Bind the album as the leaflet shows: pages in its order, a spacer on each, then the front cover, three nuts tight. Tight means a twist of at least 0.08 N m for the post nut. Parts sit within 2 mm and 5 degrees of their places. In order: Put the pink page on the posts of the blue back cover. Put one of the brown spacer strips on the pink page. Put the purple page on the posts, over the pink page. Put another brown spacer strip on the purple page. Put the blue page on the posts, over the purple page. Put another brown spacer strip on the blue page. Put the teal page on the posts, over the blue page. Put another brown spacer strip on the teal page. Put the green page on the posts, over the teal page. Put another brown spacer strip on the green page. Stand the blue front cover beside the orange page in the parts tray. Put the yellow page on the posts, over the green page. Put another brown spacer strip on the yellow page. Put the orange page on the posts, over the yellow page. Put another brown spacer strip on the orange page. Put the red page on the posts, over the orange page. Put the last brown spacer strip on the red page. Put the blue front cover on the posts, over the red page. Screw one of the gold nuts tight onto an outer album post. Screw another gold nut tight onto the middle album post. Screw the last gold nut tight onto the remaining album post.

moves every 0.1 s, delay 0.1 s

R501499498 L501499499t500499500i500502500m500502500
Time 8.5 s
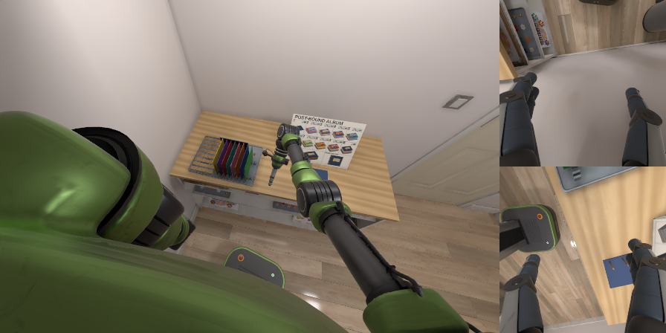C559 R535696364500600500542500591126t500425646i512574647m488574647e551618297 L362694314500600500458500409126t500575645i512426647m488426647e439653281

Lt500493500i500506501m500506501
Lt500487502i500520505m500520505
L500499498t500485502i500525505m500525505
Lt500483501i500525504m500525504
Lt500484500i500525502m500525502
Lt500485498i500525499m500525499
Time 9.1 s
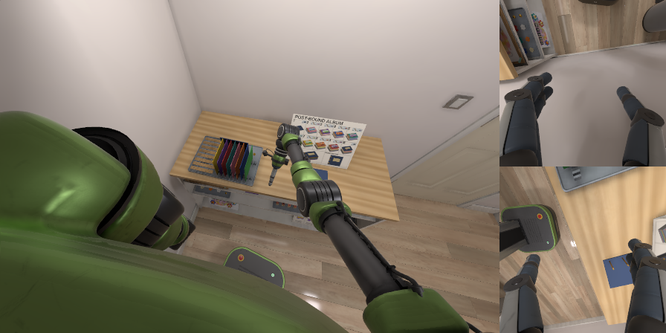C559 R535697364500600500542500591126t500425646i512574647m488574647e551618297 L362694314500600500458500409092t500559647i512450652m488450652e439653281

R500499498 Lt500488498i500525498m500525498
Li500524496m500524496
Li500523494m500523494
Li500522492m500522492
Li500517492m500517492
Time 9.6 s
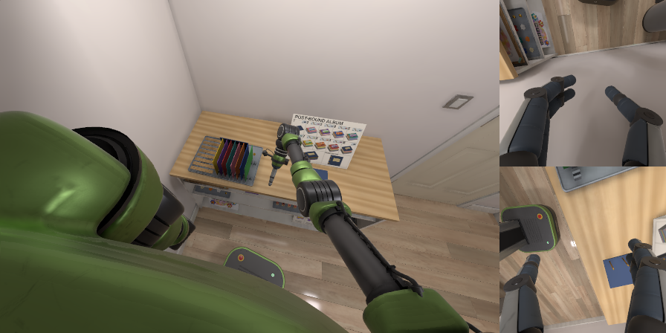C559 R535697364500600500542500591126t500425646i512574647m488574647e551618297 L362694314500600500458500409037t500542645i512488647m488488647e439653281

Li500512493m500512493
Li500508493m500508493
hold
hold
Li500501498m500501498
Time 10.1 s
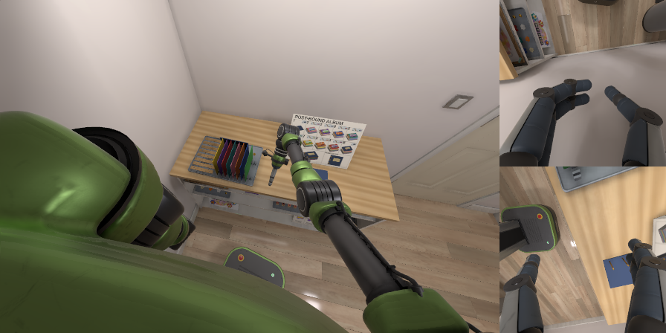C559 R535697364500600500542500591126t500425646i512574647m488574647e551618297 L362694314500600500458500409019t500542645i512505636m488505636e439653281

L501499498i500501499m500501499
L501498498
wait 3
R495503502502506499500t500505500i500495500m500495500 L507502498500500501500
R489506506505513498500t500512500i500488500m500488500 L513504498500500502500
R481508508507521497500 L518506498499500503500
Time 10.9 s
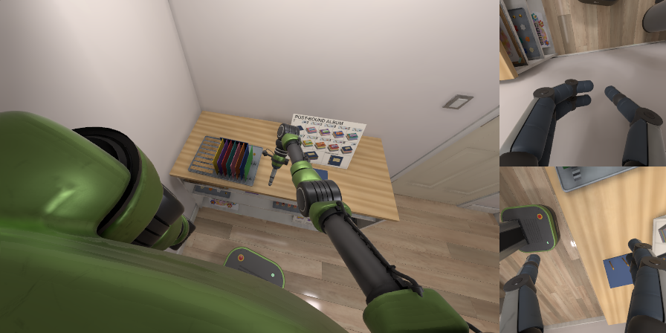C559 R534697365501600501545499589126t500428646i512571647m488571647e550618297 L363694314500600500458500409019t500542645i512506636m488506636e441653280

R477506507508527497500t500511499i500490499m500490499 L520507499499500504500
R473500502507531497500t500511499i500489499m500489499 L521510500499501503500
R472493497507533498500t500511500i500489500m500489500 L523515501500502502500
R472489492508534499500t500512500i500488500m500488500 L523518501500502501500
R473488490509534500500t500513500i500487500m500487500 L523518502499502501500
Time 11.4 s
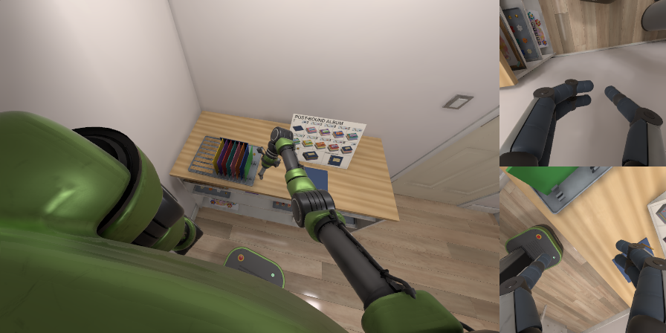C559 R524698367508599509576488564090t500446645i512553646m488553646e547629287 L372699314496600498457497410019t500542645i512506636m488506636e448655276

R474488489509533501500t500512500i500488500m500488500 L521516501499502502500
R476488490508531501500t500512500i500488500m500488500 L517512501
R480489491507526501500t500512500i500488500m500488500 L515510500500501502500
R485491492505520501500t500512500i500488500m500488500 L512508500
R491494494503512501500t500512500i500488500m500488500 L509506500
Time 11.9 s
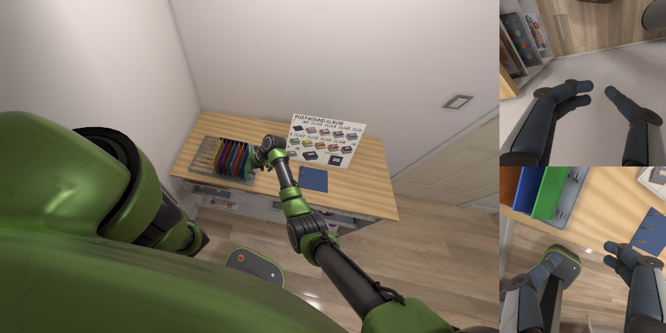C559 R514694364512598515595484527058t500462646i512537647m488537647e545638276 L379705316493600497455495411019t500542645i512506636m488506636e452656273

Rt500512500i500488500m500488500 L505503499501500501500
Rt500512500i500488500m500488500
Rt500512500i500488500m500488500
Rt500503499i500498499m500498499
Rt500513495i500490497m500490497
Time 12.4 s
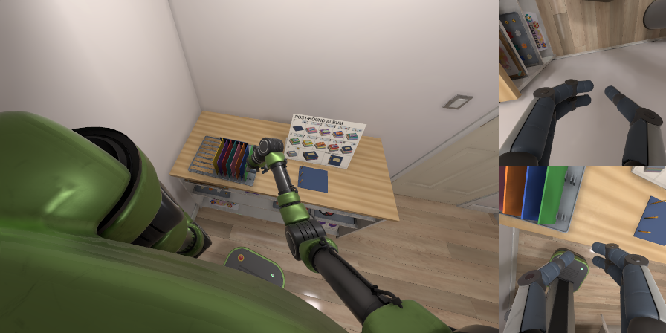C559 R512692363513598517597484516023t500480646i512520647m488520647e544640273 L381706316492600498455495411019t500542645i512506636m488506636e454656272

Rt500502500i500497500m500497500
Rt500513495i500490497m500490497
R501499498t500519491i500484494m500484494
Rt500499500i500499500m500499500
Rt500505499i500495499m500495499
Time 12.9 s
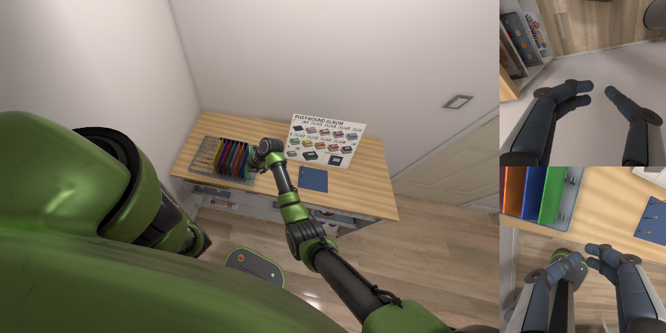C559 R512692363513598517597484516000t500498639i512506642m488506642e545640273 L381706316492600498455495411019t500542645i512506636m488506636e454656272

R501499498t500488506i500507504m500507504
hold
hold
hold
Rt500499501 B506503499
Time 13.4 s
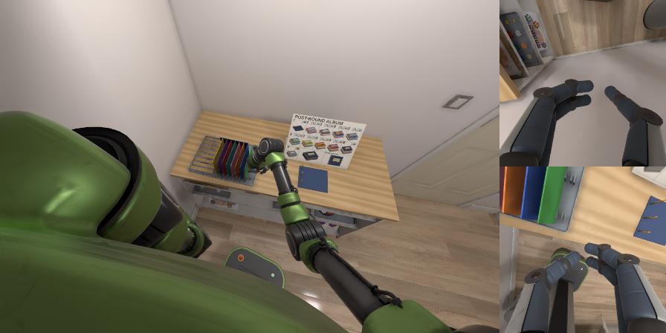C559 R512692363513598517597484516009t500486645i512512646m488512646e545640273 L381706316492600498455495411019t500542645i512506636m488506636e454656272

B516509498
B529515497
B539520495
B548524494
B553528494
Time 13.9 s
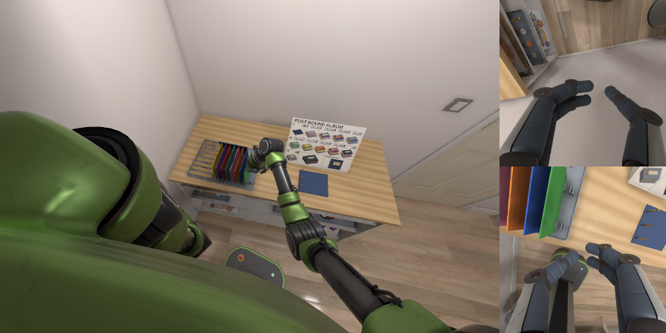C558 R512692364513598517597484516010t500486646i512513646m488513646e545640276 L381706317492600499455495411019t500542645i512506636m488506636e454656275

B556529494
R500499498 B555528493
B551526493
B544523494
B535518496
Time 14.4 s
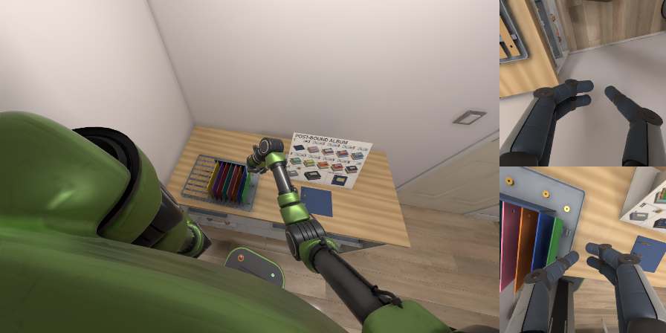C559 R512692362513598516597484516010t500486646i512513646m488513646e545640273 L381707315492600498455494411019t500542645i512506636m488506636e454656272

B524512497
B512506499
hold
hold
hold
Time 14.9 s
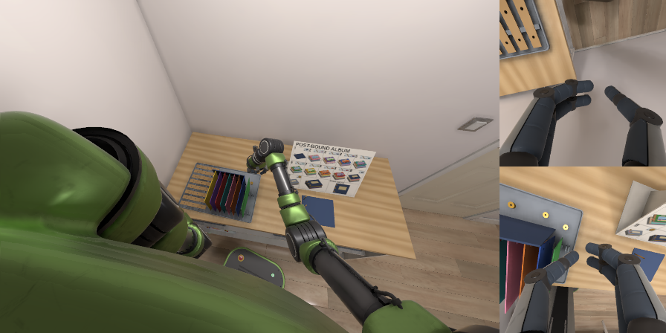C559 R512692361513598516597484516010t500486646i512513646m488513646e545640271 L381706315492600498455495411019t500542645i512506636m488506636e455656270

hold
hold
hold
hold
hold
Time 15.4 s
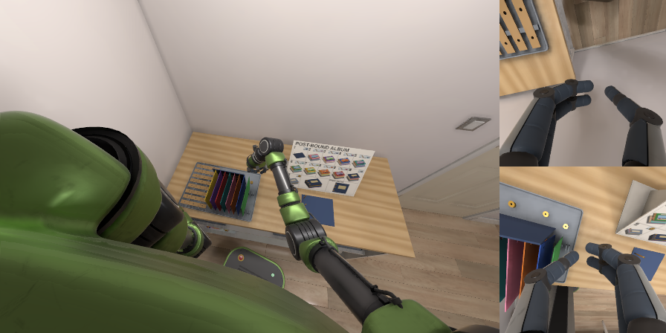C559 R512692363513598516597484516010t500486646i512513646m488513646e545640272 L381707316492600498455494411019t500542645i512506636m488506636e454656271

hold
hold
hold
hold
R500501499 L500501499
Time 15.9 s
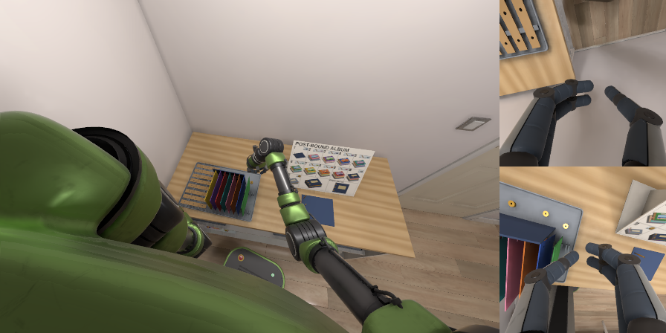C559 R512692363513598517597484516010t500486646i512513646m488513646e545640273 L381706316492600498455495411019t500542645i512506636m488506636e454656272

R501505499e500506500 L500505499e500506500
R501512498e500513500 L501512498e500513500
R501516498e500518501 L501516498e500518500
R500514498e500515501 L501513498e499516501
L500507499
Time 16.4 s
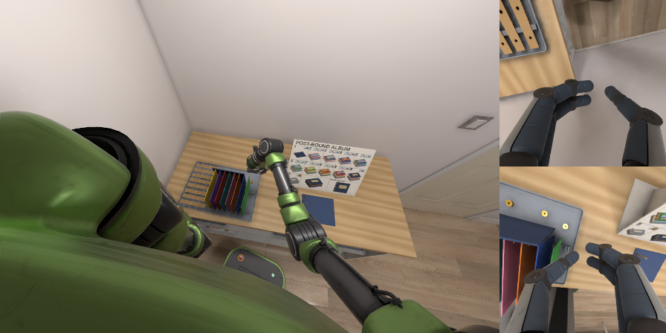C559 R512692363513598517597484516010t500486646i512513646m488513646e545641273 L381707316492600498455495411019t500542645i512506636m488506636e454656272

R500502499
hold
hold
R495498497500502501500 L510495506502507496500
R490497496499503501500 L519490515504514491500
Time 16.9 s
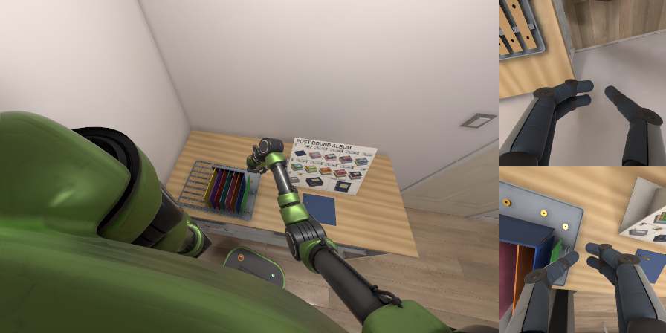C559 R512692363513598516598484516010t500486646i512513646m488513646e545640273 L381706316493600498454495411019t500542645i512506636m488506636e454656271

R485496495498504502500 L531484525506523486500
R484496495498505502500 L538480531507529482500
R482496494498506502500 L542479535508533480500
R480495493498506502500 L544478536509534480500
R477495492498507503500 L544477536509535480500
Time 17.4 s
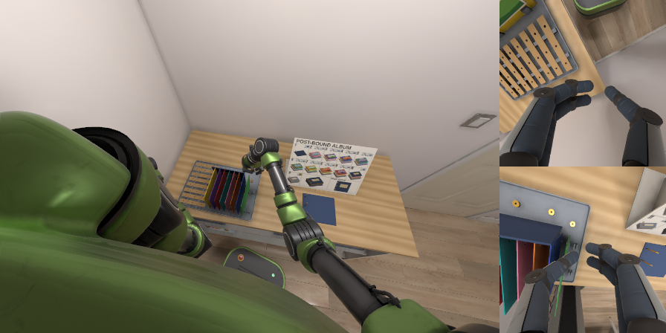C559 R505691361512598513599487509010t500486646i512513646m488513646e542639273 L396699329518598506425517436019t500542645i512506636m488506636e455656272

R475494492498507503500 L544477536510535480500
R474495492498508503500 L544477536510536480500
R474494492497508503500 L544477535511535481500
R474494492497508503500 L544477534511536481500
R474493492497508503500 L544477533512535482500
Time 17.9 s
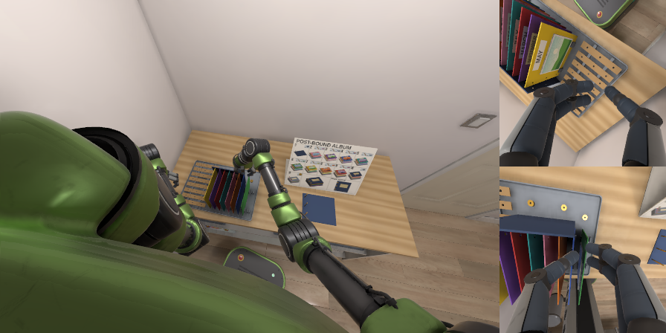C559 R494689358509599508600491498010t500486646i512513646m488513646e538638273 L415690345546589503413546484019t500542645i512506636m488506636e452655277

R474492492498508503500 L544477533512536483500
R474493492498508503500 L544477532513535483500
R477495492498507503500 L544477532513536483500
R479499492497507503500 L545477531514535483500
R481502492497506503500 L545477532514535484500
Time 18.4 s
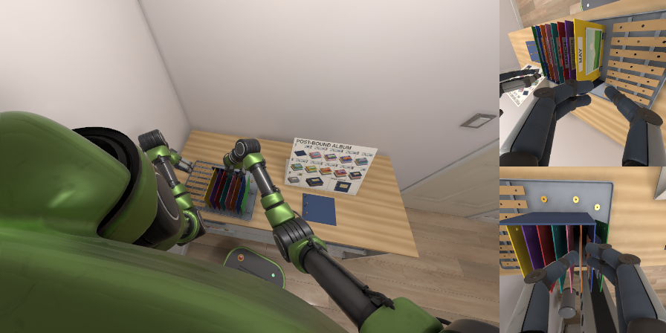C559 R484687355506600504599494488010t500486646i512513646m488513646e535638272 L432681357562577490428562531019t500542645i512506636m488506636e449654284

R482505493498506503500 L546477531515535484500
R485506494498505503500 L547477531515535484500
R489507495499504502500 L547476530515535484500
R493509496499503502500 L547475529514534484500
R497510497 L545476527513533484500
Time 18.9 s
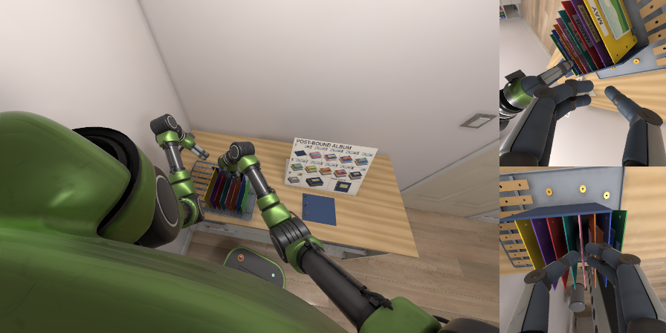C559 R477689353502600500598498481010t500486646i512513646m488513646e533637272 L453671372568566468474562574019t500542645i512506636m488506636e447650299

R500512497 L539479523511528486500
R501511498 L530483518509522489500
R501508498 L519489510506513493500
hold
L503497500502502499500
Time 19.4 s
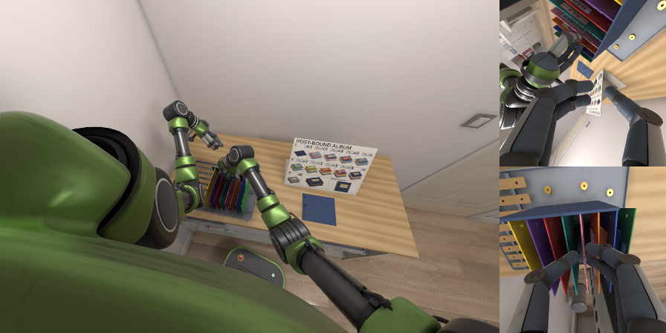C559 R477694352502600499598498480010t500486646i512513646m488513646e533637271 L464665379566561455507554584019t500542645i512506636m488506636e447646308

R500499498
hold
hold
hold
R502507499
R502515499 L501499498
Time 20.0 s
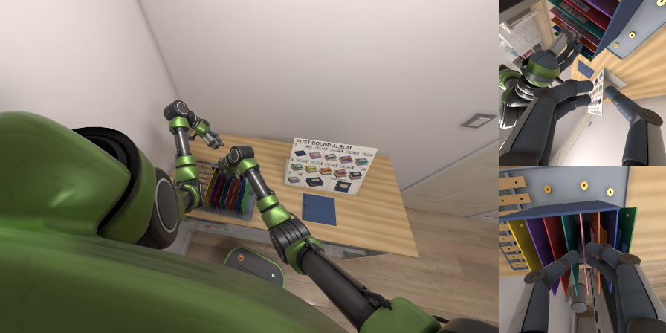C559 R477694352502600500598498480010t500486646i512513646m488513646e533637271 L464664379565561456507553584019t500542645i512506636m488506636e447646308

R502521499
R502520499
R501513499
hold
hold
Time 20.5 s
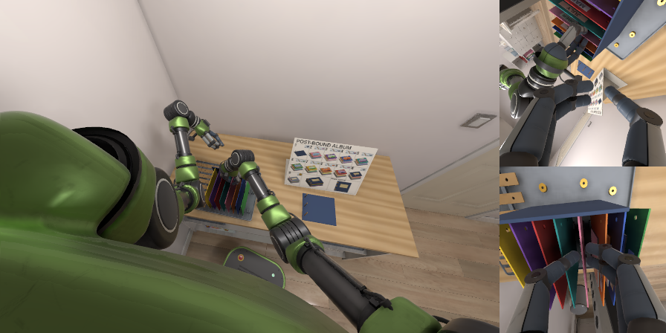C559 R478701352502600499598498480009t500487645i512513646m488513646e533637272 L464664379565561456507553584019t500542645i512506636m488506636e447646308

hold
Rt500503500i500496500m500496500
Rt500504500i500495500m500495500
Rt500504500
Rt500504500i500495500m500495500
R501497499t500504500i500495500m500495500
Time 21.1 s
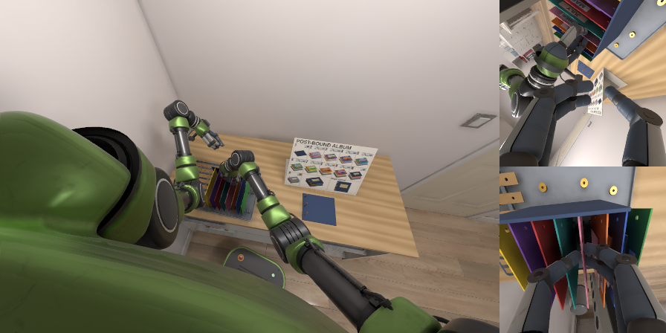C559 R478701352502600499598498480001t500490645i512509647m488509647e533637272 L464664379565561456507553584019t500542645i512506636m488506636e447646308

R501489499t500510495i500492496m500492496
R500479499500500498500t500522487i500483491m500483491
R499466499499500492500t500530478i500476485m500476485
R498455499497500486500t500528480m500477486
R497445499497500486500t500528481m500476486
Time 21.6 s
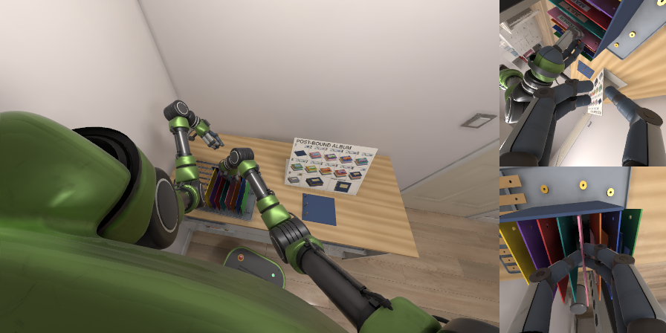C559 R477694352506600499598494480000t500494644i512506646m488507646e531636273 L464664379565561456507553584019t500542645i512506636m488506636e447646308

R498439499498500490500t500527482i500476487
R500435499t500527483
R501433499 L503499498
R503432499499500500500 L513498497500503500500
R507436499499499503500 L526498497499507500500
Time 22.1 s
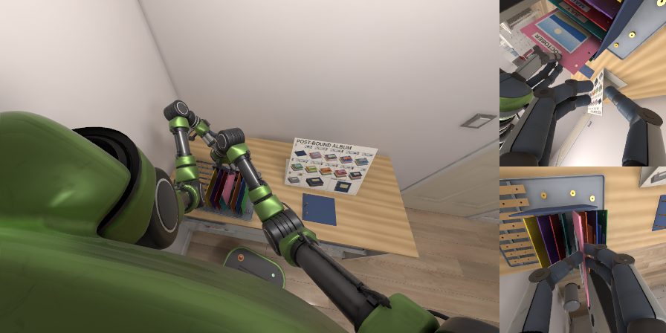C559 R477669352517599497597483481000t500494643i512507646m488507646e527630277 L464664379565561456507553584019t500542645i512506636m488506636e448646308

R525455501501495511500 L542497496499512500500
R545479502502491520500 L554497495499516500500
R562498501504488526500 L562496493499518500500
R569507499506488529500 L565495492499518500500
R571509496508489529500 L565494492499518500500
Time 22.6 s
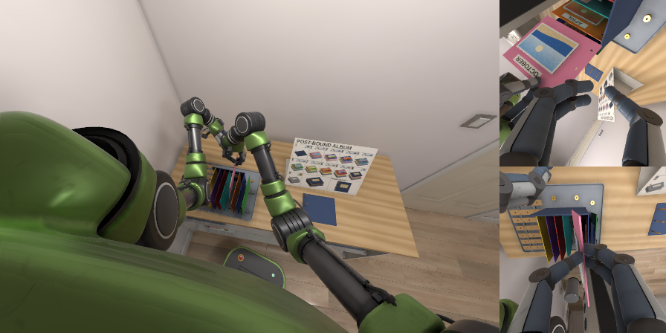C559 R491656354495600500599505490000t500494643i512507646m488507646e541637275 L483664377555561443523555580019t500542645i512506636m488506636e456644312

R569509494509490528500 L563493492500518500500
R567509492510491527500 L562493491501517499500
R567509491511493527500 L562494490501516499500
R566510490513494527500 L561496487501515500500
R564509489513496527500 L558499485500515500500
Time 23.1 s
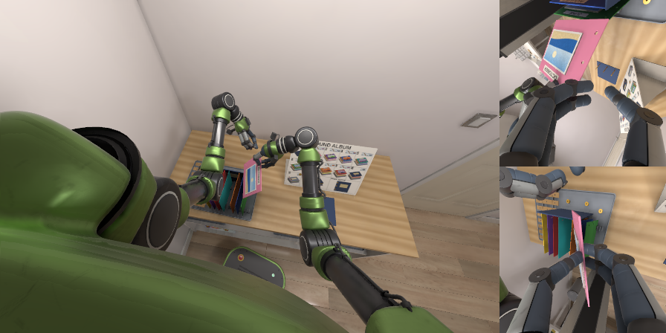C559 R518660352455589510589544507000t500494643i512507646m488507646e560646264 L509661375539560431543555572019t500542645i512506636m488506636e467641318

R555508489512497523500 L549501484500512500500
R543505490509499518500 L537503485500509500500
R525503493505500511500 L521502490
L509501494
hold
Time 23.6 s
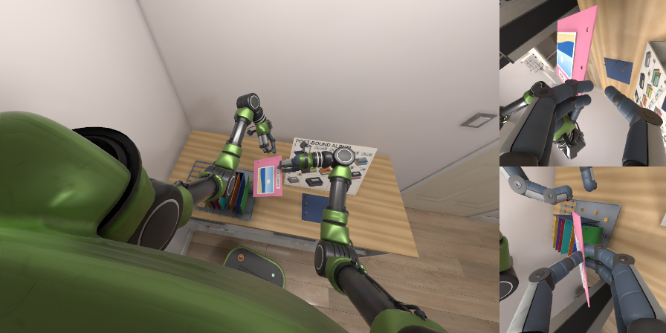C559 R536662349432571520574566517000t500494643i512507646m488507646e566648258 L525662370528561426553555565019t500542645i512506636m488506636e473639319

Rt500526484i500475486m500475486 L499500499500500499500
hold
hold
hold
hold
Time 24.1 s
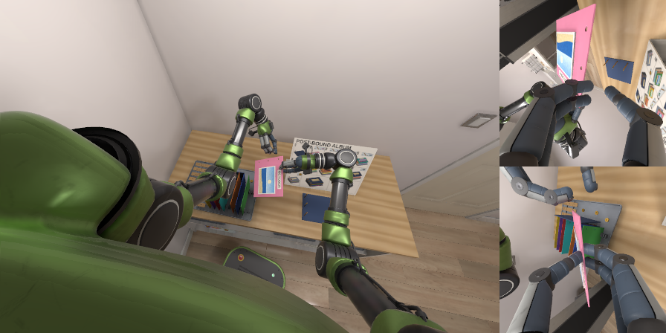C559 R537662349432571520573566517000t500494643i512506646m488507646e567648258 L525662370529560426553555565019t500542645i512506636m488506636e474639319

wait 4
L499499499
R499500499
hold
hold
R500499499
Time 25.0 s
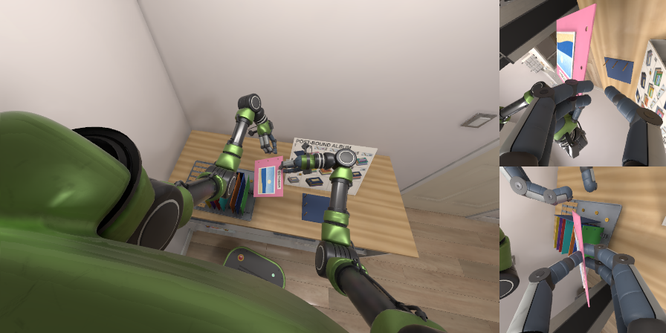C559 R537662350432571520573566517000t500494643i512506646m488507646e567648258 L525662370529560426553555565019t500542645i512506636m488506636e474639319

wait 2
Rm500474485 L500500491501502499500
L499500483502503499500
L499501478502504499500
L499502479
L499503481
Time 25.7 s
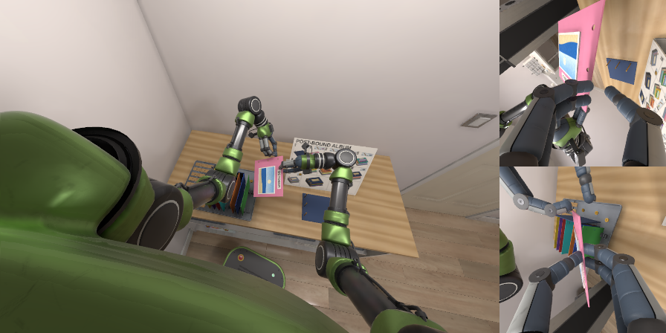C559 R537662350432571520573566517000t500494644i512506646m488507646e567648258 L525663364527562426556553564019t500542645i512506636m488506636e473642315

L499503484
L500503488500500499500
L500501493
L500500497
L500499498500500500500
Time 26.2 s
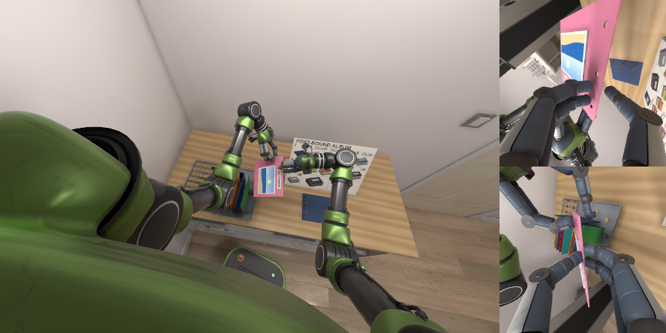C559 R537662350432571520573566517000t500494644i512506646m488507646e567648258 L525664360527561426556552564019t500542645i512506636m488506636e472644311

L500499499
Rt500525485i500475485
Lt500481500
Lt500479501
Lt500475498
Lt500476495
Lt500475492
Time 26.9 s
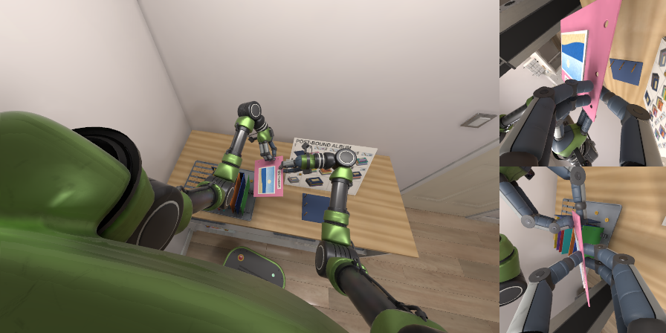C559 R537662350432571520573566517000t500494644i512506646m488507646e567648258 L525664360527561426556552564000t500521646i512505636m488506636e472644311

Lt500474490
Lt500472487i500503499
Ri500477487m500473484 Lt500471483i500507497m500505498
Lt500472484i500511496m500509497
Li500515493m500513495
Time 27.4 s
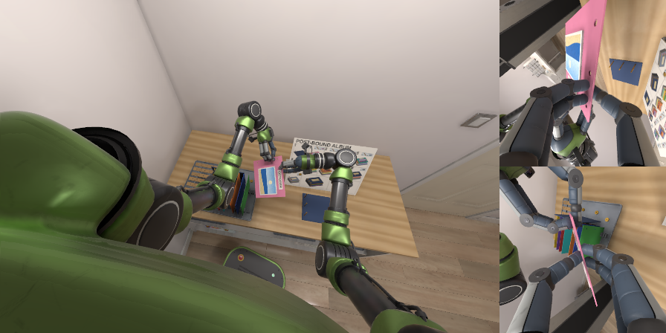C559 R537662349432571520573566517000t500493644i512505645m488508646e567648258 L525664361527562426556553564000t500514645i512501638m488501638e472644311

Li500516492m500515493
Ri500478487m500472483
hold
hold
Rt500514493i500488494m500485492
Rt500499500i500499500m500499500
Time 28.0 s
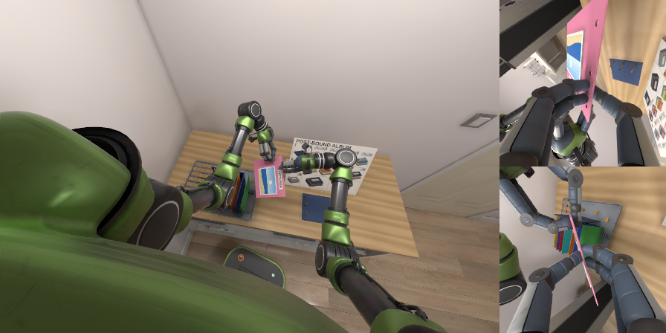C559 R537662349432571520573566517000t500493644i512505645m488508646e567648258 L525664361527561426556553564000t500515645i512502639m488502639e472644312

Rt500498500i500501500m500501500
Rt500497500i500503500m500502500
Rt500497499i500504499m500502499
Rt500494500i500507500m500504499
Rt500495501i500507500m500503499
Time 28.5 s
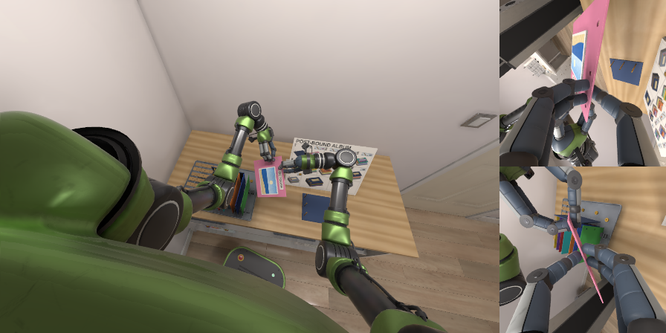C559 R537662350432571520573566517003t500490644i512508646m488513647e567648258 L525664360527561426556552564000t500514645i512502639m488501639e472644311

Rm500502499
Rt500498501
Ri500501501
R504495497i500501501
R512486495m500499500
R520479492
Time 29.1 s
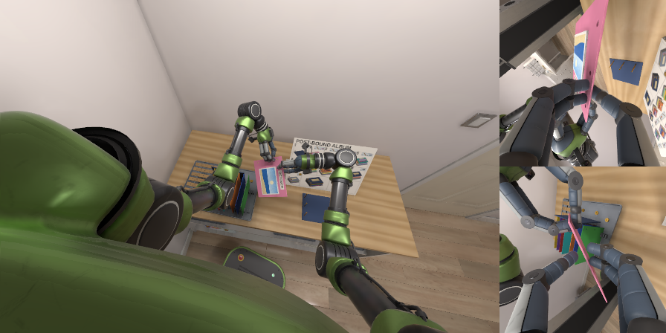C559 R537662349432571520573566517014t500485645i512515647m488517646e567648258 L525664360527561426556552564000t500514645i512502639m488501639e472644311

R524475492m500498500
R520480492
R512487495
R504494497500499500500
hold
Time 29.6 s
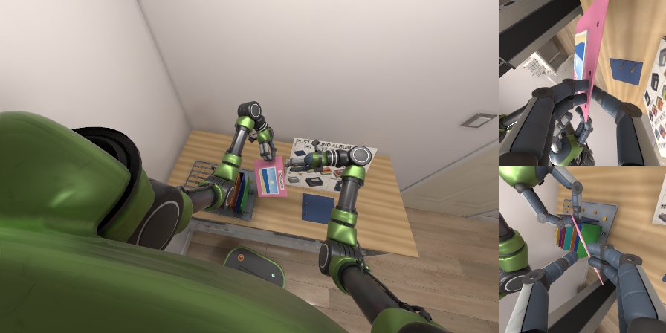C559 R545654347432570520573566517013t500485645i512515647m488515646e569647259 L525664360527561426556552564000t500514645i512502639m488501639e472644311

hold
hold
R501495501498502497500 L499509497495493499500
R502492503495504494500 L500519495491486499500
R501489506493506491500 L506531490485477499500
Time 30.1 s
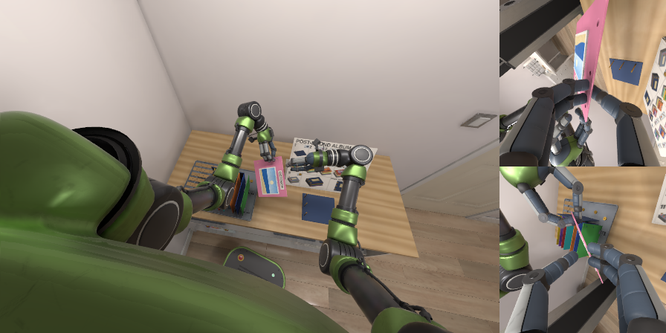C559 R545653347433572519574565516013t500485645i512515647m488515646e570647260 L525665360530560425554554565000t500514645i512502639m488501639e471645310

R500490508492507490500 L515536487482471500500
R497493512491509488500 L528541483480468502500
R496497515491510486500 L539541480480467503500
R493500518490511485500 L547541477479468502500
R493502519490511484500 L551540475479469501500
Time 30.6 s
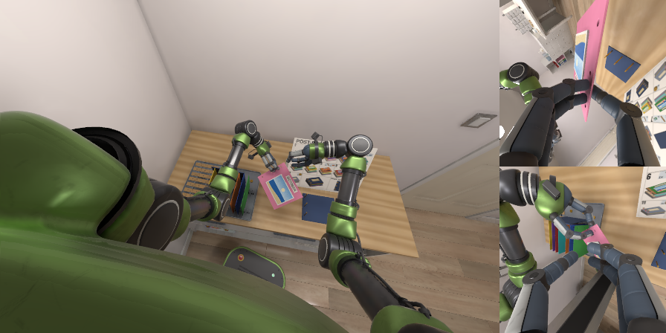C559 R545651352448584517585553499013t500485645i512515647m488515646e568644265 L536681355560541431526572565000t500514645i512502639m488501639e469650299

R492502519490512484500 L552540475477470500500
R491503519490512484500 L553538476475470500500
R491503518491513485500 L553535478474469502500
R491502518492513485500 L555531479473469505500
R491501516492514485500 L557527480474470508500
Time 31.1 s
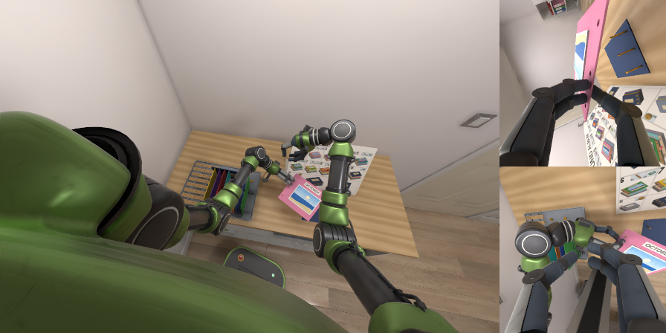C559 R542653361471595510593531478013t500485645i512515647m488515646e564640273 L558696346585521452501591541000t500514645i512502639m488501639e470652290

R491501515493514486500 L560524481476471510500
R492501512494512487500 L556527482479473511500
R494501510495510489500 L549530484484477511500
R495501508496508491500 L533532489490485508500
R495501507497507492500 L517530493
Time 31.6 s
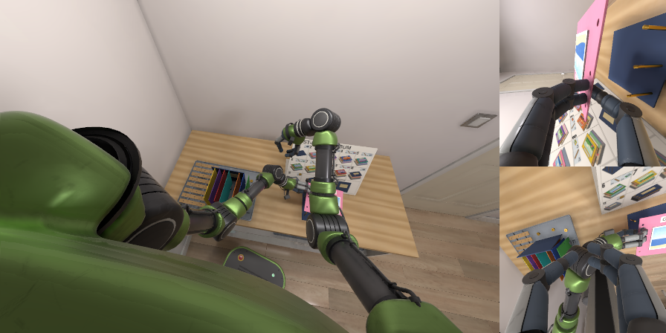C559 R539654366489599504591512461013t500485645i512515647m488515646e559637278 L579707341595521479480598509000t500514645i512502639m488502639e475652288

R496500505498505494500 L505521498
hold
R499499499500501499500 L500503499500500500500
hold
hold
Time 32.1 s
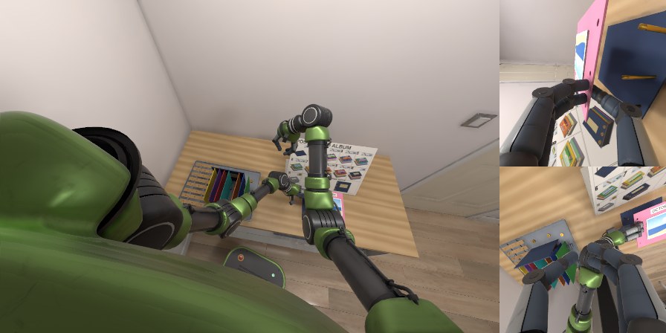C559 R538654368497600502589503454013t500485645i512515647m488515646e557635280 L584716339596524484476597504000t500514645i512502639m488502639e479650290

hold
hold
hold
L495505500499500498500
L492510501499500497500
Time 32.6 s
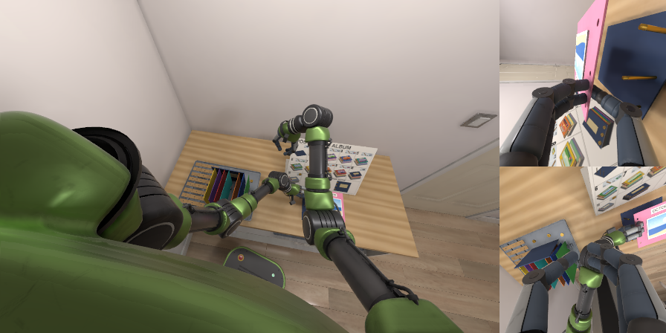C559 R538654368497600502589504454013t500485645i512515647m488515646e556635280 L584716339596524484476597504000t500514645i512502639m488502639e479650290

L489515501498499496500
L490516501498499496500
L492516500
L495514499500500498500
L498509499
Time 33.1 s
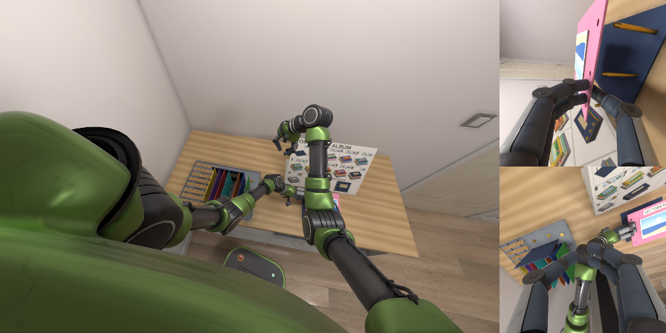C559 R538654368497600502589504454013t500485645i512515647m488515646e556635280 L580723340597519484481598501000t500514645i512502639m488501639e480649293

hold
hold
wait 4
L500501498
L500503498
L500505498
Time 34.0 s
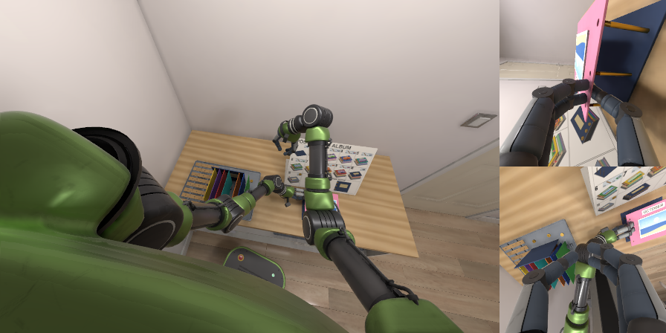C559 R538654368497600502589504454013t500485645i512515647m488515646e556635280 L580724340597519484481598502000t500514645i512502639m488501639e481649294

L500505499
L500504499
hold
hold
hold
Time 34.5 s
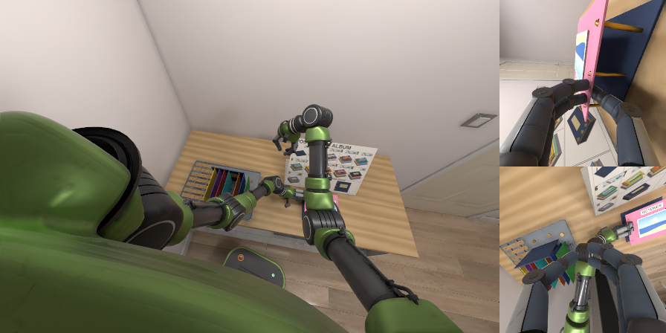C559 R538654368497600502589504454013t500485645i512515647m488515646e556635280 L580726340597519484481598502000t500514645i512502639m488501639e482648295

L500501499500500502500
L500502499500500505500
L500504498501500507500
L501505498501500508500
L501505498502500508500
L501505499502500508500
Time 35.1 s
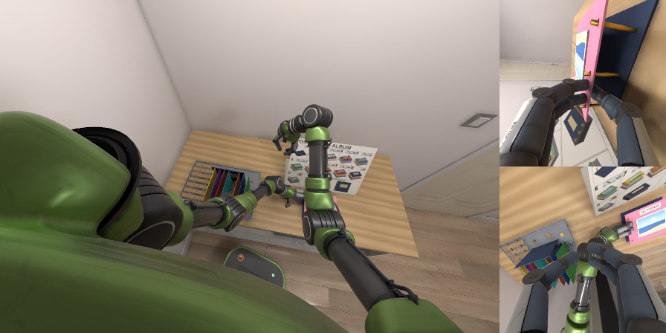C559 R538654368497600502589504454013t500485645i512515647m488515646e556635280 L580728340595526484474596502000t500514645i512502639m488501639e483648295

L501505499502500508500
L501505499501500508500
L501505499501500508500
L501505499501500508500
L501505499502500509500
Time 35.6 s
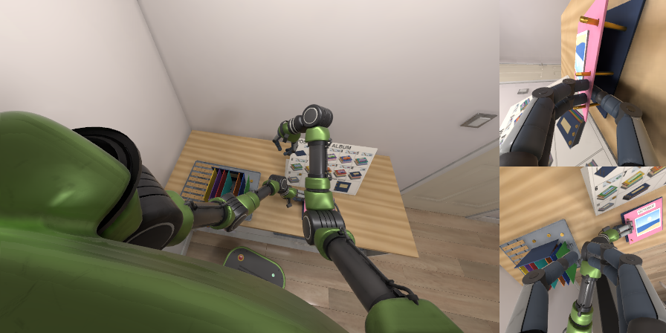C559 R538654368497600502589504454013t500485645i512515647m488515646e556635280 L581731340591538485463593504000t500514645i512502639m488501639e485648295

L501505499502500509500
L501505499502500508500
L501505499501500507500
hold
L500501499500500503500
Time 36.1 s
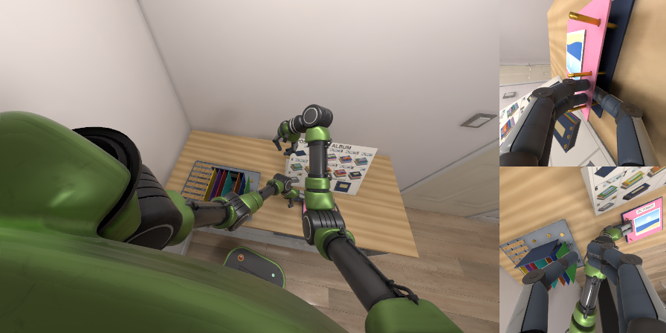C559 R538654368497600502589504454013t500485645i512515647m488515646e556635280 L581734340587548486453588506000t500515645i512502639m488501639e487647296

hold
hold
hold
Lt500503500i500481507m500481507
Lt500505500i500478509m500478509
Lt500506500
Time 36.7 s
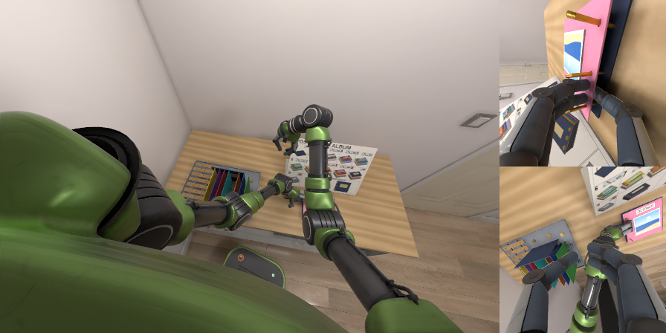C559 R538654368497600502589504454013t500485645i512515647m488515646e556635280 L581734340586549486452587506000t500514645i512497641m488497642e487647296

Li500479505m500480505
Li500495500m500495500
Lt500500501i500502498m500502498
Lt500498501i500507498m500507498
Lt500496501
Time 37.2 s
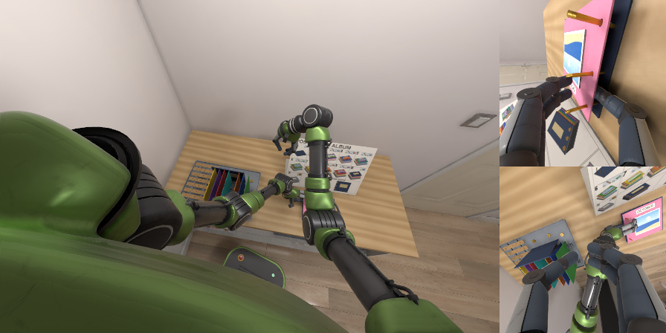C559 R538654368497600502589504454013t500485645i512515647m488515646e556635280 L581734340586549486451587506022t500519645i512479647m488479647e487646296

Lt500494500i500503499m500503499
Lt500494499
Lt500497499
L500499499t500501499
Lt500505499
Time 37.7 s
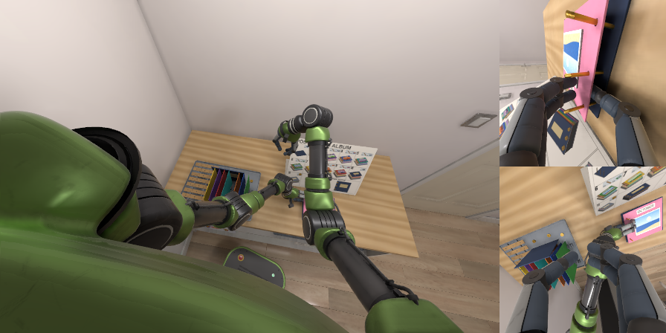C559 R538654368497600502589504454013t500485645i512515647m488515646e556635280 L581734340586549486451587506012t500513645i512483646m488483646e487646296

Lt500507498
L497499500t500505499
L490499500t500504500
L483499501t500501502
L479498502t500499503
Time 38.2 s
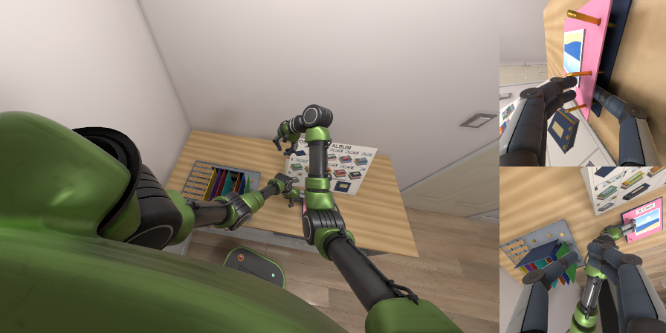C559 R538654368497600502589504454013t500485645i512515647m488515646e556635281 L580734340586549486451587506018t500519644i512483646m488483646e485647295

L478490503t500496503
R499499499 L479479502t500496501
L481471502t500498499
L485470501i500499501m500499501
L489477501t500501499
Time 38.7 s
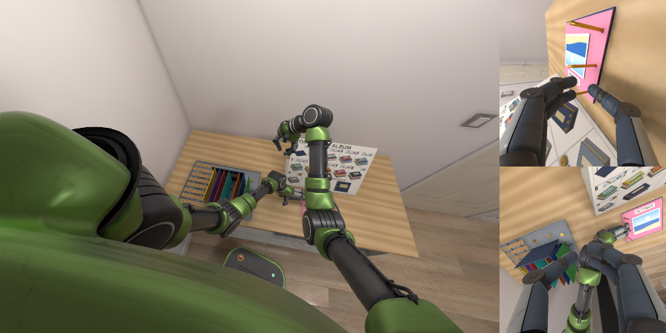C559 R538654368497600502589504454013t500485645i512515647m488515646e557635280 L571727341586549486451587506015t500516646i512483646m488483646e477651288

L494486501
L498494500t500501500
hold
hold
hold
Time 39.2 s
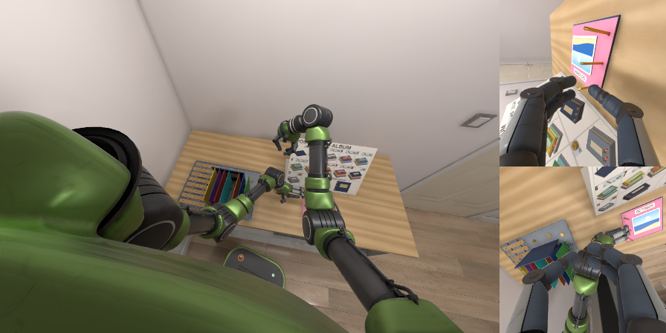C559 R538654368497600502589504454013t500485645i512515647m488515646e556635280 L569723342586549486451587506017t500517646i512482646m488482647e475652287

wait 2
Lt500503501i500497501m500497501
Lt500517504i500484504m500484504
Lt500538504i500469504m500466504
Lt500550500i500454501m500453501
Lt500540497i500461498m500461497
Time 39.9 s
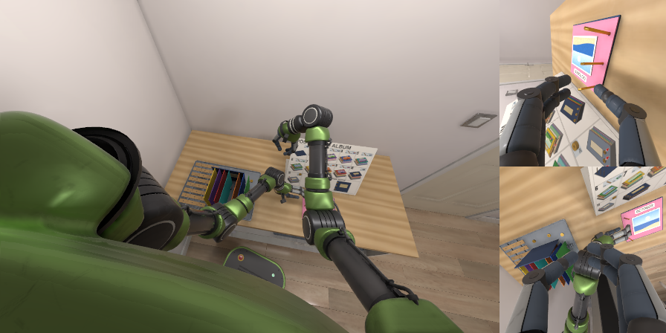C559 R538654368497600502589504454013t500485645i512515647m488515646e556635280 L569723342586549486451587506061t500541651i512462651m488461651e475652287

Lt500524495i500474496m500473495
Lt500511496i500486496
Lt500505498
hold
L495499502498496500500t500493499i500507499m500507499
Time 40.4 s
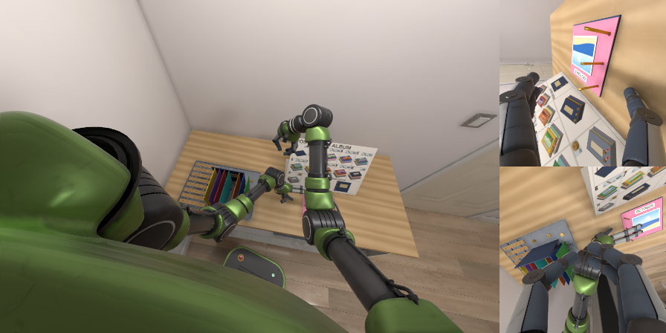C559 R538654368497600502589504454013t500485645i512515647m488515646e556635281 L569723342586549486451587506126t500573646i512427647m488427647e475652287

L487497508495489500500t500489500i500511500m500511500
L477493516491480500500t500489500i500511500m500511500
L470490522488472499500t500489500i500511500m500511500
L466488525486467498500t500489500i500511500m500510500
L465488526486464497500t500490500i500511500m500510500
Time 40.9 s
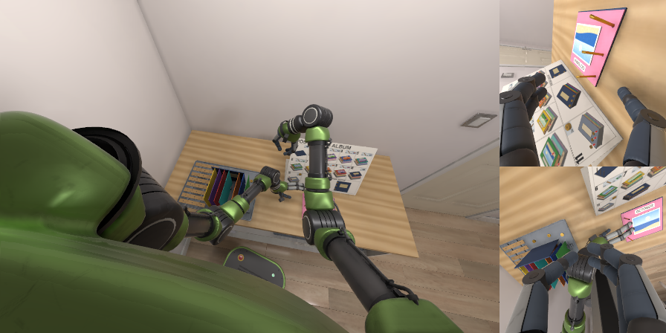C559 R538654368497600502589504454013t500485645i512515647m488515646e556635280 L562720348588548501452587486101t500559646i512441647m488441647e469654283

L466487525486464497500t500489500i500511500m500510500
L467488524486463497500t500490498i500511498m500511500
L468488523486463497500t500489494i500511494m500511496
L467488522487463496500t500488488i500512488m500511491
L467488521487463496500t500488486i500512486m500512485
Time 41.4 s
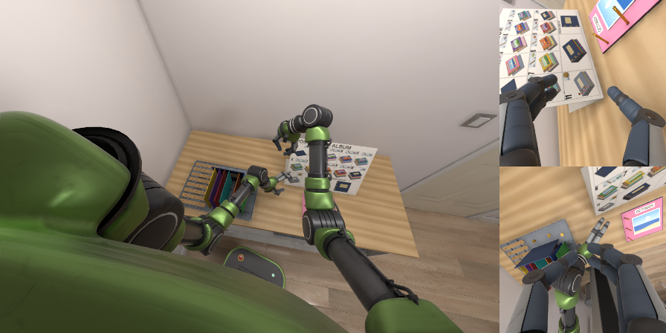C559 R538654368497600502589504454013t500485645i512515647m488515646e557635281 L549716358581548533471582451071t500544644i512457645m488455646e463655277

L466488519487463495500t500489489i500511489m500511487
L467488518487463495500t500489494i500510494m500510492
L466489518487463494500t500490498i500510498m500510497
L466490518486463494500t500494499i500505499m500510499
L465491518486463493500t500494500i500505500m500506500
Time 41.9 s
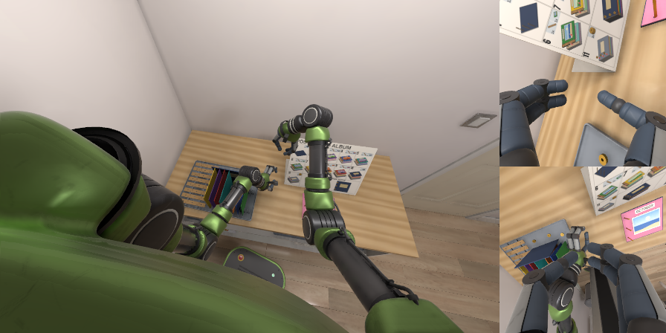C559 R538654368497600502589504454013t500485645i512515647m488515646e557635281 L533711368556553563513570430034t500526630i512476631m488474631e458656269

L465491518486463492500t500495500i500505500m500505500
L464492517487463492500t500497498i500502499m500502499
L464492518487463492500t500490495i500508497m500507497
L463493520487464492500t500497499i500502500m500502499
L462495521486464491500t500492497i500506498m500506498
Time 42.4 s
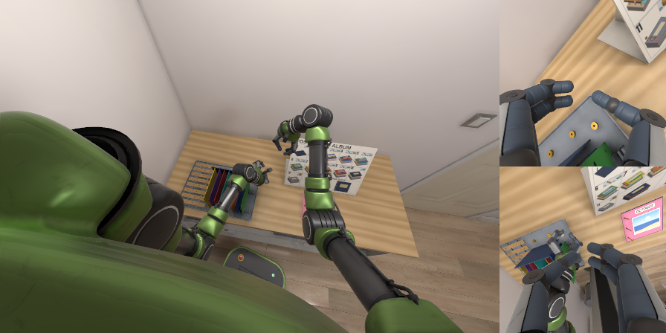C559 R538654368497600502589504454013t500485645i512515647m488515646e557635281 L517708376525563574557552436018t500517627i512482629m488482629e457656268

L461496522486464490500t500504503i500499502m500499502
L460497522487463490500
L459498522487463491500
L458500522487463491500t500502501
L456501521487464490500i500499500m500499500
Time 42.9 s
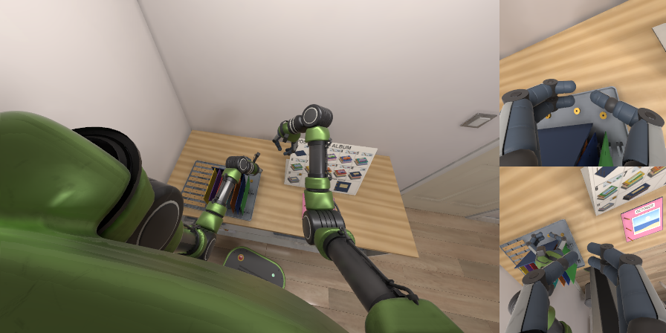C559 R538654368497600502589504454013t500485645i512515647m488515646e557635281 L501707384500574567587533464019t500519629i512482631m488482631e458656271

L454503520488464490500
L452503518488464490500
L452504516489463490500
L451505514489463489500
L451506512489463489500
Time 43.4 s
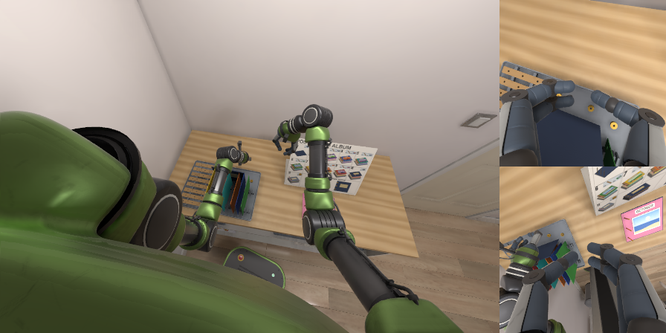C559 R538654368497600502589504454013t500485645i512515647m488515646e557635280 L479709393481587545598514514021t500519630i512482631m488481631e459655280

L450507509490463489500
L451507508490463489500
L451507505491464488500
L451507505492464488500
L451508502492464488500
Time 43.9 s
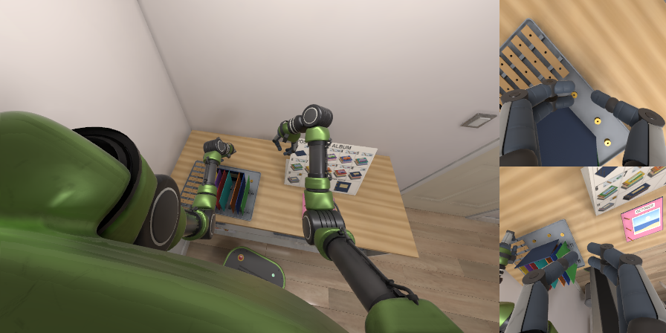C559 R538654368497600502589504454013t500485645i512515647m488515646e557635280 L460712396479595522582505557021t500519630i512482631m488481631e458654287

L452509502493463487500
L452511501494463487500
L454514500495464487500
L456519499495467488500
L466524498497474491500
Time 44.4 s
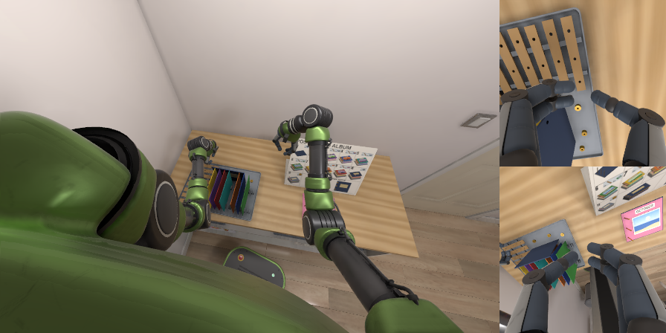C559 R538654368497600502589504454013t500485645i512515647m488515646e557635280 L440717396492600503542500591021t500519630i512482631m488481631e453652293

L480528498498484495500
L492523498
L498514498
hold
hold
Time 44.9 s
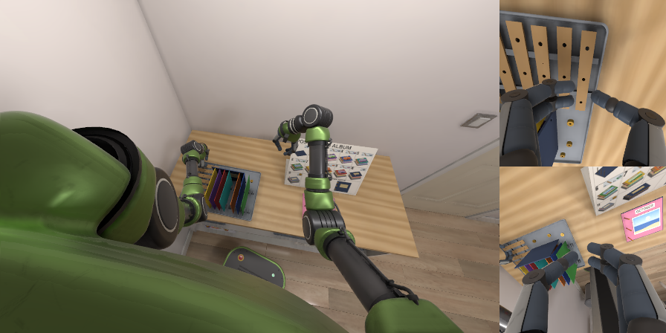C559 R538654368497600502589504454013t500485645i512515647m488515646e557635280 L432728396500600499519501598021t500519630i512482631m488481631e450651297

hold
hold
hold
L501499499
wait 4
L501498499
hold
hold
hold
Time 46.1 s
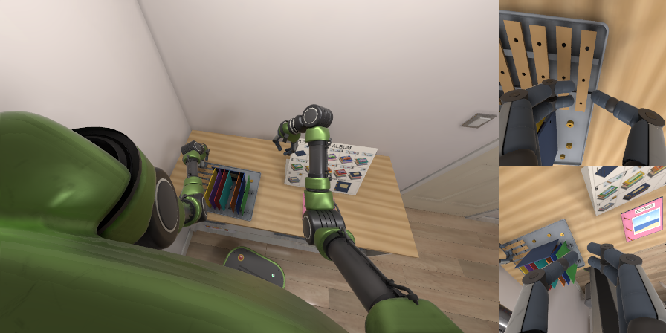C559 R538654368497600502589504454013t500485645i512515647m488515646e557635280 L432728396500600499520501598021t500519630i512482631m488481631e450651297

L500507499
L500516499501501500500
L499521499
L499521499
L500517499
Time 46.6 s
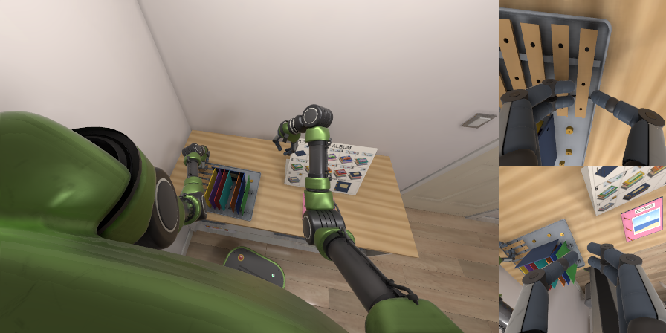C559 R538654368497600502589504454013t500485645i512515647m488515646e557635280 L432733396500600500520500598021t500519630i512482631m488481631e449650299

L500514499
L501509499
hold
hold
hold
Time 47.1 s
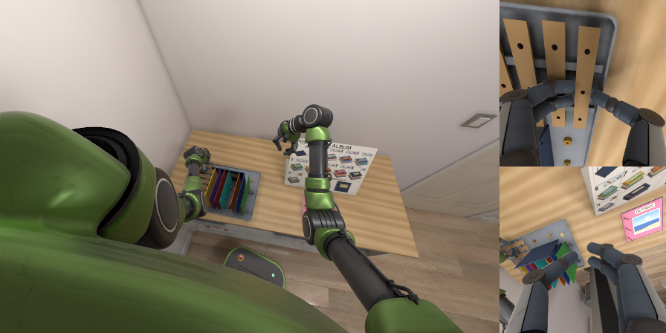C559 R538654368497600502589504454013t500485645i512515647m488515646e557635280 L432738396500600500520500598021t500519630i512482631m488481631e449649301

hold
Lt500495500i500505500m500505500
hold
Lt500495500i500505500m500505500
Lt500495500i500505500m500505500
Lt500495500i500500499m500501500
Lt500499499i500501499m500502499
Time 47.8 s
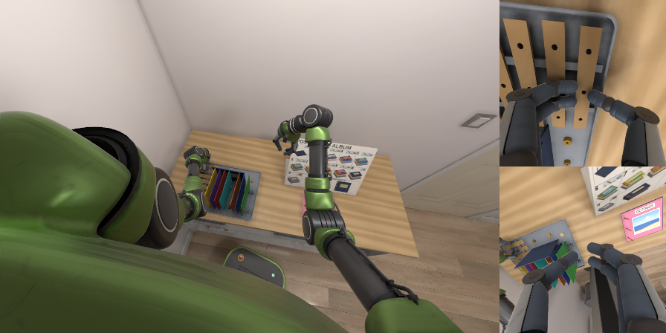C559 R538654368497600502589504454013t500485645i512515647m488515646e557635280 L431738396500600500520500598012t500515630i512486632m488486632e449649301

Lt500492494i500507495m500508495
Lt500485488i500514492m500514491
Lt500480484i500517490m500518489
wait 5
L500496498
L500490498
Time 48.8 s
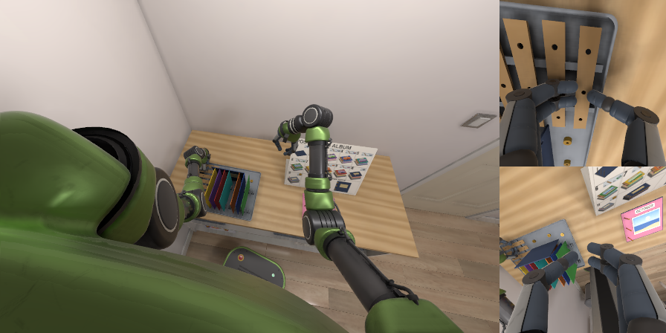C559 R538654368497600502589504454013t500485645i512515647m488515646e557635280 L432738396500600500520500598012t500514629i512485631m488485631e449649301

L500481499
L500472499
L507466499500502499500
L519463499499505499500
L536466500498510499500
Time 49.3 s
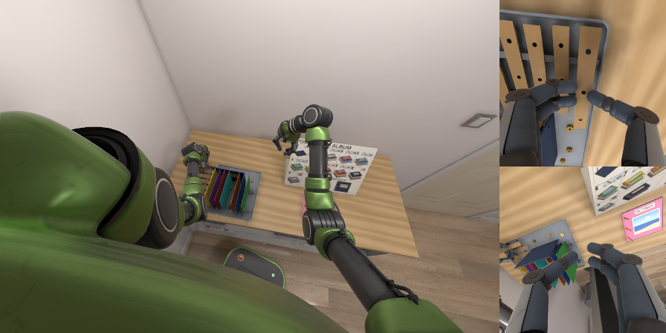C559 R538654368497600502589504454013t500485645i512515647m488515646e557635280 L433727396500600500522500597012t500514629i512485631m488485631e450651297

L552475499496514499500
L563485497495517499500
L569491495495519498500
L570493493496519498500
L570493490496518496500
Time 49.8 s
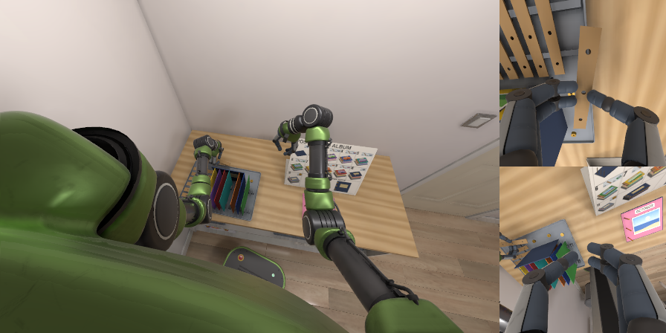C559 R538654368497600502589504454013t500485645i512515647m488515646e557635280 L458720396501600494544505589012t500514629i512485631m488485631e455651297

L569491487496518495500
L568489485496517494500
L567488483496517494500
L566487480496516493500
L565488476496516493500
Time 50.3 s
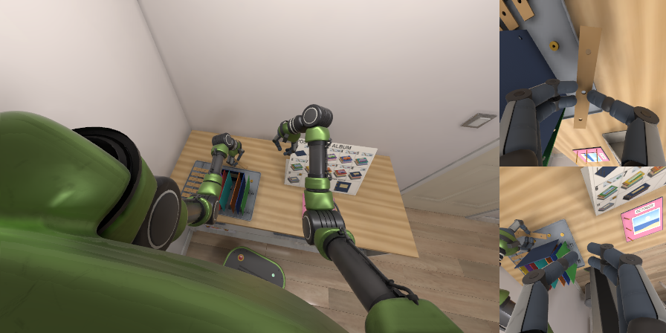C559 R538654368497600502589504454013t500485645i512515647m488515646e557635280 L486716390506599488566506575012t500514629i512485631m488485631e461651298

L564490473497516492500
L562494468498515492500
L560498464499514492500
L557503459500514493500
L554507455502513493500
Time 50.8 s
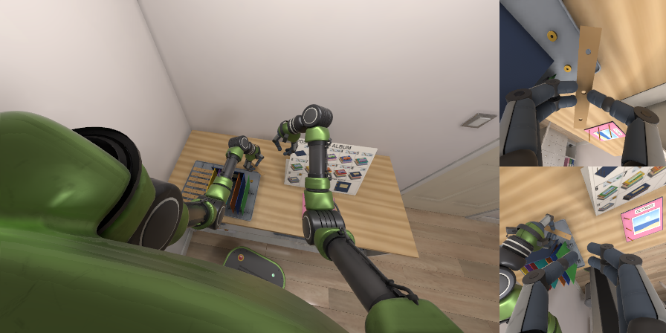C559 R538654368497600502589504454013t500485645i512515647m488515646e557635280 L512714378512598483581500559012t500514629i512485631m488485631e466652294

L551510452503513494500
L549512450504513494500
L548511449505515496500
L548510448505517497500
L550508450506519499500
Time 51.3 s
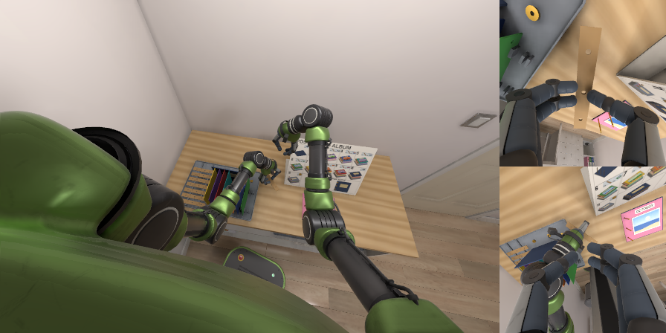C559 R538654368497600502589504454013t500485645i512515647m488515646e557635280 L532719360515598486590492543012t500514629i512485631m488485631e466654286

L553503453507522501500
L556497457508525503500
L559491460509527504500
L560490463509528505500
L561490466509528506500
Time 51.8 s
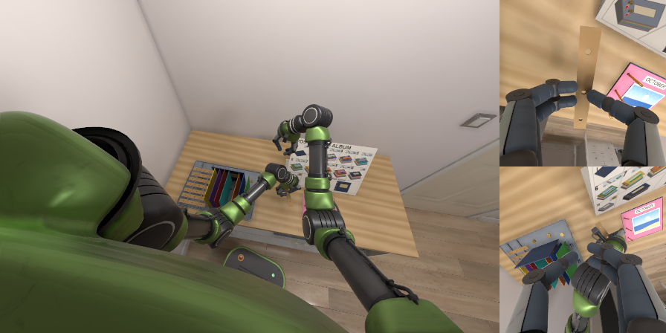C559 R538654368497600502589504454013t500485645i512515647m488515646e557635281 L557719341507600494600494506012t500514629i512485631m488485631e474653284

L550499473507523506500
L533511482505515504500
L515517491
L504513496
hold
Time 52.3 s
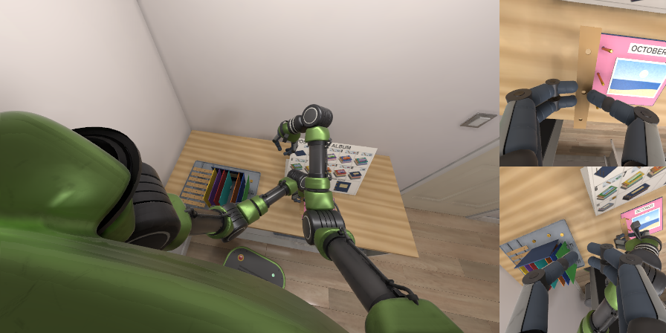C559 R538654368497600502589504454013t500485645i512515647m488515646e556635281 L570722334500600500599500484012t500514629i512485631m488485631e484650287

L499501499500500500500
hold
hold
hold
hold
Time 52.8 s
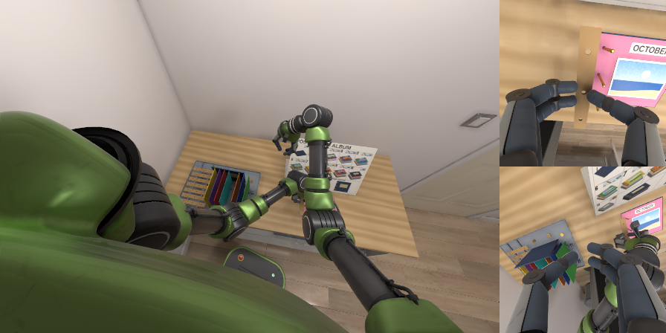C559 R538654368497600502589504454013t500485645i512515647m488515646e556635281 L570722334500600500599500484012t500514629i512485631m488485631e484650287

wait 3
L499500499
hold
L499500500
Lt500480485i500517492m500518488
hold
hold
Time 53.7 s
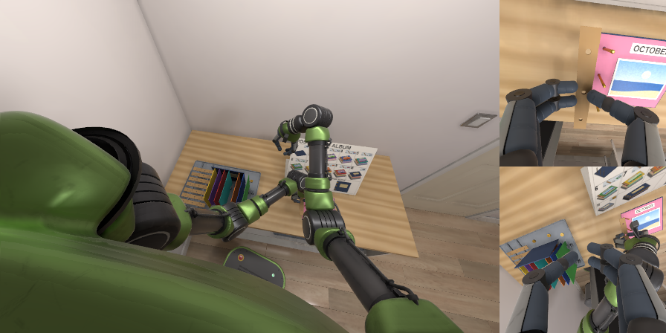C559 R538654368497600502589504454013t500485645i512515647m488515646e556635280 L570722334500600500599500484012t500514629i512485631m488485631e484650287

L510501497
L520504496501501499500
L525508495
L522510496
L513508497501500500500
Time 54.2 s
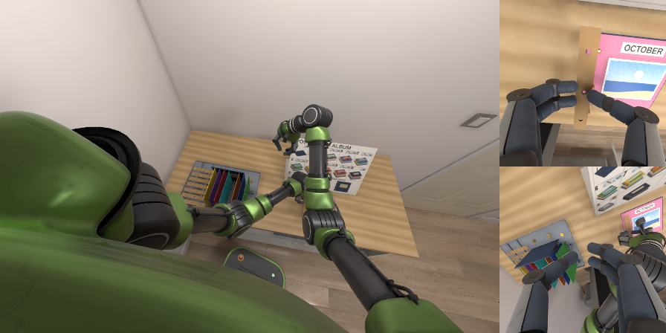C559 R538654368497600502589504454013t500485645i512515647m488515646e556635281 L577725334501600500599499483012t500514629i512485631m488485631e490647289

L506504498
hold
hold
hold
hold
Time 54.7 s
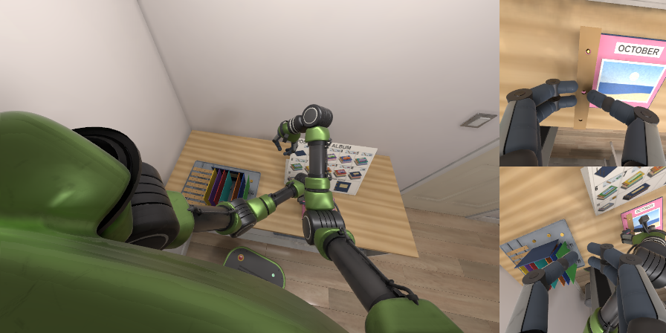C559 R538654368497600502589504454013t500485645i512515647m488515646e556635280 L579726333500600501599500483012t500514629i512485631m488485631e491647290

hold
L499501499
L499503499
L499505498
L500505499
L500504499
hold
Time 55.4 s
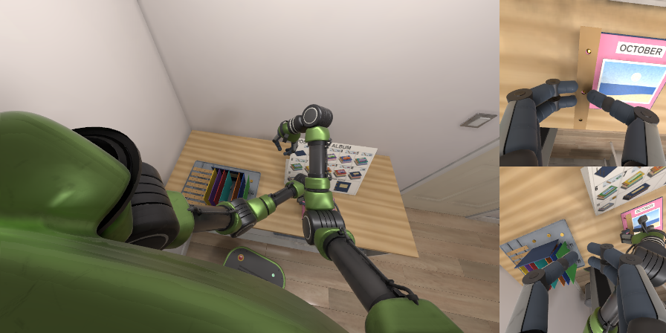C559 R538654368497600502589504454013t500485645i512515647m488515646e556635281 L579728333500600501599500483012t500514629i512485631m488485631e492646290

L499500499
hold
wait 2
L499508499
L500516499
L499523499
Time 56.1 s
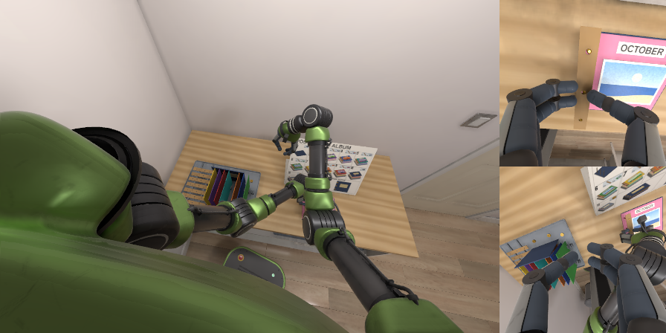C559 R538654368497600502589504454013t500485645i512515647m488515646e556635281 L579729333501600501599500483012t500514629i512485631m488485631e492646291

L500525500
L500523500
L500519499
L500512499
hold
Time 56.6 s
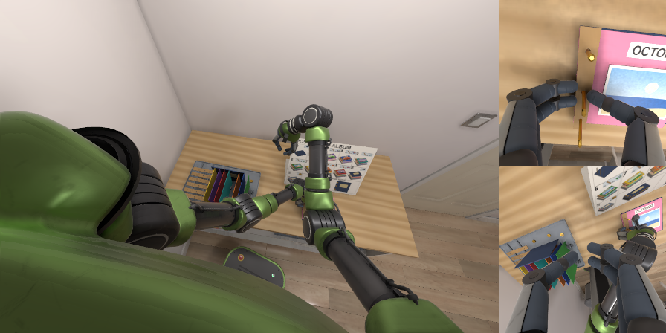C559 R538654368497600502589504454013t500485645i512515647m488515646e556635280 L579739333500600501599500483012t500514629i512485631m488485631e497643293

hold
hold
hold
Lt500485490i500513493m500514491
Lt500494497i500505498m500505497
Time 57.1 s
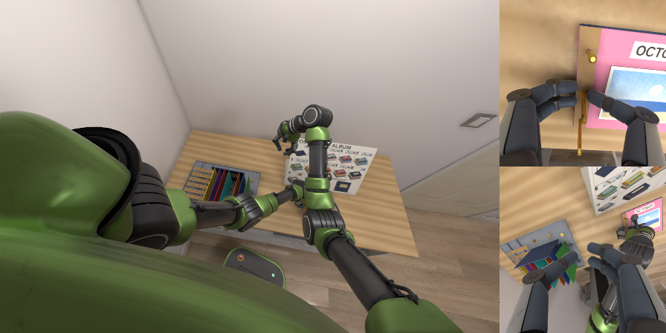C559 R538654368497600502589504454013t500485645i512515647m488515646e556635281 L579740333501600501599500483012t500514629i512485631m488485631e497643294

Lt500501500i500499500m500499500
Lt500502500i500498500m500498500
Lt500504500i500496500m500496500
L499499499t500505500i500495500m500495500
hold
hold
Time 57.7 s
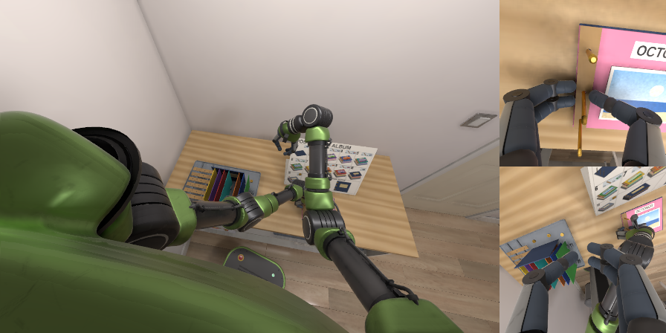C559 R538654368497600502589504454013t500485645i512515647m488515646e556635280 L579740333500600501599500483019t500518629i512482631m488482631e497643294

L499498499
L500493499i500500499m500500499
L500487499
L500478499m500501500
L499470499
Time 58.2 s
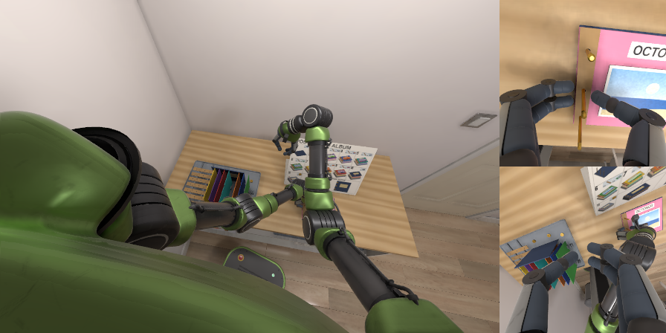C559 R538654368497600502589504454013t500485645i512515647m488515646e556635280 L579737333501600501599500483022t500520629i512480630m488481630e495644292

L499462499
L499457499
L499460499
L499467499
L500479500
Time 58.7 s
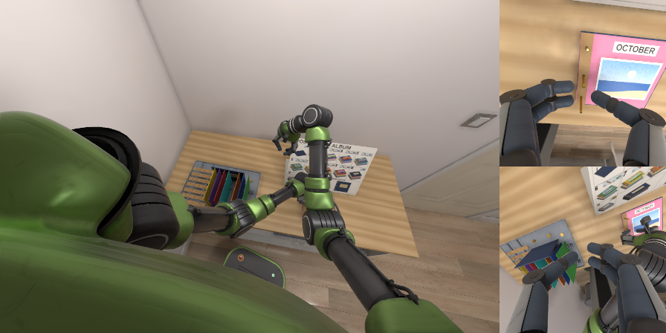C559 R538654368497600502589504454013t500485645i512515647m488515646e556635281 L579721333501600501599499483021t500520629i512480630m488481631e490648289

hold
hold
hold
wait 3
Lt500507508i500509503m500509503
hold
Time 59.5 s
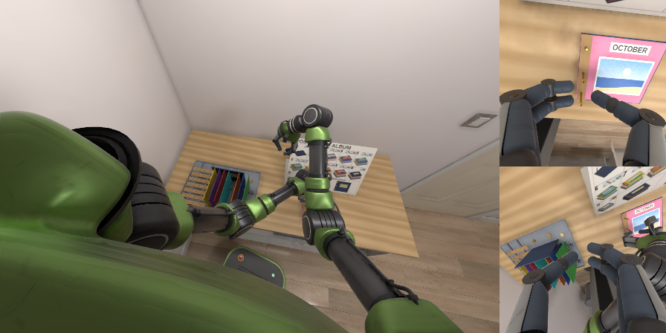C559 R538654368497600502589504454013t500485645i512515647m488515646e556635281 L579719333500600501599500483022t500521630i512481631m488482632e490648289

Lt500507508i500509503m500510503
Lt500509507i500510502m500510502
Lt500510507i500510502m500510502
Lt500511506i500510502m500510502
Lt500510504i500510501m500510501
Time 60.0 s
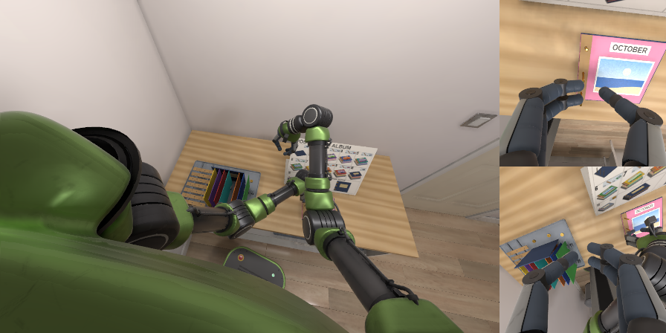C559 R538654368497600502589504454013t500485645i512515647m488515646e556635280 L579719333500600501599500483022t500534642i512495635m488495636e490648289

Li500510500m500509499
Li500507500m500506499
hold
hold
R492502498500499500500t500501500i500497499m500498500 L499497499502508498500
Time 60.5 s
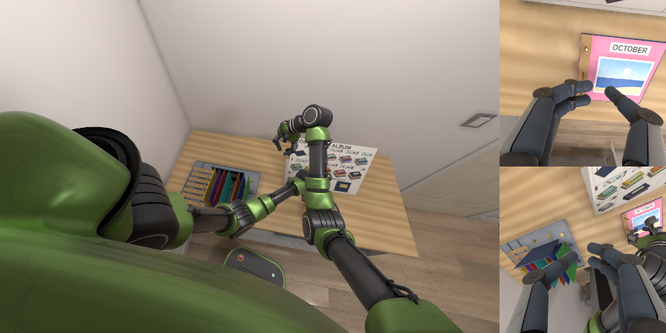C559 R538654368497600502589504454013t500485645i512515647m488515646e556635280 L579719333500600501599500483019t500542645i512505636m488505636e490648289

R484505497499499500500t500509497i500492497m500493498 L499496499504516496500
R476509495499498500500t500503499i500496499m500497499 L497495500507527494500
R472510494499497499500t500511496i500491497m500491497 L496495502509533493500
R468511493499497499500t500496502i500503501m500502501 L494496503510537491500
R465512493499496499500 L493498505510537489500
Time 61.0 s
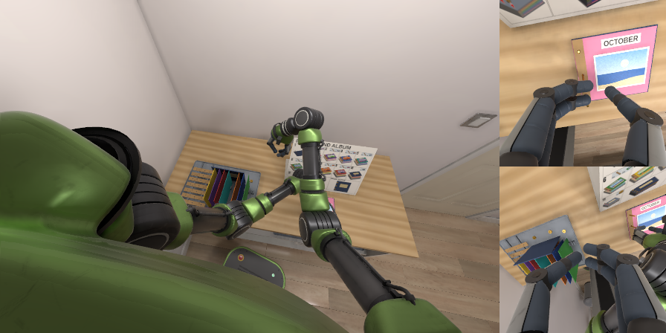C559 R529657367497600501590503457000t500493643i512508644m488508645e553636279 L578717334510599509586496450019t500542645i512505636m488505636e487649289

R463513493499496500500i500505502m500505502 L492500505510537488500
R462514492499496500500 L491501505511537486500
R461513492499496500500i500501501 L491501504511537485500
R461513491499496499500 L490501503512536483500
R461513491500496499500 L490500501512535482500
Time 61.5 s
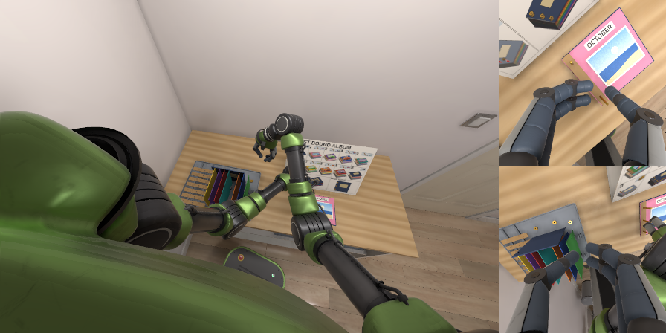C559 R514663364498600498593501462010t500486645i512513647m488512646e546637278 L575717336536593512547494412019t500542645i512505636m488505636e482650289

R462514491500496500500 L489500498512534481500
R462514491500497500500 L488499496512533479500
R463514490499497500500 L487498493513532478500
R463514490499496500500 L486497491514531476500
R463514489499496500500 L485496489515530476500
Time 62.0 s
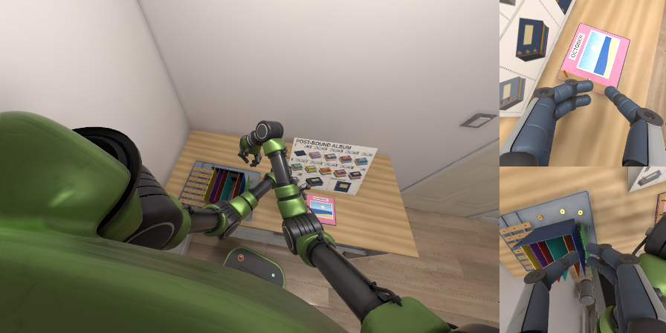C559 R498670360499600497594500467010t500486645i512513647m488513646e540637276 L571717335566575504501505400019t500542645i512505636m488505636e477651288

R462514490500496500500 L484494486516529475500
R462513489500497500500 L484493483517528475500
R462513489501497500500 L483493480518526474500
R463512489501497500500 L483492478519526474500
R462512489501496500500 L482492475520525475500
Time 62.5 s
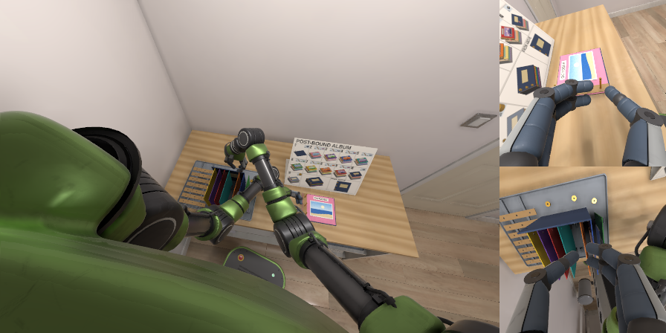C559 R482675356500600497596499472010t500486645i512513647m488513646e534636275 L564714328587548489470535411019t500542645i512505636m488505636e471653285

R462511489501496499500 L483492473521525475500
R462511488501496499500 L484493470522524475500
R463511488 L485494468523524476500
R464512488501497500500 L486493466524524476500
R465513488501497500500 L487494465525524477500
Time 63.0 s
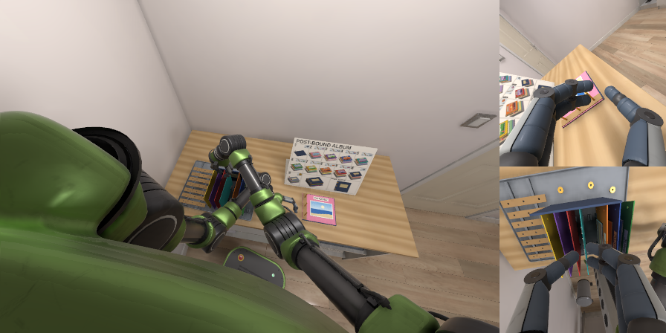C559 R468680352501600498597498476010t500486645i512513647m488513646e528634275 L558711317592525470462568438019t500542645i512505636m488505636e466655279

R470516489501497500500 L489494463526523477500
R475519490501498500500 L491494462526523478500
R482521491501498500500 L494494462526522478500
R488520493 L497494463526521479500
R493519495 L499495468522518482500
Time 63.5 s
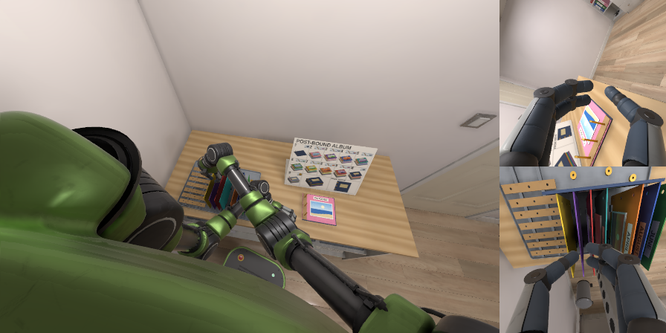C559 R456689348502600499598498480010t500486645i512513647m488513646e522631274 L554708300583511445477596485019t500542645i512505636m488505636e460656271

R497517497501500500500 L500496474518514486500
R500512499 L501497484511508492500
hold
R501501499
hold
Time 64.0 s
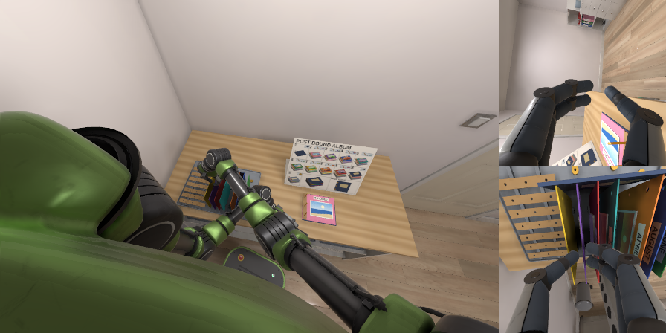C559 R455694348502600500598498480010t500486645i512513647m488513646e521631274 L554707293577511437488599503019t500542645i512505636m488505636e458656268

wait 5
R501499499
L501500498
hold
hold
L501499499
hold
hold
R501507499
R501516500
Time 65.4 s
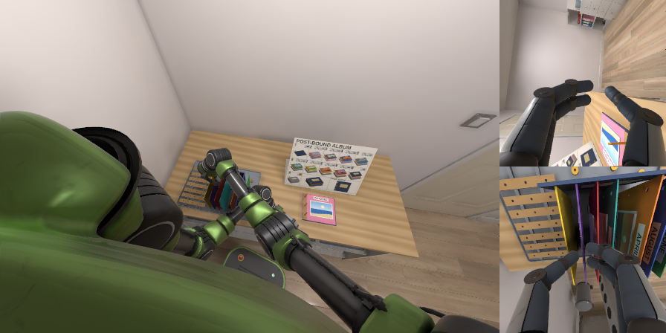C559 R456694348502600500598498480010t500486645i512513647m488513646e521631274 L555707293577511437488599503019t500542645i512505636m488505636e458656268

R501521499
R501520499
R501513498
R501507499
hold
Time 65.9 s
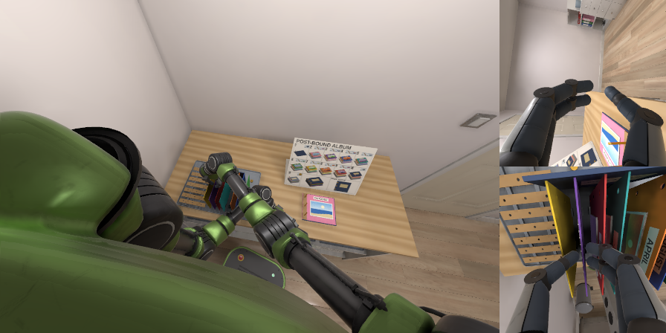C559 R456701348502600499598498480009t500487645i512513647m488513646e521630275 L555707293577511437488599503019t500542645i512505636m488505636e458656268

hold
hold
Rt500503501i500496500m500496500
Rt500504501i500495500
Ri500495500m500495500
Rt500505500i500494500m500495500
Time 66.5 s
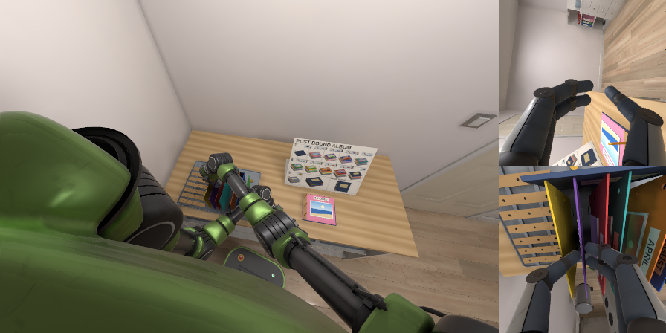C559 R456701348502600500598498480003t500490646i512510647m488510646e521630275 L554707293577511437488599503019t500542645i512505636m488505636e458656268

R501497498t500505500i500495500m500495500 L500499499
R501488498t500507497i500495498m500496498 L499497504502501499500
R500477498500500498500t500519489i500486492m500487493 L497494509503502498500
R499463499498500492500t500529480i500478486m500479487 L495492513505502497500
R497452500497500486500t500530479i500475485m500476486 L494491515505502497500
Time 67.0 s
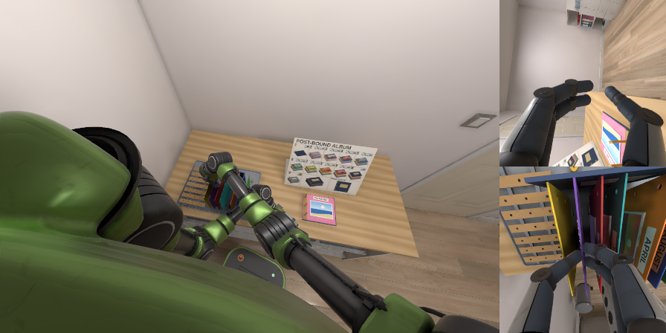C559 R456697348503600500598497480000t500493645i512507647m488507646e520630275 L554705295576511436490599505019t500542645i512505636m488505636e458656269

R497441500497500486500 L493489517506503497500
R498434499t500528481m500475486 L492487521507504496500
R500430499 L491485523508504496500
R501429499 L491485524508504496500
R496431500501500504500 L492484525509504496500
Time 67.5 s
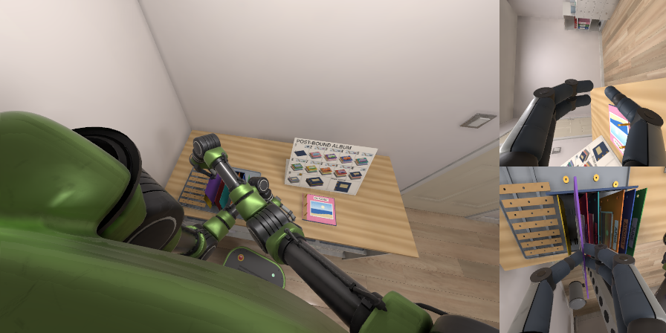C559 R456672348517599497597483480000t500494644i512507646m488507646e515624278 L550701304574514434495599515019t500542645i512505636m488505636e460656271

R490435502502500510500 L492484525508504496500
R480444507504499521500 L491484525508504496500
R473451511506499530500 L491484525508504496500
R472454513508500536500 L491484525509505496500
R477451512508501539500 L492484525509505497500
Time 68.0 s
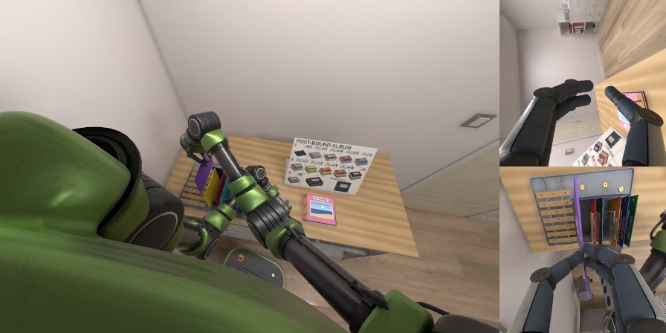C559 R448648351492600502598508481000t500494644i512507646m488507646e518623280 L546694315571518432502596527019t500542645i512505636m488505636e462655275

R486444512508502539500 L493483525509504497500
R495439511508503538500 L493483525508504497500
R505435509509504536500 L493483525508504496500
R514434507509504533500 L492483525508504496500
R523436503509503528500 L492483525508504497500
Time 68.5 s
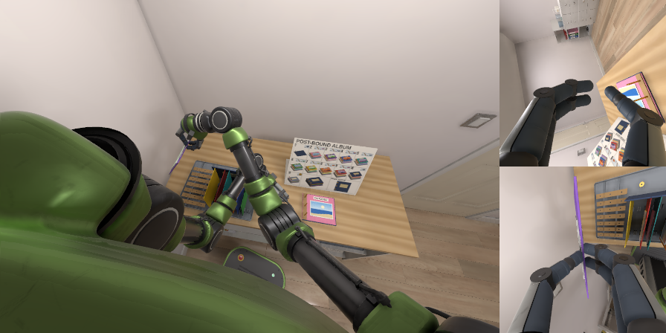C559 R442624357443581514579559482000t500494644i512507646m488507646e527630279 L542688326567523430508592538019t500542645i512505636m488505636e464655281

R530438500508502524500 L493482525508504497500
R537441497509501520500 L493483525508504497500
R543445494510500516500t500527482i500474485 L493482525508504497500
R548450491511500512500 L493483524508504498500
R552454488511499508500 L493482524508503498500
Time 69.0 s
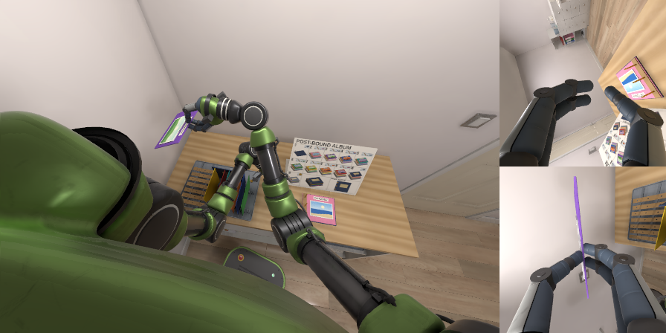C559 R454601358422559523557581488000t500494644i512507646m488507646e534633278 L539682335565528429514587547019t500542645i512505636m488505636e466653287

R556461486511499504500 L493482524508503498500
R560467484512500501500 L493482524508503497500
R563475483512501498500 L493482525508503498500
R566481482511501496500 L493482524508503498500
R567488482510502493500 L492481524508503498500
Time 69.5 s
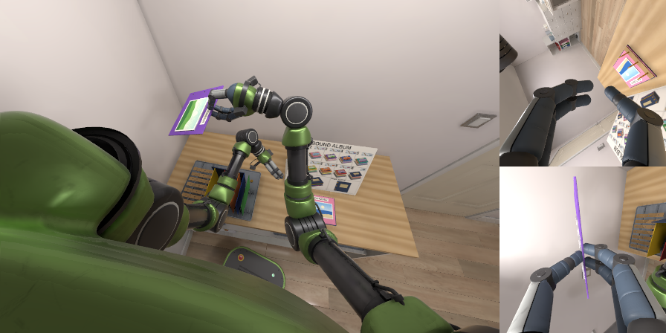C559 R480584352419549533553585503000t500494644i512507646m488507646e547636278 L535674347562534430520580556019t500542645i512505636m488505636e468651296

R568494482509503492500 L492481523508503498500
R568500481508504491500 L491481524508502498500
R568504481507504491500 L491482523508502499500
R568508481506505491500 L491481523508502499500
R567510480505505492500 L491481523509503499500
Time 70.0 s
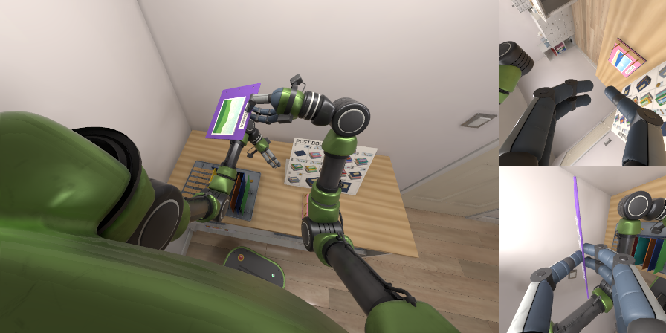C559 R505582346426552543561579511000t500494644i512507646m488507646e557639276 L531667357561540432523573564019t500542645i512505636m488505636e468649302

R567513479504506493500 L491481523509503499500
R566514478504506494500 L490481523508502499500
R565517478503506495500 L489481522508502499500
R564519477502506495500 L489480522508502499500
R562524478501506496500 L489480521509503499500
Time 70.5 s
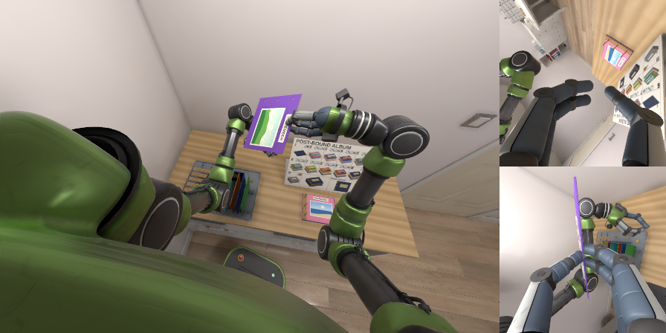C559 R535588338435555553569572510000t500494644i512507646m488507646e572644265 L527659368559548435527564572019t500542645i512505636m488505636e468645311

R561528480501506497500 L488480522509503500500
R556536487t500527483m500474485 L488480521509504500500
R550544495500502498500 L488480521509504500500
R535553508498499498500 L488480521509505500500
R520558518497496497500 L488480521510506501500
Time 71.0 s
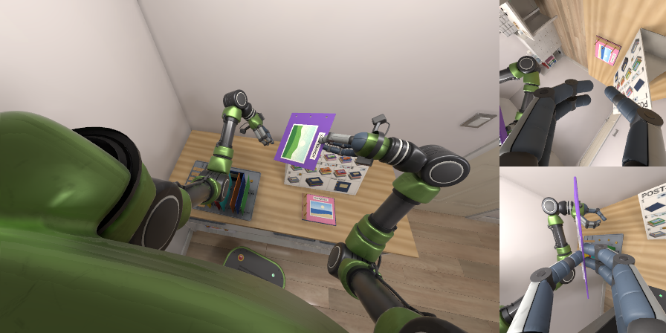C559 R559602333441556558572569507000t500494644i512507646m488507646e576649253 L521651377556556439531554578019t500542645i512505636m488505636e468640319

R502560526496493497500 L489481519510507501500
R489560528496491497500 L491483516509508501500
R478559527496490496500 L496490509508510501500
R471557525496489496500 L502498500506512502500
R465554521496487495500 L507504493504514502500
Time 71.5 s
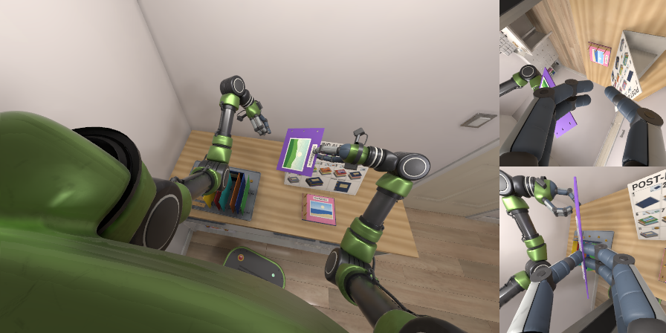C559 R558627344437561548574567512000t500494644i512507646m488507646e572649253 L518645384548565441539545580019t500542645i512505636m488505636e469635325

R461552518496487495500 L509507490503514502500
R458550513496486494500 L509507490502511502500
R457547510497487495500 L508508490501508502500
R462539506497488495500 L507508489500506501500
R469530503498491496500 L506508489499505501500
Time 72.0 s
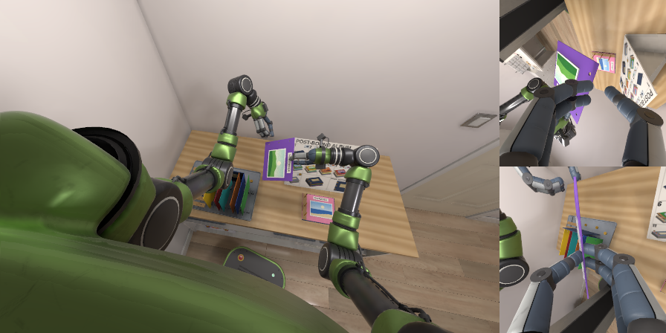C559 R541649350434568532575562523000t500494644i512507646m488507646e567648258 L521648381536568436551544574019t500542645i512505636m488505636e472635325

R481518500499494498500 L504505491
hold
R498502498500499500500
hold
hold
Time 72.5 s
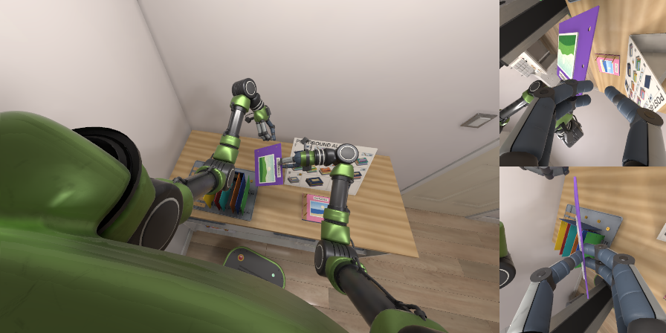C559 R535655351434570526575560527000t500494644i512507646m488507646e566648259 L522650379533567434553545572019t500542645i512505636m488505636e473635324

hold
hold
Rt500526484 L499502493500501497500
L499505487500503494500
L499508481500503493500
L500508479500502494500
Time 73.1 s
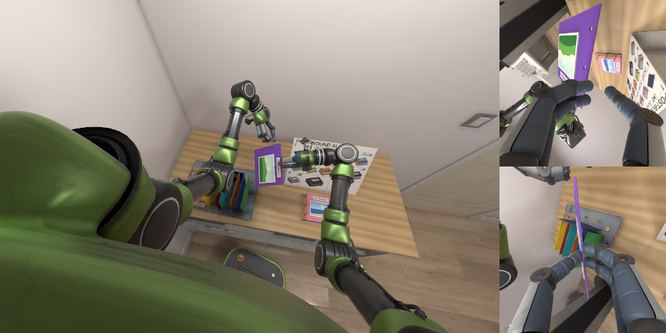C559 R535655351434570526575560527000t500494644i512507646m488507646e566648259 L522652376535566433557542571019t500542645i512505636m488505636e472637321

L500508479
L500506481500501498500
L500504486
hold
hold
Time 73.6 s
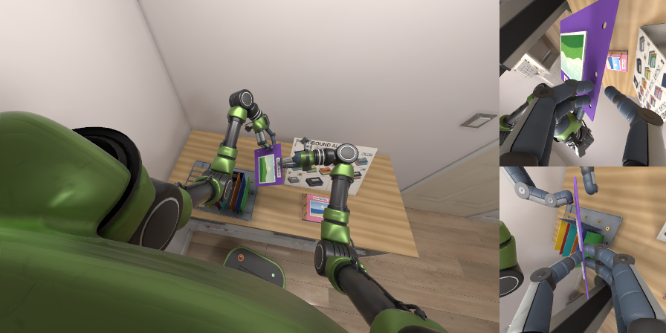C559 R535655351434570526575560527000t500494644i512507646m488507646e566648259 L522655369536565433559540570019t500542645i512505636m488505636e470642316

hold
Lt500490501
Lt500481502
Lt500476499
Lt500475497
Lt500475494
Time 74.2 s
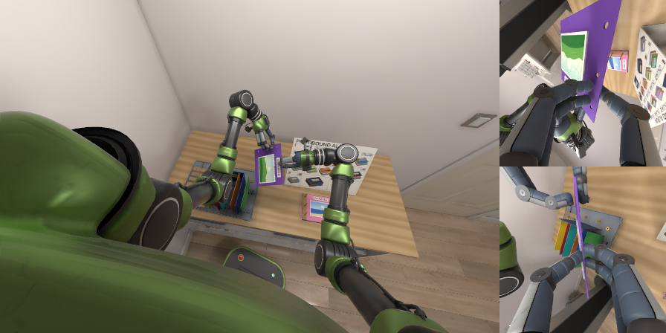C559 R535655351434570526575560527000t500494644i512506646m488507646e566648259 L522655369536565433559540570000t500520645i512505636m488505636e470642316

Rm500473484 Lt500475491
Lt500473487i500502498m500502499
Lt500474487i500506497m500505498
Li500510495m500509497
Li500514493m500513495
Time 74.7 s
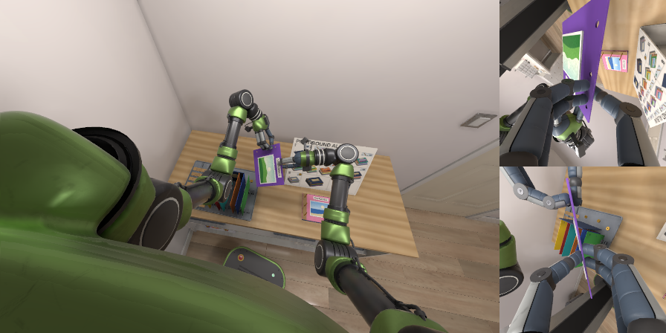C559 R535655351434571526575560527000t500494645i512506646m488507646e566648259 L522654370536565433559540570000t500514645i512501638m488501637e470641316

Li500515493m500514495
hold
hold
Rt500514493i500487494m500485493
Rt500499500i500499500m500499500
Rt500499500i500501500m500501500
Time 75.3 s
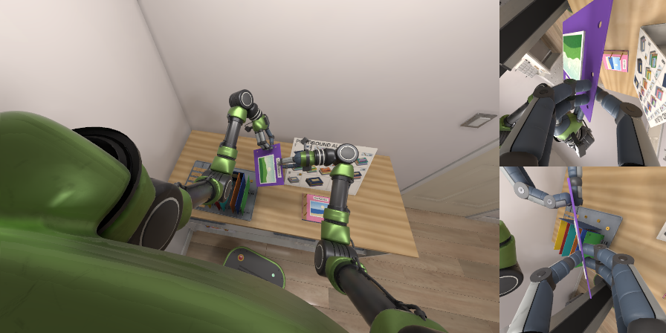C559 R535656351434571526575560527000t500493645i512506646m488508646e566648259 L522654370536564433559540570000t500516646i512503638m488503638e470641316

Rt500498500i500503500m500503500
Rt500497499i500503499m500503499
Rt500493500i500506499m500505499
Ri500506499m500505499
Ri500506500
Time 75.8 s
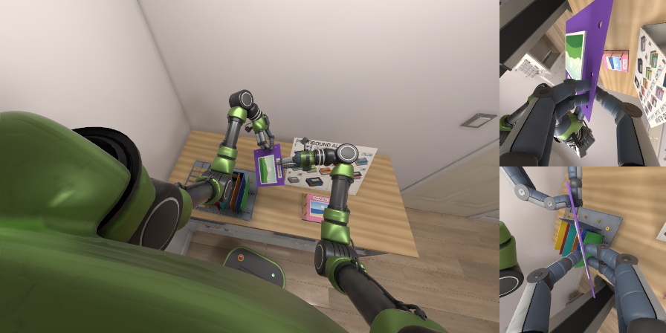C559 R535655351434570526575560527009t500488645i512512646m488515646e566648259 L522654369536564432559540570000t500516646i512503638m488503638e470641316

Ri500503501m500502500
Ri500500501
Rm500498500
Rt500499501
R504494497m500496500
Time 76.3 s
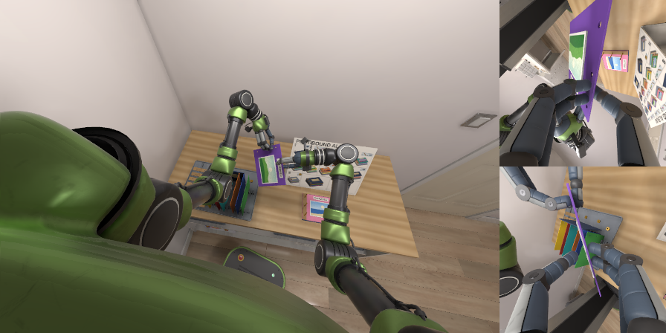C559 R535655351434570526575560527016t500485645i512515647m488519647e566648259 L522655369536564433559540570000t500516646i512503639m488503639e470641316

R512486494m500496499
R519478491m500496499
R523475489m500496499
R519479491
Rm500499500
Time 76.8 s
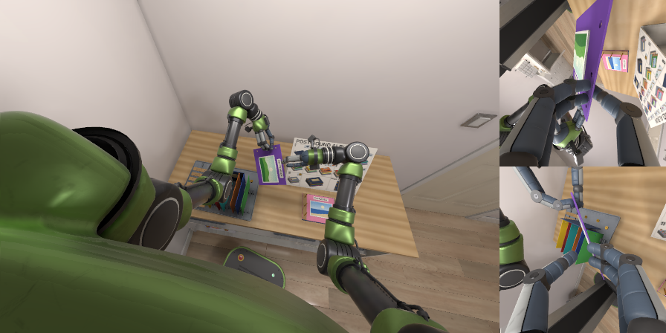C559 R542648348434570526575560527014t500484646i512515647m488515646e569647259 L522655369536565433559540570000t500516646i512503639m488503639e470642316

hold
R501498498 L500499499
hold
hold
R498497498498501497500 L502507497495494498500
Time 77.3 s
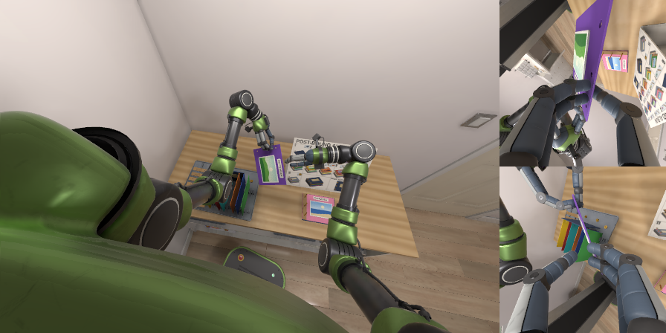C559 R543647348434570526575560527014t500484646i512515647m488515646e569647260 L522655369536565433559540570000t500516646i512503639m488503639e470642316

R496494497497502495500 L503517495490488497500
R494492496496503493500 L505529492483481495500
R492492496495503493500 L506537489479477494500
R487495498494502492500 L508542486476474494500
R483499500493502490500 L511545483475473496500
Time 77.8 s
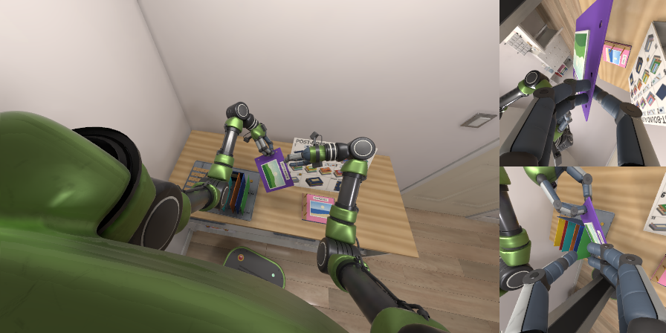C559 R540645347441577524581555521014t500484646i512515647m488515646e568647261 L525666367557546432544553572000t500516646i512503639m488503639e467646308

R478502502492503489500 L516547480474472497500
R476503502492503489500 L522548478473473499500
R474504502492503489500 L529548476472474499500
R473504502493503489500 L535547476473476501500
R472505502493504489500 L541545475474479502500
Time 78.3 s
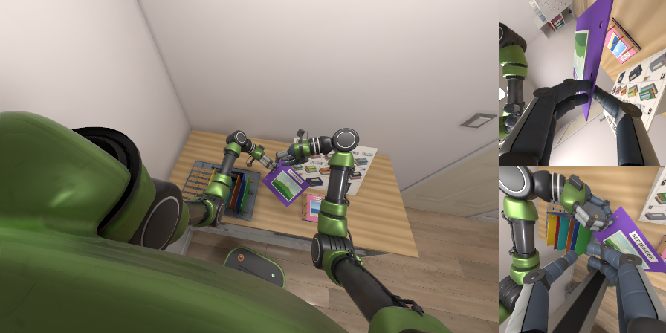C559 R531647348455588516589543512014t500484646i512515647m488515646e563645265 L536685359582519446520578559000t500516646i512503639m488503639e465652295

R472506502493504489500 L545542475475481503500
R472506501493505489500 L548538474476482505500
R473505501493505489500 L550534473477483507500
R473505500494505489500 L552529473478484510500
R474504499494505490500 L555524472479485512500
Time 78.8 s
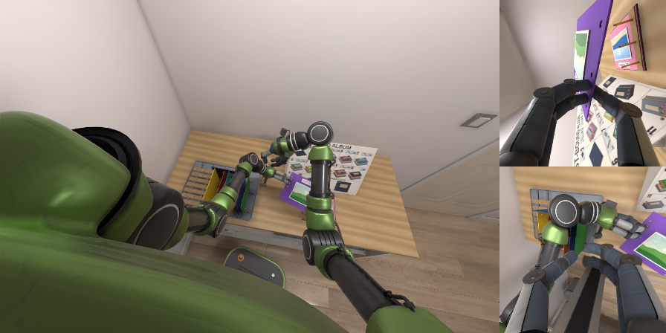C559 R520649349471595509596529502014t500484646i512515647m488515646e556643269 L556701349593509464502595530000t500516646i512503638m488503639e468653289

R474504499495505490500 L558517474482485514500
R476504499495506490500 L559512475484485515500
R480504499496505492500 L555513479488485514500
R484504498497504493500 L547518483491487512500
R486503498498503495500 L530523489495491508500
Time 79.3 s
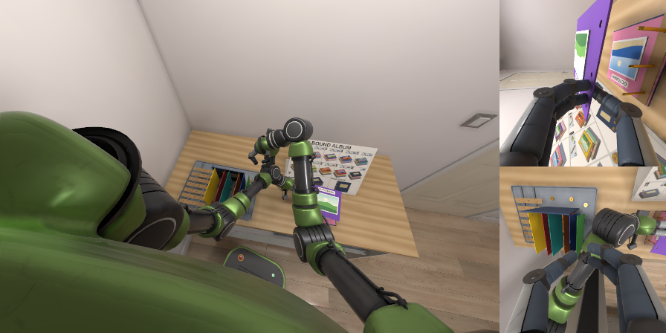C559 R511652349485599503599516493014t500484646i512515647m488515646e549641271 L580709341596521480480598507000t500516646i512503639m488503639e476652288

R487503499498502495500 L515525494
R491502499 L504518498
hold
hold
hold
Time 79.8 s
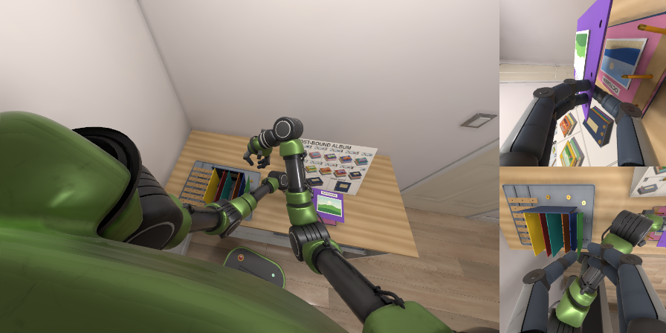C559 R507653349489599502599511491014t500484646i512515647m488515646e547641272 L583715339596524484476597504000t500516646i512503639m488503639e479650290

R500499498
hold
hold
L497506499500499499500
L493511499499497498500
L491516499499496498500
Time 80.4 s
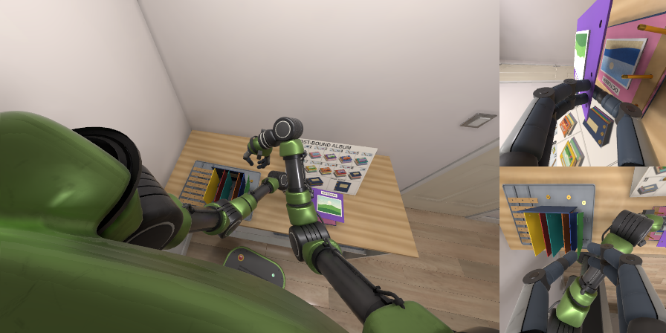C559 R507653349489599502599511491014t500484646i512515647m488515646e547641272 L583716340596524484476597504000t500516646i512503639m488503639e479651290

L491517499499496498500
L494516499
L497513499
L499508499
hold
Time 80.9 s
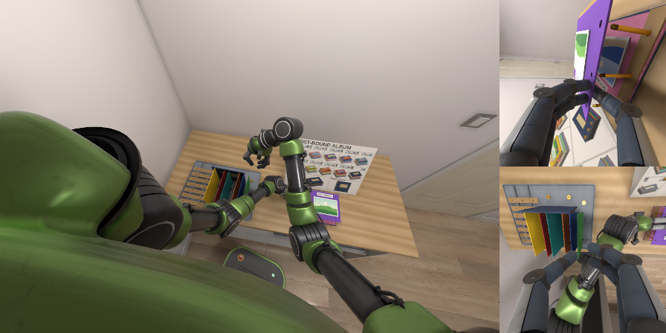C559 R507653349489599502599511491014t500484646i512515647m488515646e547641272 L580723340597522488478598502000t500516646i512503639m488503639e479650291

hold
hold
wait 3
L500499499499500499500
L499500499
L499501500
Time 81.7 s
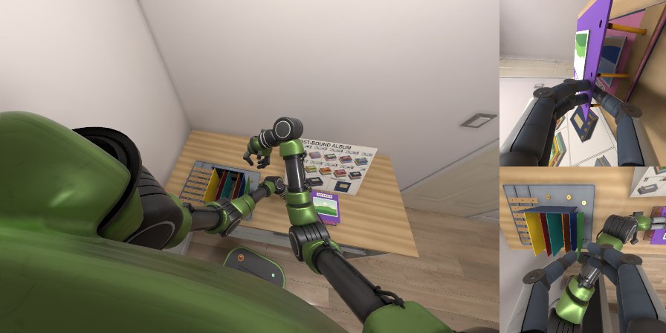C559 R507653349489599502599511491014t500484646i512515647m488515646e547641272 L580724340597521488479598501000t500516646i512503639m488503639e479650292

L499503499
L500504499
L500505499
L500503499
hold
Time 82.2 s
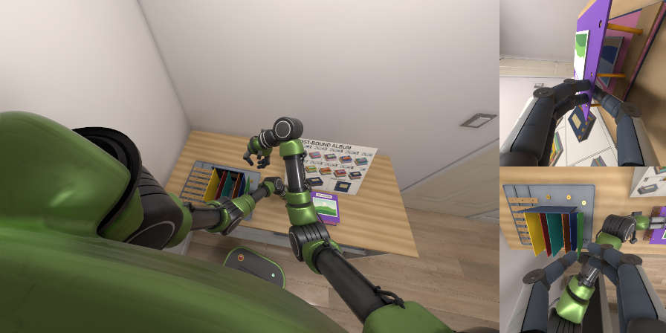C559 R507653349489599502599511491014t500484646i512515647m488515646e547641272 L580725340597521488479598501000t500516646i512503639m488503639e481649293

hold
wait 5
L500500499501500502500
L500502499501500505500
L500503498501500507500
L501504498501500508500
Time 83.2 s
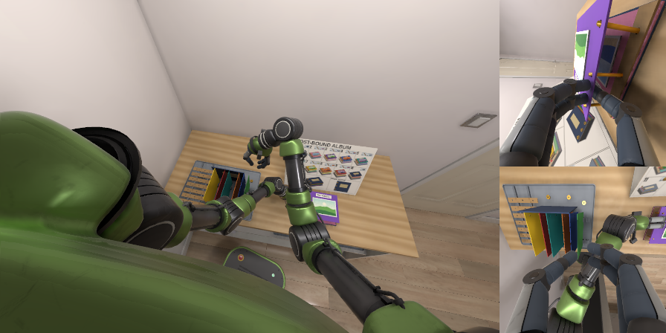C559 R507653349489599502599511491014t500484646i512515647m488515646e547641272 L580726340596524488476597501000t500516646i512503639m488503639e481650292

L501504499502500508500
L501504499502500508500
L501504499502500508500
L501504499502500508500
L501504499502500508500
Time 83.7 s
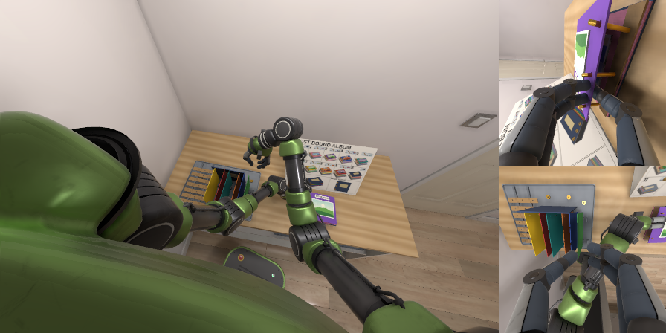C559 R507653349489599502599511491014t500484646i512515647m488515646e547641272 L580729340593535488465594503000t500516646i512503639m488503639e482649292

L501504499501500508500
L501504498501500508500
L501504498501500509500
L501504499502500508500
L501504499502500507500
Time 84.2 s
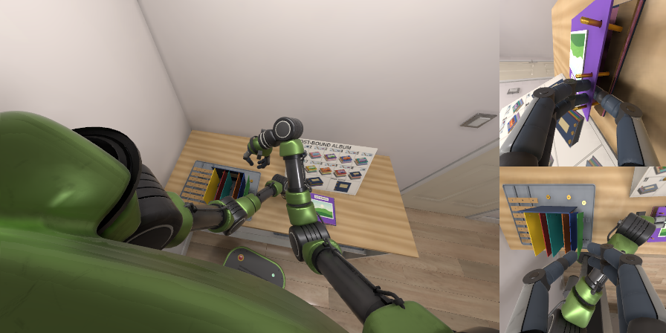C559 R507653349489599502599511491014t500484646i512515647m488515646e547641272 L581731339589545489455589505000t500516646i512503639m488503639e484649292

L501503499501500505500
hold
hold
hold
Lt500494498i500491507m500491507
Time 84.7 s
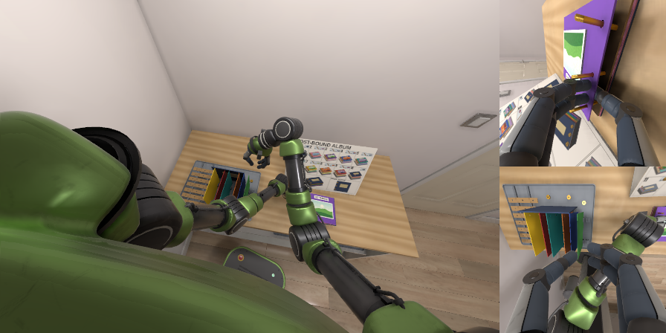C559 R507653349489599502599511491014t500484646i512515647m488515646e547641272 L581732340585551490449586506000t500516646i512503638m488503639e485648293

Lt500504500i500479509m500478509
Lt500505500i500478509
Lt500508500i500478507m500477507
Lt500502500i500488502m500487502
Lt500499500i500498499m500498499
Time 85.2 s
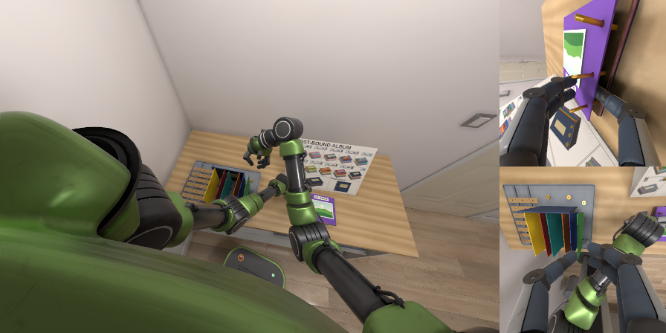C559 R507653349489599502599511491014t500484646i512515647m488515646e547641272 L581732340585551490449586506025t500520646i512478649m488477650e485648293

Lt500496501i500504498m500505498
Lt500494501i500505498m500506498
Lt500496500
Lt500498499
Lt500501499
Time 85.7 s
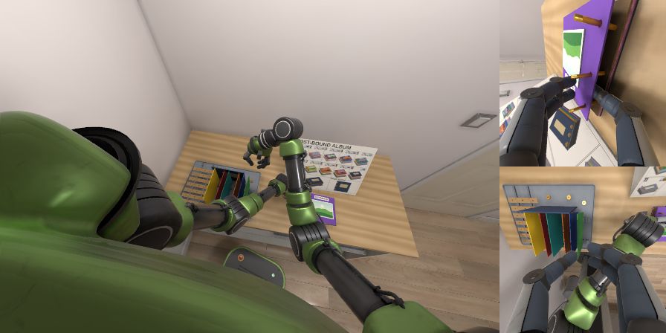C559 R507653349489599502599511491014t500484646i512515647m488515646e547641272 L581732340585551490449586506016t500516646i512482647m488482647e485648293

Lt500502499
Lt500504499
Lt500502500
L496499499t500500501
L490499500t500499501
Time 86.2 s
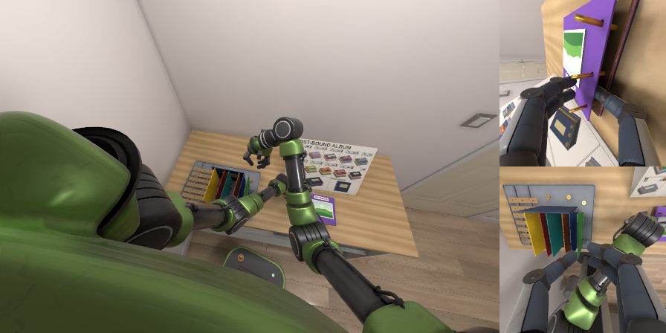C559 R507653349489599502599511491014t500484646i512515647m488515646e547641272 L581732340585551490449586506020t500520646i512483646m488482647e485648293

L484498502
L480496503t500499500
L479489503
L480479502
L482472502
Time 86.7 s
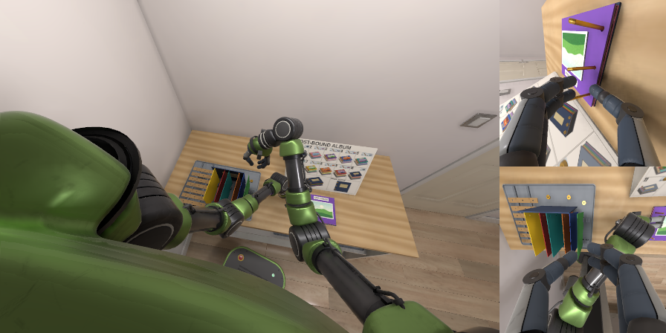C559 R507653349489599502599511491014t500484646i512515647m488515646e547641272 L573729341585551490449586506018t500518646i512483646m488482647e479651289

L485470501t500499499
L490477501
L495486500
Li500499500
Lm500500499
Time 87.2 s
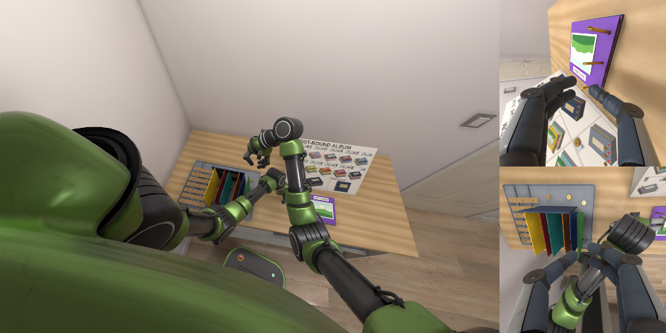C559 R507653349489599502599511491014t500484646i512515647m488515646e547641272 L569721342585551490449586506017t500517646i512483646m488482647e474653285

hold
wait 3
Lt500531501i500473501m500472501
Lt500544500i500460501m500459501
Lt500545500i500454500m500453500
Lt500532499i500468499m500468499
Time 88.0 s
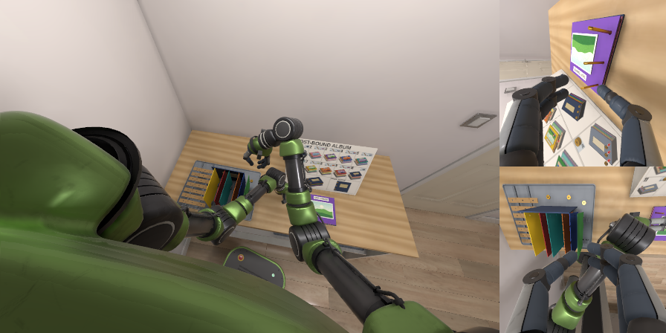C559 R507653349489599502599511491014t500484646i512515647m488515646e547641272 L569721342585551490449586506059t500540648i512463649m488463648e474653285

Lm500483499
Li500491499m500492499
Lt500506499i500493499m500493499
Lt500504499m500495499
hold
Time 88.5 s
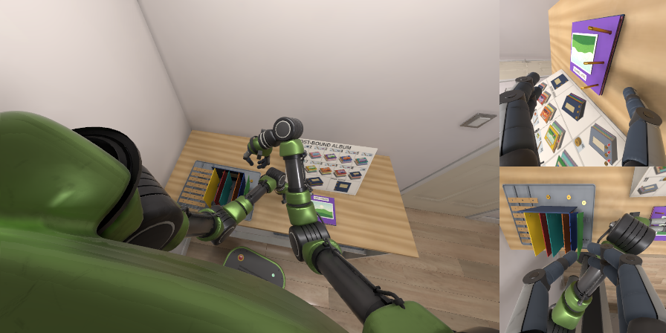C559 R507653349489599502599511491014t500484646i512515647m488515646e547641272 L569721342585551490449586506126t500574646i512427647m488427647e474653285

L498500500498496500500t500492500i500509500m500509500
L496501504494490499500t500488500i500512500m500512500
L492502508489482498500m500511500
L489503513484474497500t500490499i500510499m500510499
L487504517481469496500t500490499i500510499m500511499
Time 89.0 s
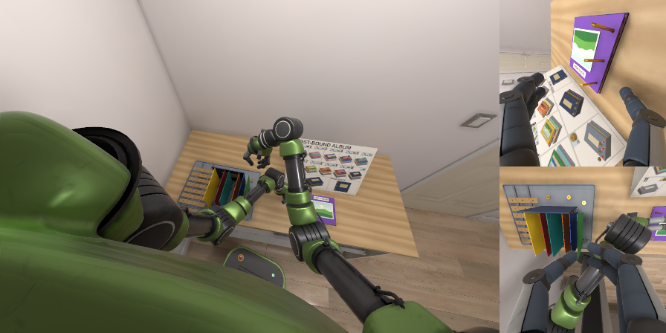C559 R507653349489599502599511491014t500484646i512515647m488515646e547641272 L568721344587550497450586493108t500563646i512438647m488438647e472653285

L485504520480467496500t500489500i500511500m500511500
L484505521480466497500t500488500i500512500m500512500
L483505522480466498500t500488497i500512497m500513495
L482505524480466498500t500488494i500512494m500512493
L481505526480466498500t500487487i500513487m500513485
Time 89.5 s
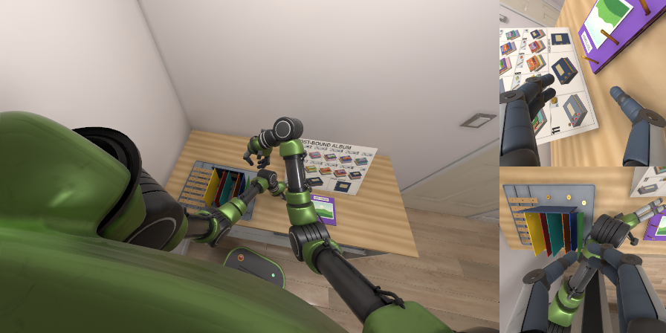C559 R507653349489599502599511491014t500484646i512515647m488515646e547641272 L561724353584548525469580448073t500546644i512455645m488457644e470654284

L480505527480465498500t500487487i500512487m500512488
L479505527480465499500t500489490i500511490m500511492
L477504528481465499500t500489495i500510495m500510497
L476503529481465499500t500491498i500510498m500511499
L474503530481465499500i500506499m500506499
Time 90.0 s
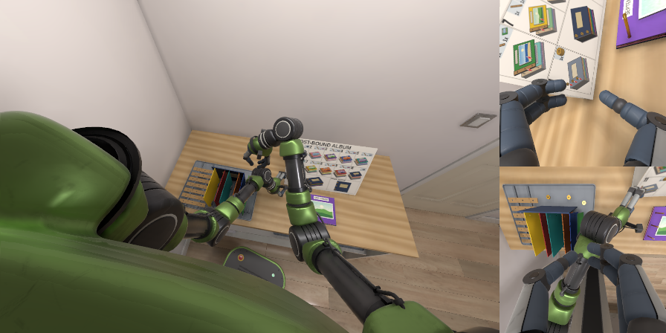C559 R507653349489599502599511491014t500484646i512515647m488515646e547641272 L553726364569556546501563422040t500530630i512472631m488473631e469654284

L472502531481465500500t500494500i500505500m500506500
L469501531482464500500t500499500i500501500m500501500
L467499531483464500500t500494497i500504498m500505498
L463497532484463499500t500498500i500503500m500501500
L460494532485463499500t500493497i500504498m500505498
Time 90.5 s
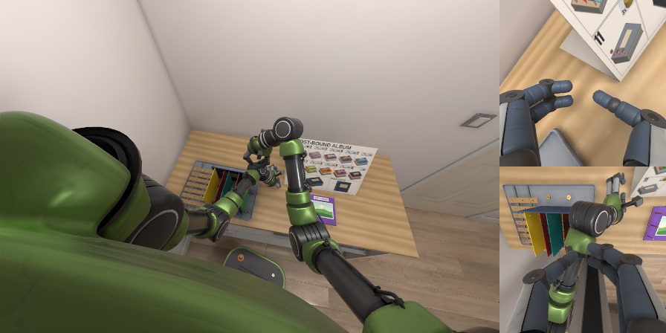C559 R507653349489599502599511491014t500484646i512515647m488515646e547641272 L538727379539571558548538421023t500521629i512479630m488481630e469653288

L455493532486463498500t500489494i500508497m500508497
L450492531487463498500t500501501i500500501m500499501
L446492529488462498500i500499502
L442490527489462498500m500495502
L439490524490462498500
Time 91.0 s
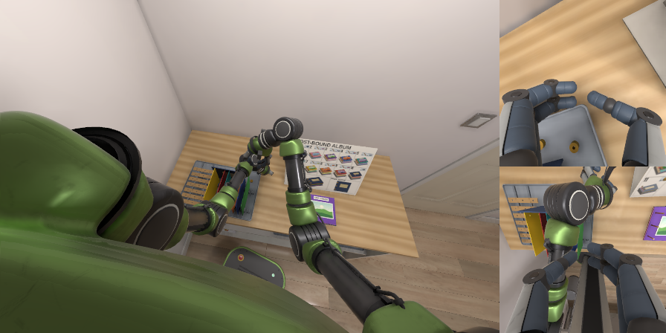C559 R507653349489599502599511491014t500484646i512515647m488515646e547641272 L518725392510582556584523451018t500518629i512483630m488483630e466652291

L437489521491463497500
L436490517491463497500
L435490513491463496500
L434490509492463495500
L433491506492462494500
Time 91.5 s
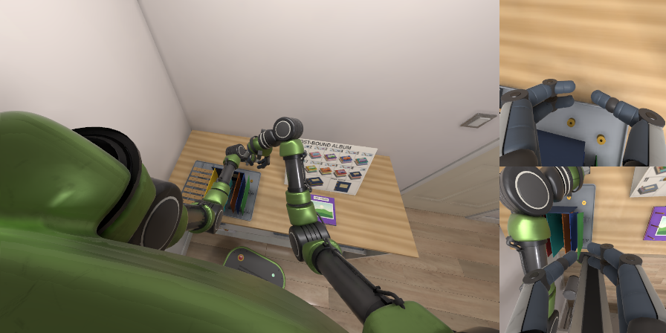C559 R507653349489599502599511491014t500484646i512515647m488515646e547641272 L490721400488590542599514499021t500520630i512482631m488481630e462652292

L433492501492462494500
L434493497492462493500
L437494494492462492500
L439495491492462491500
L442496489493462490500
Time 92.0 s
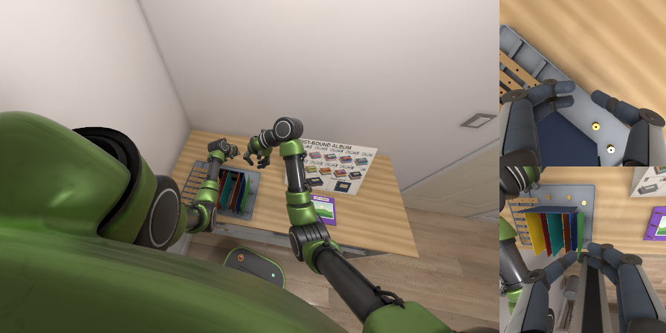C559 R507653349489599502599511491014t500484646i512515647m488515646e547641272 L462719399480596522586506550021t500520630i512482631m488481630e457653292

L444497486494462490500
L446498484494462489500
L448499483494463488500
L452504483495464488500
L457511483496466489500
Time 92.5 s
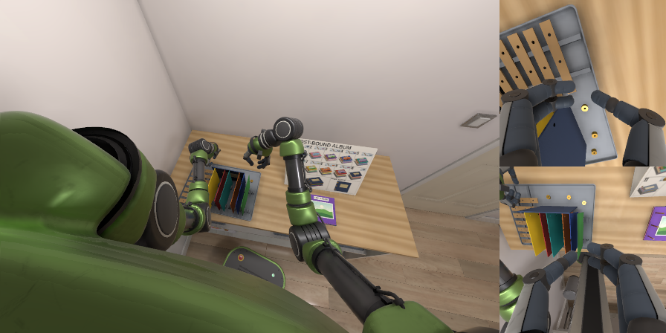C559 R507653349489599502599511491014t500484646i512515647m488515646e547641272 L442718393489599505553502585021t500520630i512482631m488481630e454653290

L467519486497473491500
L481524491499484495500
L492522496500493498500
L499514498
hold
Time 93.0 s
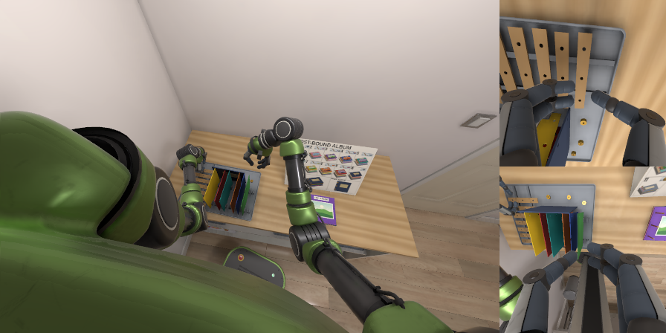C559 R508653349489599502599511491014t500484646i512515647m488515646e547641272 L429727388500600499520501598021t500520630i512482631m488481630e451653290

hold
hold
hold
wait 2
L501508498
L501516497
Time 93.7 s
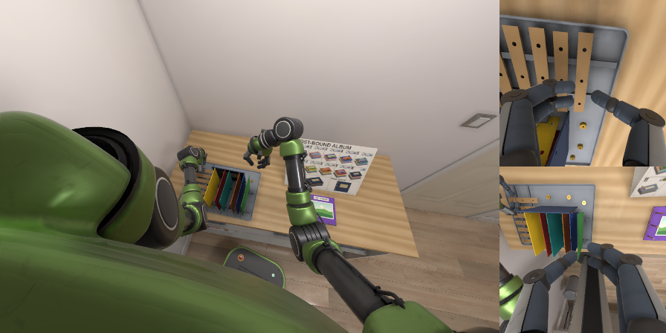C559 R508653349489599502599511491014t500484646i512515647m488515646e547641272 L429727388500600500520500598021t500520630i512482631m488481630e451653290

L501521496
L500521496
L500518497
L500515498
L501509498
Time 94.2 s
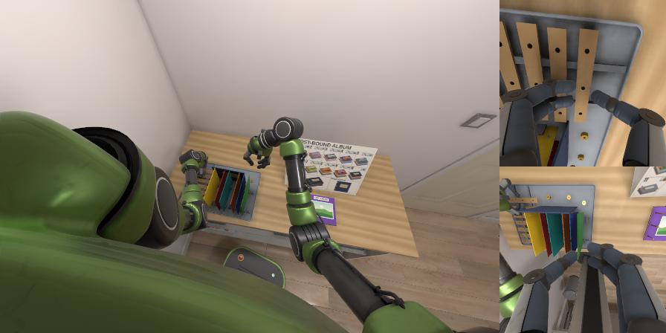C559 R508653349489599502599511491014t500484646i512515647m488515646e547641272 L429736387500600499521501598021t500520630i512482631m488481630e450652292

hold
L501500499
hold
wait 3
Lt500495500i500505500m500505500
hold
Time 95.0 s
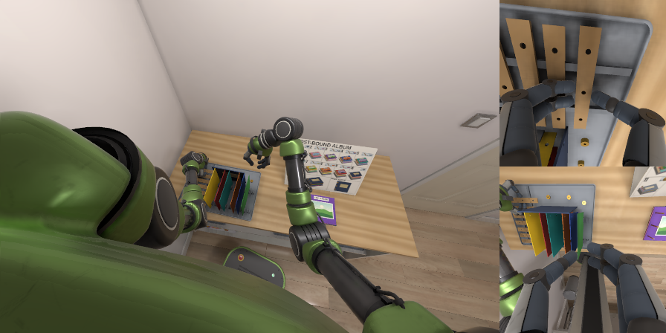C559 R508653349489599502599511491014t500484646i512515647m488515646e547641272 L429738387500600500521500598021t500520630i512482631m488481630e450652292

Lt500495500i500505500m500505500
Lt500495500i500505500m500505500
Lt500495500i500500499m500501500
Lt500499499i500501499
Lt500492494i500507496m500507496
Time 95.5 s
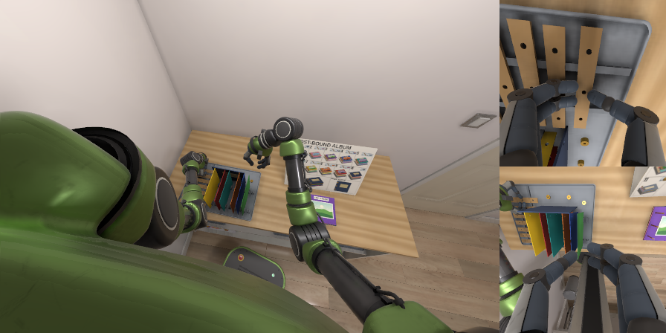C559 R507653349489599502599511491014t500484646i512515647m488515646e547641272 L429737388500600500520500598012t500514630i512485631m488485631e450652292

Lt500485488i500514492m500513492
Lt500480484i500518489m500517489
Li500518490m500517490
hold
Lt500480485
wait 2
L500496499
L500491499
L500482499
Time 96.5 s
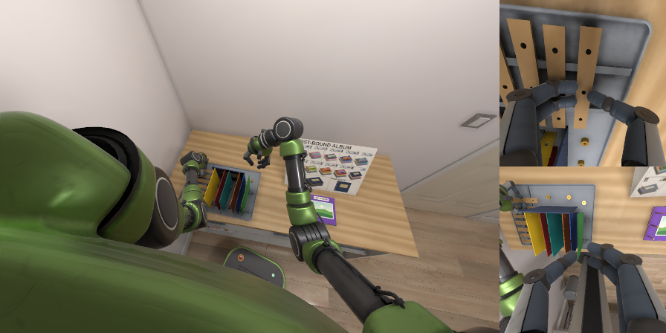C559 R508653349489599502599511491014t500484646i512515647m488515646e547641272 L429737387500600500520500598012t500514629i512485631m488485631e450652292

L500473499
L506466501500502500500
L516461505501505500500
L531464511501509500500
L547473517502513500500
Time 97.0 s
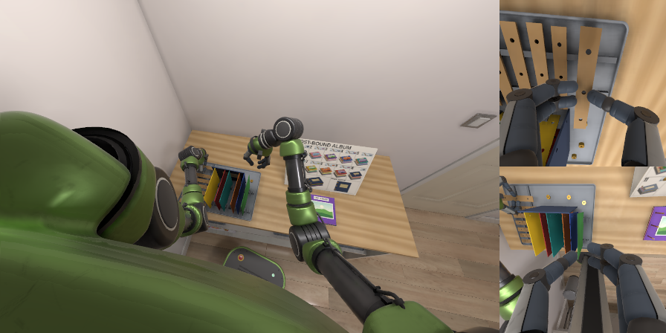C559 R508653349489599502599511491014t500484646i512515647m488515646e547641272 L432726389500600500524500597012t500514629i512485631m488485631e451653290

L559483518502516499500
L566491517503517499500
L568495513504517498500
L569498508505517498500
L569499503506517497500
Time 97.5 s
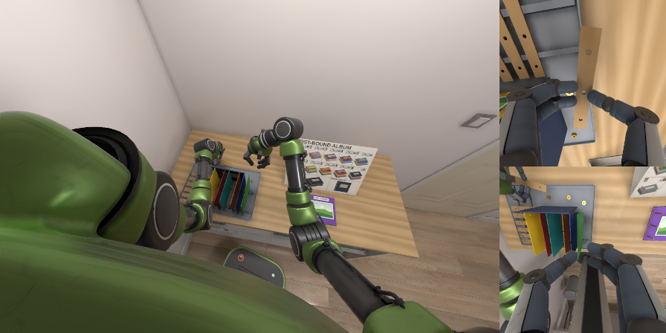C559 R507653349489599502599511491014t500484646i512515647m488515646e547641272 L459720397501600505547495588012t500514629i512485631m488485631e456653292

L570501498506517497500
L569502493506516496500
L569503489506515496500
L567504484506515496500
L566506479506515496500
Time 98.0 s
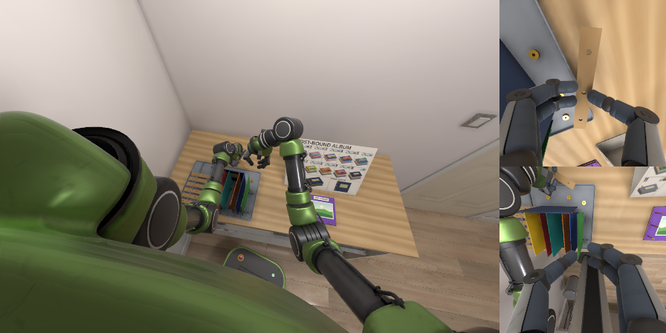C559 R507653349489599502599511491014t500484646i512515647m488515646e547641272 L488721395507599512565486574012t500514629i512485631m488485631e461653290

L564507474505515496500
L562509470504514496500
L559511465503514496500
L556514461501514497500
L553516457499514498500
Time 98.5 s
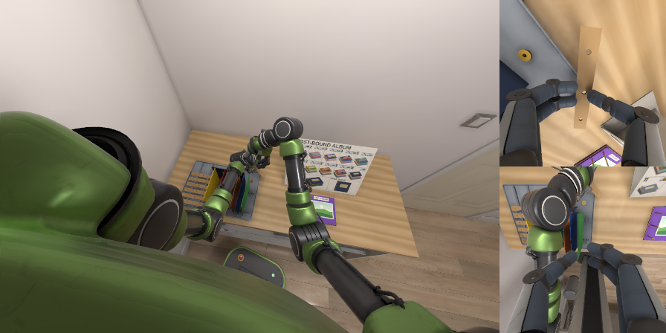C559 R507653349489599502599511491014t500484646i512515647m488515646e547641272 L514725384514598515579479558012t500514629i512485631m488485631e464654285

L550517454498514499500
L548516452497515501500
L547514450496517502500
L547510449496519503500
L548505449495520504500
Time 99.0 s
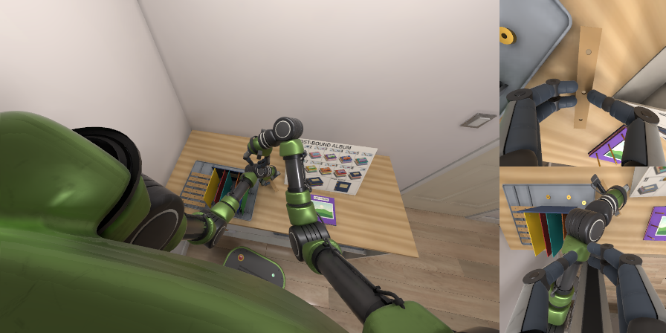C559 R507653349489599502599511491014t500484646i512515647m488515646e547641272 L535732364515599508590483540012t500514629i512485631m488485631e467654282

L549496451496521505500
L550487454496523505500
L550479456498524506500
L550471460499524506500
L549467461500524507500
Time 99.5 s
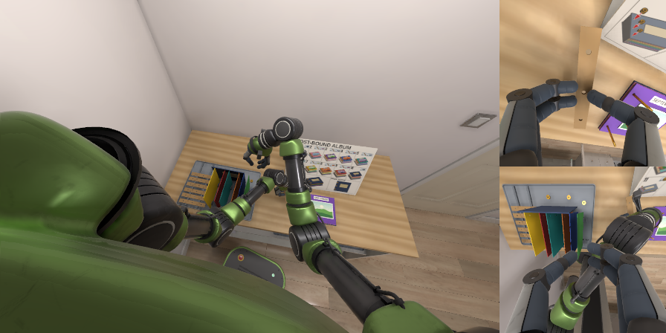C559 R507653349489599502599511491014t500484646i512515647m488515646e547641272 L556727345508600500599492509012t500514629i512485631m488485631e474653284

L548465463501523507500
L539477469501520506500
L526497479501513504500
L512511489500507502500
L504512496
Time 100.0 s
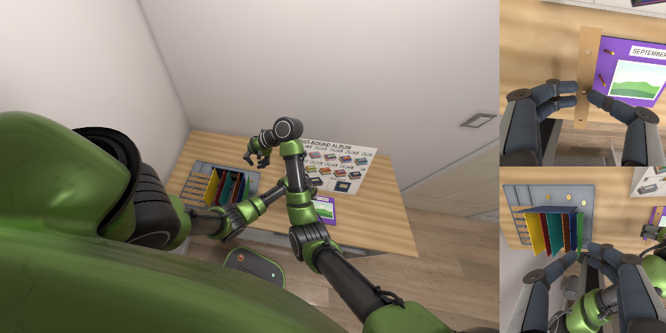C559 R507653349489599502599511491014t500484646i512515647m488515646e546641272 L570721335500600500599500484012t500514629i512485631m488485631e483650287

hold
L499501499500500500500m500518489
hold
hold
hold
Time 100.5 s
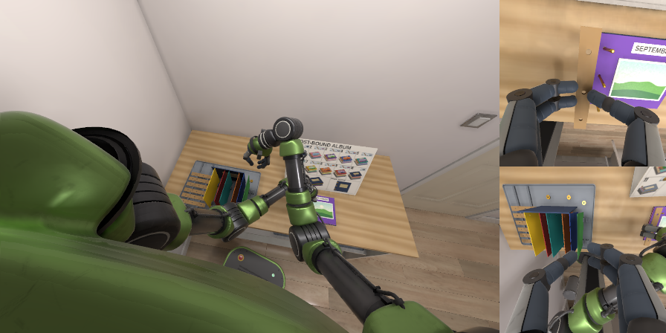C559 R507653349489599502599511491014t500484646i512515647m488515646e547641272 L570723334500600500599500483012t500514629i512485631m488485631e484650287

hold
L510501498
L520503497501500499500
L525507496
L522509496
L513508497501499500500
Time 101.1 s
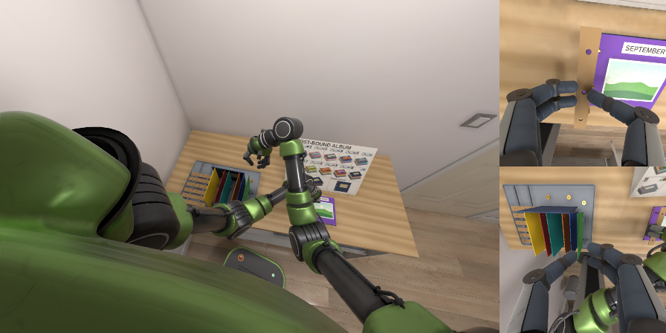C559 R507653349489599502599511491014t500484646i512515647m488515646e547641272 L576724334500600501599500483012t500515629i512485631m488485631e488648289

L506504497
hold
hold
hold
hold
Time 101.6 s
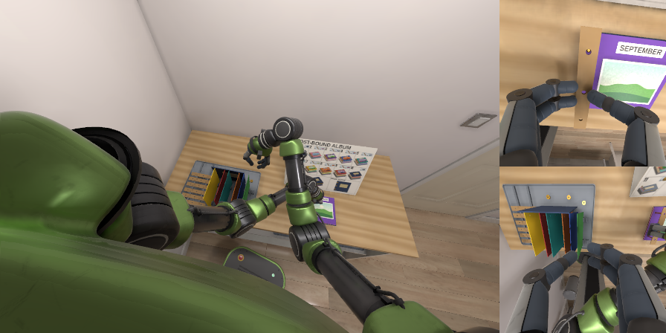C559 R507653349489599502599511491014t500484646i512515647m488515646e547641272 L579726333500600501599500484012t500515629i512486631m488486631e491647290

hold
L500501500
L500503500
L500505500
L500505500
L500504500
hold
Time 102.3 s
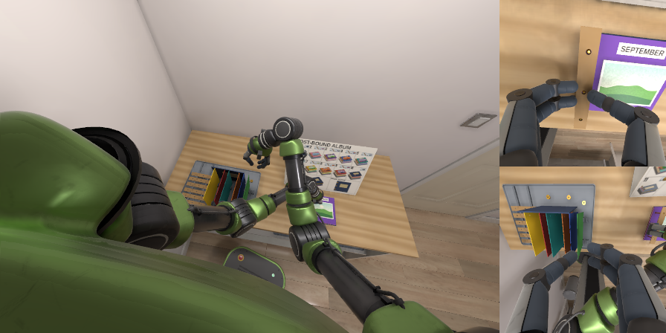C559 R507653349489599502599511491014t500484646i512515647m488515646e547641272 L579728334500600501599500484012t500515629i512486631m488485631e492646290

hold
hold
L499511499
L499522499
L499529499
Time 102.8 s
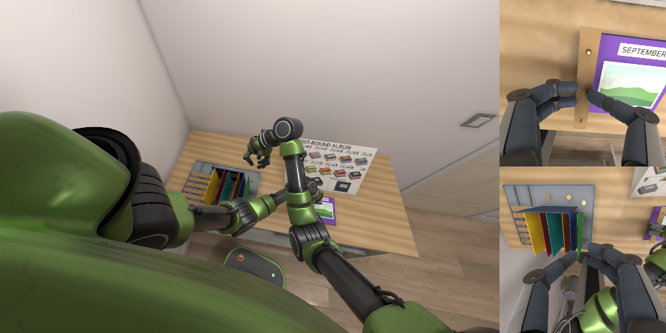C559 R507653349489599502599511491014t500484646i512515647m488515646e547641272 L579731334500600501599500484012t500515629i512486631m488486631e493646291

L500526499
L499518499
hold
hold
hold
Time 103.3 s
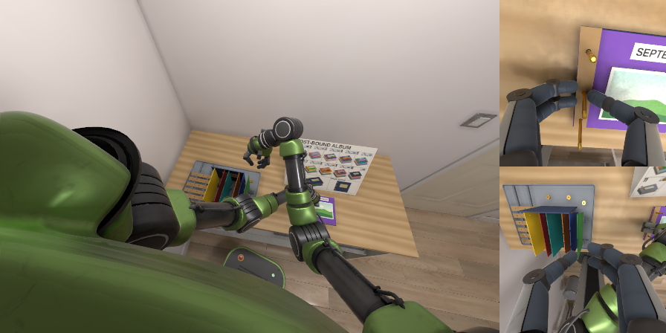C559 R507653349489599502599511491014t500484646i512515647m488515646e546641272 L578738334500600501599500484012t500515629i512486631m488486631e496644293

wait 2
Lt500489494i500509496m500510495
Lt500501500i500501500m500501500
Lt500502500i500499500m500499500
Lt500503500i500497500m500497500
Lt500504500i500495500m500495500
Lt500504500
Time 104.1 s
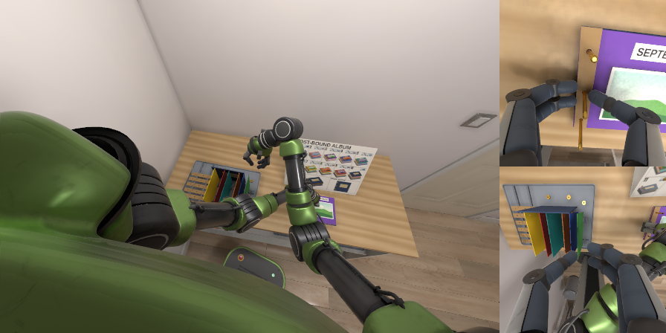C559 R507653349489599502599511491014t500484646i512515647m488515646e547641272 L579738334500600501599500484016t500517630i512484631m488484631e496644293

hold
hold
L500496499
L500491499
L500484499
L500476498
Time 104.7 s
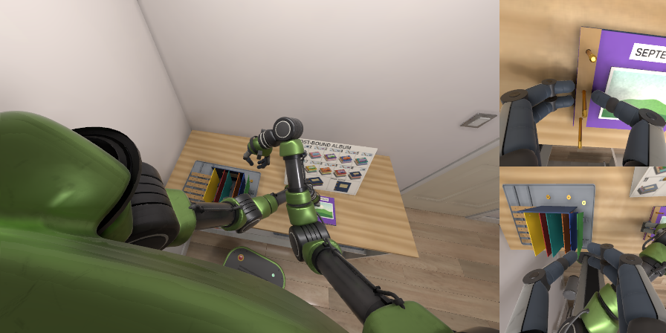C559 R507653349489599502599511491014t500484646i512515647m488515646e546641272 L579737334500600501599500484022t500520629i512481631m488481631e495644292

L500468499
L500462499
L499461499
L500465499
L499475499
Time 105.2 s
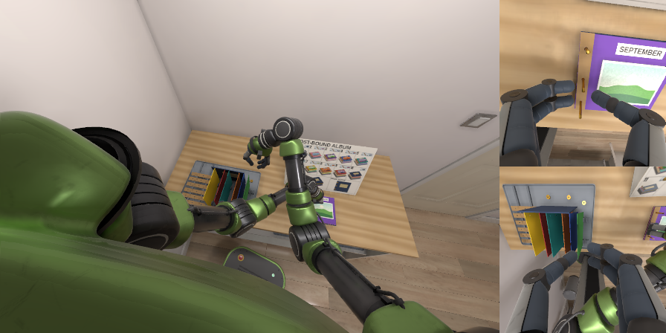C559 R507653349489599502599511491014t500484646i512515647m488515646e547641272 L579725334501600502599500484022t500520629i512481631m488481631e491647290

L500485499
hold
hold
hold
hold
hold
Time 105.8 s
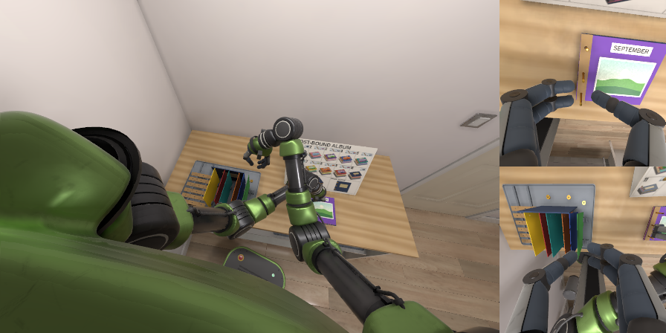C559 R507653349489599502599511491014t500484646i512515647m488515646e547641272 L579718334500600501599500484022t500520629i512481631m488481631e490648289

hold
Lt500507508i500509503m500509503
hold
Lt500507508i500510503m500510503
Lt500509507i500510502m500510502
Lt500510507i500510502m500510502
Lt500511506i500510502m500510502
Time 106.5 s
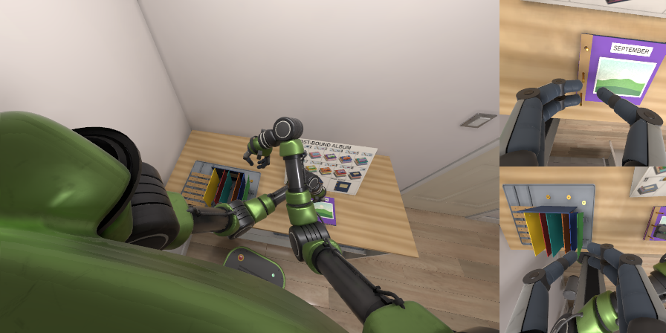C559 R507653349489599502599511491014t500484646i512515647m488515646e547641272 L579718334500600501599500484021t500533641i512494636m488494636e490648289

Lt500509504i500510501m500510501
Lt500506502i500509499m500509499
Li500506499m500506499
hold
hold
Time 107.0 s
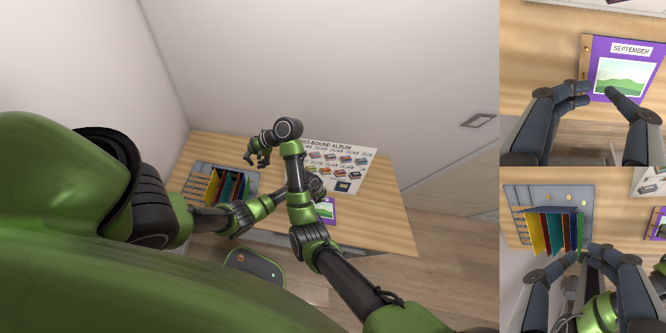C559 R507653349489599502599511491014t500484646i512515647m488515646e547641272 L579718334500600501599500484019t500542645i512505636m488505636e490648289

R500498499500501499500 L498499506503508497500
R500496500 L495498513506516494500
R499494500500502498500 L491497522510525491500
R498493501500502498500 L488497527513530489500
R497493501500502497500 L486497530516532487500
R496492501 L485497531519533486500
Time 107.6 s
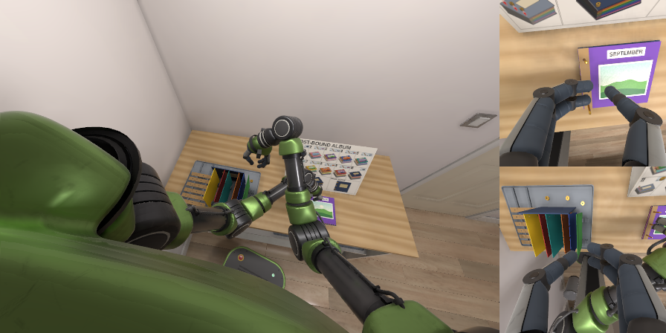C559 R507651349491600502599509489014t500484646i512515647m488515646e546640273 L576718341512599511590494457019t500542645i512505636m488505636e485649290

R496493500500501498500 L484497529521532486500
R497493499499501498500 L483497528523531486500
R498494499499502498500 L481495527524530486500
R498494499 L479495525525530486500
R498495498499501499500 L478492523526529486500
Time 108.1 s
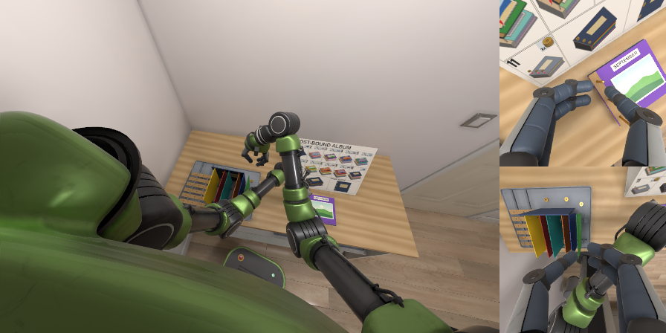C559 R506649350494600501599506487014t500484646i512515647m488515646e544639275 L570717353537589528564497423019t500542645i512505636m488505636e479651290

R498496498499501499500 L478491521527528486500
R498497497 L477488521529527486500
R499498496500501499500 L475486520529526486500
R499500495500501499500 L473482520530525487500
R499503495500502499500 L472480520531525487500
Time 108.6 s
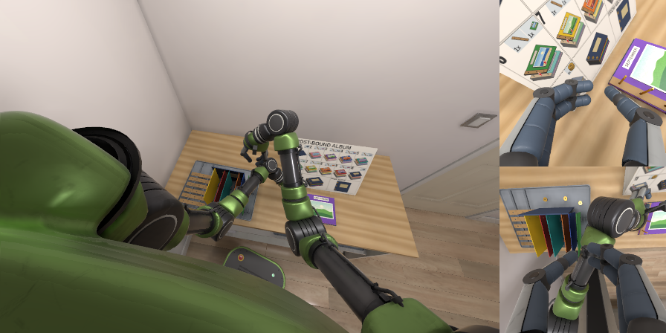C559 R505647349496600500599504486014t500484646i512515647m488515646e544638275 L560712363569562537527525407019t500542645i512505636m488505636e470653288

R499505495 L470478520532524488500
R498508496500502499500 L469477520532523488500
R498511496 L468475520532523489500
R497514496499501499500 L468474519533522490500
R496517497499501499500 L467472518534522491500
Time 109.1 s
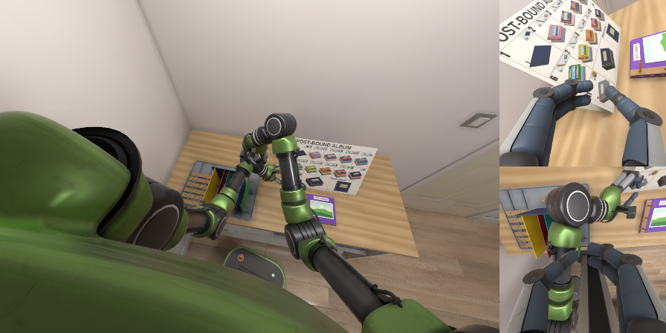C559 R505650348497600500599503483014t500484646i512515647m488515646e543640273 L548702372589532531505563422019t500542645i512505636m488505636e466653290

R494519497 L467472517534522492500
R493522498499501499500 L466472515534522492500
R492523498 L467473515534522493500
R492524499499501499500 L467473513535522494500
R491525500 L468474512535521494500
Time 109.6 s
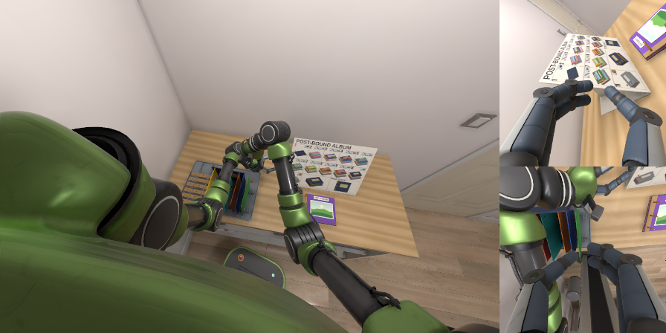C559 R502659347498600498598501482014t500484646i512515647m488515646e543641270 L534690379599510511495592461019t500542645i512505636m488505636e463651296

R490525501500501499500 L469474511535522495500
R489524501 L469476510534522495500
R488524501 L469476510535522496500
R488523501501501499500 L469478510534522496500
R488523502 L469478510535523496500
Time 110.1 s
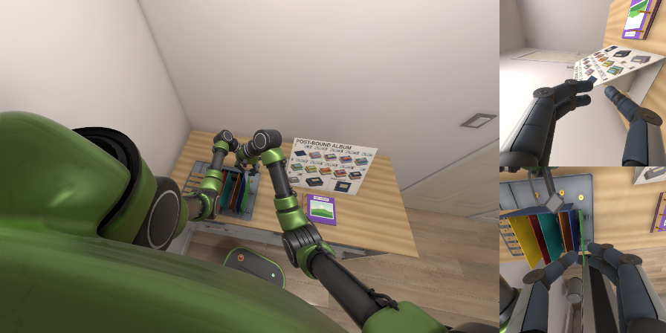C559 R497670348500600498598500481014t500484646i512515647m488515646e541642268 L520680383598505483497599512019t500542645i512505636m488505636e460648305

R488523502501501499500 L468478511534523496500
R489523502 L468479511534523496500
R490523502501500499500 L467479511534523496500
R491522501 L467478512534523496500
R492522500501500499500 L467478512533523495500
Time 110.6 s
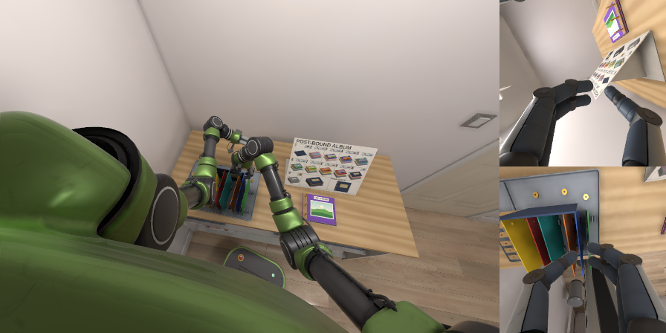C559 R492680350501600498598498480014t500484646i512515647m488515646e540642268 L506671387589515456514581556019t500542645i512505636m488505636e456643315

R494521499 L469477513532523494500
R497521499 L471479512529521494500
R499523499501500500500 L480484508520515495500
R501524498 L489491504511508497500
R501518498
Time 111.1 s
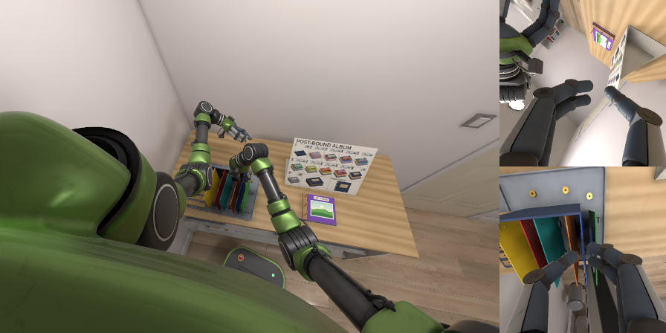C559 R490689350502600499598498480014t500484646i512515647m488515646e539642267 L494664392576530442538552576019t500542645i512505636m488505636e453637324

hold
hold
hold
hold
hold
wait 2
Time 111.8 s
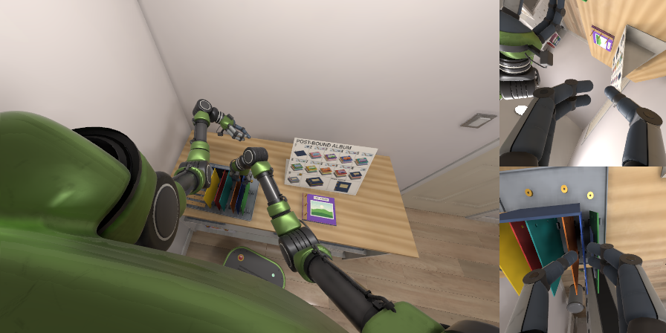C559 R491693350502600499598498480014t500484646i512515647m488515646e540642266 L494664392575531441539551577019t500542645i512505636m488505636e453637324

hold
L501499497
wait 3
R501506498
R501512498
R501516498
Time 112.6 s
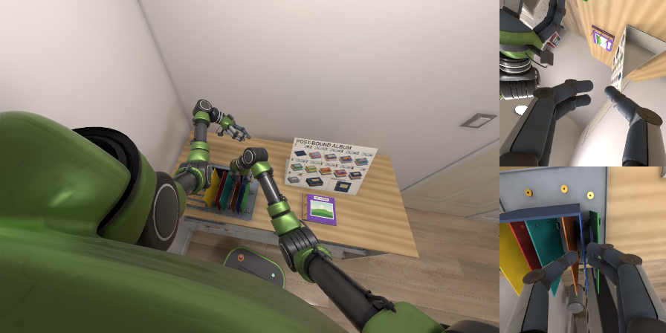C559 R491695350502600499598498480014t500484646i512515647m488515646e540643266 L494664392575531441539551577019t500542645i512505636m488505636e453637324

R501515498
R501514498
R501513498
hold
R500504499
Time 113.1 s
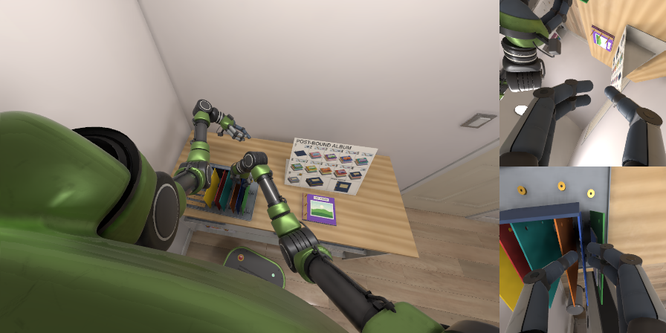C559 R491701350502600499598498480013t500485645i512515647m488515646e540643266 L494664392575531441539551577019t500542645i512505636m488505636e453637324

hold
Rt500498500
hold
Rt500497500 L501499499
Rt500503501i500495500m500496500
hold
Ri500494500m500496500
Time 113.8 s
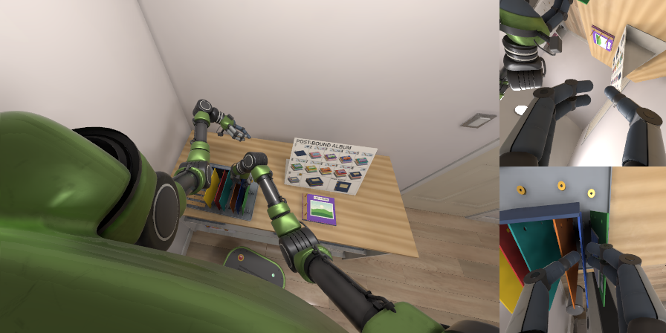C559 R491701350502600499598498480007t500488645i512512647m488512646e540643266 L494664392575531441539551577019t500542645i512505636m488505636e453637324

Rt500504500i500494500m500495500
Rt500505500i500494500
R501499498t500505500i500495500m500495500
R501494498t500500499i500499499m500495500 L501499497
R500484498t500512494i500489495m500491496 L502498496501501501500
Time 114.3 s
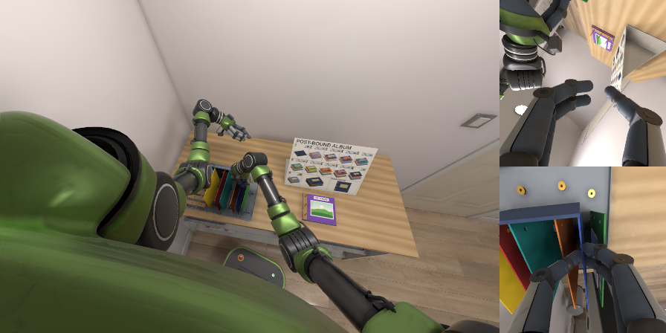C559 R491701350502600499598498480000t500491646i512508648m488508647e540643266 L494664392575531441539551577019t500542645i512505636m488505636e453637324

R499471499499500496500t500523485i500480489m500483490 L503498494501502501500
R498458500498500489500t500532479i500474485m500477486 L504498493502502501500
R498448500497500485500t500530480 L505498492502502501500
R498440499497500488500 L506498491502503501500
R499435499498500493500 L508497491502503501500
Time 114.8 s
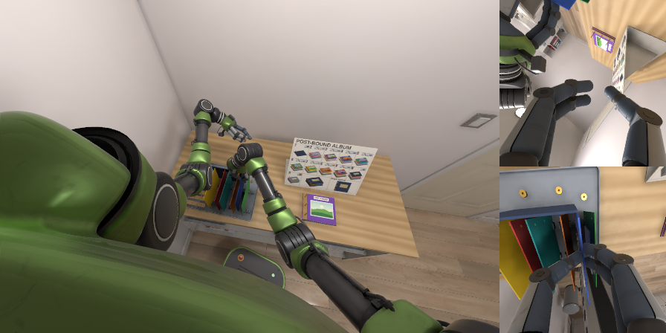C559 R490687350513599498597487481000t500493644i512506646m488507646e537640268 L495663390573533440540550577019t500542645i512505636m488505636e453638323

R500432499t500528482 L509497490502503501500
R502431499500500500500 L511497489503504502500
R505432499500499502500 L514497488503505503500
R517446500501496509500 L519497486503507505500
R536471501503492519500 L524496485504509506500
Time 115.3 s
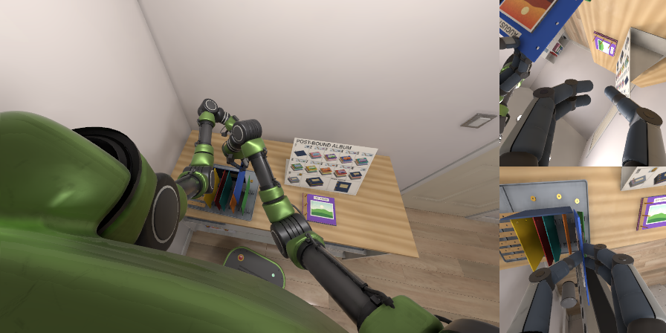C559 R492657350514599498597486482000t500493644i512506646m488507646e534635276 L500663385568538437544548576019t500542645i512505636m488505636e457640321

R555494501506488527500 L530495483504511509500
R567507499509487532500 L536495482505513511500
R571511496511488533500 L539494481505514512500
R571512493512490534500 L539494480505515512500
R568512491513491534500 L538495479505514512500
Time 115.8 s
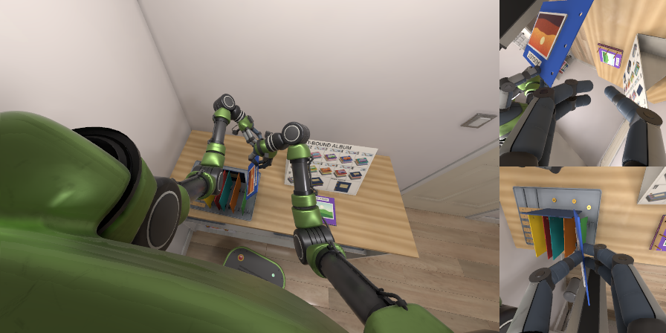C559 R516658350471595508596529500000t500493644i512506646m488507646e554644266 L513661379549551429550551570019t500542645i512505636m488505636e465639321

R565511491515493533500 L538496477505514512500
R557508493515495530500 L535497477505512510500
R547505496513497525500 L530498479504510508500
R532502498510498518500 L521500483503507505500
L512500490
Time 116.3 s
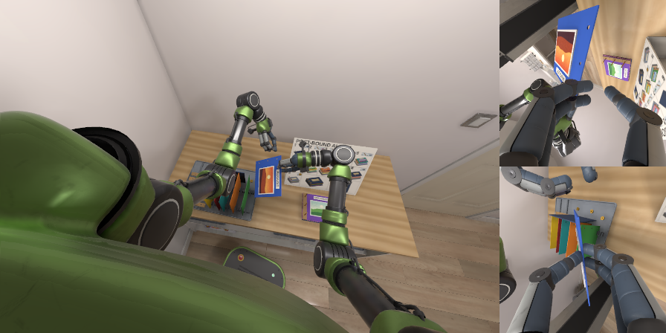C559 R537661349435573521576564515000t500493644i512506646m488507646e566648258 L526661371529561426554554565019t500542645i512505636m488505636e474638320

R505500499m500476486
hold
hold
hold
hold
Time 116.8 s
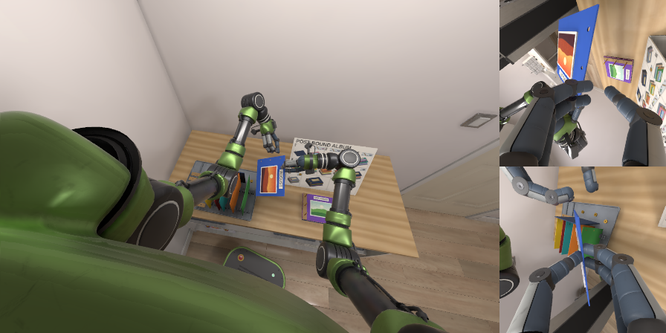C559 R539661349432570522574566517000t500493644i512506646m488507646e567648257 L528661370527561426554554564019t500542645i512505636m488505636e476638320

hold
L499499493502502498500
L498499487503504496500
L498500481503504495500
L498502479503503496500
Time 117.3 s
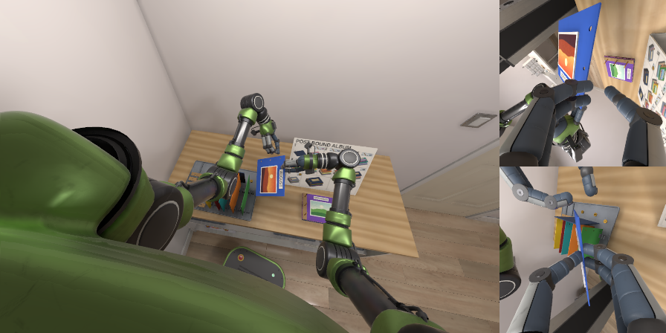C559 R539661349432570522574566517000t500493644i512506646m488507646e567648257 L527661368527562427557551564019t500542645i512505636m488505636e475639318

L498503479
L498504481
L499503487
hold
L500500497
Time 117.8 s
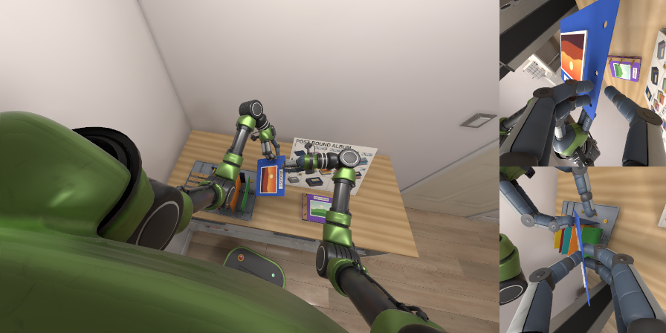C559 R539661349432570522574566517000t500493644i512506646m488507646e567648258 L527662361527563427560548564019t500542645i512505636m488505636e473643312

hold
Rt500527483
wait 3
L499500499
hold
hold
Lt500481500
Lt500479501
Lt500475498
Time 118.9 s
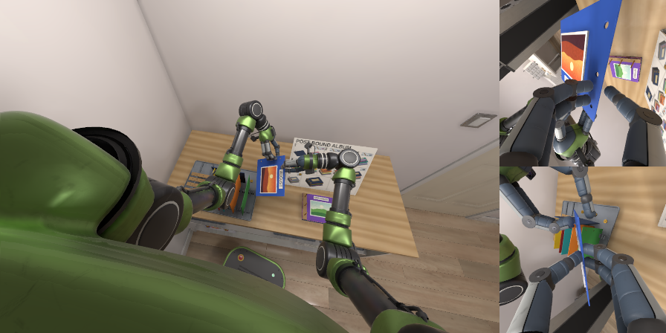C559 R539661349432570522574566517000t500493644i512506646m488507646e567648257 L527663360527563427560548564017t500539646i512505636m488505636e473644311

Lt500476495
Rm500475485 Lt500474492
Lt500474489
Lt500472486i500504498m500502499
Lt500471483i500509496m500506498
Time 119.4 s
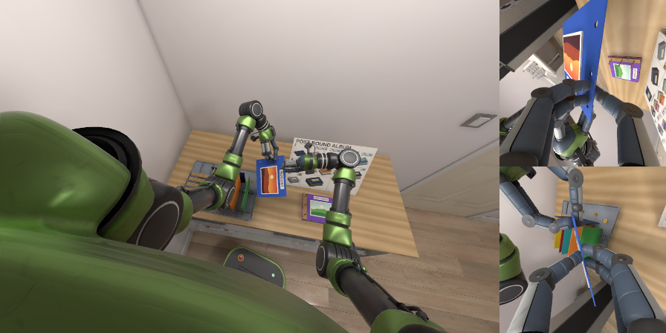C559 R539661349432570522574565517000t500493644i512505646m488508646e567648258 L527663361527563427559548564000t500515645i512501638m488502637e473644311

L500499498t500472484i500513494m500510497
Ri500478487m500473484 Li500515493m500514495
Li500515492
hold
hold
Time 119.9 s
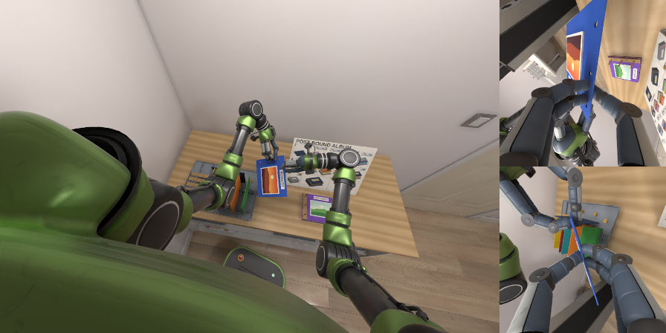C559 R539661349432571522574565517000t500493644i512504646m488508646e567648258 L527663361527563427560549564000t500515645i512502638m488502638e473643312

Rt500514493i500488494m500485493
Rt500500501i500499500m500499500
Rt500498500i500501500m500501500
Rt500497500i500503500m500502500
Rt500497499i500503499m500502499
Rt500494500i500508500m500503499
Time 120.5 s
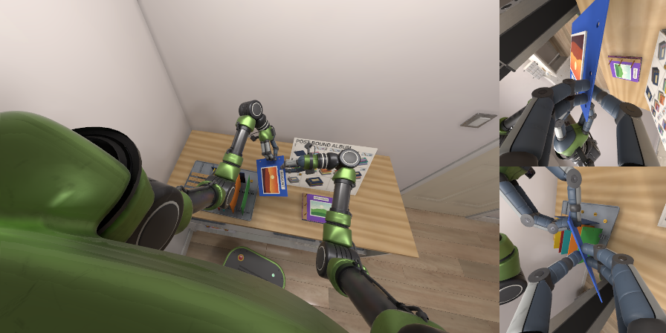C559 R539661349432570522574565517002t500490645i512507646m488512647e567648258 L527663361527563427560548564000t500515645i512502638m488502639e473644311

Rm500503499
Rt500496501m500502499
Rt500498501m500501499
hold
hold
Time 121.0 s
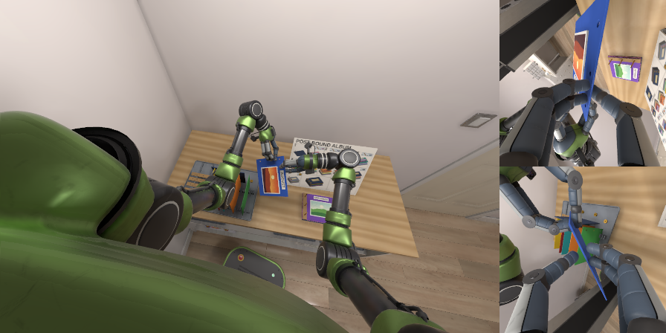C559 R539661349432570522574566517013t500485645i512514647m488517646e567648258 L527663361527563427560548564000t500515645i512502638m488502639e473644311

Rm500499500
R505495497
R513487494
R520479492
R522476491m500499500
R519479492m500499500
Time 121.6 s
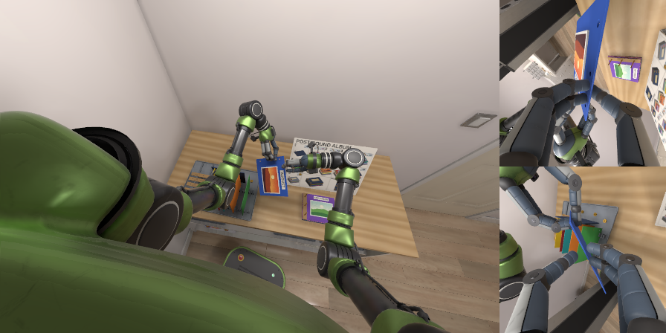C559 R543657348432570522574566517014t500484645i512514647m488516646e569648258 L527663361527563427560548564000t500515645i512502638m488502640e473644311

hold
hold
hold
hold
hold
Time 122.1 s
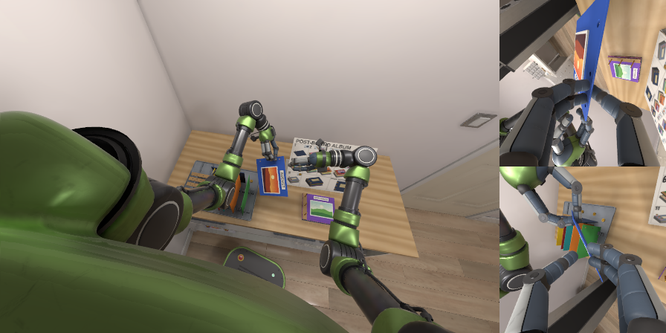C559 R547653347432570522574566517014t500484645i512515647m488515646e570648258 L527663361527563427560548564000t500515645i512502638m488502640e473644311

hold
R501495499 L509507495496494501500
R502491498501500501500 L519515492491487502500
R503488498502500501500 L530524487485478504500
R503487498 L537529484481472505500
R503487498502501501500 L542533481479469505500
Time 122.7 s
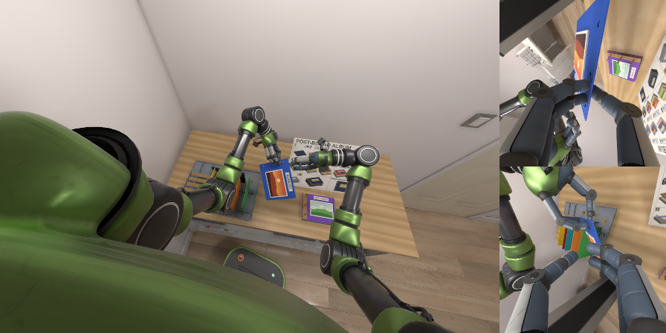C559 R548650347432569523573566518014t500484645i512515647m488515646e571647258 L535669358540554426544559567000t500515645i512502638m488502640e473645308

R503487498502501501500 L544536480478468505500
R502486500503501502500 L544538480478467505500
R501484502503501503500 L544539480478467505500
R500482504503502504500 L544540479478467506500
R499482505503502505500 L544539479478467506500
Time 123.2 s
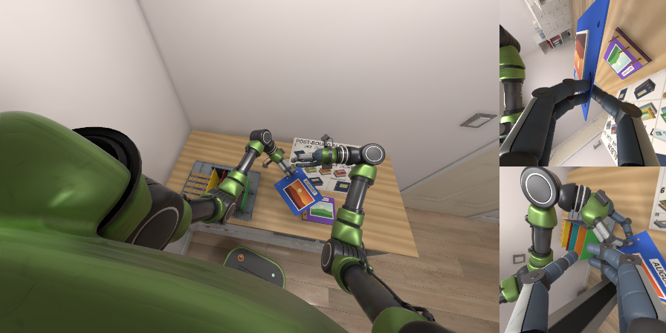C559 R548644347430567526572567519014t500484645i512515647m488515646e571647259 L553683351567536435513580558000t500515645i512502638m488502640e473648300

R499482505504502505500 L545537479478467506500
R499482504504502505500 L545534479478467505500
R499485504503502504500 L545532479477467505500
R499487503503502503500 L543532480477468505500
R499489502502501503500 L537536481479470505500
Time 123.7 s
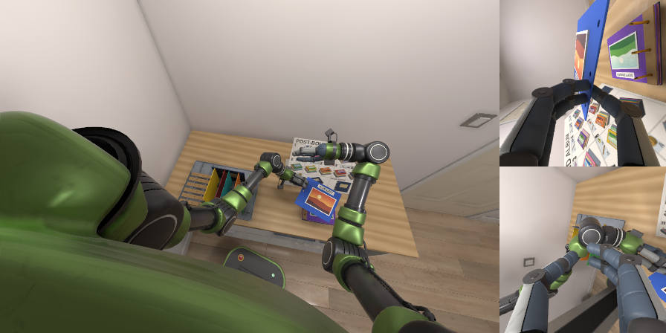C559 R548637350427561531567571520014t500484645i512515647m488515646e572646260 L575699343591525466483596524000t500515645i512502638m488502640e475651291

R499490502502501503500 L530540484483475504500
R499490502502500503500 L519540489489483503500
R498491502502500503500 L509534495
R498493502 L502522498
hold
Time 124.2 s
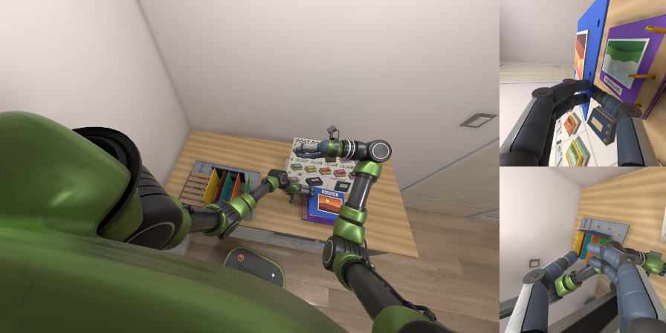C559 R548633351425557533565573521014t500484645i512515647m488515646e572646261 L583715340596524484476597504000t500515645i512502638m488502640e478651290

hold
hold
hold
hold
hold
R500500499
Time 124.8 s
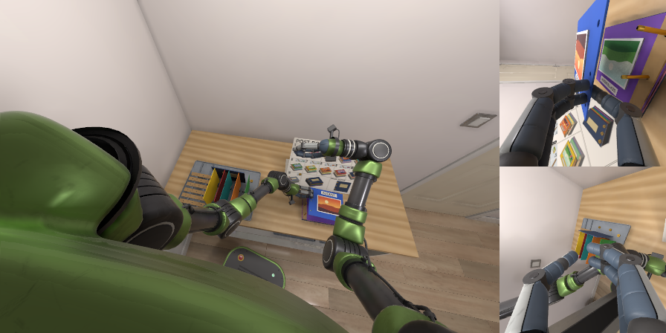C559 R548633351424556533564573521014t500484645i512515647m488515646e572646261 L583715339596525484476597504000t500515645i512502638m488502640e478651290

hold
L500499500
R499500499
L499498500
L499498500
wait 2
L496506500499499498500
L492512500499498496500
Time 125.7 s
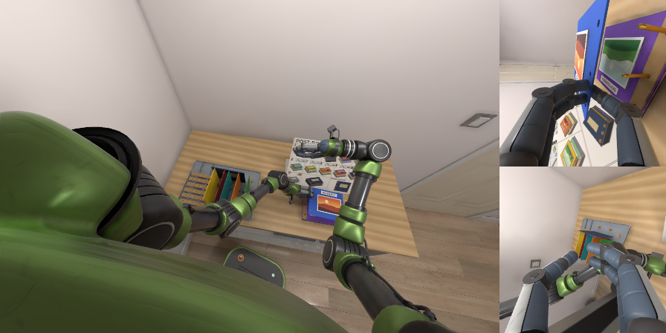C559 R548633351424556533564573521014t500484645i512515647m488515646e572646261 L583715340596524484476597504000t500515645i512502638m488502640e479651290

L489517500498498495500
L490517500499497496500
L492516500499498497500
L495514499
L497509499
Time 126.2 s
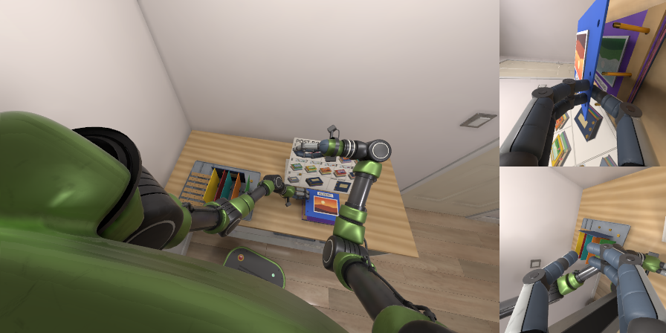C559 R548633351424556533564573521014t500484645i512515647m488515646e572646261 L580722340597519486481598501000t500514645i512502638m488502640e478650291

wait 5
L500499499
hold
hold
hold
L500501499
L500502498
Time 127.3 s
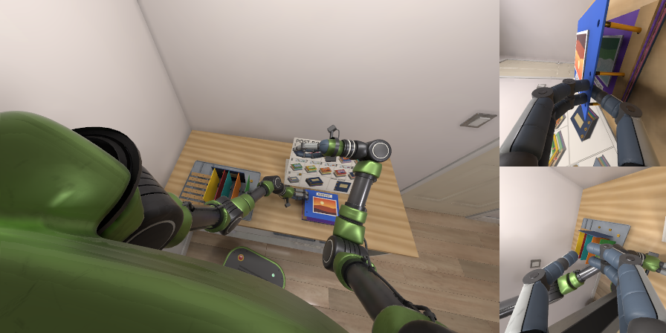C559 R548633351424556533564573521014t500484645i512515647m488515646e572646261 L579724340597519486481598501000t500514645i512502638m488502640e479650293

L500505498
L500505499
L500504499
hold
hold
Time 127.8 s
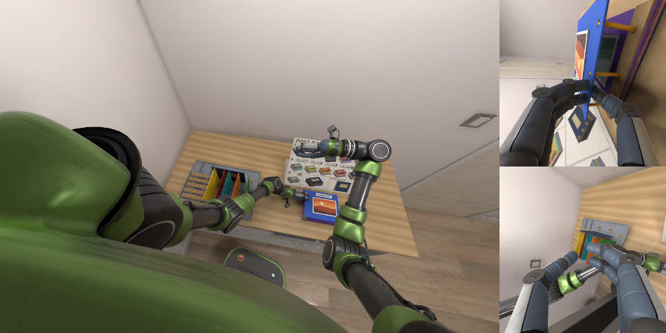C559 R548633351424556533564573521014t500484645i512515647m488515646e572646261 L580726340597519486481598501000t500514645i512502638m488502640e481649294

hold
L500500499500500502500
L500502499501500505500
L500502499501500507500
L500503499501500508500
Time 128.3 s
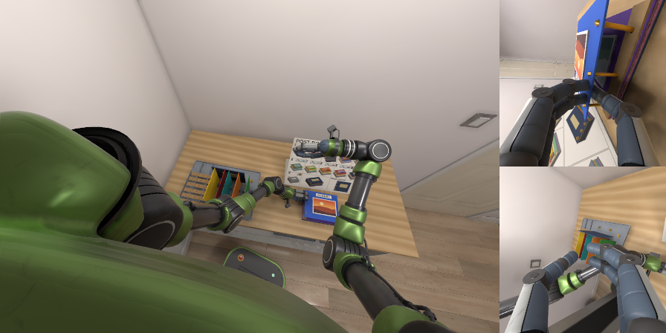C559 R548633351424556533564573521014t500484645i512515647m488515646e572646261 L580727340596523486477597502000t500514645i512502638m488502640e481649294

L500503499501500508500
R499499499 L501503499502500508500
L501503499502500508500
L501503499502500508500
L501502499502500508500
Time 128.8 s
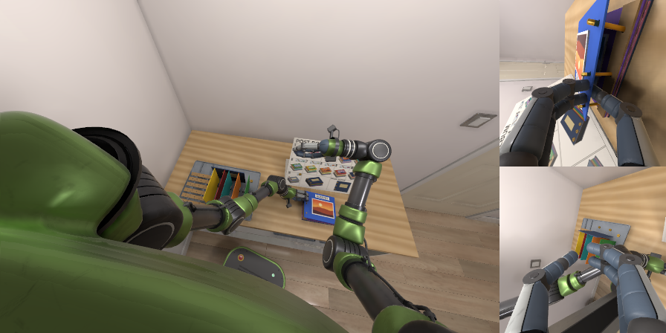C559 R548633351424556533564573521014t500484645i512515647m488515646e572646261 L580729340593535487465594504000t500514645i512502638m488502640e482649293

L501502499501500508500
L501503499501500508500
L501503499501500508500
L501503499502500508500
L501503499502500507500
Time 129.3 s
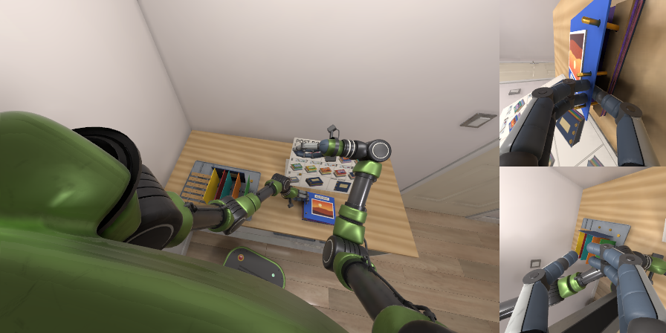C559 R548633351424556533564573521014t500484645i512515647m488515646e572646261 L580730340588545488455589506000t500515645i512502638m488502640e484649293

L500502499501500505500
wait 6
L500500498
hold
hold
Lt500503500i500480508m500481507
Lt500505500i500479509m500478509
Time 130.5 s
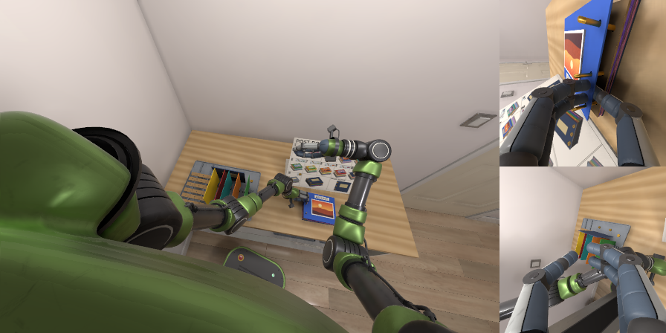C559 R548633351424556533564573521014t500484645i512515647m488515646e572646261 L581731340587549488452587506000t500515645i512502638m488502640e484648293

Lt500506500i500478509m500478509
Li500479505m500479505
L499499500t500502501i500494501m500495500
Lt500500501i500501499m500502498
Lt500499501i500506498m500507497
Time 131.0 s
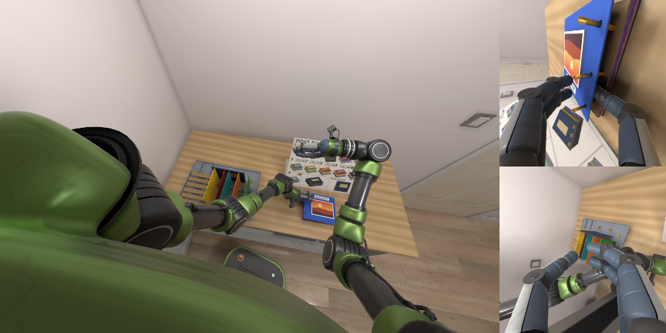C559 R548633352424556533564573521014t500484645i512515647m488515646e572646261 L581731340586549488451587506025t500518645i512476648m488476649e484648293

Lt500498501
Lt500497501m500503499
hold
Lt500498500
Lt500499498
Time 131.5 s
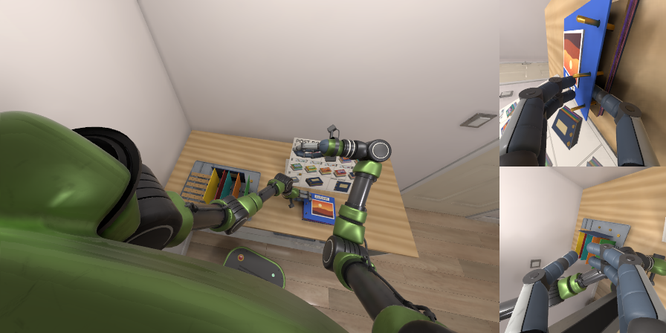C559 R548633351424556533564573521014t500484645i512515647m488515646e572646261 L580731340586549488451587506016t500516647i512481646m488483646e484648293

Lt500500497
Lt500501496
Lt500502499
L498499499t500501501
L493499500
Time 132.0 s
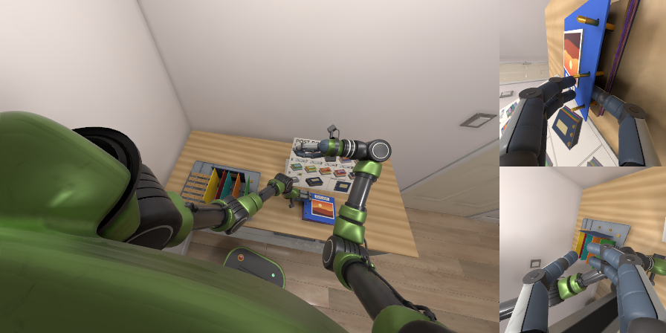C559 R548633351424556533564573521014t500484645i512515647m488515646e572646261 L581731340586549488451587506017t500517643i512481646m488483646e484648293

L486499501
L481497503
L479494503
L479484503
L480475503
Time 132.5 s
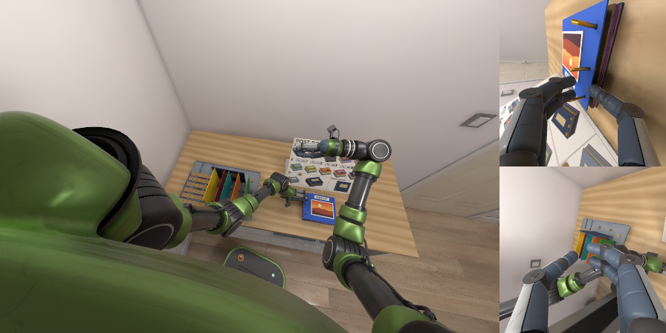C559 R548633351424556533564573521014t500484645i512515647m488515646e572646261 L574729341586549488451587506017t500517645i512481646m488483646e479651290

L483470502
L486473501t500501500
L491481500m500499500
hold
hold
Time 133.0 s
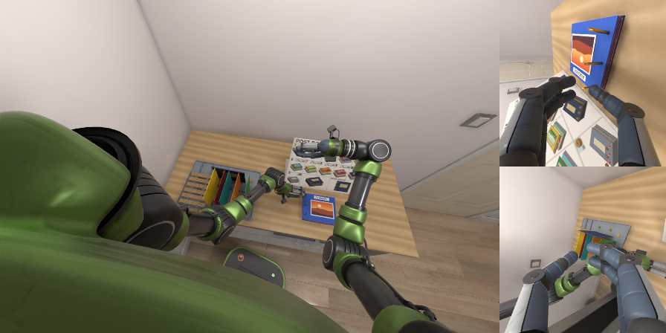C559 R548633352424556533564573521014t500484645i512515647m488515646e572646261 L569720342586549488451587506018t500517645i512481646m488482646e473653285

hold
hold
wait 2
Lt500531502i500473502m500473502
Lt500544501i500460501m500460501
Lt500541502i500454500m500454500
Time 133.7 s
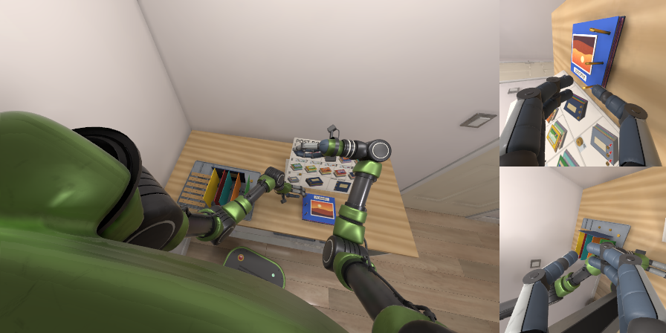C559 R548633351424556533564573521014t500484645i512515647m488515646e572646261 L569720342586549488451587506042t500531647i512471648m488471648e473653285

Lt500535498i500468499m500468499
hold
Li500492499m500491499
Li500494499m500494499
hold
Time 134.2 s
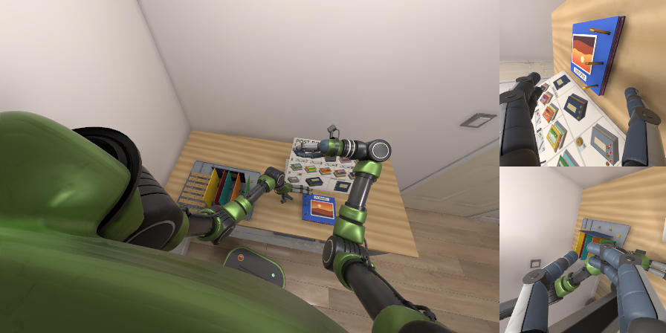C559 R548633351424556533564573521014t500484645i512515647m488515646e572646261 L569720342586549488451587506126t500575646i512430647m488430647e473653285

hold
L494499505496493501500t500492500i500509500m500508500
L488498511492486502500t500488500i500512500m500512500
L481497519488476503500i500511500m500511500
L477496523486470504500t500490499i500510499m500510499
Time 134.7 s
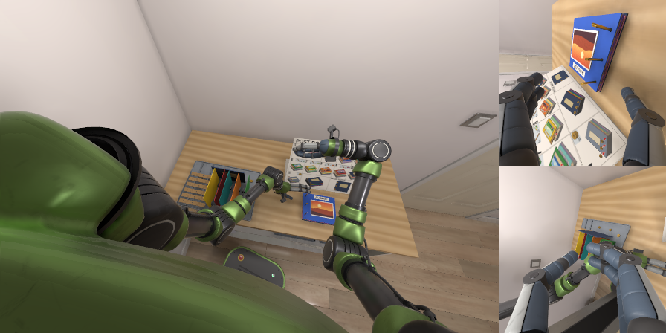C559 R548633351424556533564573521014t500484645i512515647m488515646e572646261 L566720345586550496450586493110t500565646i512437647m488438647e472653285

L473496525485466503500t500490499i500510499m500510499
L472497525484464503500t500489500i500511500m500511500
L471497525485463502500t500488500i500512500m500512500
L471496525485463501500t500488498i500512496m500512496
L470496524486463500500t500489494i500512493m500512493
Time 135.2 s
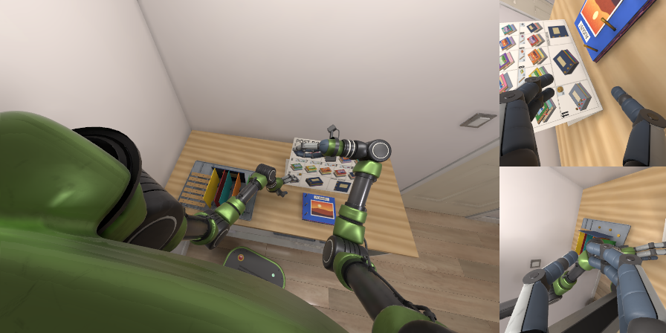C559 R548633351424556533564573521014t500484645i512515647m488515646e572646261 L554719356578556527461578451077t500548645i512454646m488454646e467654281

L470496524487463499500t500488488i500513486m500513486
L469496524487462499500t500487486i500512487m500512487
L468495523487462498500t500488489i500511491m500511491
L466494524488462497500t500489494i500510496m500510496
L465494523488462496500t500490498i500510499m500510499
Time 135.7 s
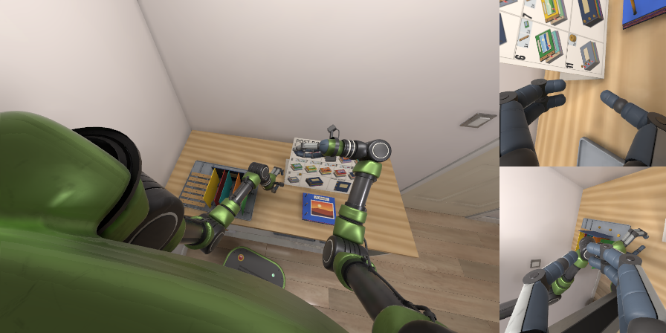C559 R548633352424556533564573521014t500484645i512515647m488515646e573646261 L541717367557562553498566425040t500530630i512472631m488472631e464655278

L463493524489462496500t500494500i500505500m500505500
L462492525489462495500t500495500i500505500m500505500
L460490526489462495500i500501500m500501500
L457490526490462494500t500494497i500505498m500505498
L454489527490462494500t500497500i500503500m500503500
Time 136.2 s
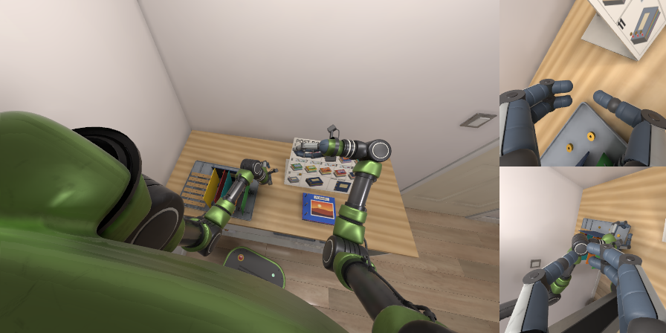C559 R548633352424556533564573521014t500484645i512515647m488515646e573646261 L524714378528569566544552427025t500522629i512479630m488479630e462655277

L451488528491461493500t500494497i500505498m500505498
L449487528491461493500t500501501i500500501m500500501
L447487528492462492500t500501501
L444487526492462492500i500499501m500499501
L441488524493462492500
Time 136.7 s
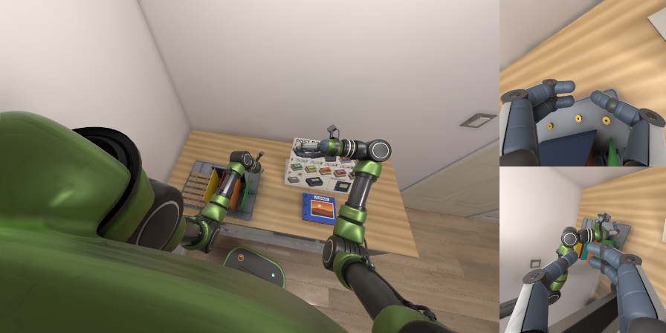C559 R548633352424556533564573521014t500484645i512515647m488515646e573646261 L504710389502576565579538453020t500520629i512482630m488482630e461655278

L439490520492462491500
L438492517493462491500
L438494512492462490500
L438496508492462490500
L440499503492462490500
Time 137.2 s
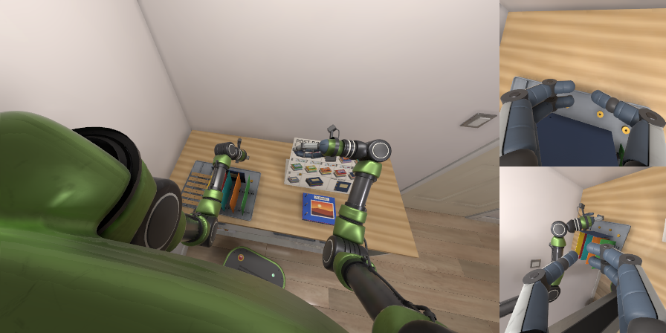C559 R548633351424556533564573521014t500484645i512515647m488515646e573646261 L478707396481584550597523499021t500520629i512482631m488482631e459655282

L441501498492462489500
L443504493492463489500
L446506489492463488500
L449508486493463488500
L452510483493463487500
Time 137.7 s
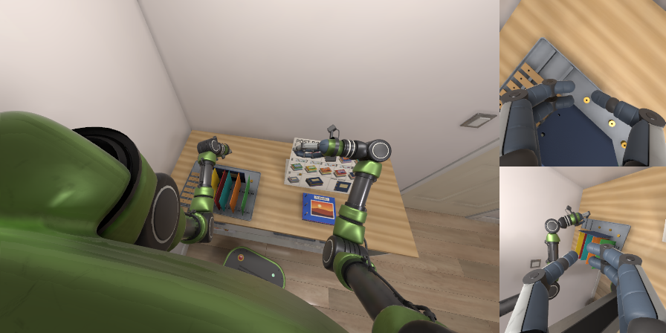C559 R548633351424557533564573521014t500484645i512515647m488515646e573646261 L451709393475594525584508553021t500520629i512482631m488482631e456655283

L455512481493463486500
L458513479493464486500
L462515478493464486500
L465517478494464485500
L469523478495466486500
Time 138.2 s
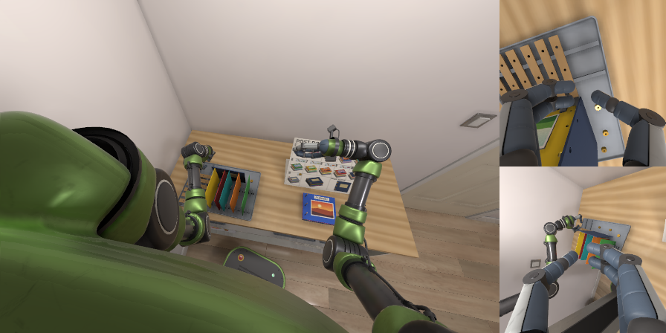C559 R548633352424557533564573521014t500484645i512515647m488515646e573646261 L436714385487599506552502586021t500520629i512482631m488482631e454655282

L473528480496470487500
L483531485497480492500
L491529492499489496500
L498520497
hold
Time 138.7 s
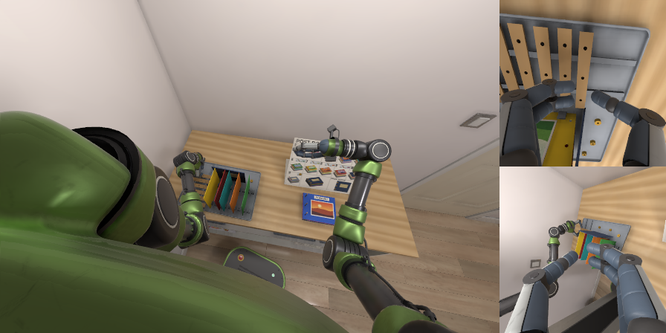C559 R548633352425557533564573521014t500484645i512515647m488515646e573646261 L428727379500600499520501598021t500520629i512482631m488482631e453655281

hold
L500500498
hold
hold
hold
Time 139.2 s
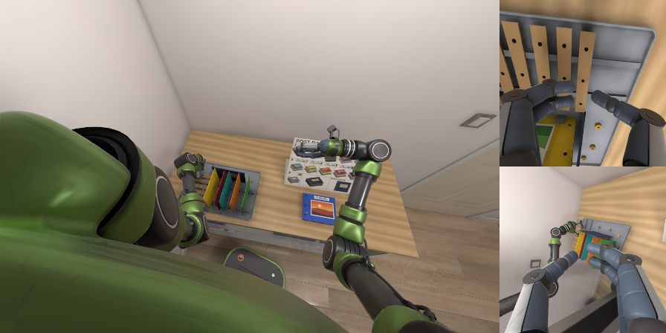C559 R548633352425557533564573521014t500484645i512515647m488515646e573646261 L428728379500600500520500598021t500520629i512482631m488482631e453655281

hold
hold
L501499500
L501498500
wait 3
L501508498
L501516498
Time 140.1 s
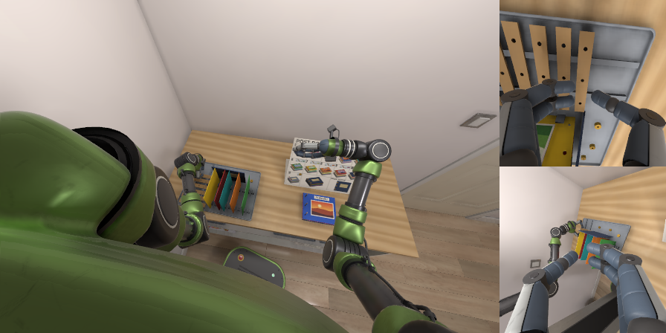C559 R548633352425557533564573521014t500484645i512515647m488515646e573646261 L428728379500600500520500598021t500520629i512482631m488482631e453655282

L500521498
L500520498
L500518498
L500515498
hold
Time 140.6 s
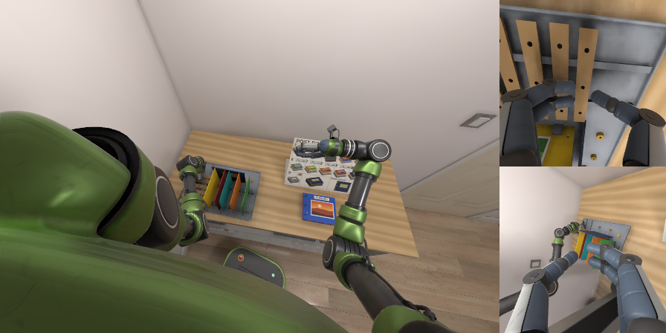C559 R548633352425557533564573521014t500484645i512515647m488515646e573646261 L428736378500600499520501598021t500520629i512482631m488482631e452654283

L500504499
hold
hold
hold
Lt500496500i500504500m500504500
Lt500495500i500505500m500505500
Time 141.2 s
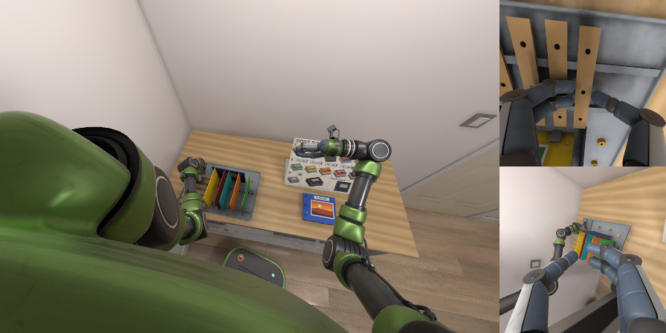C559 R548633352425557533564573521014t500484645i512515647m488515646e573646261 L428738378500600500520500598021t500520629i512482631m488482631e452654284

Lt500495500i500505500m500505500
Lt500495500i500505500m500505500
Lt500495500i500505500m500505500
Lt500497498i500503498m500503498
Lt500489492i500509495m500509495
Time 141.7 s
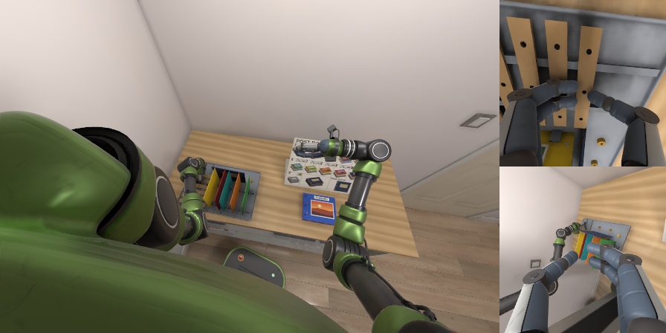C559 R548633352425557533564573521014t500484645i512515647m488515646e573646261 L428737379500600500520500598011t500515631i512486632m488486632e452654284

Lt500482485i500514490m500514490
Lt500479484i500516490m500516490
Lt500479484
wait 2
L500498499
L500493499
L500487499
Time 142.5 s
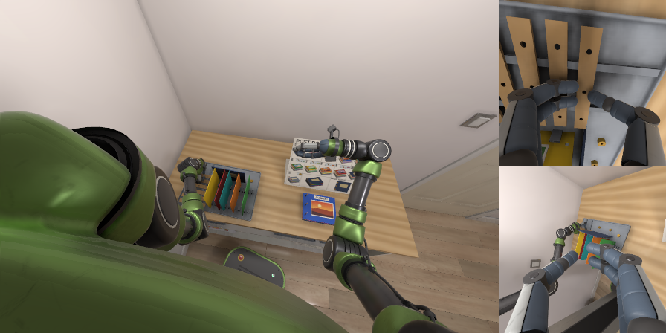C559 R548633352425557533564573521014t500484645i512515647m488515646e573646261 L428737378500600500520500598012t500515629i512486631m488486631e452654284

L500477499
L499469500500501501500
L494463506499504505500
L489461514498509510500
L493467528497516516500
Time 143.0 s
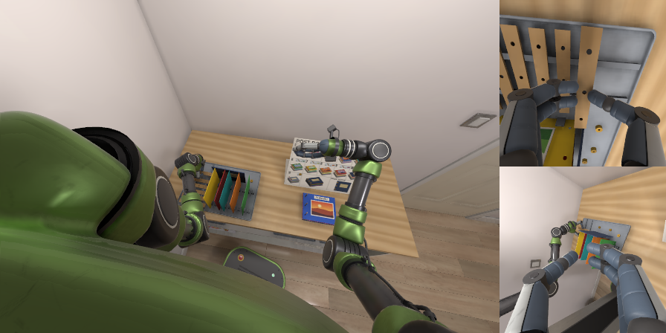C559 R548633352424557533564573521014t500484645i512515647m488515646e573646262 L426725381495600499524502597012t500515629i512486631m488486631e452655283

L504477537496522519500
L527485537497524516500
L547491529497523509500
L562493517498520502500
L568495508498517498500
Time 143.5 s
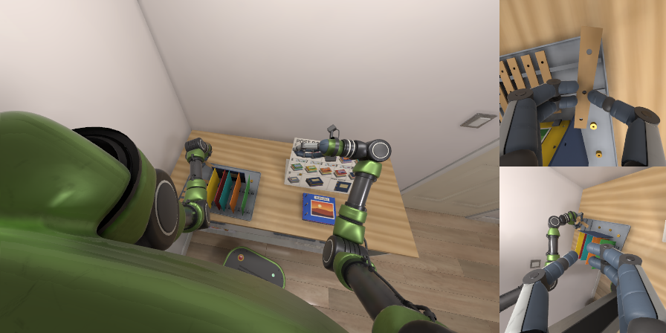C559 R548633351425557533564573521014t500484645i512515647m488515646e573646261 L434719393477597499549513586012t500515629i512486631m488486631e453652292

L569495501498515496500
L569496496498514495500
L569498492498513494500
L569499489498513493500
L568500486498512493500
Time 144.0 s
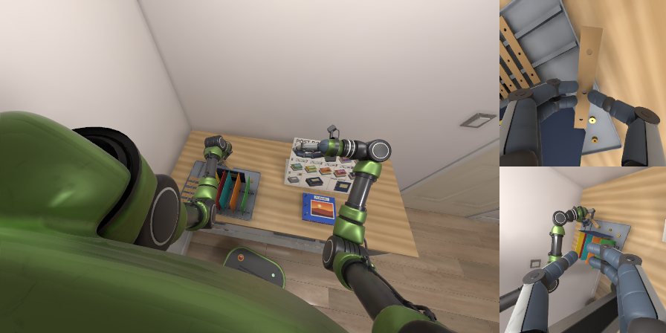C559 R548633351425557533564573521014t500484645i512515647m488515646e573646261 L463718394481598501567512573012t500515629i512486631m488486631e458652294

L567500483498512493500
L566501480498512494500
L566501477498512494500
L565502475499512494500
L565503474499513494500
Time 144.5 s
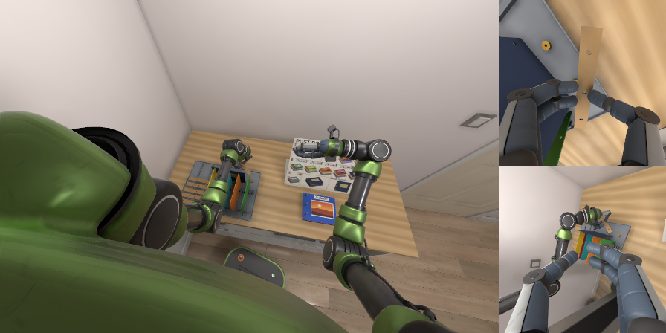C559 R548633351425557533564573521014t500484645i512515647m488515646e573646261 L494718386491600500581507559012t500515629i512486631m488486631e463653292

L564504473499513495500
L563504471499514495500
L562503469500514496500
L561502467500515496500
L561500465500515497500
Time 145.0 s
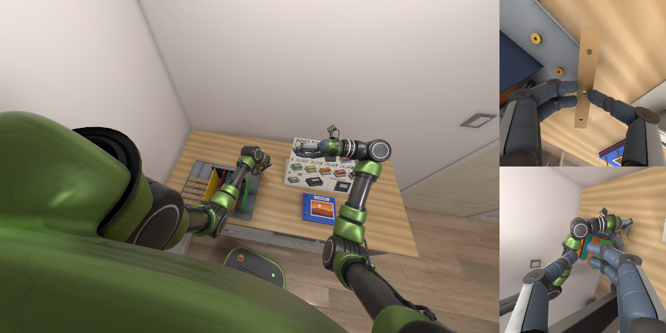C559 R548633351424557533564573521014t500484645i512515647m488515646e572646261 L520720375497600501591503541012t500515629i512486631m488486631e468653289

L560497464500516497500
L558495462500517498500
L556493460499518498500
L555492457499518498500
L553491455499519499500
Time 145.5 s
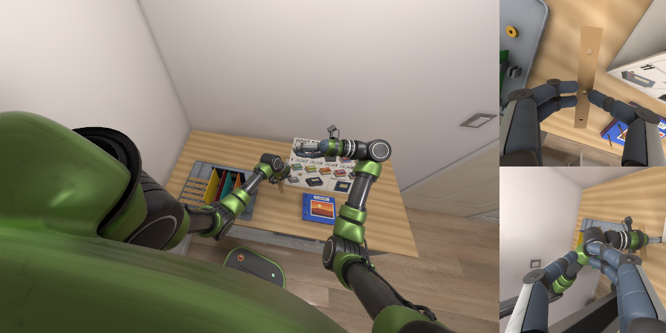C559 R548633351424557533564573521014t500484645i512515647m488515646e572646261 L545719359499600501598500518012t500515629i512486631m488486631e474652289

L551492452499519499500
L549493451499520500500
L546497450499519499500
L542501452499518499500
L529512464499513500500
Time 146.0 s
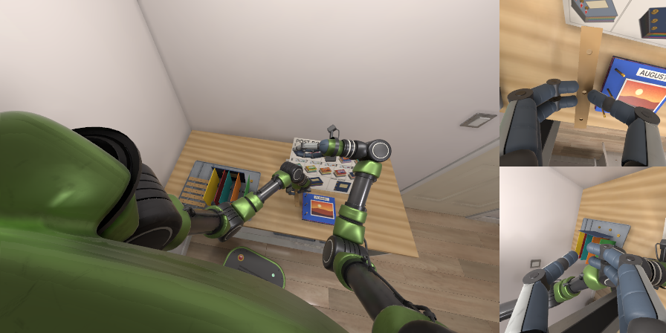C559 R548633351424556533564573521014t500484645i512515647m488515646e572646261 L566717340500600500600500490012t500515629i512486631m488486631e481651287

L516519479499508500500
L505518491
hold
L499503499
hold
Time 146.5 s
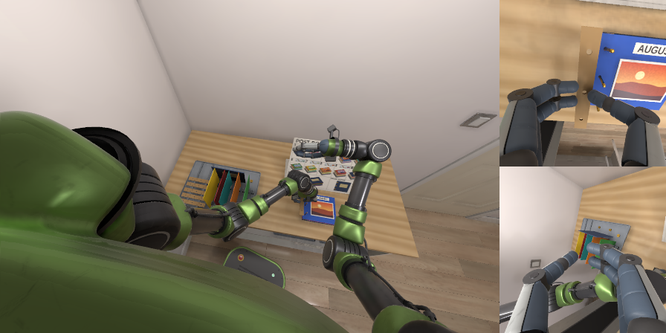C559 R548633351424556533564573521014t500484645i512515647m488515646e572646261 L570722334500600500599500483012t500515629i512486631m488486631e484650287

hold
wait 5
L498499500
hold
hold
hold
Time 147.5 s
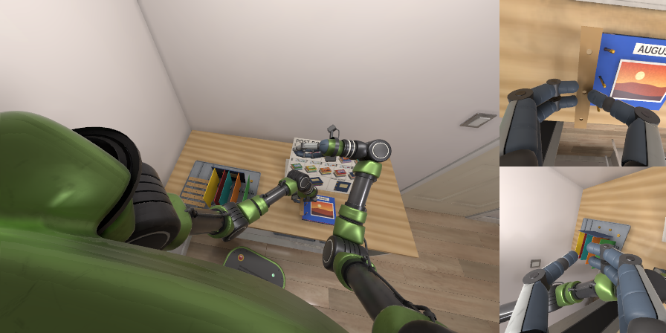C559 R548633351424556533564573521014t500484645i512515647m488515646e572646261 L570722335500600500599500483012t500515629i512486631m488486631e484650288

L510501498501500500500
L519504496
L524507495502500500500
L521510496
L513508497
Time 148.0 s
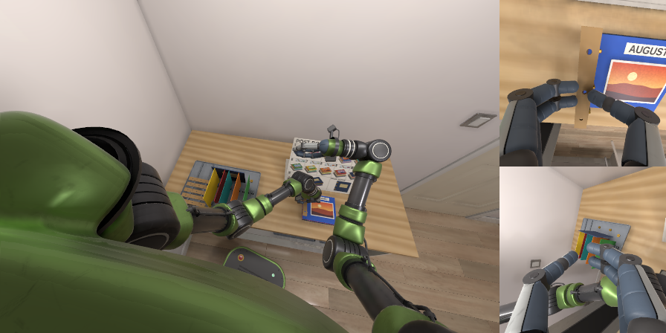C559 R548633351424556533564573521014t500484645i512515647m488515646e572646261 L577725334499600501599501483012t500515629i512486631m488486631e489647289

hold
hold
hold
hold
hold
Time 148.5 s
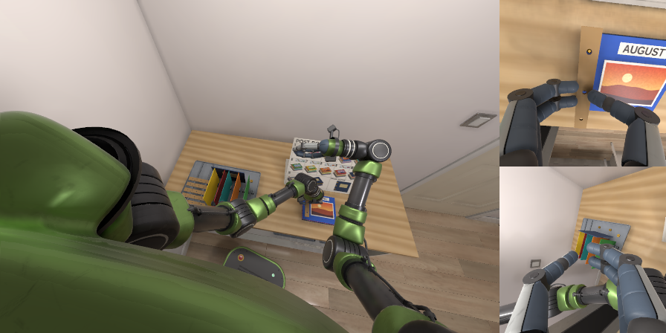C559 R548633351424556533564573521014t500484645i512515647m488515646e572646261 L578726333500600501599501483012t500515629i512486631m488486631e491647290

hold
L499501500
L499503499
L499505499
L499505499
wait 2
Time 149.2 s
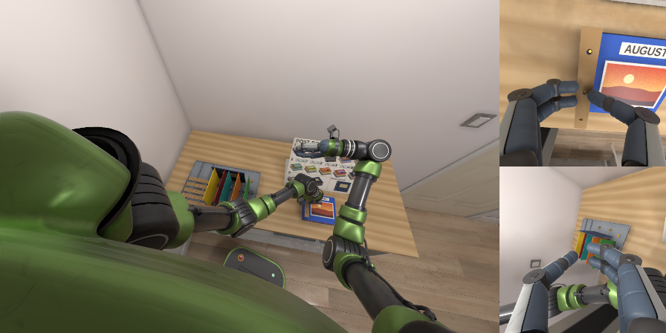C559 R548633351424556533564573521014t500484645i512515647m488515646e572646261 L578727333499600501599501483012t500515629i512486631m488486631e491646290

hold
L499500499
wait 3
L499509499
L499519499
L499525499
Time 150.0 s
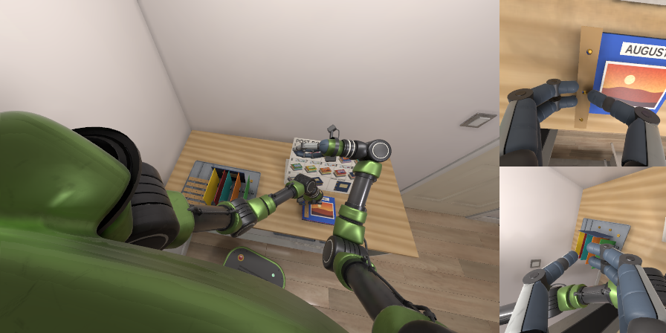C559 R548633351424556533564573521014t500484645i512515647m488515646e572646261 L578729333500600501599501483012t500515629i512486631m488486631e492646291

L499523500
L499515500
L499507500
hold
hold
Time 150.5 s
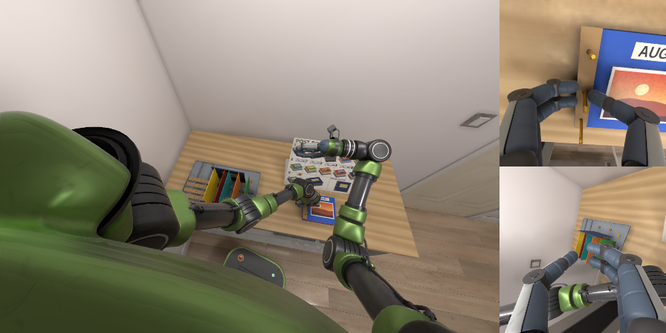C559 R548633351424556533564573521014t500484645i512515647m488515646e572646261 L578737333499600501599501483012t500515629i512486631m488486631e495644293

hold
Lt500484489i500513492m500513492
Lt500494497i500505498m500505498
Lt500501500i500499500m500499500
Lt500502500i500498500m500498500
Lt500504500i500496500m500496500
Lt500504500i500494500m500495500
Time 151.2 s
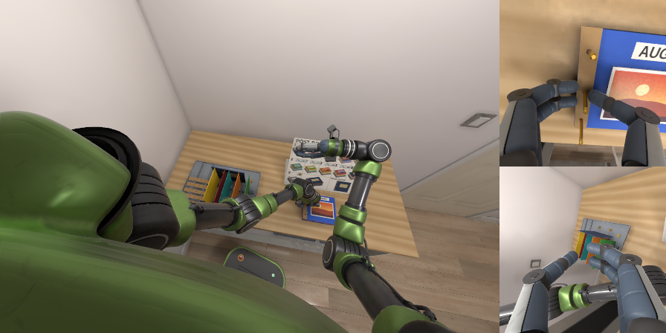C559 R548633351424556533564574521014t500484645i512515647m488515646e572646261 L578737334500600501599501483013t500516629i512485631m488485631e495644293

Lt500503500i500496500
hold
hold
L499494499
L499488499
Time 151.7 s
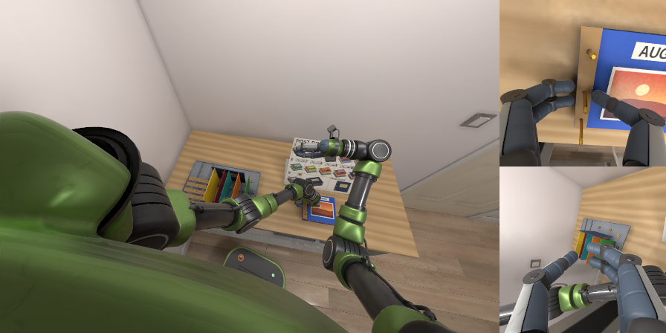C559 R548633351424556533564573521014t500484645i512515647m488515646e572646261 L578737334500600501599501483021t500520630i512481631m488481631e495644293

L499481499
L499474499
L499468499
L499463499
L500465500
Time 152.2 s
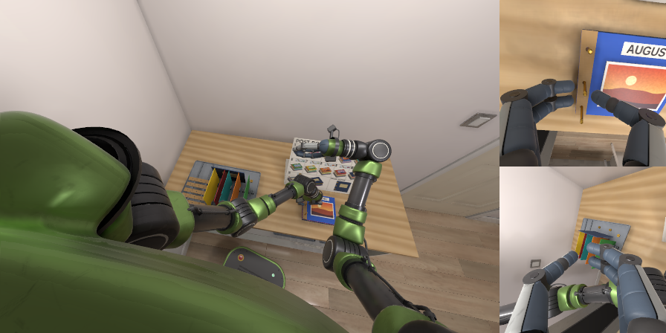C559 R548633351424556533564574521014t500484645i512515647m488515646e572646261 L578726333500600502599500483022t500520630i512481631m488481631e491647290

L499471500500500501500
L499481500
hold
hold
hold
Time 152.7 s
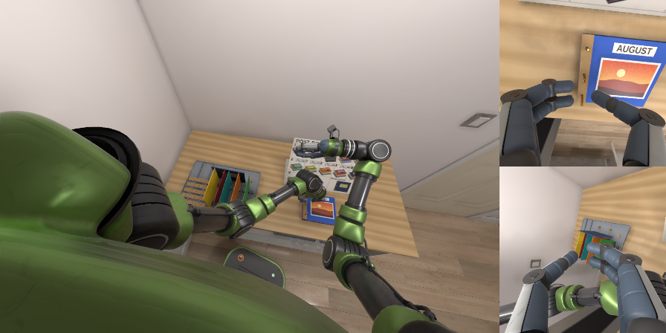C559 R548633351424556533564573521014t500484645i512515647m488515646e572646261 L578719334499600501599501483022t500520630i512481631m488481631e490647289

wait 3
Lt500507508i500509503m500509503
hold
Lt500508508i500510503m500510503
Lt500510507i500510502m500510502
Lt500511507i500510502m500510502
Lt500511506i500510502m500510502
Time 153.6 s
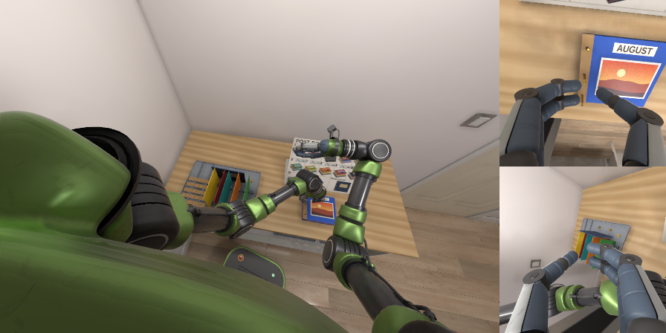C559 R548633351424556533564573521014t500484645i512515647m488515646e572646261 L578719334499600501599501483022t500531640i512492635m488492635e490647289

Lt500509504i500510501m500510501
Lt500505502i500509499m500509499
Lm500506499
hold
hold
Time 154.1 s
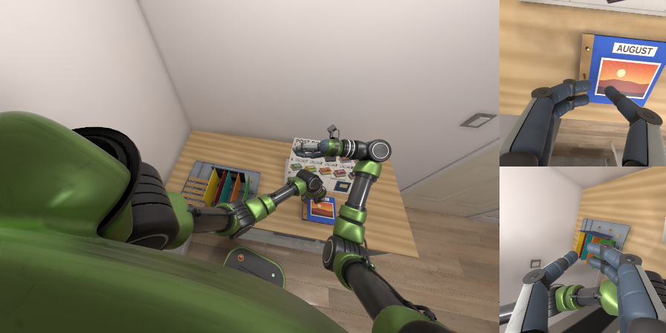C559 R548633351424556533564573521014t500484645i512515647m488515646e572646261 L578719334499600501599501483020t500542645i512505636m488505636e490647289

R493504500499500498500t500502499i500498499m500499500 L489499508500504496500
R486508501497501496500t500508497i500493498m500494498 L478499519499507492500
R480511502496501494500t500503499i500498499m500498499 L464497532501511487500
R477513502495501494500t500509497i500493498m500493498 L456494540504514483500
R474515503494501493500t500497502i500502501m500501501 L451491544509516481500
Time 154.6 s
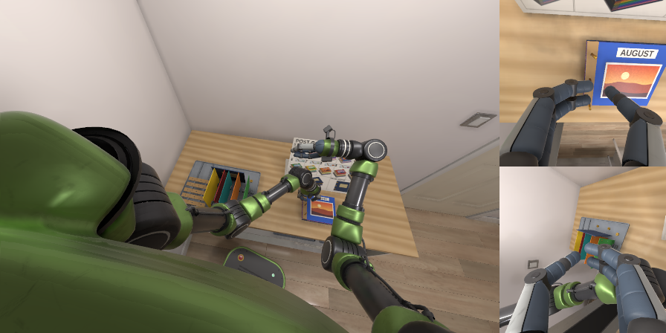C559 R544636352427561532568571519005t500489644i512511645m488512645e570646261 L571718340508600501596492475019t500542645i512505636m488505636e481650289

R471518503493501492500t500502500i500498500m500498500 L450488545513517481500
R469519504493501491500t500494503i500504502m500503502 L451485545518517482500
R469520503493501490500t500496501i500503501 L451483545522517484500
R469520503493501490500 L451481544526517487500
R468519503493501490500 L450481542528517490500
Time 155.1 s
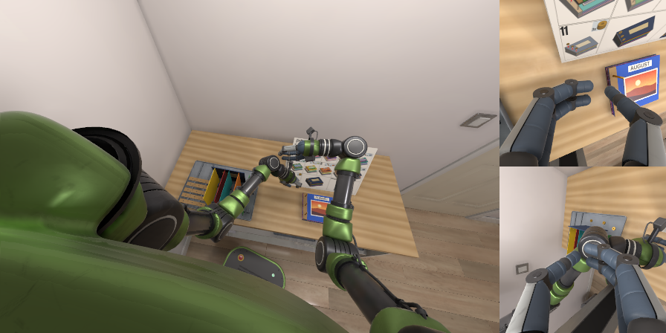C559 R534643353435571527575565512007t500487645i512511646m488512646e566647262 L553713357534593515585477452019t500542645i512505636m488505636e471653287

R468519503493501490500 L450481540531518493500
R468519502493501491500 L449482538532519496500
R468520502493502491500 L449483536533520500500
R469520501494502491500 L449484533533521503500
R469520501494502490500 L450484531533522506500
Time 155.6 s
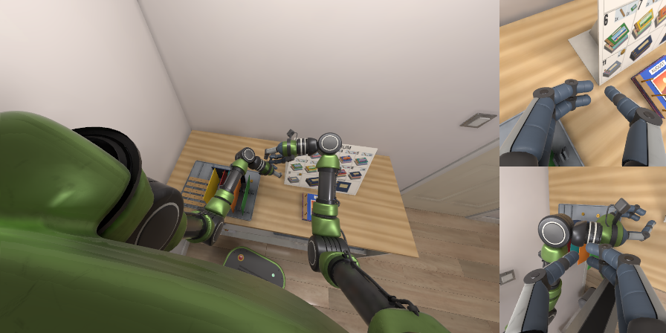C559 R519653355447583519584554504010t500486645i512513647m488513647e559646264 L530705376551574543564501423019t500542645i512505636m488505636e462654284

R469520500495502490500 L451485529532523509500
R469520500495502491500 L452485527531524510500
R469521500495502491500 L452485525529525511500
R469521499495502491500 L452484523528526510500
R469521499495502490500 L453482521527527509500
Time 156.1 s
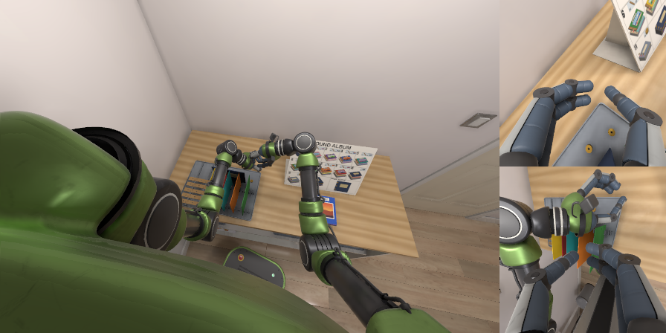C559 R507662355459590513591541497010t500486645i512513647m488513647e553645265 L510698388560559554532544416019t500542645i512505636m488505636e460654287

R469520499495503490500 L454479519526528508500
R469520500496503490500 L456476516526529506500
R468519500496503490500 L458473513526529504500
R468519499495503489500 L460470510526530502500
R468518499495504489500 L463467507526529501500
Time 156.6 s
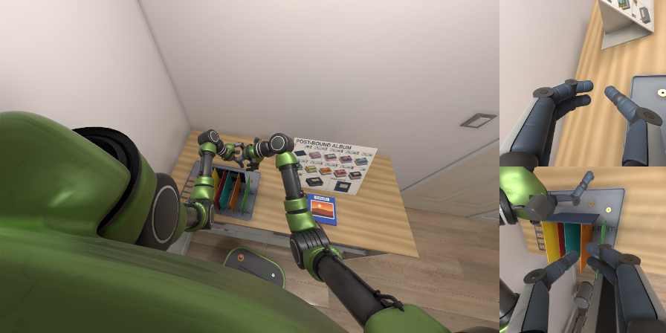C559 R494671355474596508596527491010t500486645i512513647m488513647e545643268 L491689395576545546495575434019t500542645i512505636m488505636e455652296

R468519499495504489500 L466466503527529501500
R467518498496504489500 L470466500528528500500
R467518498496504489500 L473466498529528500500
R469518497497504490500 L478466495529527500500
R472519496498504491500 L481467494530526501500
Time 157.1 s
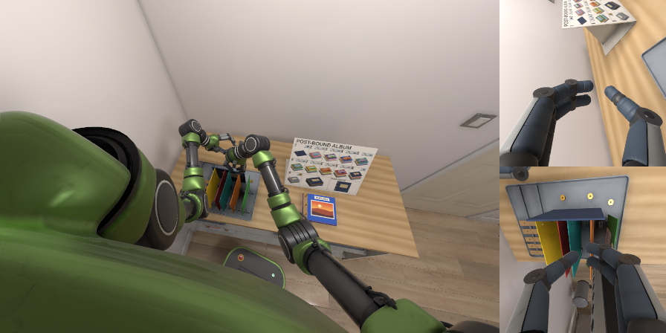C559 R482678355488599502598512485010t500486645i512513647m488513647e538639272 L479676396590533528476592469019t500542645i512505636m488505636e451649301

R476520496499503492500 L485468492531524501500
R479521496499503492500 L489469492532523502500
R485521497 L494471491532522502500
R491519496500501497500 L498473490531521503500
R497517498 L501478491527517503500
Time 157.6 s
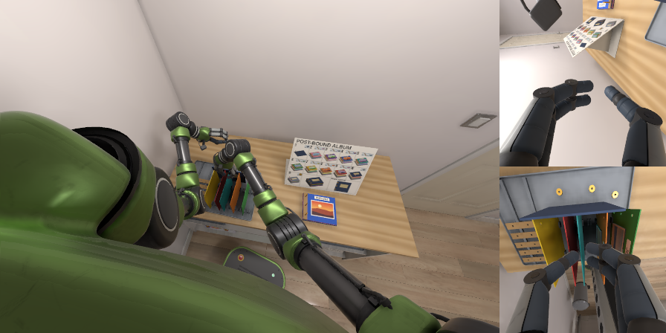C559 R472688354501600499598499480010t500486645i512513647m488513647e529634274 L473662393596527506472592526019t500542645i512505636m488505636e448648303

R499515498 L503483492521513502500
R500511498500500500500 L503489494513507501500
hold
L501498498502501500500
hold
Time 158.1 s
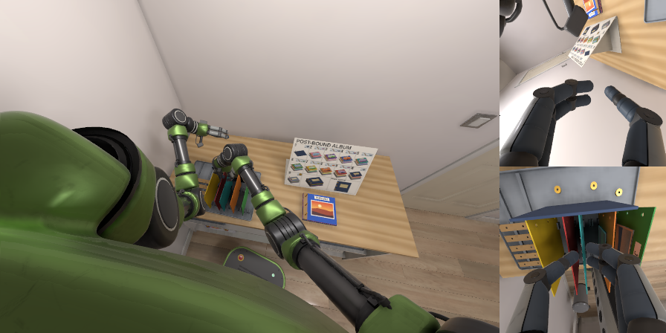C559 R471693354502600500598498480010t500486645i512513647m488513647e529634275 L473657391595530499475582551019t500542645i512505636m488505636e448649302

hold
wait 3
R501499498
L501498497
R502499498
hold
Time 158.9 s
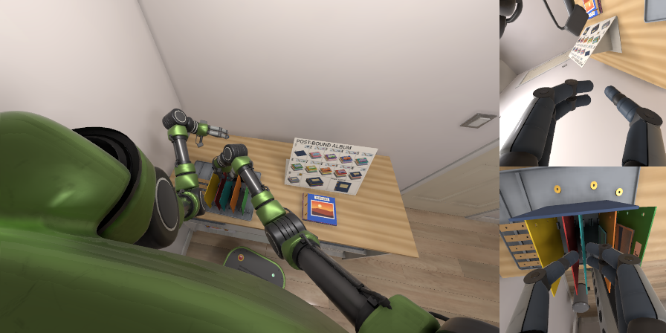C559 R471693354502600500598498480010t500486645i512513647m488513647e529634274 L473657391595530499475582551019t500542645i512505636m488505636e448649302

L501499498
hold
hold
R500505499
R500511499
R500515498
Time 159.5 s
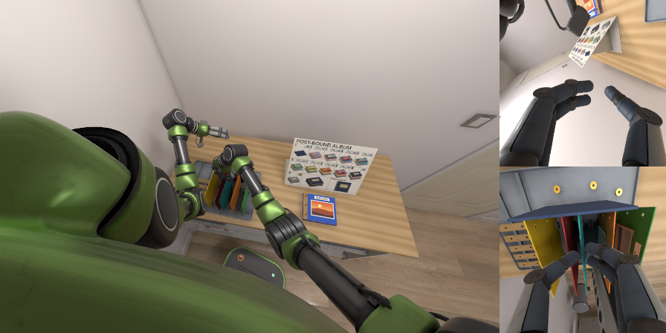C559 R471695354502600499598498480010t500486645i512513647m488513647e529634274 L473657390595530499475582551019t500542645i512505636m488505636e448649302

R501515498
R501514498
R501512499
R501508499
hold
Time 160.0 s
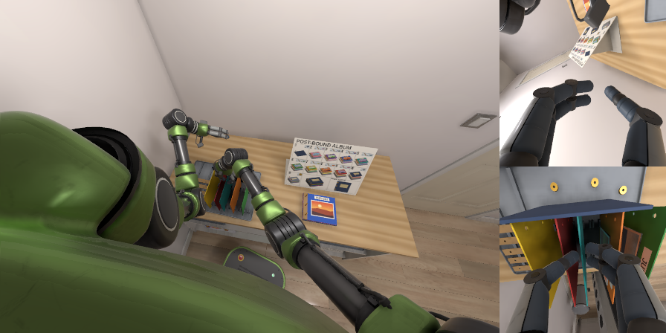C559 R471701354502600499598498480010t500486645i512513647m488513647e529634275 L473657390595530499475582551019t500542645i512505636m488505636e448649302

hold
hold
Rt500503501i500496500m500495500
Rt500504501i500495500
Rt500504500i500495500m500494500
Rt500506500i500495500m500494500
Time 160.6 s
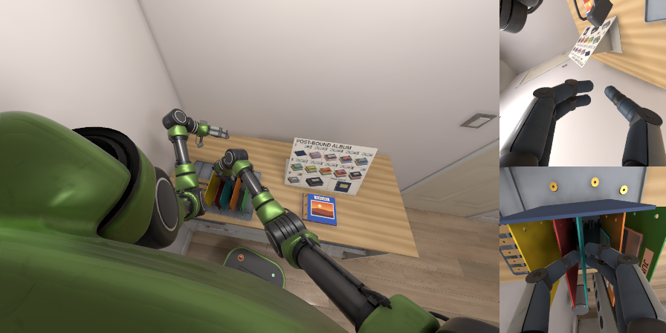C559 R471701354502600499598498480003t500489646i512510647m488509647e529634275 L473657390595530499475582551019t500542645i512505636m488505636e448649302

R500497498t500503500i500497500m500498500 L500498498501500500500
R500488498500500499500t500512494i500491496m500491495 L495495498502500501500
R500477499500500498500t500523485i500482490m500482489 L490491497503500502500
R499462499498500492500t500530479i500476486m500475485 L485488497504499503500
R498451499497500486500 L483487496505499503500
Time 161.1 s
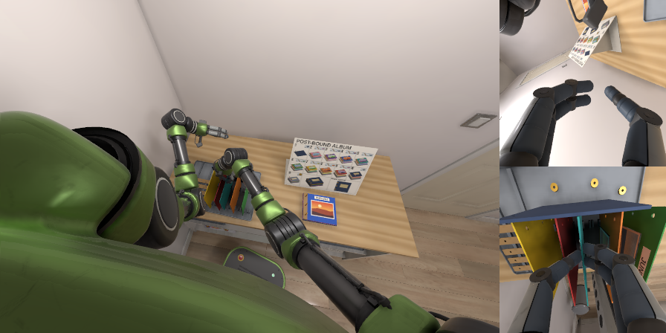C559 R471697354503600500598497480000t500493644i512507646m488507646e528633275 L471655390595531500474581553019t500542645i512505636m488505636e447649302

R497441499497500486500 L481485496505499504500
R499435499498500490500t500527482 L478484495506500505500
R500431499 L476481494506500506500
R501429500500500499500 L475481493507500506500
R498431504502501502500 L475479493507499506500
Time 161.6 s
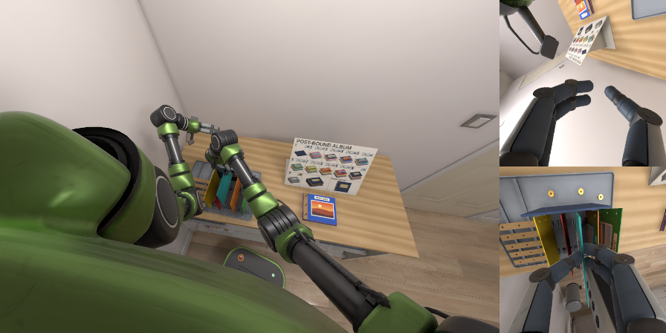C559 R471675354517598497597483481000t500494644i512506646m488506646e524628278 L464650389593536503469575558019t500542645i512505636m488505636e446649301

R494435512505502505500 L475480492507499506500
R487444525510504509500 L474479492508499507500
R482452537514506513500 L474479491508499507500
R480457545517508516500 L475479491508500507500
R482457548519508518500 L476478490507500507500
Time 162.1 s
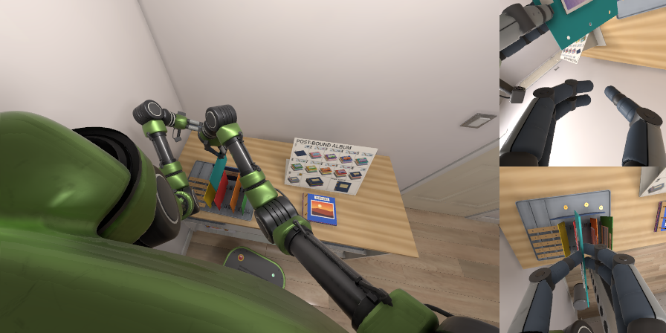C559 R467650361508599506597493476000t500494644i512506646m488506646e521622283 L452642386589545508461565565019t500542645i512505636m488505636e442648302

R487456548520508518500 L477478489508500508500
R491453548520509517500 L477477488508500509500
R497451546520509517500 L479477488509501510500
R501450545520509516500 L480476488509502510500
R507449543520508516500 L483476488509503511500
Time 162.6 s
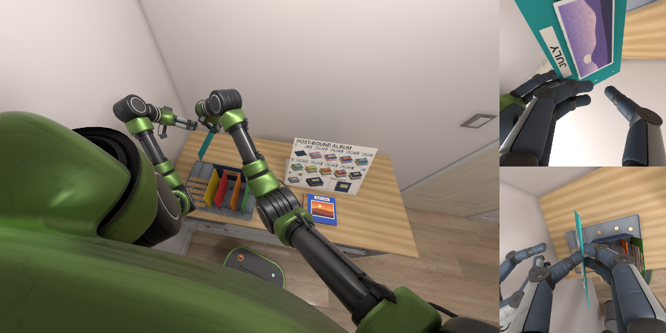C559 R460631382486594532591525466000t500494644i512506646m488507646e522617288 L442634382583554514454553571019t500542645i512505636m488505636e438647302

R512448541519508515500 L485476488510504511500
R517447539518509514500 L490478489510505511500
R523446537517509513500 L496481490510507511500
R529447534516509512500 L507487492508510509500
R534449530515508511500t500527483i500476486m500475486 L517492494506512508500
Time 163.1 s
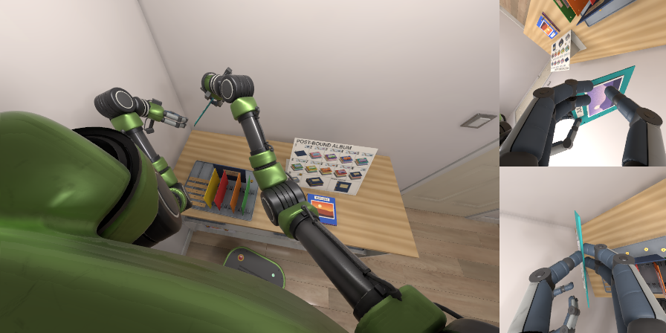C559 R465607403473576559577554466000t500494644i512506646m488507646e527613293 L436624378574565518452532581019t500542645i512505636m488505636e435645304

R540452527514508509500 L525497496505514507500
R545453525513507508500 L528500497504514506500
R550457521512507506500 L530504498502514504500
R554461517510506505500 L531507498501513502500
R558465512508505503500 L532510497499512501500
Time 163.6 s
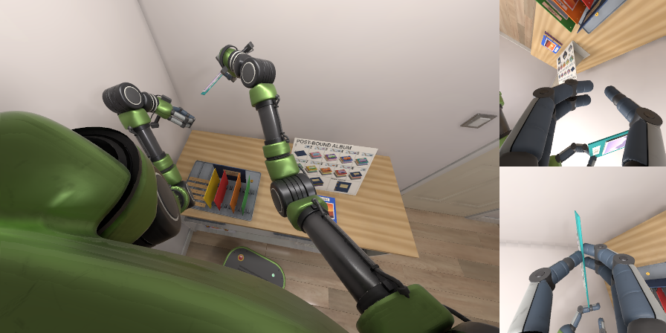C559 R483588415472560575566569470000t500494644i512506646m488507646e534612298 L446624377570571507466524591019t500542645i512505636m488505636e439646306

R562469509507504501500 L531511497499512501500
R565474504505504499500 L531511497498512501500
R567479500504503498500 L531512497498512500500
R568485495502502496500 L531512496498511500500
R569491491500501495500 L531513496498511500500
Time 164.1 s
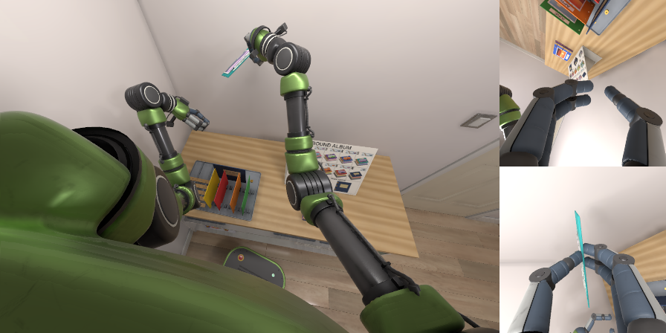C559 R506577419475554581564571472000t500494644i512506646m488507646e544611300 L458629377569572495481525595019t500542645i512505636m488505636e443646306

R568498486498499493500 L530513496498511500500
R567504481497498492500 L530514495497511500500
R565511476495497490500 L530514495497511500500
R562517472493496490500 L530514495497511500500
R557524469492495489500 L530514495497511500500
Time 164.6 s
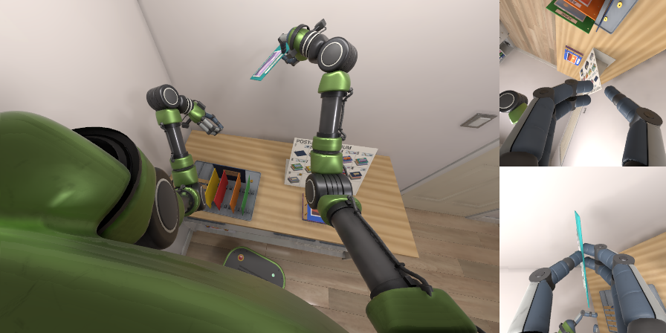C559 R537578413481559579572563471000t500494644i512506646m488507646e560615299 L471636375567571479498530595019t500542645i512505636m488505636e449647306

R552529466490494489500 L530514495496510500500
R547535464489493490500 L530514495496510501500
R542540462488492491500 L530514495496510501500
R535545461487492492500 L530514495497511500500
R529548461486491493500 L530515495497511500500
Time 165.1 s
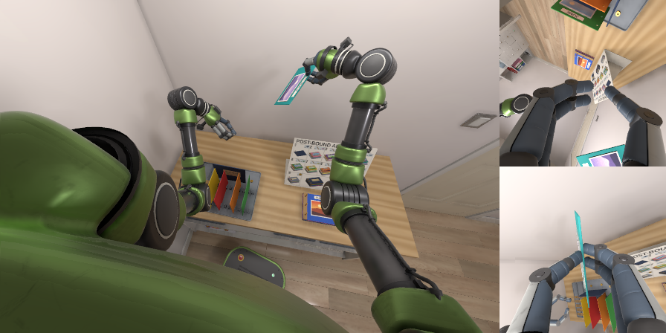C559 R556590401484570569582548470000t500494644i512506646m488507646e569619295 L482641374563570467511535593019t500542645i512505636m488505636e453647307

R522552462485491494500 L530515495496511500500
R517554462485491495500t500526483m500475485 L529515494496511501500
R510557462485490497500 L530515494496511501500
R505557463485490499500 L530515495496511501500
R499558463485489500500 L530515495496511501500
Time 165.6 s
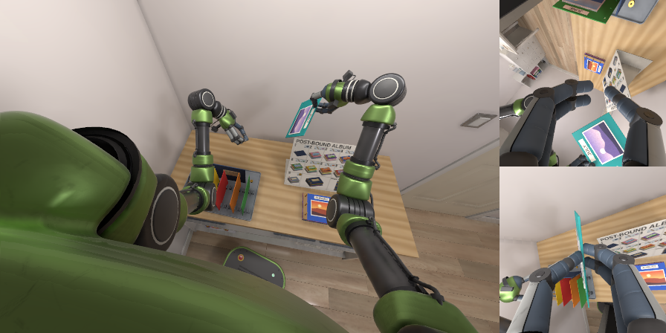C559 R565615383482585550590534474000t500494644i512506646m488506646e574629285 L496648372555568452527541587019t500542645i512505636m488505636e459646309

R495558463486489501500 L530515495496511501500
R490557463487488503500 L530514495496511501500
R485556463488487504500 L530514495496511501500
R479554464490486506500 L530513496496510501500
R474553464492485508500 L530513496496510501500
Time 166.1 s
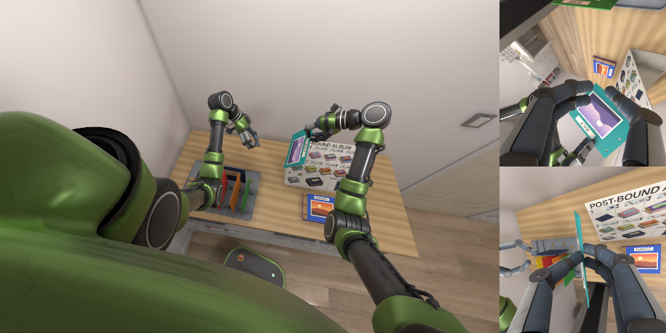C559 R562639368473592529593533483000t500494644i512506646m488506646e572637275 L508655371545565439540547579019t500542645i512505636m488505636e464644312

R468550465495484511500 L529512497497510501500
R463546465499484514500 L528512497497510502500
R457538468504483519500 L524509497497509502500
R454529471508484523500t500526484i500475485 L521507497498507501500
R459517479511487522500 L518505498498506501500
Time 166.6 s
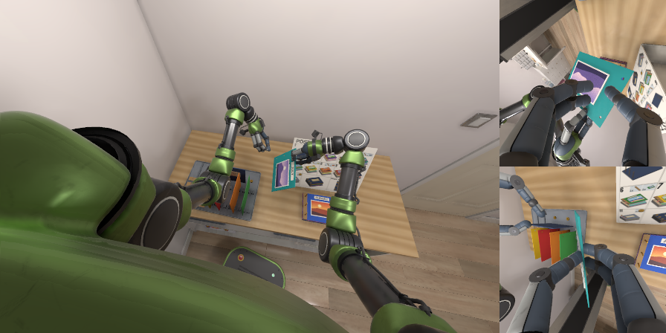C559 R549658355454587518589546501000t500494644i512506646m488506646e569644266 L518660370535562430549551571019t500542645i512505636m488505636e470642316

R468507486511491519500 L515504498499505501500
R481500493508495512500 L510503498499504501500
hold
R498499498501499503500 L502500499
hold
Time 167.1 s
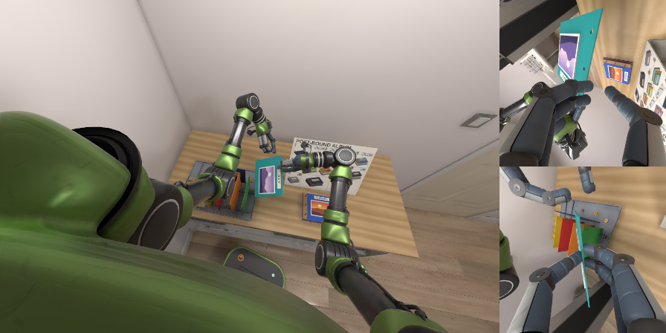C559 R536661350433571520574564519000t500494644i512506646m488506646e566648259 L524662370529561426553554566019t500542645i512505636m488505636e473639319

hold
R500499499
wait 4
R499500499 L499500499
hold
hold
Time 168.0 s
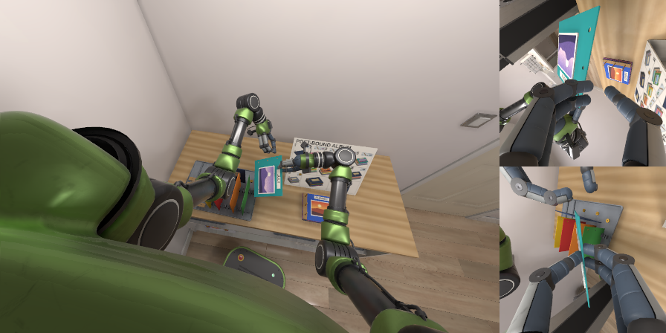C559 R535662350432571520573565519000t500494644i512506646m488506646e566648259 L524662370529561427553553566019t500542645i512505636m488505636e473639319

L500499499
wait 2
L500500493501501497500
Rt500525485m500474485 L500501487501503495500
L499503482502503494500
L499503480
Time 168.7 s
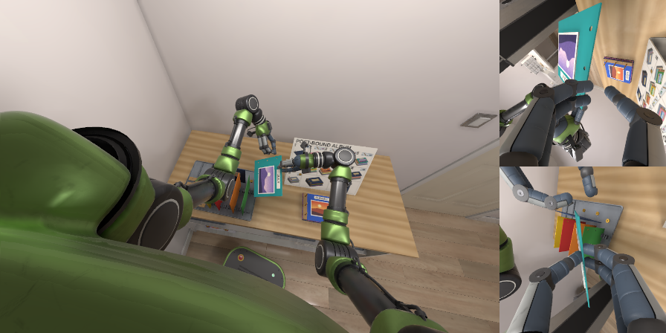C559 R535662350432571520573565519000t500493644i512506646m488506646e566648259 L524662368530561427556551565019t500542645i512505636m488505636e472640317

L499504480501501497500
L500503482
L500502487
R500499499
hold
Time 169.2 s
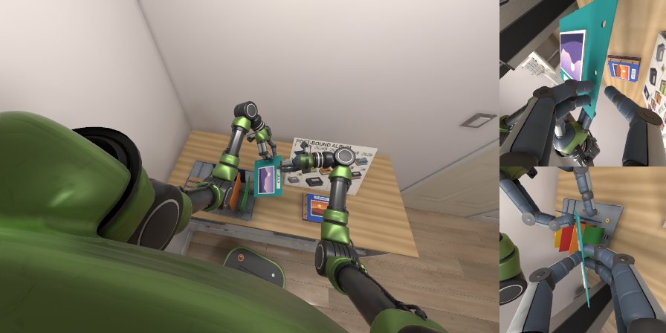C559 R535662350432571520573565519000t500493644i512506646m488506646e566648259 L524664361531561427559548565019t500542645i512505636m488505636e471645310

hold
Lt500490500
Lt500480501
Lt500475498
Lt500476497
Lt500476494
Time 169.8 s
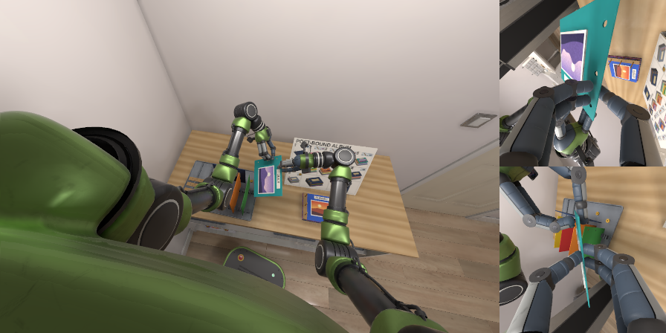C559 R535662350432571520573565519000t500493644i512506646m488507646e566648259 L524664361531561427559548565000t500520645i512505636m488505636e471644310

Lt500476492
Lt500474489i500503500m500501500
Lt500475488i500506499m500504499
Ri500477486m500473484 Li500510496m500508497
Li500514494m500511495
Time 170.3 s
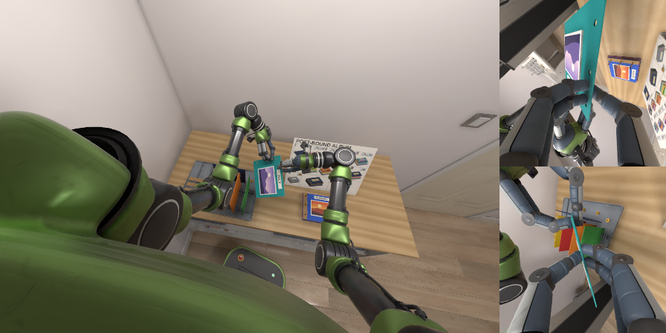C559 R535662350432571519573565519000t500493644i512504645m488507646e566648259 L524664361531561427558548565000t500514645i512501639m488501638e471644311

Li500516491m500515492
hold
L500500498500500500500
hold
Rt500514494i500488494m500485493
Rt500499500i500499500m500499500
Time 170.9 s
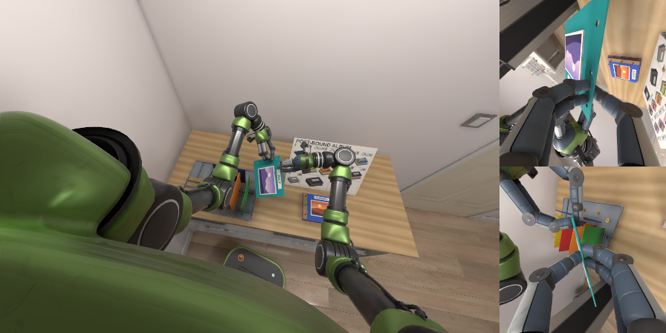C559 R535662350432571520574565519000t500493644i512505645m488507646e566648259 L524664361531561427559549565000t500516646i512503639m488503638e471644311

Rt500499500i500501500m500501500
Rt500497500i500503500m500502500 Li500505495m500505496
Rt500497499i500503499m500503499 Li500507493m500507494
Rt500494500i500507500m500504499 L501499498i500508492m500509492
Rm500504499 Li500513489m500514489
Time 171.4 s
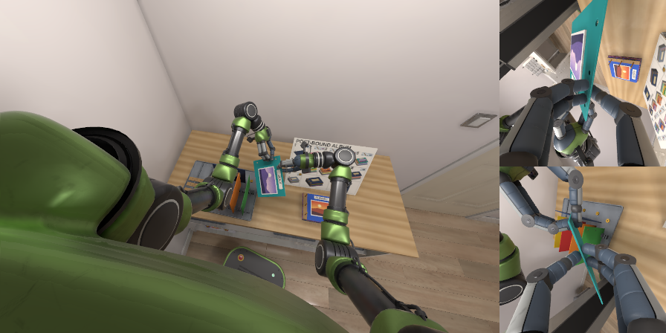C559 R535662350432571520573565519006t500488644i512509645m488513647e566648259 L524664361531561427559549565000t500513645i512500638m488500638e471644311

Rt500496501i500506501m500503499 Li500517487m500517488
Lm500516490
hold
Rm500499500
hold
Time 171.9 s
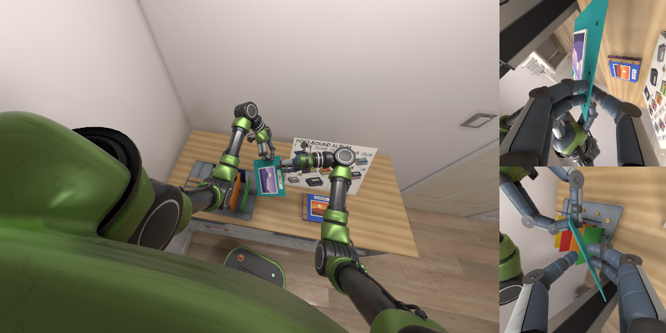C559 R535662350432571520573565519014t500485645i512514646m488516646e566648259 L524664361531561427559549565000t500513645i512501637m488501637e471644310

R504495497
R512486495
R520479493
R523475492m500499500
R519479493
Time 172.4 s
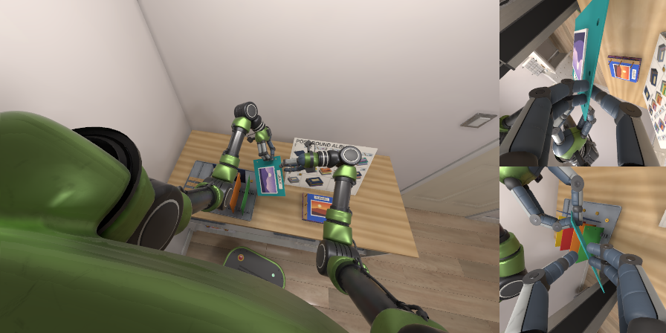C559 R541656348432571520573565519013t500485645i512514646m488515646e568647259 L524664361531561427559549565000t500513645i512501637m488501637e471644310

R512486495
R505494497
R501498498
hold
hold
R501496499 L509507495495494501500
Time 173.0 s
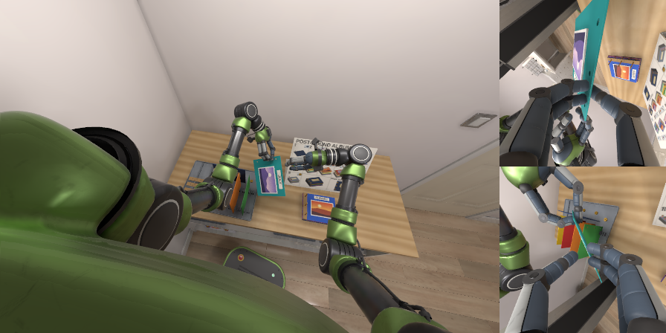C559 R544653348432571520573565519013t500485645i512514646m488515646e569647260 L524664361531561427559549565000t500513645i512501637m488501637e471644310

R502492499501500500500 L520515491491487503500
R503488499502501501500 L533524486485479504500
R503487498 L541529483482473505500
R503487498502501501500 L546533480479470505500
R503487499 L547534480478469506500
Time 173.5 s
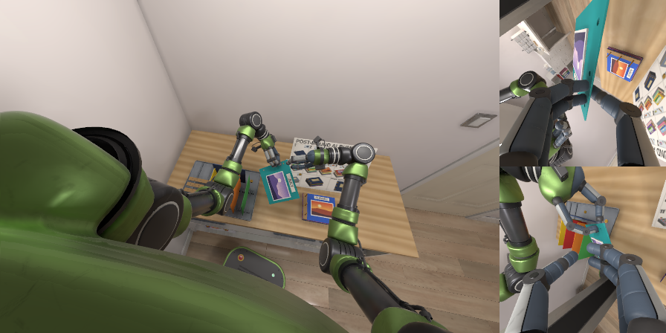C559 R545649348432570522573566519013t500485645i512514646m488515646e570647260 L537673356549548427537565567000t500513645i512501637m488501637e472647305

R502485501503501502500 L548536480478468506500
R501484502503501504500 L548538480478468506500
R500483503503502505500 L548539479478467506500
R500482504503502505500 L548538478478468506500
R500481504504502505500 L548535478478468506500
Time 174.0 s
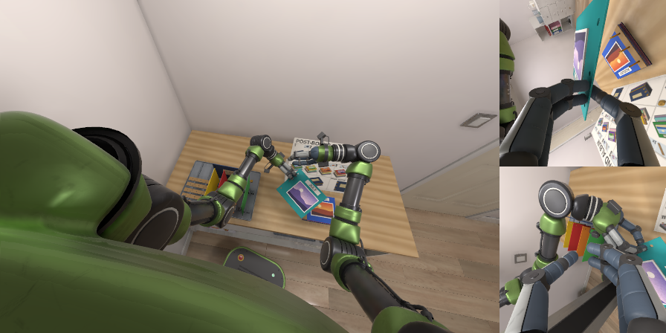C559 R545643349429566525570568520013t500485645i512515646m488515646e571646261 L558688349576531443503586551000t500513645i512501637m488501637e473650296

R500482504504502505500 L548533478478468506500
R500484503504502504500 L547531479478468506500
R500487503503502503500 L545532479478468505500
R499489502502501503500 L539536481480471505500
R499490502502501503500 L531540484483476504500
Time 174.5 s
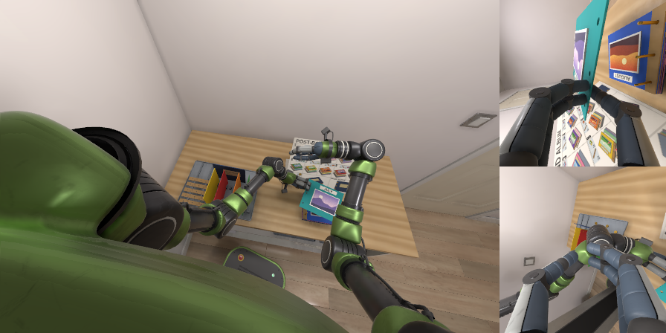C559 R545636351426560530567571522013t500485645i512515646m488515646e571646262 L578702342593524473480596517000t500513645i512501637m488501637e475652289

R499491502502501503500 L519539490489485503500
R500491502 L509534495
L502521498
R499496500501500501500 L500511498500499500500
L499502499
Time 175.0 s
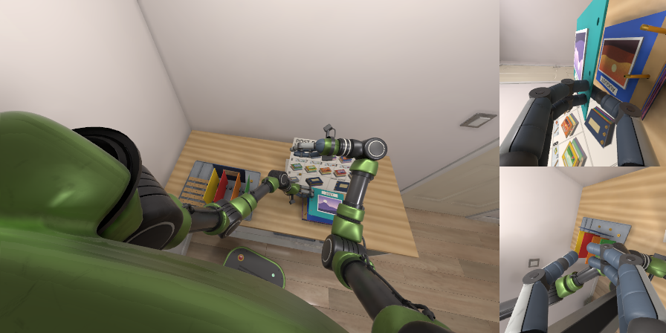C559 R545633352425558532565573522013t500485645i512515646m488515646e571646262 L583715339596524483476597504000t500513645i512501637m488501637e479650290

hold
R499499499
hold
hold
hold
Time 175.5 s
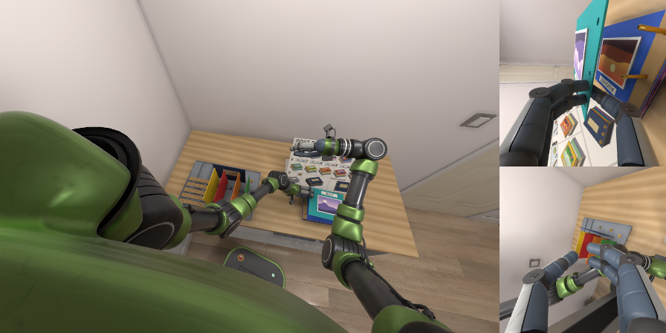C559 R545633352424557532565573523013t500485645i512515646m488515646e572646262 L583715340596525484476597504000t500514645i512501637m488501637e479651290

L496506500499499499500
L493512500499498497500
L491518501498498497500
L491518501498498497500
L493517501499498498500
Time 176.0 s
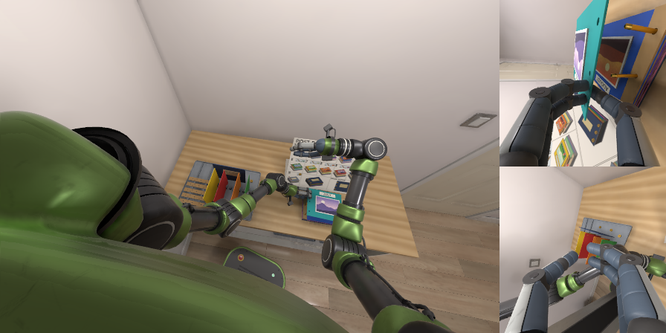C559 R545633352424557532565573523013t500485645i512515646m488515646e572646262 L581720340597521485479598502000t500514645i512501637m488501637e479650292

L495514500
L497509499
hold
hold
L500499499
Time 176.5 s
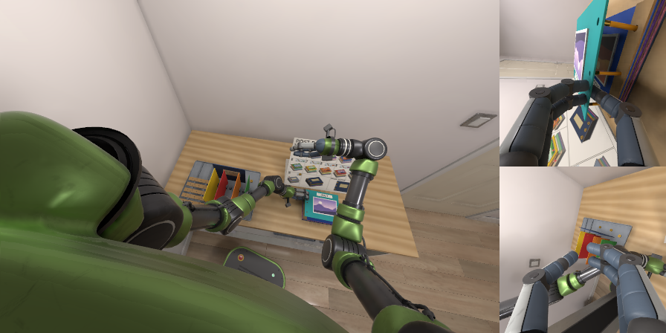C559 R545633352424557532565573523013t500485645i512515646m488515646e572646262 L580724340597521486479598502000t500514645i512501637m488501637e480650293

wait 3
L500500499500500499500
hold
L500502499
L499503499
L499504499
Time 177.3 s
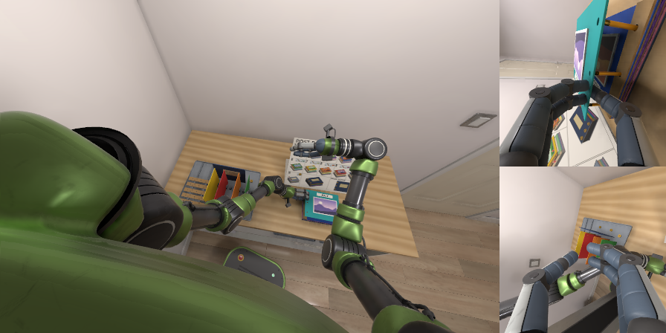C559 R545633352424557532565573523013t500485645i512515646m488515646e572646262 L580725340597520486480598502000t500514645i512501637m488501637e481649294

L499504499
L499504499
hold
hold
hold
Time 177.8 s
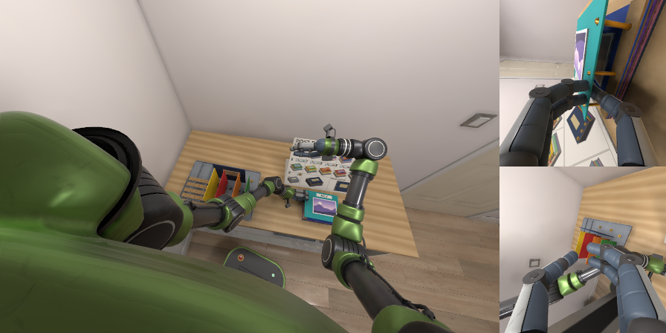C559 R545633352424557532565573523013t500485645i512515646m488515646e572646262 L580726340597520486480598502000t500514645i512501637m488501637e482649295

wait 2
L500499499500500502500
L500500499501500505500
L500501498501500507500
L500502498501500508500
L500502498501500508500
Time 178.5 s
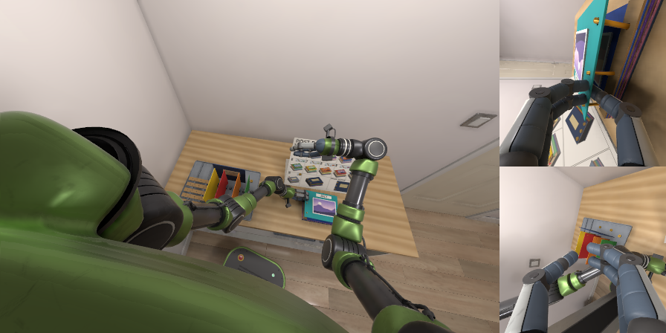C559 R545633352424557532565573523013t500485645i512515646m488515646e572646262 L580727340596525486475597502000t500513645i512501637m488501637e481649294

L501502499502500508500
L501501499502500508500
L501502499502500508500
L501502499501500508500
L501502499502500508500
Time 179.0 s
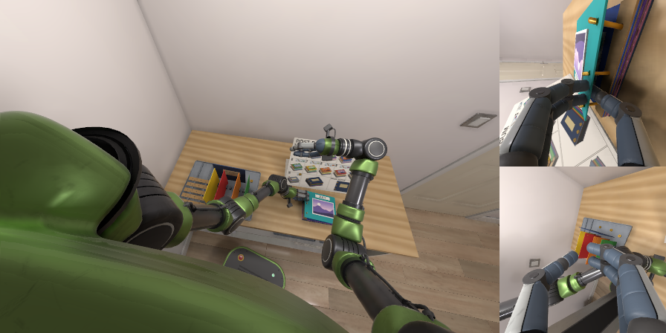C559 R545633352424557532565573523013t500485645i512515646m488515646e572646262 L581729340592537487463593504000t500514645i512501637m488501637e482649293

L501501499502500508500
L501502499502500508500
L501502499501500508500
L501502499501500507500
L501500500501500505500
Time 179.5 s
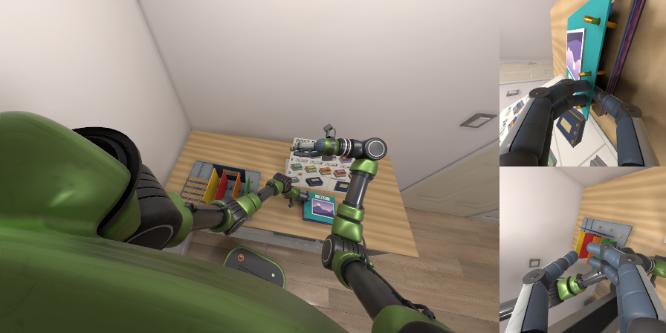C559 R545633352424557532565573523013t500485645i512515646m488515646e572646262 L581730340587547488453588506000t500514645i512501636m488501637e484648293

hold
L500499499
hold
hold
Lt500503500i500481508m500481508
Lt500505500i500479509m500479509
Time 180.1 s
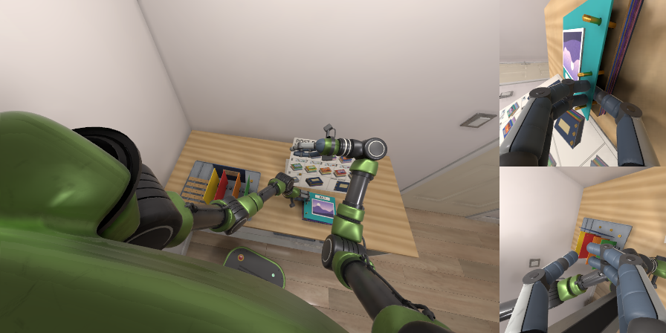C559 R545633352424557532565573523013t500485645i512515646m488515646e572646262 L581730340586550488450586507000t500515645i512502636m488501637e484648293

Lt500506500i500479509m500479509
Lt500504500i500479505m500480505
Lt500501501i500494501m500494501
Lt500499501i500500499m500500499
Lt500498501i500506498m500505498
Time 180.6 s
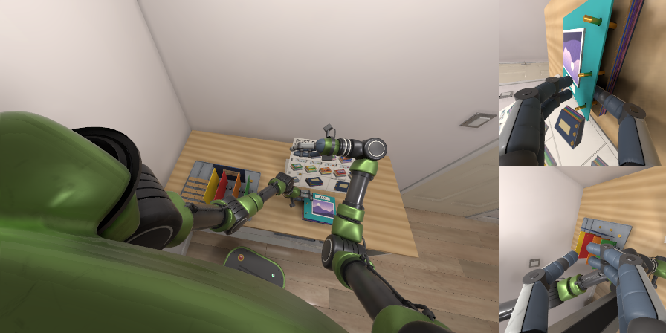C559 R545633352424557532565573523013t500485645i512515646m488515646e571646262 L581730340586550488450586507024t500517645i512476646m488476646e484648293

Lt500497502
Lt500497501
hold
Lt500499498m500501500
Lt500500497
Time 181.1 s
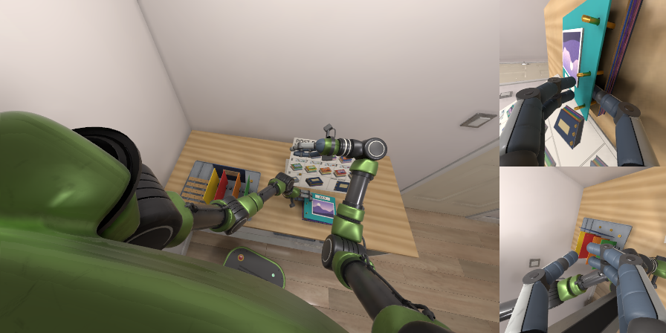C559 R545633352424557532565573523013t500485645i512515646m488515646e572646262 L581730340586550488450586507016t500515646i512482644m488481645e484648293

Lt500502496
Lt500502498
L496499500t500501501
L490499501
L484498502
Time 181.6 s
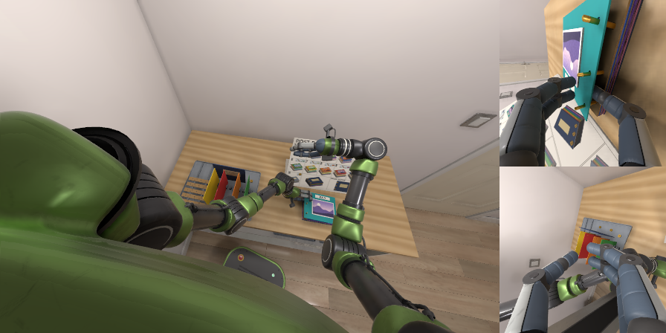C559 R545633352424557532565573523013t500485645i512515646m488515646e571646262 L580730340586550488450586507018t500517644i512482644m488482645e484649292

L480496503
L478490503
L479479503
L481472502i500500501
L484470502t500501500m500500501
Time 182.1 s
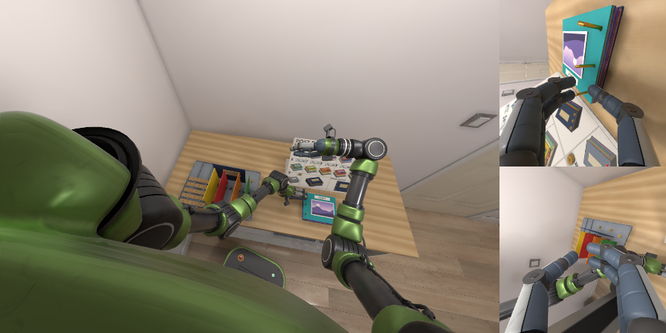C559 R545633352424557532565573523013t500485645i512515646m488515646e572646262 L572725341586551489450586507017t500516645i512482644m488482645e476652288

L489477501i500500502
L494486500m500501502
Lm500501501
Li500501501
hold
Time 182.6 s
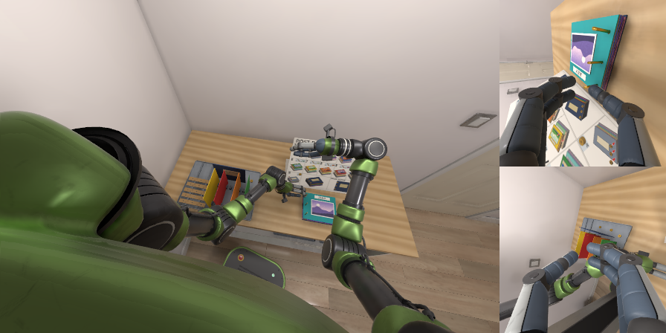C559 R545633352424557532565573523013t500485645i512515646m488515646e572646262 L569719342586550488450586507018t500517645i512482646m488482646e473653286

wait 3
Lt500531501i500472501m500472501
Lt500545501i500459501m500460501
Lt500541502i500453500m500453500
Lt500536498i500468499m500468499
hold
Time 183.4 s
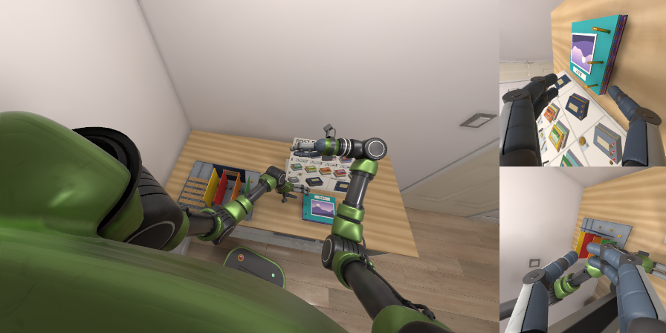C559 R545633352424557532565573523013t500485645i512515646m488515646e572646262 L569719342586550488450586507089t500554647i512447649m488448649e474653286

Lt500512498i500491499m500491499
Li500494499m500493499
hold
hold
L496496506497492499500t500492500i500508500m500509500
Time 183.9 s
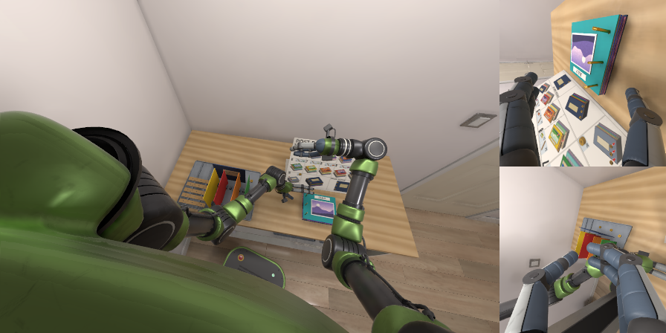C559 R545633352424557532565573523013t500485645i512515646m488515646e572646262 L569719342586550488450586507126t500575645i512426647m488426647e474653286

L492493514494484499500t500488500i500512500m500512500
L486489523491474498500t500489500
L482487528489469498500t500489499i500509499m500510499
L477486531488465497500t500489499i500510499m500510499
L474487532487463497500t500489500i500511500m500511500
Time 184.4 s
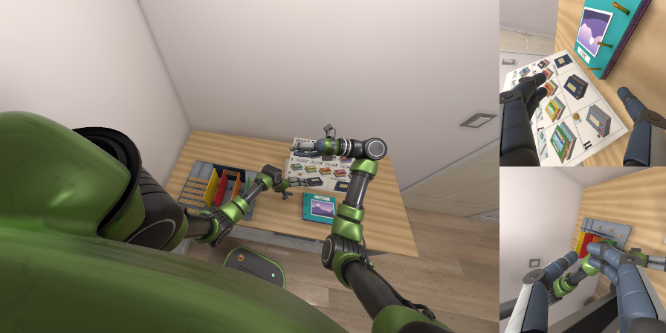C559 R545633352424557532565573523013t500485645i512515646m488515646e572646262 L564715351587548512455587480098t500558645i512442647m488443647e470654283

L471487533487463497500t500488500i500511500m500512500
L469488532486463496500t500487496i500512497m500512497
L466489532486463496500t500488493i500512494m500512494
L464491531487463496500t500487486i500513488m500513487
L462491530487462495500t500488487i500513486m500513486
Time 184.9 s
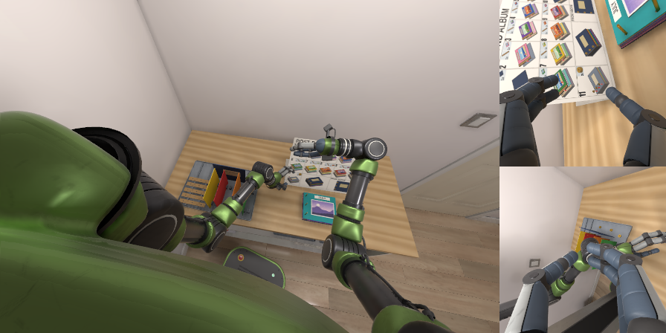C559 R545633352424557532565573523013t500485645i512515646m488515646e572646262 L550710366573550546480581444061t500539639i512461641m488461641e465655279

L460492529487462495500t500489491i500511490m500511490
L457493528487462494500t500489496i500510495m500510496
L455493528488463494500t500490499i500509499m500510499
L453493528488463493500t500497499i500503499m500502499
L451494527489463493500t500491495i500508497m500507497
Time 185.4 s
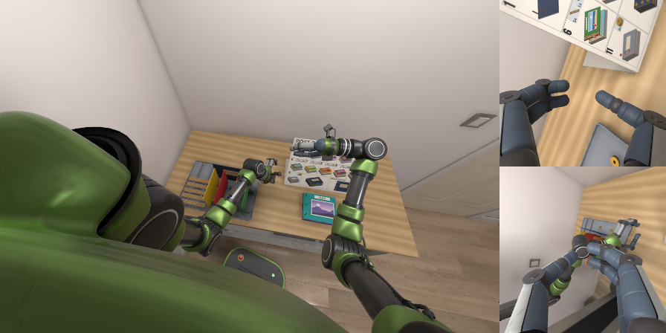C559 R545633352424557532565573523013t500485645i512515646m488515646e572646262 L532708379546556569522569430030t500524630i512476631m488477631e462655276

L448494526489462492500t500497499i500503499m500502499
L446493525489462492500t500491496i500507498m500507498
L444492524490462492500t500500502i500502501m500501501
L442491523491462491500t500497500i500503500m500503500
L439492520491462491500t500491496i500508497m500508497
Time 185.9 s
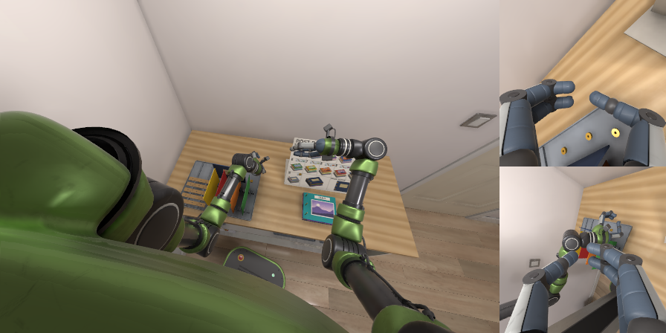C559 R545633352424557532565573523013t500485645i512515646m488515646e572646262 L511705389516563576560555442019t500518627i512482629m488481629e460655276

L437492518492463490500t500499500i500501500m500501500
L435493515492463490500t500504503i500498502m500499502
L435493513493463489500
L434494509493462489500
L435496505493462489500i500499500
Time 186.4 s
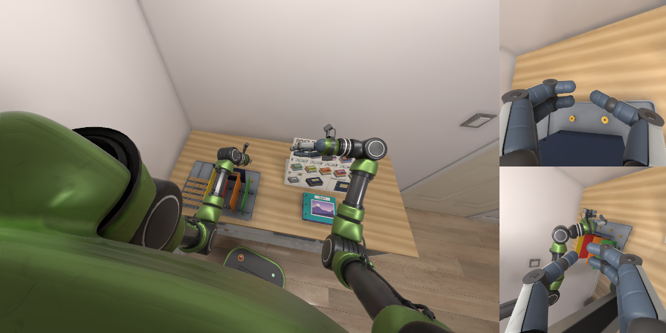C559 R545633352424557532565573523013t500485645i512515646m488515646e572646262 L481703396484573566592536482020t500519630i512482631m488482631e459655276

L436499500492463488500
L437501496492463487500
L440503492492463487500
L443505487492463486500
L448508483492464486500
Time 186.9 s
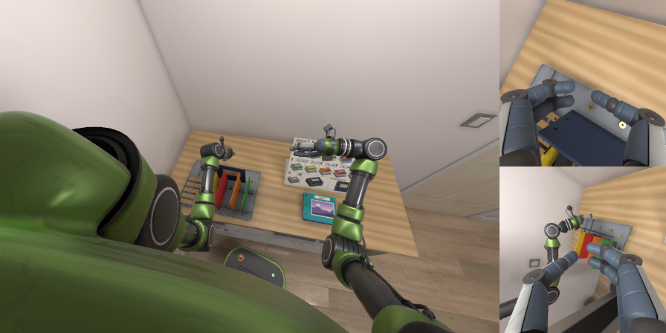C559 R545633352424557532565573523013t500485645i512515646m488515646e572646262 L454704394469585544594518530021t500520630i512482631m488482631e457655277

L451510480492465485500
L456512477492465485500
L459513475492465484500
L464515473492465484500
L468516473492465483500
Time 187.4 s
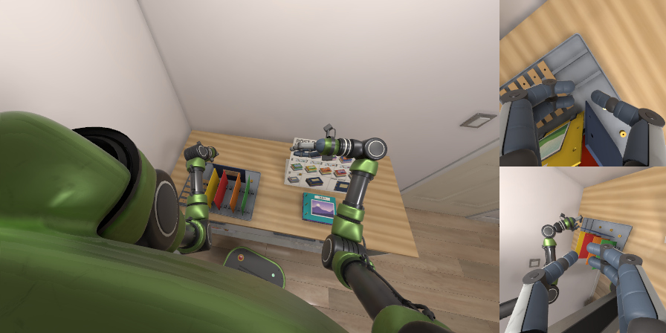C559 R545633352424557532565573523013t500485645i512515646m488515646e572646262 L436709384475595518570505572021t500520630i512482630m488482631e456656276

L472518473493465483500
L475520473493466482500
L479526473494468483500
L484530476495471485500
L490533483496480490500
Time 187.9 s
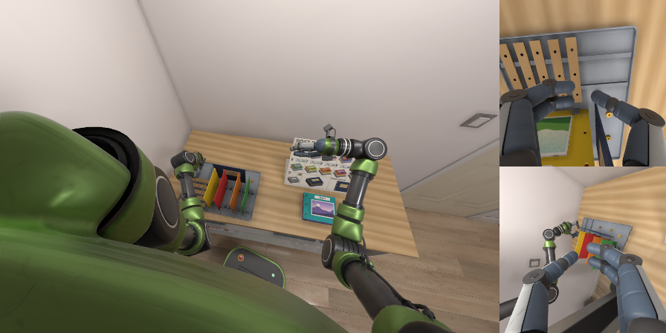C559 R545633352424557532565573523013t500485645i512515646m488515646e572646262 L426719372496600501529500596021t500520630i512482630m488482631e455656274

L496530491
L499521496
hold
hold
hold
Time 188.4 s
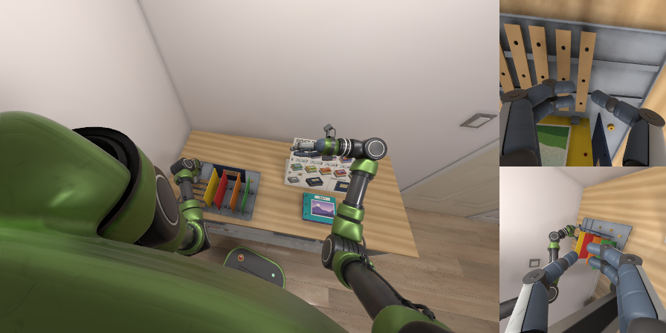C559 R545633352424557532565573523013t500485645i512515646m488515646e572646262 L425728370500600499520501598021t500520630i512482630m488482631e455656275

hold
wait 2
L500507500
L501516499501501500500
L501521499
L501521499
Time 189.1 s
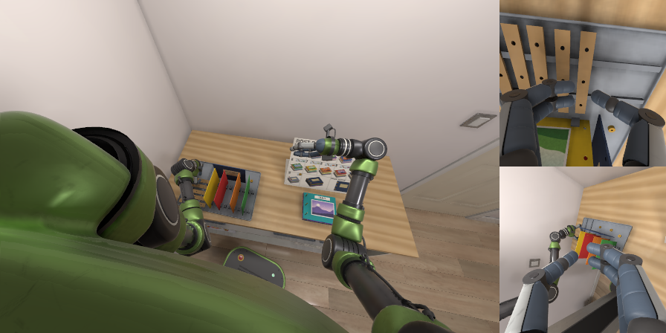C559 R545633352424557532565573523013t500485645i512515646m488515646e572646262 L426731370500600499521501598021t500520630i512482630m488482631e454656275

L500518499
L500515499
L500509499
L500504499
hold
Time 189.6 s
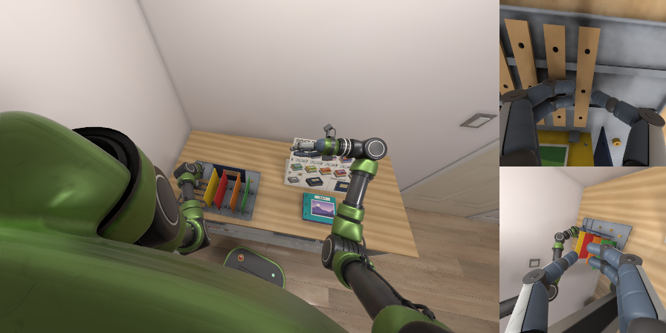C559 R545633352424557532565573523013t500485645i512515646m488515646e572646262 L426737370500600500521500598021t500520630i512482630m488482631e454655277

hold
hold
Lt500495500i500505500m500505500
hold
Lt500495500i500505500m500505500
Lt500495500i500505500m500505500
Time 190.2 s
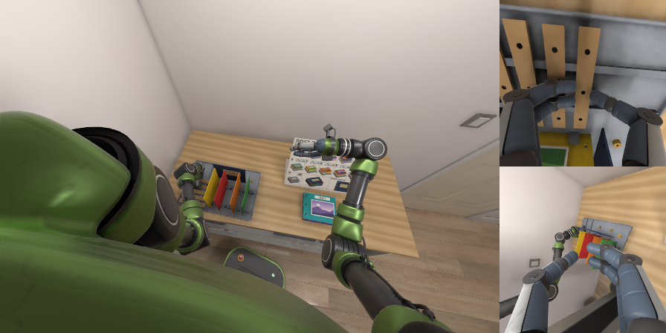C559 R545633352424557532565573523013t500485645i512515646m488515646e572646262 L426738370500600500521500598013t500516630i512485631m488485631e454655277

Lt500495500i500501500m500501500
Lt500496498i500503499m500503498
Lt500488492i500509495m500510494
Lt500482485i500515490m500516490
Lt500480483i500517489m500518489
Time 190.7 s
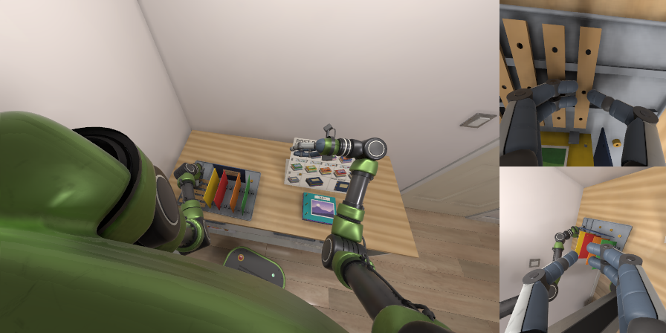C559 R545633352424557532565573523013t500485645i512515646m488515646e572646262 L426738370500600500521500598012t500515630i512486631m488486631e454655277

Lt500479483i500518489
Lt500479484
hold
L500496499
L500491499
L500482499
L500473499
L500462501501500499500
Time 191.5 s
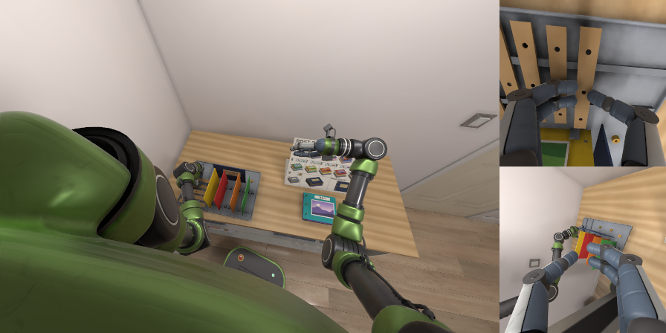C559 R545633352424557532565573523013t500485645i512515646m488515646e572646262 L426733370500600500521500598012t500515630i512486631m488486631e454656275

L498451503501500497500
L498441505501502495500
L500435507501504493500
L506433508502508492500
L516434508502512492500
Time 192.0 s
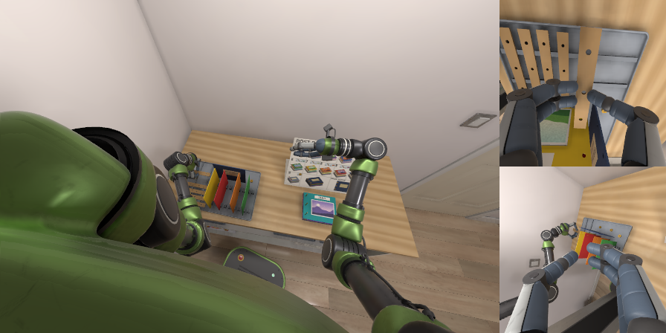C559 R545633352424557532565573523013t500485645i512515646m488515646e572646262 L426710373507600502525496597012t500515630i512486631m488486631e454655276

L529440506502516494500
L543449502501519496500
L556462499501521498500
L563472496501522499500
L568482493501522500500
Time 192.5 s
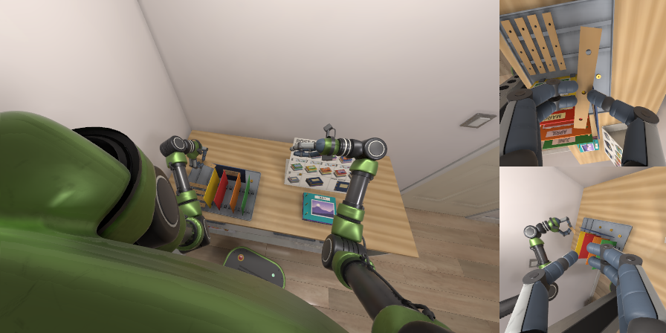C559 R545633352424557532565573523013t500485645i512515646m488515646e572646262 L443690374512599502549492587012t500515630i512486631m488486631e454655278

L569489490501521500500
L570495488501521500500
L570499486502521500500
L569502484503520499500
L569505482503520499500
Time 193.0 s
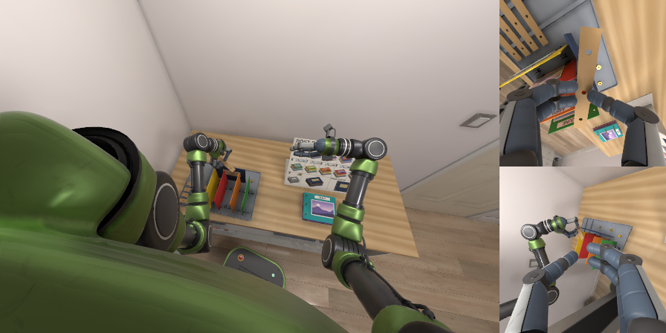C559 R545633352424557532565573523013t500485645i512515646m488515646e572646262 L472687371511599500573492568012t500515630i512486631m488486631e457656274

L568509481503519498500
L567511480503519497500
L566515480504518495500
L565518480504518494500
L564520480503517494500
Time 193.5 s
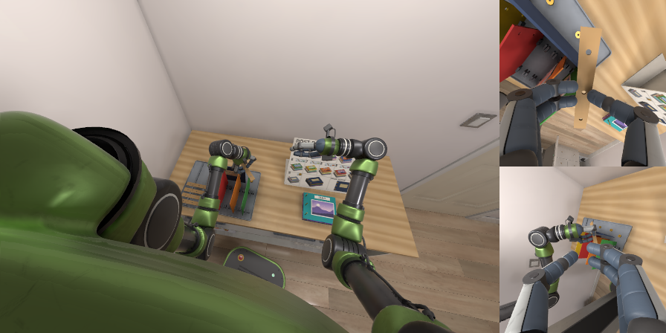C559 R545633352424557532565573523013t500485645i512515646m488515646e572646262 L500692363515599502588486545012t500515630i512486631m488486631e458656271

L564522480503516494500
L563524480502515495500
L563525479502515496500
L563525478501515499500
L563524477501516501500
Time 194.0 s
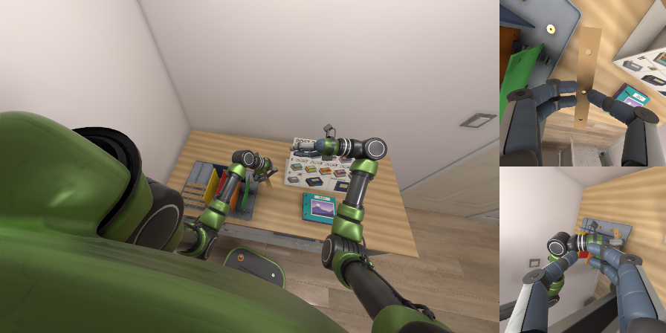C559 R545633352424557532565573523013t500485645i512515646m488515646e572646262 L524701356520598501595480526012t500515630i512486631m488486631e459656273

L563523476501516503500
L563521474501517505500
L563519472501517507500
L562517469502517508500
L560517466503517509500
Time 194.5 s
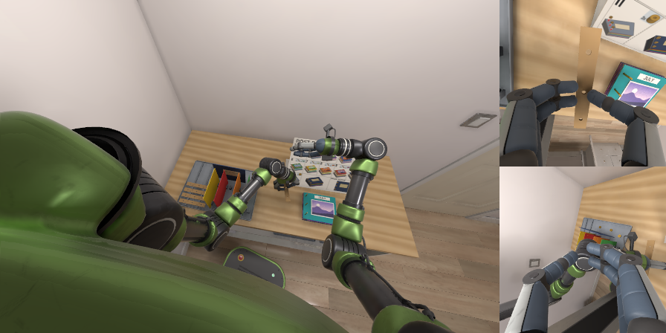C559 R545633352424557532565573523013t500485645i512515646m488515646e572646262 L551710346513599498599487502012t500515630i512486631m488486631e468654281

L557519464503516510500
L546522469503513508500
L529526480502508505500
L512524490501504502500
hold
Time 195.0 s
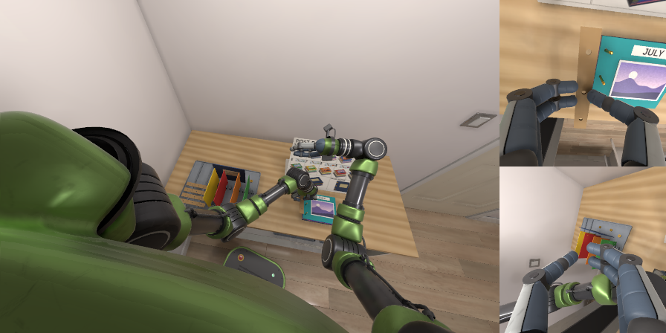C559 R545633352424557532565573523013t500485645i512515646m488515646e571646262 L570721335500600500599500483012t500515630i512486631m488486631e483650288

hold
L499500499
hold
hold
hold
hold
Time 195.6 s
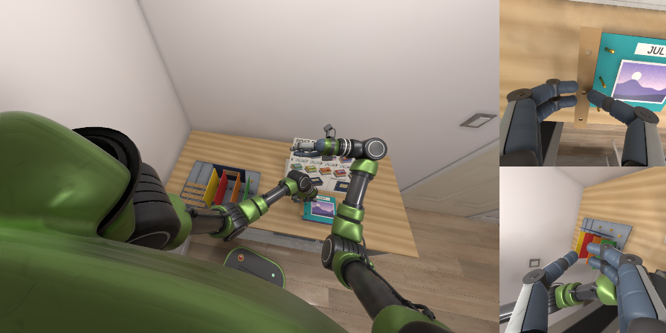C559 R545633352424557532565573523013t500485645i512515646m488515646e572646262 L570722335500600500598500483012t500515630i512486631m488486631e484650288

hold
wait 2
L510501498
L520504497
L525507496501500500500
L521510496
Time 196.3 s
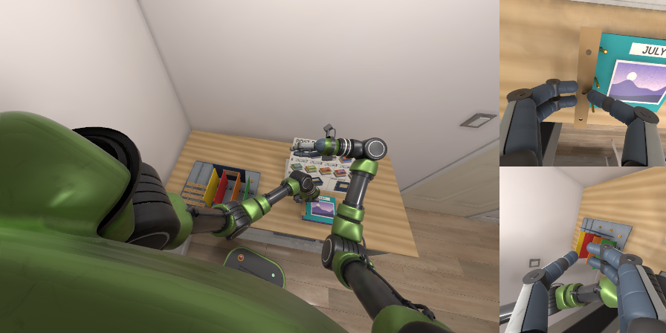C559 R545633352424557532565573523013t500485645i512515646m488515646e572646262 L576724334500600500599500483012t500515630i512486631m488486631e489648289

L513507497
hold
L501500499
hold
hold
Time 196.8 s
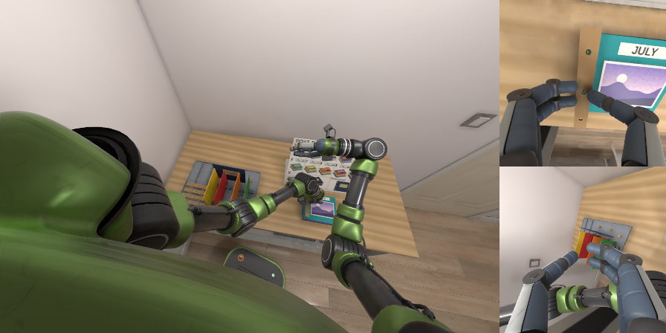C559 R545633352424557532565573523013t500485645i512515646m488515646e571646262 L579726334500600501599500483012t500515630i512486631m488486631e491646290

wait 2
L499501499
L499503499
L498505499
L499505499
hold
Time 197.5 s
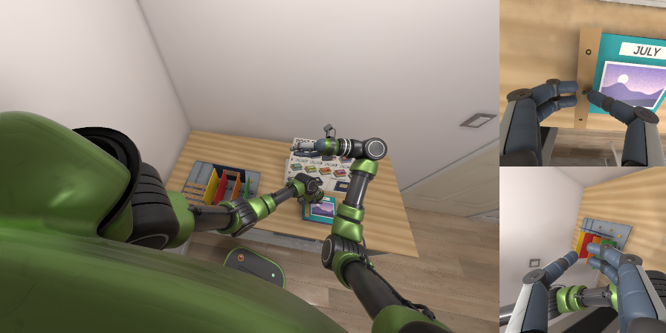C559 R545633352424557532565573523013t500485645i512515646m488515646e571646262 L579727334500600501599500483012t500515630i512486631m488486631e492646291

hold
L499500499
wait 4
L499499500
hold
hold
L499508500
L498516499
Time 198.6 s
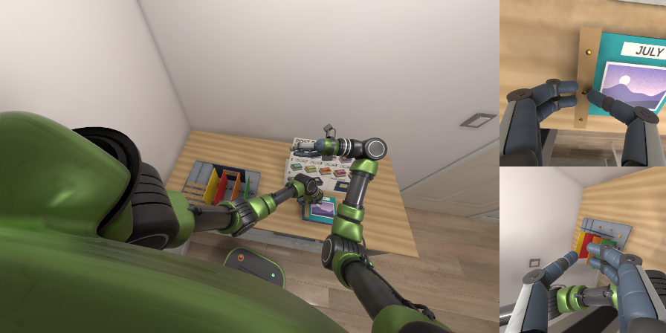C559 R545633352424557532565573523013t500485645i512515646m488515646e571646262 L579728334500600501599500483012t500515630i512486631m488486631e492646291

L498521499t500480485
L499520499
L499513499
hold
hold
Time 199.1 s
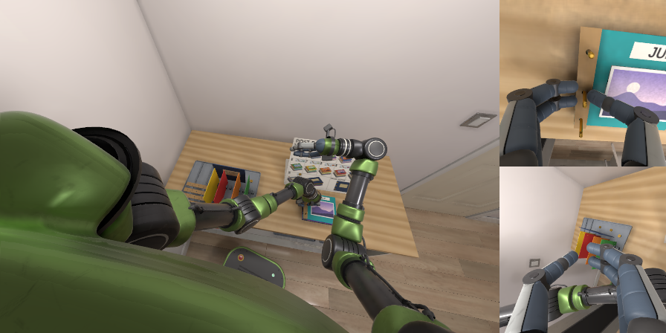C559 R545633352424557532565573523013t500485645i512515646m488515646e571646262 L578735334500600500599500483012t500515630i512486631m488486631e495644293

hold
Lt500484490i500514492m500514492
Lt500494497i500505498m500505498
Lt500501500i500499500m500499500
Lt500502500i500498500m500498500
Lt500504500i500496500m500496500
Lt500505500i500495500m500495500
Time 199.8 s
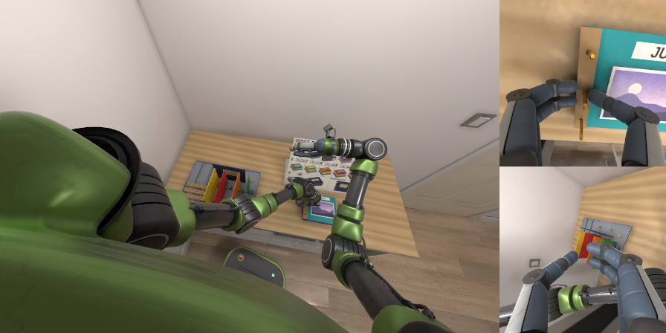C559 R545633352424557532565573523013t500485645i512515646m488515646e571646262 L578736334500600501599500483015t500516630i512484631m488484631e495644293

Lm500496500
hold
L499498500
L499492500
L499484500
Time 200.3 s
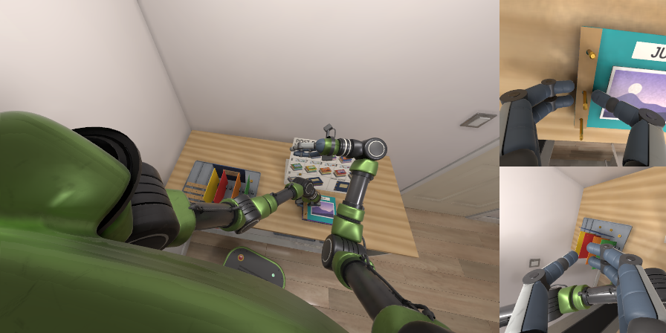C559 R545633352424557532565573523013t500485645i512515646m488515646e571646262 L578735334500600501599500483022t500520630i512481631m488481631e494644292

L499472499m500500499
L499463499
L499460499
L499463499
L499475499
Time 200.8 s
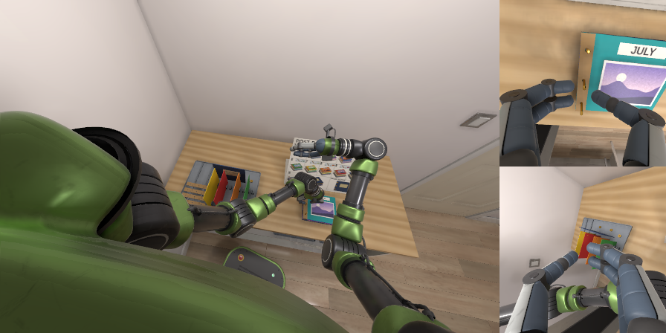C559 R545633352424557532565573523013t500485645i512515646m488515646e572646262 L578722334500600501599500483022t500520630i512481631m488481631e490647290

hold
hold
hold
L499499499
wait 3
Lt500507508i500509503m500509503
hold
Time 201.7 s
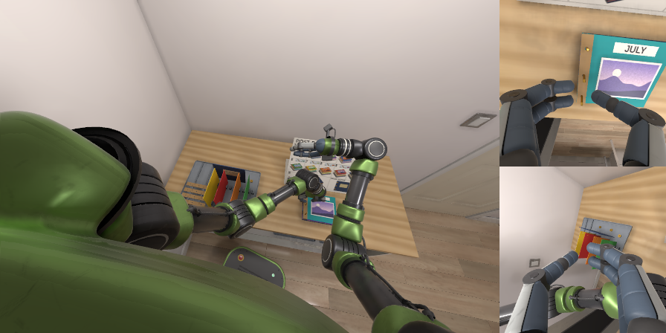C559 R545633352424557532565573523013t500485645i512515646m488515646e571646262 L578718334500600501599500483022t500520630i512481631m488481631e490647289

Lt500508508i500509503m500509503
Lt500510507i500510502m500510502
Lt500511506i500510502m500510502
Lt500511506i500510502m500510502
Lt500508504i500510501m500510501
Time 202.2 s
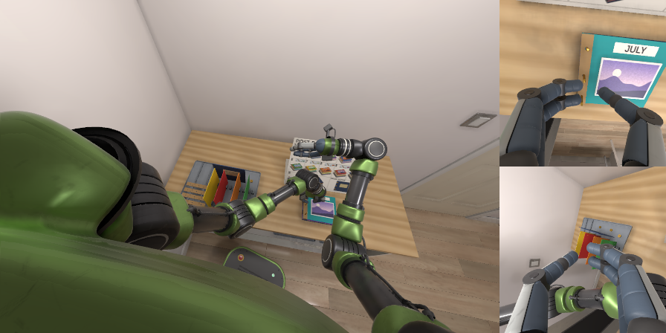C559 R545633352424557532565573523013t500485645i512515646m488515646e571646262 L578718334500600501599500483023t500534642i512493636m488493635e489647289

Lt500505502i500510499m500509500
Li500507499
hold
hold
R495504498498500498500t500502500i500499500m500499500 L490501508500506494500m500501500
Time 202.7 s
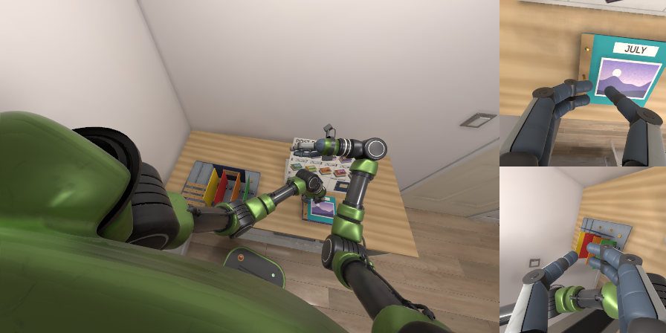C559 R545633352424557532565573523013t500485645i512515646m488515646e571646262 L578718334500600501599500483019t500542645i512505636m488505636e489647289

R490509498497500497500t500510496i500493497m500493497 L481502517500512488500
R487513497496499496500t500504499i500497499m500497499 L470501530503518480500
R485514498495499495500t500511495i500491497m500491497 L465497539508521475500
R483517498494499493500t500499501i500501501m500501501 L463491545514522473500
R480519498493499491500t500495503i500503502m500503502 L464486547520521474500
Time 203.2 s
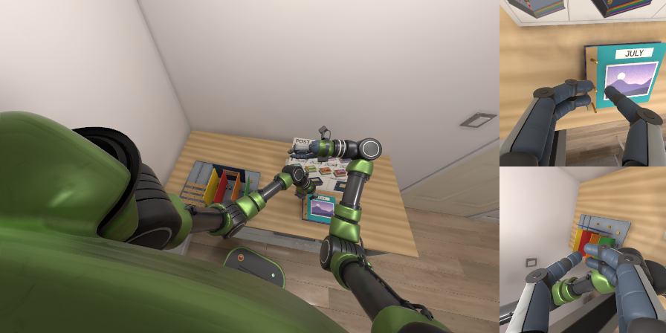C559 R541638352427562529568571520000t500493642i512509644m488509644e569646262 L570719344522597503591480463019t500542645i512505636m488505636e478651289

R478522497492500489500 L465482547525521477500
R478522497492500488500t500495502 L466480545528520480500
R478523496492500488500 L466478543531520483500
R478523496492500489500 L467477541532519486500
R478523495492500489500 L466477538534519490500
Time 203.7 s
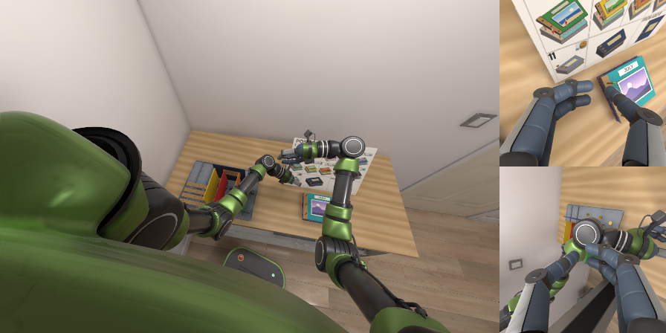C559 R533648351438575521578561513009t500486646i512513647m488513646e565647262 L556711363555580525567476430019t500542645i512505636m488505636e469653289

R478523495492501489500 L467476535534520493500
R478523494492500489500 L467476532535521495500
R478523493493500491500 L467476529534521497500
R478523492493499492500 L467476527534522499500
R479523491494500493500 L467476525533522500500
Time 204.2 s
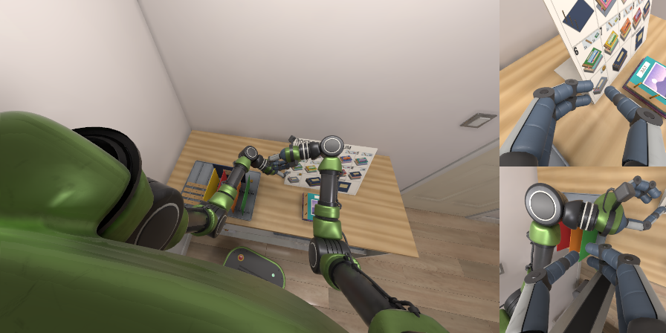C559 R524658348450586512587550506009t500486645i512513647m488513646e560647261 L542700378571558540542511410019t500542645i512505636m488505636e465653291

R479523491494500493500 L467475523533523501500
R479523491494500494500 L468474521533523501500
R479523490494499494500 L468471519533524500500
R480523490494499494500 L469469517532524499500
R479523490495500492500 L470467514532524498500
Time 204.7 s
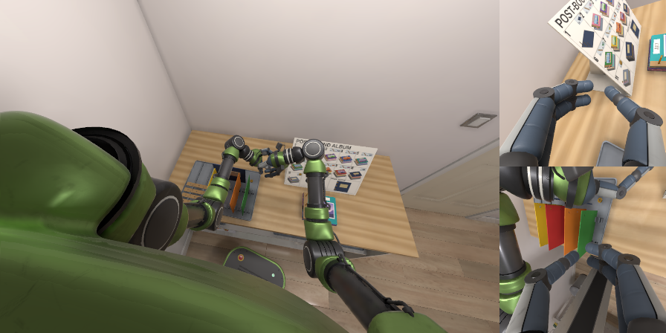C559 R516668345458591503591542503009t500486645i512513647m488513646e556648260 L529689387584539537512554417019t500542645i512505636m488505636e463651296

R479523492495501491500 L471466512532524498500
R479523492495502490500 L473466509532524497500
R479523493495502490500 L474465506532524497500
R480520497496504489500 L477466503532524496500
R480517502497506486500 L478467500532524496500
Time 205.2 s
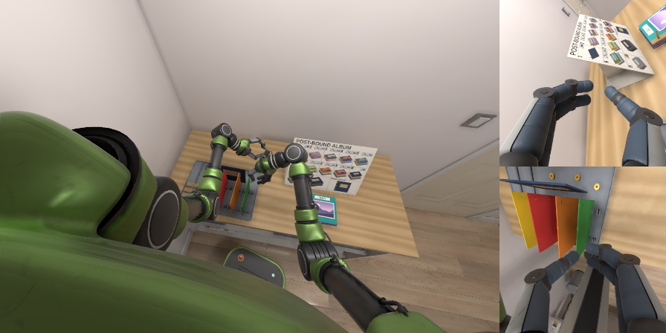C559 R507678342471596496596529498009t500486645i512513647m488513646e552648260 L517675391596522520490586450019t500542645i512505636m488505636e460649303

R481513507498507485500 L481469498532524496500
R481512508499508484500 L484471496532524495500
R484512510501508486500 L488474494533523495500
R487512510502508487500 L491476492533523495500
R490512511503507489500 L495479490534522495500
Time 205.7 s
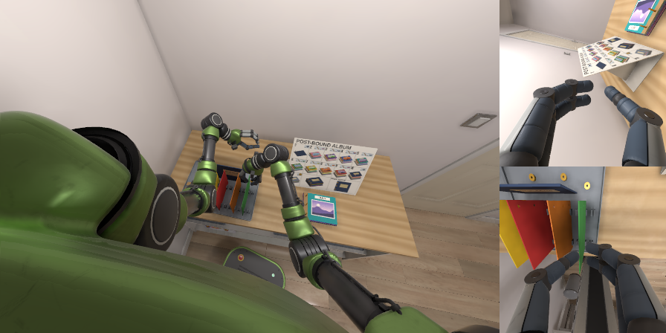C559 R500685345491600496599508488009t500486645i512513647m488513646e546645263 L510663390599513494487599498019t500542645i512505636m488505636e457647307

R491512510503507490500 L499481490534521495500
R494513508 L504485489534520495500
R497513504502503497500 L508487489532519494500
R500513500 L510491489528515495500
R501513498 L510494490522512496500
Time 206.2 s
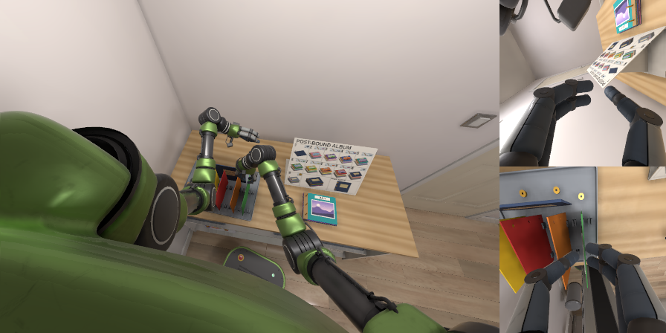C559 R497690349502600499598498481009t500486645i512513647m488513646e543644265 L510657386595515473498590543019t500542645i512505636m488505636e458647308

R501509498 L507496493514507498500
hold
hold
hold
hold
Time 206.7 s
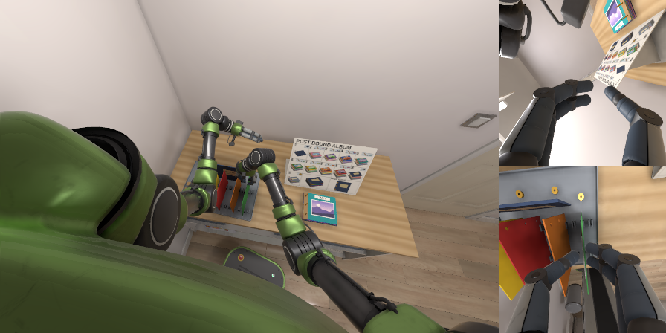C559 R497693349502600499598498480009t500486645i512513647m488513646e543644264 L512655384592518466507580560019t500542645i512505636m488505636e458647307

hold
L501499498
hold
hold
hold
hold
L502499498
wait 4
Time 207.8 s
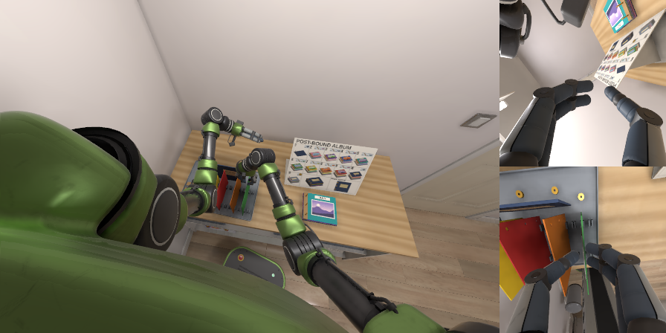C559 R497693349502600499598498480009t500486645i512513647m488513646e543644264 L513655384592518466507580560019t500542645i512505636m488505636e458647307

R501505498501500502500 L500499498
R503511497501500503500
R503516496501500503500
R503516497
R501515498
R501513499500500501500
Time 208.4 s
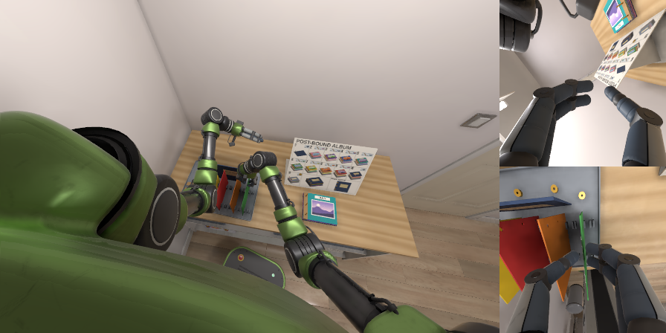C559 R498698348499600500598501480009t500486645i512513647m488513646e544645263 L512655383592518466507580560019t500542645i512505636m488505636e458647306

R500508499
hold
hold
R501500498
hold
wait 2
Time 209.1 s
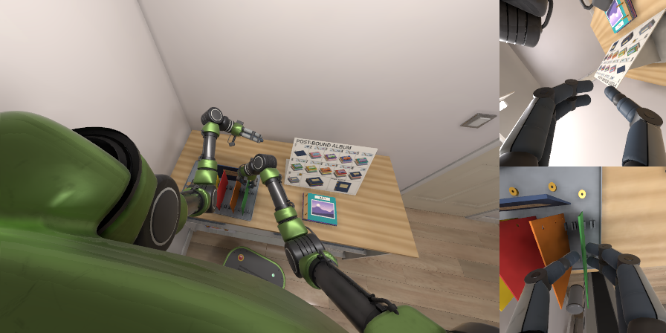C559 R498701348498600500598502480009t500486645i512513647m488513646e544645262 L512655383592518466507580560019t500542645i512505636m488505636e458647307

Rt500504500i500496500m500496500
Rt500505500i500495500m500495500
Rt500505500i500495500
Rt500505500i500495500m500495500
R500497499t500505500i500495500m500495500 L501499498
R500489499t500511494i500491496m500492496 L502499498502503500500
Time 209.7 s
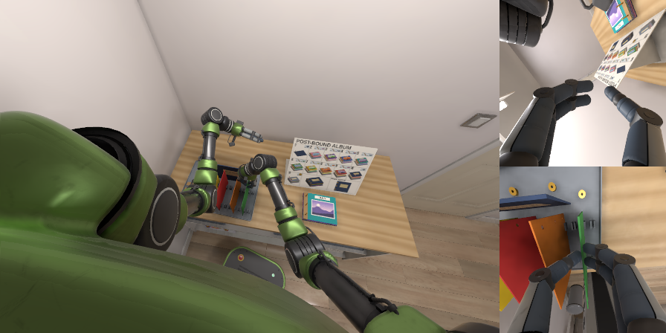C559 R498701348498600500598502480000t500491646i512508647m488508647e544645262 L512655383592518466507580560019t500542645i512505636m488505636e458647307

R500478499500500498500t500522486i500482490m500483490 L503500498504506500500
R499464499499500491500t500530478i500475485m500476485 L503500499505509500500
R499453499497500484500t500529480i500476486 L504501499505510501500
R498443499496500484500t500528481 L505501497506512502500
R498437499497500488500t500527482 L506501495508513503500
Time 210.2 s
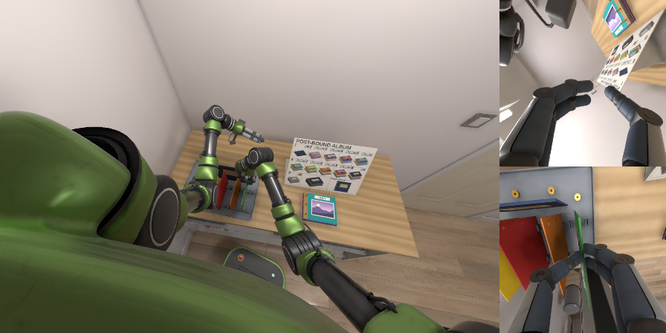C559 R498687348511599498597489481000t500494644i512507646m488507646e540643266 L513656383588521457513576564019t500542645i512505636m488505636e459646311

R499433499i500476486m500476487 L507501494509515503500
R502432499499500497500 L508501492509515503500
R507436498499500500500 L510501492509516504500
R515446499498499502500 L510500491509515504500
R532472497496498507500 L511500491509516504500
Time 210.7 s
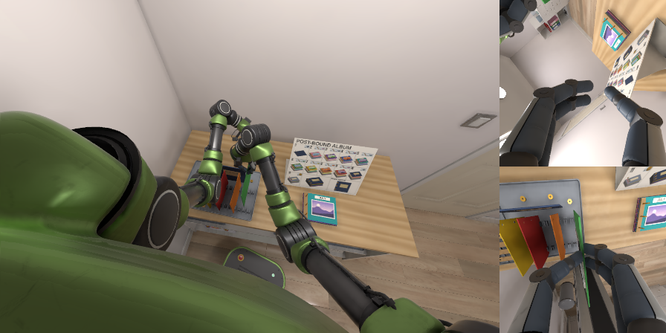C559 R499661348515599497597484481000t500494644i512507646m488507646e537638273 L517657380575531442524569568019t500542645i512505636m488505636e462643316

R548498496495498512500 L511500491509515504500
R560519493495498517500 L513500491509516505500
R563526489496498520500 L514499491509516505500
R564527485499498523500 L515499490509516505500
R563524482501499526500 L513499489509516504500
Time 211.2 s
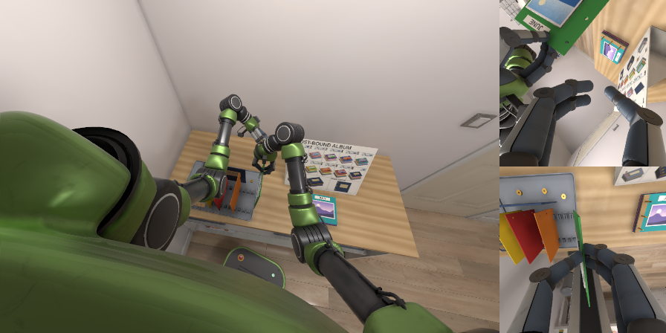C559 R521665346493599491599506485000t500494644i512507646m488507646e552643268 L521658377558544431536562570019t500542645i512505636m488505636e467640319

R560515483506499530500 L513500489509515504500
R553504487510498532500 L512501489508515504500
R532487501515494528500 L513503488508515504500
R511477514518491522500 L513503488507515504500
R504479515522493520500 L511503490507512504500
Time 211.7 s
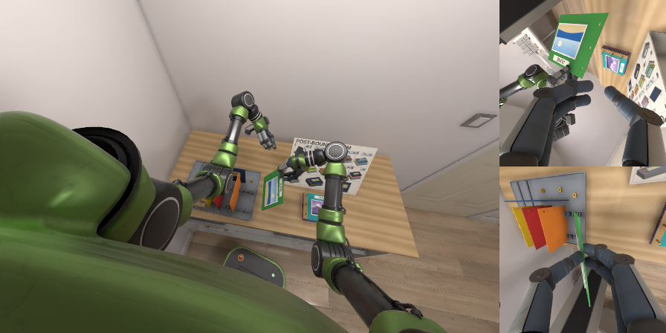C559 R538667343456590501590544492000t500494644i512507646m488507646e563648259 L525659373541554427547557568019t500542645i512505636m488505636e471638321

R507489509523496521500 L507503491505510503500
R509495504521498520500 L505504491504508503500
R506495505517497516500 L505503491503508502500
R502494505511497509500 L504502493
Rt500526483i500475485m500475485
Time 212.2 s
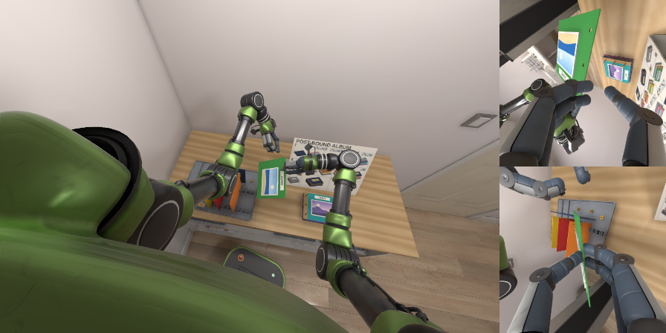C559 R540662349433571522574566515000t500494644i512507646m488507646e567649257 L528661370527561425554554564019t500542645i512505636m488505636e476638321

L500500499501501500500
hold
hold
L500499498
hold
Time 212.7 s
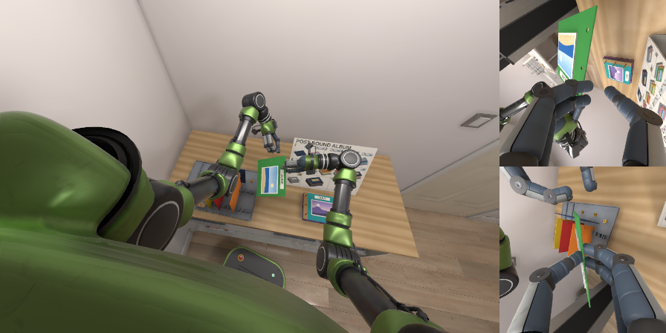C559 R540661349432570522573566516000t500494644i512506646m488507646e567648257 L528661370526561426555554564019t500542645i512505636m488505636e476638320

hold
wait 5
L499500499
hold
hold
hold
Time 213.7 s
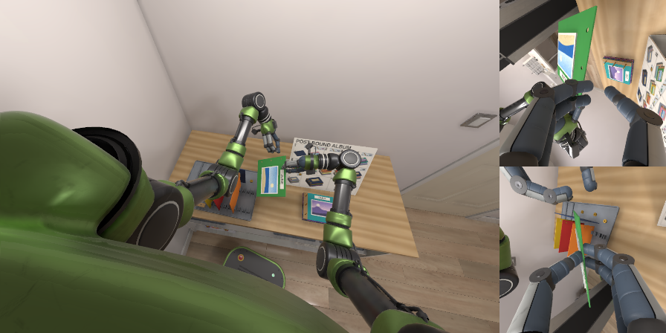C559 R540661349432570522573566516000t500494644i512506646m488507646e567648257 L528661370527561426555554564019t500542645i512505636m488505636e476638320

L499500491501501498500
L499500484502502496500
L499502479503502496500
L499503479502502497500
L499504480
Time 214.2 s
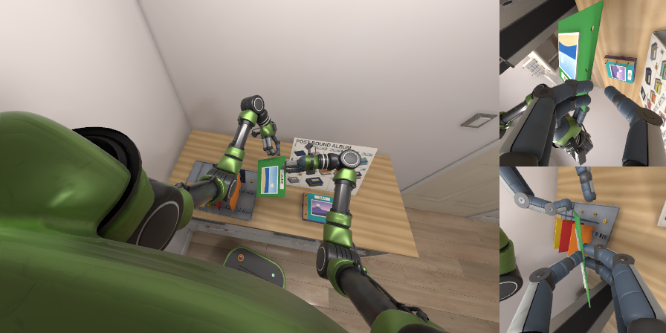C559 R540661349432570522573566516000t500494644i512506646m488507646e567648257 L528662365527562427558550564019t500542645i512505636m488505636e474641315

Rt500526484 L499504482
L499502488
L499501493
hold
hold
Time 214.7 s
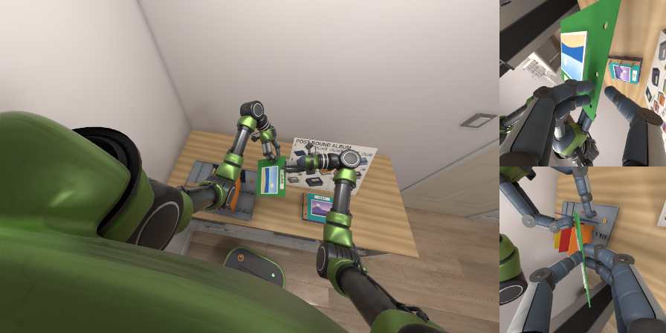C559 R540661349432570522573566516000t500494644i512506646m488507646e567648257 L528663360527562427559550564019t500542645i512505636m488505636e473643311

hold
Lt500481500
Lt500479501
Lt500476498
Lt500476496
Lt500475492
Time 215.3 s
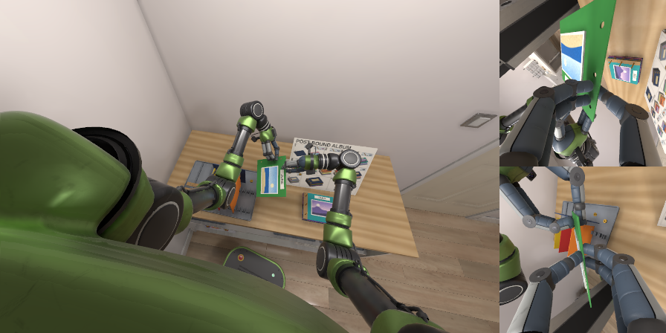C559 R540661349432570522573566516000t500494644i512506646m488507646e567648257 L528663360527562427559550564000t500520645i512505636m488505636e473643312

Lt500474490
Lt500472486i500504498m500502499
Rt500525485m500473484 Lt500471484i500508497m500505498
Lt500471483i500512494m500509496
Li500515492m500513494
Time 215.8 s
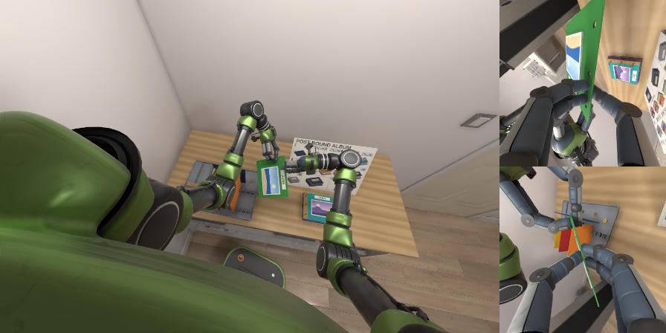C559 R540661349432570522573566517000t500494644i512505646m488508646e567648257 L528663361527562427558550564000t500514645i512501638m488501638e473643312

Lm500514494
hold
hold
Rt500514493i500488494m500485493
Rt500499500i500499500m500499500
Rt500498500i500501500m500501500 Li500505497m500504497
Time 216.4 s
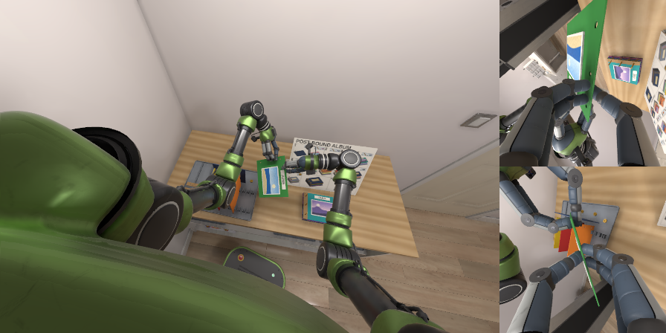C559 R540661349432570522573566517000t500493644i512505646m488510647e567648257 L528663361527562426558550564000t500515645i512502638m488502638e473643312

R499499500t500497500i500503500m500502500 Li500508495m500507495
Rt500497499i500504499m500502499 Li500511493m500511493
Rt500495500i500507500m500503499 Li500517490m500516491
Rt500494501i500507501m500503499 Li500517489
Rm500503499
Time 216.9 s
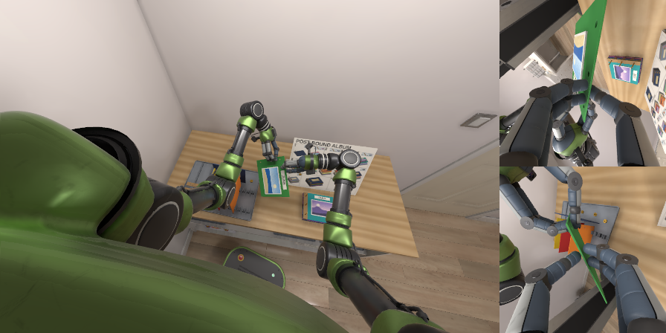C559 R539661349432570522573566516009t500487644i512512646m488515647e567648257 L528663360527562426559550564000t500512644i512500638m488500638e473643311

Rm500502500
Rm500501500
R505495497i500501500m500499500
R513487494m500499500
R520479492
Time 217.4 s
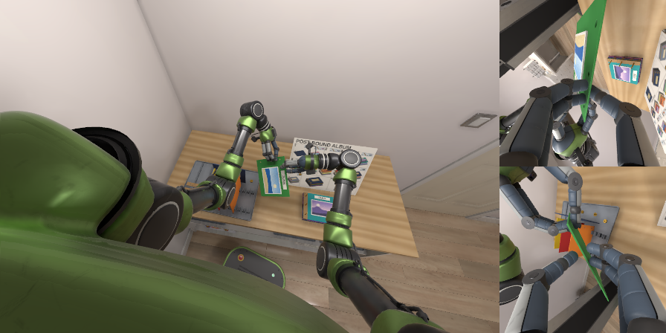C559 R540661349432570522573566516014t500484645i512514647m488517646e567648257 L528663360527562427559550564000t500512644i512500638m488500638e473643311

R523476491
R519479492m500499500
hold
hold
hold
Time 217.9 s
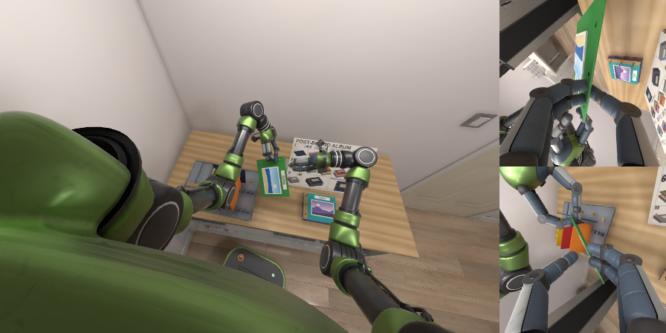C559 R547653347432570522573566516014t500484645i512515647m488515646e570648258 L528663360527562427559550564000t500512644i512500638m488500638e473643312

R500499499
hold
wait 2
R501495498 L509507495496493501500
R502491498501500501500 L519515491491486502500
R503488498502501501500 L531525486485478504500
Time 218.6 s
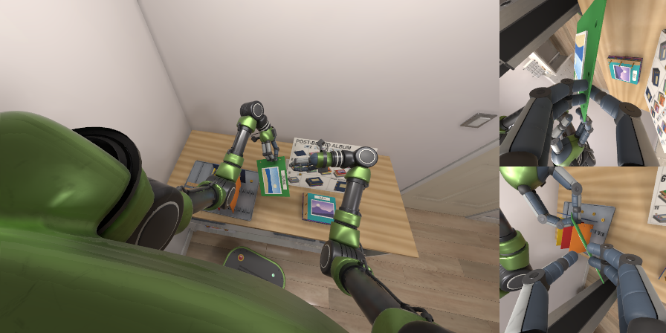C559 R548652346432570522573566516014t500484645i512515647m488515646e571648258 L529664360530561426556551565000t500512644i512500638m488500638e473644310

R503487498502501501500 L538530483482473504500
R503487498502501501500 L543533482479470505500
R503487499502501501500 L544535480478468505500
R502485501503501502500 L544536481478467505500
R500483503503501503500 L543538480478467505500
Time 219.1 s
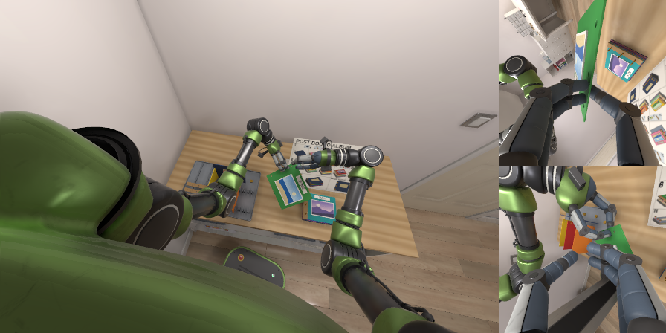C559 R549647346431568525572567517014t500484645i512515647m488515646e571647258 L546677353555543429526573564000t500512644i512500638m488500638e474648303

R499482504504502504500 L543539480479467506500
R498482505504502505500 L544539479478467506500
R499482504504502505500 L545536479478467506500
R499482504504502505500 L545533479478468505500
R499484504503501504500 L544532479478468506500
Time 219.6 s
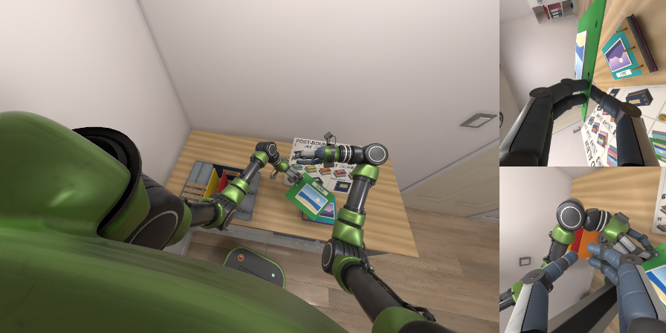C559 R549641349428563529569570519014t500484645i512515647m488515646e572647259 L564691347580529447497589545000t500512644i512500638m488500638e474650295

R498487503503501503500 L542532480478468505500
R498489503502501503500 L536537481480471505500
R498490502502501503500 L528541484483475504500
R499490502502500503500 L518540489489484503500
R499491502502500503500 L509534494
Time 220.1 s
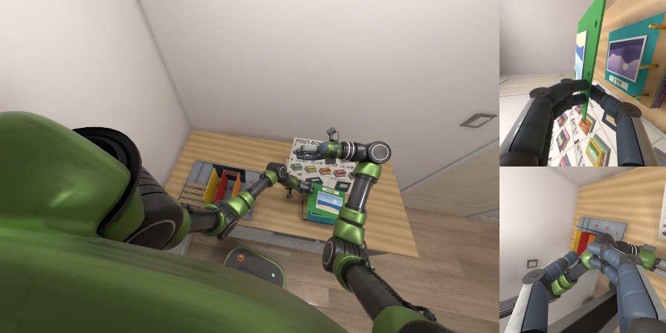C559 R548635351426558533566573520014t500484645i512515647m488515646e572646260 L582708340595524479477597508000t500512644i512500638m488500638e477651289

R499493501 L502521498
hold
L499502499
R499499499
hold
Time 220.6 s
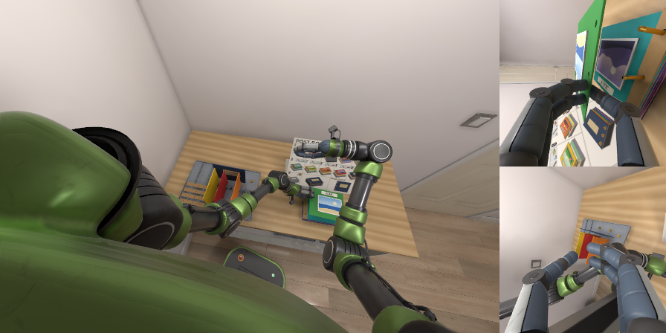C559 R548633351424556534564574521014t500484645i512515647m488515646e572646261 L583715339595524483476597504000t500512644i512500638m488500638e479650290

hold
hold
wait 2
L496506500499499498500
L492513501499499495500
L490518502498498494500
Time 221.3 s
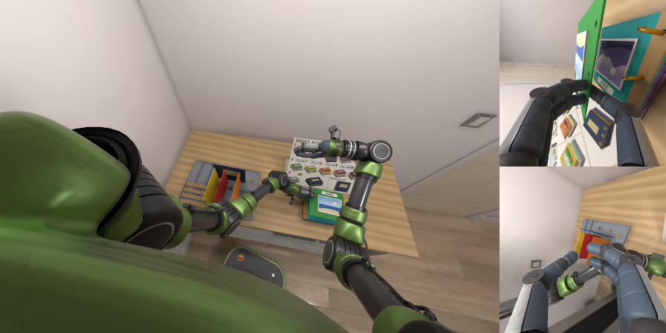C559 R548633351424556534564574521014t500484645i512515647m488515646e572646261 L583716339596524483477597503000t500512644i512500638m488500638e479650291

L490519502499498494500
L492518501499498496500
L494515500
L497509500
L499504499
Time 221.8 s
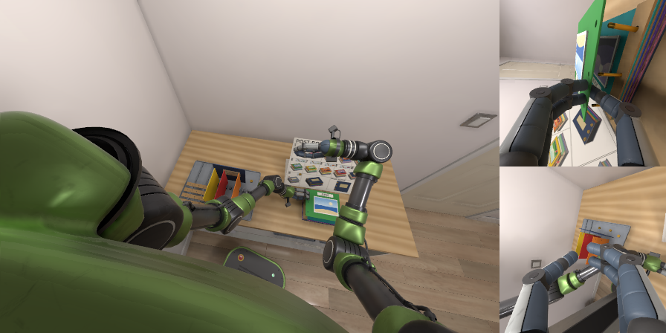C559 R548633351424556534564574521014t500484645i512515647m488515646e573646261 L580724340597517485483599502000t500512644i512500638m488500638e481649294

hold
hold
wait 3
L499500499499501499500
L499501499
L499503499
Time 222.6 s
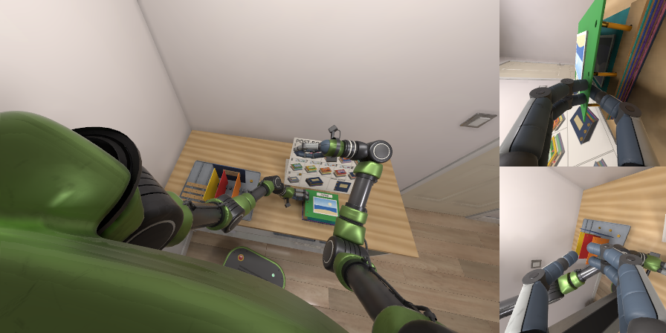C559 R548633351424556534564574521014t500484645i512515647m488515646e573646261 L580725340597517484483599501000t500512644i512500638m488500638e481648295

L500504499500501500500
L500505499
L499505499
L499504499
hold
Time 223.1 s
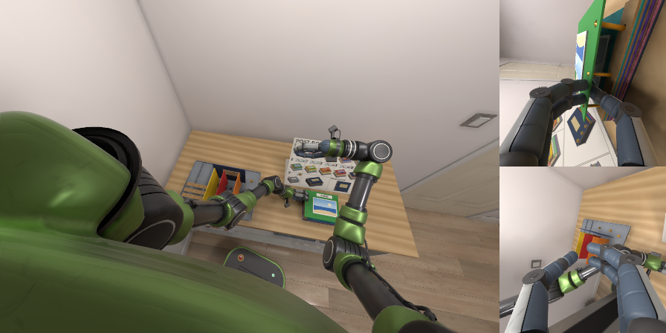C559 R548633351424556534564574521014t500484645i512515647m488515646e572646261 L580727340597517483483599501000t500512644i512500638m488500638e483647297

hold
hold
L499499499500500502500
L500500499501500505500
L500500498501500507500
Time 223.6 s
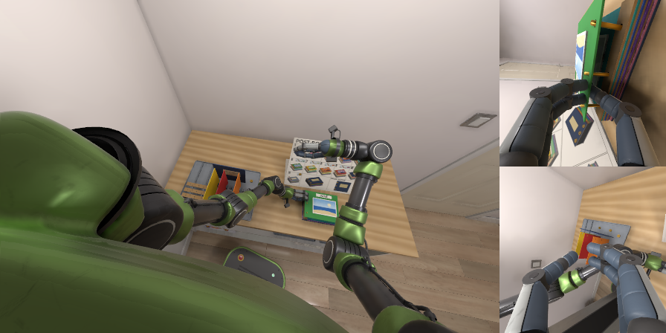C559 R548633351424556534564574521014t500484645i512515647m488515646e573646261 L580727340597519483481598501000t500512644i512500638m488500638e483647297

L500500498502500508500
L500500498502500508500
L500501499502500508500
L501500499502500508500
L501500500502500508500
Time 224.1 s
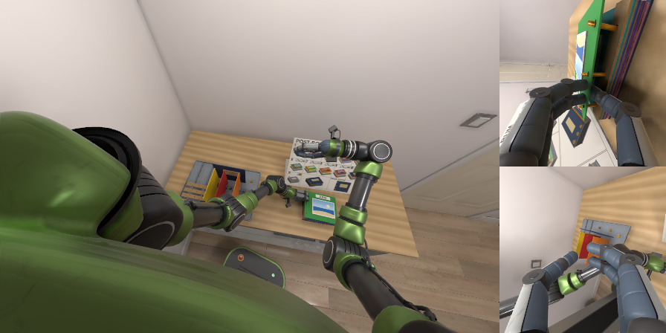C559 R548633351424556534564574521014t500484645i512515647m488515646e572646261 L580728340594530484470595503000t500513644i512500638m488500638e483648295

L501500499502500508500
L501501499501500508500
L501501499501500508500
L501501499501500508500
L501500499502500508500
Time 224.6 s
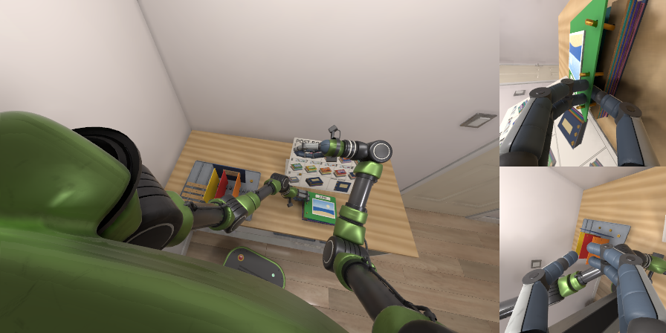C559 R548633351424556534564574521014t500484645i512515647m488515646e573646261 L581729340590541485459591505000t500513644i512500638m488500638e484648294

L500501499502500507500
L500501499501500505500
hold
L500500499500500502500
hold
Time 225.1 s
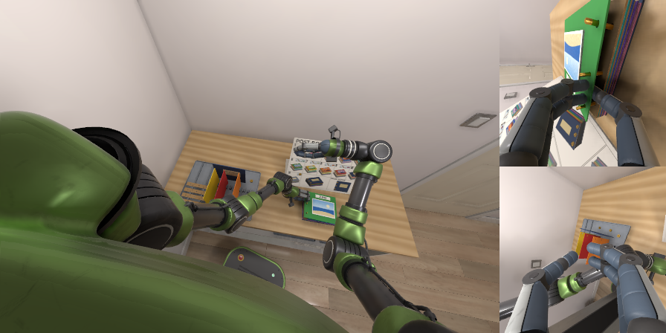C559 R548633351424556534564574521014t500484645i512515647m488515646e573646261 L581729340587547485454588506000t500513645i512500638m488500638e484648294

hold
hold
Lt500483491i500495504m500494505
Lt500504500i500481507m500481507
Lt500505500i500479509m500479509
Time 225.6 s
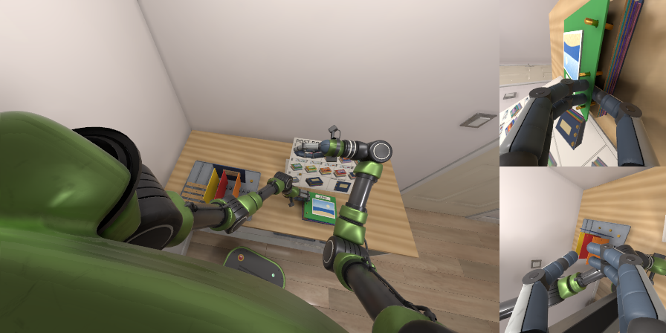C559 R548633351424556534564574521014t500484645i512515647m488515646e573646261 L581729340587547485453588506000t500511643i512495641m488495641e485648294

Lt500509501i500478507m500478507
Lt500509502i500486502m500486502
Lt500509503i500498499m500498499
Lt500508504i500505498m500505497
L498502499t500507504m500507498
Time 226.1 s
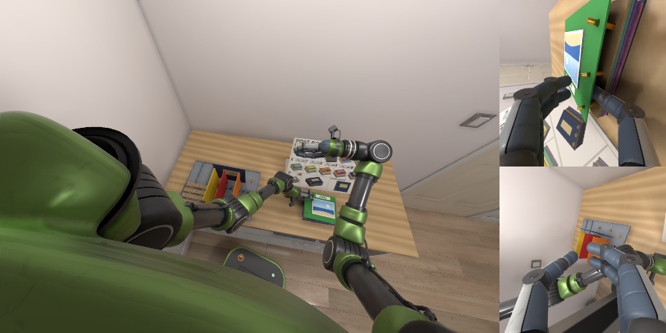C559 R548633351424556534564574521014t500484645i512515647m488515646e573646261 L581729340587548485453588506022t500516644i512478645m488477646e485648294

Lt500506504i500505499
Lt500505503
Lt500504502
Lt500504501
Lt500504499
Lt500505498
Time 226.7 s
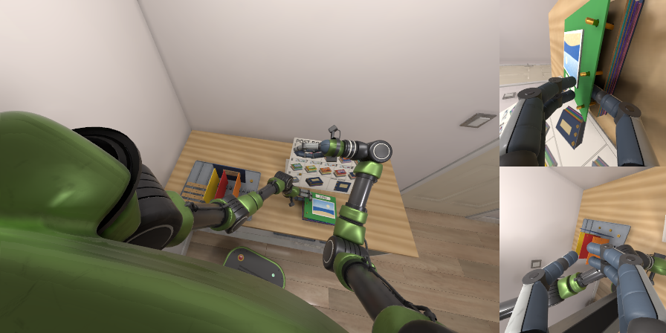C559 R549633352424556534564574521014t500484645i512515647m488515646e573646261 L581729340587548485452588506015t500514645i512482645m488482645e485648294

L496501499t500506497
L489500500t500507498
L482500502t500507501
L478498502t500506504
L478491503t500504506
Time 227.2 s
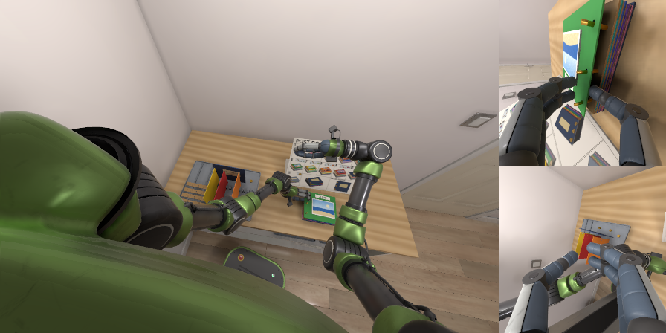C559 R548633351424556534564574521014t500484645i512515647m488515646e572646261 L577729340587548485452588506020t500519643i512482645m488482645e481649292

L479479503t500496505
L482471503t500496502i500500501m500500501
L485470502t500496499
L489476501t500499498i500500502
Lt500500498m500500501
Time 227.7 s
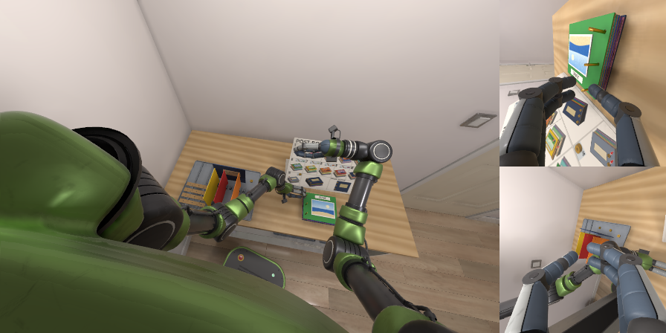C559 R548633351424556534564574521014t500484645i512515647m488515646e573646261 L570720342587548485452588506018t500517647i512482646m488482646e474652287

hold
hold
hold
L499499499
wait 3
Lt500518501i500479501m500479501
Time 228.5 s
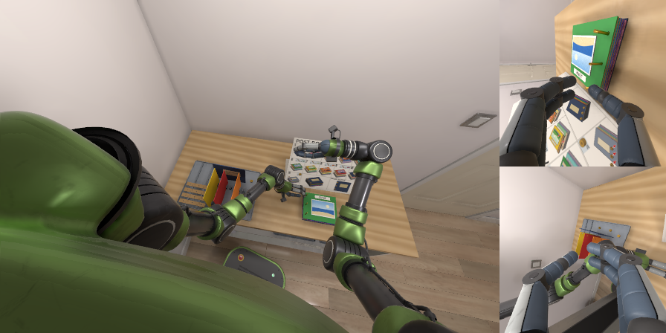C559 R548633351424556534564574521014t500484645i512515647m488515646e573646261 L569718342587548485453588506018t500517645i512482647m488482646e474653286

Lt500537501i500467501m500467501
Lt500541501i500464501m500465501
Lt500543499i500459499m500460499
Lt500527498i500472498
Lt500515498
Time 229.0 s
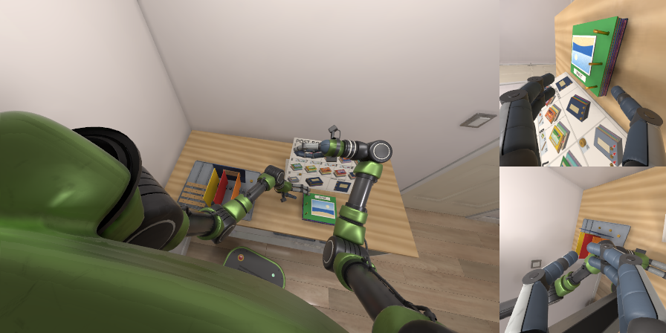C559 R548633351424556534564574521014t500484645i512515647m488515646e573646261 L569718342587548485453588506110t500565648i512438649m488438649e473653286

Lt500506498i500493498m500493498
Lt500503499
hold
L498499500499499500500t500495500i500504500m500504500
L492496505496493500500t500487500i500512500m500512500
L483492511492486500500i500512500m500512500
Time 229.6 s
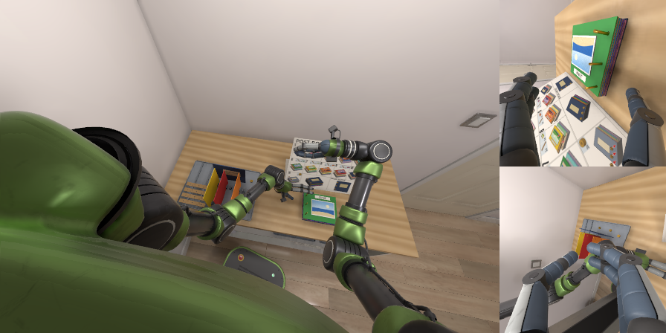C559 R548633351424556534564574521014t500484645i512515647m488515646e573646261 L569718342587548485453588505126t500572646i512428647m488428647e473653286

L473487517488477499500t500488500i500511500m500511500
L467484521485470499500t500488500i500511500m500511500
L464483524483466499500t500488500i500511500m500512500
L463482525483464498500t500488500i500511500m500511500
L463483524483464498500t500488497i500511499m500511499
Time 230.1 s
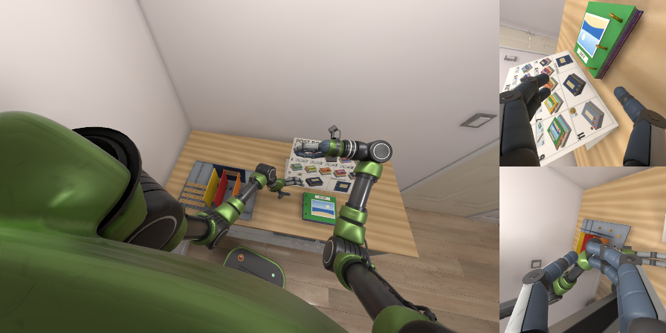C559 R548633351424556534564574521014t500484645i512515647m488515646e573646261 L557713350588546509458586472088t500553646i512447647m488447647e466655280

L463483523484464497500t500488492i500511494m500512493
L463483523485463497500t500487487i500512490m500512490
L463483524486463496500t500488486i500513485m500513485
L462484523486463495500t500489491i500512489m500511490
L461484523486463495500t500489495i500511493m500510493
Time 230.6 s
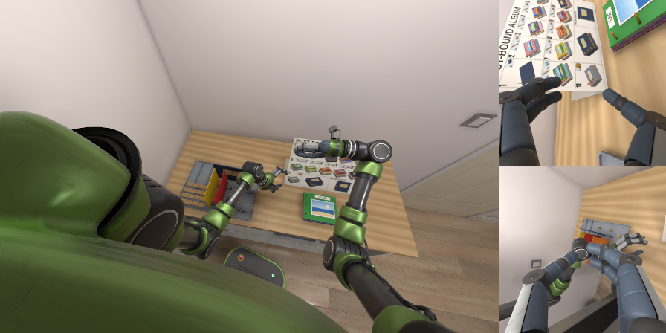C559 R549633351424556534564574521014t500484645i512515647m488515646e573646261 L541706361576549543486577437049t500533632i512466635m488467635e459656272

L460483523486463494500t500490499i500510498m500510498
L459483524487462493500t500494499i500506499m500506499
L458483524487462492500t500495500i500505500m500505500
L457483525488462492500t500496500i500505500m500505500
L455482525488463491500t500497499i500502499m500502499
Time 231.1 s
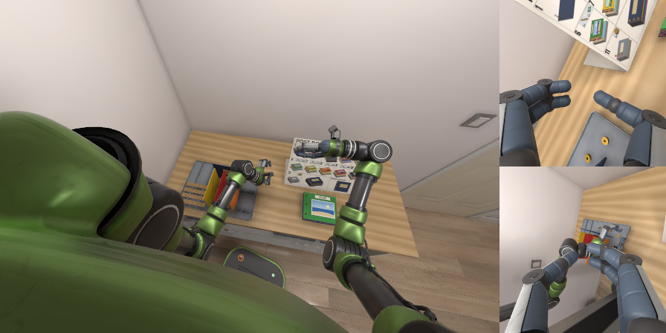C559 R549633351424556534564574521014t500484645i512515647m488515646e573646261 L524699372550554568531562428027t500522629i512477631m488477631e457656267

L453481527489463491500t500491495i500507497m500507497
L450480527489463490500t500497499i500502499m500502499
L448480528490463489500t500493497i500506498m500506498
L445481528490463488500t500504503i500499502m500499502
L443482527491463488500
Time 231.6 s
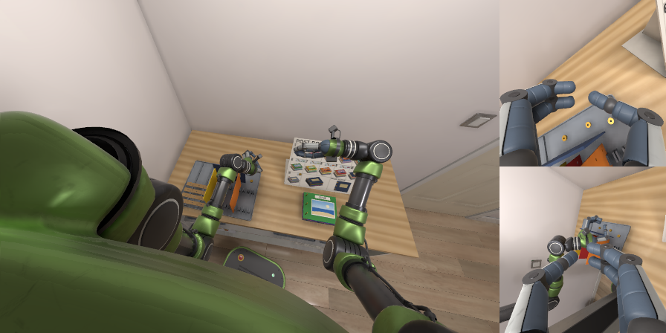C559 R549633351424556534564574521014t500484645i512515647m488515646e573646261 L503692384519561577573543447014t500515627i512484629m488484629e457656267

L441483525491463488500
L439484523492463487500
L437487520492463487500
L435491516491463486500
L434496511491463486500
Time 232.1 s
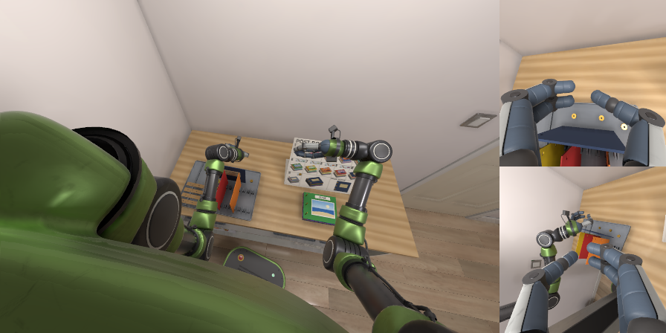C559 R549633351424556534564574521014t500484645i512515647m488515646e573646261 L477686394492570571597522489021t500520629i512482631m488482631e457656271

L434500505491463486500
L436506498490464485500
L439511492490465485500
L443517485489465484500
L446522479488465485500
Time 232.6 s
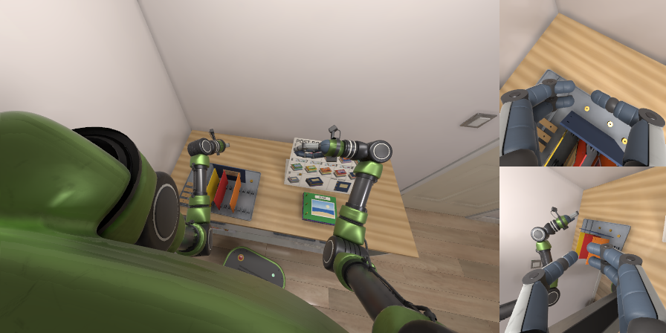C559 R549633351424556534564574521014t500484645i512515647m488515646e573646261 L449688394477583551592503538021t500520629i512482631m488482631e457656274

L452527472487465484500
L457531467487466484500
L463535462487466483500
L467538458487467483500
L473541455487467483500
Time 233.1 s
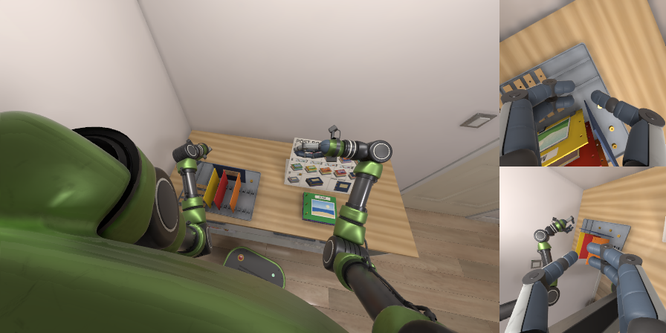C559 R549633351424556534564574521014t500484645i512515647m488515646e573646261 L431701381480595523562494578021t500520629i512482631m488482631e456656271

L479544454487468483500
L486546457488472485500
L491547462490476488500
L495542474493485493500
L498535486
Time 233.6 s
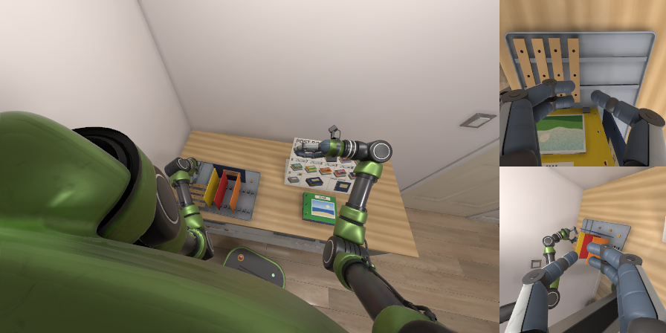C559 R549633352424556534564574521014t500484645i512515647m488515646e573646261 L424720363498600501524499597021t500520629i512482631m488482631e458656267

L500522495499498499500
hold
hold
hold
hold
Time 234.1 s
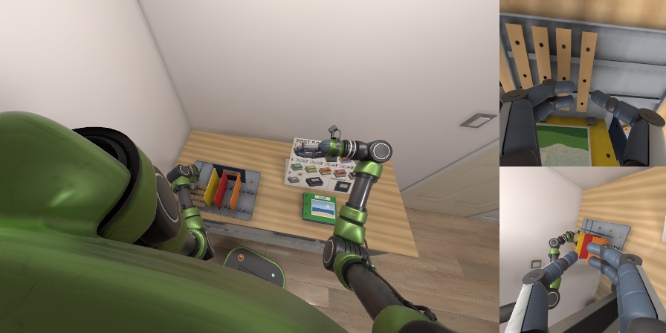C559 R549633352424556534564574521014t500484645i512515647m488515646e573646261 L424728361500600499521501598021t500520629i512482631m488482631e458656267

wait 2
L500508500
L500516501501500500500
L501522501
L501521500
L501518499
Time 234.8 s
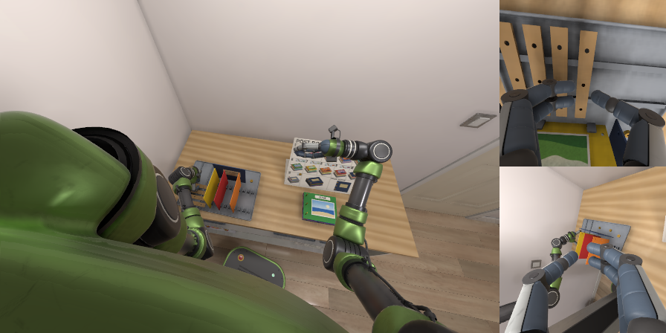C559 R549633352424556534564574521014t500484645i512515647m488515646e573646261 L424734361500600500521500598021t500520629i512482631m488482631e457656269

L500515498
L500510498
hold
hold
hold
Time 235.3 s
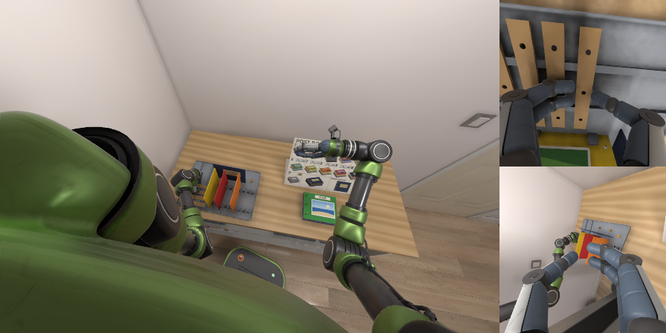C559 R549633352424556534564574521014t500484645i512515647m488515646e573646261 L424738361500600500521500598021t500520629i512482631m488482631e457656270

hold
Lt500495500i500505500m500505500
hold
Lt500495500i500505500m500505500
Lt500495500i500505500m500505500
Lt500495500i500501500m500501500
Lt500496498i500503498m500503498
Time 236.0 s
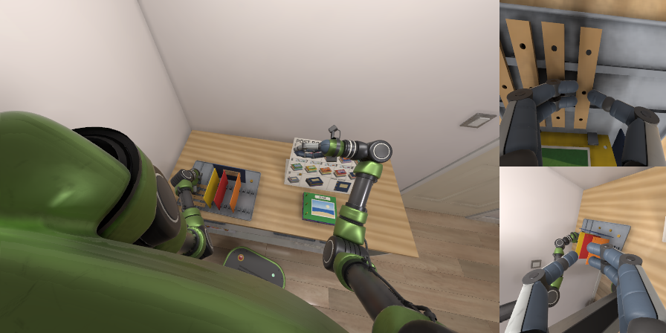C559 R549633352424556534564574521014t500484645i512515647m488515646e573646261 L424738361500600500521500598012t500515630i512486632m488486632e457656270

Lt500489492i500510494m500510494
Lt500482485i500516490m500516490
Lt500480483i500517489m500517489
Lt500480484i500518489
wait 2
L500496499
L500491499
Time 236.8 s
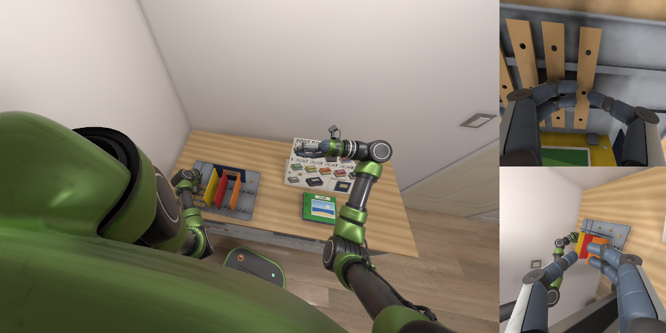C559 R549633352424556534564574521014t500484645i512515647m488515646e573646261 L424738361500600500521500598012t500514629i512485631m488485631e457656270

L500483500
L500475499
L500464501
L499453503500502499500
L499444507500504499500
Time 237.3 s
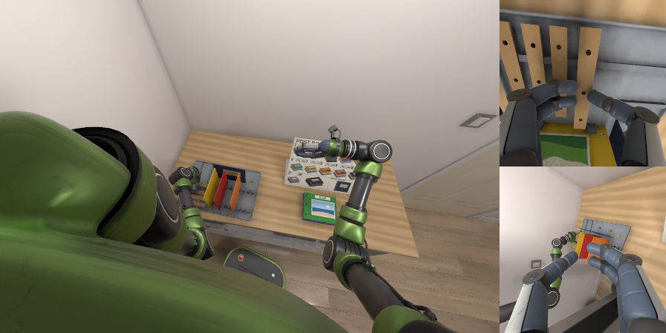C559 R549633352424556534564574521014t500484645i512515647m488515646e573646261 L424729361500600500521500598012t500514629i512485631m488485631e458656267

L500438511500507498500
L504435513500511498500
L511434513500515499500
L521438511500518500500
L533443508500520501500
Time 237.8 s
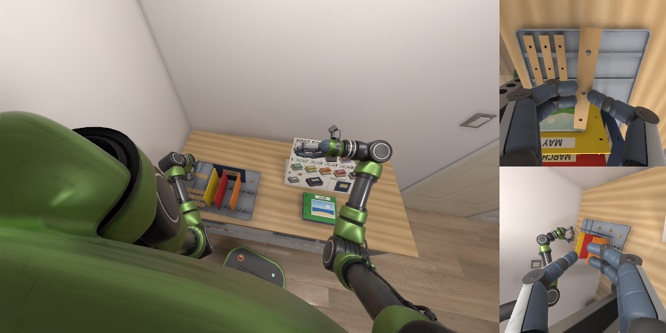C559 R549633352424556534564574521014t500484645i512515647m488515646e573646261 L426703366501600501534499594012t500514629i512485631m488485631e456656272

L545452504500521501500
L555461500501522501500
L561470497502522501500
L565478493503521500500
L567484491503521499500
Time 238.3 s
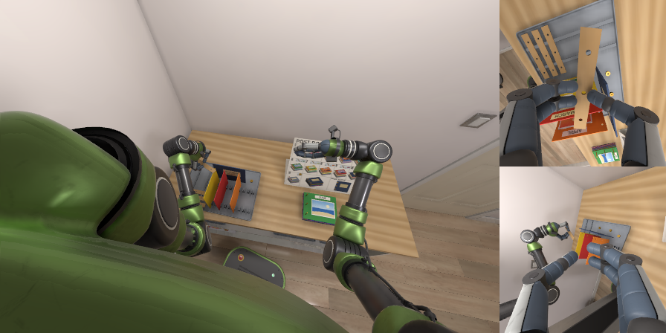C559 R549633351424556534564574521014t500484645i512515647m488515646e573646261 L446685368499600502561499579012t500514629i512486631m488485631e456656273

L567490489503520498500
L567494488503520497500
L567498486503519496500
L567501485503519495500
L567504484503519494500
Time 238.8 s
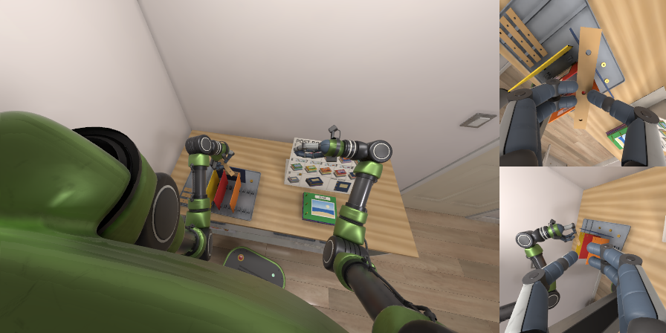C559 R549633351424556534564574521014t500484645i512515647m488515646e573646261 L471682365502600506579495561012t500514629i512486631m488485631e457656269

L567507484503518493500
L566510484502517491500
L565513484501516491500
L564516485500515490500
L564519485500515491500
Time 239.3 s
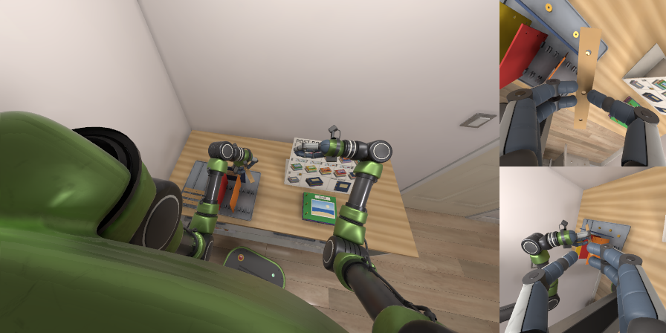C559 R549633352424556534564574521014t500484645i512515647m488515646e573646261 L501685359514599508592485536012t500514629i512486631m488485631e457656267

L564522485499514492500
L563524484498513494500
L562526484498512496500
L561528483498512498500
L560529482498512501500
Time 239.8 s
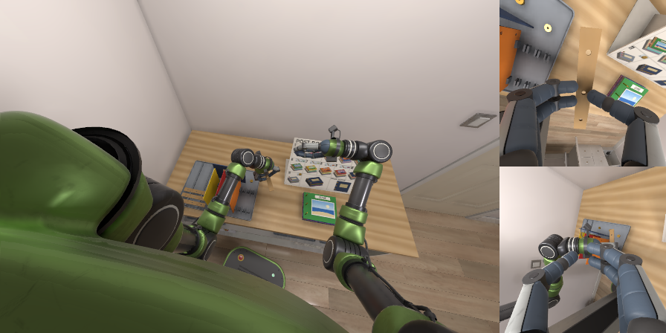C559 R549633351424556534564574521014t500484645i512515647m488515646e573646261 L528694353522597502596478518012t500514629i512486631m488485631e460656273

L559530480498513504500
L559530478499513506500
L559529475501513508500
L558529472502514510500
L555529470503514511500
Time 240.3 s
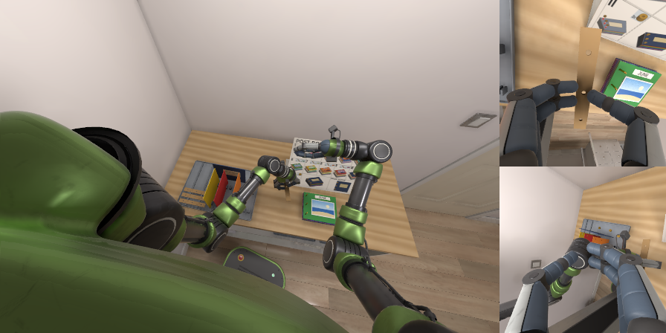C559 R548633351424556534564574521014t500484645i512515647m488515646e573646261 L550706346516599497599484502012t500514629i512486631m488485631e468654281

L551531469504514511500
L540532474504511509500
L524532483503507506500
L510526491
L502516497
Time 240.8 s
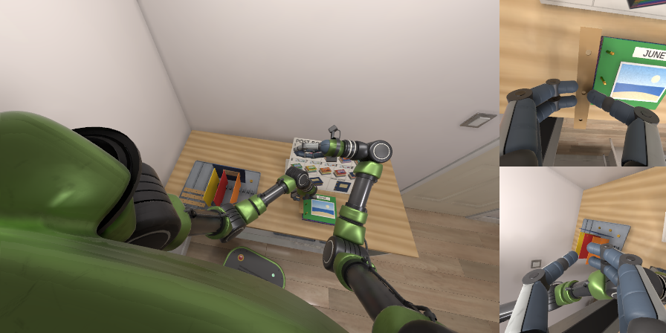C559 R548633351424556534564574521014t500484645i512515647m488515646e572646261 L570720335500600500599500484012t500514629i512486631m488485631e484650287

hold
hold
hold
hold
hold
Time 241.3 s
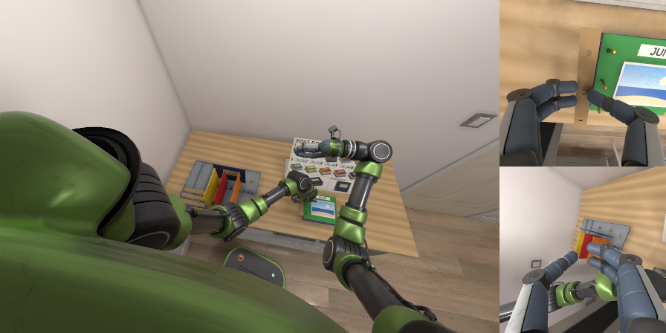C559 R548633351424556534564574521014t500484645i512515647m488515646e573646261 L570723335500600500599500483012t500514629i512486631m488485631e484650288

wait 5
L499499500
hold
hold
L510500498500501499500
L520502496
L525505495501501499500
L522508496
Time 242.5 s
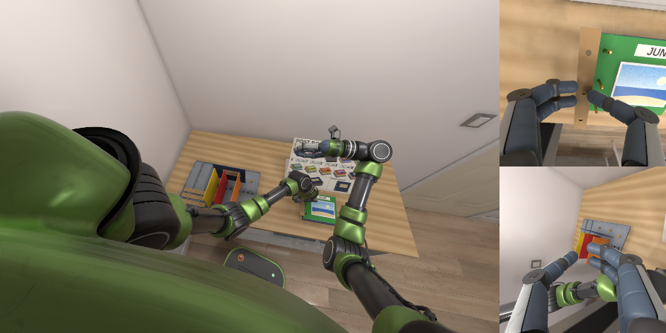C559 R548633351424556534564574521014t500484645i512515647m488515646e573646261 L574724334501600500598499483012t500514629i512486631m488485631e488648289

L513506497
L506503498
hold
hold
hold
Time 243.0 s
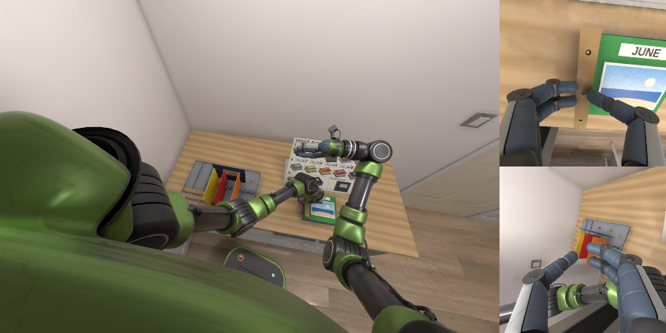C559 R548633351424556534564574521014t500484645i512515647m488515646e572646261 L579726334501600501598499482012t500514629i512486631m488485631e491647290

hold
hold
L499502499
L499504499
L499505499
L499504500
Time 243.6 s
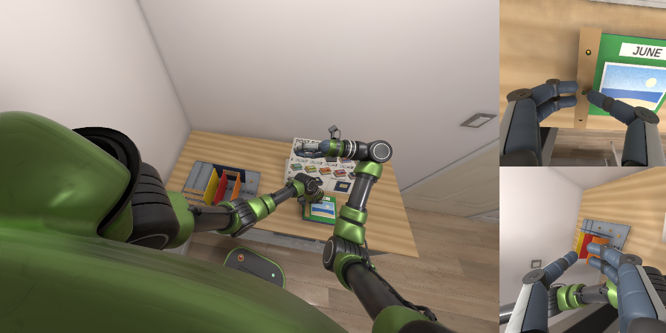C559 R548633351424556534564574521014t500484645i512515647m488515646e572646261 L579727334501600501598499482012t500514629i512486631m488485631e491646290

L499503500
hold
hold
hold
L499506499
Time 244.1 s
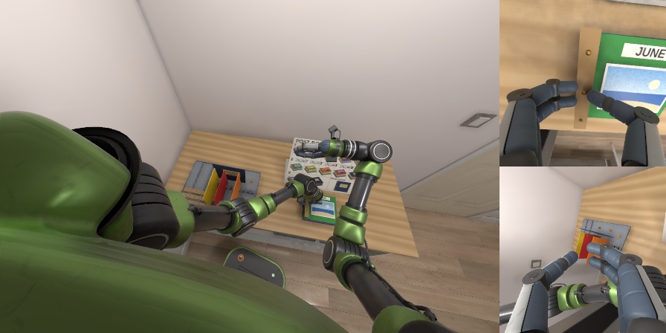C559 R548633351424556534564574521014t500484645i512515647m488515646e572646261 L579728334501600501598499482012t500514629i512486631m488485631e492646291

L499513499
L499517499
L499516499
L499510499
hold
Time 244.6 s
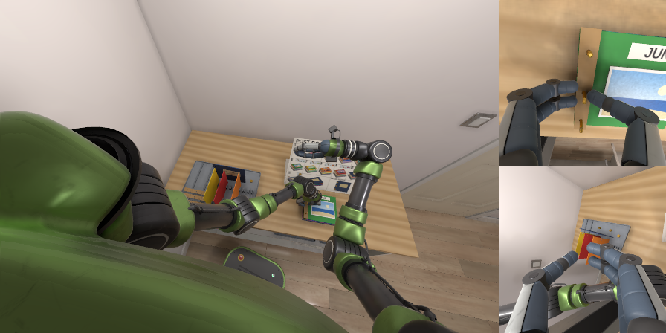C559 R548633351424556534564574521014t500484645i512515647m488515646e572646261 L579734334501600501598499482012t500515629i512486631m488486631e494645292

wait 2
Lt500484490i500514492m500513493
Lt500494497i500505498m500505498
Lt500501500i500499500m500499500
Lt500502500i500498500m500498500
Lt500504500i500496500m500496500
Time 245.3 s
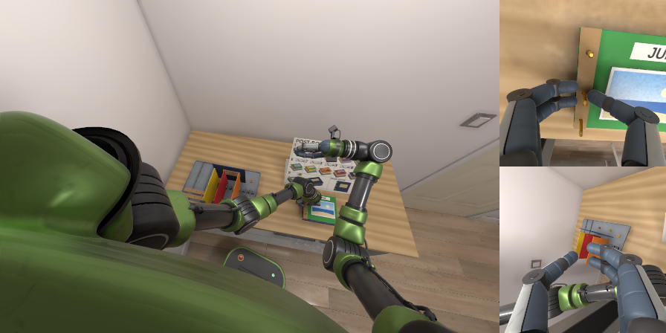C559 R548633351424556534564574521014t500484645i512515647m488515646e572646261 L579734334501600501598499482012t500515629i512485631m488485631e494645292

Lt500505500i500495500m500495500
L499499500
Lm500498500
L499498500
L499493499
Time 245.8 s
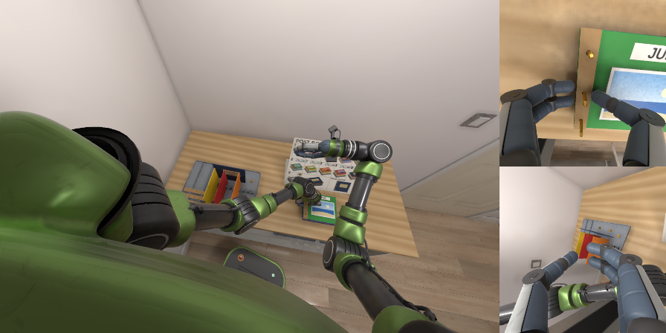C559 R548633351424556534564574521014t500484645i512515647m488515646e572646261 L579734334501600501598499482022t500520629i512481631m488481631e494645292

L499485499
L499474499
L499466499
L499463499
L499466499
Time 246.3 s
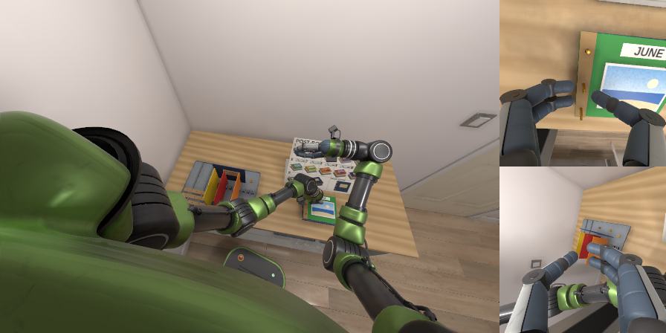C559 R548633351424556534564574521014t500484645i512515647m488515646e572646261 L579724334501600501598499482022t500520629i512480631m488481631e490647290

L499477499
hold
hold
hold
hold
hold
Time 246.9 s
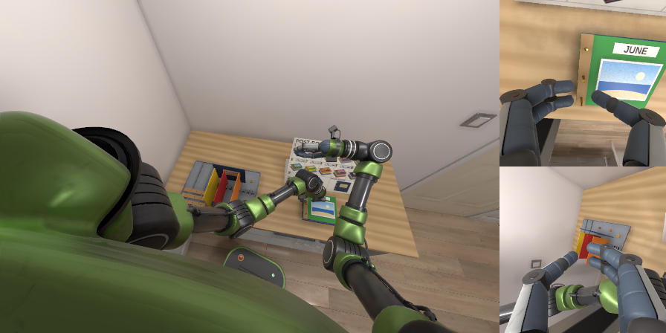C559 R548633351424556534564574521014t500484645i512515647m488515646e572646261 L579719334501600501598499482022t500520629i512480631m488481631e489648289

hold
R495503505507499496500 L492500503497498498500
R492507511515497491500 L483502508493496497500
R487512517524495487500 L471503514489494495500
R485515521530494485500 L463502518487492494500
R484517522533493484500 L459500520488490493500
R485517520535493484500 L457498521489489493500
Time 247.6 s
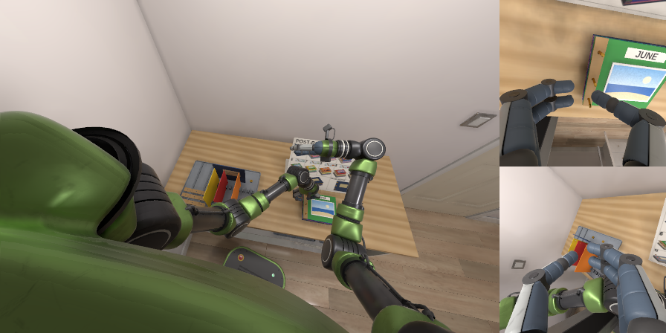C559 R545636357429555543570559539014t500484645i512515647m488515646e571646262 L571720337506599491599493488022t500520629i512480631m488481631e484649290

R486516517536492484500 L457496521490488494500
R487515515536491484500 L457494520491488494500
R487514513536490484500 L457492519492487495500
R487514511535489483500 L458491518493487495500
R487515509534487483500 L458489518494488496500
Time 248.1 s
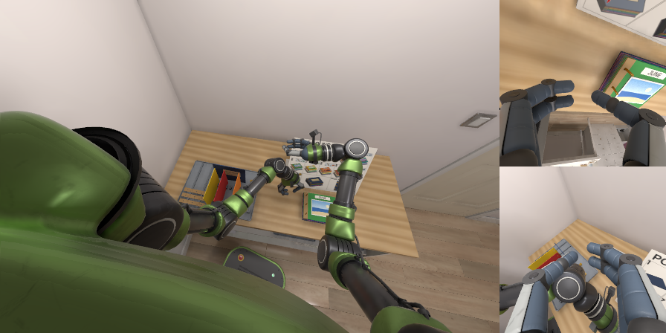C559 R539644365434542563571509569014t500484645i512515647m488515646e568646262 L552718346519596478598482509022t500520629i512480631m488481631e472653288

R487515507533486482500 L460488517495488496500
R488515506532484481500 L461486515495489497500
R488515504531483480500 L463485514495489497500
R488515503529481480500 L465484513496489497500
R487515502528480479500 L467483513496490497500
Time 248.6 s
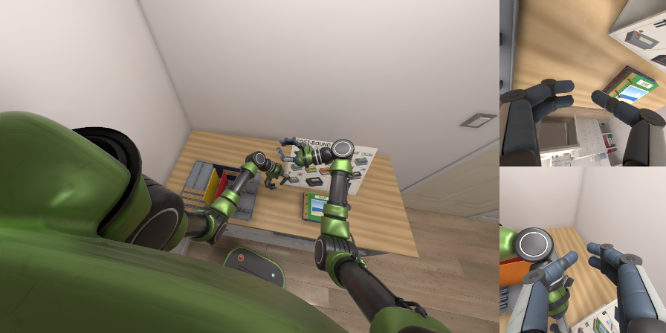C559 R534650369429529564551458575014t500484645i512515647m488515646e566646263 L536712353529592475594478527022t500520629i512480631m488481631e465654284

R487515501526478479500 L468482512496490497500
R487516500524477478500 L470480512497491497500
R487516499523475478500 L471480511497491497500
R486516499522474478500 L472479511498492497500
R484515498520473479500 L473479511498492497500
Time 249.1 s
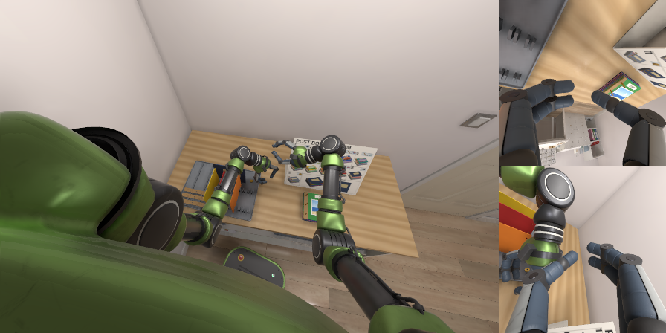C559 R529657369418530550509422562014t500484645i512515647m488515646e564643269 L523704358537590475588475541022t500520629i512480631m488481631e461655281

R484514499519472479500 L473479512498493498500
R482513499518471479500 L473480512498492498500
R481512499518471479500 L472481511498492499500
R478512499517470479500 L472482511499492499500
R476511500517470479500 L471483510499492499500
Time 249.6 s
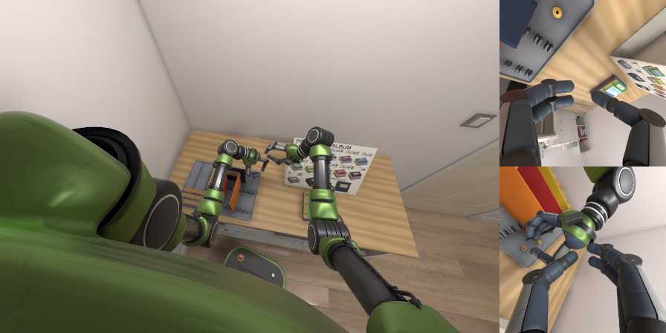C559 R521663368414545525464413533014t500484645i512515647m488515646e559639276 L512696363543588478581474552022t500520629i512480631m488481631e459655281

R475511500516469480500 L470485510500492499500
R474510501516469480500 L468487510500491500500
R473510501516469480500 L467490509500491501500
R472511501516469480500 L466492508500490501500
R471511501516469480500 L466493507500490501500
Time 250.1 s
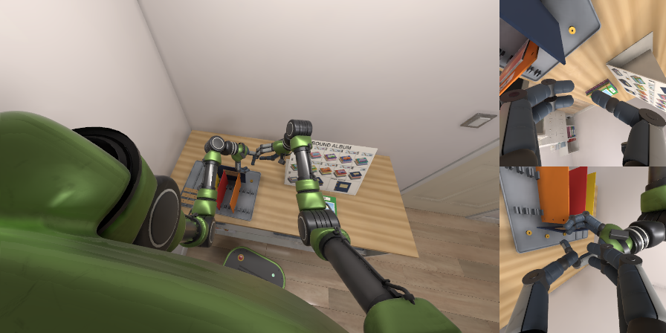C559 R511669368424565501435425489014t500484645i512515647m488515646e550634282 L499691368546587483574473562022t500520629i512480631m488481631e458655280

R471512501516469480500 L466495506500490501500
R471512501515469480500 L466496505500490501500
R471512501515470480500 L467498504500490502500
R471513501515470479500 L467498504500490502500
R471512501515469479500 L467498503500490502500
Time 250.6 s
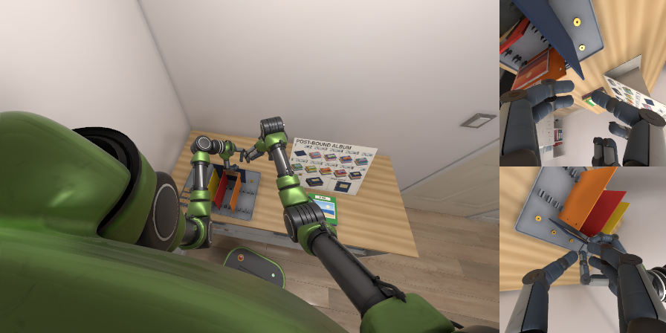C559 R499675369449585488433452444014t500484645i512515647m488515646e539630283 L485689371547588490564474572022t500520629i512480631m488481631e456655278

R471512501514469479500 L465499502500490502500
R471512501514469479500 L464499501500489502500
R471512501514469479500 L462499501500489502500
R471513501514469480500 L459498501501488501500
R474516500512472482500 L454496501501487501500
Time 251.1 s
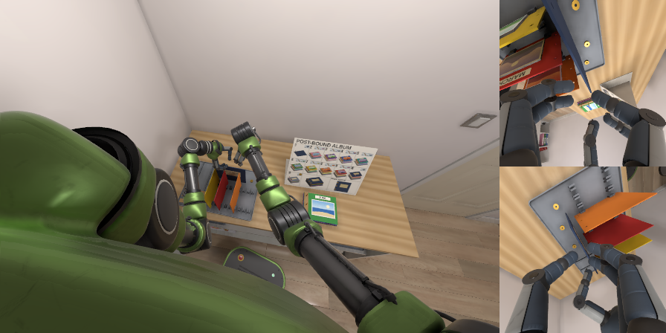C559 R488681370483598491456484411014t500484645i512515647m488515646e527628281 L469689372546589497553476581022t500520629i512480631m488481631e456655276

R478520500510477485500 L452495500501486501500
R486524499507485490500 L464495500501489501500
R493526499 L480497499
R498519498
R501510499
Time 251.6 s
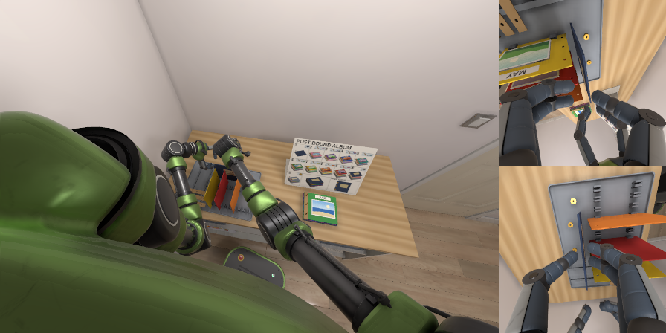C559 R481690371501600500480500402014t500484645i512515647m488515646e523626280 L455688373546589505540475588022t500520629i512480631m488481631e455656275

hold
R501500498
hold
hold
L500499499
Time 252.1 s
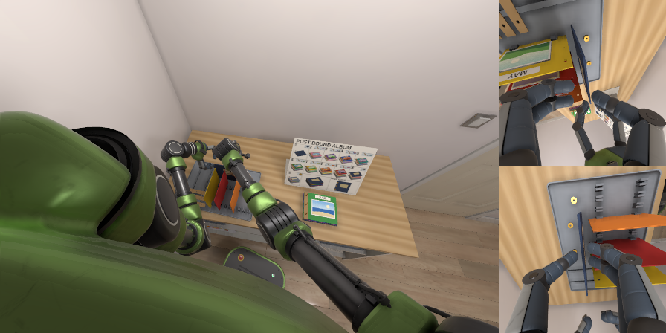C559 R481692371501600500480501402014t500484645i512515647m488515646e522627280 L454688373545589505540475588022t500520629i512480631m488481631e455656275

hold
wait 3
R501498498 L501499498
L502499498
hold
R501499499
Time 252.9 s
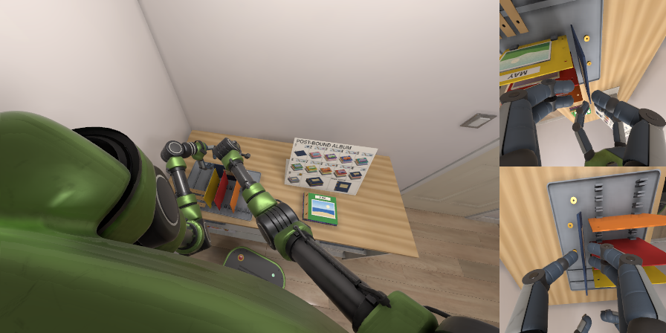C559 R481692371501600500480500402014t500484645i512515647m488515646e523627280 L455688373545589505540475588022t500520629i512480631m488481631e455656275

hold
R501499499
hold
R501503499501500501500
R500509499503500501500
R500515500504499501500
R499516500
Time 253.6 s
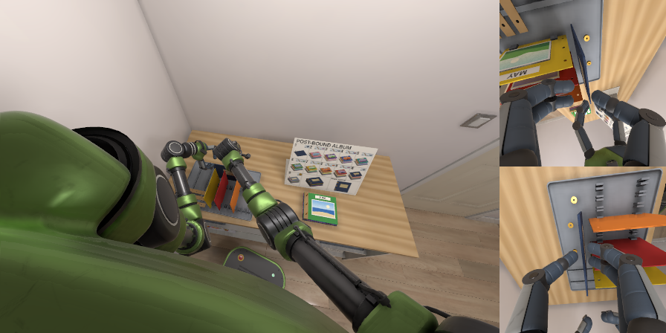C559 R481693371500600502480502402014t500484645i512515647m488515646e523627279 L455688373545589505540475588022t500520629i512480631m488481631e455656275

R500516499
R500514499
R500511499
hold
hold
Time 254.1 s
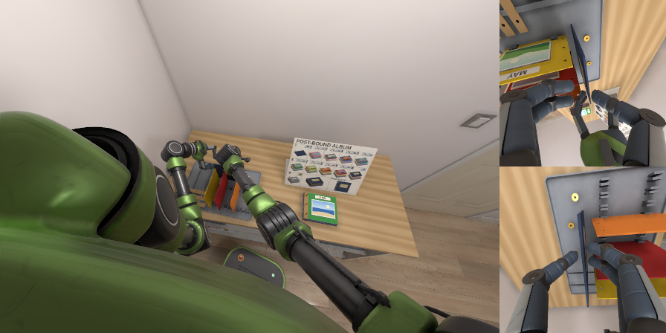C559 R481700372500600504481504402014t500484645i512515647m488515646e522626280 L455688373545589505540475588022t500520629i512480631m488481631e455656275

hold
hold
Rt500504500i500495500m500496500
hold
Rt500504500i500495500m500496500
Rt500504500i500495500m500496500
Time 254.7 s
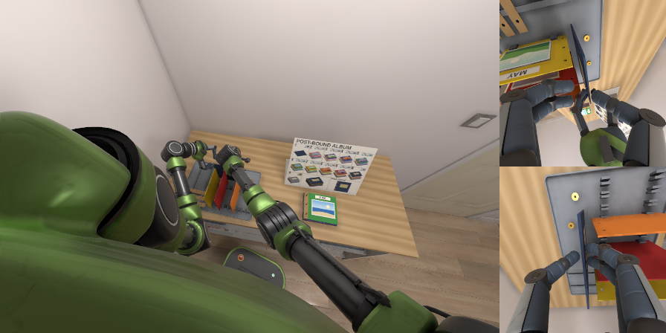C559 R481700372499600504481504402007t500487645i512511647m488512646e522626280 L455688373545589505540475588022t500520629i512480631m488481631e455656275

Rt500504500i500495500m500496500
Rt500504500i500495500m500496500
Rt500499500i500500499m500496500
Ri500500499m500495500
R501494499t500512494i500489495m500492496 L495494501502500503500
R500484501t500525487i500480491m500484492 L487487507506501508500
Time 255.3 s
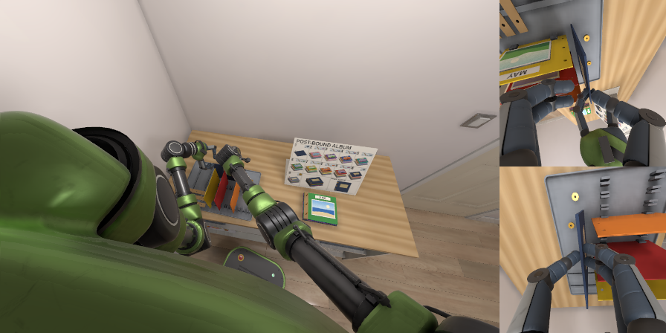C559 R481700372499600504481504402002t500488646i512508646m488507647e522627280 L455688373545589505540475588022t500520629i512480631m488481631e455656275

R500470503495500501500t500533479i500474486m500478487 L476476514512502515500
R500457504486500503500t500531480m500477486 L466467520517504521500
R501445504481500503500t500529481 L461462523520505527500
R501437502484500503500 L460460524521506530500
R500431500490500501500 L463460524521507533500
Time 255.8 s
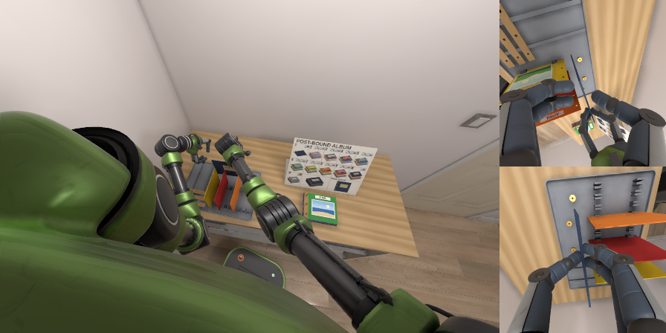C559 R481686373497599490480489403000t500492644i512506646m488507646e521618287 L442677380521595521551471581022t500520629i512480631m488481631e454655278

R501428498 L467460523520509534500
R500426498498500501500 L473461520518510535500
R501428497498502501500 L477463518516511535500
R500440497498509505500 L482466517515511535500
R500461497497520510500 L485468517514512536500
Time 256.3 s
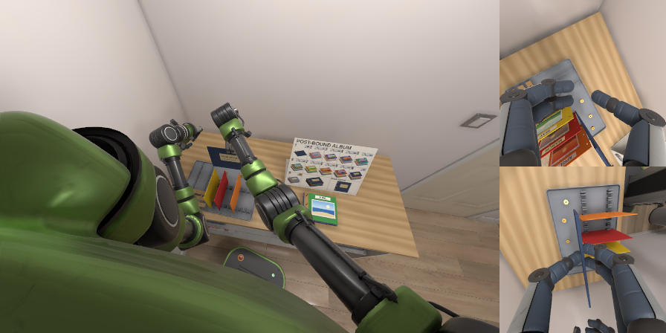C559 R481656373496599483480483404000t500492644i512506646m488507646e521614291 L428661390480587546574483565022t500520629i512480631m488481631e453655280

R500484497496530514500 L489469516513512536500
R501497498496535516500 L492470516512512536500
R501503500496537517500 L493471515511511536500
R500505501496538517500 L493472515510511536500
R500505503496538516500 L493474514510509533500
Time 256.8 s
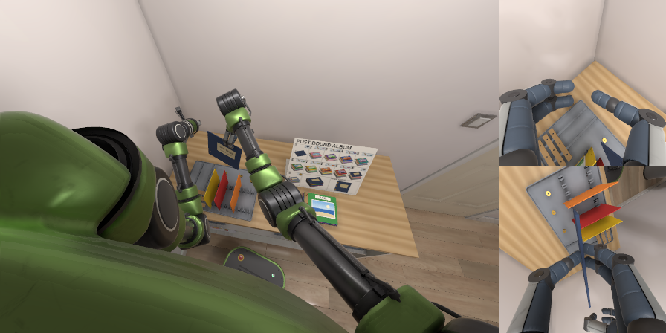C559 R480651373469594486445470422000t500492644i512506646m488507646e525616291 L423648398451559564585515551022t500520629i512480631m488481631e455655279

R500505503496538515500t500528483m500476486 L493478512508507528500
R501505504496538514500 L495485508506504519500
R502506505496538514500 L498491504503502511500
R503506505496539514500
R502506505496539514500
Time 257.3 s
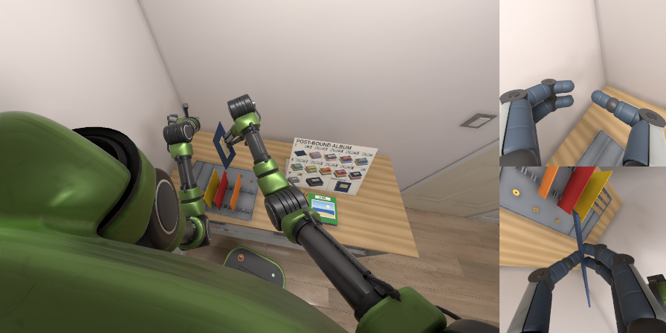C559 R479653376447584505421452462000t500492644i512506646m488507646e529621289 L420641403441535573580538546022t500520629i512480631m488481631e456655279

R502505504496539513500
R502505503495539512500 L500499498
R501505501495539512500
R500505499495539512500t500527483i500474485
R500505497495539512500
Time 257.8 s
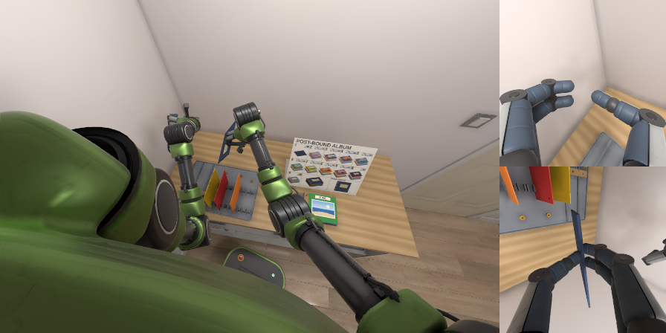C559 R480656378442575532424437512000t500492644i512506646m488507646e531626285 L420641403441535573580538546022t500520629i512480631m488481631e455655279

R500505496494539511500
R499504494494539511500
R499503492494539511500
R499502490494540510500
R500501489493540510500
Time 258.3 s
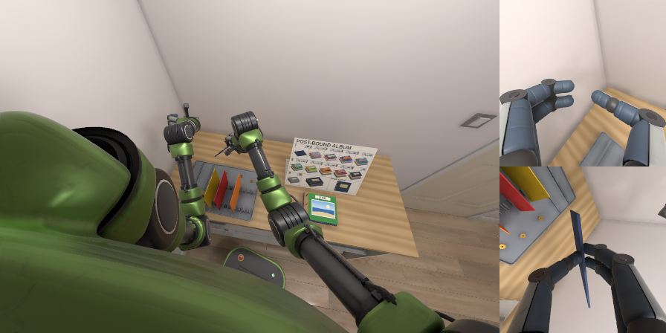C559 R479658377456571555454429554000t500492644i512506646m488507646e531631280 L420641403441535573580538546022t500520629i512480631m488481631e455655279

R500500487492539510500
R501498486492539511500
R503497485492539510500
R504496485492539510500
R506495484491539509500
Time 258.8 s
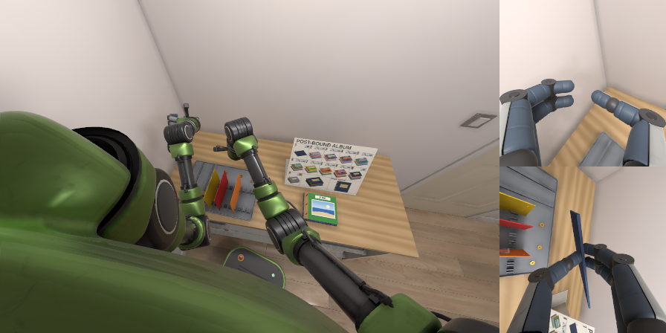C559 R480658373481573565502434575000t500492644i512506646m488507646e529633276 L420641403441535573580538546022t500520629i512480631m488481631e455655279

R508494484491539509500
R510494483491539509500
R512493482490539509500
R513492482490539509500
R514491481489539509500
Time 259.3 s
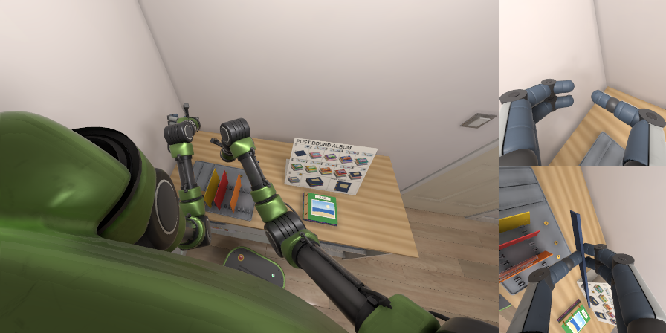C559 R484656366507581558551447568000t500492644i512506646m488507646e529633275 L420641403441535573580538546022t500520629i512480631m488481631e456655279

R515491481489539509500
R515490480488539509500t500526484i500473484m500476485
R515490480487539509500
R513489480487538509500
R512490479487538509500
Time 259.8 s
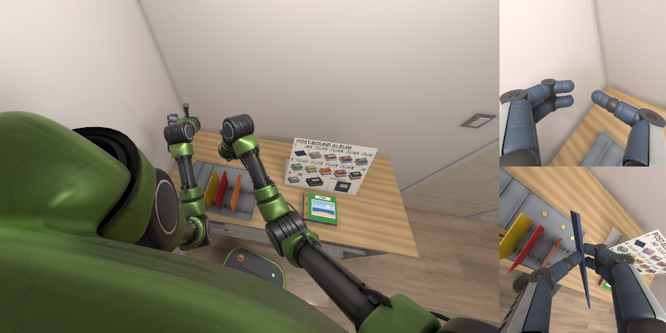C559 R491653358522591534587466535000t500492644i512506646m488507646e530633276 L420641403441535573580538546022t500520629i512480631m488481631e455655279

R510490479486538509500
R508495479486537509500
R507502480486536509500
R505517484488528508500
R503534489493518505500
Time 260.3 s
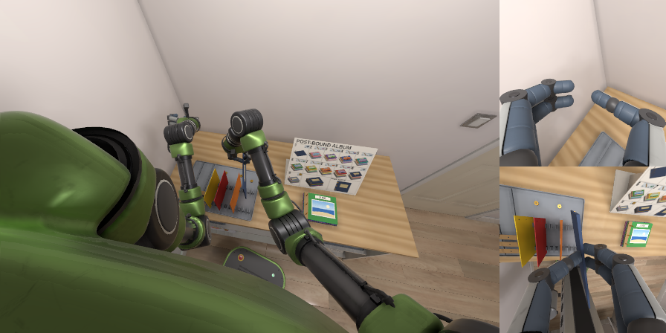C559 R494651350520598503598481490000t500492644i512506646m488507646e533634276 L420641403441535573580538546022t500520629i512480631m488481631e455655279

R501549494
R500556497
R500559498500500500500
R501559498
R501555498
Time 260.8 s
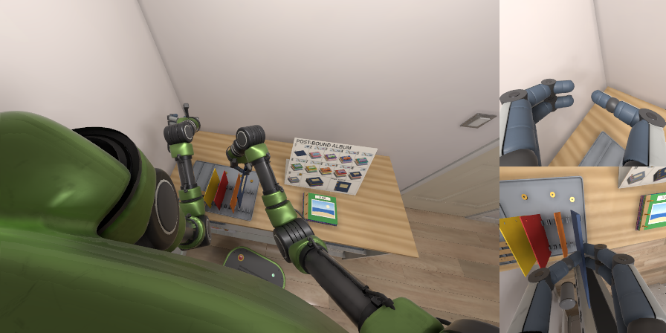C559 R494672348517598496596482480000t500492644i512506646m488507646e536639270 L420641403441535573580538546022t500520629i512480631m488481631e455655279

R501547498
R501533498
R501518498
hold
Rt500526485i500473483m500475485
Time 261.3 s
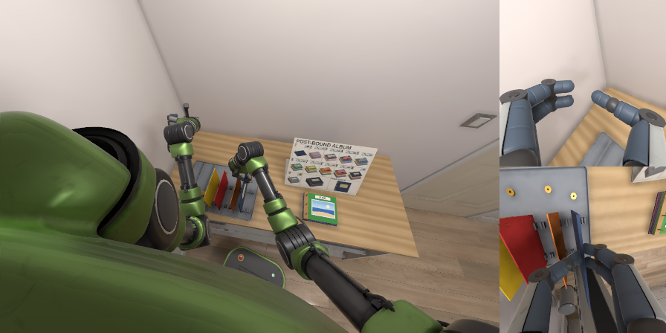C559 R495688348517598496597483480000t500492644i512506646m488507646e537641268 L420641403441535573580538546022t500520629i512480631m488481631e455655279

hold
R500499499
hold
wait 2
R500505500499501501500
R500511501498503501500
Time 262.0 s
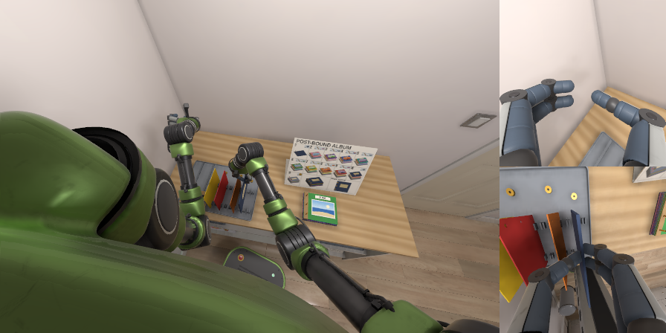C559 R494688348517598497597483481000t500492644i512506646m488507646e537641268 L420641403441535573580538546022t500520629i512480631m488481631e455655279

R500515501
R500515501499502501500
R501513499
R501512499
hold
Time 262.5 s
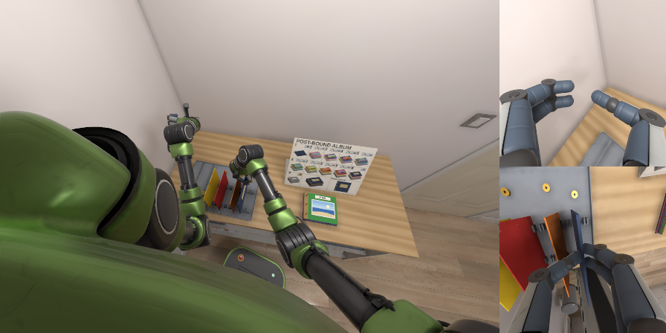C559 R494694349516599494596483478000t500492644i512506646m488507646e537640269 L420641403441535573580538546022t500520629i512480631m488481631e455655279

R500504498
hold
hold
hold
R503502498500500502500t500525486i500472483
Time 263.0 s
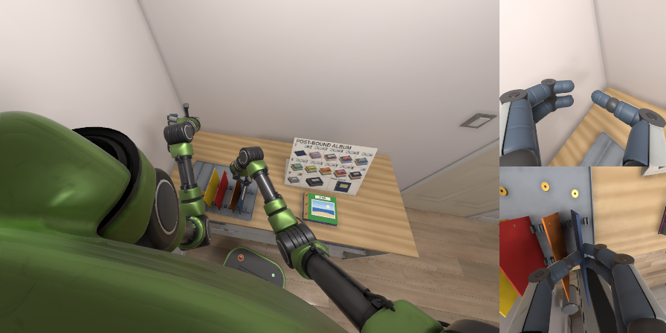C559 R494696349516599494596484478000t500492644i512506646m488507646e537641269 L420641403441535573580538546022t500520629i512480631m488481631e455655279

R505504498501500503500
R507507497501500504500
R508507497501500505500
R510506497502500507500
R512504497502500509500
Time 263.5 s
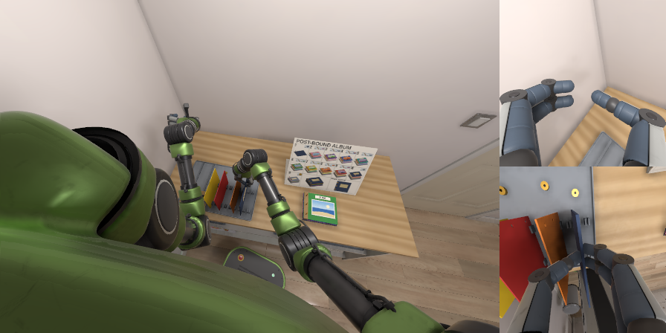C559 R497699348510599495597490478000t500492644i512506646m488507646e540643266 L420641403441535573580538546022t500520629i512480631m488481631e455655279

R513503496502500510500
R514502496502500510500
R514503495502500510500
R514502496502500510500
R514502496502500510500
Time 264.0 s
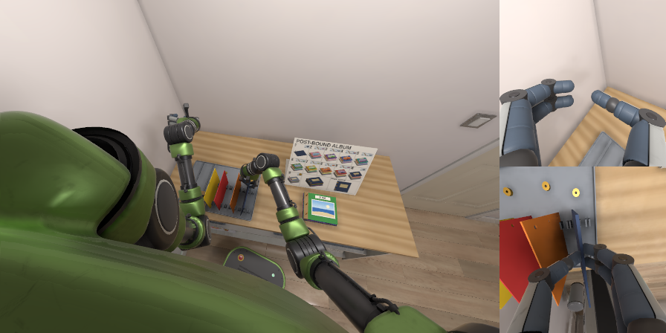C559 R501700347497600498598503478000t500492644i512506646m488507646e545646262 L420641403441535573580538546022t500520629i512480631m488481631e455655279

R514502496502500510500
R514502496502500510500
R512502496502500509500
R508501497
R504500497501500503500
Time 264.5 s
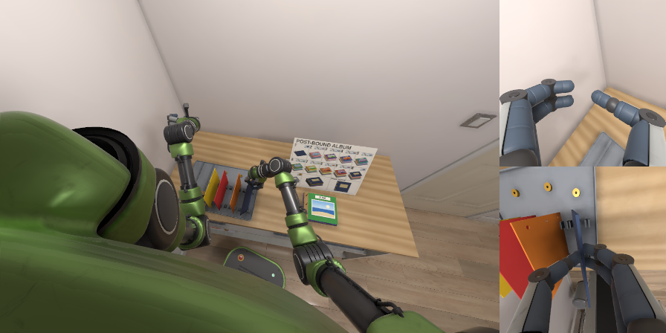C559 R506702346482598501596517478000t500492644i512506646m488507646e551649257 L420641403441535573580538546022t500520629i512480631m488481631e455655279

hold
hold
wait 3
R501500499
hold
hold
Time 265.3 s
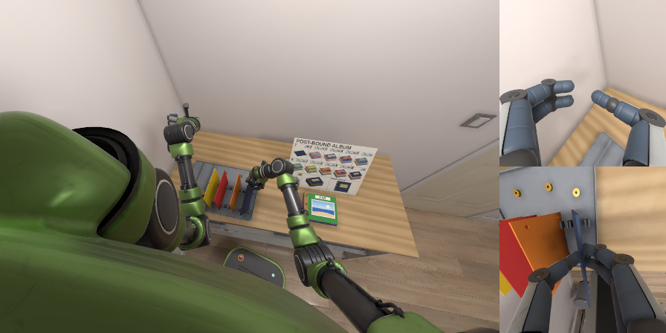C559 R507702346482598501596518478000t500492644i512506646m488507646e551649257 L420641403441535573580538546022t500520629i512480631m488481631e455655279

hold
R500499498t500519491i500478488m500480489
Rt500507498i500492497m500493497
Rt500499500i500501500m500501500
Rt500498500i500502500m500502500
Rt500497499i500503499m500503499
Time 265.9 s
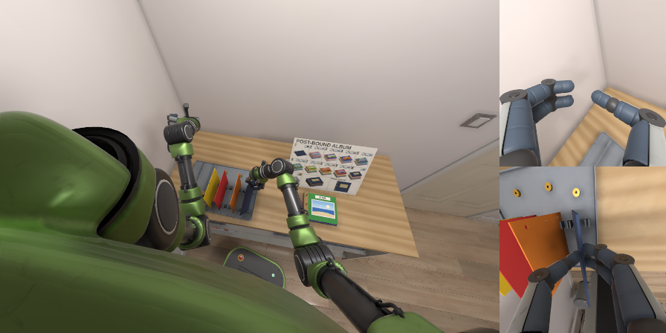C559 R507702346482598501596518478002t500490645i512508647m488509647e551649257 L420641403441535573580538546022t500520629i512480631m488481631e455655279

Rt500496499i500503499m500504499
Rt500491500i500510500m500509500
Rt500493501i500508501m500508501
hold
hold
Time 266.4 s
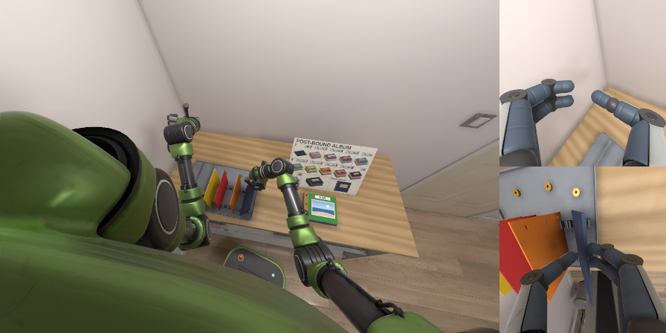C559 R507702346482598501596518478018t500482645i512517647m488517647e551649257 L420641403441535573580538546022t500520629i512480631m488481631e455655279

Ri500501500
hold
R501498499
R503490499
R504480499
R505473498
R505473498
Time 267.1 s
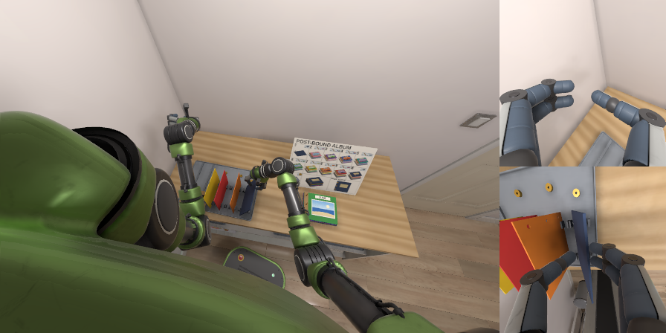C559 R507698346482598501596518478020t500481645i512518647m488518647e551649257 L420641403441535573580538546022t500520629i512480631m488481631e455655279

R504480498
hold
hold
hold
hold
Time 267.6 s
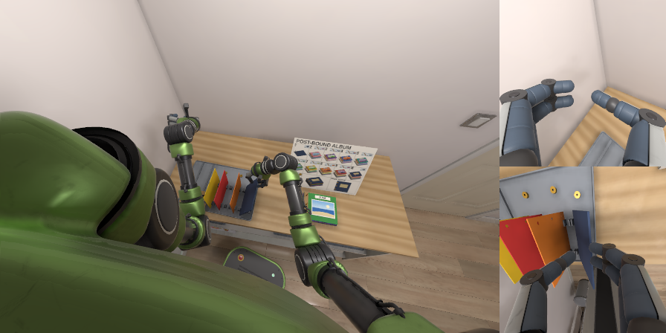C559 R508692346482598501596518478020t500481645i512518647m488518647e551649257 L420641403441535573580538546022t500520629i512480631m488481631e455655279

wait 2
Lt500502503i500498502m500498502
Lt500514512i500487511m500487511
Lt500534518i500467517m500467517
Lt500546513i500458514m500457514
Lt500540505i500462506m500462506
hold
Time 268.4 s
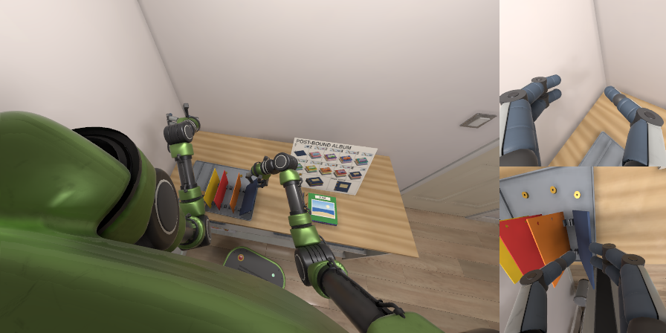C559 R508692346482598501596518478020t500481645i512518647m488518647e551649257 L420641403441535573580538546095t500558648i512446649m488445649e455655279

Lt500511498i500486498m500486498
hold
hold
Rt500478500i500480492m500481493 Lt500501500
Rt500477500i500479491m500479491
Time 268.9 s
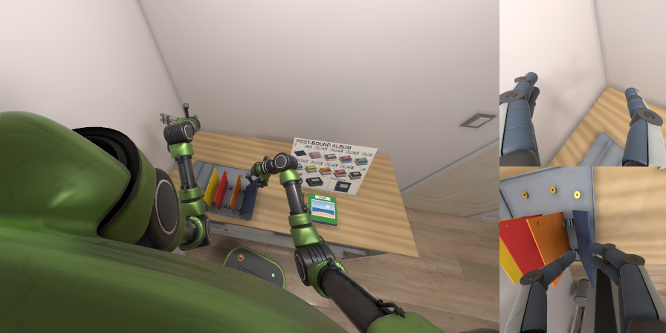C559 R508692346482598501596518478020t500481645i512518647m488518647e551649257 L420641403441535573580538546126t500574646i512427647m488426647e455655279

Rt500480500i500480490m500479490
hold
hold
Ri500498499
hold
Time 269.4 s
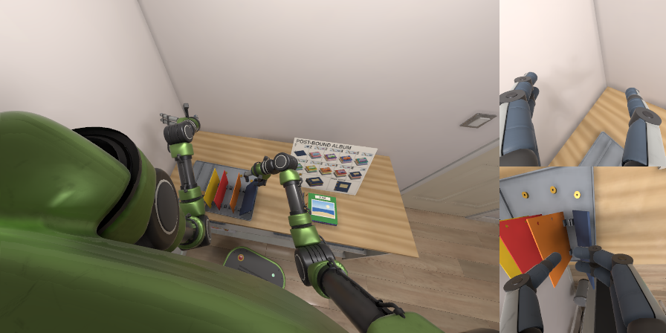C559 R508692346482598501596518478019t500458646i512495636m488495636e551649257 L420641403441535573580538546126t500575646i512426647m488426647e455655279

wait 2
R501499499 L501503497498504506500t500492500i500508500m500509500
R501499500499500500500 L502507496495509512500t500488500i500512500m500512500
R501499501499499500500 L502512495491514520500m500511500
R501499501 L502515494489517526500t500490499i500510499m500510499
R501499501499499501500 L501517494488519529500t500489499i500510499m500511499
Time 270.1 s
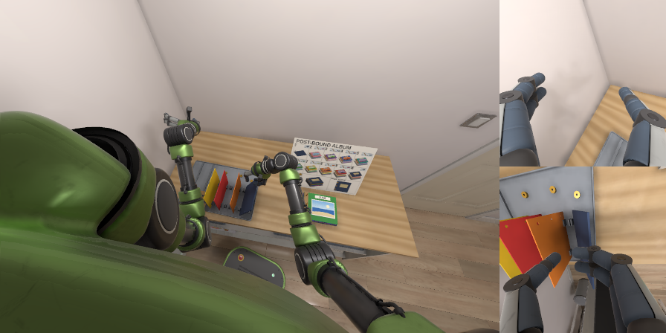C559 R509692347482598500596518479019t500458646i512495636m488495636e551648258 L420644402445530578576556532106t500563646i512439647m488439647e455655277

R501499501 L501517493488521530500t500489500i500510500m500511500
R501499501498499501500 L501517493487521530500t500488500i500511500m500512500
R501499501 L501517492487521530500t500487500i500512500m500513500
R501499501 L501517492487521530500t500488500i500511500m500512500
R501500501499500500500 L501517492487522529500t500488500i500512500m500512500
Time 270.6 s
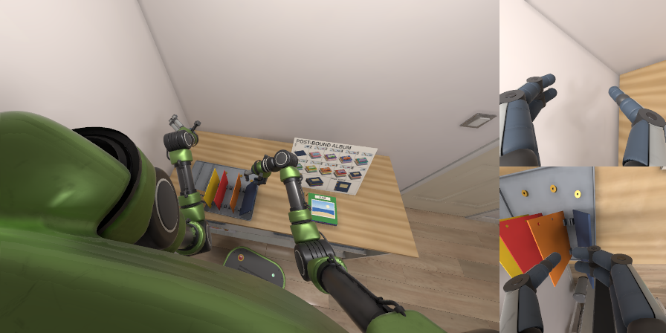C559 R509692348481598498596519479019t500458646i512495636m488495636e551647260 L421652400458525587549587499070t500544645i512456647m488457646e456656274

R501500501499500500500 L501516492487522529500t500488500i500512500m500512500
R501499501498499500500 L500516492487523529500t500488500i500512500m500512500
R501499501 L500517492487523529500t500488500i500512500m500512500
R501499501 L500517492486523528500t500488500i500512500m500512500
R501500501499499501500 L501517492486523528500t500488500i500512500m500512500
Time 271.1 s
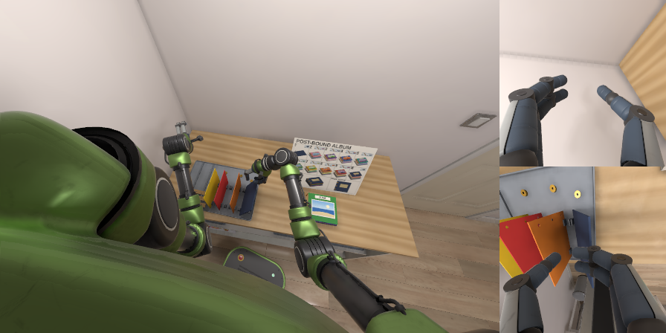C559 R509692349481598496596518480019t500458646i512495636m488495636e551646262 L421659397478529593505596471036t500527646i512473647m488474647e456656272

L501516492486523528500t500488500i500512500m500512500
R500499501499499501500 L502516492486524527500t500497499i500503499m500502499
R500498501499499500500 L502516492485524527500t500487495i500511497m500510497
L502515492485524526500t500497500i500505500m500504500
R501499501499500500500 L501514493485525526500t500489496i500509497m500509497
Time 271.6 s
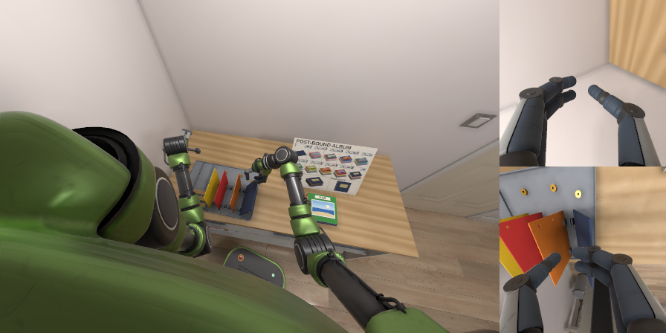C559 R509692350480598494596518481019t500458646i512495636m488495636e551646264 L422666395494542591461583459012t500514643i512484645m488485645e456656273

R501500500499500501500 L501513493485525526500t500503502i500500501m500499501
R501500500499500501500 L501513493484525526500t500495499i500504499m500504499
R501499500499499500500 L501513492484525525500t500488494i500511496m500510496
R501499501499499500500 L501513492484525525500t500499500i500501500m500501500
L500512492484525525500t500507503i500496502m500496502
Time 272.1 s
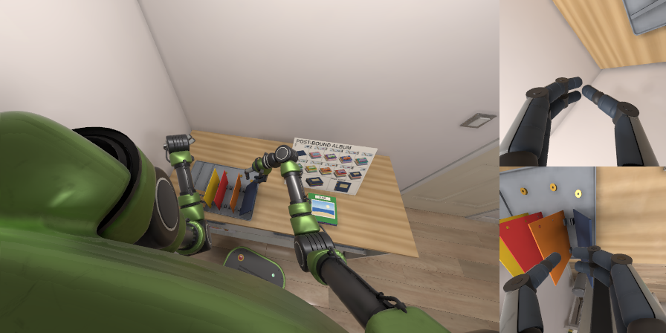C559 R509692350480598492596518481019t500458646i512495636m488495636e551645266 L422673392507564577419548467000t500504640i512494643m488494643e456656275

R501499501499500500500 L500512492483525525500t500510505
R501499500499500500500 L499511492483525525500
R501499501499499500500 L499511492483525525500
R501499500499499501500 L499511492483524525500
R501499500 L499511492482524524500
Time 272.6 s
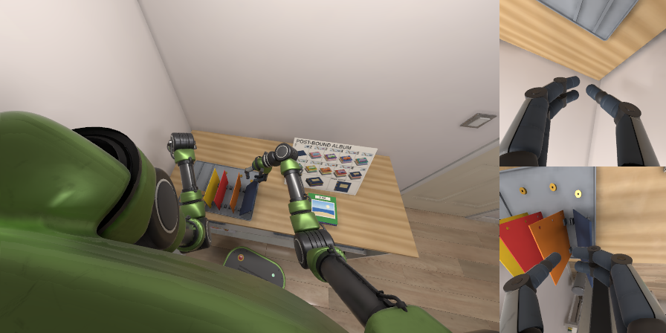C559 R509692351480597490597518482019t500458646i512495636m488495636e551644267 L422679388505583555401510494009t500514645i512487646m488487646e456655277

R501500500499500501500 L500511492482524524500
R501499501499500500500 L500510492483523523500
R500499501499499500500 L500509493486520520500
R500499501499499500500 L500507494489515515500
L501504496494509509500
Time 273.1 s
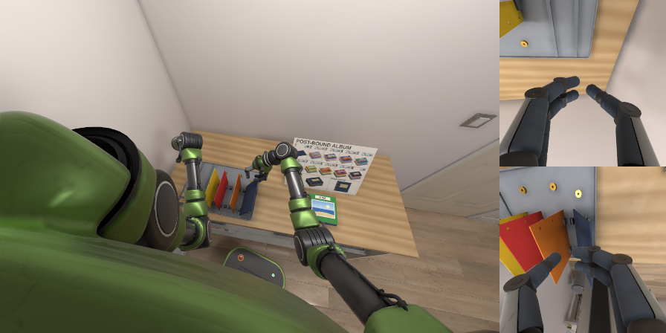C559 R509692352479597489597519482019t500458646i512495636m488495636e551643269 L421684385492594534405482525009t500514645i512487646m488487646e456655278

hold
hold
R501499498
L500499499500500500500
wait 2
R500497499 L501496498
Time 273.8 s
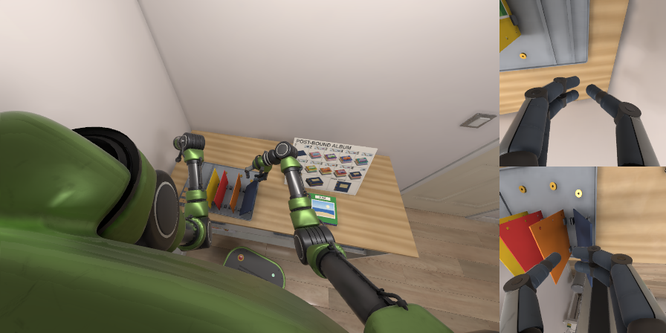C559 R509692352479597488597519482019t500458646i512495636m488495636e551643269 L421685385489594532407479529009t500514645i512487646m488487646e456655278

R500490499e500490501 L501489498e500491501
R500481499e500481501 L501480498e500482501
R501473499e500474501 L500473499e500474501
R501472498e500472501 L500472498e500473501
R501476498e500475501 L500477498e500475501
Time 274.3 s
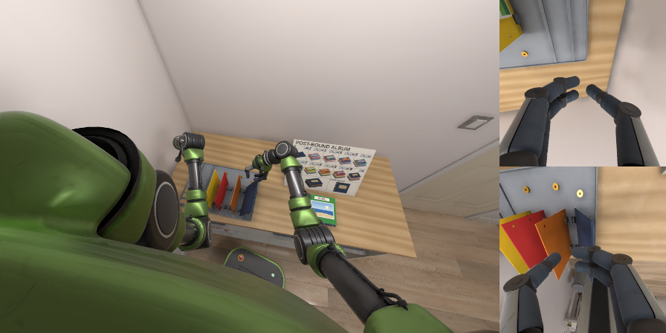C559 R509692352479597488597519482019t500458646i512495636m488495636e551641269 L421684385489594532407479529009t500514645i512487646m488487646e456654278

Re500483501 L501485499e500483501
hold
hold
hold
hold
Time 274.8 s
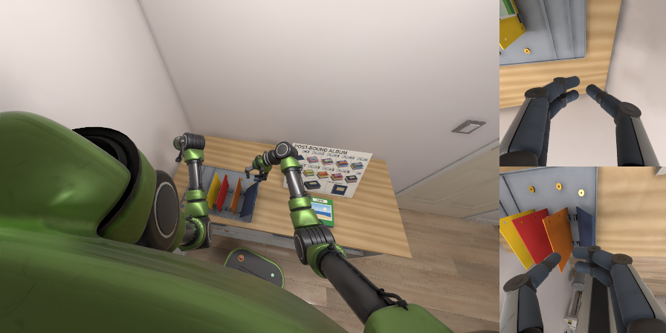C559 R509693352479597488597519482019t500458646i512495636m488495636e551643269 L421685385489594532407480529009t500514645i512487646m488487646e456655278

L500498498
hold
B501497501
B502489505
B505475511
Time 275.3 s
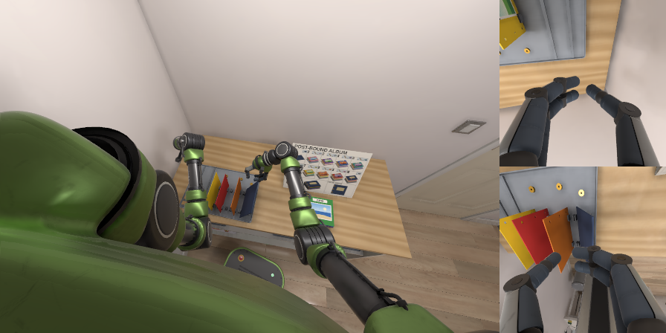C559 R510692352479597488597518482019t500458646i512495636m488495636e552643269 L422685385490594532407480529009t500514645i512487646m488487646e458655278

B508461518
B511450522
R506498497 B513442526
B514437527
B514437528
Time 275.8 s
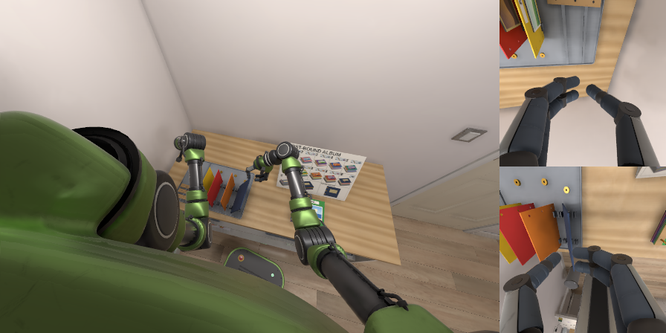C559 R510692352479597488597519482019t500458646i512495636m488495636e551643270 L422684385489594532407479529009t500514645i512487646m488487646e456655278

B513442527
B512449524
B509459519
B506471513
B503485507
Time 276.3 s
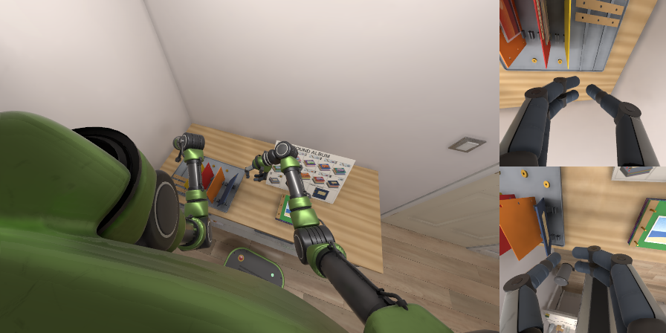C559 R508692352479597488597519482019t500458646i512495636m488495636e549643270 L420684385489594532407479529009t500514645i512487646m488487646e454655278

hold
hold
hold
hold
hold
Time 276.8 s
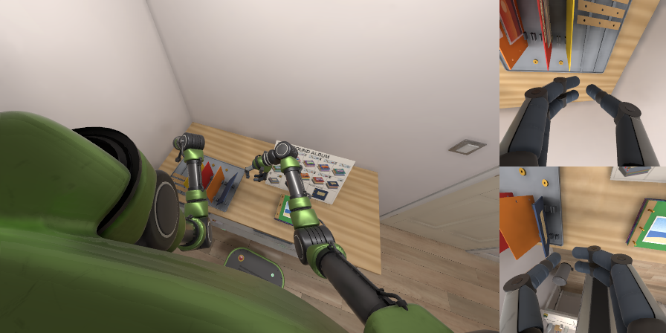C559 R510692352479597488597518482019t500458646i512495636m488495636e552643269 L422685385490594532407480529009t500514645i512487646m488487646e457655278

hold
hold
hold
hold
hold
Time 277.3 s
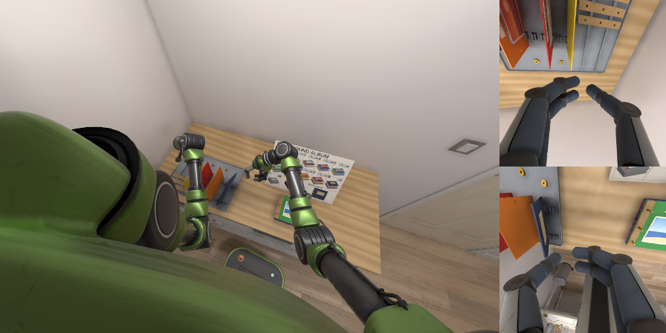C559 R509692352479597488597519482019t500458646i512495636m488495636e550643270 L421684385489594532407479529009t500514645i512487646m488487646e456655278

hold
hold
R513494501499504503500 L500503494496500499500
R525489504498508506500 L498507489492501497500
R540483507497514510500 L496512485488501496500
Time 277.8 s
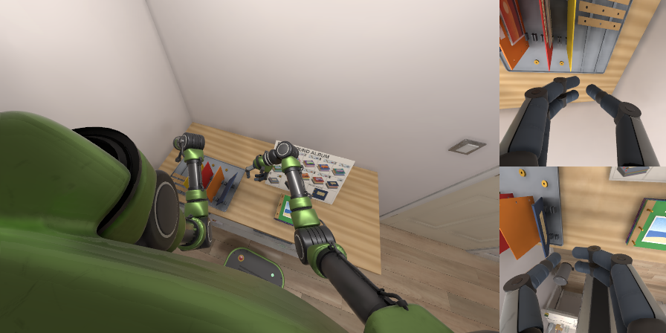C559 R512691353476596488595521479019t500458646i512495636m488495636e552643269 L421686384491595529406482530009t500514645i512487646m488487646e456655279

R549480509497518513500 L495514483486501495500
R555477510497520515500 L495516480483501494500
R558476510497521516500 L494519479482502494500
R559476509497522516500 L495521481485502495500
R559476507497522516500 L497523486489502496500
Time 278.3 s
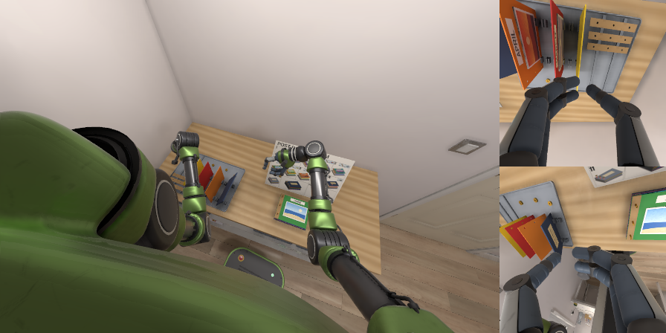C559 R531683357457590492582536455019t500458646i512495636m488495636e561644267 L419692377498600509406496534009t500514645i512487646m488487646e455655282

R558476506497521515500 L499523490493501498500
R555477506498520514500 L500522493495500498500
R547480505498517512500 L500520495
R536485503498513510500 L500517497
R521491502499508506500 L500511498
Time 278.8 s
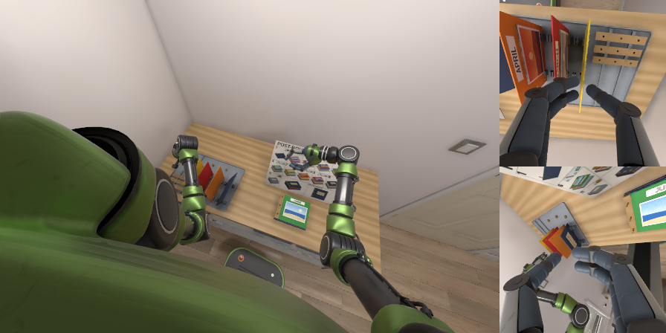C559 R554673361437578505555549432019t500458646i512495636m488495636e572645264 L418703373502600499406502535009t500514645i512487646m488487646e454655283

R510495500
hold
hold
hold
hold
hold
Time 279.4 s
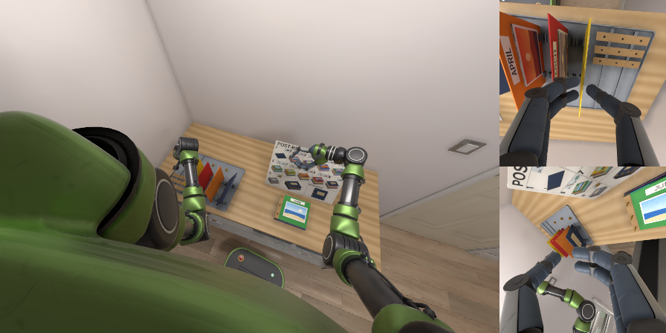C559 R557672361436576507552550430019t500458646i512495636m488495636e573645264 L418704373502600499406502535009t500514645i512487646m488487646e454655283

L501505500500501500500
L501511502500501499500
L501516502
L501516501
L501514499
L501512499500500500500
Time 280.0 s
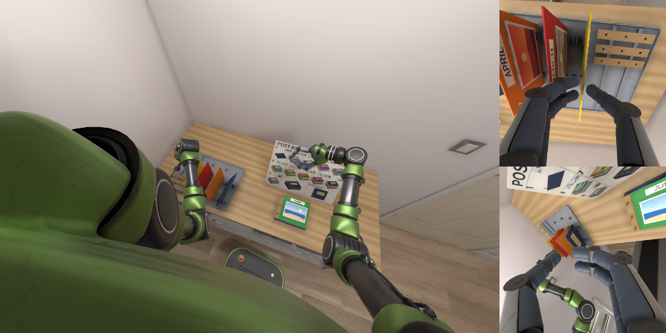C559 R557672361436576507552550430019t500458646i512495636m488495636e573645264 L419709374503600499407503536009t500514645i512487646m488487646e454654284

L500508499
hold
L500500499
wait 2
Lt500495500i500505500m500504500
hold
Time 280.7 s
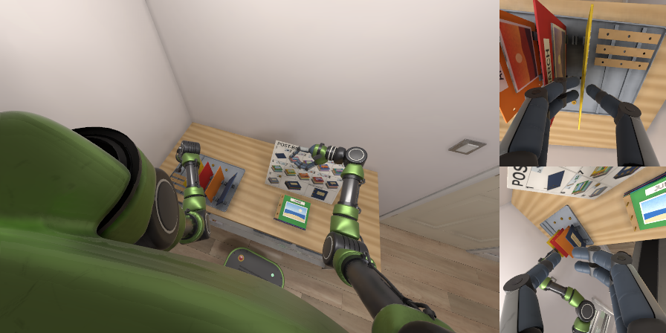C559 R557672361436576507552550430019t500458646i512495636m488495636e573645264 L419712374503600499407503536009t500514645i512487646m488487646e454654284

Lt500495500m500504500
Lt500495500i500505500m500504500
R500500498 L500494499i500505500m500504500
R501502498500501501500 L500484499t500500499i500500499m500502500
R501503498500502501500 L499471499498500496500t500488493i500509495m500508496
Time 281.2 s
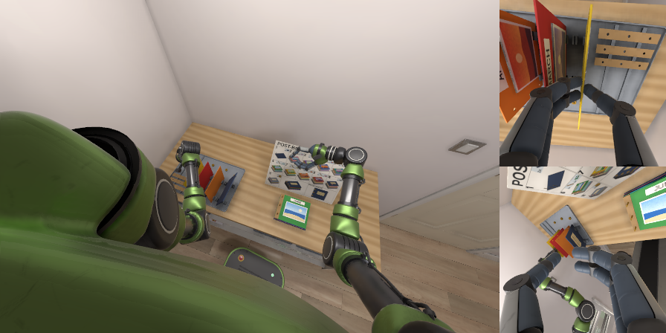C559 R557672361436576507552550430019t500458646i512495636m488495636e573645264 L419712374503600499407503536000t500509646i512492647m488491647e454654284

R502503498 L498458500496500490500t500476486i500518490m500517491
R502503497500502501500 L497448500495500487500t500469479i500525486m500524486
R502503497500502501500 L498440500496500489500t500471481m500523487
R502504497500502502500 L499435499
R502503497 L500432499
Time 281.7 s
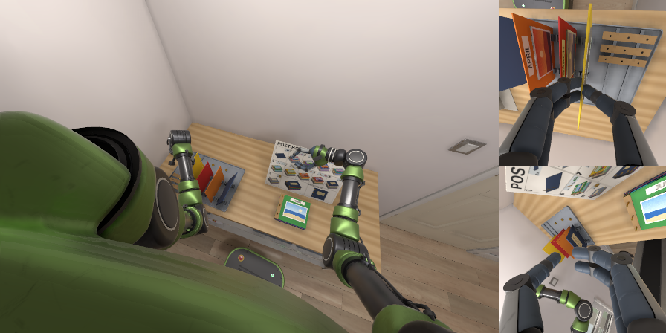C559 R557673361435575508549550429019t500458646i512495636m488495636e573645262 L418693374515599494408516536000t500506644i512493646m488493646e450653290

R502503497500502502500 L503432499501500499500
R502503497 L507434501503498498500
R502503498500502501500 L517446505507493494500
R502503498500502501500 L530464511513486488500
R502503498500502501500 L542481514518480482500
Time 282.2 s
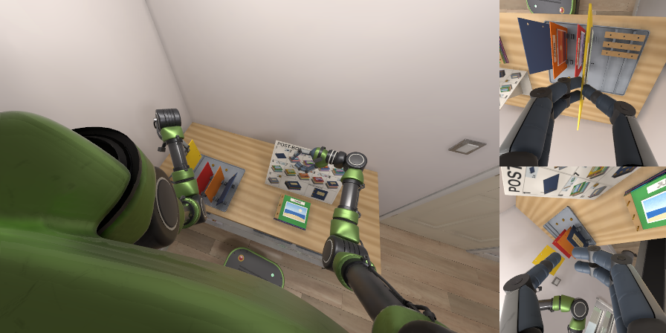C559 R558675361434574510546551428019t500458646i512495636m488495636e573646261 L420668375518598498408518534000t500506644i512493646m488493646e449651297

R502503497500502501500 L549490517519477477500
R502503497500502501500 L551492517518476474500
R502504497 L552492517515476473500
R502504497500502502500 L552492517511475472500
R502504497 L551491518507475470500
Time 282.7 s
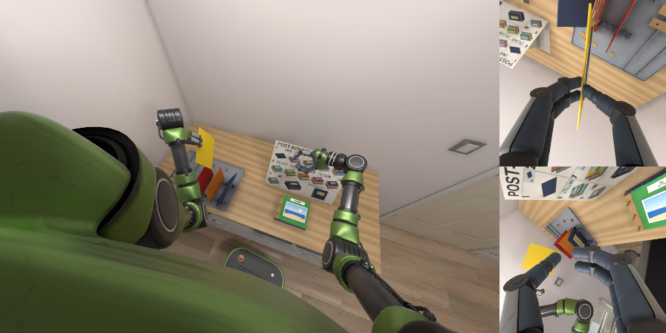C559 R558677360433573511543551426019t500458646i512495636m488495636e573647260 L442662384544583534410543510000t500506644i512493646m488493646e452653291

R502504497500502502500 L551492519503475469500t500473482m500524486
R502504498500502501500 L552493519498476469500
R502504497500502501500 L554497520493476470500
R502504497500502501500 L557500520489476471500
R502504497500502502500 L560506519487476473500
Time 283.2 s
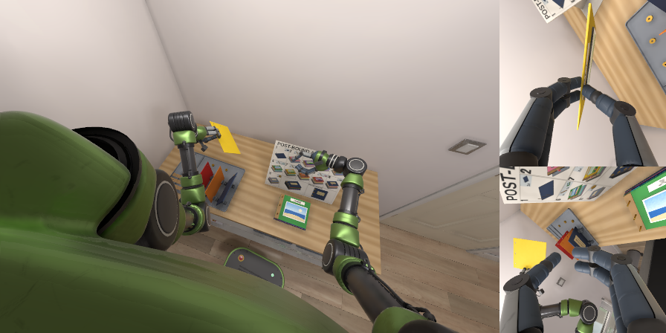C559 R559679360432572513540552425019t500458646i512495636m488495636e572647258 L464659394558561554438576481000t500506644i512493646m488493646e454653292

R502504498500502502500 L562511516486474476500
R502504498500502502500 L563517509488472479500
R502504497500502501500 L562521502490469481500
R502504497500502501500 L558522491495466483500
R502503496500502501500 L551520481500465483500
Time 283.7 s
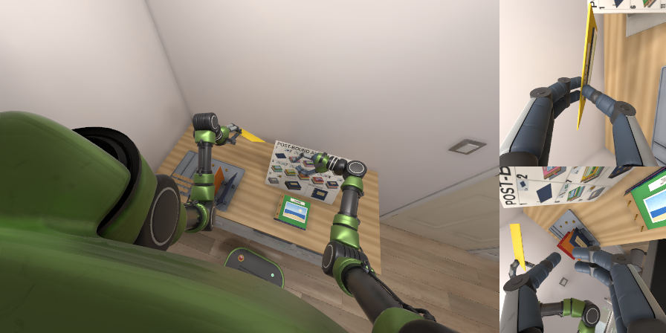C559 R560680359430570515537553424019t500458646i512495636m488495636e572648257 L487664400554553566475584453000t500506644i512493646m488493646e458653291

R502503497500502501500 L543514469504465483500t500474483
R501503497500502501500 L536509459506467480500
R501503498500502501500 L530504449507470477500
R500503498 L527502442506475473500
R501502498500501501500 L525503438503481470500
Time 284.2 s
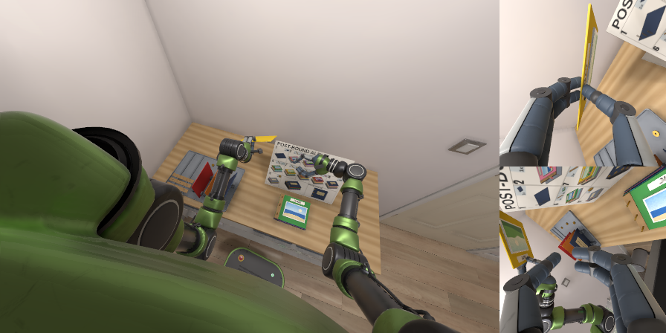C559 R560682359430569517534553422019t500458646i512495636m488495636e572648256 L506670387526537589526586456000t500506644i512493646m488493646e455656264

R501502498500501501500 L525507437499487469500
R501502498500502501500 L525514439494493470500
R500503499500502501500 L525523443489498473500
R500503499 L527531448485502476500
R501503499500501501500 L528538454482505479500
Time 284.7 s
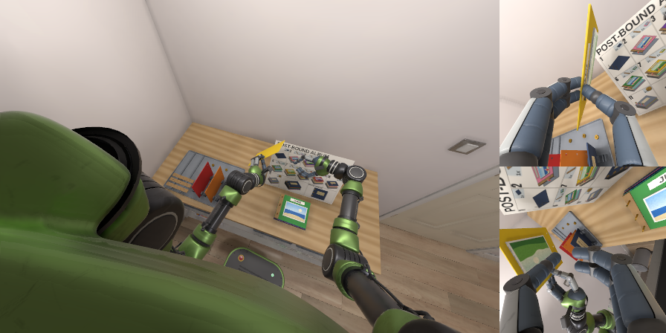C559 R561683359429568518531554422019t500458646i512495636m488495636e572649256 L517675362525533591565564459000t500506644i512493646m488493646e442652247

R501503498500501501500 L530542460481508482500t500474484i500525486m500525485
R501503498500502501500 L532543465481510484500
R501502498 L531540471482511485500
R501502498500502501500 L527532477485511487500
L520522485489509490500
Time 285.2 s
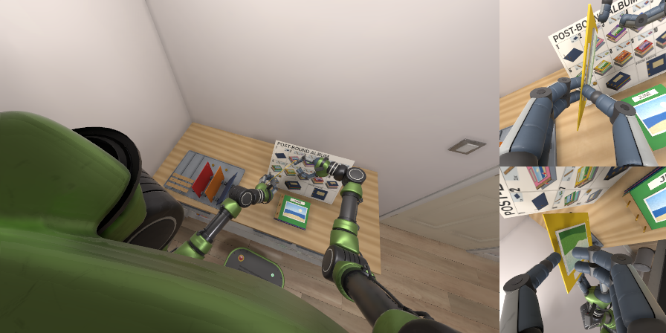C559 R561685359428567519529554421019t500458646i512495636m488495636e572649255 L531693347544546577572533439000t500506644i512493646m488493646e441652247

R500501498
L505504497
hold
hold
hold
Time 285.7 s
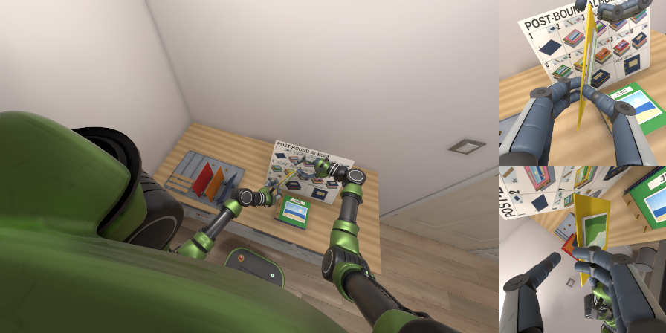C559 R562685358428567520528554421019t500458646i512495636m488495636e572649254 L535697344552549570570524432000t500506644i512493646m488493646e442653248

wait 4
R499499500 L499499499
hold
Lt500475485m500525484
R499499499
hold
hold
R498506496499500501500
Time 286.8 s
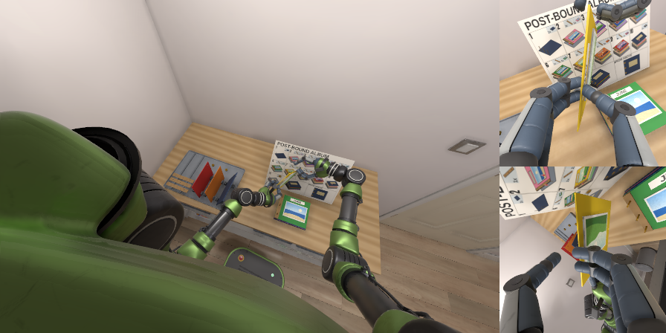C559 R561685359428567520528554421019t500458646i512495636m488495636e572649254 L535697344552549570570524432000t500506644i512493646m488493645e442653248

R496512494497501501500
R494516492497501501500
R492516493
R492514494
R492512495
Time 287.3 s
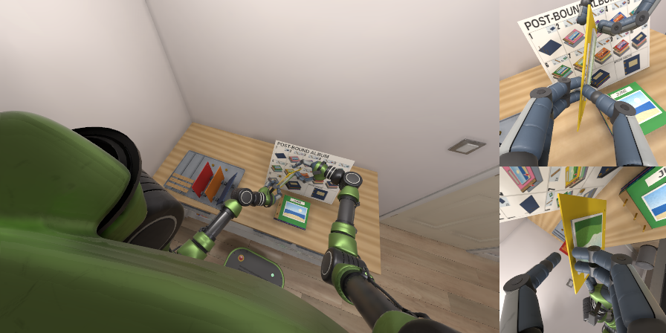C559 R559691356428566519527552419019t500458646i512495636m488495636e571650253 L535697344552549570569524432000t500506644i512493646m488493645e442653248

R494508497
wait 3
Li500526485
hold
Rt500519500
Rt500522501
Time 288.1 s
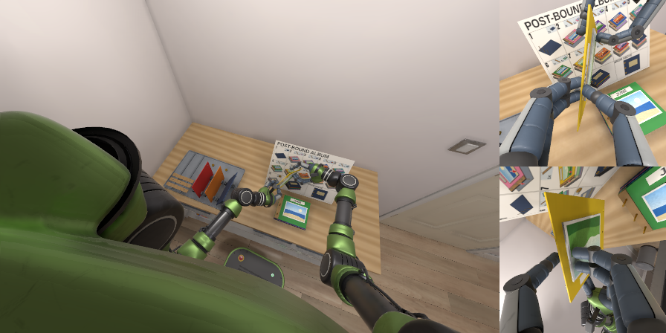C559 R558693356428566519527552419019t500458646i512495636m488495636e570650252 L535697344552549570569524432000t500506644i512493646m488493645e442653248

R500499499t500525497
Rt500525495
Rt500527491
Rt500528488i500497499m500497499
Rt500530485i500493497m500493497
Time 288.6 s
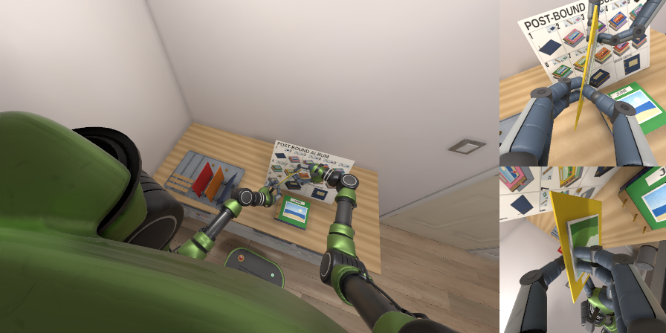C559 R558693356428567519527552419000t500482646i512499638m488499638e570650253 L535697344552549570569524432000t500506644i512494646m488492646e442652248

Rt500530484i500488495m500488495 Lt500476486m500527484
Ri500485492m500485493
L500499499
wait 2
Lt500487494i500513494m500515493
Lt500499500i500501500m500501500
Lt500501500i500499500m500499500
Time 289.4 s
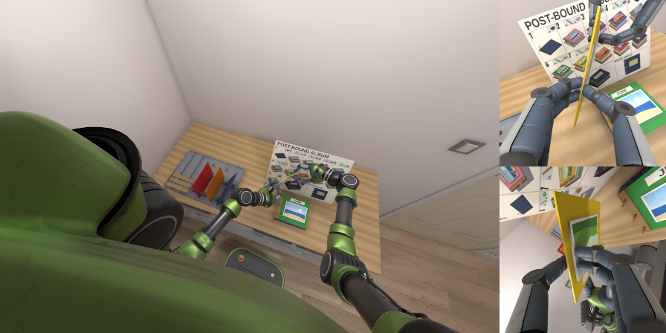C559 R558693356428567518527552419000t500483646i512499638m488499638e570650253 L534697344552549570569524432000t500506644i512494646m488492646e442652248

Lt500503500i500498500m500498500
Lt500504499i500497499m500498499
Lt500506500i500495499m500497499
Lt500506501i500494500m500496500
Lt500505501i500495500
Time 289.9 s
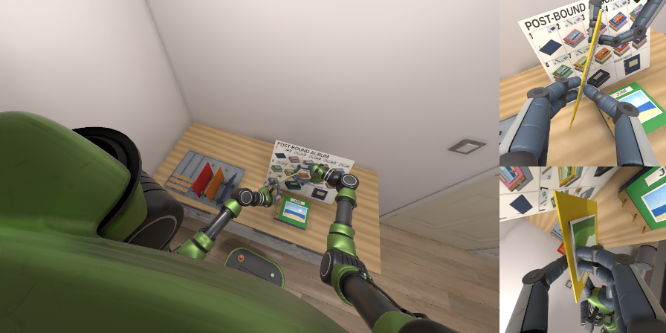C559 R558693356428567518527552419000t500483646i512499638m488499638e570650253 L535697344552548570570524432008t500511644i512488646m488485647e442652248

Lt500503501i500498500
Lt500502501m500500499
L496496494m500501499
L490490486m500502499
L484486479m500503499
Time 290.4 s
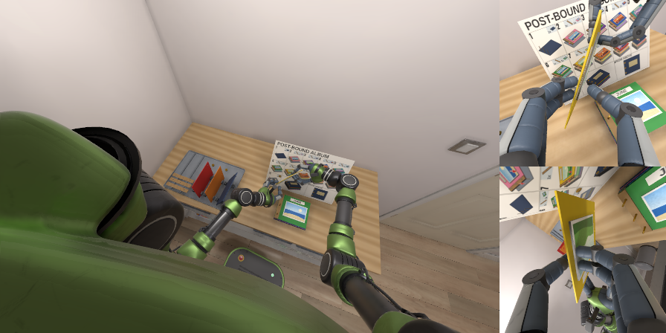C559 R558693356428566518527552419000t500483646i512499639m488499639e570650252 L534696343552548570570524432016t500516646i512485646m488481647e441652247

L481483475
L484486479m500503500
L490491487
hold
hold
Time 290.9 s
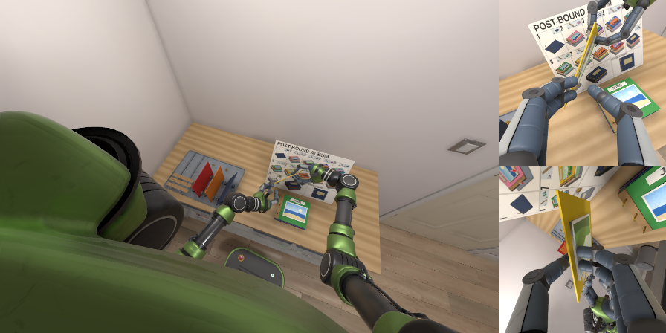C559 R558693356428567519527552419000t500483646i512499639m488499639e571650253 L529691336552548570570524432014t500516646i512485646m488485646e436649240

hold
L500499499
R501497498
R509490495504500500500 L498501496499501501500
R520481491509500499500 L496504495498503503500
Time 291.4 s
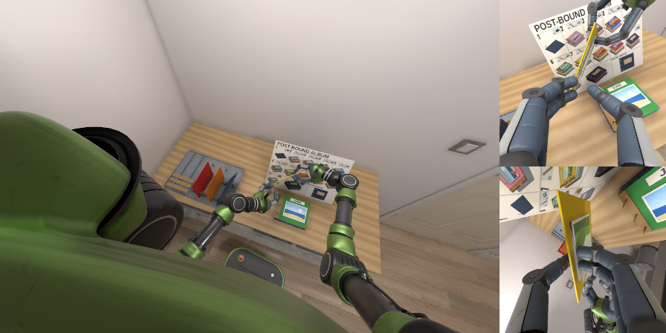C559 R558693356428566519527552419000t500483646i512499639m488499639e570650252 L528691336552548570570524432014t500516646i512485646m488485646e436649239

R532474484518498496500 L495506494496504504500
R538473476525495491500 L495506494496504504500
R534481471529491485500 L496506494496503504500
R525492469530488481500 L496506494496503505500
R515504471529486478500 L496508495495504505500
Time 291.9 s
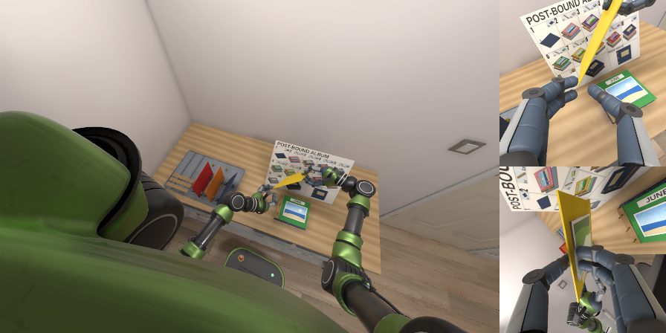C559 R571684349434566534538570439000t500483646i512499639m488499639e571653244 L527694334553555565565524428014t500516646i512485646m488485646e437649239

R508511474529485477500 L496510496494505506500
R502516477528484477500 L496512497494506506500
R500518479528483477500 L496512497493507507500
R497520480528483477500 L496512497493507507500
R497520481529483477500 L496512497493506507500
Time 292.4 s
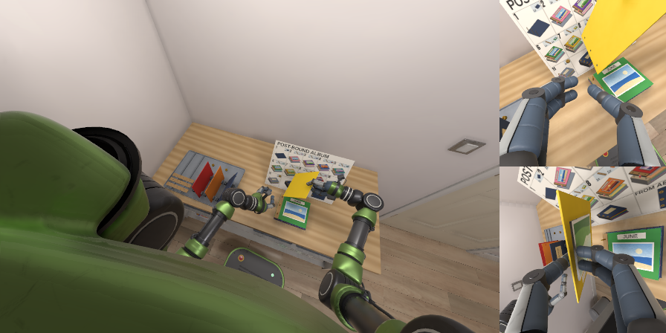C559 R575689340446569548568570477000t500483646i512499639m488499639e568654238 L526698332553563557558523422014t500516646i512485646m488485646e440650241

R497520483529483478500 L496512496493506507500
R498519484529483478500 L496511497493506507500
R500518484529483479500 L495511497493507507500
R503517485530483479500 L494511498493507507500
R508516486530484478500 L494511498493506507500
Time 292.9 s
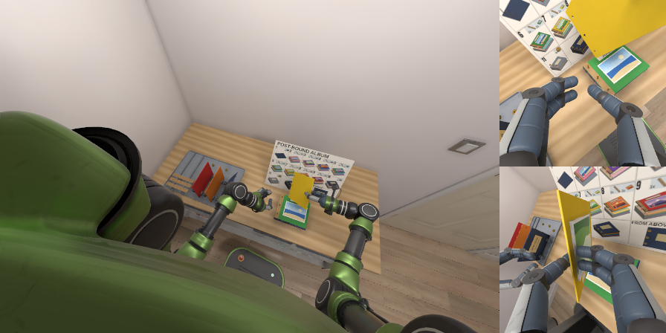C559 R574698333453559566587541525000t500483646i512499639m488499639e565655232 L524704331550574544547519414014t500516646i512485646m488485646e445653247

R510515486530485478500 L494511497493506508500
R512514487530485477500 L495510497493506508500
R514512488530485477500 L497509497493507507500
R515511489529484477500 L501509498493507507500
R515509490528483476500 L504508498492506507500
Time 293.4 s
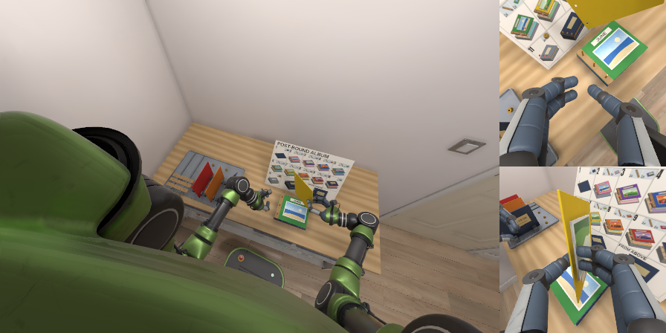C559 R579704328454542578585496553000t500483646i512499639m488499639e566655232 L522709330546583531537514408014t500516646i512485646m488485646e449654253

R513507492528482476500 L506508498492506507500
R511506493527482476500 L506508497493506506500
R509504494526481477500 L506509497493507506500
R506503495526480477500 L506509497494506506500
R504502495525478477500 L506510498494505505500
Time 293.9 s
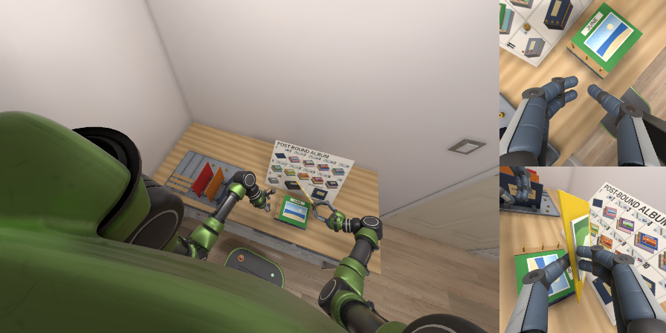C559 R585707325444527579560448560000t500483646i512499639m488499639e569654234 L524713328540590518527507404014t500516646i512485646m488485646e453656262

R502503496524477477500 L506511497495505504500
R501503496523476478500 L507512498496504504500
R499504497523475478500 L507512497496504504500
R499504497522474478500 L508512498496504503500
R499506497521473479500 L506512498497503503500
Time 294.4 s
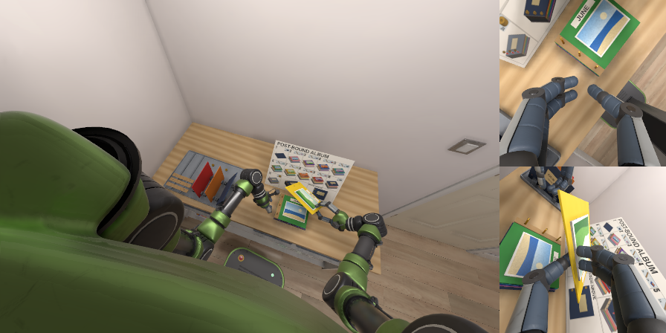C559 R585708323427522565518415549000t500484646i512499639m488499639e572654237 L527718328535593509521502402014t500516646i512485646m488485646e457656268

R500508496520472479500 L504511498498502502500
R500511496520472480500 L501510498499501501500
R501517497518472480500 L500509499
R501523497516475482500 L500508500
R502528498511483487500 L499508500
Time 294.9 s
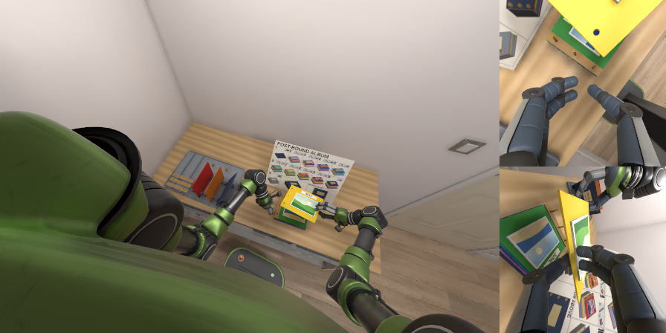C559 R585714321413530539477405521000t500484646i512499639m488499639e575652243 L528722327533594506518500402014t500516646i512485646m488485646e459656270

R500528498 L499508500
R500520499 L499506499
R499510499
R499503499
hold
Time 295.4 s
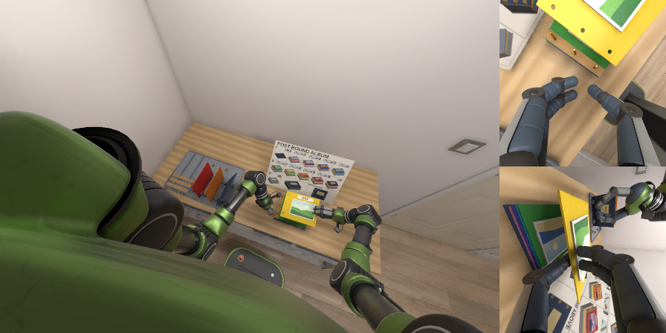C559 R585723321412534532467406511000t500484646i512499639m488499639e577651245 L528725327533594506518500402014t500516646i512485646m488485646e459656271

hold
hold
hold
R495506502501499503500
R490512504502499506500
R487518506503499508500
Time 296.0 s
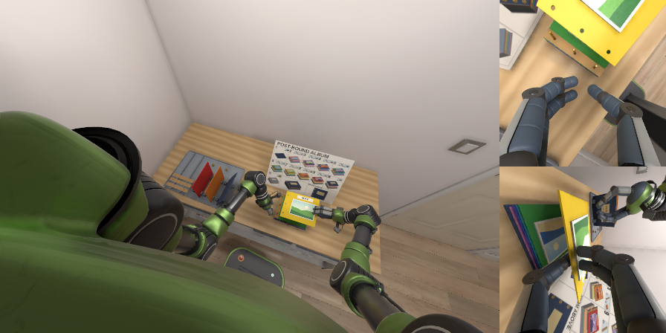C559 R585724321411533532469406511000t500484646i512499639m488499639e579650247 L529725327533594506518500402014t500516646i512485646m488485646e459656271

R486520506503499509500
R489519505
R492517503501500504500
hold
R498505499
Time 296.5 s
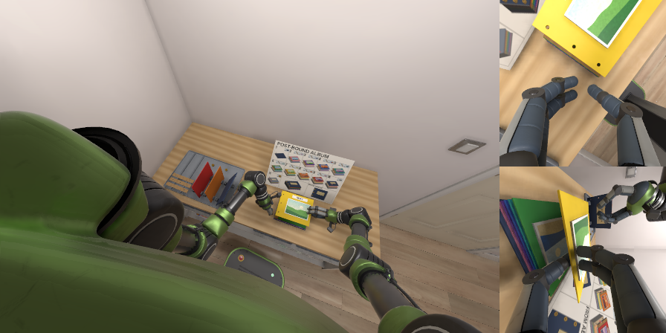C559 R580731323408523532478403508000t500484646i512499639m488499639e585645256 L528725327533594506518500402014t500516646i512485646m488485646e459656271

hold
hold
hold
hold
hold
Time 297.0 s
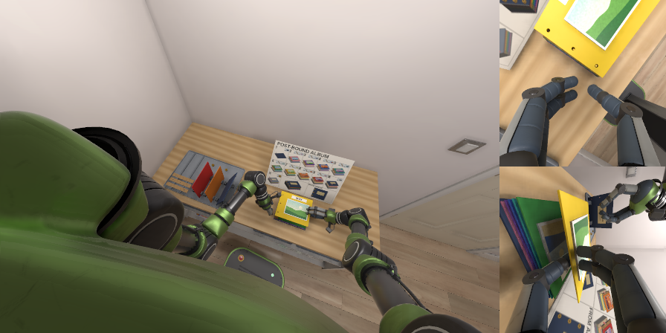C559 R580732323408523532478403508000t500484646i512499639m488499639e587644258 L528725327533594506518500402014t500516646i512485646m488485646e459656271

R499497499500500499500
R499496499500500498500
R498494499500500497500
R498494499
R498495499500500498500
hold
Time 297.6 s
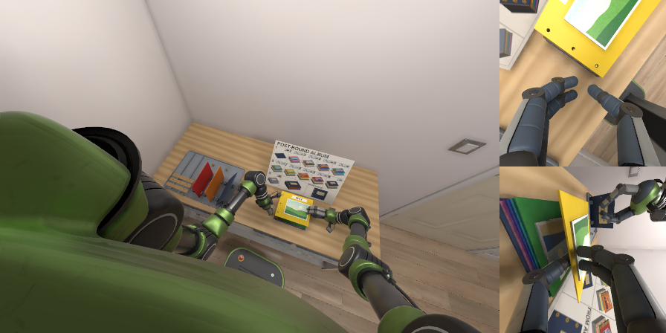C559 R580731323409526532475403508000t500484646i512499639m488499639e583646254 L528725327533594506518500402014t500516646i512485646m488485646e459656271

hold
hold
hold
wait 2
R499500498
R499502498
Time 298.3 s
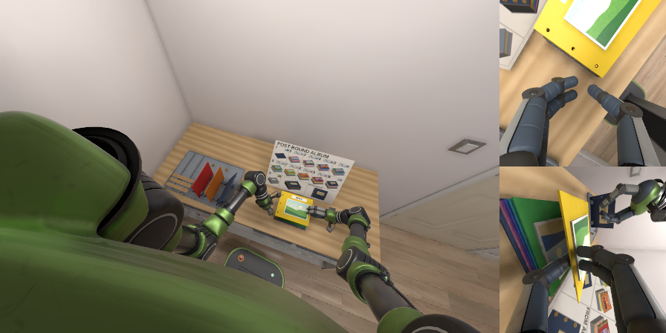C559 R580731323409527532475404508000t500484646i512499639m488499639e582647253 L528725327533594506518500402014t500516646i512485646m488485646e459656271

R500503498
R500504499
R500504500
R500504500
R499503500
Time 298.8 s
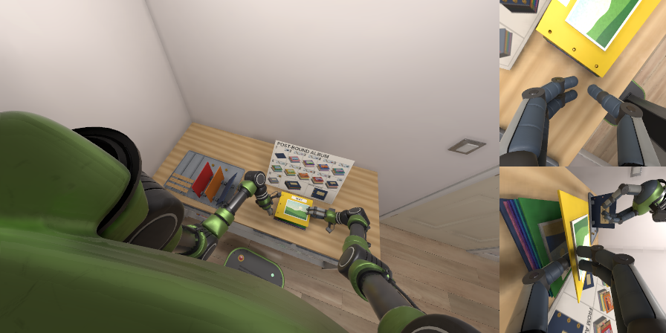C559 R580733323409526532475404508000t500484646i512499639m488499639e584646255 L528725327533594506518500402014t500516646i512485646m488485646e459656271

R499502500
R498502500
R497502499
hold
R498501497
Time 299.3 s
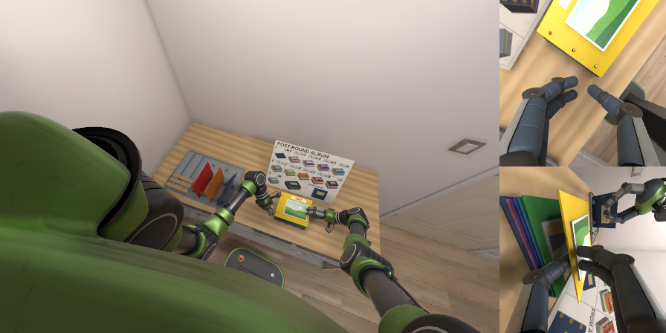C559 R580734323409527532475404508000t500484646i512499639m488499639e585645257 L528725327533594506518500402014t500516646i512485646m488485646e459656271

R499500497
hold
R500499499
hold
R501499500
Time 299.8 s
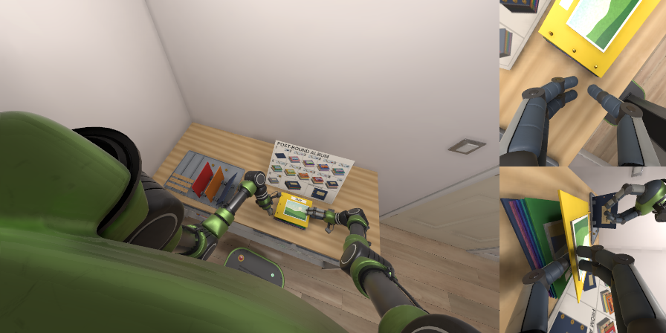C559 R580734323409527532475404508000t500484646i512499639m488499639e585645257 L529725327533594506518500402014t500516646i512485646m488485646e459656271

hold
R500499501
R499498500
hold
hold
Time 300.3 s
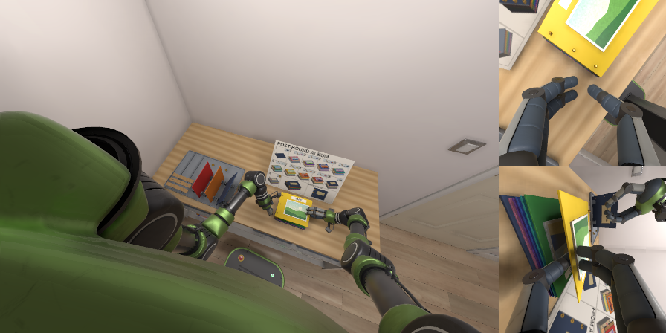C559 R580734323409527532475404508000t500484646i512499639m488499639e586644257 L528725327533594506518500402014t500516646i512485646m488485646e459656271

hold
hold
R499499499
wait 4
R499500499499500498500
R499501499499500497500
R498502499498500495500
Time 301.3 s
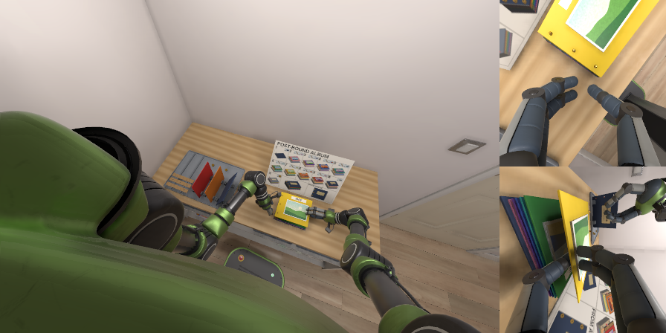C559 R580734323409527532474404508000t500484646i512499639m488499639e585645257 L528725327533594506518500402014t500516646i512485646m488485646e459656271

R498503499498500495500
R498503499498500494500
R498503500498500494500
R498503499498500494500
R498503499498500495500
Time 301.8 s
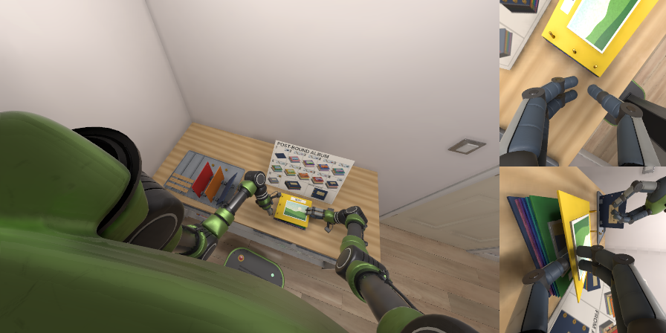C559 R580736323411535531467406511000t500484646i512499639m488499639e582647254 L528725327533594506518500402014t500516646i512485646m488485646e459656271

hold
hold
hold
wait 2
Rt500510496i500510507m500510507
Rt500496500i500520508m500520508
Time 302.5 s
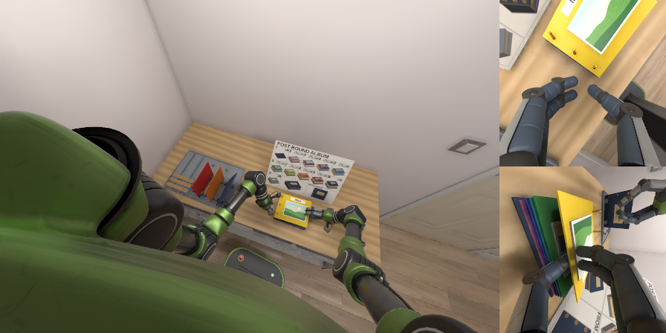C559 R579737323413539530463408512000t500483646i512499639m488499639e580648252 L528725327533594506518500402014t500516646i512485646m488485646e459656271

Rt500495500i500522509m500522509
R499499500500500499500t500491501i500521506m500521506
Ri500511501m500511501
Ri500500498m500500498
Rt500501501i500495497m500495497
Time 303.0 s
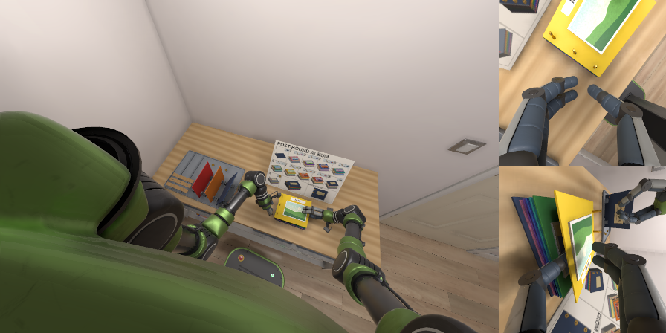C559 R579737323413539530463408512029t500478646i512524648m488524648e579648252 L529725327533594506518500402014t500516646i512485646m488485646e459656271

R500500499t500504501i500494498m500494498
Rt500507500
Rt500509499
Rt500508499
Rt500505499
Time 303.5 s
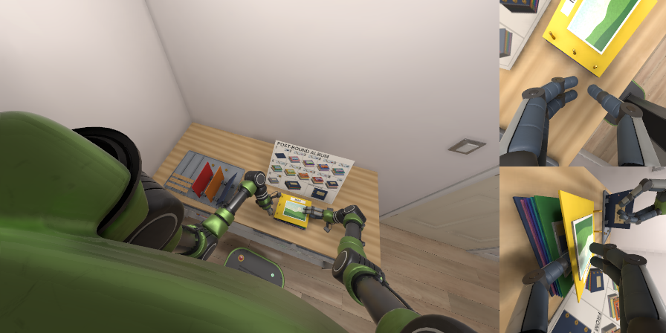C559 R579737323413540530462408512016t500485646i512518646m488518646e579648252 L528725327533594506518500402014t500516646i512485646m488485646e459656271

Rt500499499
Rt500493499
R502499498t500487499
R508499496t500485499
R514499494t500487500
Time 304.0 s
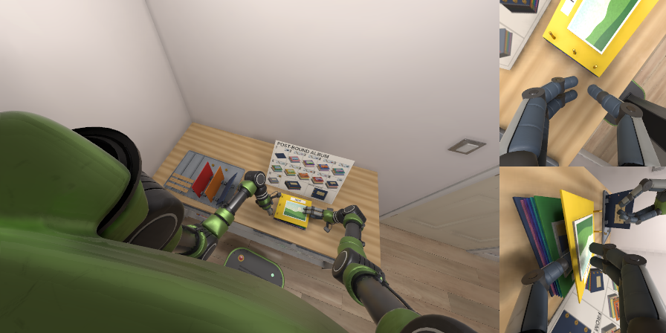C559 R580737323413539530462408512022t500479645i512518646m488518646e580648252 L529725327533594506518500402014t500516646i512485646m488485646e459656271

R517499493t500493502
R518495492t500500503
R521487492
R521479492
R520475492
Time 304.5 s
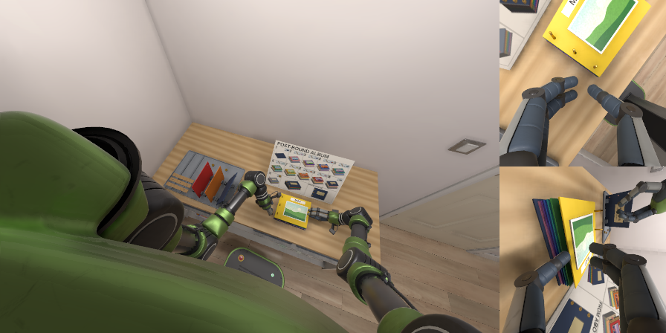C559 R587735321413539530463408512027t500474647i512518646m488518646e583648251 L528725327533594506518500402014t500516646i512485646m488485646e459656271

R514478493
R507486495i500500501
R502493498m500500501
hold
hold
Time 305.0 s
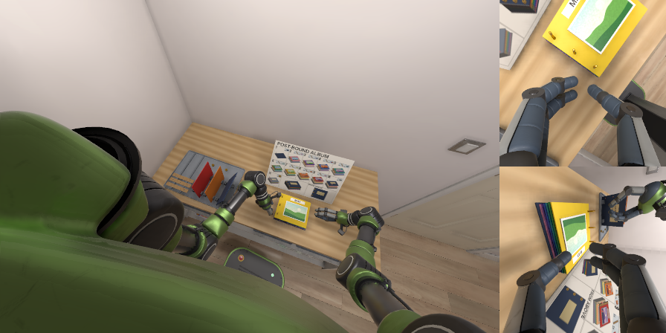C559 R592728319413540530462408512026t500474647i512518646m488518646e582649249 L528725327533594506518500402014t500516646i512485646m488485646e459656271

hold
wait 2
Lt500503501i500497501m500497501
Lt500517505i500483505m500483505
Lt500536505i500467505m500462505
Lt500549501i500451501m500453501
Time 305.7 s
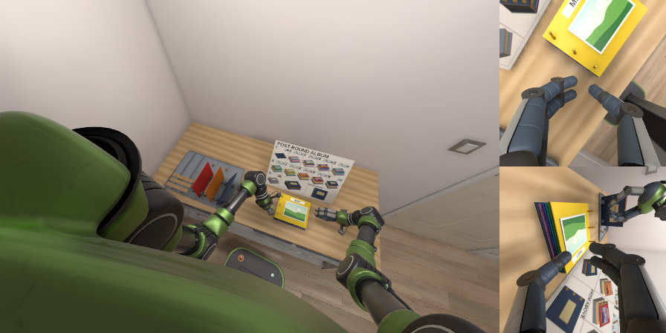C559 R592728319413539530463408512026t500474647i512518647m488518647e582649249 L528725327533594506518500402031t500525649i512476649m488477650e459656271

Lt500544496i500460497m500456496
Lt500528494i500470495m500472494
hold
hold
hold
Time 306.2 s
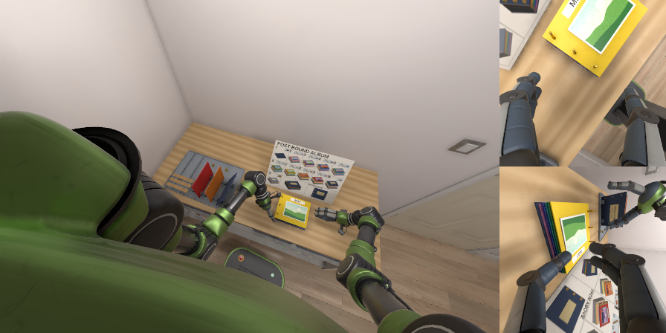C559 R592728319413540530462408512026t500474647i512518647m488518647e582649249 L528725327533594506518500402126t500574646i512427647m488427647e459656271

L488494505500494502500t500492500i500508500m500508500
L476487512500488504500t500488500i500512500m500512500
L461480520499479506500t500489500i500510499m500512500
L452476525499474507500t500490500i500509499m500511500
L446476528498469508500t500489499i500510499m500511499
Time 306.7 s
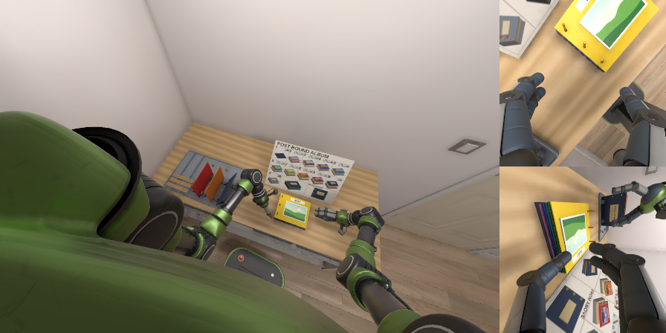C559 R592728319413539530463408512026t500474647i512518647m488518647e582649249 L520721332528595510533500405108t500563646i512438647m488439647e456656267

L444476530498467508500t500489500i500511500m500511500
L443478531497466507500t500489500i500512500m500512500
L442478531497466506500t500488497i500512497m500513495
L441480531497465505500t500489494i500512494m500512492
L440481530498464505500t500488489i500513488m500513486
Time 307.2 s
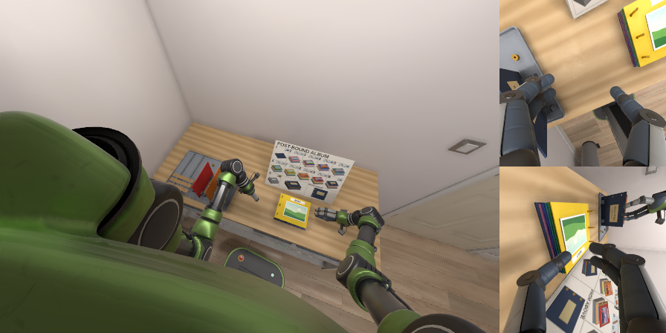C559 R592728319413539530463408512026t500474647i512518647m488518647e582649249 L496711344513598515572502431073t500546645i512455645m488457644e456656264

L439483530498464504500t500487486i500513486m500512488
L438484529498464504500t500488489i500511490m500511492
L438486529499464503500t500489494i500510495m500510497
L438487529499464502500t500490498i500509499m500510499
L437490528500464501500t500494499i500506499m500506499
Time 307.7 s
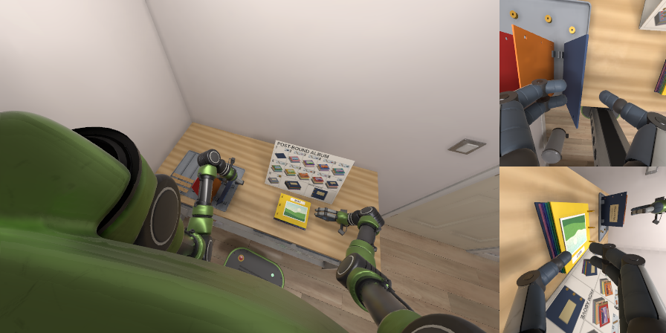C559 R592728319413539530462408512026t500474647i512518647m488518647e582649249 L473705355501599515595504470040t500530630i512472631m488473631e457656266

L436492528500465500500t500494500i500506500m500506500
L435495527500465500500t500499500i500501500m500501500
L435499526500465500500t500494497i500504498m500504498
L435504526500465499500t500497500i500503500m500501500
L435510525499465498500t500493497i500505498m500505498
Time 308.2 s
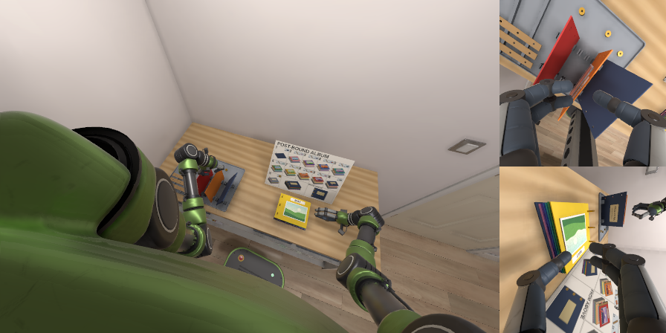C559 R592728319413540530462408512026t500474647i512518647m488518647e582649249 L444703367494599512597503525023t500521628i512480630m488481630e455656275

L435516523499465497500t500489494i500509496m500509496
L436521521499466497500t500501501i500500501m500500501
L438528518498466496500i500498502m500497502
L441534515498466496500
L444541511497467496500
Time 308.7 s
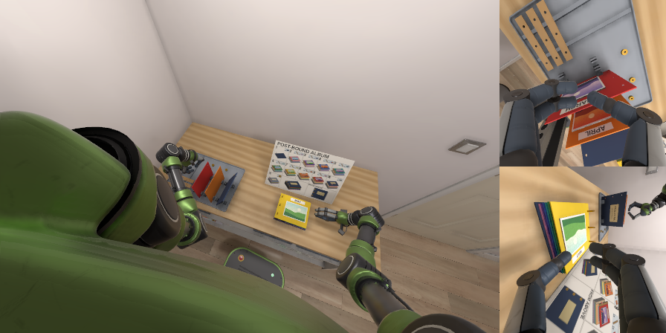C559 R592728319413540530462408512026t500474647i512518647m488518647e582649248 L418711376495600506573500568017t500518628i512483630m488483630e448654285

L449545508497469496500
L457550503497473496500
L466551500498477497500
L479547498499485498500
L490537498
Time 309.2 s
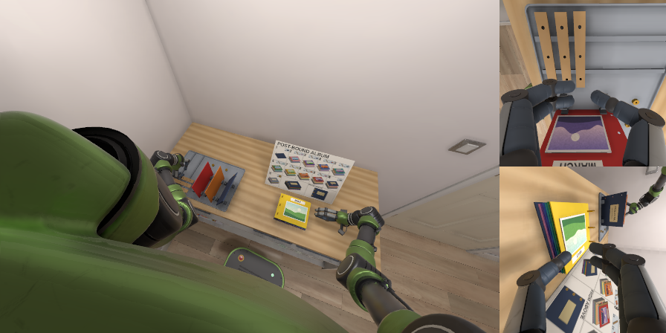C559 R592728319413540530462408512026t500474647i512518647m488518647e583649248 L400728378500600500542500591020t500519629i512482631m488482631e440651293

L497523499
L500511499
hold
L501500498500500501500
hold
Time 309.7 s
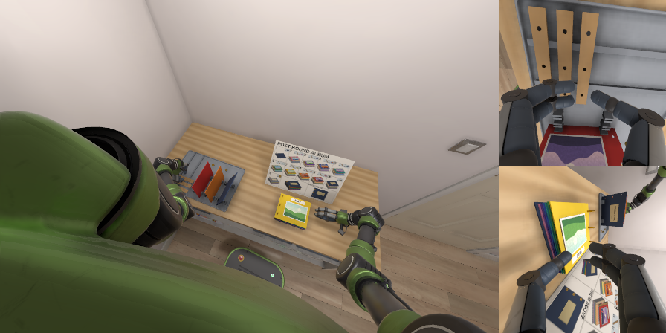C559 R592728319413540530462408512026t500474647i512518647m488518647e582649248 L397738378501600500536500593020t500519629i512482631m488482631e437649296

hold
hold
L500507500
L501516500
L501521499
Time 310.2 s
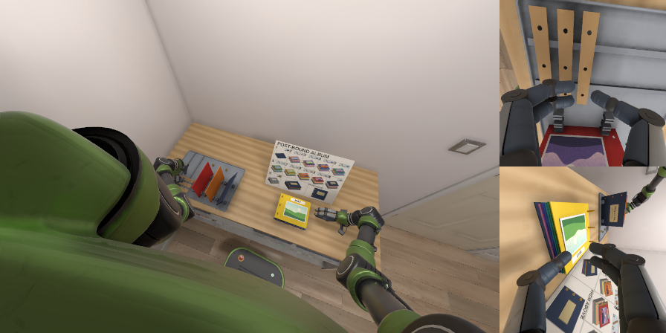C559 R592728319413540530462408512026t500474647i512518647m488518647e582649248 L397739378500600500536500593020t500519629i512482631m488482631e437649296

L501521499500501500500
L500518499
L500515499
L500509499
hold
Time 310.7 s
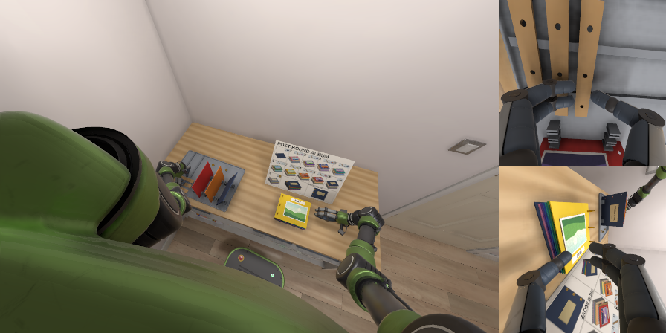C559 R592728319413540530462408512026t500474647i512518647m488518647e583649248 L398748378500600500537500593020t500519629i512482631m488482631e434647301

hold
hold
Lt500496500i500504500m500504500
Lt500495500i500505500m500505500
Lt500495500i500505500m500505500
Lt500495500i500505500m500505500
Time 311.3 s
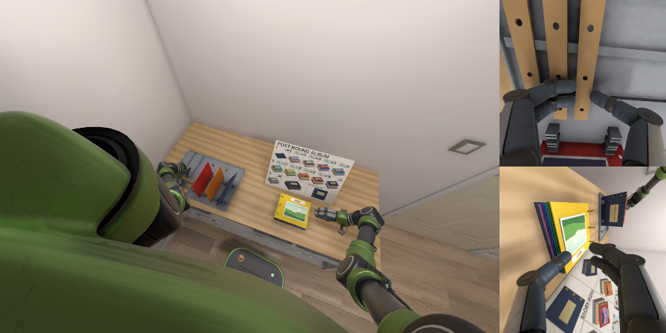C559 R592728319413540530462408512026t500474647i512518647m488518647e582649248 L397749378500600500537500593014t500516629i512485631m488485631e433646302

Lt500495500i500500499m500501500
Lt500499500i500501499m500501499
Lt500492495i500507496m500507496
Lt500485489i500514493m500514492
Lt500480484i500518490m500518489
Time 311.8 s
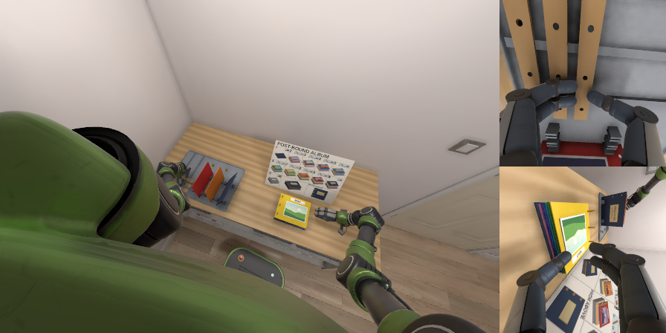C559 R592728319413540530462408512026t500474647i512518647m488518647e582649248 L397748378500600500537500593012t500514630i512485631m488485631e433646302

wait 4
L500494499
L500488499
L500478499
L501469498
L503457499501501499500
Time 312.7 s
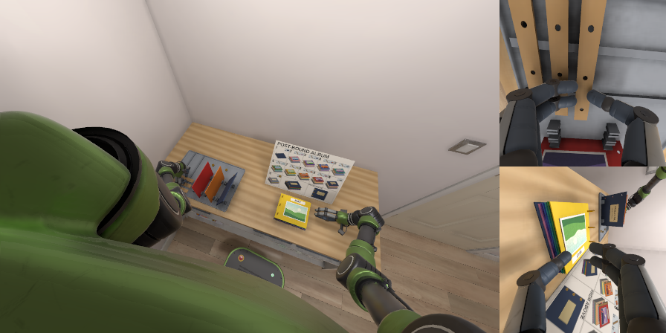C559 R592728319413540530462408512026t500474647i512518647m488518647e583649248 L398746378500600500537500593012t500514630i512485631m488485631e435647300

L506448498502502499500
L513441497503505498500
L521438494503508497500
L530439491502511497500
L537443489502513498500
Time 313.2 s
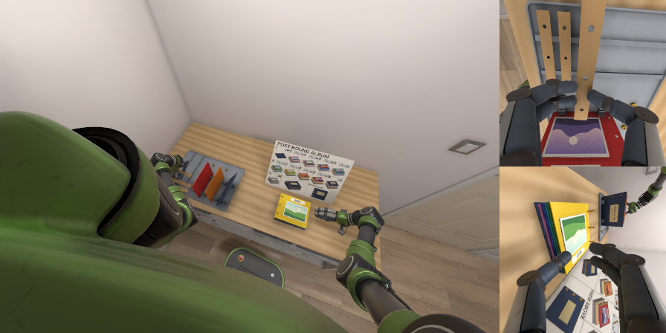C559 R592728319413540530462408512026t500474647i512518647m488518647e583649248 L402722377502600503542496590012t500514630i512485631m488485631e443652288

L545450486501515498500
L552458485501516499500
L559467485501518499500
L563476486500519499500
L566484486500519499500
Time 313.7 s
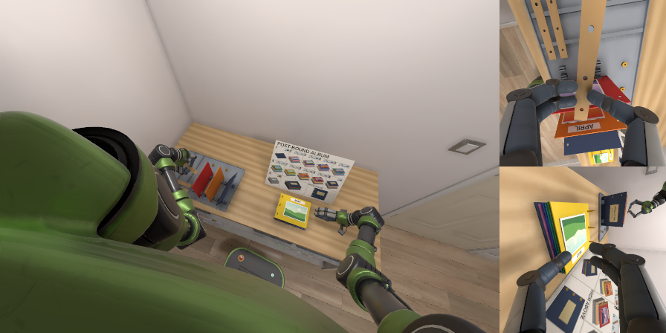C559 R592728319413540530462408512026t500474647i512518647m488518647e582649249 L422704372504600505561494579012t500514630i512485631m488485631e452655279

L568491487500520500500
L568498486500520500500
L568502486500520500500
L568505484501519499500
L567507483501519499500
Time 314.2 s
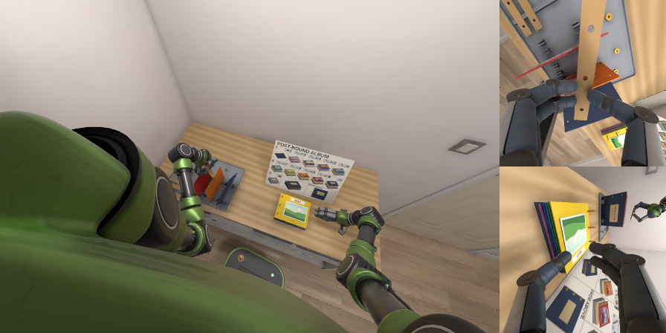C559 R592728319413540530462408512026t500474647i512518647m488518647e582649249 L450701367504600503581495559012t500514630i512485631m488485631e456656271

L566509481501519499500
L565510480502519500500
L565511478502519499500
L565512478502519499500
L564513477502520499500
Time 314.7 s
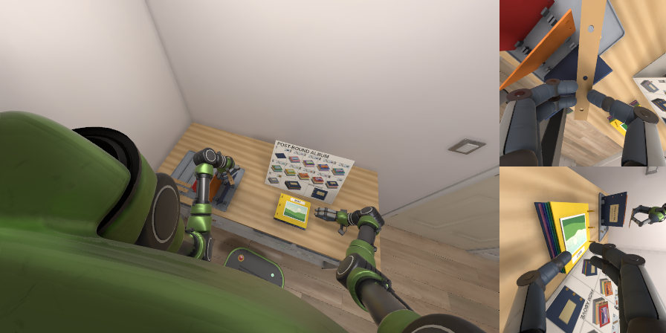C559 R592728319413540530462408512026t500474647i512518647m488518647e582649249 L478705360504600504594494535012t500514630i512485631m488485631e457656265

L564515477501520500500
L563517477501521500500
L563519478500521500500
L562521479500522500500
L562522478499522501500
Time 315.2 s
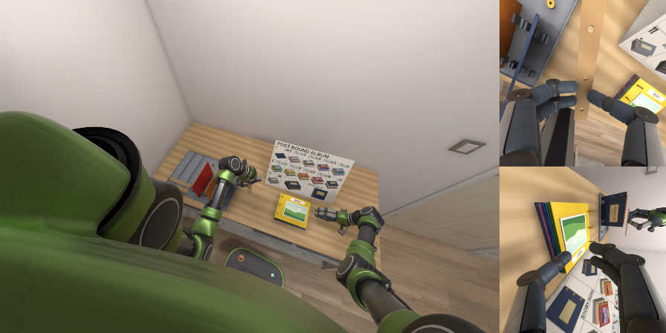C559 R592728319413540530462408512026t500474647i512518647m488518647e582649249 L505712351504600504600495506012t500514630i512485631m488485631e457656267

L561524477499522502500
L560525477498522502500
L556529476498521503500
L550532478498519502500
L534534483499514502500
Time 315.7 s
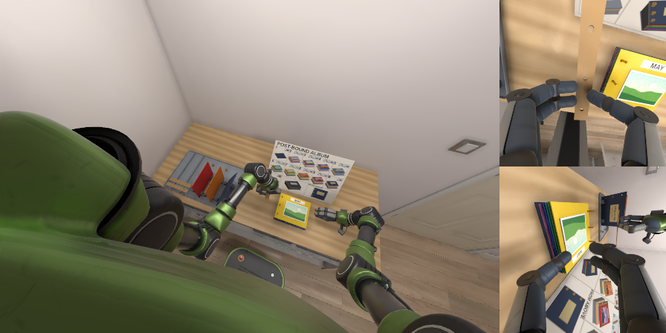C559 R592728319413540530462408512026t500474647i512518647m488518647e582649248 L530723342501600501597499475012t500514630i512485631m488485631e464655277

L518532490
L506523496
hold
L499503499500500499500
hold
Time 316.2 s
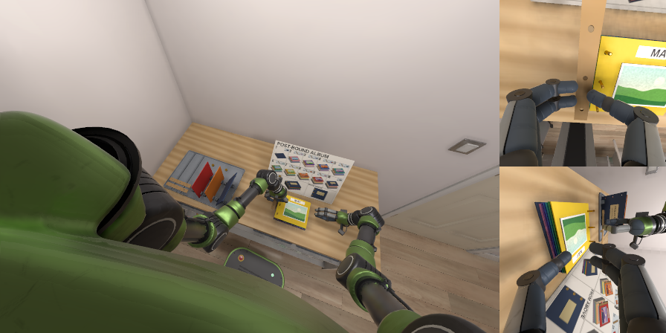C559 R592728319413540530462408512026t500474647i512518647m488518647e582649248 L537733339500600500594500466012t500514630i512485631m488485631e467655280

hold
hold
hold
L504501493
L508502486
L512504480
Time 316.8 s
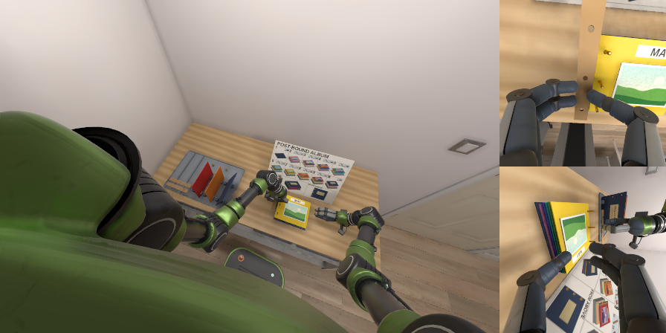C559 R592728319413539530463408512026t500474647i512518647m488518647e582649248 L538733337500600500594500466012t500514630i512485631m488485631e467655280

L513504479501499500500
L511507482
L508508487
L504507493
L501504497500500499500
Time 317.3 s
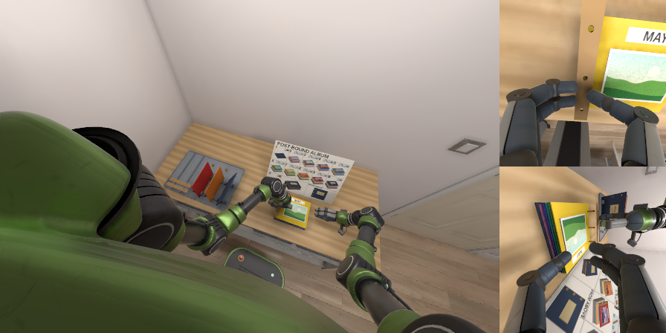C559 R592728319413539530463408512026t500474647i512518647m488518647e582649249 L542736331500600501594501467012t500514630i512485631m488485631e467655278

hold
hold
L499499499
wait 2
L499501499
L499503499
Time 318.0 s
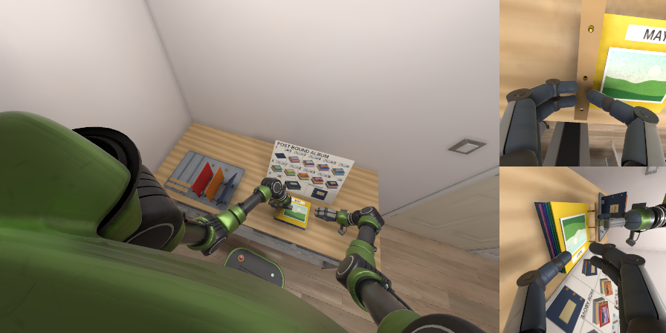C559 R592728319413539530463408512026t500474647i512518647m488518647e582649249 L542737331500600501594500467012t500514630i512485631m488485631e467655278

L499505499
L499505499
L499504499
hold
hold
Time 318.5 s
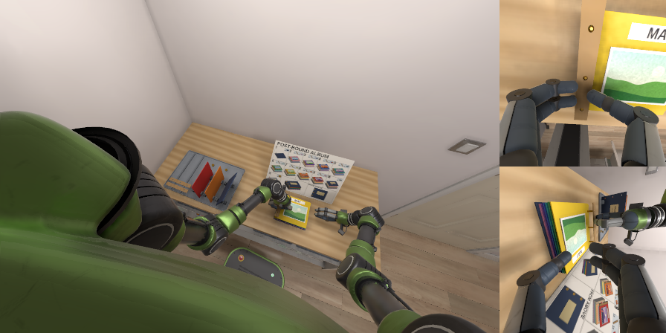C559 R592728319413539530463408512026t500474647i512518647m488518647e582649248 L542739331500600501594500467012t500514630i512485631m488485631e467655278

hold
L499505499
L499510499t500480483i500517491
L499514499
L499513499
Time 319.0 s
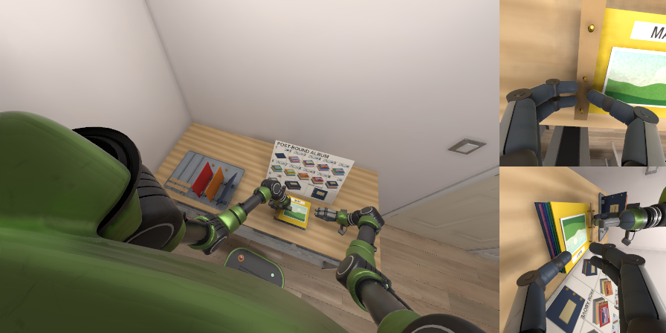C559 R592728319413539530462408512026t500474647i512518647m488518647e582649249 L542741331500600501594500467012t500514629i512485631m488485631e468655279

hold
hold
hold
hold
Lt500489493i500509496m500510495
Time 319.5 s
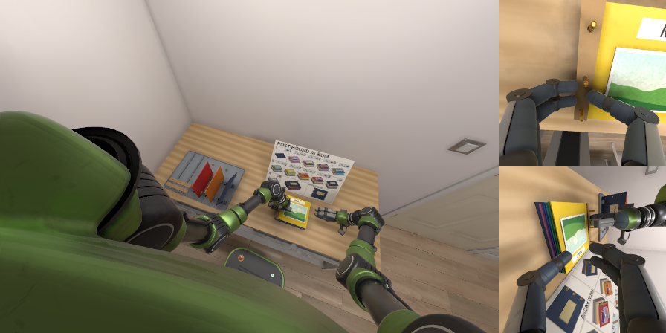C559 R592728319413539530462408512026t500474647i512518647m488518647e582649248 L542744331500600501594500467012t500514629i512485631m488485632e468654280

Lt500500501i500501500m500501500
Lt500502500i500499500m500499500
Lt500503500i500497500m500497500
Lt500505500i500495500m500495500
Li500496499m500496499
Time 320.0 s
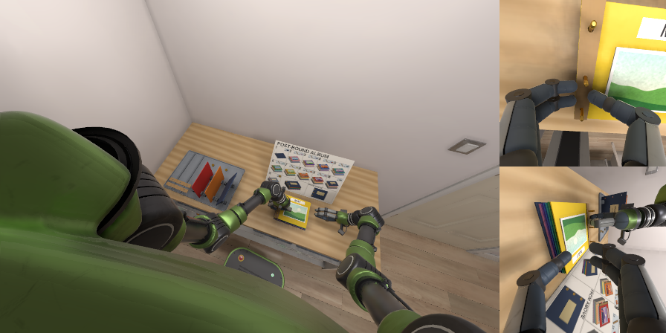C559 R592728319413539530463408512026t500474647i512518647m488518647e582649248 L542744331500600501594500467015t500516629i512484632m488484632e468654280

hold
Lt500502500
L499497500
L499491500
L499482500
L499472499
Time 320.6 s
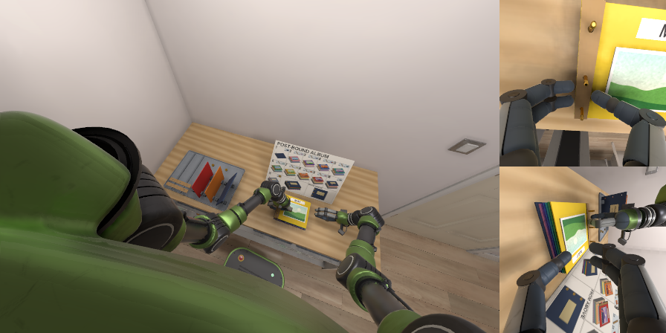C559 R592728319413539530463408512026t500474647i512518647m488518647e582649248 L542742331500600501594500467022t500520629i512481631m488481631e468655279

L499467499
L500467499
L500474499
L499484499
L499493500
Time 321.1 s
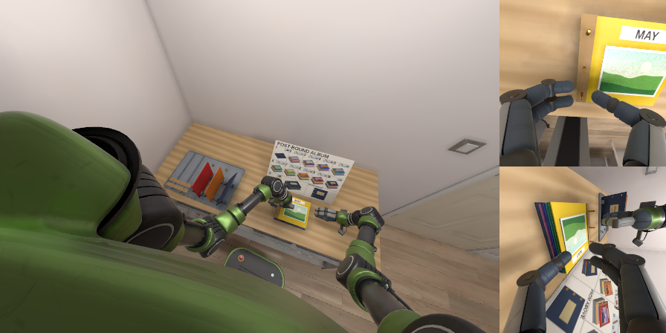C559 R592728319413539530463408512026t500474647i512518647m488518647e582649249 L542730331501600501594500467022t500520629i512480631m488481631e465655276

hold
hold
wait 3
Lt500502503i500498502m500498502
Lt500514512i500487511m500487511
Lt500534518i500467517m500467517
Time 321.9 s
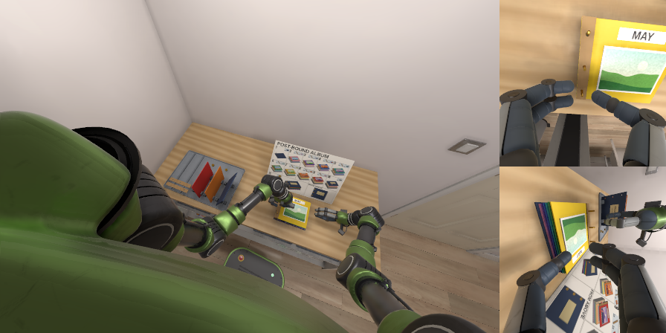C559 R592728319413539530463408512026t500474647i512518647m488518647e582649249 L542729331500600501594500467025t500521631i512480632m488480632e465655276

Lt500546513i500458514m500458514
Lt500540505i500462506m500462506
hold
Lt500511498i500486498m500486498
hold
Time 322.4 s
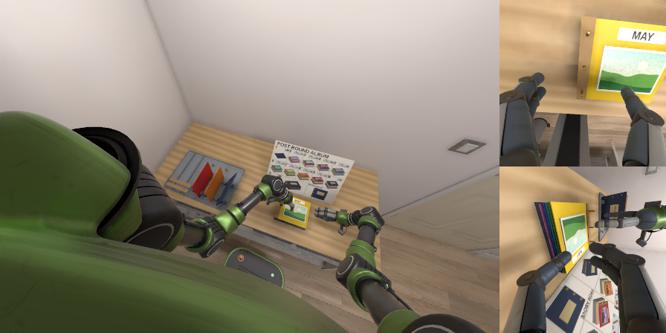C559 R592728319413539530463408512026t500474647i512518647m488518647e582649249 L542729331500600501594500467120t500571646i512433648m488433648e465655276

Lt500502500
Rt500481498i500480492m500481493
Rt500483499i500479491m500479491
Ri500480490m500480490
hold
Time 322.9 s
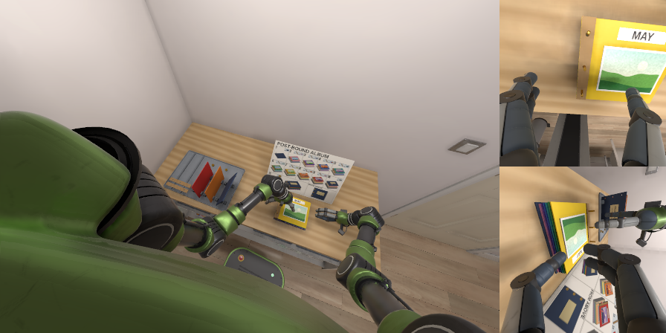C559 R592728319413539530463408512025t500460646i512501640m488502641e582649249 L542729331500600501594500467126t500575646i512426647m488426647e465655276

Rm500495497
Ri500498499
hold
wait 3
L492497502502507501500t500491500i500508500m500508500
L484494505505515501500t500488500i500512500m500512500
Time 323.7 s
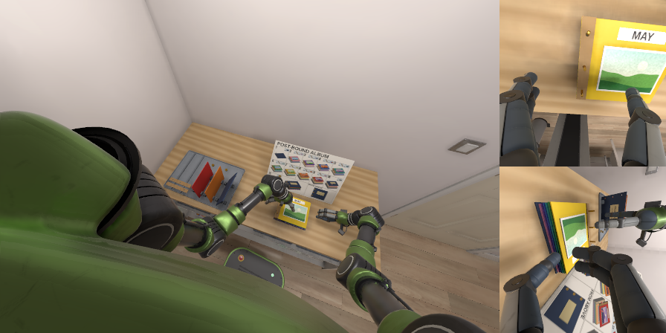C559 R592728319413539530463408512020t500458646i512495636m488495636e582649249 L542729331500600501594500465126t500574646i512428647m488428647e465655276

L474491508508524502500t500489500i500512500m500511500
L468489510511529502500t500490499i500511499m500511499
L465488510512533502500t500489500i500511500m500511500
L464488509513534501500t500489500i500511500m500511500
L465487508514534501500t500489500i500512500m500512500
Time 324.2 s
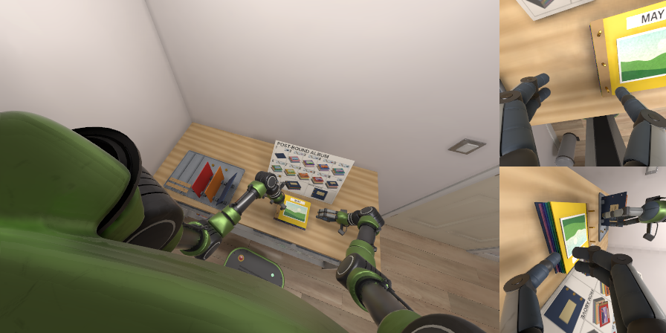C559 R592728319413539530463408512020t500458646i512495636m488495636e582649249 L530725335502599516572510432091t500555646i512447647m488447647e461656273

L465487507514534501500t500489500i500512500m500512500
L465486506515534501500t500489500i500512500m500512500
L466485505515535501500t500489500i500512500m500512500
L465483504514535502500t500489500i500512500m500512500
L465482504514535503500t500488500i500512500m500512500
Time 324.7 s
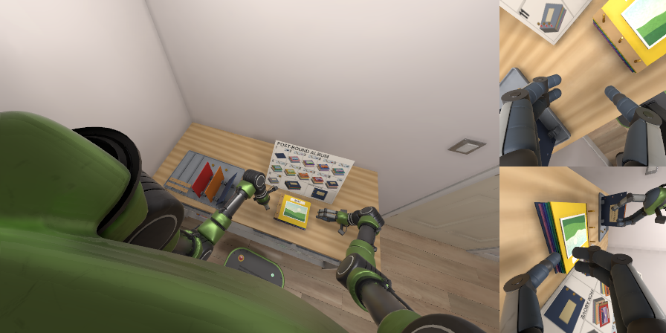C559 R592728319413539530463408512020t500458646i512495636m488495636e582649249 L516719338513593533531528409058t500539646i512464647m488464647e454656264

L464481505514534504500t500488500i500512500m500512500
L464480505514534504500t500488500i500512500m500512500
L463479506514534505500t500487500i500512500m500512500
L462479507513534506500t500487500i500512500m500512500
L461479508512535508500t500495498i500503499m500503499
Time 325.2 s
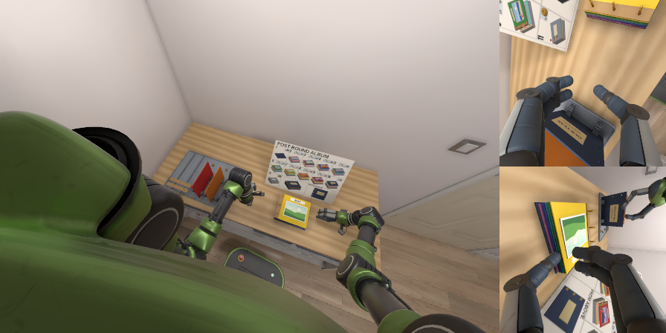C559 R592728319413539530463408512020t500458646i512495636m488495636e582649249 L501711341527587541484546413022t500521646i512481647m488481647e451655255

L460480509511535509500t500485494i500512496m500512496
L460481510510535511500t500497499i500502499m500502499
L460483510509534512500t500486496i500511497m500511497
L461484510508534513500t500481491i500516494m500516494
L462486510506534513500t500502501i500499501m500499501
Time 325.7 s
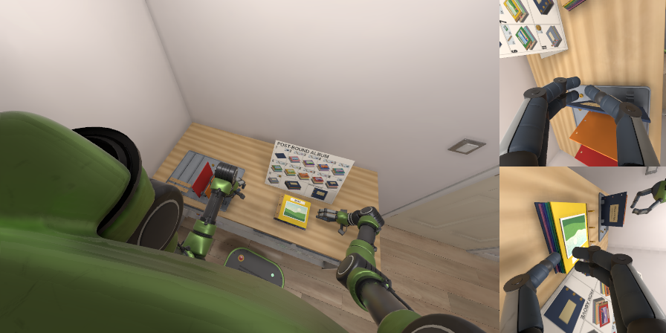C559 R592728319413539530463408512020t500458646i512495636m488495636e582649249 L486704344535586537442551436001t500509642i512490644m488490644e452654252

L463488511504534514500t500496499i500505499m500505499
L464489511503534515500t500511506i500492504m500492504
L464490511502534516500t500508504
L464492511500534517500
L463493511498533518500
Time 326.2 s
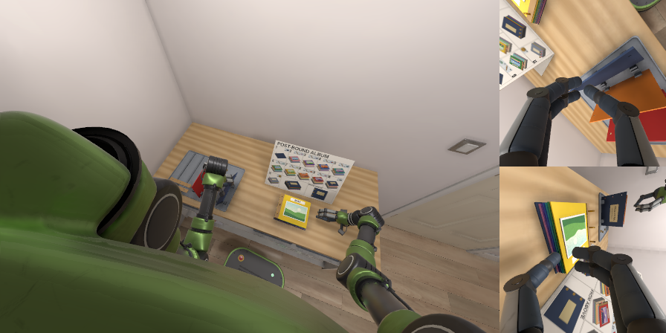C559 R592728319413540530462408512020t500458646i512495636m488495636e582649249 L470699348532592523409536480007t500513645i512488646m488488646e455655254

L462494510496533519500
L461495510495532520500
L460497510494530520500
L461503509493528519500
L465509508493524517500
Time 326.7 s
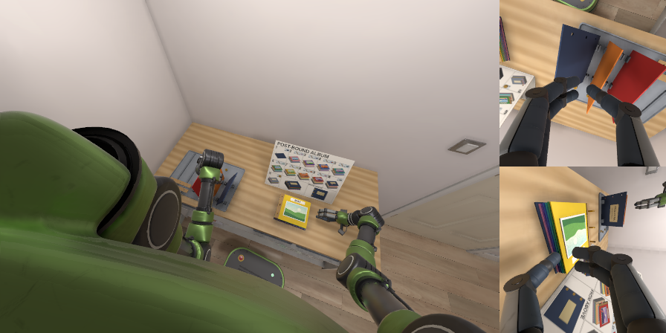C559 R592728319413540530462408512020t500458646i512495636m488495636e582649249 L455697352514599506403513518010t500514645i512487647m488487647e456655259

L476517505495516512500
L488521502
L496517500
L499510499
L500503499
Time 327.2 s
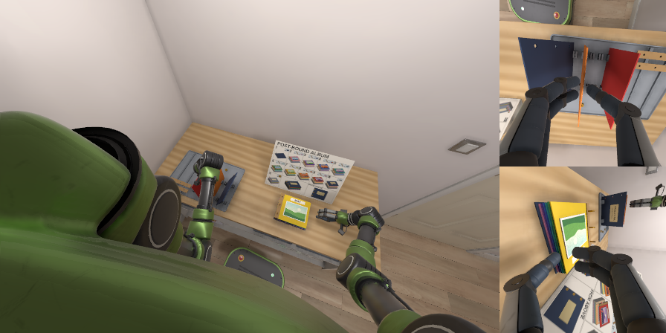C559 R592728319413540530462408512020t500458646i512495636m488495636e582649249 L447704353502600499406502535010t500514645i512487647m488487647e457656262

hold
hold
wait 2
L499506499500501500500
L498511499
L498516499
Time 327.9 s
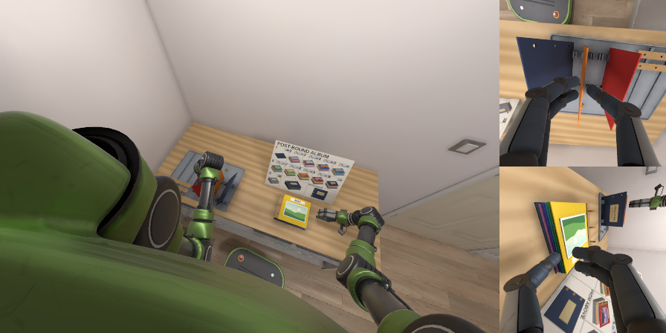C559 R592728319413540530462408512020t500458646i512495636m488495636e582649249 L447705353502600499406502535010t500514645i512487647m488487647e457656261

L498515499
L499515499
L499513499
hold
L500504499501501500500
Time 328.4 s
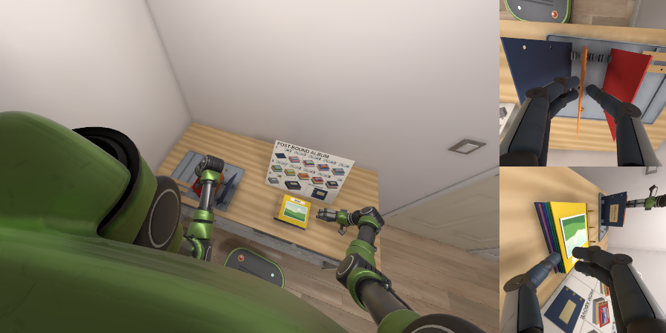C559 R592728319413540530462408512020t500458646i512495636m488495636e582649249 L446712353502600499407502536010t500514645i512487647m488487647e457656261

hold
hold
L499500499500500500500
hold
Lt500495500i500505500m500505500
hold
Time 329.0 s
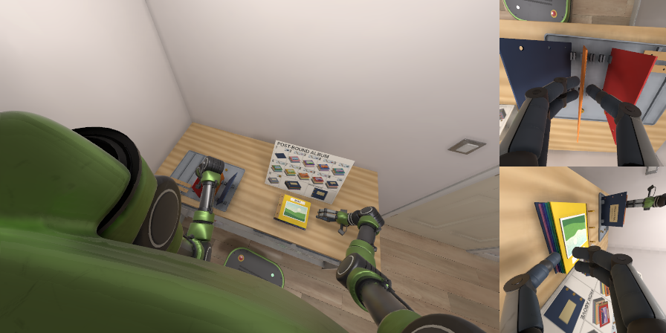C559 R592728319413540530462408512020t500458646i512495636m488495636e582649249 L446712353501600499407502537009t500514645i512487647m488487647e457656261

L500499499t500495500i500505500m500505500
Lt500495500i500506500m500506500
R500497500501499500500 L500494499t500495498i500505498m500504498
R500493502502498499500 L499484499t500483491i500513493m500513493
R501488504503496498500 L498471500498500496500t500473482i500522487m500521487
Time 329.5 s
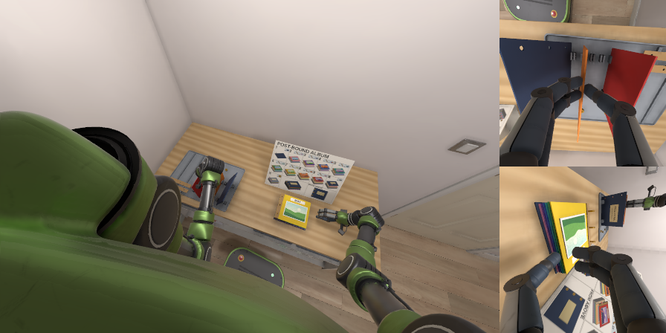C559 R592728319413539530462408512020t500458646i512495636m488495636e582649249 L446712353501600499407502537000t500509646i512493647m488492647e457656261

R500486505504495497500 L497459500496500489500t500471480i500524486m500524486
R500485505505495497500 L497448501495500486500
R500485506505495498500 L497440500496500488500t500473482
R500482507505494498500 L498435500
R500480508506492497500 L499432499
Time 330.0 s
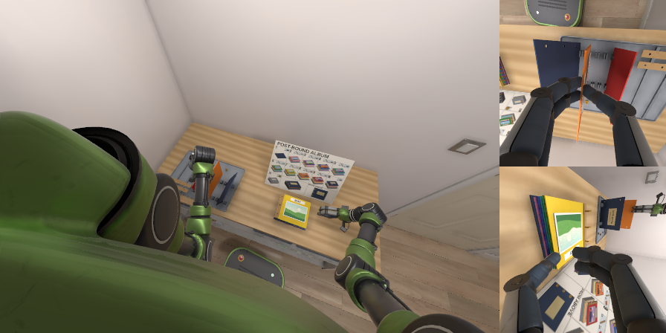C559 R593723321413541526459409504020t500458646i512495636m488495636e581649248 L446693353515599495408516536000t500506644i512493646m488493646e457656267

R500478508506491497500 L501434502500500499500
R499477508507491497500 L504438508503500498500
R499476509506491497500 L510454520509500495500
R499476509506491497500 L519477534516500491500
R499476509506491497500 L529496544521499486500
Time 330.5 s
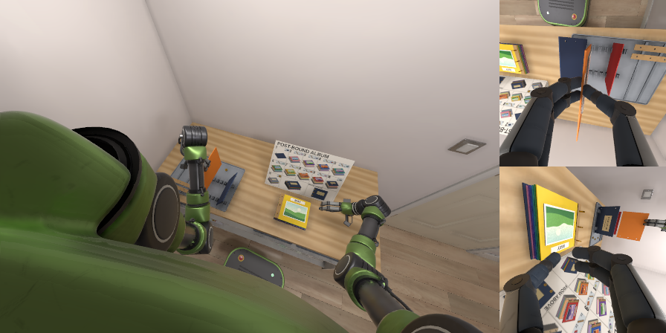C559 R592714325412543519455411490020t500458646i512495636m488495636e580649249 L448668357519598500409517537000t500506644i512493646m488493646e457655277

R499476509507491497500 L537506548523497482500
R499477509507491497500 L543506547523495477500
R499477509507491497500 L547504543522493473500
R499476509506491497500 L550499539520491469500
R499476509506491497500 L551494534518489467500
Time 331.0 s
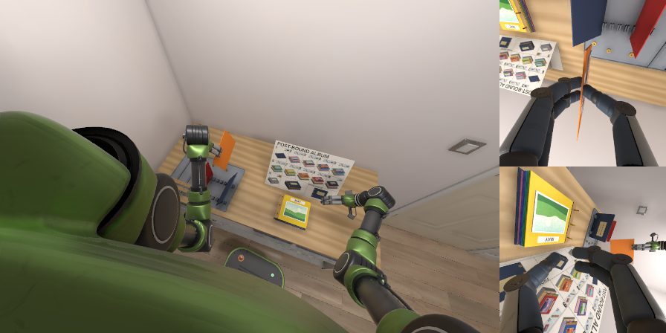C559 R592704329412546512453415476020t500458646i512495636m488495636e581648251 L464669378544584531413531539000t500506644i512493646m488493646e457656276

R499476509506490497500 L549489529513487464500
R500477509506490497500 L547485524509486463500
R500476510506490497500 L544483520504485462500
R501476510506491496500 L541481516499485463500
R501476510507491496500 L539480511493485463500
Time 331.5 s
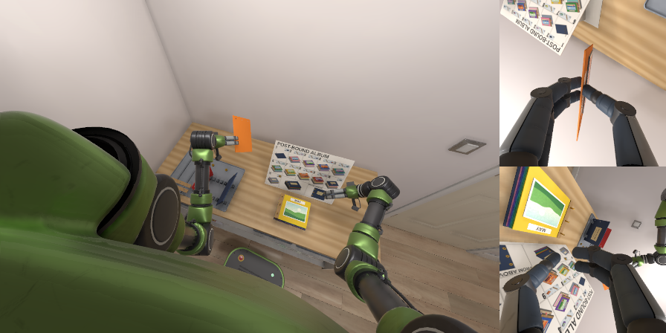C559 R592694333413549503453420463020t500458646i512495636m488495636e582646255 L485664390569549553430565531000t500506644i512493646m488493646e457656274

R501477509507492496500 L537479507488486465500
R501476509506492497500 L535479503483487467500
R502476509506492496500 L534480499478489469500
R502476509506491496500 L534481494474489472500t500474483i500525486m500525486
R502477509506491496500 L533483490471490475500
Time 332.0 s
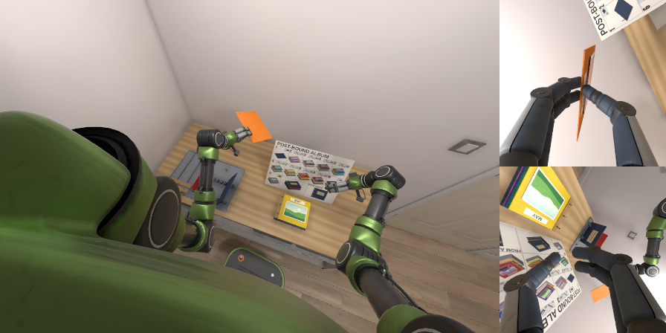C559 R593686337415553498454426451020t500458646i512495636m488495636e582645258 L499655393575526561462592507000t500506644i512493646m488493646e458655278

R502476509506492496500 L533485485469490478500
R502476508506492496500 L531486481467490481500
R502476508506492495500 L530489477466489484500
R503476508506492495500 L528492475466488486500
R502476508506492495500 L526496473465487488500
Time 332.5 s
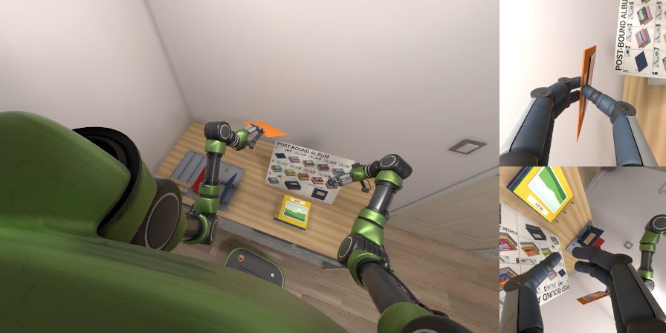C559 R594675341420560493457434438020t500458646i512495636m488495636e584642263 L514649387573530561498590457000t500506644i512493646m488493646e460654284

R501476508507492496500 L525499471465486489500
R499476508507491496500 L525501470465485490500
R499476508507491496500 L525505470465485491500
R498476507506490495500 L526508469465486491500
R497476506506490495500 L528510469464488491500
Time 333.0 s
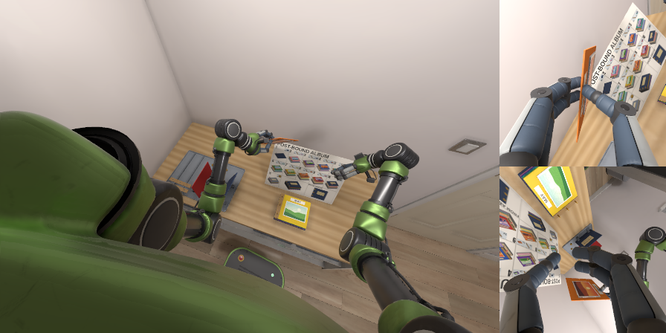C559 R594666345425566489461443427020t500458646i512495636m488495636e585640267 L525650375567549556524557421000t500506644i512493646m488493646e462654285

R494478505506490496500 L530511468463490492500
R491480503505489497500 L532510468462492492500
R488481502505488497500 L534509467461495493500
R487482502504488497500 L535508467460497494500
R486484501504489497500 L534505468460500495500t500475484i500526485
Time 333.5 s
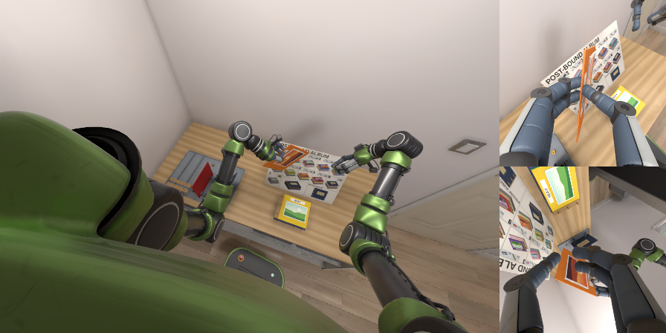C559 R591657347432571483470452418020t500458646i512495636m488495636e584638271 L539655362567566533539506408000t500506644i512493646m488493646e465653287

R486487500503490498500 L534501468461502495500
R487491498503491498500 L532497470461504496500
R488494497502493499500 L531493471462505496500
R488496496501493500500 L526491475466506497500
R488497497500494500500 L521490480472506497500
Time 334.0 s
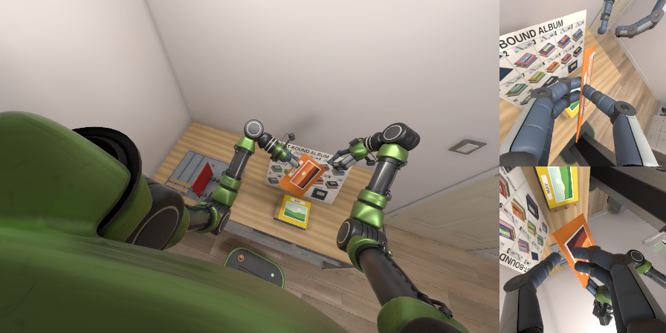C559 R586653347436574477480456412020t500458646i512495636m488495636e582637272 L553655349572569491535453419000t500506644i512493646m488493646e470651294

R490497497500495500500 L513492486480504498500
L507494492
L502497496496501499500
hold
hold
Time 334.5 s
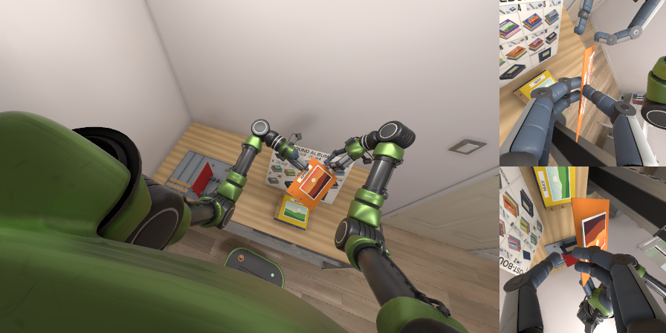C559 R584653346438574474485456411020t500458646i512495636m488495636e581637272 L558652344573563473530436430000t500506644i512493646m488493646e473650297

hold
hold
hold
R495501494
R490502488500499499500
R487504485
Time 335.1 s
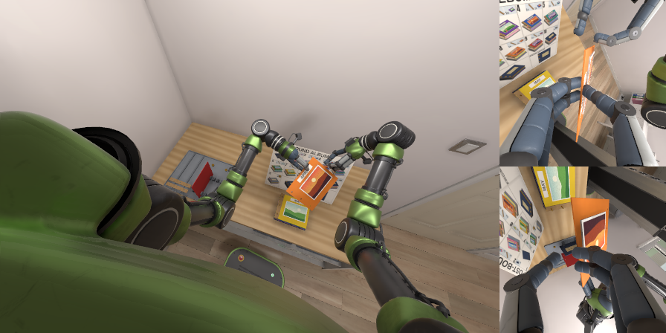C559 R582653344438574474485456412020t500458646i512495636m488495636e580638271 L558652344573563473530436430000t500506644i512493646m488493646e472650297

R487504485
R488505487
R490505489
R493504492
hold
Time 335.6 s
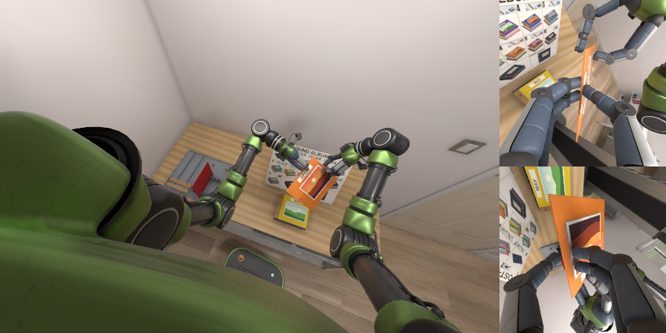C559 R578655340439574473485456411020t500458646i512495636m488495636e578642267 L558652344573563473530436430000t500506644i512493646m488493646e473650297

hold
hold
Rt500510500 Lt500476485i500526484m500526485
Rt500521501
Rt500526498
Rt500525496
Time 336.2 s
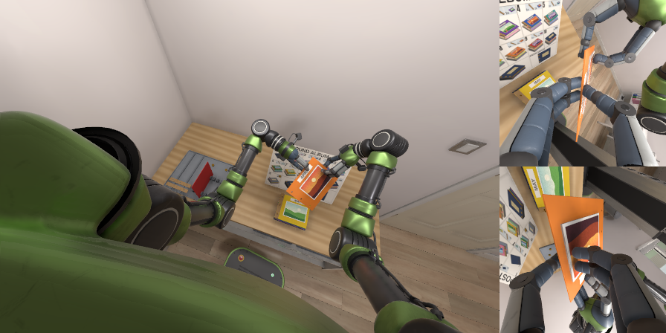C559 R578656339438574473485456411003t500474647i512495636m488495636e577642266 L558652344573563473530436430000t500506644i512493646m488493646e473650297

Rt500526492
Rt500528489m500499499
Rt500530485i500495498m500496497
Rt500530484i500491496m500492496 Lt500475485i500523486
R499499499500500500500t500529484i500486494m500488494
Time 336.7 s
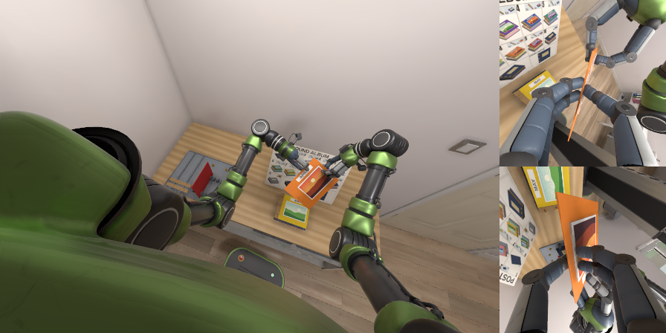C559 R578656339438574473485456412000t500483645i512500638m488499638e577642267 L558652344573563473530436429000t500507644i512495645m488492646e473650297

Rt500529484m500485493
Ri500485493
hold
hold
Lt500487493i500512494m500515493
Lt500499500i500501500m500501500
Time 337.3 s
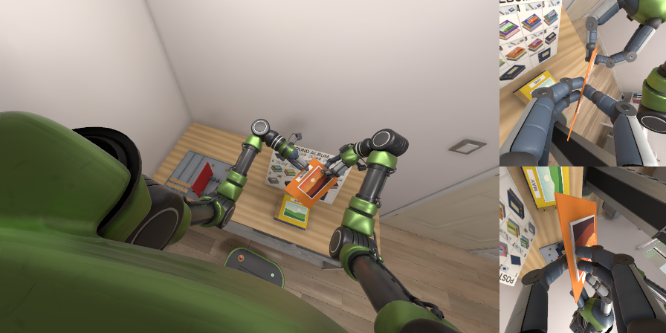C559 R578655339438574473486455412000t500483646i512498638m488498638e578642267 L558652344573563473530436429000t500507644i512495645m488492646e473650297

Lt500502500i500499500m500499500
Lt500503500i500497500m500498500
Lt500504499i500496499m500498499
Lt500505500i500493500m500497499
Lt500505501m500497499
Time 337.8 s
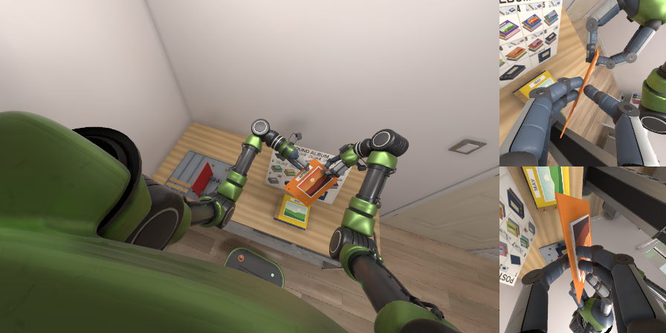C559 R578656339438574473486456412000t500483646i512498639m488499639e577642267 L558652344573563473530436430006t500511644i512491645m488486647e473650297

Li500495501
Li500497501
Lt500502501
L494496501
L486488504m500501500
L478481507
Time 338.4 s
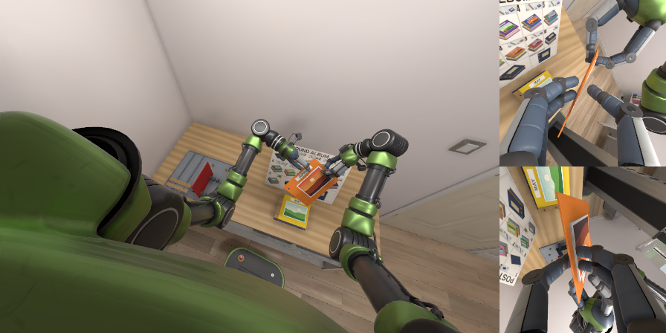C559 R578656339438574473485456412000t500483646i512499639m488499639e577642267 L557652344573563473530436430013t500516645i512486647m488484646e472650297

L475478508
L478481507
hold
hold
hold
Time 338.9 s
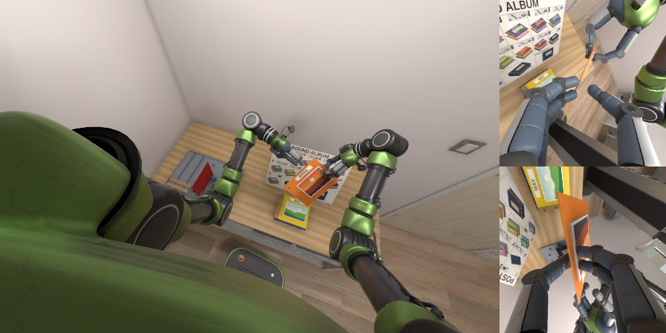C559 R578656339438574473485456412000t500483645i512499639m488499639e578642267 L549645347573563473530436430013t500516645i512486647m488485646e471649299

hold
R503509495497506502500 L491507496504498502500
R507519492493513503500 L482517492508496504500
R511531488490521506500 L476533486513495506500
R513536487487526508500 L477545481516496508500
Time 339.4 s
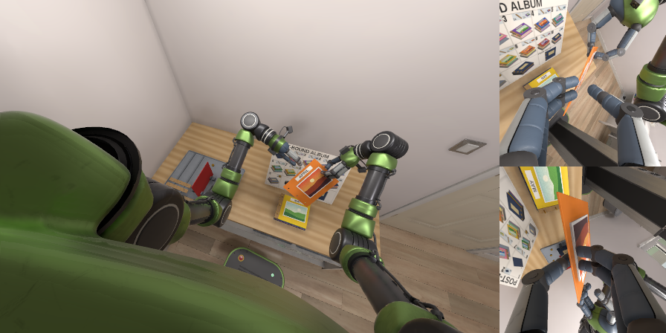C559 R579659338435572475479451415000t500483645i512499639m488499639e578644263 L546648346572566478534440427013t500516645i512486647m488485646e468652293

R514540485486529509500 L481554478518498510500
R513543485485530510500 L485558477518501511500
R511547484484531510500 L487560478516504512500
R508550483483530511500 L488560478515506512500
R504552481482530511500 L488560479513508512500
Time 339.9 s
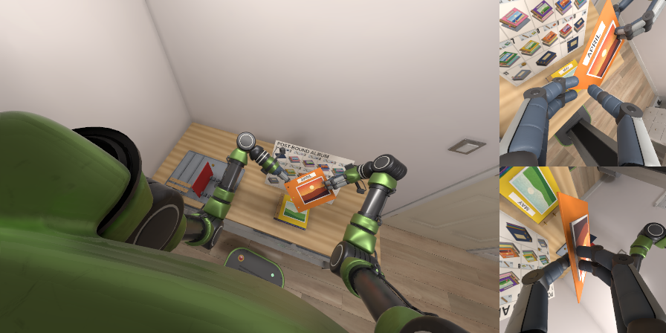C559 R584677334419558492457431442000t500483645i512499639m488499639e577648254 L539672339561579496541465416013t500516645i512486647m488485646e462655278

R502552480482529512500 L487560480513509512500
R500552479481528512500 L486561481512511513500
R499551479481528513500 L485561482512512513500
R498551479482527513500 L484561484511513514500
R499551481483525513500 L484561486510514514500
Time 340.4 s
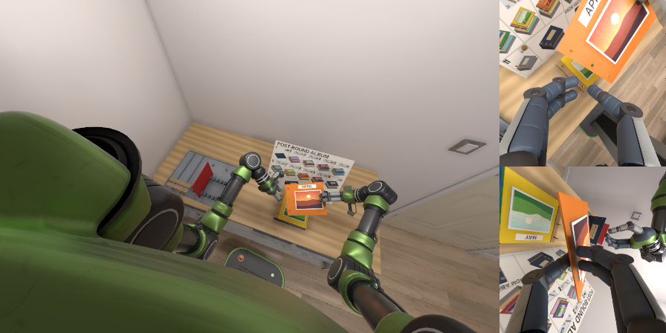C559 R585696327411544512454414478000t500483645i512499639m488499639e576651247 L534695332548588503533485407013t500516645i512486647m488485646e459656271

R499551483485521512500 L486559489508513512500
R499549486487517510500 L488555491506511509500
R499543491492511506500 L492546495
R499534495496506502500 L495536497
R499521498 L498521499
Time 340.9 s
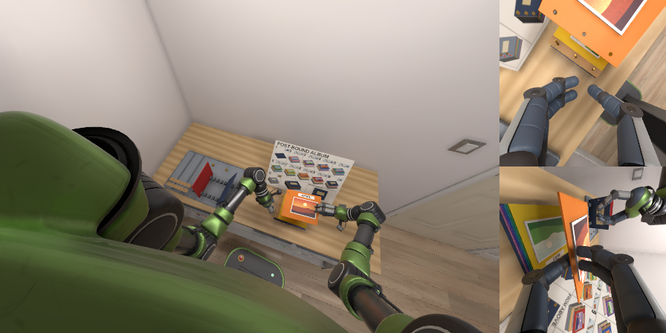C559 R585719321411534531468406510000t500483645i512499639m488499639e577651245 L528721327534594506518500402013t500516645i512486647m488485646e458656270

L499510499500500501500
hold
hold
hold
hold
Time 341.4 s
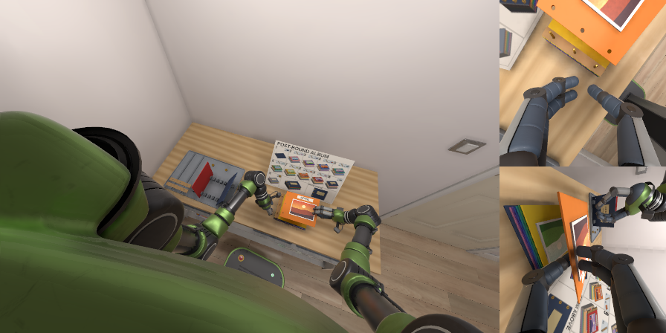C559 R585723321412534532467406511000t500483645i512499639m488499639e577651245 L528725327533594506518500402013t500516645i512486647m488485646e459656271

hold
R494505502500500502500
R489511504501500505500
R485516506501500507500
R486517506502500507500
R489517504
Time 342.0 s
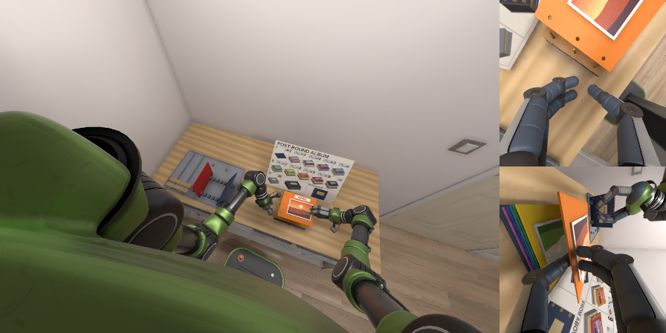C559 R581727322409528532474404510000t500483645i512499639m488499639e580649250 L528725327533594506518500402013t500516645i512486647m488485646e459656271

R493515502501500503500
R496510501
hold
hold
hold
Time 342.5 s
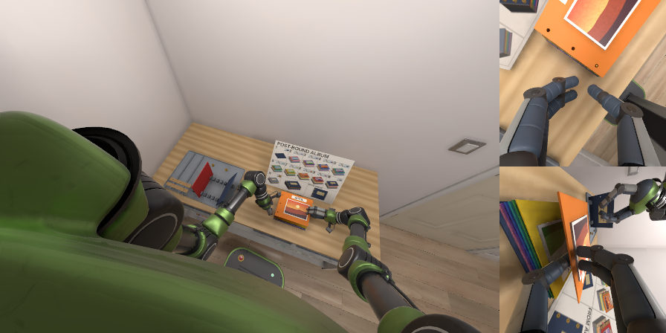C559 R579731323409525532477403509000t500483645i512499639m488499639e583646254 L528725327533594506518500402013t500516645i512486647m488485646e459656271

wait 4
R499501499501499499500
R499502498
R499503499
R500503499
R500503500
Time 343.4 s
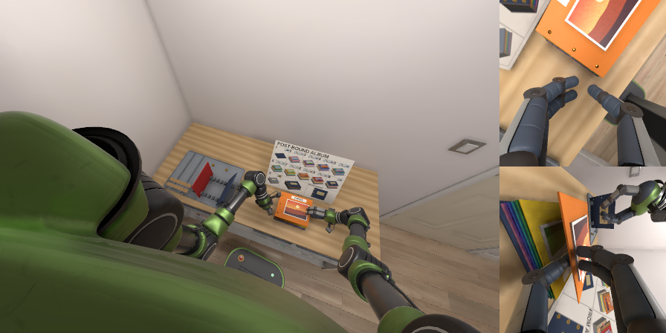C559 R579732323409526531475403509000t500483645i512499639m488499639e584646255 L528725327533594506518500402013t500516645i512486647m488485646e459656271

R500503500
R499503500
R498503500
R498502499
R498501498
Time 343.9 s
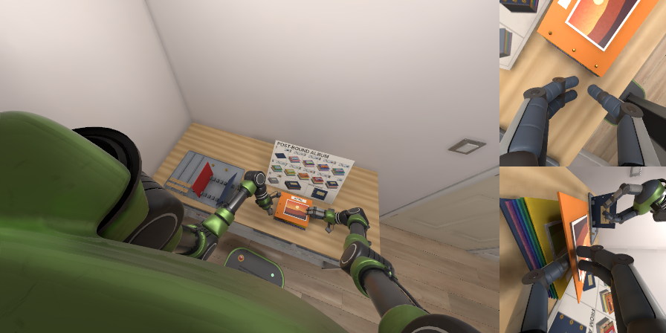C559 R579734323409526532475403508000t500483645i512499639m488499639e586644257 L528725327533594506518500402013t500516645i512486647m488485646e459656271

R498500497
hold
R499500498
hold
R500499499
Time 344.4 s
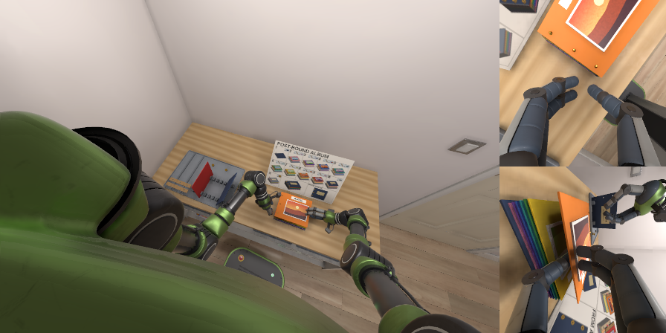C559 R579734323409526532475403509000t500483645i512499639m488499639e585645257 L528725327533594506518500402013t500516645i512486647m488485646e459656271

R500499500
R500498501
hold
R499499500
hold
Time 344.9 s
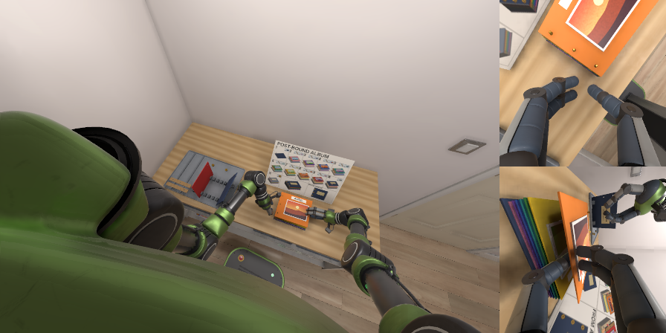C559 R580734323409526532475403509000t500483645i512499639m488499639e586644258 L528725327533594506518500402013t500516645i512486647m488485646e459656271

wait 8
R498499499499500499500
R498500499499500497500
R498500499498500495500
R498500499498500494500
R498500499498500494500
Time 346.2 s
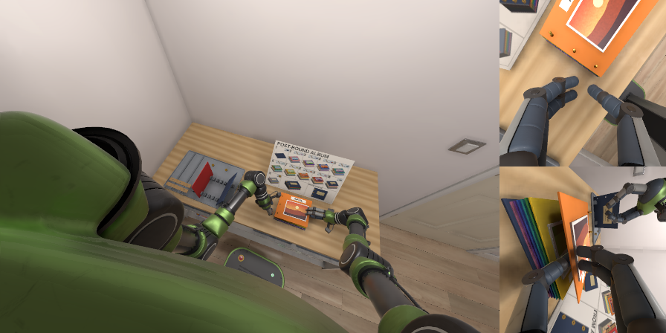C559 R579735323410530531472405510000t500483645i512499639m488499639e583646255 L528725327533594506518500402013t500516645i512486647m488485646e459656271

R498501500498500495500
R498501500499500495500
R499501500499500495500
R499500499499500496500
R499500499
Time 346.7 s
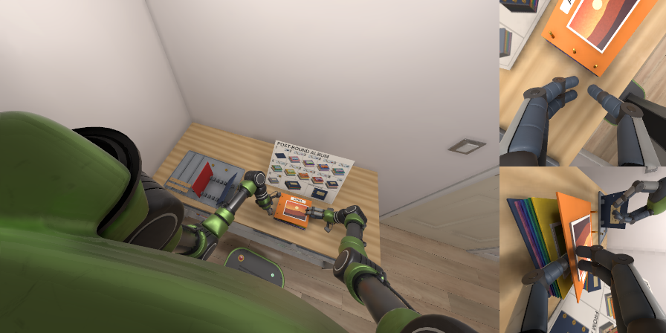C559 R579736323412537530465407512000t500483645i512499639m488499639e579648252 L528725327533594506518500402013t500516645i512486647m488485646e459656271

hold
hold
hold
Rt500509496i500510506m500510506
Rt500496500i500520508m500520508
Rt500495500i500522509m500522509
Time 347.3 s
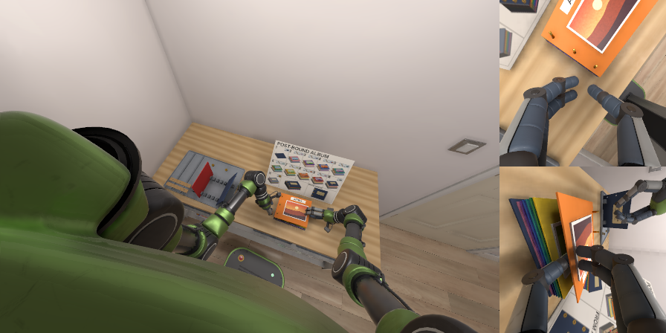C559 R579736323413538530464408513004t500485645i512505643m488505643e579648251 L528725327533594506518500402013t500516645i512486647m488485646e459656271

Rt500491501i500523506m500523506
Ri500511501m500511501
Rt500497501i500500498m500500498
Rt500500502i500494498m500494498
Rt500502502i500494498m500494498
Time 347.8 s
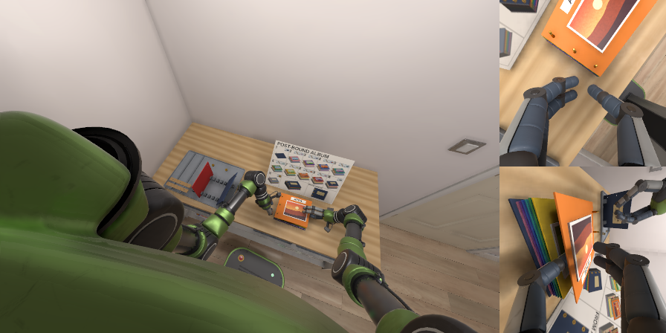C559 R579736323413539530463408513025t500479646i512521647m488521646e579649251 L528725327533594506518500402013t500516645i512486647m488485646e459656271

Rt500505501i500496499m500496499
Rt500506500
Rt500506499
Rt500504498
Rt500500497
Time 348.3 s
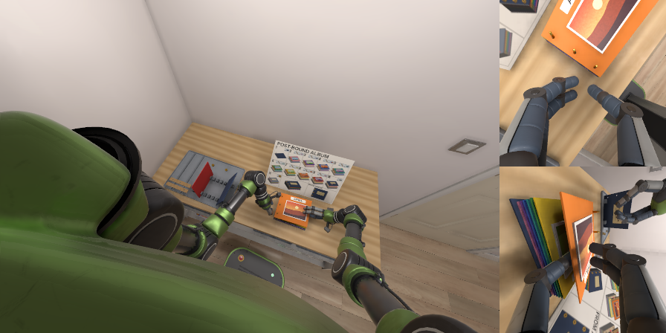C559 R579736323413539530464408513015t500485646i512517646m488517645e579649251 L528725327533594506518500402013t500516645i512486647m488485646e459656271

Rt500496496
Rt500492497
R504499498t500490499
R510499495t500491502
R515499493t500495505
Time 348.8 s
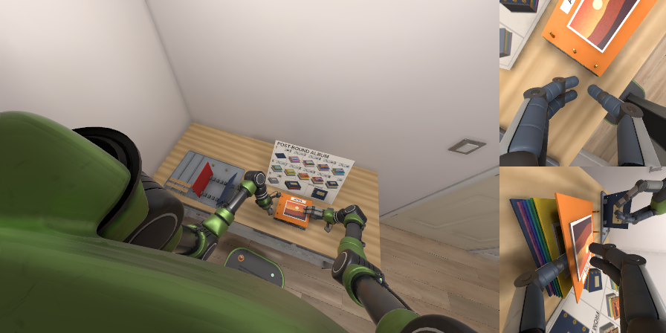C559 R580736323413539530464408513024t500477643i512517646m488517645e580648252 L528725327533594506518500402013t500516645i512486647m488485646e459656271

R517499492t500501506
R519493492t500502504
R521484491
R520477492t500501501
R518474492t500500501
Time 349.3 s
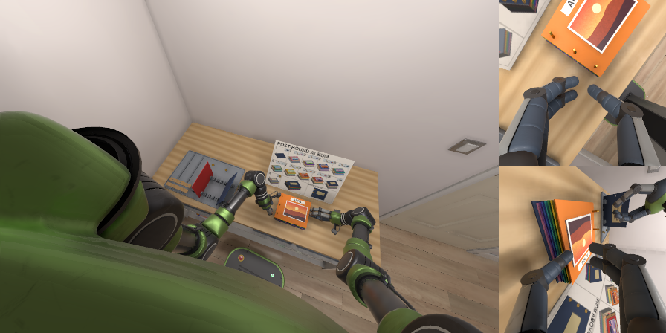C559 R589732320413539530463408513024t500477649i512517646m488517645e582648250 L528725327533594506518500402013t500516645i512486647m488485646e459656271

R512480494m500500501
Ri500500501
hold
hold
hold
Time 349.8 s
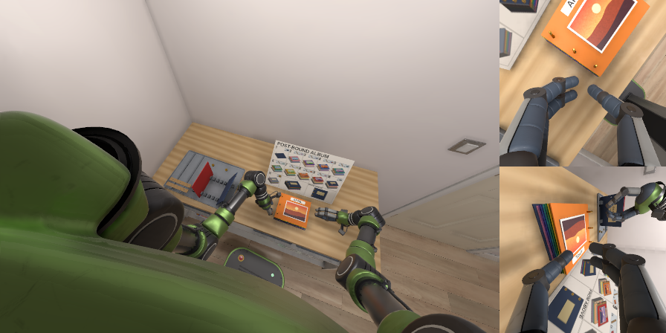C559 R592727319413539530463408513024t500477649i512518647m488518646e582649248 L528725327533594506518500402013t500516645i512486647m488485646e459656271

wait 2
Lt500502501i500498501m500498501
Lt500513504i500486504m500487504
Lt500534505i500467505m500466505
Lt500548501i500454501m500452501
Lt500546496i500457497m500454496
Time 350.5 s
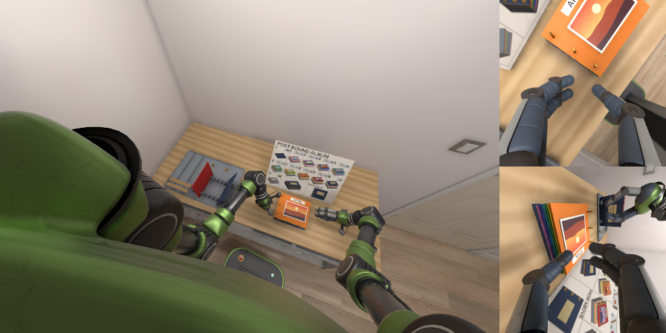C559 R592727319413539530464408513024t500477649i512518647m488518646e582649248 L528725327533594506518500402053t500536651i512466652m488465652e459656271

Lt500530495i500468495m500469495
Lt500515496i500482496
hold
hold
L489493505499494500500t500494500i500506500m500507500
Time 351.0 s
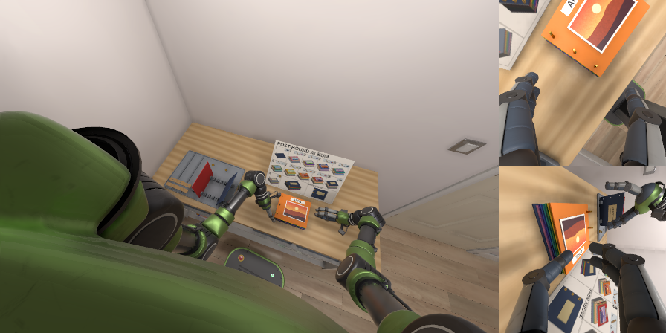C559 R592727319413539530464408513024t500477649i512518647m488518646e582649248 L528725327533594506518500402126t500575646i512427647m488426647e459656271

L478487511498488501500t500488500i500512500m500512500
L464479518496480503500
L455475523495475504500t500490499i500510499m500509499
L448474526494472505500t500489499i500510499m500510499
L445475527494470505500t500489500i500510500m500511500
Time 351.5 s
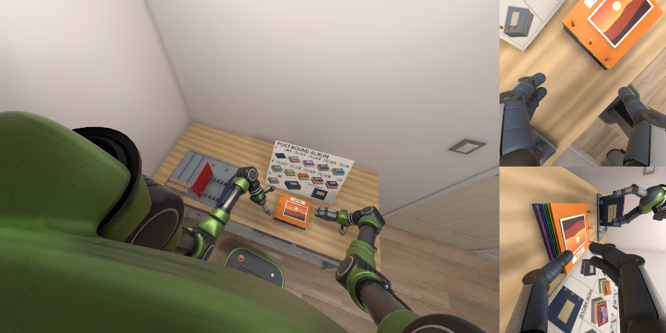C559 R592727319413539530464408513024t500477649i512518647m488518646e582649248 L516718333529595508539496408104t500561646i512441647m488440647e456656267

L443477527494470506500t500488500i500511500m500511500
L443479526495469506500t500487497i500512498m500512498
L442480526495469506500t500488494i500511495m500511495
L441482525495469505500t500487488i500512489m500512490
L440483525495469505500t500487487i500513486m500513486
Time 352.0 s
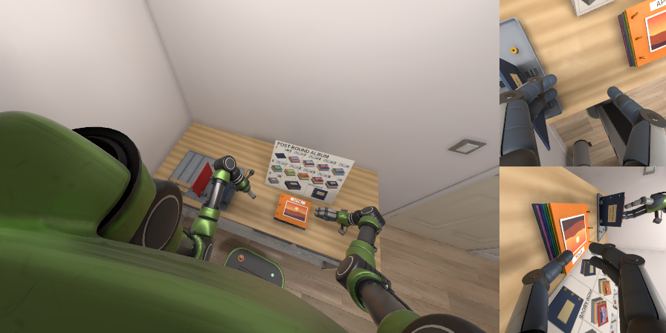C559 R592727319413539530464408513024t500477649i512518647m488518646e582649248 L493709345518598510575493434067t500542642i512458644m488458644e457656265

L439485524496469504500t500489490i500511489m500512489
L438487523496468504500t500490494i500510493m500510493
L437489522497468504500t500491498i500510498m500509498
L437491521497468503500t500494499i500511499m500506499
L436492521497468503500t500495500i500505500m500505500
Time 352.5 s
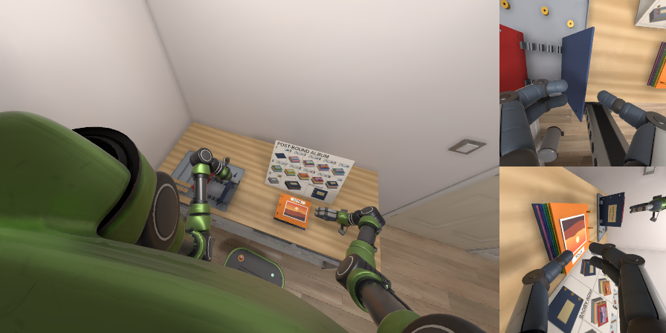C559 R592727319413539530464408513024t500477649i512518647m488518646e582649248 L470704353510599510595494470036t500527630i512474631m488473631e457656267

L436495521497468502500t500495500i500505500m500505500
L435499520497468502500t500497499i500501499m500502499
L436503520498467502500t500491495i500507497m500507497
L436507519498467501500t500497499i500502499m500502499
L436511519498467501500t500492496i500506498m500506498
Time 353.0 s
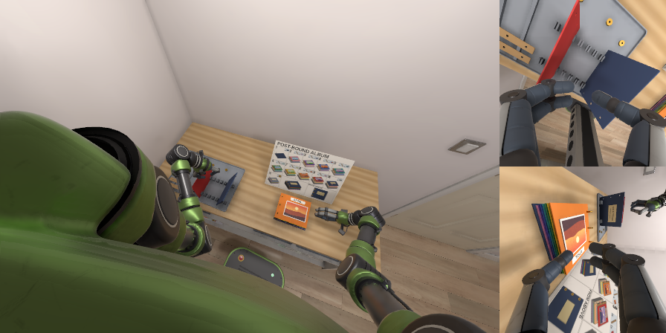C559 R592727319413539530464408513024t500477649i512518647m488518646e582649248 L440703362503600508598496521018t500518627i512483629m488481629e454656275

L437515518498467500500t500503503i500498502m500499502
L438521517498467500500
L440525516498468500500
L441530515498468500500
L443533513498469500500
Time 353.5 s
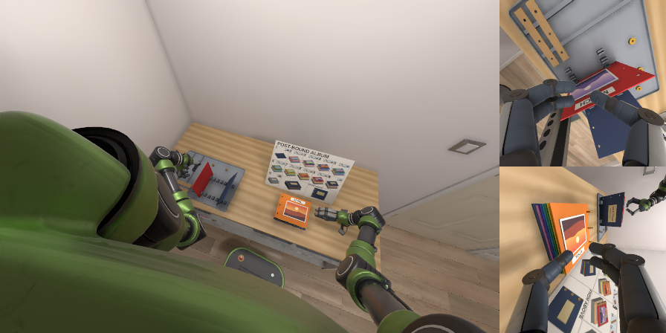C559 R592727319413539530463408513024t500477649i512518647m488518646e582649248 L414711369501600505578496563020t500519629i512482631m488481631e447654284

L446537511498469500500
L449541508498471500500
L456544505498474501500
L465546502498479501500
L479542500499487501500
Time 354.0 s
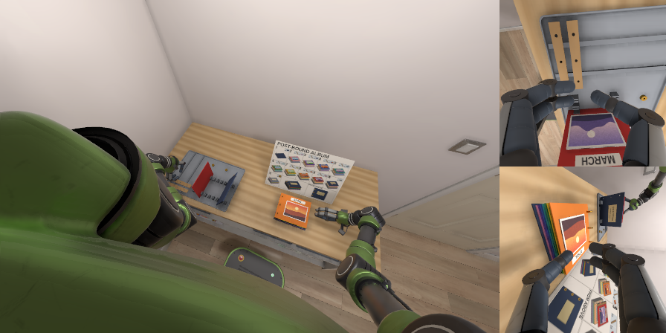C559 R592727319413539530463408513024t500477649i512518647m488518646e582649248 L393727373501600501545499589020t500519630i512482631m488481631e437650292

L490535499499493501500
L497522499
L500510499
L501502499
hold
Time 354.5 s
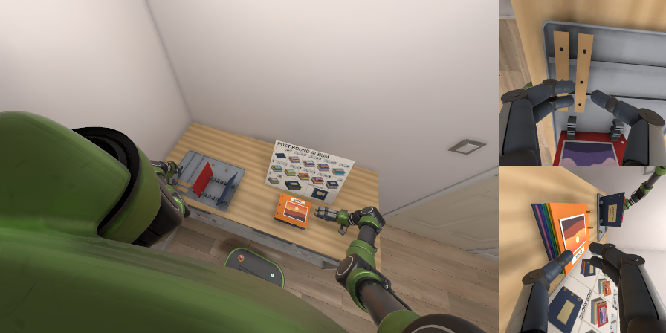C559 R592727318413539530463408513024t500477649i512518647m488518646e582649248 L389739373501600500537500593020t500519630i512482631m488481631e434648296

hold
hold
hold
L501507498
L502515496501500500500
L502521496
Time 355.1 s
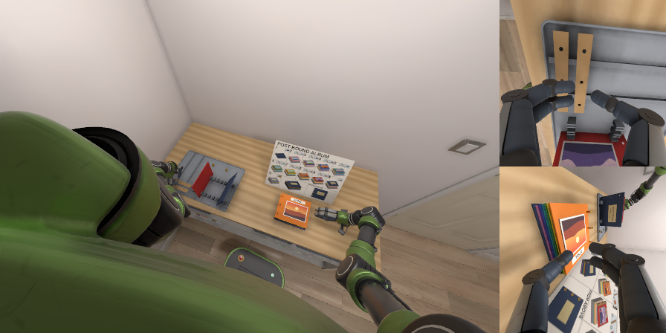C559 R592727319413539530463408513024t500477649i512518647m488518646e582649248 L389740373500600500537500593020t500519630i512482631m488481631e433648296

L502521496
L501518497
L501514498
L500508499
hold
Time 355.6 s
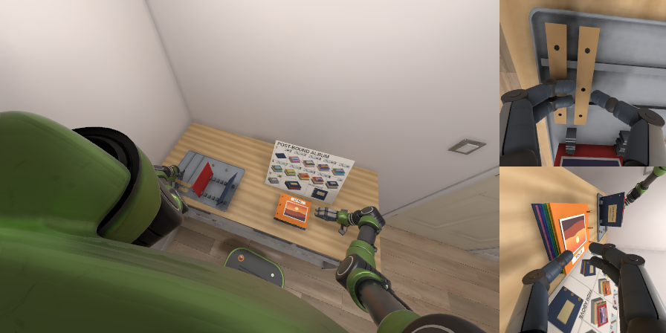C559 R592727319413539530463408513024t500477649i512518647m488518646e582649248 L390747372500600500537500593020t500519630i512482631m488481631e431647299

L500501498500500501500
L500499499
hold
hold
Lt500495500i500505500m500505500
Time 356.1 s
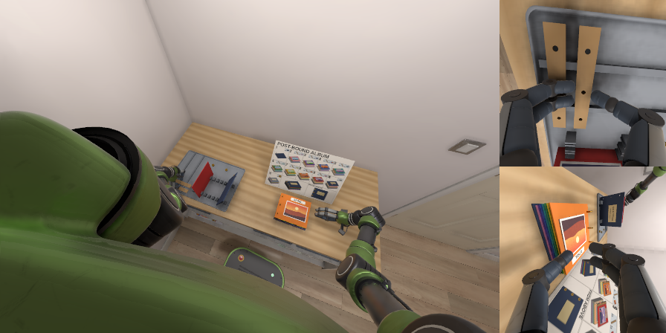C559 R592727319413539530463408513024t500477649i512518647m488518646e582649248 L390749372500600500537500593020t500519630i512482631m488481631e430646300

hold
Lt500495500i500505500m500506500
Lt500495500i500505500m500506500
Lt500495500i500500499m500501500
Lt500496498i500503498m500504498
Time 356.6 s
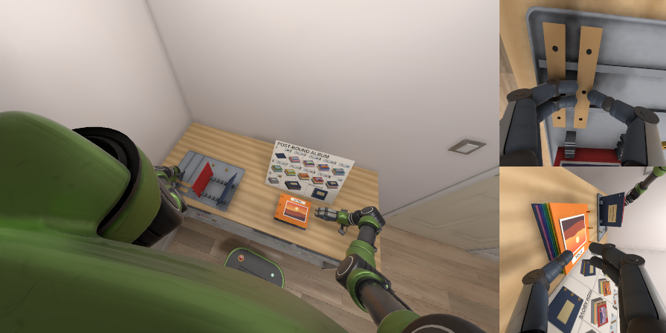C559 R592727319413539530463408513024t500477649i512518647m488518646e582649248 L390748372500600500537500593012t500515631i512486632m488486632e431646300

Lt500488491i500510494m500510493
Lt500482485i500516491m500516490
Lt500480484i500517490m500518489
hold
Lt500483488i500507497m500522487
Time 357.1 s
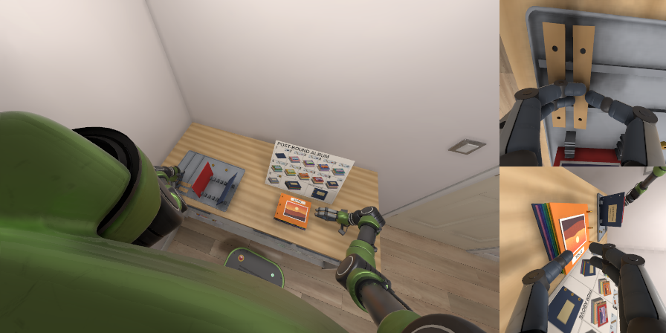C559 R592727319413539530463408513024t500477649i512518647m488518646e582649248 L390748372500600500537500593002t500510626i512499623m488481633e431646300

Lt500486491i500502500m500525484
L500499497t500487494m500526483
L500493497
L500484498i500502499m500527481
L500473499
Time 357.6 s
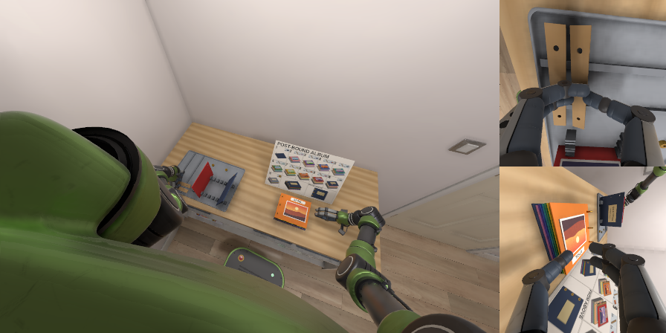C559 R592727318413539530463408513024t500477649i512518647m488518646e582649248 L390746372500600500537500593001t500508626i512500624m488481635e432647298

L502461500501501499500t500487492i500504499m500528480
L506450500501502499500
L512441501502505499500
L520437500502507498500t500487493m500529479
L529437498502510498500
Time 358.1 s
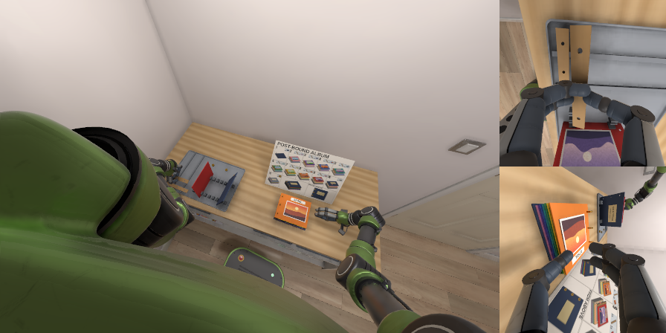C559 R592727319413539530463408513024t500477649i512518647m488518646e582649248 L392729373500600502540498592001t500509627i512501625m488481635e437651292

L538440496502513498500
L546446493501515498500
L554454492500517499500t500485491i500504497m500529478
L560463490499518499500
L565472490499519499500
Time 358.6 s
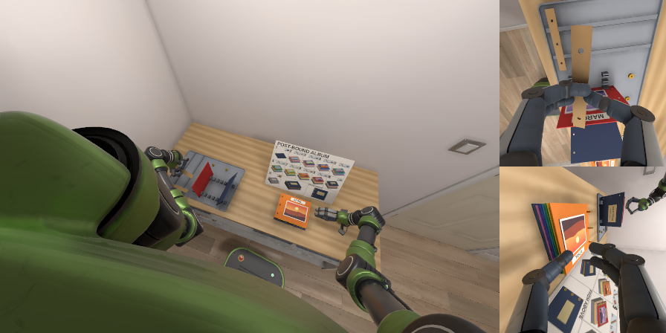C559 R592727319413539530463408513024t500477649i512518647m488518646e582649248 L412705371502600504559496581001t500510628i512501625m488481634e448654283

L568481489499519499500
L570488489498519499500
L571494489498519500500
L571499488498520500500t500485492m500529477
L571503486499520500500
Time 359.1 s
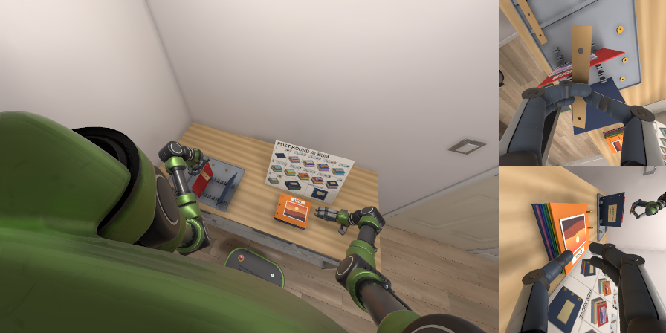C559 R592727319413539530463408513024t500477649i512518647m488518646e582649248 L440700367502600500579498562001t500510628i512501625m488482634e455656275

L570506484500520499500
L569509482500519499500
L568510480501519499500
L568511479501519499500t500482488
L567513479502519499500
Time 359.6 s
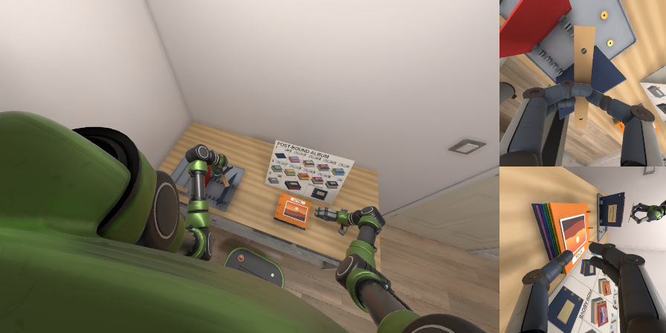C559 R592727319413539530463408513024t500477649i512518647m488518646e582649248 L469703360502600500593498538002t500513632i512503624m488484630e457656268

L567515479502520499500t500480485m500525483
L566517479502520499500t500479484i500501499m500524486
L566519478501520499500t500477481m500518493
L566520479501521499500t500482484i500503501m500504507
L566521479501521499500m500502508
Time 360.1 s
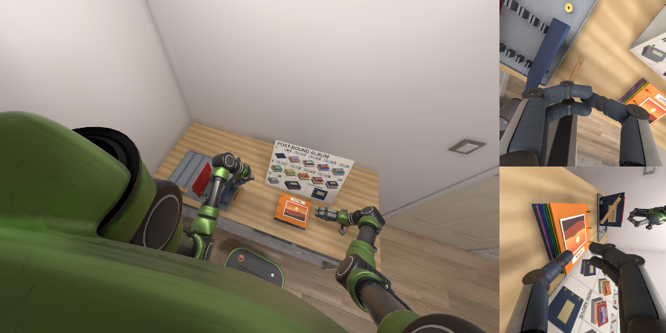C559 R592727319413539530463408513024t500477649i512518647m488518646e582649248 L497710353502600501599498510000t500505628i512502621m488504617e457656266

L565522479500521499500m500502507
L564524478500521500500t500483485i500505501m500502505
L563525478500521500500t500482484i500506501m500502504
L561528476499521500500m500502504
L558531475499519500500t500484487i500504502m500501505
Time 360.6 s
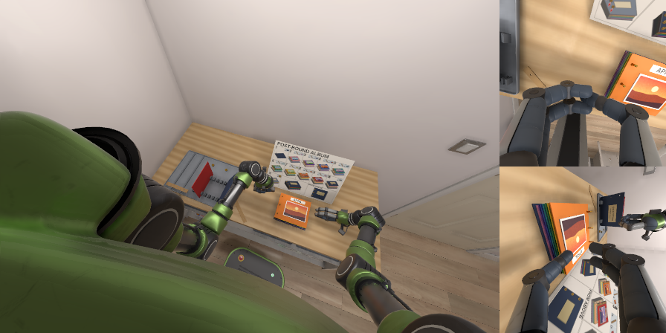C559 R592727319413539530463408513024t500477649i512518647m488518646e582649248 L524720344501600501598500480000t500505629i512503622m488506620e460656274

L546534479499515500500t500487490i500502503m500499506
L529535486500510500500t500489492i500500504m500498507
L513528493t500492494i500498505m500495508
L503517496t500495495i500496505m500493508
Lt500497497i500494506m500491508
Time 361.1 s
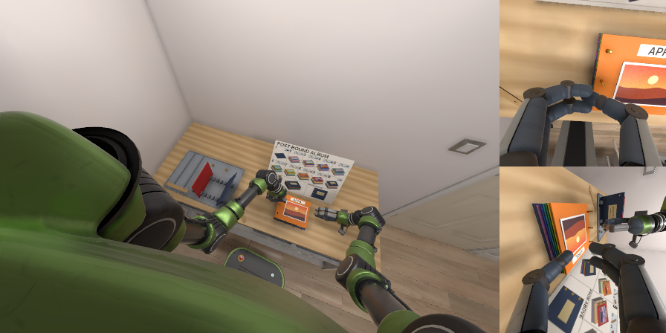C559 R592727319413539530464408513024t500477649i512518647m488518646e581649248 L536733338500600500594500466000t500506631i512503624m488505622e466655279

Lt500497497m500492508
L499500500t500495496i500496505m500493508
hold
Lt500496496i500495505
Lt500498497i500494506m500492508
hold
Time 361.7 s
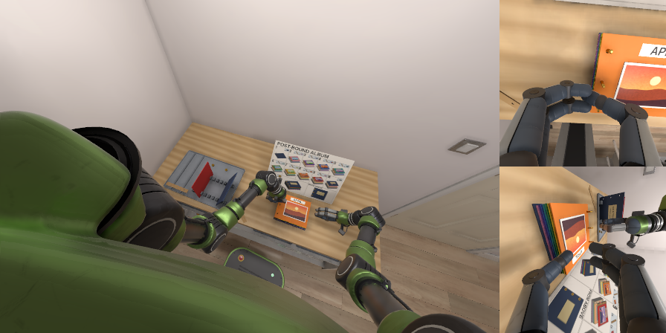C559 R592727319413539530464408513024t500477649i512518647m488518646e582649248 L536733338500600500594500466000t500506632i512502625m488505622e466655279

Lt500497497i500495506
Lt500496496i500495505
hold
Lt500498497i500495506
Lt500497497
hold
Lt500497497
Lt500499497i500494505m500491508
hold
hold
Lt500495496i500496505m500494507
Lt500493495i500497505
Lt500494495i500496505
Lt500498497i500494506m500493508
Lt500499498m500492508
hold
Lt500498497m500492507
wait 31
L488501497500495500500
L476503494499489499500t500502498i500490506m500488508
L460506490499482499500t500508498i500484506m500484507
L450509487499477499500t500512498i500485505m500479508
L444511485499474499500i500484505m500481506
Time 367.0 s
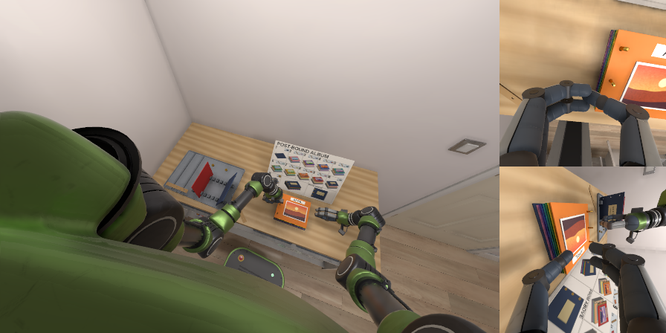C559 R592727318413539530464408513024t500477649i512518647m488518646e581649248 L528735336501600499598499478000t500510631i512495628m488496627e459656271

L442511483500473500500t500507499i500490501
L442510482500473500500
L442510482500472501500
L443509482501472501500
L446508482501473502500
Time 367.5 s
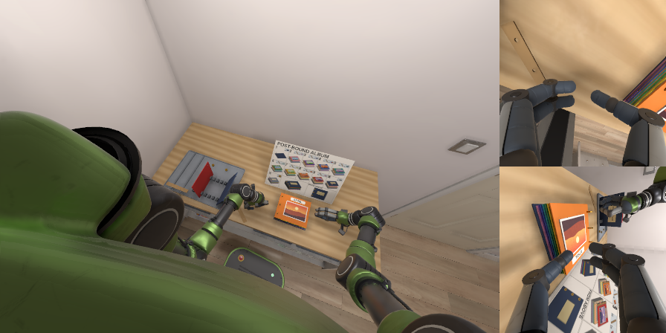C559 R592727319413539530464408513024t500477649i512518647m488518646e582649248 L505739330502600499598498518020t500520629i512482630m488482631e450654252

L455506484501477502500
L465505488501482502500
L479503492501489501500
L489502496501494501500
hold
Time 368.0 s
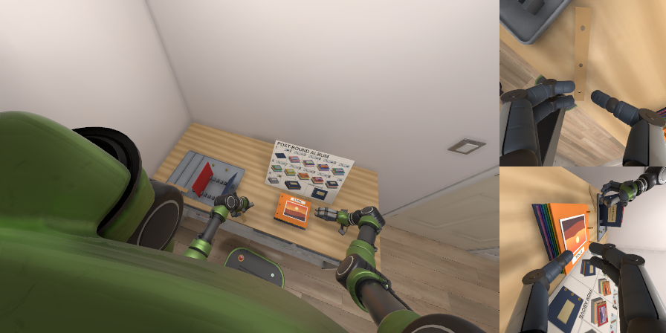C559 R592727319413539530464408513024t500477649i512518647m488518646e582649249 L489741325501600500590499544021t500520629i512482630m488482631e448651241

L499500500
hold
hold
hold
L500509499
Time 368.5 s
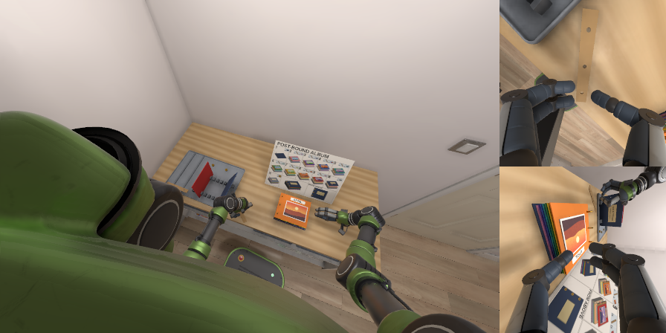C559 R592727319413539530464408513024t500477649i512518647m488518646e582649248 L489742324500600500589500545021t500520629i512482630m488482631e448651241

L501518499500501500500
L501524499
L501524499
L500521499
L500517499
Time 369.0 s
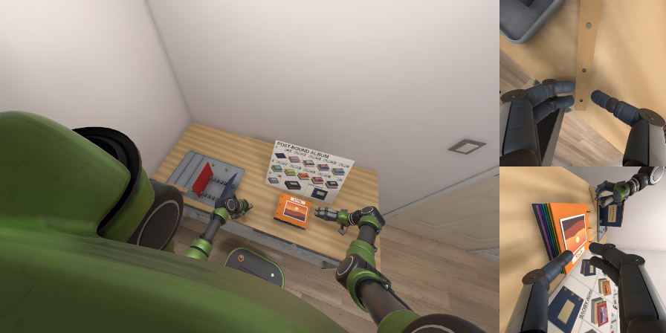C559 R592727319413539530464408513024t500477649i512518647m488518646e582649248 L489749324500600500589500545021t500520629i512482630m488482631e449652243

L499511499
hold
hold
hold
Lt500496500i500504500m500504500
Li500505500m500505500
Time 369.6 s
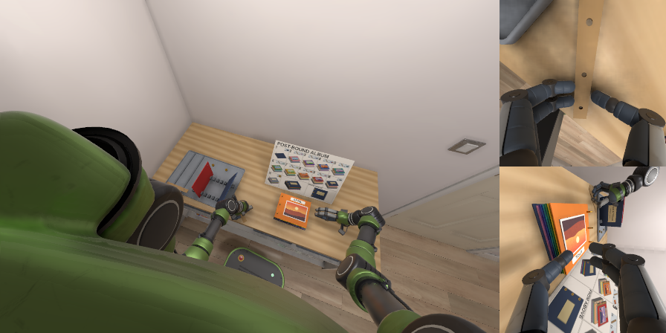C559 R592727319413539530464408513024t500477649i512518647m488518646e582649249 L489753324500600501590500545020t500519629i512482630m488482631e450653246

Lt500496500m500505500
Lt500496501i500505501m500505500
Lt500497499i500502499m500503499
hold
L500501499t500496498i500504498m500504498
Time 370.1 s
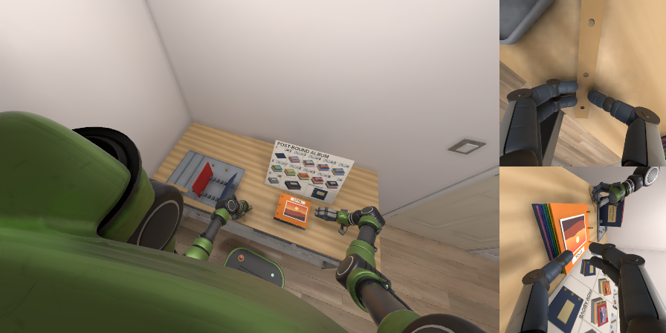C559 R592727319413539530464408513024t500477649i512518647m488518646e582649249 L489753324500600501589500545012t500515629i512486631m488486631e450653246

Lm500505498
L500500499t500495498i500505498
L500496499
L500491499t500494497i500506497m500506497
L500485500
L499480500t500492496m500506497
L499473499
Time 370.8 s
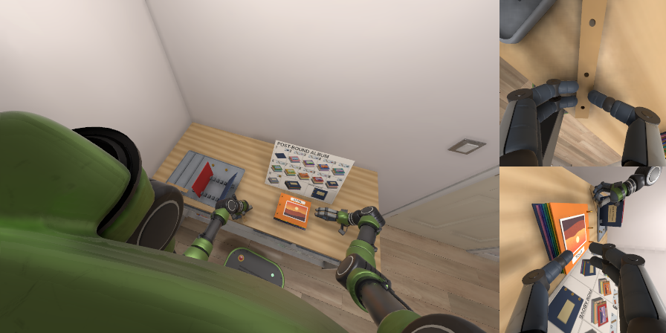C559 R592727319413539530464408513024t500477649i512518647m488518646e582649248 L489750324500600501590500545012t500515629i512486631m488486631e449652244

L502466500500502500500t500491495i500507497m500507496
L516465503500510500500
L532468506499519500500
L548476509499526500500t500490494i500508496m500508496
L556481513499529500500
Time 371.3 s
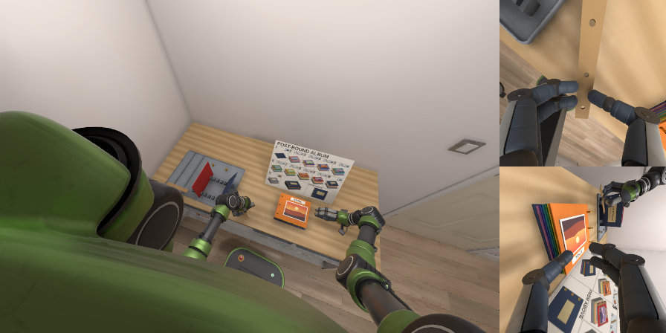C559 R592727319413539530464408513024t500477649i512518647m488518646e582649249 L496737326500600500594500533012t500515629i512486631m488486631e447653246

L559484517499529499500t500489493m500509495
L559483519499528498500
L560483519500527498500t500488492i500509495m500510495
L560483518500528499500
L557489516500527499500t500487491i500510494m500511494
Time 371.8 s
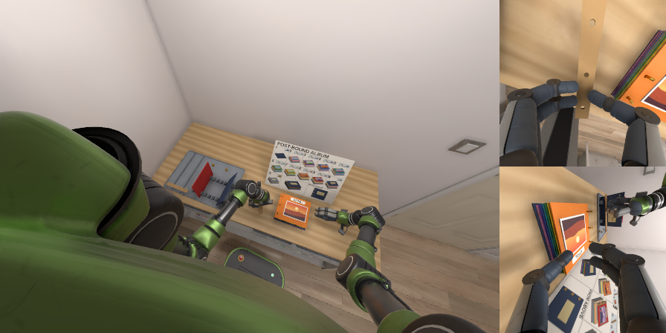C559 R592727319413539530463408513024t500477649i512518647m488518646e582649248 L517731332500600500600500496012t500515629i512486631m488486631e453656262

L551496514500525500500
L534509509500517500500t500486491i500511494m500512494
L517517504
L504516500t500485490i500512494m500512493
L499509499
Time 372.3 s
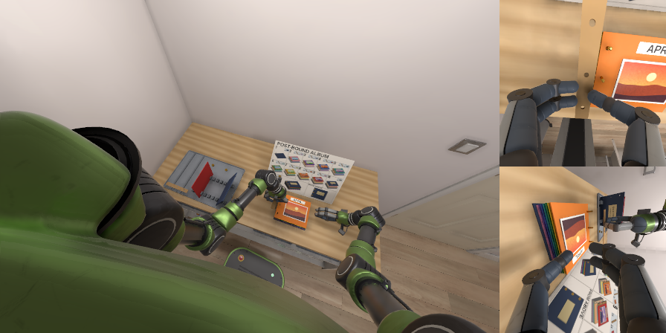C559 R592727318413539530464408513024t500477649i512518647m488518646e581649248 L536731338500600500594500466012t500515629i512486631m488486631e465655278

Lt500484489i500513493m500513492
hold
L500500500t500483488m500514492
hold
Lt500482487i500514492m500515491
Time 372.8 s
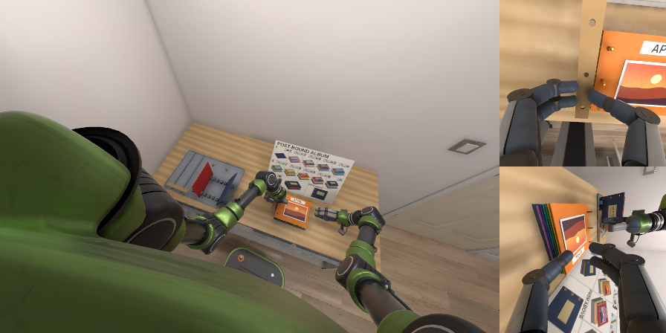C559 R592727319413539530464408513024t500477649i512518647m488518646e582649248 L536733338500600500594500466012t500515629i512486631m488486631e466655279

hold
hold
L503500493t500481486i500515491m500516491
L508502487501500500500
L512503481t500480485i500516491m500517490
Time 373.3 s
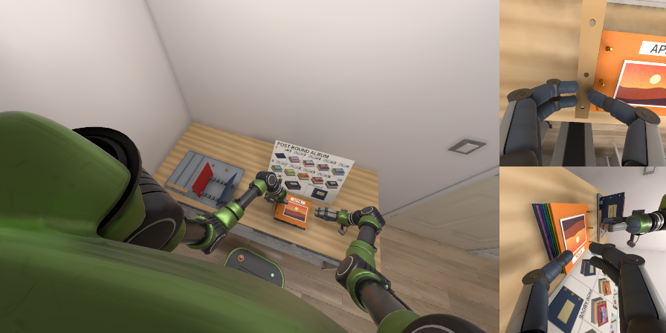C559 R592727319413539530464408513024t500477649i512518647m488518646e582649248 L537734336500600500594500466012t500515629i512486631m488486631e466655279

L513504479
L510506482
L507508487
L503507493
L501504497501500499500
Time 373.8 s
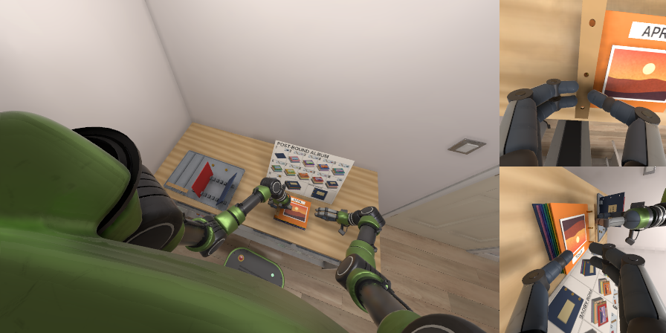C559 R592727319413539530464408513024t500477649i512518647m488518646e582649248 L541736330500600501594500466012t500515629i512486631m488486631e466655277

hold
hold
L499499499500500500500
hold
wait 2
L499502499
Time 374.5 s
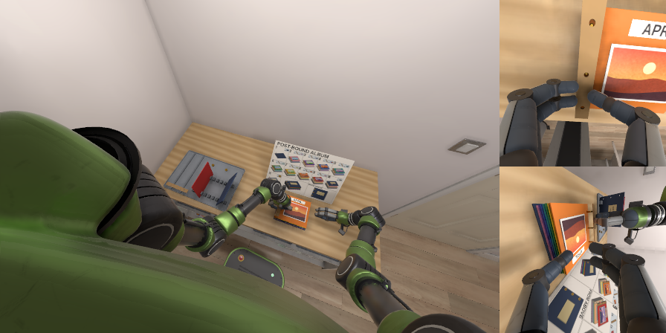C559 R592727319413539530464408513024t500477649i512518647m488518646e582649248 L542737330500600502594500466012t500515629i512486631m488486631e466655277

L499504499
L500505499
L500505499
hold
hold
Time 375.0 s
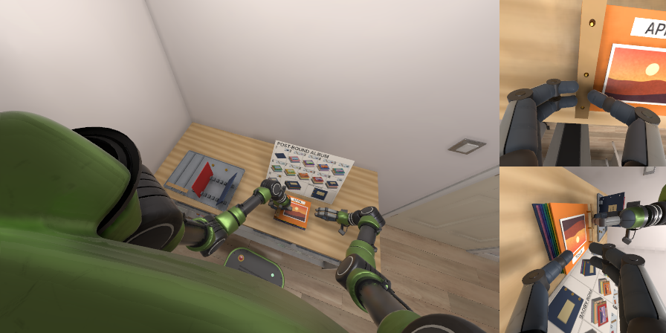C559 R592727319413539530464408513024t500477649i512518647m488518646e582649248 L542738330500600501594500466012t500515629i512486631m488486631e466655277

hold
hold
L499507499
L499512499
L499512499
L499506500
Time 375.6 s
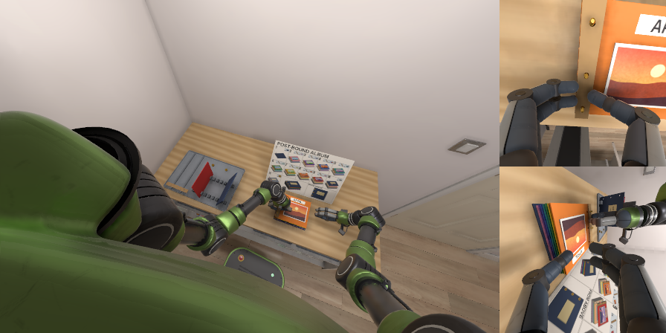C559 R592727319413539530464408513024t500477649i512518647m488518646e582649248 L542742330500600501594500466012t500515629i512486631m488486631e467655278

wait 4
Lt500484489i500513493m500513493
Lt500494497i500505498m500505498
Lt500501500i500499500m500499500
Lt500502500i500498500m500498500
Lt500504500i500496500m500496500
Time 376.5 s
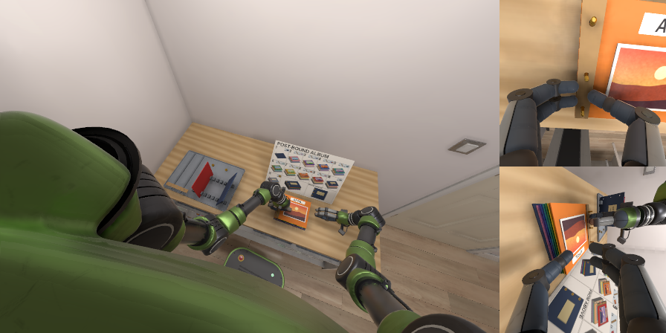C559 R592727319413539530464408513024t500477649i512518647m488518646e582649248 L542742330500600502594500466012t500515629i512486631m488486631e467655278

Lt500504500i500495500m500495500
hold
hold
Lt500501500
L499494499
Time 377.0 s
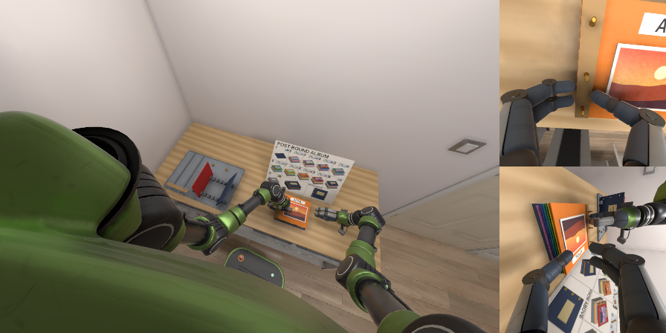C559 R592727319413539530464408513024t500477649i512518647m488518646e582649248 L542742330500600502594500466021t500519629i512481631m488481631e467655278

L499487499m500500499
L499478499
L499472499
L499470500
L499473499
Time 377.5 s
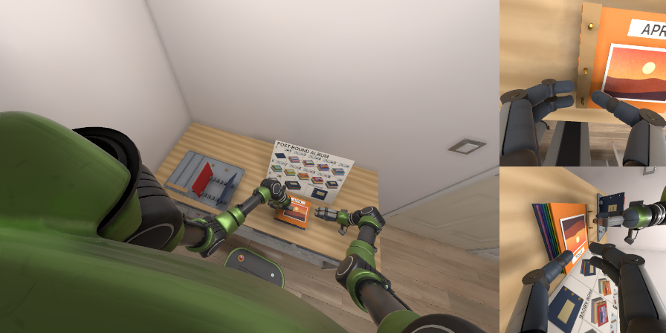C559 R592727319413539530464408513024t500477649i512518647m488518646e582649248 L542734330501600502594500466022t500520629i512481631m488481630e465655276

L500481500
hold
hold
hold
L499499499
hold
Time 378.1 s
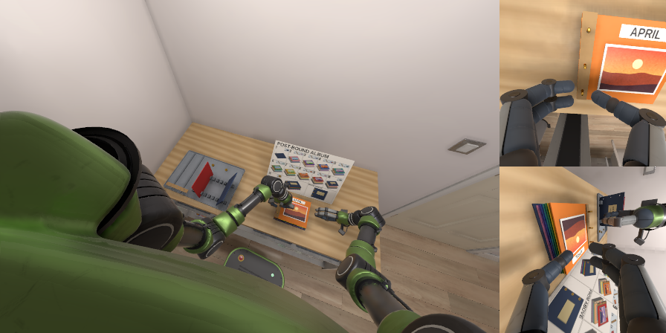C559 R592727319413539530464408513024t500477649i512518647m488518646e582649248 L542729330500600502594500466022t500520629i512481631m488481630e464655275

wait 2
Lt500500501m500500501
Lt500507507i500494506m500494507
Lt500524516i500477515m500477516
Lt500543516i500458516m500458516
Lt500544510i500453509m500453509
hold
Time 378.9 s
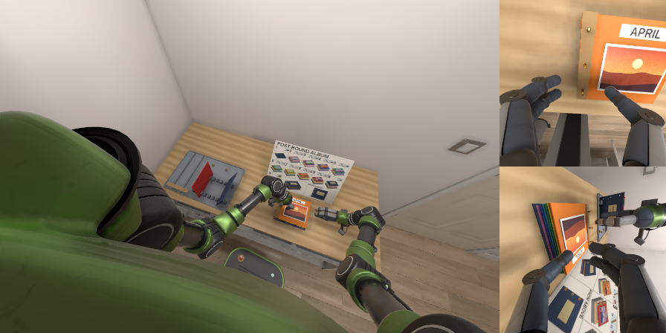C559 R592727319413539530464408513024t500477649i512518647m488518646e582649248 L542729330500600502594500466097t500558647i512444649m488444649e464655275

Lt500517498i500482498m500482498
hold
hold
Rt500495498i500490500m500490500
Rt500484497i500479491m500479491
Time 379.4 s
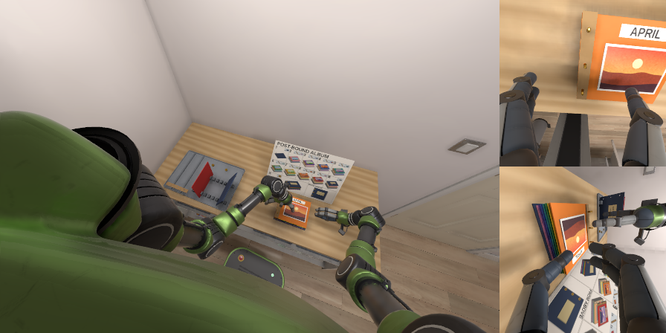C559 R592727319413539530464408513023t500476649i512516647m488516647e582649248 L542729330500600502594500466126t500575645i512426646m488426647e464655275

Rt500484497i500479491m500479491
Rt500486498i500486492
Ri500493495m500493495
Ri500497497
Rt500499499
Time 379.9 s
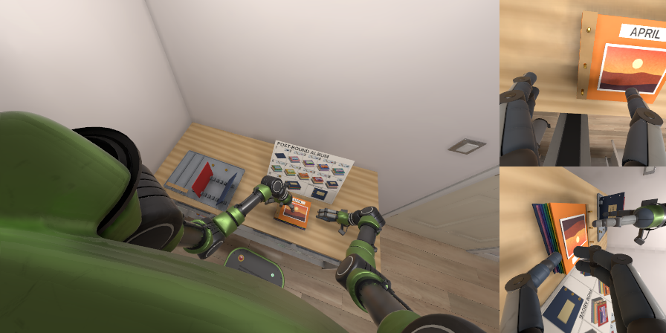C559 R592727319413539530464408513019t500458646i512495636m488495636e582649248 L542729330500600502594500466126t500575645i512426646m488426647e464655275

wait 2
L492496505503507500500t500491500i500509500m500509500
L483492510506514501500t500488500i500512500m500512500
L473487517510523501500t500488500i500512500m500511500
L467485521513528502500t500489499i500511499m500510499
L464485523516532502500t500489500i500511500m500511500
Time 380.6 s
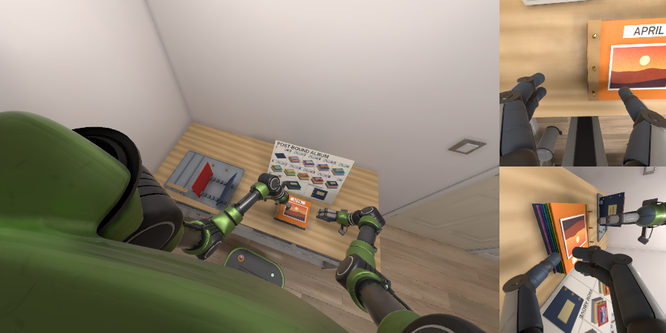C559 R592727319413539530464408513019t500458645i512495636m488494636e582649248 L535726335501599511585505447104t500561646i512440647m488439647e462656274

L463485524517533503500t500489500i500511500m500511500
L462485524517534504500t500488500i500512500m500512500
L462484525517533505500t500488500i500512500m500511500
L462484524517533506500t500488500i500512500m500511500
L462484524516533506500t500488500i500512500m500512500
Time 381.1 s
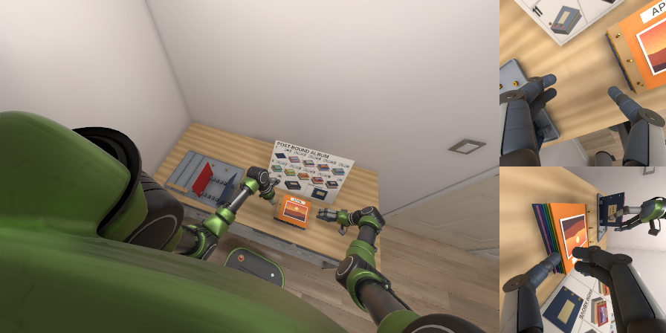C559 R592727319413539530464408513019t500458645i512495636m488494636e582649248 L521720344506595531554523419073t500545646i512455647m488455647e459656271

L461483523516534507500t500488500i500512500m500512500
L460482522515534508500t500488500i500512500m500512500
L459480522514534508500t500488500i500512500m500512500
L458478522513534509500t500488500i500512500m500512500
L456476522512535510500t500487500i500512500m500513500
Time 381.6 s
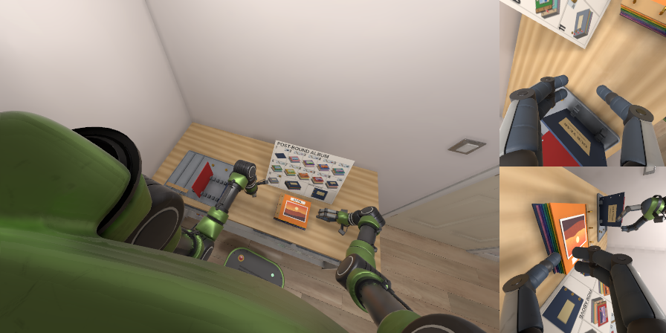C559 R592727319413539530464408513019t500458645i512495636m488494636e582649248 L505713354517587546508545411039t500528646i512472647m488471647e456656266

L454474522512535511500t500488500i500512500m500513500
L452472522511535511500t500496499i500503499m500504499
L450472522510534511500t500486494i500512496m500511496
L449473521508534512500t500497499i500502499m500503499
L449475519507534514500t500487495i500511497m500511497
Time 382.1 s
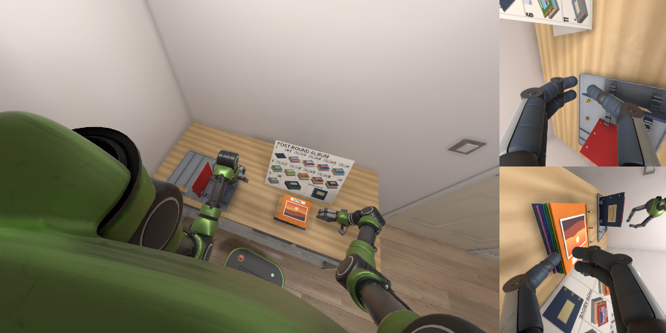C559 R592727319413539530464408513019t500458645i512495636m488494636e582649248 L484701364530583547455556430005t500510643i512488645m488487645e457656266

L449479516505535515500t500481491i500516494m500516494
L450482514504535515500t500502501i500499501m500499501
L452486511502535516500t500497499i500504499m500504499
L453490508501534517500t500512506i500493504m500493504
L454494506499533518500t500509504
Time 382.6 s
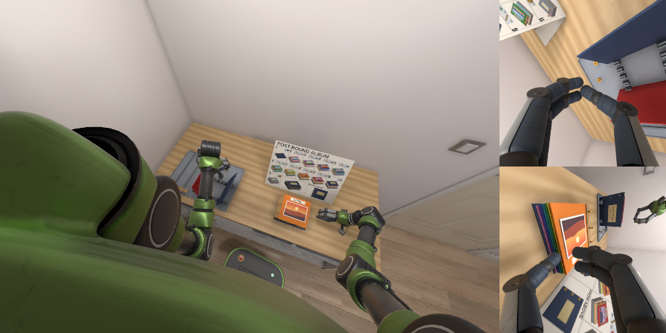C559 R592727319413539530464408513019t500458645i512495636m488494636e582649248 L463694369533588534417544466000t500505641i512493644m488493644e457656271

L455497504497533518500
L455500502495533519500
L456501501494532519500
L455503500493531520500
L455506499491530520500
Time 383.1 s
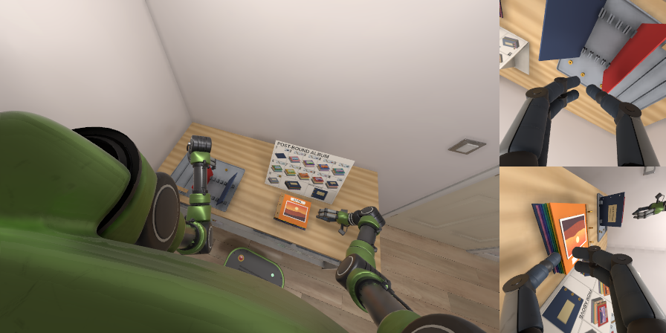C559 R592727319413539530463408513019t500458645i512495636m488494636e582649248 L444694369521597514402520507009t500514645i512488647m488488647e457656276

L458512498491528519500
L463517499491524517500
L475523498494516512500
L487524498
L496519498
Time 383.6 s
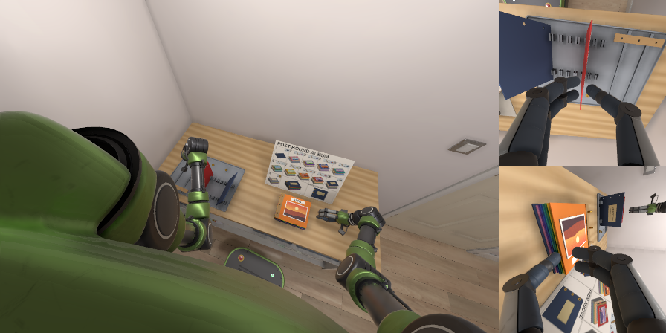C559 R592727319413539530463408513019t500458645i512495636m488494636e582649248 L430701368502600499407502536009t500514645i512488647m488487647e456655277

hold
hold
hold
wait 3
L500506499
L500512499
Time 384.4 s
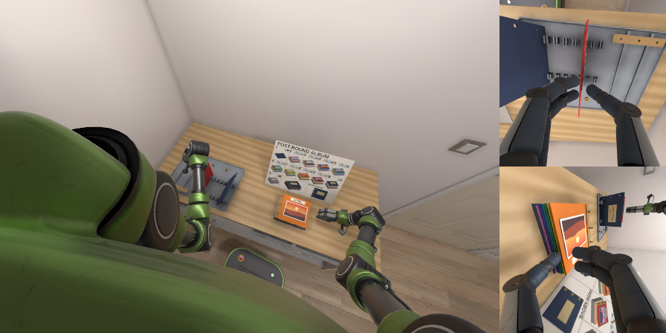C559 R592727319413539530463408513019t500458645i512495636m488494636e582649248 L430704368501600499407502536009t500514645i512488647m488487647e456655277

L500516498500501500500
L500516499
L500514498
L500512499
L500508499
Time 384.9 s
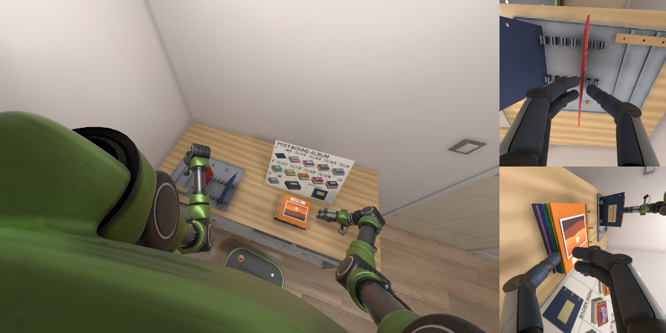C559 R592727319413539530463408513019t500458645i512495636m488494636e582649248 L430710368501600499407502537009t500514645i512488647m488487647e456656276

hold
hold
L499500499
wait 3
Lt500496500i500505500m500505500
Lm500506500
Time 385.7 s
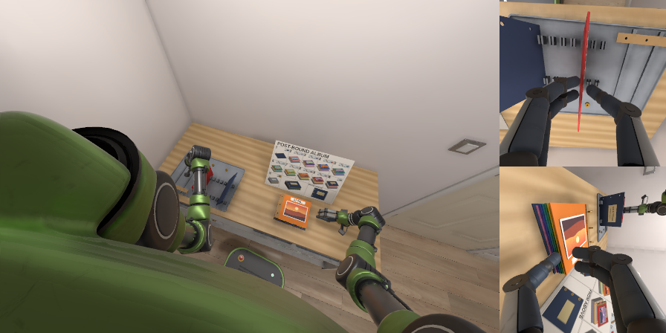C559 R592727319413539530463408513019t500458645i512495636m488494636e582649248 L430712368501600499407502537008t500513645i512488647m488488647e456656276

Lt500496501i500506500
Lt500496500i500506499m500506499
R499499499499501501500 L500498499t500495500i500501499m500501499
R498496502496505503500 L499489499t500494497i500506497m500506497
R496493505491510506500 L499477500499500498500t500483490i500515492m500515492
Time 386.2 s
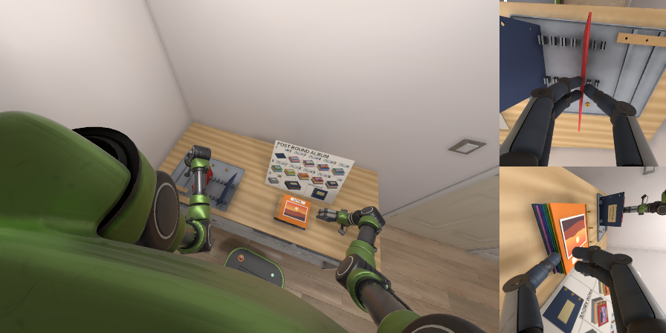C559 R592727319413538531465408515019t500458645i512495636m488494636e582649248 L430712368501600499407502537000t500508646i512492647m488492647e456656276

R493489509486515509500 L498463500497500492500t500473482i500524487m500524487
R491487512482519512500 L497452501494500486500t500471480i500526486m500525486
R490485514480522513500 L497442500495500487500t500473481i500525486
R490485516479523514500 L498435500496500491500t500473482m500525486
R489485516479524514500 L499431499t500474483
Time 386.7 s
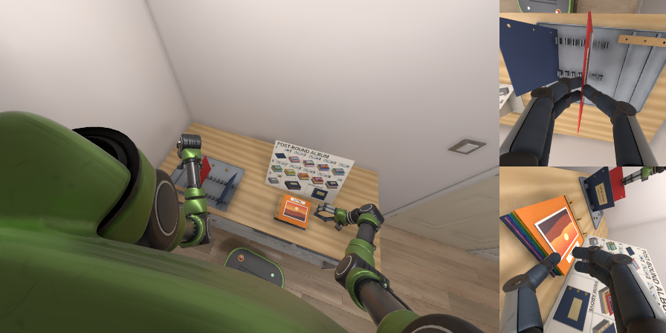C559 R589722324418534545487411544019t500458645i512495636m488494636e581649248 L430692368515599494408516537000t500506643i512493646m488493646e454655282

R489484517479524514500 L501430499499499498500
R489485516478523515500 L506435500502497497500
R490484516478523515500 L512444502506494493500
R490485516478523515500 L524464507511488487500
R489484516478523515500 L535483511515483480500
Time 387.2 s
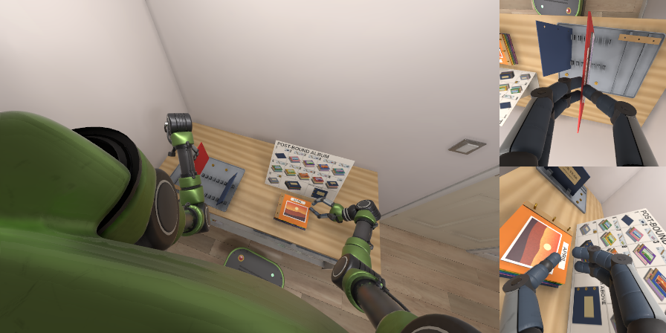C559 R584716332429536560523430568019t500458645i512495636m488494636e578650248 L433667370522598501408521532000t500506644i512493646m488493646e453653290

R489484515478523515500 L543496514517478475500
R490484514477522515500 L546499515516477472500
R490485513477521515500 L548497515513476469500
R491484514477521515500 L549493517510476468500
R491484514476521515500 L551489519505476467500
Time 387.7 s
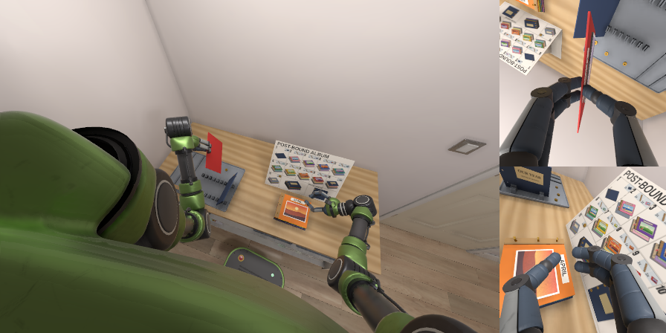C559 R580709339442544568557463573019t500458645i512495636m488494636e575651247 L453665378551579533415551510000t500506644i512493646m488493646e454655284

R492483513476521516500 L552485521501477466500
R493483512476520516500 L555483523496479466500
R495482512476520516500 L557481525492481467500
R496482513476520516500 L560482525489482470500
R499481514476520516500 L562484523487482473500
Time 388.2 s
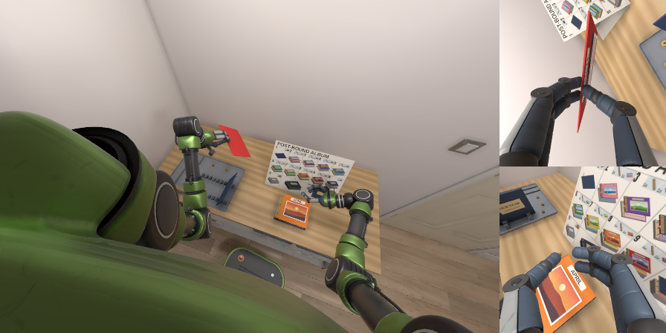C559 R578703345451557566581503558019t500458645i512495636m488494636e574651247 L476658388569553549447583484000t500506643i512493646m488493646e455654288

R500481514475520516500 L565491519486479476500
R501480514476520516500 L567498513486475479500
R500479514476519516500 L563508504488470482500
R500479513476519517500 L556515494491466484500
R499479513476519517500 L543520482495464485500
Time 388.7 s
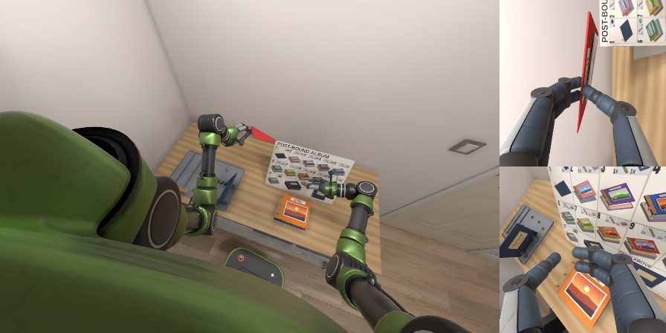C559 R578695351454569557589538526019t500458645i512495636m488494636e575650250 L502658394562543566485589456000t500506643i512493646m488493646e460654287

R498479512476519518500 L532521471498463485500
R497479512476518518500 L523520458500464482500
R495480511476518519500 L517519448500466479500
R493481511476517519500 L515520440498472475500
R490483510476517519500 L514522437496479473500
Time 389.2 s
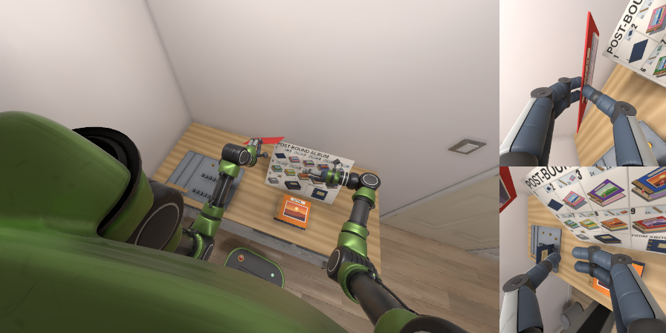C559 R576687356449574543577562485019t500458645i512495636m488494636e576648254 L513666379532533589530585458000t500506643i512493646m488493646e454656261

R488484509476516519500 L516528439491487473500t500475484i500526485m500526485
R486487508476516520500 L519533443488493474500
R483490506476516520500 L522539449483498475500
R480494505475516519500 L526543454481501477500
R478498502476515518500 L529544459479505478500
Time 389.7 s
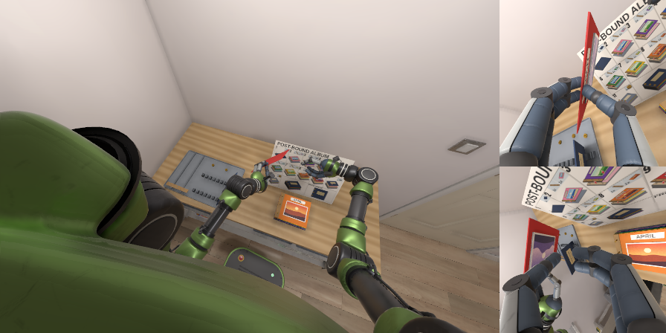C559 R570682359437572530551567446019t500458645i512495636m488494636e575648256 L522680356533537587563559450000t500506643i512493646m488493646e442652246

R476501500477513517500 L531544464478507479500
R477505497480511514500 L529537472480508481500
R480506496484509511500 L525528480484507485500
R487505497490506506500 L517516489490505490500
hold
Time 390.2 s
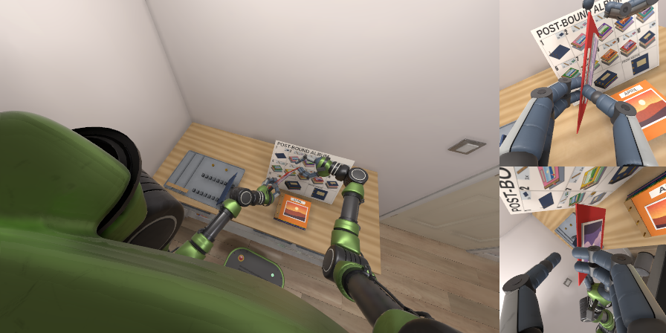C559 R561684359428566521529556423019t500458645i512495636m488494636e572649254 L533695345550547572569528433000t500506643i512493646m488493646e442652247

hold
hold
hold
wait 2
R498507495497501501500
R495514492495503501500
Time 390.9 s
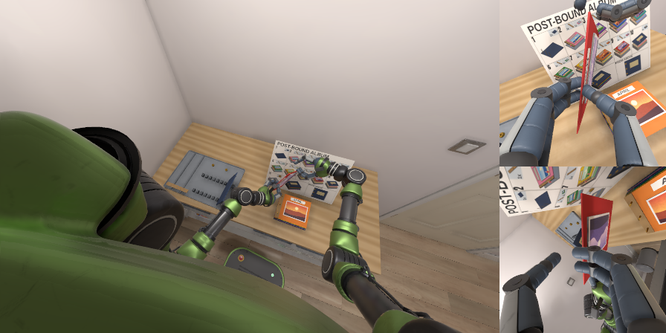C559 R561684359428566521528556422019t500458645i512495636m488494636e572649254 L534696345552548571569526432000t500506643i512493646m488493646e442652248

R493519490495503501500
R491519491
R491517493499501500500 Lt500476485
R491515494
R493509496
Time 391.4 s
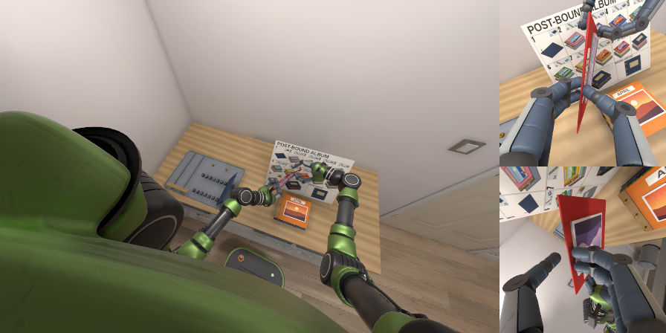C559 R558691356427566520525552418019t500458645i512495636m488494636e570651251 L534695345552548571569526432000t500506644i512493646m488493646e442652248

hold
hold
hold
Rt500510500
Rt500520502
Rt500524498
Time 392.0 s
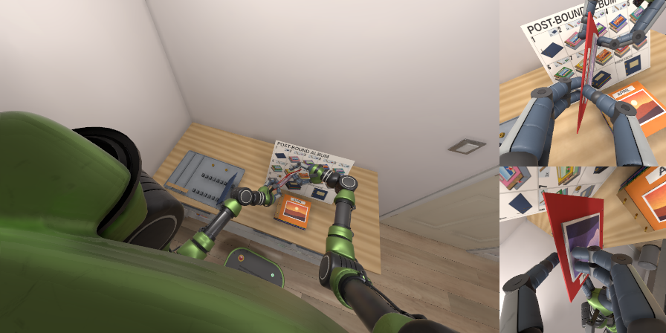C559 R557693355428566520525552418018t500460645i512495636m488494636e569651251 L534696345552548571569526432000t500506644i512493646m488494646e442652248

Rt500524497
Rt500525493
Rt500526491
Rt500528487i500495498m500496498
R499500499t500530484i500491496m500492497 Lm500527484
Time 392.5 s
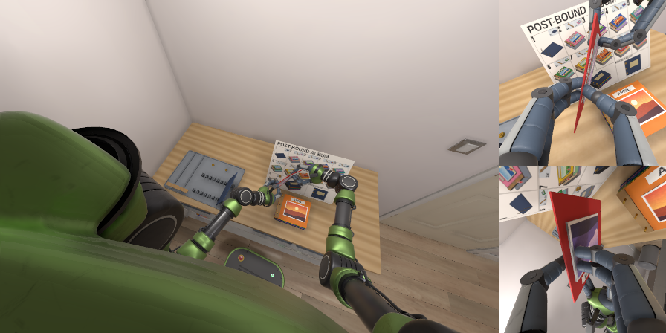C559 R557693355428566520525552418000t500482646i512498637m488498637e569651251 L534696345552548571569526432000t500507644i512494646m488493646e442652248

Ri500487494m500487495
Rt500529484i500485493m500486495
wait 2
Lt500487494i500513494m500515493
Lt500501500i500501500m500501500
Lt500502500i500499500m500499500
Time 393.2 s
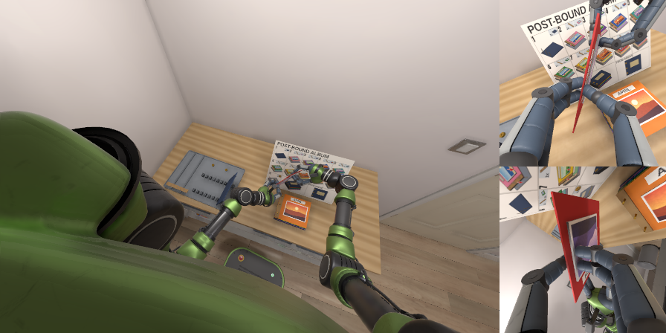C559 R557693355428566519525551418000t500482646i512498638m488498638e570651251 L534696345552548571569526432000t500507644i512494646m488492646e442652248

Lt500503500i500498500m500498500
Lt500503500i500497499m500498499
Lt500506500i500494499m500496499
Lt500505501i500493500m500496499
Lt500504501i500493500
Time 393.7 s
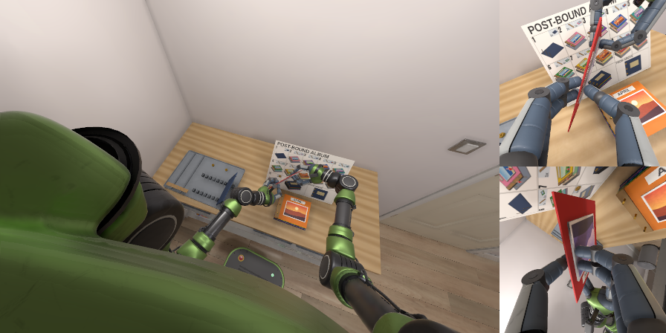C559 R557693355427566519525552418000t500482646i512498639m488498639e569651251 L534695345552547571569526432008t500512644i512488646m488485647e442652248

Li500497500
R500499499500501500500 Lt500502501
Li500501501m500503499
Li500501500
L496496494m500504498
L490491485
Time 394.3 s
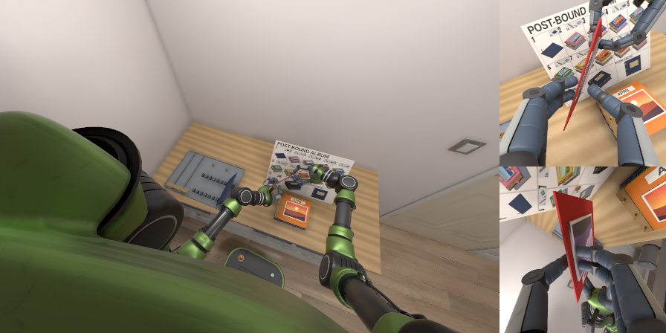C559 R557693355428566520525551418000t500483646i512498639m488498639e569651251 L534695345552547571569526432015t500516645i512485646m488482647e442652248

L484486478m500504498
R499499499 L481483474m500505499
L484485479m500502500
L490491487m500500501
Lm500498501
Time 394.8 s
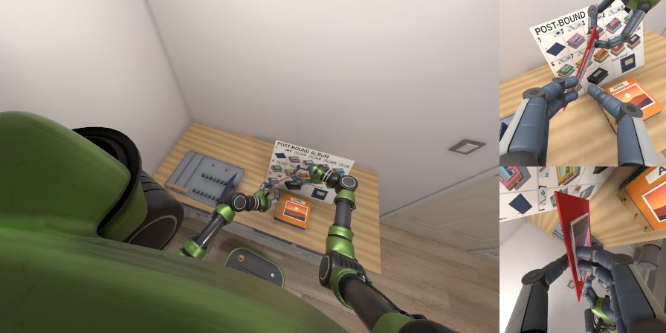C559 R557693355428566520524552418000t500483646i512498639m488498640e570651251 L528690337552548571569526432013t500516645i512485646m488486646e436649240

R500500500
hold
hold
R510490495505501500500 L498501497499501501500
R521482489511502500500 L496503494497502503500
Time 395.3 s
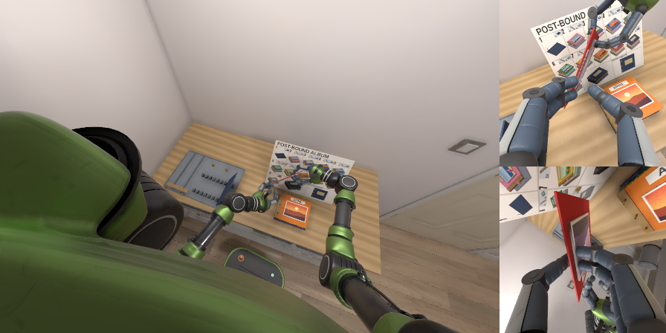C559 R557693355428566521524552418000t500483646i512498639m488498640e569651250 L528690336552548571569525432014t500516645i512485646m488485646e436649239

R533475480519501496500 L494505493496503504500
R537475472526498490500 L494506493496503504500
R533481470530494484500 L494506493496504504500
R526490471530490479500 L494507493496504505500
R517498474529488476500 L494508494495504505500
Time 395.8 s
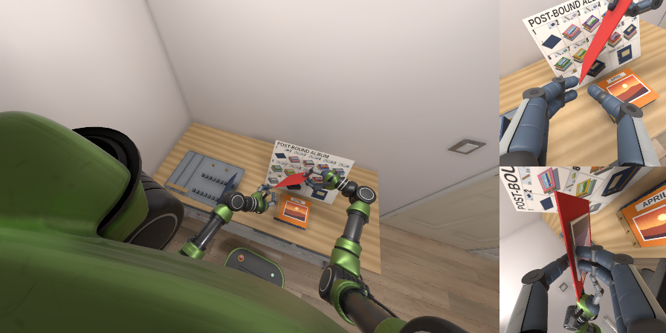C559 R571684346436565541537573442000t500483646i512498639m488498640e568654240 L526693334553555565564525427014t500516645i512485646m488485646e437649239

R512503478528486475500 L495510496494505506500
R508506481528485475500 L495512497493506506500
R506508483527485475500 L495513497493506507500
R504510485527484475500 L495514497492506507500
R503510485527484475500 L495513497493506507500
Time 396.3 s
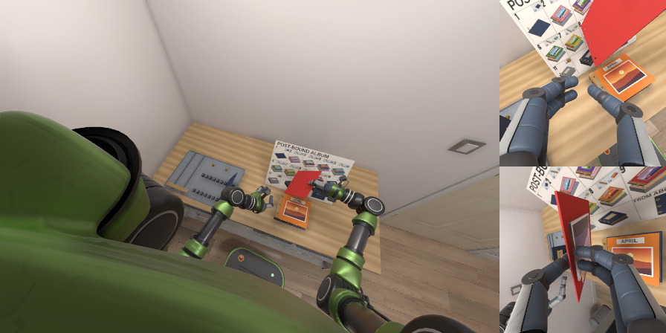C559 R576687339450566556571568483000t500483646i512498639m488498640e566655234 L524698332552565555556523420014t500516645i512485646m488485646e441650241

R502510486528484475500 L495513497493506507500
R503511487528484475500 L494513496493506507500
R503512488528484475500 L493512497493507508500
R504513488528483476500 L492511497493507508500
R505515487528483476500 L492511498493507508500
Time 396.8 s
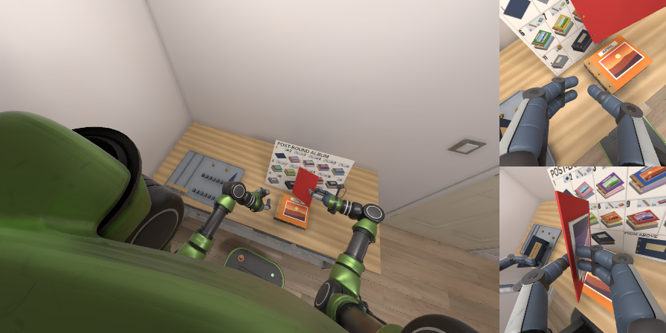C559 R578692334458556571590537524000t500483646i512498639m488498640e564655231 L521704331549575543545520413014t500516645i512485646m488485646e445652246

R507516487528484476500 L493511498493506508500
R509517487528484476500 L495510497493506507500
R509517487528484475500 L498510497492506507500
R509517488528483475500 L502509497492507507500
R508516489527482475500 L505509498492507507500
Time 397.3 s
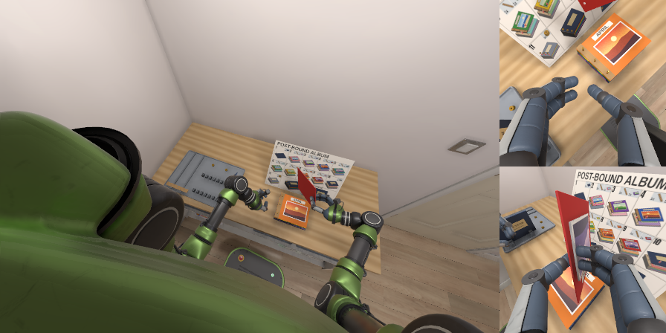C559 R581699329456539581586490551000t500483645i512498639m488498640e565655230 L520708330545584530536514408014t500516645i512485646m488485646e449654252

R507515490526481475500 L507509498492507507500
R506513491526481475500 L508510498492506506500
R504512492526480476500 L508510498493506506500
R503510493525479476500 L508510498494506505500
R502508494524477477500 L509510497494506505500
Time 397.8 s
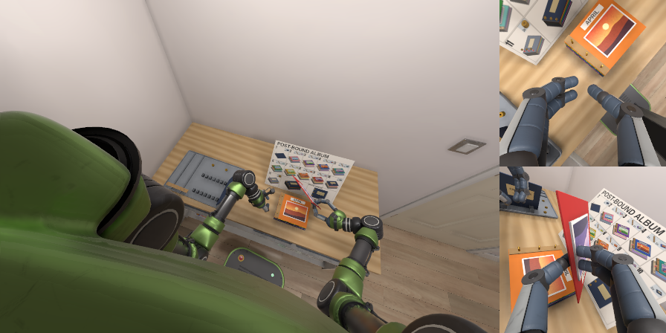C559 R584705326444525579558443558000t500483645i512498639m488498640e568655232 L523713329539590517526507404014t500516645i512485646m488485646e453656261

R501506495523476477500 L509511497495505504500
R500506495523475477500 L510512498496504503500
R500506496523475478500 L509512498496503503500
R500507496522474478500 L509512498496503503500
R501509495521473478500 L508512498497503503500
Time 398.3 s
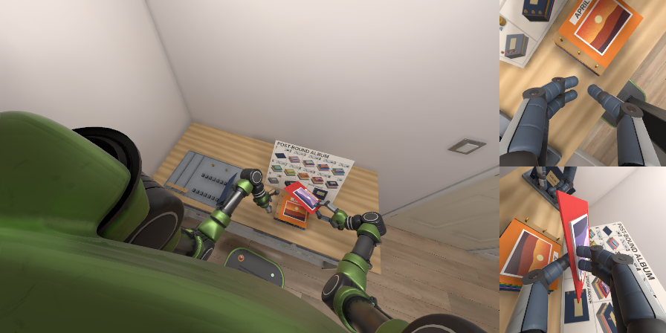C559 R584708324426521564515413546000t500483645i512498639m488499640e571654237 L527718328535593508520502402014t500516645i512485646m488485646e457656268

R502510496520472478500 L506511498
R503513495519471479500 L503510499
R504518496517472480500 L500509499
R505524496515474482500 L499508500
R503528497510482488500 L499509499
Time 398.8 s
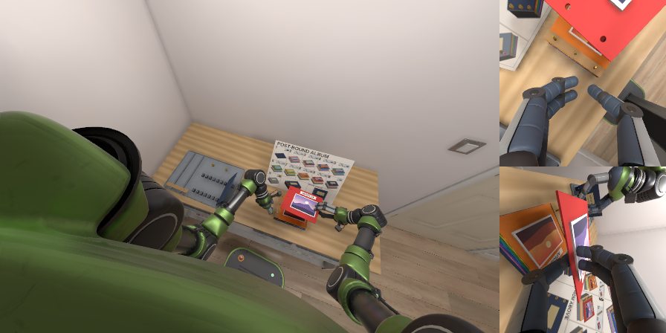C559 R585715322412531537474405519000t500483645i512498639m488499640e576652243 L529723327534594507518500402014t500516645i512485646m488485646e459656270

R501529498 L499508499
R500521498 L499506499
R499511499501500499500
hold
hold
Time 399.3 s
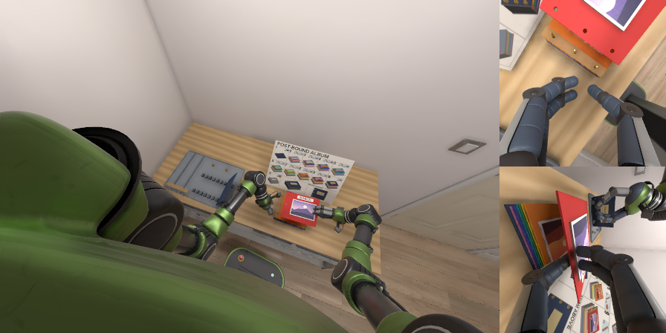C559 R586723321411534531468406511000t500483645i512498639m488499640e578650246 L528725327534594507518500402014t500516645i512485646m488485646e459656270

R499499499
hold
hold
R494504502500501502500
R488509504501501504500
R483513505501501505500
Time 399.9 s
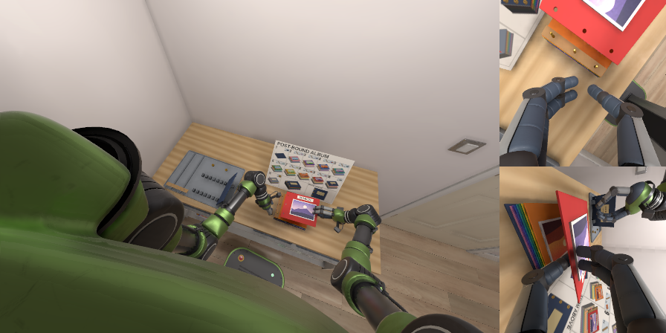C559 R585723321411533532469406511000t500483645i512498639m488499640e578650247 L528725327534594507518500402014t500516645i512485646m488485646e459656271

R483514505502501505500
R487515504
R492513502501501502500
R496509501
hold
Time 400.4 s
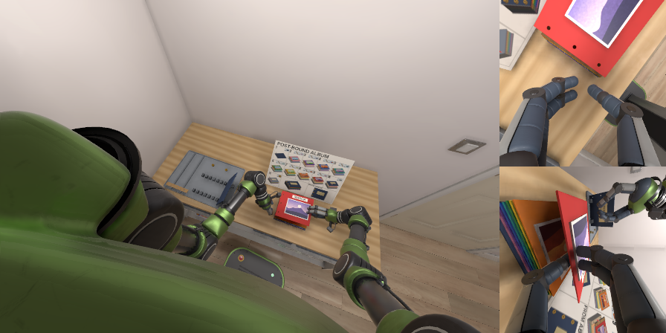C559 R579729323410527533475404510000t500483645i512498639m488499640e581648251 L528725327534594507518500402014t500516645i512485646m488485646e459656270

hold
hold
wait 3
R499500499
R499501498500500499500
R498502498
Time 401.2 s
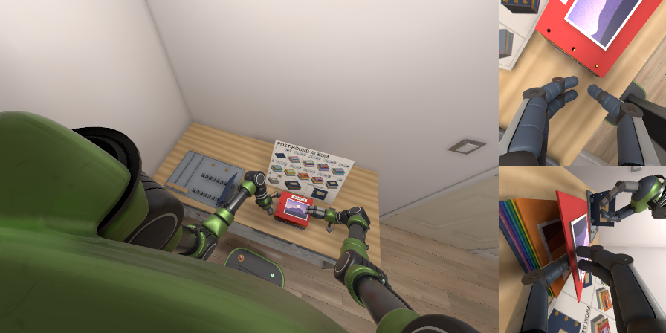C559 R579730323410528534474404510000t500483645i512498639m488499640e581648251 L528725327534594507518500402014t500516645i512485646m488485646e459656271

R499502499
R499503500
R500503500
R500503500
R499503500
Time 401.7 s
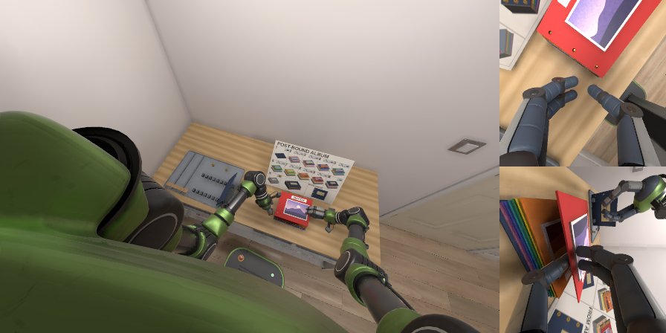C559 R579732323410528534474404510000t500483645i512499639m488499640e581648252 L528725327534594507518500402014t500516645i512485646m488485646e459656271

R498503500
R497502499
R497501498
R498501497
hold
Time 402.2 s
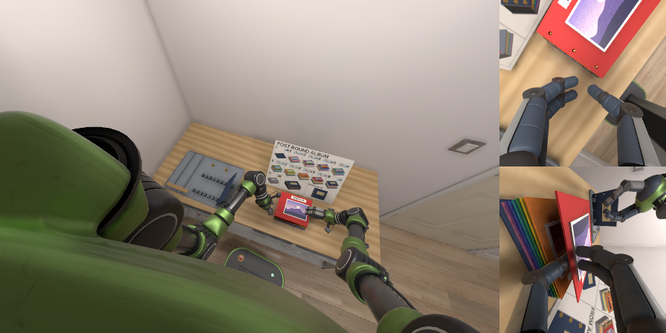C559 R579733323410528534474404510000t500483645i512498639m488498640e582647253 L528725327534594507518501402014t500516645i512485646m488485646e458656271

R499500498
hold
R500499499
R500499500
hold
R499499501
hold
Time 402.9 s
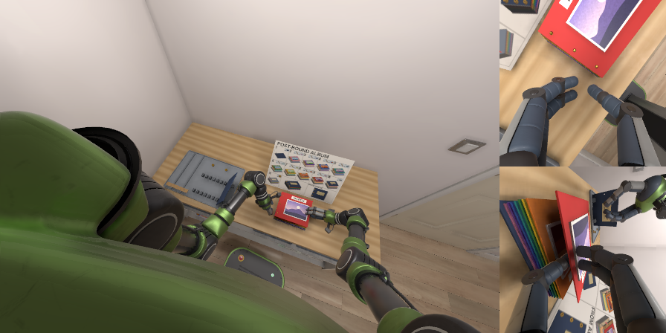C559 R579733323410528534474404510000t500483645i512498639m488499640e582647253 L528725327534594507518500402014t500516645i512485646m488485646e459656271

R498499500
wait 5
R499499499
hold
hold
R499500499500500499500
R498500499499500497500
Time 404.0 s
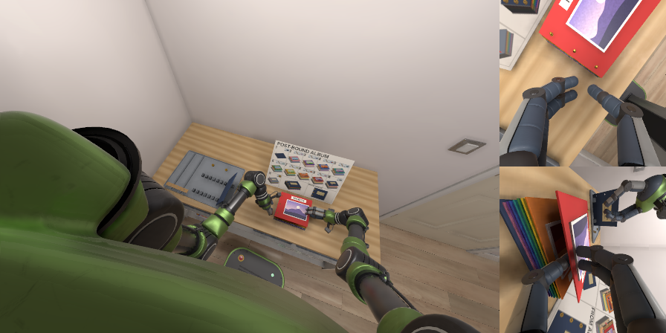C559 R579733323410528534474404510000t500483645i512498639m488499640e582647253 L528725327534594507518500402014t500516645i512485646m488485646e459656271

R498501499499500496500
R498500500499500495500
R498501499499500496500
R498501500498500496500
R498501500498500496500
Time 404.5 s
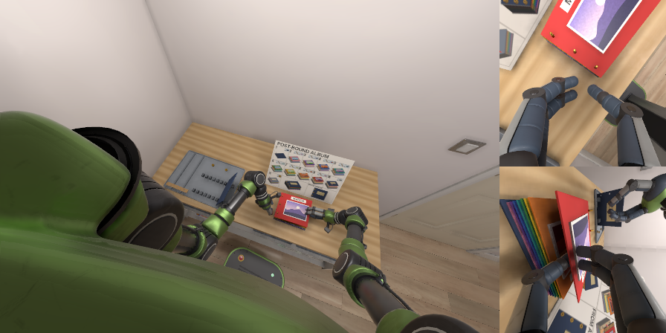C559 R579734323412534533468406512000t500483645i512498639m488499640e579649251 L528725327534594507518500402014t500516645i512485646m488485646e459656271

R498501500498500496500
hold
hold
hold
hold
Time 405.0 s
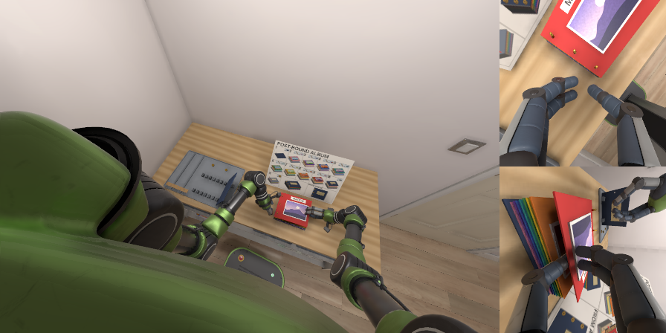C559 R579734324413538533465407514000t500483645i512498639m488499640e578649250 L528725327534594507518500402014t500516645i512485646m488485646e459656271

Rt500497500i500515507m500516507
Rt500496500i500521508m500521508
Rt500494500i500522509m500522509
Ri500521505m500520504
Ri500507501m500506501
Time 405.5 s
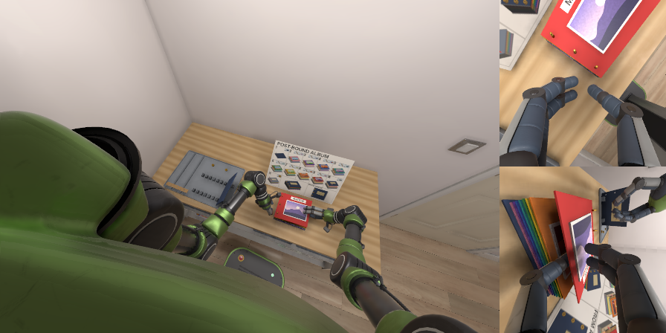C559 R579734324413538532465407514020t500480645i512517647m488518648e578649250 L528725327534594507518500402014t500516645i512485646m488485646e459656271

Rt500497501i500499498m500499498
R500500499t500499502i500494498m500494498
Rt500500502i500495498
Rt500502502i500497499
Rt500502501
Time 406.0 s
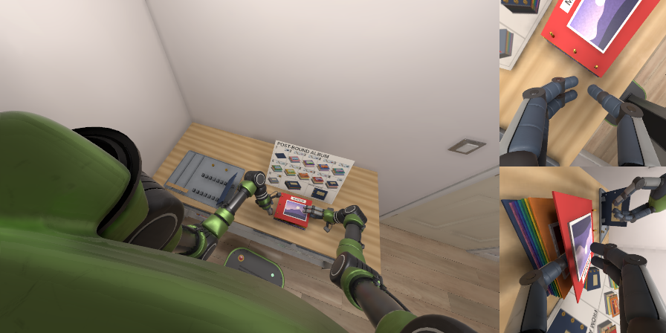C559 R579735324413538532464408514020t500481647i512518646m488518646e578649250 L528725327534594507518500402014t500516645i512485646m488485646e459656271

Rt500502500i500499500
Rt500502498
Rt500501497
Rt500499496
Rt500498497
R504499498t500496498
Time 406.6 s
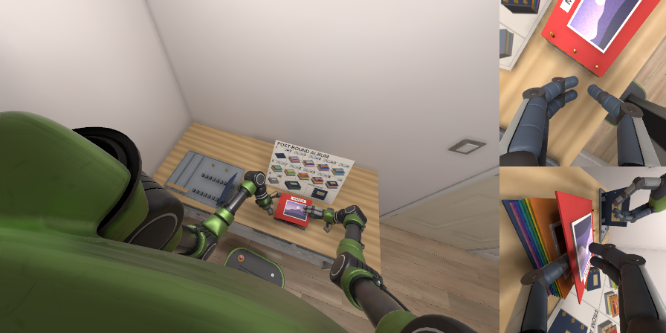C559 R579735323413538532465407514018t500482644i512517646m488518646e578649250 L528725327534594507518500402014t500516645i512485646m488485646e459656271

R509499495t500496501
R515499493t500497504
R517499492t500500506
R519493492t500506505
R520485491t500508503
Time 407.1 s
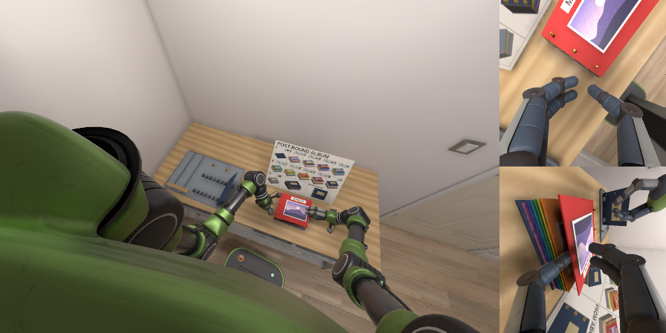C559 R584735322413538533465407514023t500478647i512517646m488518646e581649250 L528725327534594507518500402014t500516645i512485646m488485646e459656271

R521477492t500510500
R518474491t500502497
R513479493t500498497
Rt500495497
R502495499500499500500i500501501
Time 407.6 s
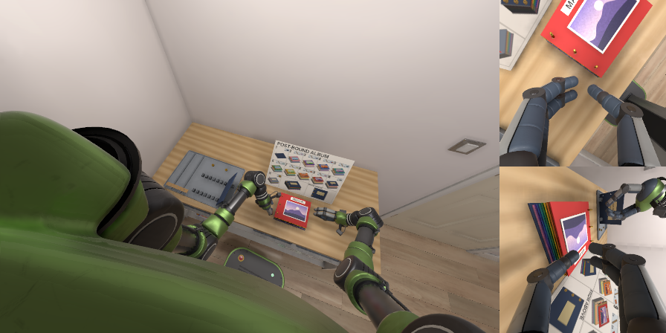C559 R591726319414538533464408514016t500484647i512517646m488518646e580650246 L528725327534594507518500402014t500516645i512485646m488485646e459656271

hold
hold
hold
hold
Lt500501501i500499501m500499501
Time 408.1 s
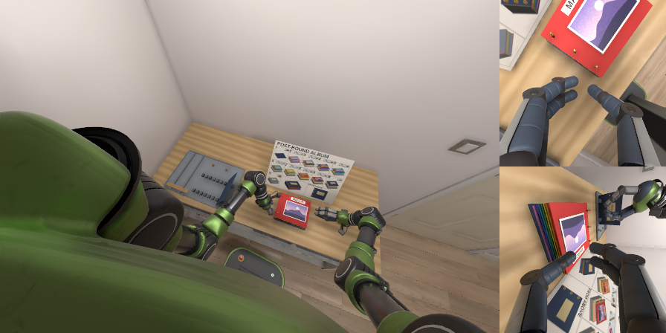C559 R592726319413538532464408514019t500481645i512518647m488518646e581650247 L528725327534594507518500402014t500516645i512485646m488485646e459656271

Lt500512504i500488504m500489504
Lt500531505i500470505m500469505
Lt500547502i500456502m500456502
Lt500545497i500456497m500456497
Lt500533495i500466495m500466495
hold
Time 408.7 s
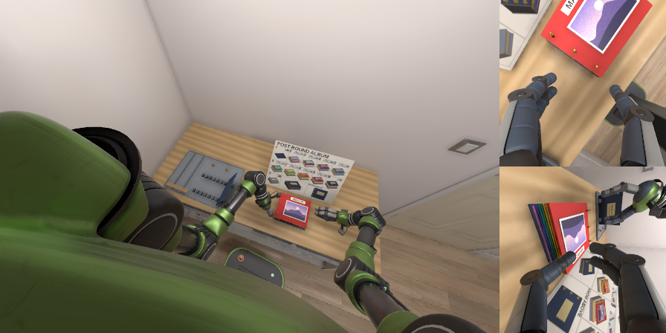C559 R592726319413538532464408514019t500481645i512518647m488518646e581650247 L528725327534594507518500402107t500564649i512440650m488440650e459656271

hold
hold
L488493505499495500500t500494499i500505499m500505499
L476487511498489501500t500488500i500511500m500512500
L461479519497481502500t500489499i500511499
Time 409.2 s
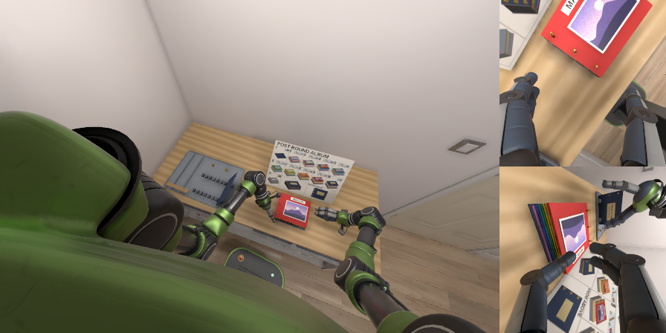C559 R592726319413538532464408514019t500481645i512518647m488518646e580650247 L527724328533594507520500402125t500572646i512430647m488430647e458656269

L452474523496476503500t500490499i500511499m500510499
L446472526496472504500t500490499i500511499m500510499
L444472528496471505500t500489499i500512500m500510499
L442475529496470505500t500488500i500513501m500512500
L441477530495470505500t500487499i500514496m500513498
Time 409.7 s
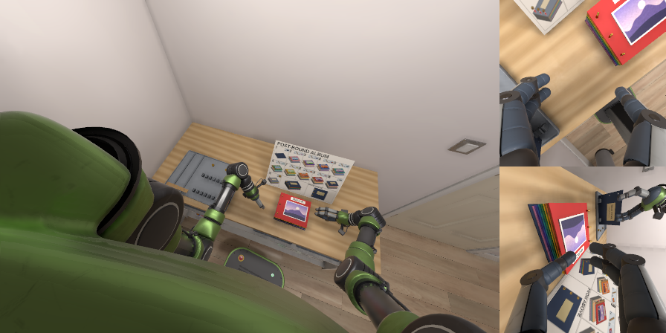C559 R592726319413538532464408514019t500481645i512518647m488518646e581650247 L506714339526596512553496416090t500555645i512448646m488447646e456656264

L440481528495469505500t500487494i500513492m500513494
L438484527495468506500t500487489i500513486m500513488
L436490524495467506500t500487485i500511487m500512486
L435495523495466505500t500489489i500510492m500511490
L434502520495466505500t500489494i500510497m500510495
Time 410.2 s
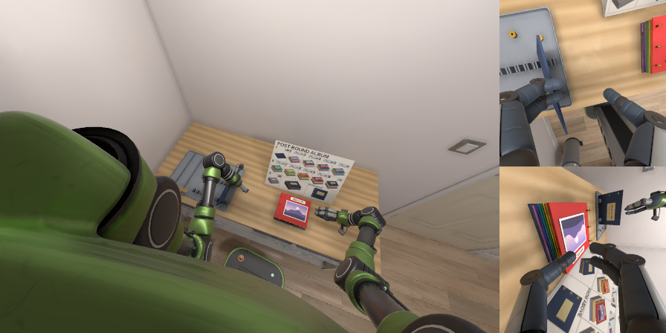C559 R592726319413538532464408514019t500481645i512518647m488518646e581650247 L480707350513598513585495448049t500534633i512469632m488468634e457656265

L433507517495466504500t500490498i500511499m500510498
L433512515495465504500t500494499i500506499m500506499
L433516513495465504500t500495500i500505500m500505500
L434519512495464503500t500499500i500501500m500501500
L434521511495465503500t500494498i500504499m500504499
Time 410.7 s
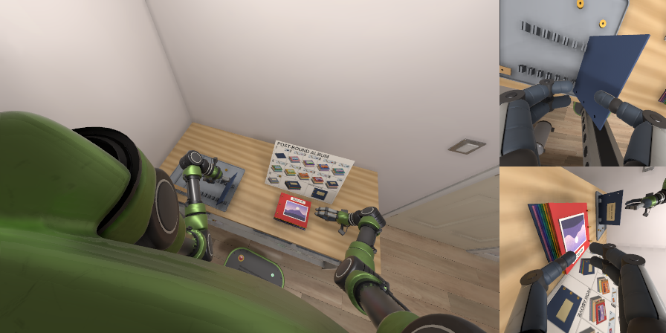C559 R592726319413538532464408514019t500481645i512518647m488518646e581650247 L453711356503600509600497495027t500523629i512479631m488478631e457656269

L434522511496464502500t500497500i500502500m500503500
L434522511496465502500t500493497i500505498m500505498
L433521511497464502500t500500501i500500501m500501500
L433520511497464501500
L432518510498464501500t500502502
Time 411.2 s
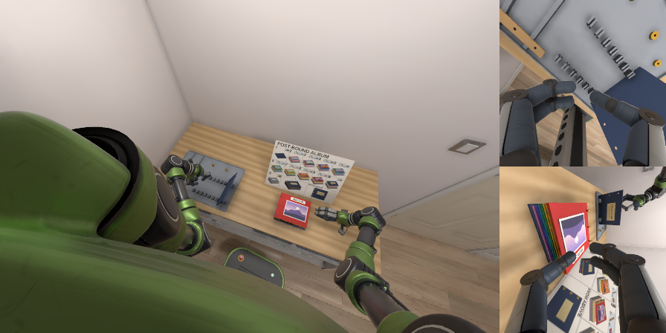C559 R592726319413538532464408514019t500481645i512518647m488518646e581650247 L425720360499600503589500545018t500518628i512483630m488482630e452655277

L432517510499464500500i500499500m500500501
L432516508499465500500
L432517507500466500500
L437521504500468500500
L445525502501472500500
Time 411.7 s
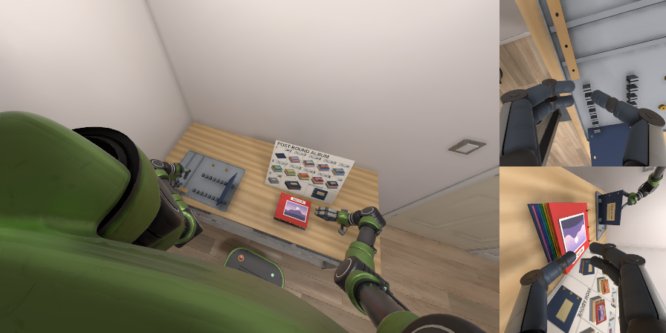C559 R592726319413538532464408514019t500481645i512518647m488518646e581650247 L397727364499600500556501583021t500520630i512481631m488482631e442653286

L463529500501481500500
L481528500
L494521499
hold
hold
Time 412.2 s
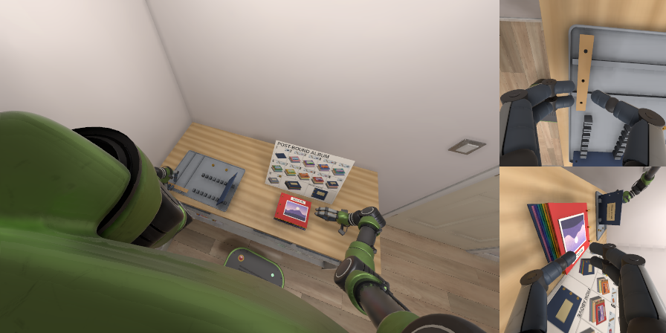C559 R592726319413538532464408514019t500481645i512518647m488518646e581650247 L385738364500600500538500593021t500520630i512481631m488482631e436650290

hold
hold
hold
hold
L502508499
L503516499500499500500
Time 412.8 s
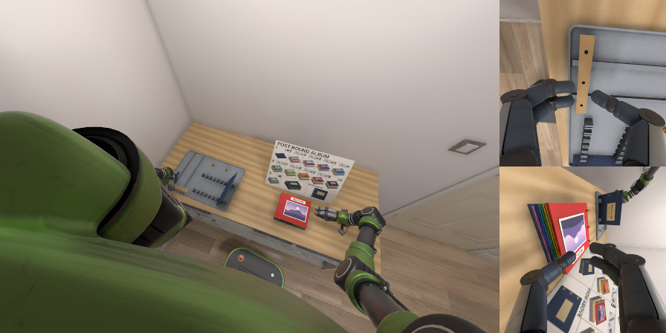C559 R592726319413538532464408514019t500481645i512518647m488518646e581650247 L385739364500600500538500593021t500520630i512481631m488482631e435650290

L504521499
L503520499
L502518498
L501515498500500500500
hold
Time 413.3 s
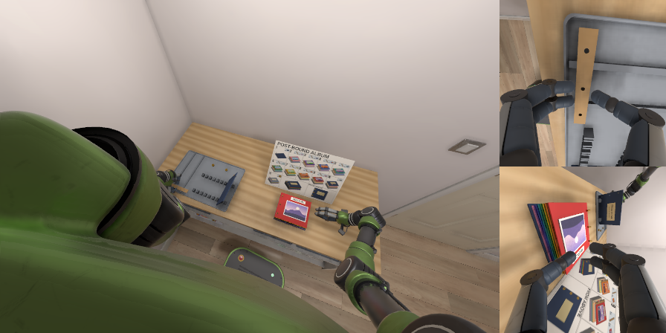C559 R592726319413538532464408514019t500481645i512518647m488518646e581650247 L386747364500600500537500593021t500520630i512481631m488482631e433649293

L500504498
hold
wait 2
Lt500495500i500505500m500505500
hold
Lt500495500i500505500m500505500
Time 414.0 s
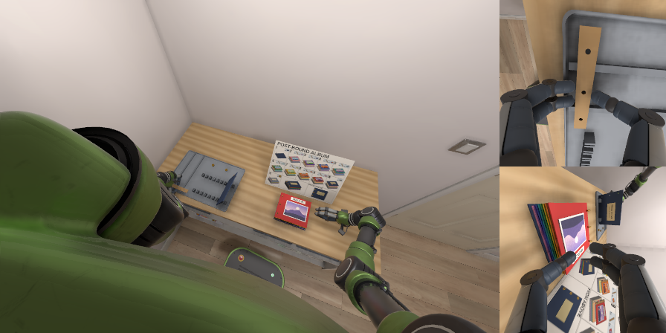C559 R592726319413538532464408514019t500481645i512518647m488518646e581650247 L386749363500600500537500593017t500518630i512483631m488483631e432649294

Lt500495500i500505500m500505500
Lt500495500i500501500m500500499
Lt500499499m500501499
Lt500492494i500507496m500507496
Lt500485488i500513492m500514492
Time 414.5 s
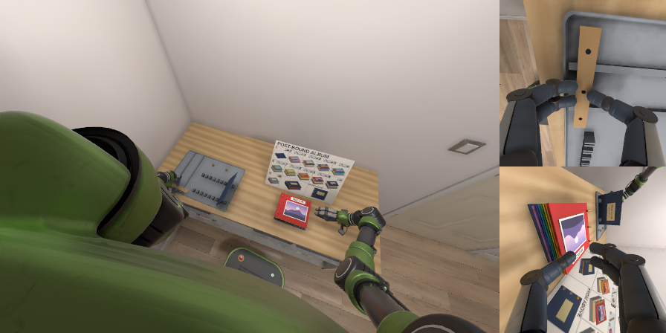C559 R592726319413538532464408514019t500481645i512518647m488518646e581650247 L386748364500600500537500593012t500514630i512485632m488485631e432649294

Lt500480484i500518489m500518490
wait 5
L500496500
L500491500
L500482500
L501473499
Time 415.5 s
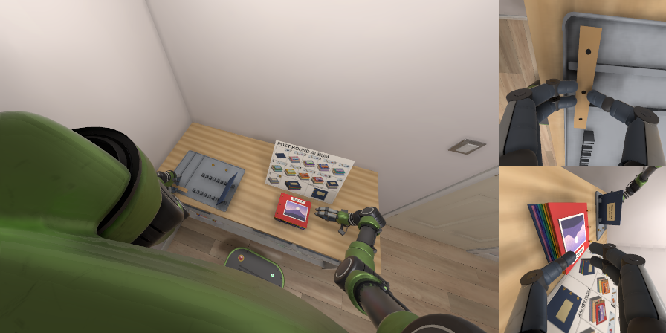C559 R592726319413538532464408514019t500481645i512518647m488518646e581650247 L386746364500600500537500593012t500514629i512485631m488485631e433649293

L507465498500501500500
L519459498500504500500
L535460496500508500500
L551465495500513500500
L561471493500516500500
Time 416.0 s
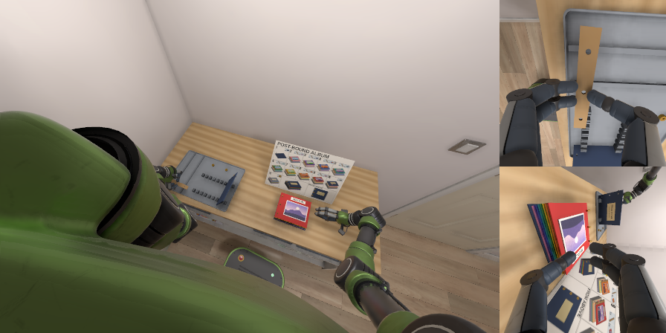C559 R592726319413538532464408514019t500481645i512518647m488518646e581650247 L396731363499600500544500590012t500514629i512485631m488485631e443653284

L566475492500517500500
L567476491500518499500
L567476490500518499500
L567474491500519498500
L566473492500519498500
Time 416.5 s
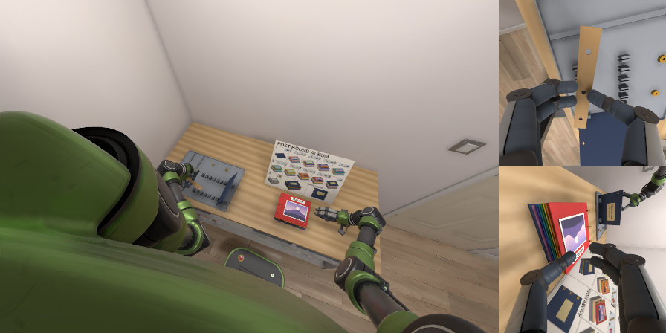C559 R592726319413538532464408514019t500481645i512518647m488518646e581650247 L423721361499600500565500576012t500514629i512485631m488485631e455656272

L566472493499519497500
L566473494499519497500
L567475494499520497500
L568477494499520497500
L568481492499521497500
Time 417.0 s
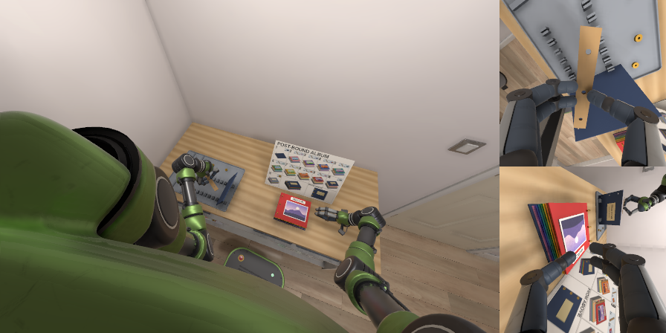C559 R592726319413538532464408514019t500481645i512518647m488518646e581650247 L451710359501600499584499555012t500514629i512485631m488485631e458656266

L569486489500521497500
L569491486501521497500
L569496484502521497500
L569502482502521498500
L569507481502522498500
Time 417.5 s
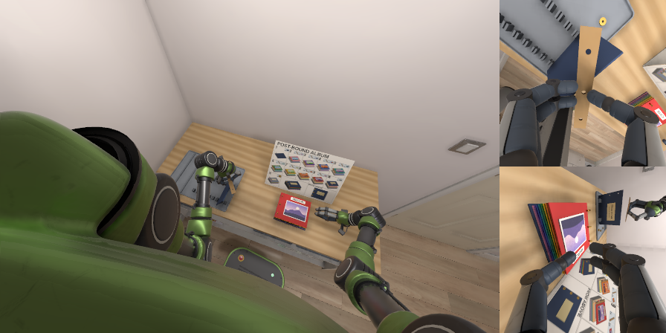C559 R592726319413538532464408514019t500481645i512518647m488518646e581650247 L479706354503600500596497528012t500514629i512485631m488485631e457656263

L568512480502522498500
L567516480502522498500
L567520481502521499500
L566523482501521500500
L566525482500521501500
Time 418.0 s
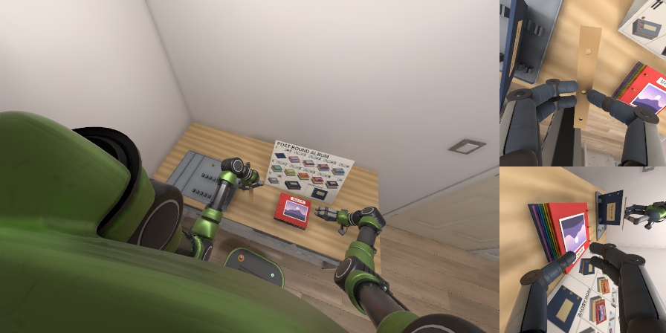C559 R592726319413538532464408514019t500481645i512518647m488518646e581650247 L505712347503600501600497500012t500514629i512485631m488485631e456656264

L565526482500521501500
L563529482500520501500
L559533482500519501500
L547536484500515501500
L529536489500510501500
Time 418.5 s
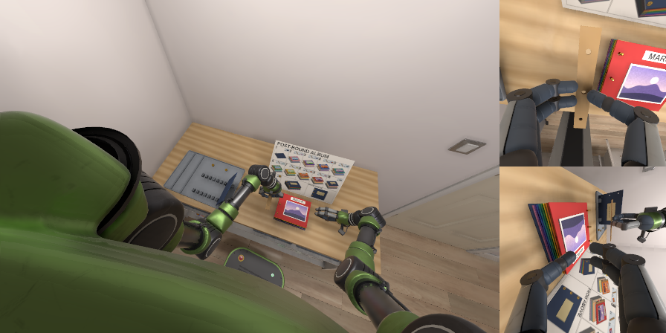C559 R592726319413538532464408514019t500481645i512518647m488518646e580650247 L533726340500600500595500469012t500514629i512485631m488485631e464655277

L513529494
L503518498
hold
hold
hold
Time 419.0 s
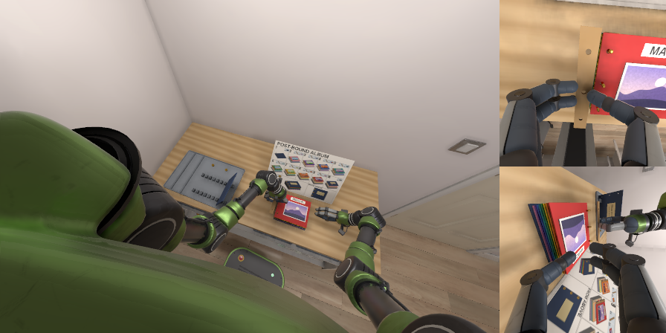C559 R592726319413538532464408514019t500481645i512518647m488518646e580650247 L536733338500600500594500466012t500514629i512485631m488485631e467655280

hold
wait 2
L510501496
L519504492500499500500
L523508491
L519510491
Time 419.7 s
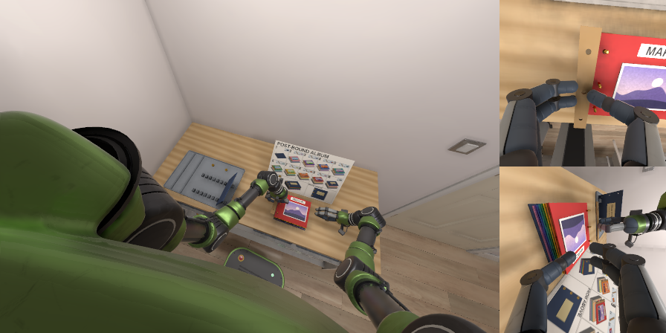C559 R592726319413538532464408514019t500481645i512518647m488518646e581650247 L539734338500600500594500466012t500514629i512485631m488485631e468654280

L512508495500499499500
hold
L501501498
hold
hold
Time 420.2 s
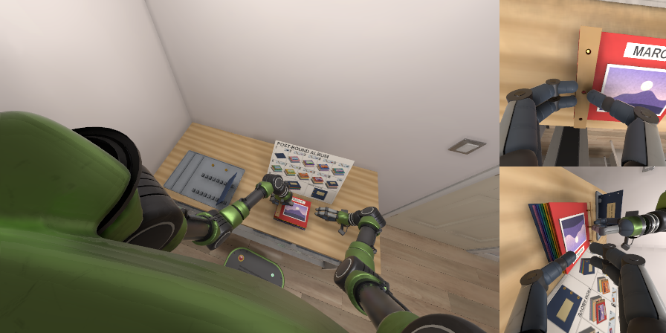C559 R591726319413538532464408514019t500481645i512518647m488518646e580650247 L544737336500600500594500467012t500514629i512485631m488485631e470654282

hold
hold
L499501500
L499503500
L499505500
L499506499
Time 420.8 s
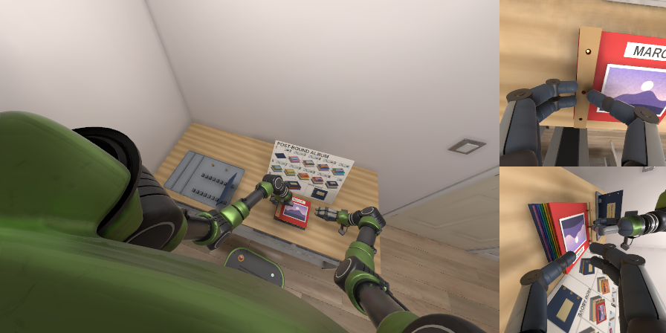C559 R592726319413538532464408514019t500481645i512518647m488518646e580650247 L544738336500600500594500467012t500514629i512485631m488485631e470654282

hold
hold
hold
hold
L499504499
L499507499
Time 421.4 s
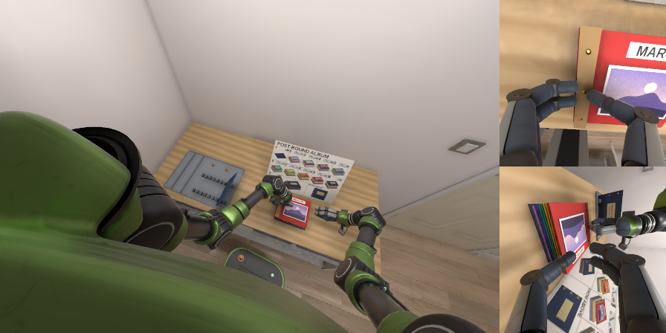C559 R592726319413538532464408514019t500481645i512518647m488518646e580650247 L544739336500600500594500467012t500514629i512485631m488485631e471654283

L499507500
hold
hold
hold
Lt500484490i500514492m500513494
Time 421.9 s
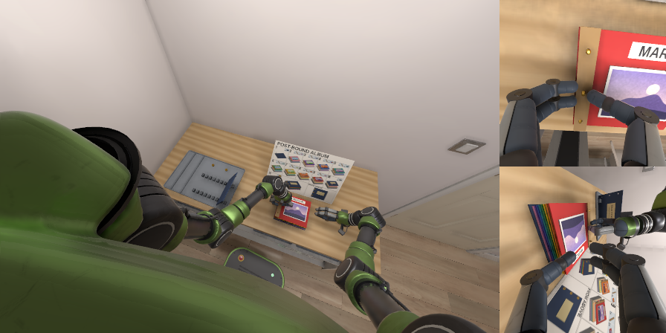C559 R592726319413538532464408514019t500481645i512518647m488518646e581650247 L544740336500600500594500467012t500514629i512485631m488485631e472654284

Lt500494497i500505498m500505498
Lt500501500i500499500m500499500
Lt500502500i500498500m500498500
Lt500504500i500496500m500496500
Lt500505500i500495500m500496500
L499500499t500504500i500497500m500497500
hold
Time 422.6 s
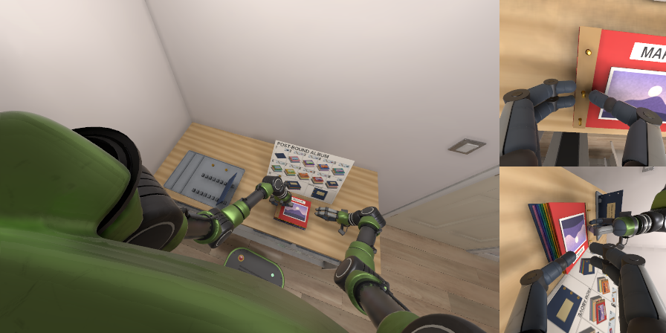C559 R592726319413538532464408514019t500481645i512518647m488518646e580650247 L544741336500600500594500467019t500518629i512482631m488482631e471653283

hold
L499494499
L499488499
L499480500
L499475500
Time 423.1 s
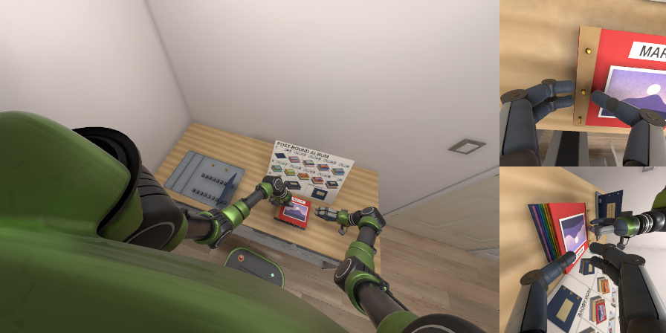C559 R591726319413538532464408514019t500481645i512518647m488518646e580650247 L544739336500600500594500467021t500520629i512481631m488481631e470654282

L499474500
L499476499
L499483499
hold
hold
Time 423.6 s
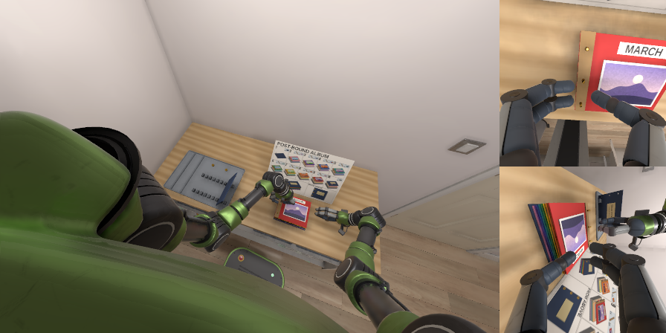C559 R592726319413538532464408514019t500481645i512518647m488518646e580650247 L544730336500600500594500467021t500520629i512481631m488481631e469654280

hold
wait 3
Lt500503503i500498502m500498502
Lt500515512i500487510m500487511
Lt500534518i500467517m500467517
Lt500546514i500457514m500457514
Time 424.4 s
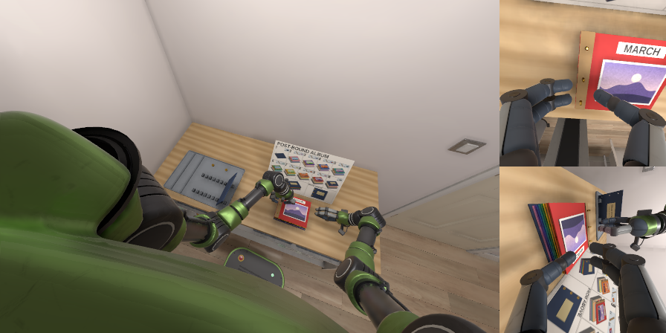C559 R592726319413538532464408514019t500481645i512518647m488518646e580650247 L544729336500600500594500467036t500528636i512474637m488474637e469654280

Lt500540505i500462506m500462506
Lt500524499
Lt500511498i500486498m500486498
hold
hold
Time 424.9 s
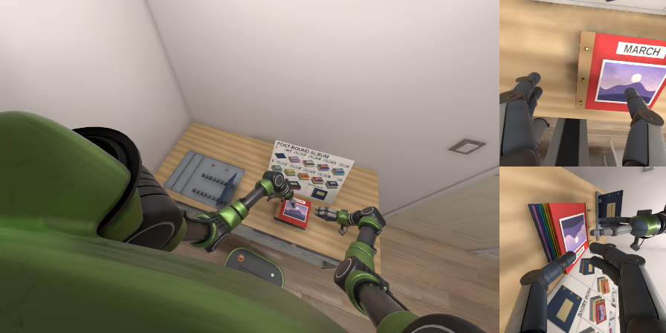C559 R592726319413538532464408514019t500481645i512518647m488518646e580650247 L544729336500600500594500467126t500574645i512429647m488429647e469654280

Rt500478500i500481494m500480493
Ri500479491m500479491
Rt500480499i500479490m500480490
Rt500491499m500490494
hold
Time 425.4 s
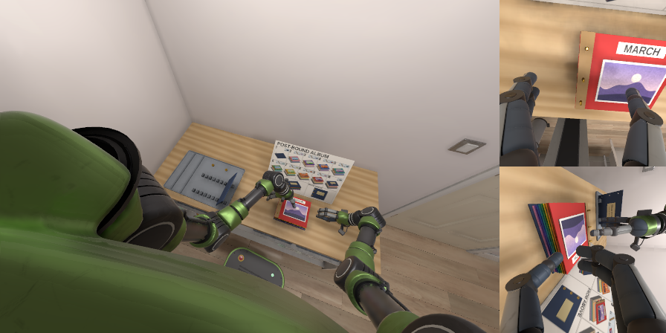C559 R592726319413538532464408514020t500459645i512496637m488496637e580650247 L544730336500600500594500467126t500575645i512426647m488426646e469654280

hold
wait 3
L491496500503507502500t500491500i500509500m500509500
L481492501505515503500t500487500i500512500m500512500
L467488503509524505500t500488500i500511500m500512500
L458485505511530506500t500489500i500510500m500511500
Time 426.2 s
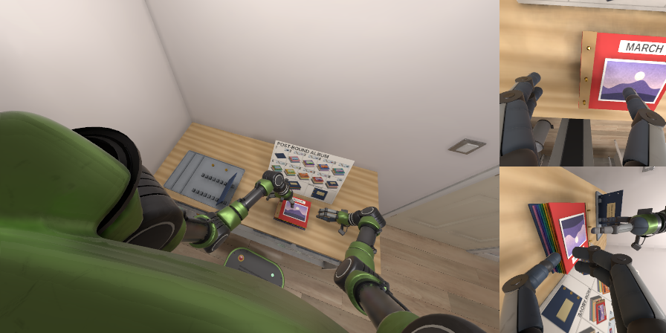C559 R591726319413538532464408514020t500458645i512495636m488495636e580650247 L542729336499600502592502461117t500568646i512434647m488434647e468655280

L452484507513534507500t500488500i500511500m500511500
L450483507514535508500t500489500i500511500m500512500
L449483508514536508500t500489500i500511500m500511500
L450483507514536509500t500489500i500511500m500512500
L451483506513536510500t500489500i500511500m500512500
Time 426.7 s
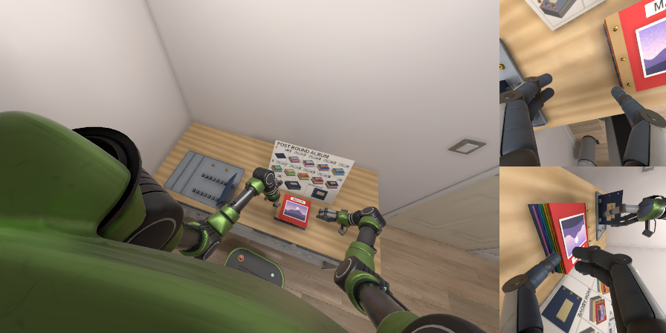C559 R592726319413538532464408514020t500458645i512495636m488495636e581650247 L521721339496597524560522423081t500549646i512451647m488452647e459656270

L453483504513535511500t500489500i500511500m500512500
L456482502513535512500t500488500i500511500m500512500
L459481500513534513500t500488500i500512500m500512500
L462480498512534515500t500488500i500512500m500512500
L463479498512533517500t500487500i500513500m500512500
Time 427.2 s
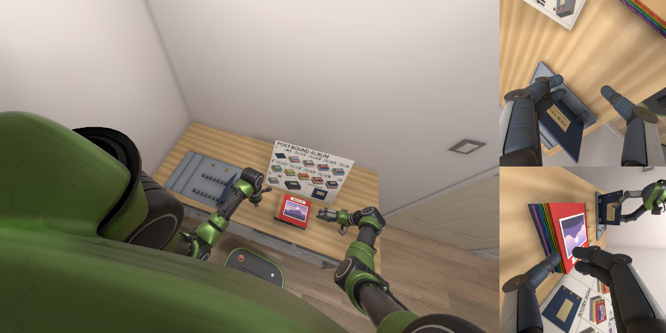C559 R592726319413538532464408514020t500458645i512495636m488495636e581650247 L503714341499590544511543411047t500532646i512467647m488469647e452655260

L464479498512533518500t500487500i500513500m500513500
L465479498512533519500t500487500i500513500m500513500
L466480498512532519500t500496499i500504499m500503499
L466481498512532520500t500485494i500512496m500511496
L466484497511531520500t500497499i500503499m500503499
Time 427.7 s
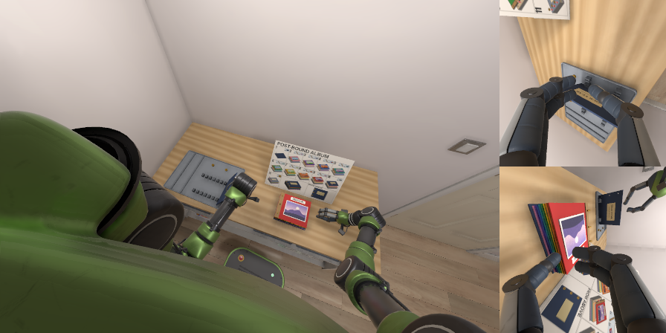C559 R592726319413538532464408514020t500458645i512495636m488495636e581650247 L490706341501582557463553424016t500517646i512482647m488484647e445654252

L467487497510530520500t500486495i500511497m500511497
L471491497509525517500t500481490i500516493m500516493
L478494498507520513500t500502501i500500501m500499501
L486497498504512508500t500511505m500493503
Li500493504
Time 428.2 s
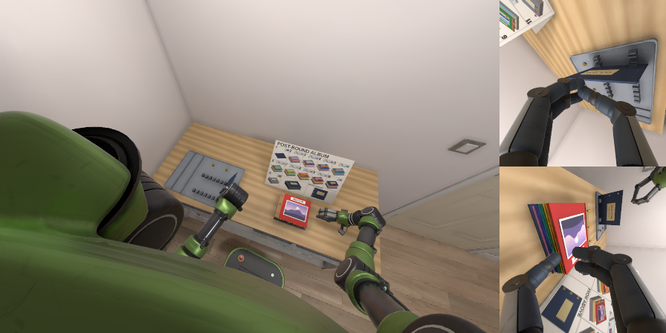C559 R592726319413538532464408514020t500458645i512495636m488495636e581650247 L477701340506575566425547453000t500502639i512494643m488495643e438650241

hold
hold
hold
hold
B500497499
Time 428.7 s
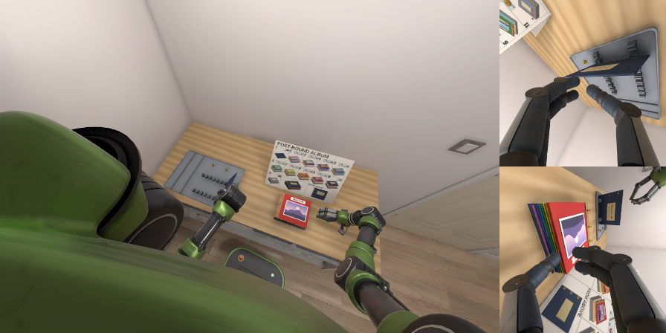C559 R592726319413538532464408514020t500458645i512495636m488495636e581650247 L476701340506574566421544458009t500514645i512487646m488487646e437649239

B502487496
B504472492
B506458488
B506449485
B507443483
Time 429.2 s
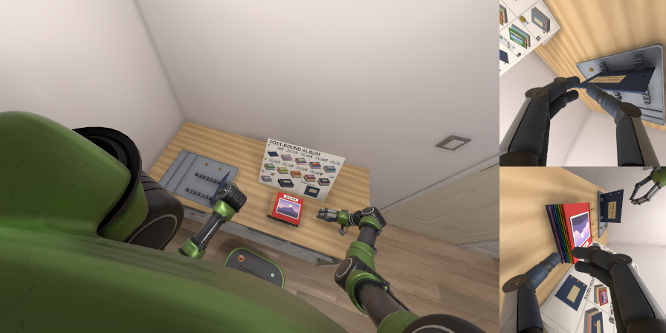C559 R593726318413539532464408514020t500458645i512495636m488495636e584649246 L478701339507574566421545458009t500514645i512487646m488487646e439649239

B507441482
B507445483
B506454486
B505465489
B503479493
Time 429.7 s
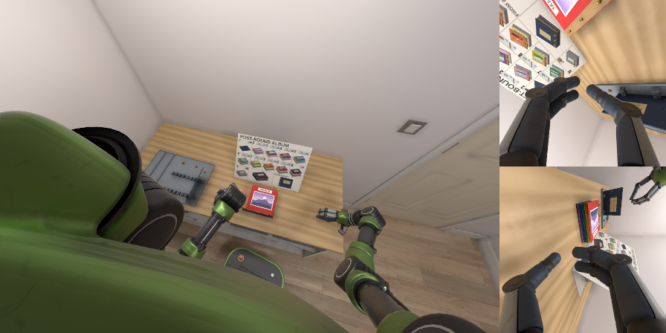C559 R590726319413538532465407513020t500458645i512495636m488495636e576650249 L475701340506574567421544458009t500514645i512487647m488487646e432649240

hold
hold
hold
hold
hold
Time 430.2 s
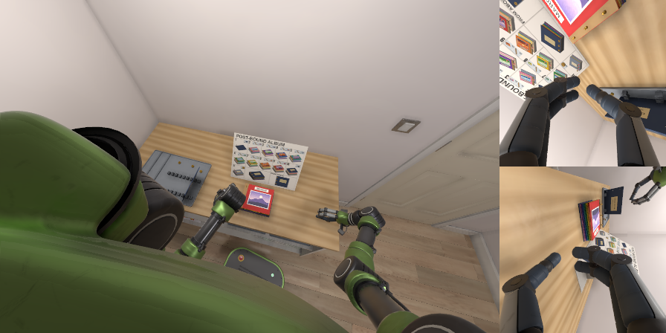C559 R592726319413539532464408514020t500458645i512495636m488495636e582650247 L476701340507574566421545458009t500514645i512487647m488487646e438649239

hold
hold
hold
hold
hold
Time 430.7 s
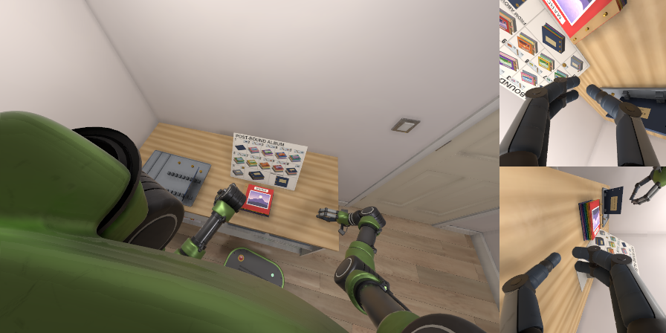C559 R592726319413538532464408514020t500458645i512495636m488495636e580650247 L476701340506574567421544458009t500514645i512487647m488487646e436649239

L492500506497503505500
L486500512493507511500
L479499520488511518500
L474499524484513523500
L470499528481514526500
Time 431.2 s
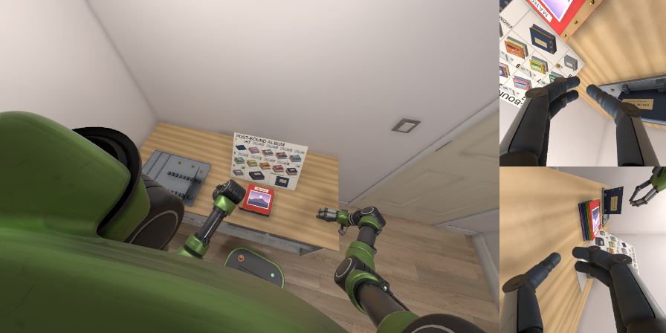C559 R592726319413538532464408514020t500458645i512495636m488495636e581649247 L470701345500582557411526463010t500514645i512487647m488487646e444652244

L467499529480515527500
L463499530478515526500
L459499529478516525500
L455498528477517524500
L451496526478519522500
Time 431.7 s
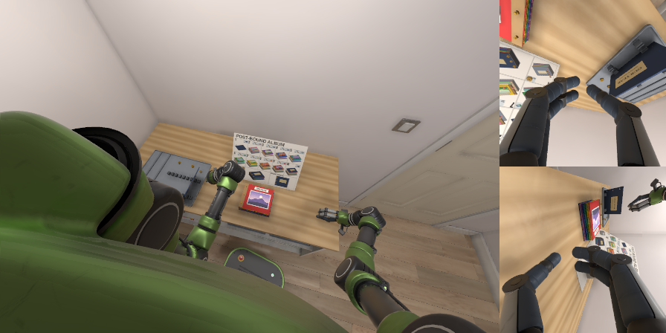C559 R592726319413538532464408514020t500458645i512495636m488495636e581650247 L454701356479593532403484483010t500514645i512487647m488487646e454655260

L448494524478521521500
L445495521479522519500
L447503517482520516500
L452512513486517513500
L464520508491511508500
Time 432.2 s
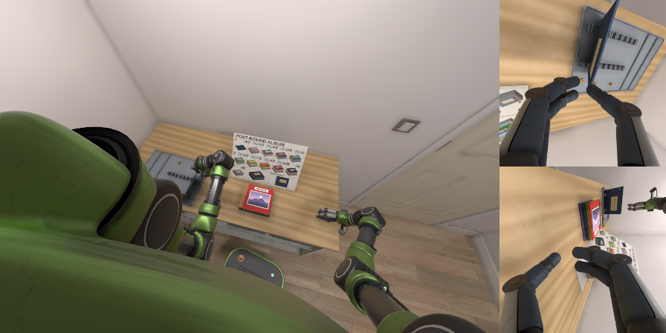C559 R592726319413538532464408514020t500458645i512495636m488495636e581650247 L432701365462592513410461519010t500514645i512487647m488487646e457656268

L477522505
L489517502
hold
hold
hold
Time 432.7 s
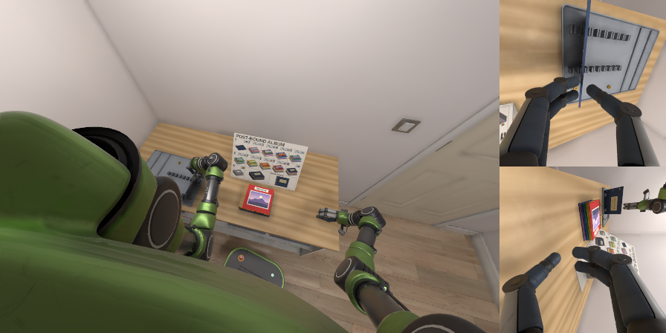C559 R592726319413538532464408514020t500458645i512495636m488495636e581650247 L426707366460591511413458525010t500514645i512487647m488487646e457656269

hold
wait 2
L497505500
L494511501501500501500
L493514502
L493514502
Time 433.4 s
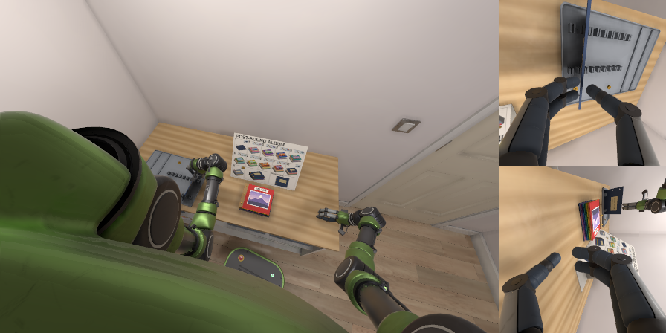C559 R592726319413538532464408514020t500458645i512495636m488495636e581650247 L425710366459590511413457525010t500514645i512487647m488487646e457656270

L494513501
L494512500
L496508500
hold
L499500500
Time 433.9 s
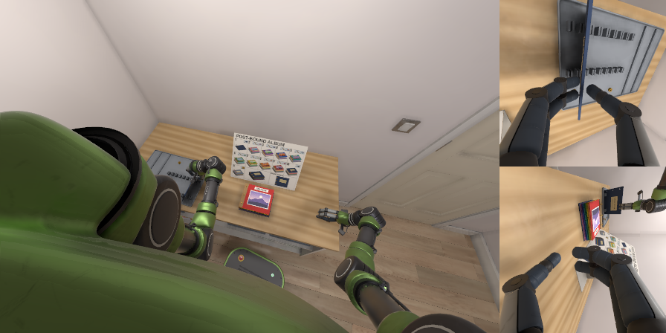C559 R592726319413538532464408514020t500458645i512495636m488495636e581650247 L423714367459590512413457525010t500514645i512487647m488487646e457656271

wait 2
Lt500496500i500505500m500504500
hold
Lt500495500i500505500
Lt500495500i500505500m500504500
Lt500498500i500501500m500504500
Lt500501500m500504500
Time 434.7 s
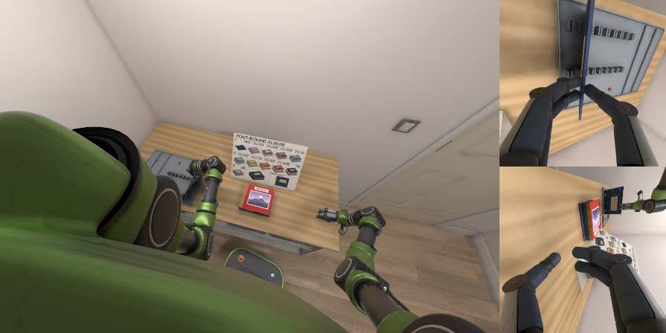C559 R592726319413538532464408514020t500458645i512495636m488495636e581650247 L423714367459590512413457525001t500510646i512491647m488491647e457656271

R495499502501498500500 L502495498t500488494i500510495m500508496
R486497507503495500500 L505485497499500499500t500476486i500519490m500516491
R476496514506492499500 L506477497498500493500t500468479i500526486m500523487
R468494518508489499500 L504473498495500484500t500470480
R462494521510487499500 L500473499493500475500t500471481
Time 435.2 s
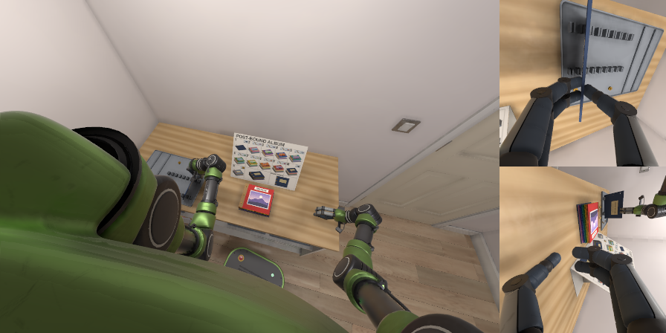C559 R585725322411537527463407506020t500458645i512495636m488495636e579650248 L425709366465593510410464526000t500507644i512493646m488493646e457656270

R458493523510486499500 L498473500491500470500i500525486
R456493524511485499500 L497467501491500470500t500472482
R455492525511485499500 L497455501492500474500
R454491525511485499500 L497442501494500479500
R454491524511485499500 L498434500495500485500
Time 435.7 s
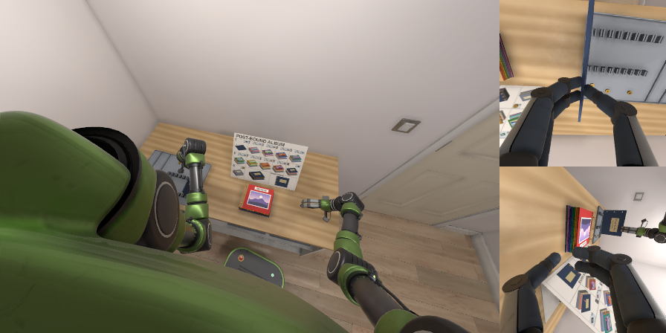C559 R567722332407535513463409484020t500458645i512495636m488495636e575649253 L425694367504600499404504527000t500507644i512493646m488493646e455655279

R454490523512486498500 L500432499496501488500
R454490523512486498500 L503432499495503489500
R454490523512486498500 L513452499493507487500
R454490523512486498500 L529485500490514483500
R454489522512486498500 L544518500487520479500
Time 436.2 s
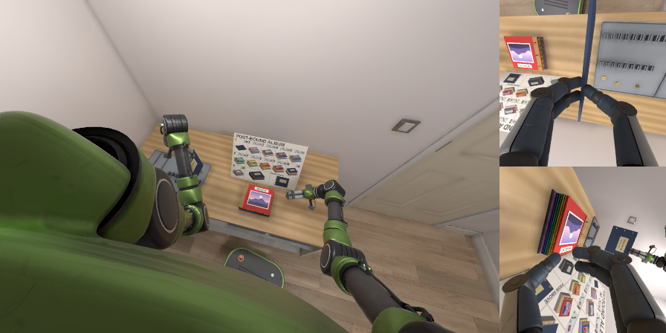C559 R548718342407537499466414461020t500458645i512495636m488495636e570647260 L429671367522597490409524533000t500507644i512493646m488493646e452653292

R454489522512487498500 L552536499485523477500
R453488521512487498500 L556540497485522476500
R453488521512487497500 L558539496484521476500
R453488520513488497500 L560538495484521476500t500473483m500523487
R454487520513488497500 L560538494484522476500
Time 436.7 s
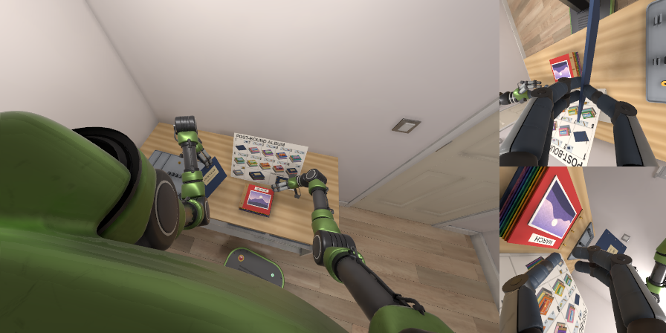C559 R528714351410541488473424441020t500458645i512495636m488495636e564644268 L452687366545580459437560549000t500507644i512493646m488492646e453651297

R456488518512489497500 L560537493484521475500
R459487518511489497500 L560536491485520475500
R464489515510491497500 L555531492487517477500
R469490512508492498500 L547523493490513480500
R478493507506495498500 L534515495494508486500
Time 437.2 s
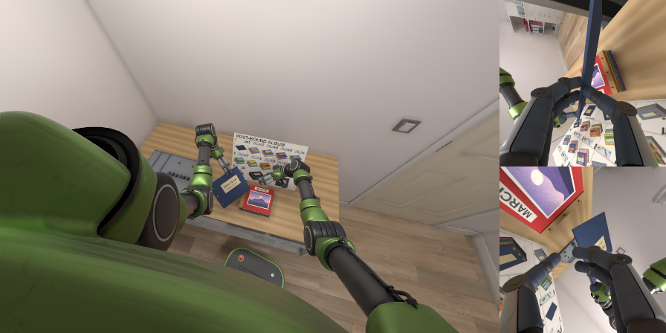C559 R512710357414547481480434428020t500458645i512495636m488495636e558640273 L474699363551554433473584547000t500507644i512493646m488492646e455648304

R488495503504497499500 L520507496
Li500526485m500524486
R499498498
hold
hold
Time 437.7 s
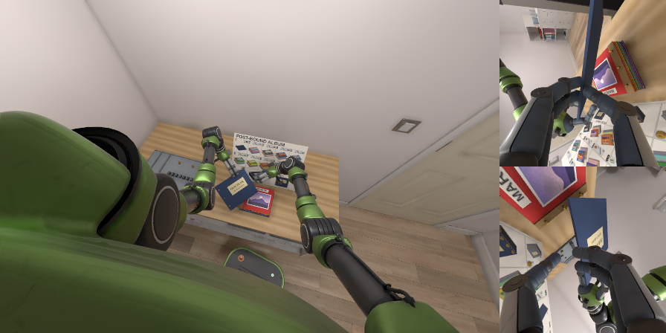C559 R508709359415549480482438424020t500458645i512495636m488495636e555639275 L481702362553546429484588545000t500507644i512493646m488492646e457647308

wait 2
L500499499
hold
R502499498
hold
R502499498
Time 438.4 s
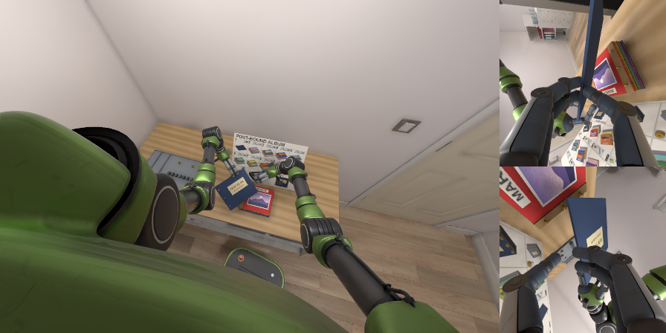C559 R508709359415549480482438424020t500458645i512495636m488495636e555639275 L481702362553546429483588545000t500507644i512493646m488492646e456647308

Lt500474484m500525485
hold
hold
R496499496503499501500
R491500495506498501500
R486502492507497502500
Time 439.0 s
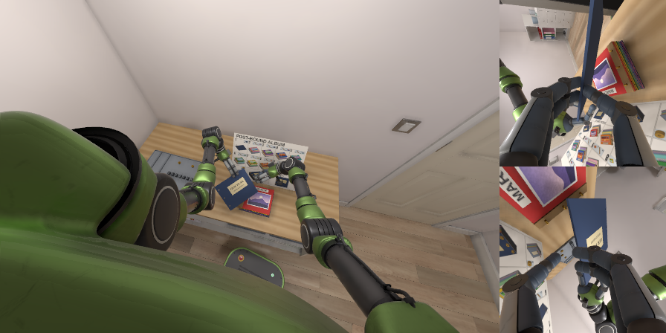C559 R507709358415549481483439423020t500458645i512495636m488495636e555640274 L481702362553546429483588545000t500507644i512493646m488492646e456647308

R483502491506498501500
R483502489
R485502489
R490501492
hold
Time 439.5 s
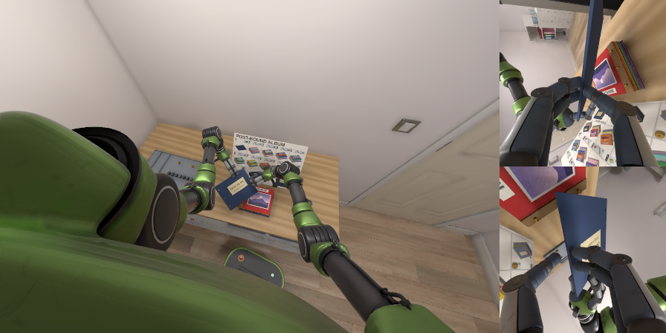C559 R501710355415549482485443419020t500458645i512495636m488495636e554642270 L481702362553546429483588545000t500507644i512493646m488492646e457647308

R499499497
hold
hold
R500499498
Lt500475485i500526484
hold
hold
R500499498
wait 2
R500499499t500519501
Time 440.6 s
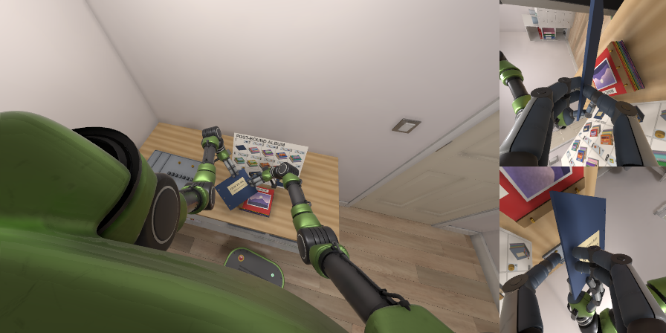C559 R500710354415549482485443419020t500458645i512495636m488495636e553643269 L481702362553546429483588545000t500507644i512493646m488492646e457647308

Rt500520501
R500499499t500524498
Rt500524495
Rt500524493
Rt500525491i500498499 Lt500475486m500526484
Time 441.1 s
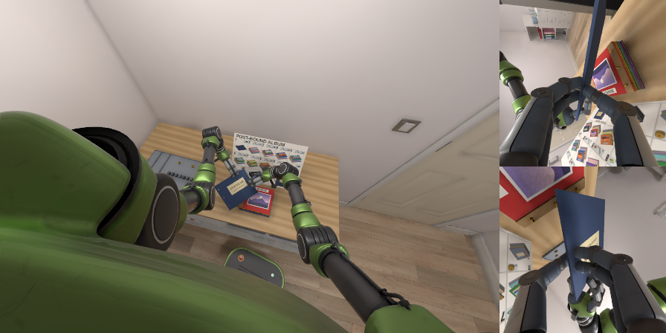C559 R500710354415549482485443419000t500481645i512497637m488496637e553643269 L481702362553546429483588545000t500507644i512493646m488492646e457647308

Rt500527488i500495497m500496498
Rt500527487i500490495m500492497
Ri500486492m500488495 Li500525486m500528483
Rt500525487i500484490m500485493
Ri500483489
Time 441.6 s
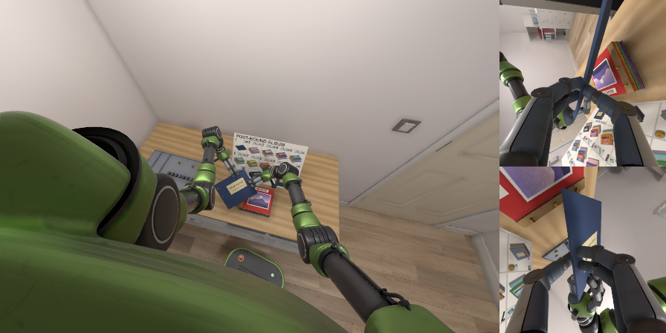C559 R500710354415549482485443419000t500484646i512499638m488499638e553643269 L480702362553546429484588545000t500507644i512494646m488491646e456647308

hold
hold
Lt500487494i500513494m500515493
Lt500499500i500501500m500501500
Lt500501500i500499500m500499500
Lt500503500i500497500m500498500
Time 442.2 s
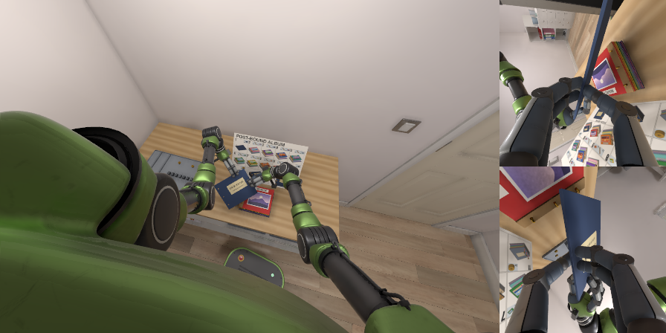C559 R500710354415549482485443419000t500483646i512498638m488498638e553643269 L480702363553547429484588545000t500508644i512493647m488490647e456646308

Lt500503499i500496499m500497499
Lt500504500i500493500m500496499
Lt500505500
Lt500505501m500498500
Lt500504501
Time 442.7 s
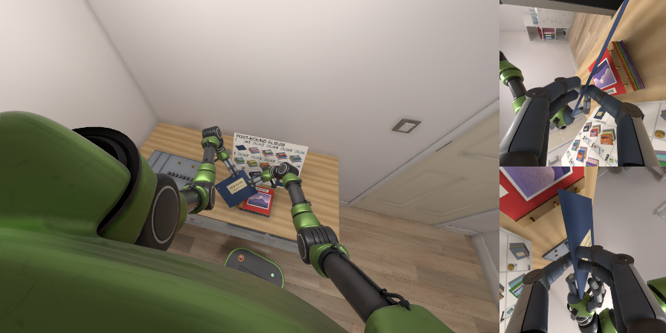C559 R500710354415549482485443419000t500484646i512498638m488498639e553643269 L481702363553546429483588545012t500515645i512487646m488486646e457646308

Lt500503501i500499500
L497496503t500500501
L491491512t500499500
L485486520t500498499
L483483524t500498499
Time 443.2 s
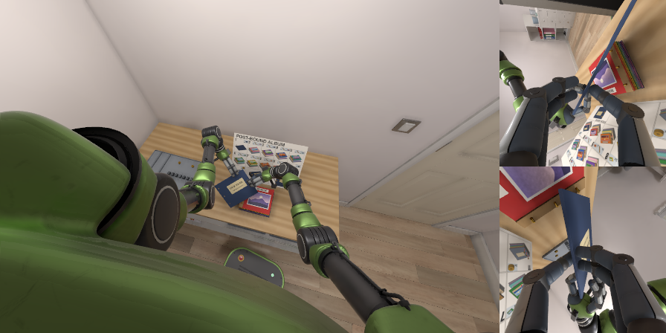C559 R500710355415549482485443419000t500484646i512498638m488498639e553643269 L479700365553546429483588545015t500518646i512486646m488485646e456645312

L486486519t500499500
L492491511
hold
hold
L500498498
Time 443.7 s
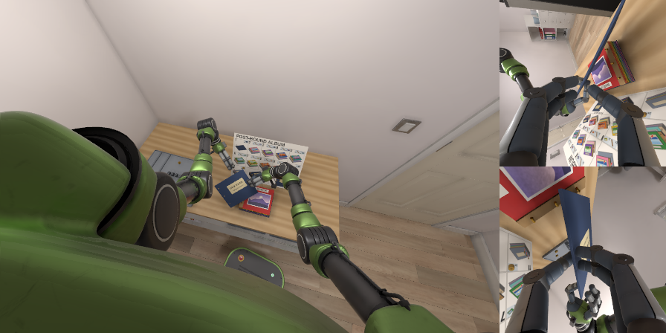C559 R500710354415549482485443419000t500484646i512498638m488498639e553643269 L474697371553546429483588545014t500516645i512486646m488485646e454642317

hold
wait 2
L501499499
hold
hold
R506500491494503503500 L507503496505501503500
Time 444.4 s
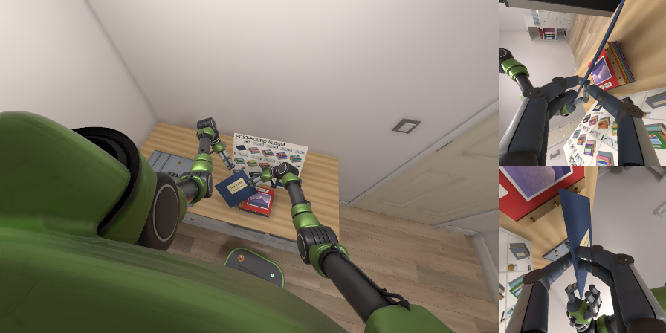C559 R500710354415549482485443419000t500484646i512498638m488498639e553643269 L474696371553546429483588545014t500516645i512486646m488485646e454642317

R512501483487506505500 L513507493510502507500
R521502473478511507500 L521511489516504512500
R528501467473514508500 L525513487521505515500
R538504464469516507500 L528514485524505517500
R546507465469517505500 L529515484526505517500
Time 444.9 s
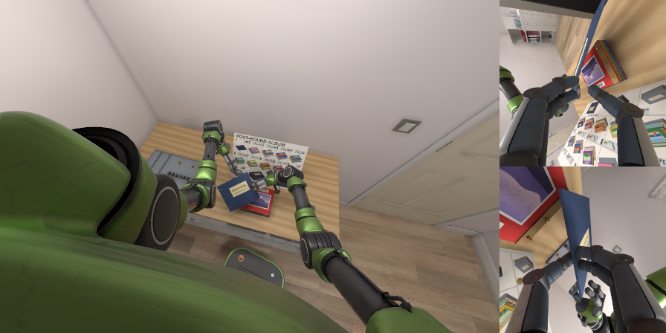C559 R507711346409538482480424438000t500484646i512498638m488498639e557646262 L481701368542565437474575561014t500516645i512486646m488485646e460649304

R553514471471518502500 L529515483527505517500
R557519475473519499500 L528515483527506516500
R558524479474521497500 L527514482527506515500
R557525481475522495500 L525513481527507515500
R550518486478526495500 L523512480527507514500
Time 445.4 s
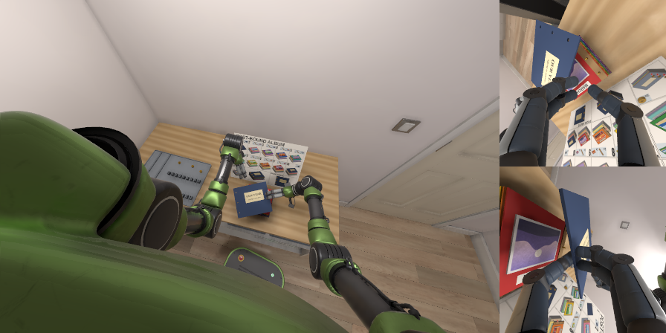C559 R526717337406532493470408476000t500484646i512498638m488498639e563649258 L491707364521590462466543584014t500516645i512486646m488485646e462654287

R540509492482528497500 L521513481526507512500
R516499501490525500500 L517517483523507509500
R495494509498519503500 L513522487519507506500
R487502510503511503500 L508525492512505504500
R490512506 L503525496
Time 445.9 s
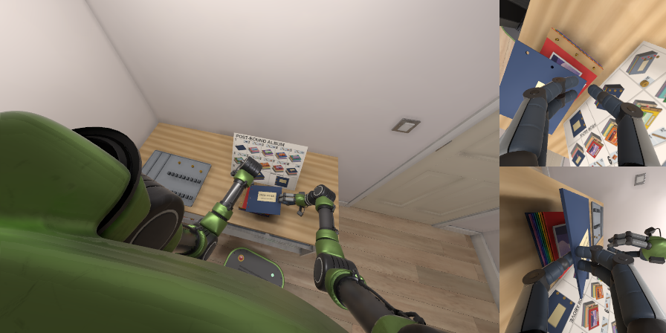C559 R539720337408535520466406509000t500484645i512498638m488498639e564652249 L499715358501600497472503596014t500516645i512485646m488485646e457656269

R496514502 L501518499
hold
hold
R500500498 L500499498
hold
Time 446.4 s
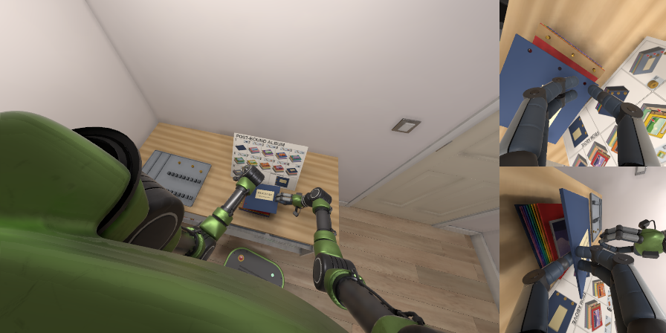C559 R537724338409533523468406508000t500484645i512498638m488498639e564651250 L500721357500600500473500596014t500516645i512485646m488485646e458656268

hold
hold
hold
hold
hold
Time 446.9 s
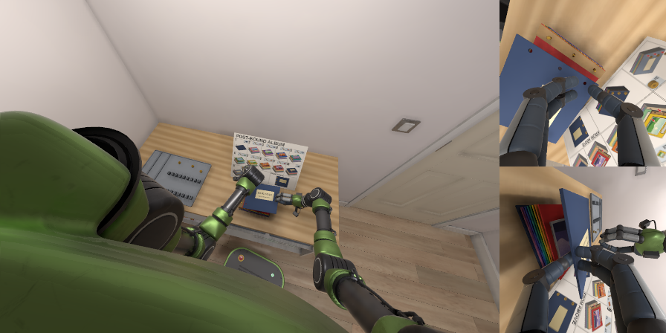C559 R537724338409533523468406508000t500484645i512498638m488498639e564651250 L500721357500600500473500596014t500516645i512485646m488485646e458656268

R500499500
hold
hold
hold
R494501501500501501500
R488503503501502502500
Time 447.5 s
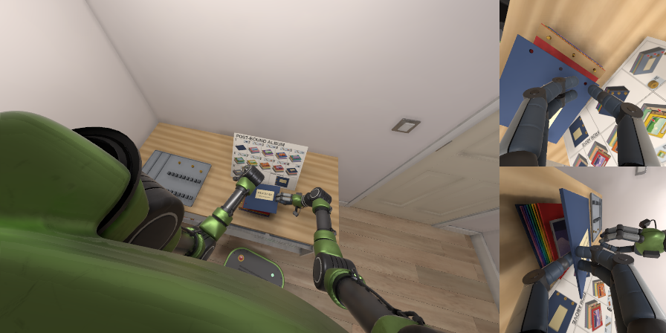C559 R537724338409533524468406508000t500484645i512498638m488498639e564651251 L500721357500600500473500596014t500516645i512485646m488485646e458656268

R482506505501502502500
R482507504501502502500
R486509503
R492509501501501501500
R496506501
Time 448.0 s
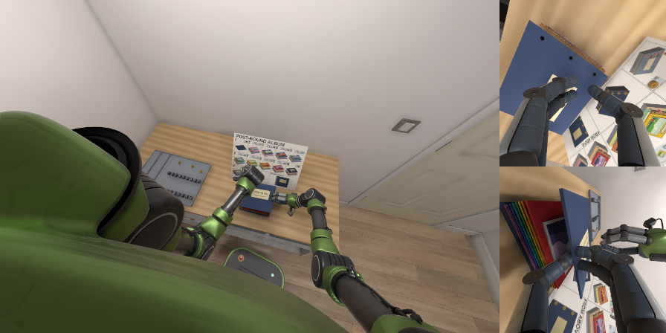C559 R531728340409531526470405508000t500484645i512498638m488498639e563650253 L500721357500600500473500596014t500516645i512485646m488485646e458656268

hold
hold
R500500498
hold
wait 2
R500501498500501500500
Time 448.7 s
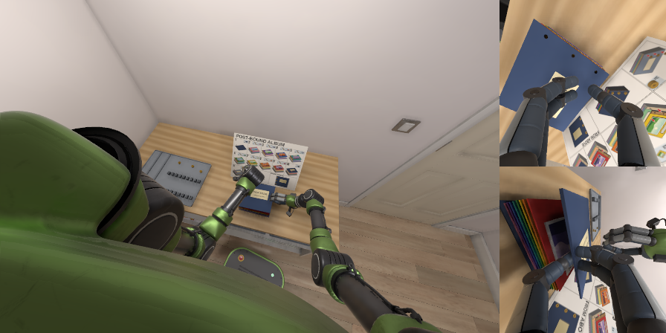C559 R531729340409531526470405508000t500484645i512498638m488498639e563650254 L500721357500600500473500596014t500516645i512485646m488485646e458656268

R500503498
R500504497
R500503498
R500503499
R500503500
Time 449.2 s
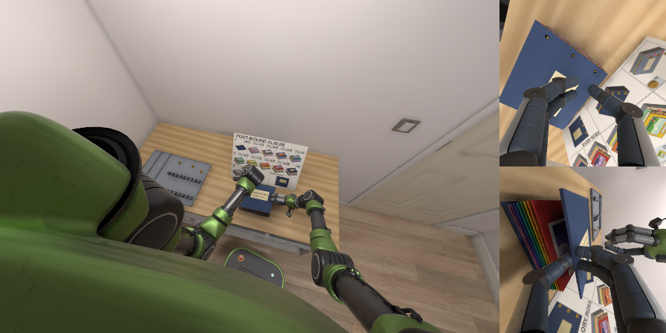C559 R531730340409531527470405508000t500484645i512498638m488498639e563650254 L500721357500600500473500596014t500516645i512485646m488485646e458656268

R500503500
R499502500
hold
R498501499
R498500498
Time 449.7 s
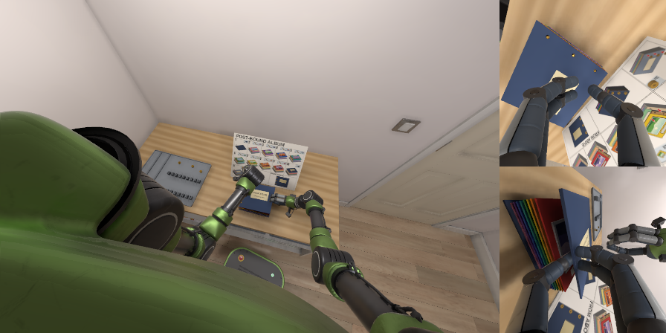C559 R531732340409531527470405508000t500484646i512498638m488498639e563650255 L500721357500600500473500596014t500516645i512485646m488485646e457656268

R498500497
R499500497
hold
R500500498
R501499499
R501499500
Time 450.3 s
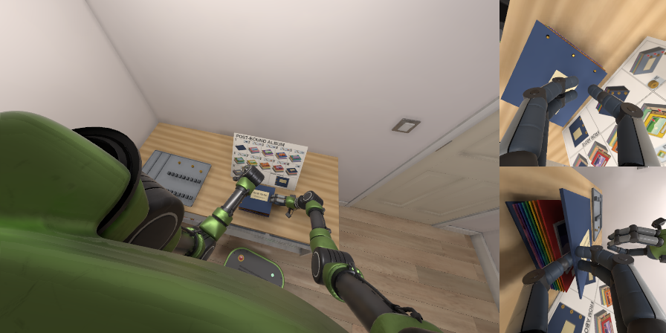C559 R531732339409531527470405508000t500484646i512498638m488498639e564650255 L500721357500600500473500596014t500516645i512485646m488485646e457656268

R500499501
hold
R499499500
hold
hold
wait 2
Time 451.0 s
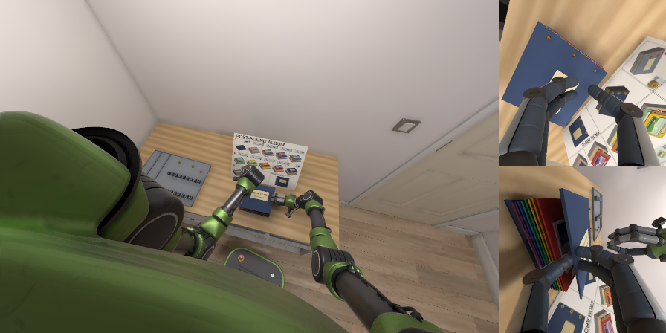C559 R531732340409531527470405508000t500484645i512498638m488498639e564650255 L500721357500600500473500596014t500516645i512485646m488485646e457656268

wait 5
R499501499500500499500
R499503499499500497500
R499504499499500496500
R499504499498500496500
R499503499499500497500
hold
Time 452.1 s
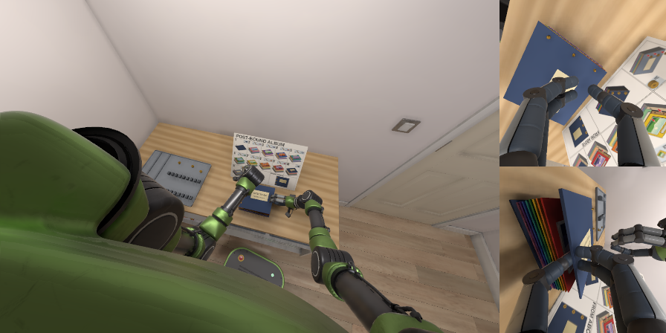C559 R531734340410535527466406510000t500484646i512498638m488498639e563650256 L500721357500600500473500596014t500516645i512485646m488485646e457656268

hold
hold
Rt500506498i500509507m500510507
Rt500496500i500521509m500520508
Rt500495500i500521509m500522509
Rt500492500i500522507m500521506
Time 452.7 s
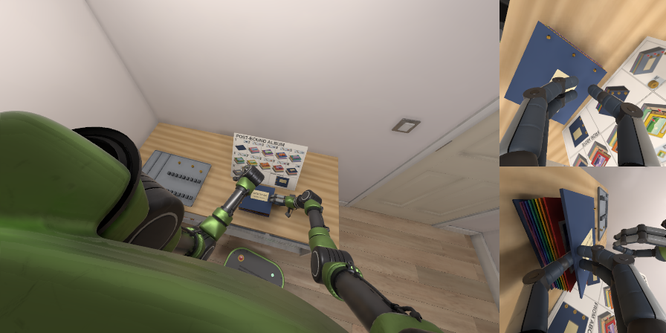C559 R531734340410536526465407510003t500484645i512504643m488504644e563650256 L500721357500600500473500596014t500516645i512485646m488485646e457656268

Rt500494500i500512502m500510501
Ri500502499m500500498
Rt500497501i500496497m500495497
Rt500500503i500495498m500495498
Rt500502503
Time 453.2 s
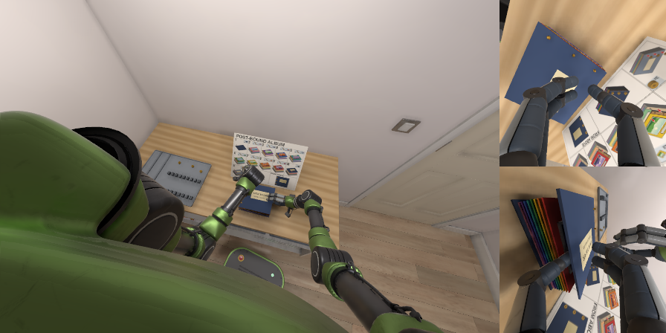C559 R531734340411536526465407510023t500480645i512520646m488519646e563650256 L500721358500600500473500596014t500516645i512485646m488485646e458656269

Rt500504504
Rt500504502m500499500
Rt500503500
Rt500501497
Rt500497495
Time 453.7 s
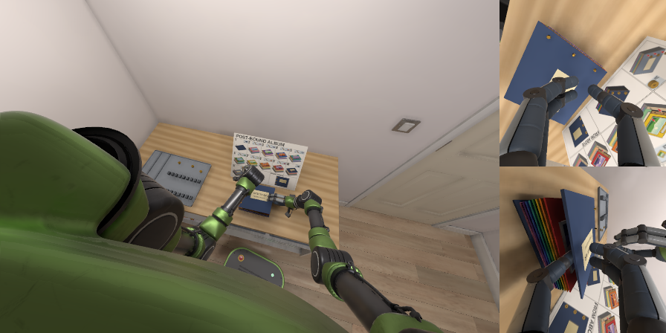C559 R531734340411536526465407510016t500485648i512518646m488517646e563650255 L500721357500600500473500596014t500516645i512485646m488485646e457656268

R503499498t500491495
R509499496t500491495
R515499494
R518500493t500498501
R519495493t500501503
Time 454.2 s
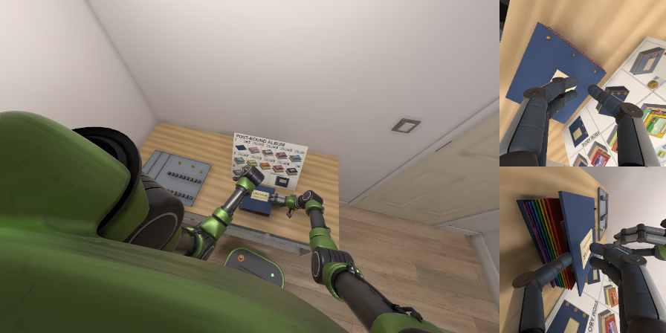C559 R534734339411536526465407510025t500476641i512518646m488516646e564650255 L500721357500600500473500596014t500516645i512485646m488485646e458656268

R521487492
R521479492t500501501
R520475492m500501500
R515478494i500500501m500501501
R509486496
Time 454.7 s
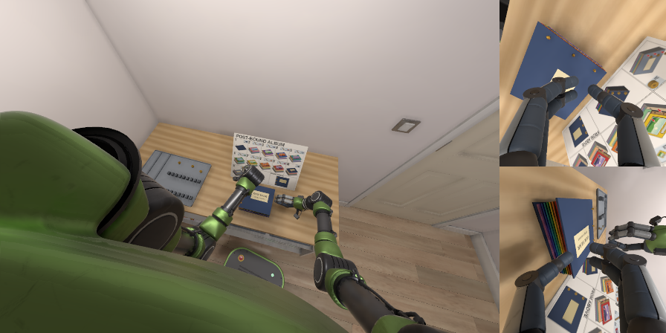C559 R542728336411536527465407510023t500477644i512518646m488517646e565652248 L500721357500600500473500596014t500516645i512485646m488485646e457656268

hold
hold
hold
hold
hold
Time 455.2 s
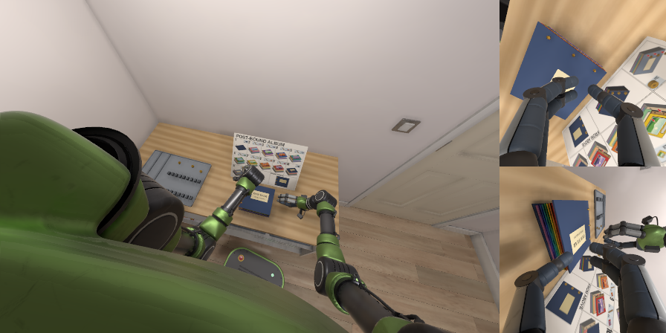C559 R544725336411536526465407510024t500477644i512518647m488518647e565652248 L500721357500600500473500596014t500516645i512485646m488485646e458656268

hold
Lt500503501i500497501m500497501
Lt500517505i500483505m500483505
Lt500535505i500462505m500463505
Lt500548501i500453501m500449500
Lt500544496i500456496m500459497
Lt500528494m500472494
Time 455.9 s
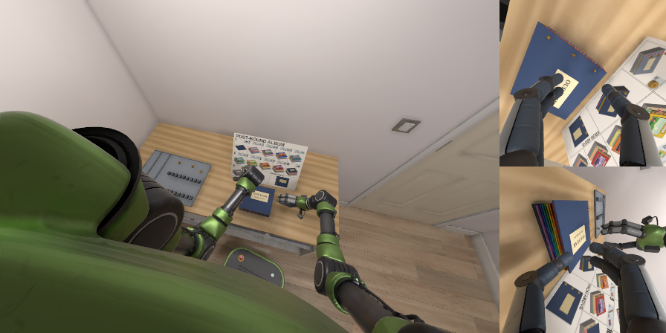C559 R544725336411536526465407510024t500477644i512518647m488518647e565652248 L500721357500600500473500596075t500547651i512454652m488454652e457656268

Lm500487496
Li500495498m500494498
Li500498499
L497500501500496498500t500492500i500507499m500509500
L491501503500489494500t500488500i500511500m500512500
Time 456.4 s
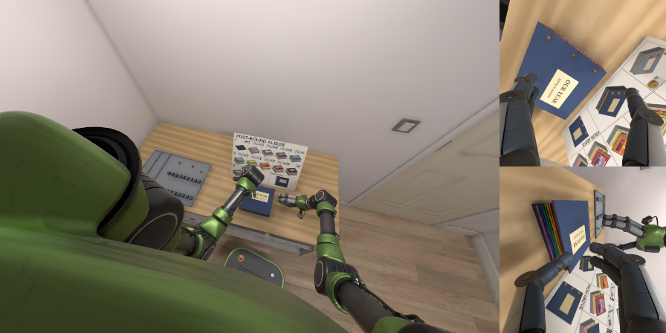C559 R544725336411536526465407510024t500477644i512518647m488518647e565652248 L500721357500600500473500596126t500574645i512427647m488426647e457656268

R500499500 L484503506500480490500t500488500i500511500m500511500
R500499500499500500500 L477505508500472487500t500489500i500511500m500510500
R501499501 L474507510500467485500t500489500i500511500m500511500
L472508511500464484500t500489500i500511500m500511500
L472508511500463483500t500489500i500511500m500511500
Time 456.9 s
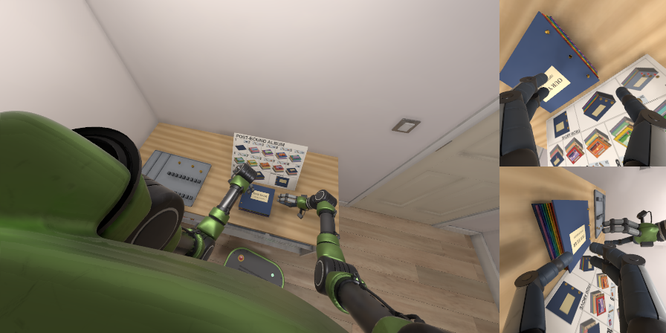C559 R544725336411536526465407510024t500477644i512518647m488518647e566652249 L493723361516599502443507582094t500556646i512445647m488445647e457656267

R501498500500499500500 L472508511500463483500t500489497i500511498m500511497
L472508510500463484500t500489493i500511494m500511494
R501498500499499500500 L472508510500463484500t500488487i500512488m500512488
R500499500 L472508510500463484500t500487486i500512485m500512486
R500499501 L472508510501463484500t500488490i500511489m500511489
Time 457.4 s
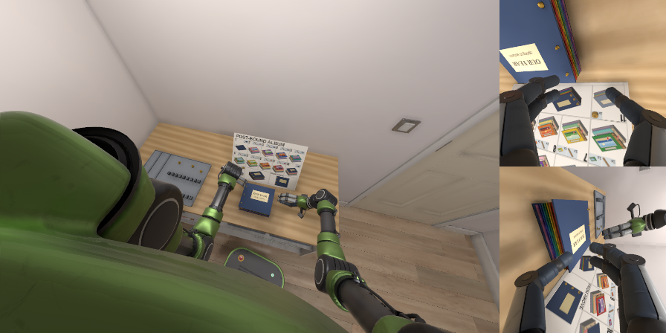C559 R544725336410536525465407511024t500477644i512518647m488518647e566652249 L483726365533593514415523547062t500540639i512461641m488461641e457656266

L472508510501463484500t500489495i500510494m500510494
R501499500 L472508510501463485500t500490498i500510498m500510498
R501499500499499501500 L473508510501463485500t500494500i500505500m500505500
L473508510500463485500t500495500i500505500m500505500
L473507509500463484500t500499500i500501500m500501500
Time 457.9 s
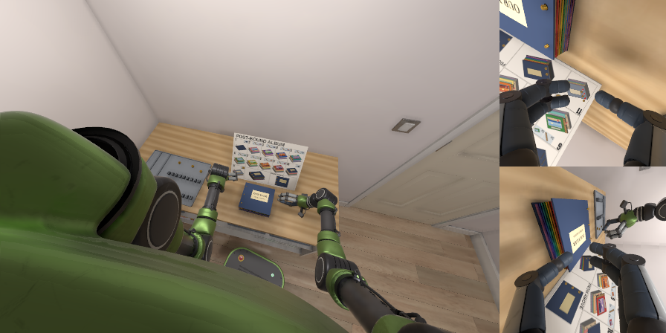C559 R545725337410536525465407511024t500477644i512518647m488518647e566651250 L471730370541584536410544499030t500524629i512476630m488476630e457656266

R501499500 L473507510501463484500t500494497i500505498m500505498
L474506509501463484500t500498500i500503500m500503500
R501499500 L474506510501463484500t500494498i500504499m500504499
R500499500499500500500 L474506509500463484500t500501501i500501501m500501501
L474506510500463484500m500500501
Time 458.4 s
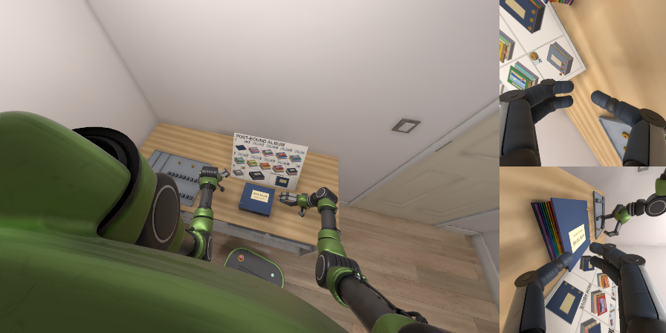C559 R545725337410536524466407512024t500477644i512518647m488518647e567651252 L459733375532573560440565453020t500518628i512481630m488481630e457656268

R501499501499499500500 L474506509500463484500
L474506509500463484500
L474506509500463484500
R501499499 L474505509499463484500
R501499500499500500500 L473504509499463484500
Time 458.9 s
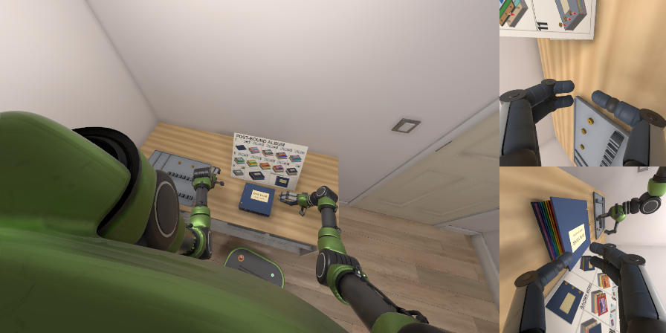C559 R545725338410536522466407513024t500477644i512518647m488518647e567650253 L447736380513568572488573433022t500520629i512481631m488481631e457656271

L473504508499464484500
L474504509499464484500
R500499500 L474504509499464484500
R500499500500499501500 L477503508499467486500
R501498500 L480501506500473488500
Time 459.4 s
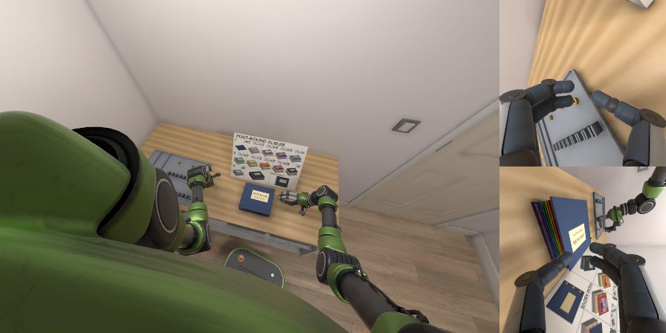C559 R546725338410536522466407514024t500477644i512518647m488518647e568650254 L436738384490569572540569440022t500520629i512481631m488481631e455655277

L487500504500481492500
hold
hold
L499499499
hold
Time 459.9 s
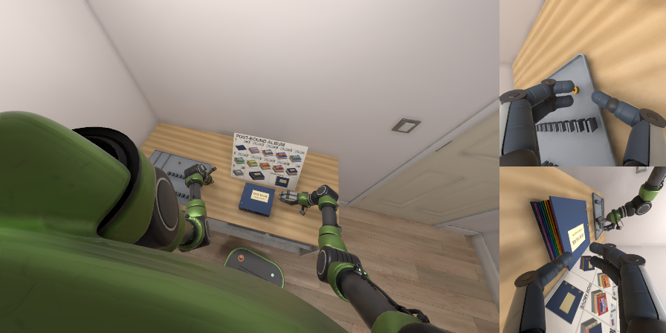C559 R546724339409536521467407513024t500477644i512518647m488518647e568649255 L431738385481570569558565450022t500520629i512481631m488481631e454655279

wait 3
R500496499e500495502 L500495499e500496501
R500490499e500490502 L501490499e500491501
R500487499e500486502 L500486499e500487501
R500489499e501489502 Le500489502
L500494499
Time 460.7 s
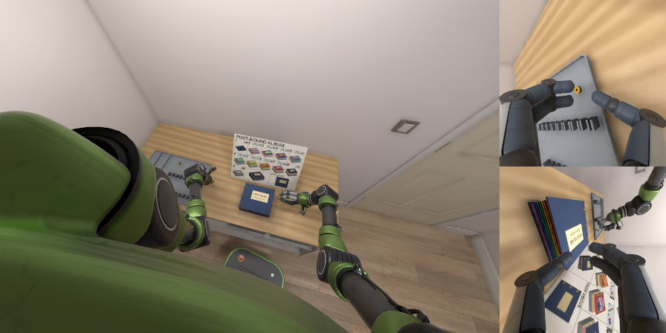C559 R546724339409536521467407513024t500477644i512518647m488518647e568649255 L431738385481570569558565450022t500520629i512481631m488481631e454655279

R500498499
hold
hold
hold
B499501499
B497508495
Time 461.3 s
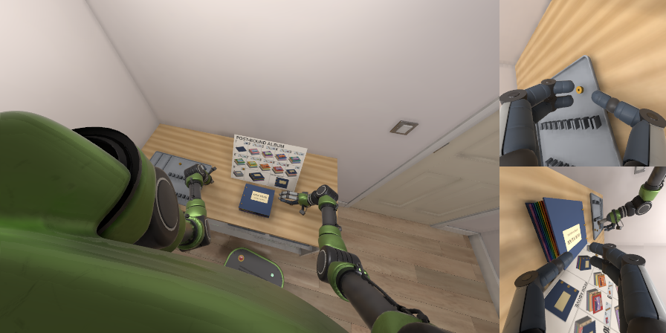C559 R546724339409536521467407513024t500477644i512518647m488518647e568649255 L431738386481570569558565450022t500520629i512481631m488481631e454655279

B493518488
B489530480
R496499500499500499500 B486540473
B483550467
B481556463
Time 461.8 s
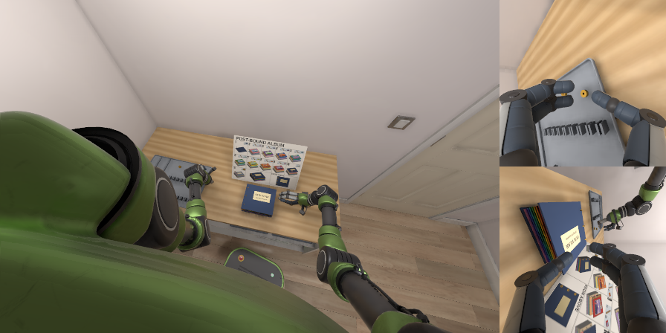C559 R544725339409536521467407514024t500477644i512518647m488518647e563649255 L430738386481570569558565450022t500520629i512481631m488481631e450655280

B479561460
B479563458
B478564457
B479562459
B480558462
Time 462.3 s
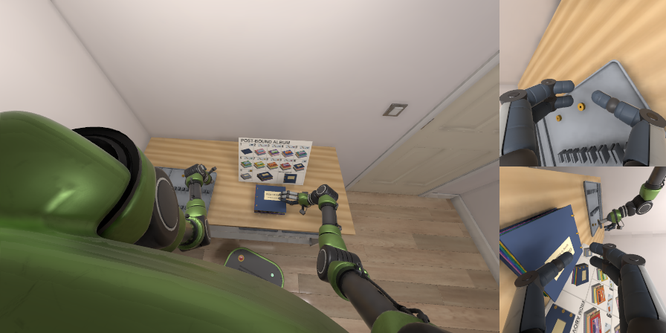C559 R546724339409536521466407514024t500477644i512518647m488518647e565649255 L431738386481570569558565450022t500520629i512481631m488481631e452655280

B483552466
B485544470
B488534476
B491524484
B495513492
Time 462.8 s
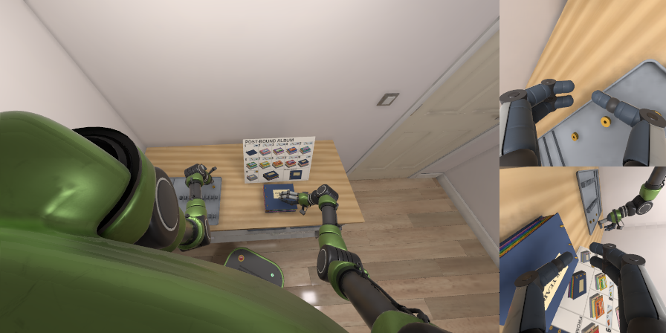C559 R547724339409536521466407514024t500477644i512518647m488518647e570649255 L433739386481570569558565450022t500520629i512481631m488481631e456655279

hold
R501499498
hold
hold
hold
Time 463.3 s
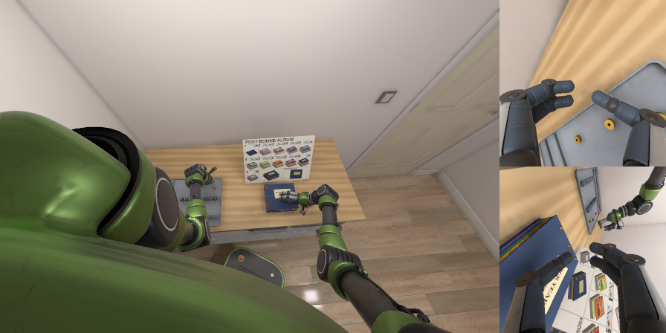C559 R545725339409536521466407514024t500477644i512518647m488518647e567649255 L431738386481570569557565450022t500520629i512481631m488481631e453655279

L498500499
hold
hold
hold
L500499498500499500500
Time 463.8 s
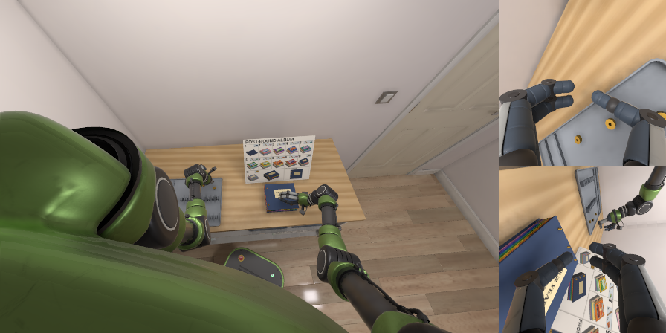C559 R546724339409536521466407514024t500477644i512518647m488518647e568649255 L431739385481570569558565450022t500520629i512481631m488481631e455655279

L496499497499493497500
L491499495497486493500
L486498493495477489500
L482497491494471486500
L480497490493467485500
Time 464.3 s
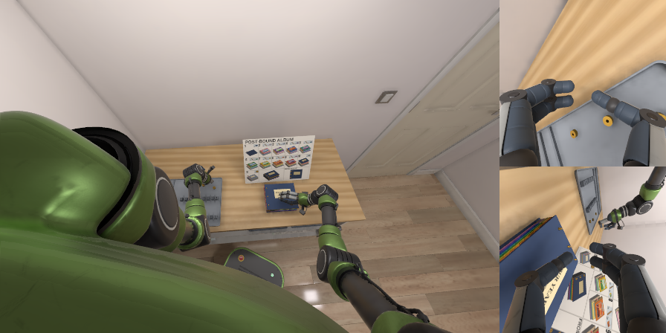C559 R546724339409536521466407514024t500477644i512518647m488518647e568649255 L428738384475574562571558459022t500520629i512481631m488481631e454655280

L479496489493466484500
L479496489493466484500
L479496489493465483500
L479497489492465483500
L479497488492465483500
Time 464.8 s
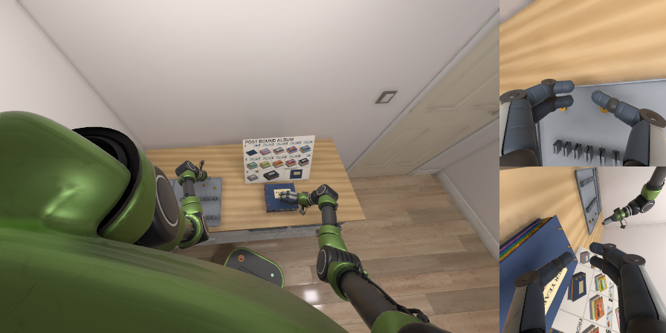C559 R546724339409536521466407514024t500477644i512518647m488518647e568649255 L420738380469585543592538492022t500520629i512481631m488481631e452655282

L479497488492466484500
L479496488493466484500
L478494488493466484500
L478493487493466483500
L478492488493466483500
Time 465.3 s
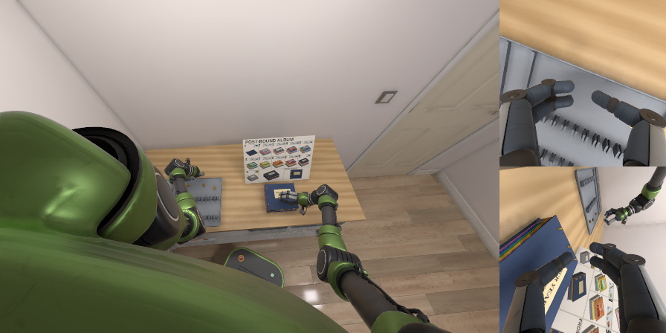C559 R546724339409536521466407514024t500477644i512518647m488518647e568649255 L410737374477596516590515540022t500520629i512481631m488481631e447653286

L479494488493466483500
L481502489493469484500
L484511490494473485500
L489520492496482490500
L495523496
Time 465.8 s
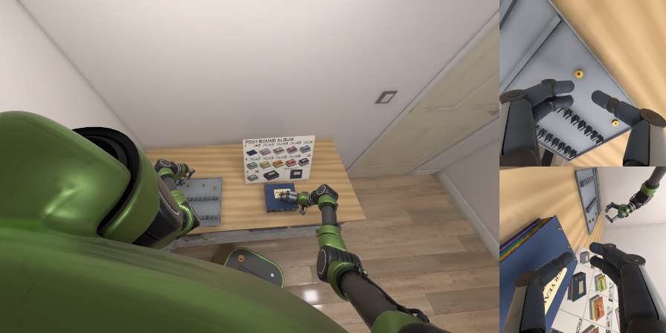C559 R546724339409536521466407514024t500477644i512518647m488518647e568649255 L403737369495600501568502573022t500520629i512481631m488481631e442652290

L499518498
L501509499500499500500
L501502498
hold
hold
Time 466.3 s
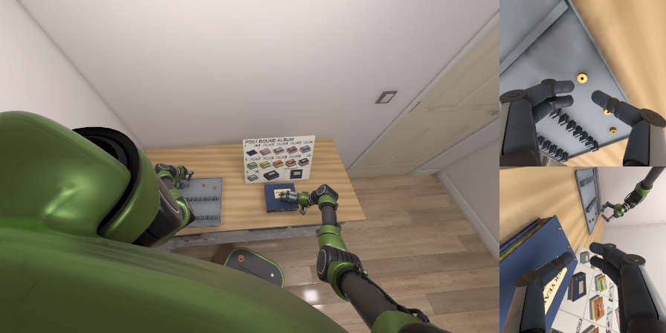C559 R546724339409536521466407514024t500477644i512518647m488518647e568649255 L402743368500600499561500579022t500520629i512481631m488481631e439651292

hold
hold
hold
L499508500501500500500
L498516501
L498522501
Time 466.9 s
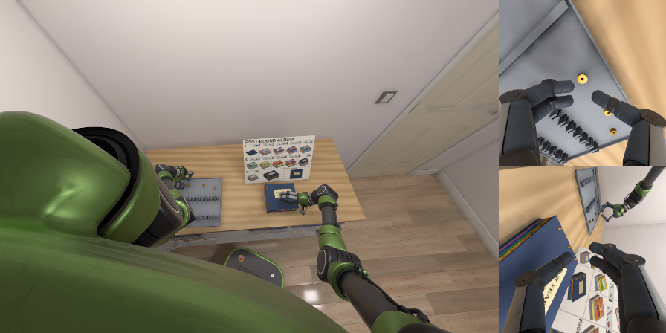C559 R546724339409536521466407514024t500477644i512518647m488518647e568649255 L401746369500600500561500579022t500520629i512481631m488481631e437650294

L498521501
L499518500
L500514499
L500509499
hold
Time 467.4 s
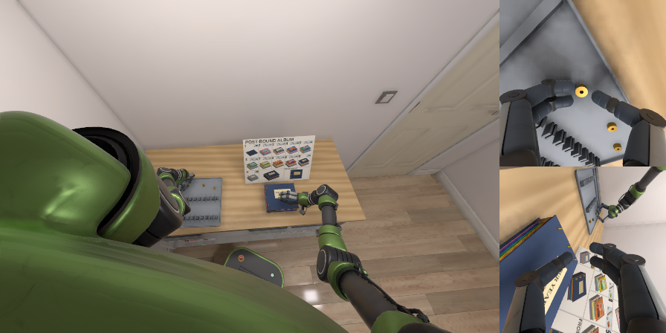C559 R546724339409536521466407514024t500477644i512518647m488518647e568649255 L401753369500600500561500579022t500520629i512481631m488481631e433647299

hold
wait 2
Lt500496500i500505500m500505500
hold
Lt500496500i500505500m500505500
Lt500496501i500505500m500505500
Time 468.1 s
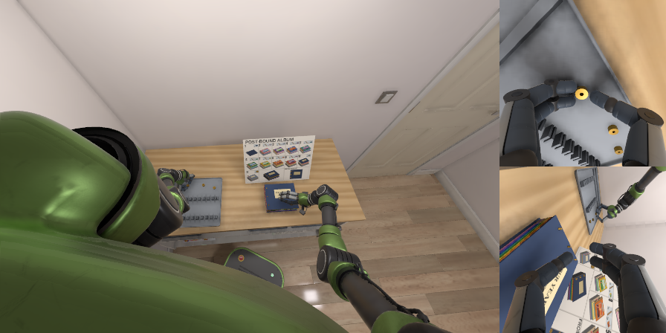C559 R546724339409536521466407514024t500477644i512518647m488518647e568649255 L401754369500600500561500579016t500517629i512484631m488484631e433647300

Lt500496501i500505500m500505500
Lt500495500i500505500m500505500
Lt500499500i500505500m500501500
Li500505500m500500499
Li500505500
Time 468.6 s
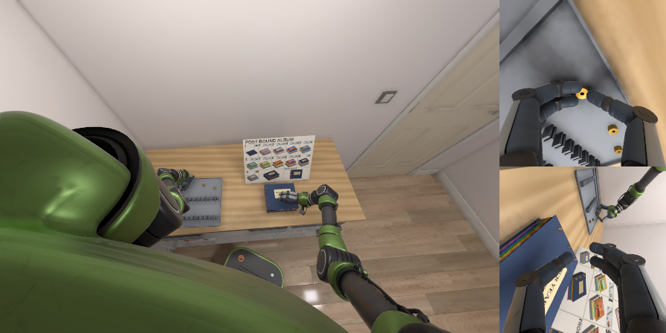C559 R546724339409536521466407514024t500477644i512518647m488518647e568649255 L401754369500600500561500579007t500514630i512492631m488487632e433647300

L501499499t500497498i500500499m500503498
L501496499t500495497i500500499m500505498
L501491499
L501484499t500497499
L500477499t500497499i500501499
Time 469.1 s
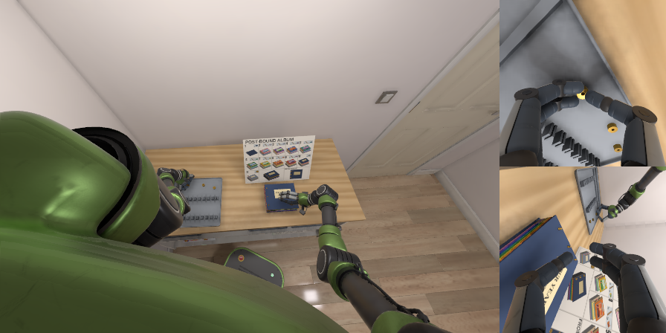C559 R546724339409536521466407514024t500477644i512518647m488518647e568649255 L401752369500600500561500579004t500512628i512493630m488488631e434648298

L500478498
L500485498
hold
Lt500496498i500502500m500505498
Lt500495497i500502499
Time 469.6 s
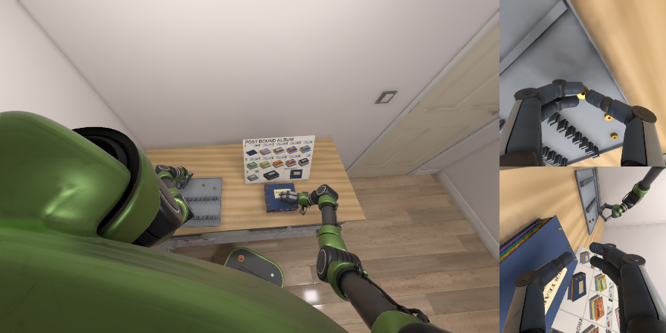C559 R546724339409536521466407514024t500477644i512518647m488518647e568649255 L401746369500600500561500579004t500512629i512493629m488488631e437650295

hold
Lm500506497
L501498499
L501501499
L501506499
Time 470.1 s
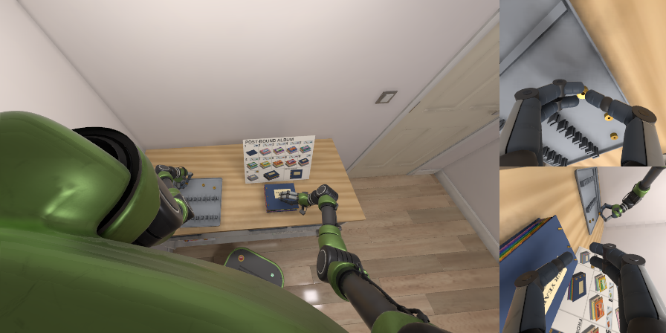C559 R546724339409536521466407514024t500477644i512518647m488518647e568649255 L401746369500600500561500579004t500512629i512493630m488488631e437650295

L500510499
L500513499
L500513499
L501513499
L500510499
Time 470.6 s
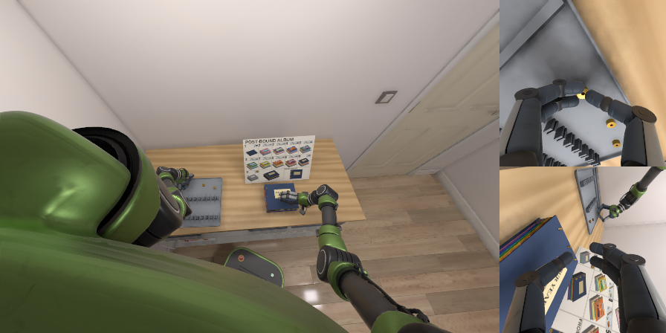C559 R546724339409536521466407514024t500477644i512518647m488518647e568649255 L401752369500600500561500579003t500512629i512493630m488488631e434648298

hold
hold
Lt500494497
Lt500495497
hold
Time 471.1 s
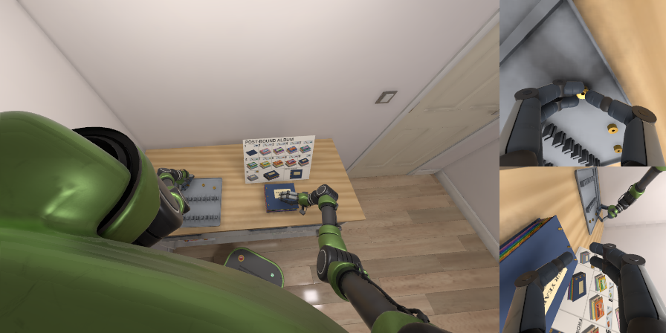C559 R546724339409536521466407514024t500477644i512518647m488518647e568649255 L401753369500600500561500579003t500512629i512493630m488488631e433647300

L501500499t500496498i500501500m500505498
Lt500499499m500502499
Lt500501500i500499500m500499500
Lt500503501i500498500m500498500
Lt500504501i500496500m500496500
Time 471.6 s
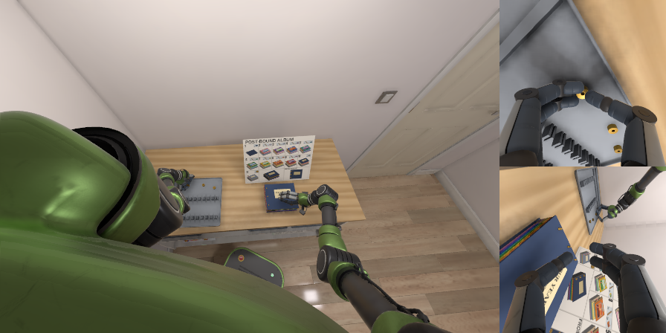C559 R546724339409536521466407514024t500477644i512518647m488518647e568649255 L401753369500600500561500579004t500512628i512493630m488488631e433647300

Lt500505501i500495500m500495500
Lt500509500i500490500m500494499
Lt500506500
hold
Li500496501
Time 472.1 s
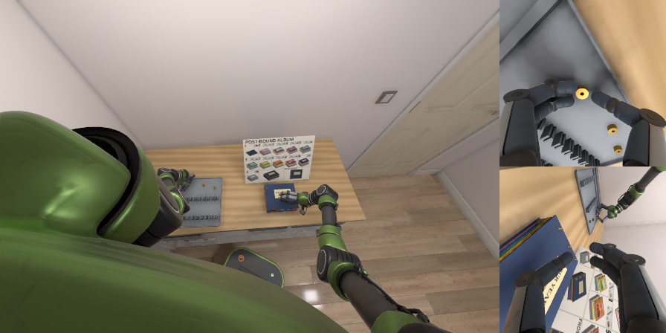C559 R546724339409536521466407514024t500477644i512518647m488518647e568649255 L401753369500600500561500579021t500521629i512482630m488481631e433647300

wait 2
L500498499
L500492498
L500485498
L501480498
L501478499
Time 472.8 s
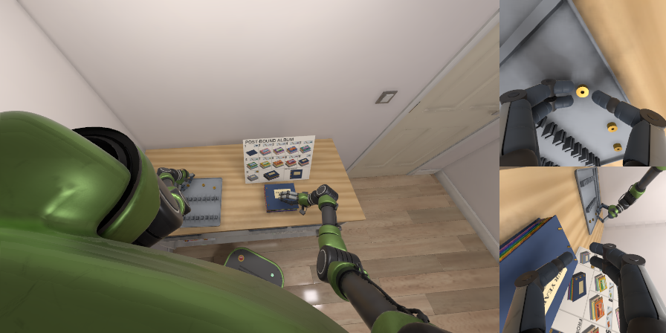C559 R546724339409536521466407514024t500477644i512518647m488518647e568649255 L401752369500600500561500579023t500521629i512481631m488481631e434648298

L501478499
L500480499
L500486499
hold
hold
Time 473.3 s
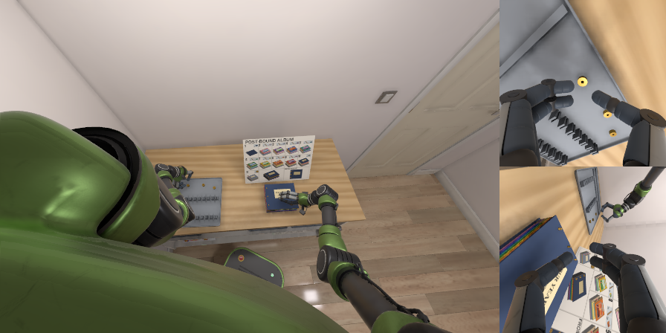C559 R546724339409536521466407514024t500477644i512518647m488518647e568649255 L401743369500600500561500579023t500521629i512481631m488481631e438650293

hold
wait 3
L501508499
L502516499500500501500
L503522498
L502521499
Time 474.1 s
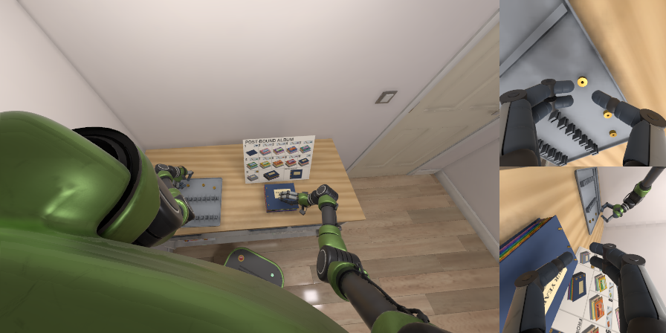C559 R546724339409536521466407514024t500477644i512518647m488518647e568649255 L401747369500600500561500579023t500521629i512481631m488481631e437649295

L501518499
L501515499
L501509499
hold
hold
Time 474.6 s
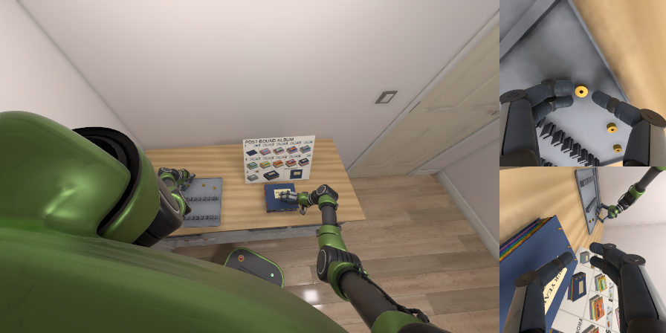C559 R546724339409536521466407514024t500477644i512518647m488518647e568649255 L402754369500600500561500579023t500521629i512481631m488481631e434647299

hold
Lt500496500i500504500m500504500
Li500505500m500505500
Lt500496500i500505500m500505500
Lt500496500i500505500m500505500
Lt500496500i500505500m500505500
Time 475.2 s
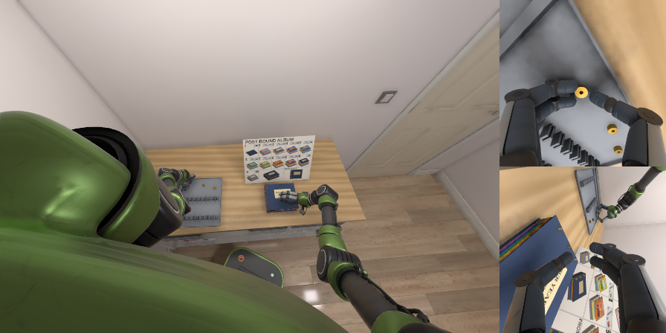C559 R546724339409536521466407514024t500477644i512518647m488518647e568649255 L402754369499600500561500579014t500517629i512485631m488485631e434647299

Lt500496501i500505500m500505500
Lt500496501i500505500m500505500
Lt500501500i500500499m500505500
Li500500499m500505500
Lm500506499
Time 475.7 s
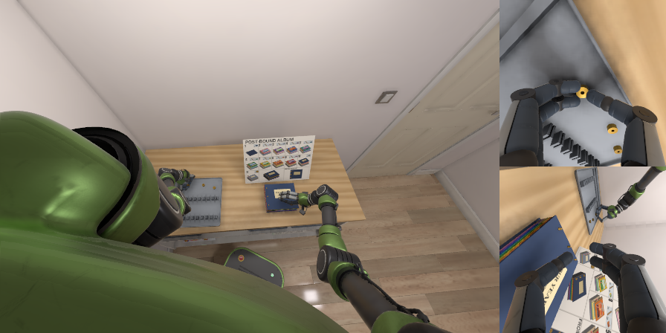C559 R546724339409536521466407514024t500477644i512518647m488518647e568649255 L402754369499600500561500579007t500514630i512488631m488492631e434647299

L500499499t500495498i500504499m500502498
L500494499t500494498i500504499
L500488499
L501481498i500504498
L501477498t500496498m500501499
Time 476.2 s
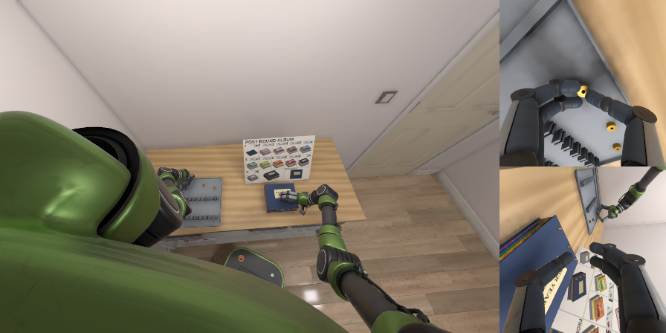C559 R546724339409536521466407514024t500477644i512518647m488518647e568649255 L402751369499600500561500579004t500512629i512489631m488493630e436648297

L501481498i500505497m500502499
Lt500495498i500506497
L500495499t500495497
hold
hold
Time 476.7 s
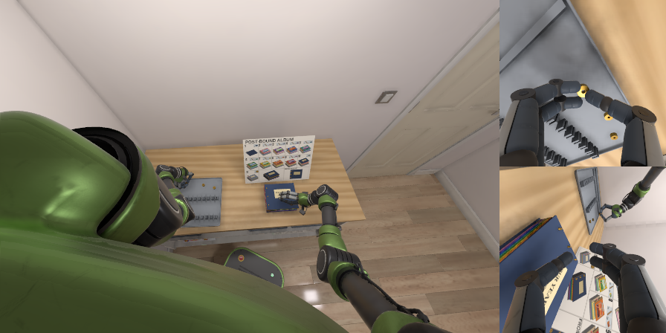C559 R546724339409536521466407514024t500477644i512518647m488518647e568649255 L402746369499600500561500579003t500512629i512489631m488493630e438650294

hold
L501504499
L501509498
L501512499
L500513499
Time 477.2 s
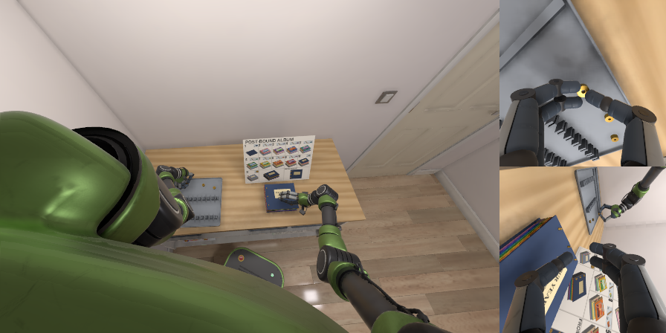C559 R546724339409536521466407514024t500477644i512518647m488518647e568649255 L402749369500600500561500579003t500512629i512489631m488493630e437649296

L500513500
L500513499
L500508499501500500500
hold
hold
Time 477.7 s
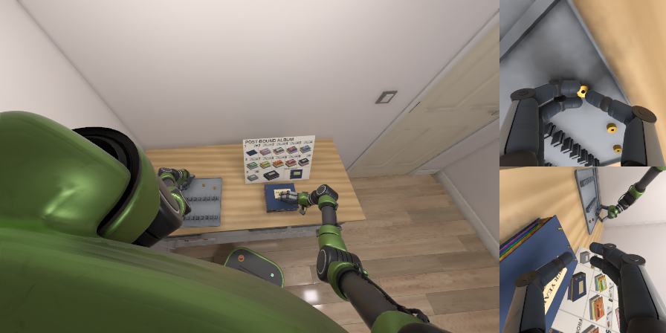C559 R546724339409536521466407514024t500477644i512518647m488518647e568649255 L402753369500600500561500579003t500512629i512489631m488493630e434647299

Lt500494497i500507496m500503499
Lt500493496i500508495m500503498
Lt500492496i500509495m500504498
Lt500496498i500505498m500502499
Lt500501500i500501500m500500499
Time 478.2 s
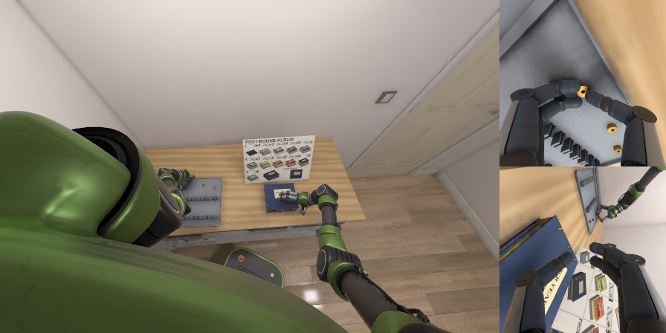C559 R546724339409536521466407514024t500477644i512518647m488518647e568649255 L402753369500600501561500579003t500512629i512489631m488493630e434647299

Lt500502500i500498500m500498500
Lt500503500i500497500m500497500
Lt500505501i500495500m500495501
Lt500509501i500492500m500489500
Lt500509501i500494499
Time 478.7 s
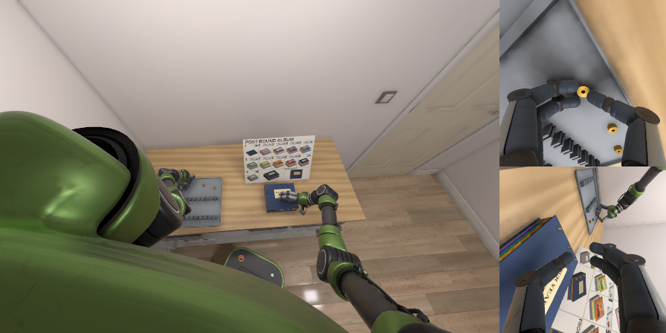C559 R546724339409536521466407514024t500477644i512518647m488518647e568649255 L402754369500600500561500579013t500517629i512484631m488488630e434647299

Lt500504500m500493500
Lt500501500
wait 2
Lm500499500
L500495499
L500489499
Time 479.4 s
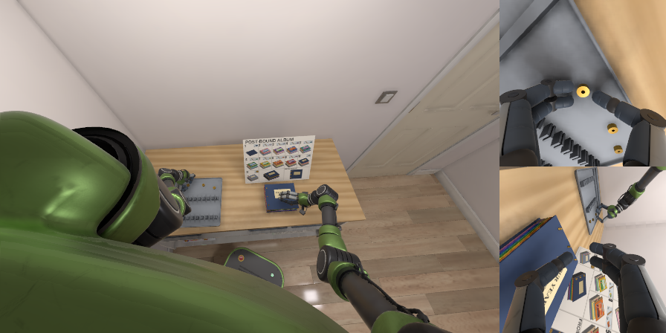C559 R546724339409536521466407514024t500477644i512518647m488518647e568649255 L402753369500600501561500579023t500521629i512480631m488481630e434648299

L501482499
L501479498
L501478499
L500479499
L500483499
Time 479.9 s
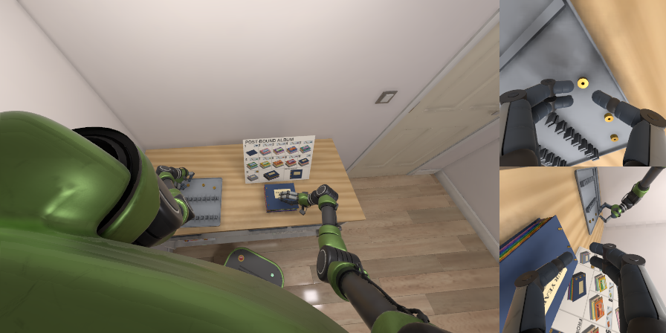C559 R546724339409536521466407514024t500477644i512518647m488518647e568649255 L402746369499600501561500579023t500521629i512480631m488480630e437650294

hold
hold
L500498499
hold
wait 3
L501508500
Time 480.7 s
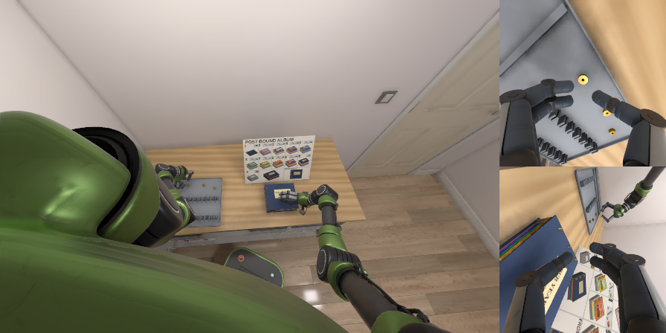C559 R546724339409536521466407514024t500477644i512518647m488518647e568649255 L402743369500600500561500579023t500521629i512480631m488480630e439651293

L500516501
L501522501499500500500
L500521500
L500519500
L500515499
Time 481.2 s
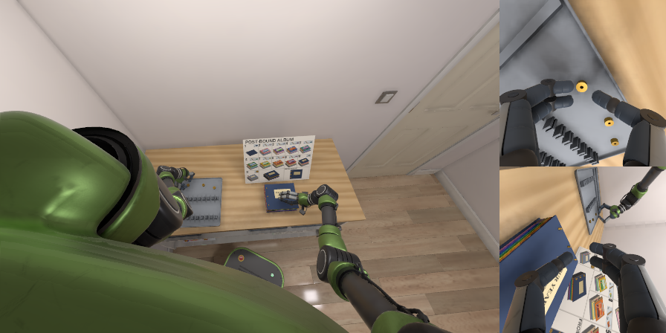C559 R546724339409536521466407514024t500477644i512518647m488518647e568649255 L402751370500600499561501579023t500521629i512480631m488480630e435648298

L501509499
hold
hold
hold
Lt500496500i500504500m500504500
L500499499i500505500m500505500
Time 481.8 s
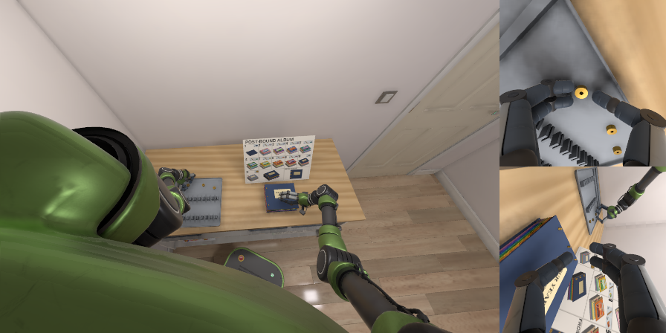C559 R546724339409536521466407514024t500477644i512518647m488518647e568649255 L402754370500600500561501579022t500520629i512481631m488481630e433647300

Lt500496500i500505500
Lt500496500i500505500m500505500
Lt500496500i500505500m500505500
Lt500496500i500505500m500505500
Lt500496500i500505500m500505500
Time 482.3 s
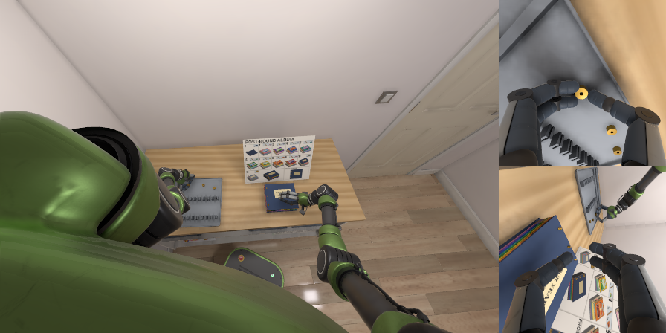C559 R546724339409536521466407514024t500477644i512518647m488518647e568649255 L402754370500600500561501579010t500515629i512488631m488488630e433647300

Lt500501500i500501500m500502500
Lt500498499i500502499m500502499
Lt500495496i500504497m500504497
Lt500492495i500505496m500505496
hold
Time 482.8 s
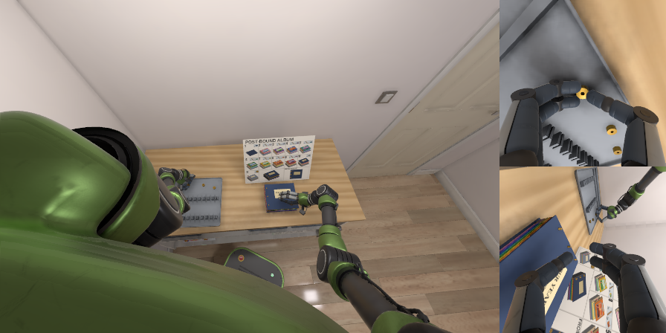C559 R546724339409536521466407514024t500477644i512518647m488518647e568649255 L402754370500600500561501579004t500512627i512490630m488490630e433647300

Li500505497m500505497
L501494499i500506497
L501488499
L500480499t500494497
L500476498
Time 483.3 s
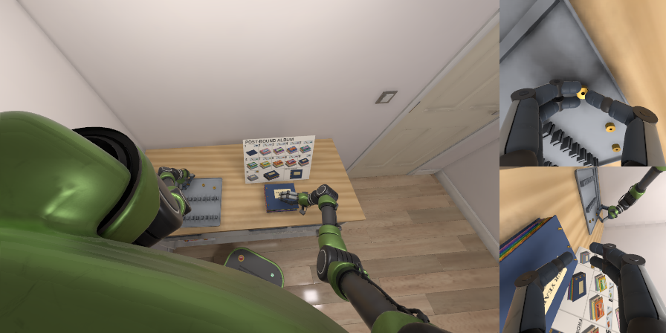C559 R546724339409536521466407514024t500477644i512518647m488518647e568649255 L402751370499600500561501579004t500512627i512490630m488490630e435648298

L501481498
L501488498
hold
hold
hold
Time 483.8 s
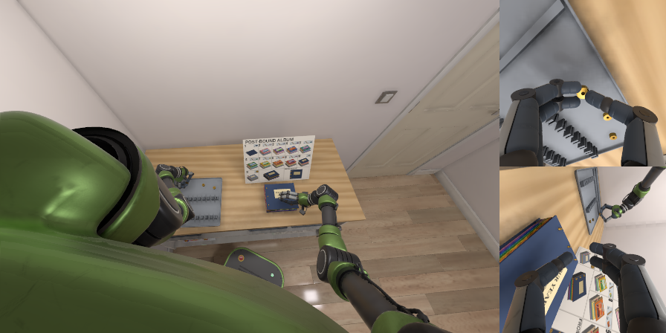C559 R546724339409536521466407514024t500477644i512518647m488518647e568649255 L402746370500600500561501579004t500512627i512490630m488490630e437650295

L500499499
L500499499
L500497499
R502499498 L502486499
R504499499 L507475499500501500500
R505499499501501499500 L525474497497502501500
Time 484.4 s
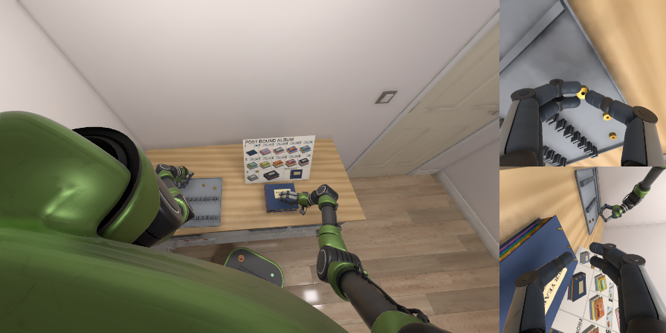C559 R546724339409536521466407514024t500477644i512518647m488518647e568649255 L402744370500600500561501579004t500512628i512490630m488490630e439650293

R506499499 L545480495494504502500
R506499498 L560490492492505502500
R506499499500500499500 L566496491491506503500
R506499499500500499500 L567500490491506502500
R505498499 L567501490491506501500
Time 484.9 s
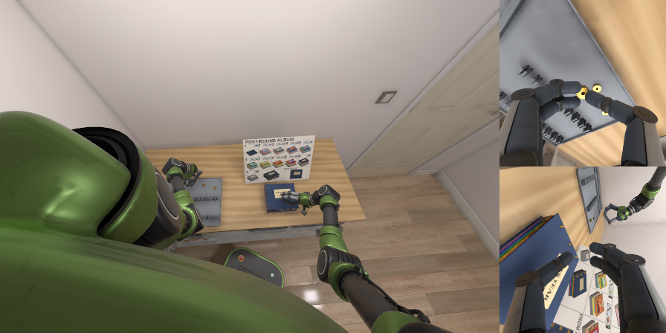C559 R548724339410537522465407514024t500477644i512518647m488518647e568649255 L419738368497600492565508575004t500512628i512490630m488490630e447653287

R505498499501501499500 L567500491491506500500
R505499499 L567499491490506499500
R506499499501501498500 L567497491490506499500
R507499499 L567496490491505499500
R507499499 L566496488493505500500
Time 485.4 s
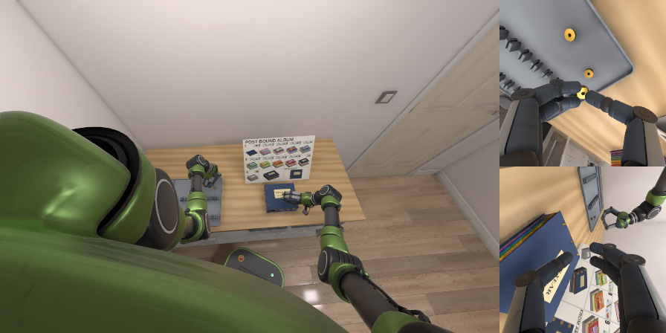C559 R550724339411539523464408513024t500477644i512518647m488518647e569650254 L450738365494597477572520566004t500512628i512490630m488490630e455654284

R507499499501501499500 L566496485496505500500
R507498499 L565497480499505501500
R506498499501501498500 L564497476502505501500
R506498498 L562496471504505501500t500493496m500504498
R506499498 L560495468507505501500
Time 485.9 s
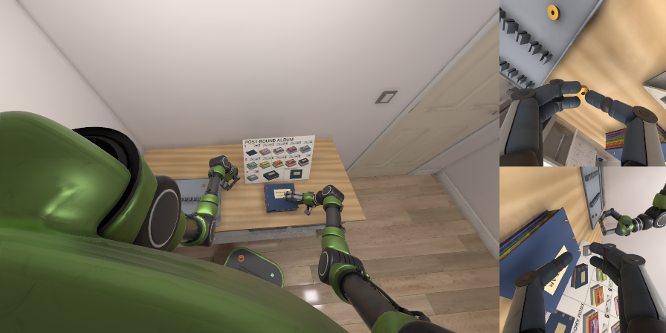C559 R553724339412540524462408513024t500477644i512518647m488518647e569650253 L477737358490596474576524560004t500512628i512490630m488490630e459655278

R506499499500501499500 L559493466509505500500
R505499500 L558491465510505499500
R505499500 L557489465510504497500
R504499499501500499500 L557487465510504496500
R504499499 L557487466509504494500
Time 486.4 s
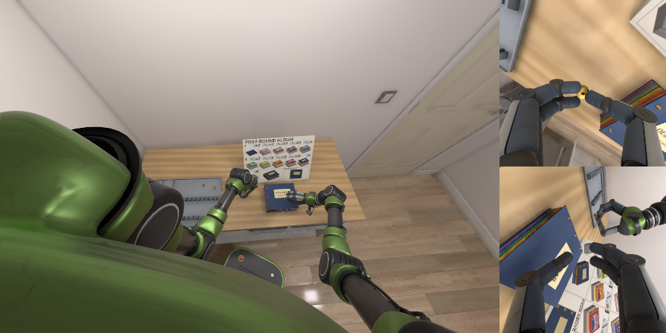C559 R555724339412541525461409513024t500477644i512518647m488518647e569650253 L499734347488598486580518557004t500511628i512490630m488490630e457656268

R504499499501501499500 L558488467508504493500
R504499499500501499500 L557493469507504492500
R504499499 L553500471506503492500
R504499499500500499500 L538511479504502493500
R503499500 L522520487
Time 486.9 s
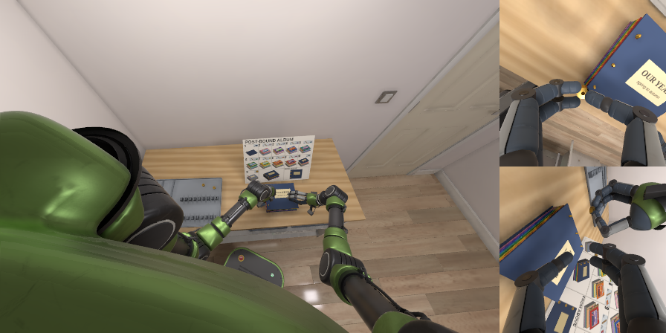C559 R557724339413542526460409513024t500477644i512518647m488518647e570650253 L523731334496600498584505554004t500511627i512490630m488490630e453656264

R502499500501500499500 L508518495
hold
L500503499
hold
hold
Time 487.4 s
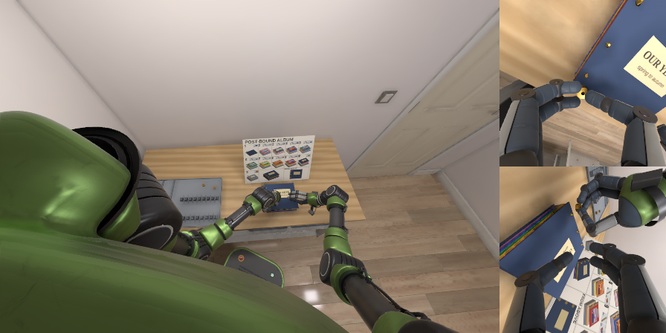C559 R558723339413543526459410512024t500477644i512518647m488518647e570650253 L529736331500600500585500553004t500511627i512490630m488490630e454656265

hold
hold
hold
hold
R499499499 L498500500
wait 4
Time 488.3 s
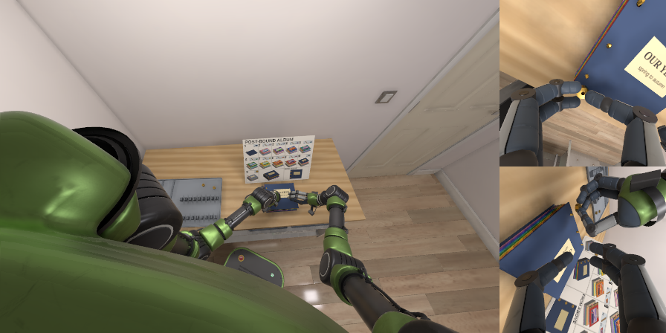C559 R558723339413543526459410512024t500477644i512518647m488518647e570650253 L529737331500600500585500553004t500511627i512490630m488490630e454656265

L499503503
L498506507m500504499
L497509510500500499500
L497509510
L498509507
L499508503
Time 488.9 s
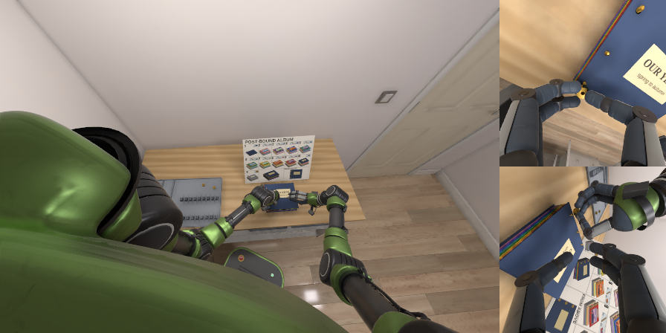C559 R558723339413543526459410512024t500477644i512518647m488518647e570650253 L528740334500600500585500553004t500511627i512490631m488490631e456656267

L499507500
L500505499
hold
hold
hold
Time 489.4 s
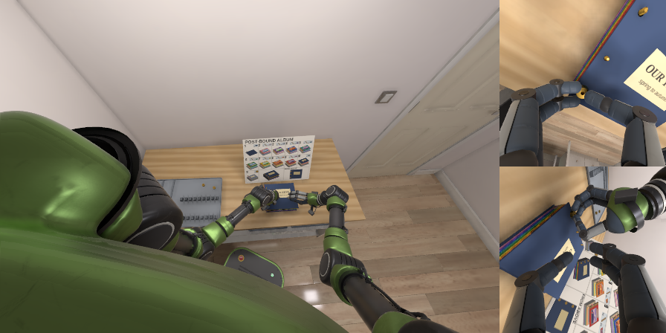C559 R558723339413543526459410512024t500477644i512518647m488518647e570650253 L528742335501600500585500553004t500511627i512490630m488490631e456656268

L499501499500504500500
L500501499500509500500
L500501499500519501500
L500501499500529501500
L500501499500543500500
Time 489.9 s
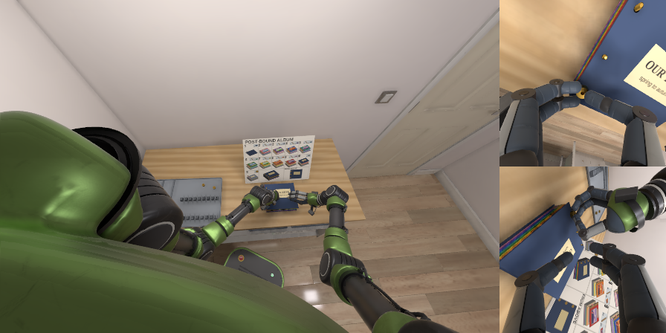C559 R558723340413543526459410512024t500477644i512518647m488518647e570650253 L528742335500600500591500542004t500511627i512490630m488490631e457656268

L501501499500555500500
L501501499500565499500
L501501499500571500500
L500501498499574499500i500505498m500505497
L500501498499576500500
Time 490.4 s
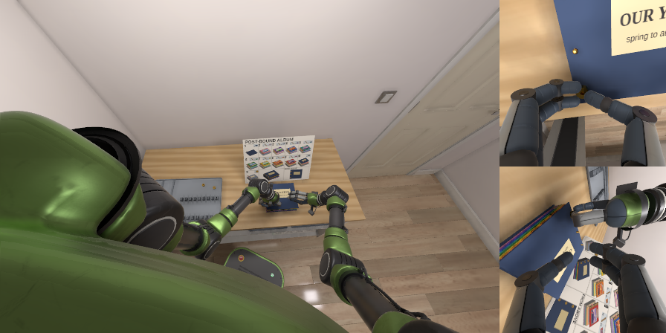C559 R558723340413543526459410512024t500477644i512518647m488518647e570650253 L528742335499600501596501472004t500511627i512489630m488489631e463655275

L500501498499576500500
L499501498499576501500
L499501499499576501500
L499501499499576501500
L499501499499576501500
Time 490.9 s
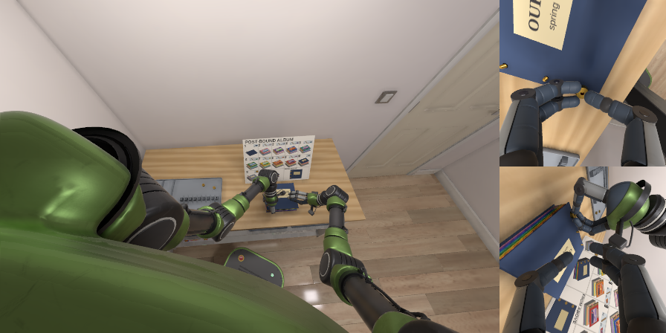C559 R558723339413543526459410512024t500477644i512518647m488518647e570650253 L528742335500600501520501402004t500511627i512489630m488489631e474652289

L498501499499576501500
L498501500499576501500
L498501500500576502500
L498501500500576502500
L499501500501577501500
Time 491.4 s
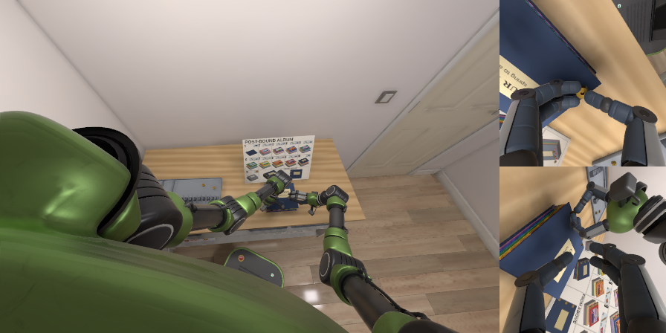C559 R558723339413543526459409512024t500477644i512518647m488518647e569650253 L528742335501600500416501445004t500511627i512489630m488489631e484649291

L499501501500577501500m500506496
L499501501501577501500
L499501501501576501500
L499501501501576501500
L500501501501576500500
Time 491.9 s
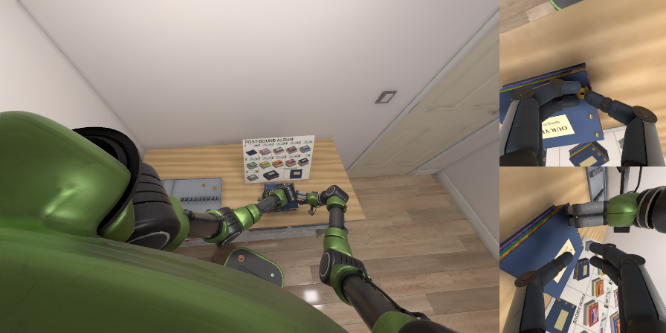C559 R558723340413542526459409512024t500477644i512518647m488518647e570650253 L528742335501600500413501549004t500511627i512489630m488489631e476653281

L500500501501576500500
L500500500501577500500t500495498
L500500500501576500500
L500500500502570499500
L500501499502561499500
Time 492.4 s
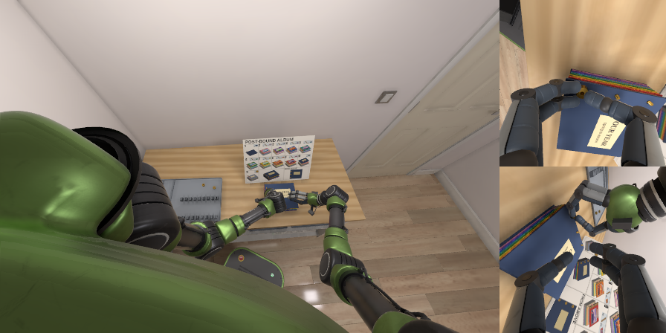C559 R558723339413543526459410512024t500477644i512518647m488518647e570650253 L528742335499600498503502600004t500511627i512489631m488489631e461656271

L499501498502554498500
L499501498501541499500
L499501499501524499500
hold
hold
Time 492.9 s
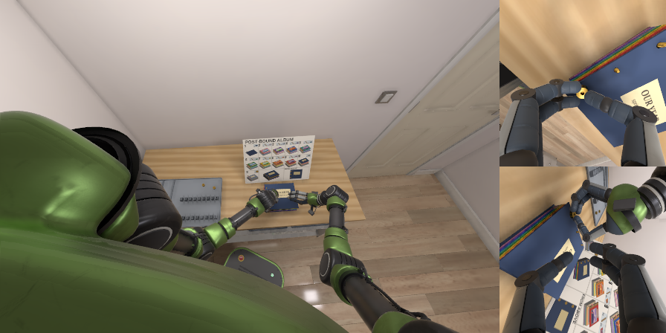C559 R558723339413543526459410512024t500477644i512518647m488518647e570650253 L528742335500600500560500580004t500511627i512489631m488489631e456656267

hold
hold
L500501500t500497498i500504498m500505497
L501501501500497500500t500499499i500501499m500501499
L501501501499484500500t500501500i500499500m500499500
L501500501499469500500t500503500i500498500m500498500
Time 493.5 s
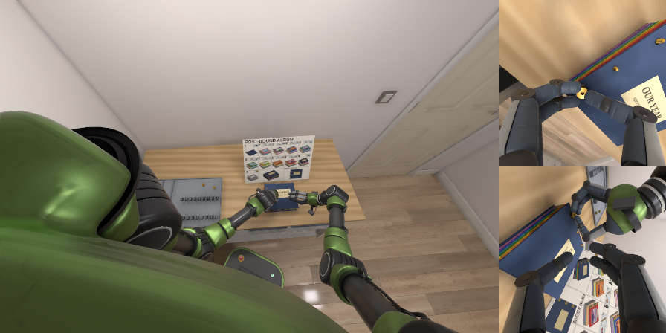C559 R558723340413543526459410512024t500477644i512518647m488518647e570650253 L528742335500600500560500580004t500511626i512489630m488489631e457656268

L500499501500456500500t500504501i500496500m500496500
L499497501501445500500t500506501i500494500m500494500
L499496501501437500500t500507502i500493500m500493500
L499496501501431500500
L498497500501429501500t500504502
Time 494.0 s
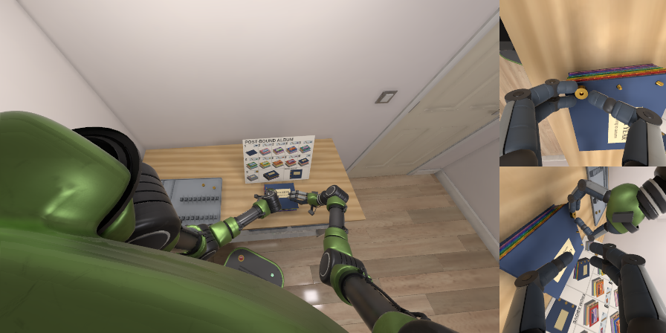C559 R558723339413543526459410512024t500477644i512518647m488518647e570650253 L528742335501600499494501600017t500517628i512483630m488482631e463656272

L498498499501428501500
L498499499500429501500
L498499498500429501500
L498499498499429501500
L499499497499429501500
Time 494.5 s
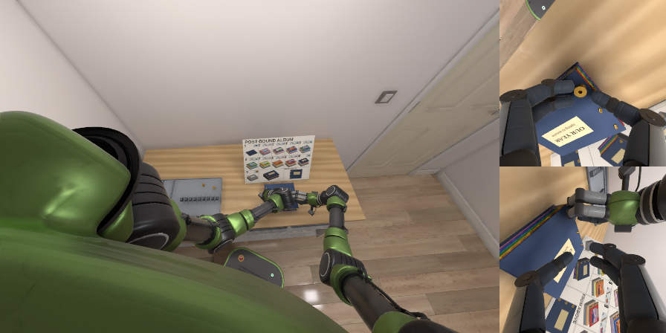C559 R558723339413543526459410512024t500477644i512518647m488518647e569650253 L527741335501600501412500547022t500520629i512481631m488480631e477653282

L499499497498429500500
L499499497498429500500
L500499497498429500500
L500499497499428500500
L500499497499429500500
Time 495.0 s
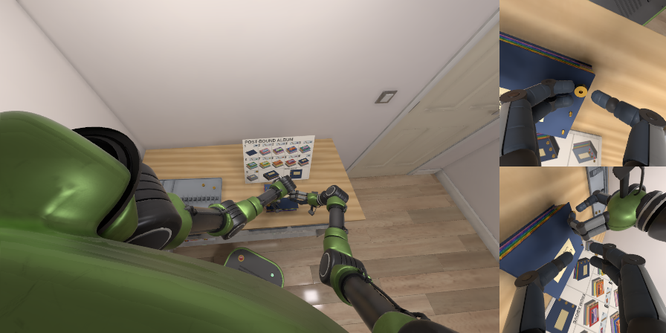C559 R558723339413543526459409512024t500477644i512518647m488518647e569650252 L527741334500600501414500449022t500520629i512481631m488480631e483649292

L500499497499429500500
L500499498499429499500
L501499499499429499500
L501499499499429499500
L501500499499429499500
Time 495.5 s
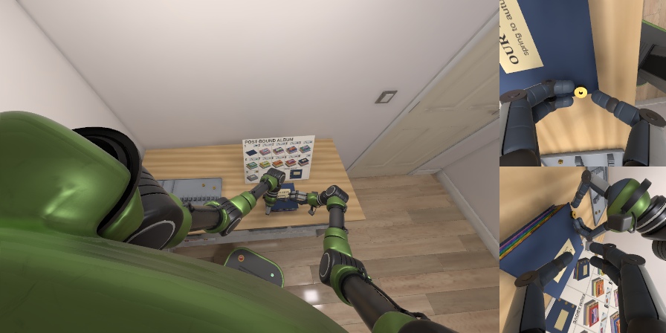C559 R558723339413543526459409512024t500477644i512518647m488518647e569650252 L528741334499600500499500400022t500520629i512481631m488480631e476651290

L501501499500429499500
L500502501500429499500
L499502501500434499500
L499501501500453499500
hold
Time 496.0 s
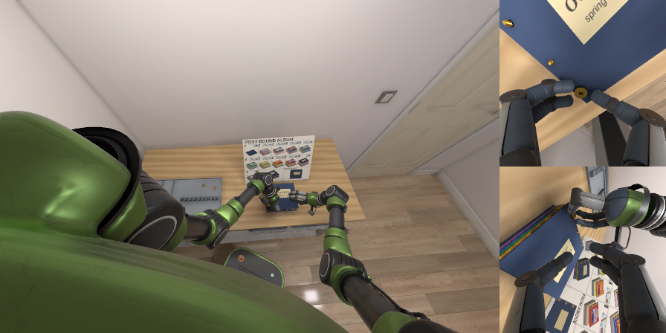C559 R558723339413543526459409512024t500477644i512518647m488518647e570650252 L529742335499600499583500445022t500520629i512481631m488480631e465655279

hold
hold
hold
Li500501500m500501500
Lt500495500i500505500m500505500
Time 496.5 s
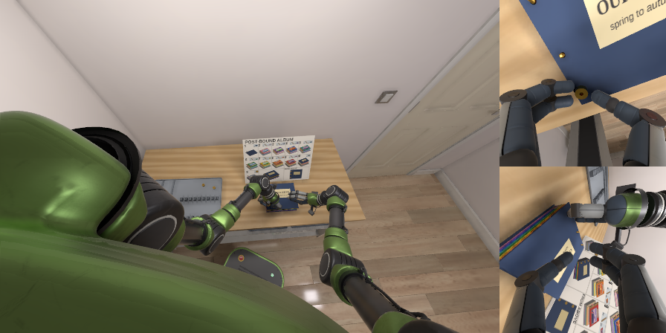C559 R558723339413543526459409512024t500477644i512518647m488518647e569650252 L528742335500600499590499456022t500520629i512481631m488481631e464655278

hold
Li500505500m500505500
Lt500495500i500505500m500505500
Lt500495500i500505500m500505500
Lt500495500i500505500m500505500
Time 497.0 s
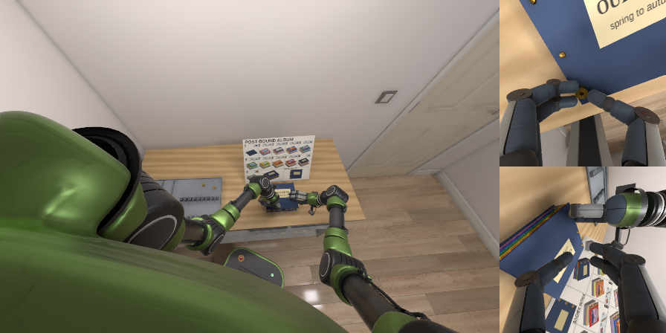C559 R558723339413543526459410512024t500477644i512518647m488518647e570650253 L529742335500600499590500456010t500514629i512487631m488487631e465655278

Lt500501500i500505500m500502500
Lt500498498i500502498m500502498
Lt500495496i500504497m500505497
Lt500491494i500505496m500506496
Lt500494497i500504498m500504498
Lt500497499
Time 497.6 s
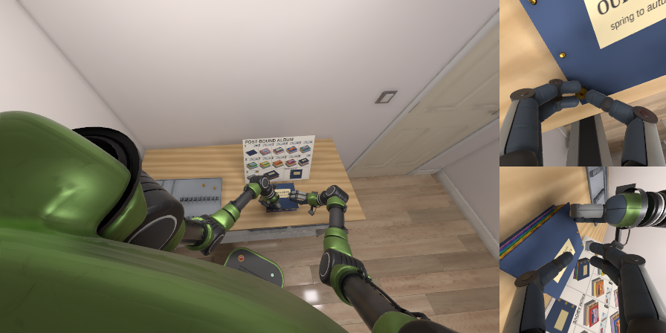C559 R558723339413543526459410512024t500477644i512518647m488518647e570650252 L529742335500600499590499456004t500510627i512489631m488488631e465655278

Lt500497500
Lt500497499i500504497m500505497
L500500499500506500500t500496499i500505497
L500500498501515500500t500496498m500506496
L500500498501533500500t500495498
L500501497501551500500i500506496m500507496
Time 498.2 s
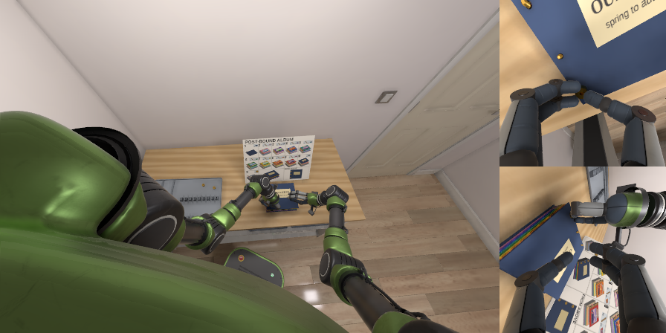C559 R558723339413543526459410512024t500477644i512518647m488518647e570650253 L529742335500600500582500443004t500510627i512489631m488488631e466655280

L499500497500565501500
L499500497500572501500
L498500498499575501500
L498500498499576501500
L497500499499576501500
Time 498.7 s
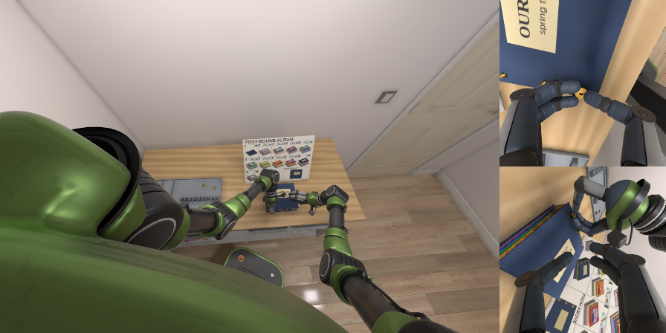C559 R558723339413543526459410512024t500477644i512518647m488518647e570650252 L528742334500600501508501400004t500510627i512489631m488488631e475652289

L497500499499575501500
L497500500500575501500
L497500500500575501500
L497501501500575501500
L498501501500575501500
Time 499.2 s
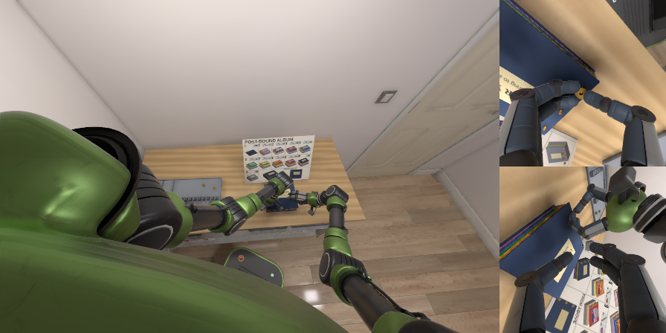C559 R558723339413542526459409512024t500477644i512518647m488518647e569650252 L527742335501600500411501455004t500510627i512488631m488488631e483649291

L498500501501575501500
L499500502501576501500
L499500502501576500500
L500500502501576500500
L500500502501576500500
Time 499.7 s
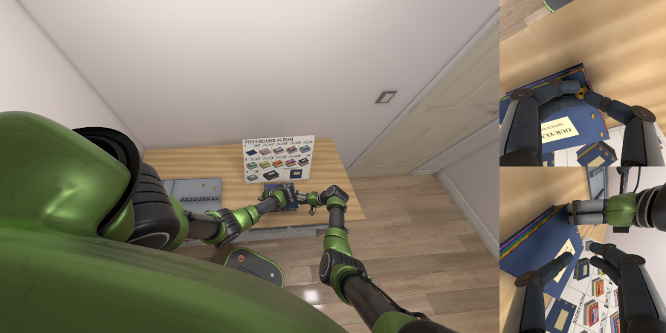C559 R558723339413542526459409512024t500477644i512518647m488518647e569650253 L527742335500600499418501557004t500510627i512488631m488488631e475653281

L501500501501576500500
L501500501501575500500
L501500500501575499500
L501500500501570499500
L501501499501562498500
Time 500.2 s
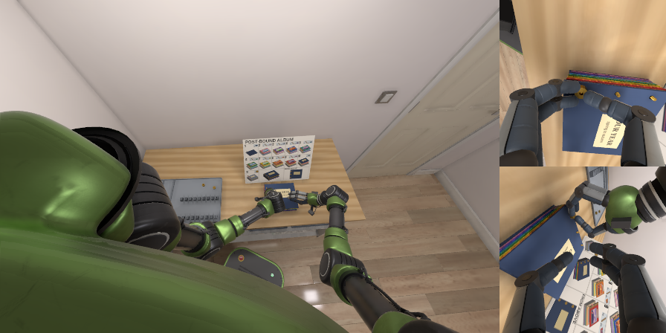C559 R558723339413543526459409512024t500477644i512518647m488518647e570650253 L528742336499600498511502599004t500510627i512488631m488488631e461656271

L500501498501554498500
L500501498501542498500
L500501499501525499500
L500501499501511499500
hold
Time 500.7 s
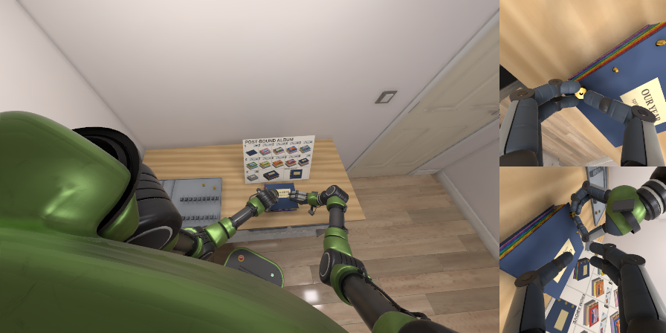C559 R558723339413543526459410512024t500477644i512518647m488518647e570650253 L528742336500600500561500579004t500510627i512488631m488488631e457656268

hold
hold
Lt500497499i500505497m500505497
L500500500500497500500t500499500i500502499m500502499
L500500500500484500500t500501500i500499500m500499500
L500499500500468500500t500502500i500498500m500498500
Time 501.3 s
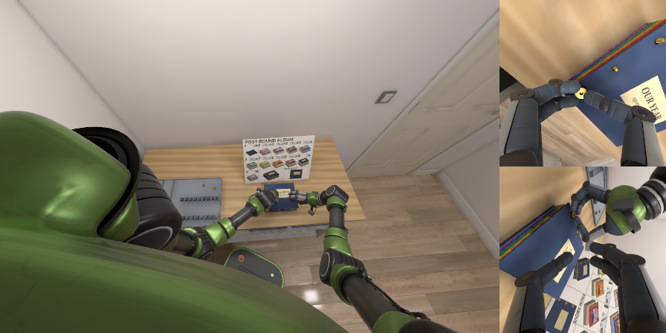C559 R558723339413543526459410512024t500477644i512518647m488518647e570650253 L528742336500600500558500581004t500510627i512488631m488487631e457656268

L499499500500455500500t500504500i500496500m500496500
L499497501500444500500t500505501i500495500m500495500
L499497501501437500500t500509502i500494500m500494500
L499496501501431500500t500508503
L499498500501429500500
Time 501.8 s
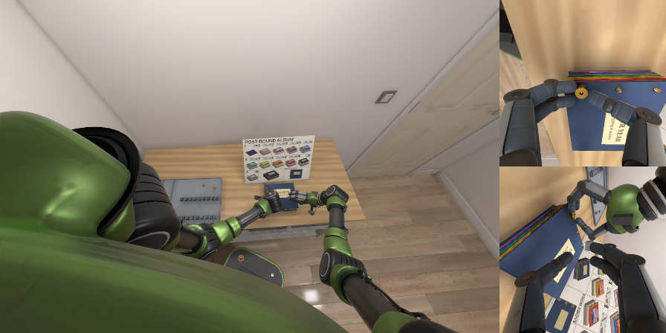C559 R558723339413543526459410512024t500477644i512518647m488518647e570650253 L528742336500600499484501599019t500518628i512482631m488481631e464656272

L499498500501429501500t500502501m500499499
L499499499500429501500
L499499498500429501500
L498499498499429501500
L499499497499429501500
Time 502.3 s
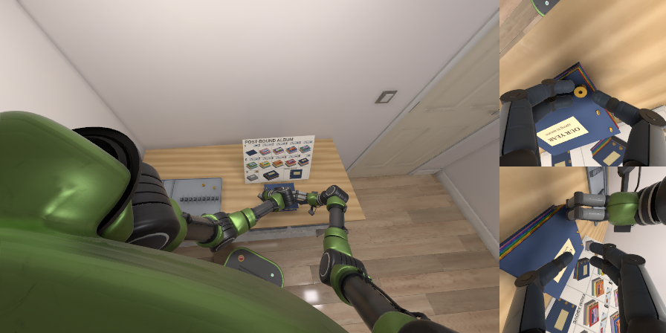C559 R558723339413543526459410512024t500477644i512518647m488518647e569650252 L527742335501600501407500537022t500520629i512481631m488480630e477652282

L499498497499429500500
L500498497499428500500
L500499497499428500500
L500499498498429500500
L500499498499429499500
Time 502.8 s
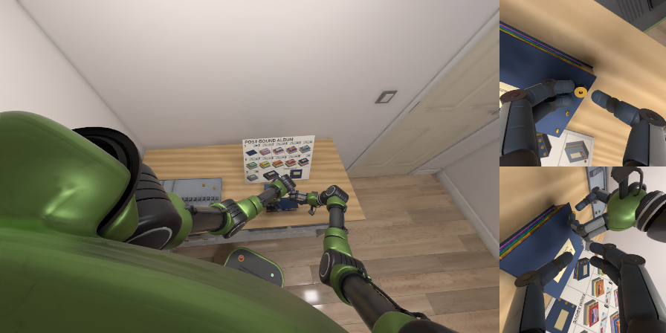C559 R558723339413543526459409512024t500477644i512518647m488518647e569650252 L527742334500600501414500448022t500520629i512481631m488480630e483649290

L500499498499429499500
L501499498499429499500
L501499498499429499500
L501499499499429499500
L501500499500429499500
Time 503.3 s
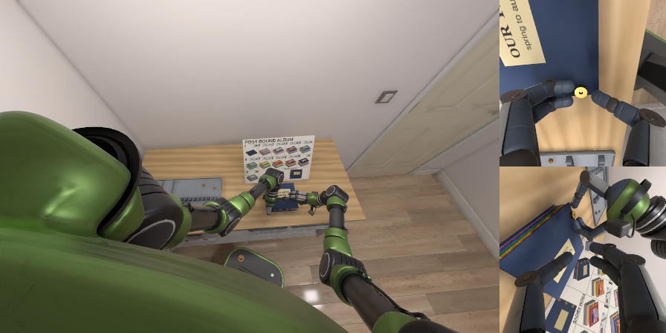C559 R558723339413543526459409512024t500477644i512518647m488518647e569650252 L528742334499600500499500400022t500520629i512481631m488480630e478650292

L501501500500429499500
L500502500500429499500
L499502501500434499500
L499501501500453499500
hold
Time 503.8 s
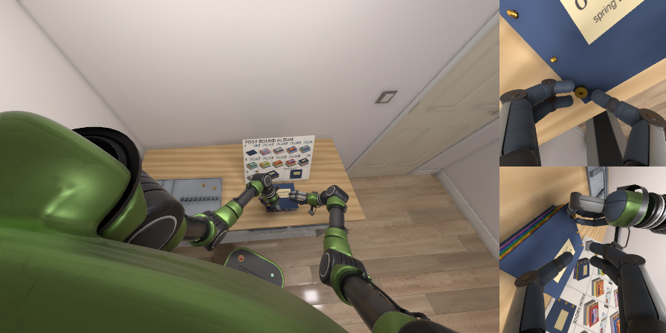C559 R558723339413543526459409512024t500477644i512518647m488518647e570650252 L528742335499600499587500450022t500520629i512481631m488480630e466655279

L500500500
hold
hold
Lt500499500i500501500m500501500
Lt500495500i500505500m500505500
hold
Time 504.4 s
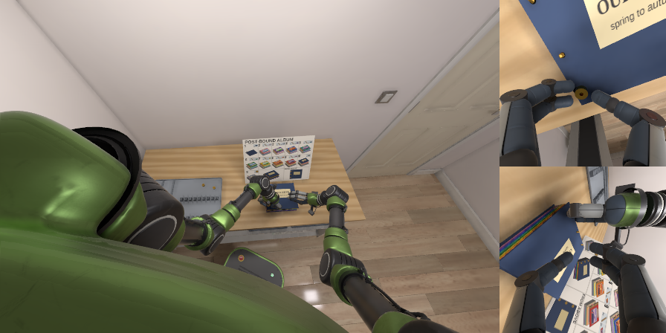C559 R558723339413543526459410512024t500477644i512518647m488518647e569650252 L528742335500600499590500456021t500520629i512481631m488481630e464655278

Lt500495500i500505500m500505500
Lt500495500i500505500m500505500
Lt500495500i500505500m500505500
Lt500501500i500506500m500505500
Lt500499500i500501499m500501500
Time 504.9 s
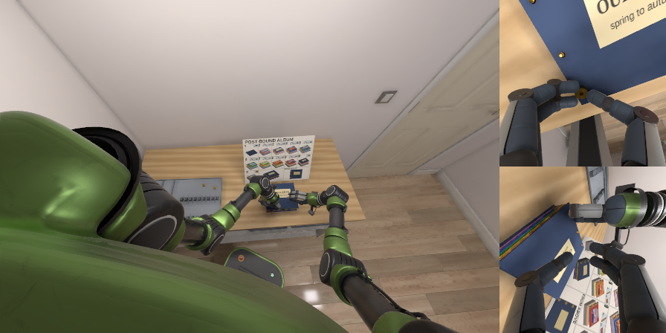C559 R558723339413543526459410512024t500477644i512518647m488518647e570650253 L529742335500600499590500456008t500514630i512488632m488488631e464655278

Lt500496497i500503497m500502498
hold
Li500503498
L500499499500506500500t500496499m500502499
L500499499500515500500
L500499498500533500500t500497499m500503499
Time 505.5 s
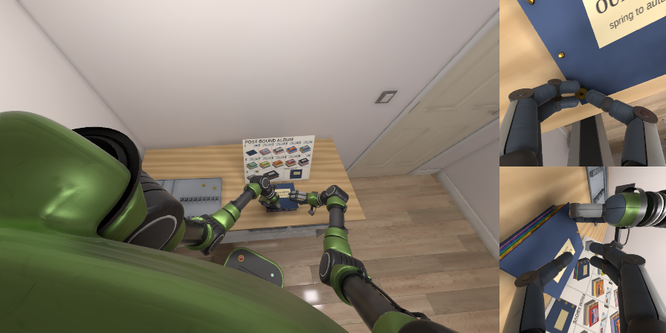C559 R558723339413543526459410512024t500477644i512518647m488518647e570650253 L529742335500600499587500451007t500512629i512487631m488488630e465655279

L500500498501551500500
L499500498500565500500t500496498i500505497
L499500498500572500500i500506497m500503498
L499499498499575500500t500496498m500504498
L498499498499575501500t500495498
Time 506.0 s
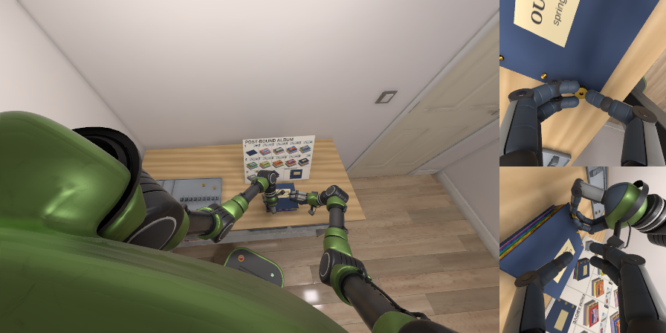C559 R558723339413543526459410512024t500477644i512518647m488518647e570650252 L528743334500600501529501404007t500512629i512487631m488488630e472653287

L498499499499575501500i500507497
L498499499500575501500
L498499499500576501500m500505498
L498500500500576501500
L498500500500576501500
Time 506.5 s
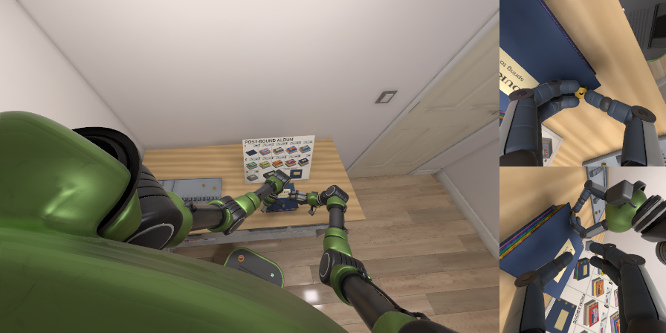C559 R558723339413543526459410512024t500477644i512518647m488518647e569650252 L527742335501600500422501437005t500510628i512487632m488489631e483649292

L498500500500575501500t500499500i500506496m500502498
L498500500501575501500i500504498m500501499
L499500500501575501500
L499500501501576501500t500498500i500505497
L499500501501576501500t500497499i500506497m500503498
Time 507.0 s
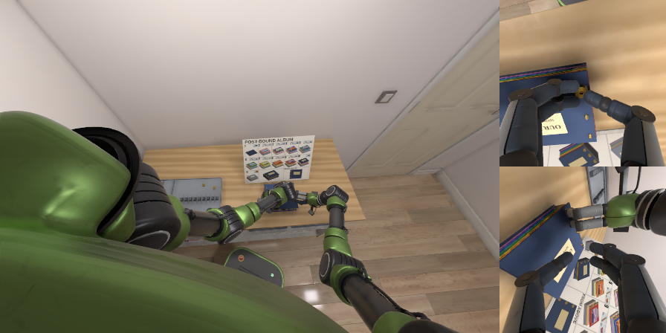C559 R558723339413542526459409512024t500477644i512518647m488518647e569650252 L527742335501600499408501538004t500510627i512487632m488490630e478652283

L500500501501576500500
L500501500501576500500t500496498i500508496m500504498
L500501500501576499500
L500501500501576499500
L500500499502570499500t500495498i500509495m500504498
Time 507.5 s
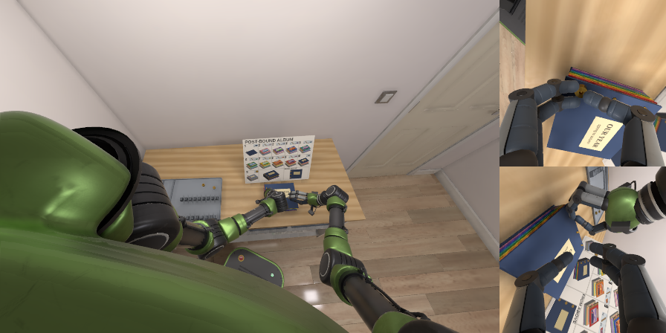C559 R558723339413542526459409512024t500477644i512518647m488518647e570650253 L528742336500600498480502598003t500509627i512487632m488490630e467655275

L499501499502562499500
L499501498502554499500
L499501499501542499500
L499501499501525499500
hold
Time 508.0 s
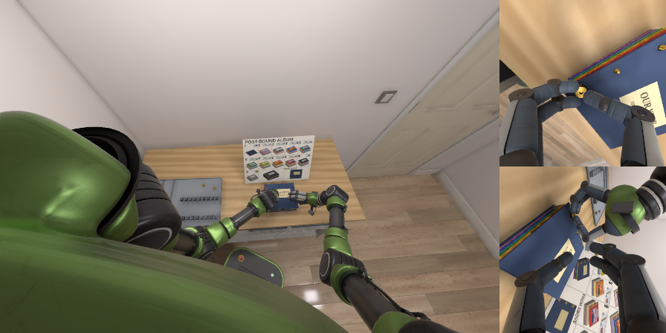C559 R558723339413543526459409512024t500477644i512518647m488518647e570650253 L529742335499600500559501581003t500509627i512487632m488490630e457656268

hold
L498501500500501499500
hold
hold
hold
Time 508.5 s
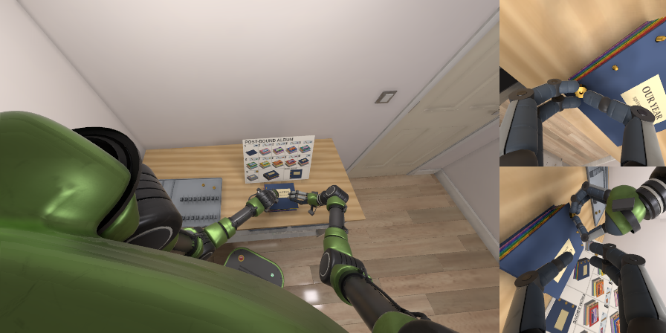C559 R558723340413543526459409512024t500477644i512518647m488518647e569650253 L528742336500600500562500579003t500509627i512487632m488491630e457656268

L499501500500499500500t500496498i500507496m500503498
L499501500500496500500t500499500i500503499m500501500
L499500500500483500500t500501500i500499500m500499500
L499499501500469500500t500502500i500498500m500498500
L498499501500456500500t500504500i500496500m500496500
L498498501500445500500t500505500i500495500m500495500
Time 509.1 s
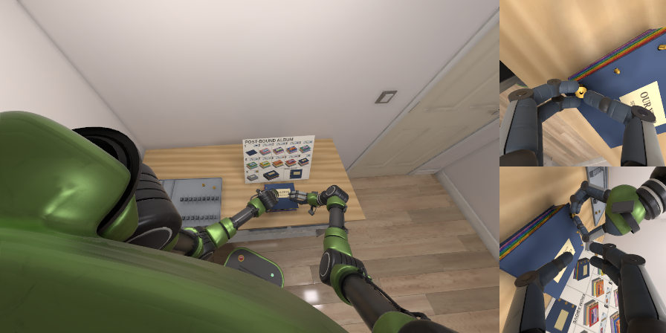C559 R558723339413543526459409512024t500477644i512518647m488518647e570650253 L529742336500600500549500587004t500510627i512486632m488490630e458656269

L498497501501437500500t500510501i500494499m500491500
L499497501501431500500t500510502i500496499m500491500
L499497500501429500500t500506502i500498499m500495500
L499498499501428500500m500498501
L499499499500429501500
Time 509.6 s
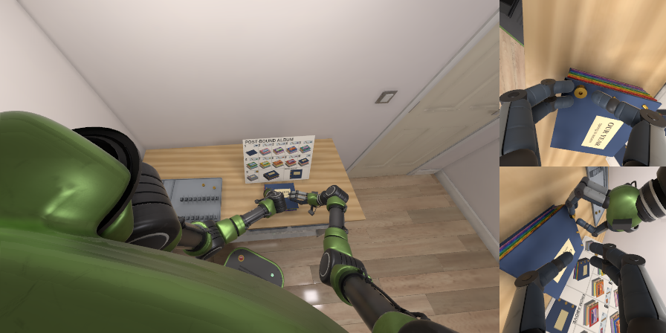C559 R558723339413543526459410512024t500477644i512518647m488518647e570650253 L528742336501600500455500589024t500521629i512480631m488480630e469655276

L499499498500429501500
L499499498499429501500m500501500
L499499497499429500500
L499499497499429500500
L499499497498429500500
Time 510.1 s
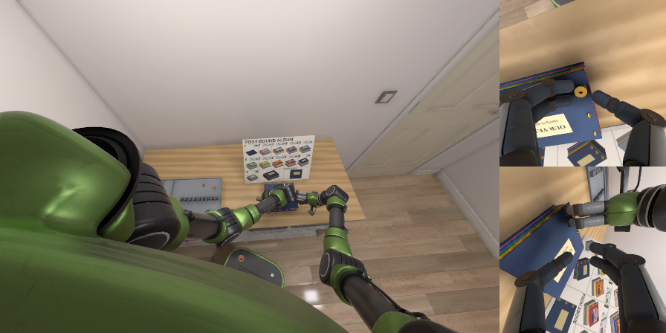C559 R558723339413543526459410512024t500477644i512518647m488518647e569650252 L527742335500600501400500507023t500521629i512480631m488480631e481651286

L499499497498429500500
L500498497498429500500
L501498498499429500500
L501499498499429500500
L501499498499429499500
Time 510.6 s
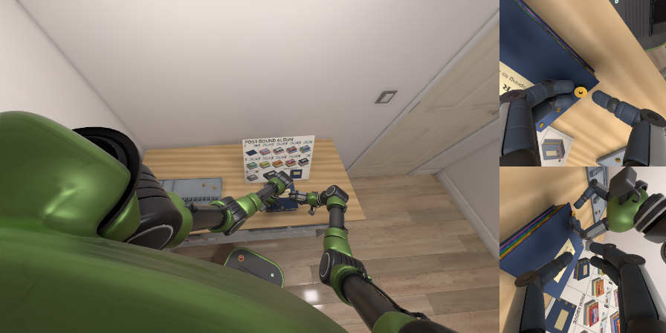C559 R558723339413543526459409512024t500477644i512518647m488518647e569650252 L528742334499600501442500419023t500521629i512480631m488481631e482649293

L500499498500429499500
L501499499500429499500
L501500499500428499500
L501501500500428499500
L500502500500429499500
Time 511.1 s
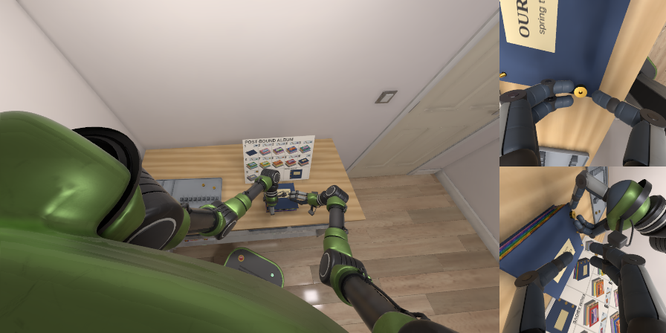C559 R558723339413543526459409512024t500477644i512518647m488518647e569650252 L528742334499600500539500408023t500521629i512480631m488481631e471653286

L499503501500434499500
L499502501500454498500
hold
L500500500501492499500
hold
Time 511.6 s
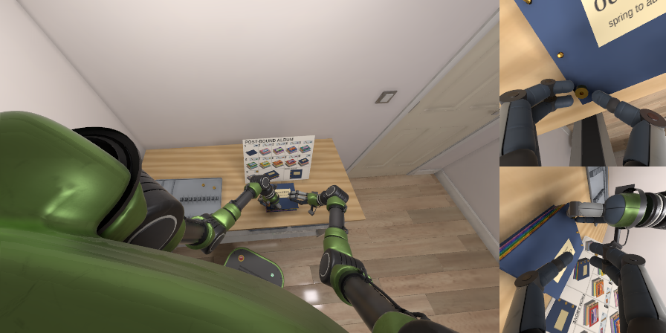C559 R558723339413543526459410512024t500477644i512518647m488518647e570650253 L529743335500600499590499455023t500521629i512480631m488481631e465655279

hold
Li500501500m500501500
Lt500495500i500505500m500505500
L499499499
Li500505500m500505500
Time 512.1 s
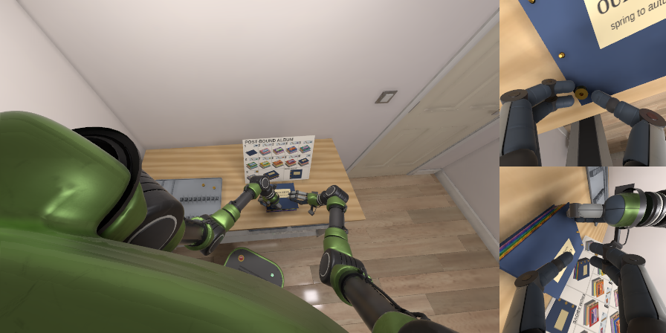C559 R558723339413543526459410512024t500477644i512518647m488518647e570650252 L529743335500600499590500456019t500519629i512482631m488483631e465655278

Lt500495500i500505500m500505500
Li500505500m500505500
Lt500495501i500505500m500505500
Lt500501500i500505500m500505500
Lt500498499i500501499m500502499
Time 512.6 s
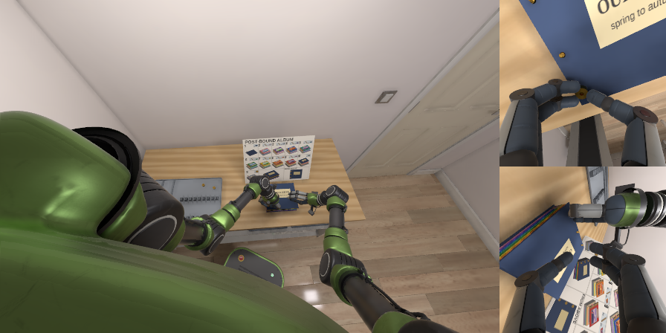C559 R558723339413543526459410512024t500477644i512518647m488518647e570650253 L528742335500600499590500456008t500514630i512489632m488489632e465655278

Lt500495496i500504497m500504497
Lt500491495i500505496m500506496
Lt500494497i500504498m500504497
Lt500496498i500504498m500505497
hold
Li500504497
L500500499500506500500t500497499i500505497
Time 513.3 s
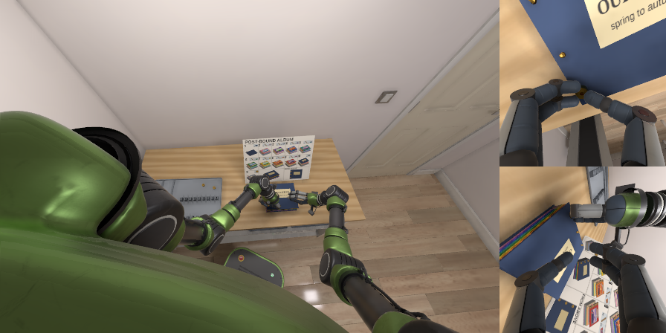C559 R558723339413543526459410512024t500477644i512518647m488518647e570650253 L528742335500600499590500456005t500510627i512489631m488488631e465655278

L500500498500515500500t500496498m500506496
L500500498501533500500i500506496
L500500497501551500500
L500500497500565500500
L499500497500572501500
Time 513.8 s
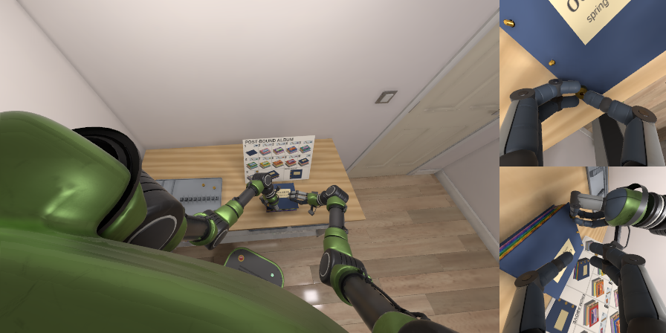C559 R558723339413543526459410512024t500477644i512518647m488518647e570650252 L529742335500600501558500418004t500510627i512488631m488488631e470654285

L499500497499575501500
L498500498499576501500
L498500498499576501500
L497500499499575501500
L497500499500575501500
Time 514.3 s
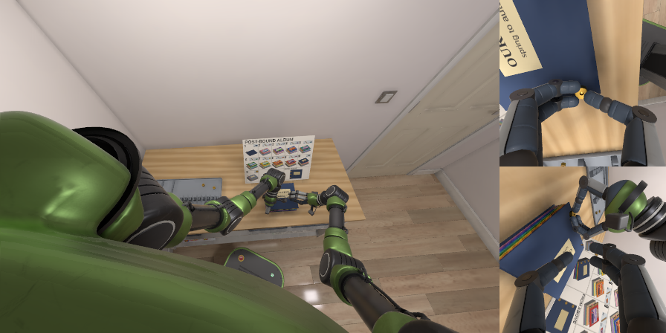C559 R558723339413543526459410512024t500477644i512518647m488518647e569650252 L528742334500600500456501410004t500510626i512488631m488488631e481649293

L497500500500575501500
L497500500500575501500
L498500501500575501500
L498500501501575501500
L498500501501576500500
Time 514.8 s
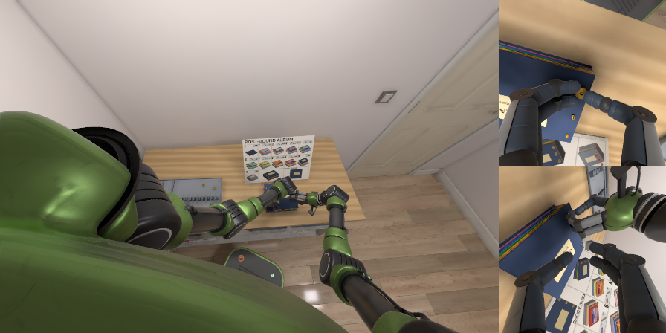C559 R558723339413542526459409512024t500477644i512518647m488518647e569650252 L527743335500600500400500496004t500510626i512488631m488488631e482650288

L499500501501576500500
L499500502501576500500
L500500502501576500500
L500500502501576500500
L501500501501576500500
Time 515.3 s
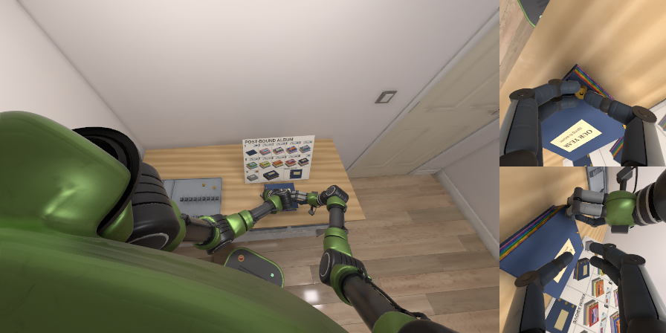C559 R558723339413542526459409512024t500477644i512518647m488518647e569650253 L528743336500600499450501586004t500510626i512488631m488488631e470655277

L501500500501575499500
L501500500502570499500
L501500499502561498500
L500500498501554498500
L500500499501542498500
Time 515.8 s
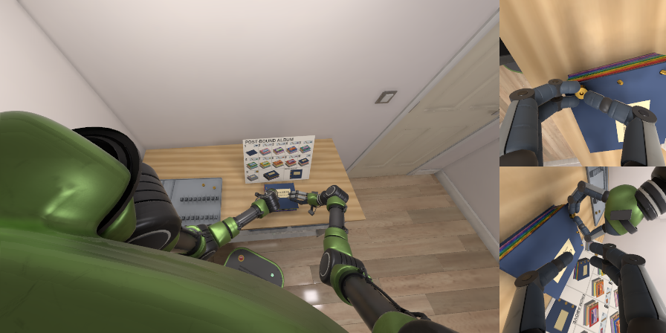C559 R558723339413543526459410512024t500477644i512518647m488518647e570650253 L528743335499600499536501593004t500510626i512488631m488489631e460656270

hold
L500500499501511499500
hold
hold
hold
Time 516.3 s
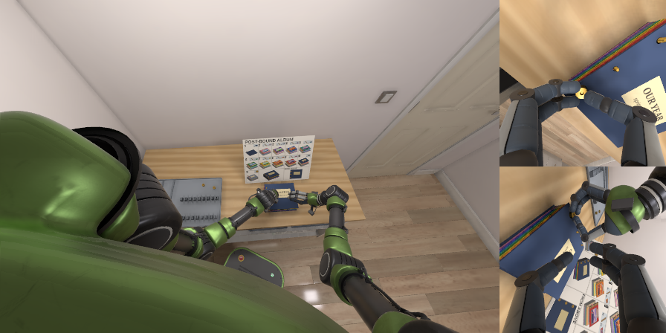C559 R558723339413543526459410512024t500477644i512518647m488518647e570650253 L528743335500600500562500579004t500510626i512489631m488489631e457656268

L500500500t500497499i500505497m500505497
L501500500500497499500t500499500i500502499m500502499
L500500500500483500500t500501500i500499500m500499500
L500499500500468500500t500502500i500498500m500498500
L500498501500455500500t500504500i500496500m500496500
L499497501501445500500t500505500i500495500m500495500
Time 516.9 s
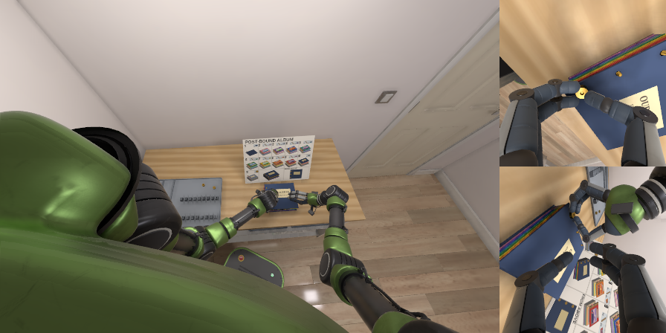C559 R558723339413543526459410512024t500477644i512518647m488518647e570650253 L528742335500600499537501593007t500512626i512487631m488487631e458656269

L499497501501437500500t500509502i500494500m500493500
L499496501501431500500t500506503i500495500
L499498501501429500500
L499498500501429500500t500502502
L499499499500429501500
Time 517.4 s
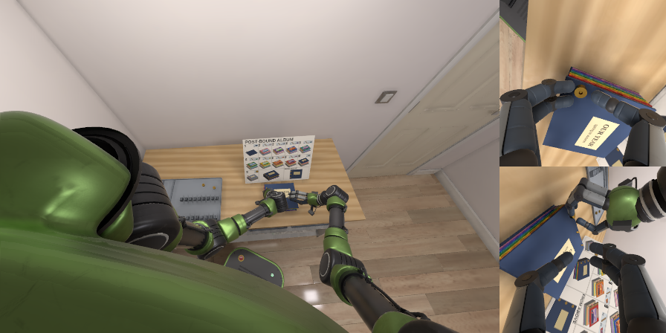C559 R558723339413543526459410512024t500477644i512518647m488518647e570650253 L528742336501600500446500584022t500520629i512481631m488480631e469655276

L499499498500429501500
L499499498499429501500
L499498497499429501500
L499498497499429500500
L499499497499428500500
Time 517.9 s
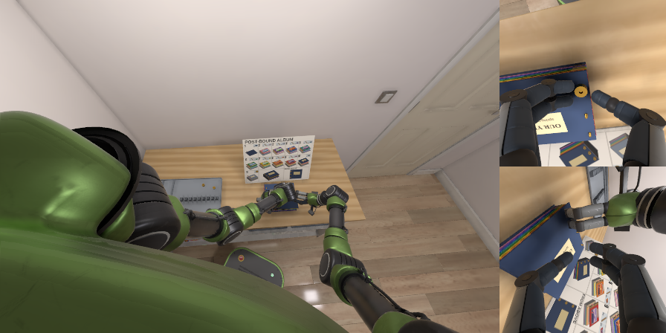C559 R558723339413543526459410512024t500477644i512518647m488518647e569650252 L527742335500600501400500508023t500520630i512480631m488480631e480651285

L499499497498428500500
L500499497498428499500
L501498497499429499500
L501499498499429499500
L501499498499429499500
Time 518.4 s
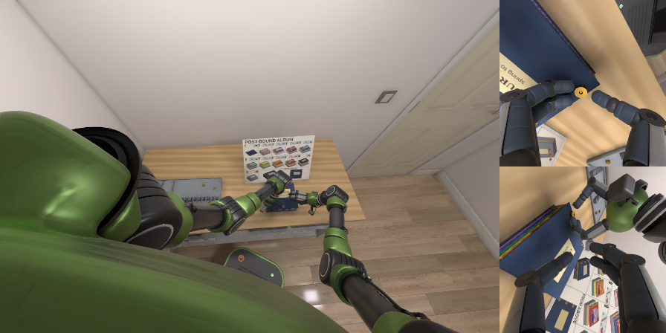C559 R558723339413543526459409512024t500477644i512518647m488518647e569650252 L528742334499600501450501413023t500520630i512480631m488480631e481649293

L501499499499429499500
L501499499499429499500
L501500499499429499500
L501501499500429499500
L500502500500429499500
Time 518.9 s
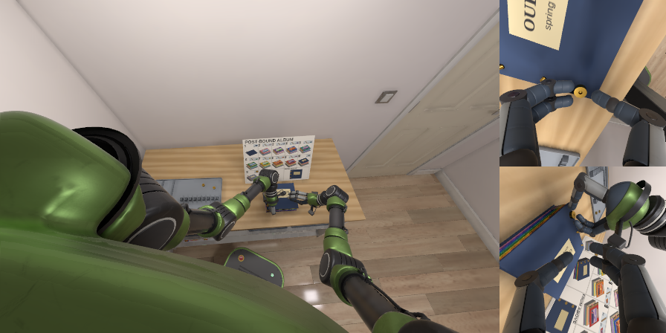C559 R558723339413543526459409512024t500477644i512518647m488518647e569650252 L529742334499600500548500412023t500520630i512480631m488480631e471653286

L499502501500434499500
L499502501500454499500
L499501500501476499500
L500500500
hold
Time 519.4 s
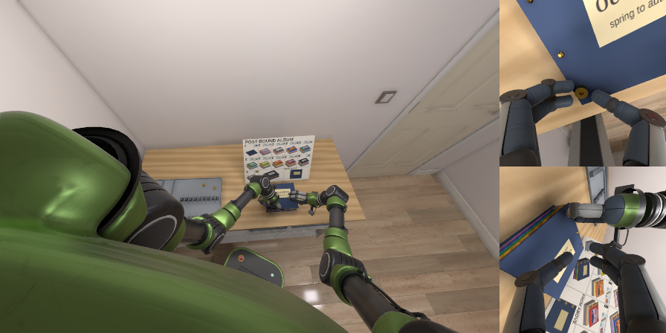C559 R558723339413543526459410512024t500477644i512518647m488518647e570650253 L529743335500600499590500456023t500520630i512480631m488480631e465655278

hold
Lt500499500i500501500m500501500
Lt500495500i500505500m500505500
hold
Lt500495500i500505500m500505500
Lt500495500i500505500m500505500
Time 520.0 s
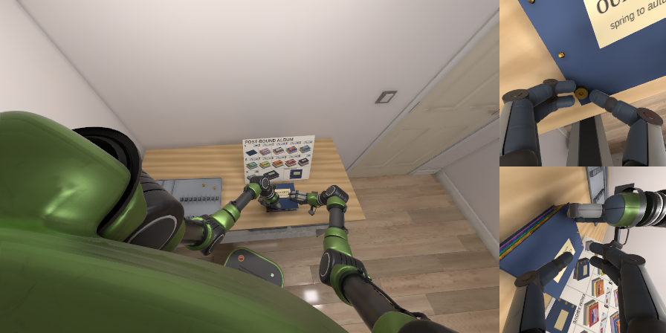C559 R558723339413543526459410512024t500477644i512518647m488518647e570650252 L529743335500600500590500456015t500516630i512484631m488484631e465655278

Lt500495500i500505500m500505500
Lt500495500i500505500m500505500
Lt500501500i500500499m500503500
Lt500497498i500503498m500503498
Lt500493495i500505496m500505496
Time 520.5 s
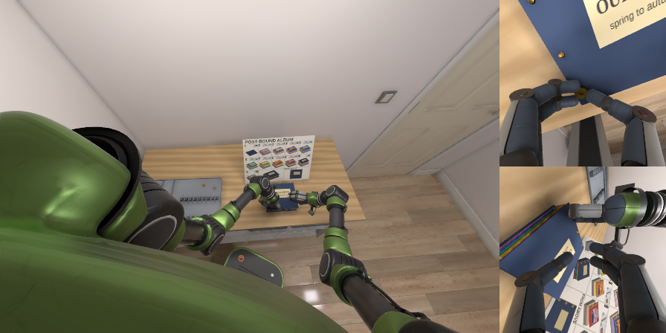C559 R558723339413543526459410512024t500477644i512518647m488518647e570650253 L529743335500600500590500456008t500513630i512488631m488488631e465655278

Lt500490494i500507497m500507496
Lt500492495
Li500507497m500507496
Lt500496498i500507496m500508495
hold
L500500499500505500500
L500500498500515500500
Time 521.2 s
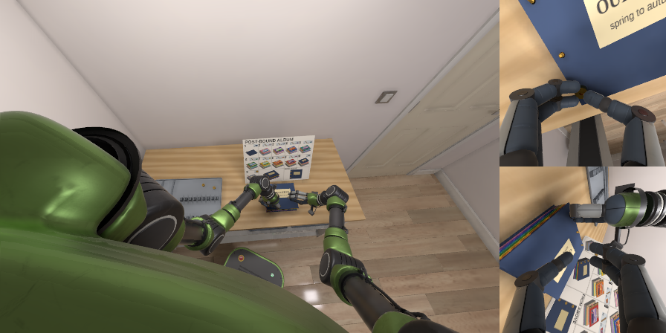C559 R558723339413543526459410512024t500477644i512518647m488518647e570650253 L529743335500600500589500455005t500510627i512488631m488488631e465655278

L500500498500533500500
L500500497500551500500
L499500497500565500500t500496500
L499500497500572500500
L498500498500575501500
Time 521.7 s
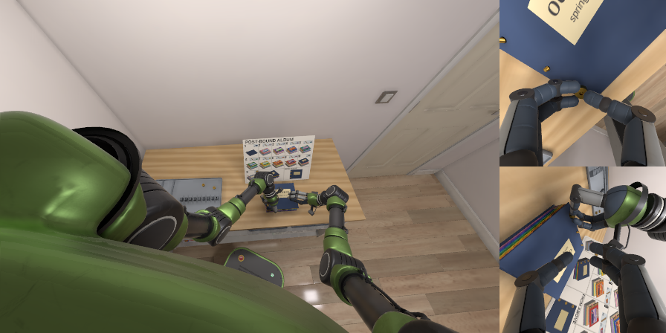C559 R558723339413543526459410512024t500477644i512518647m488518647e570650252 L529743334500600501549500413004t500510627i512488631m488488631e470654285

L498500498500575501500
L498501498499576501500
L497501499499575501500
L497501499500576501500t500497499i500507495m500509494
L497501500500575501500
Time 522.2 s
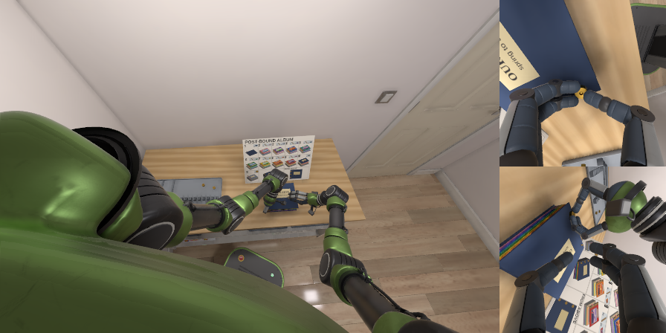C559 R558723339413543526459410512024t500477644i512518647m488518647e569650252 L528742334501600500438501422004t500510628i512488631m488488631e483649293

L498501500500576501500
L498501501500575501500
L498501501501576501500
L498501501501576501500
L499501502501576500500
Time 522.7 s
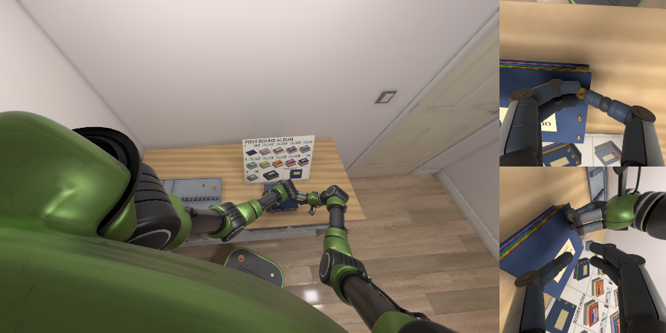C559 R558723339413542526459409512024t500477644i512518647m488518647e569650253 L527742335501600499400501507004t500510627i512489630m488488631e482650288

L499501502501576500500t500497500
L500501502501576500500
L501501501501576500500
L501501501501575500500
L501501501501575499500
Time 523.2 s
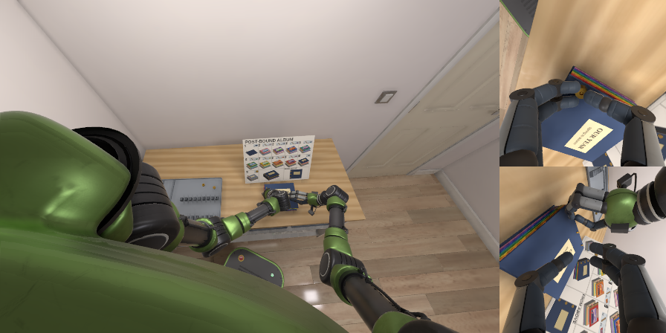C559 R558723340413542526459409512024t500477644i512518647m488518647e570650253 L528743336499600499469501595004t500510627i512488630m488488631e467655275

L501501500501570498500
L501501499501562498500t500498501i500507495m500509493
L500501498501554499500
L500501498502542499500
L500501499501526499500
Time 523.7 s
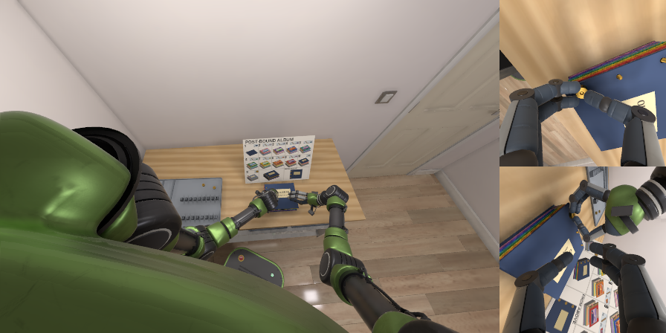C559 R558723340413543526459410512024t500477644i512518647m488518647e570650253 L528742335499600499553501585004t500510628i512489630m488489630e458656268

hold
hold
hold
hold
L501502500t500498500i500505497m500506496
L501502500500497500500t500499500i500502499m500502499
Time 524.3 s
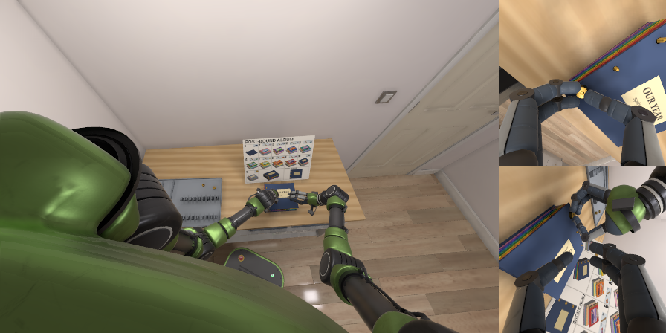C559 R558723340413543526459410512024t500477644i512518647m488518647e570650253 L528742335500600500562500579004t500510628i512489630m488489630e457656268

L500502500500484500500t500501500i500499500m500499500
L500501500500469500500t500503500i500498500m500498500
L500500500500456500500t500504500i500496500m500496500
L499499501500448500500t500506501i500495500m500495500
L499499501501445500500t500509502i500494501m500494501
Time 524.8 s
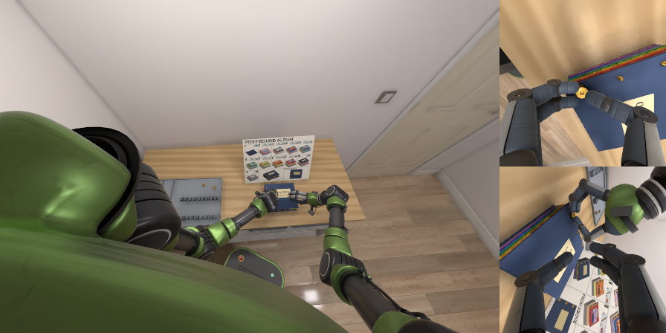C559 R558723339413543526459409512024t500477644i512518647m488518647e570650253 L528743335500600499524501597011t500513627i512485630m488486630e459656270

L499499501501443500500t500510502
L499500500501443500500t500506502
L500500499501443500500t500502501m500498500
L500500499501454501500t500499500i500499500
L500500499500472501500m500499500
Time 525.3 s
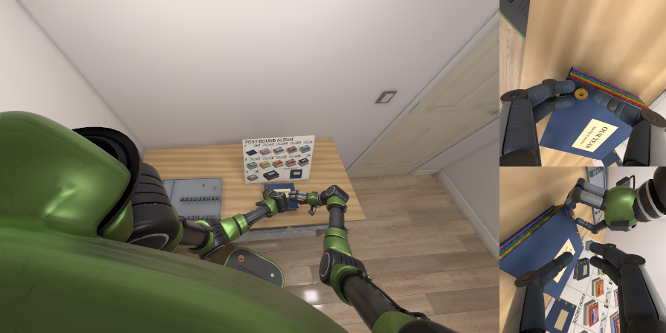C559 R558723339413543526459410512024t500477644i512518647m488518647e570650253 L528743335501600500447500585023t500521630i512481631m488481630e469655276

hold
hold
hold
Lt500499500i500501500m500501500
Lt500495500i500505500m500505500
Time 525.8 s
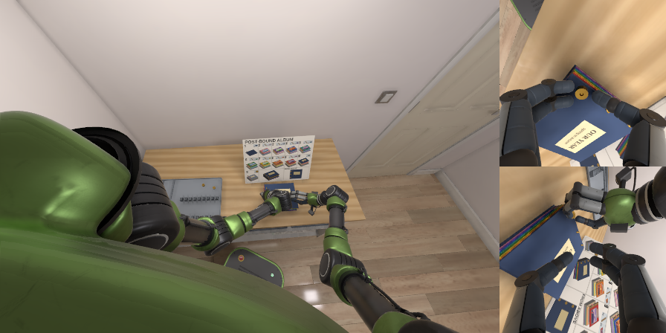C559 R558723339413543526459410512024t500477644i512518647m488518647e570650253 L528743335500600500438500579023t500521629i512481631m488481630e472654277

hold
Lt500495500i500505500m500505500
Lt500495500i500505500m500505500
Lt500495500i500505500m500505500
Lt500499500i500505500m500505500
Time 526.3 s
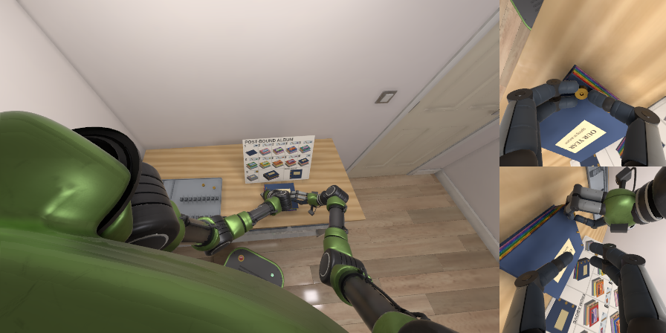C559 R558723339413543526459409512024t500477644i512518647m488518647e569650252 L528743335500600500438500579009t500514630i512487631m488488631e471654277

Lt500501500i500500499m500505500
Lt500499499i500501499m500501500
Lt500492496i500505497m500504498
Lt500488493i500509496m500507495
Lt500490494i500508496m500506496
Lt500491495i500510495m500508495
Li500511494
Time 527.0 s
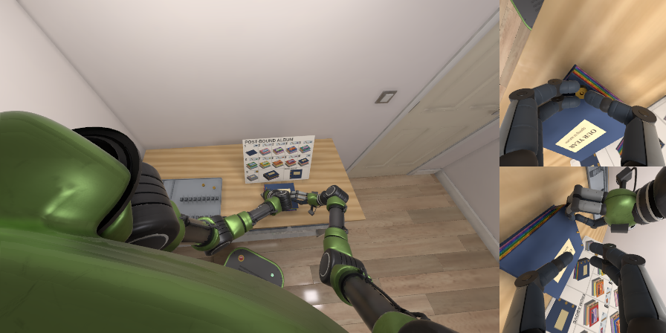C559 R558723339413543526459409512024t500477644i512518647m488518647e569650253 L528743335500600500438500579004t500510627i512488631m488490631e471654278

Li500511493m500509494
Li500512493
Lt500492496
Li500513492m500510493
Lt500491496
L499501499500503500500
L499504499500513500500t500491495i500514491m500511492
L500508499500524500500
L500508499500532500500
L500508499500536500500
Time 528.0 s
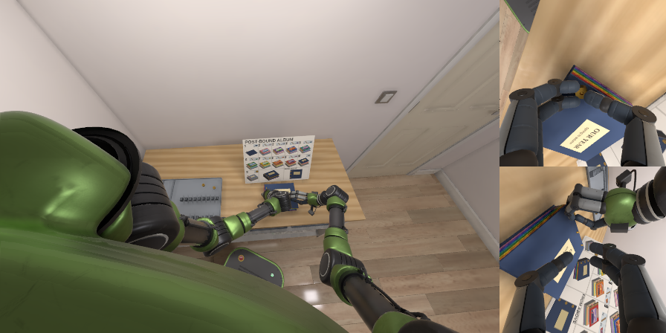C559 R558723340413543526459409512024t500477644i512518647m488518647e570650253 L528743336500600500452499588004t500511626i512488631m488490630e469655276

L499507500500537500500t500488493i500513493m500510494
L499507500500534500500
L499507499500524500500
hold
hold
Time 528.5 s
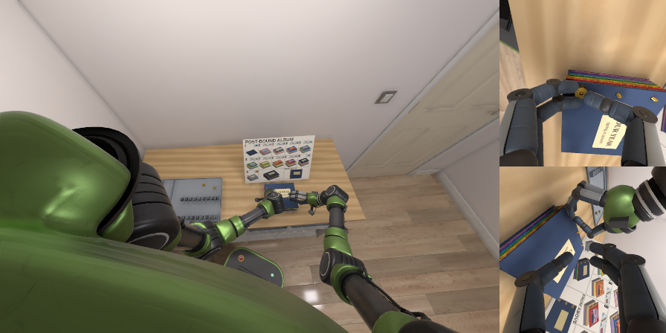C559 R558724340413543526459409512024t500477644i512518647m488518647e570650254 L529743336500600501494499600004t500510625i512485631m488492629e463656273

hold
L498505499t500490496i500514494m500507497
L498502499t500495498i500507497m500503498
L498499499t500501500i500501500m500499500
L498499499t500502500i500499500m500498500
L498499499500497500500t500503500i500497500m500497500
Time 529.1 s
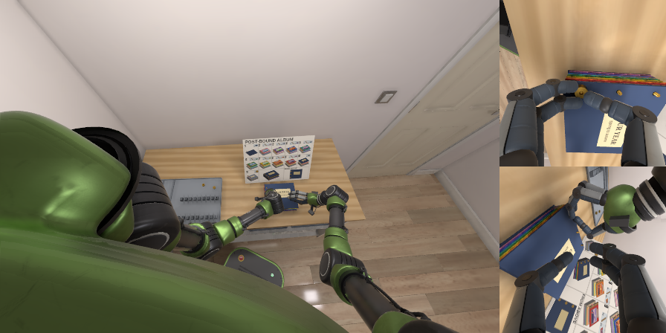C559 R558723340413543526459409512024t500477644i512518647m488518647e570650253 L528743336500600500496500600003t500510625i512485631m488493628e463656272

L498498499500482500500t500505500i500495499m500495500
L498498499500466500500t500506501i500494499m500489501
L498499499500453500500t500506503i500497500m500488502
L499500499500451500500t500505503i500499500m500489502
L500500499500464500500t500504503m500496502
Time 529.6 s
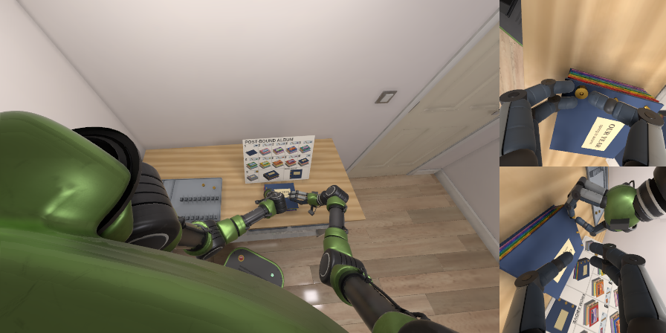C559 R558723339413543526459410512024t500477644i512518647m488518647e570650253 L528743335500600500459500591019t500517627i512480631m488482629e469655276

hold
Lm500501500
L499499499m500501500
hold
L499499500500500500500
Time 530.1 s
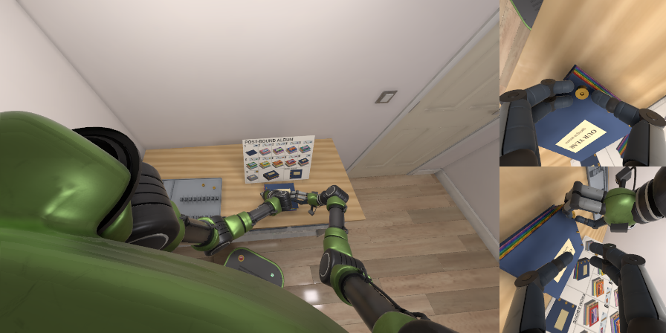C559 R558723339413543526459409512024t500477644i512518647m488518647e569650252 L528743335500600500439500579023t500520629i512480631m488480631e471654277

Lt500495500i500505500m500505500
hold
Li500505500m500505500
Lt500495500i500505500m500505500
Lt500495500i500505500m500505500
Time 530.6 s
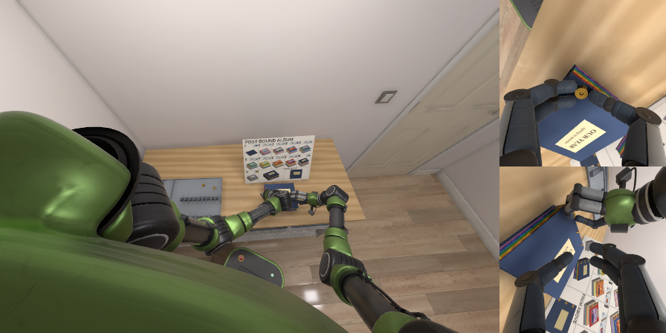C559 R558723339413543526459409512024t500477644i512518647m488518647e569650252 L528743335500600500439500579013t500515629i512485631m488485631e471654277

Lt500495500i500505500m500505500
Lt500501500i500505500m500505500
Lt500499499i500501499m500501499
Lt500494496i500505497m500504497
Lt500487492i500508494m500508495
Lt500485490i500511493m500511494
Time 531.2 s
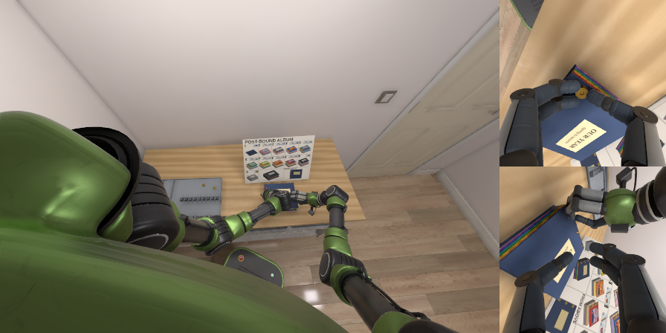C559 R558723339413543526459409512024t500477644i512518647m488518647e569650253 L528743335500600500439500579006t500512629i512488631m488489631e471654277

Lt500488492
Li500512493m500511493
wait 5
L500504499500511500500
L500507499500523500500
L500508499500532500500
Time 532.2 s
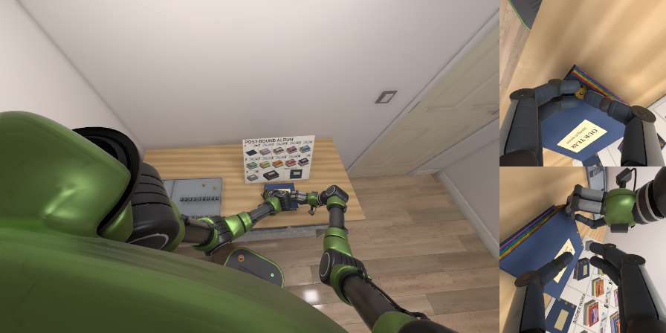C559 R558723339413543526459409512024t500477644i512518647m488518647e570650253 L528743336500600500447500585004t500510626i512488631m488489630e470655277

L500508499500536500500
L499507499500537500500
L499507498500535500500
L499507498500525500500
L498506497500514500500
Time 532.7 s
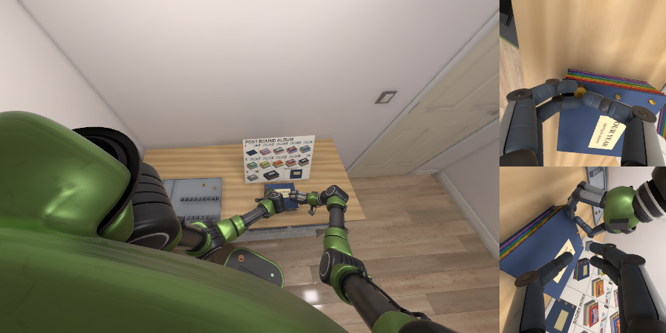C559 R558724340413543526459409512024t500477644i512518647m488518647e570650253 L529743336500600500491500600003t500509625i512484632m488493628e464656273

L498506497
Lt500490496i500516492m500502500
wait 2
L498504497t500495498i500509496m500501500
L498502497t500500499i500501500m500500499
L498500497t500502500i500499500m500498500
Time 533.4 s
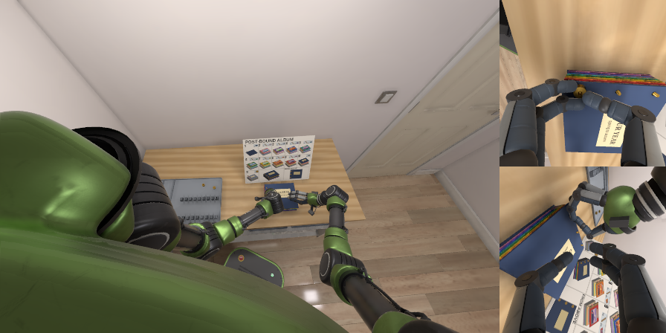C559 R558723340413543526459410512024t500477644i512518647m488518647e570650253 L529743336501600500496500600001t500509625i512484632m488497626e463656272

L498497497t500503500i500497500m500497500
L498489497t500504501i500495500m500495501
L497481498t500508502i500494499m500488502
L495475500499495498500t500507503i500498499m500488503
L491475502498489496500t500506503i500500499m500490503
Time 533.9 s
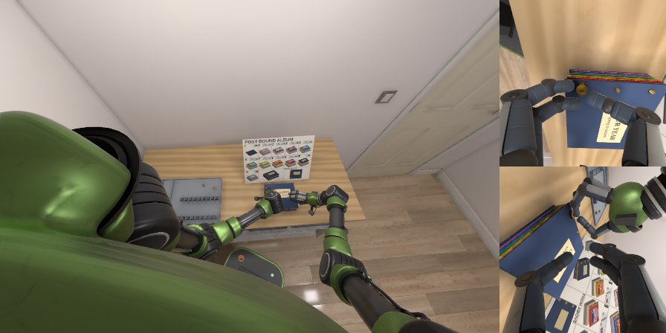C559 R558723339413543526459409512024t500477644i512518647m488518647e569650252 L528739335500600500496500600013t500515626i512479632m488490627e461656271

L484482504497479493500t500504503i500501499m500494503
L479489505496471490500
L475495507496466488500t500502501m500498501
L474498507496463487500
L474500507496463487500
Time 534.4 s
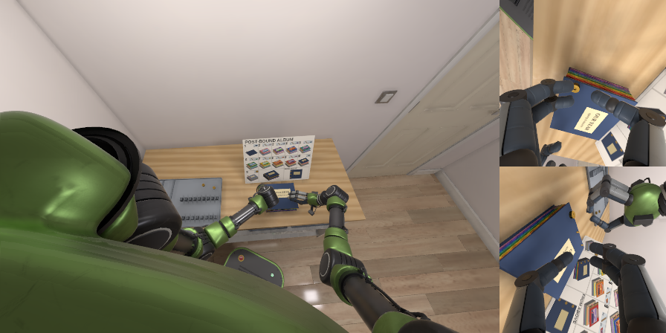C559 R558723339413543526459409512024t500477644i512518647m488518647e570650253 L520734338515599498458508590022t500520629i512480631m488481630e456656267

L474501508496462487500
L474502508497462488500
L474502509498462488500
L474503508498462489500
L474503508498462489500
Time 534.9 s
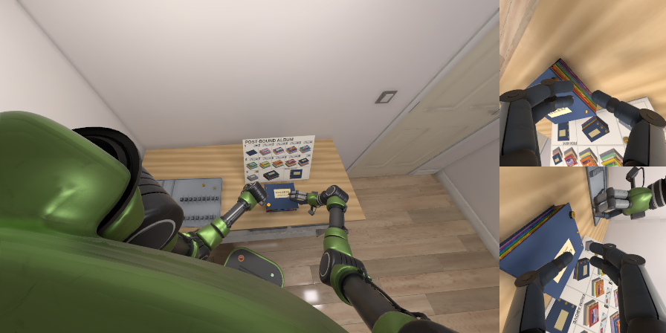C559 R558723339413543526459410512024t500477644i512518647m488518647e570650253 L510734341533594507420523555022t500520629i512480631m488481630e453656262

L474503509499462489500
L473503508499462489500
L474503508500462489500
L474503508499462489500
L475503508499462489500
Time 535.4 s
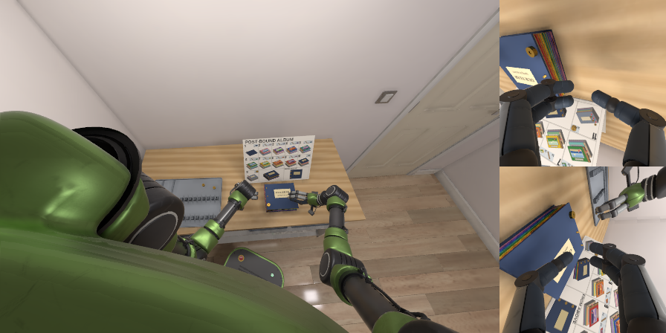C559 R558723339413543526459410512024t500477644i512518647m488518647e570650253 L499736346538588526408539505022t500520629i512480631m488481630e451655258

L475503508499462489500
L476503508500462489500
L476503508500462489500
L476503507499462489500
L476503507499462489500
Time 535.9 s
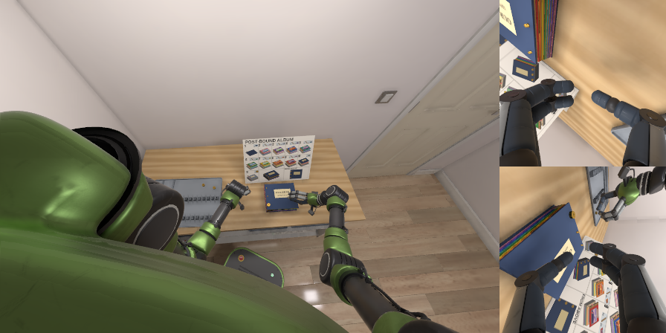C559 R558723339413543526459410512024t500477644i512518647m488518647e570650253 L489737350532583546426552458022t500520629i512480631m488481630e452655255

L476502507498462489500
L476502508498461489500
L476501508498461489500
L476501508498462490500
L476500507497462490500
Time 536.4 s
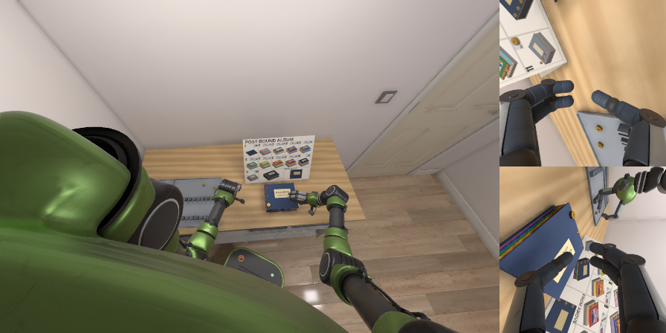C559 R558723339413543526459410512024t500477644i512518647m488518647e570650253 L478738353516580558469560426022t500520629i512480631m488481630e454655255

L476499507496462490500
L476498507496462490500
L476498508496462490500
L476497507496462490500
L476497507495461490500
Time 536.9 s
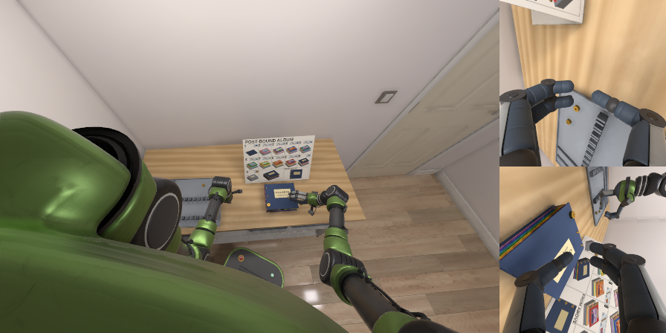C559 R558723339413543526459410512024t500477644i512518647m488518647e570650253 L468737357495582556522556420022t500520629i512480631m488481630e456655257

L476497507495461491500
L476497508495462491500
L475496508495462490500
L475496508496462490500
L475496508496462490500
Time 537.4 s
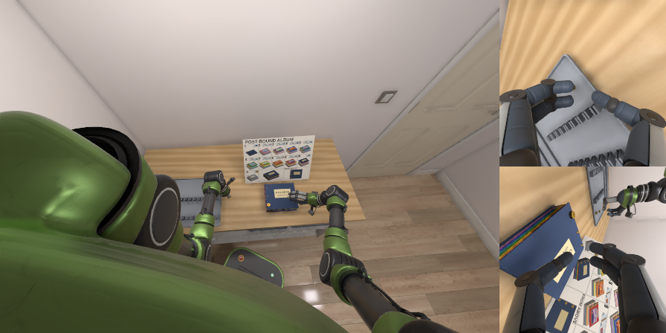C559 R558723339413543526459410512024t500477644i512518647m488518647e570650253 L457736360479588543569544442022t500520629i512480631m488481630e457656262

L475496508496462490500
L474496508496462490500
L474496509496462490500
L474497508496462490500
L475497508497462489500
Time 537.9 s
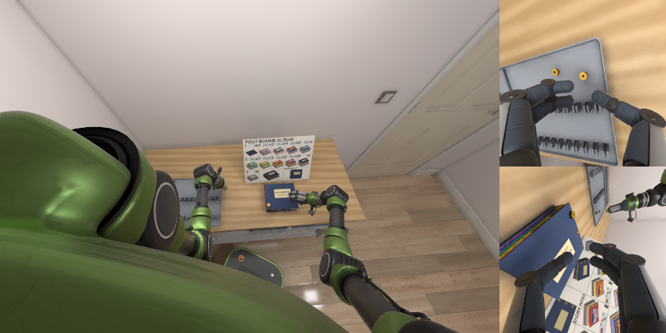C559 R558723339413543526459410512024t500477644i512518647m488518647e570650253 L446735363474594524595530487022t500520629i512480631m488481630e457656269

L475497508497462489500
L475498508497462488500
L475498508497462488500
L475498509497462488500
L475499509498463487500
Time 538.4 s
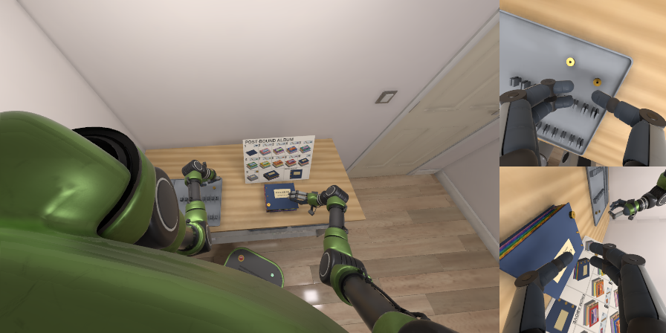C559 R558723339413543526459410512024t500477644i512518647m488518647e570650253 L436735366482598507591514539022t500520629i512480631m488481630e455656275

L475501510498463487500
L476506509499465487500
L478512508499468488500
L485519505500478492500
L492523502500489496500
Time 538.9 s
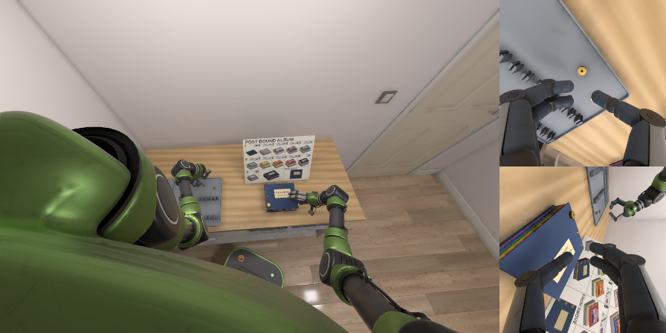C559 R558723339413543526459410512024t500477644i512518647m488518647e570650252 L427738370499600500564501577022t500520629i512480631m488481630e451655282

L498518500
L500510499
hold
hold
hold
L500499499
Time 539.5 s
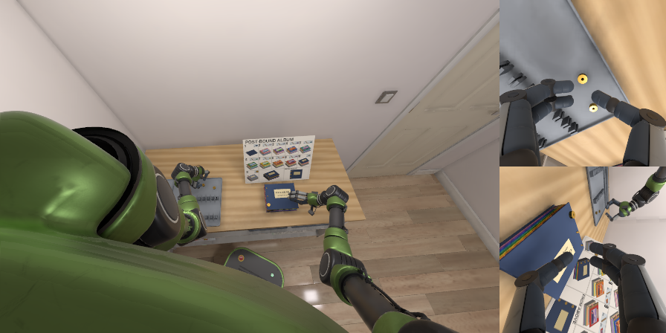C559 R558723339413543526459410512024t500477644i512518647m488518647e570650252 L426743370500600500562500579022t500520629i512480631m488481630e450654284

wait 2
L500508500
L499517501500499500500
L499522501
L499522500
L499518500
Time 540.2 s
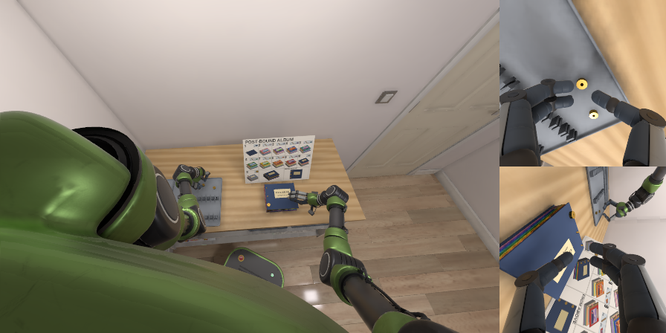C559 R558723339413543526459410512024t500477644i512518647m488518647e570650252 L426750371500600500561500579022t500520629i512480631m488481630e448653288

L500515499
L500509499
hold
hold
hold
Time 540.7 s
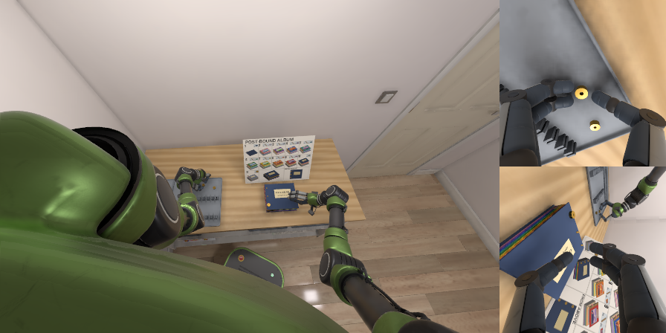C559 R558723339413543526459410512024t500477644i512518647m488518647e570650252 L426754371500600500561500579022t500520629i512480631m488481630e447653290

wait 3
L501499499
hold
hold
Lt500495500i500505500m500505500
hold
Li500505500
Lt500495500i500505500m500505500
Lt500495500i500505500m500505500
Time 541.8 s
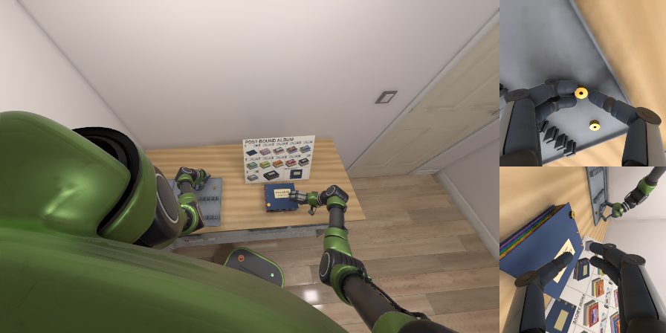C559 R558723339413543526459410512024t500477644i512518647m488518647e570650252 L426754371500600500561500579012t500515629i512485631m488486630e447653290

Li500505500
Lt500500501i500501500m500505500
Lt500501500m500505500
Lt500497498i500503498m500502498
Lt500493496i500505497m500503497
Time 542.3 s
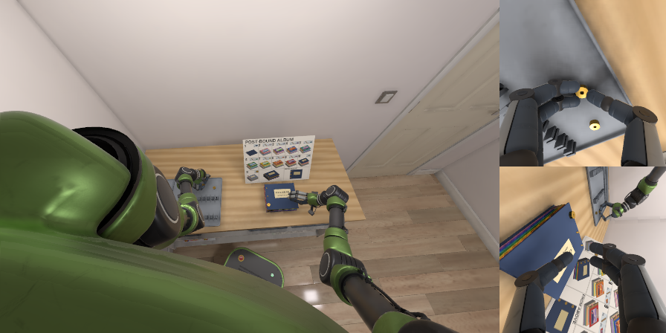C559 R558723339413543526459410512024t500477644i512518647m488518647e570650253 L426754371500600500561500579007t500513630i512488631m488490631e447653290

L500497499
L500491498
L500485498
L500477499t500495497i500505497m500504498
L500478499
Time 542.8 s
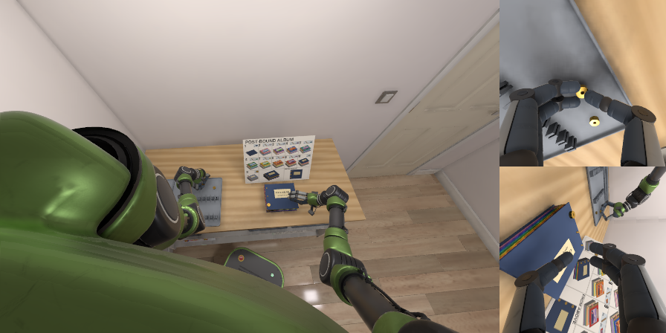C559 R558723339413543526459410512024t500477644i512518647m488518647e570650252 L426751370500600500561500579004t500511628i512488631m488490630e448653288

L501485499
hold
Lt500494497i500506497
hold
hold
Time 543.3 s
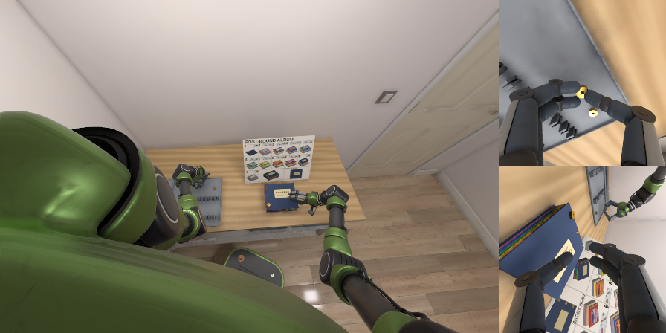C559 R558723339413543526459410512024t500477644i512518647m488518647e570650252 L426746370500600500561500579004t500511628i512488631m488490630e449654286

L502485499t500494496
L507473498
L525469495499502501500t500493496
L545476490498503502500
L560485486498504502500
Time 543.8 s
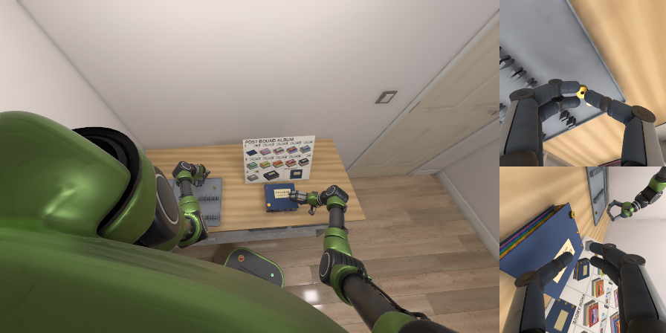C559 R558723339413543526459410512024t500477644i512518647m488518647e570650252 L433738370499600499562501578004t500510628i512488631m488490630e453655280

L567492484498504502500
L568495484498505501500
L568496484498505501500
L568495484499505500500
L568494484499505499500
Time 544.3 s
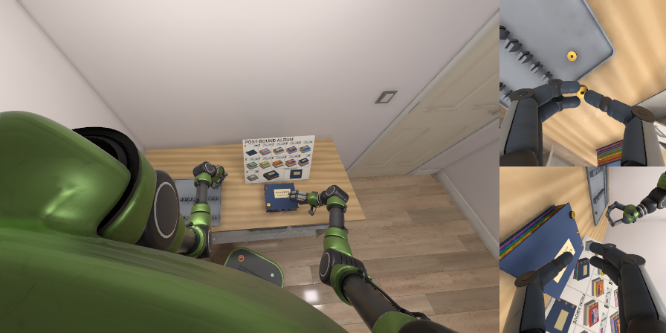C559 R558723339413543526459410512024t500477644i512518647m488518647e570650253 L461736364496600496567506574004t500510628i512488631m488490630e457656270

L568493484500505498500
L568493482500505498500
L567494481500505498500
L567494479500505498500
L566494478500505497500
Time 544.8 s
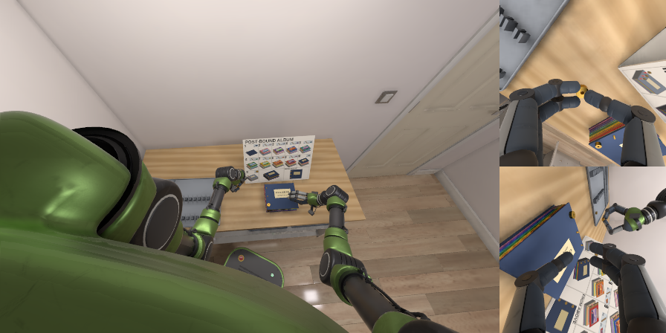C559 R558723339413543526459410512024t500477644i512518647m488518647e570650253 L489733357497600496572505569004t500510628i512488631m488490630e457656266

L566493478501506497500
L566492478501506498500
L566492479502505498500
L565496479502505498500
L561502480503504498500
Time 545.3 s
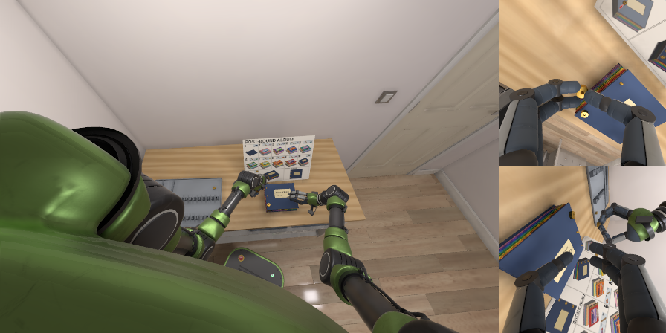C559 R558723339413543526459410512024t500477644i512518647m488518647e570650253 L514731350498600498577503564004t500510628i512488631m488490630e457656267

L544512484502503498500
L526520490
L510518495
hold
hold
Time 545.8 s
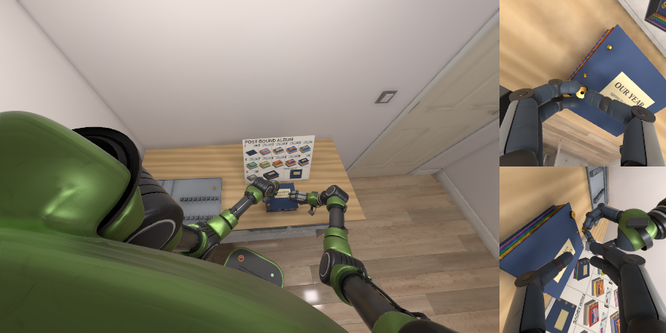C559 R558723339413543526459410512024t500477644i512518647m488518647e569650253 L529736345500600500579500561004t500510628i512488631m488490630e460656272

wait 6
L499500500
hold
hold
hold
L497503504501501500500
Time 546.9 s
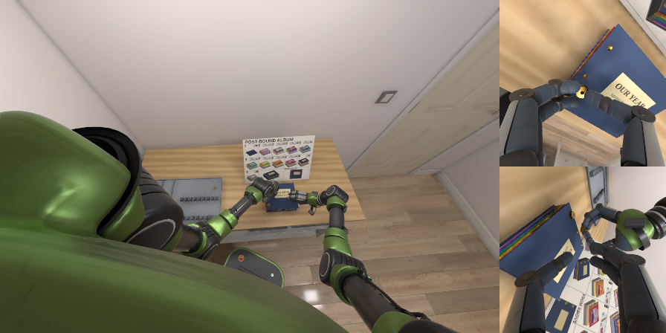C559 R558723339413543526459410512024t500477644i512518647m488518647e570650253 L529737345500600500579500561004t500510628i512488631m488490630e460656272

L495506509t500493495i500507497
L494509510
L496510508
L497510504
L498508501
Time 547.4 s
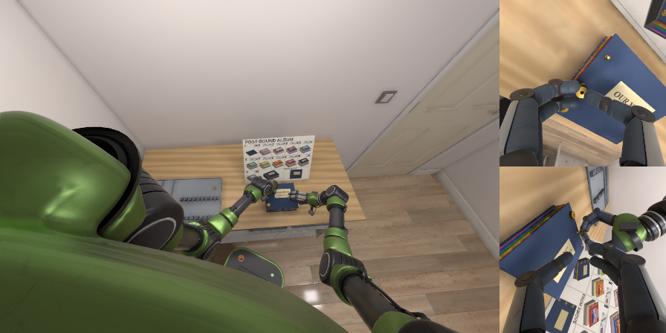C559 R558723339413543526459410512024t500477644i512518647m488518647e570650252 L527740349500600500580500560004t500510628i512488631m488490630e462656274

hold
hold
hold
hold
L499500500500504500500
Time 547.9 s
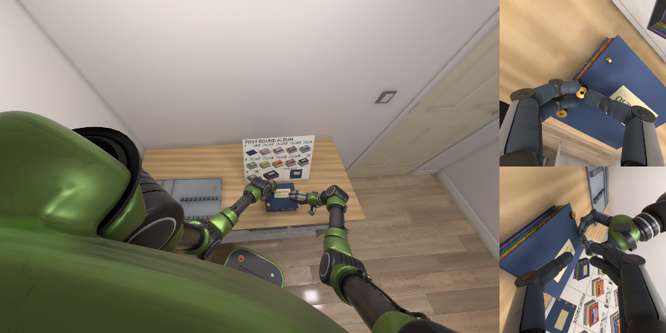C559 R558723339413543526459409512024t500477644i512518647m488518647e570650253 L527742349500600501580499560004t500510628i512488631m488489630e462656274

L500500500500509500500
L500500500500519500500
L500500500500529500500
L501500500500543500500
L501500500500554500500
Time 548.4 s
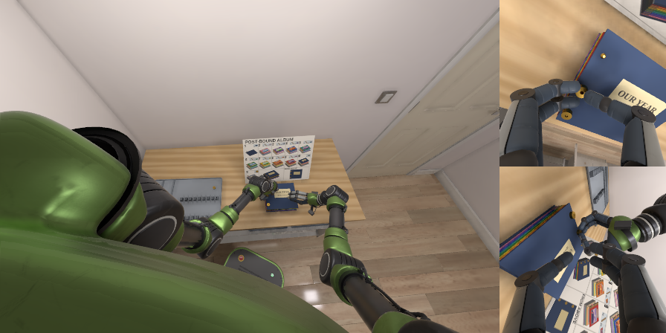C559 R558723339413543526459410512024t500477644i512518647m488518647e570650253 L527742349500600500594500534004t500510627i512488631m488489630e463655277

L501500499500564500500
L501500499500571500500
L501500499499574499500
L500500498499576499500
L500500498499576499500
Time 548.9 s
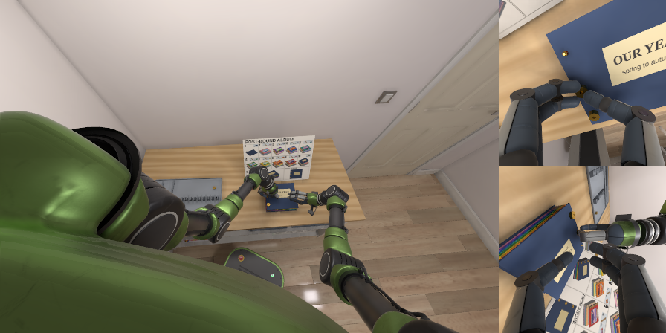C559 R558723339413543526459410512024t500477644i512518647m488518647e570650253 L527742349500600501587501450004t500510627i512488631m488489630e469653287

L500500498499576500500
L499500498499576501500i500507495
L499500499499576501500
L499500499499576501500
L499500499499576501500
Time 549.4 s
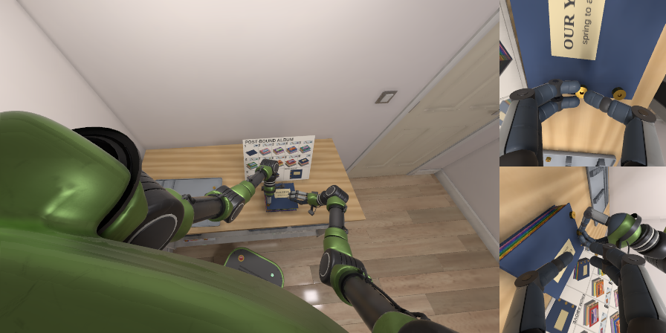C559 R558723339413543526459410512024t500477644i512518647m488518647e570650253 L527742348501600501496501400004t500510627i512488631m488489630e481646302

L499500499499576501500
L498500499500577501500
L498500500500577501500
L498500500500576501500t500494497i500508495
L499500500500576501500
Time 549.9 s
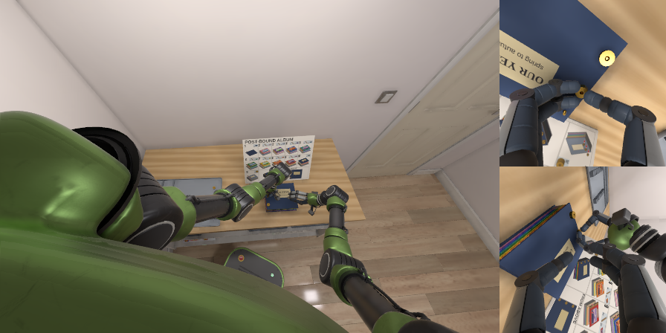C559 R558723339413543526459409512024t500477644i512518647m488518647e569650252 L526742349501600499406501467004t500510627i512488631m488489630e489644300

L499500500501576501500
L499500501501577501500
L499500501501576501500
L500500501501576500500
L500500501501576500500
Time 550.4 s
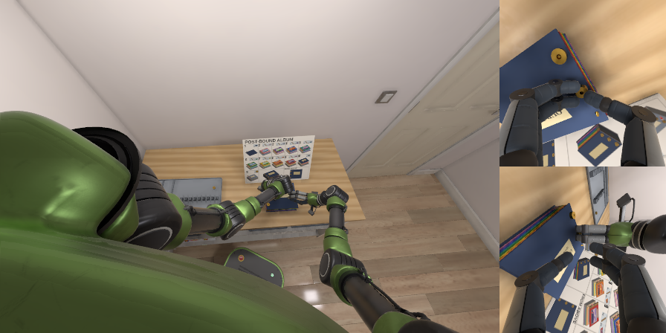C559 R558723339413542526459409512024t500477644i512518647m488518647e569650253 L526742349500600499420501560004t500510627i512488631m488489630e482650289

L500500501501577500500
L500500500502576500500
L500500500502570499500
L500500499502561499500
L499500498501554499500
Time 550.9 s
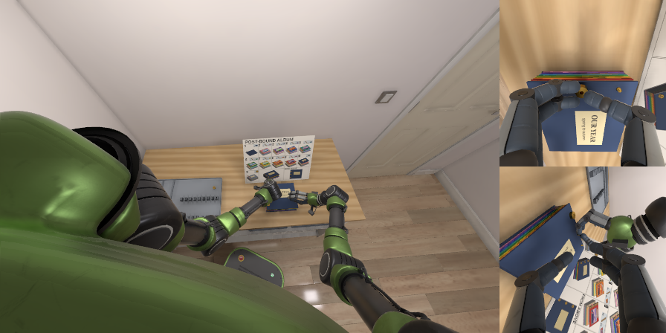C559 R558723339413543526459409512024t500477644i512518647m488518647e570650253 L527742349499600499521501598004t500510627i512488631m488489630e466655276

L499500499501541499500
L499500499501525499500
hold
Lt500495498
hold
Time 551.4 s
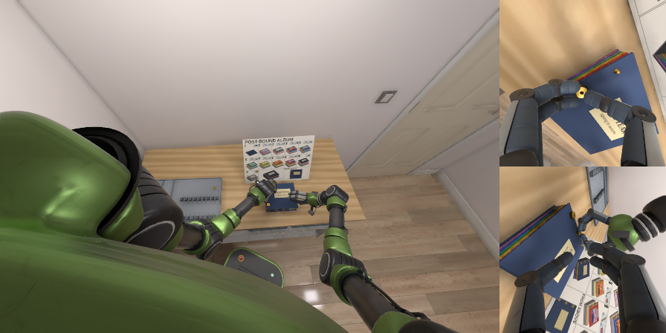C559 R558723339413543526459409512024t500477644i512518647m488518647e569650253 L527742349499600500555500584004t500510627i512488631m488489630e463655274

hold
L500501500500499500500t500496499i500506497m500503499
L500501500500496500500t500499500i500502499m500501500
L500501501500483500500t500501500i500499500m500499500
L500500501500469500500t500503500i500498500m500498500
L499499501500456500500t500504500i500496500m500496500
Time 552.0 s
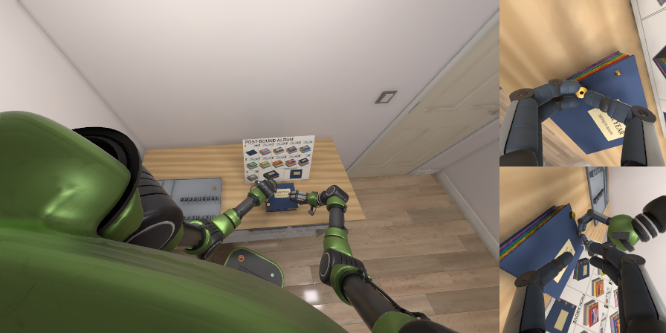C559 R558723339413543526459410512024t500477644i512518647m488518647e570650253 L527742349499600500542500591005t500510627i512488631m488488631e464655275

L499498501500445500500t500506501i500494500m500495500
L499496501501437500500t500509502i500494500m500493500
L499496501501431500500t500507502
L498497500501429501500
L498498499501428501500
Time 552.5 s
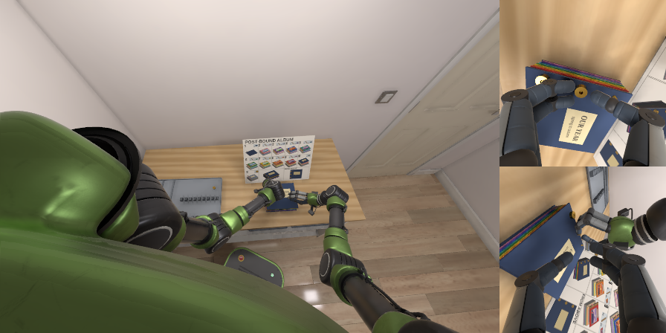C559 R558723339413543526459410512024t500477644i512518647m488518647e570650253 L526741349501600499456501590022t500520629i512481631m488481631e473654281

L499499499500429501500
L499499498500429501500
L499499498499429501500
L499498497499429501500
L499498497499429500500
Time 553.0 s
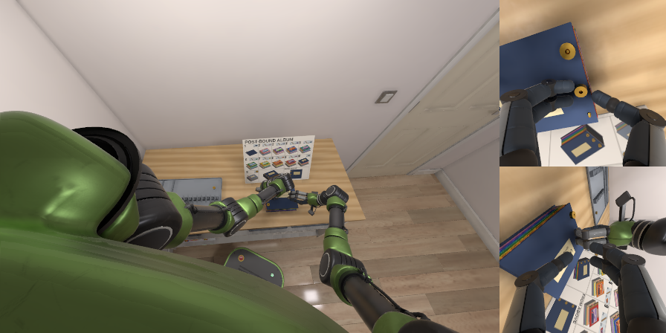C559 R558723339413543526459410512024t500477644i512518647m488518647e569650252 L526741349500600501400500509022t500520629i512481631m488480631e486647294

L499498497499429500500
L499498497498429500500
L500498497498429499500
L500499497498428499500
L501499497499428499500
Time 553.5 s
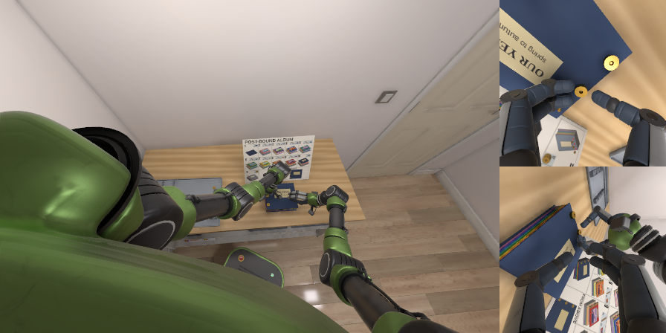C559 R558723339413543526459409512024t500477644i512518647m488518647e569650252 L526741348500600501440500420022t500520629i512481631m488480631e488643304

L501499498499429499500
L501499498499429499500
L501499499500429499500
L501500499500429499500
L501501500500429499500
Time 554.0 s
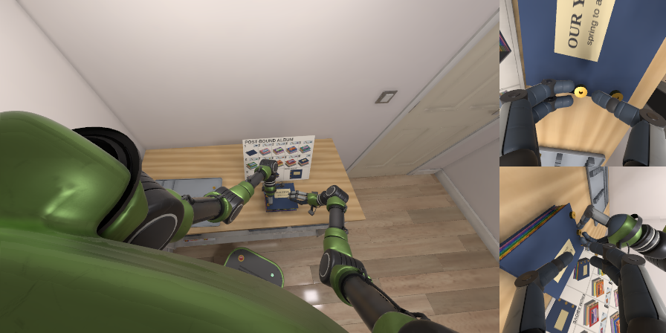C559 R558723339413543526459409512024t500477644i512518647m488518647e569650252 L527741348499600500528501404022t500520629i512481631m488480631e480647301

L500502500500429499500
L500502501500434498500
L500501500501453498500
hold
L500499500
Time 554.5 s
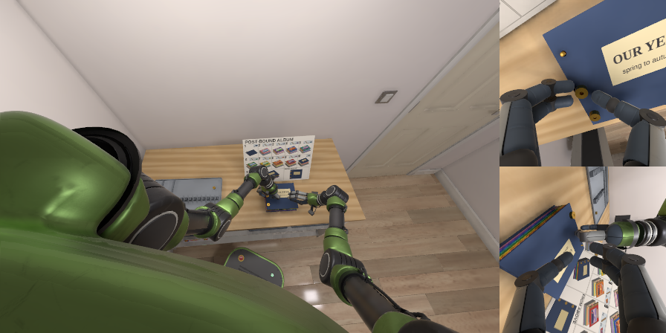C559 R558723339413543526459410512024t500477644i512518647m488518647e570650252 L527742348500600499593500463022t500520629i512481631m488480631e469653287

hold
hold
L499500499500500500500i500502499m500501500
Lt500495500i500506499m500505500
hold
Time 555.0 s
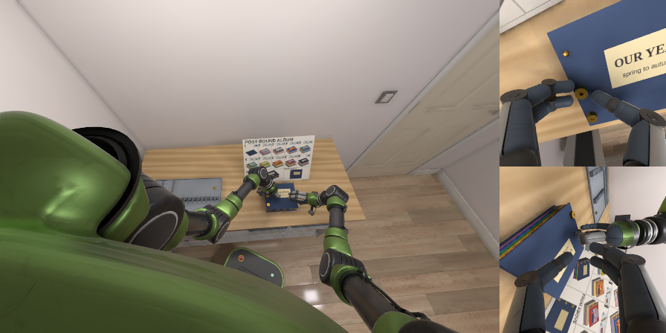C559 R558723339413543526459410512024t500477644i512518647m488518647e569650252 L527742348500600500593500464022t500520629i512481631m488481631e468653286

Li500505500m500505500
Lt500495500i500505500m500505500
Lt500495500i500505500m500505500
Li500505500m500505500
Lt500501500i500499500m500505500
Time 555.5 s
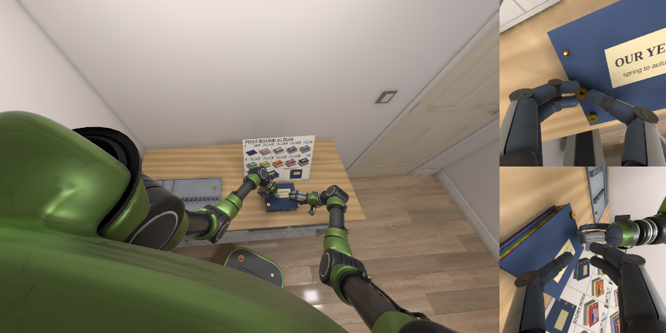C559 R558723339413543526459410512024t500477644i512518647m488518647e570650252 L527742349500600500593500464008t500513630i512488631m488488632e469653286

Lt500498499i500502499m500502499
L500500499t500495497i500504497m500504497
Lt500492495i500506497m500505496
Lt500494497i500505498m500504497
hold
Li500505497
Lt500497499m500505497
L500500499500506500500t500496498i500506496
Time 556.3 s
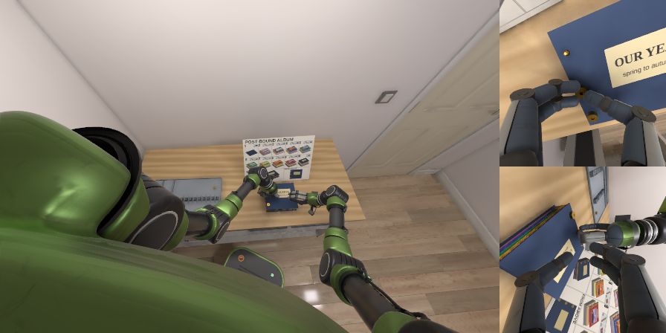C559 R558723339413543526459410512024t500477644i512518647m488518647e570650253 L527742349500600500593500464004t500510627i512488631m488488631e469653287

L500500499500515500500m500506496
L500500498500533500500i500507496
L500500498500551500500t500495498
L500500497500566500500
L499500497500572500500
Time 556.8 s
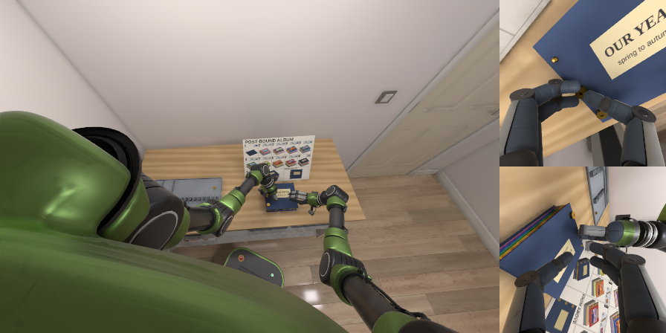C559 R558723339413543526459410512024t500477644i512518647m488518647e570650253 L527742349500600500572500431004t500510627i512488631m488488631e472652292

L499500498500575500500
L498500498500575501500
L498500498500575501500
L498500499499575501500
L498500499499576501500
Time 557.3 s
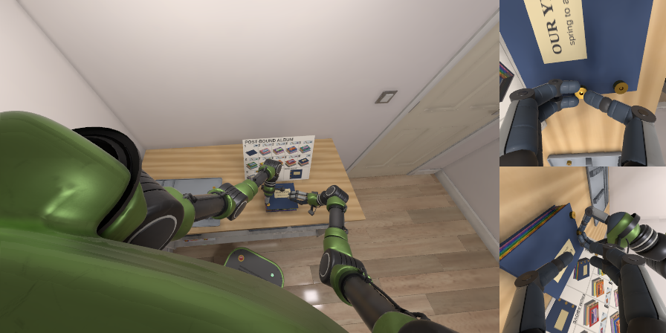C559 R558723339413543526459410512024t500477644i512518647m488518647e569650252 L527742348501600501464501407004t500510627i512488631m488488631e486643305

L498500500500576501500
L498500500500576501500
L498500501501575501500
L498500501501575501500
L499500501501575501500
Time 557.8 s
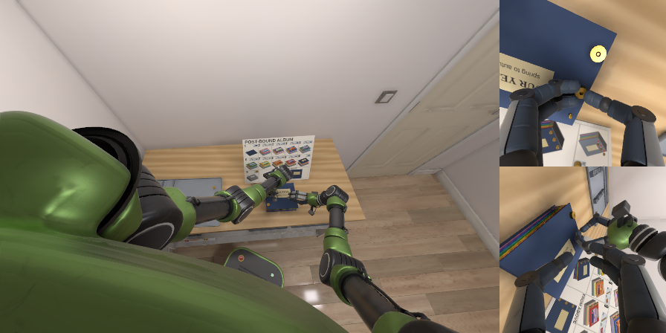C559 R558723339413542526459409512024t500477644i512518647m488518647e569650252 L526742349501600499401501488004t500510627i512488631m488488631e488645298

L499500501501576501500
L499500502501576500500
L500500502501576500500
L500500501501576500500
L501500501501576500500
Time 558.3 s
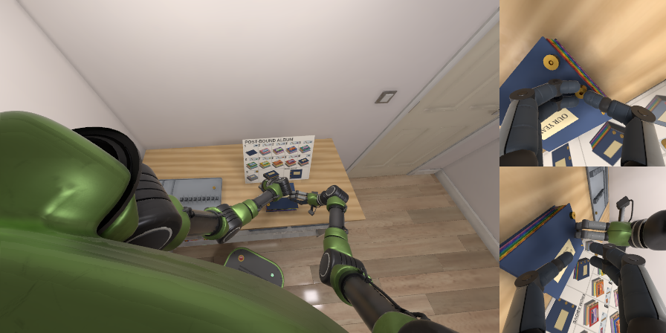C559 R558723339413542526459409512024t500477644i512518647m488518647e569650253 L526742349500600499442501582004t500509627i512488631m488488631e476653284

L501500500501576499500
L501500500502570499500
L501500499502562499500
L500501498502554499500
L500501498501542499500
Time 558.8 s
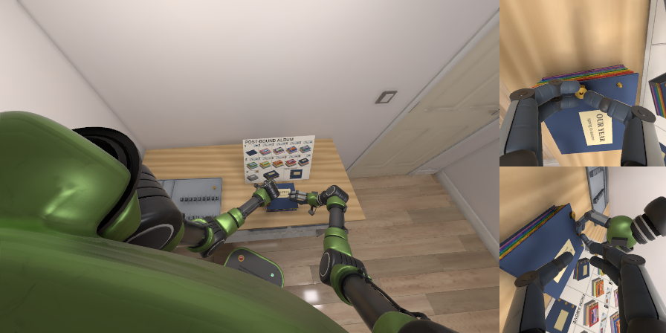C559 R558723339413543526459410512024t500477644i512518647m488518647e570650253 L527742349498600499535501594004t500510627i512488631m488488631e465655276

L500500499501525498500
hold
hold
hold
hold
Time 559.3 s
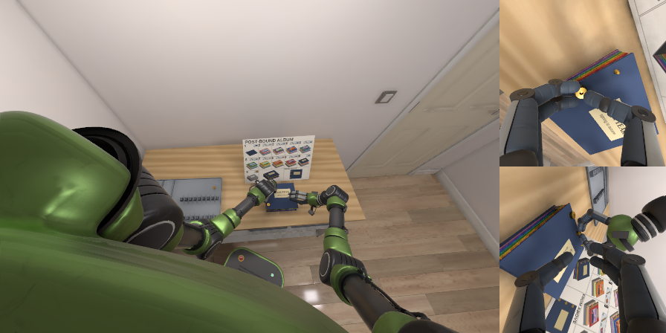C559 R558723339413543526459410512024t500477644i512518647m488518647e570650253 L527742349500600500554500584004t500510627i512488631m488488631e463656274

Lt500497499i500506497m500505498
L500500500500497500500t500499499i500502499m500502499
L500500500500484500500t500501500i500499500m500499500
L500499500500469500500t500502500i500497500m500497500
L500498501500455500500t500504500i500496500m500496500
L499497501500444500500t500505501i500495500m500495500
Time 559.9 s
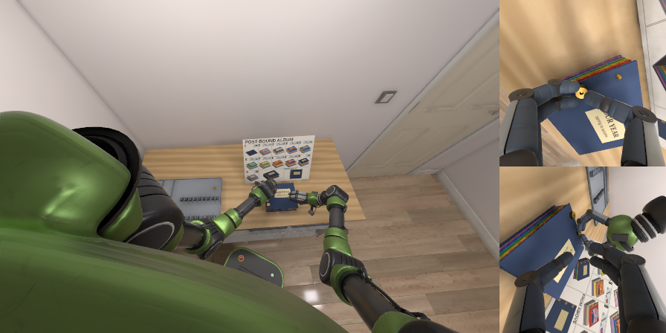C559 R558723339413543526459410512024t500477644i512518647m488518647e570650253 L527742349500600499529501596008t500511627i512486631m488486631e465655275

L498497501501436500500t500509502i500494500m500494500
L499496501501431500500t500507502
L499497500501430501500t500505502
L499498500501429501500i500499499
L499499499500429501500
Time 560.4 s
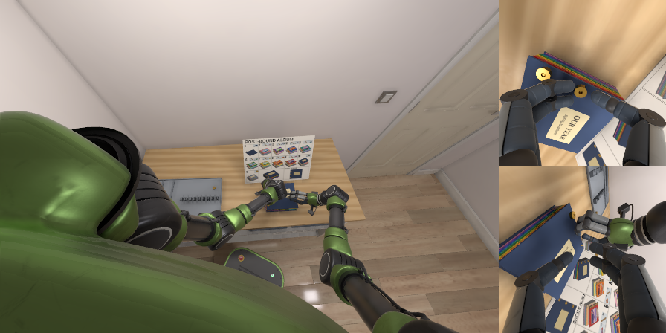C559 R558723339413543526459410512024t500477644i512518647m488518647e570650253 L526741349500600500439500579022t500520629i512480631m488480631e476653284

L498499498500429501500
L498499498499429501500
L498498497499429500500
L499498497499428500500t500501500
L499498496499428500500
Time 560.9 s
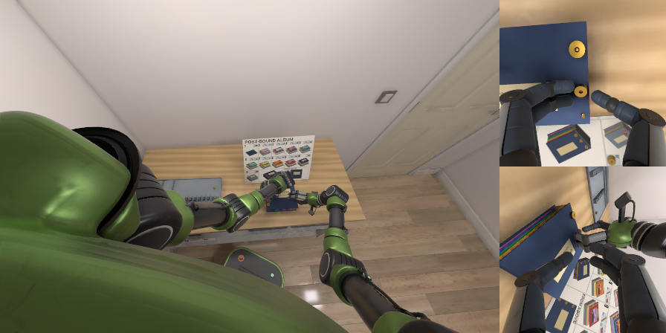C559 R558723339413543526459410512024t500477644i512518647m488518647e569650252 L526741349500600501401500489022t500520629i512481630m488480631e487646297

L500499497498429500500
L500499497498429499500
L501499498499429499500
L501498498499429499500
L502498498499429499500
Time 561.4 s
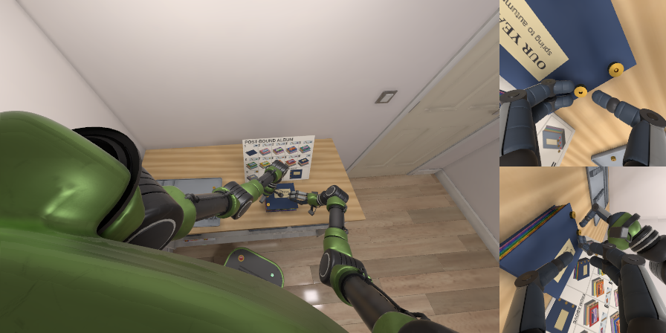C559 R558723339413543526459409512024t500477644i512518647m488518647e569650252 L526741348500600501458501409023t500521629i512481630m488480631e486643304

L501499498499429499500
L501499498499428499500
L501500499500428499500
L501501500500429499500
L500502500501429499500
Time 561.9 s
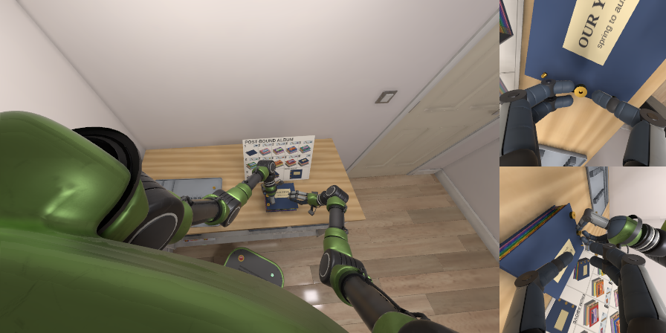C559 R558723339413543526459409512024t500477644i512518647m488518647e569650252 L527742348499600500556501417023t500521629i512481630m488480631e475650296

L500502501501434498500
L500501500501453498500
hold
hold
hold
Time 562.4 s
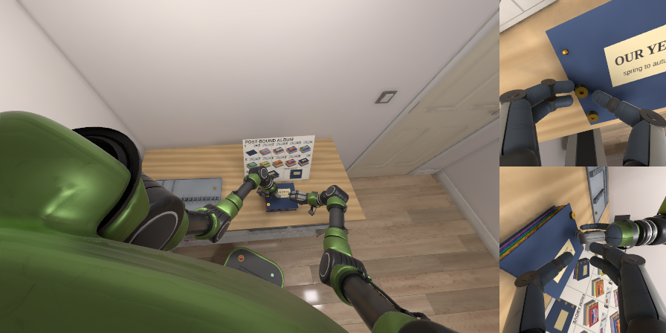C559 R558723339413543526459410512024t500477644i512518647m488518647e570650253 L527742349500600500593500464023t500521629i512481630m488480631e469653287

hold
Lt500499500m500501499
Lt500495500i500505500m500506499
hold
Lt500495500m500505500
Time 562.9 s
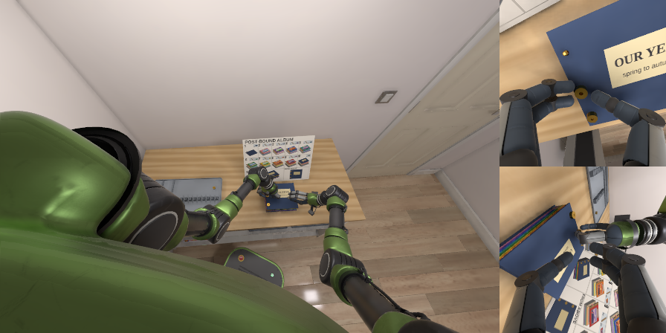C559 R558723339413543526459410512024t500477644i512518647m488518647e570650252 L527742348500600500593500464016t500517629i512483630m488484630e469653286

Lt500495500i500505500m500505500
Lt500495500i500505500m500505500
Lt500495500i500505500m500505500
Lt500501500i500499500m500505500
Lt500498499i500502499m500501499
Lt500495496i500504497m500503497
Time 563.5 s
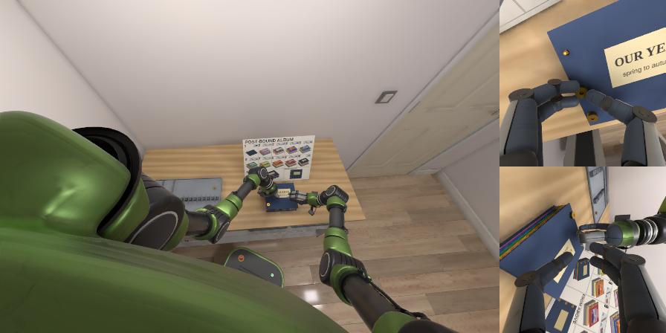C559 R558723339413543526459410512024t500477644i512518647m488518647e570650252 L527742349500600500593500464007t500513629i512487631m488489631e469653286

Lt500491495i500506497m500505497
Lt500492495i500507497m500505497
Lt500494497m500506497
Lt500496498i500506497m500505497
Lt500495498i500507497m500506497
L500500499500506500500i500507496
L500500499500515500500t500496498m500505497
L500500499500533500500t500495497m500506496
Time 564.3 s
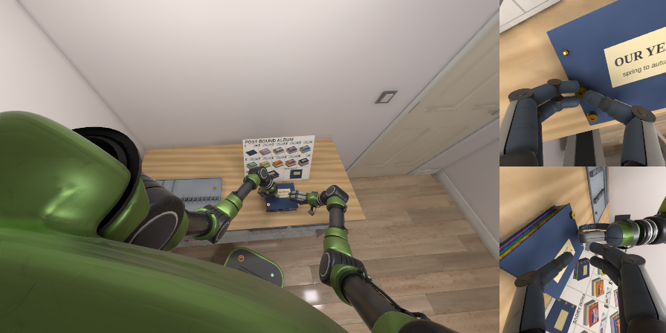C559 R558723339413543526459410512024t500477644i512518647m488518647e570650253 L527742349500600500592500461004t500510627i512487631m488489631e469653288

L500500498500551500500
L500500498500565500500t500495498
L499500498500572500500m500506497
L499500498499575501500
L499500498499575501500
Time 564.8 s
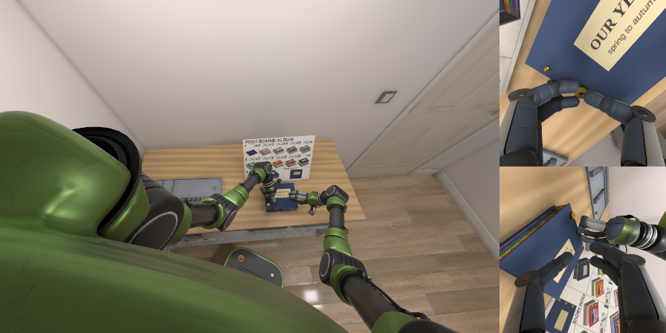C559 R558723339413543526459410512024t500477644i512518647m488518647e570650253 L527742348501600501538501407004t500510627i512487631m488489631e479648300

L498500499499576501500
L498500499499575501500
L498500499500576501500
L498500499500575501500
L498500500500576501500
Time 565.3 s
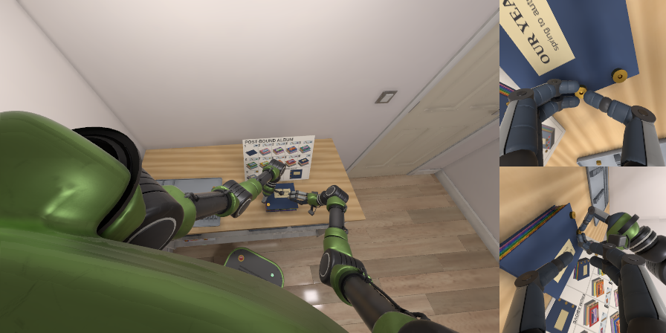C559 R558723339413543526459410512024t500477644i512518647m488518647e569650252 L526742348501600500436501423004t500510627i512487631m488489631e489642304

L498500500500576501500
L499500500500576501500
L499500501501575501500
L499500501501575500500
L500500501501576500500
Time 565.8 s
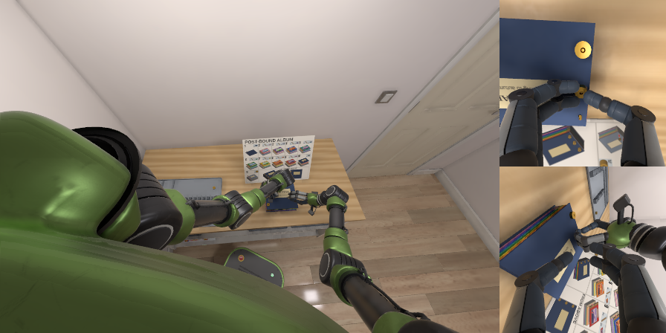C559 R558723339413542526459409512024t500477644i512518647m488518647e569650252 L526742349500600499402500520004t500509627i512487631m488489631e484648292

L500500501501576500500
L500500500501576500500
L501500500501576500500
L501500500501576500500
L501500499502570499500
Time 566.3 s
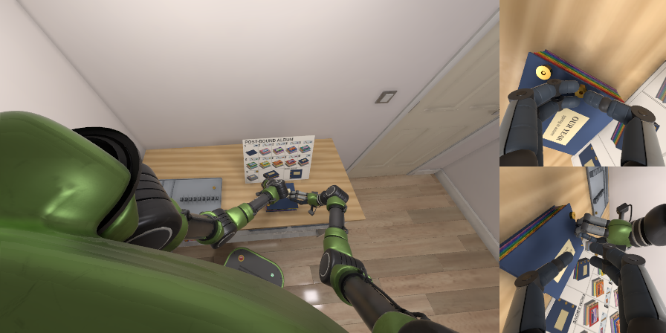C559 R558723339413542526459409512024t500477644i512518647m488518647e570650253 L527742350499600498472501596004t500509627i512487631m488490631e470654280

L500500499502562499500
L499501498501554499500i500509495
L499501498501542499500
L499501499501525499500
hold
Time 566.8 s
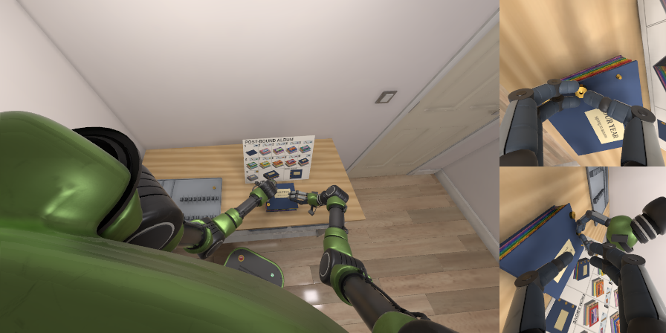C559 R558723339413543526459409512024t500477644i512518647m488518647e570650253 L527742349499600499546501589004t500509627i512487631m488490631e464655275

hold
L499501499500501499500
hold
hold
hold
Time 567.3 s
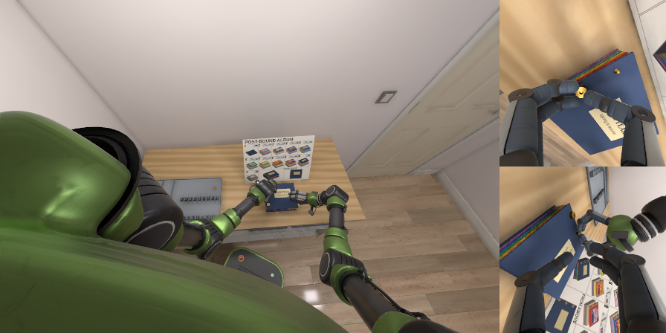C559 R558723339413543526459409512024t500477644i512518647m488518647e570650253 L527742349500600500555500584004t500509627i512487631m488490631e463655275

Lt500497499i500507496m500504497
L499500500500496500500t500499500i500502499m500501499
L499500500500483500500t500501500i500499500m500499500
L499499500500469500500t500502500i500498500m500498500
L498498501500456500500t500504500i500496500m500496500
L498498501500445500500t500505500i500495500m500495500
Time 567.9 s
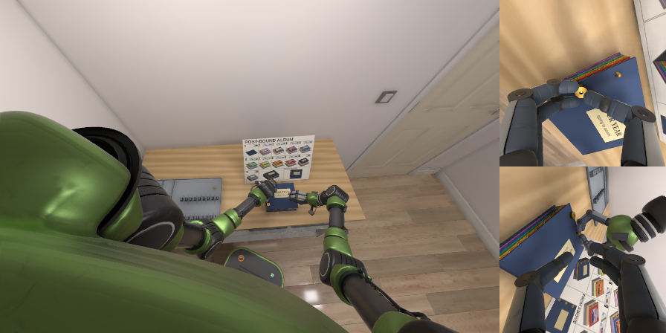C559 R558723339413543526459409512024t500477644i512518647m488518647e570650253 L527742349500600500541500591005t500510627i512486631m488489631e464655275

L498497501500436500500t500509502i500495500m500492500
L499496501501431500500
L499497500501429501500i500498499
L499498499501429501500t500502501
L499499499500429501500t500501501
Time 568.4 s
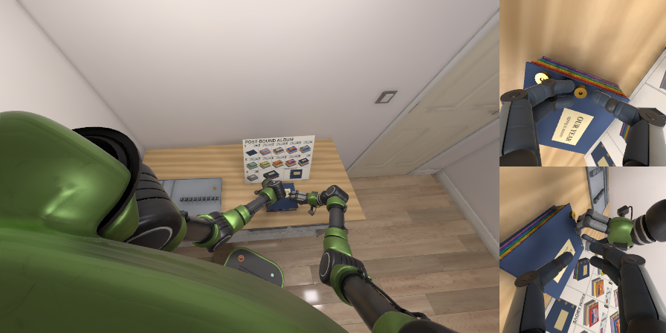C559 R558723339413543526459410512024t500477644i512518647m488518647e570650253 L526742349500600500447500585022t500520629i512480631m488481631e476653284

L499499498500429501500
L499499498499429501500
L499498497499429500500
L499498497499429500500
L499498497499429500500
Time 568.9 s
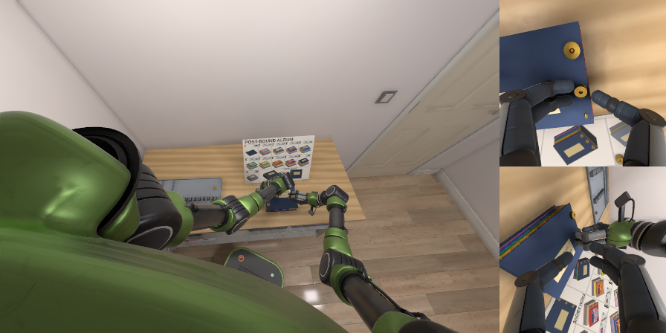C559 R558723339413543526459410512024t500477644i512518647m488518647e569650252 L526742349500600501400500499023t500520629i512480630m488480631e487646297

L500499497498428500500
L501499497498428499500
L501499497499428499500
L501498497499429499500
L501498497499429499500
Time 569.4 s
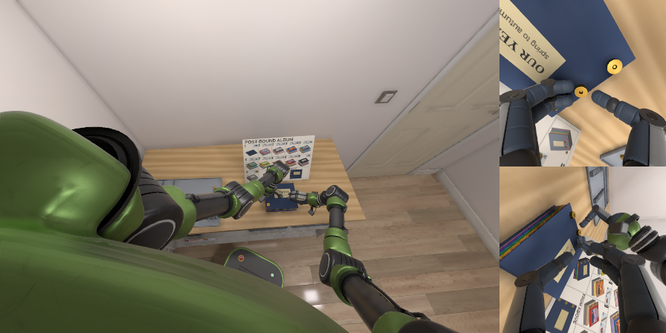C559 R558723339413543526459409512024t500477644i512518647m488518647e569650252 L526742348499600501449500414023t500520629i512480630m488480631e487643304

L501498498499429499500
L501499499500429499500
L502500500500429498500
L502501500500429498500
L501502500500428498500
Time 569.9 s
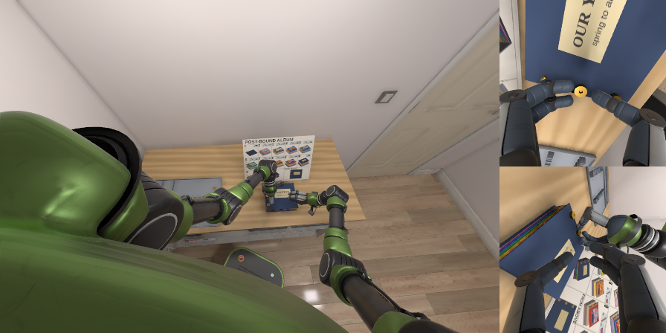C559 R558723339413543526459409512024t500477644i512518647m488518647e569650252 L527742348499600500546501411023t500520629i512480630m488480631e475650296

L500502500500434499500
L499501500501453499500
hold
hold
L500500501501498499500
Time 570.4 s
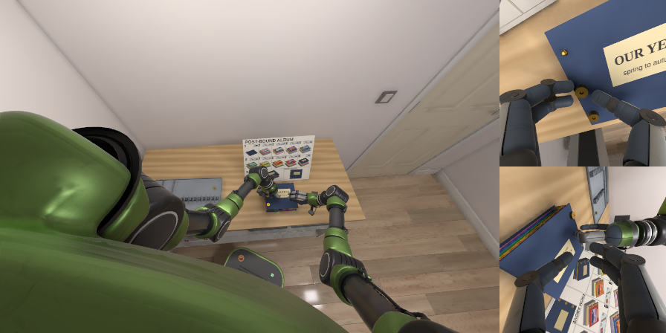C559 R558723339413543526459410512024t500477644i512518647m488518647e570650253 L527742348500600500593500463023t500520629i512480630m488480631e469653287

L500500500
Lt500499500i500501500m500501500
Lt500495500i500505500m500505500
hold
Lt500495500i500505500m500505500
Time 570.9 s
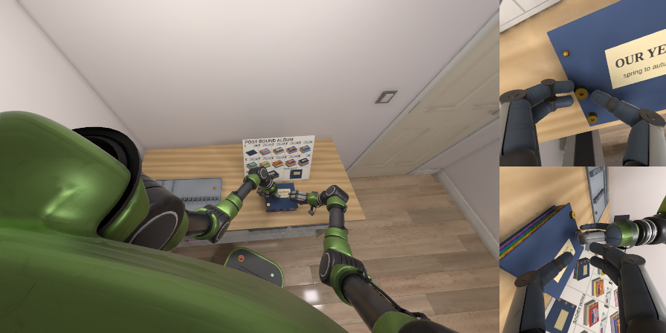C559 R558723339413543526459410512024t500477644i512518647m488518647e569650252 L527743348500600500593500464020t500519629i512481630m488481631e469653286

Lt500495500i500505500m500505500
Lt500495500i500505500m500505500
Lt500497500i500505500m500505500
Lt500501500i500500501m500503500
Lt500497498i500502499m500503498
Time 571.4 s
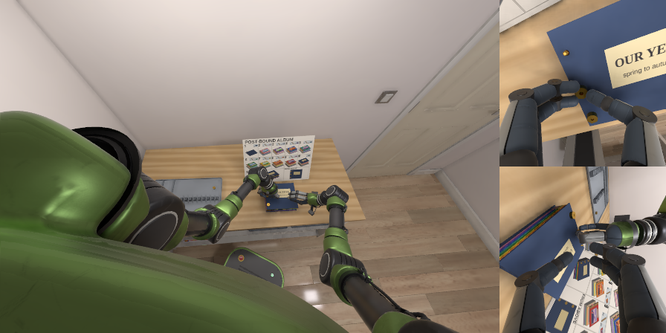C559 R558723339413543526459410512024t500477644i512518647m488518647e570650252 L527742349500600500593500464009t500514630i512488631m488488632e469653287

Lt500496497i500502498
Lt500495497i500503498
hold
Lt500496499
Lt500497499m500503498
hold
L500499499500506500500
L500499499500516500500
L500500498500533500500i500504498
L500500498500551500500
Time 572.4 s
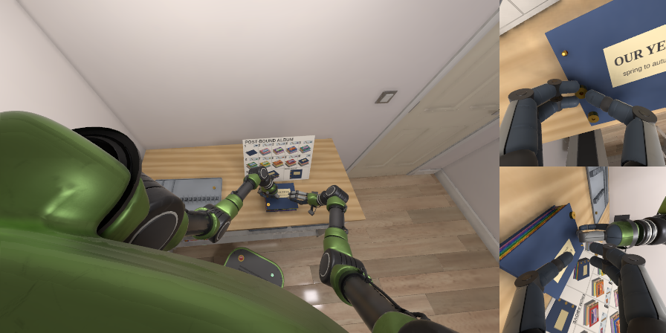C559 R558723339413543526459410512024t500477644i512518647m488518647e570650252 L527742349500600500591500459007t500512629i512487631m488489630e469653288

L500500498500565500500
L499499498500573500500t500497499i500505497
L499499498499575500500
L499499498499575501500
L498499498499575501500
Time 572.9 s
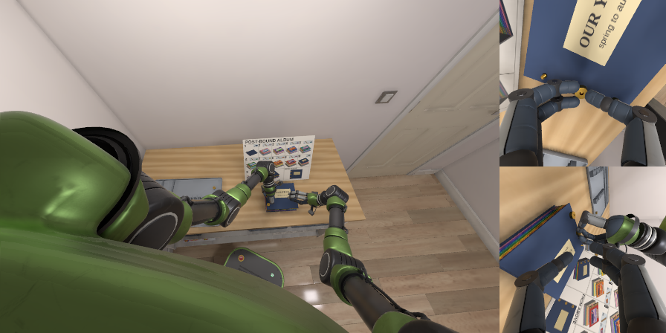C559 R558723339413543526459410512024t500477644i512518647m488518647e570650252 L527743348501600501527501404006t500512629i512487631m488489630e479648300

L498499498499575501500
L498499499500576501500
L498499499500576501500
L498499500500576501500
L498499500500575501500t500497499i500506497m500503499
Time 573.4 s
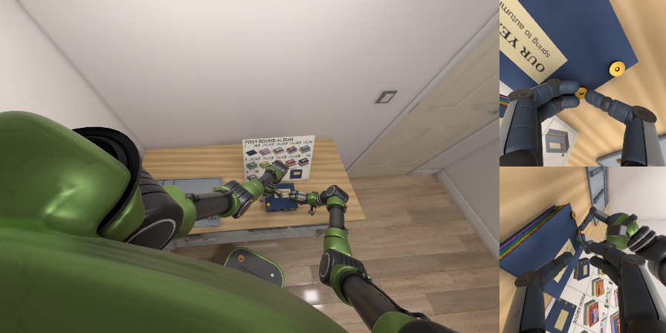C559 R558723339413543526459410512024t500477644i512518647m488518647e569650252 L526743348501600500421501439006t500511628i512487631m488489630e489643302

L499499500501575501500
L499499500501576501500t500496499i500507496
L499500501501576501500
L499500501501576501500
L500500501501576500500
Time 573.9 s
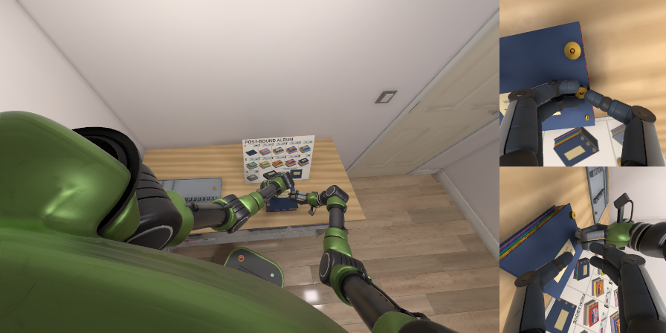C559 R558723339413542526459409512024t500477644i512518647m488518647e569650252 L526742349500600499409501540005t500511628i512487631m488490631e482650290

L500500500501576500500
L500500500501576500500t500499500
L501500500501575499500t500500501i500506496m500501499
L500500499502570499500
L500500499502562499500
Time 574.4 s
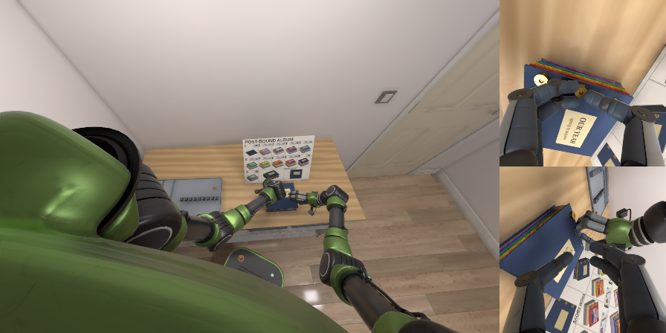C559 R558723339413542526459409512024t500477644i512518647m488518647e570650253 L527743349499600498493502600005t500511629i512487631m488490630e468655278

L499500498502554499500
L499500499501542499500
L499500499501525498500
hold
hold
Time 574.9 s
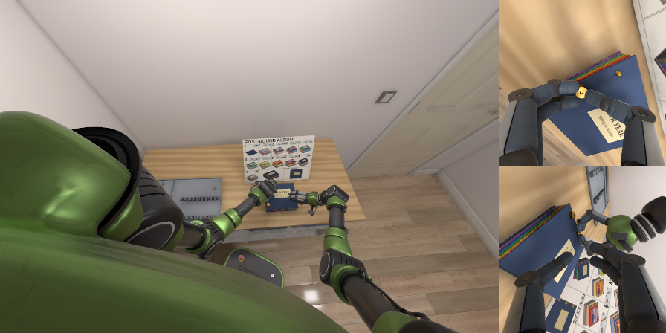C559 R558723339413543526459409512024t500477644i512518647m488518647e570650253 L527742349499600500553500585005t500511629i512487631m488490630e463655275

L499500500500501500500
hold
hold
Lt500499500i500504498
L500500500500496500500i500502499
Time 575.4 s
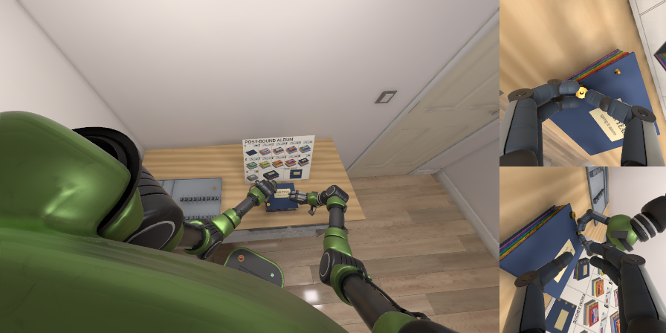C559 R558723339413543526459409512024t500477644i512518647m488518647e569650253 L527742349499600500555500584005t500511629i512487630m488490630e463655275

L499500500500483500500t500501500i500499500m500499500
L499499501500469500500t500503500i500498500m500498500
L499498501500456500500t500504500i500496500m500496500
L499497501500445500500t500505500i500495500m500495500
L499496501501436500500t500508500i500495500m500493500
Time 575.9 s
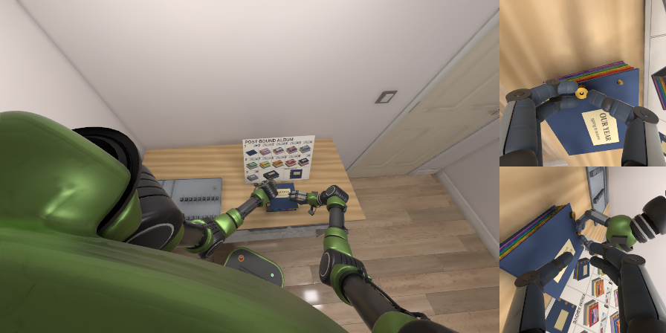C559 R558723339413543526459410512024t500477644i512518647m488518647e570650253 L527742349499600499514501599013t500515629i512484631m488486630e466655276

L499497501501431500500
L499498500501429500500t500504500
L498498499501429500500
L499498498500429501500
L499498498500429501500
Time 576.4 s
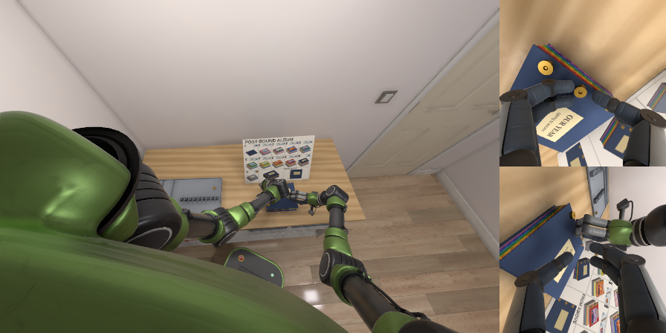C559 R558723339413543526459410512024t500477644i512518647m488518647e569650252 L526742349501600500424500565023t500521629i512481631m488481630e478652286

L499499498499429501500
L499499497499429501500
L499499497498429500500
L499498497498429500500
L500498497498428499500
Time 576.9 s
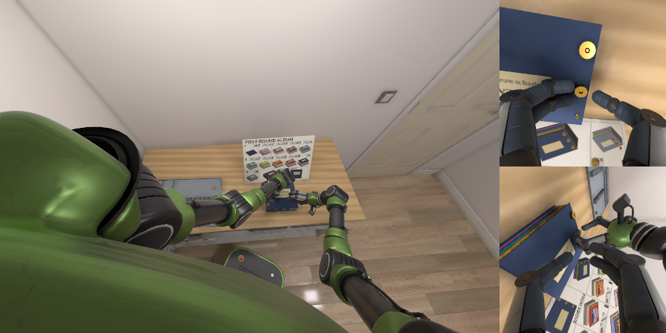C559 R558723339413543526459409512024t500477644i512518647m488518647e569650252 L526742349500600501405500469023t500521629i512481631m488481630e489644300

L500498497499428499500
L501499497499429499500
L501498497499429499500
L501498498499429499500
L501499498499429499500
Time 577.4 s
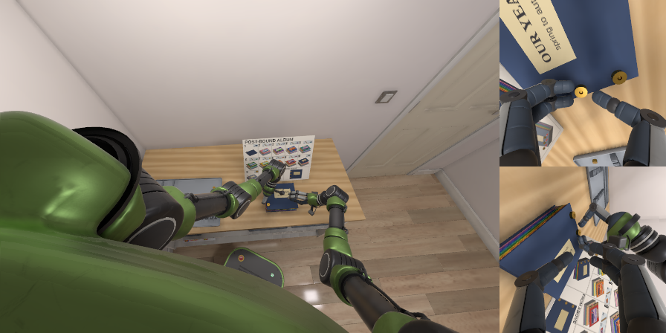C559 R558723339413543526459409512024t500477644i512518647m488518647e569650252 L527742348500600501477501403023t500521629i512481631m488481630e485644304

L501499499499429499500
L502500499499429499500
L501501499500428499500
L500502500500428499500
L499502500501434499500
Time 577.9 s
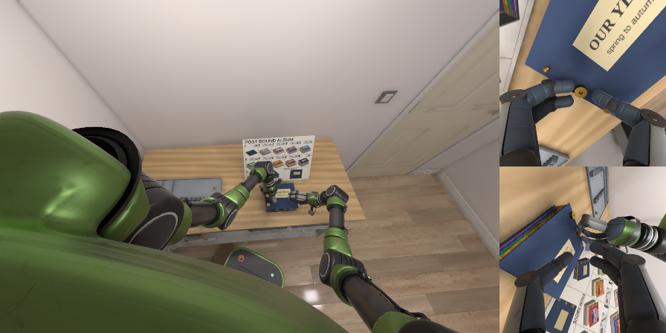C559 R558723339413543526459409512024t500477644i512518647m488518647e569650252 L527742348499600500571501430023t500521629i512481631m488481630e473651293

L500501501501454498500
L500500500501476498500
hold
hold
hold
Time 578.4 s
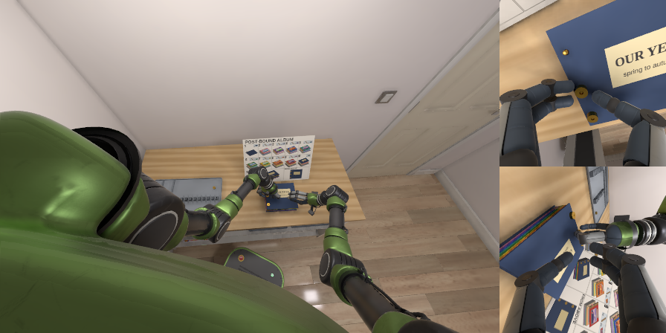C559 R558723339413543526459410512024t500477644i512518647m488518647e570650253 L527743349500600500593499464023t500521629i512481631m488481630e469653287

Li500501500m500501500
Lt500496500i500505500m500505500
hold
Lt500496501i500505500m500505500
Lt500496501i500505500m500505500
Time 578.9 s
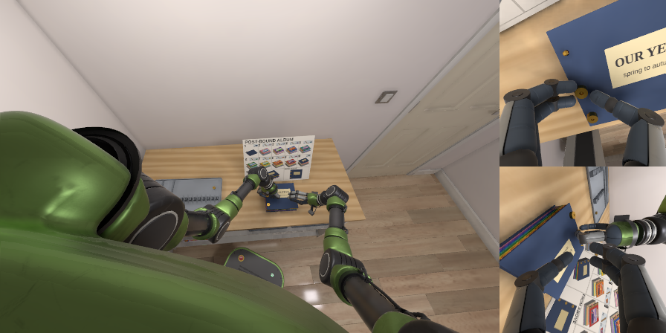C559 R558723339413543526459410512024t500477644i512518647m488518647e570650252 L527743349501600500593499464015t500517629i512485631m488485631e469653287

Lt500495500i500505500m500505500
Lt500495500i500505500m500505500
Lt500495500i500500499m500502500
Lt500498499i500502499m500502499
Lt500497497i500503498m500503498
Lt500496497i500505498m500504498
hold
Lt500497499i500505498
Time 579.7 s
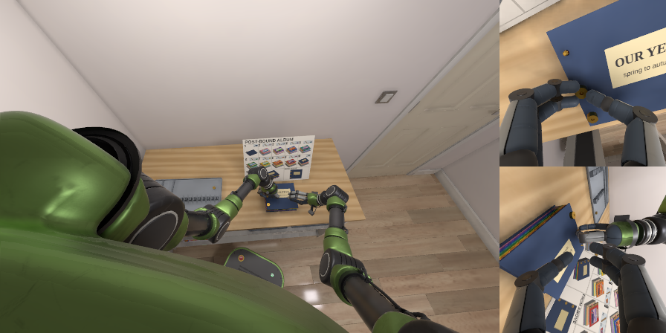C559 R558723339413543526459410512024t500477644i512518647m488518647e570650252 L527743349501600500593499464007t500512629i512488631m488489631e469653287

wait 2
L500500499500506500500
L501500498500515500500
L501500498500533501500
L501500498500551501500
L500500498500565500500
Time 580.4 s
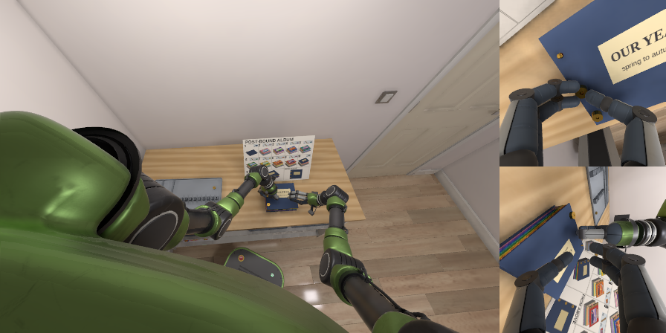C559 R558723339413543526459410512024t500477644i512518647m488518647e570650253 L528743349500600501578500438006t500512629i512487631m488489631e472652292

L499500498500572500500t500497499i500507497m500504498
L499500498499575500500
L499500498499576501500
L499500498499576501500
L498500498499575501500
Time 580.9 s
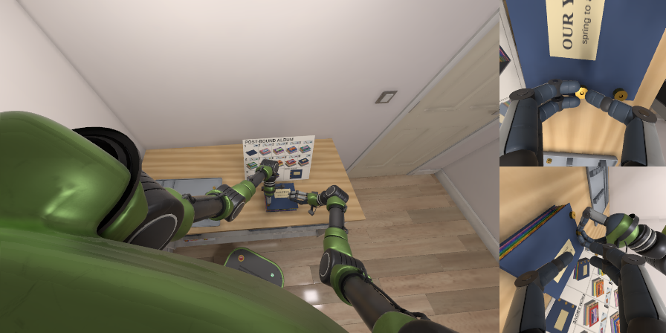C559 R558723339413543526459410512024t500477644i512518647m488518647e570650252 L527743348501600501484501401005t500512628i512488631m488490631e484644304

L498500498499575501500
L498500499500575501500
L498500499500576501500
L498500499500576501500t500498500
L498500500500576501500
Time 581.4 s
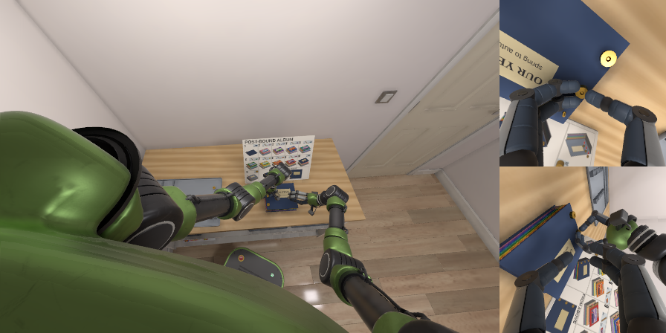C559 R558723339413543526459409512024t500477644i512518647m488518647e569650252 L526743349501600500406501467005t500512629i512488631m488490631e489644301

L498500500501576501500
L498500500501576501500
L499500501501576501500
L499500501501575501500
L499500501501575500500
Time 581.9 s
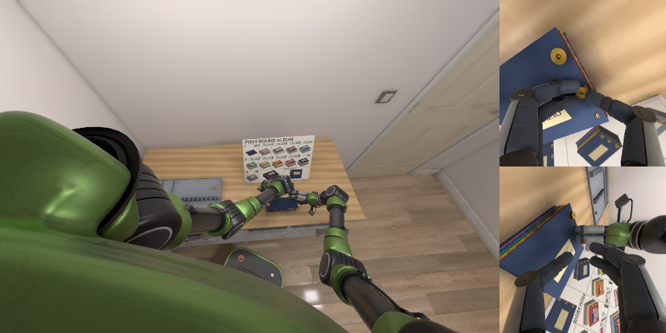C559 R558723339413542526459409512024t500477644i512518647m488518647e569650253 L526743349500600498426501567005t500512629i512488632m488490631e479651287

L500500501501576499500
L500500500501576499500
L500500500502571499500
L500500499502562499500
L499500499502554499500
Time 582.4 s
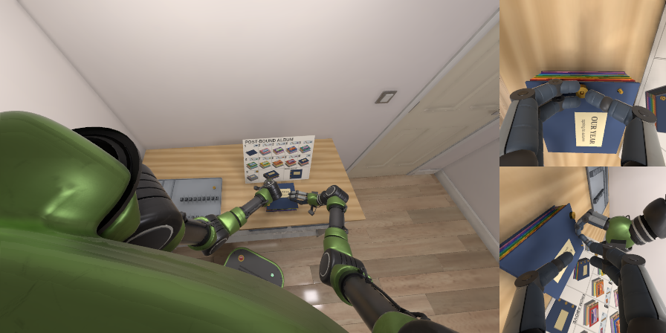C559 R558723339413543526459409512024t500477644i512518647m488518647e570650253 L527743349499600499520502598005t500512629i512488632m488491630e466655277

L499500499502541499500
L499500500501525499500
L499500500501512499500
hold
hold
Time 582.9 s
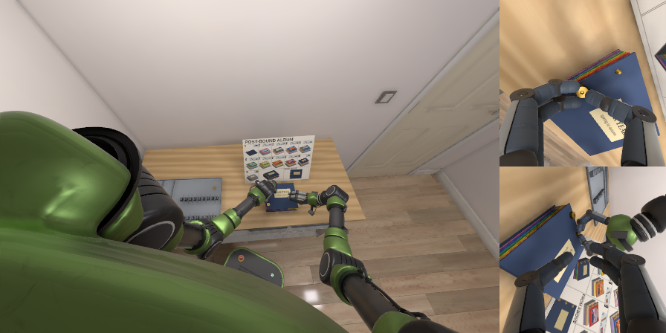C559 R558723339413543526459409512024t500477644i512518647m488518647e570650253 L527743349499600500554500584004t500512629i512488632m488492630e463655275

Lt500499500i500507495m500500499
Li500505496
L499501501500499500500t500499500i500502499m500500499
L499500501500496500500t500501500i500499500m500499500
L499500500500484500500t500503500i500498500m500498500
L499500500500470500500t500504500i500497500m500497500
L498499501500457500500t500505500i500495500m500495500
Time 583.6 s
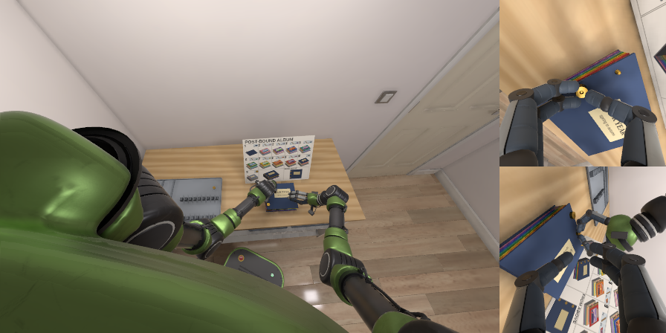C559 R558723339413543526459409512024t500477644i512518647m488518647e569650253 L527743349499600500547500588007t500513629i512486632m488491630e464655275

L499498501500449500500t500509501i500494500m500489501
L499498501501445500500m500490501
L499499500501443500500t500504500i500498499
L499500500501443500500m500498500
L500500499501443500500t500499500
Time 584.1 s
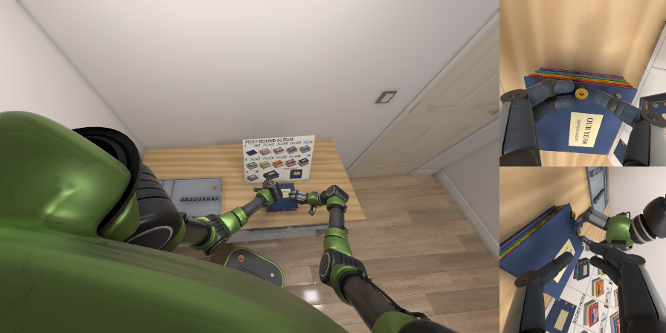C559 R558723339413543526459410512024t500477644i512518647m488518647e570650253 L527743349500600500475500597024t500522629i512481631m488480631e472654280

L500500499501454500500
L500499499500472501500
hold
hold
hold
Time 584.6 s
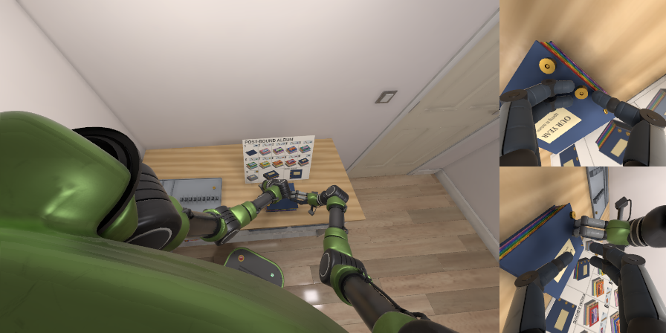C559 R558723339413543526459409512024t500477644i512518647m488518647e569650252 L526743349499600500432499574023t500521629i512481631m488480630e478652285

Li500501500
Lt500495500i500505500m500505500
hold
Lt500495500i500505500m500505500
Lt500495500i500505500m500505500
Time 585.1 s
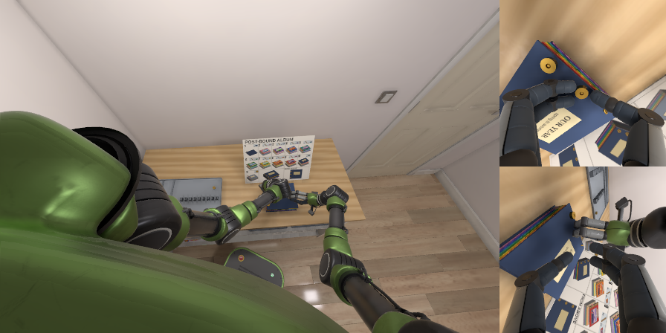C559 R558723339413543526459409512024t500477644i512518647m488518647e569650252 L527743349499600500432500573015t500517629i512485631m488484631e478652285

Lt500495500i500505500m500505500
Lt500495500i500505500m500505500
Lt500501500i500500499m500505500
Li500500499m500505500
Lm500505500
Lm500506500
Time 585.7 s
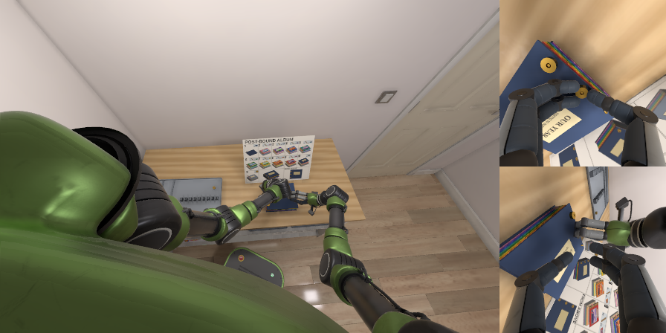C559 R558723339413543526459409512024t500477644i512518647m488518647e569650252 L527743349499600500432500573009t500515630i512487631m488491631e478652285

Lt500496498i500503499m500503498
hold
Lt500495498
Li500504498
Lt500496498m500503498
Li500505498m500504498
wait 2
L499504499500511500500t500499500i500504498m500503498
L499508499500523500500t500498500
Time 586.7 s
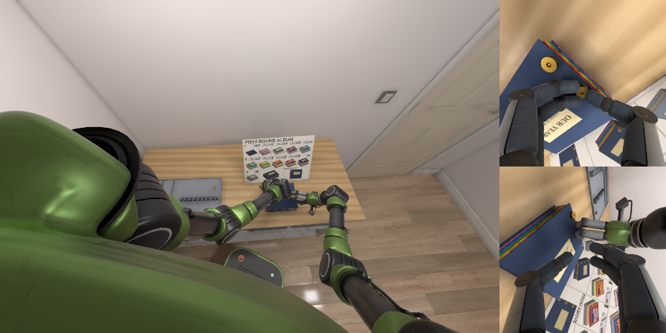C559 R558723339413543526459409512024t500477644i512518647m488518647e569650252 L527743349499600500432500574004t500511627i512488631m488492631e478652285

L499508499500533499500
L499508499500536499500t500497500i500505498m500503498
L498507499500537500500i500507497
L498507498500535500500
L498507498500525500500t500497500m500503499
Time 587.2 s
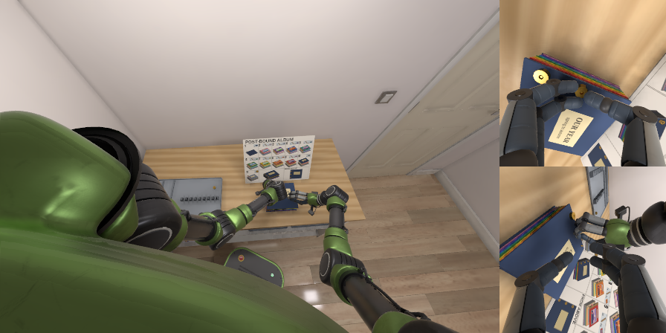C559 R558723340413543526459409512024t500477644i512518647m488518647e570650253 L528743350500600500466500594003t500510626i512485632m488494629e473654282

hold
L498506498500505500500t500496500i500509496
hold
Lt500496499i500510495m500502499
hold
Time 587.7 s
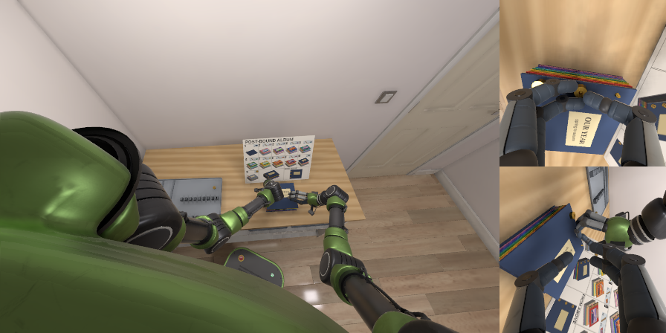C559 R558723340413543526459410512024t500477644i512518647m488518647e570650253 L527743350500600501488499599001t500509625i512485632m488497627e470654279

L498504498i500509495m500501500
L498500497t500503502i500504497m500493502
L498498497t500510504i500498498m500486503
L498498498500499500500t500512505i500495499m500484504
L498499499500490500500t500512504i500494500m500484504
L498498500500474500500t500505502
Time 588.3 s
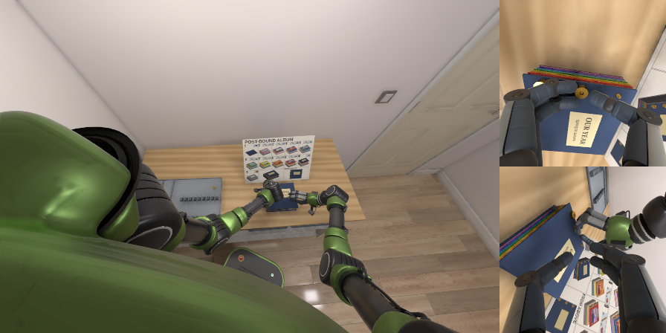C559 R558723339413543526459409512024t500477644i512518647m488518647e569650252 L527743349500600500485500599019t500519629i512482630m488483630e469655278

L499498500500459500500m500496500
L500499499500450500500m500501500
L500500499500456500500m500502500
L500500499500472501500
hold
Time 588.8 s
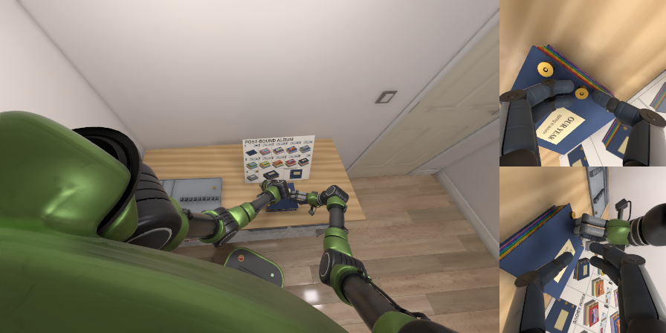C559 R558723339413543526459409512024t500477644i512518647m488518647e569650252 L526743349500600500434500575023t500521630i512480630m488480631e477652285

hold
hold
hold
Lt500495500i500504500m500504500
Li500505500m500505500
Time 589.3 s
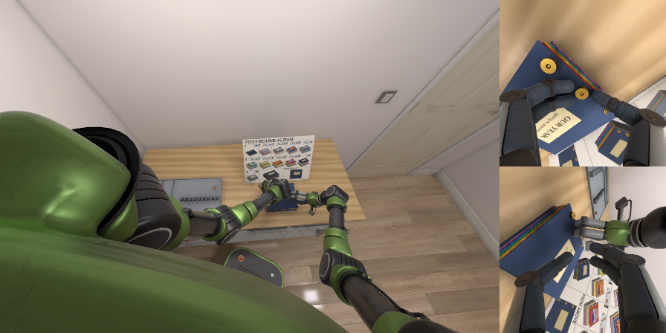C559 R558723339413543526459410512024t500477644i512518647m488518647e570650252 L527743349499600500432500573023t500521630i512480630m488481631e478652285

Lt500495500m500505500
Lt500495500i500505500m500505500
Lt500495500i500505500m500505500
Lt500495500i500505500m500505500
Lt500500499i500505500m500505500
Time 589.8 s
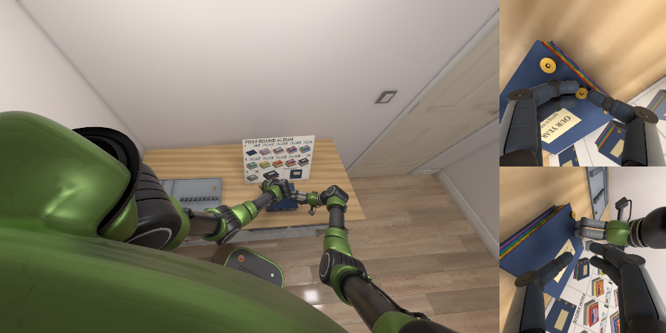C559 R558723339413543526459410512024t500477644i512518647m488518647e570650252 L527743349499600500432500573008t500513631i512487631m488489631e478652285

Li500500499m500503500
Lt500493495i500504497m500504497
Lt500487492i500508495m500507495
Lt500487493m500507495
Lm500508495
Li500509495
Li500510495
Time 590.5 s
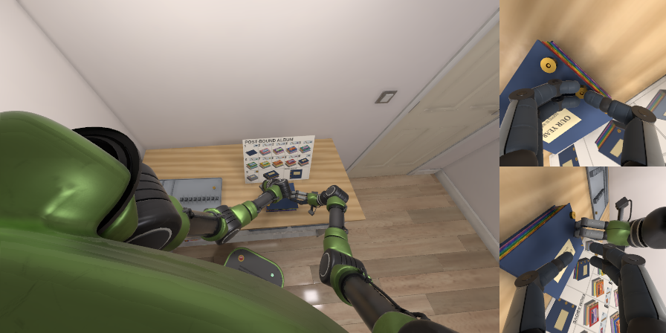C559 R558723339413543526459409512024t500477644i512518647m488518647e569650252 L527743349499600500432500573004t500510627i512488631m488490631e478652285

Lt500490494i500510494m500509494
Lm500510494
Lt500489494i500511494
Lt500489493m500510493
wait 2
L500504499500512499500
L500507499500523499500
L500508499500533499500
L500507499500536500500
L500507499500537500500
L500507499500535501500
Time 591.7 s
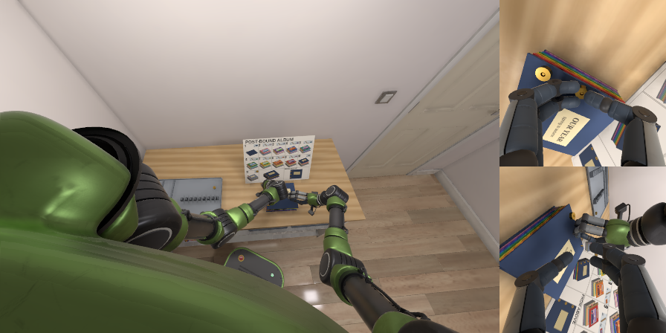C559 R558723340413543526459410512024t500477644i512518647m488518647e570650254 L527743350500600500461500592004t500510626i512487631m488490630e473654282

L499507499500526500500
L499506498
hold
Li500515492m500503499
hold
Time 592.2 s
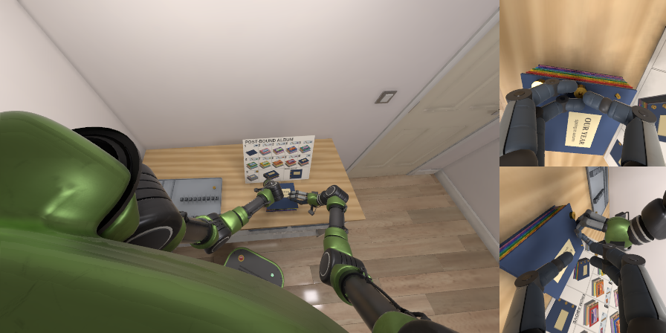C559 R558723340413543526459410512024t500477644i512518647m488518647e570650253 L527743350500600500488500599001t500509625i512484631m488497626e470654279

hold
L498504497t500495498i500508497m500501500
R500498500 L498502497t500500499i500501500m500500499
L498499497t500502500i500499500m500498500
R500497500 L498496498t500503500i500497500m500496500
L498487498t500504501i500495500m500495501
R499497499 L498479498500499500500t500507502i500494500m500487503
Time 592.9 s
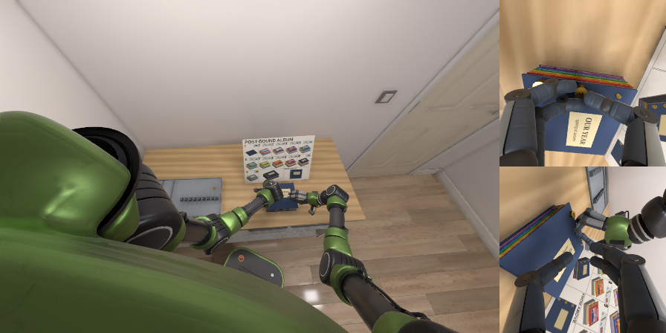C559 R558723339413543526459409512024t500477644i512518647m488518647e569650252 L527742349500600500488500599006t500512625i512482631m488495626e468655278

R499497499 L497475499499494498500t500507503i500498499m500488503
R500497500 L495476499498487496500t500506503m500489503
R500497500 L492482500496477493500t500504503m500494503
L489489500494469491500m500496502
R500498500 L488495501494463490500t500502501
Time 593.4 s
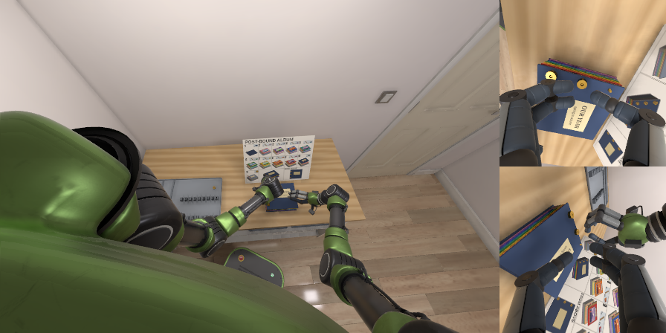C559 R558722340413543526459410512024t500477644i512518647m488518647e570650252 L525734349507600497467505594021t500519629i512480631m488482630e466655276

R500498500 L487498502494461489500
R500497500 L487499503495461490500
R500497500 L487500504495461490500
R500497500 L488500505496461491500
R500498500500499500500 L488500506497460492500
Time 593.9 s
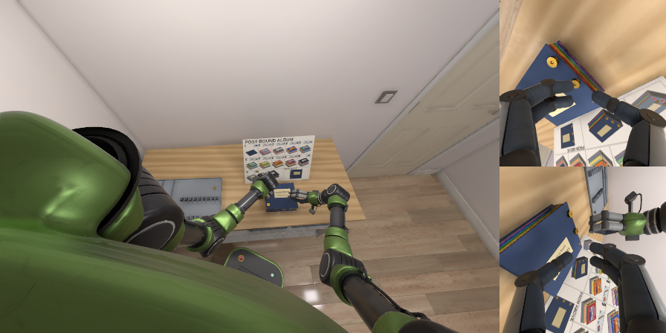C559 R558721340413543526459410512024t500477644i512518647m488518647e570650252 L520733350524597498423520561023t500521629i512480631m488481630e465655277

R500497500 L487500506497460492500
L486501507498460493500
R500497499 L485501507498460493500
R500497499 L485501507499460494500
R500497500 L486501507499460494500
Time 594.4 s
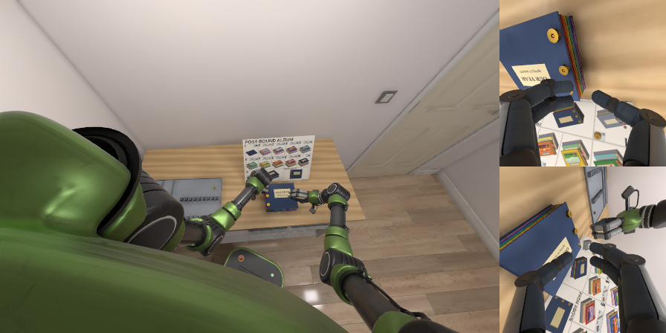C559 R559720340413543526459410512024t500477644i512518647m488518647e570650253 L515734354532594512405531509023t500521629i512480631m488481630e464655277

R500497500500500499500 L486501507499460494500
L487501506499460493500
R500498500 L487501506499460493500
R500498500 L488501505499460493500
R500497500 L488500505498460493500
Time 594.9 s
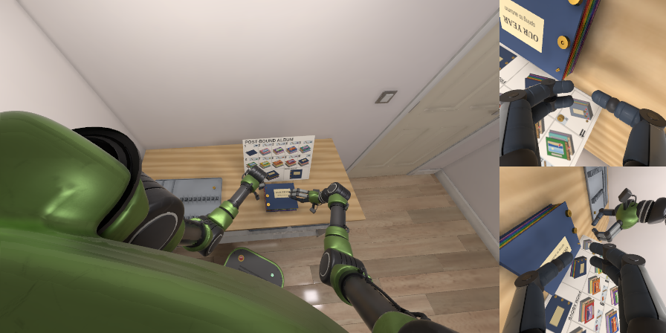C559 R559720341414543526458410512024t500477644i512518647m488518647e570650253 L509734357528591529419539456023t500521629i512480631m488481630e463655277

L489500504498460493500
L490500504498459493500
R500498499 L490500504498459493500
L490500504498460493500
R500497500 L490499504497460493500
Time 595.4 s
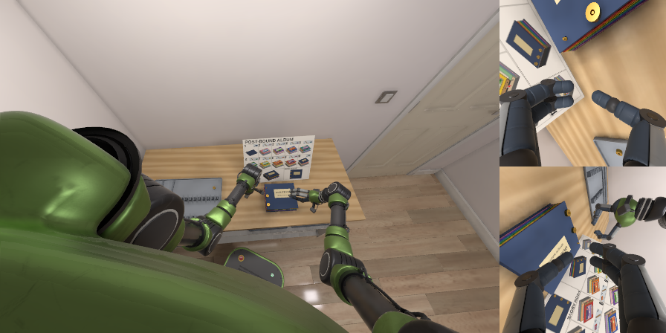C559 R559719341414543526458410512024t500477644i512518647m488518647e570650253 L505735359516590540462544418023t500521629i512480631m488481630e462655277

L490499504497460493500
R500497500500499500500 L490498505497460493500
L490498506496460494500
L489497506496460494500
R500498499 L489497506495460494500
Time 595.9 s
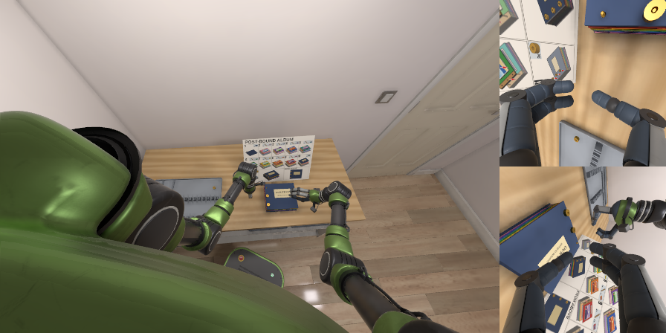C559 R559718341413543525458410512024t500477644i512518647m488518647e570650253 L500734362501591541517540410023t500521629i512480631m488481630e462655278

L488496506495460494500
R500497500 L488496506494460494500
L487495506493460494500
R500497500 L487495506493460493500
L487495506493461493500
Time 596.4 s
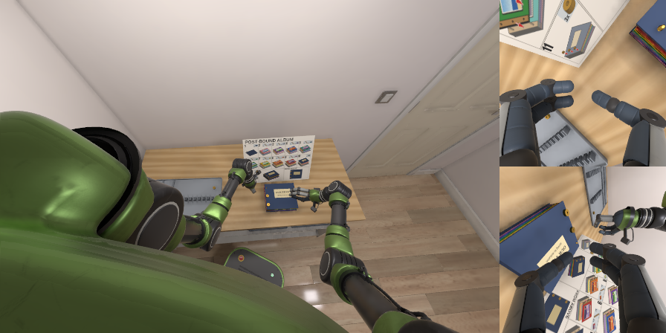C559 R559718341413543525458410512024t500477644i512518647m488518647e570650253 L496733364488594531564531429023t500521629i512480631m488481630e462655280

L487495506493461493500
R500498499 L487495506492461493500
R500497499 L487494506492461493500
R500497500 L488494507491461493500
L488494506491461493500
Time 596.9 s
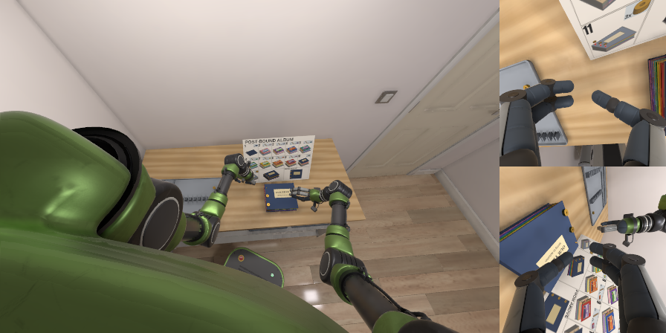C559 R559717341413543525458410512024t500477644i512518647m488518647e570650253 L490731367486599510596515478023t500521629i512480631m488481630e461655283

R500498500 L488495506492461492500
R500498500 L488495506492463492500
R500497499 L489496505494468493500
R500497499 L491497504495475495500
L494498502497485497500
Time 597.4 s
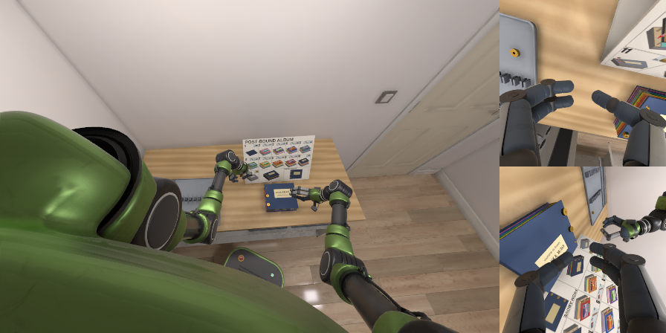C559 R560716342413543525458410512024t500477644i512518647m488518647e570650253 L485729369496600494596505527023t500521629i512480631m488481630e459655283

hold
L499499500500498500500
hold
hold
hold
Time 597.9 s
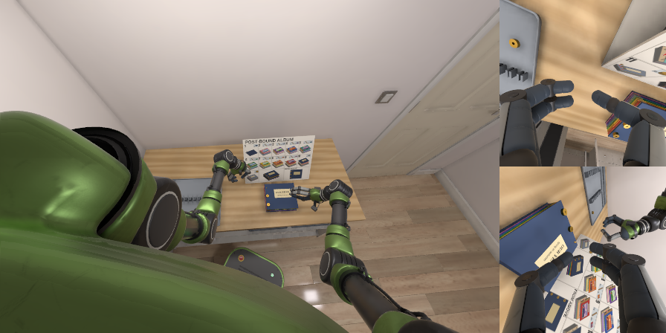C559 R560716342413543525458410512024t500477644i512518647m488518647e570650253 L485729370497600493594505533023t500521629i512480631m488481630e459655284

R500502499 L500502498
R500508499e501508502 L500508498e500509501
R500517499e501517502 L500517498e500518501
R500524499e500525501 L500524499e500525501
R500525499e500527501 L500525500e500527501
R500520499e500522501 L500520500e500522501
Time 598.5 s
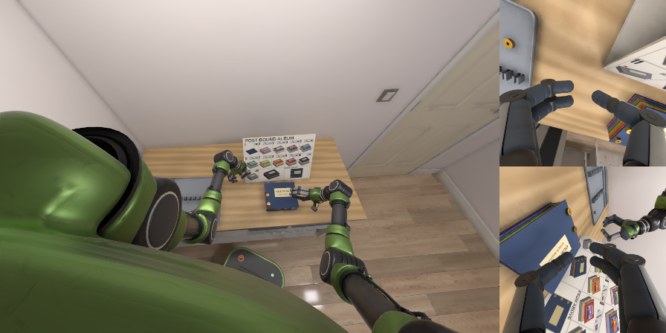C559 R560716342413543525458410512024t500477644i512518647m488518647e570651253 L485730369497600493594505533023t500521629i512480631m488481630e459656284

R500511499
hold
hold
L498500498500499500500
L489499498501496500500
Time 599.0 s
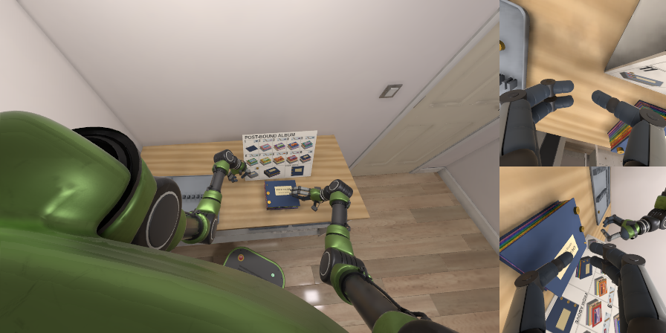C559 R560716342413543525458410512024t500477644i512518647m488518647e570650253 L485729370497600493594505533023t500521629i512480631m488481630e459655283

L477498497501491500500
L461496497502485500500
L450494496503480500500
L443494494503478500500
L441494493503477500500
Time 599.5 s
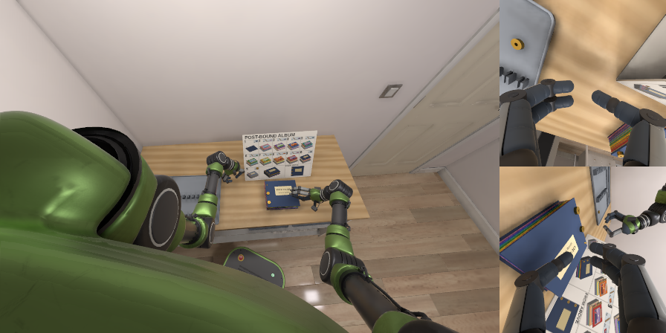C559 R560716342413543525458410512024t500477644i512518647m488518647e570650253 L472728369499600495587504549023t500521629i512480631m488481630e457655276

L441492493503476500500
L443492494503476501500
L451500495503479501500
L461512495503483501500
L476521496
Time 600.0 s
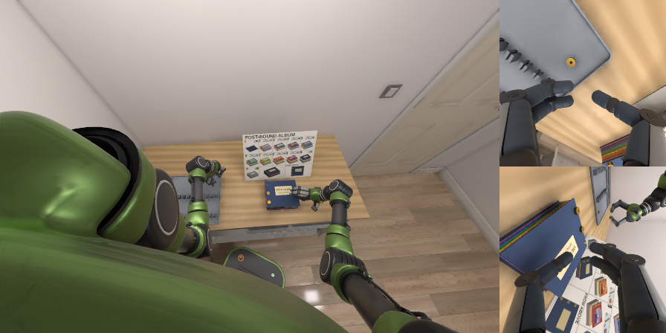C559 R560716342413543525458410512024t500477644i512518647m488518647e570650253 L449726366501600499567500575023t500521629i512480631m488481630e457656271

L488523497501495501500
L497517499
hold
hold
hold
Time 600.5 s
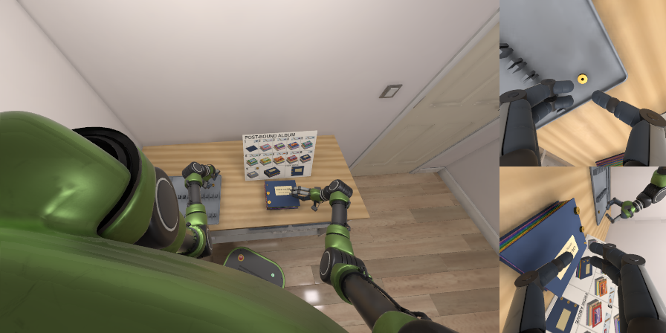C559 R560716342413543525458410512024t500477644i512518647m488518647e570650253 L444733366500600500561500579023t500521629i512480631m488481630e457656271

hold
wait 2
L499508499
L499517500500500499500
L499522500
L499522500
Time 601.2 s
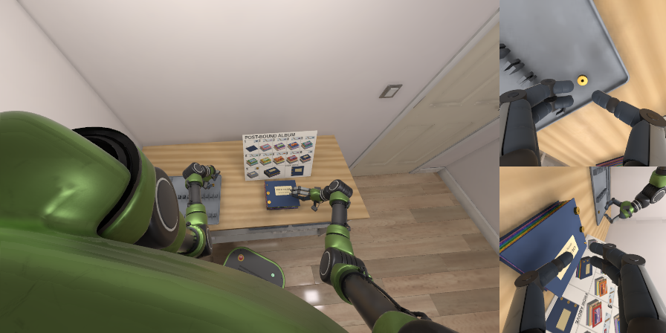C559 R560716342413543525458410512024t500477644i512518647m488518647e570650253 L444737366500600500561500579023t500521629i512480631m488481630e456656273

L499519500
L499515499
L500509499
hold
hold
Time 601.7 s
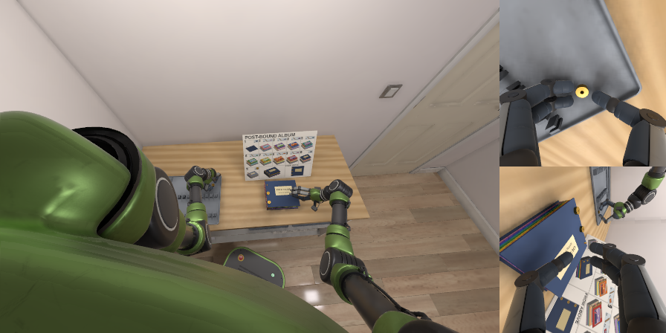C559 R560716342413543525458410512024t500477644i512518647m488518647e570650253 L444744366501600500561500579023t500521629i512480631m488481630e455656275

L500500499
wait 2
Lt500495500i500505500m500504500
hold
Li500505500m500505500
Lt500495500i500505500m500505500
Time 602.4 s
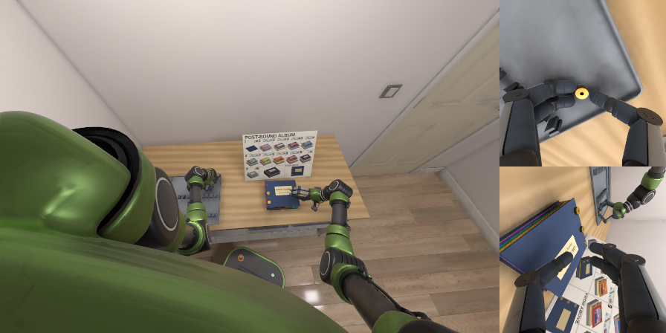C559 R560716342413543525458410512024t500477644i512518647m488518647e570650253 L444744366501600500561500579016t500517629i512484631m488484630e455656275

Lt500495500i500505500m500505500
Lt500495500i500505500m500505500
Lt500500501i500501500m500505500
Lt500499500m500501500
Lt500496497i500503498m500502498
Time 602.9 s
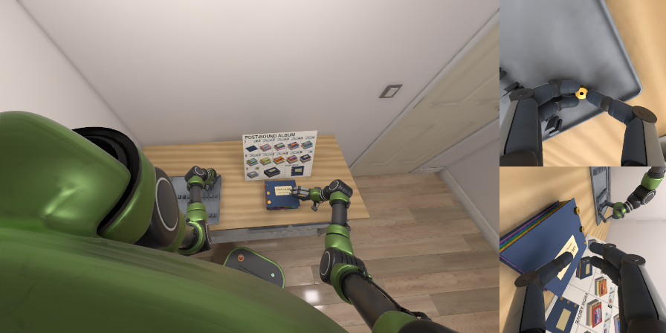C559 R560716342413543525458410512024t500477644i512518647m488518647e570650253 L444744366501600500561500579008t500513630i512488631m488489631e455656275

Lt500493495i500505497m500503497
hold
Lt500495498m500504498
L500497499
L500492499i500505497
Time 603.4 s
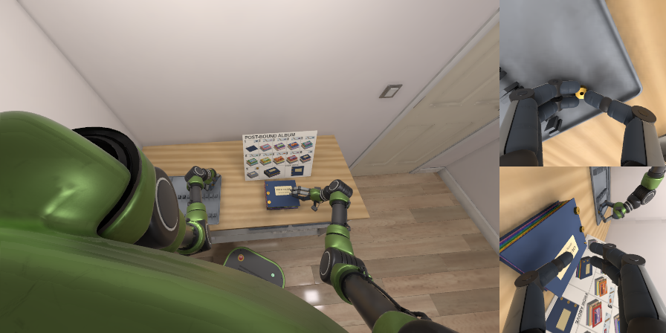C559 R560716342413543525458410512024t500477644i512518647m488518647e570650253 L444744366501600500561500579005t500510627i512488631m488489630e455656275

L500485499t500495497i500506497m500505497
L500477499t500494496
L500478498t500493496m500505498
L500485499
Li500506497
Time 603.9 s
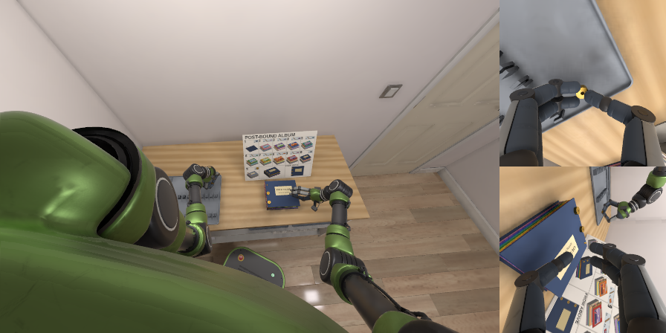C559 R560716342413543525458410512024t500477644i512518647m488518647e570650253 L444737366501600500561500579004t500510628i512489630m488489630e456656272

Lt500493495
hold
hold
L501487499
L505475499
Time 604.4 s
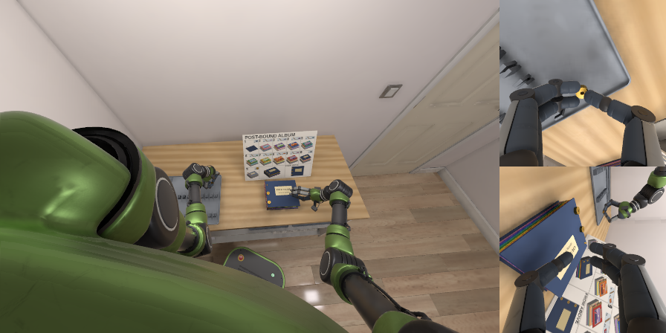C559 R560716342413543525458410512024t500477644i512518647m488518647e570650253 L444736366501600500561500579004t500510628i512488631m488489630e456656272

L520470498500501501500
L538474496499502501500
L553483495498503501500
L561490494498504500500
L564494494498504500500
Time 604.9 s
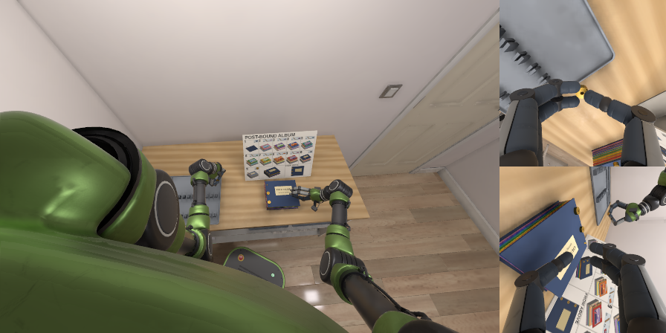C559 R560716342413543525458410512024t500477644i512518647m488518647e570650253 L459727365499600498564502577004t500510628i512488631m488489630e457656268

L564494495499504499500
L564493495500504499500
L564492495500504499500
L564492494500504498500
L564492493500504498500
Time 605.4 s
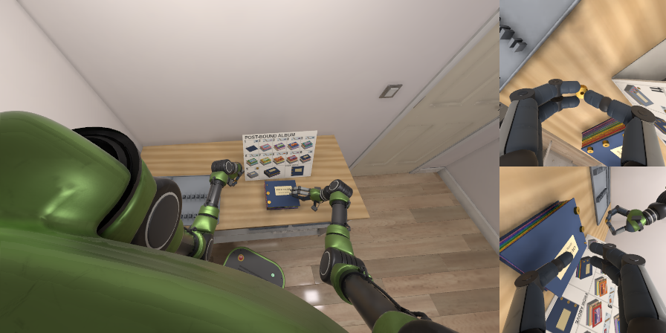C559 R560716342413543525458410512024t500477644i512518647m488518647e570650253 L486724364499600497568503573004t500510628i512488631m488489630e457656268

L563493491500504498500
L563493490501504498500
L563492490501504499500
L563492491501504499500
L561496491502504499500
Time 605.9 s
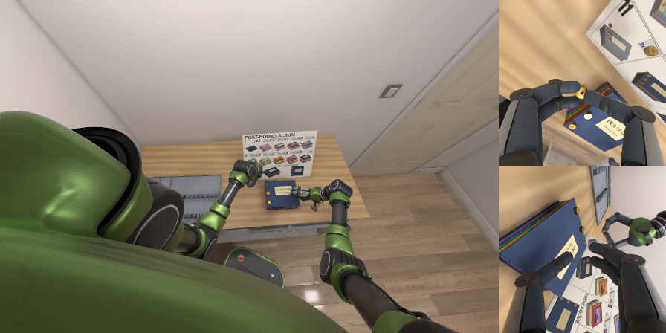C559 R560716342413543525458410512024t500477644i512518647m488518647e570650253 L510722361500600498572501570004t500510628i512488631m488489631e459656272

L556503492
L540513493
L522519496501501500500
L508517498
hold
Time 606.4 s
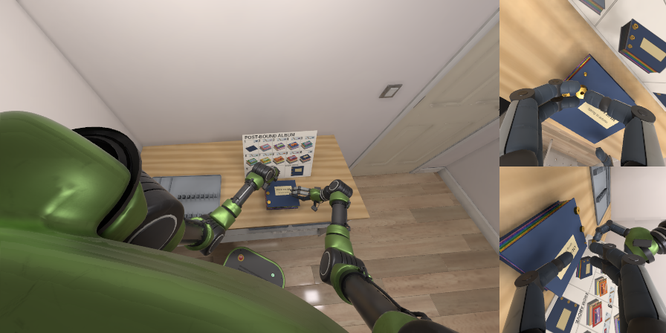C559 R559716342413543525458410512024t500477644i512518647m488518647e570650253 L528726359500600500574500567004t500510628i512488631m488489631e464655278

hold
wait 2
L499499499
hold
hold
L496503504
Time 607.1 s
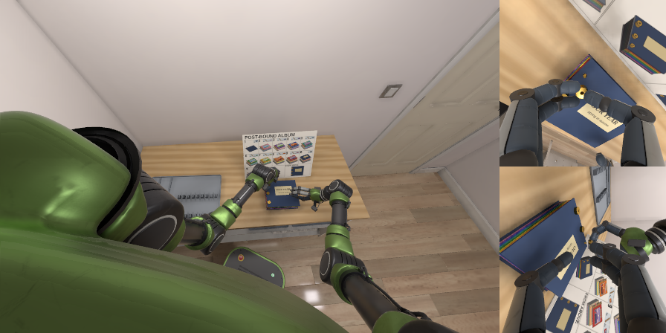C559 R560716342413543525458410512024t500477644i512518647m488518647e570650253 L528727359500600500574500567004t500510628i512488631m488489631e465655278

L494506509
L493509510
L494509508
L497509504
L498507502
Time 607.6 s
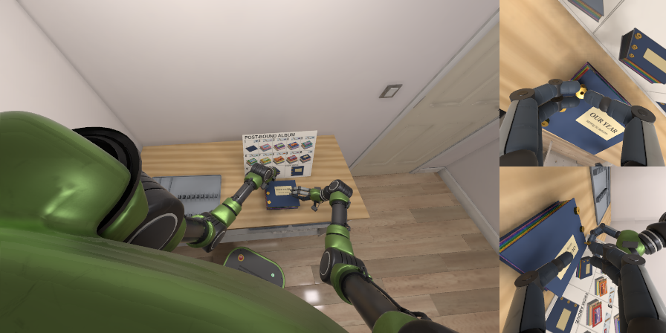C559 R560716342413543525458410512024t500477644i512518647m488518647e570650253 L526730362500600500574500567004t500510628i512488631m488489631e466655280

hold
L499502499
hold
hold
hold
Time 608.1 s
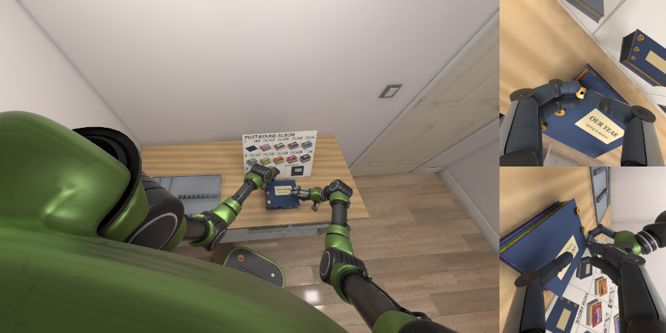C559 R560716342413543525458410512024t500477644i512518647m488518647e570650253 L526732363500600500574500567004t500510627i512489631m488489631e466655281

hold
L499499499500504500500
L499499499500509500500
L500500499500518500500
L500499499500528500500
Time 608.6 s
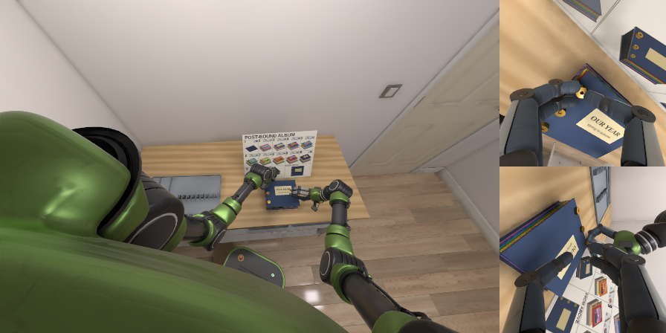C559 R560716342413543525458410512024t500477644i512518647m488518647e570650253 L526732363500600500580500560004t500510627i512489631m488489631e466654281

L500499499500543500500t500493495i500506498
L500500499500556500500
L501500499500566500500
L500500498499572499500
L500499498499575499500
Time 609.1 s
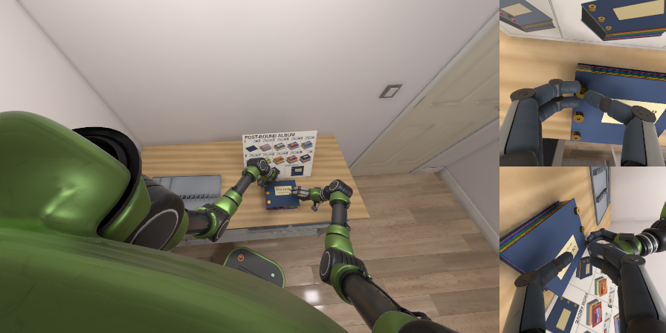C559 R560716342413543525458410512024t500477644i512518647m488518647e570650253 L526732362499600501599501488004t500510627i512489631m488489631e470652291

L500499498499576499500
L499500498499576500500
L499500498499576500500
L499500498499576501500
L498499498499576501500
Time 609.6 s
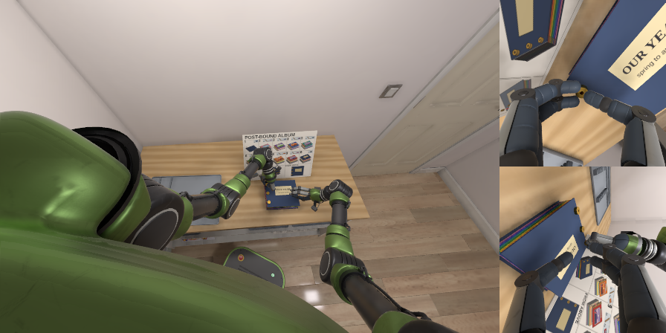C559 R560716342413543525458410512024t500477644i512518647m488518647e570650253 L526732362500600501535501406004t500510627i512489631m488489631e480644308

L498499498499576501500
L498499499499576501500
L498499499499576502500
L498499499500576502500
L498500500501576502500
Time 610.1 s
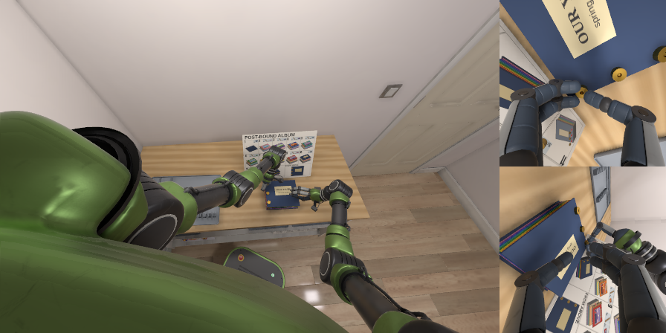C559 R559716342413543525458410512024t500477644i512518647m488518647e570650253 L525732362501600500433501426004t500510627i512489631m488489631e490638312

L498500500501576501500
L498500501501576501500
L498499501501576501500
L499499501501576501500
L499499501501576501500
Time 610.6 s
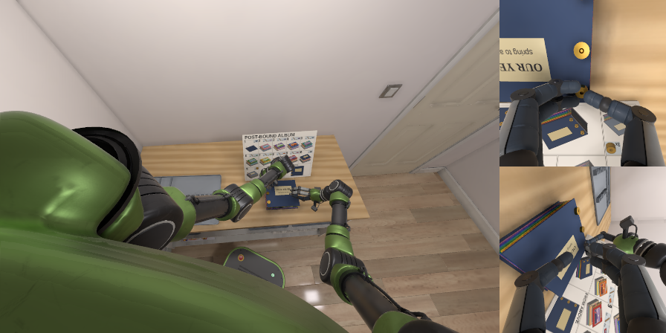C559 R559716342413543525458410512024t500477644i512518647m488518647e570650253 L525732362501600499403501524004t500510627i512489631m488489631e486646299

L499499501502576501500
L500499501502576500500
L500499501502576500500
L500499500502575500500
L500499500502570499500
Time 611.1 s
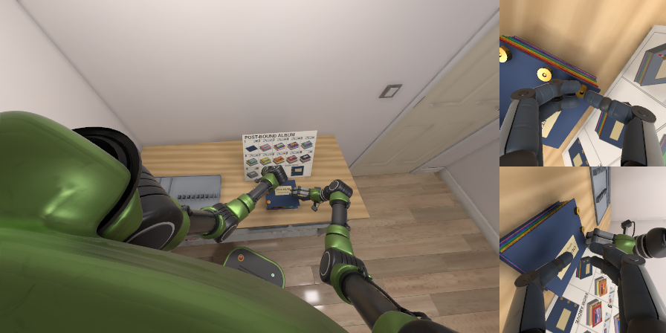C559 R560716342413543525458410512024t500477644i512518647m488518647e570650253 L526732363500600498477502597004t500510627i512489631m488489631e473653285

L500499499502563499500
L500499498502555499500
L500499499502538498500t500493497i500506497
hold
hold
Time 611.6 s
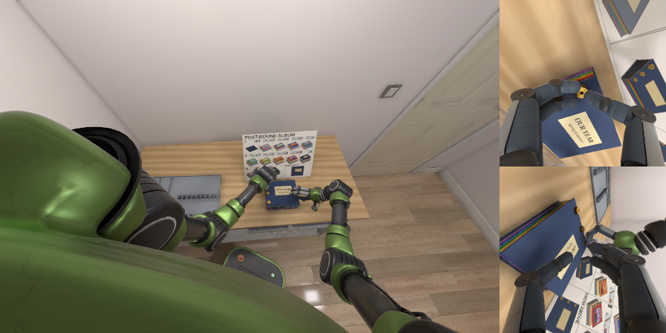C559 R560716342413543525458410512024t500477644i512518647m488518647e570650253 L526732363500600500545500589004t500510627i512489631m488489631e467655280

hold
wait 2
L500500500t500497498i500503498m500503498
L500500500500496500500t500501500i500501500m500501500
L500500500500482500500t500502500i500498500m500498500
L499499501500465501500t500503500i500497500m500497500
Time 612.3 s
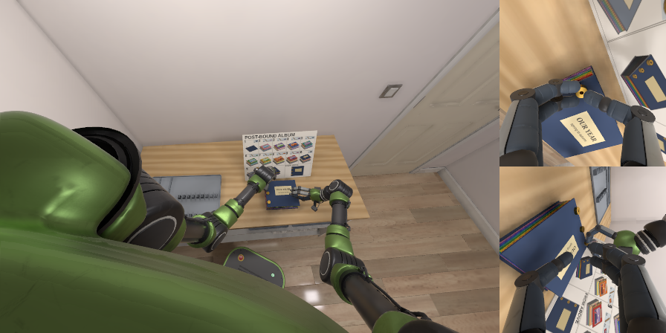C559 R560716342413543525458410512024t500477644i512518647m488518647e570650253 L526732363501600500544500590004t500510628i512488632m488488631e467655280

L499498501500450500500t500505500i500495500m500495500
L499496501500440500500t500509501i500492500m500493500
L499496501501433500500i500494499
L498497500501430501500t500505501
L498498499501429501500t500502501
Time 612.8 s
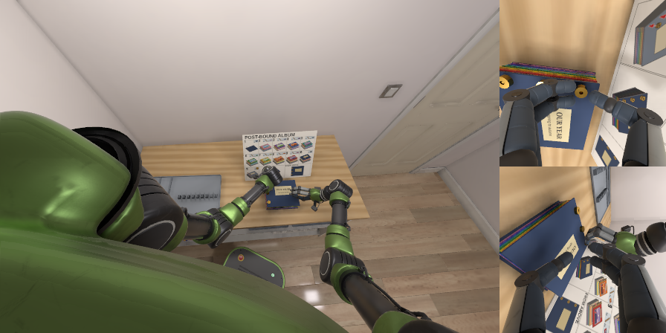C559 R560716342413543525458410512024t500477644i512518647m488518647e570650253 L525731363501600499480501598019t500518628i512482631m488482631e472653284

L498498499500429501500t500501501m500499499
L499499498500429501500
L499499498499429501500
L499499497499429501500
L499498497499429500500
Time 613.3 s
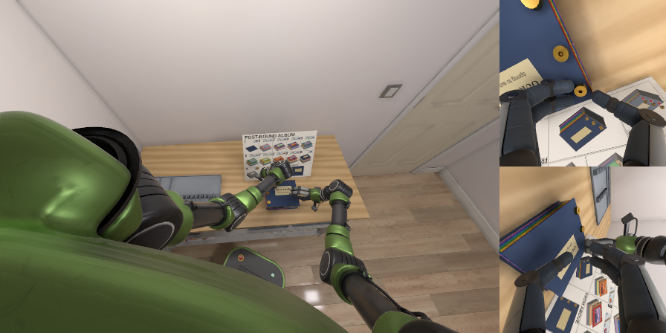C559 R559716342413543525458410512024t500477644i512518647m488518647e570650253 L525731363500600501403500524023t500520629i512480631m488480630e487645300

L499498497499428500500
L499498496499428500500
L499498496498429499500
L500498496498429499500
L501498497498429499500
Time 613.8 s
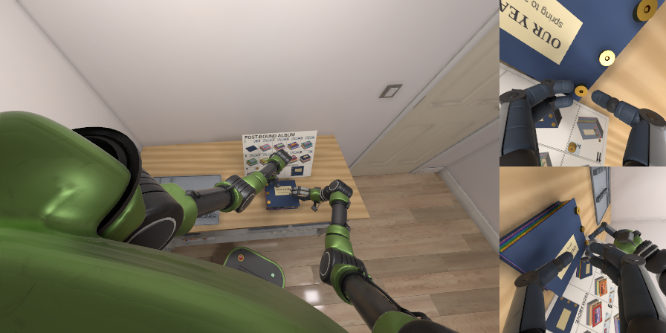C559 R559716341413543525458410512024t500477644i512518647m488518647e570650253 L525731362499600502429501430023t500520629i512480631m488480630e489639311

L501499498499428499500
L501499498499428499500
L501499498499429499500
L502499499500429498500
L502500499500429498500
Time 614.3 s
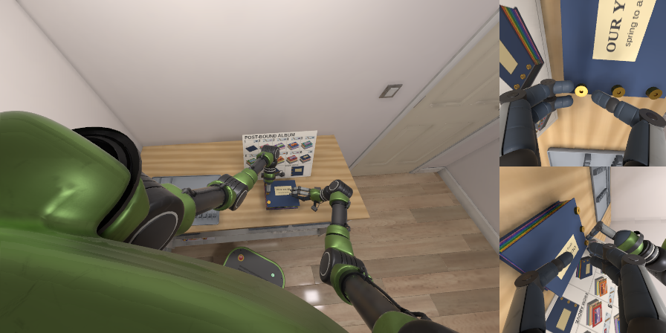C559 R559716341413543525458410512024t500477644i512518647m488518647e570650253 L526731361498600500523501403023t500520629i512480631m488480630e480644308

L501501500500428498500
L500502500500429498500
L500502500500439498500
L500501500501460499500
L500500500501481499500
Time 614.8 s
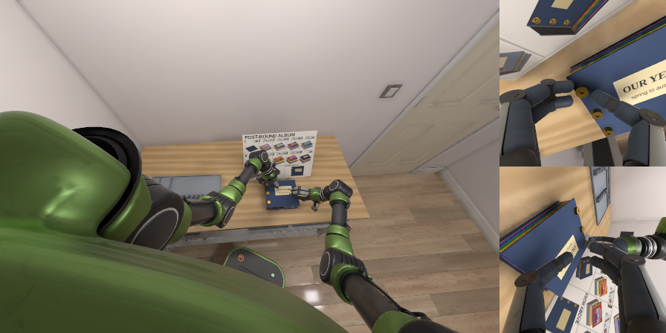C559 R560716342413543525458410512024t500477644i512518647m488518647e570650253 L526732362499600499593500464023t500520629i512480631m488480630e471651295

L500499500
hold
hold
Lt500497500i500503500m500503500
Lt500495500i500505500m500505500
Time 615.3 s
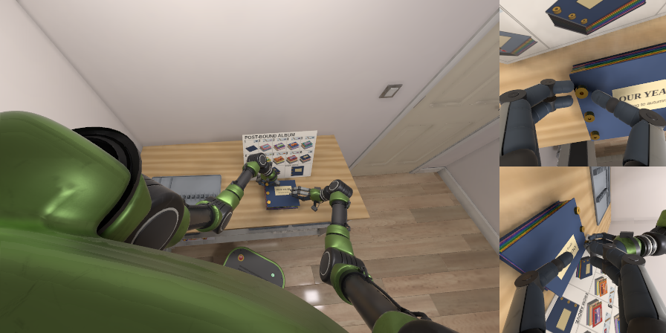C559 R560716342413543525458410512024t500477644i512518647m488518647e570650253 L526732362500600499596500473023t500520629i512480631m488480630e470651293

hold
Lt500495500i500505500m500505500
Lt500495500i500505500m500505500
Lt500495500i500505500m500505500
Lt500495500i500505500m500505500
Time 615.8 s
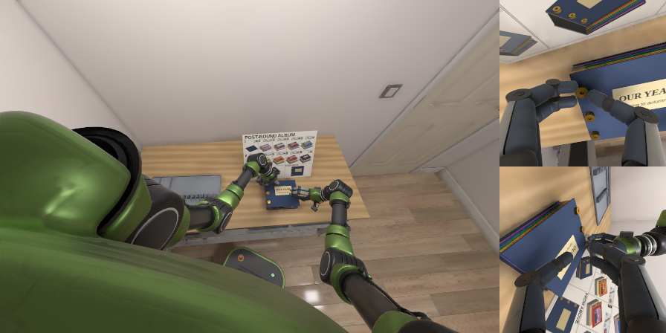C559 R560716342413543525458410512024t500477644i512518647m488518647e570650253 L526732362500600500596500473009t500513629i512487631m488487630e471651293

Lt500501500i500505500m500500501
Lt500498498i500502498m500502498
Lt500495496i500504497m500504497
Lt500492495i500504496m500505497
Lt500495497i500504497m500504498
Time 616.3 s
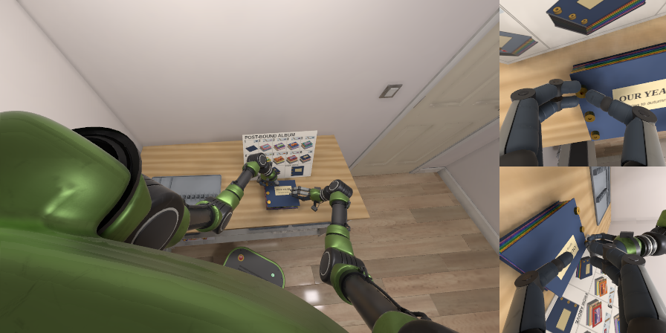C559 R560716342413543525458410512024t500477644i512518647m488518647e570650253 L526732362500600500596500473004t500510628i512489631m488488631e471651293

hold
Li500504498
L500500499500501500500
L500500499500509500500
L500500498500520500500
L500500498500539500500t500496498m500505497
L500500497500556500500t500495498i500505497
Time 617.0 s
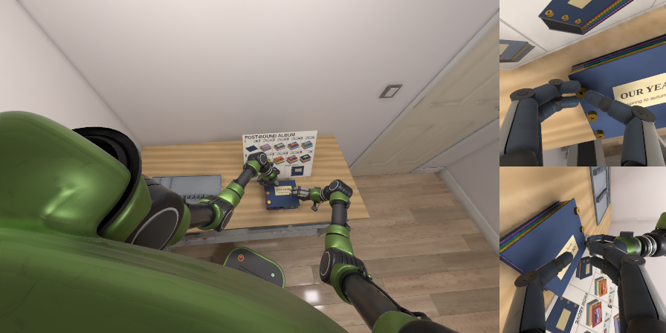C559 R560716342413543525458410512024t500477644i512518647m488518647e570650253 L526732362500600500589500455004t500510628i512489631m488488631e472650297

L500500497500568500500t500494497i500506497m500506497
L499500497500573500500
L499500497499574500500
L498500498499575501500
L498500498499575501500
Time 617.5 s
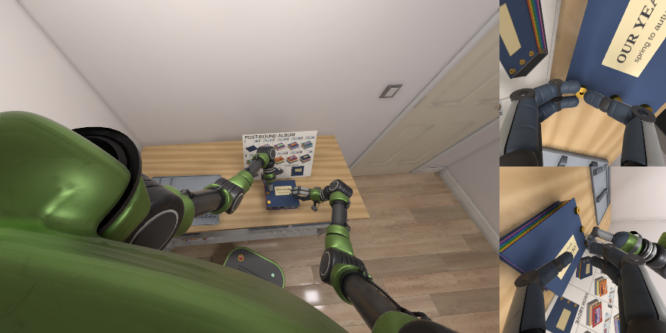C559 R560716342413543525458410512024t500477644i512518647m488518647e570650253 L526732362500600501519501402004t500510627i512488631m488488631e480644308

L497500498500575501500
L497500499500575501500
L497500499500575501500
L497500500500576501500
L498500500500576501500
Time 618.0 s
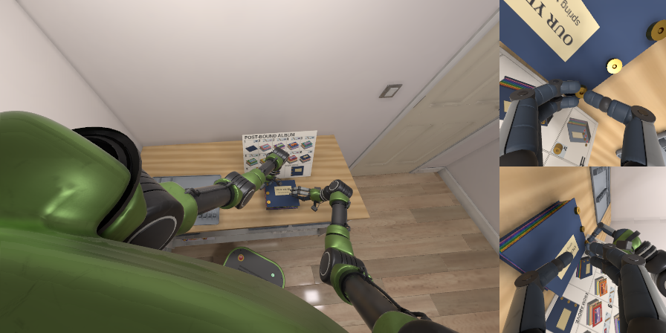C559 R559716342413543525458410512024t500477644i512518647m488518647e569650253 L525732362501600500417501445004t500510627i512488631m488488631e490639310

L498500501500576501500
L498500501501575501500
L499500502501575501500
L499500502501575500500
L500500502501576500500
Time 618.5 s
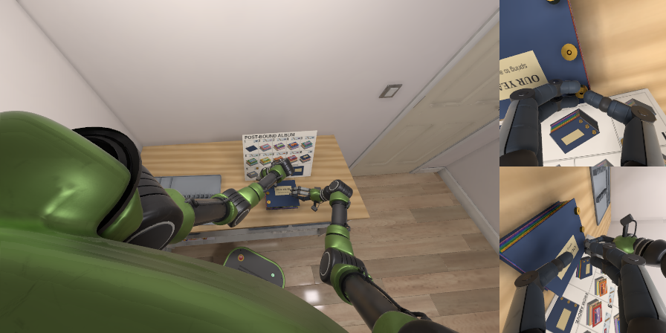C559 R559716342413543525458410512024t500477644i512518647m488518647e570650253 L525732363500600499412501547004t500510627i512488631m488488631e484648296

L500500501501576500500
L501500501502576499500
L501500501502575499500
L501500500502570499500
L500500499502563499500
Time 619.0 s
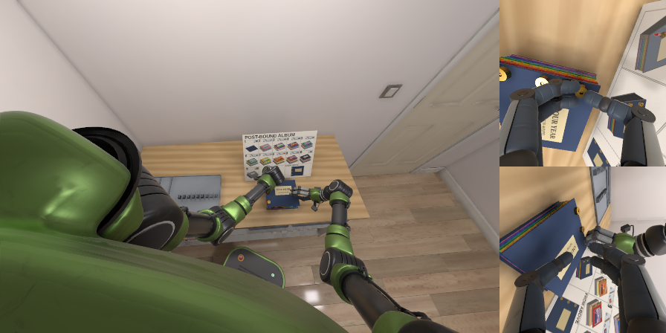C559 R560716342413543525458410512024t500477644i512518647m488518647e570650253 L526732363499600498500502600004t500510627i512488631m488488631e471654283

L500500499502553498500
L500500499502535498500
hold
Lt500495498i500507495m500507496
hold
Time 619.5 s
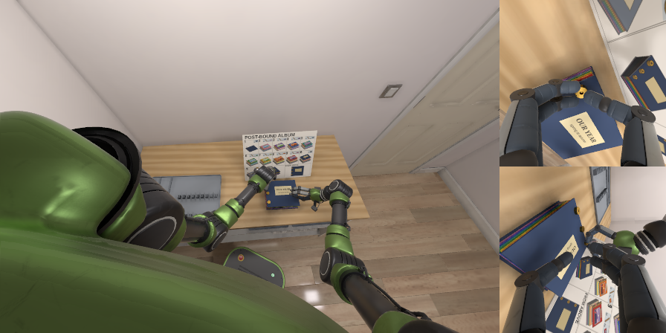C559 R560716342413543525458410512024t500477644i512518647m488518647e570650253 L526732363500600500546500589004t500510627i512488631m488488631e467655280

hold
Lt500496498i500506496m500506496
L500500500500496500500t500498499i500503498m500503498
L500499500499482500500t500501500i500499500m500499500
L499498500499465500500t500502500i500498500m500498500
L499497501500450500500t500504500i500496500m500497500
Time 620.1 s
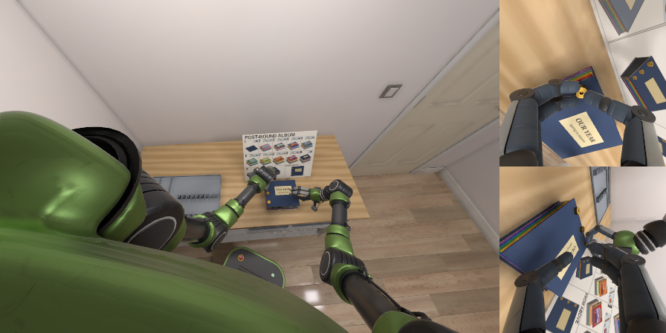C559 R560716342413543525458410512024t500477644i512518647m488518647e570650253 L526732363500600500537500593005t500510627i512488631m488488631e468654281

L499497501500440500500t500505500i500495500m500495500
L499496501501433500500t500508501i500493500m500494500
L499497500501430501500t500507502i500495500
L499497500501429501500
L498498499500429501500
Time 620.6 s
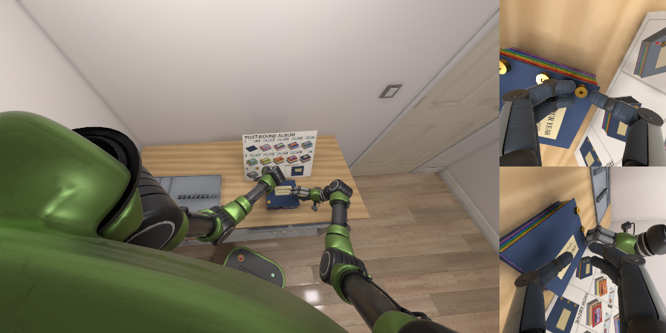C559 R560716342413543525458410512024t500477644i512518647m488518647e570650253 L525731363501600500451501587020t500519629i512481631m488481631e477651288

L498499498500429501500
L498499498499429501500
L499499497499429501500
L499498497499429500500
L499498497499429500500
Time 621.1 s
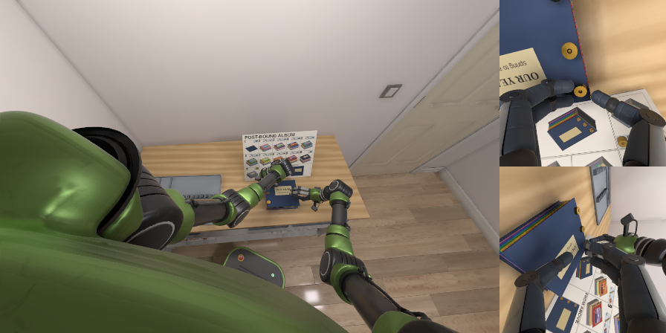C559 R559716342413543525458410512024t500477644i512518647m488518647e570650253 L525731362500600501400500504022t500520629i512480631m488481631e488644302

L500498497499429500500
L500498497498428500500
L501498497498428499500
L501498497499428499500
L501499497499429499500
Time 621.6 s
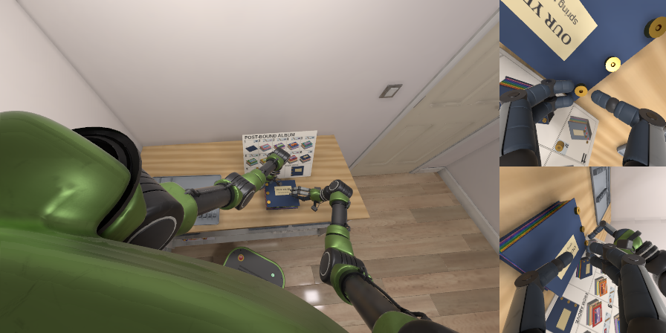C559 R559716341413543525458410512024t500477644i512518647m488518647e570650253 L525731362499600501445500417022t500520629i512480631m488481631e488639312

L501499498499429499500
L501499498499429498500
L502499499500428498500
L502500499500428498500
L502501500500428498500
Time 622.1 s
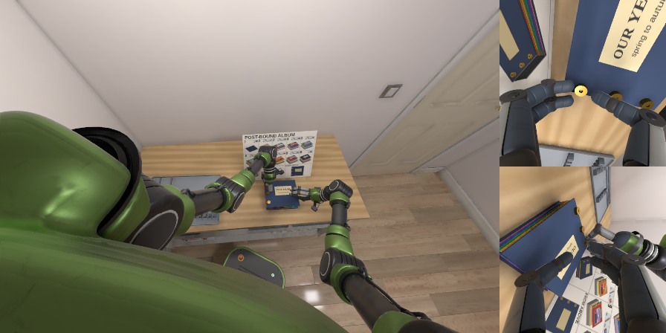C559 R559716341413543525458410512024t500477644i512518647m488518647e570650253 L526731361498600500542501409022t500520629i512480631m488481631e478646305

L501502501500429498500
L500501501501439498500
L500500500501460498500
L500499500
hold
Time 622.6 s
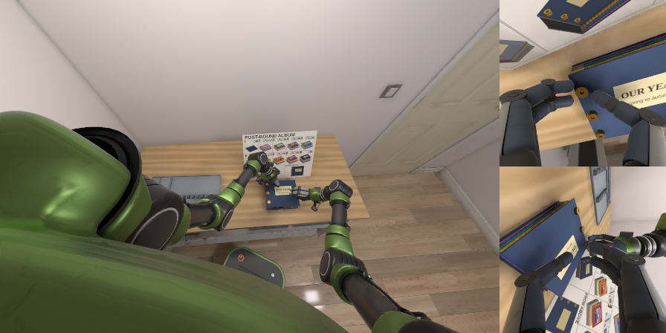C559 R560716342413543525458410512024t500477644i512518647m488518647e570650253 L526732362500600499596500471022t500520629i512480631m488481631e471651294

L500500500
hold
Lt500497501i500504500m500504500
Lt500495501i500506500m500505500
Lt500495500m500505500
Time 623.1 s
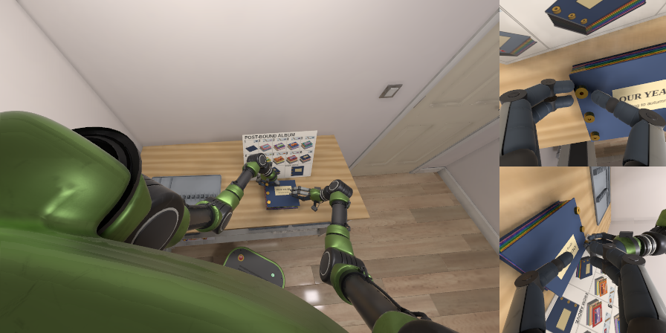C559 R560716342413543525458410512024t500477644i512518647m488518647e570650253 L526732362500600500596500473021t500520629i512481631m488481631e470651293

Lt500494500i500506500m500505500
Lt500494500i500506500m500505500
Lt500495500i500506500m500505500
Lt500500499i500501499m500505499
Lt500497498i500503498m500503498
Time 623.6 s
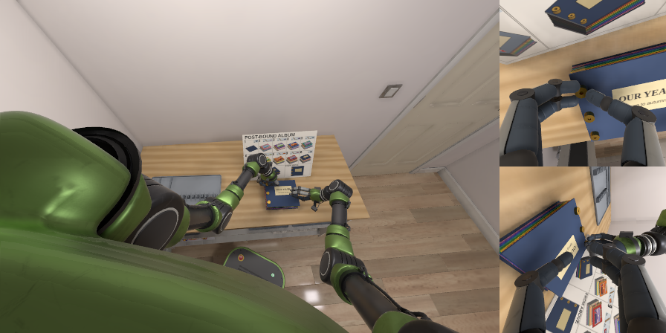C559 R560716342413543525458410512024t500477644i512518647m488518647e570650253 L526732362500600500596500473007t500512631i512488632m488488632e470651293

Lt500494495i500505496m500505496
Lt500491494i500507496m500506496
Lt500492495
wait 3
L500499499500501500500
L500499499500509500500
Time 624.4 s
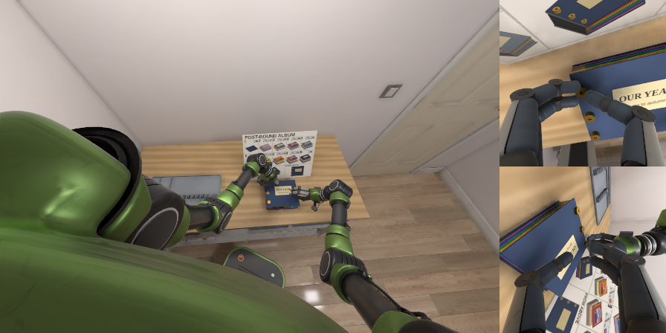C559 R560716342413543525458410512024t500477644i512518647m488518647e570650253 L526732362500600500596500473005t500510628i512488631m488488631e470651293

L500499498500520500500
L500500498500539501500
L500500497500556501500
L500500497500568501500
L499500497499573500500
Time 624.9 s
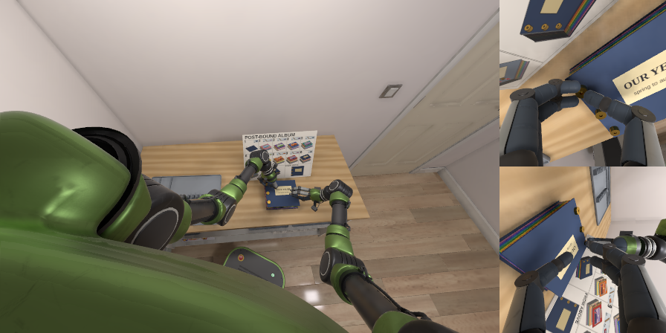C559 R560716342413543525458410512024t500477644i512518647m488518647e570650253 L526732362499600501574501433004t500510627i512488631m488488631e474649300

L499500497499574500500
L498499498499575500500
L498499498499575501500
L497499498499575501500
L497499499500575501500
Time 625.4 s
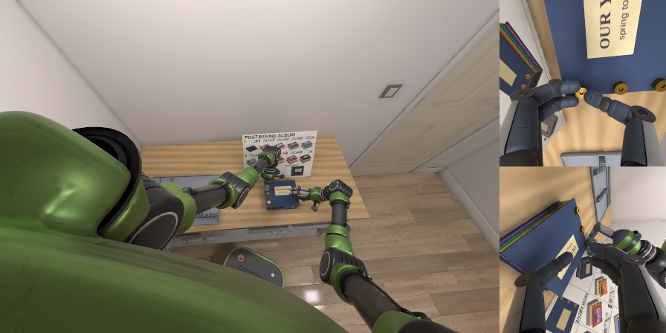C559 R559716342413543525458410512024t500477644i512518647m488518647e570650253 L526732362500600501477501403004t500510627i512488631m488488631e485640312

L497500499500575501500
L497500500500575501500
L498500500500575501500
L498500501501576501500
L498500501501576501500
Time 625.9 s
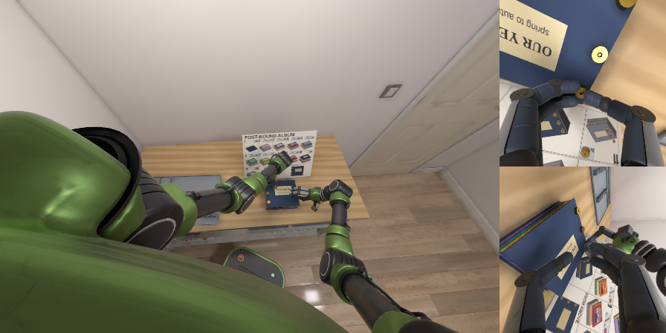C559 R559716342413543525458410512024t500477644i512518647m488518647e570650253 L525732362501600499401501485004t500510627i512488631m488488631e489642305

L499500501501576500500
L499500501501575500500
L500500501501575500500
L500500501502575500500
L501500501502575500500
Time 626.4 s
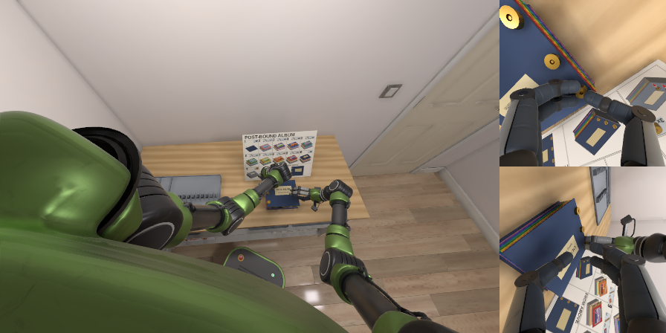C559 R559716342413543525458410512024t500477644i512518647m488518647e570650253 L525732363500600499440501580004t500510627i512488631m488488631e478651290

L501499501501575499500
L501500500501570499500
L500500499501564498500
L500500499502553498500
L500500499502535498500
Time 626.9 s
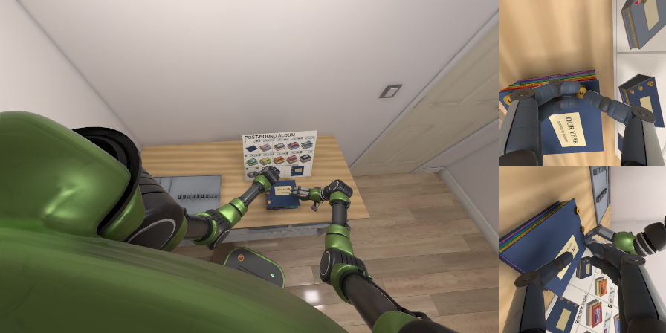C559 R560716342413543525458410512024t500477644i512518647m488518647e570650253 L526732363499600499533502594004t500510627i512488631m488488631e468654281

hold
hold
hold
hold
Lt500495498
L500500500500496500500t500498499i500503498m500503498
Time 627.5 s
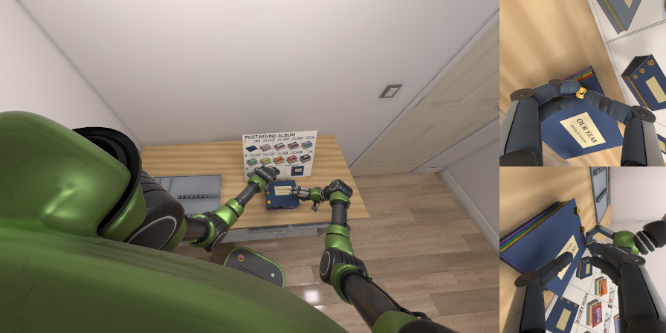C559 R560716342413543525458410512024t500477644i512518647m488518647e570650253 L526732363500600500547500588004t500510627i512488631m488488631e467655281

L500499500500481500500t500501500i500499500m500499500
L499498500500465500500t500502500i500498500m500498500
L499497500500450500500t500503500i500496500m500497500
L499496501500440500500t500505500i500495500m500495500
L499496501501433500500t500508501i500493500m500494500
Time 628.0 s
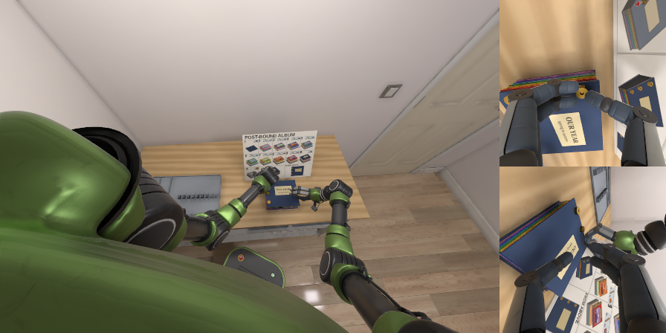C559 R560716342413543525458410512024t500477644i512518647m488518647e570650253 L526732363500600499509501600009t500512627i512486631m488486631e469654281

L499497500501430500500t500507502
L499498500501429501500t500505502
L498498499500429501500
L498498499500429501500
L498499498500429501500t500501500i500500499
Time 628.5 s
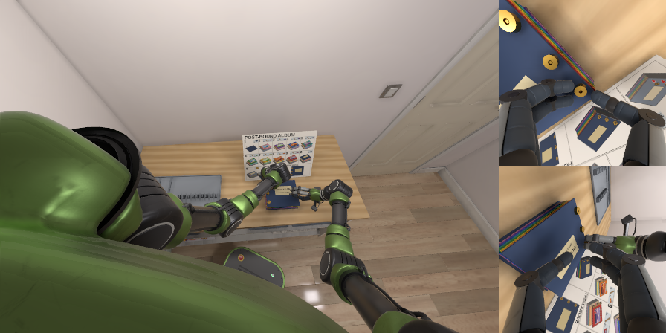C559 R559716342413543525458410512024t500477644i512518647m488518647e570650253 L525731363501600501415500553022t500520629i512480631m488481631e482649294

L499499497499428501500
L499499497499428500500
L499498497499429500500
L500498496499429500500
L500498496498429500500
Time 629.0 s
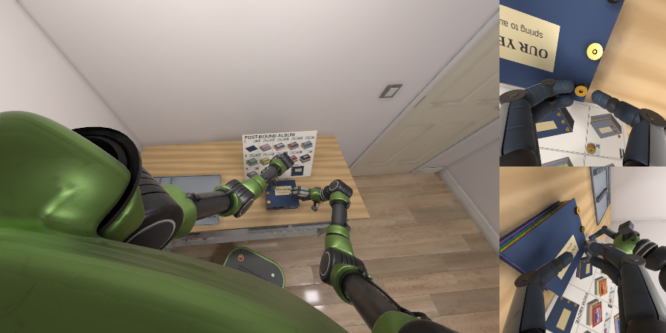C559 R559716342413543525458410512024t500477644i512518647m488518647e570650253 L525731362500600502411500455023t500520629i512480630m488481631e490640308

L501498497498429499500
L501498497499429499500
L501499498499428498500
L501499498499428498500
L501499498499428498500
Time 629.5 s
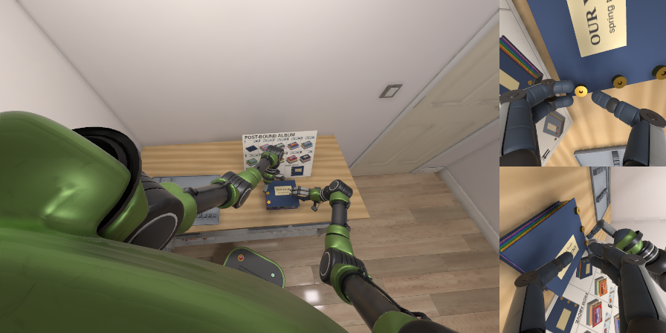C559 R559716341413543525458410512024t500477644i512518647m488518647e570650253 L525731361499600501492501400023t500520629i512480630m488481631e485640311

L502499499499429498500
L502500499500429499500
L501501500500429499500
L501502500500428498500
L500502501501438498500
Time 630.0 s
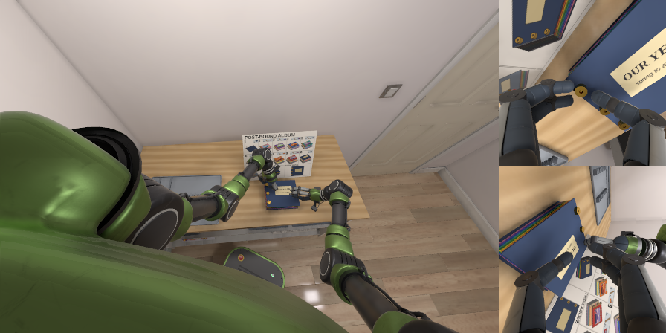C559 R559716341413543525458410512024t500477644i512518647m488518647e570650253 L526732362498600499581501441023t500520629i512480630m488481631e474649300

L500500500501460498500
L500499500
hold
hold
hold
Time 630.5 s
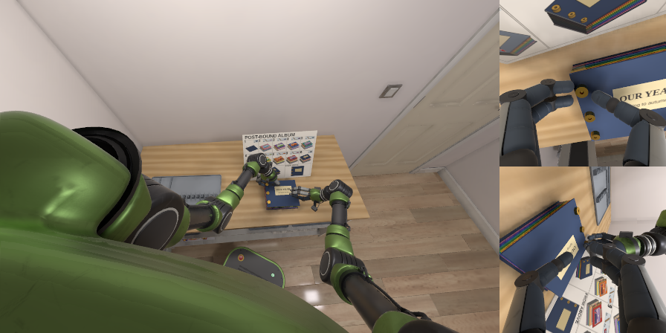C559 R560716342413543525458410512024t500477644i512518647m488518647e570650253 L526732362500600499596500473023t500520629i512480630m488481631e471651294

Lt500497500i500503500m500504499
Lt500495500i500505500m500506499
hold
Lt500495500i500505500m500505500
Lt500495500i500505500m500505500
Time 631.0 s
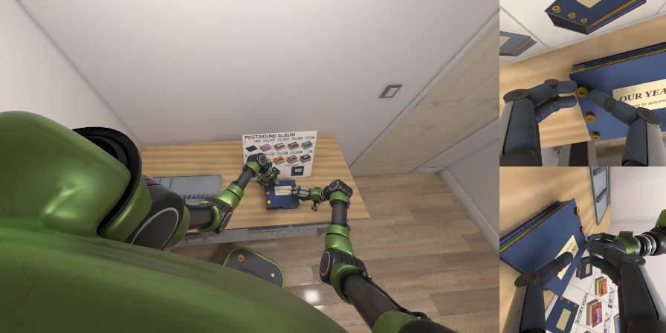C559 R560716342413543525458410512024t500477644i512518647m488518647e570650253 L526732362500600500596500473013t500515629i512485630m488486630e471651293

Li500505500m500505500
Lt500495500i500505500m500505500
Lt500501500i500505500m500505500
Li500506500m500500499
Li500506499m500500499
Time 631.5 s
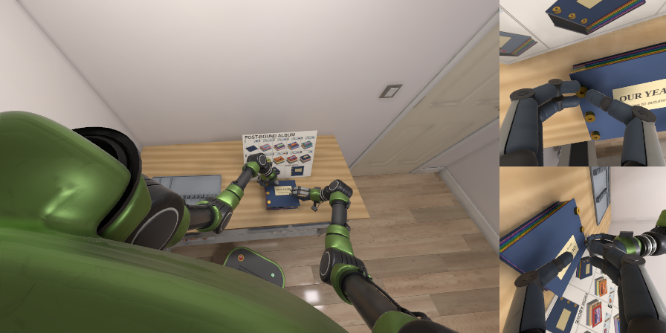C559 R560716342413543525458410512024t500477644i512518647m488518647e570650253 L526732362500600500596500473006t500513630i512488632m488490632e471651293

Li500507499
Lt500498499i500503498m500502499
L501500499500501500500t500496498i500504497m500504499
L501500498500508500500
L501500498500519500500
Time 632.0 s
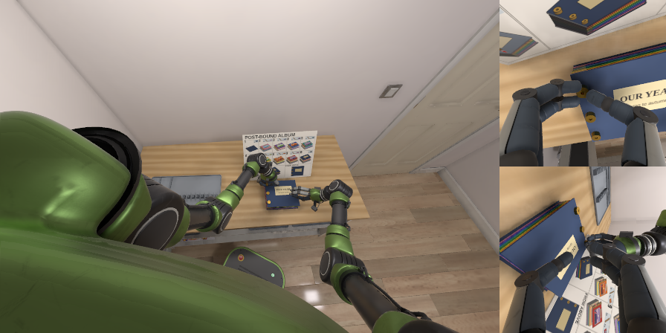C559 R560716342413543525458410512024t500477644i512518647m488518647e570650253 L526732362500600500596500471005t500512628i512490632m488490631e471651294

L501500497500539500500m500504498
L501500497500556500500t500498499i500505497m500504498
L501500497500569500500t500497499i500506496m500504498
L500500497499574500500
L500500497499575501500t500497499i500508496m500505498
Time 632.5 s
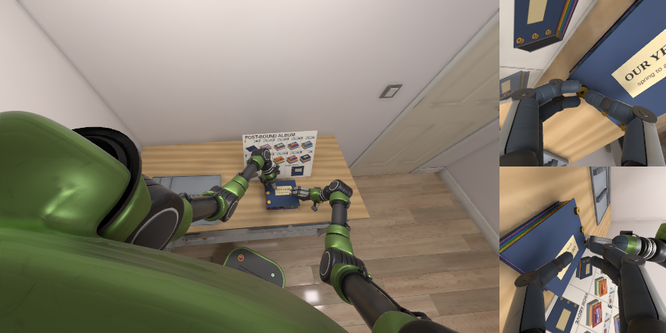C559 R560716342413543525458410512024t500477644i512518647m488518647e570650253 L526732362500600501559501419004t500511627i512489632m488490631e476647302

L499500497499575501500
L499500497499576501500t500496498i500508495m500506497
L498500497499576501500
L498500497499576501500t500495498i500509495
L497500498499576501500
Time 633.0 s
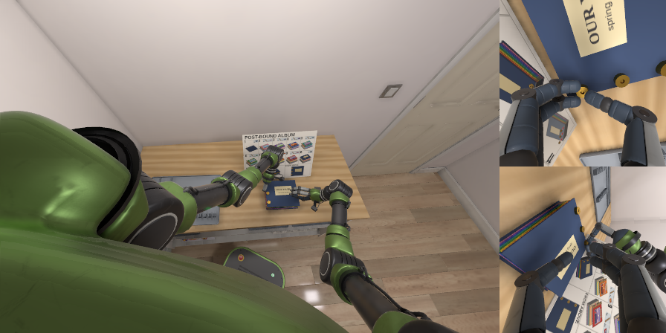C559 R559716341413543525458410512024t500477644i512518647m488518647e570650253 L525732362501600501447501415004t500511627i512489632m488491631e489638313

L497500498499576501500
L497500499500575501500
L497500499500575501500
L497500500501575501500
L498500500501576501500
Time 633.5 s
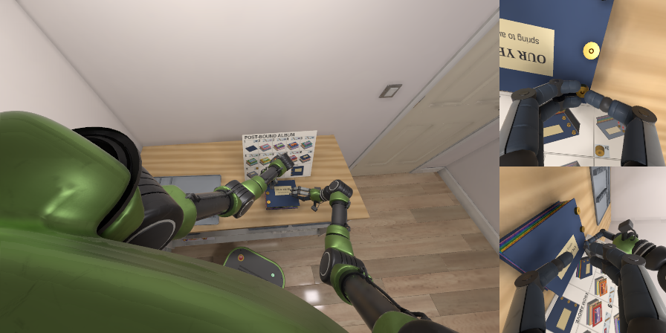C559 R559716342413543525458410512024t500477644i512518647m488518647e569650253 L525732363501600500400501506003t500511627i512489632m488491631e488644302

L498500501501576501500
L498500501501576501500
L499500501501576501500
L499500500501576500500t500494498i500510494
L500500500501575500500
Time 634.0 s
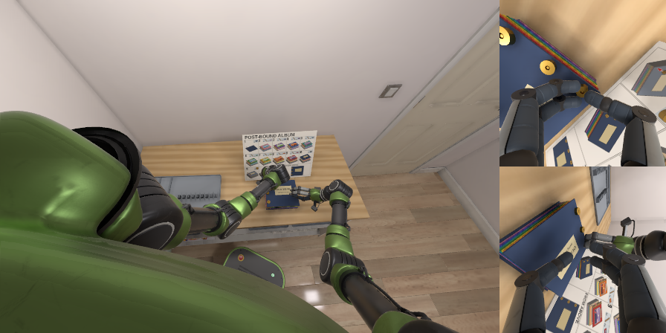C559 R559716342413543525458410512024t500477644i512518647m488518647e570650253 L526732363500600499449501586003t500511627i512488632m488492631e478651290

L500500500502570499500
L499501499502564499500
L499500499502553498500
L499500499502535499500
hold
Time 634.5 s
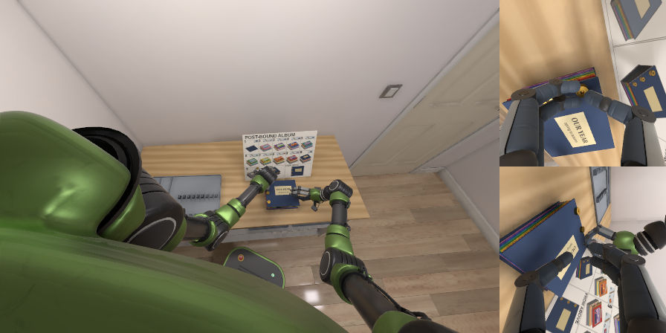C559 R560716342413543525458410512024t500477644i512518647m488518647e570650253 L526732363500600500542500591003t500510628i512488632m488492631e467655281

hold
hold
hold
L500500500t500495497
L500500500499497500500t500498499i500505498m500502499
L499500501499482500500t500501500i500499500m500499500
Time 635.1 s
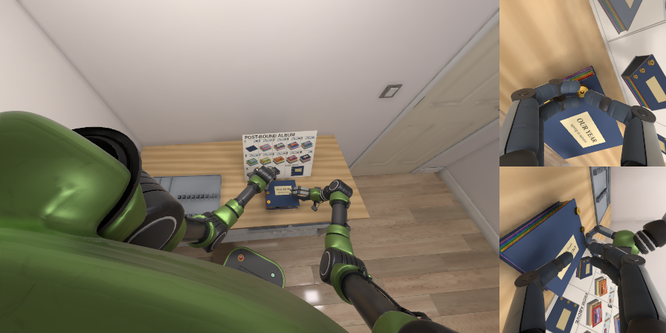C559 R560716342413543525458410512024t500477644i512518647m488518647e570650253 L526732363500600500546500589003t500510628i512488632m488492631e467655280

L499499501499465500500t500502500i500498500m500498500
L499498501500450500500t500504500i500496500m500496500
L498497501501440500500t500505500i500495500m500495500
L498497501501433500500t500509501i500492499m500489500
L498497500501430500500t500506501i500494499
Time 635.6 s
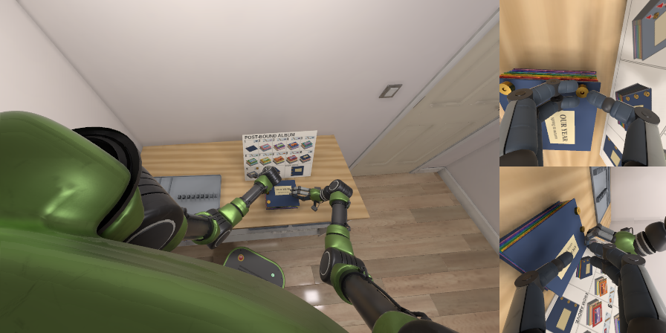C559 R560716342413543525458410512024t500477644i512518647m488518647e570650253 L525732363501600499480501598014t500516628i512483632m488487631e472653284

L499497500501429501500i500497499m500494500
L499498499500429501500t500502501
L499498498500429501500i500500499
L499499498499429501500
L499499497499429501500
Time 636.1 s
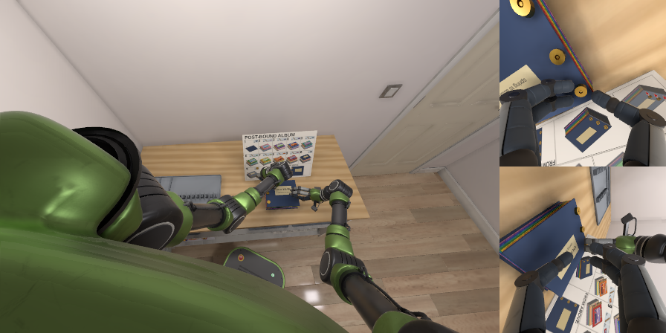C559 R559716342413543525458410512024t500477644i512518647m488518647e570650253 L525731363501600501406500534023t500520629i512480631m488481631e484647297

L499499497499429500500
L499498496499429500500
L500498496499429500500
L500498497498428500500
L501499497498428499500
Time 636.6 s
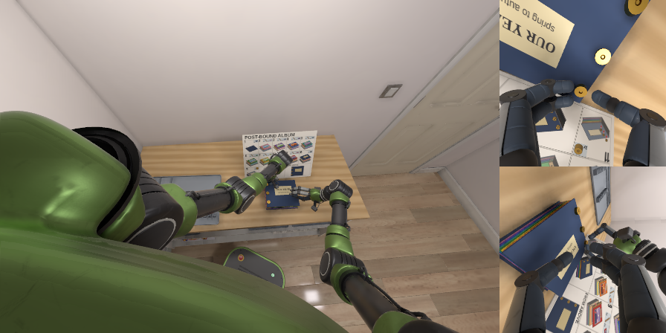C559 R559716342413543525458410512024t500477644i512518647m488518647e570650253 L525731362499600502422500438023t500521629i512480631m488481631e490639310

L501499497499428499500
L501498497499429499500
L501498498499429499500
L501498499500429498500
L502499499500429498500
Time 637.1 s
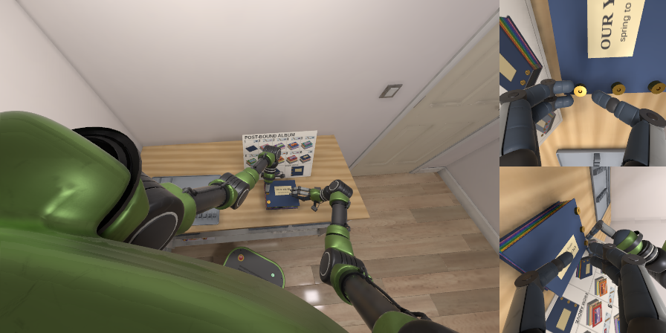C559 R559716341413543525458410512024t500477644i512518647m488518647e570650253 L526731361498600500513501401023t500521629i512480631m488481631e483642310

L502501499500429498500
L502501500500428498500
L501502500500428498500
L500501501500438498500
L499501500501460498500
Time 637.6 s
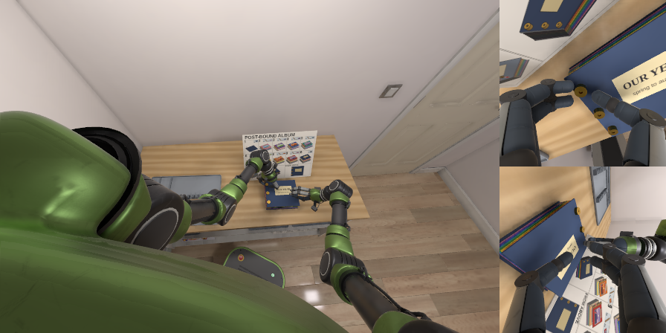C559 R560716342413543525458410512024t500477644i512518647m488518647e570650253 L526732362499600499591501458023t500521629i512480631m488481631e472650297

hold
hold
hold
hold
Lt500495500i500505500m500505500
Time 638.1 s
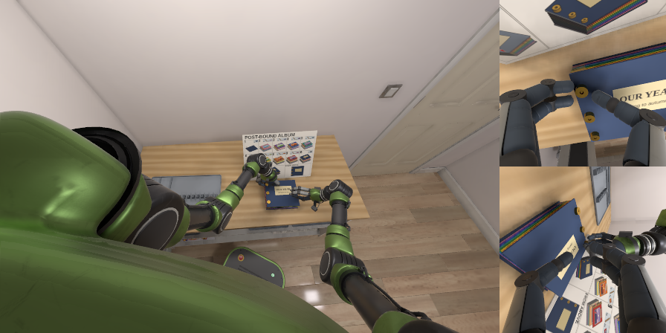C559 R560716342413543525458410512024t500477644i512518647m488518647e570650253 L526732362500600500596500473023t500521629i512480631m488481631e470651293

L500499499
Lt500495500i500505500m500505500
Lt500495500i500505500m500505500
Lt500495500i500505500m500505500
Lt500495500i500505500m500505500
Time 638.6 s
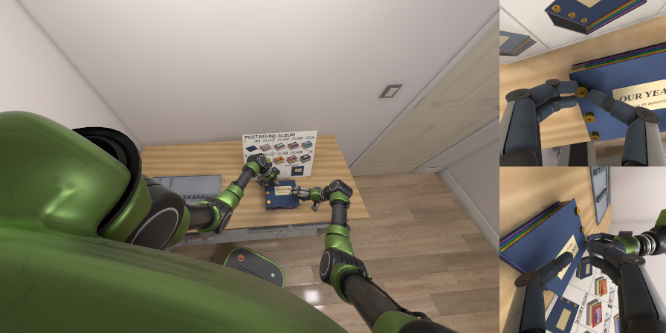C559 R560716342413543525458410512024t500477644i512518647m488518647e570650253 L526732362500600500596500473009t500513629i512486631m488488631e470651293

Lt500495500i500500499m500505500
Lt500499499i500501499m500501499
Lt500497498i500504498m500503498
Lt500497497
Lt500496498i500505498
Li500505498
Lt500498499i500504498
Lt500498499i500505498m500503499
L500500499500504500500t500497498m500503498
L500500499500513500500
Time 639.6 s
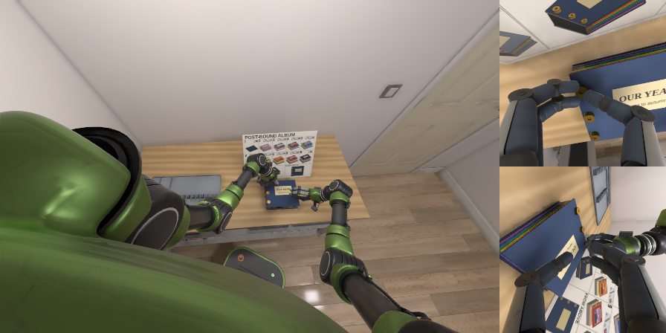C559 R560716342413543525458410512024t500477644i512518647m488518647e570650253 L526732362500600500596500473004t500510628i512487631m488490630e471651293

L501500498500529500500t500496498i500506497m500504498
L501500498500548501500
L500500497500563501500t500495498i500507496m500504498
L500500497500572500500
L499500498499575500500i500509496m500505498
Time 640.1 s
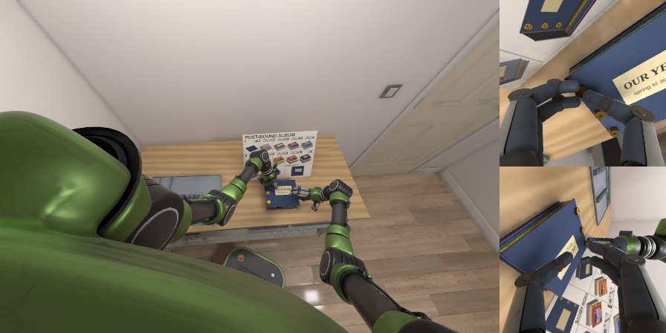C559 R560716342413543525458410512024t500477644i512518647m488518647e570650253 L526732362500600501567501426003t500509627i512486631m488491630e477646304

L499500498499575500500
L499500498499575501500
L499500498499575501500
L499500498499576501500
L499500498499576501500
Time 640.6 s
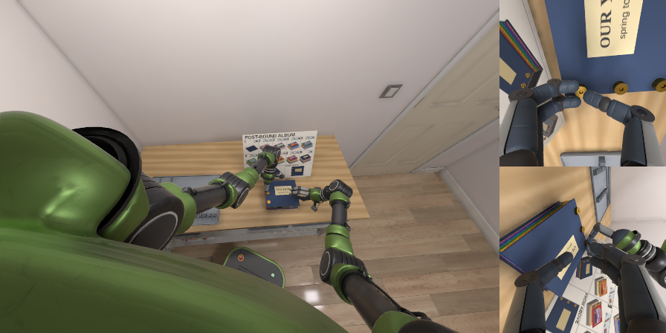C559 R560716342413543525458410512024t500477644i512518647m488518647e570650253 L525732362501600501467501406003t500509627i512487632m488491630e489638313

L499500499500576501500
L499500499500576501500
L499500499501576501500
L499500499501576501500t500494497i500509494
L499500499501576501500
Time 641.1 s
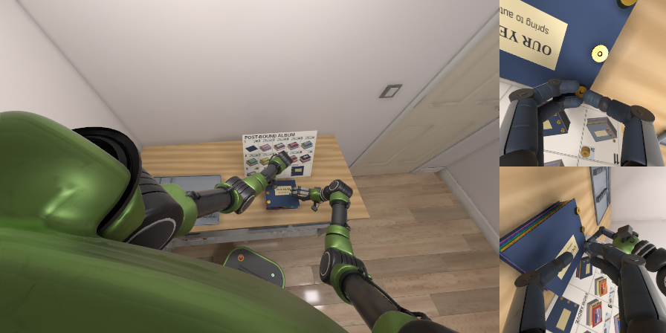C559 R559716341413543525458410512024t500477644i512518647m488518647e570650253 L525732362501600500403501474003t500509628i512487632m488492630e490641306

L499500500501575501500
L500500500501575501500
L500500500501576501500
L500500499501576500500
L500500499501576500500
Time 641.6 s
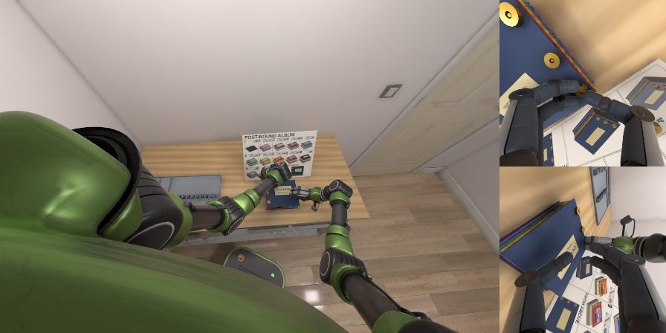C559 R559716342413543525458410512024t500477644i512518647m488518647e570650253 L525732363500600499440501580002t500509628i512487632m488492630e477651289

L500500499502572499500
L500500498502566499500
L500501498502559499500
L499500498502545499500
L499500499502527499500
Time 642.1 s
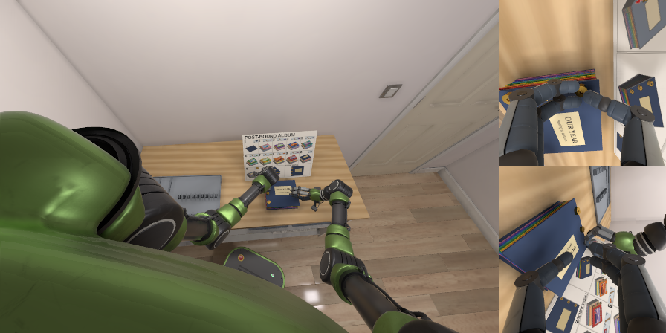C559 R560716342413543525458410512024t500477644i512518647m488518647e570650253 L526732363500600499525501597002t500509628i512487632m488492630e468654282

hold
hold
hold
hold
Lt500496499i500507496m500503499
L499500499499496500500t500499500i500502499m500501500
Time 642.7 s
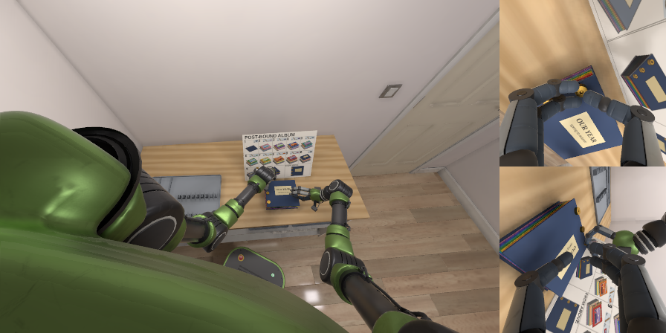C559 R559716342413543525458410512024t500477644i512518647m488518647e570650253 L526732363500600501546499589002t500509628i512487632m488492630e466655280

L499500499499482500500t500501500i500499500m500499500
L499500500499465500500t500503500i500497500m500497500
L498499500500452500500t500504500i500496500m500496500
L498499501501446500500t500505500i500495500m500494500
L498499501501444500500t500510501i500495499m500490500
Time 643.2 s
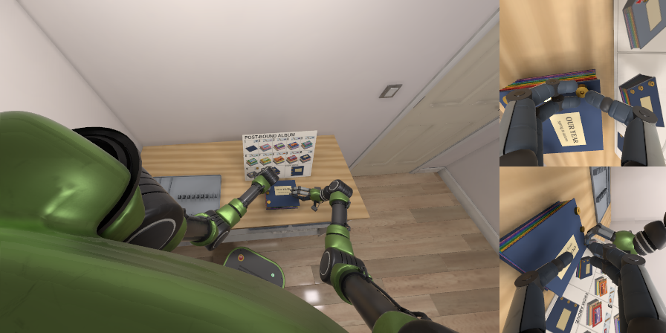C559 R560716342413543525458410512024t500477644i512518647m488518647e570650253 L526732363500600499501501600010t500513628i512484632m488489630e470654282

L499499501501443500500m500490500
L500499500500442500500t500505501i500498499m500494500
L501500499500444501500
L501500498500459501500t500500501
hold
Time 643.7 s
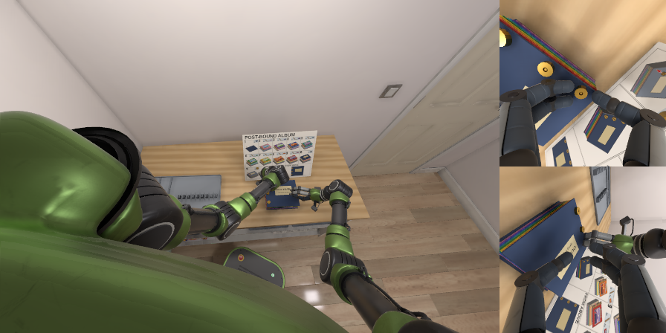C559 R559716342413543525458410512024t500477644i512518647m488518647e570650253 L525733363500600500430500571023t500520629i512480631m488480630e480650291

hold
L499499499
hold
L499499500500500500500
Lt500495500i500505500m500505500
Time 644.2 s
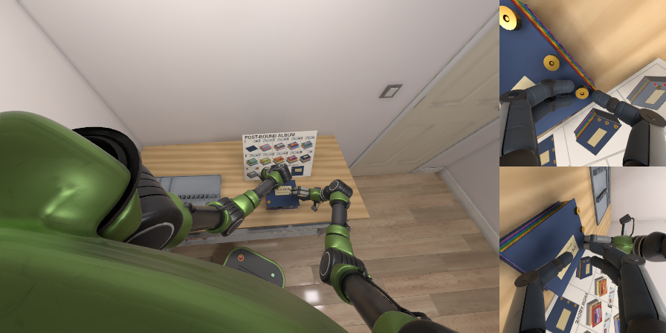C559 R560716342413543525458410512024t500477644i512518647m488518647e570650253 L525733363500600500425500567023t500521630i512480631m488480630e481650292

hold
Lt500495500i500505500m500505500
Lt500495500i500505500m500505500
Lt500495500i500505500m500505500
Lt500495500i500505500m500505500
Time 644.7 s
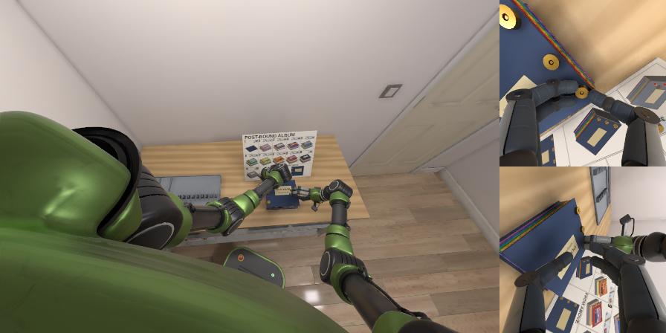C559 R559716342413543525458410512024t500477644i512518647m488518647e570650253 L525732363500600500425500567009t500514630i512487631m488487631e481650292

Lt500501500i500505500m500505500
Lt500501499i500500499m500505500
Lt500494496i500504497m500503498
Lt500487493i500508495m500506496
Lt500487492i500509495m500507495
Lt500491495i500509495m500506495
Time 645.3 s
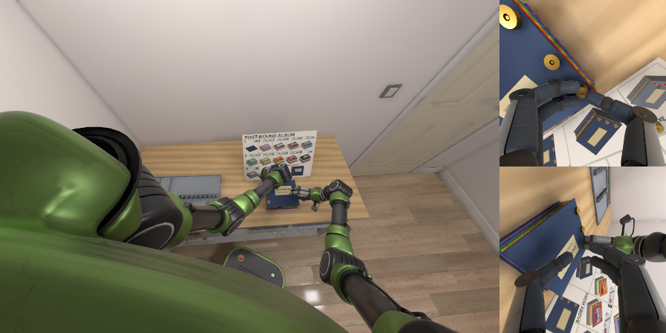C559 R559716342413543525458410512024t500477644i512518647m488518647e570650253 L525732363500600500425500567004t500510628i512488631m488490631e481650292

hold
Lt500491495m500507495
hold
Lt500490494i500511494m500508495
hold
Lt500489493m500509494
L499500499500501500500i500512493
L499503499500510500500t500488492
L499507499500522500500
L500507499500531499500
L500507499500535499500
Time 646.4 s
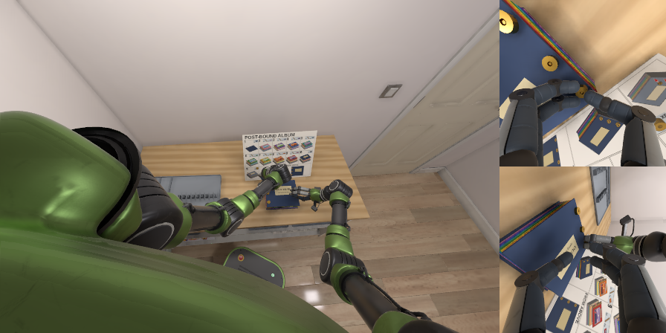C559 R559716342413543525458410512024t500477644i512518647m488518647e570650254 L526733363500600500435499576004t500510627i512487631m488490630e479651290

L500507499500537500500
L500507499500536500500
L499506498500527500500
L499506498t500489494i500515492m500508496
Lt500489495i500517492m500505498
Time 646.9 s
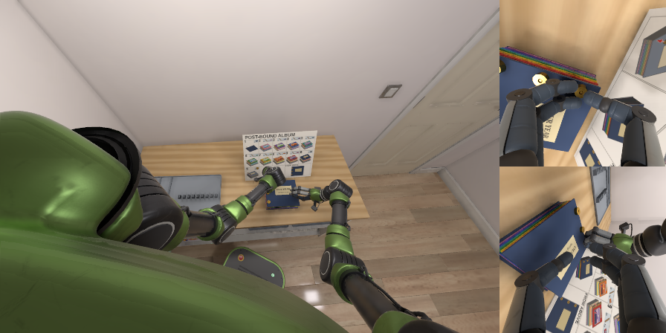C559 R560716342413543525458410512024t500477644i512518647m488518647e570650254 L526733364500600500476500597002t500509626i512485631m488495627e473653286

Li500517491m500502500
hold
hold
L499502497t500494497i500510495m500501500
L499499497t500499500i500501500m500501500
L499498497t500501500i500499500m500499500
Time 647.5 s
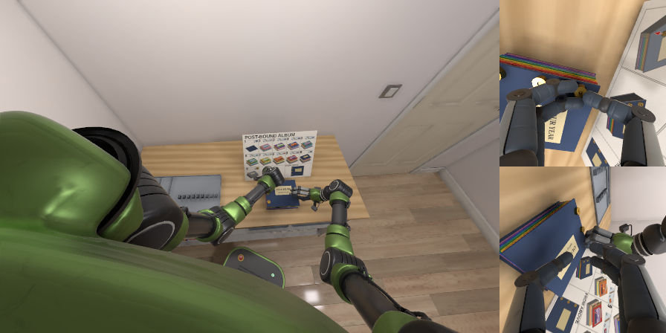C559 R560716342413543525458410512024t500477644i512518647m488518647e570650253 L526733363500600500479500598001t500509626i512485631m488495628e473653285

L499498498500496500500t500503500i500497500m500497500
L498498498500482500500t500504500i500496500m500495500
L498498499500466500500t500508501i500493500m500488501
L499498499500453500500t500508502i500497499m500486502
L499500499500451500500t500506502m500490502
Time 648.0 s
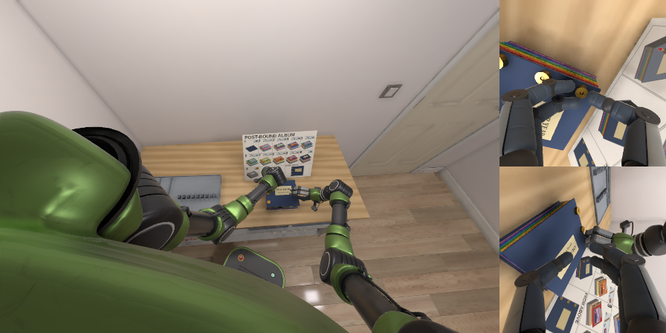C559 R560716342413543525458410512024t500477644i512518647m488518647e570650253 L526732363501600500450500587016t500516627i512480631m488486628e476652288

L500500499500464501500t500504502m500494502
L500500499500480501500
Lm500499501
Lt500501501
hold
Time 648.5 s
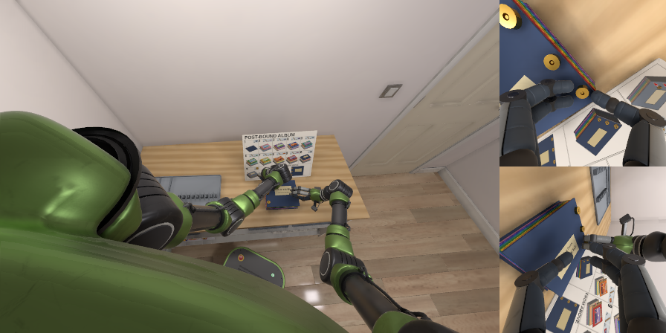C559 R559716342413543525458410512024t500477644i512518647m488518647e570650253 L525733362500600500425500566022t500520629i512480631m488480630e481650292

L499499500
Lt500495500i500505500m500505500
hold
Lt500495500i500505500
Lt500495500i500505500m500505500
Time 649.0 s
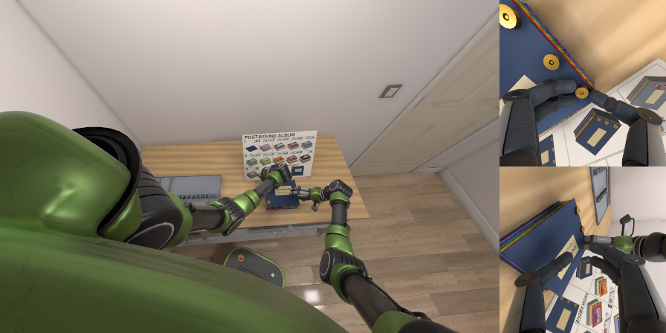C559 R559716342413543525458410512024t500477644i512518647m488518647e570650253 L525733363500600500425500566014t500516629i512484631m488485630e481650292

Lt500495500i500505500m500505500
Lt500495500i500505500
Lt500501500i500505500m500505500
Lt500501500i500500499m500502501
Lt500494496i500504497m500504498
Lt500487492i500508495m500507495
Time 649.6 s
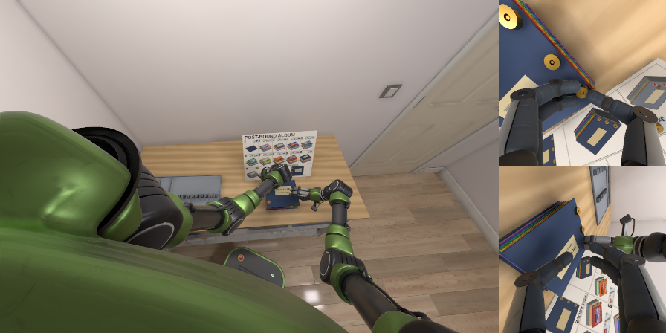C559 R559716342413543525458410512024t500477644i512518647m488518647e570650253 L525732363500600500425500566007t500513630i512488631m488490631e481650292

hold
Lt500492496
Lt500492495
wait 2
L499503499500512500500
L500507499500524500500
L500507499500533500500t500491495i500509495
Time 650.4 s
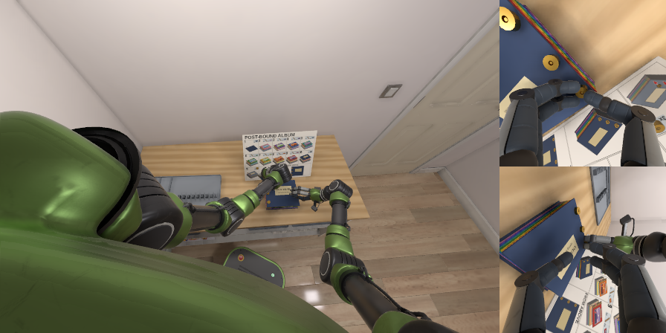C559 R559716342413543525458410512024t500477644i512518647m488518647e570650253 L525733363500600500432499574004t500510627i512487631m488490631e480650291

L500507499500536499500t500490494i500511494m500508495
L500507499500536500500t500489494i500513493m500509495
L499506498500535500500
L499506498500525500500i500515492
L499506498500514500500t500489494i500515493m500508495
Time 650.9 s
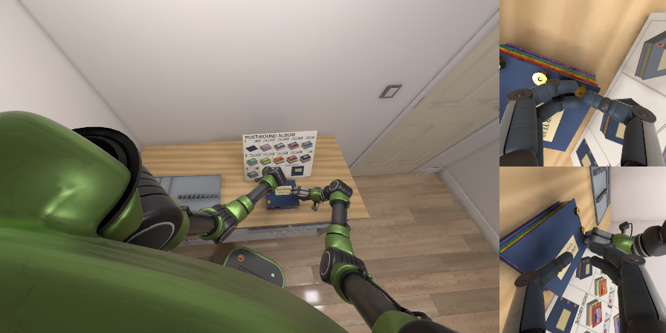C559 R560716342413543525458410512024t500477644i512518647m488518647e570650254 L526733364500600501474499597003t500509626i512485631m488492629e474653286

hold
L499506497500502500500i500516492m500502499
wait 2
L499504497t500494497i500509496m500501500
L498502497t500499500i500501500m500501500
L498500497t500502500i500499500m500498500
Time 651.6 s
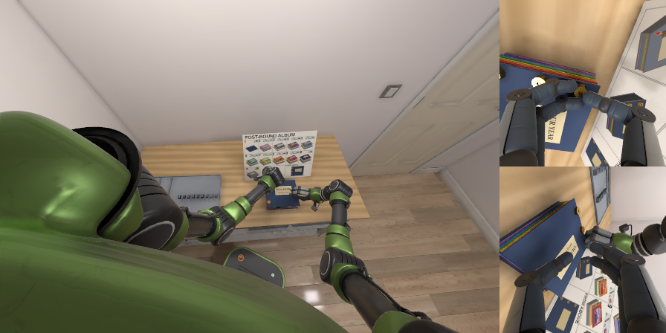C559 R560716342413543525458410512024t500477644i512518647m488518647e570650254 L526733364500600501478499598001t500509626i512485632m488496627e473653285

L498497497t500503500i500497500m500497500
L498490497t500505500i500495500m500495500
L498481496t500508502i500494500m500487502
L498470491t500507502i500497499m500488502
L496463484t500506503i500500499m500490503
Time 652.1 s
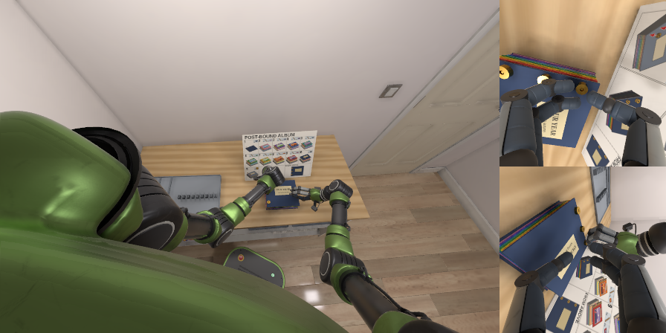C559 R559716342413543525458410512024t500477644i512518647m488518647e570650253 L525729362500600501478499598014t500515627i512480632m488488628e472653283

L495458477t500504502
L494457472
L494461473
L495468477t500501501
L497479485
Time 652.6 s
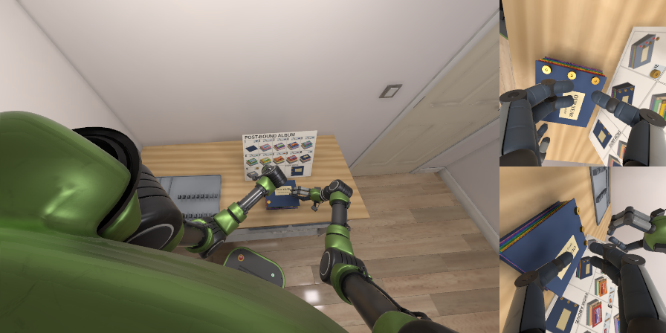C559 R560716342413543525458410512024t500477644i512518647m488518647e570650253 L524711352500600501479499598022t500520629i512480631m488481630e464655275

hold
L499497497
Lm500499500
hold
hold
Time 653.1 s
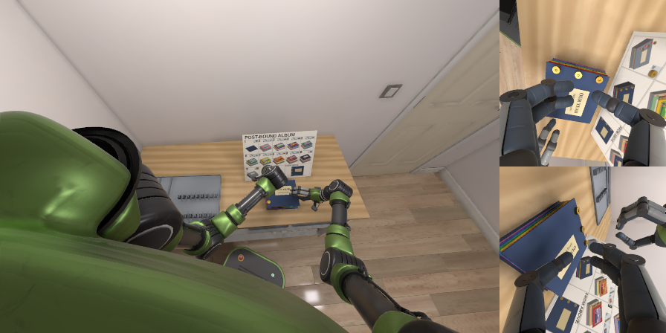C559 R560716342413543525458410512024t500477644i512518647m488518647e570650253 L523709350500600501479499598023t500521630i512480631m488481630e463655274

L499499499
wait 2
R510491497
R522481494
R535470490
R541465486500499500500
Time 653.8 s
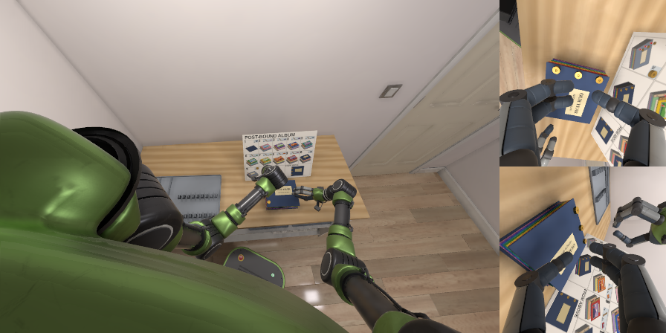C559 R565711340413543525458410512024t500477644i512518647m488518647e571650252 L523709350500600500479500598023t500521630i512480631m488480630e464655274

R539466486
R532472488
R519482493
R508491496500500500500
hold
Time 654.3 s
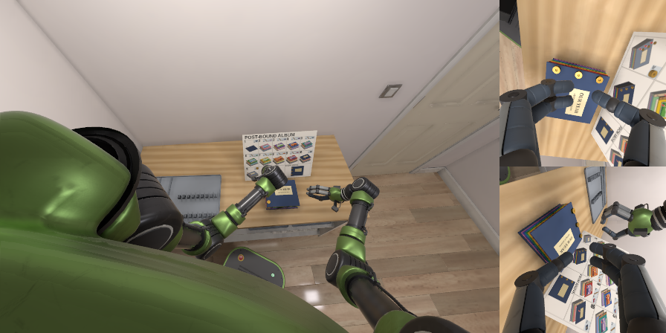C559 R577701337413544524458410512024t500477644i512518647m488518647e574650251 L523709351500600501479500598023t500521630i512480631m488480630e463655274

R499499499
hold
hold
hold
hold
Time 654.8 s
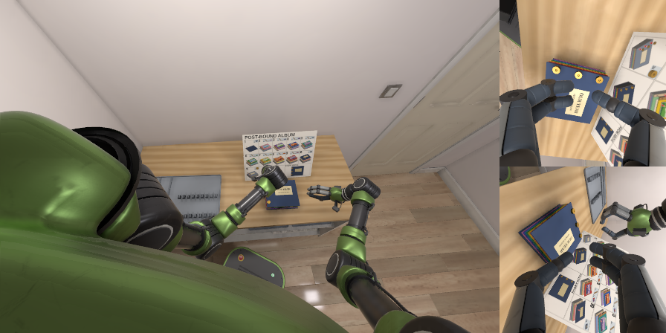C559 R577701337413544524458410512024t500477644i512518647m488518647e575650251 L523709351500600501479500598023t500521630i512480631m488480630e463655274

hold
hold
hold
hold
hold
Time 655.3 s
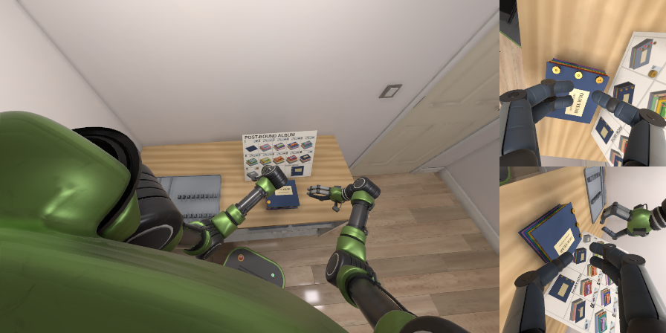C559 R577701337413544524458410512024t500477644i512518647m488518647e575650251 L523709351500600501479500598023t500521630i512480631m488480630e463655274

done
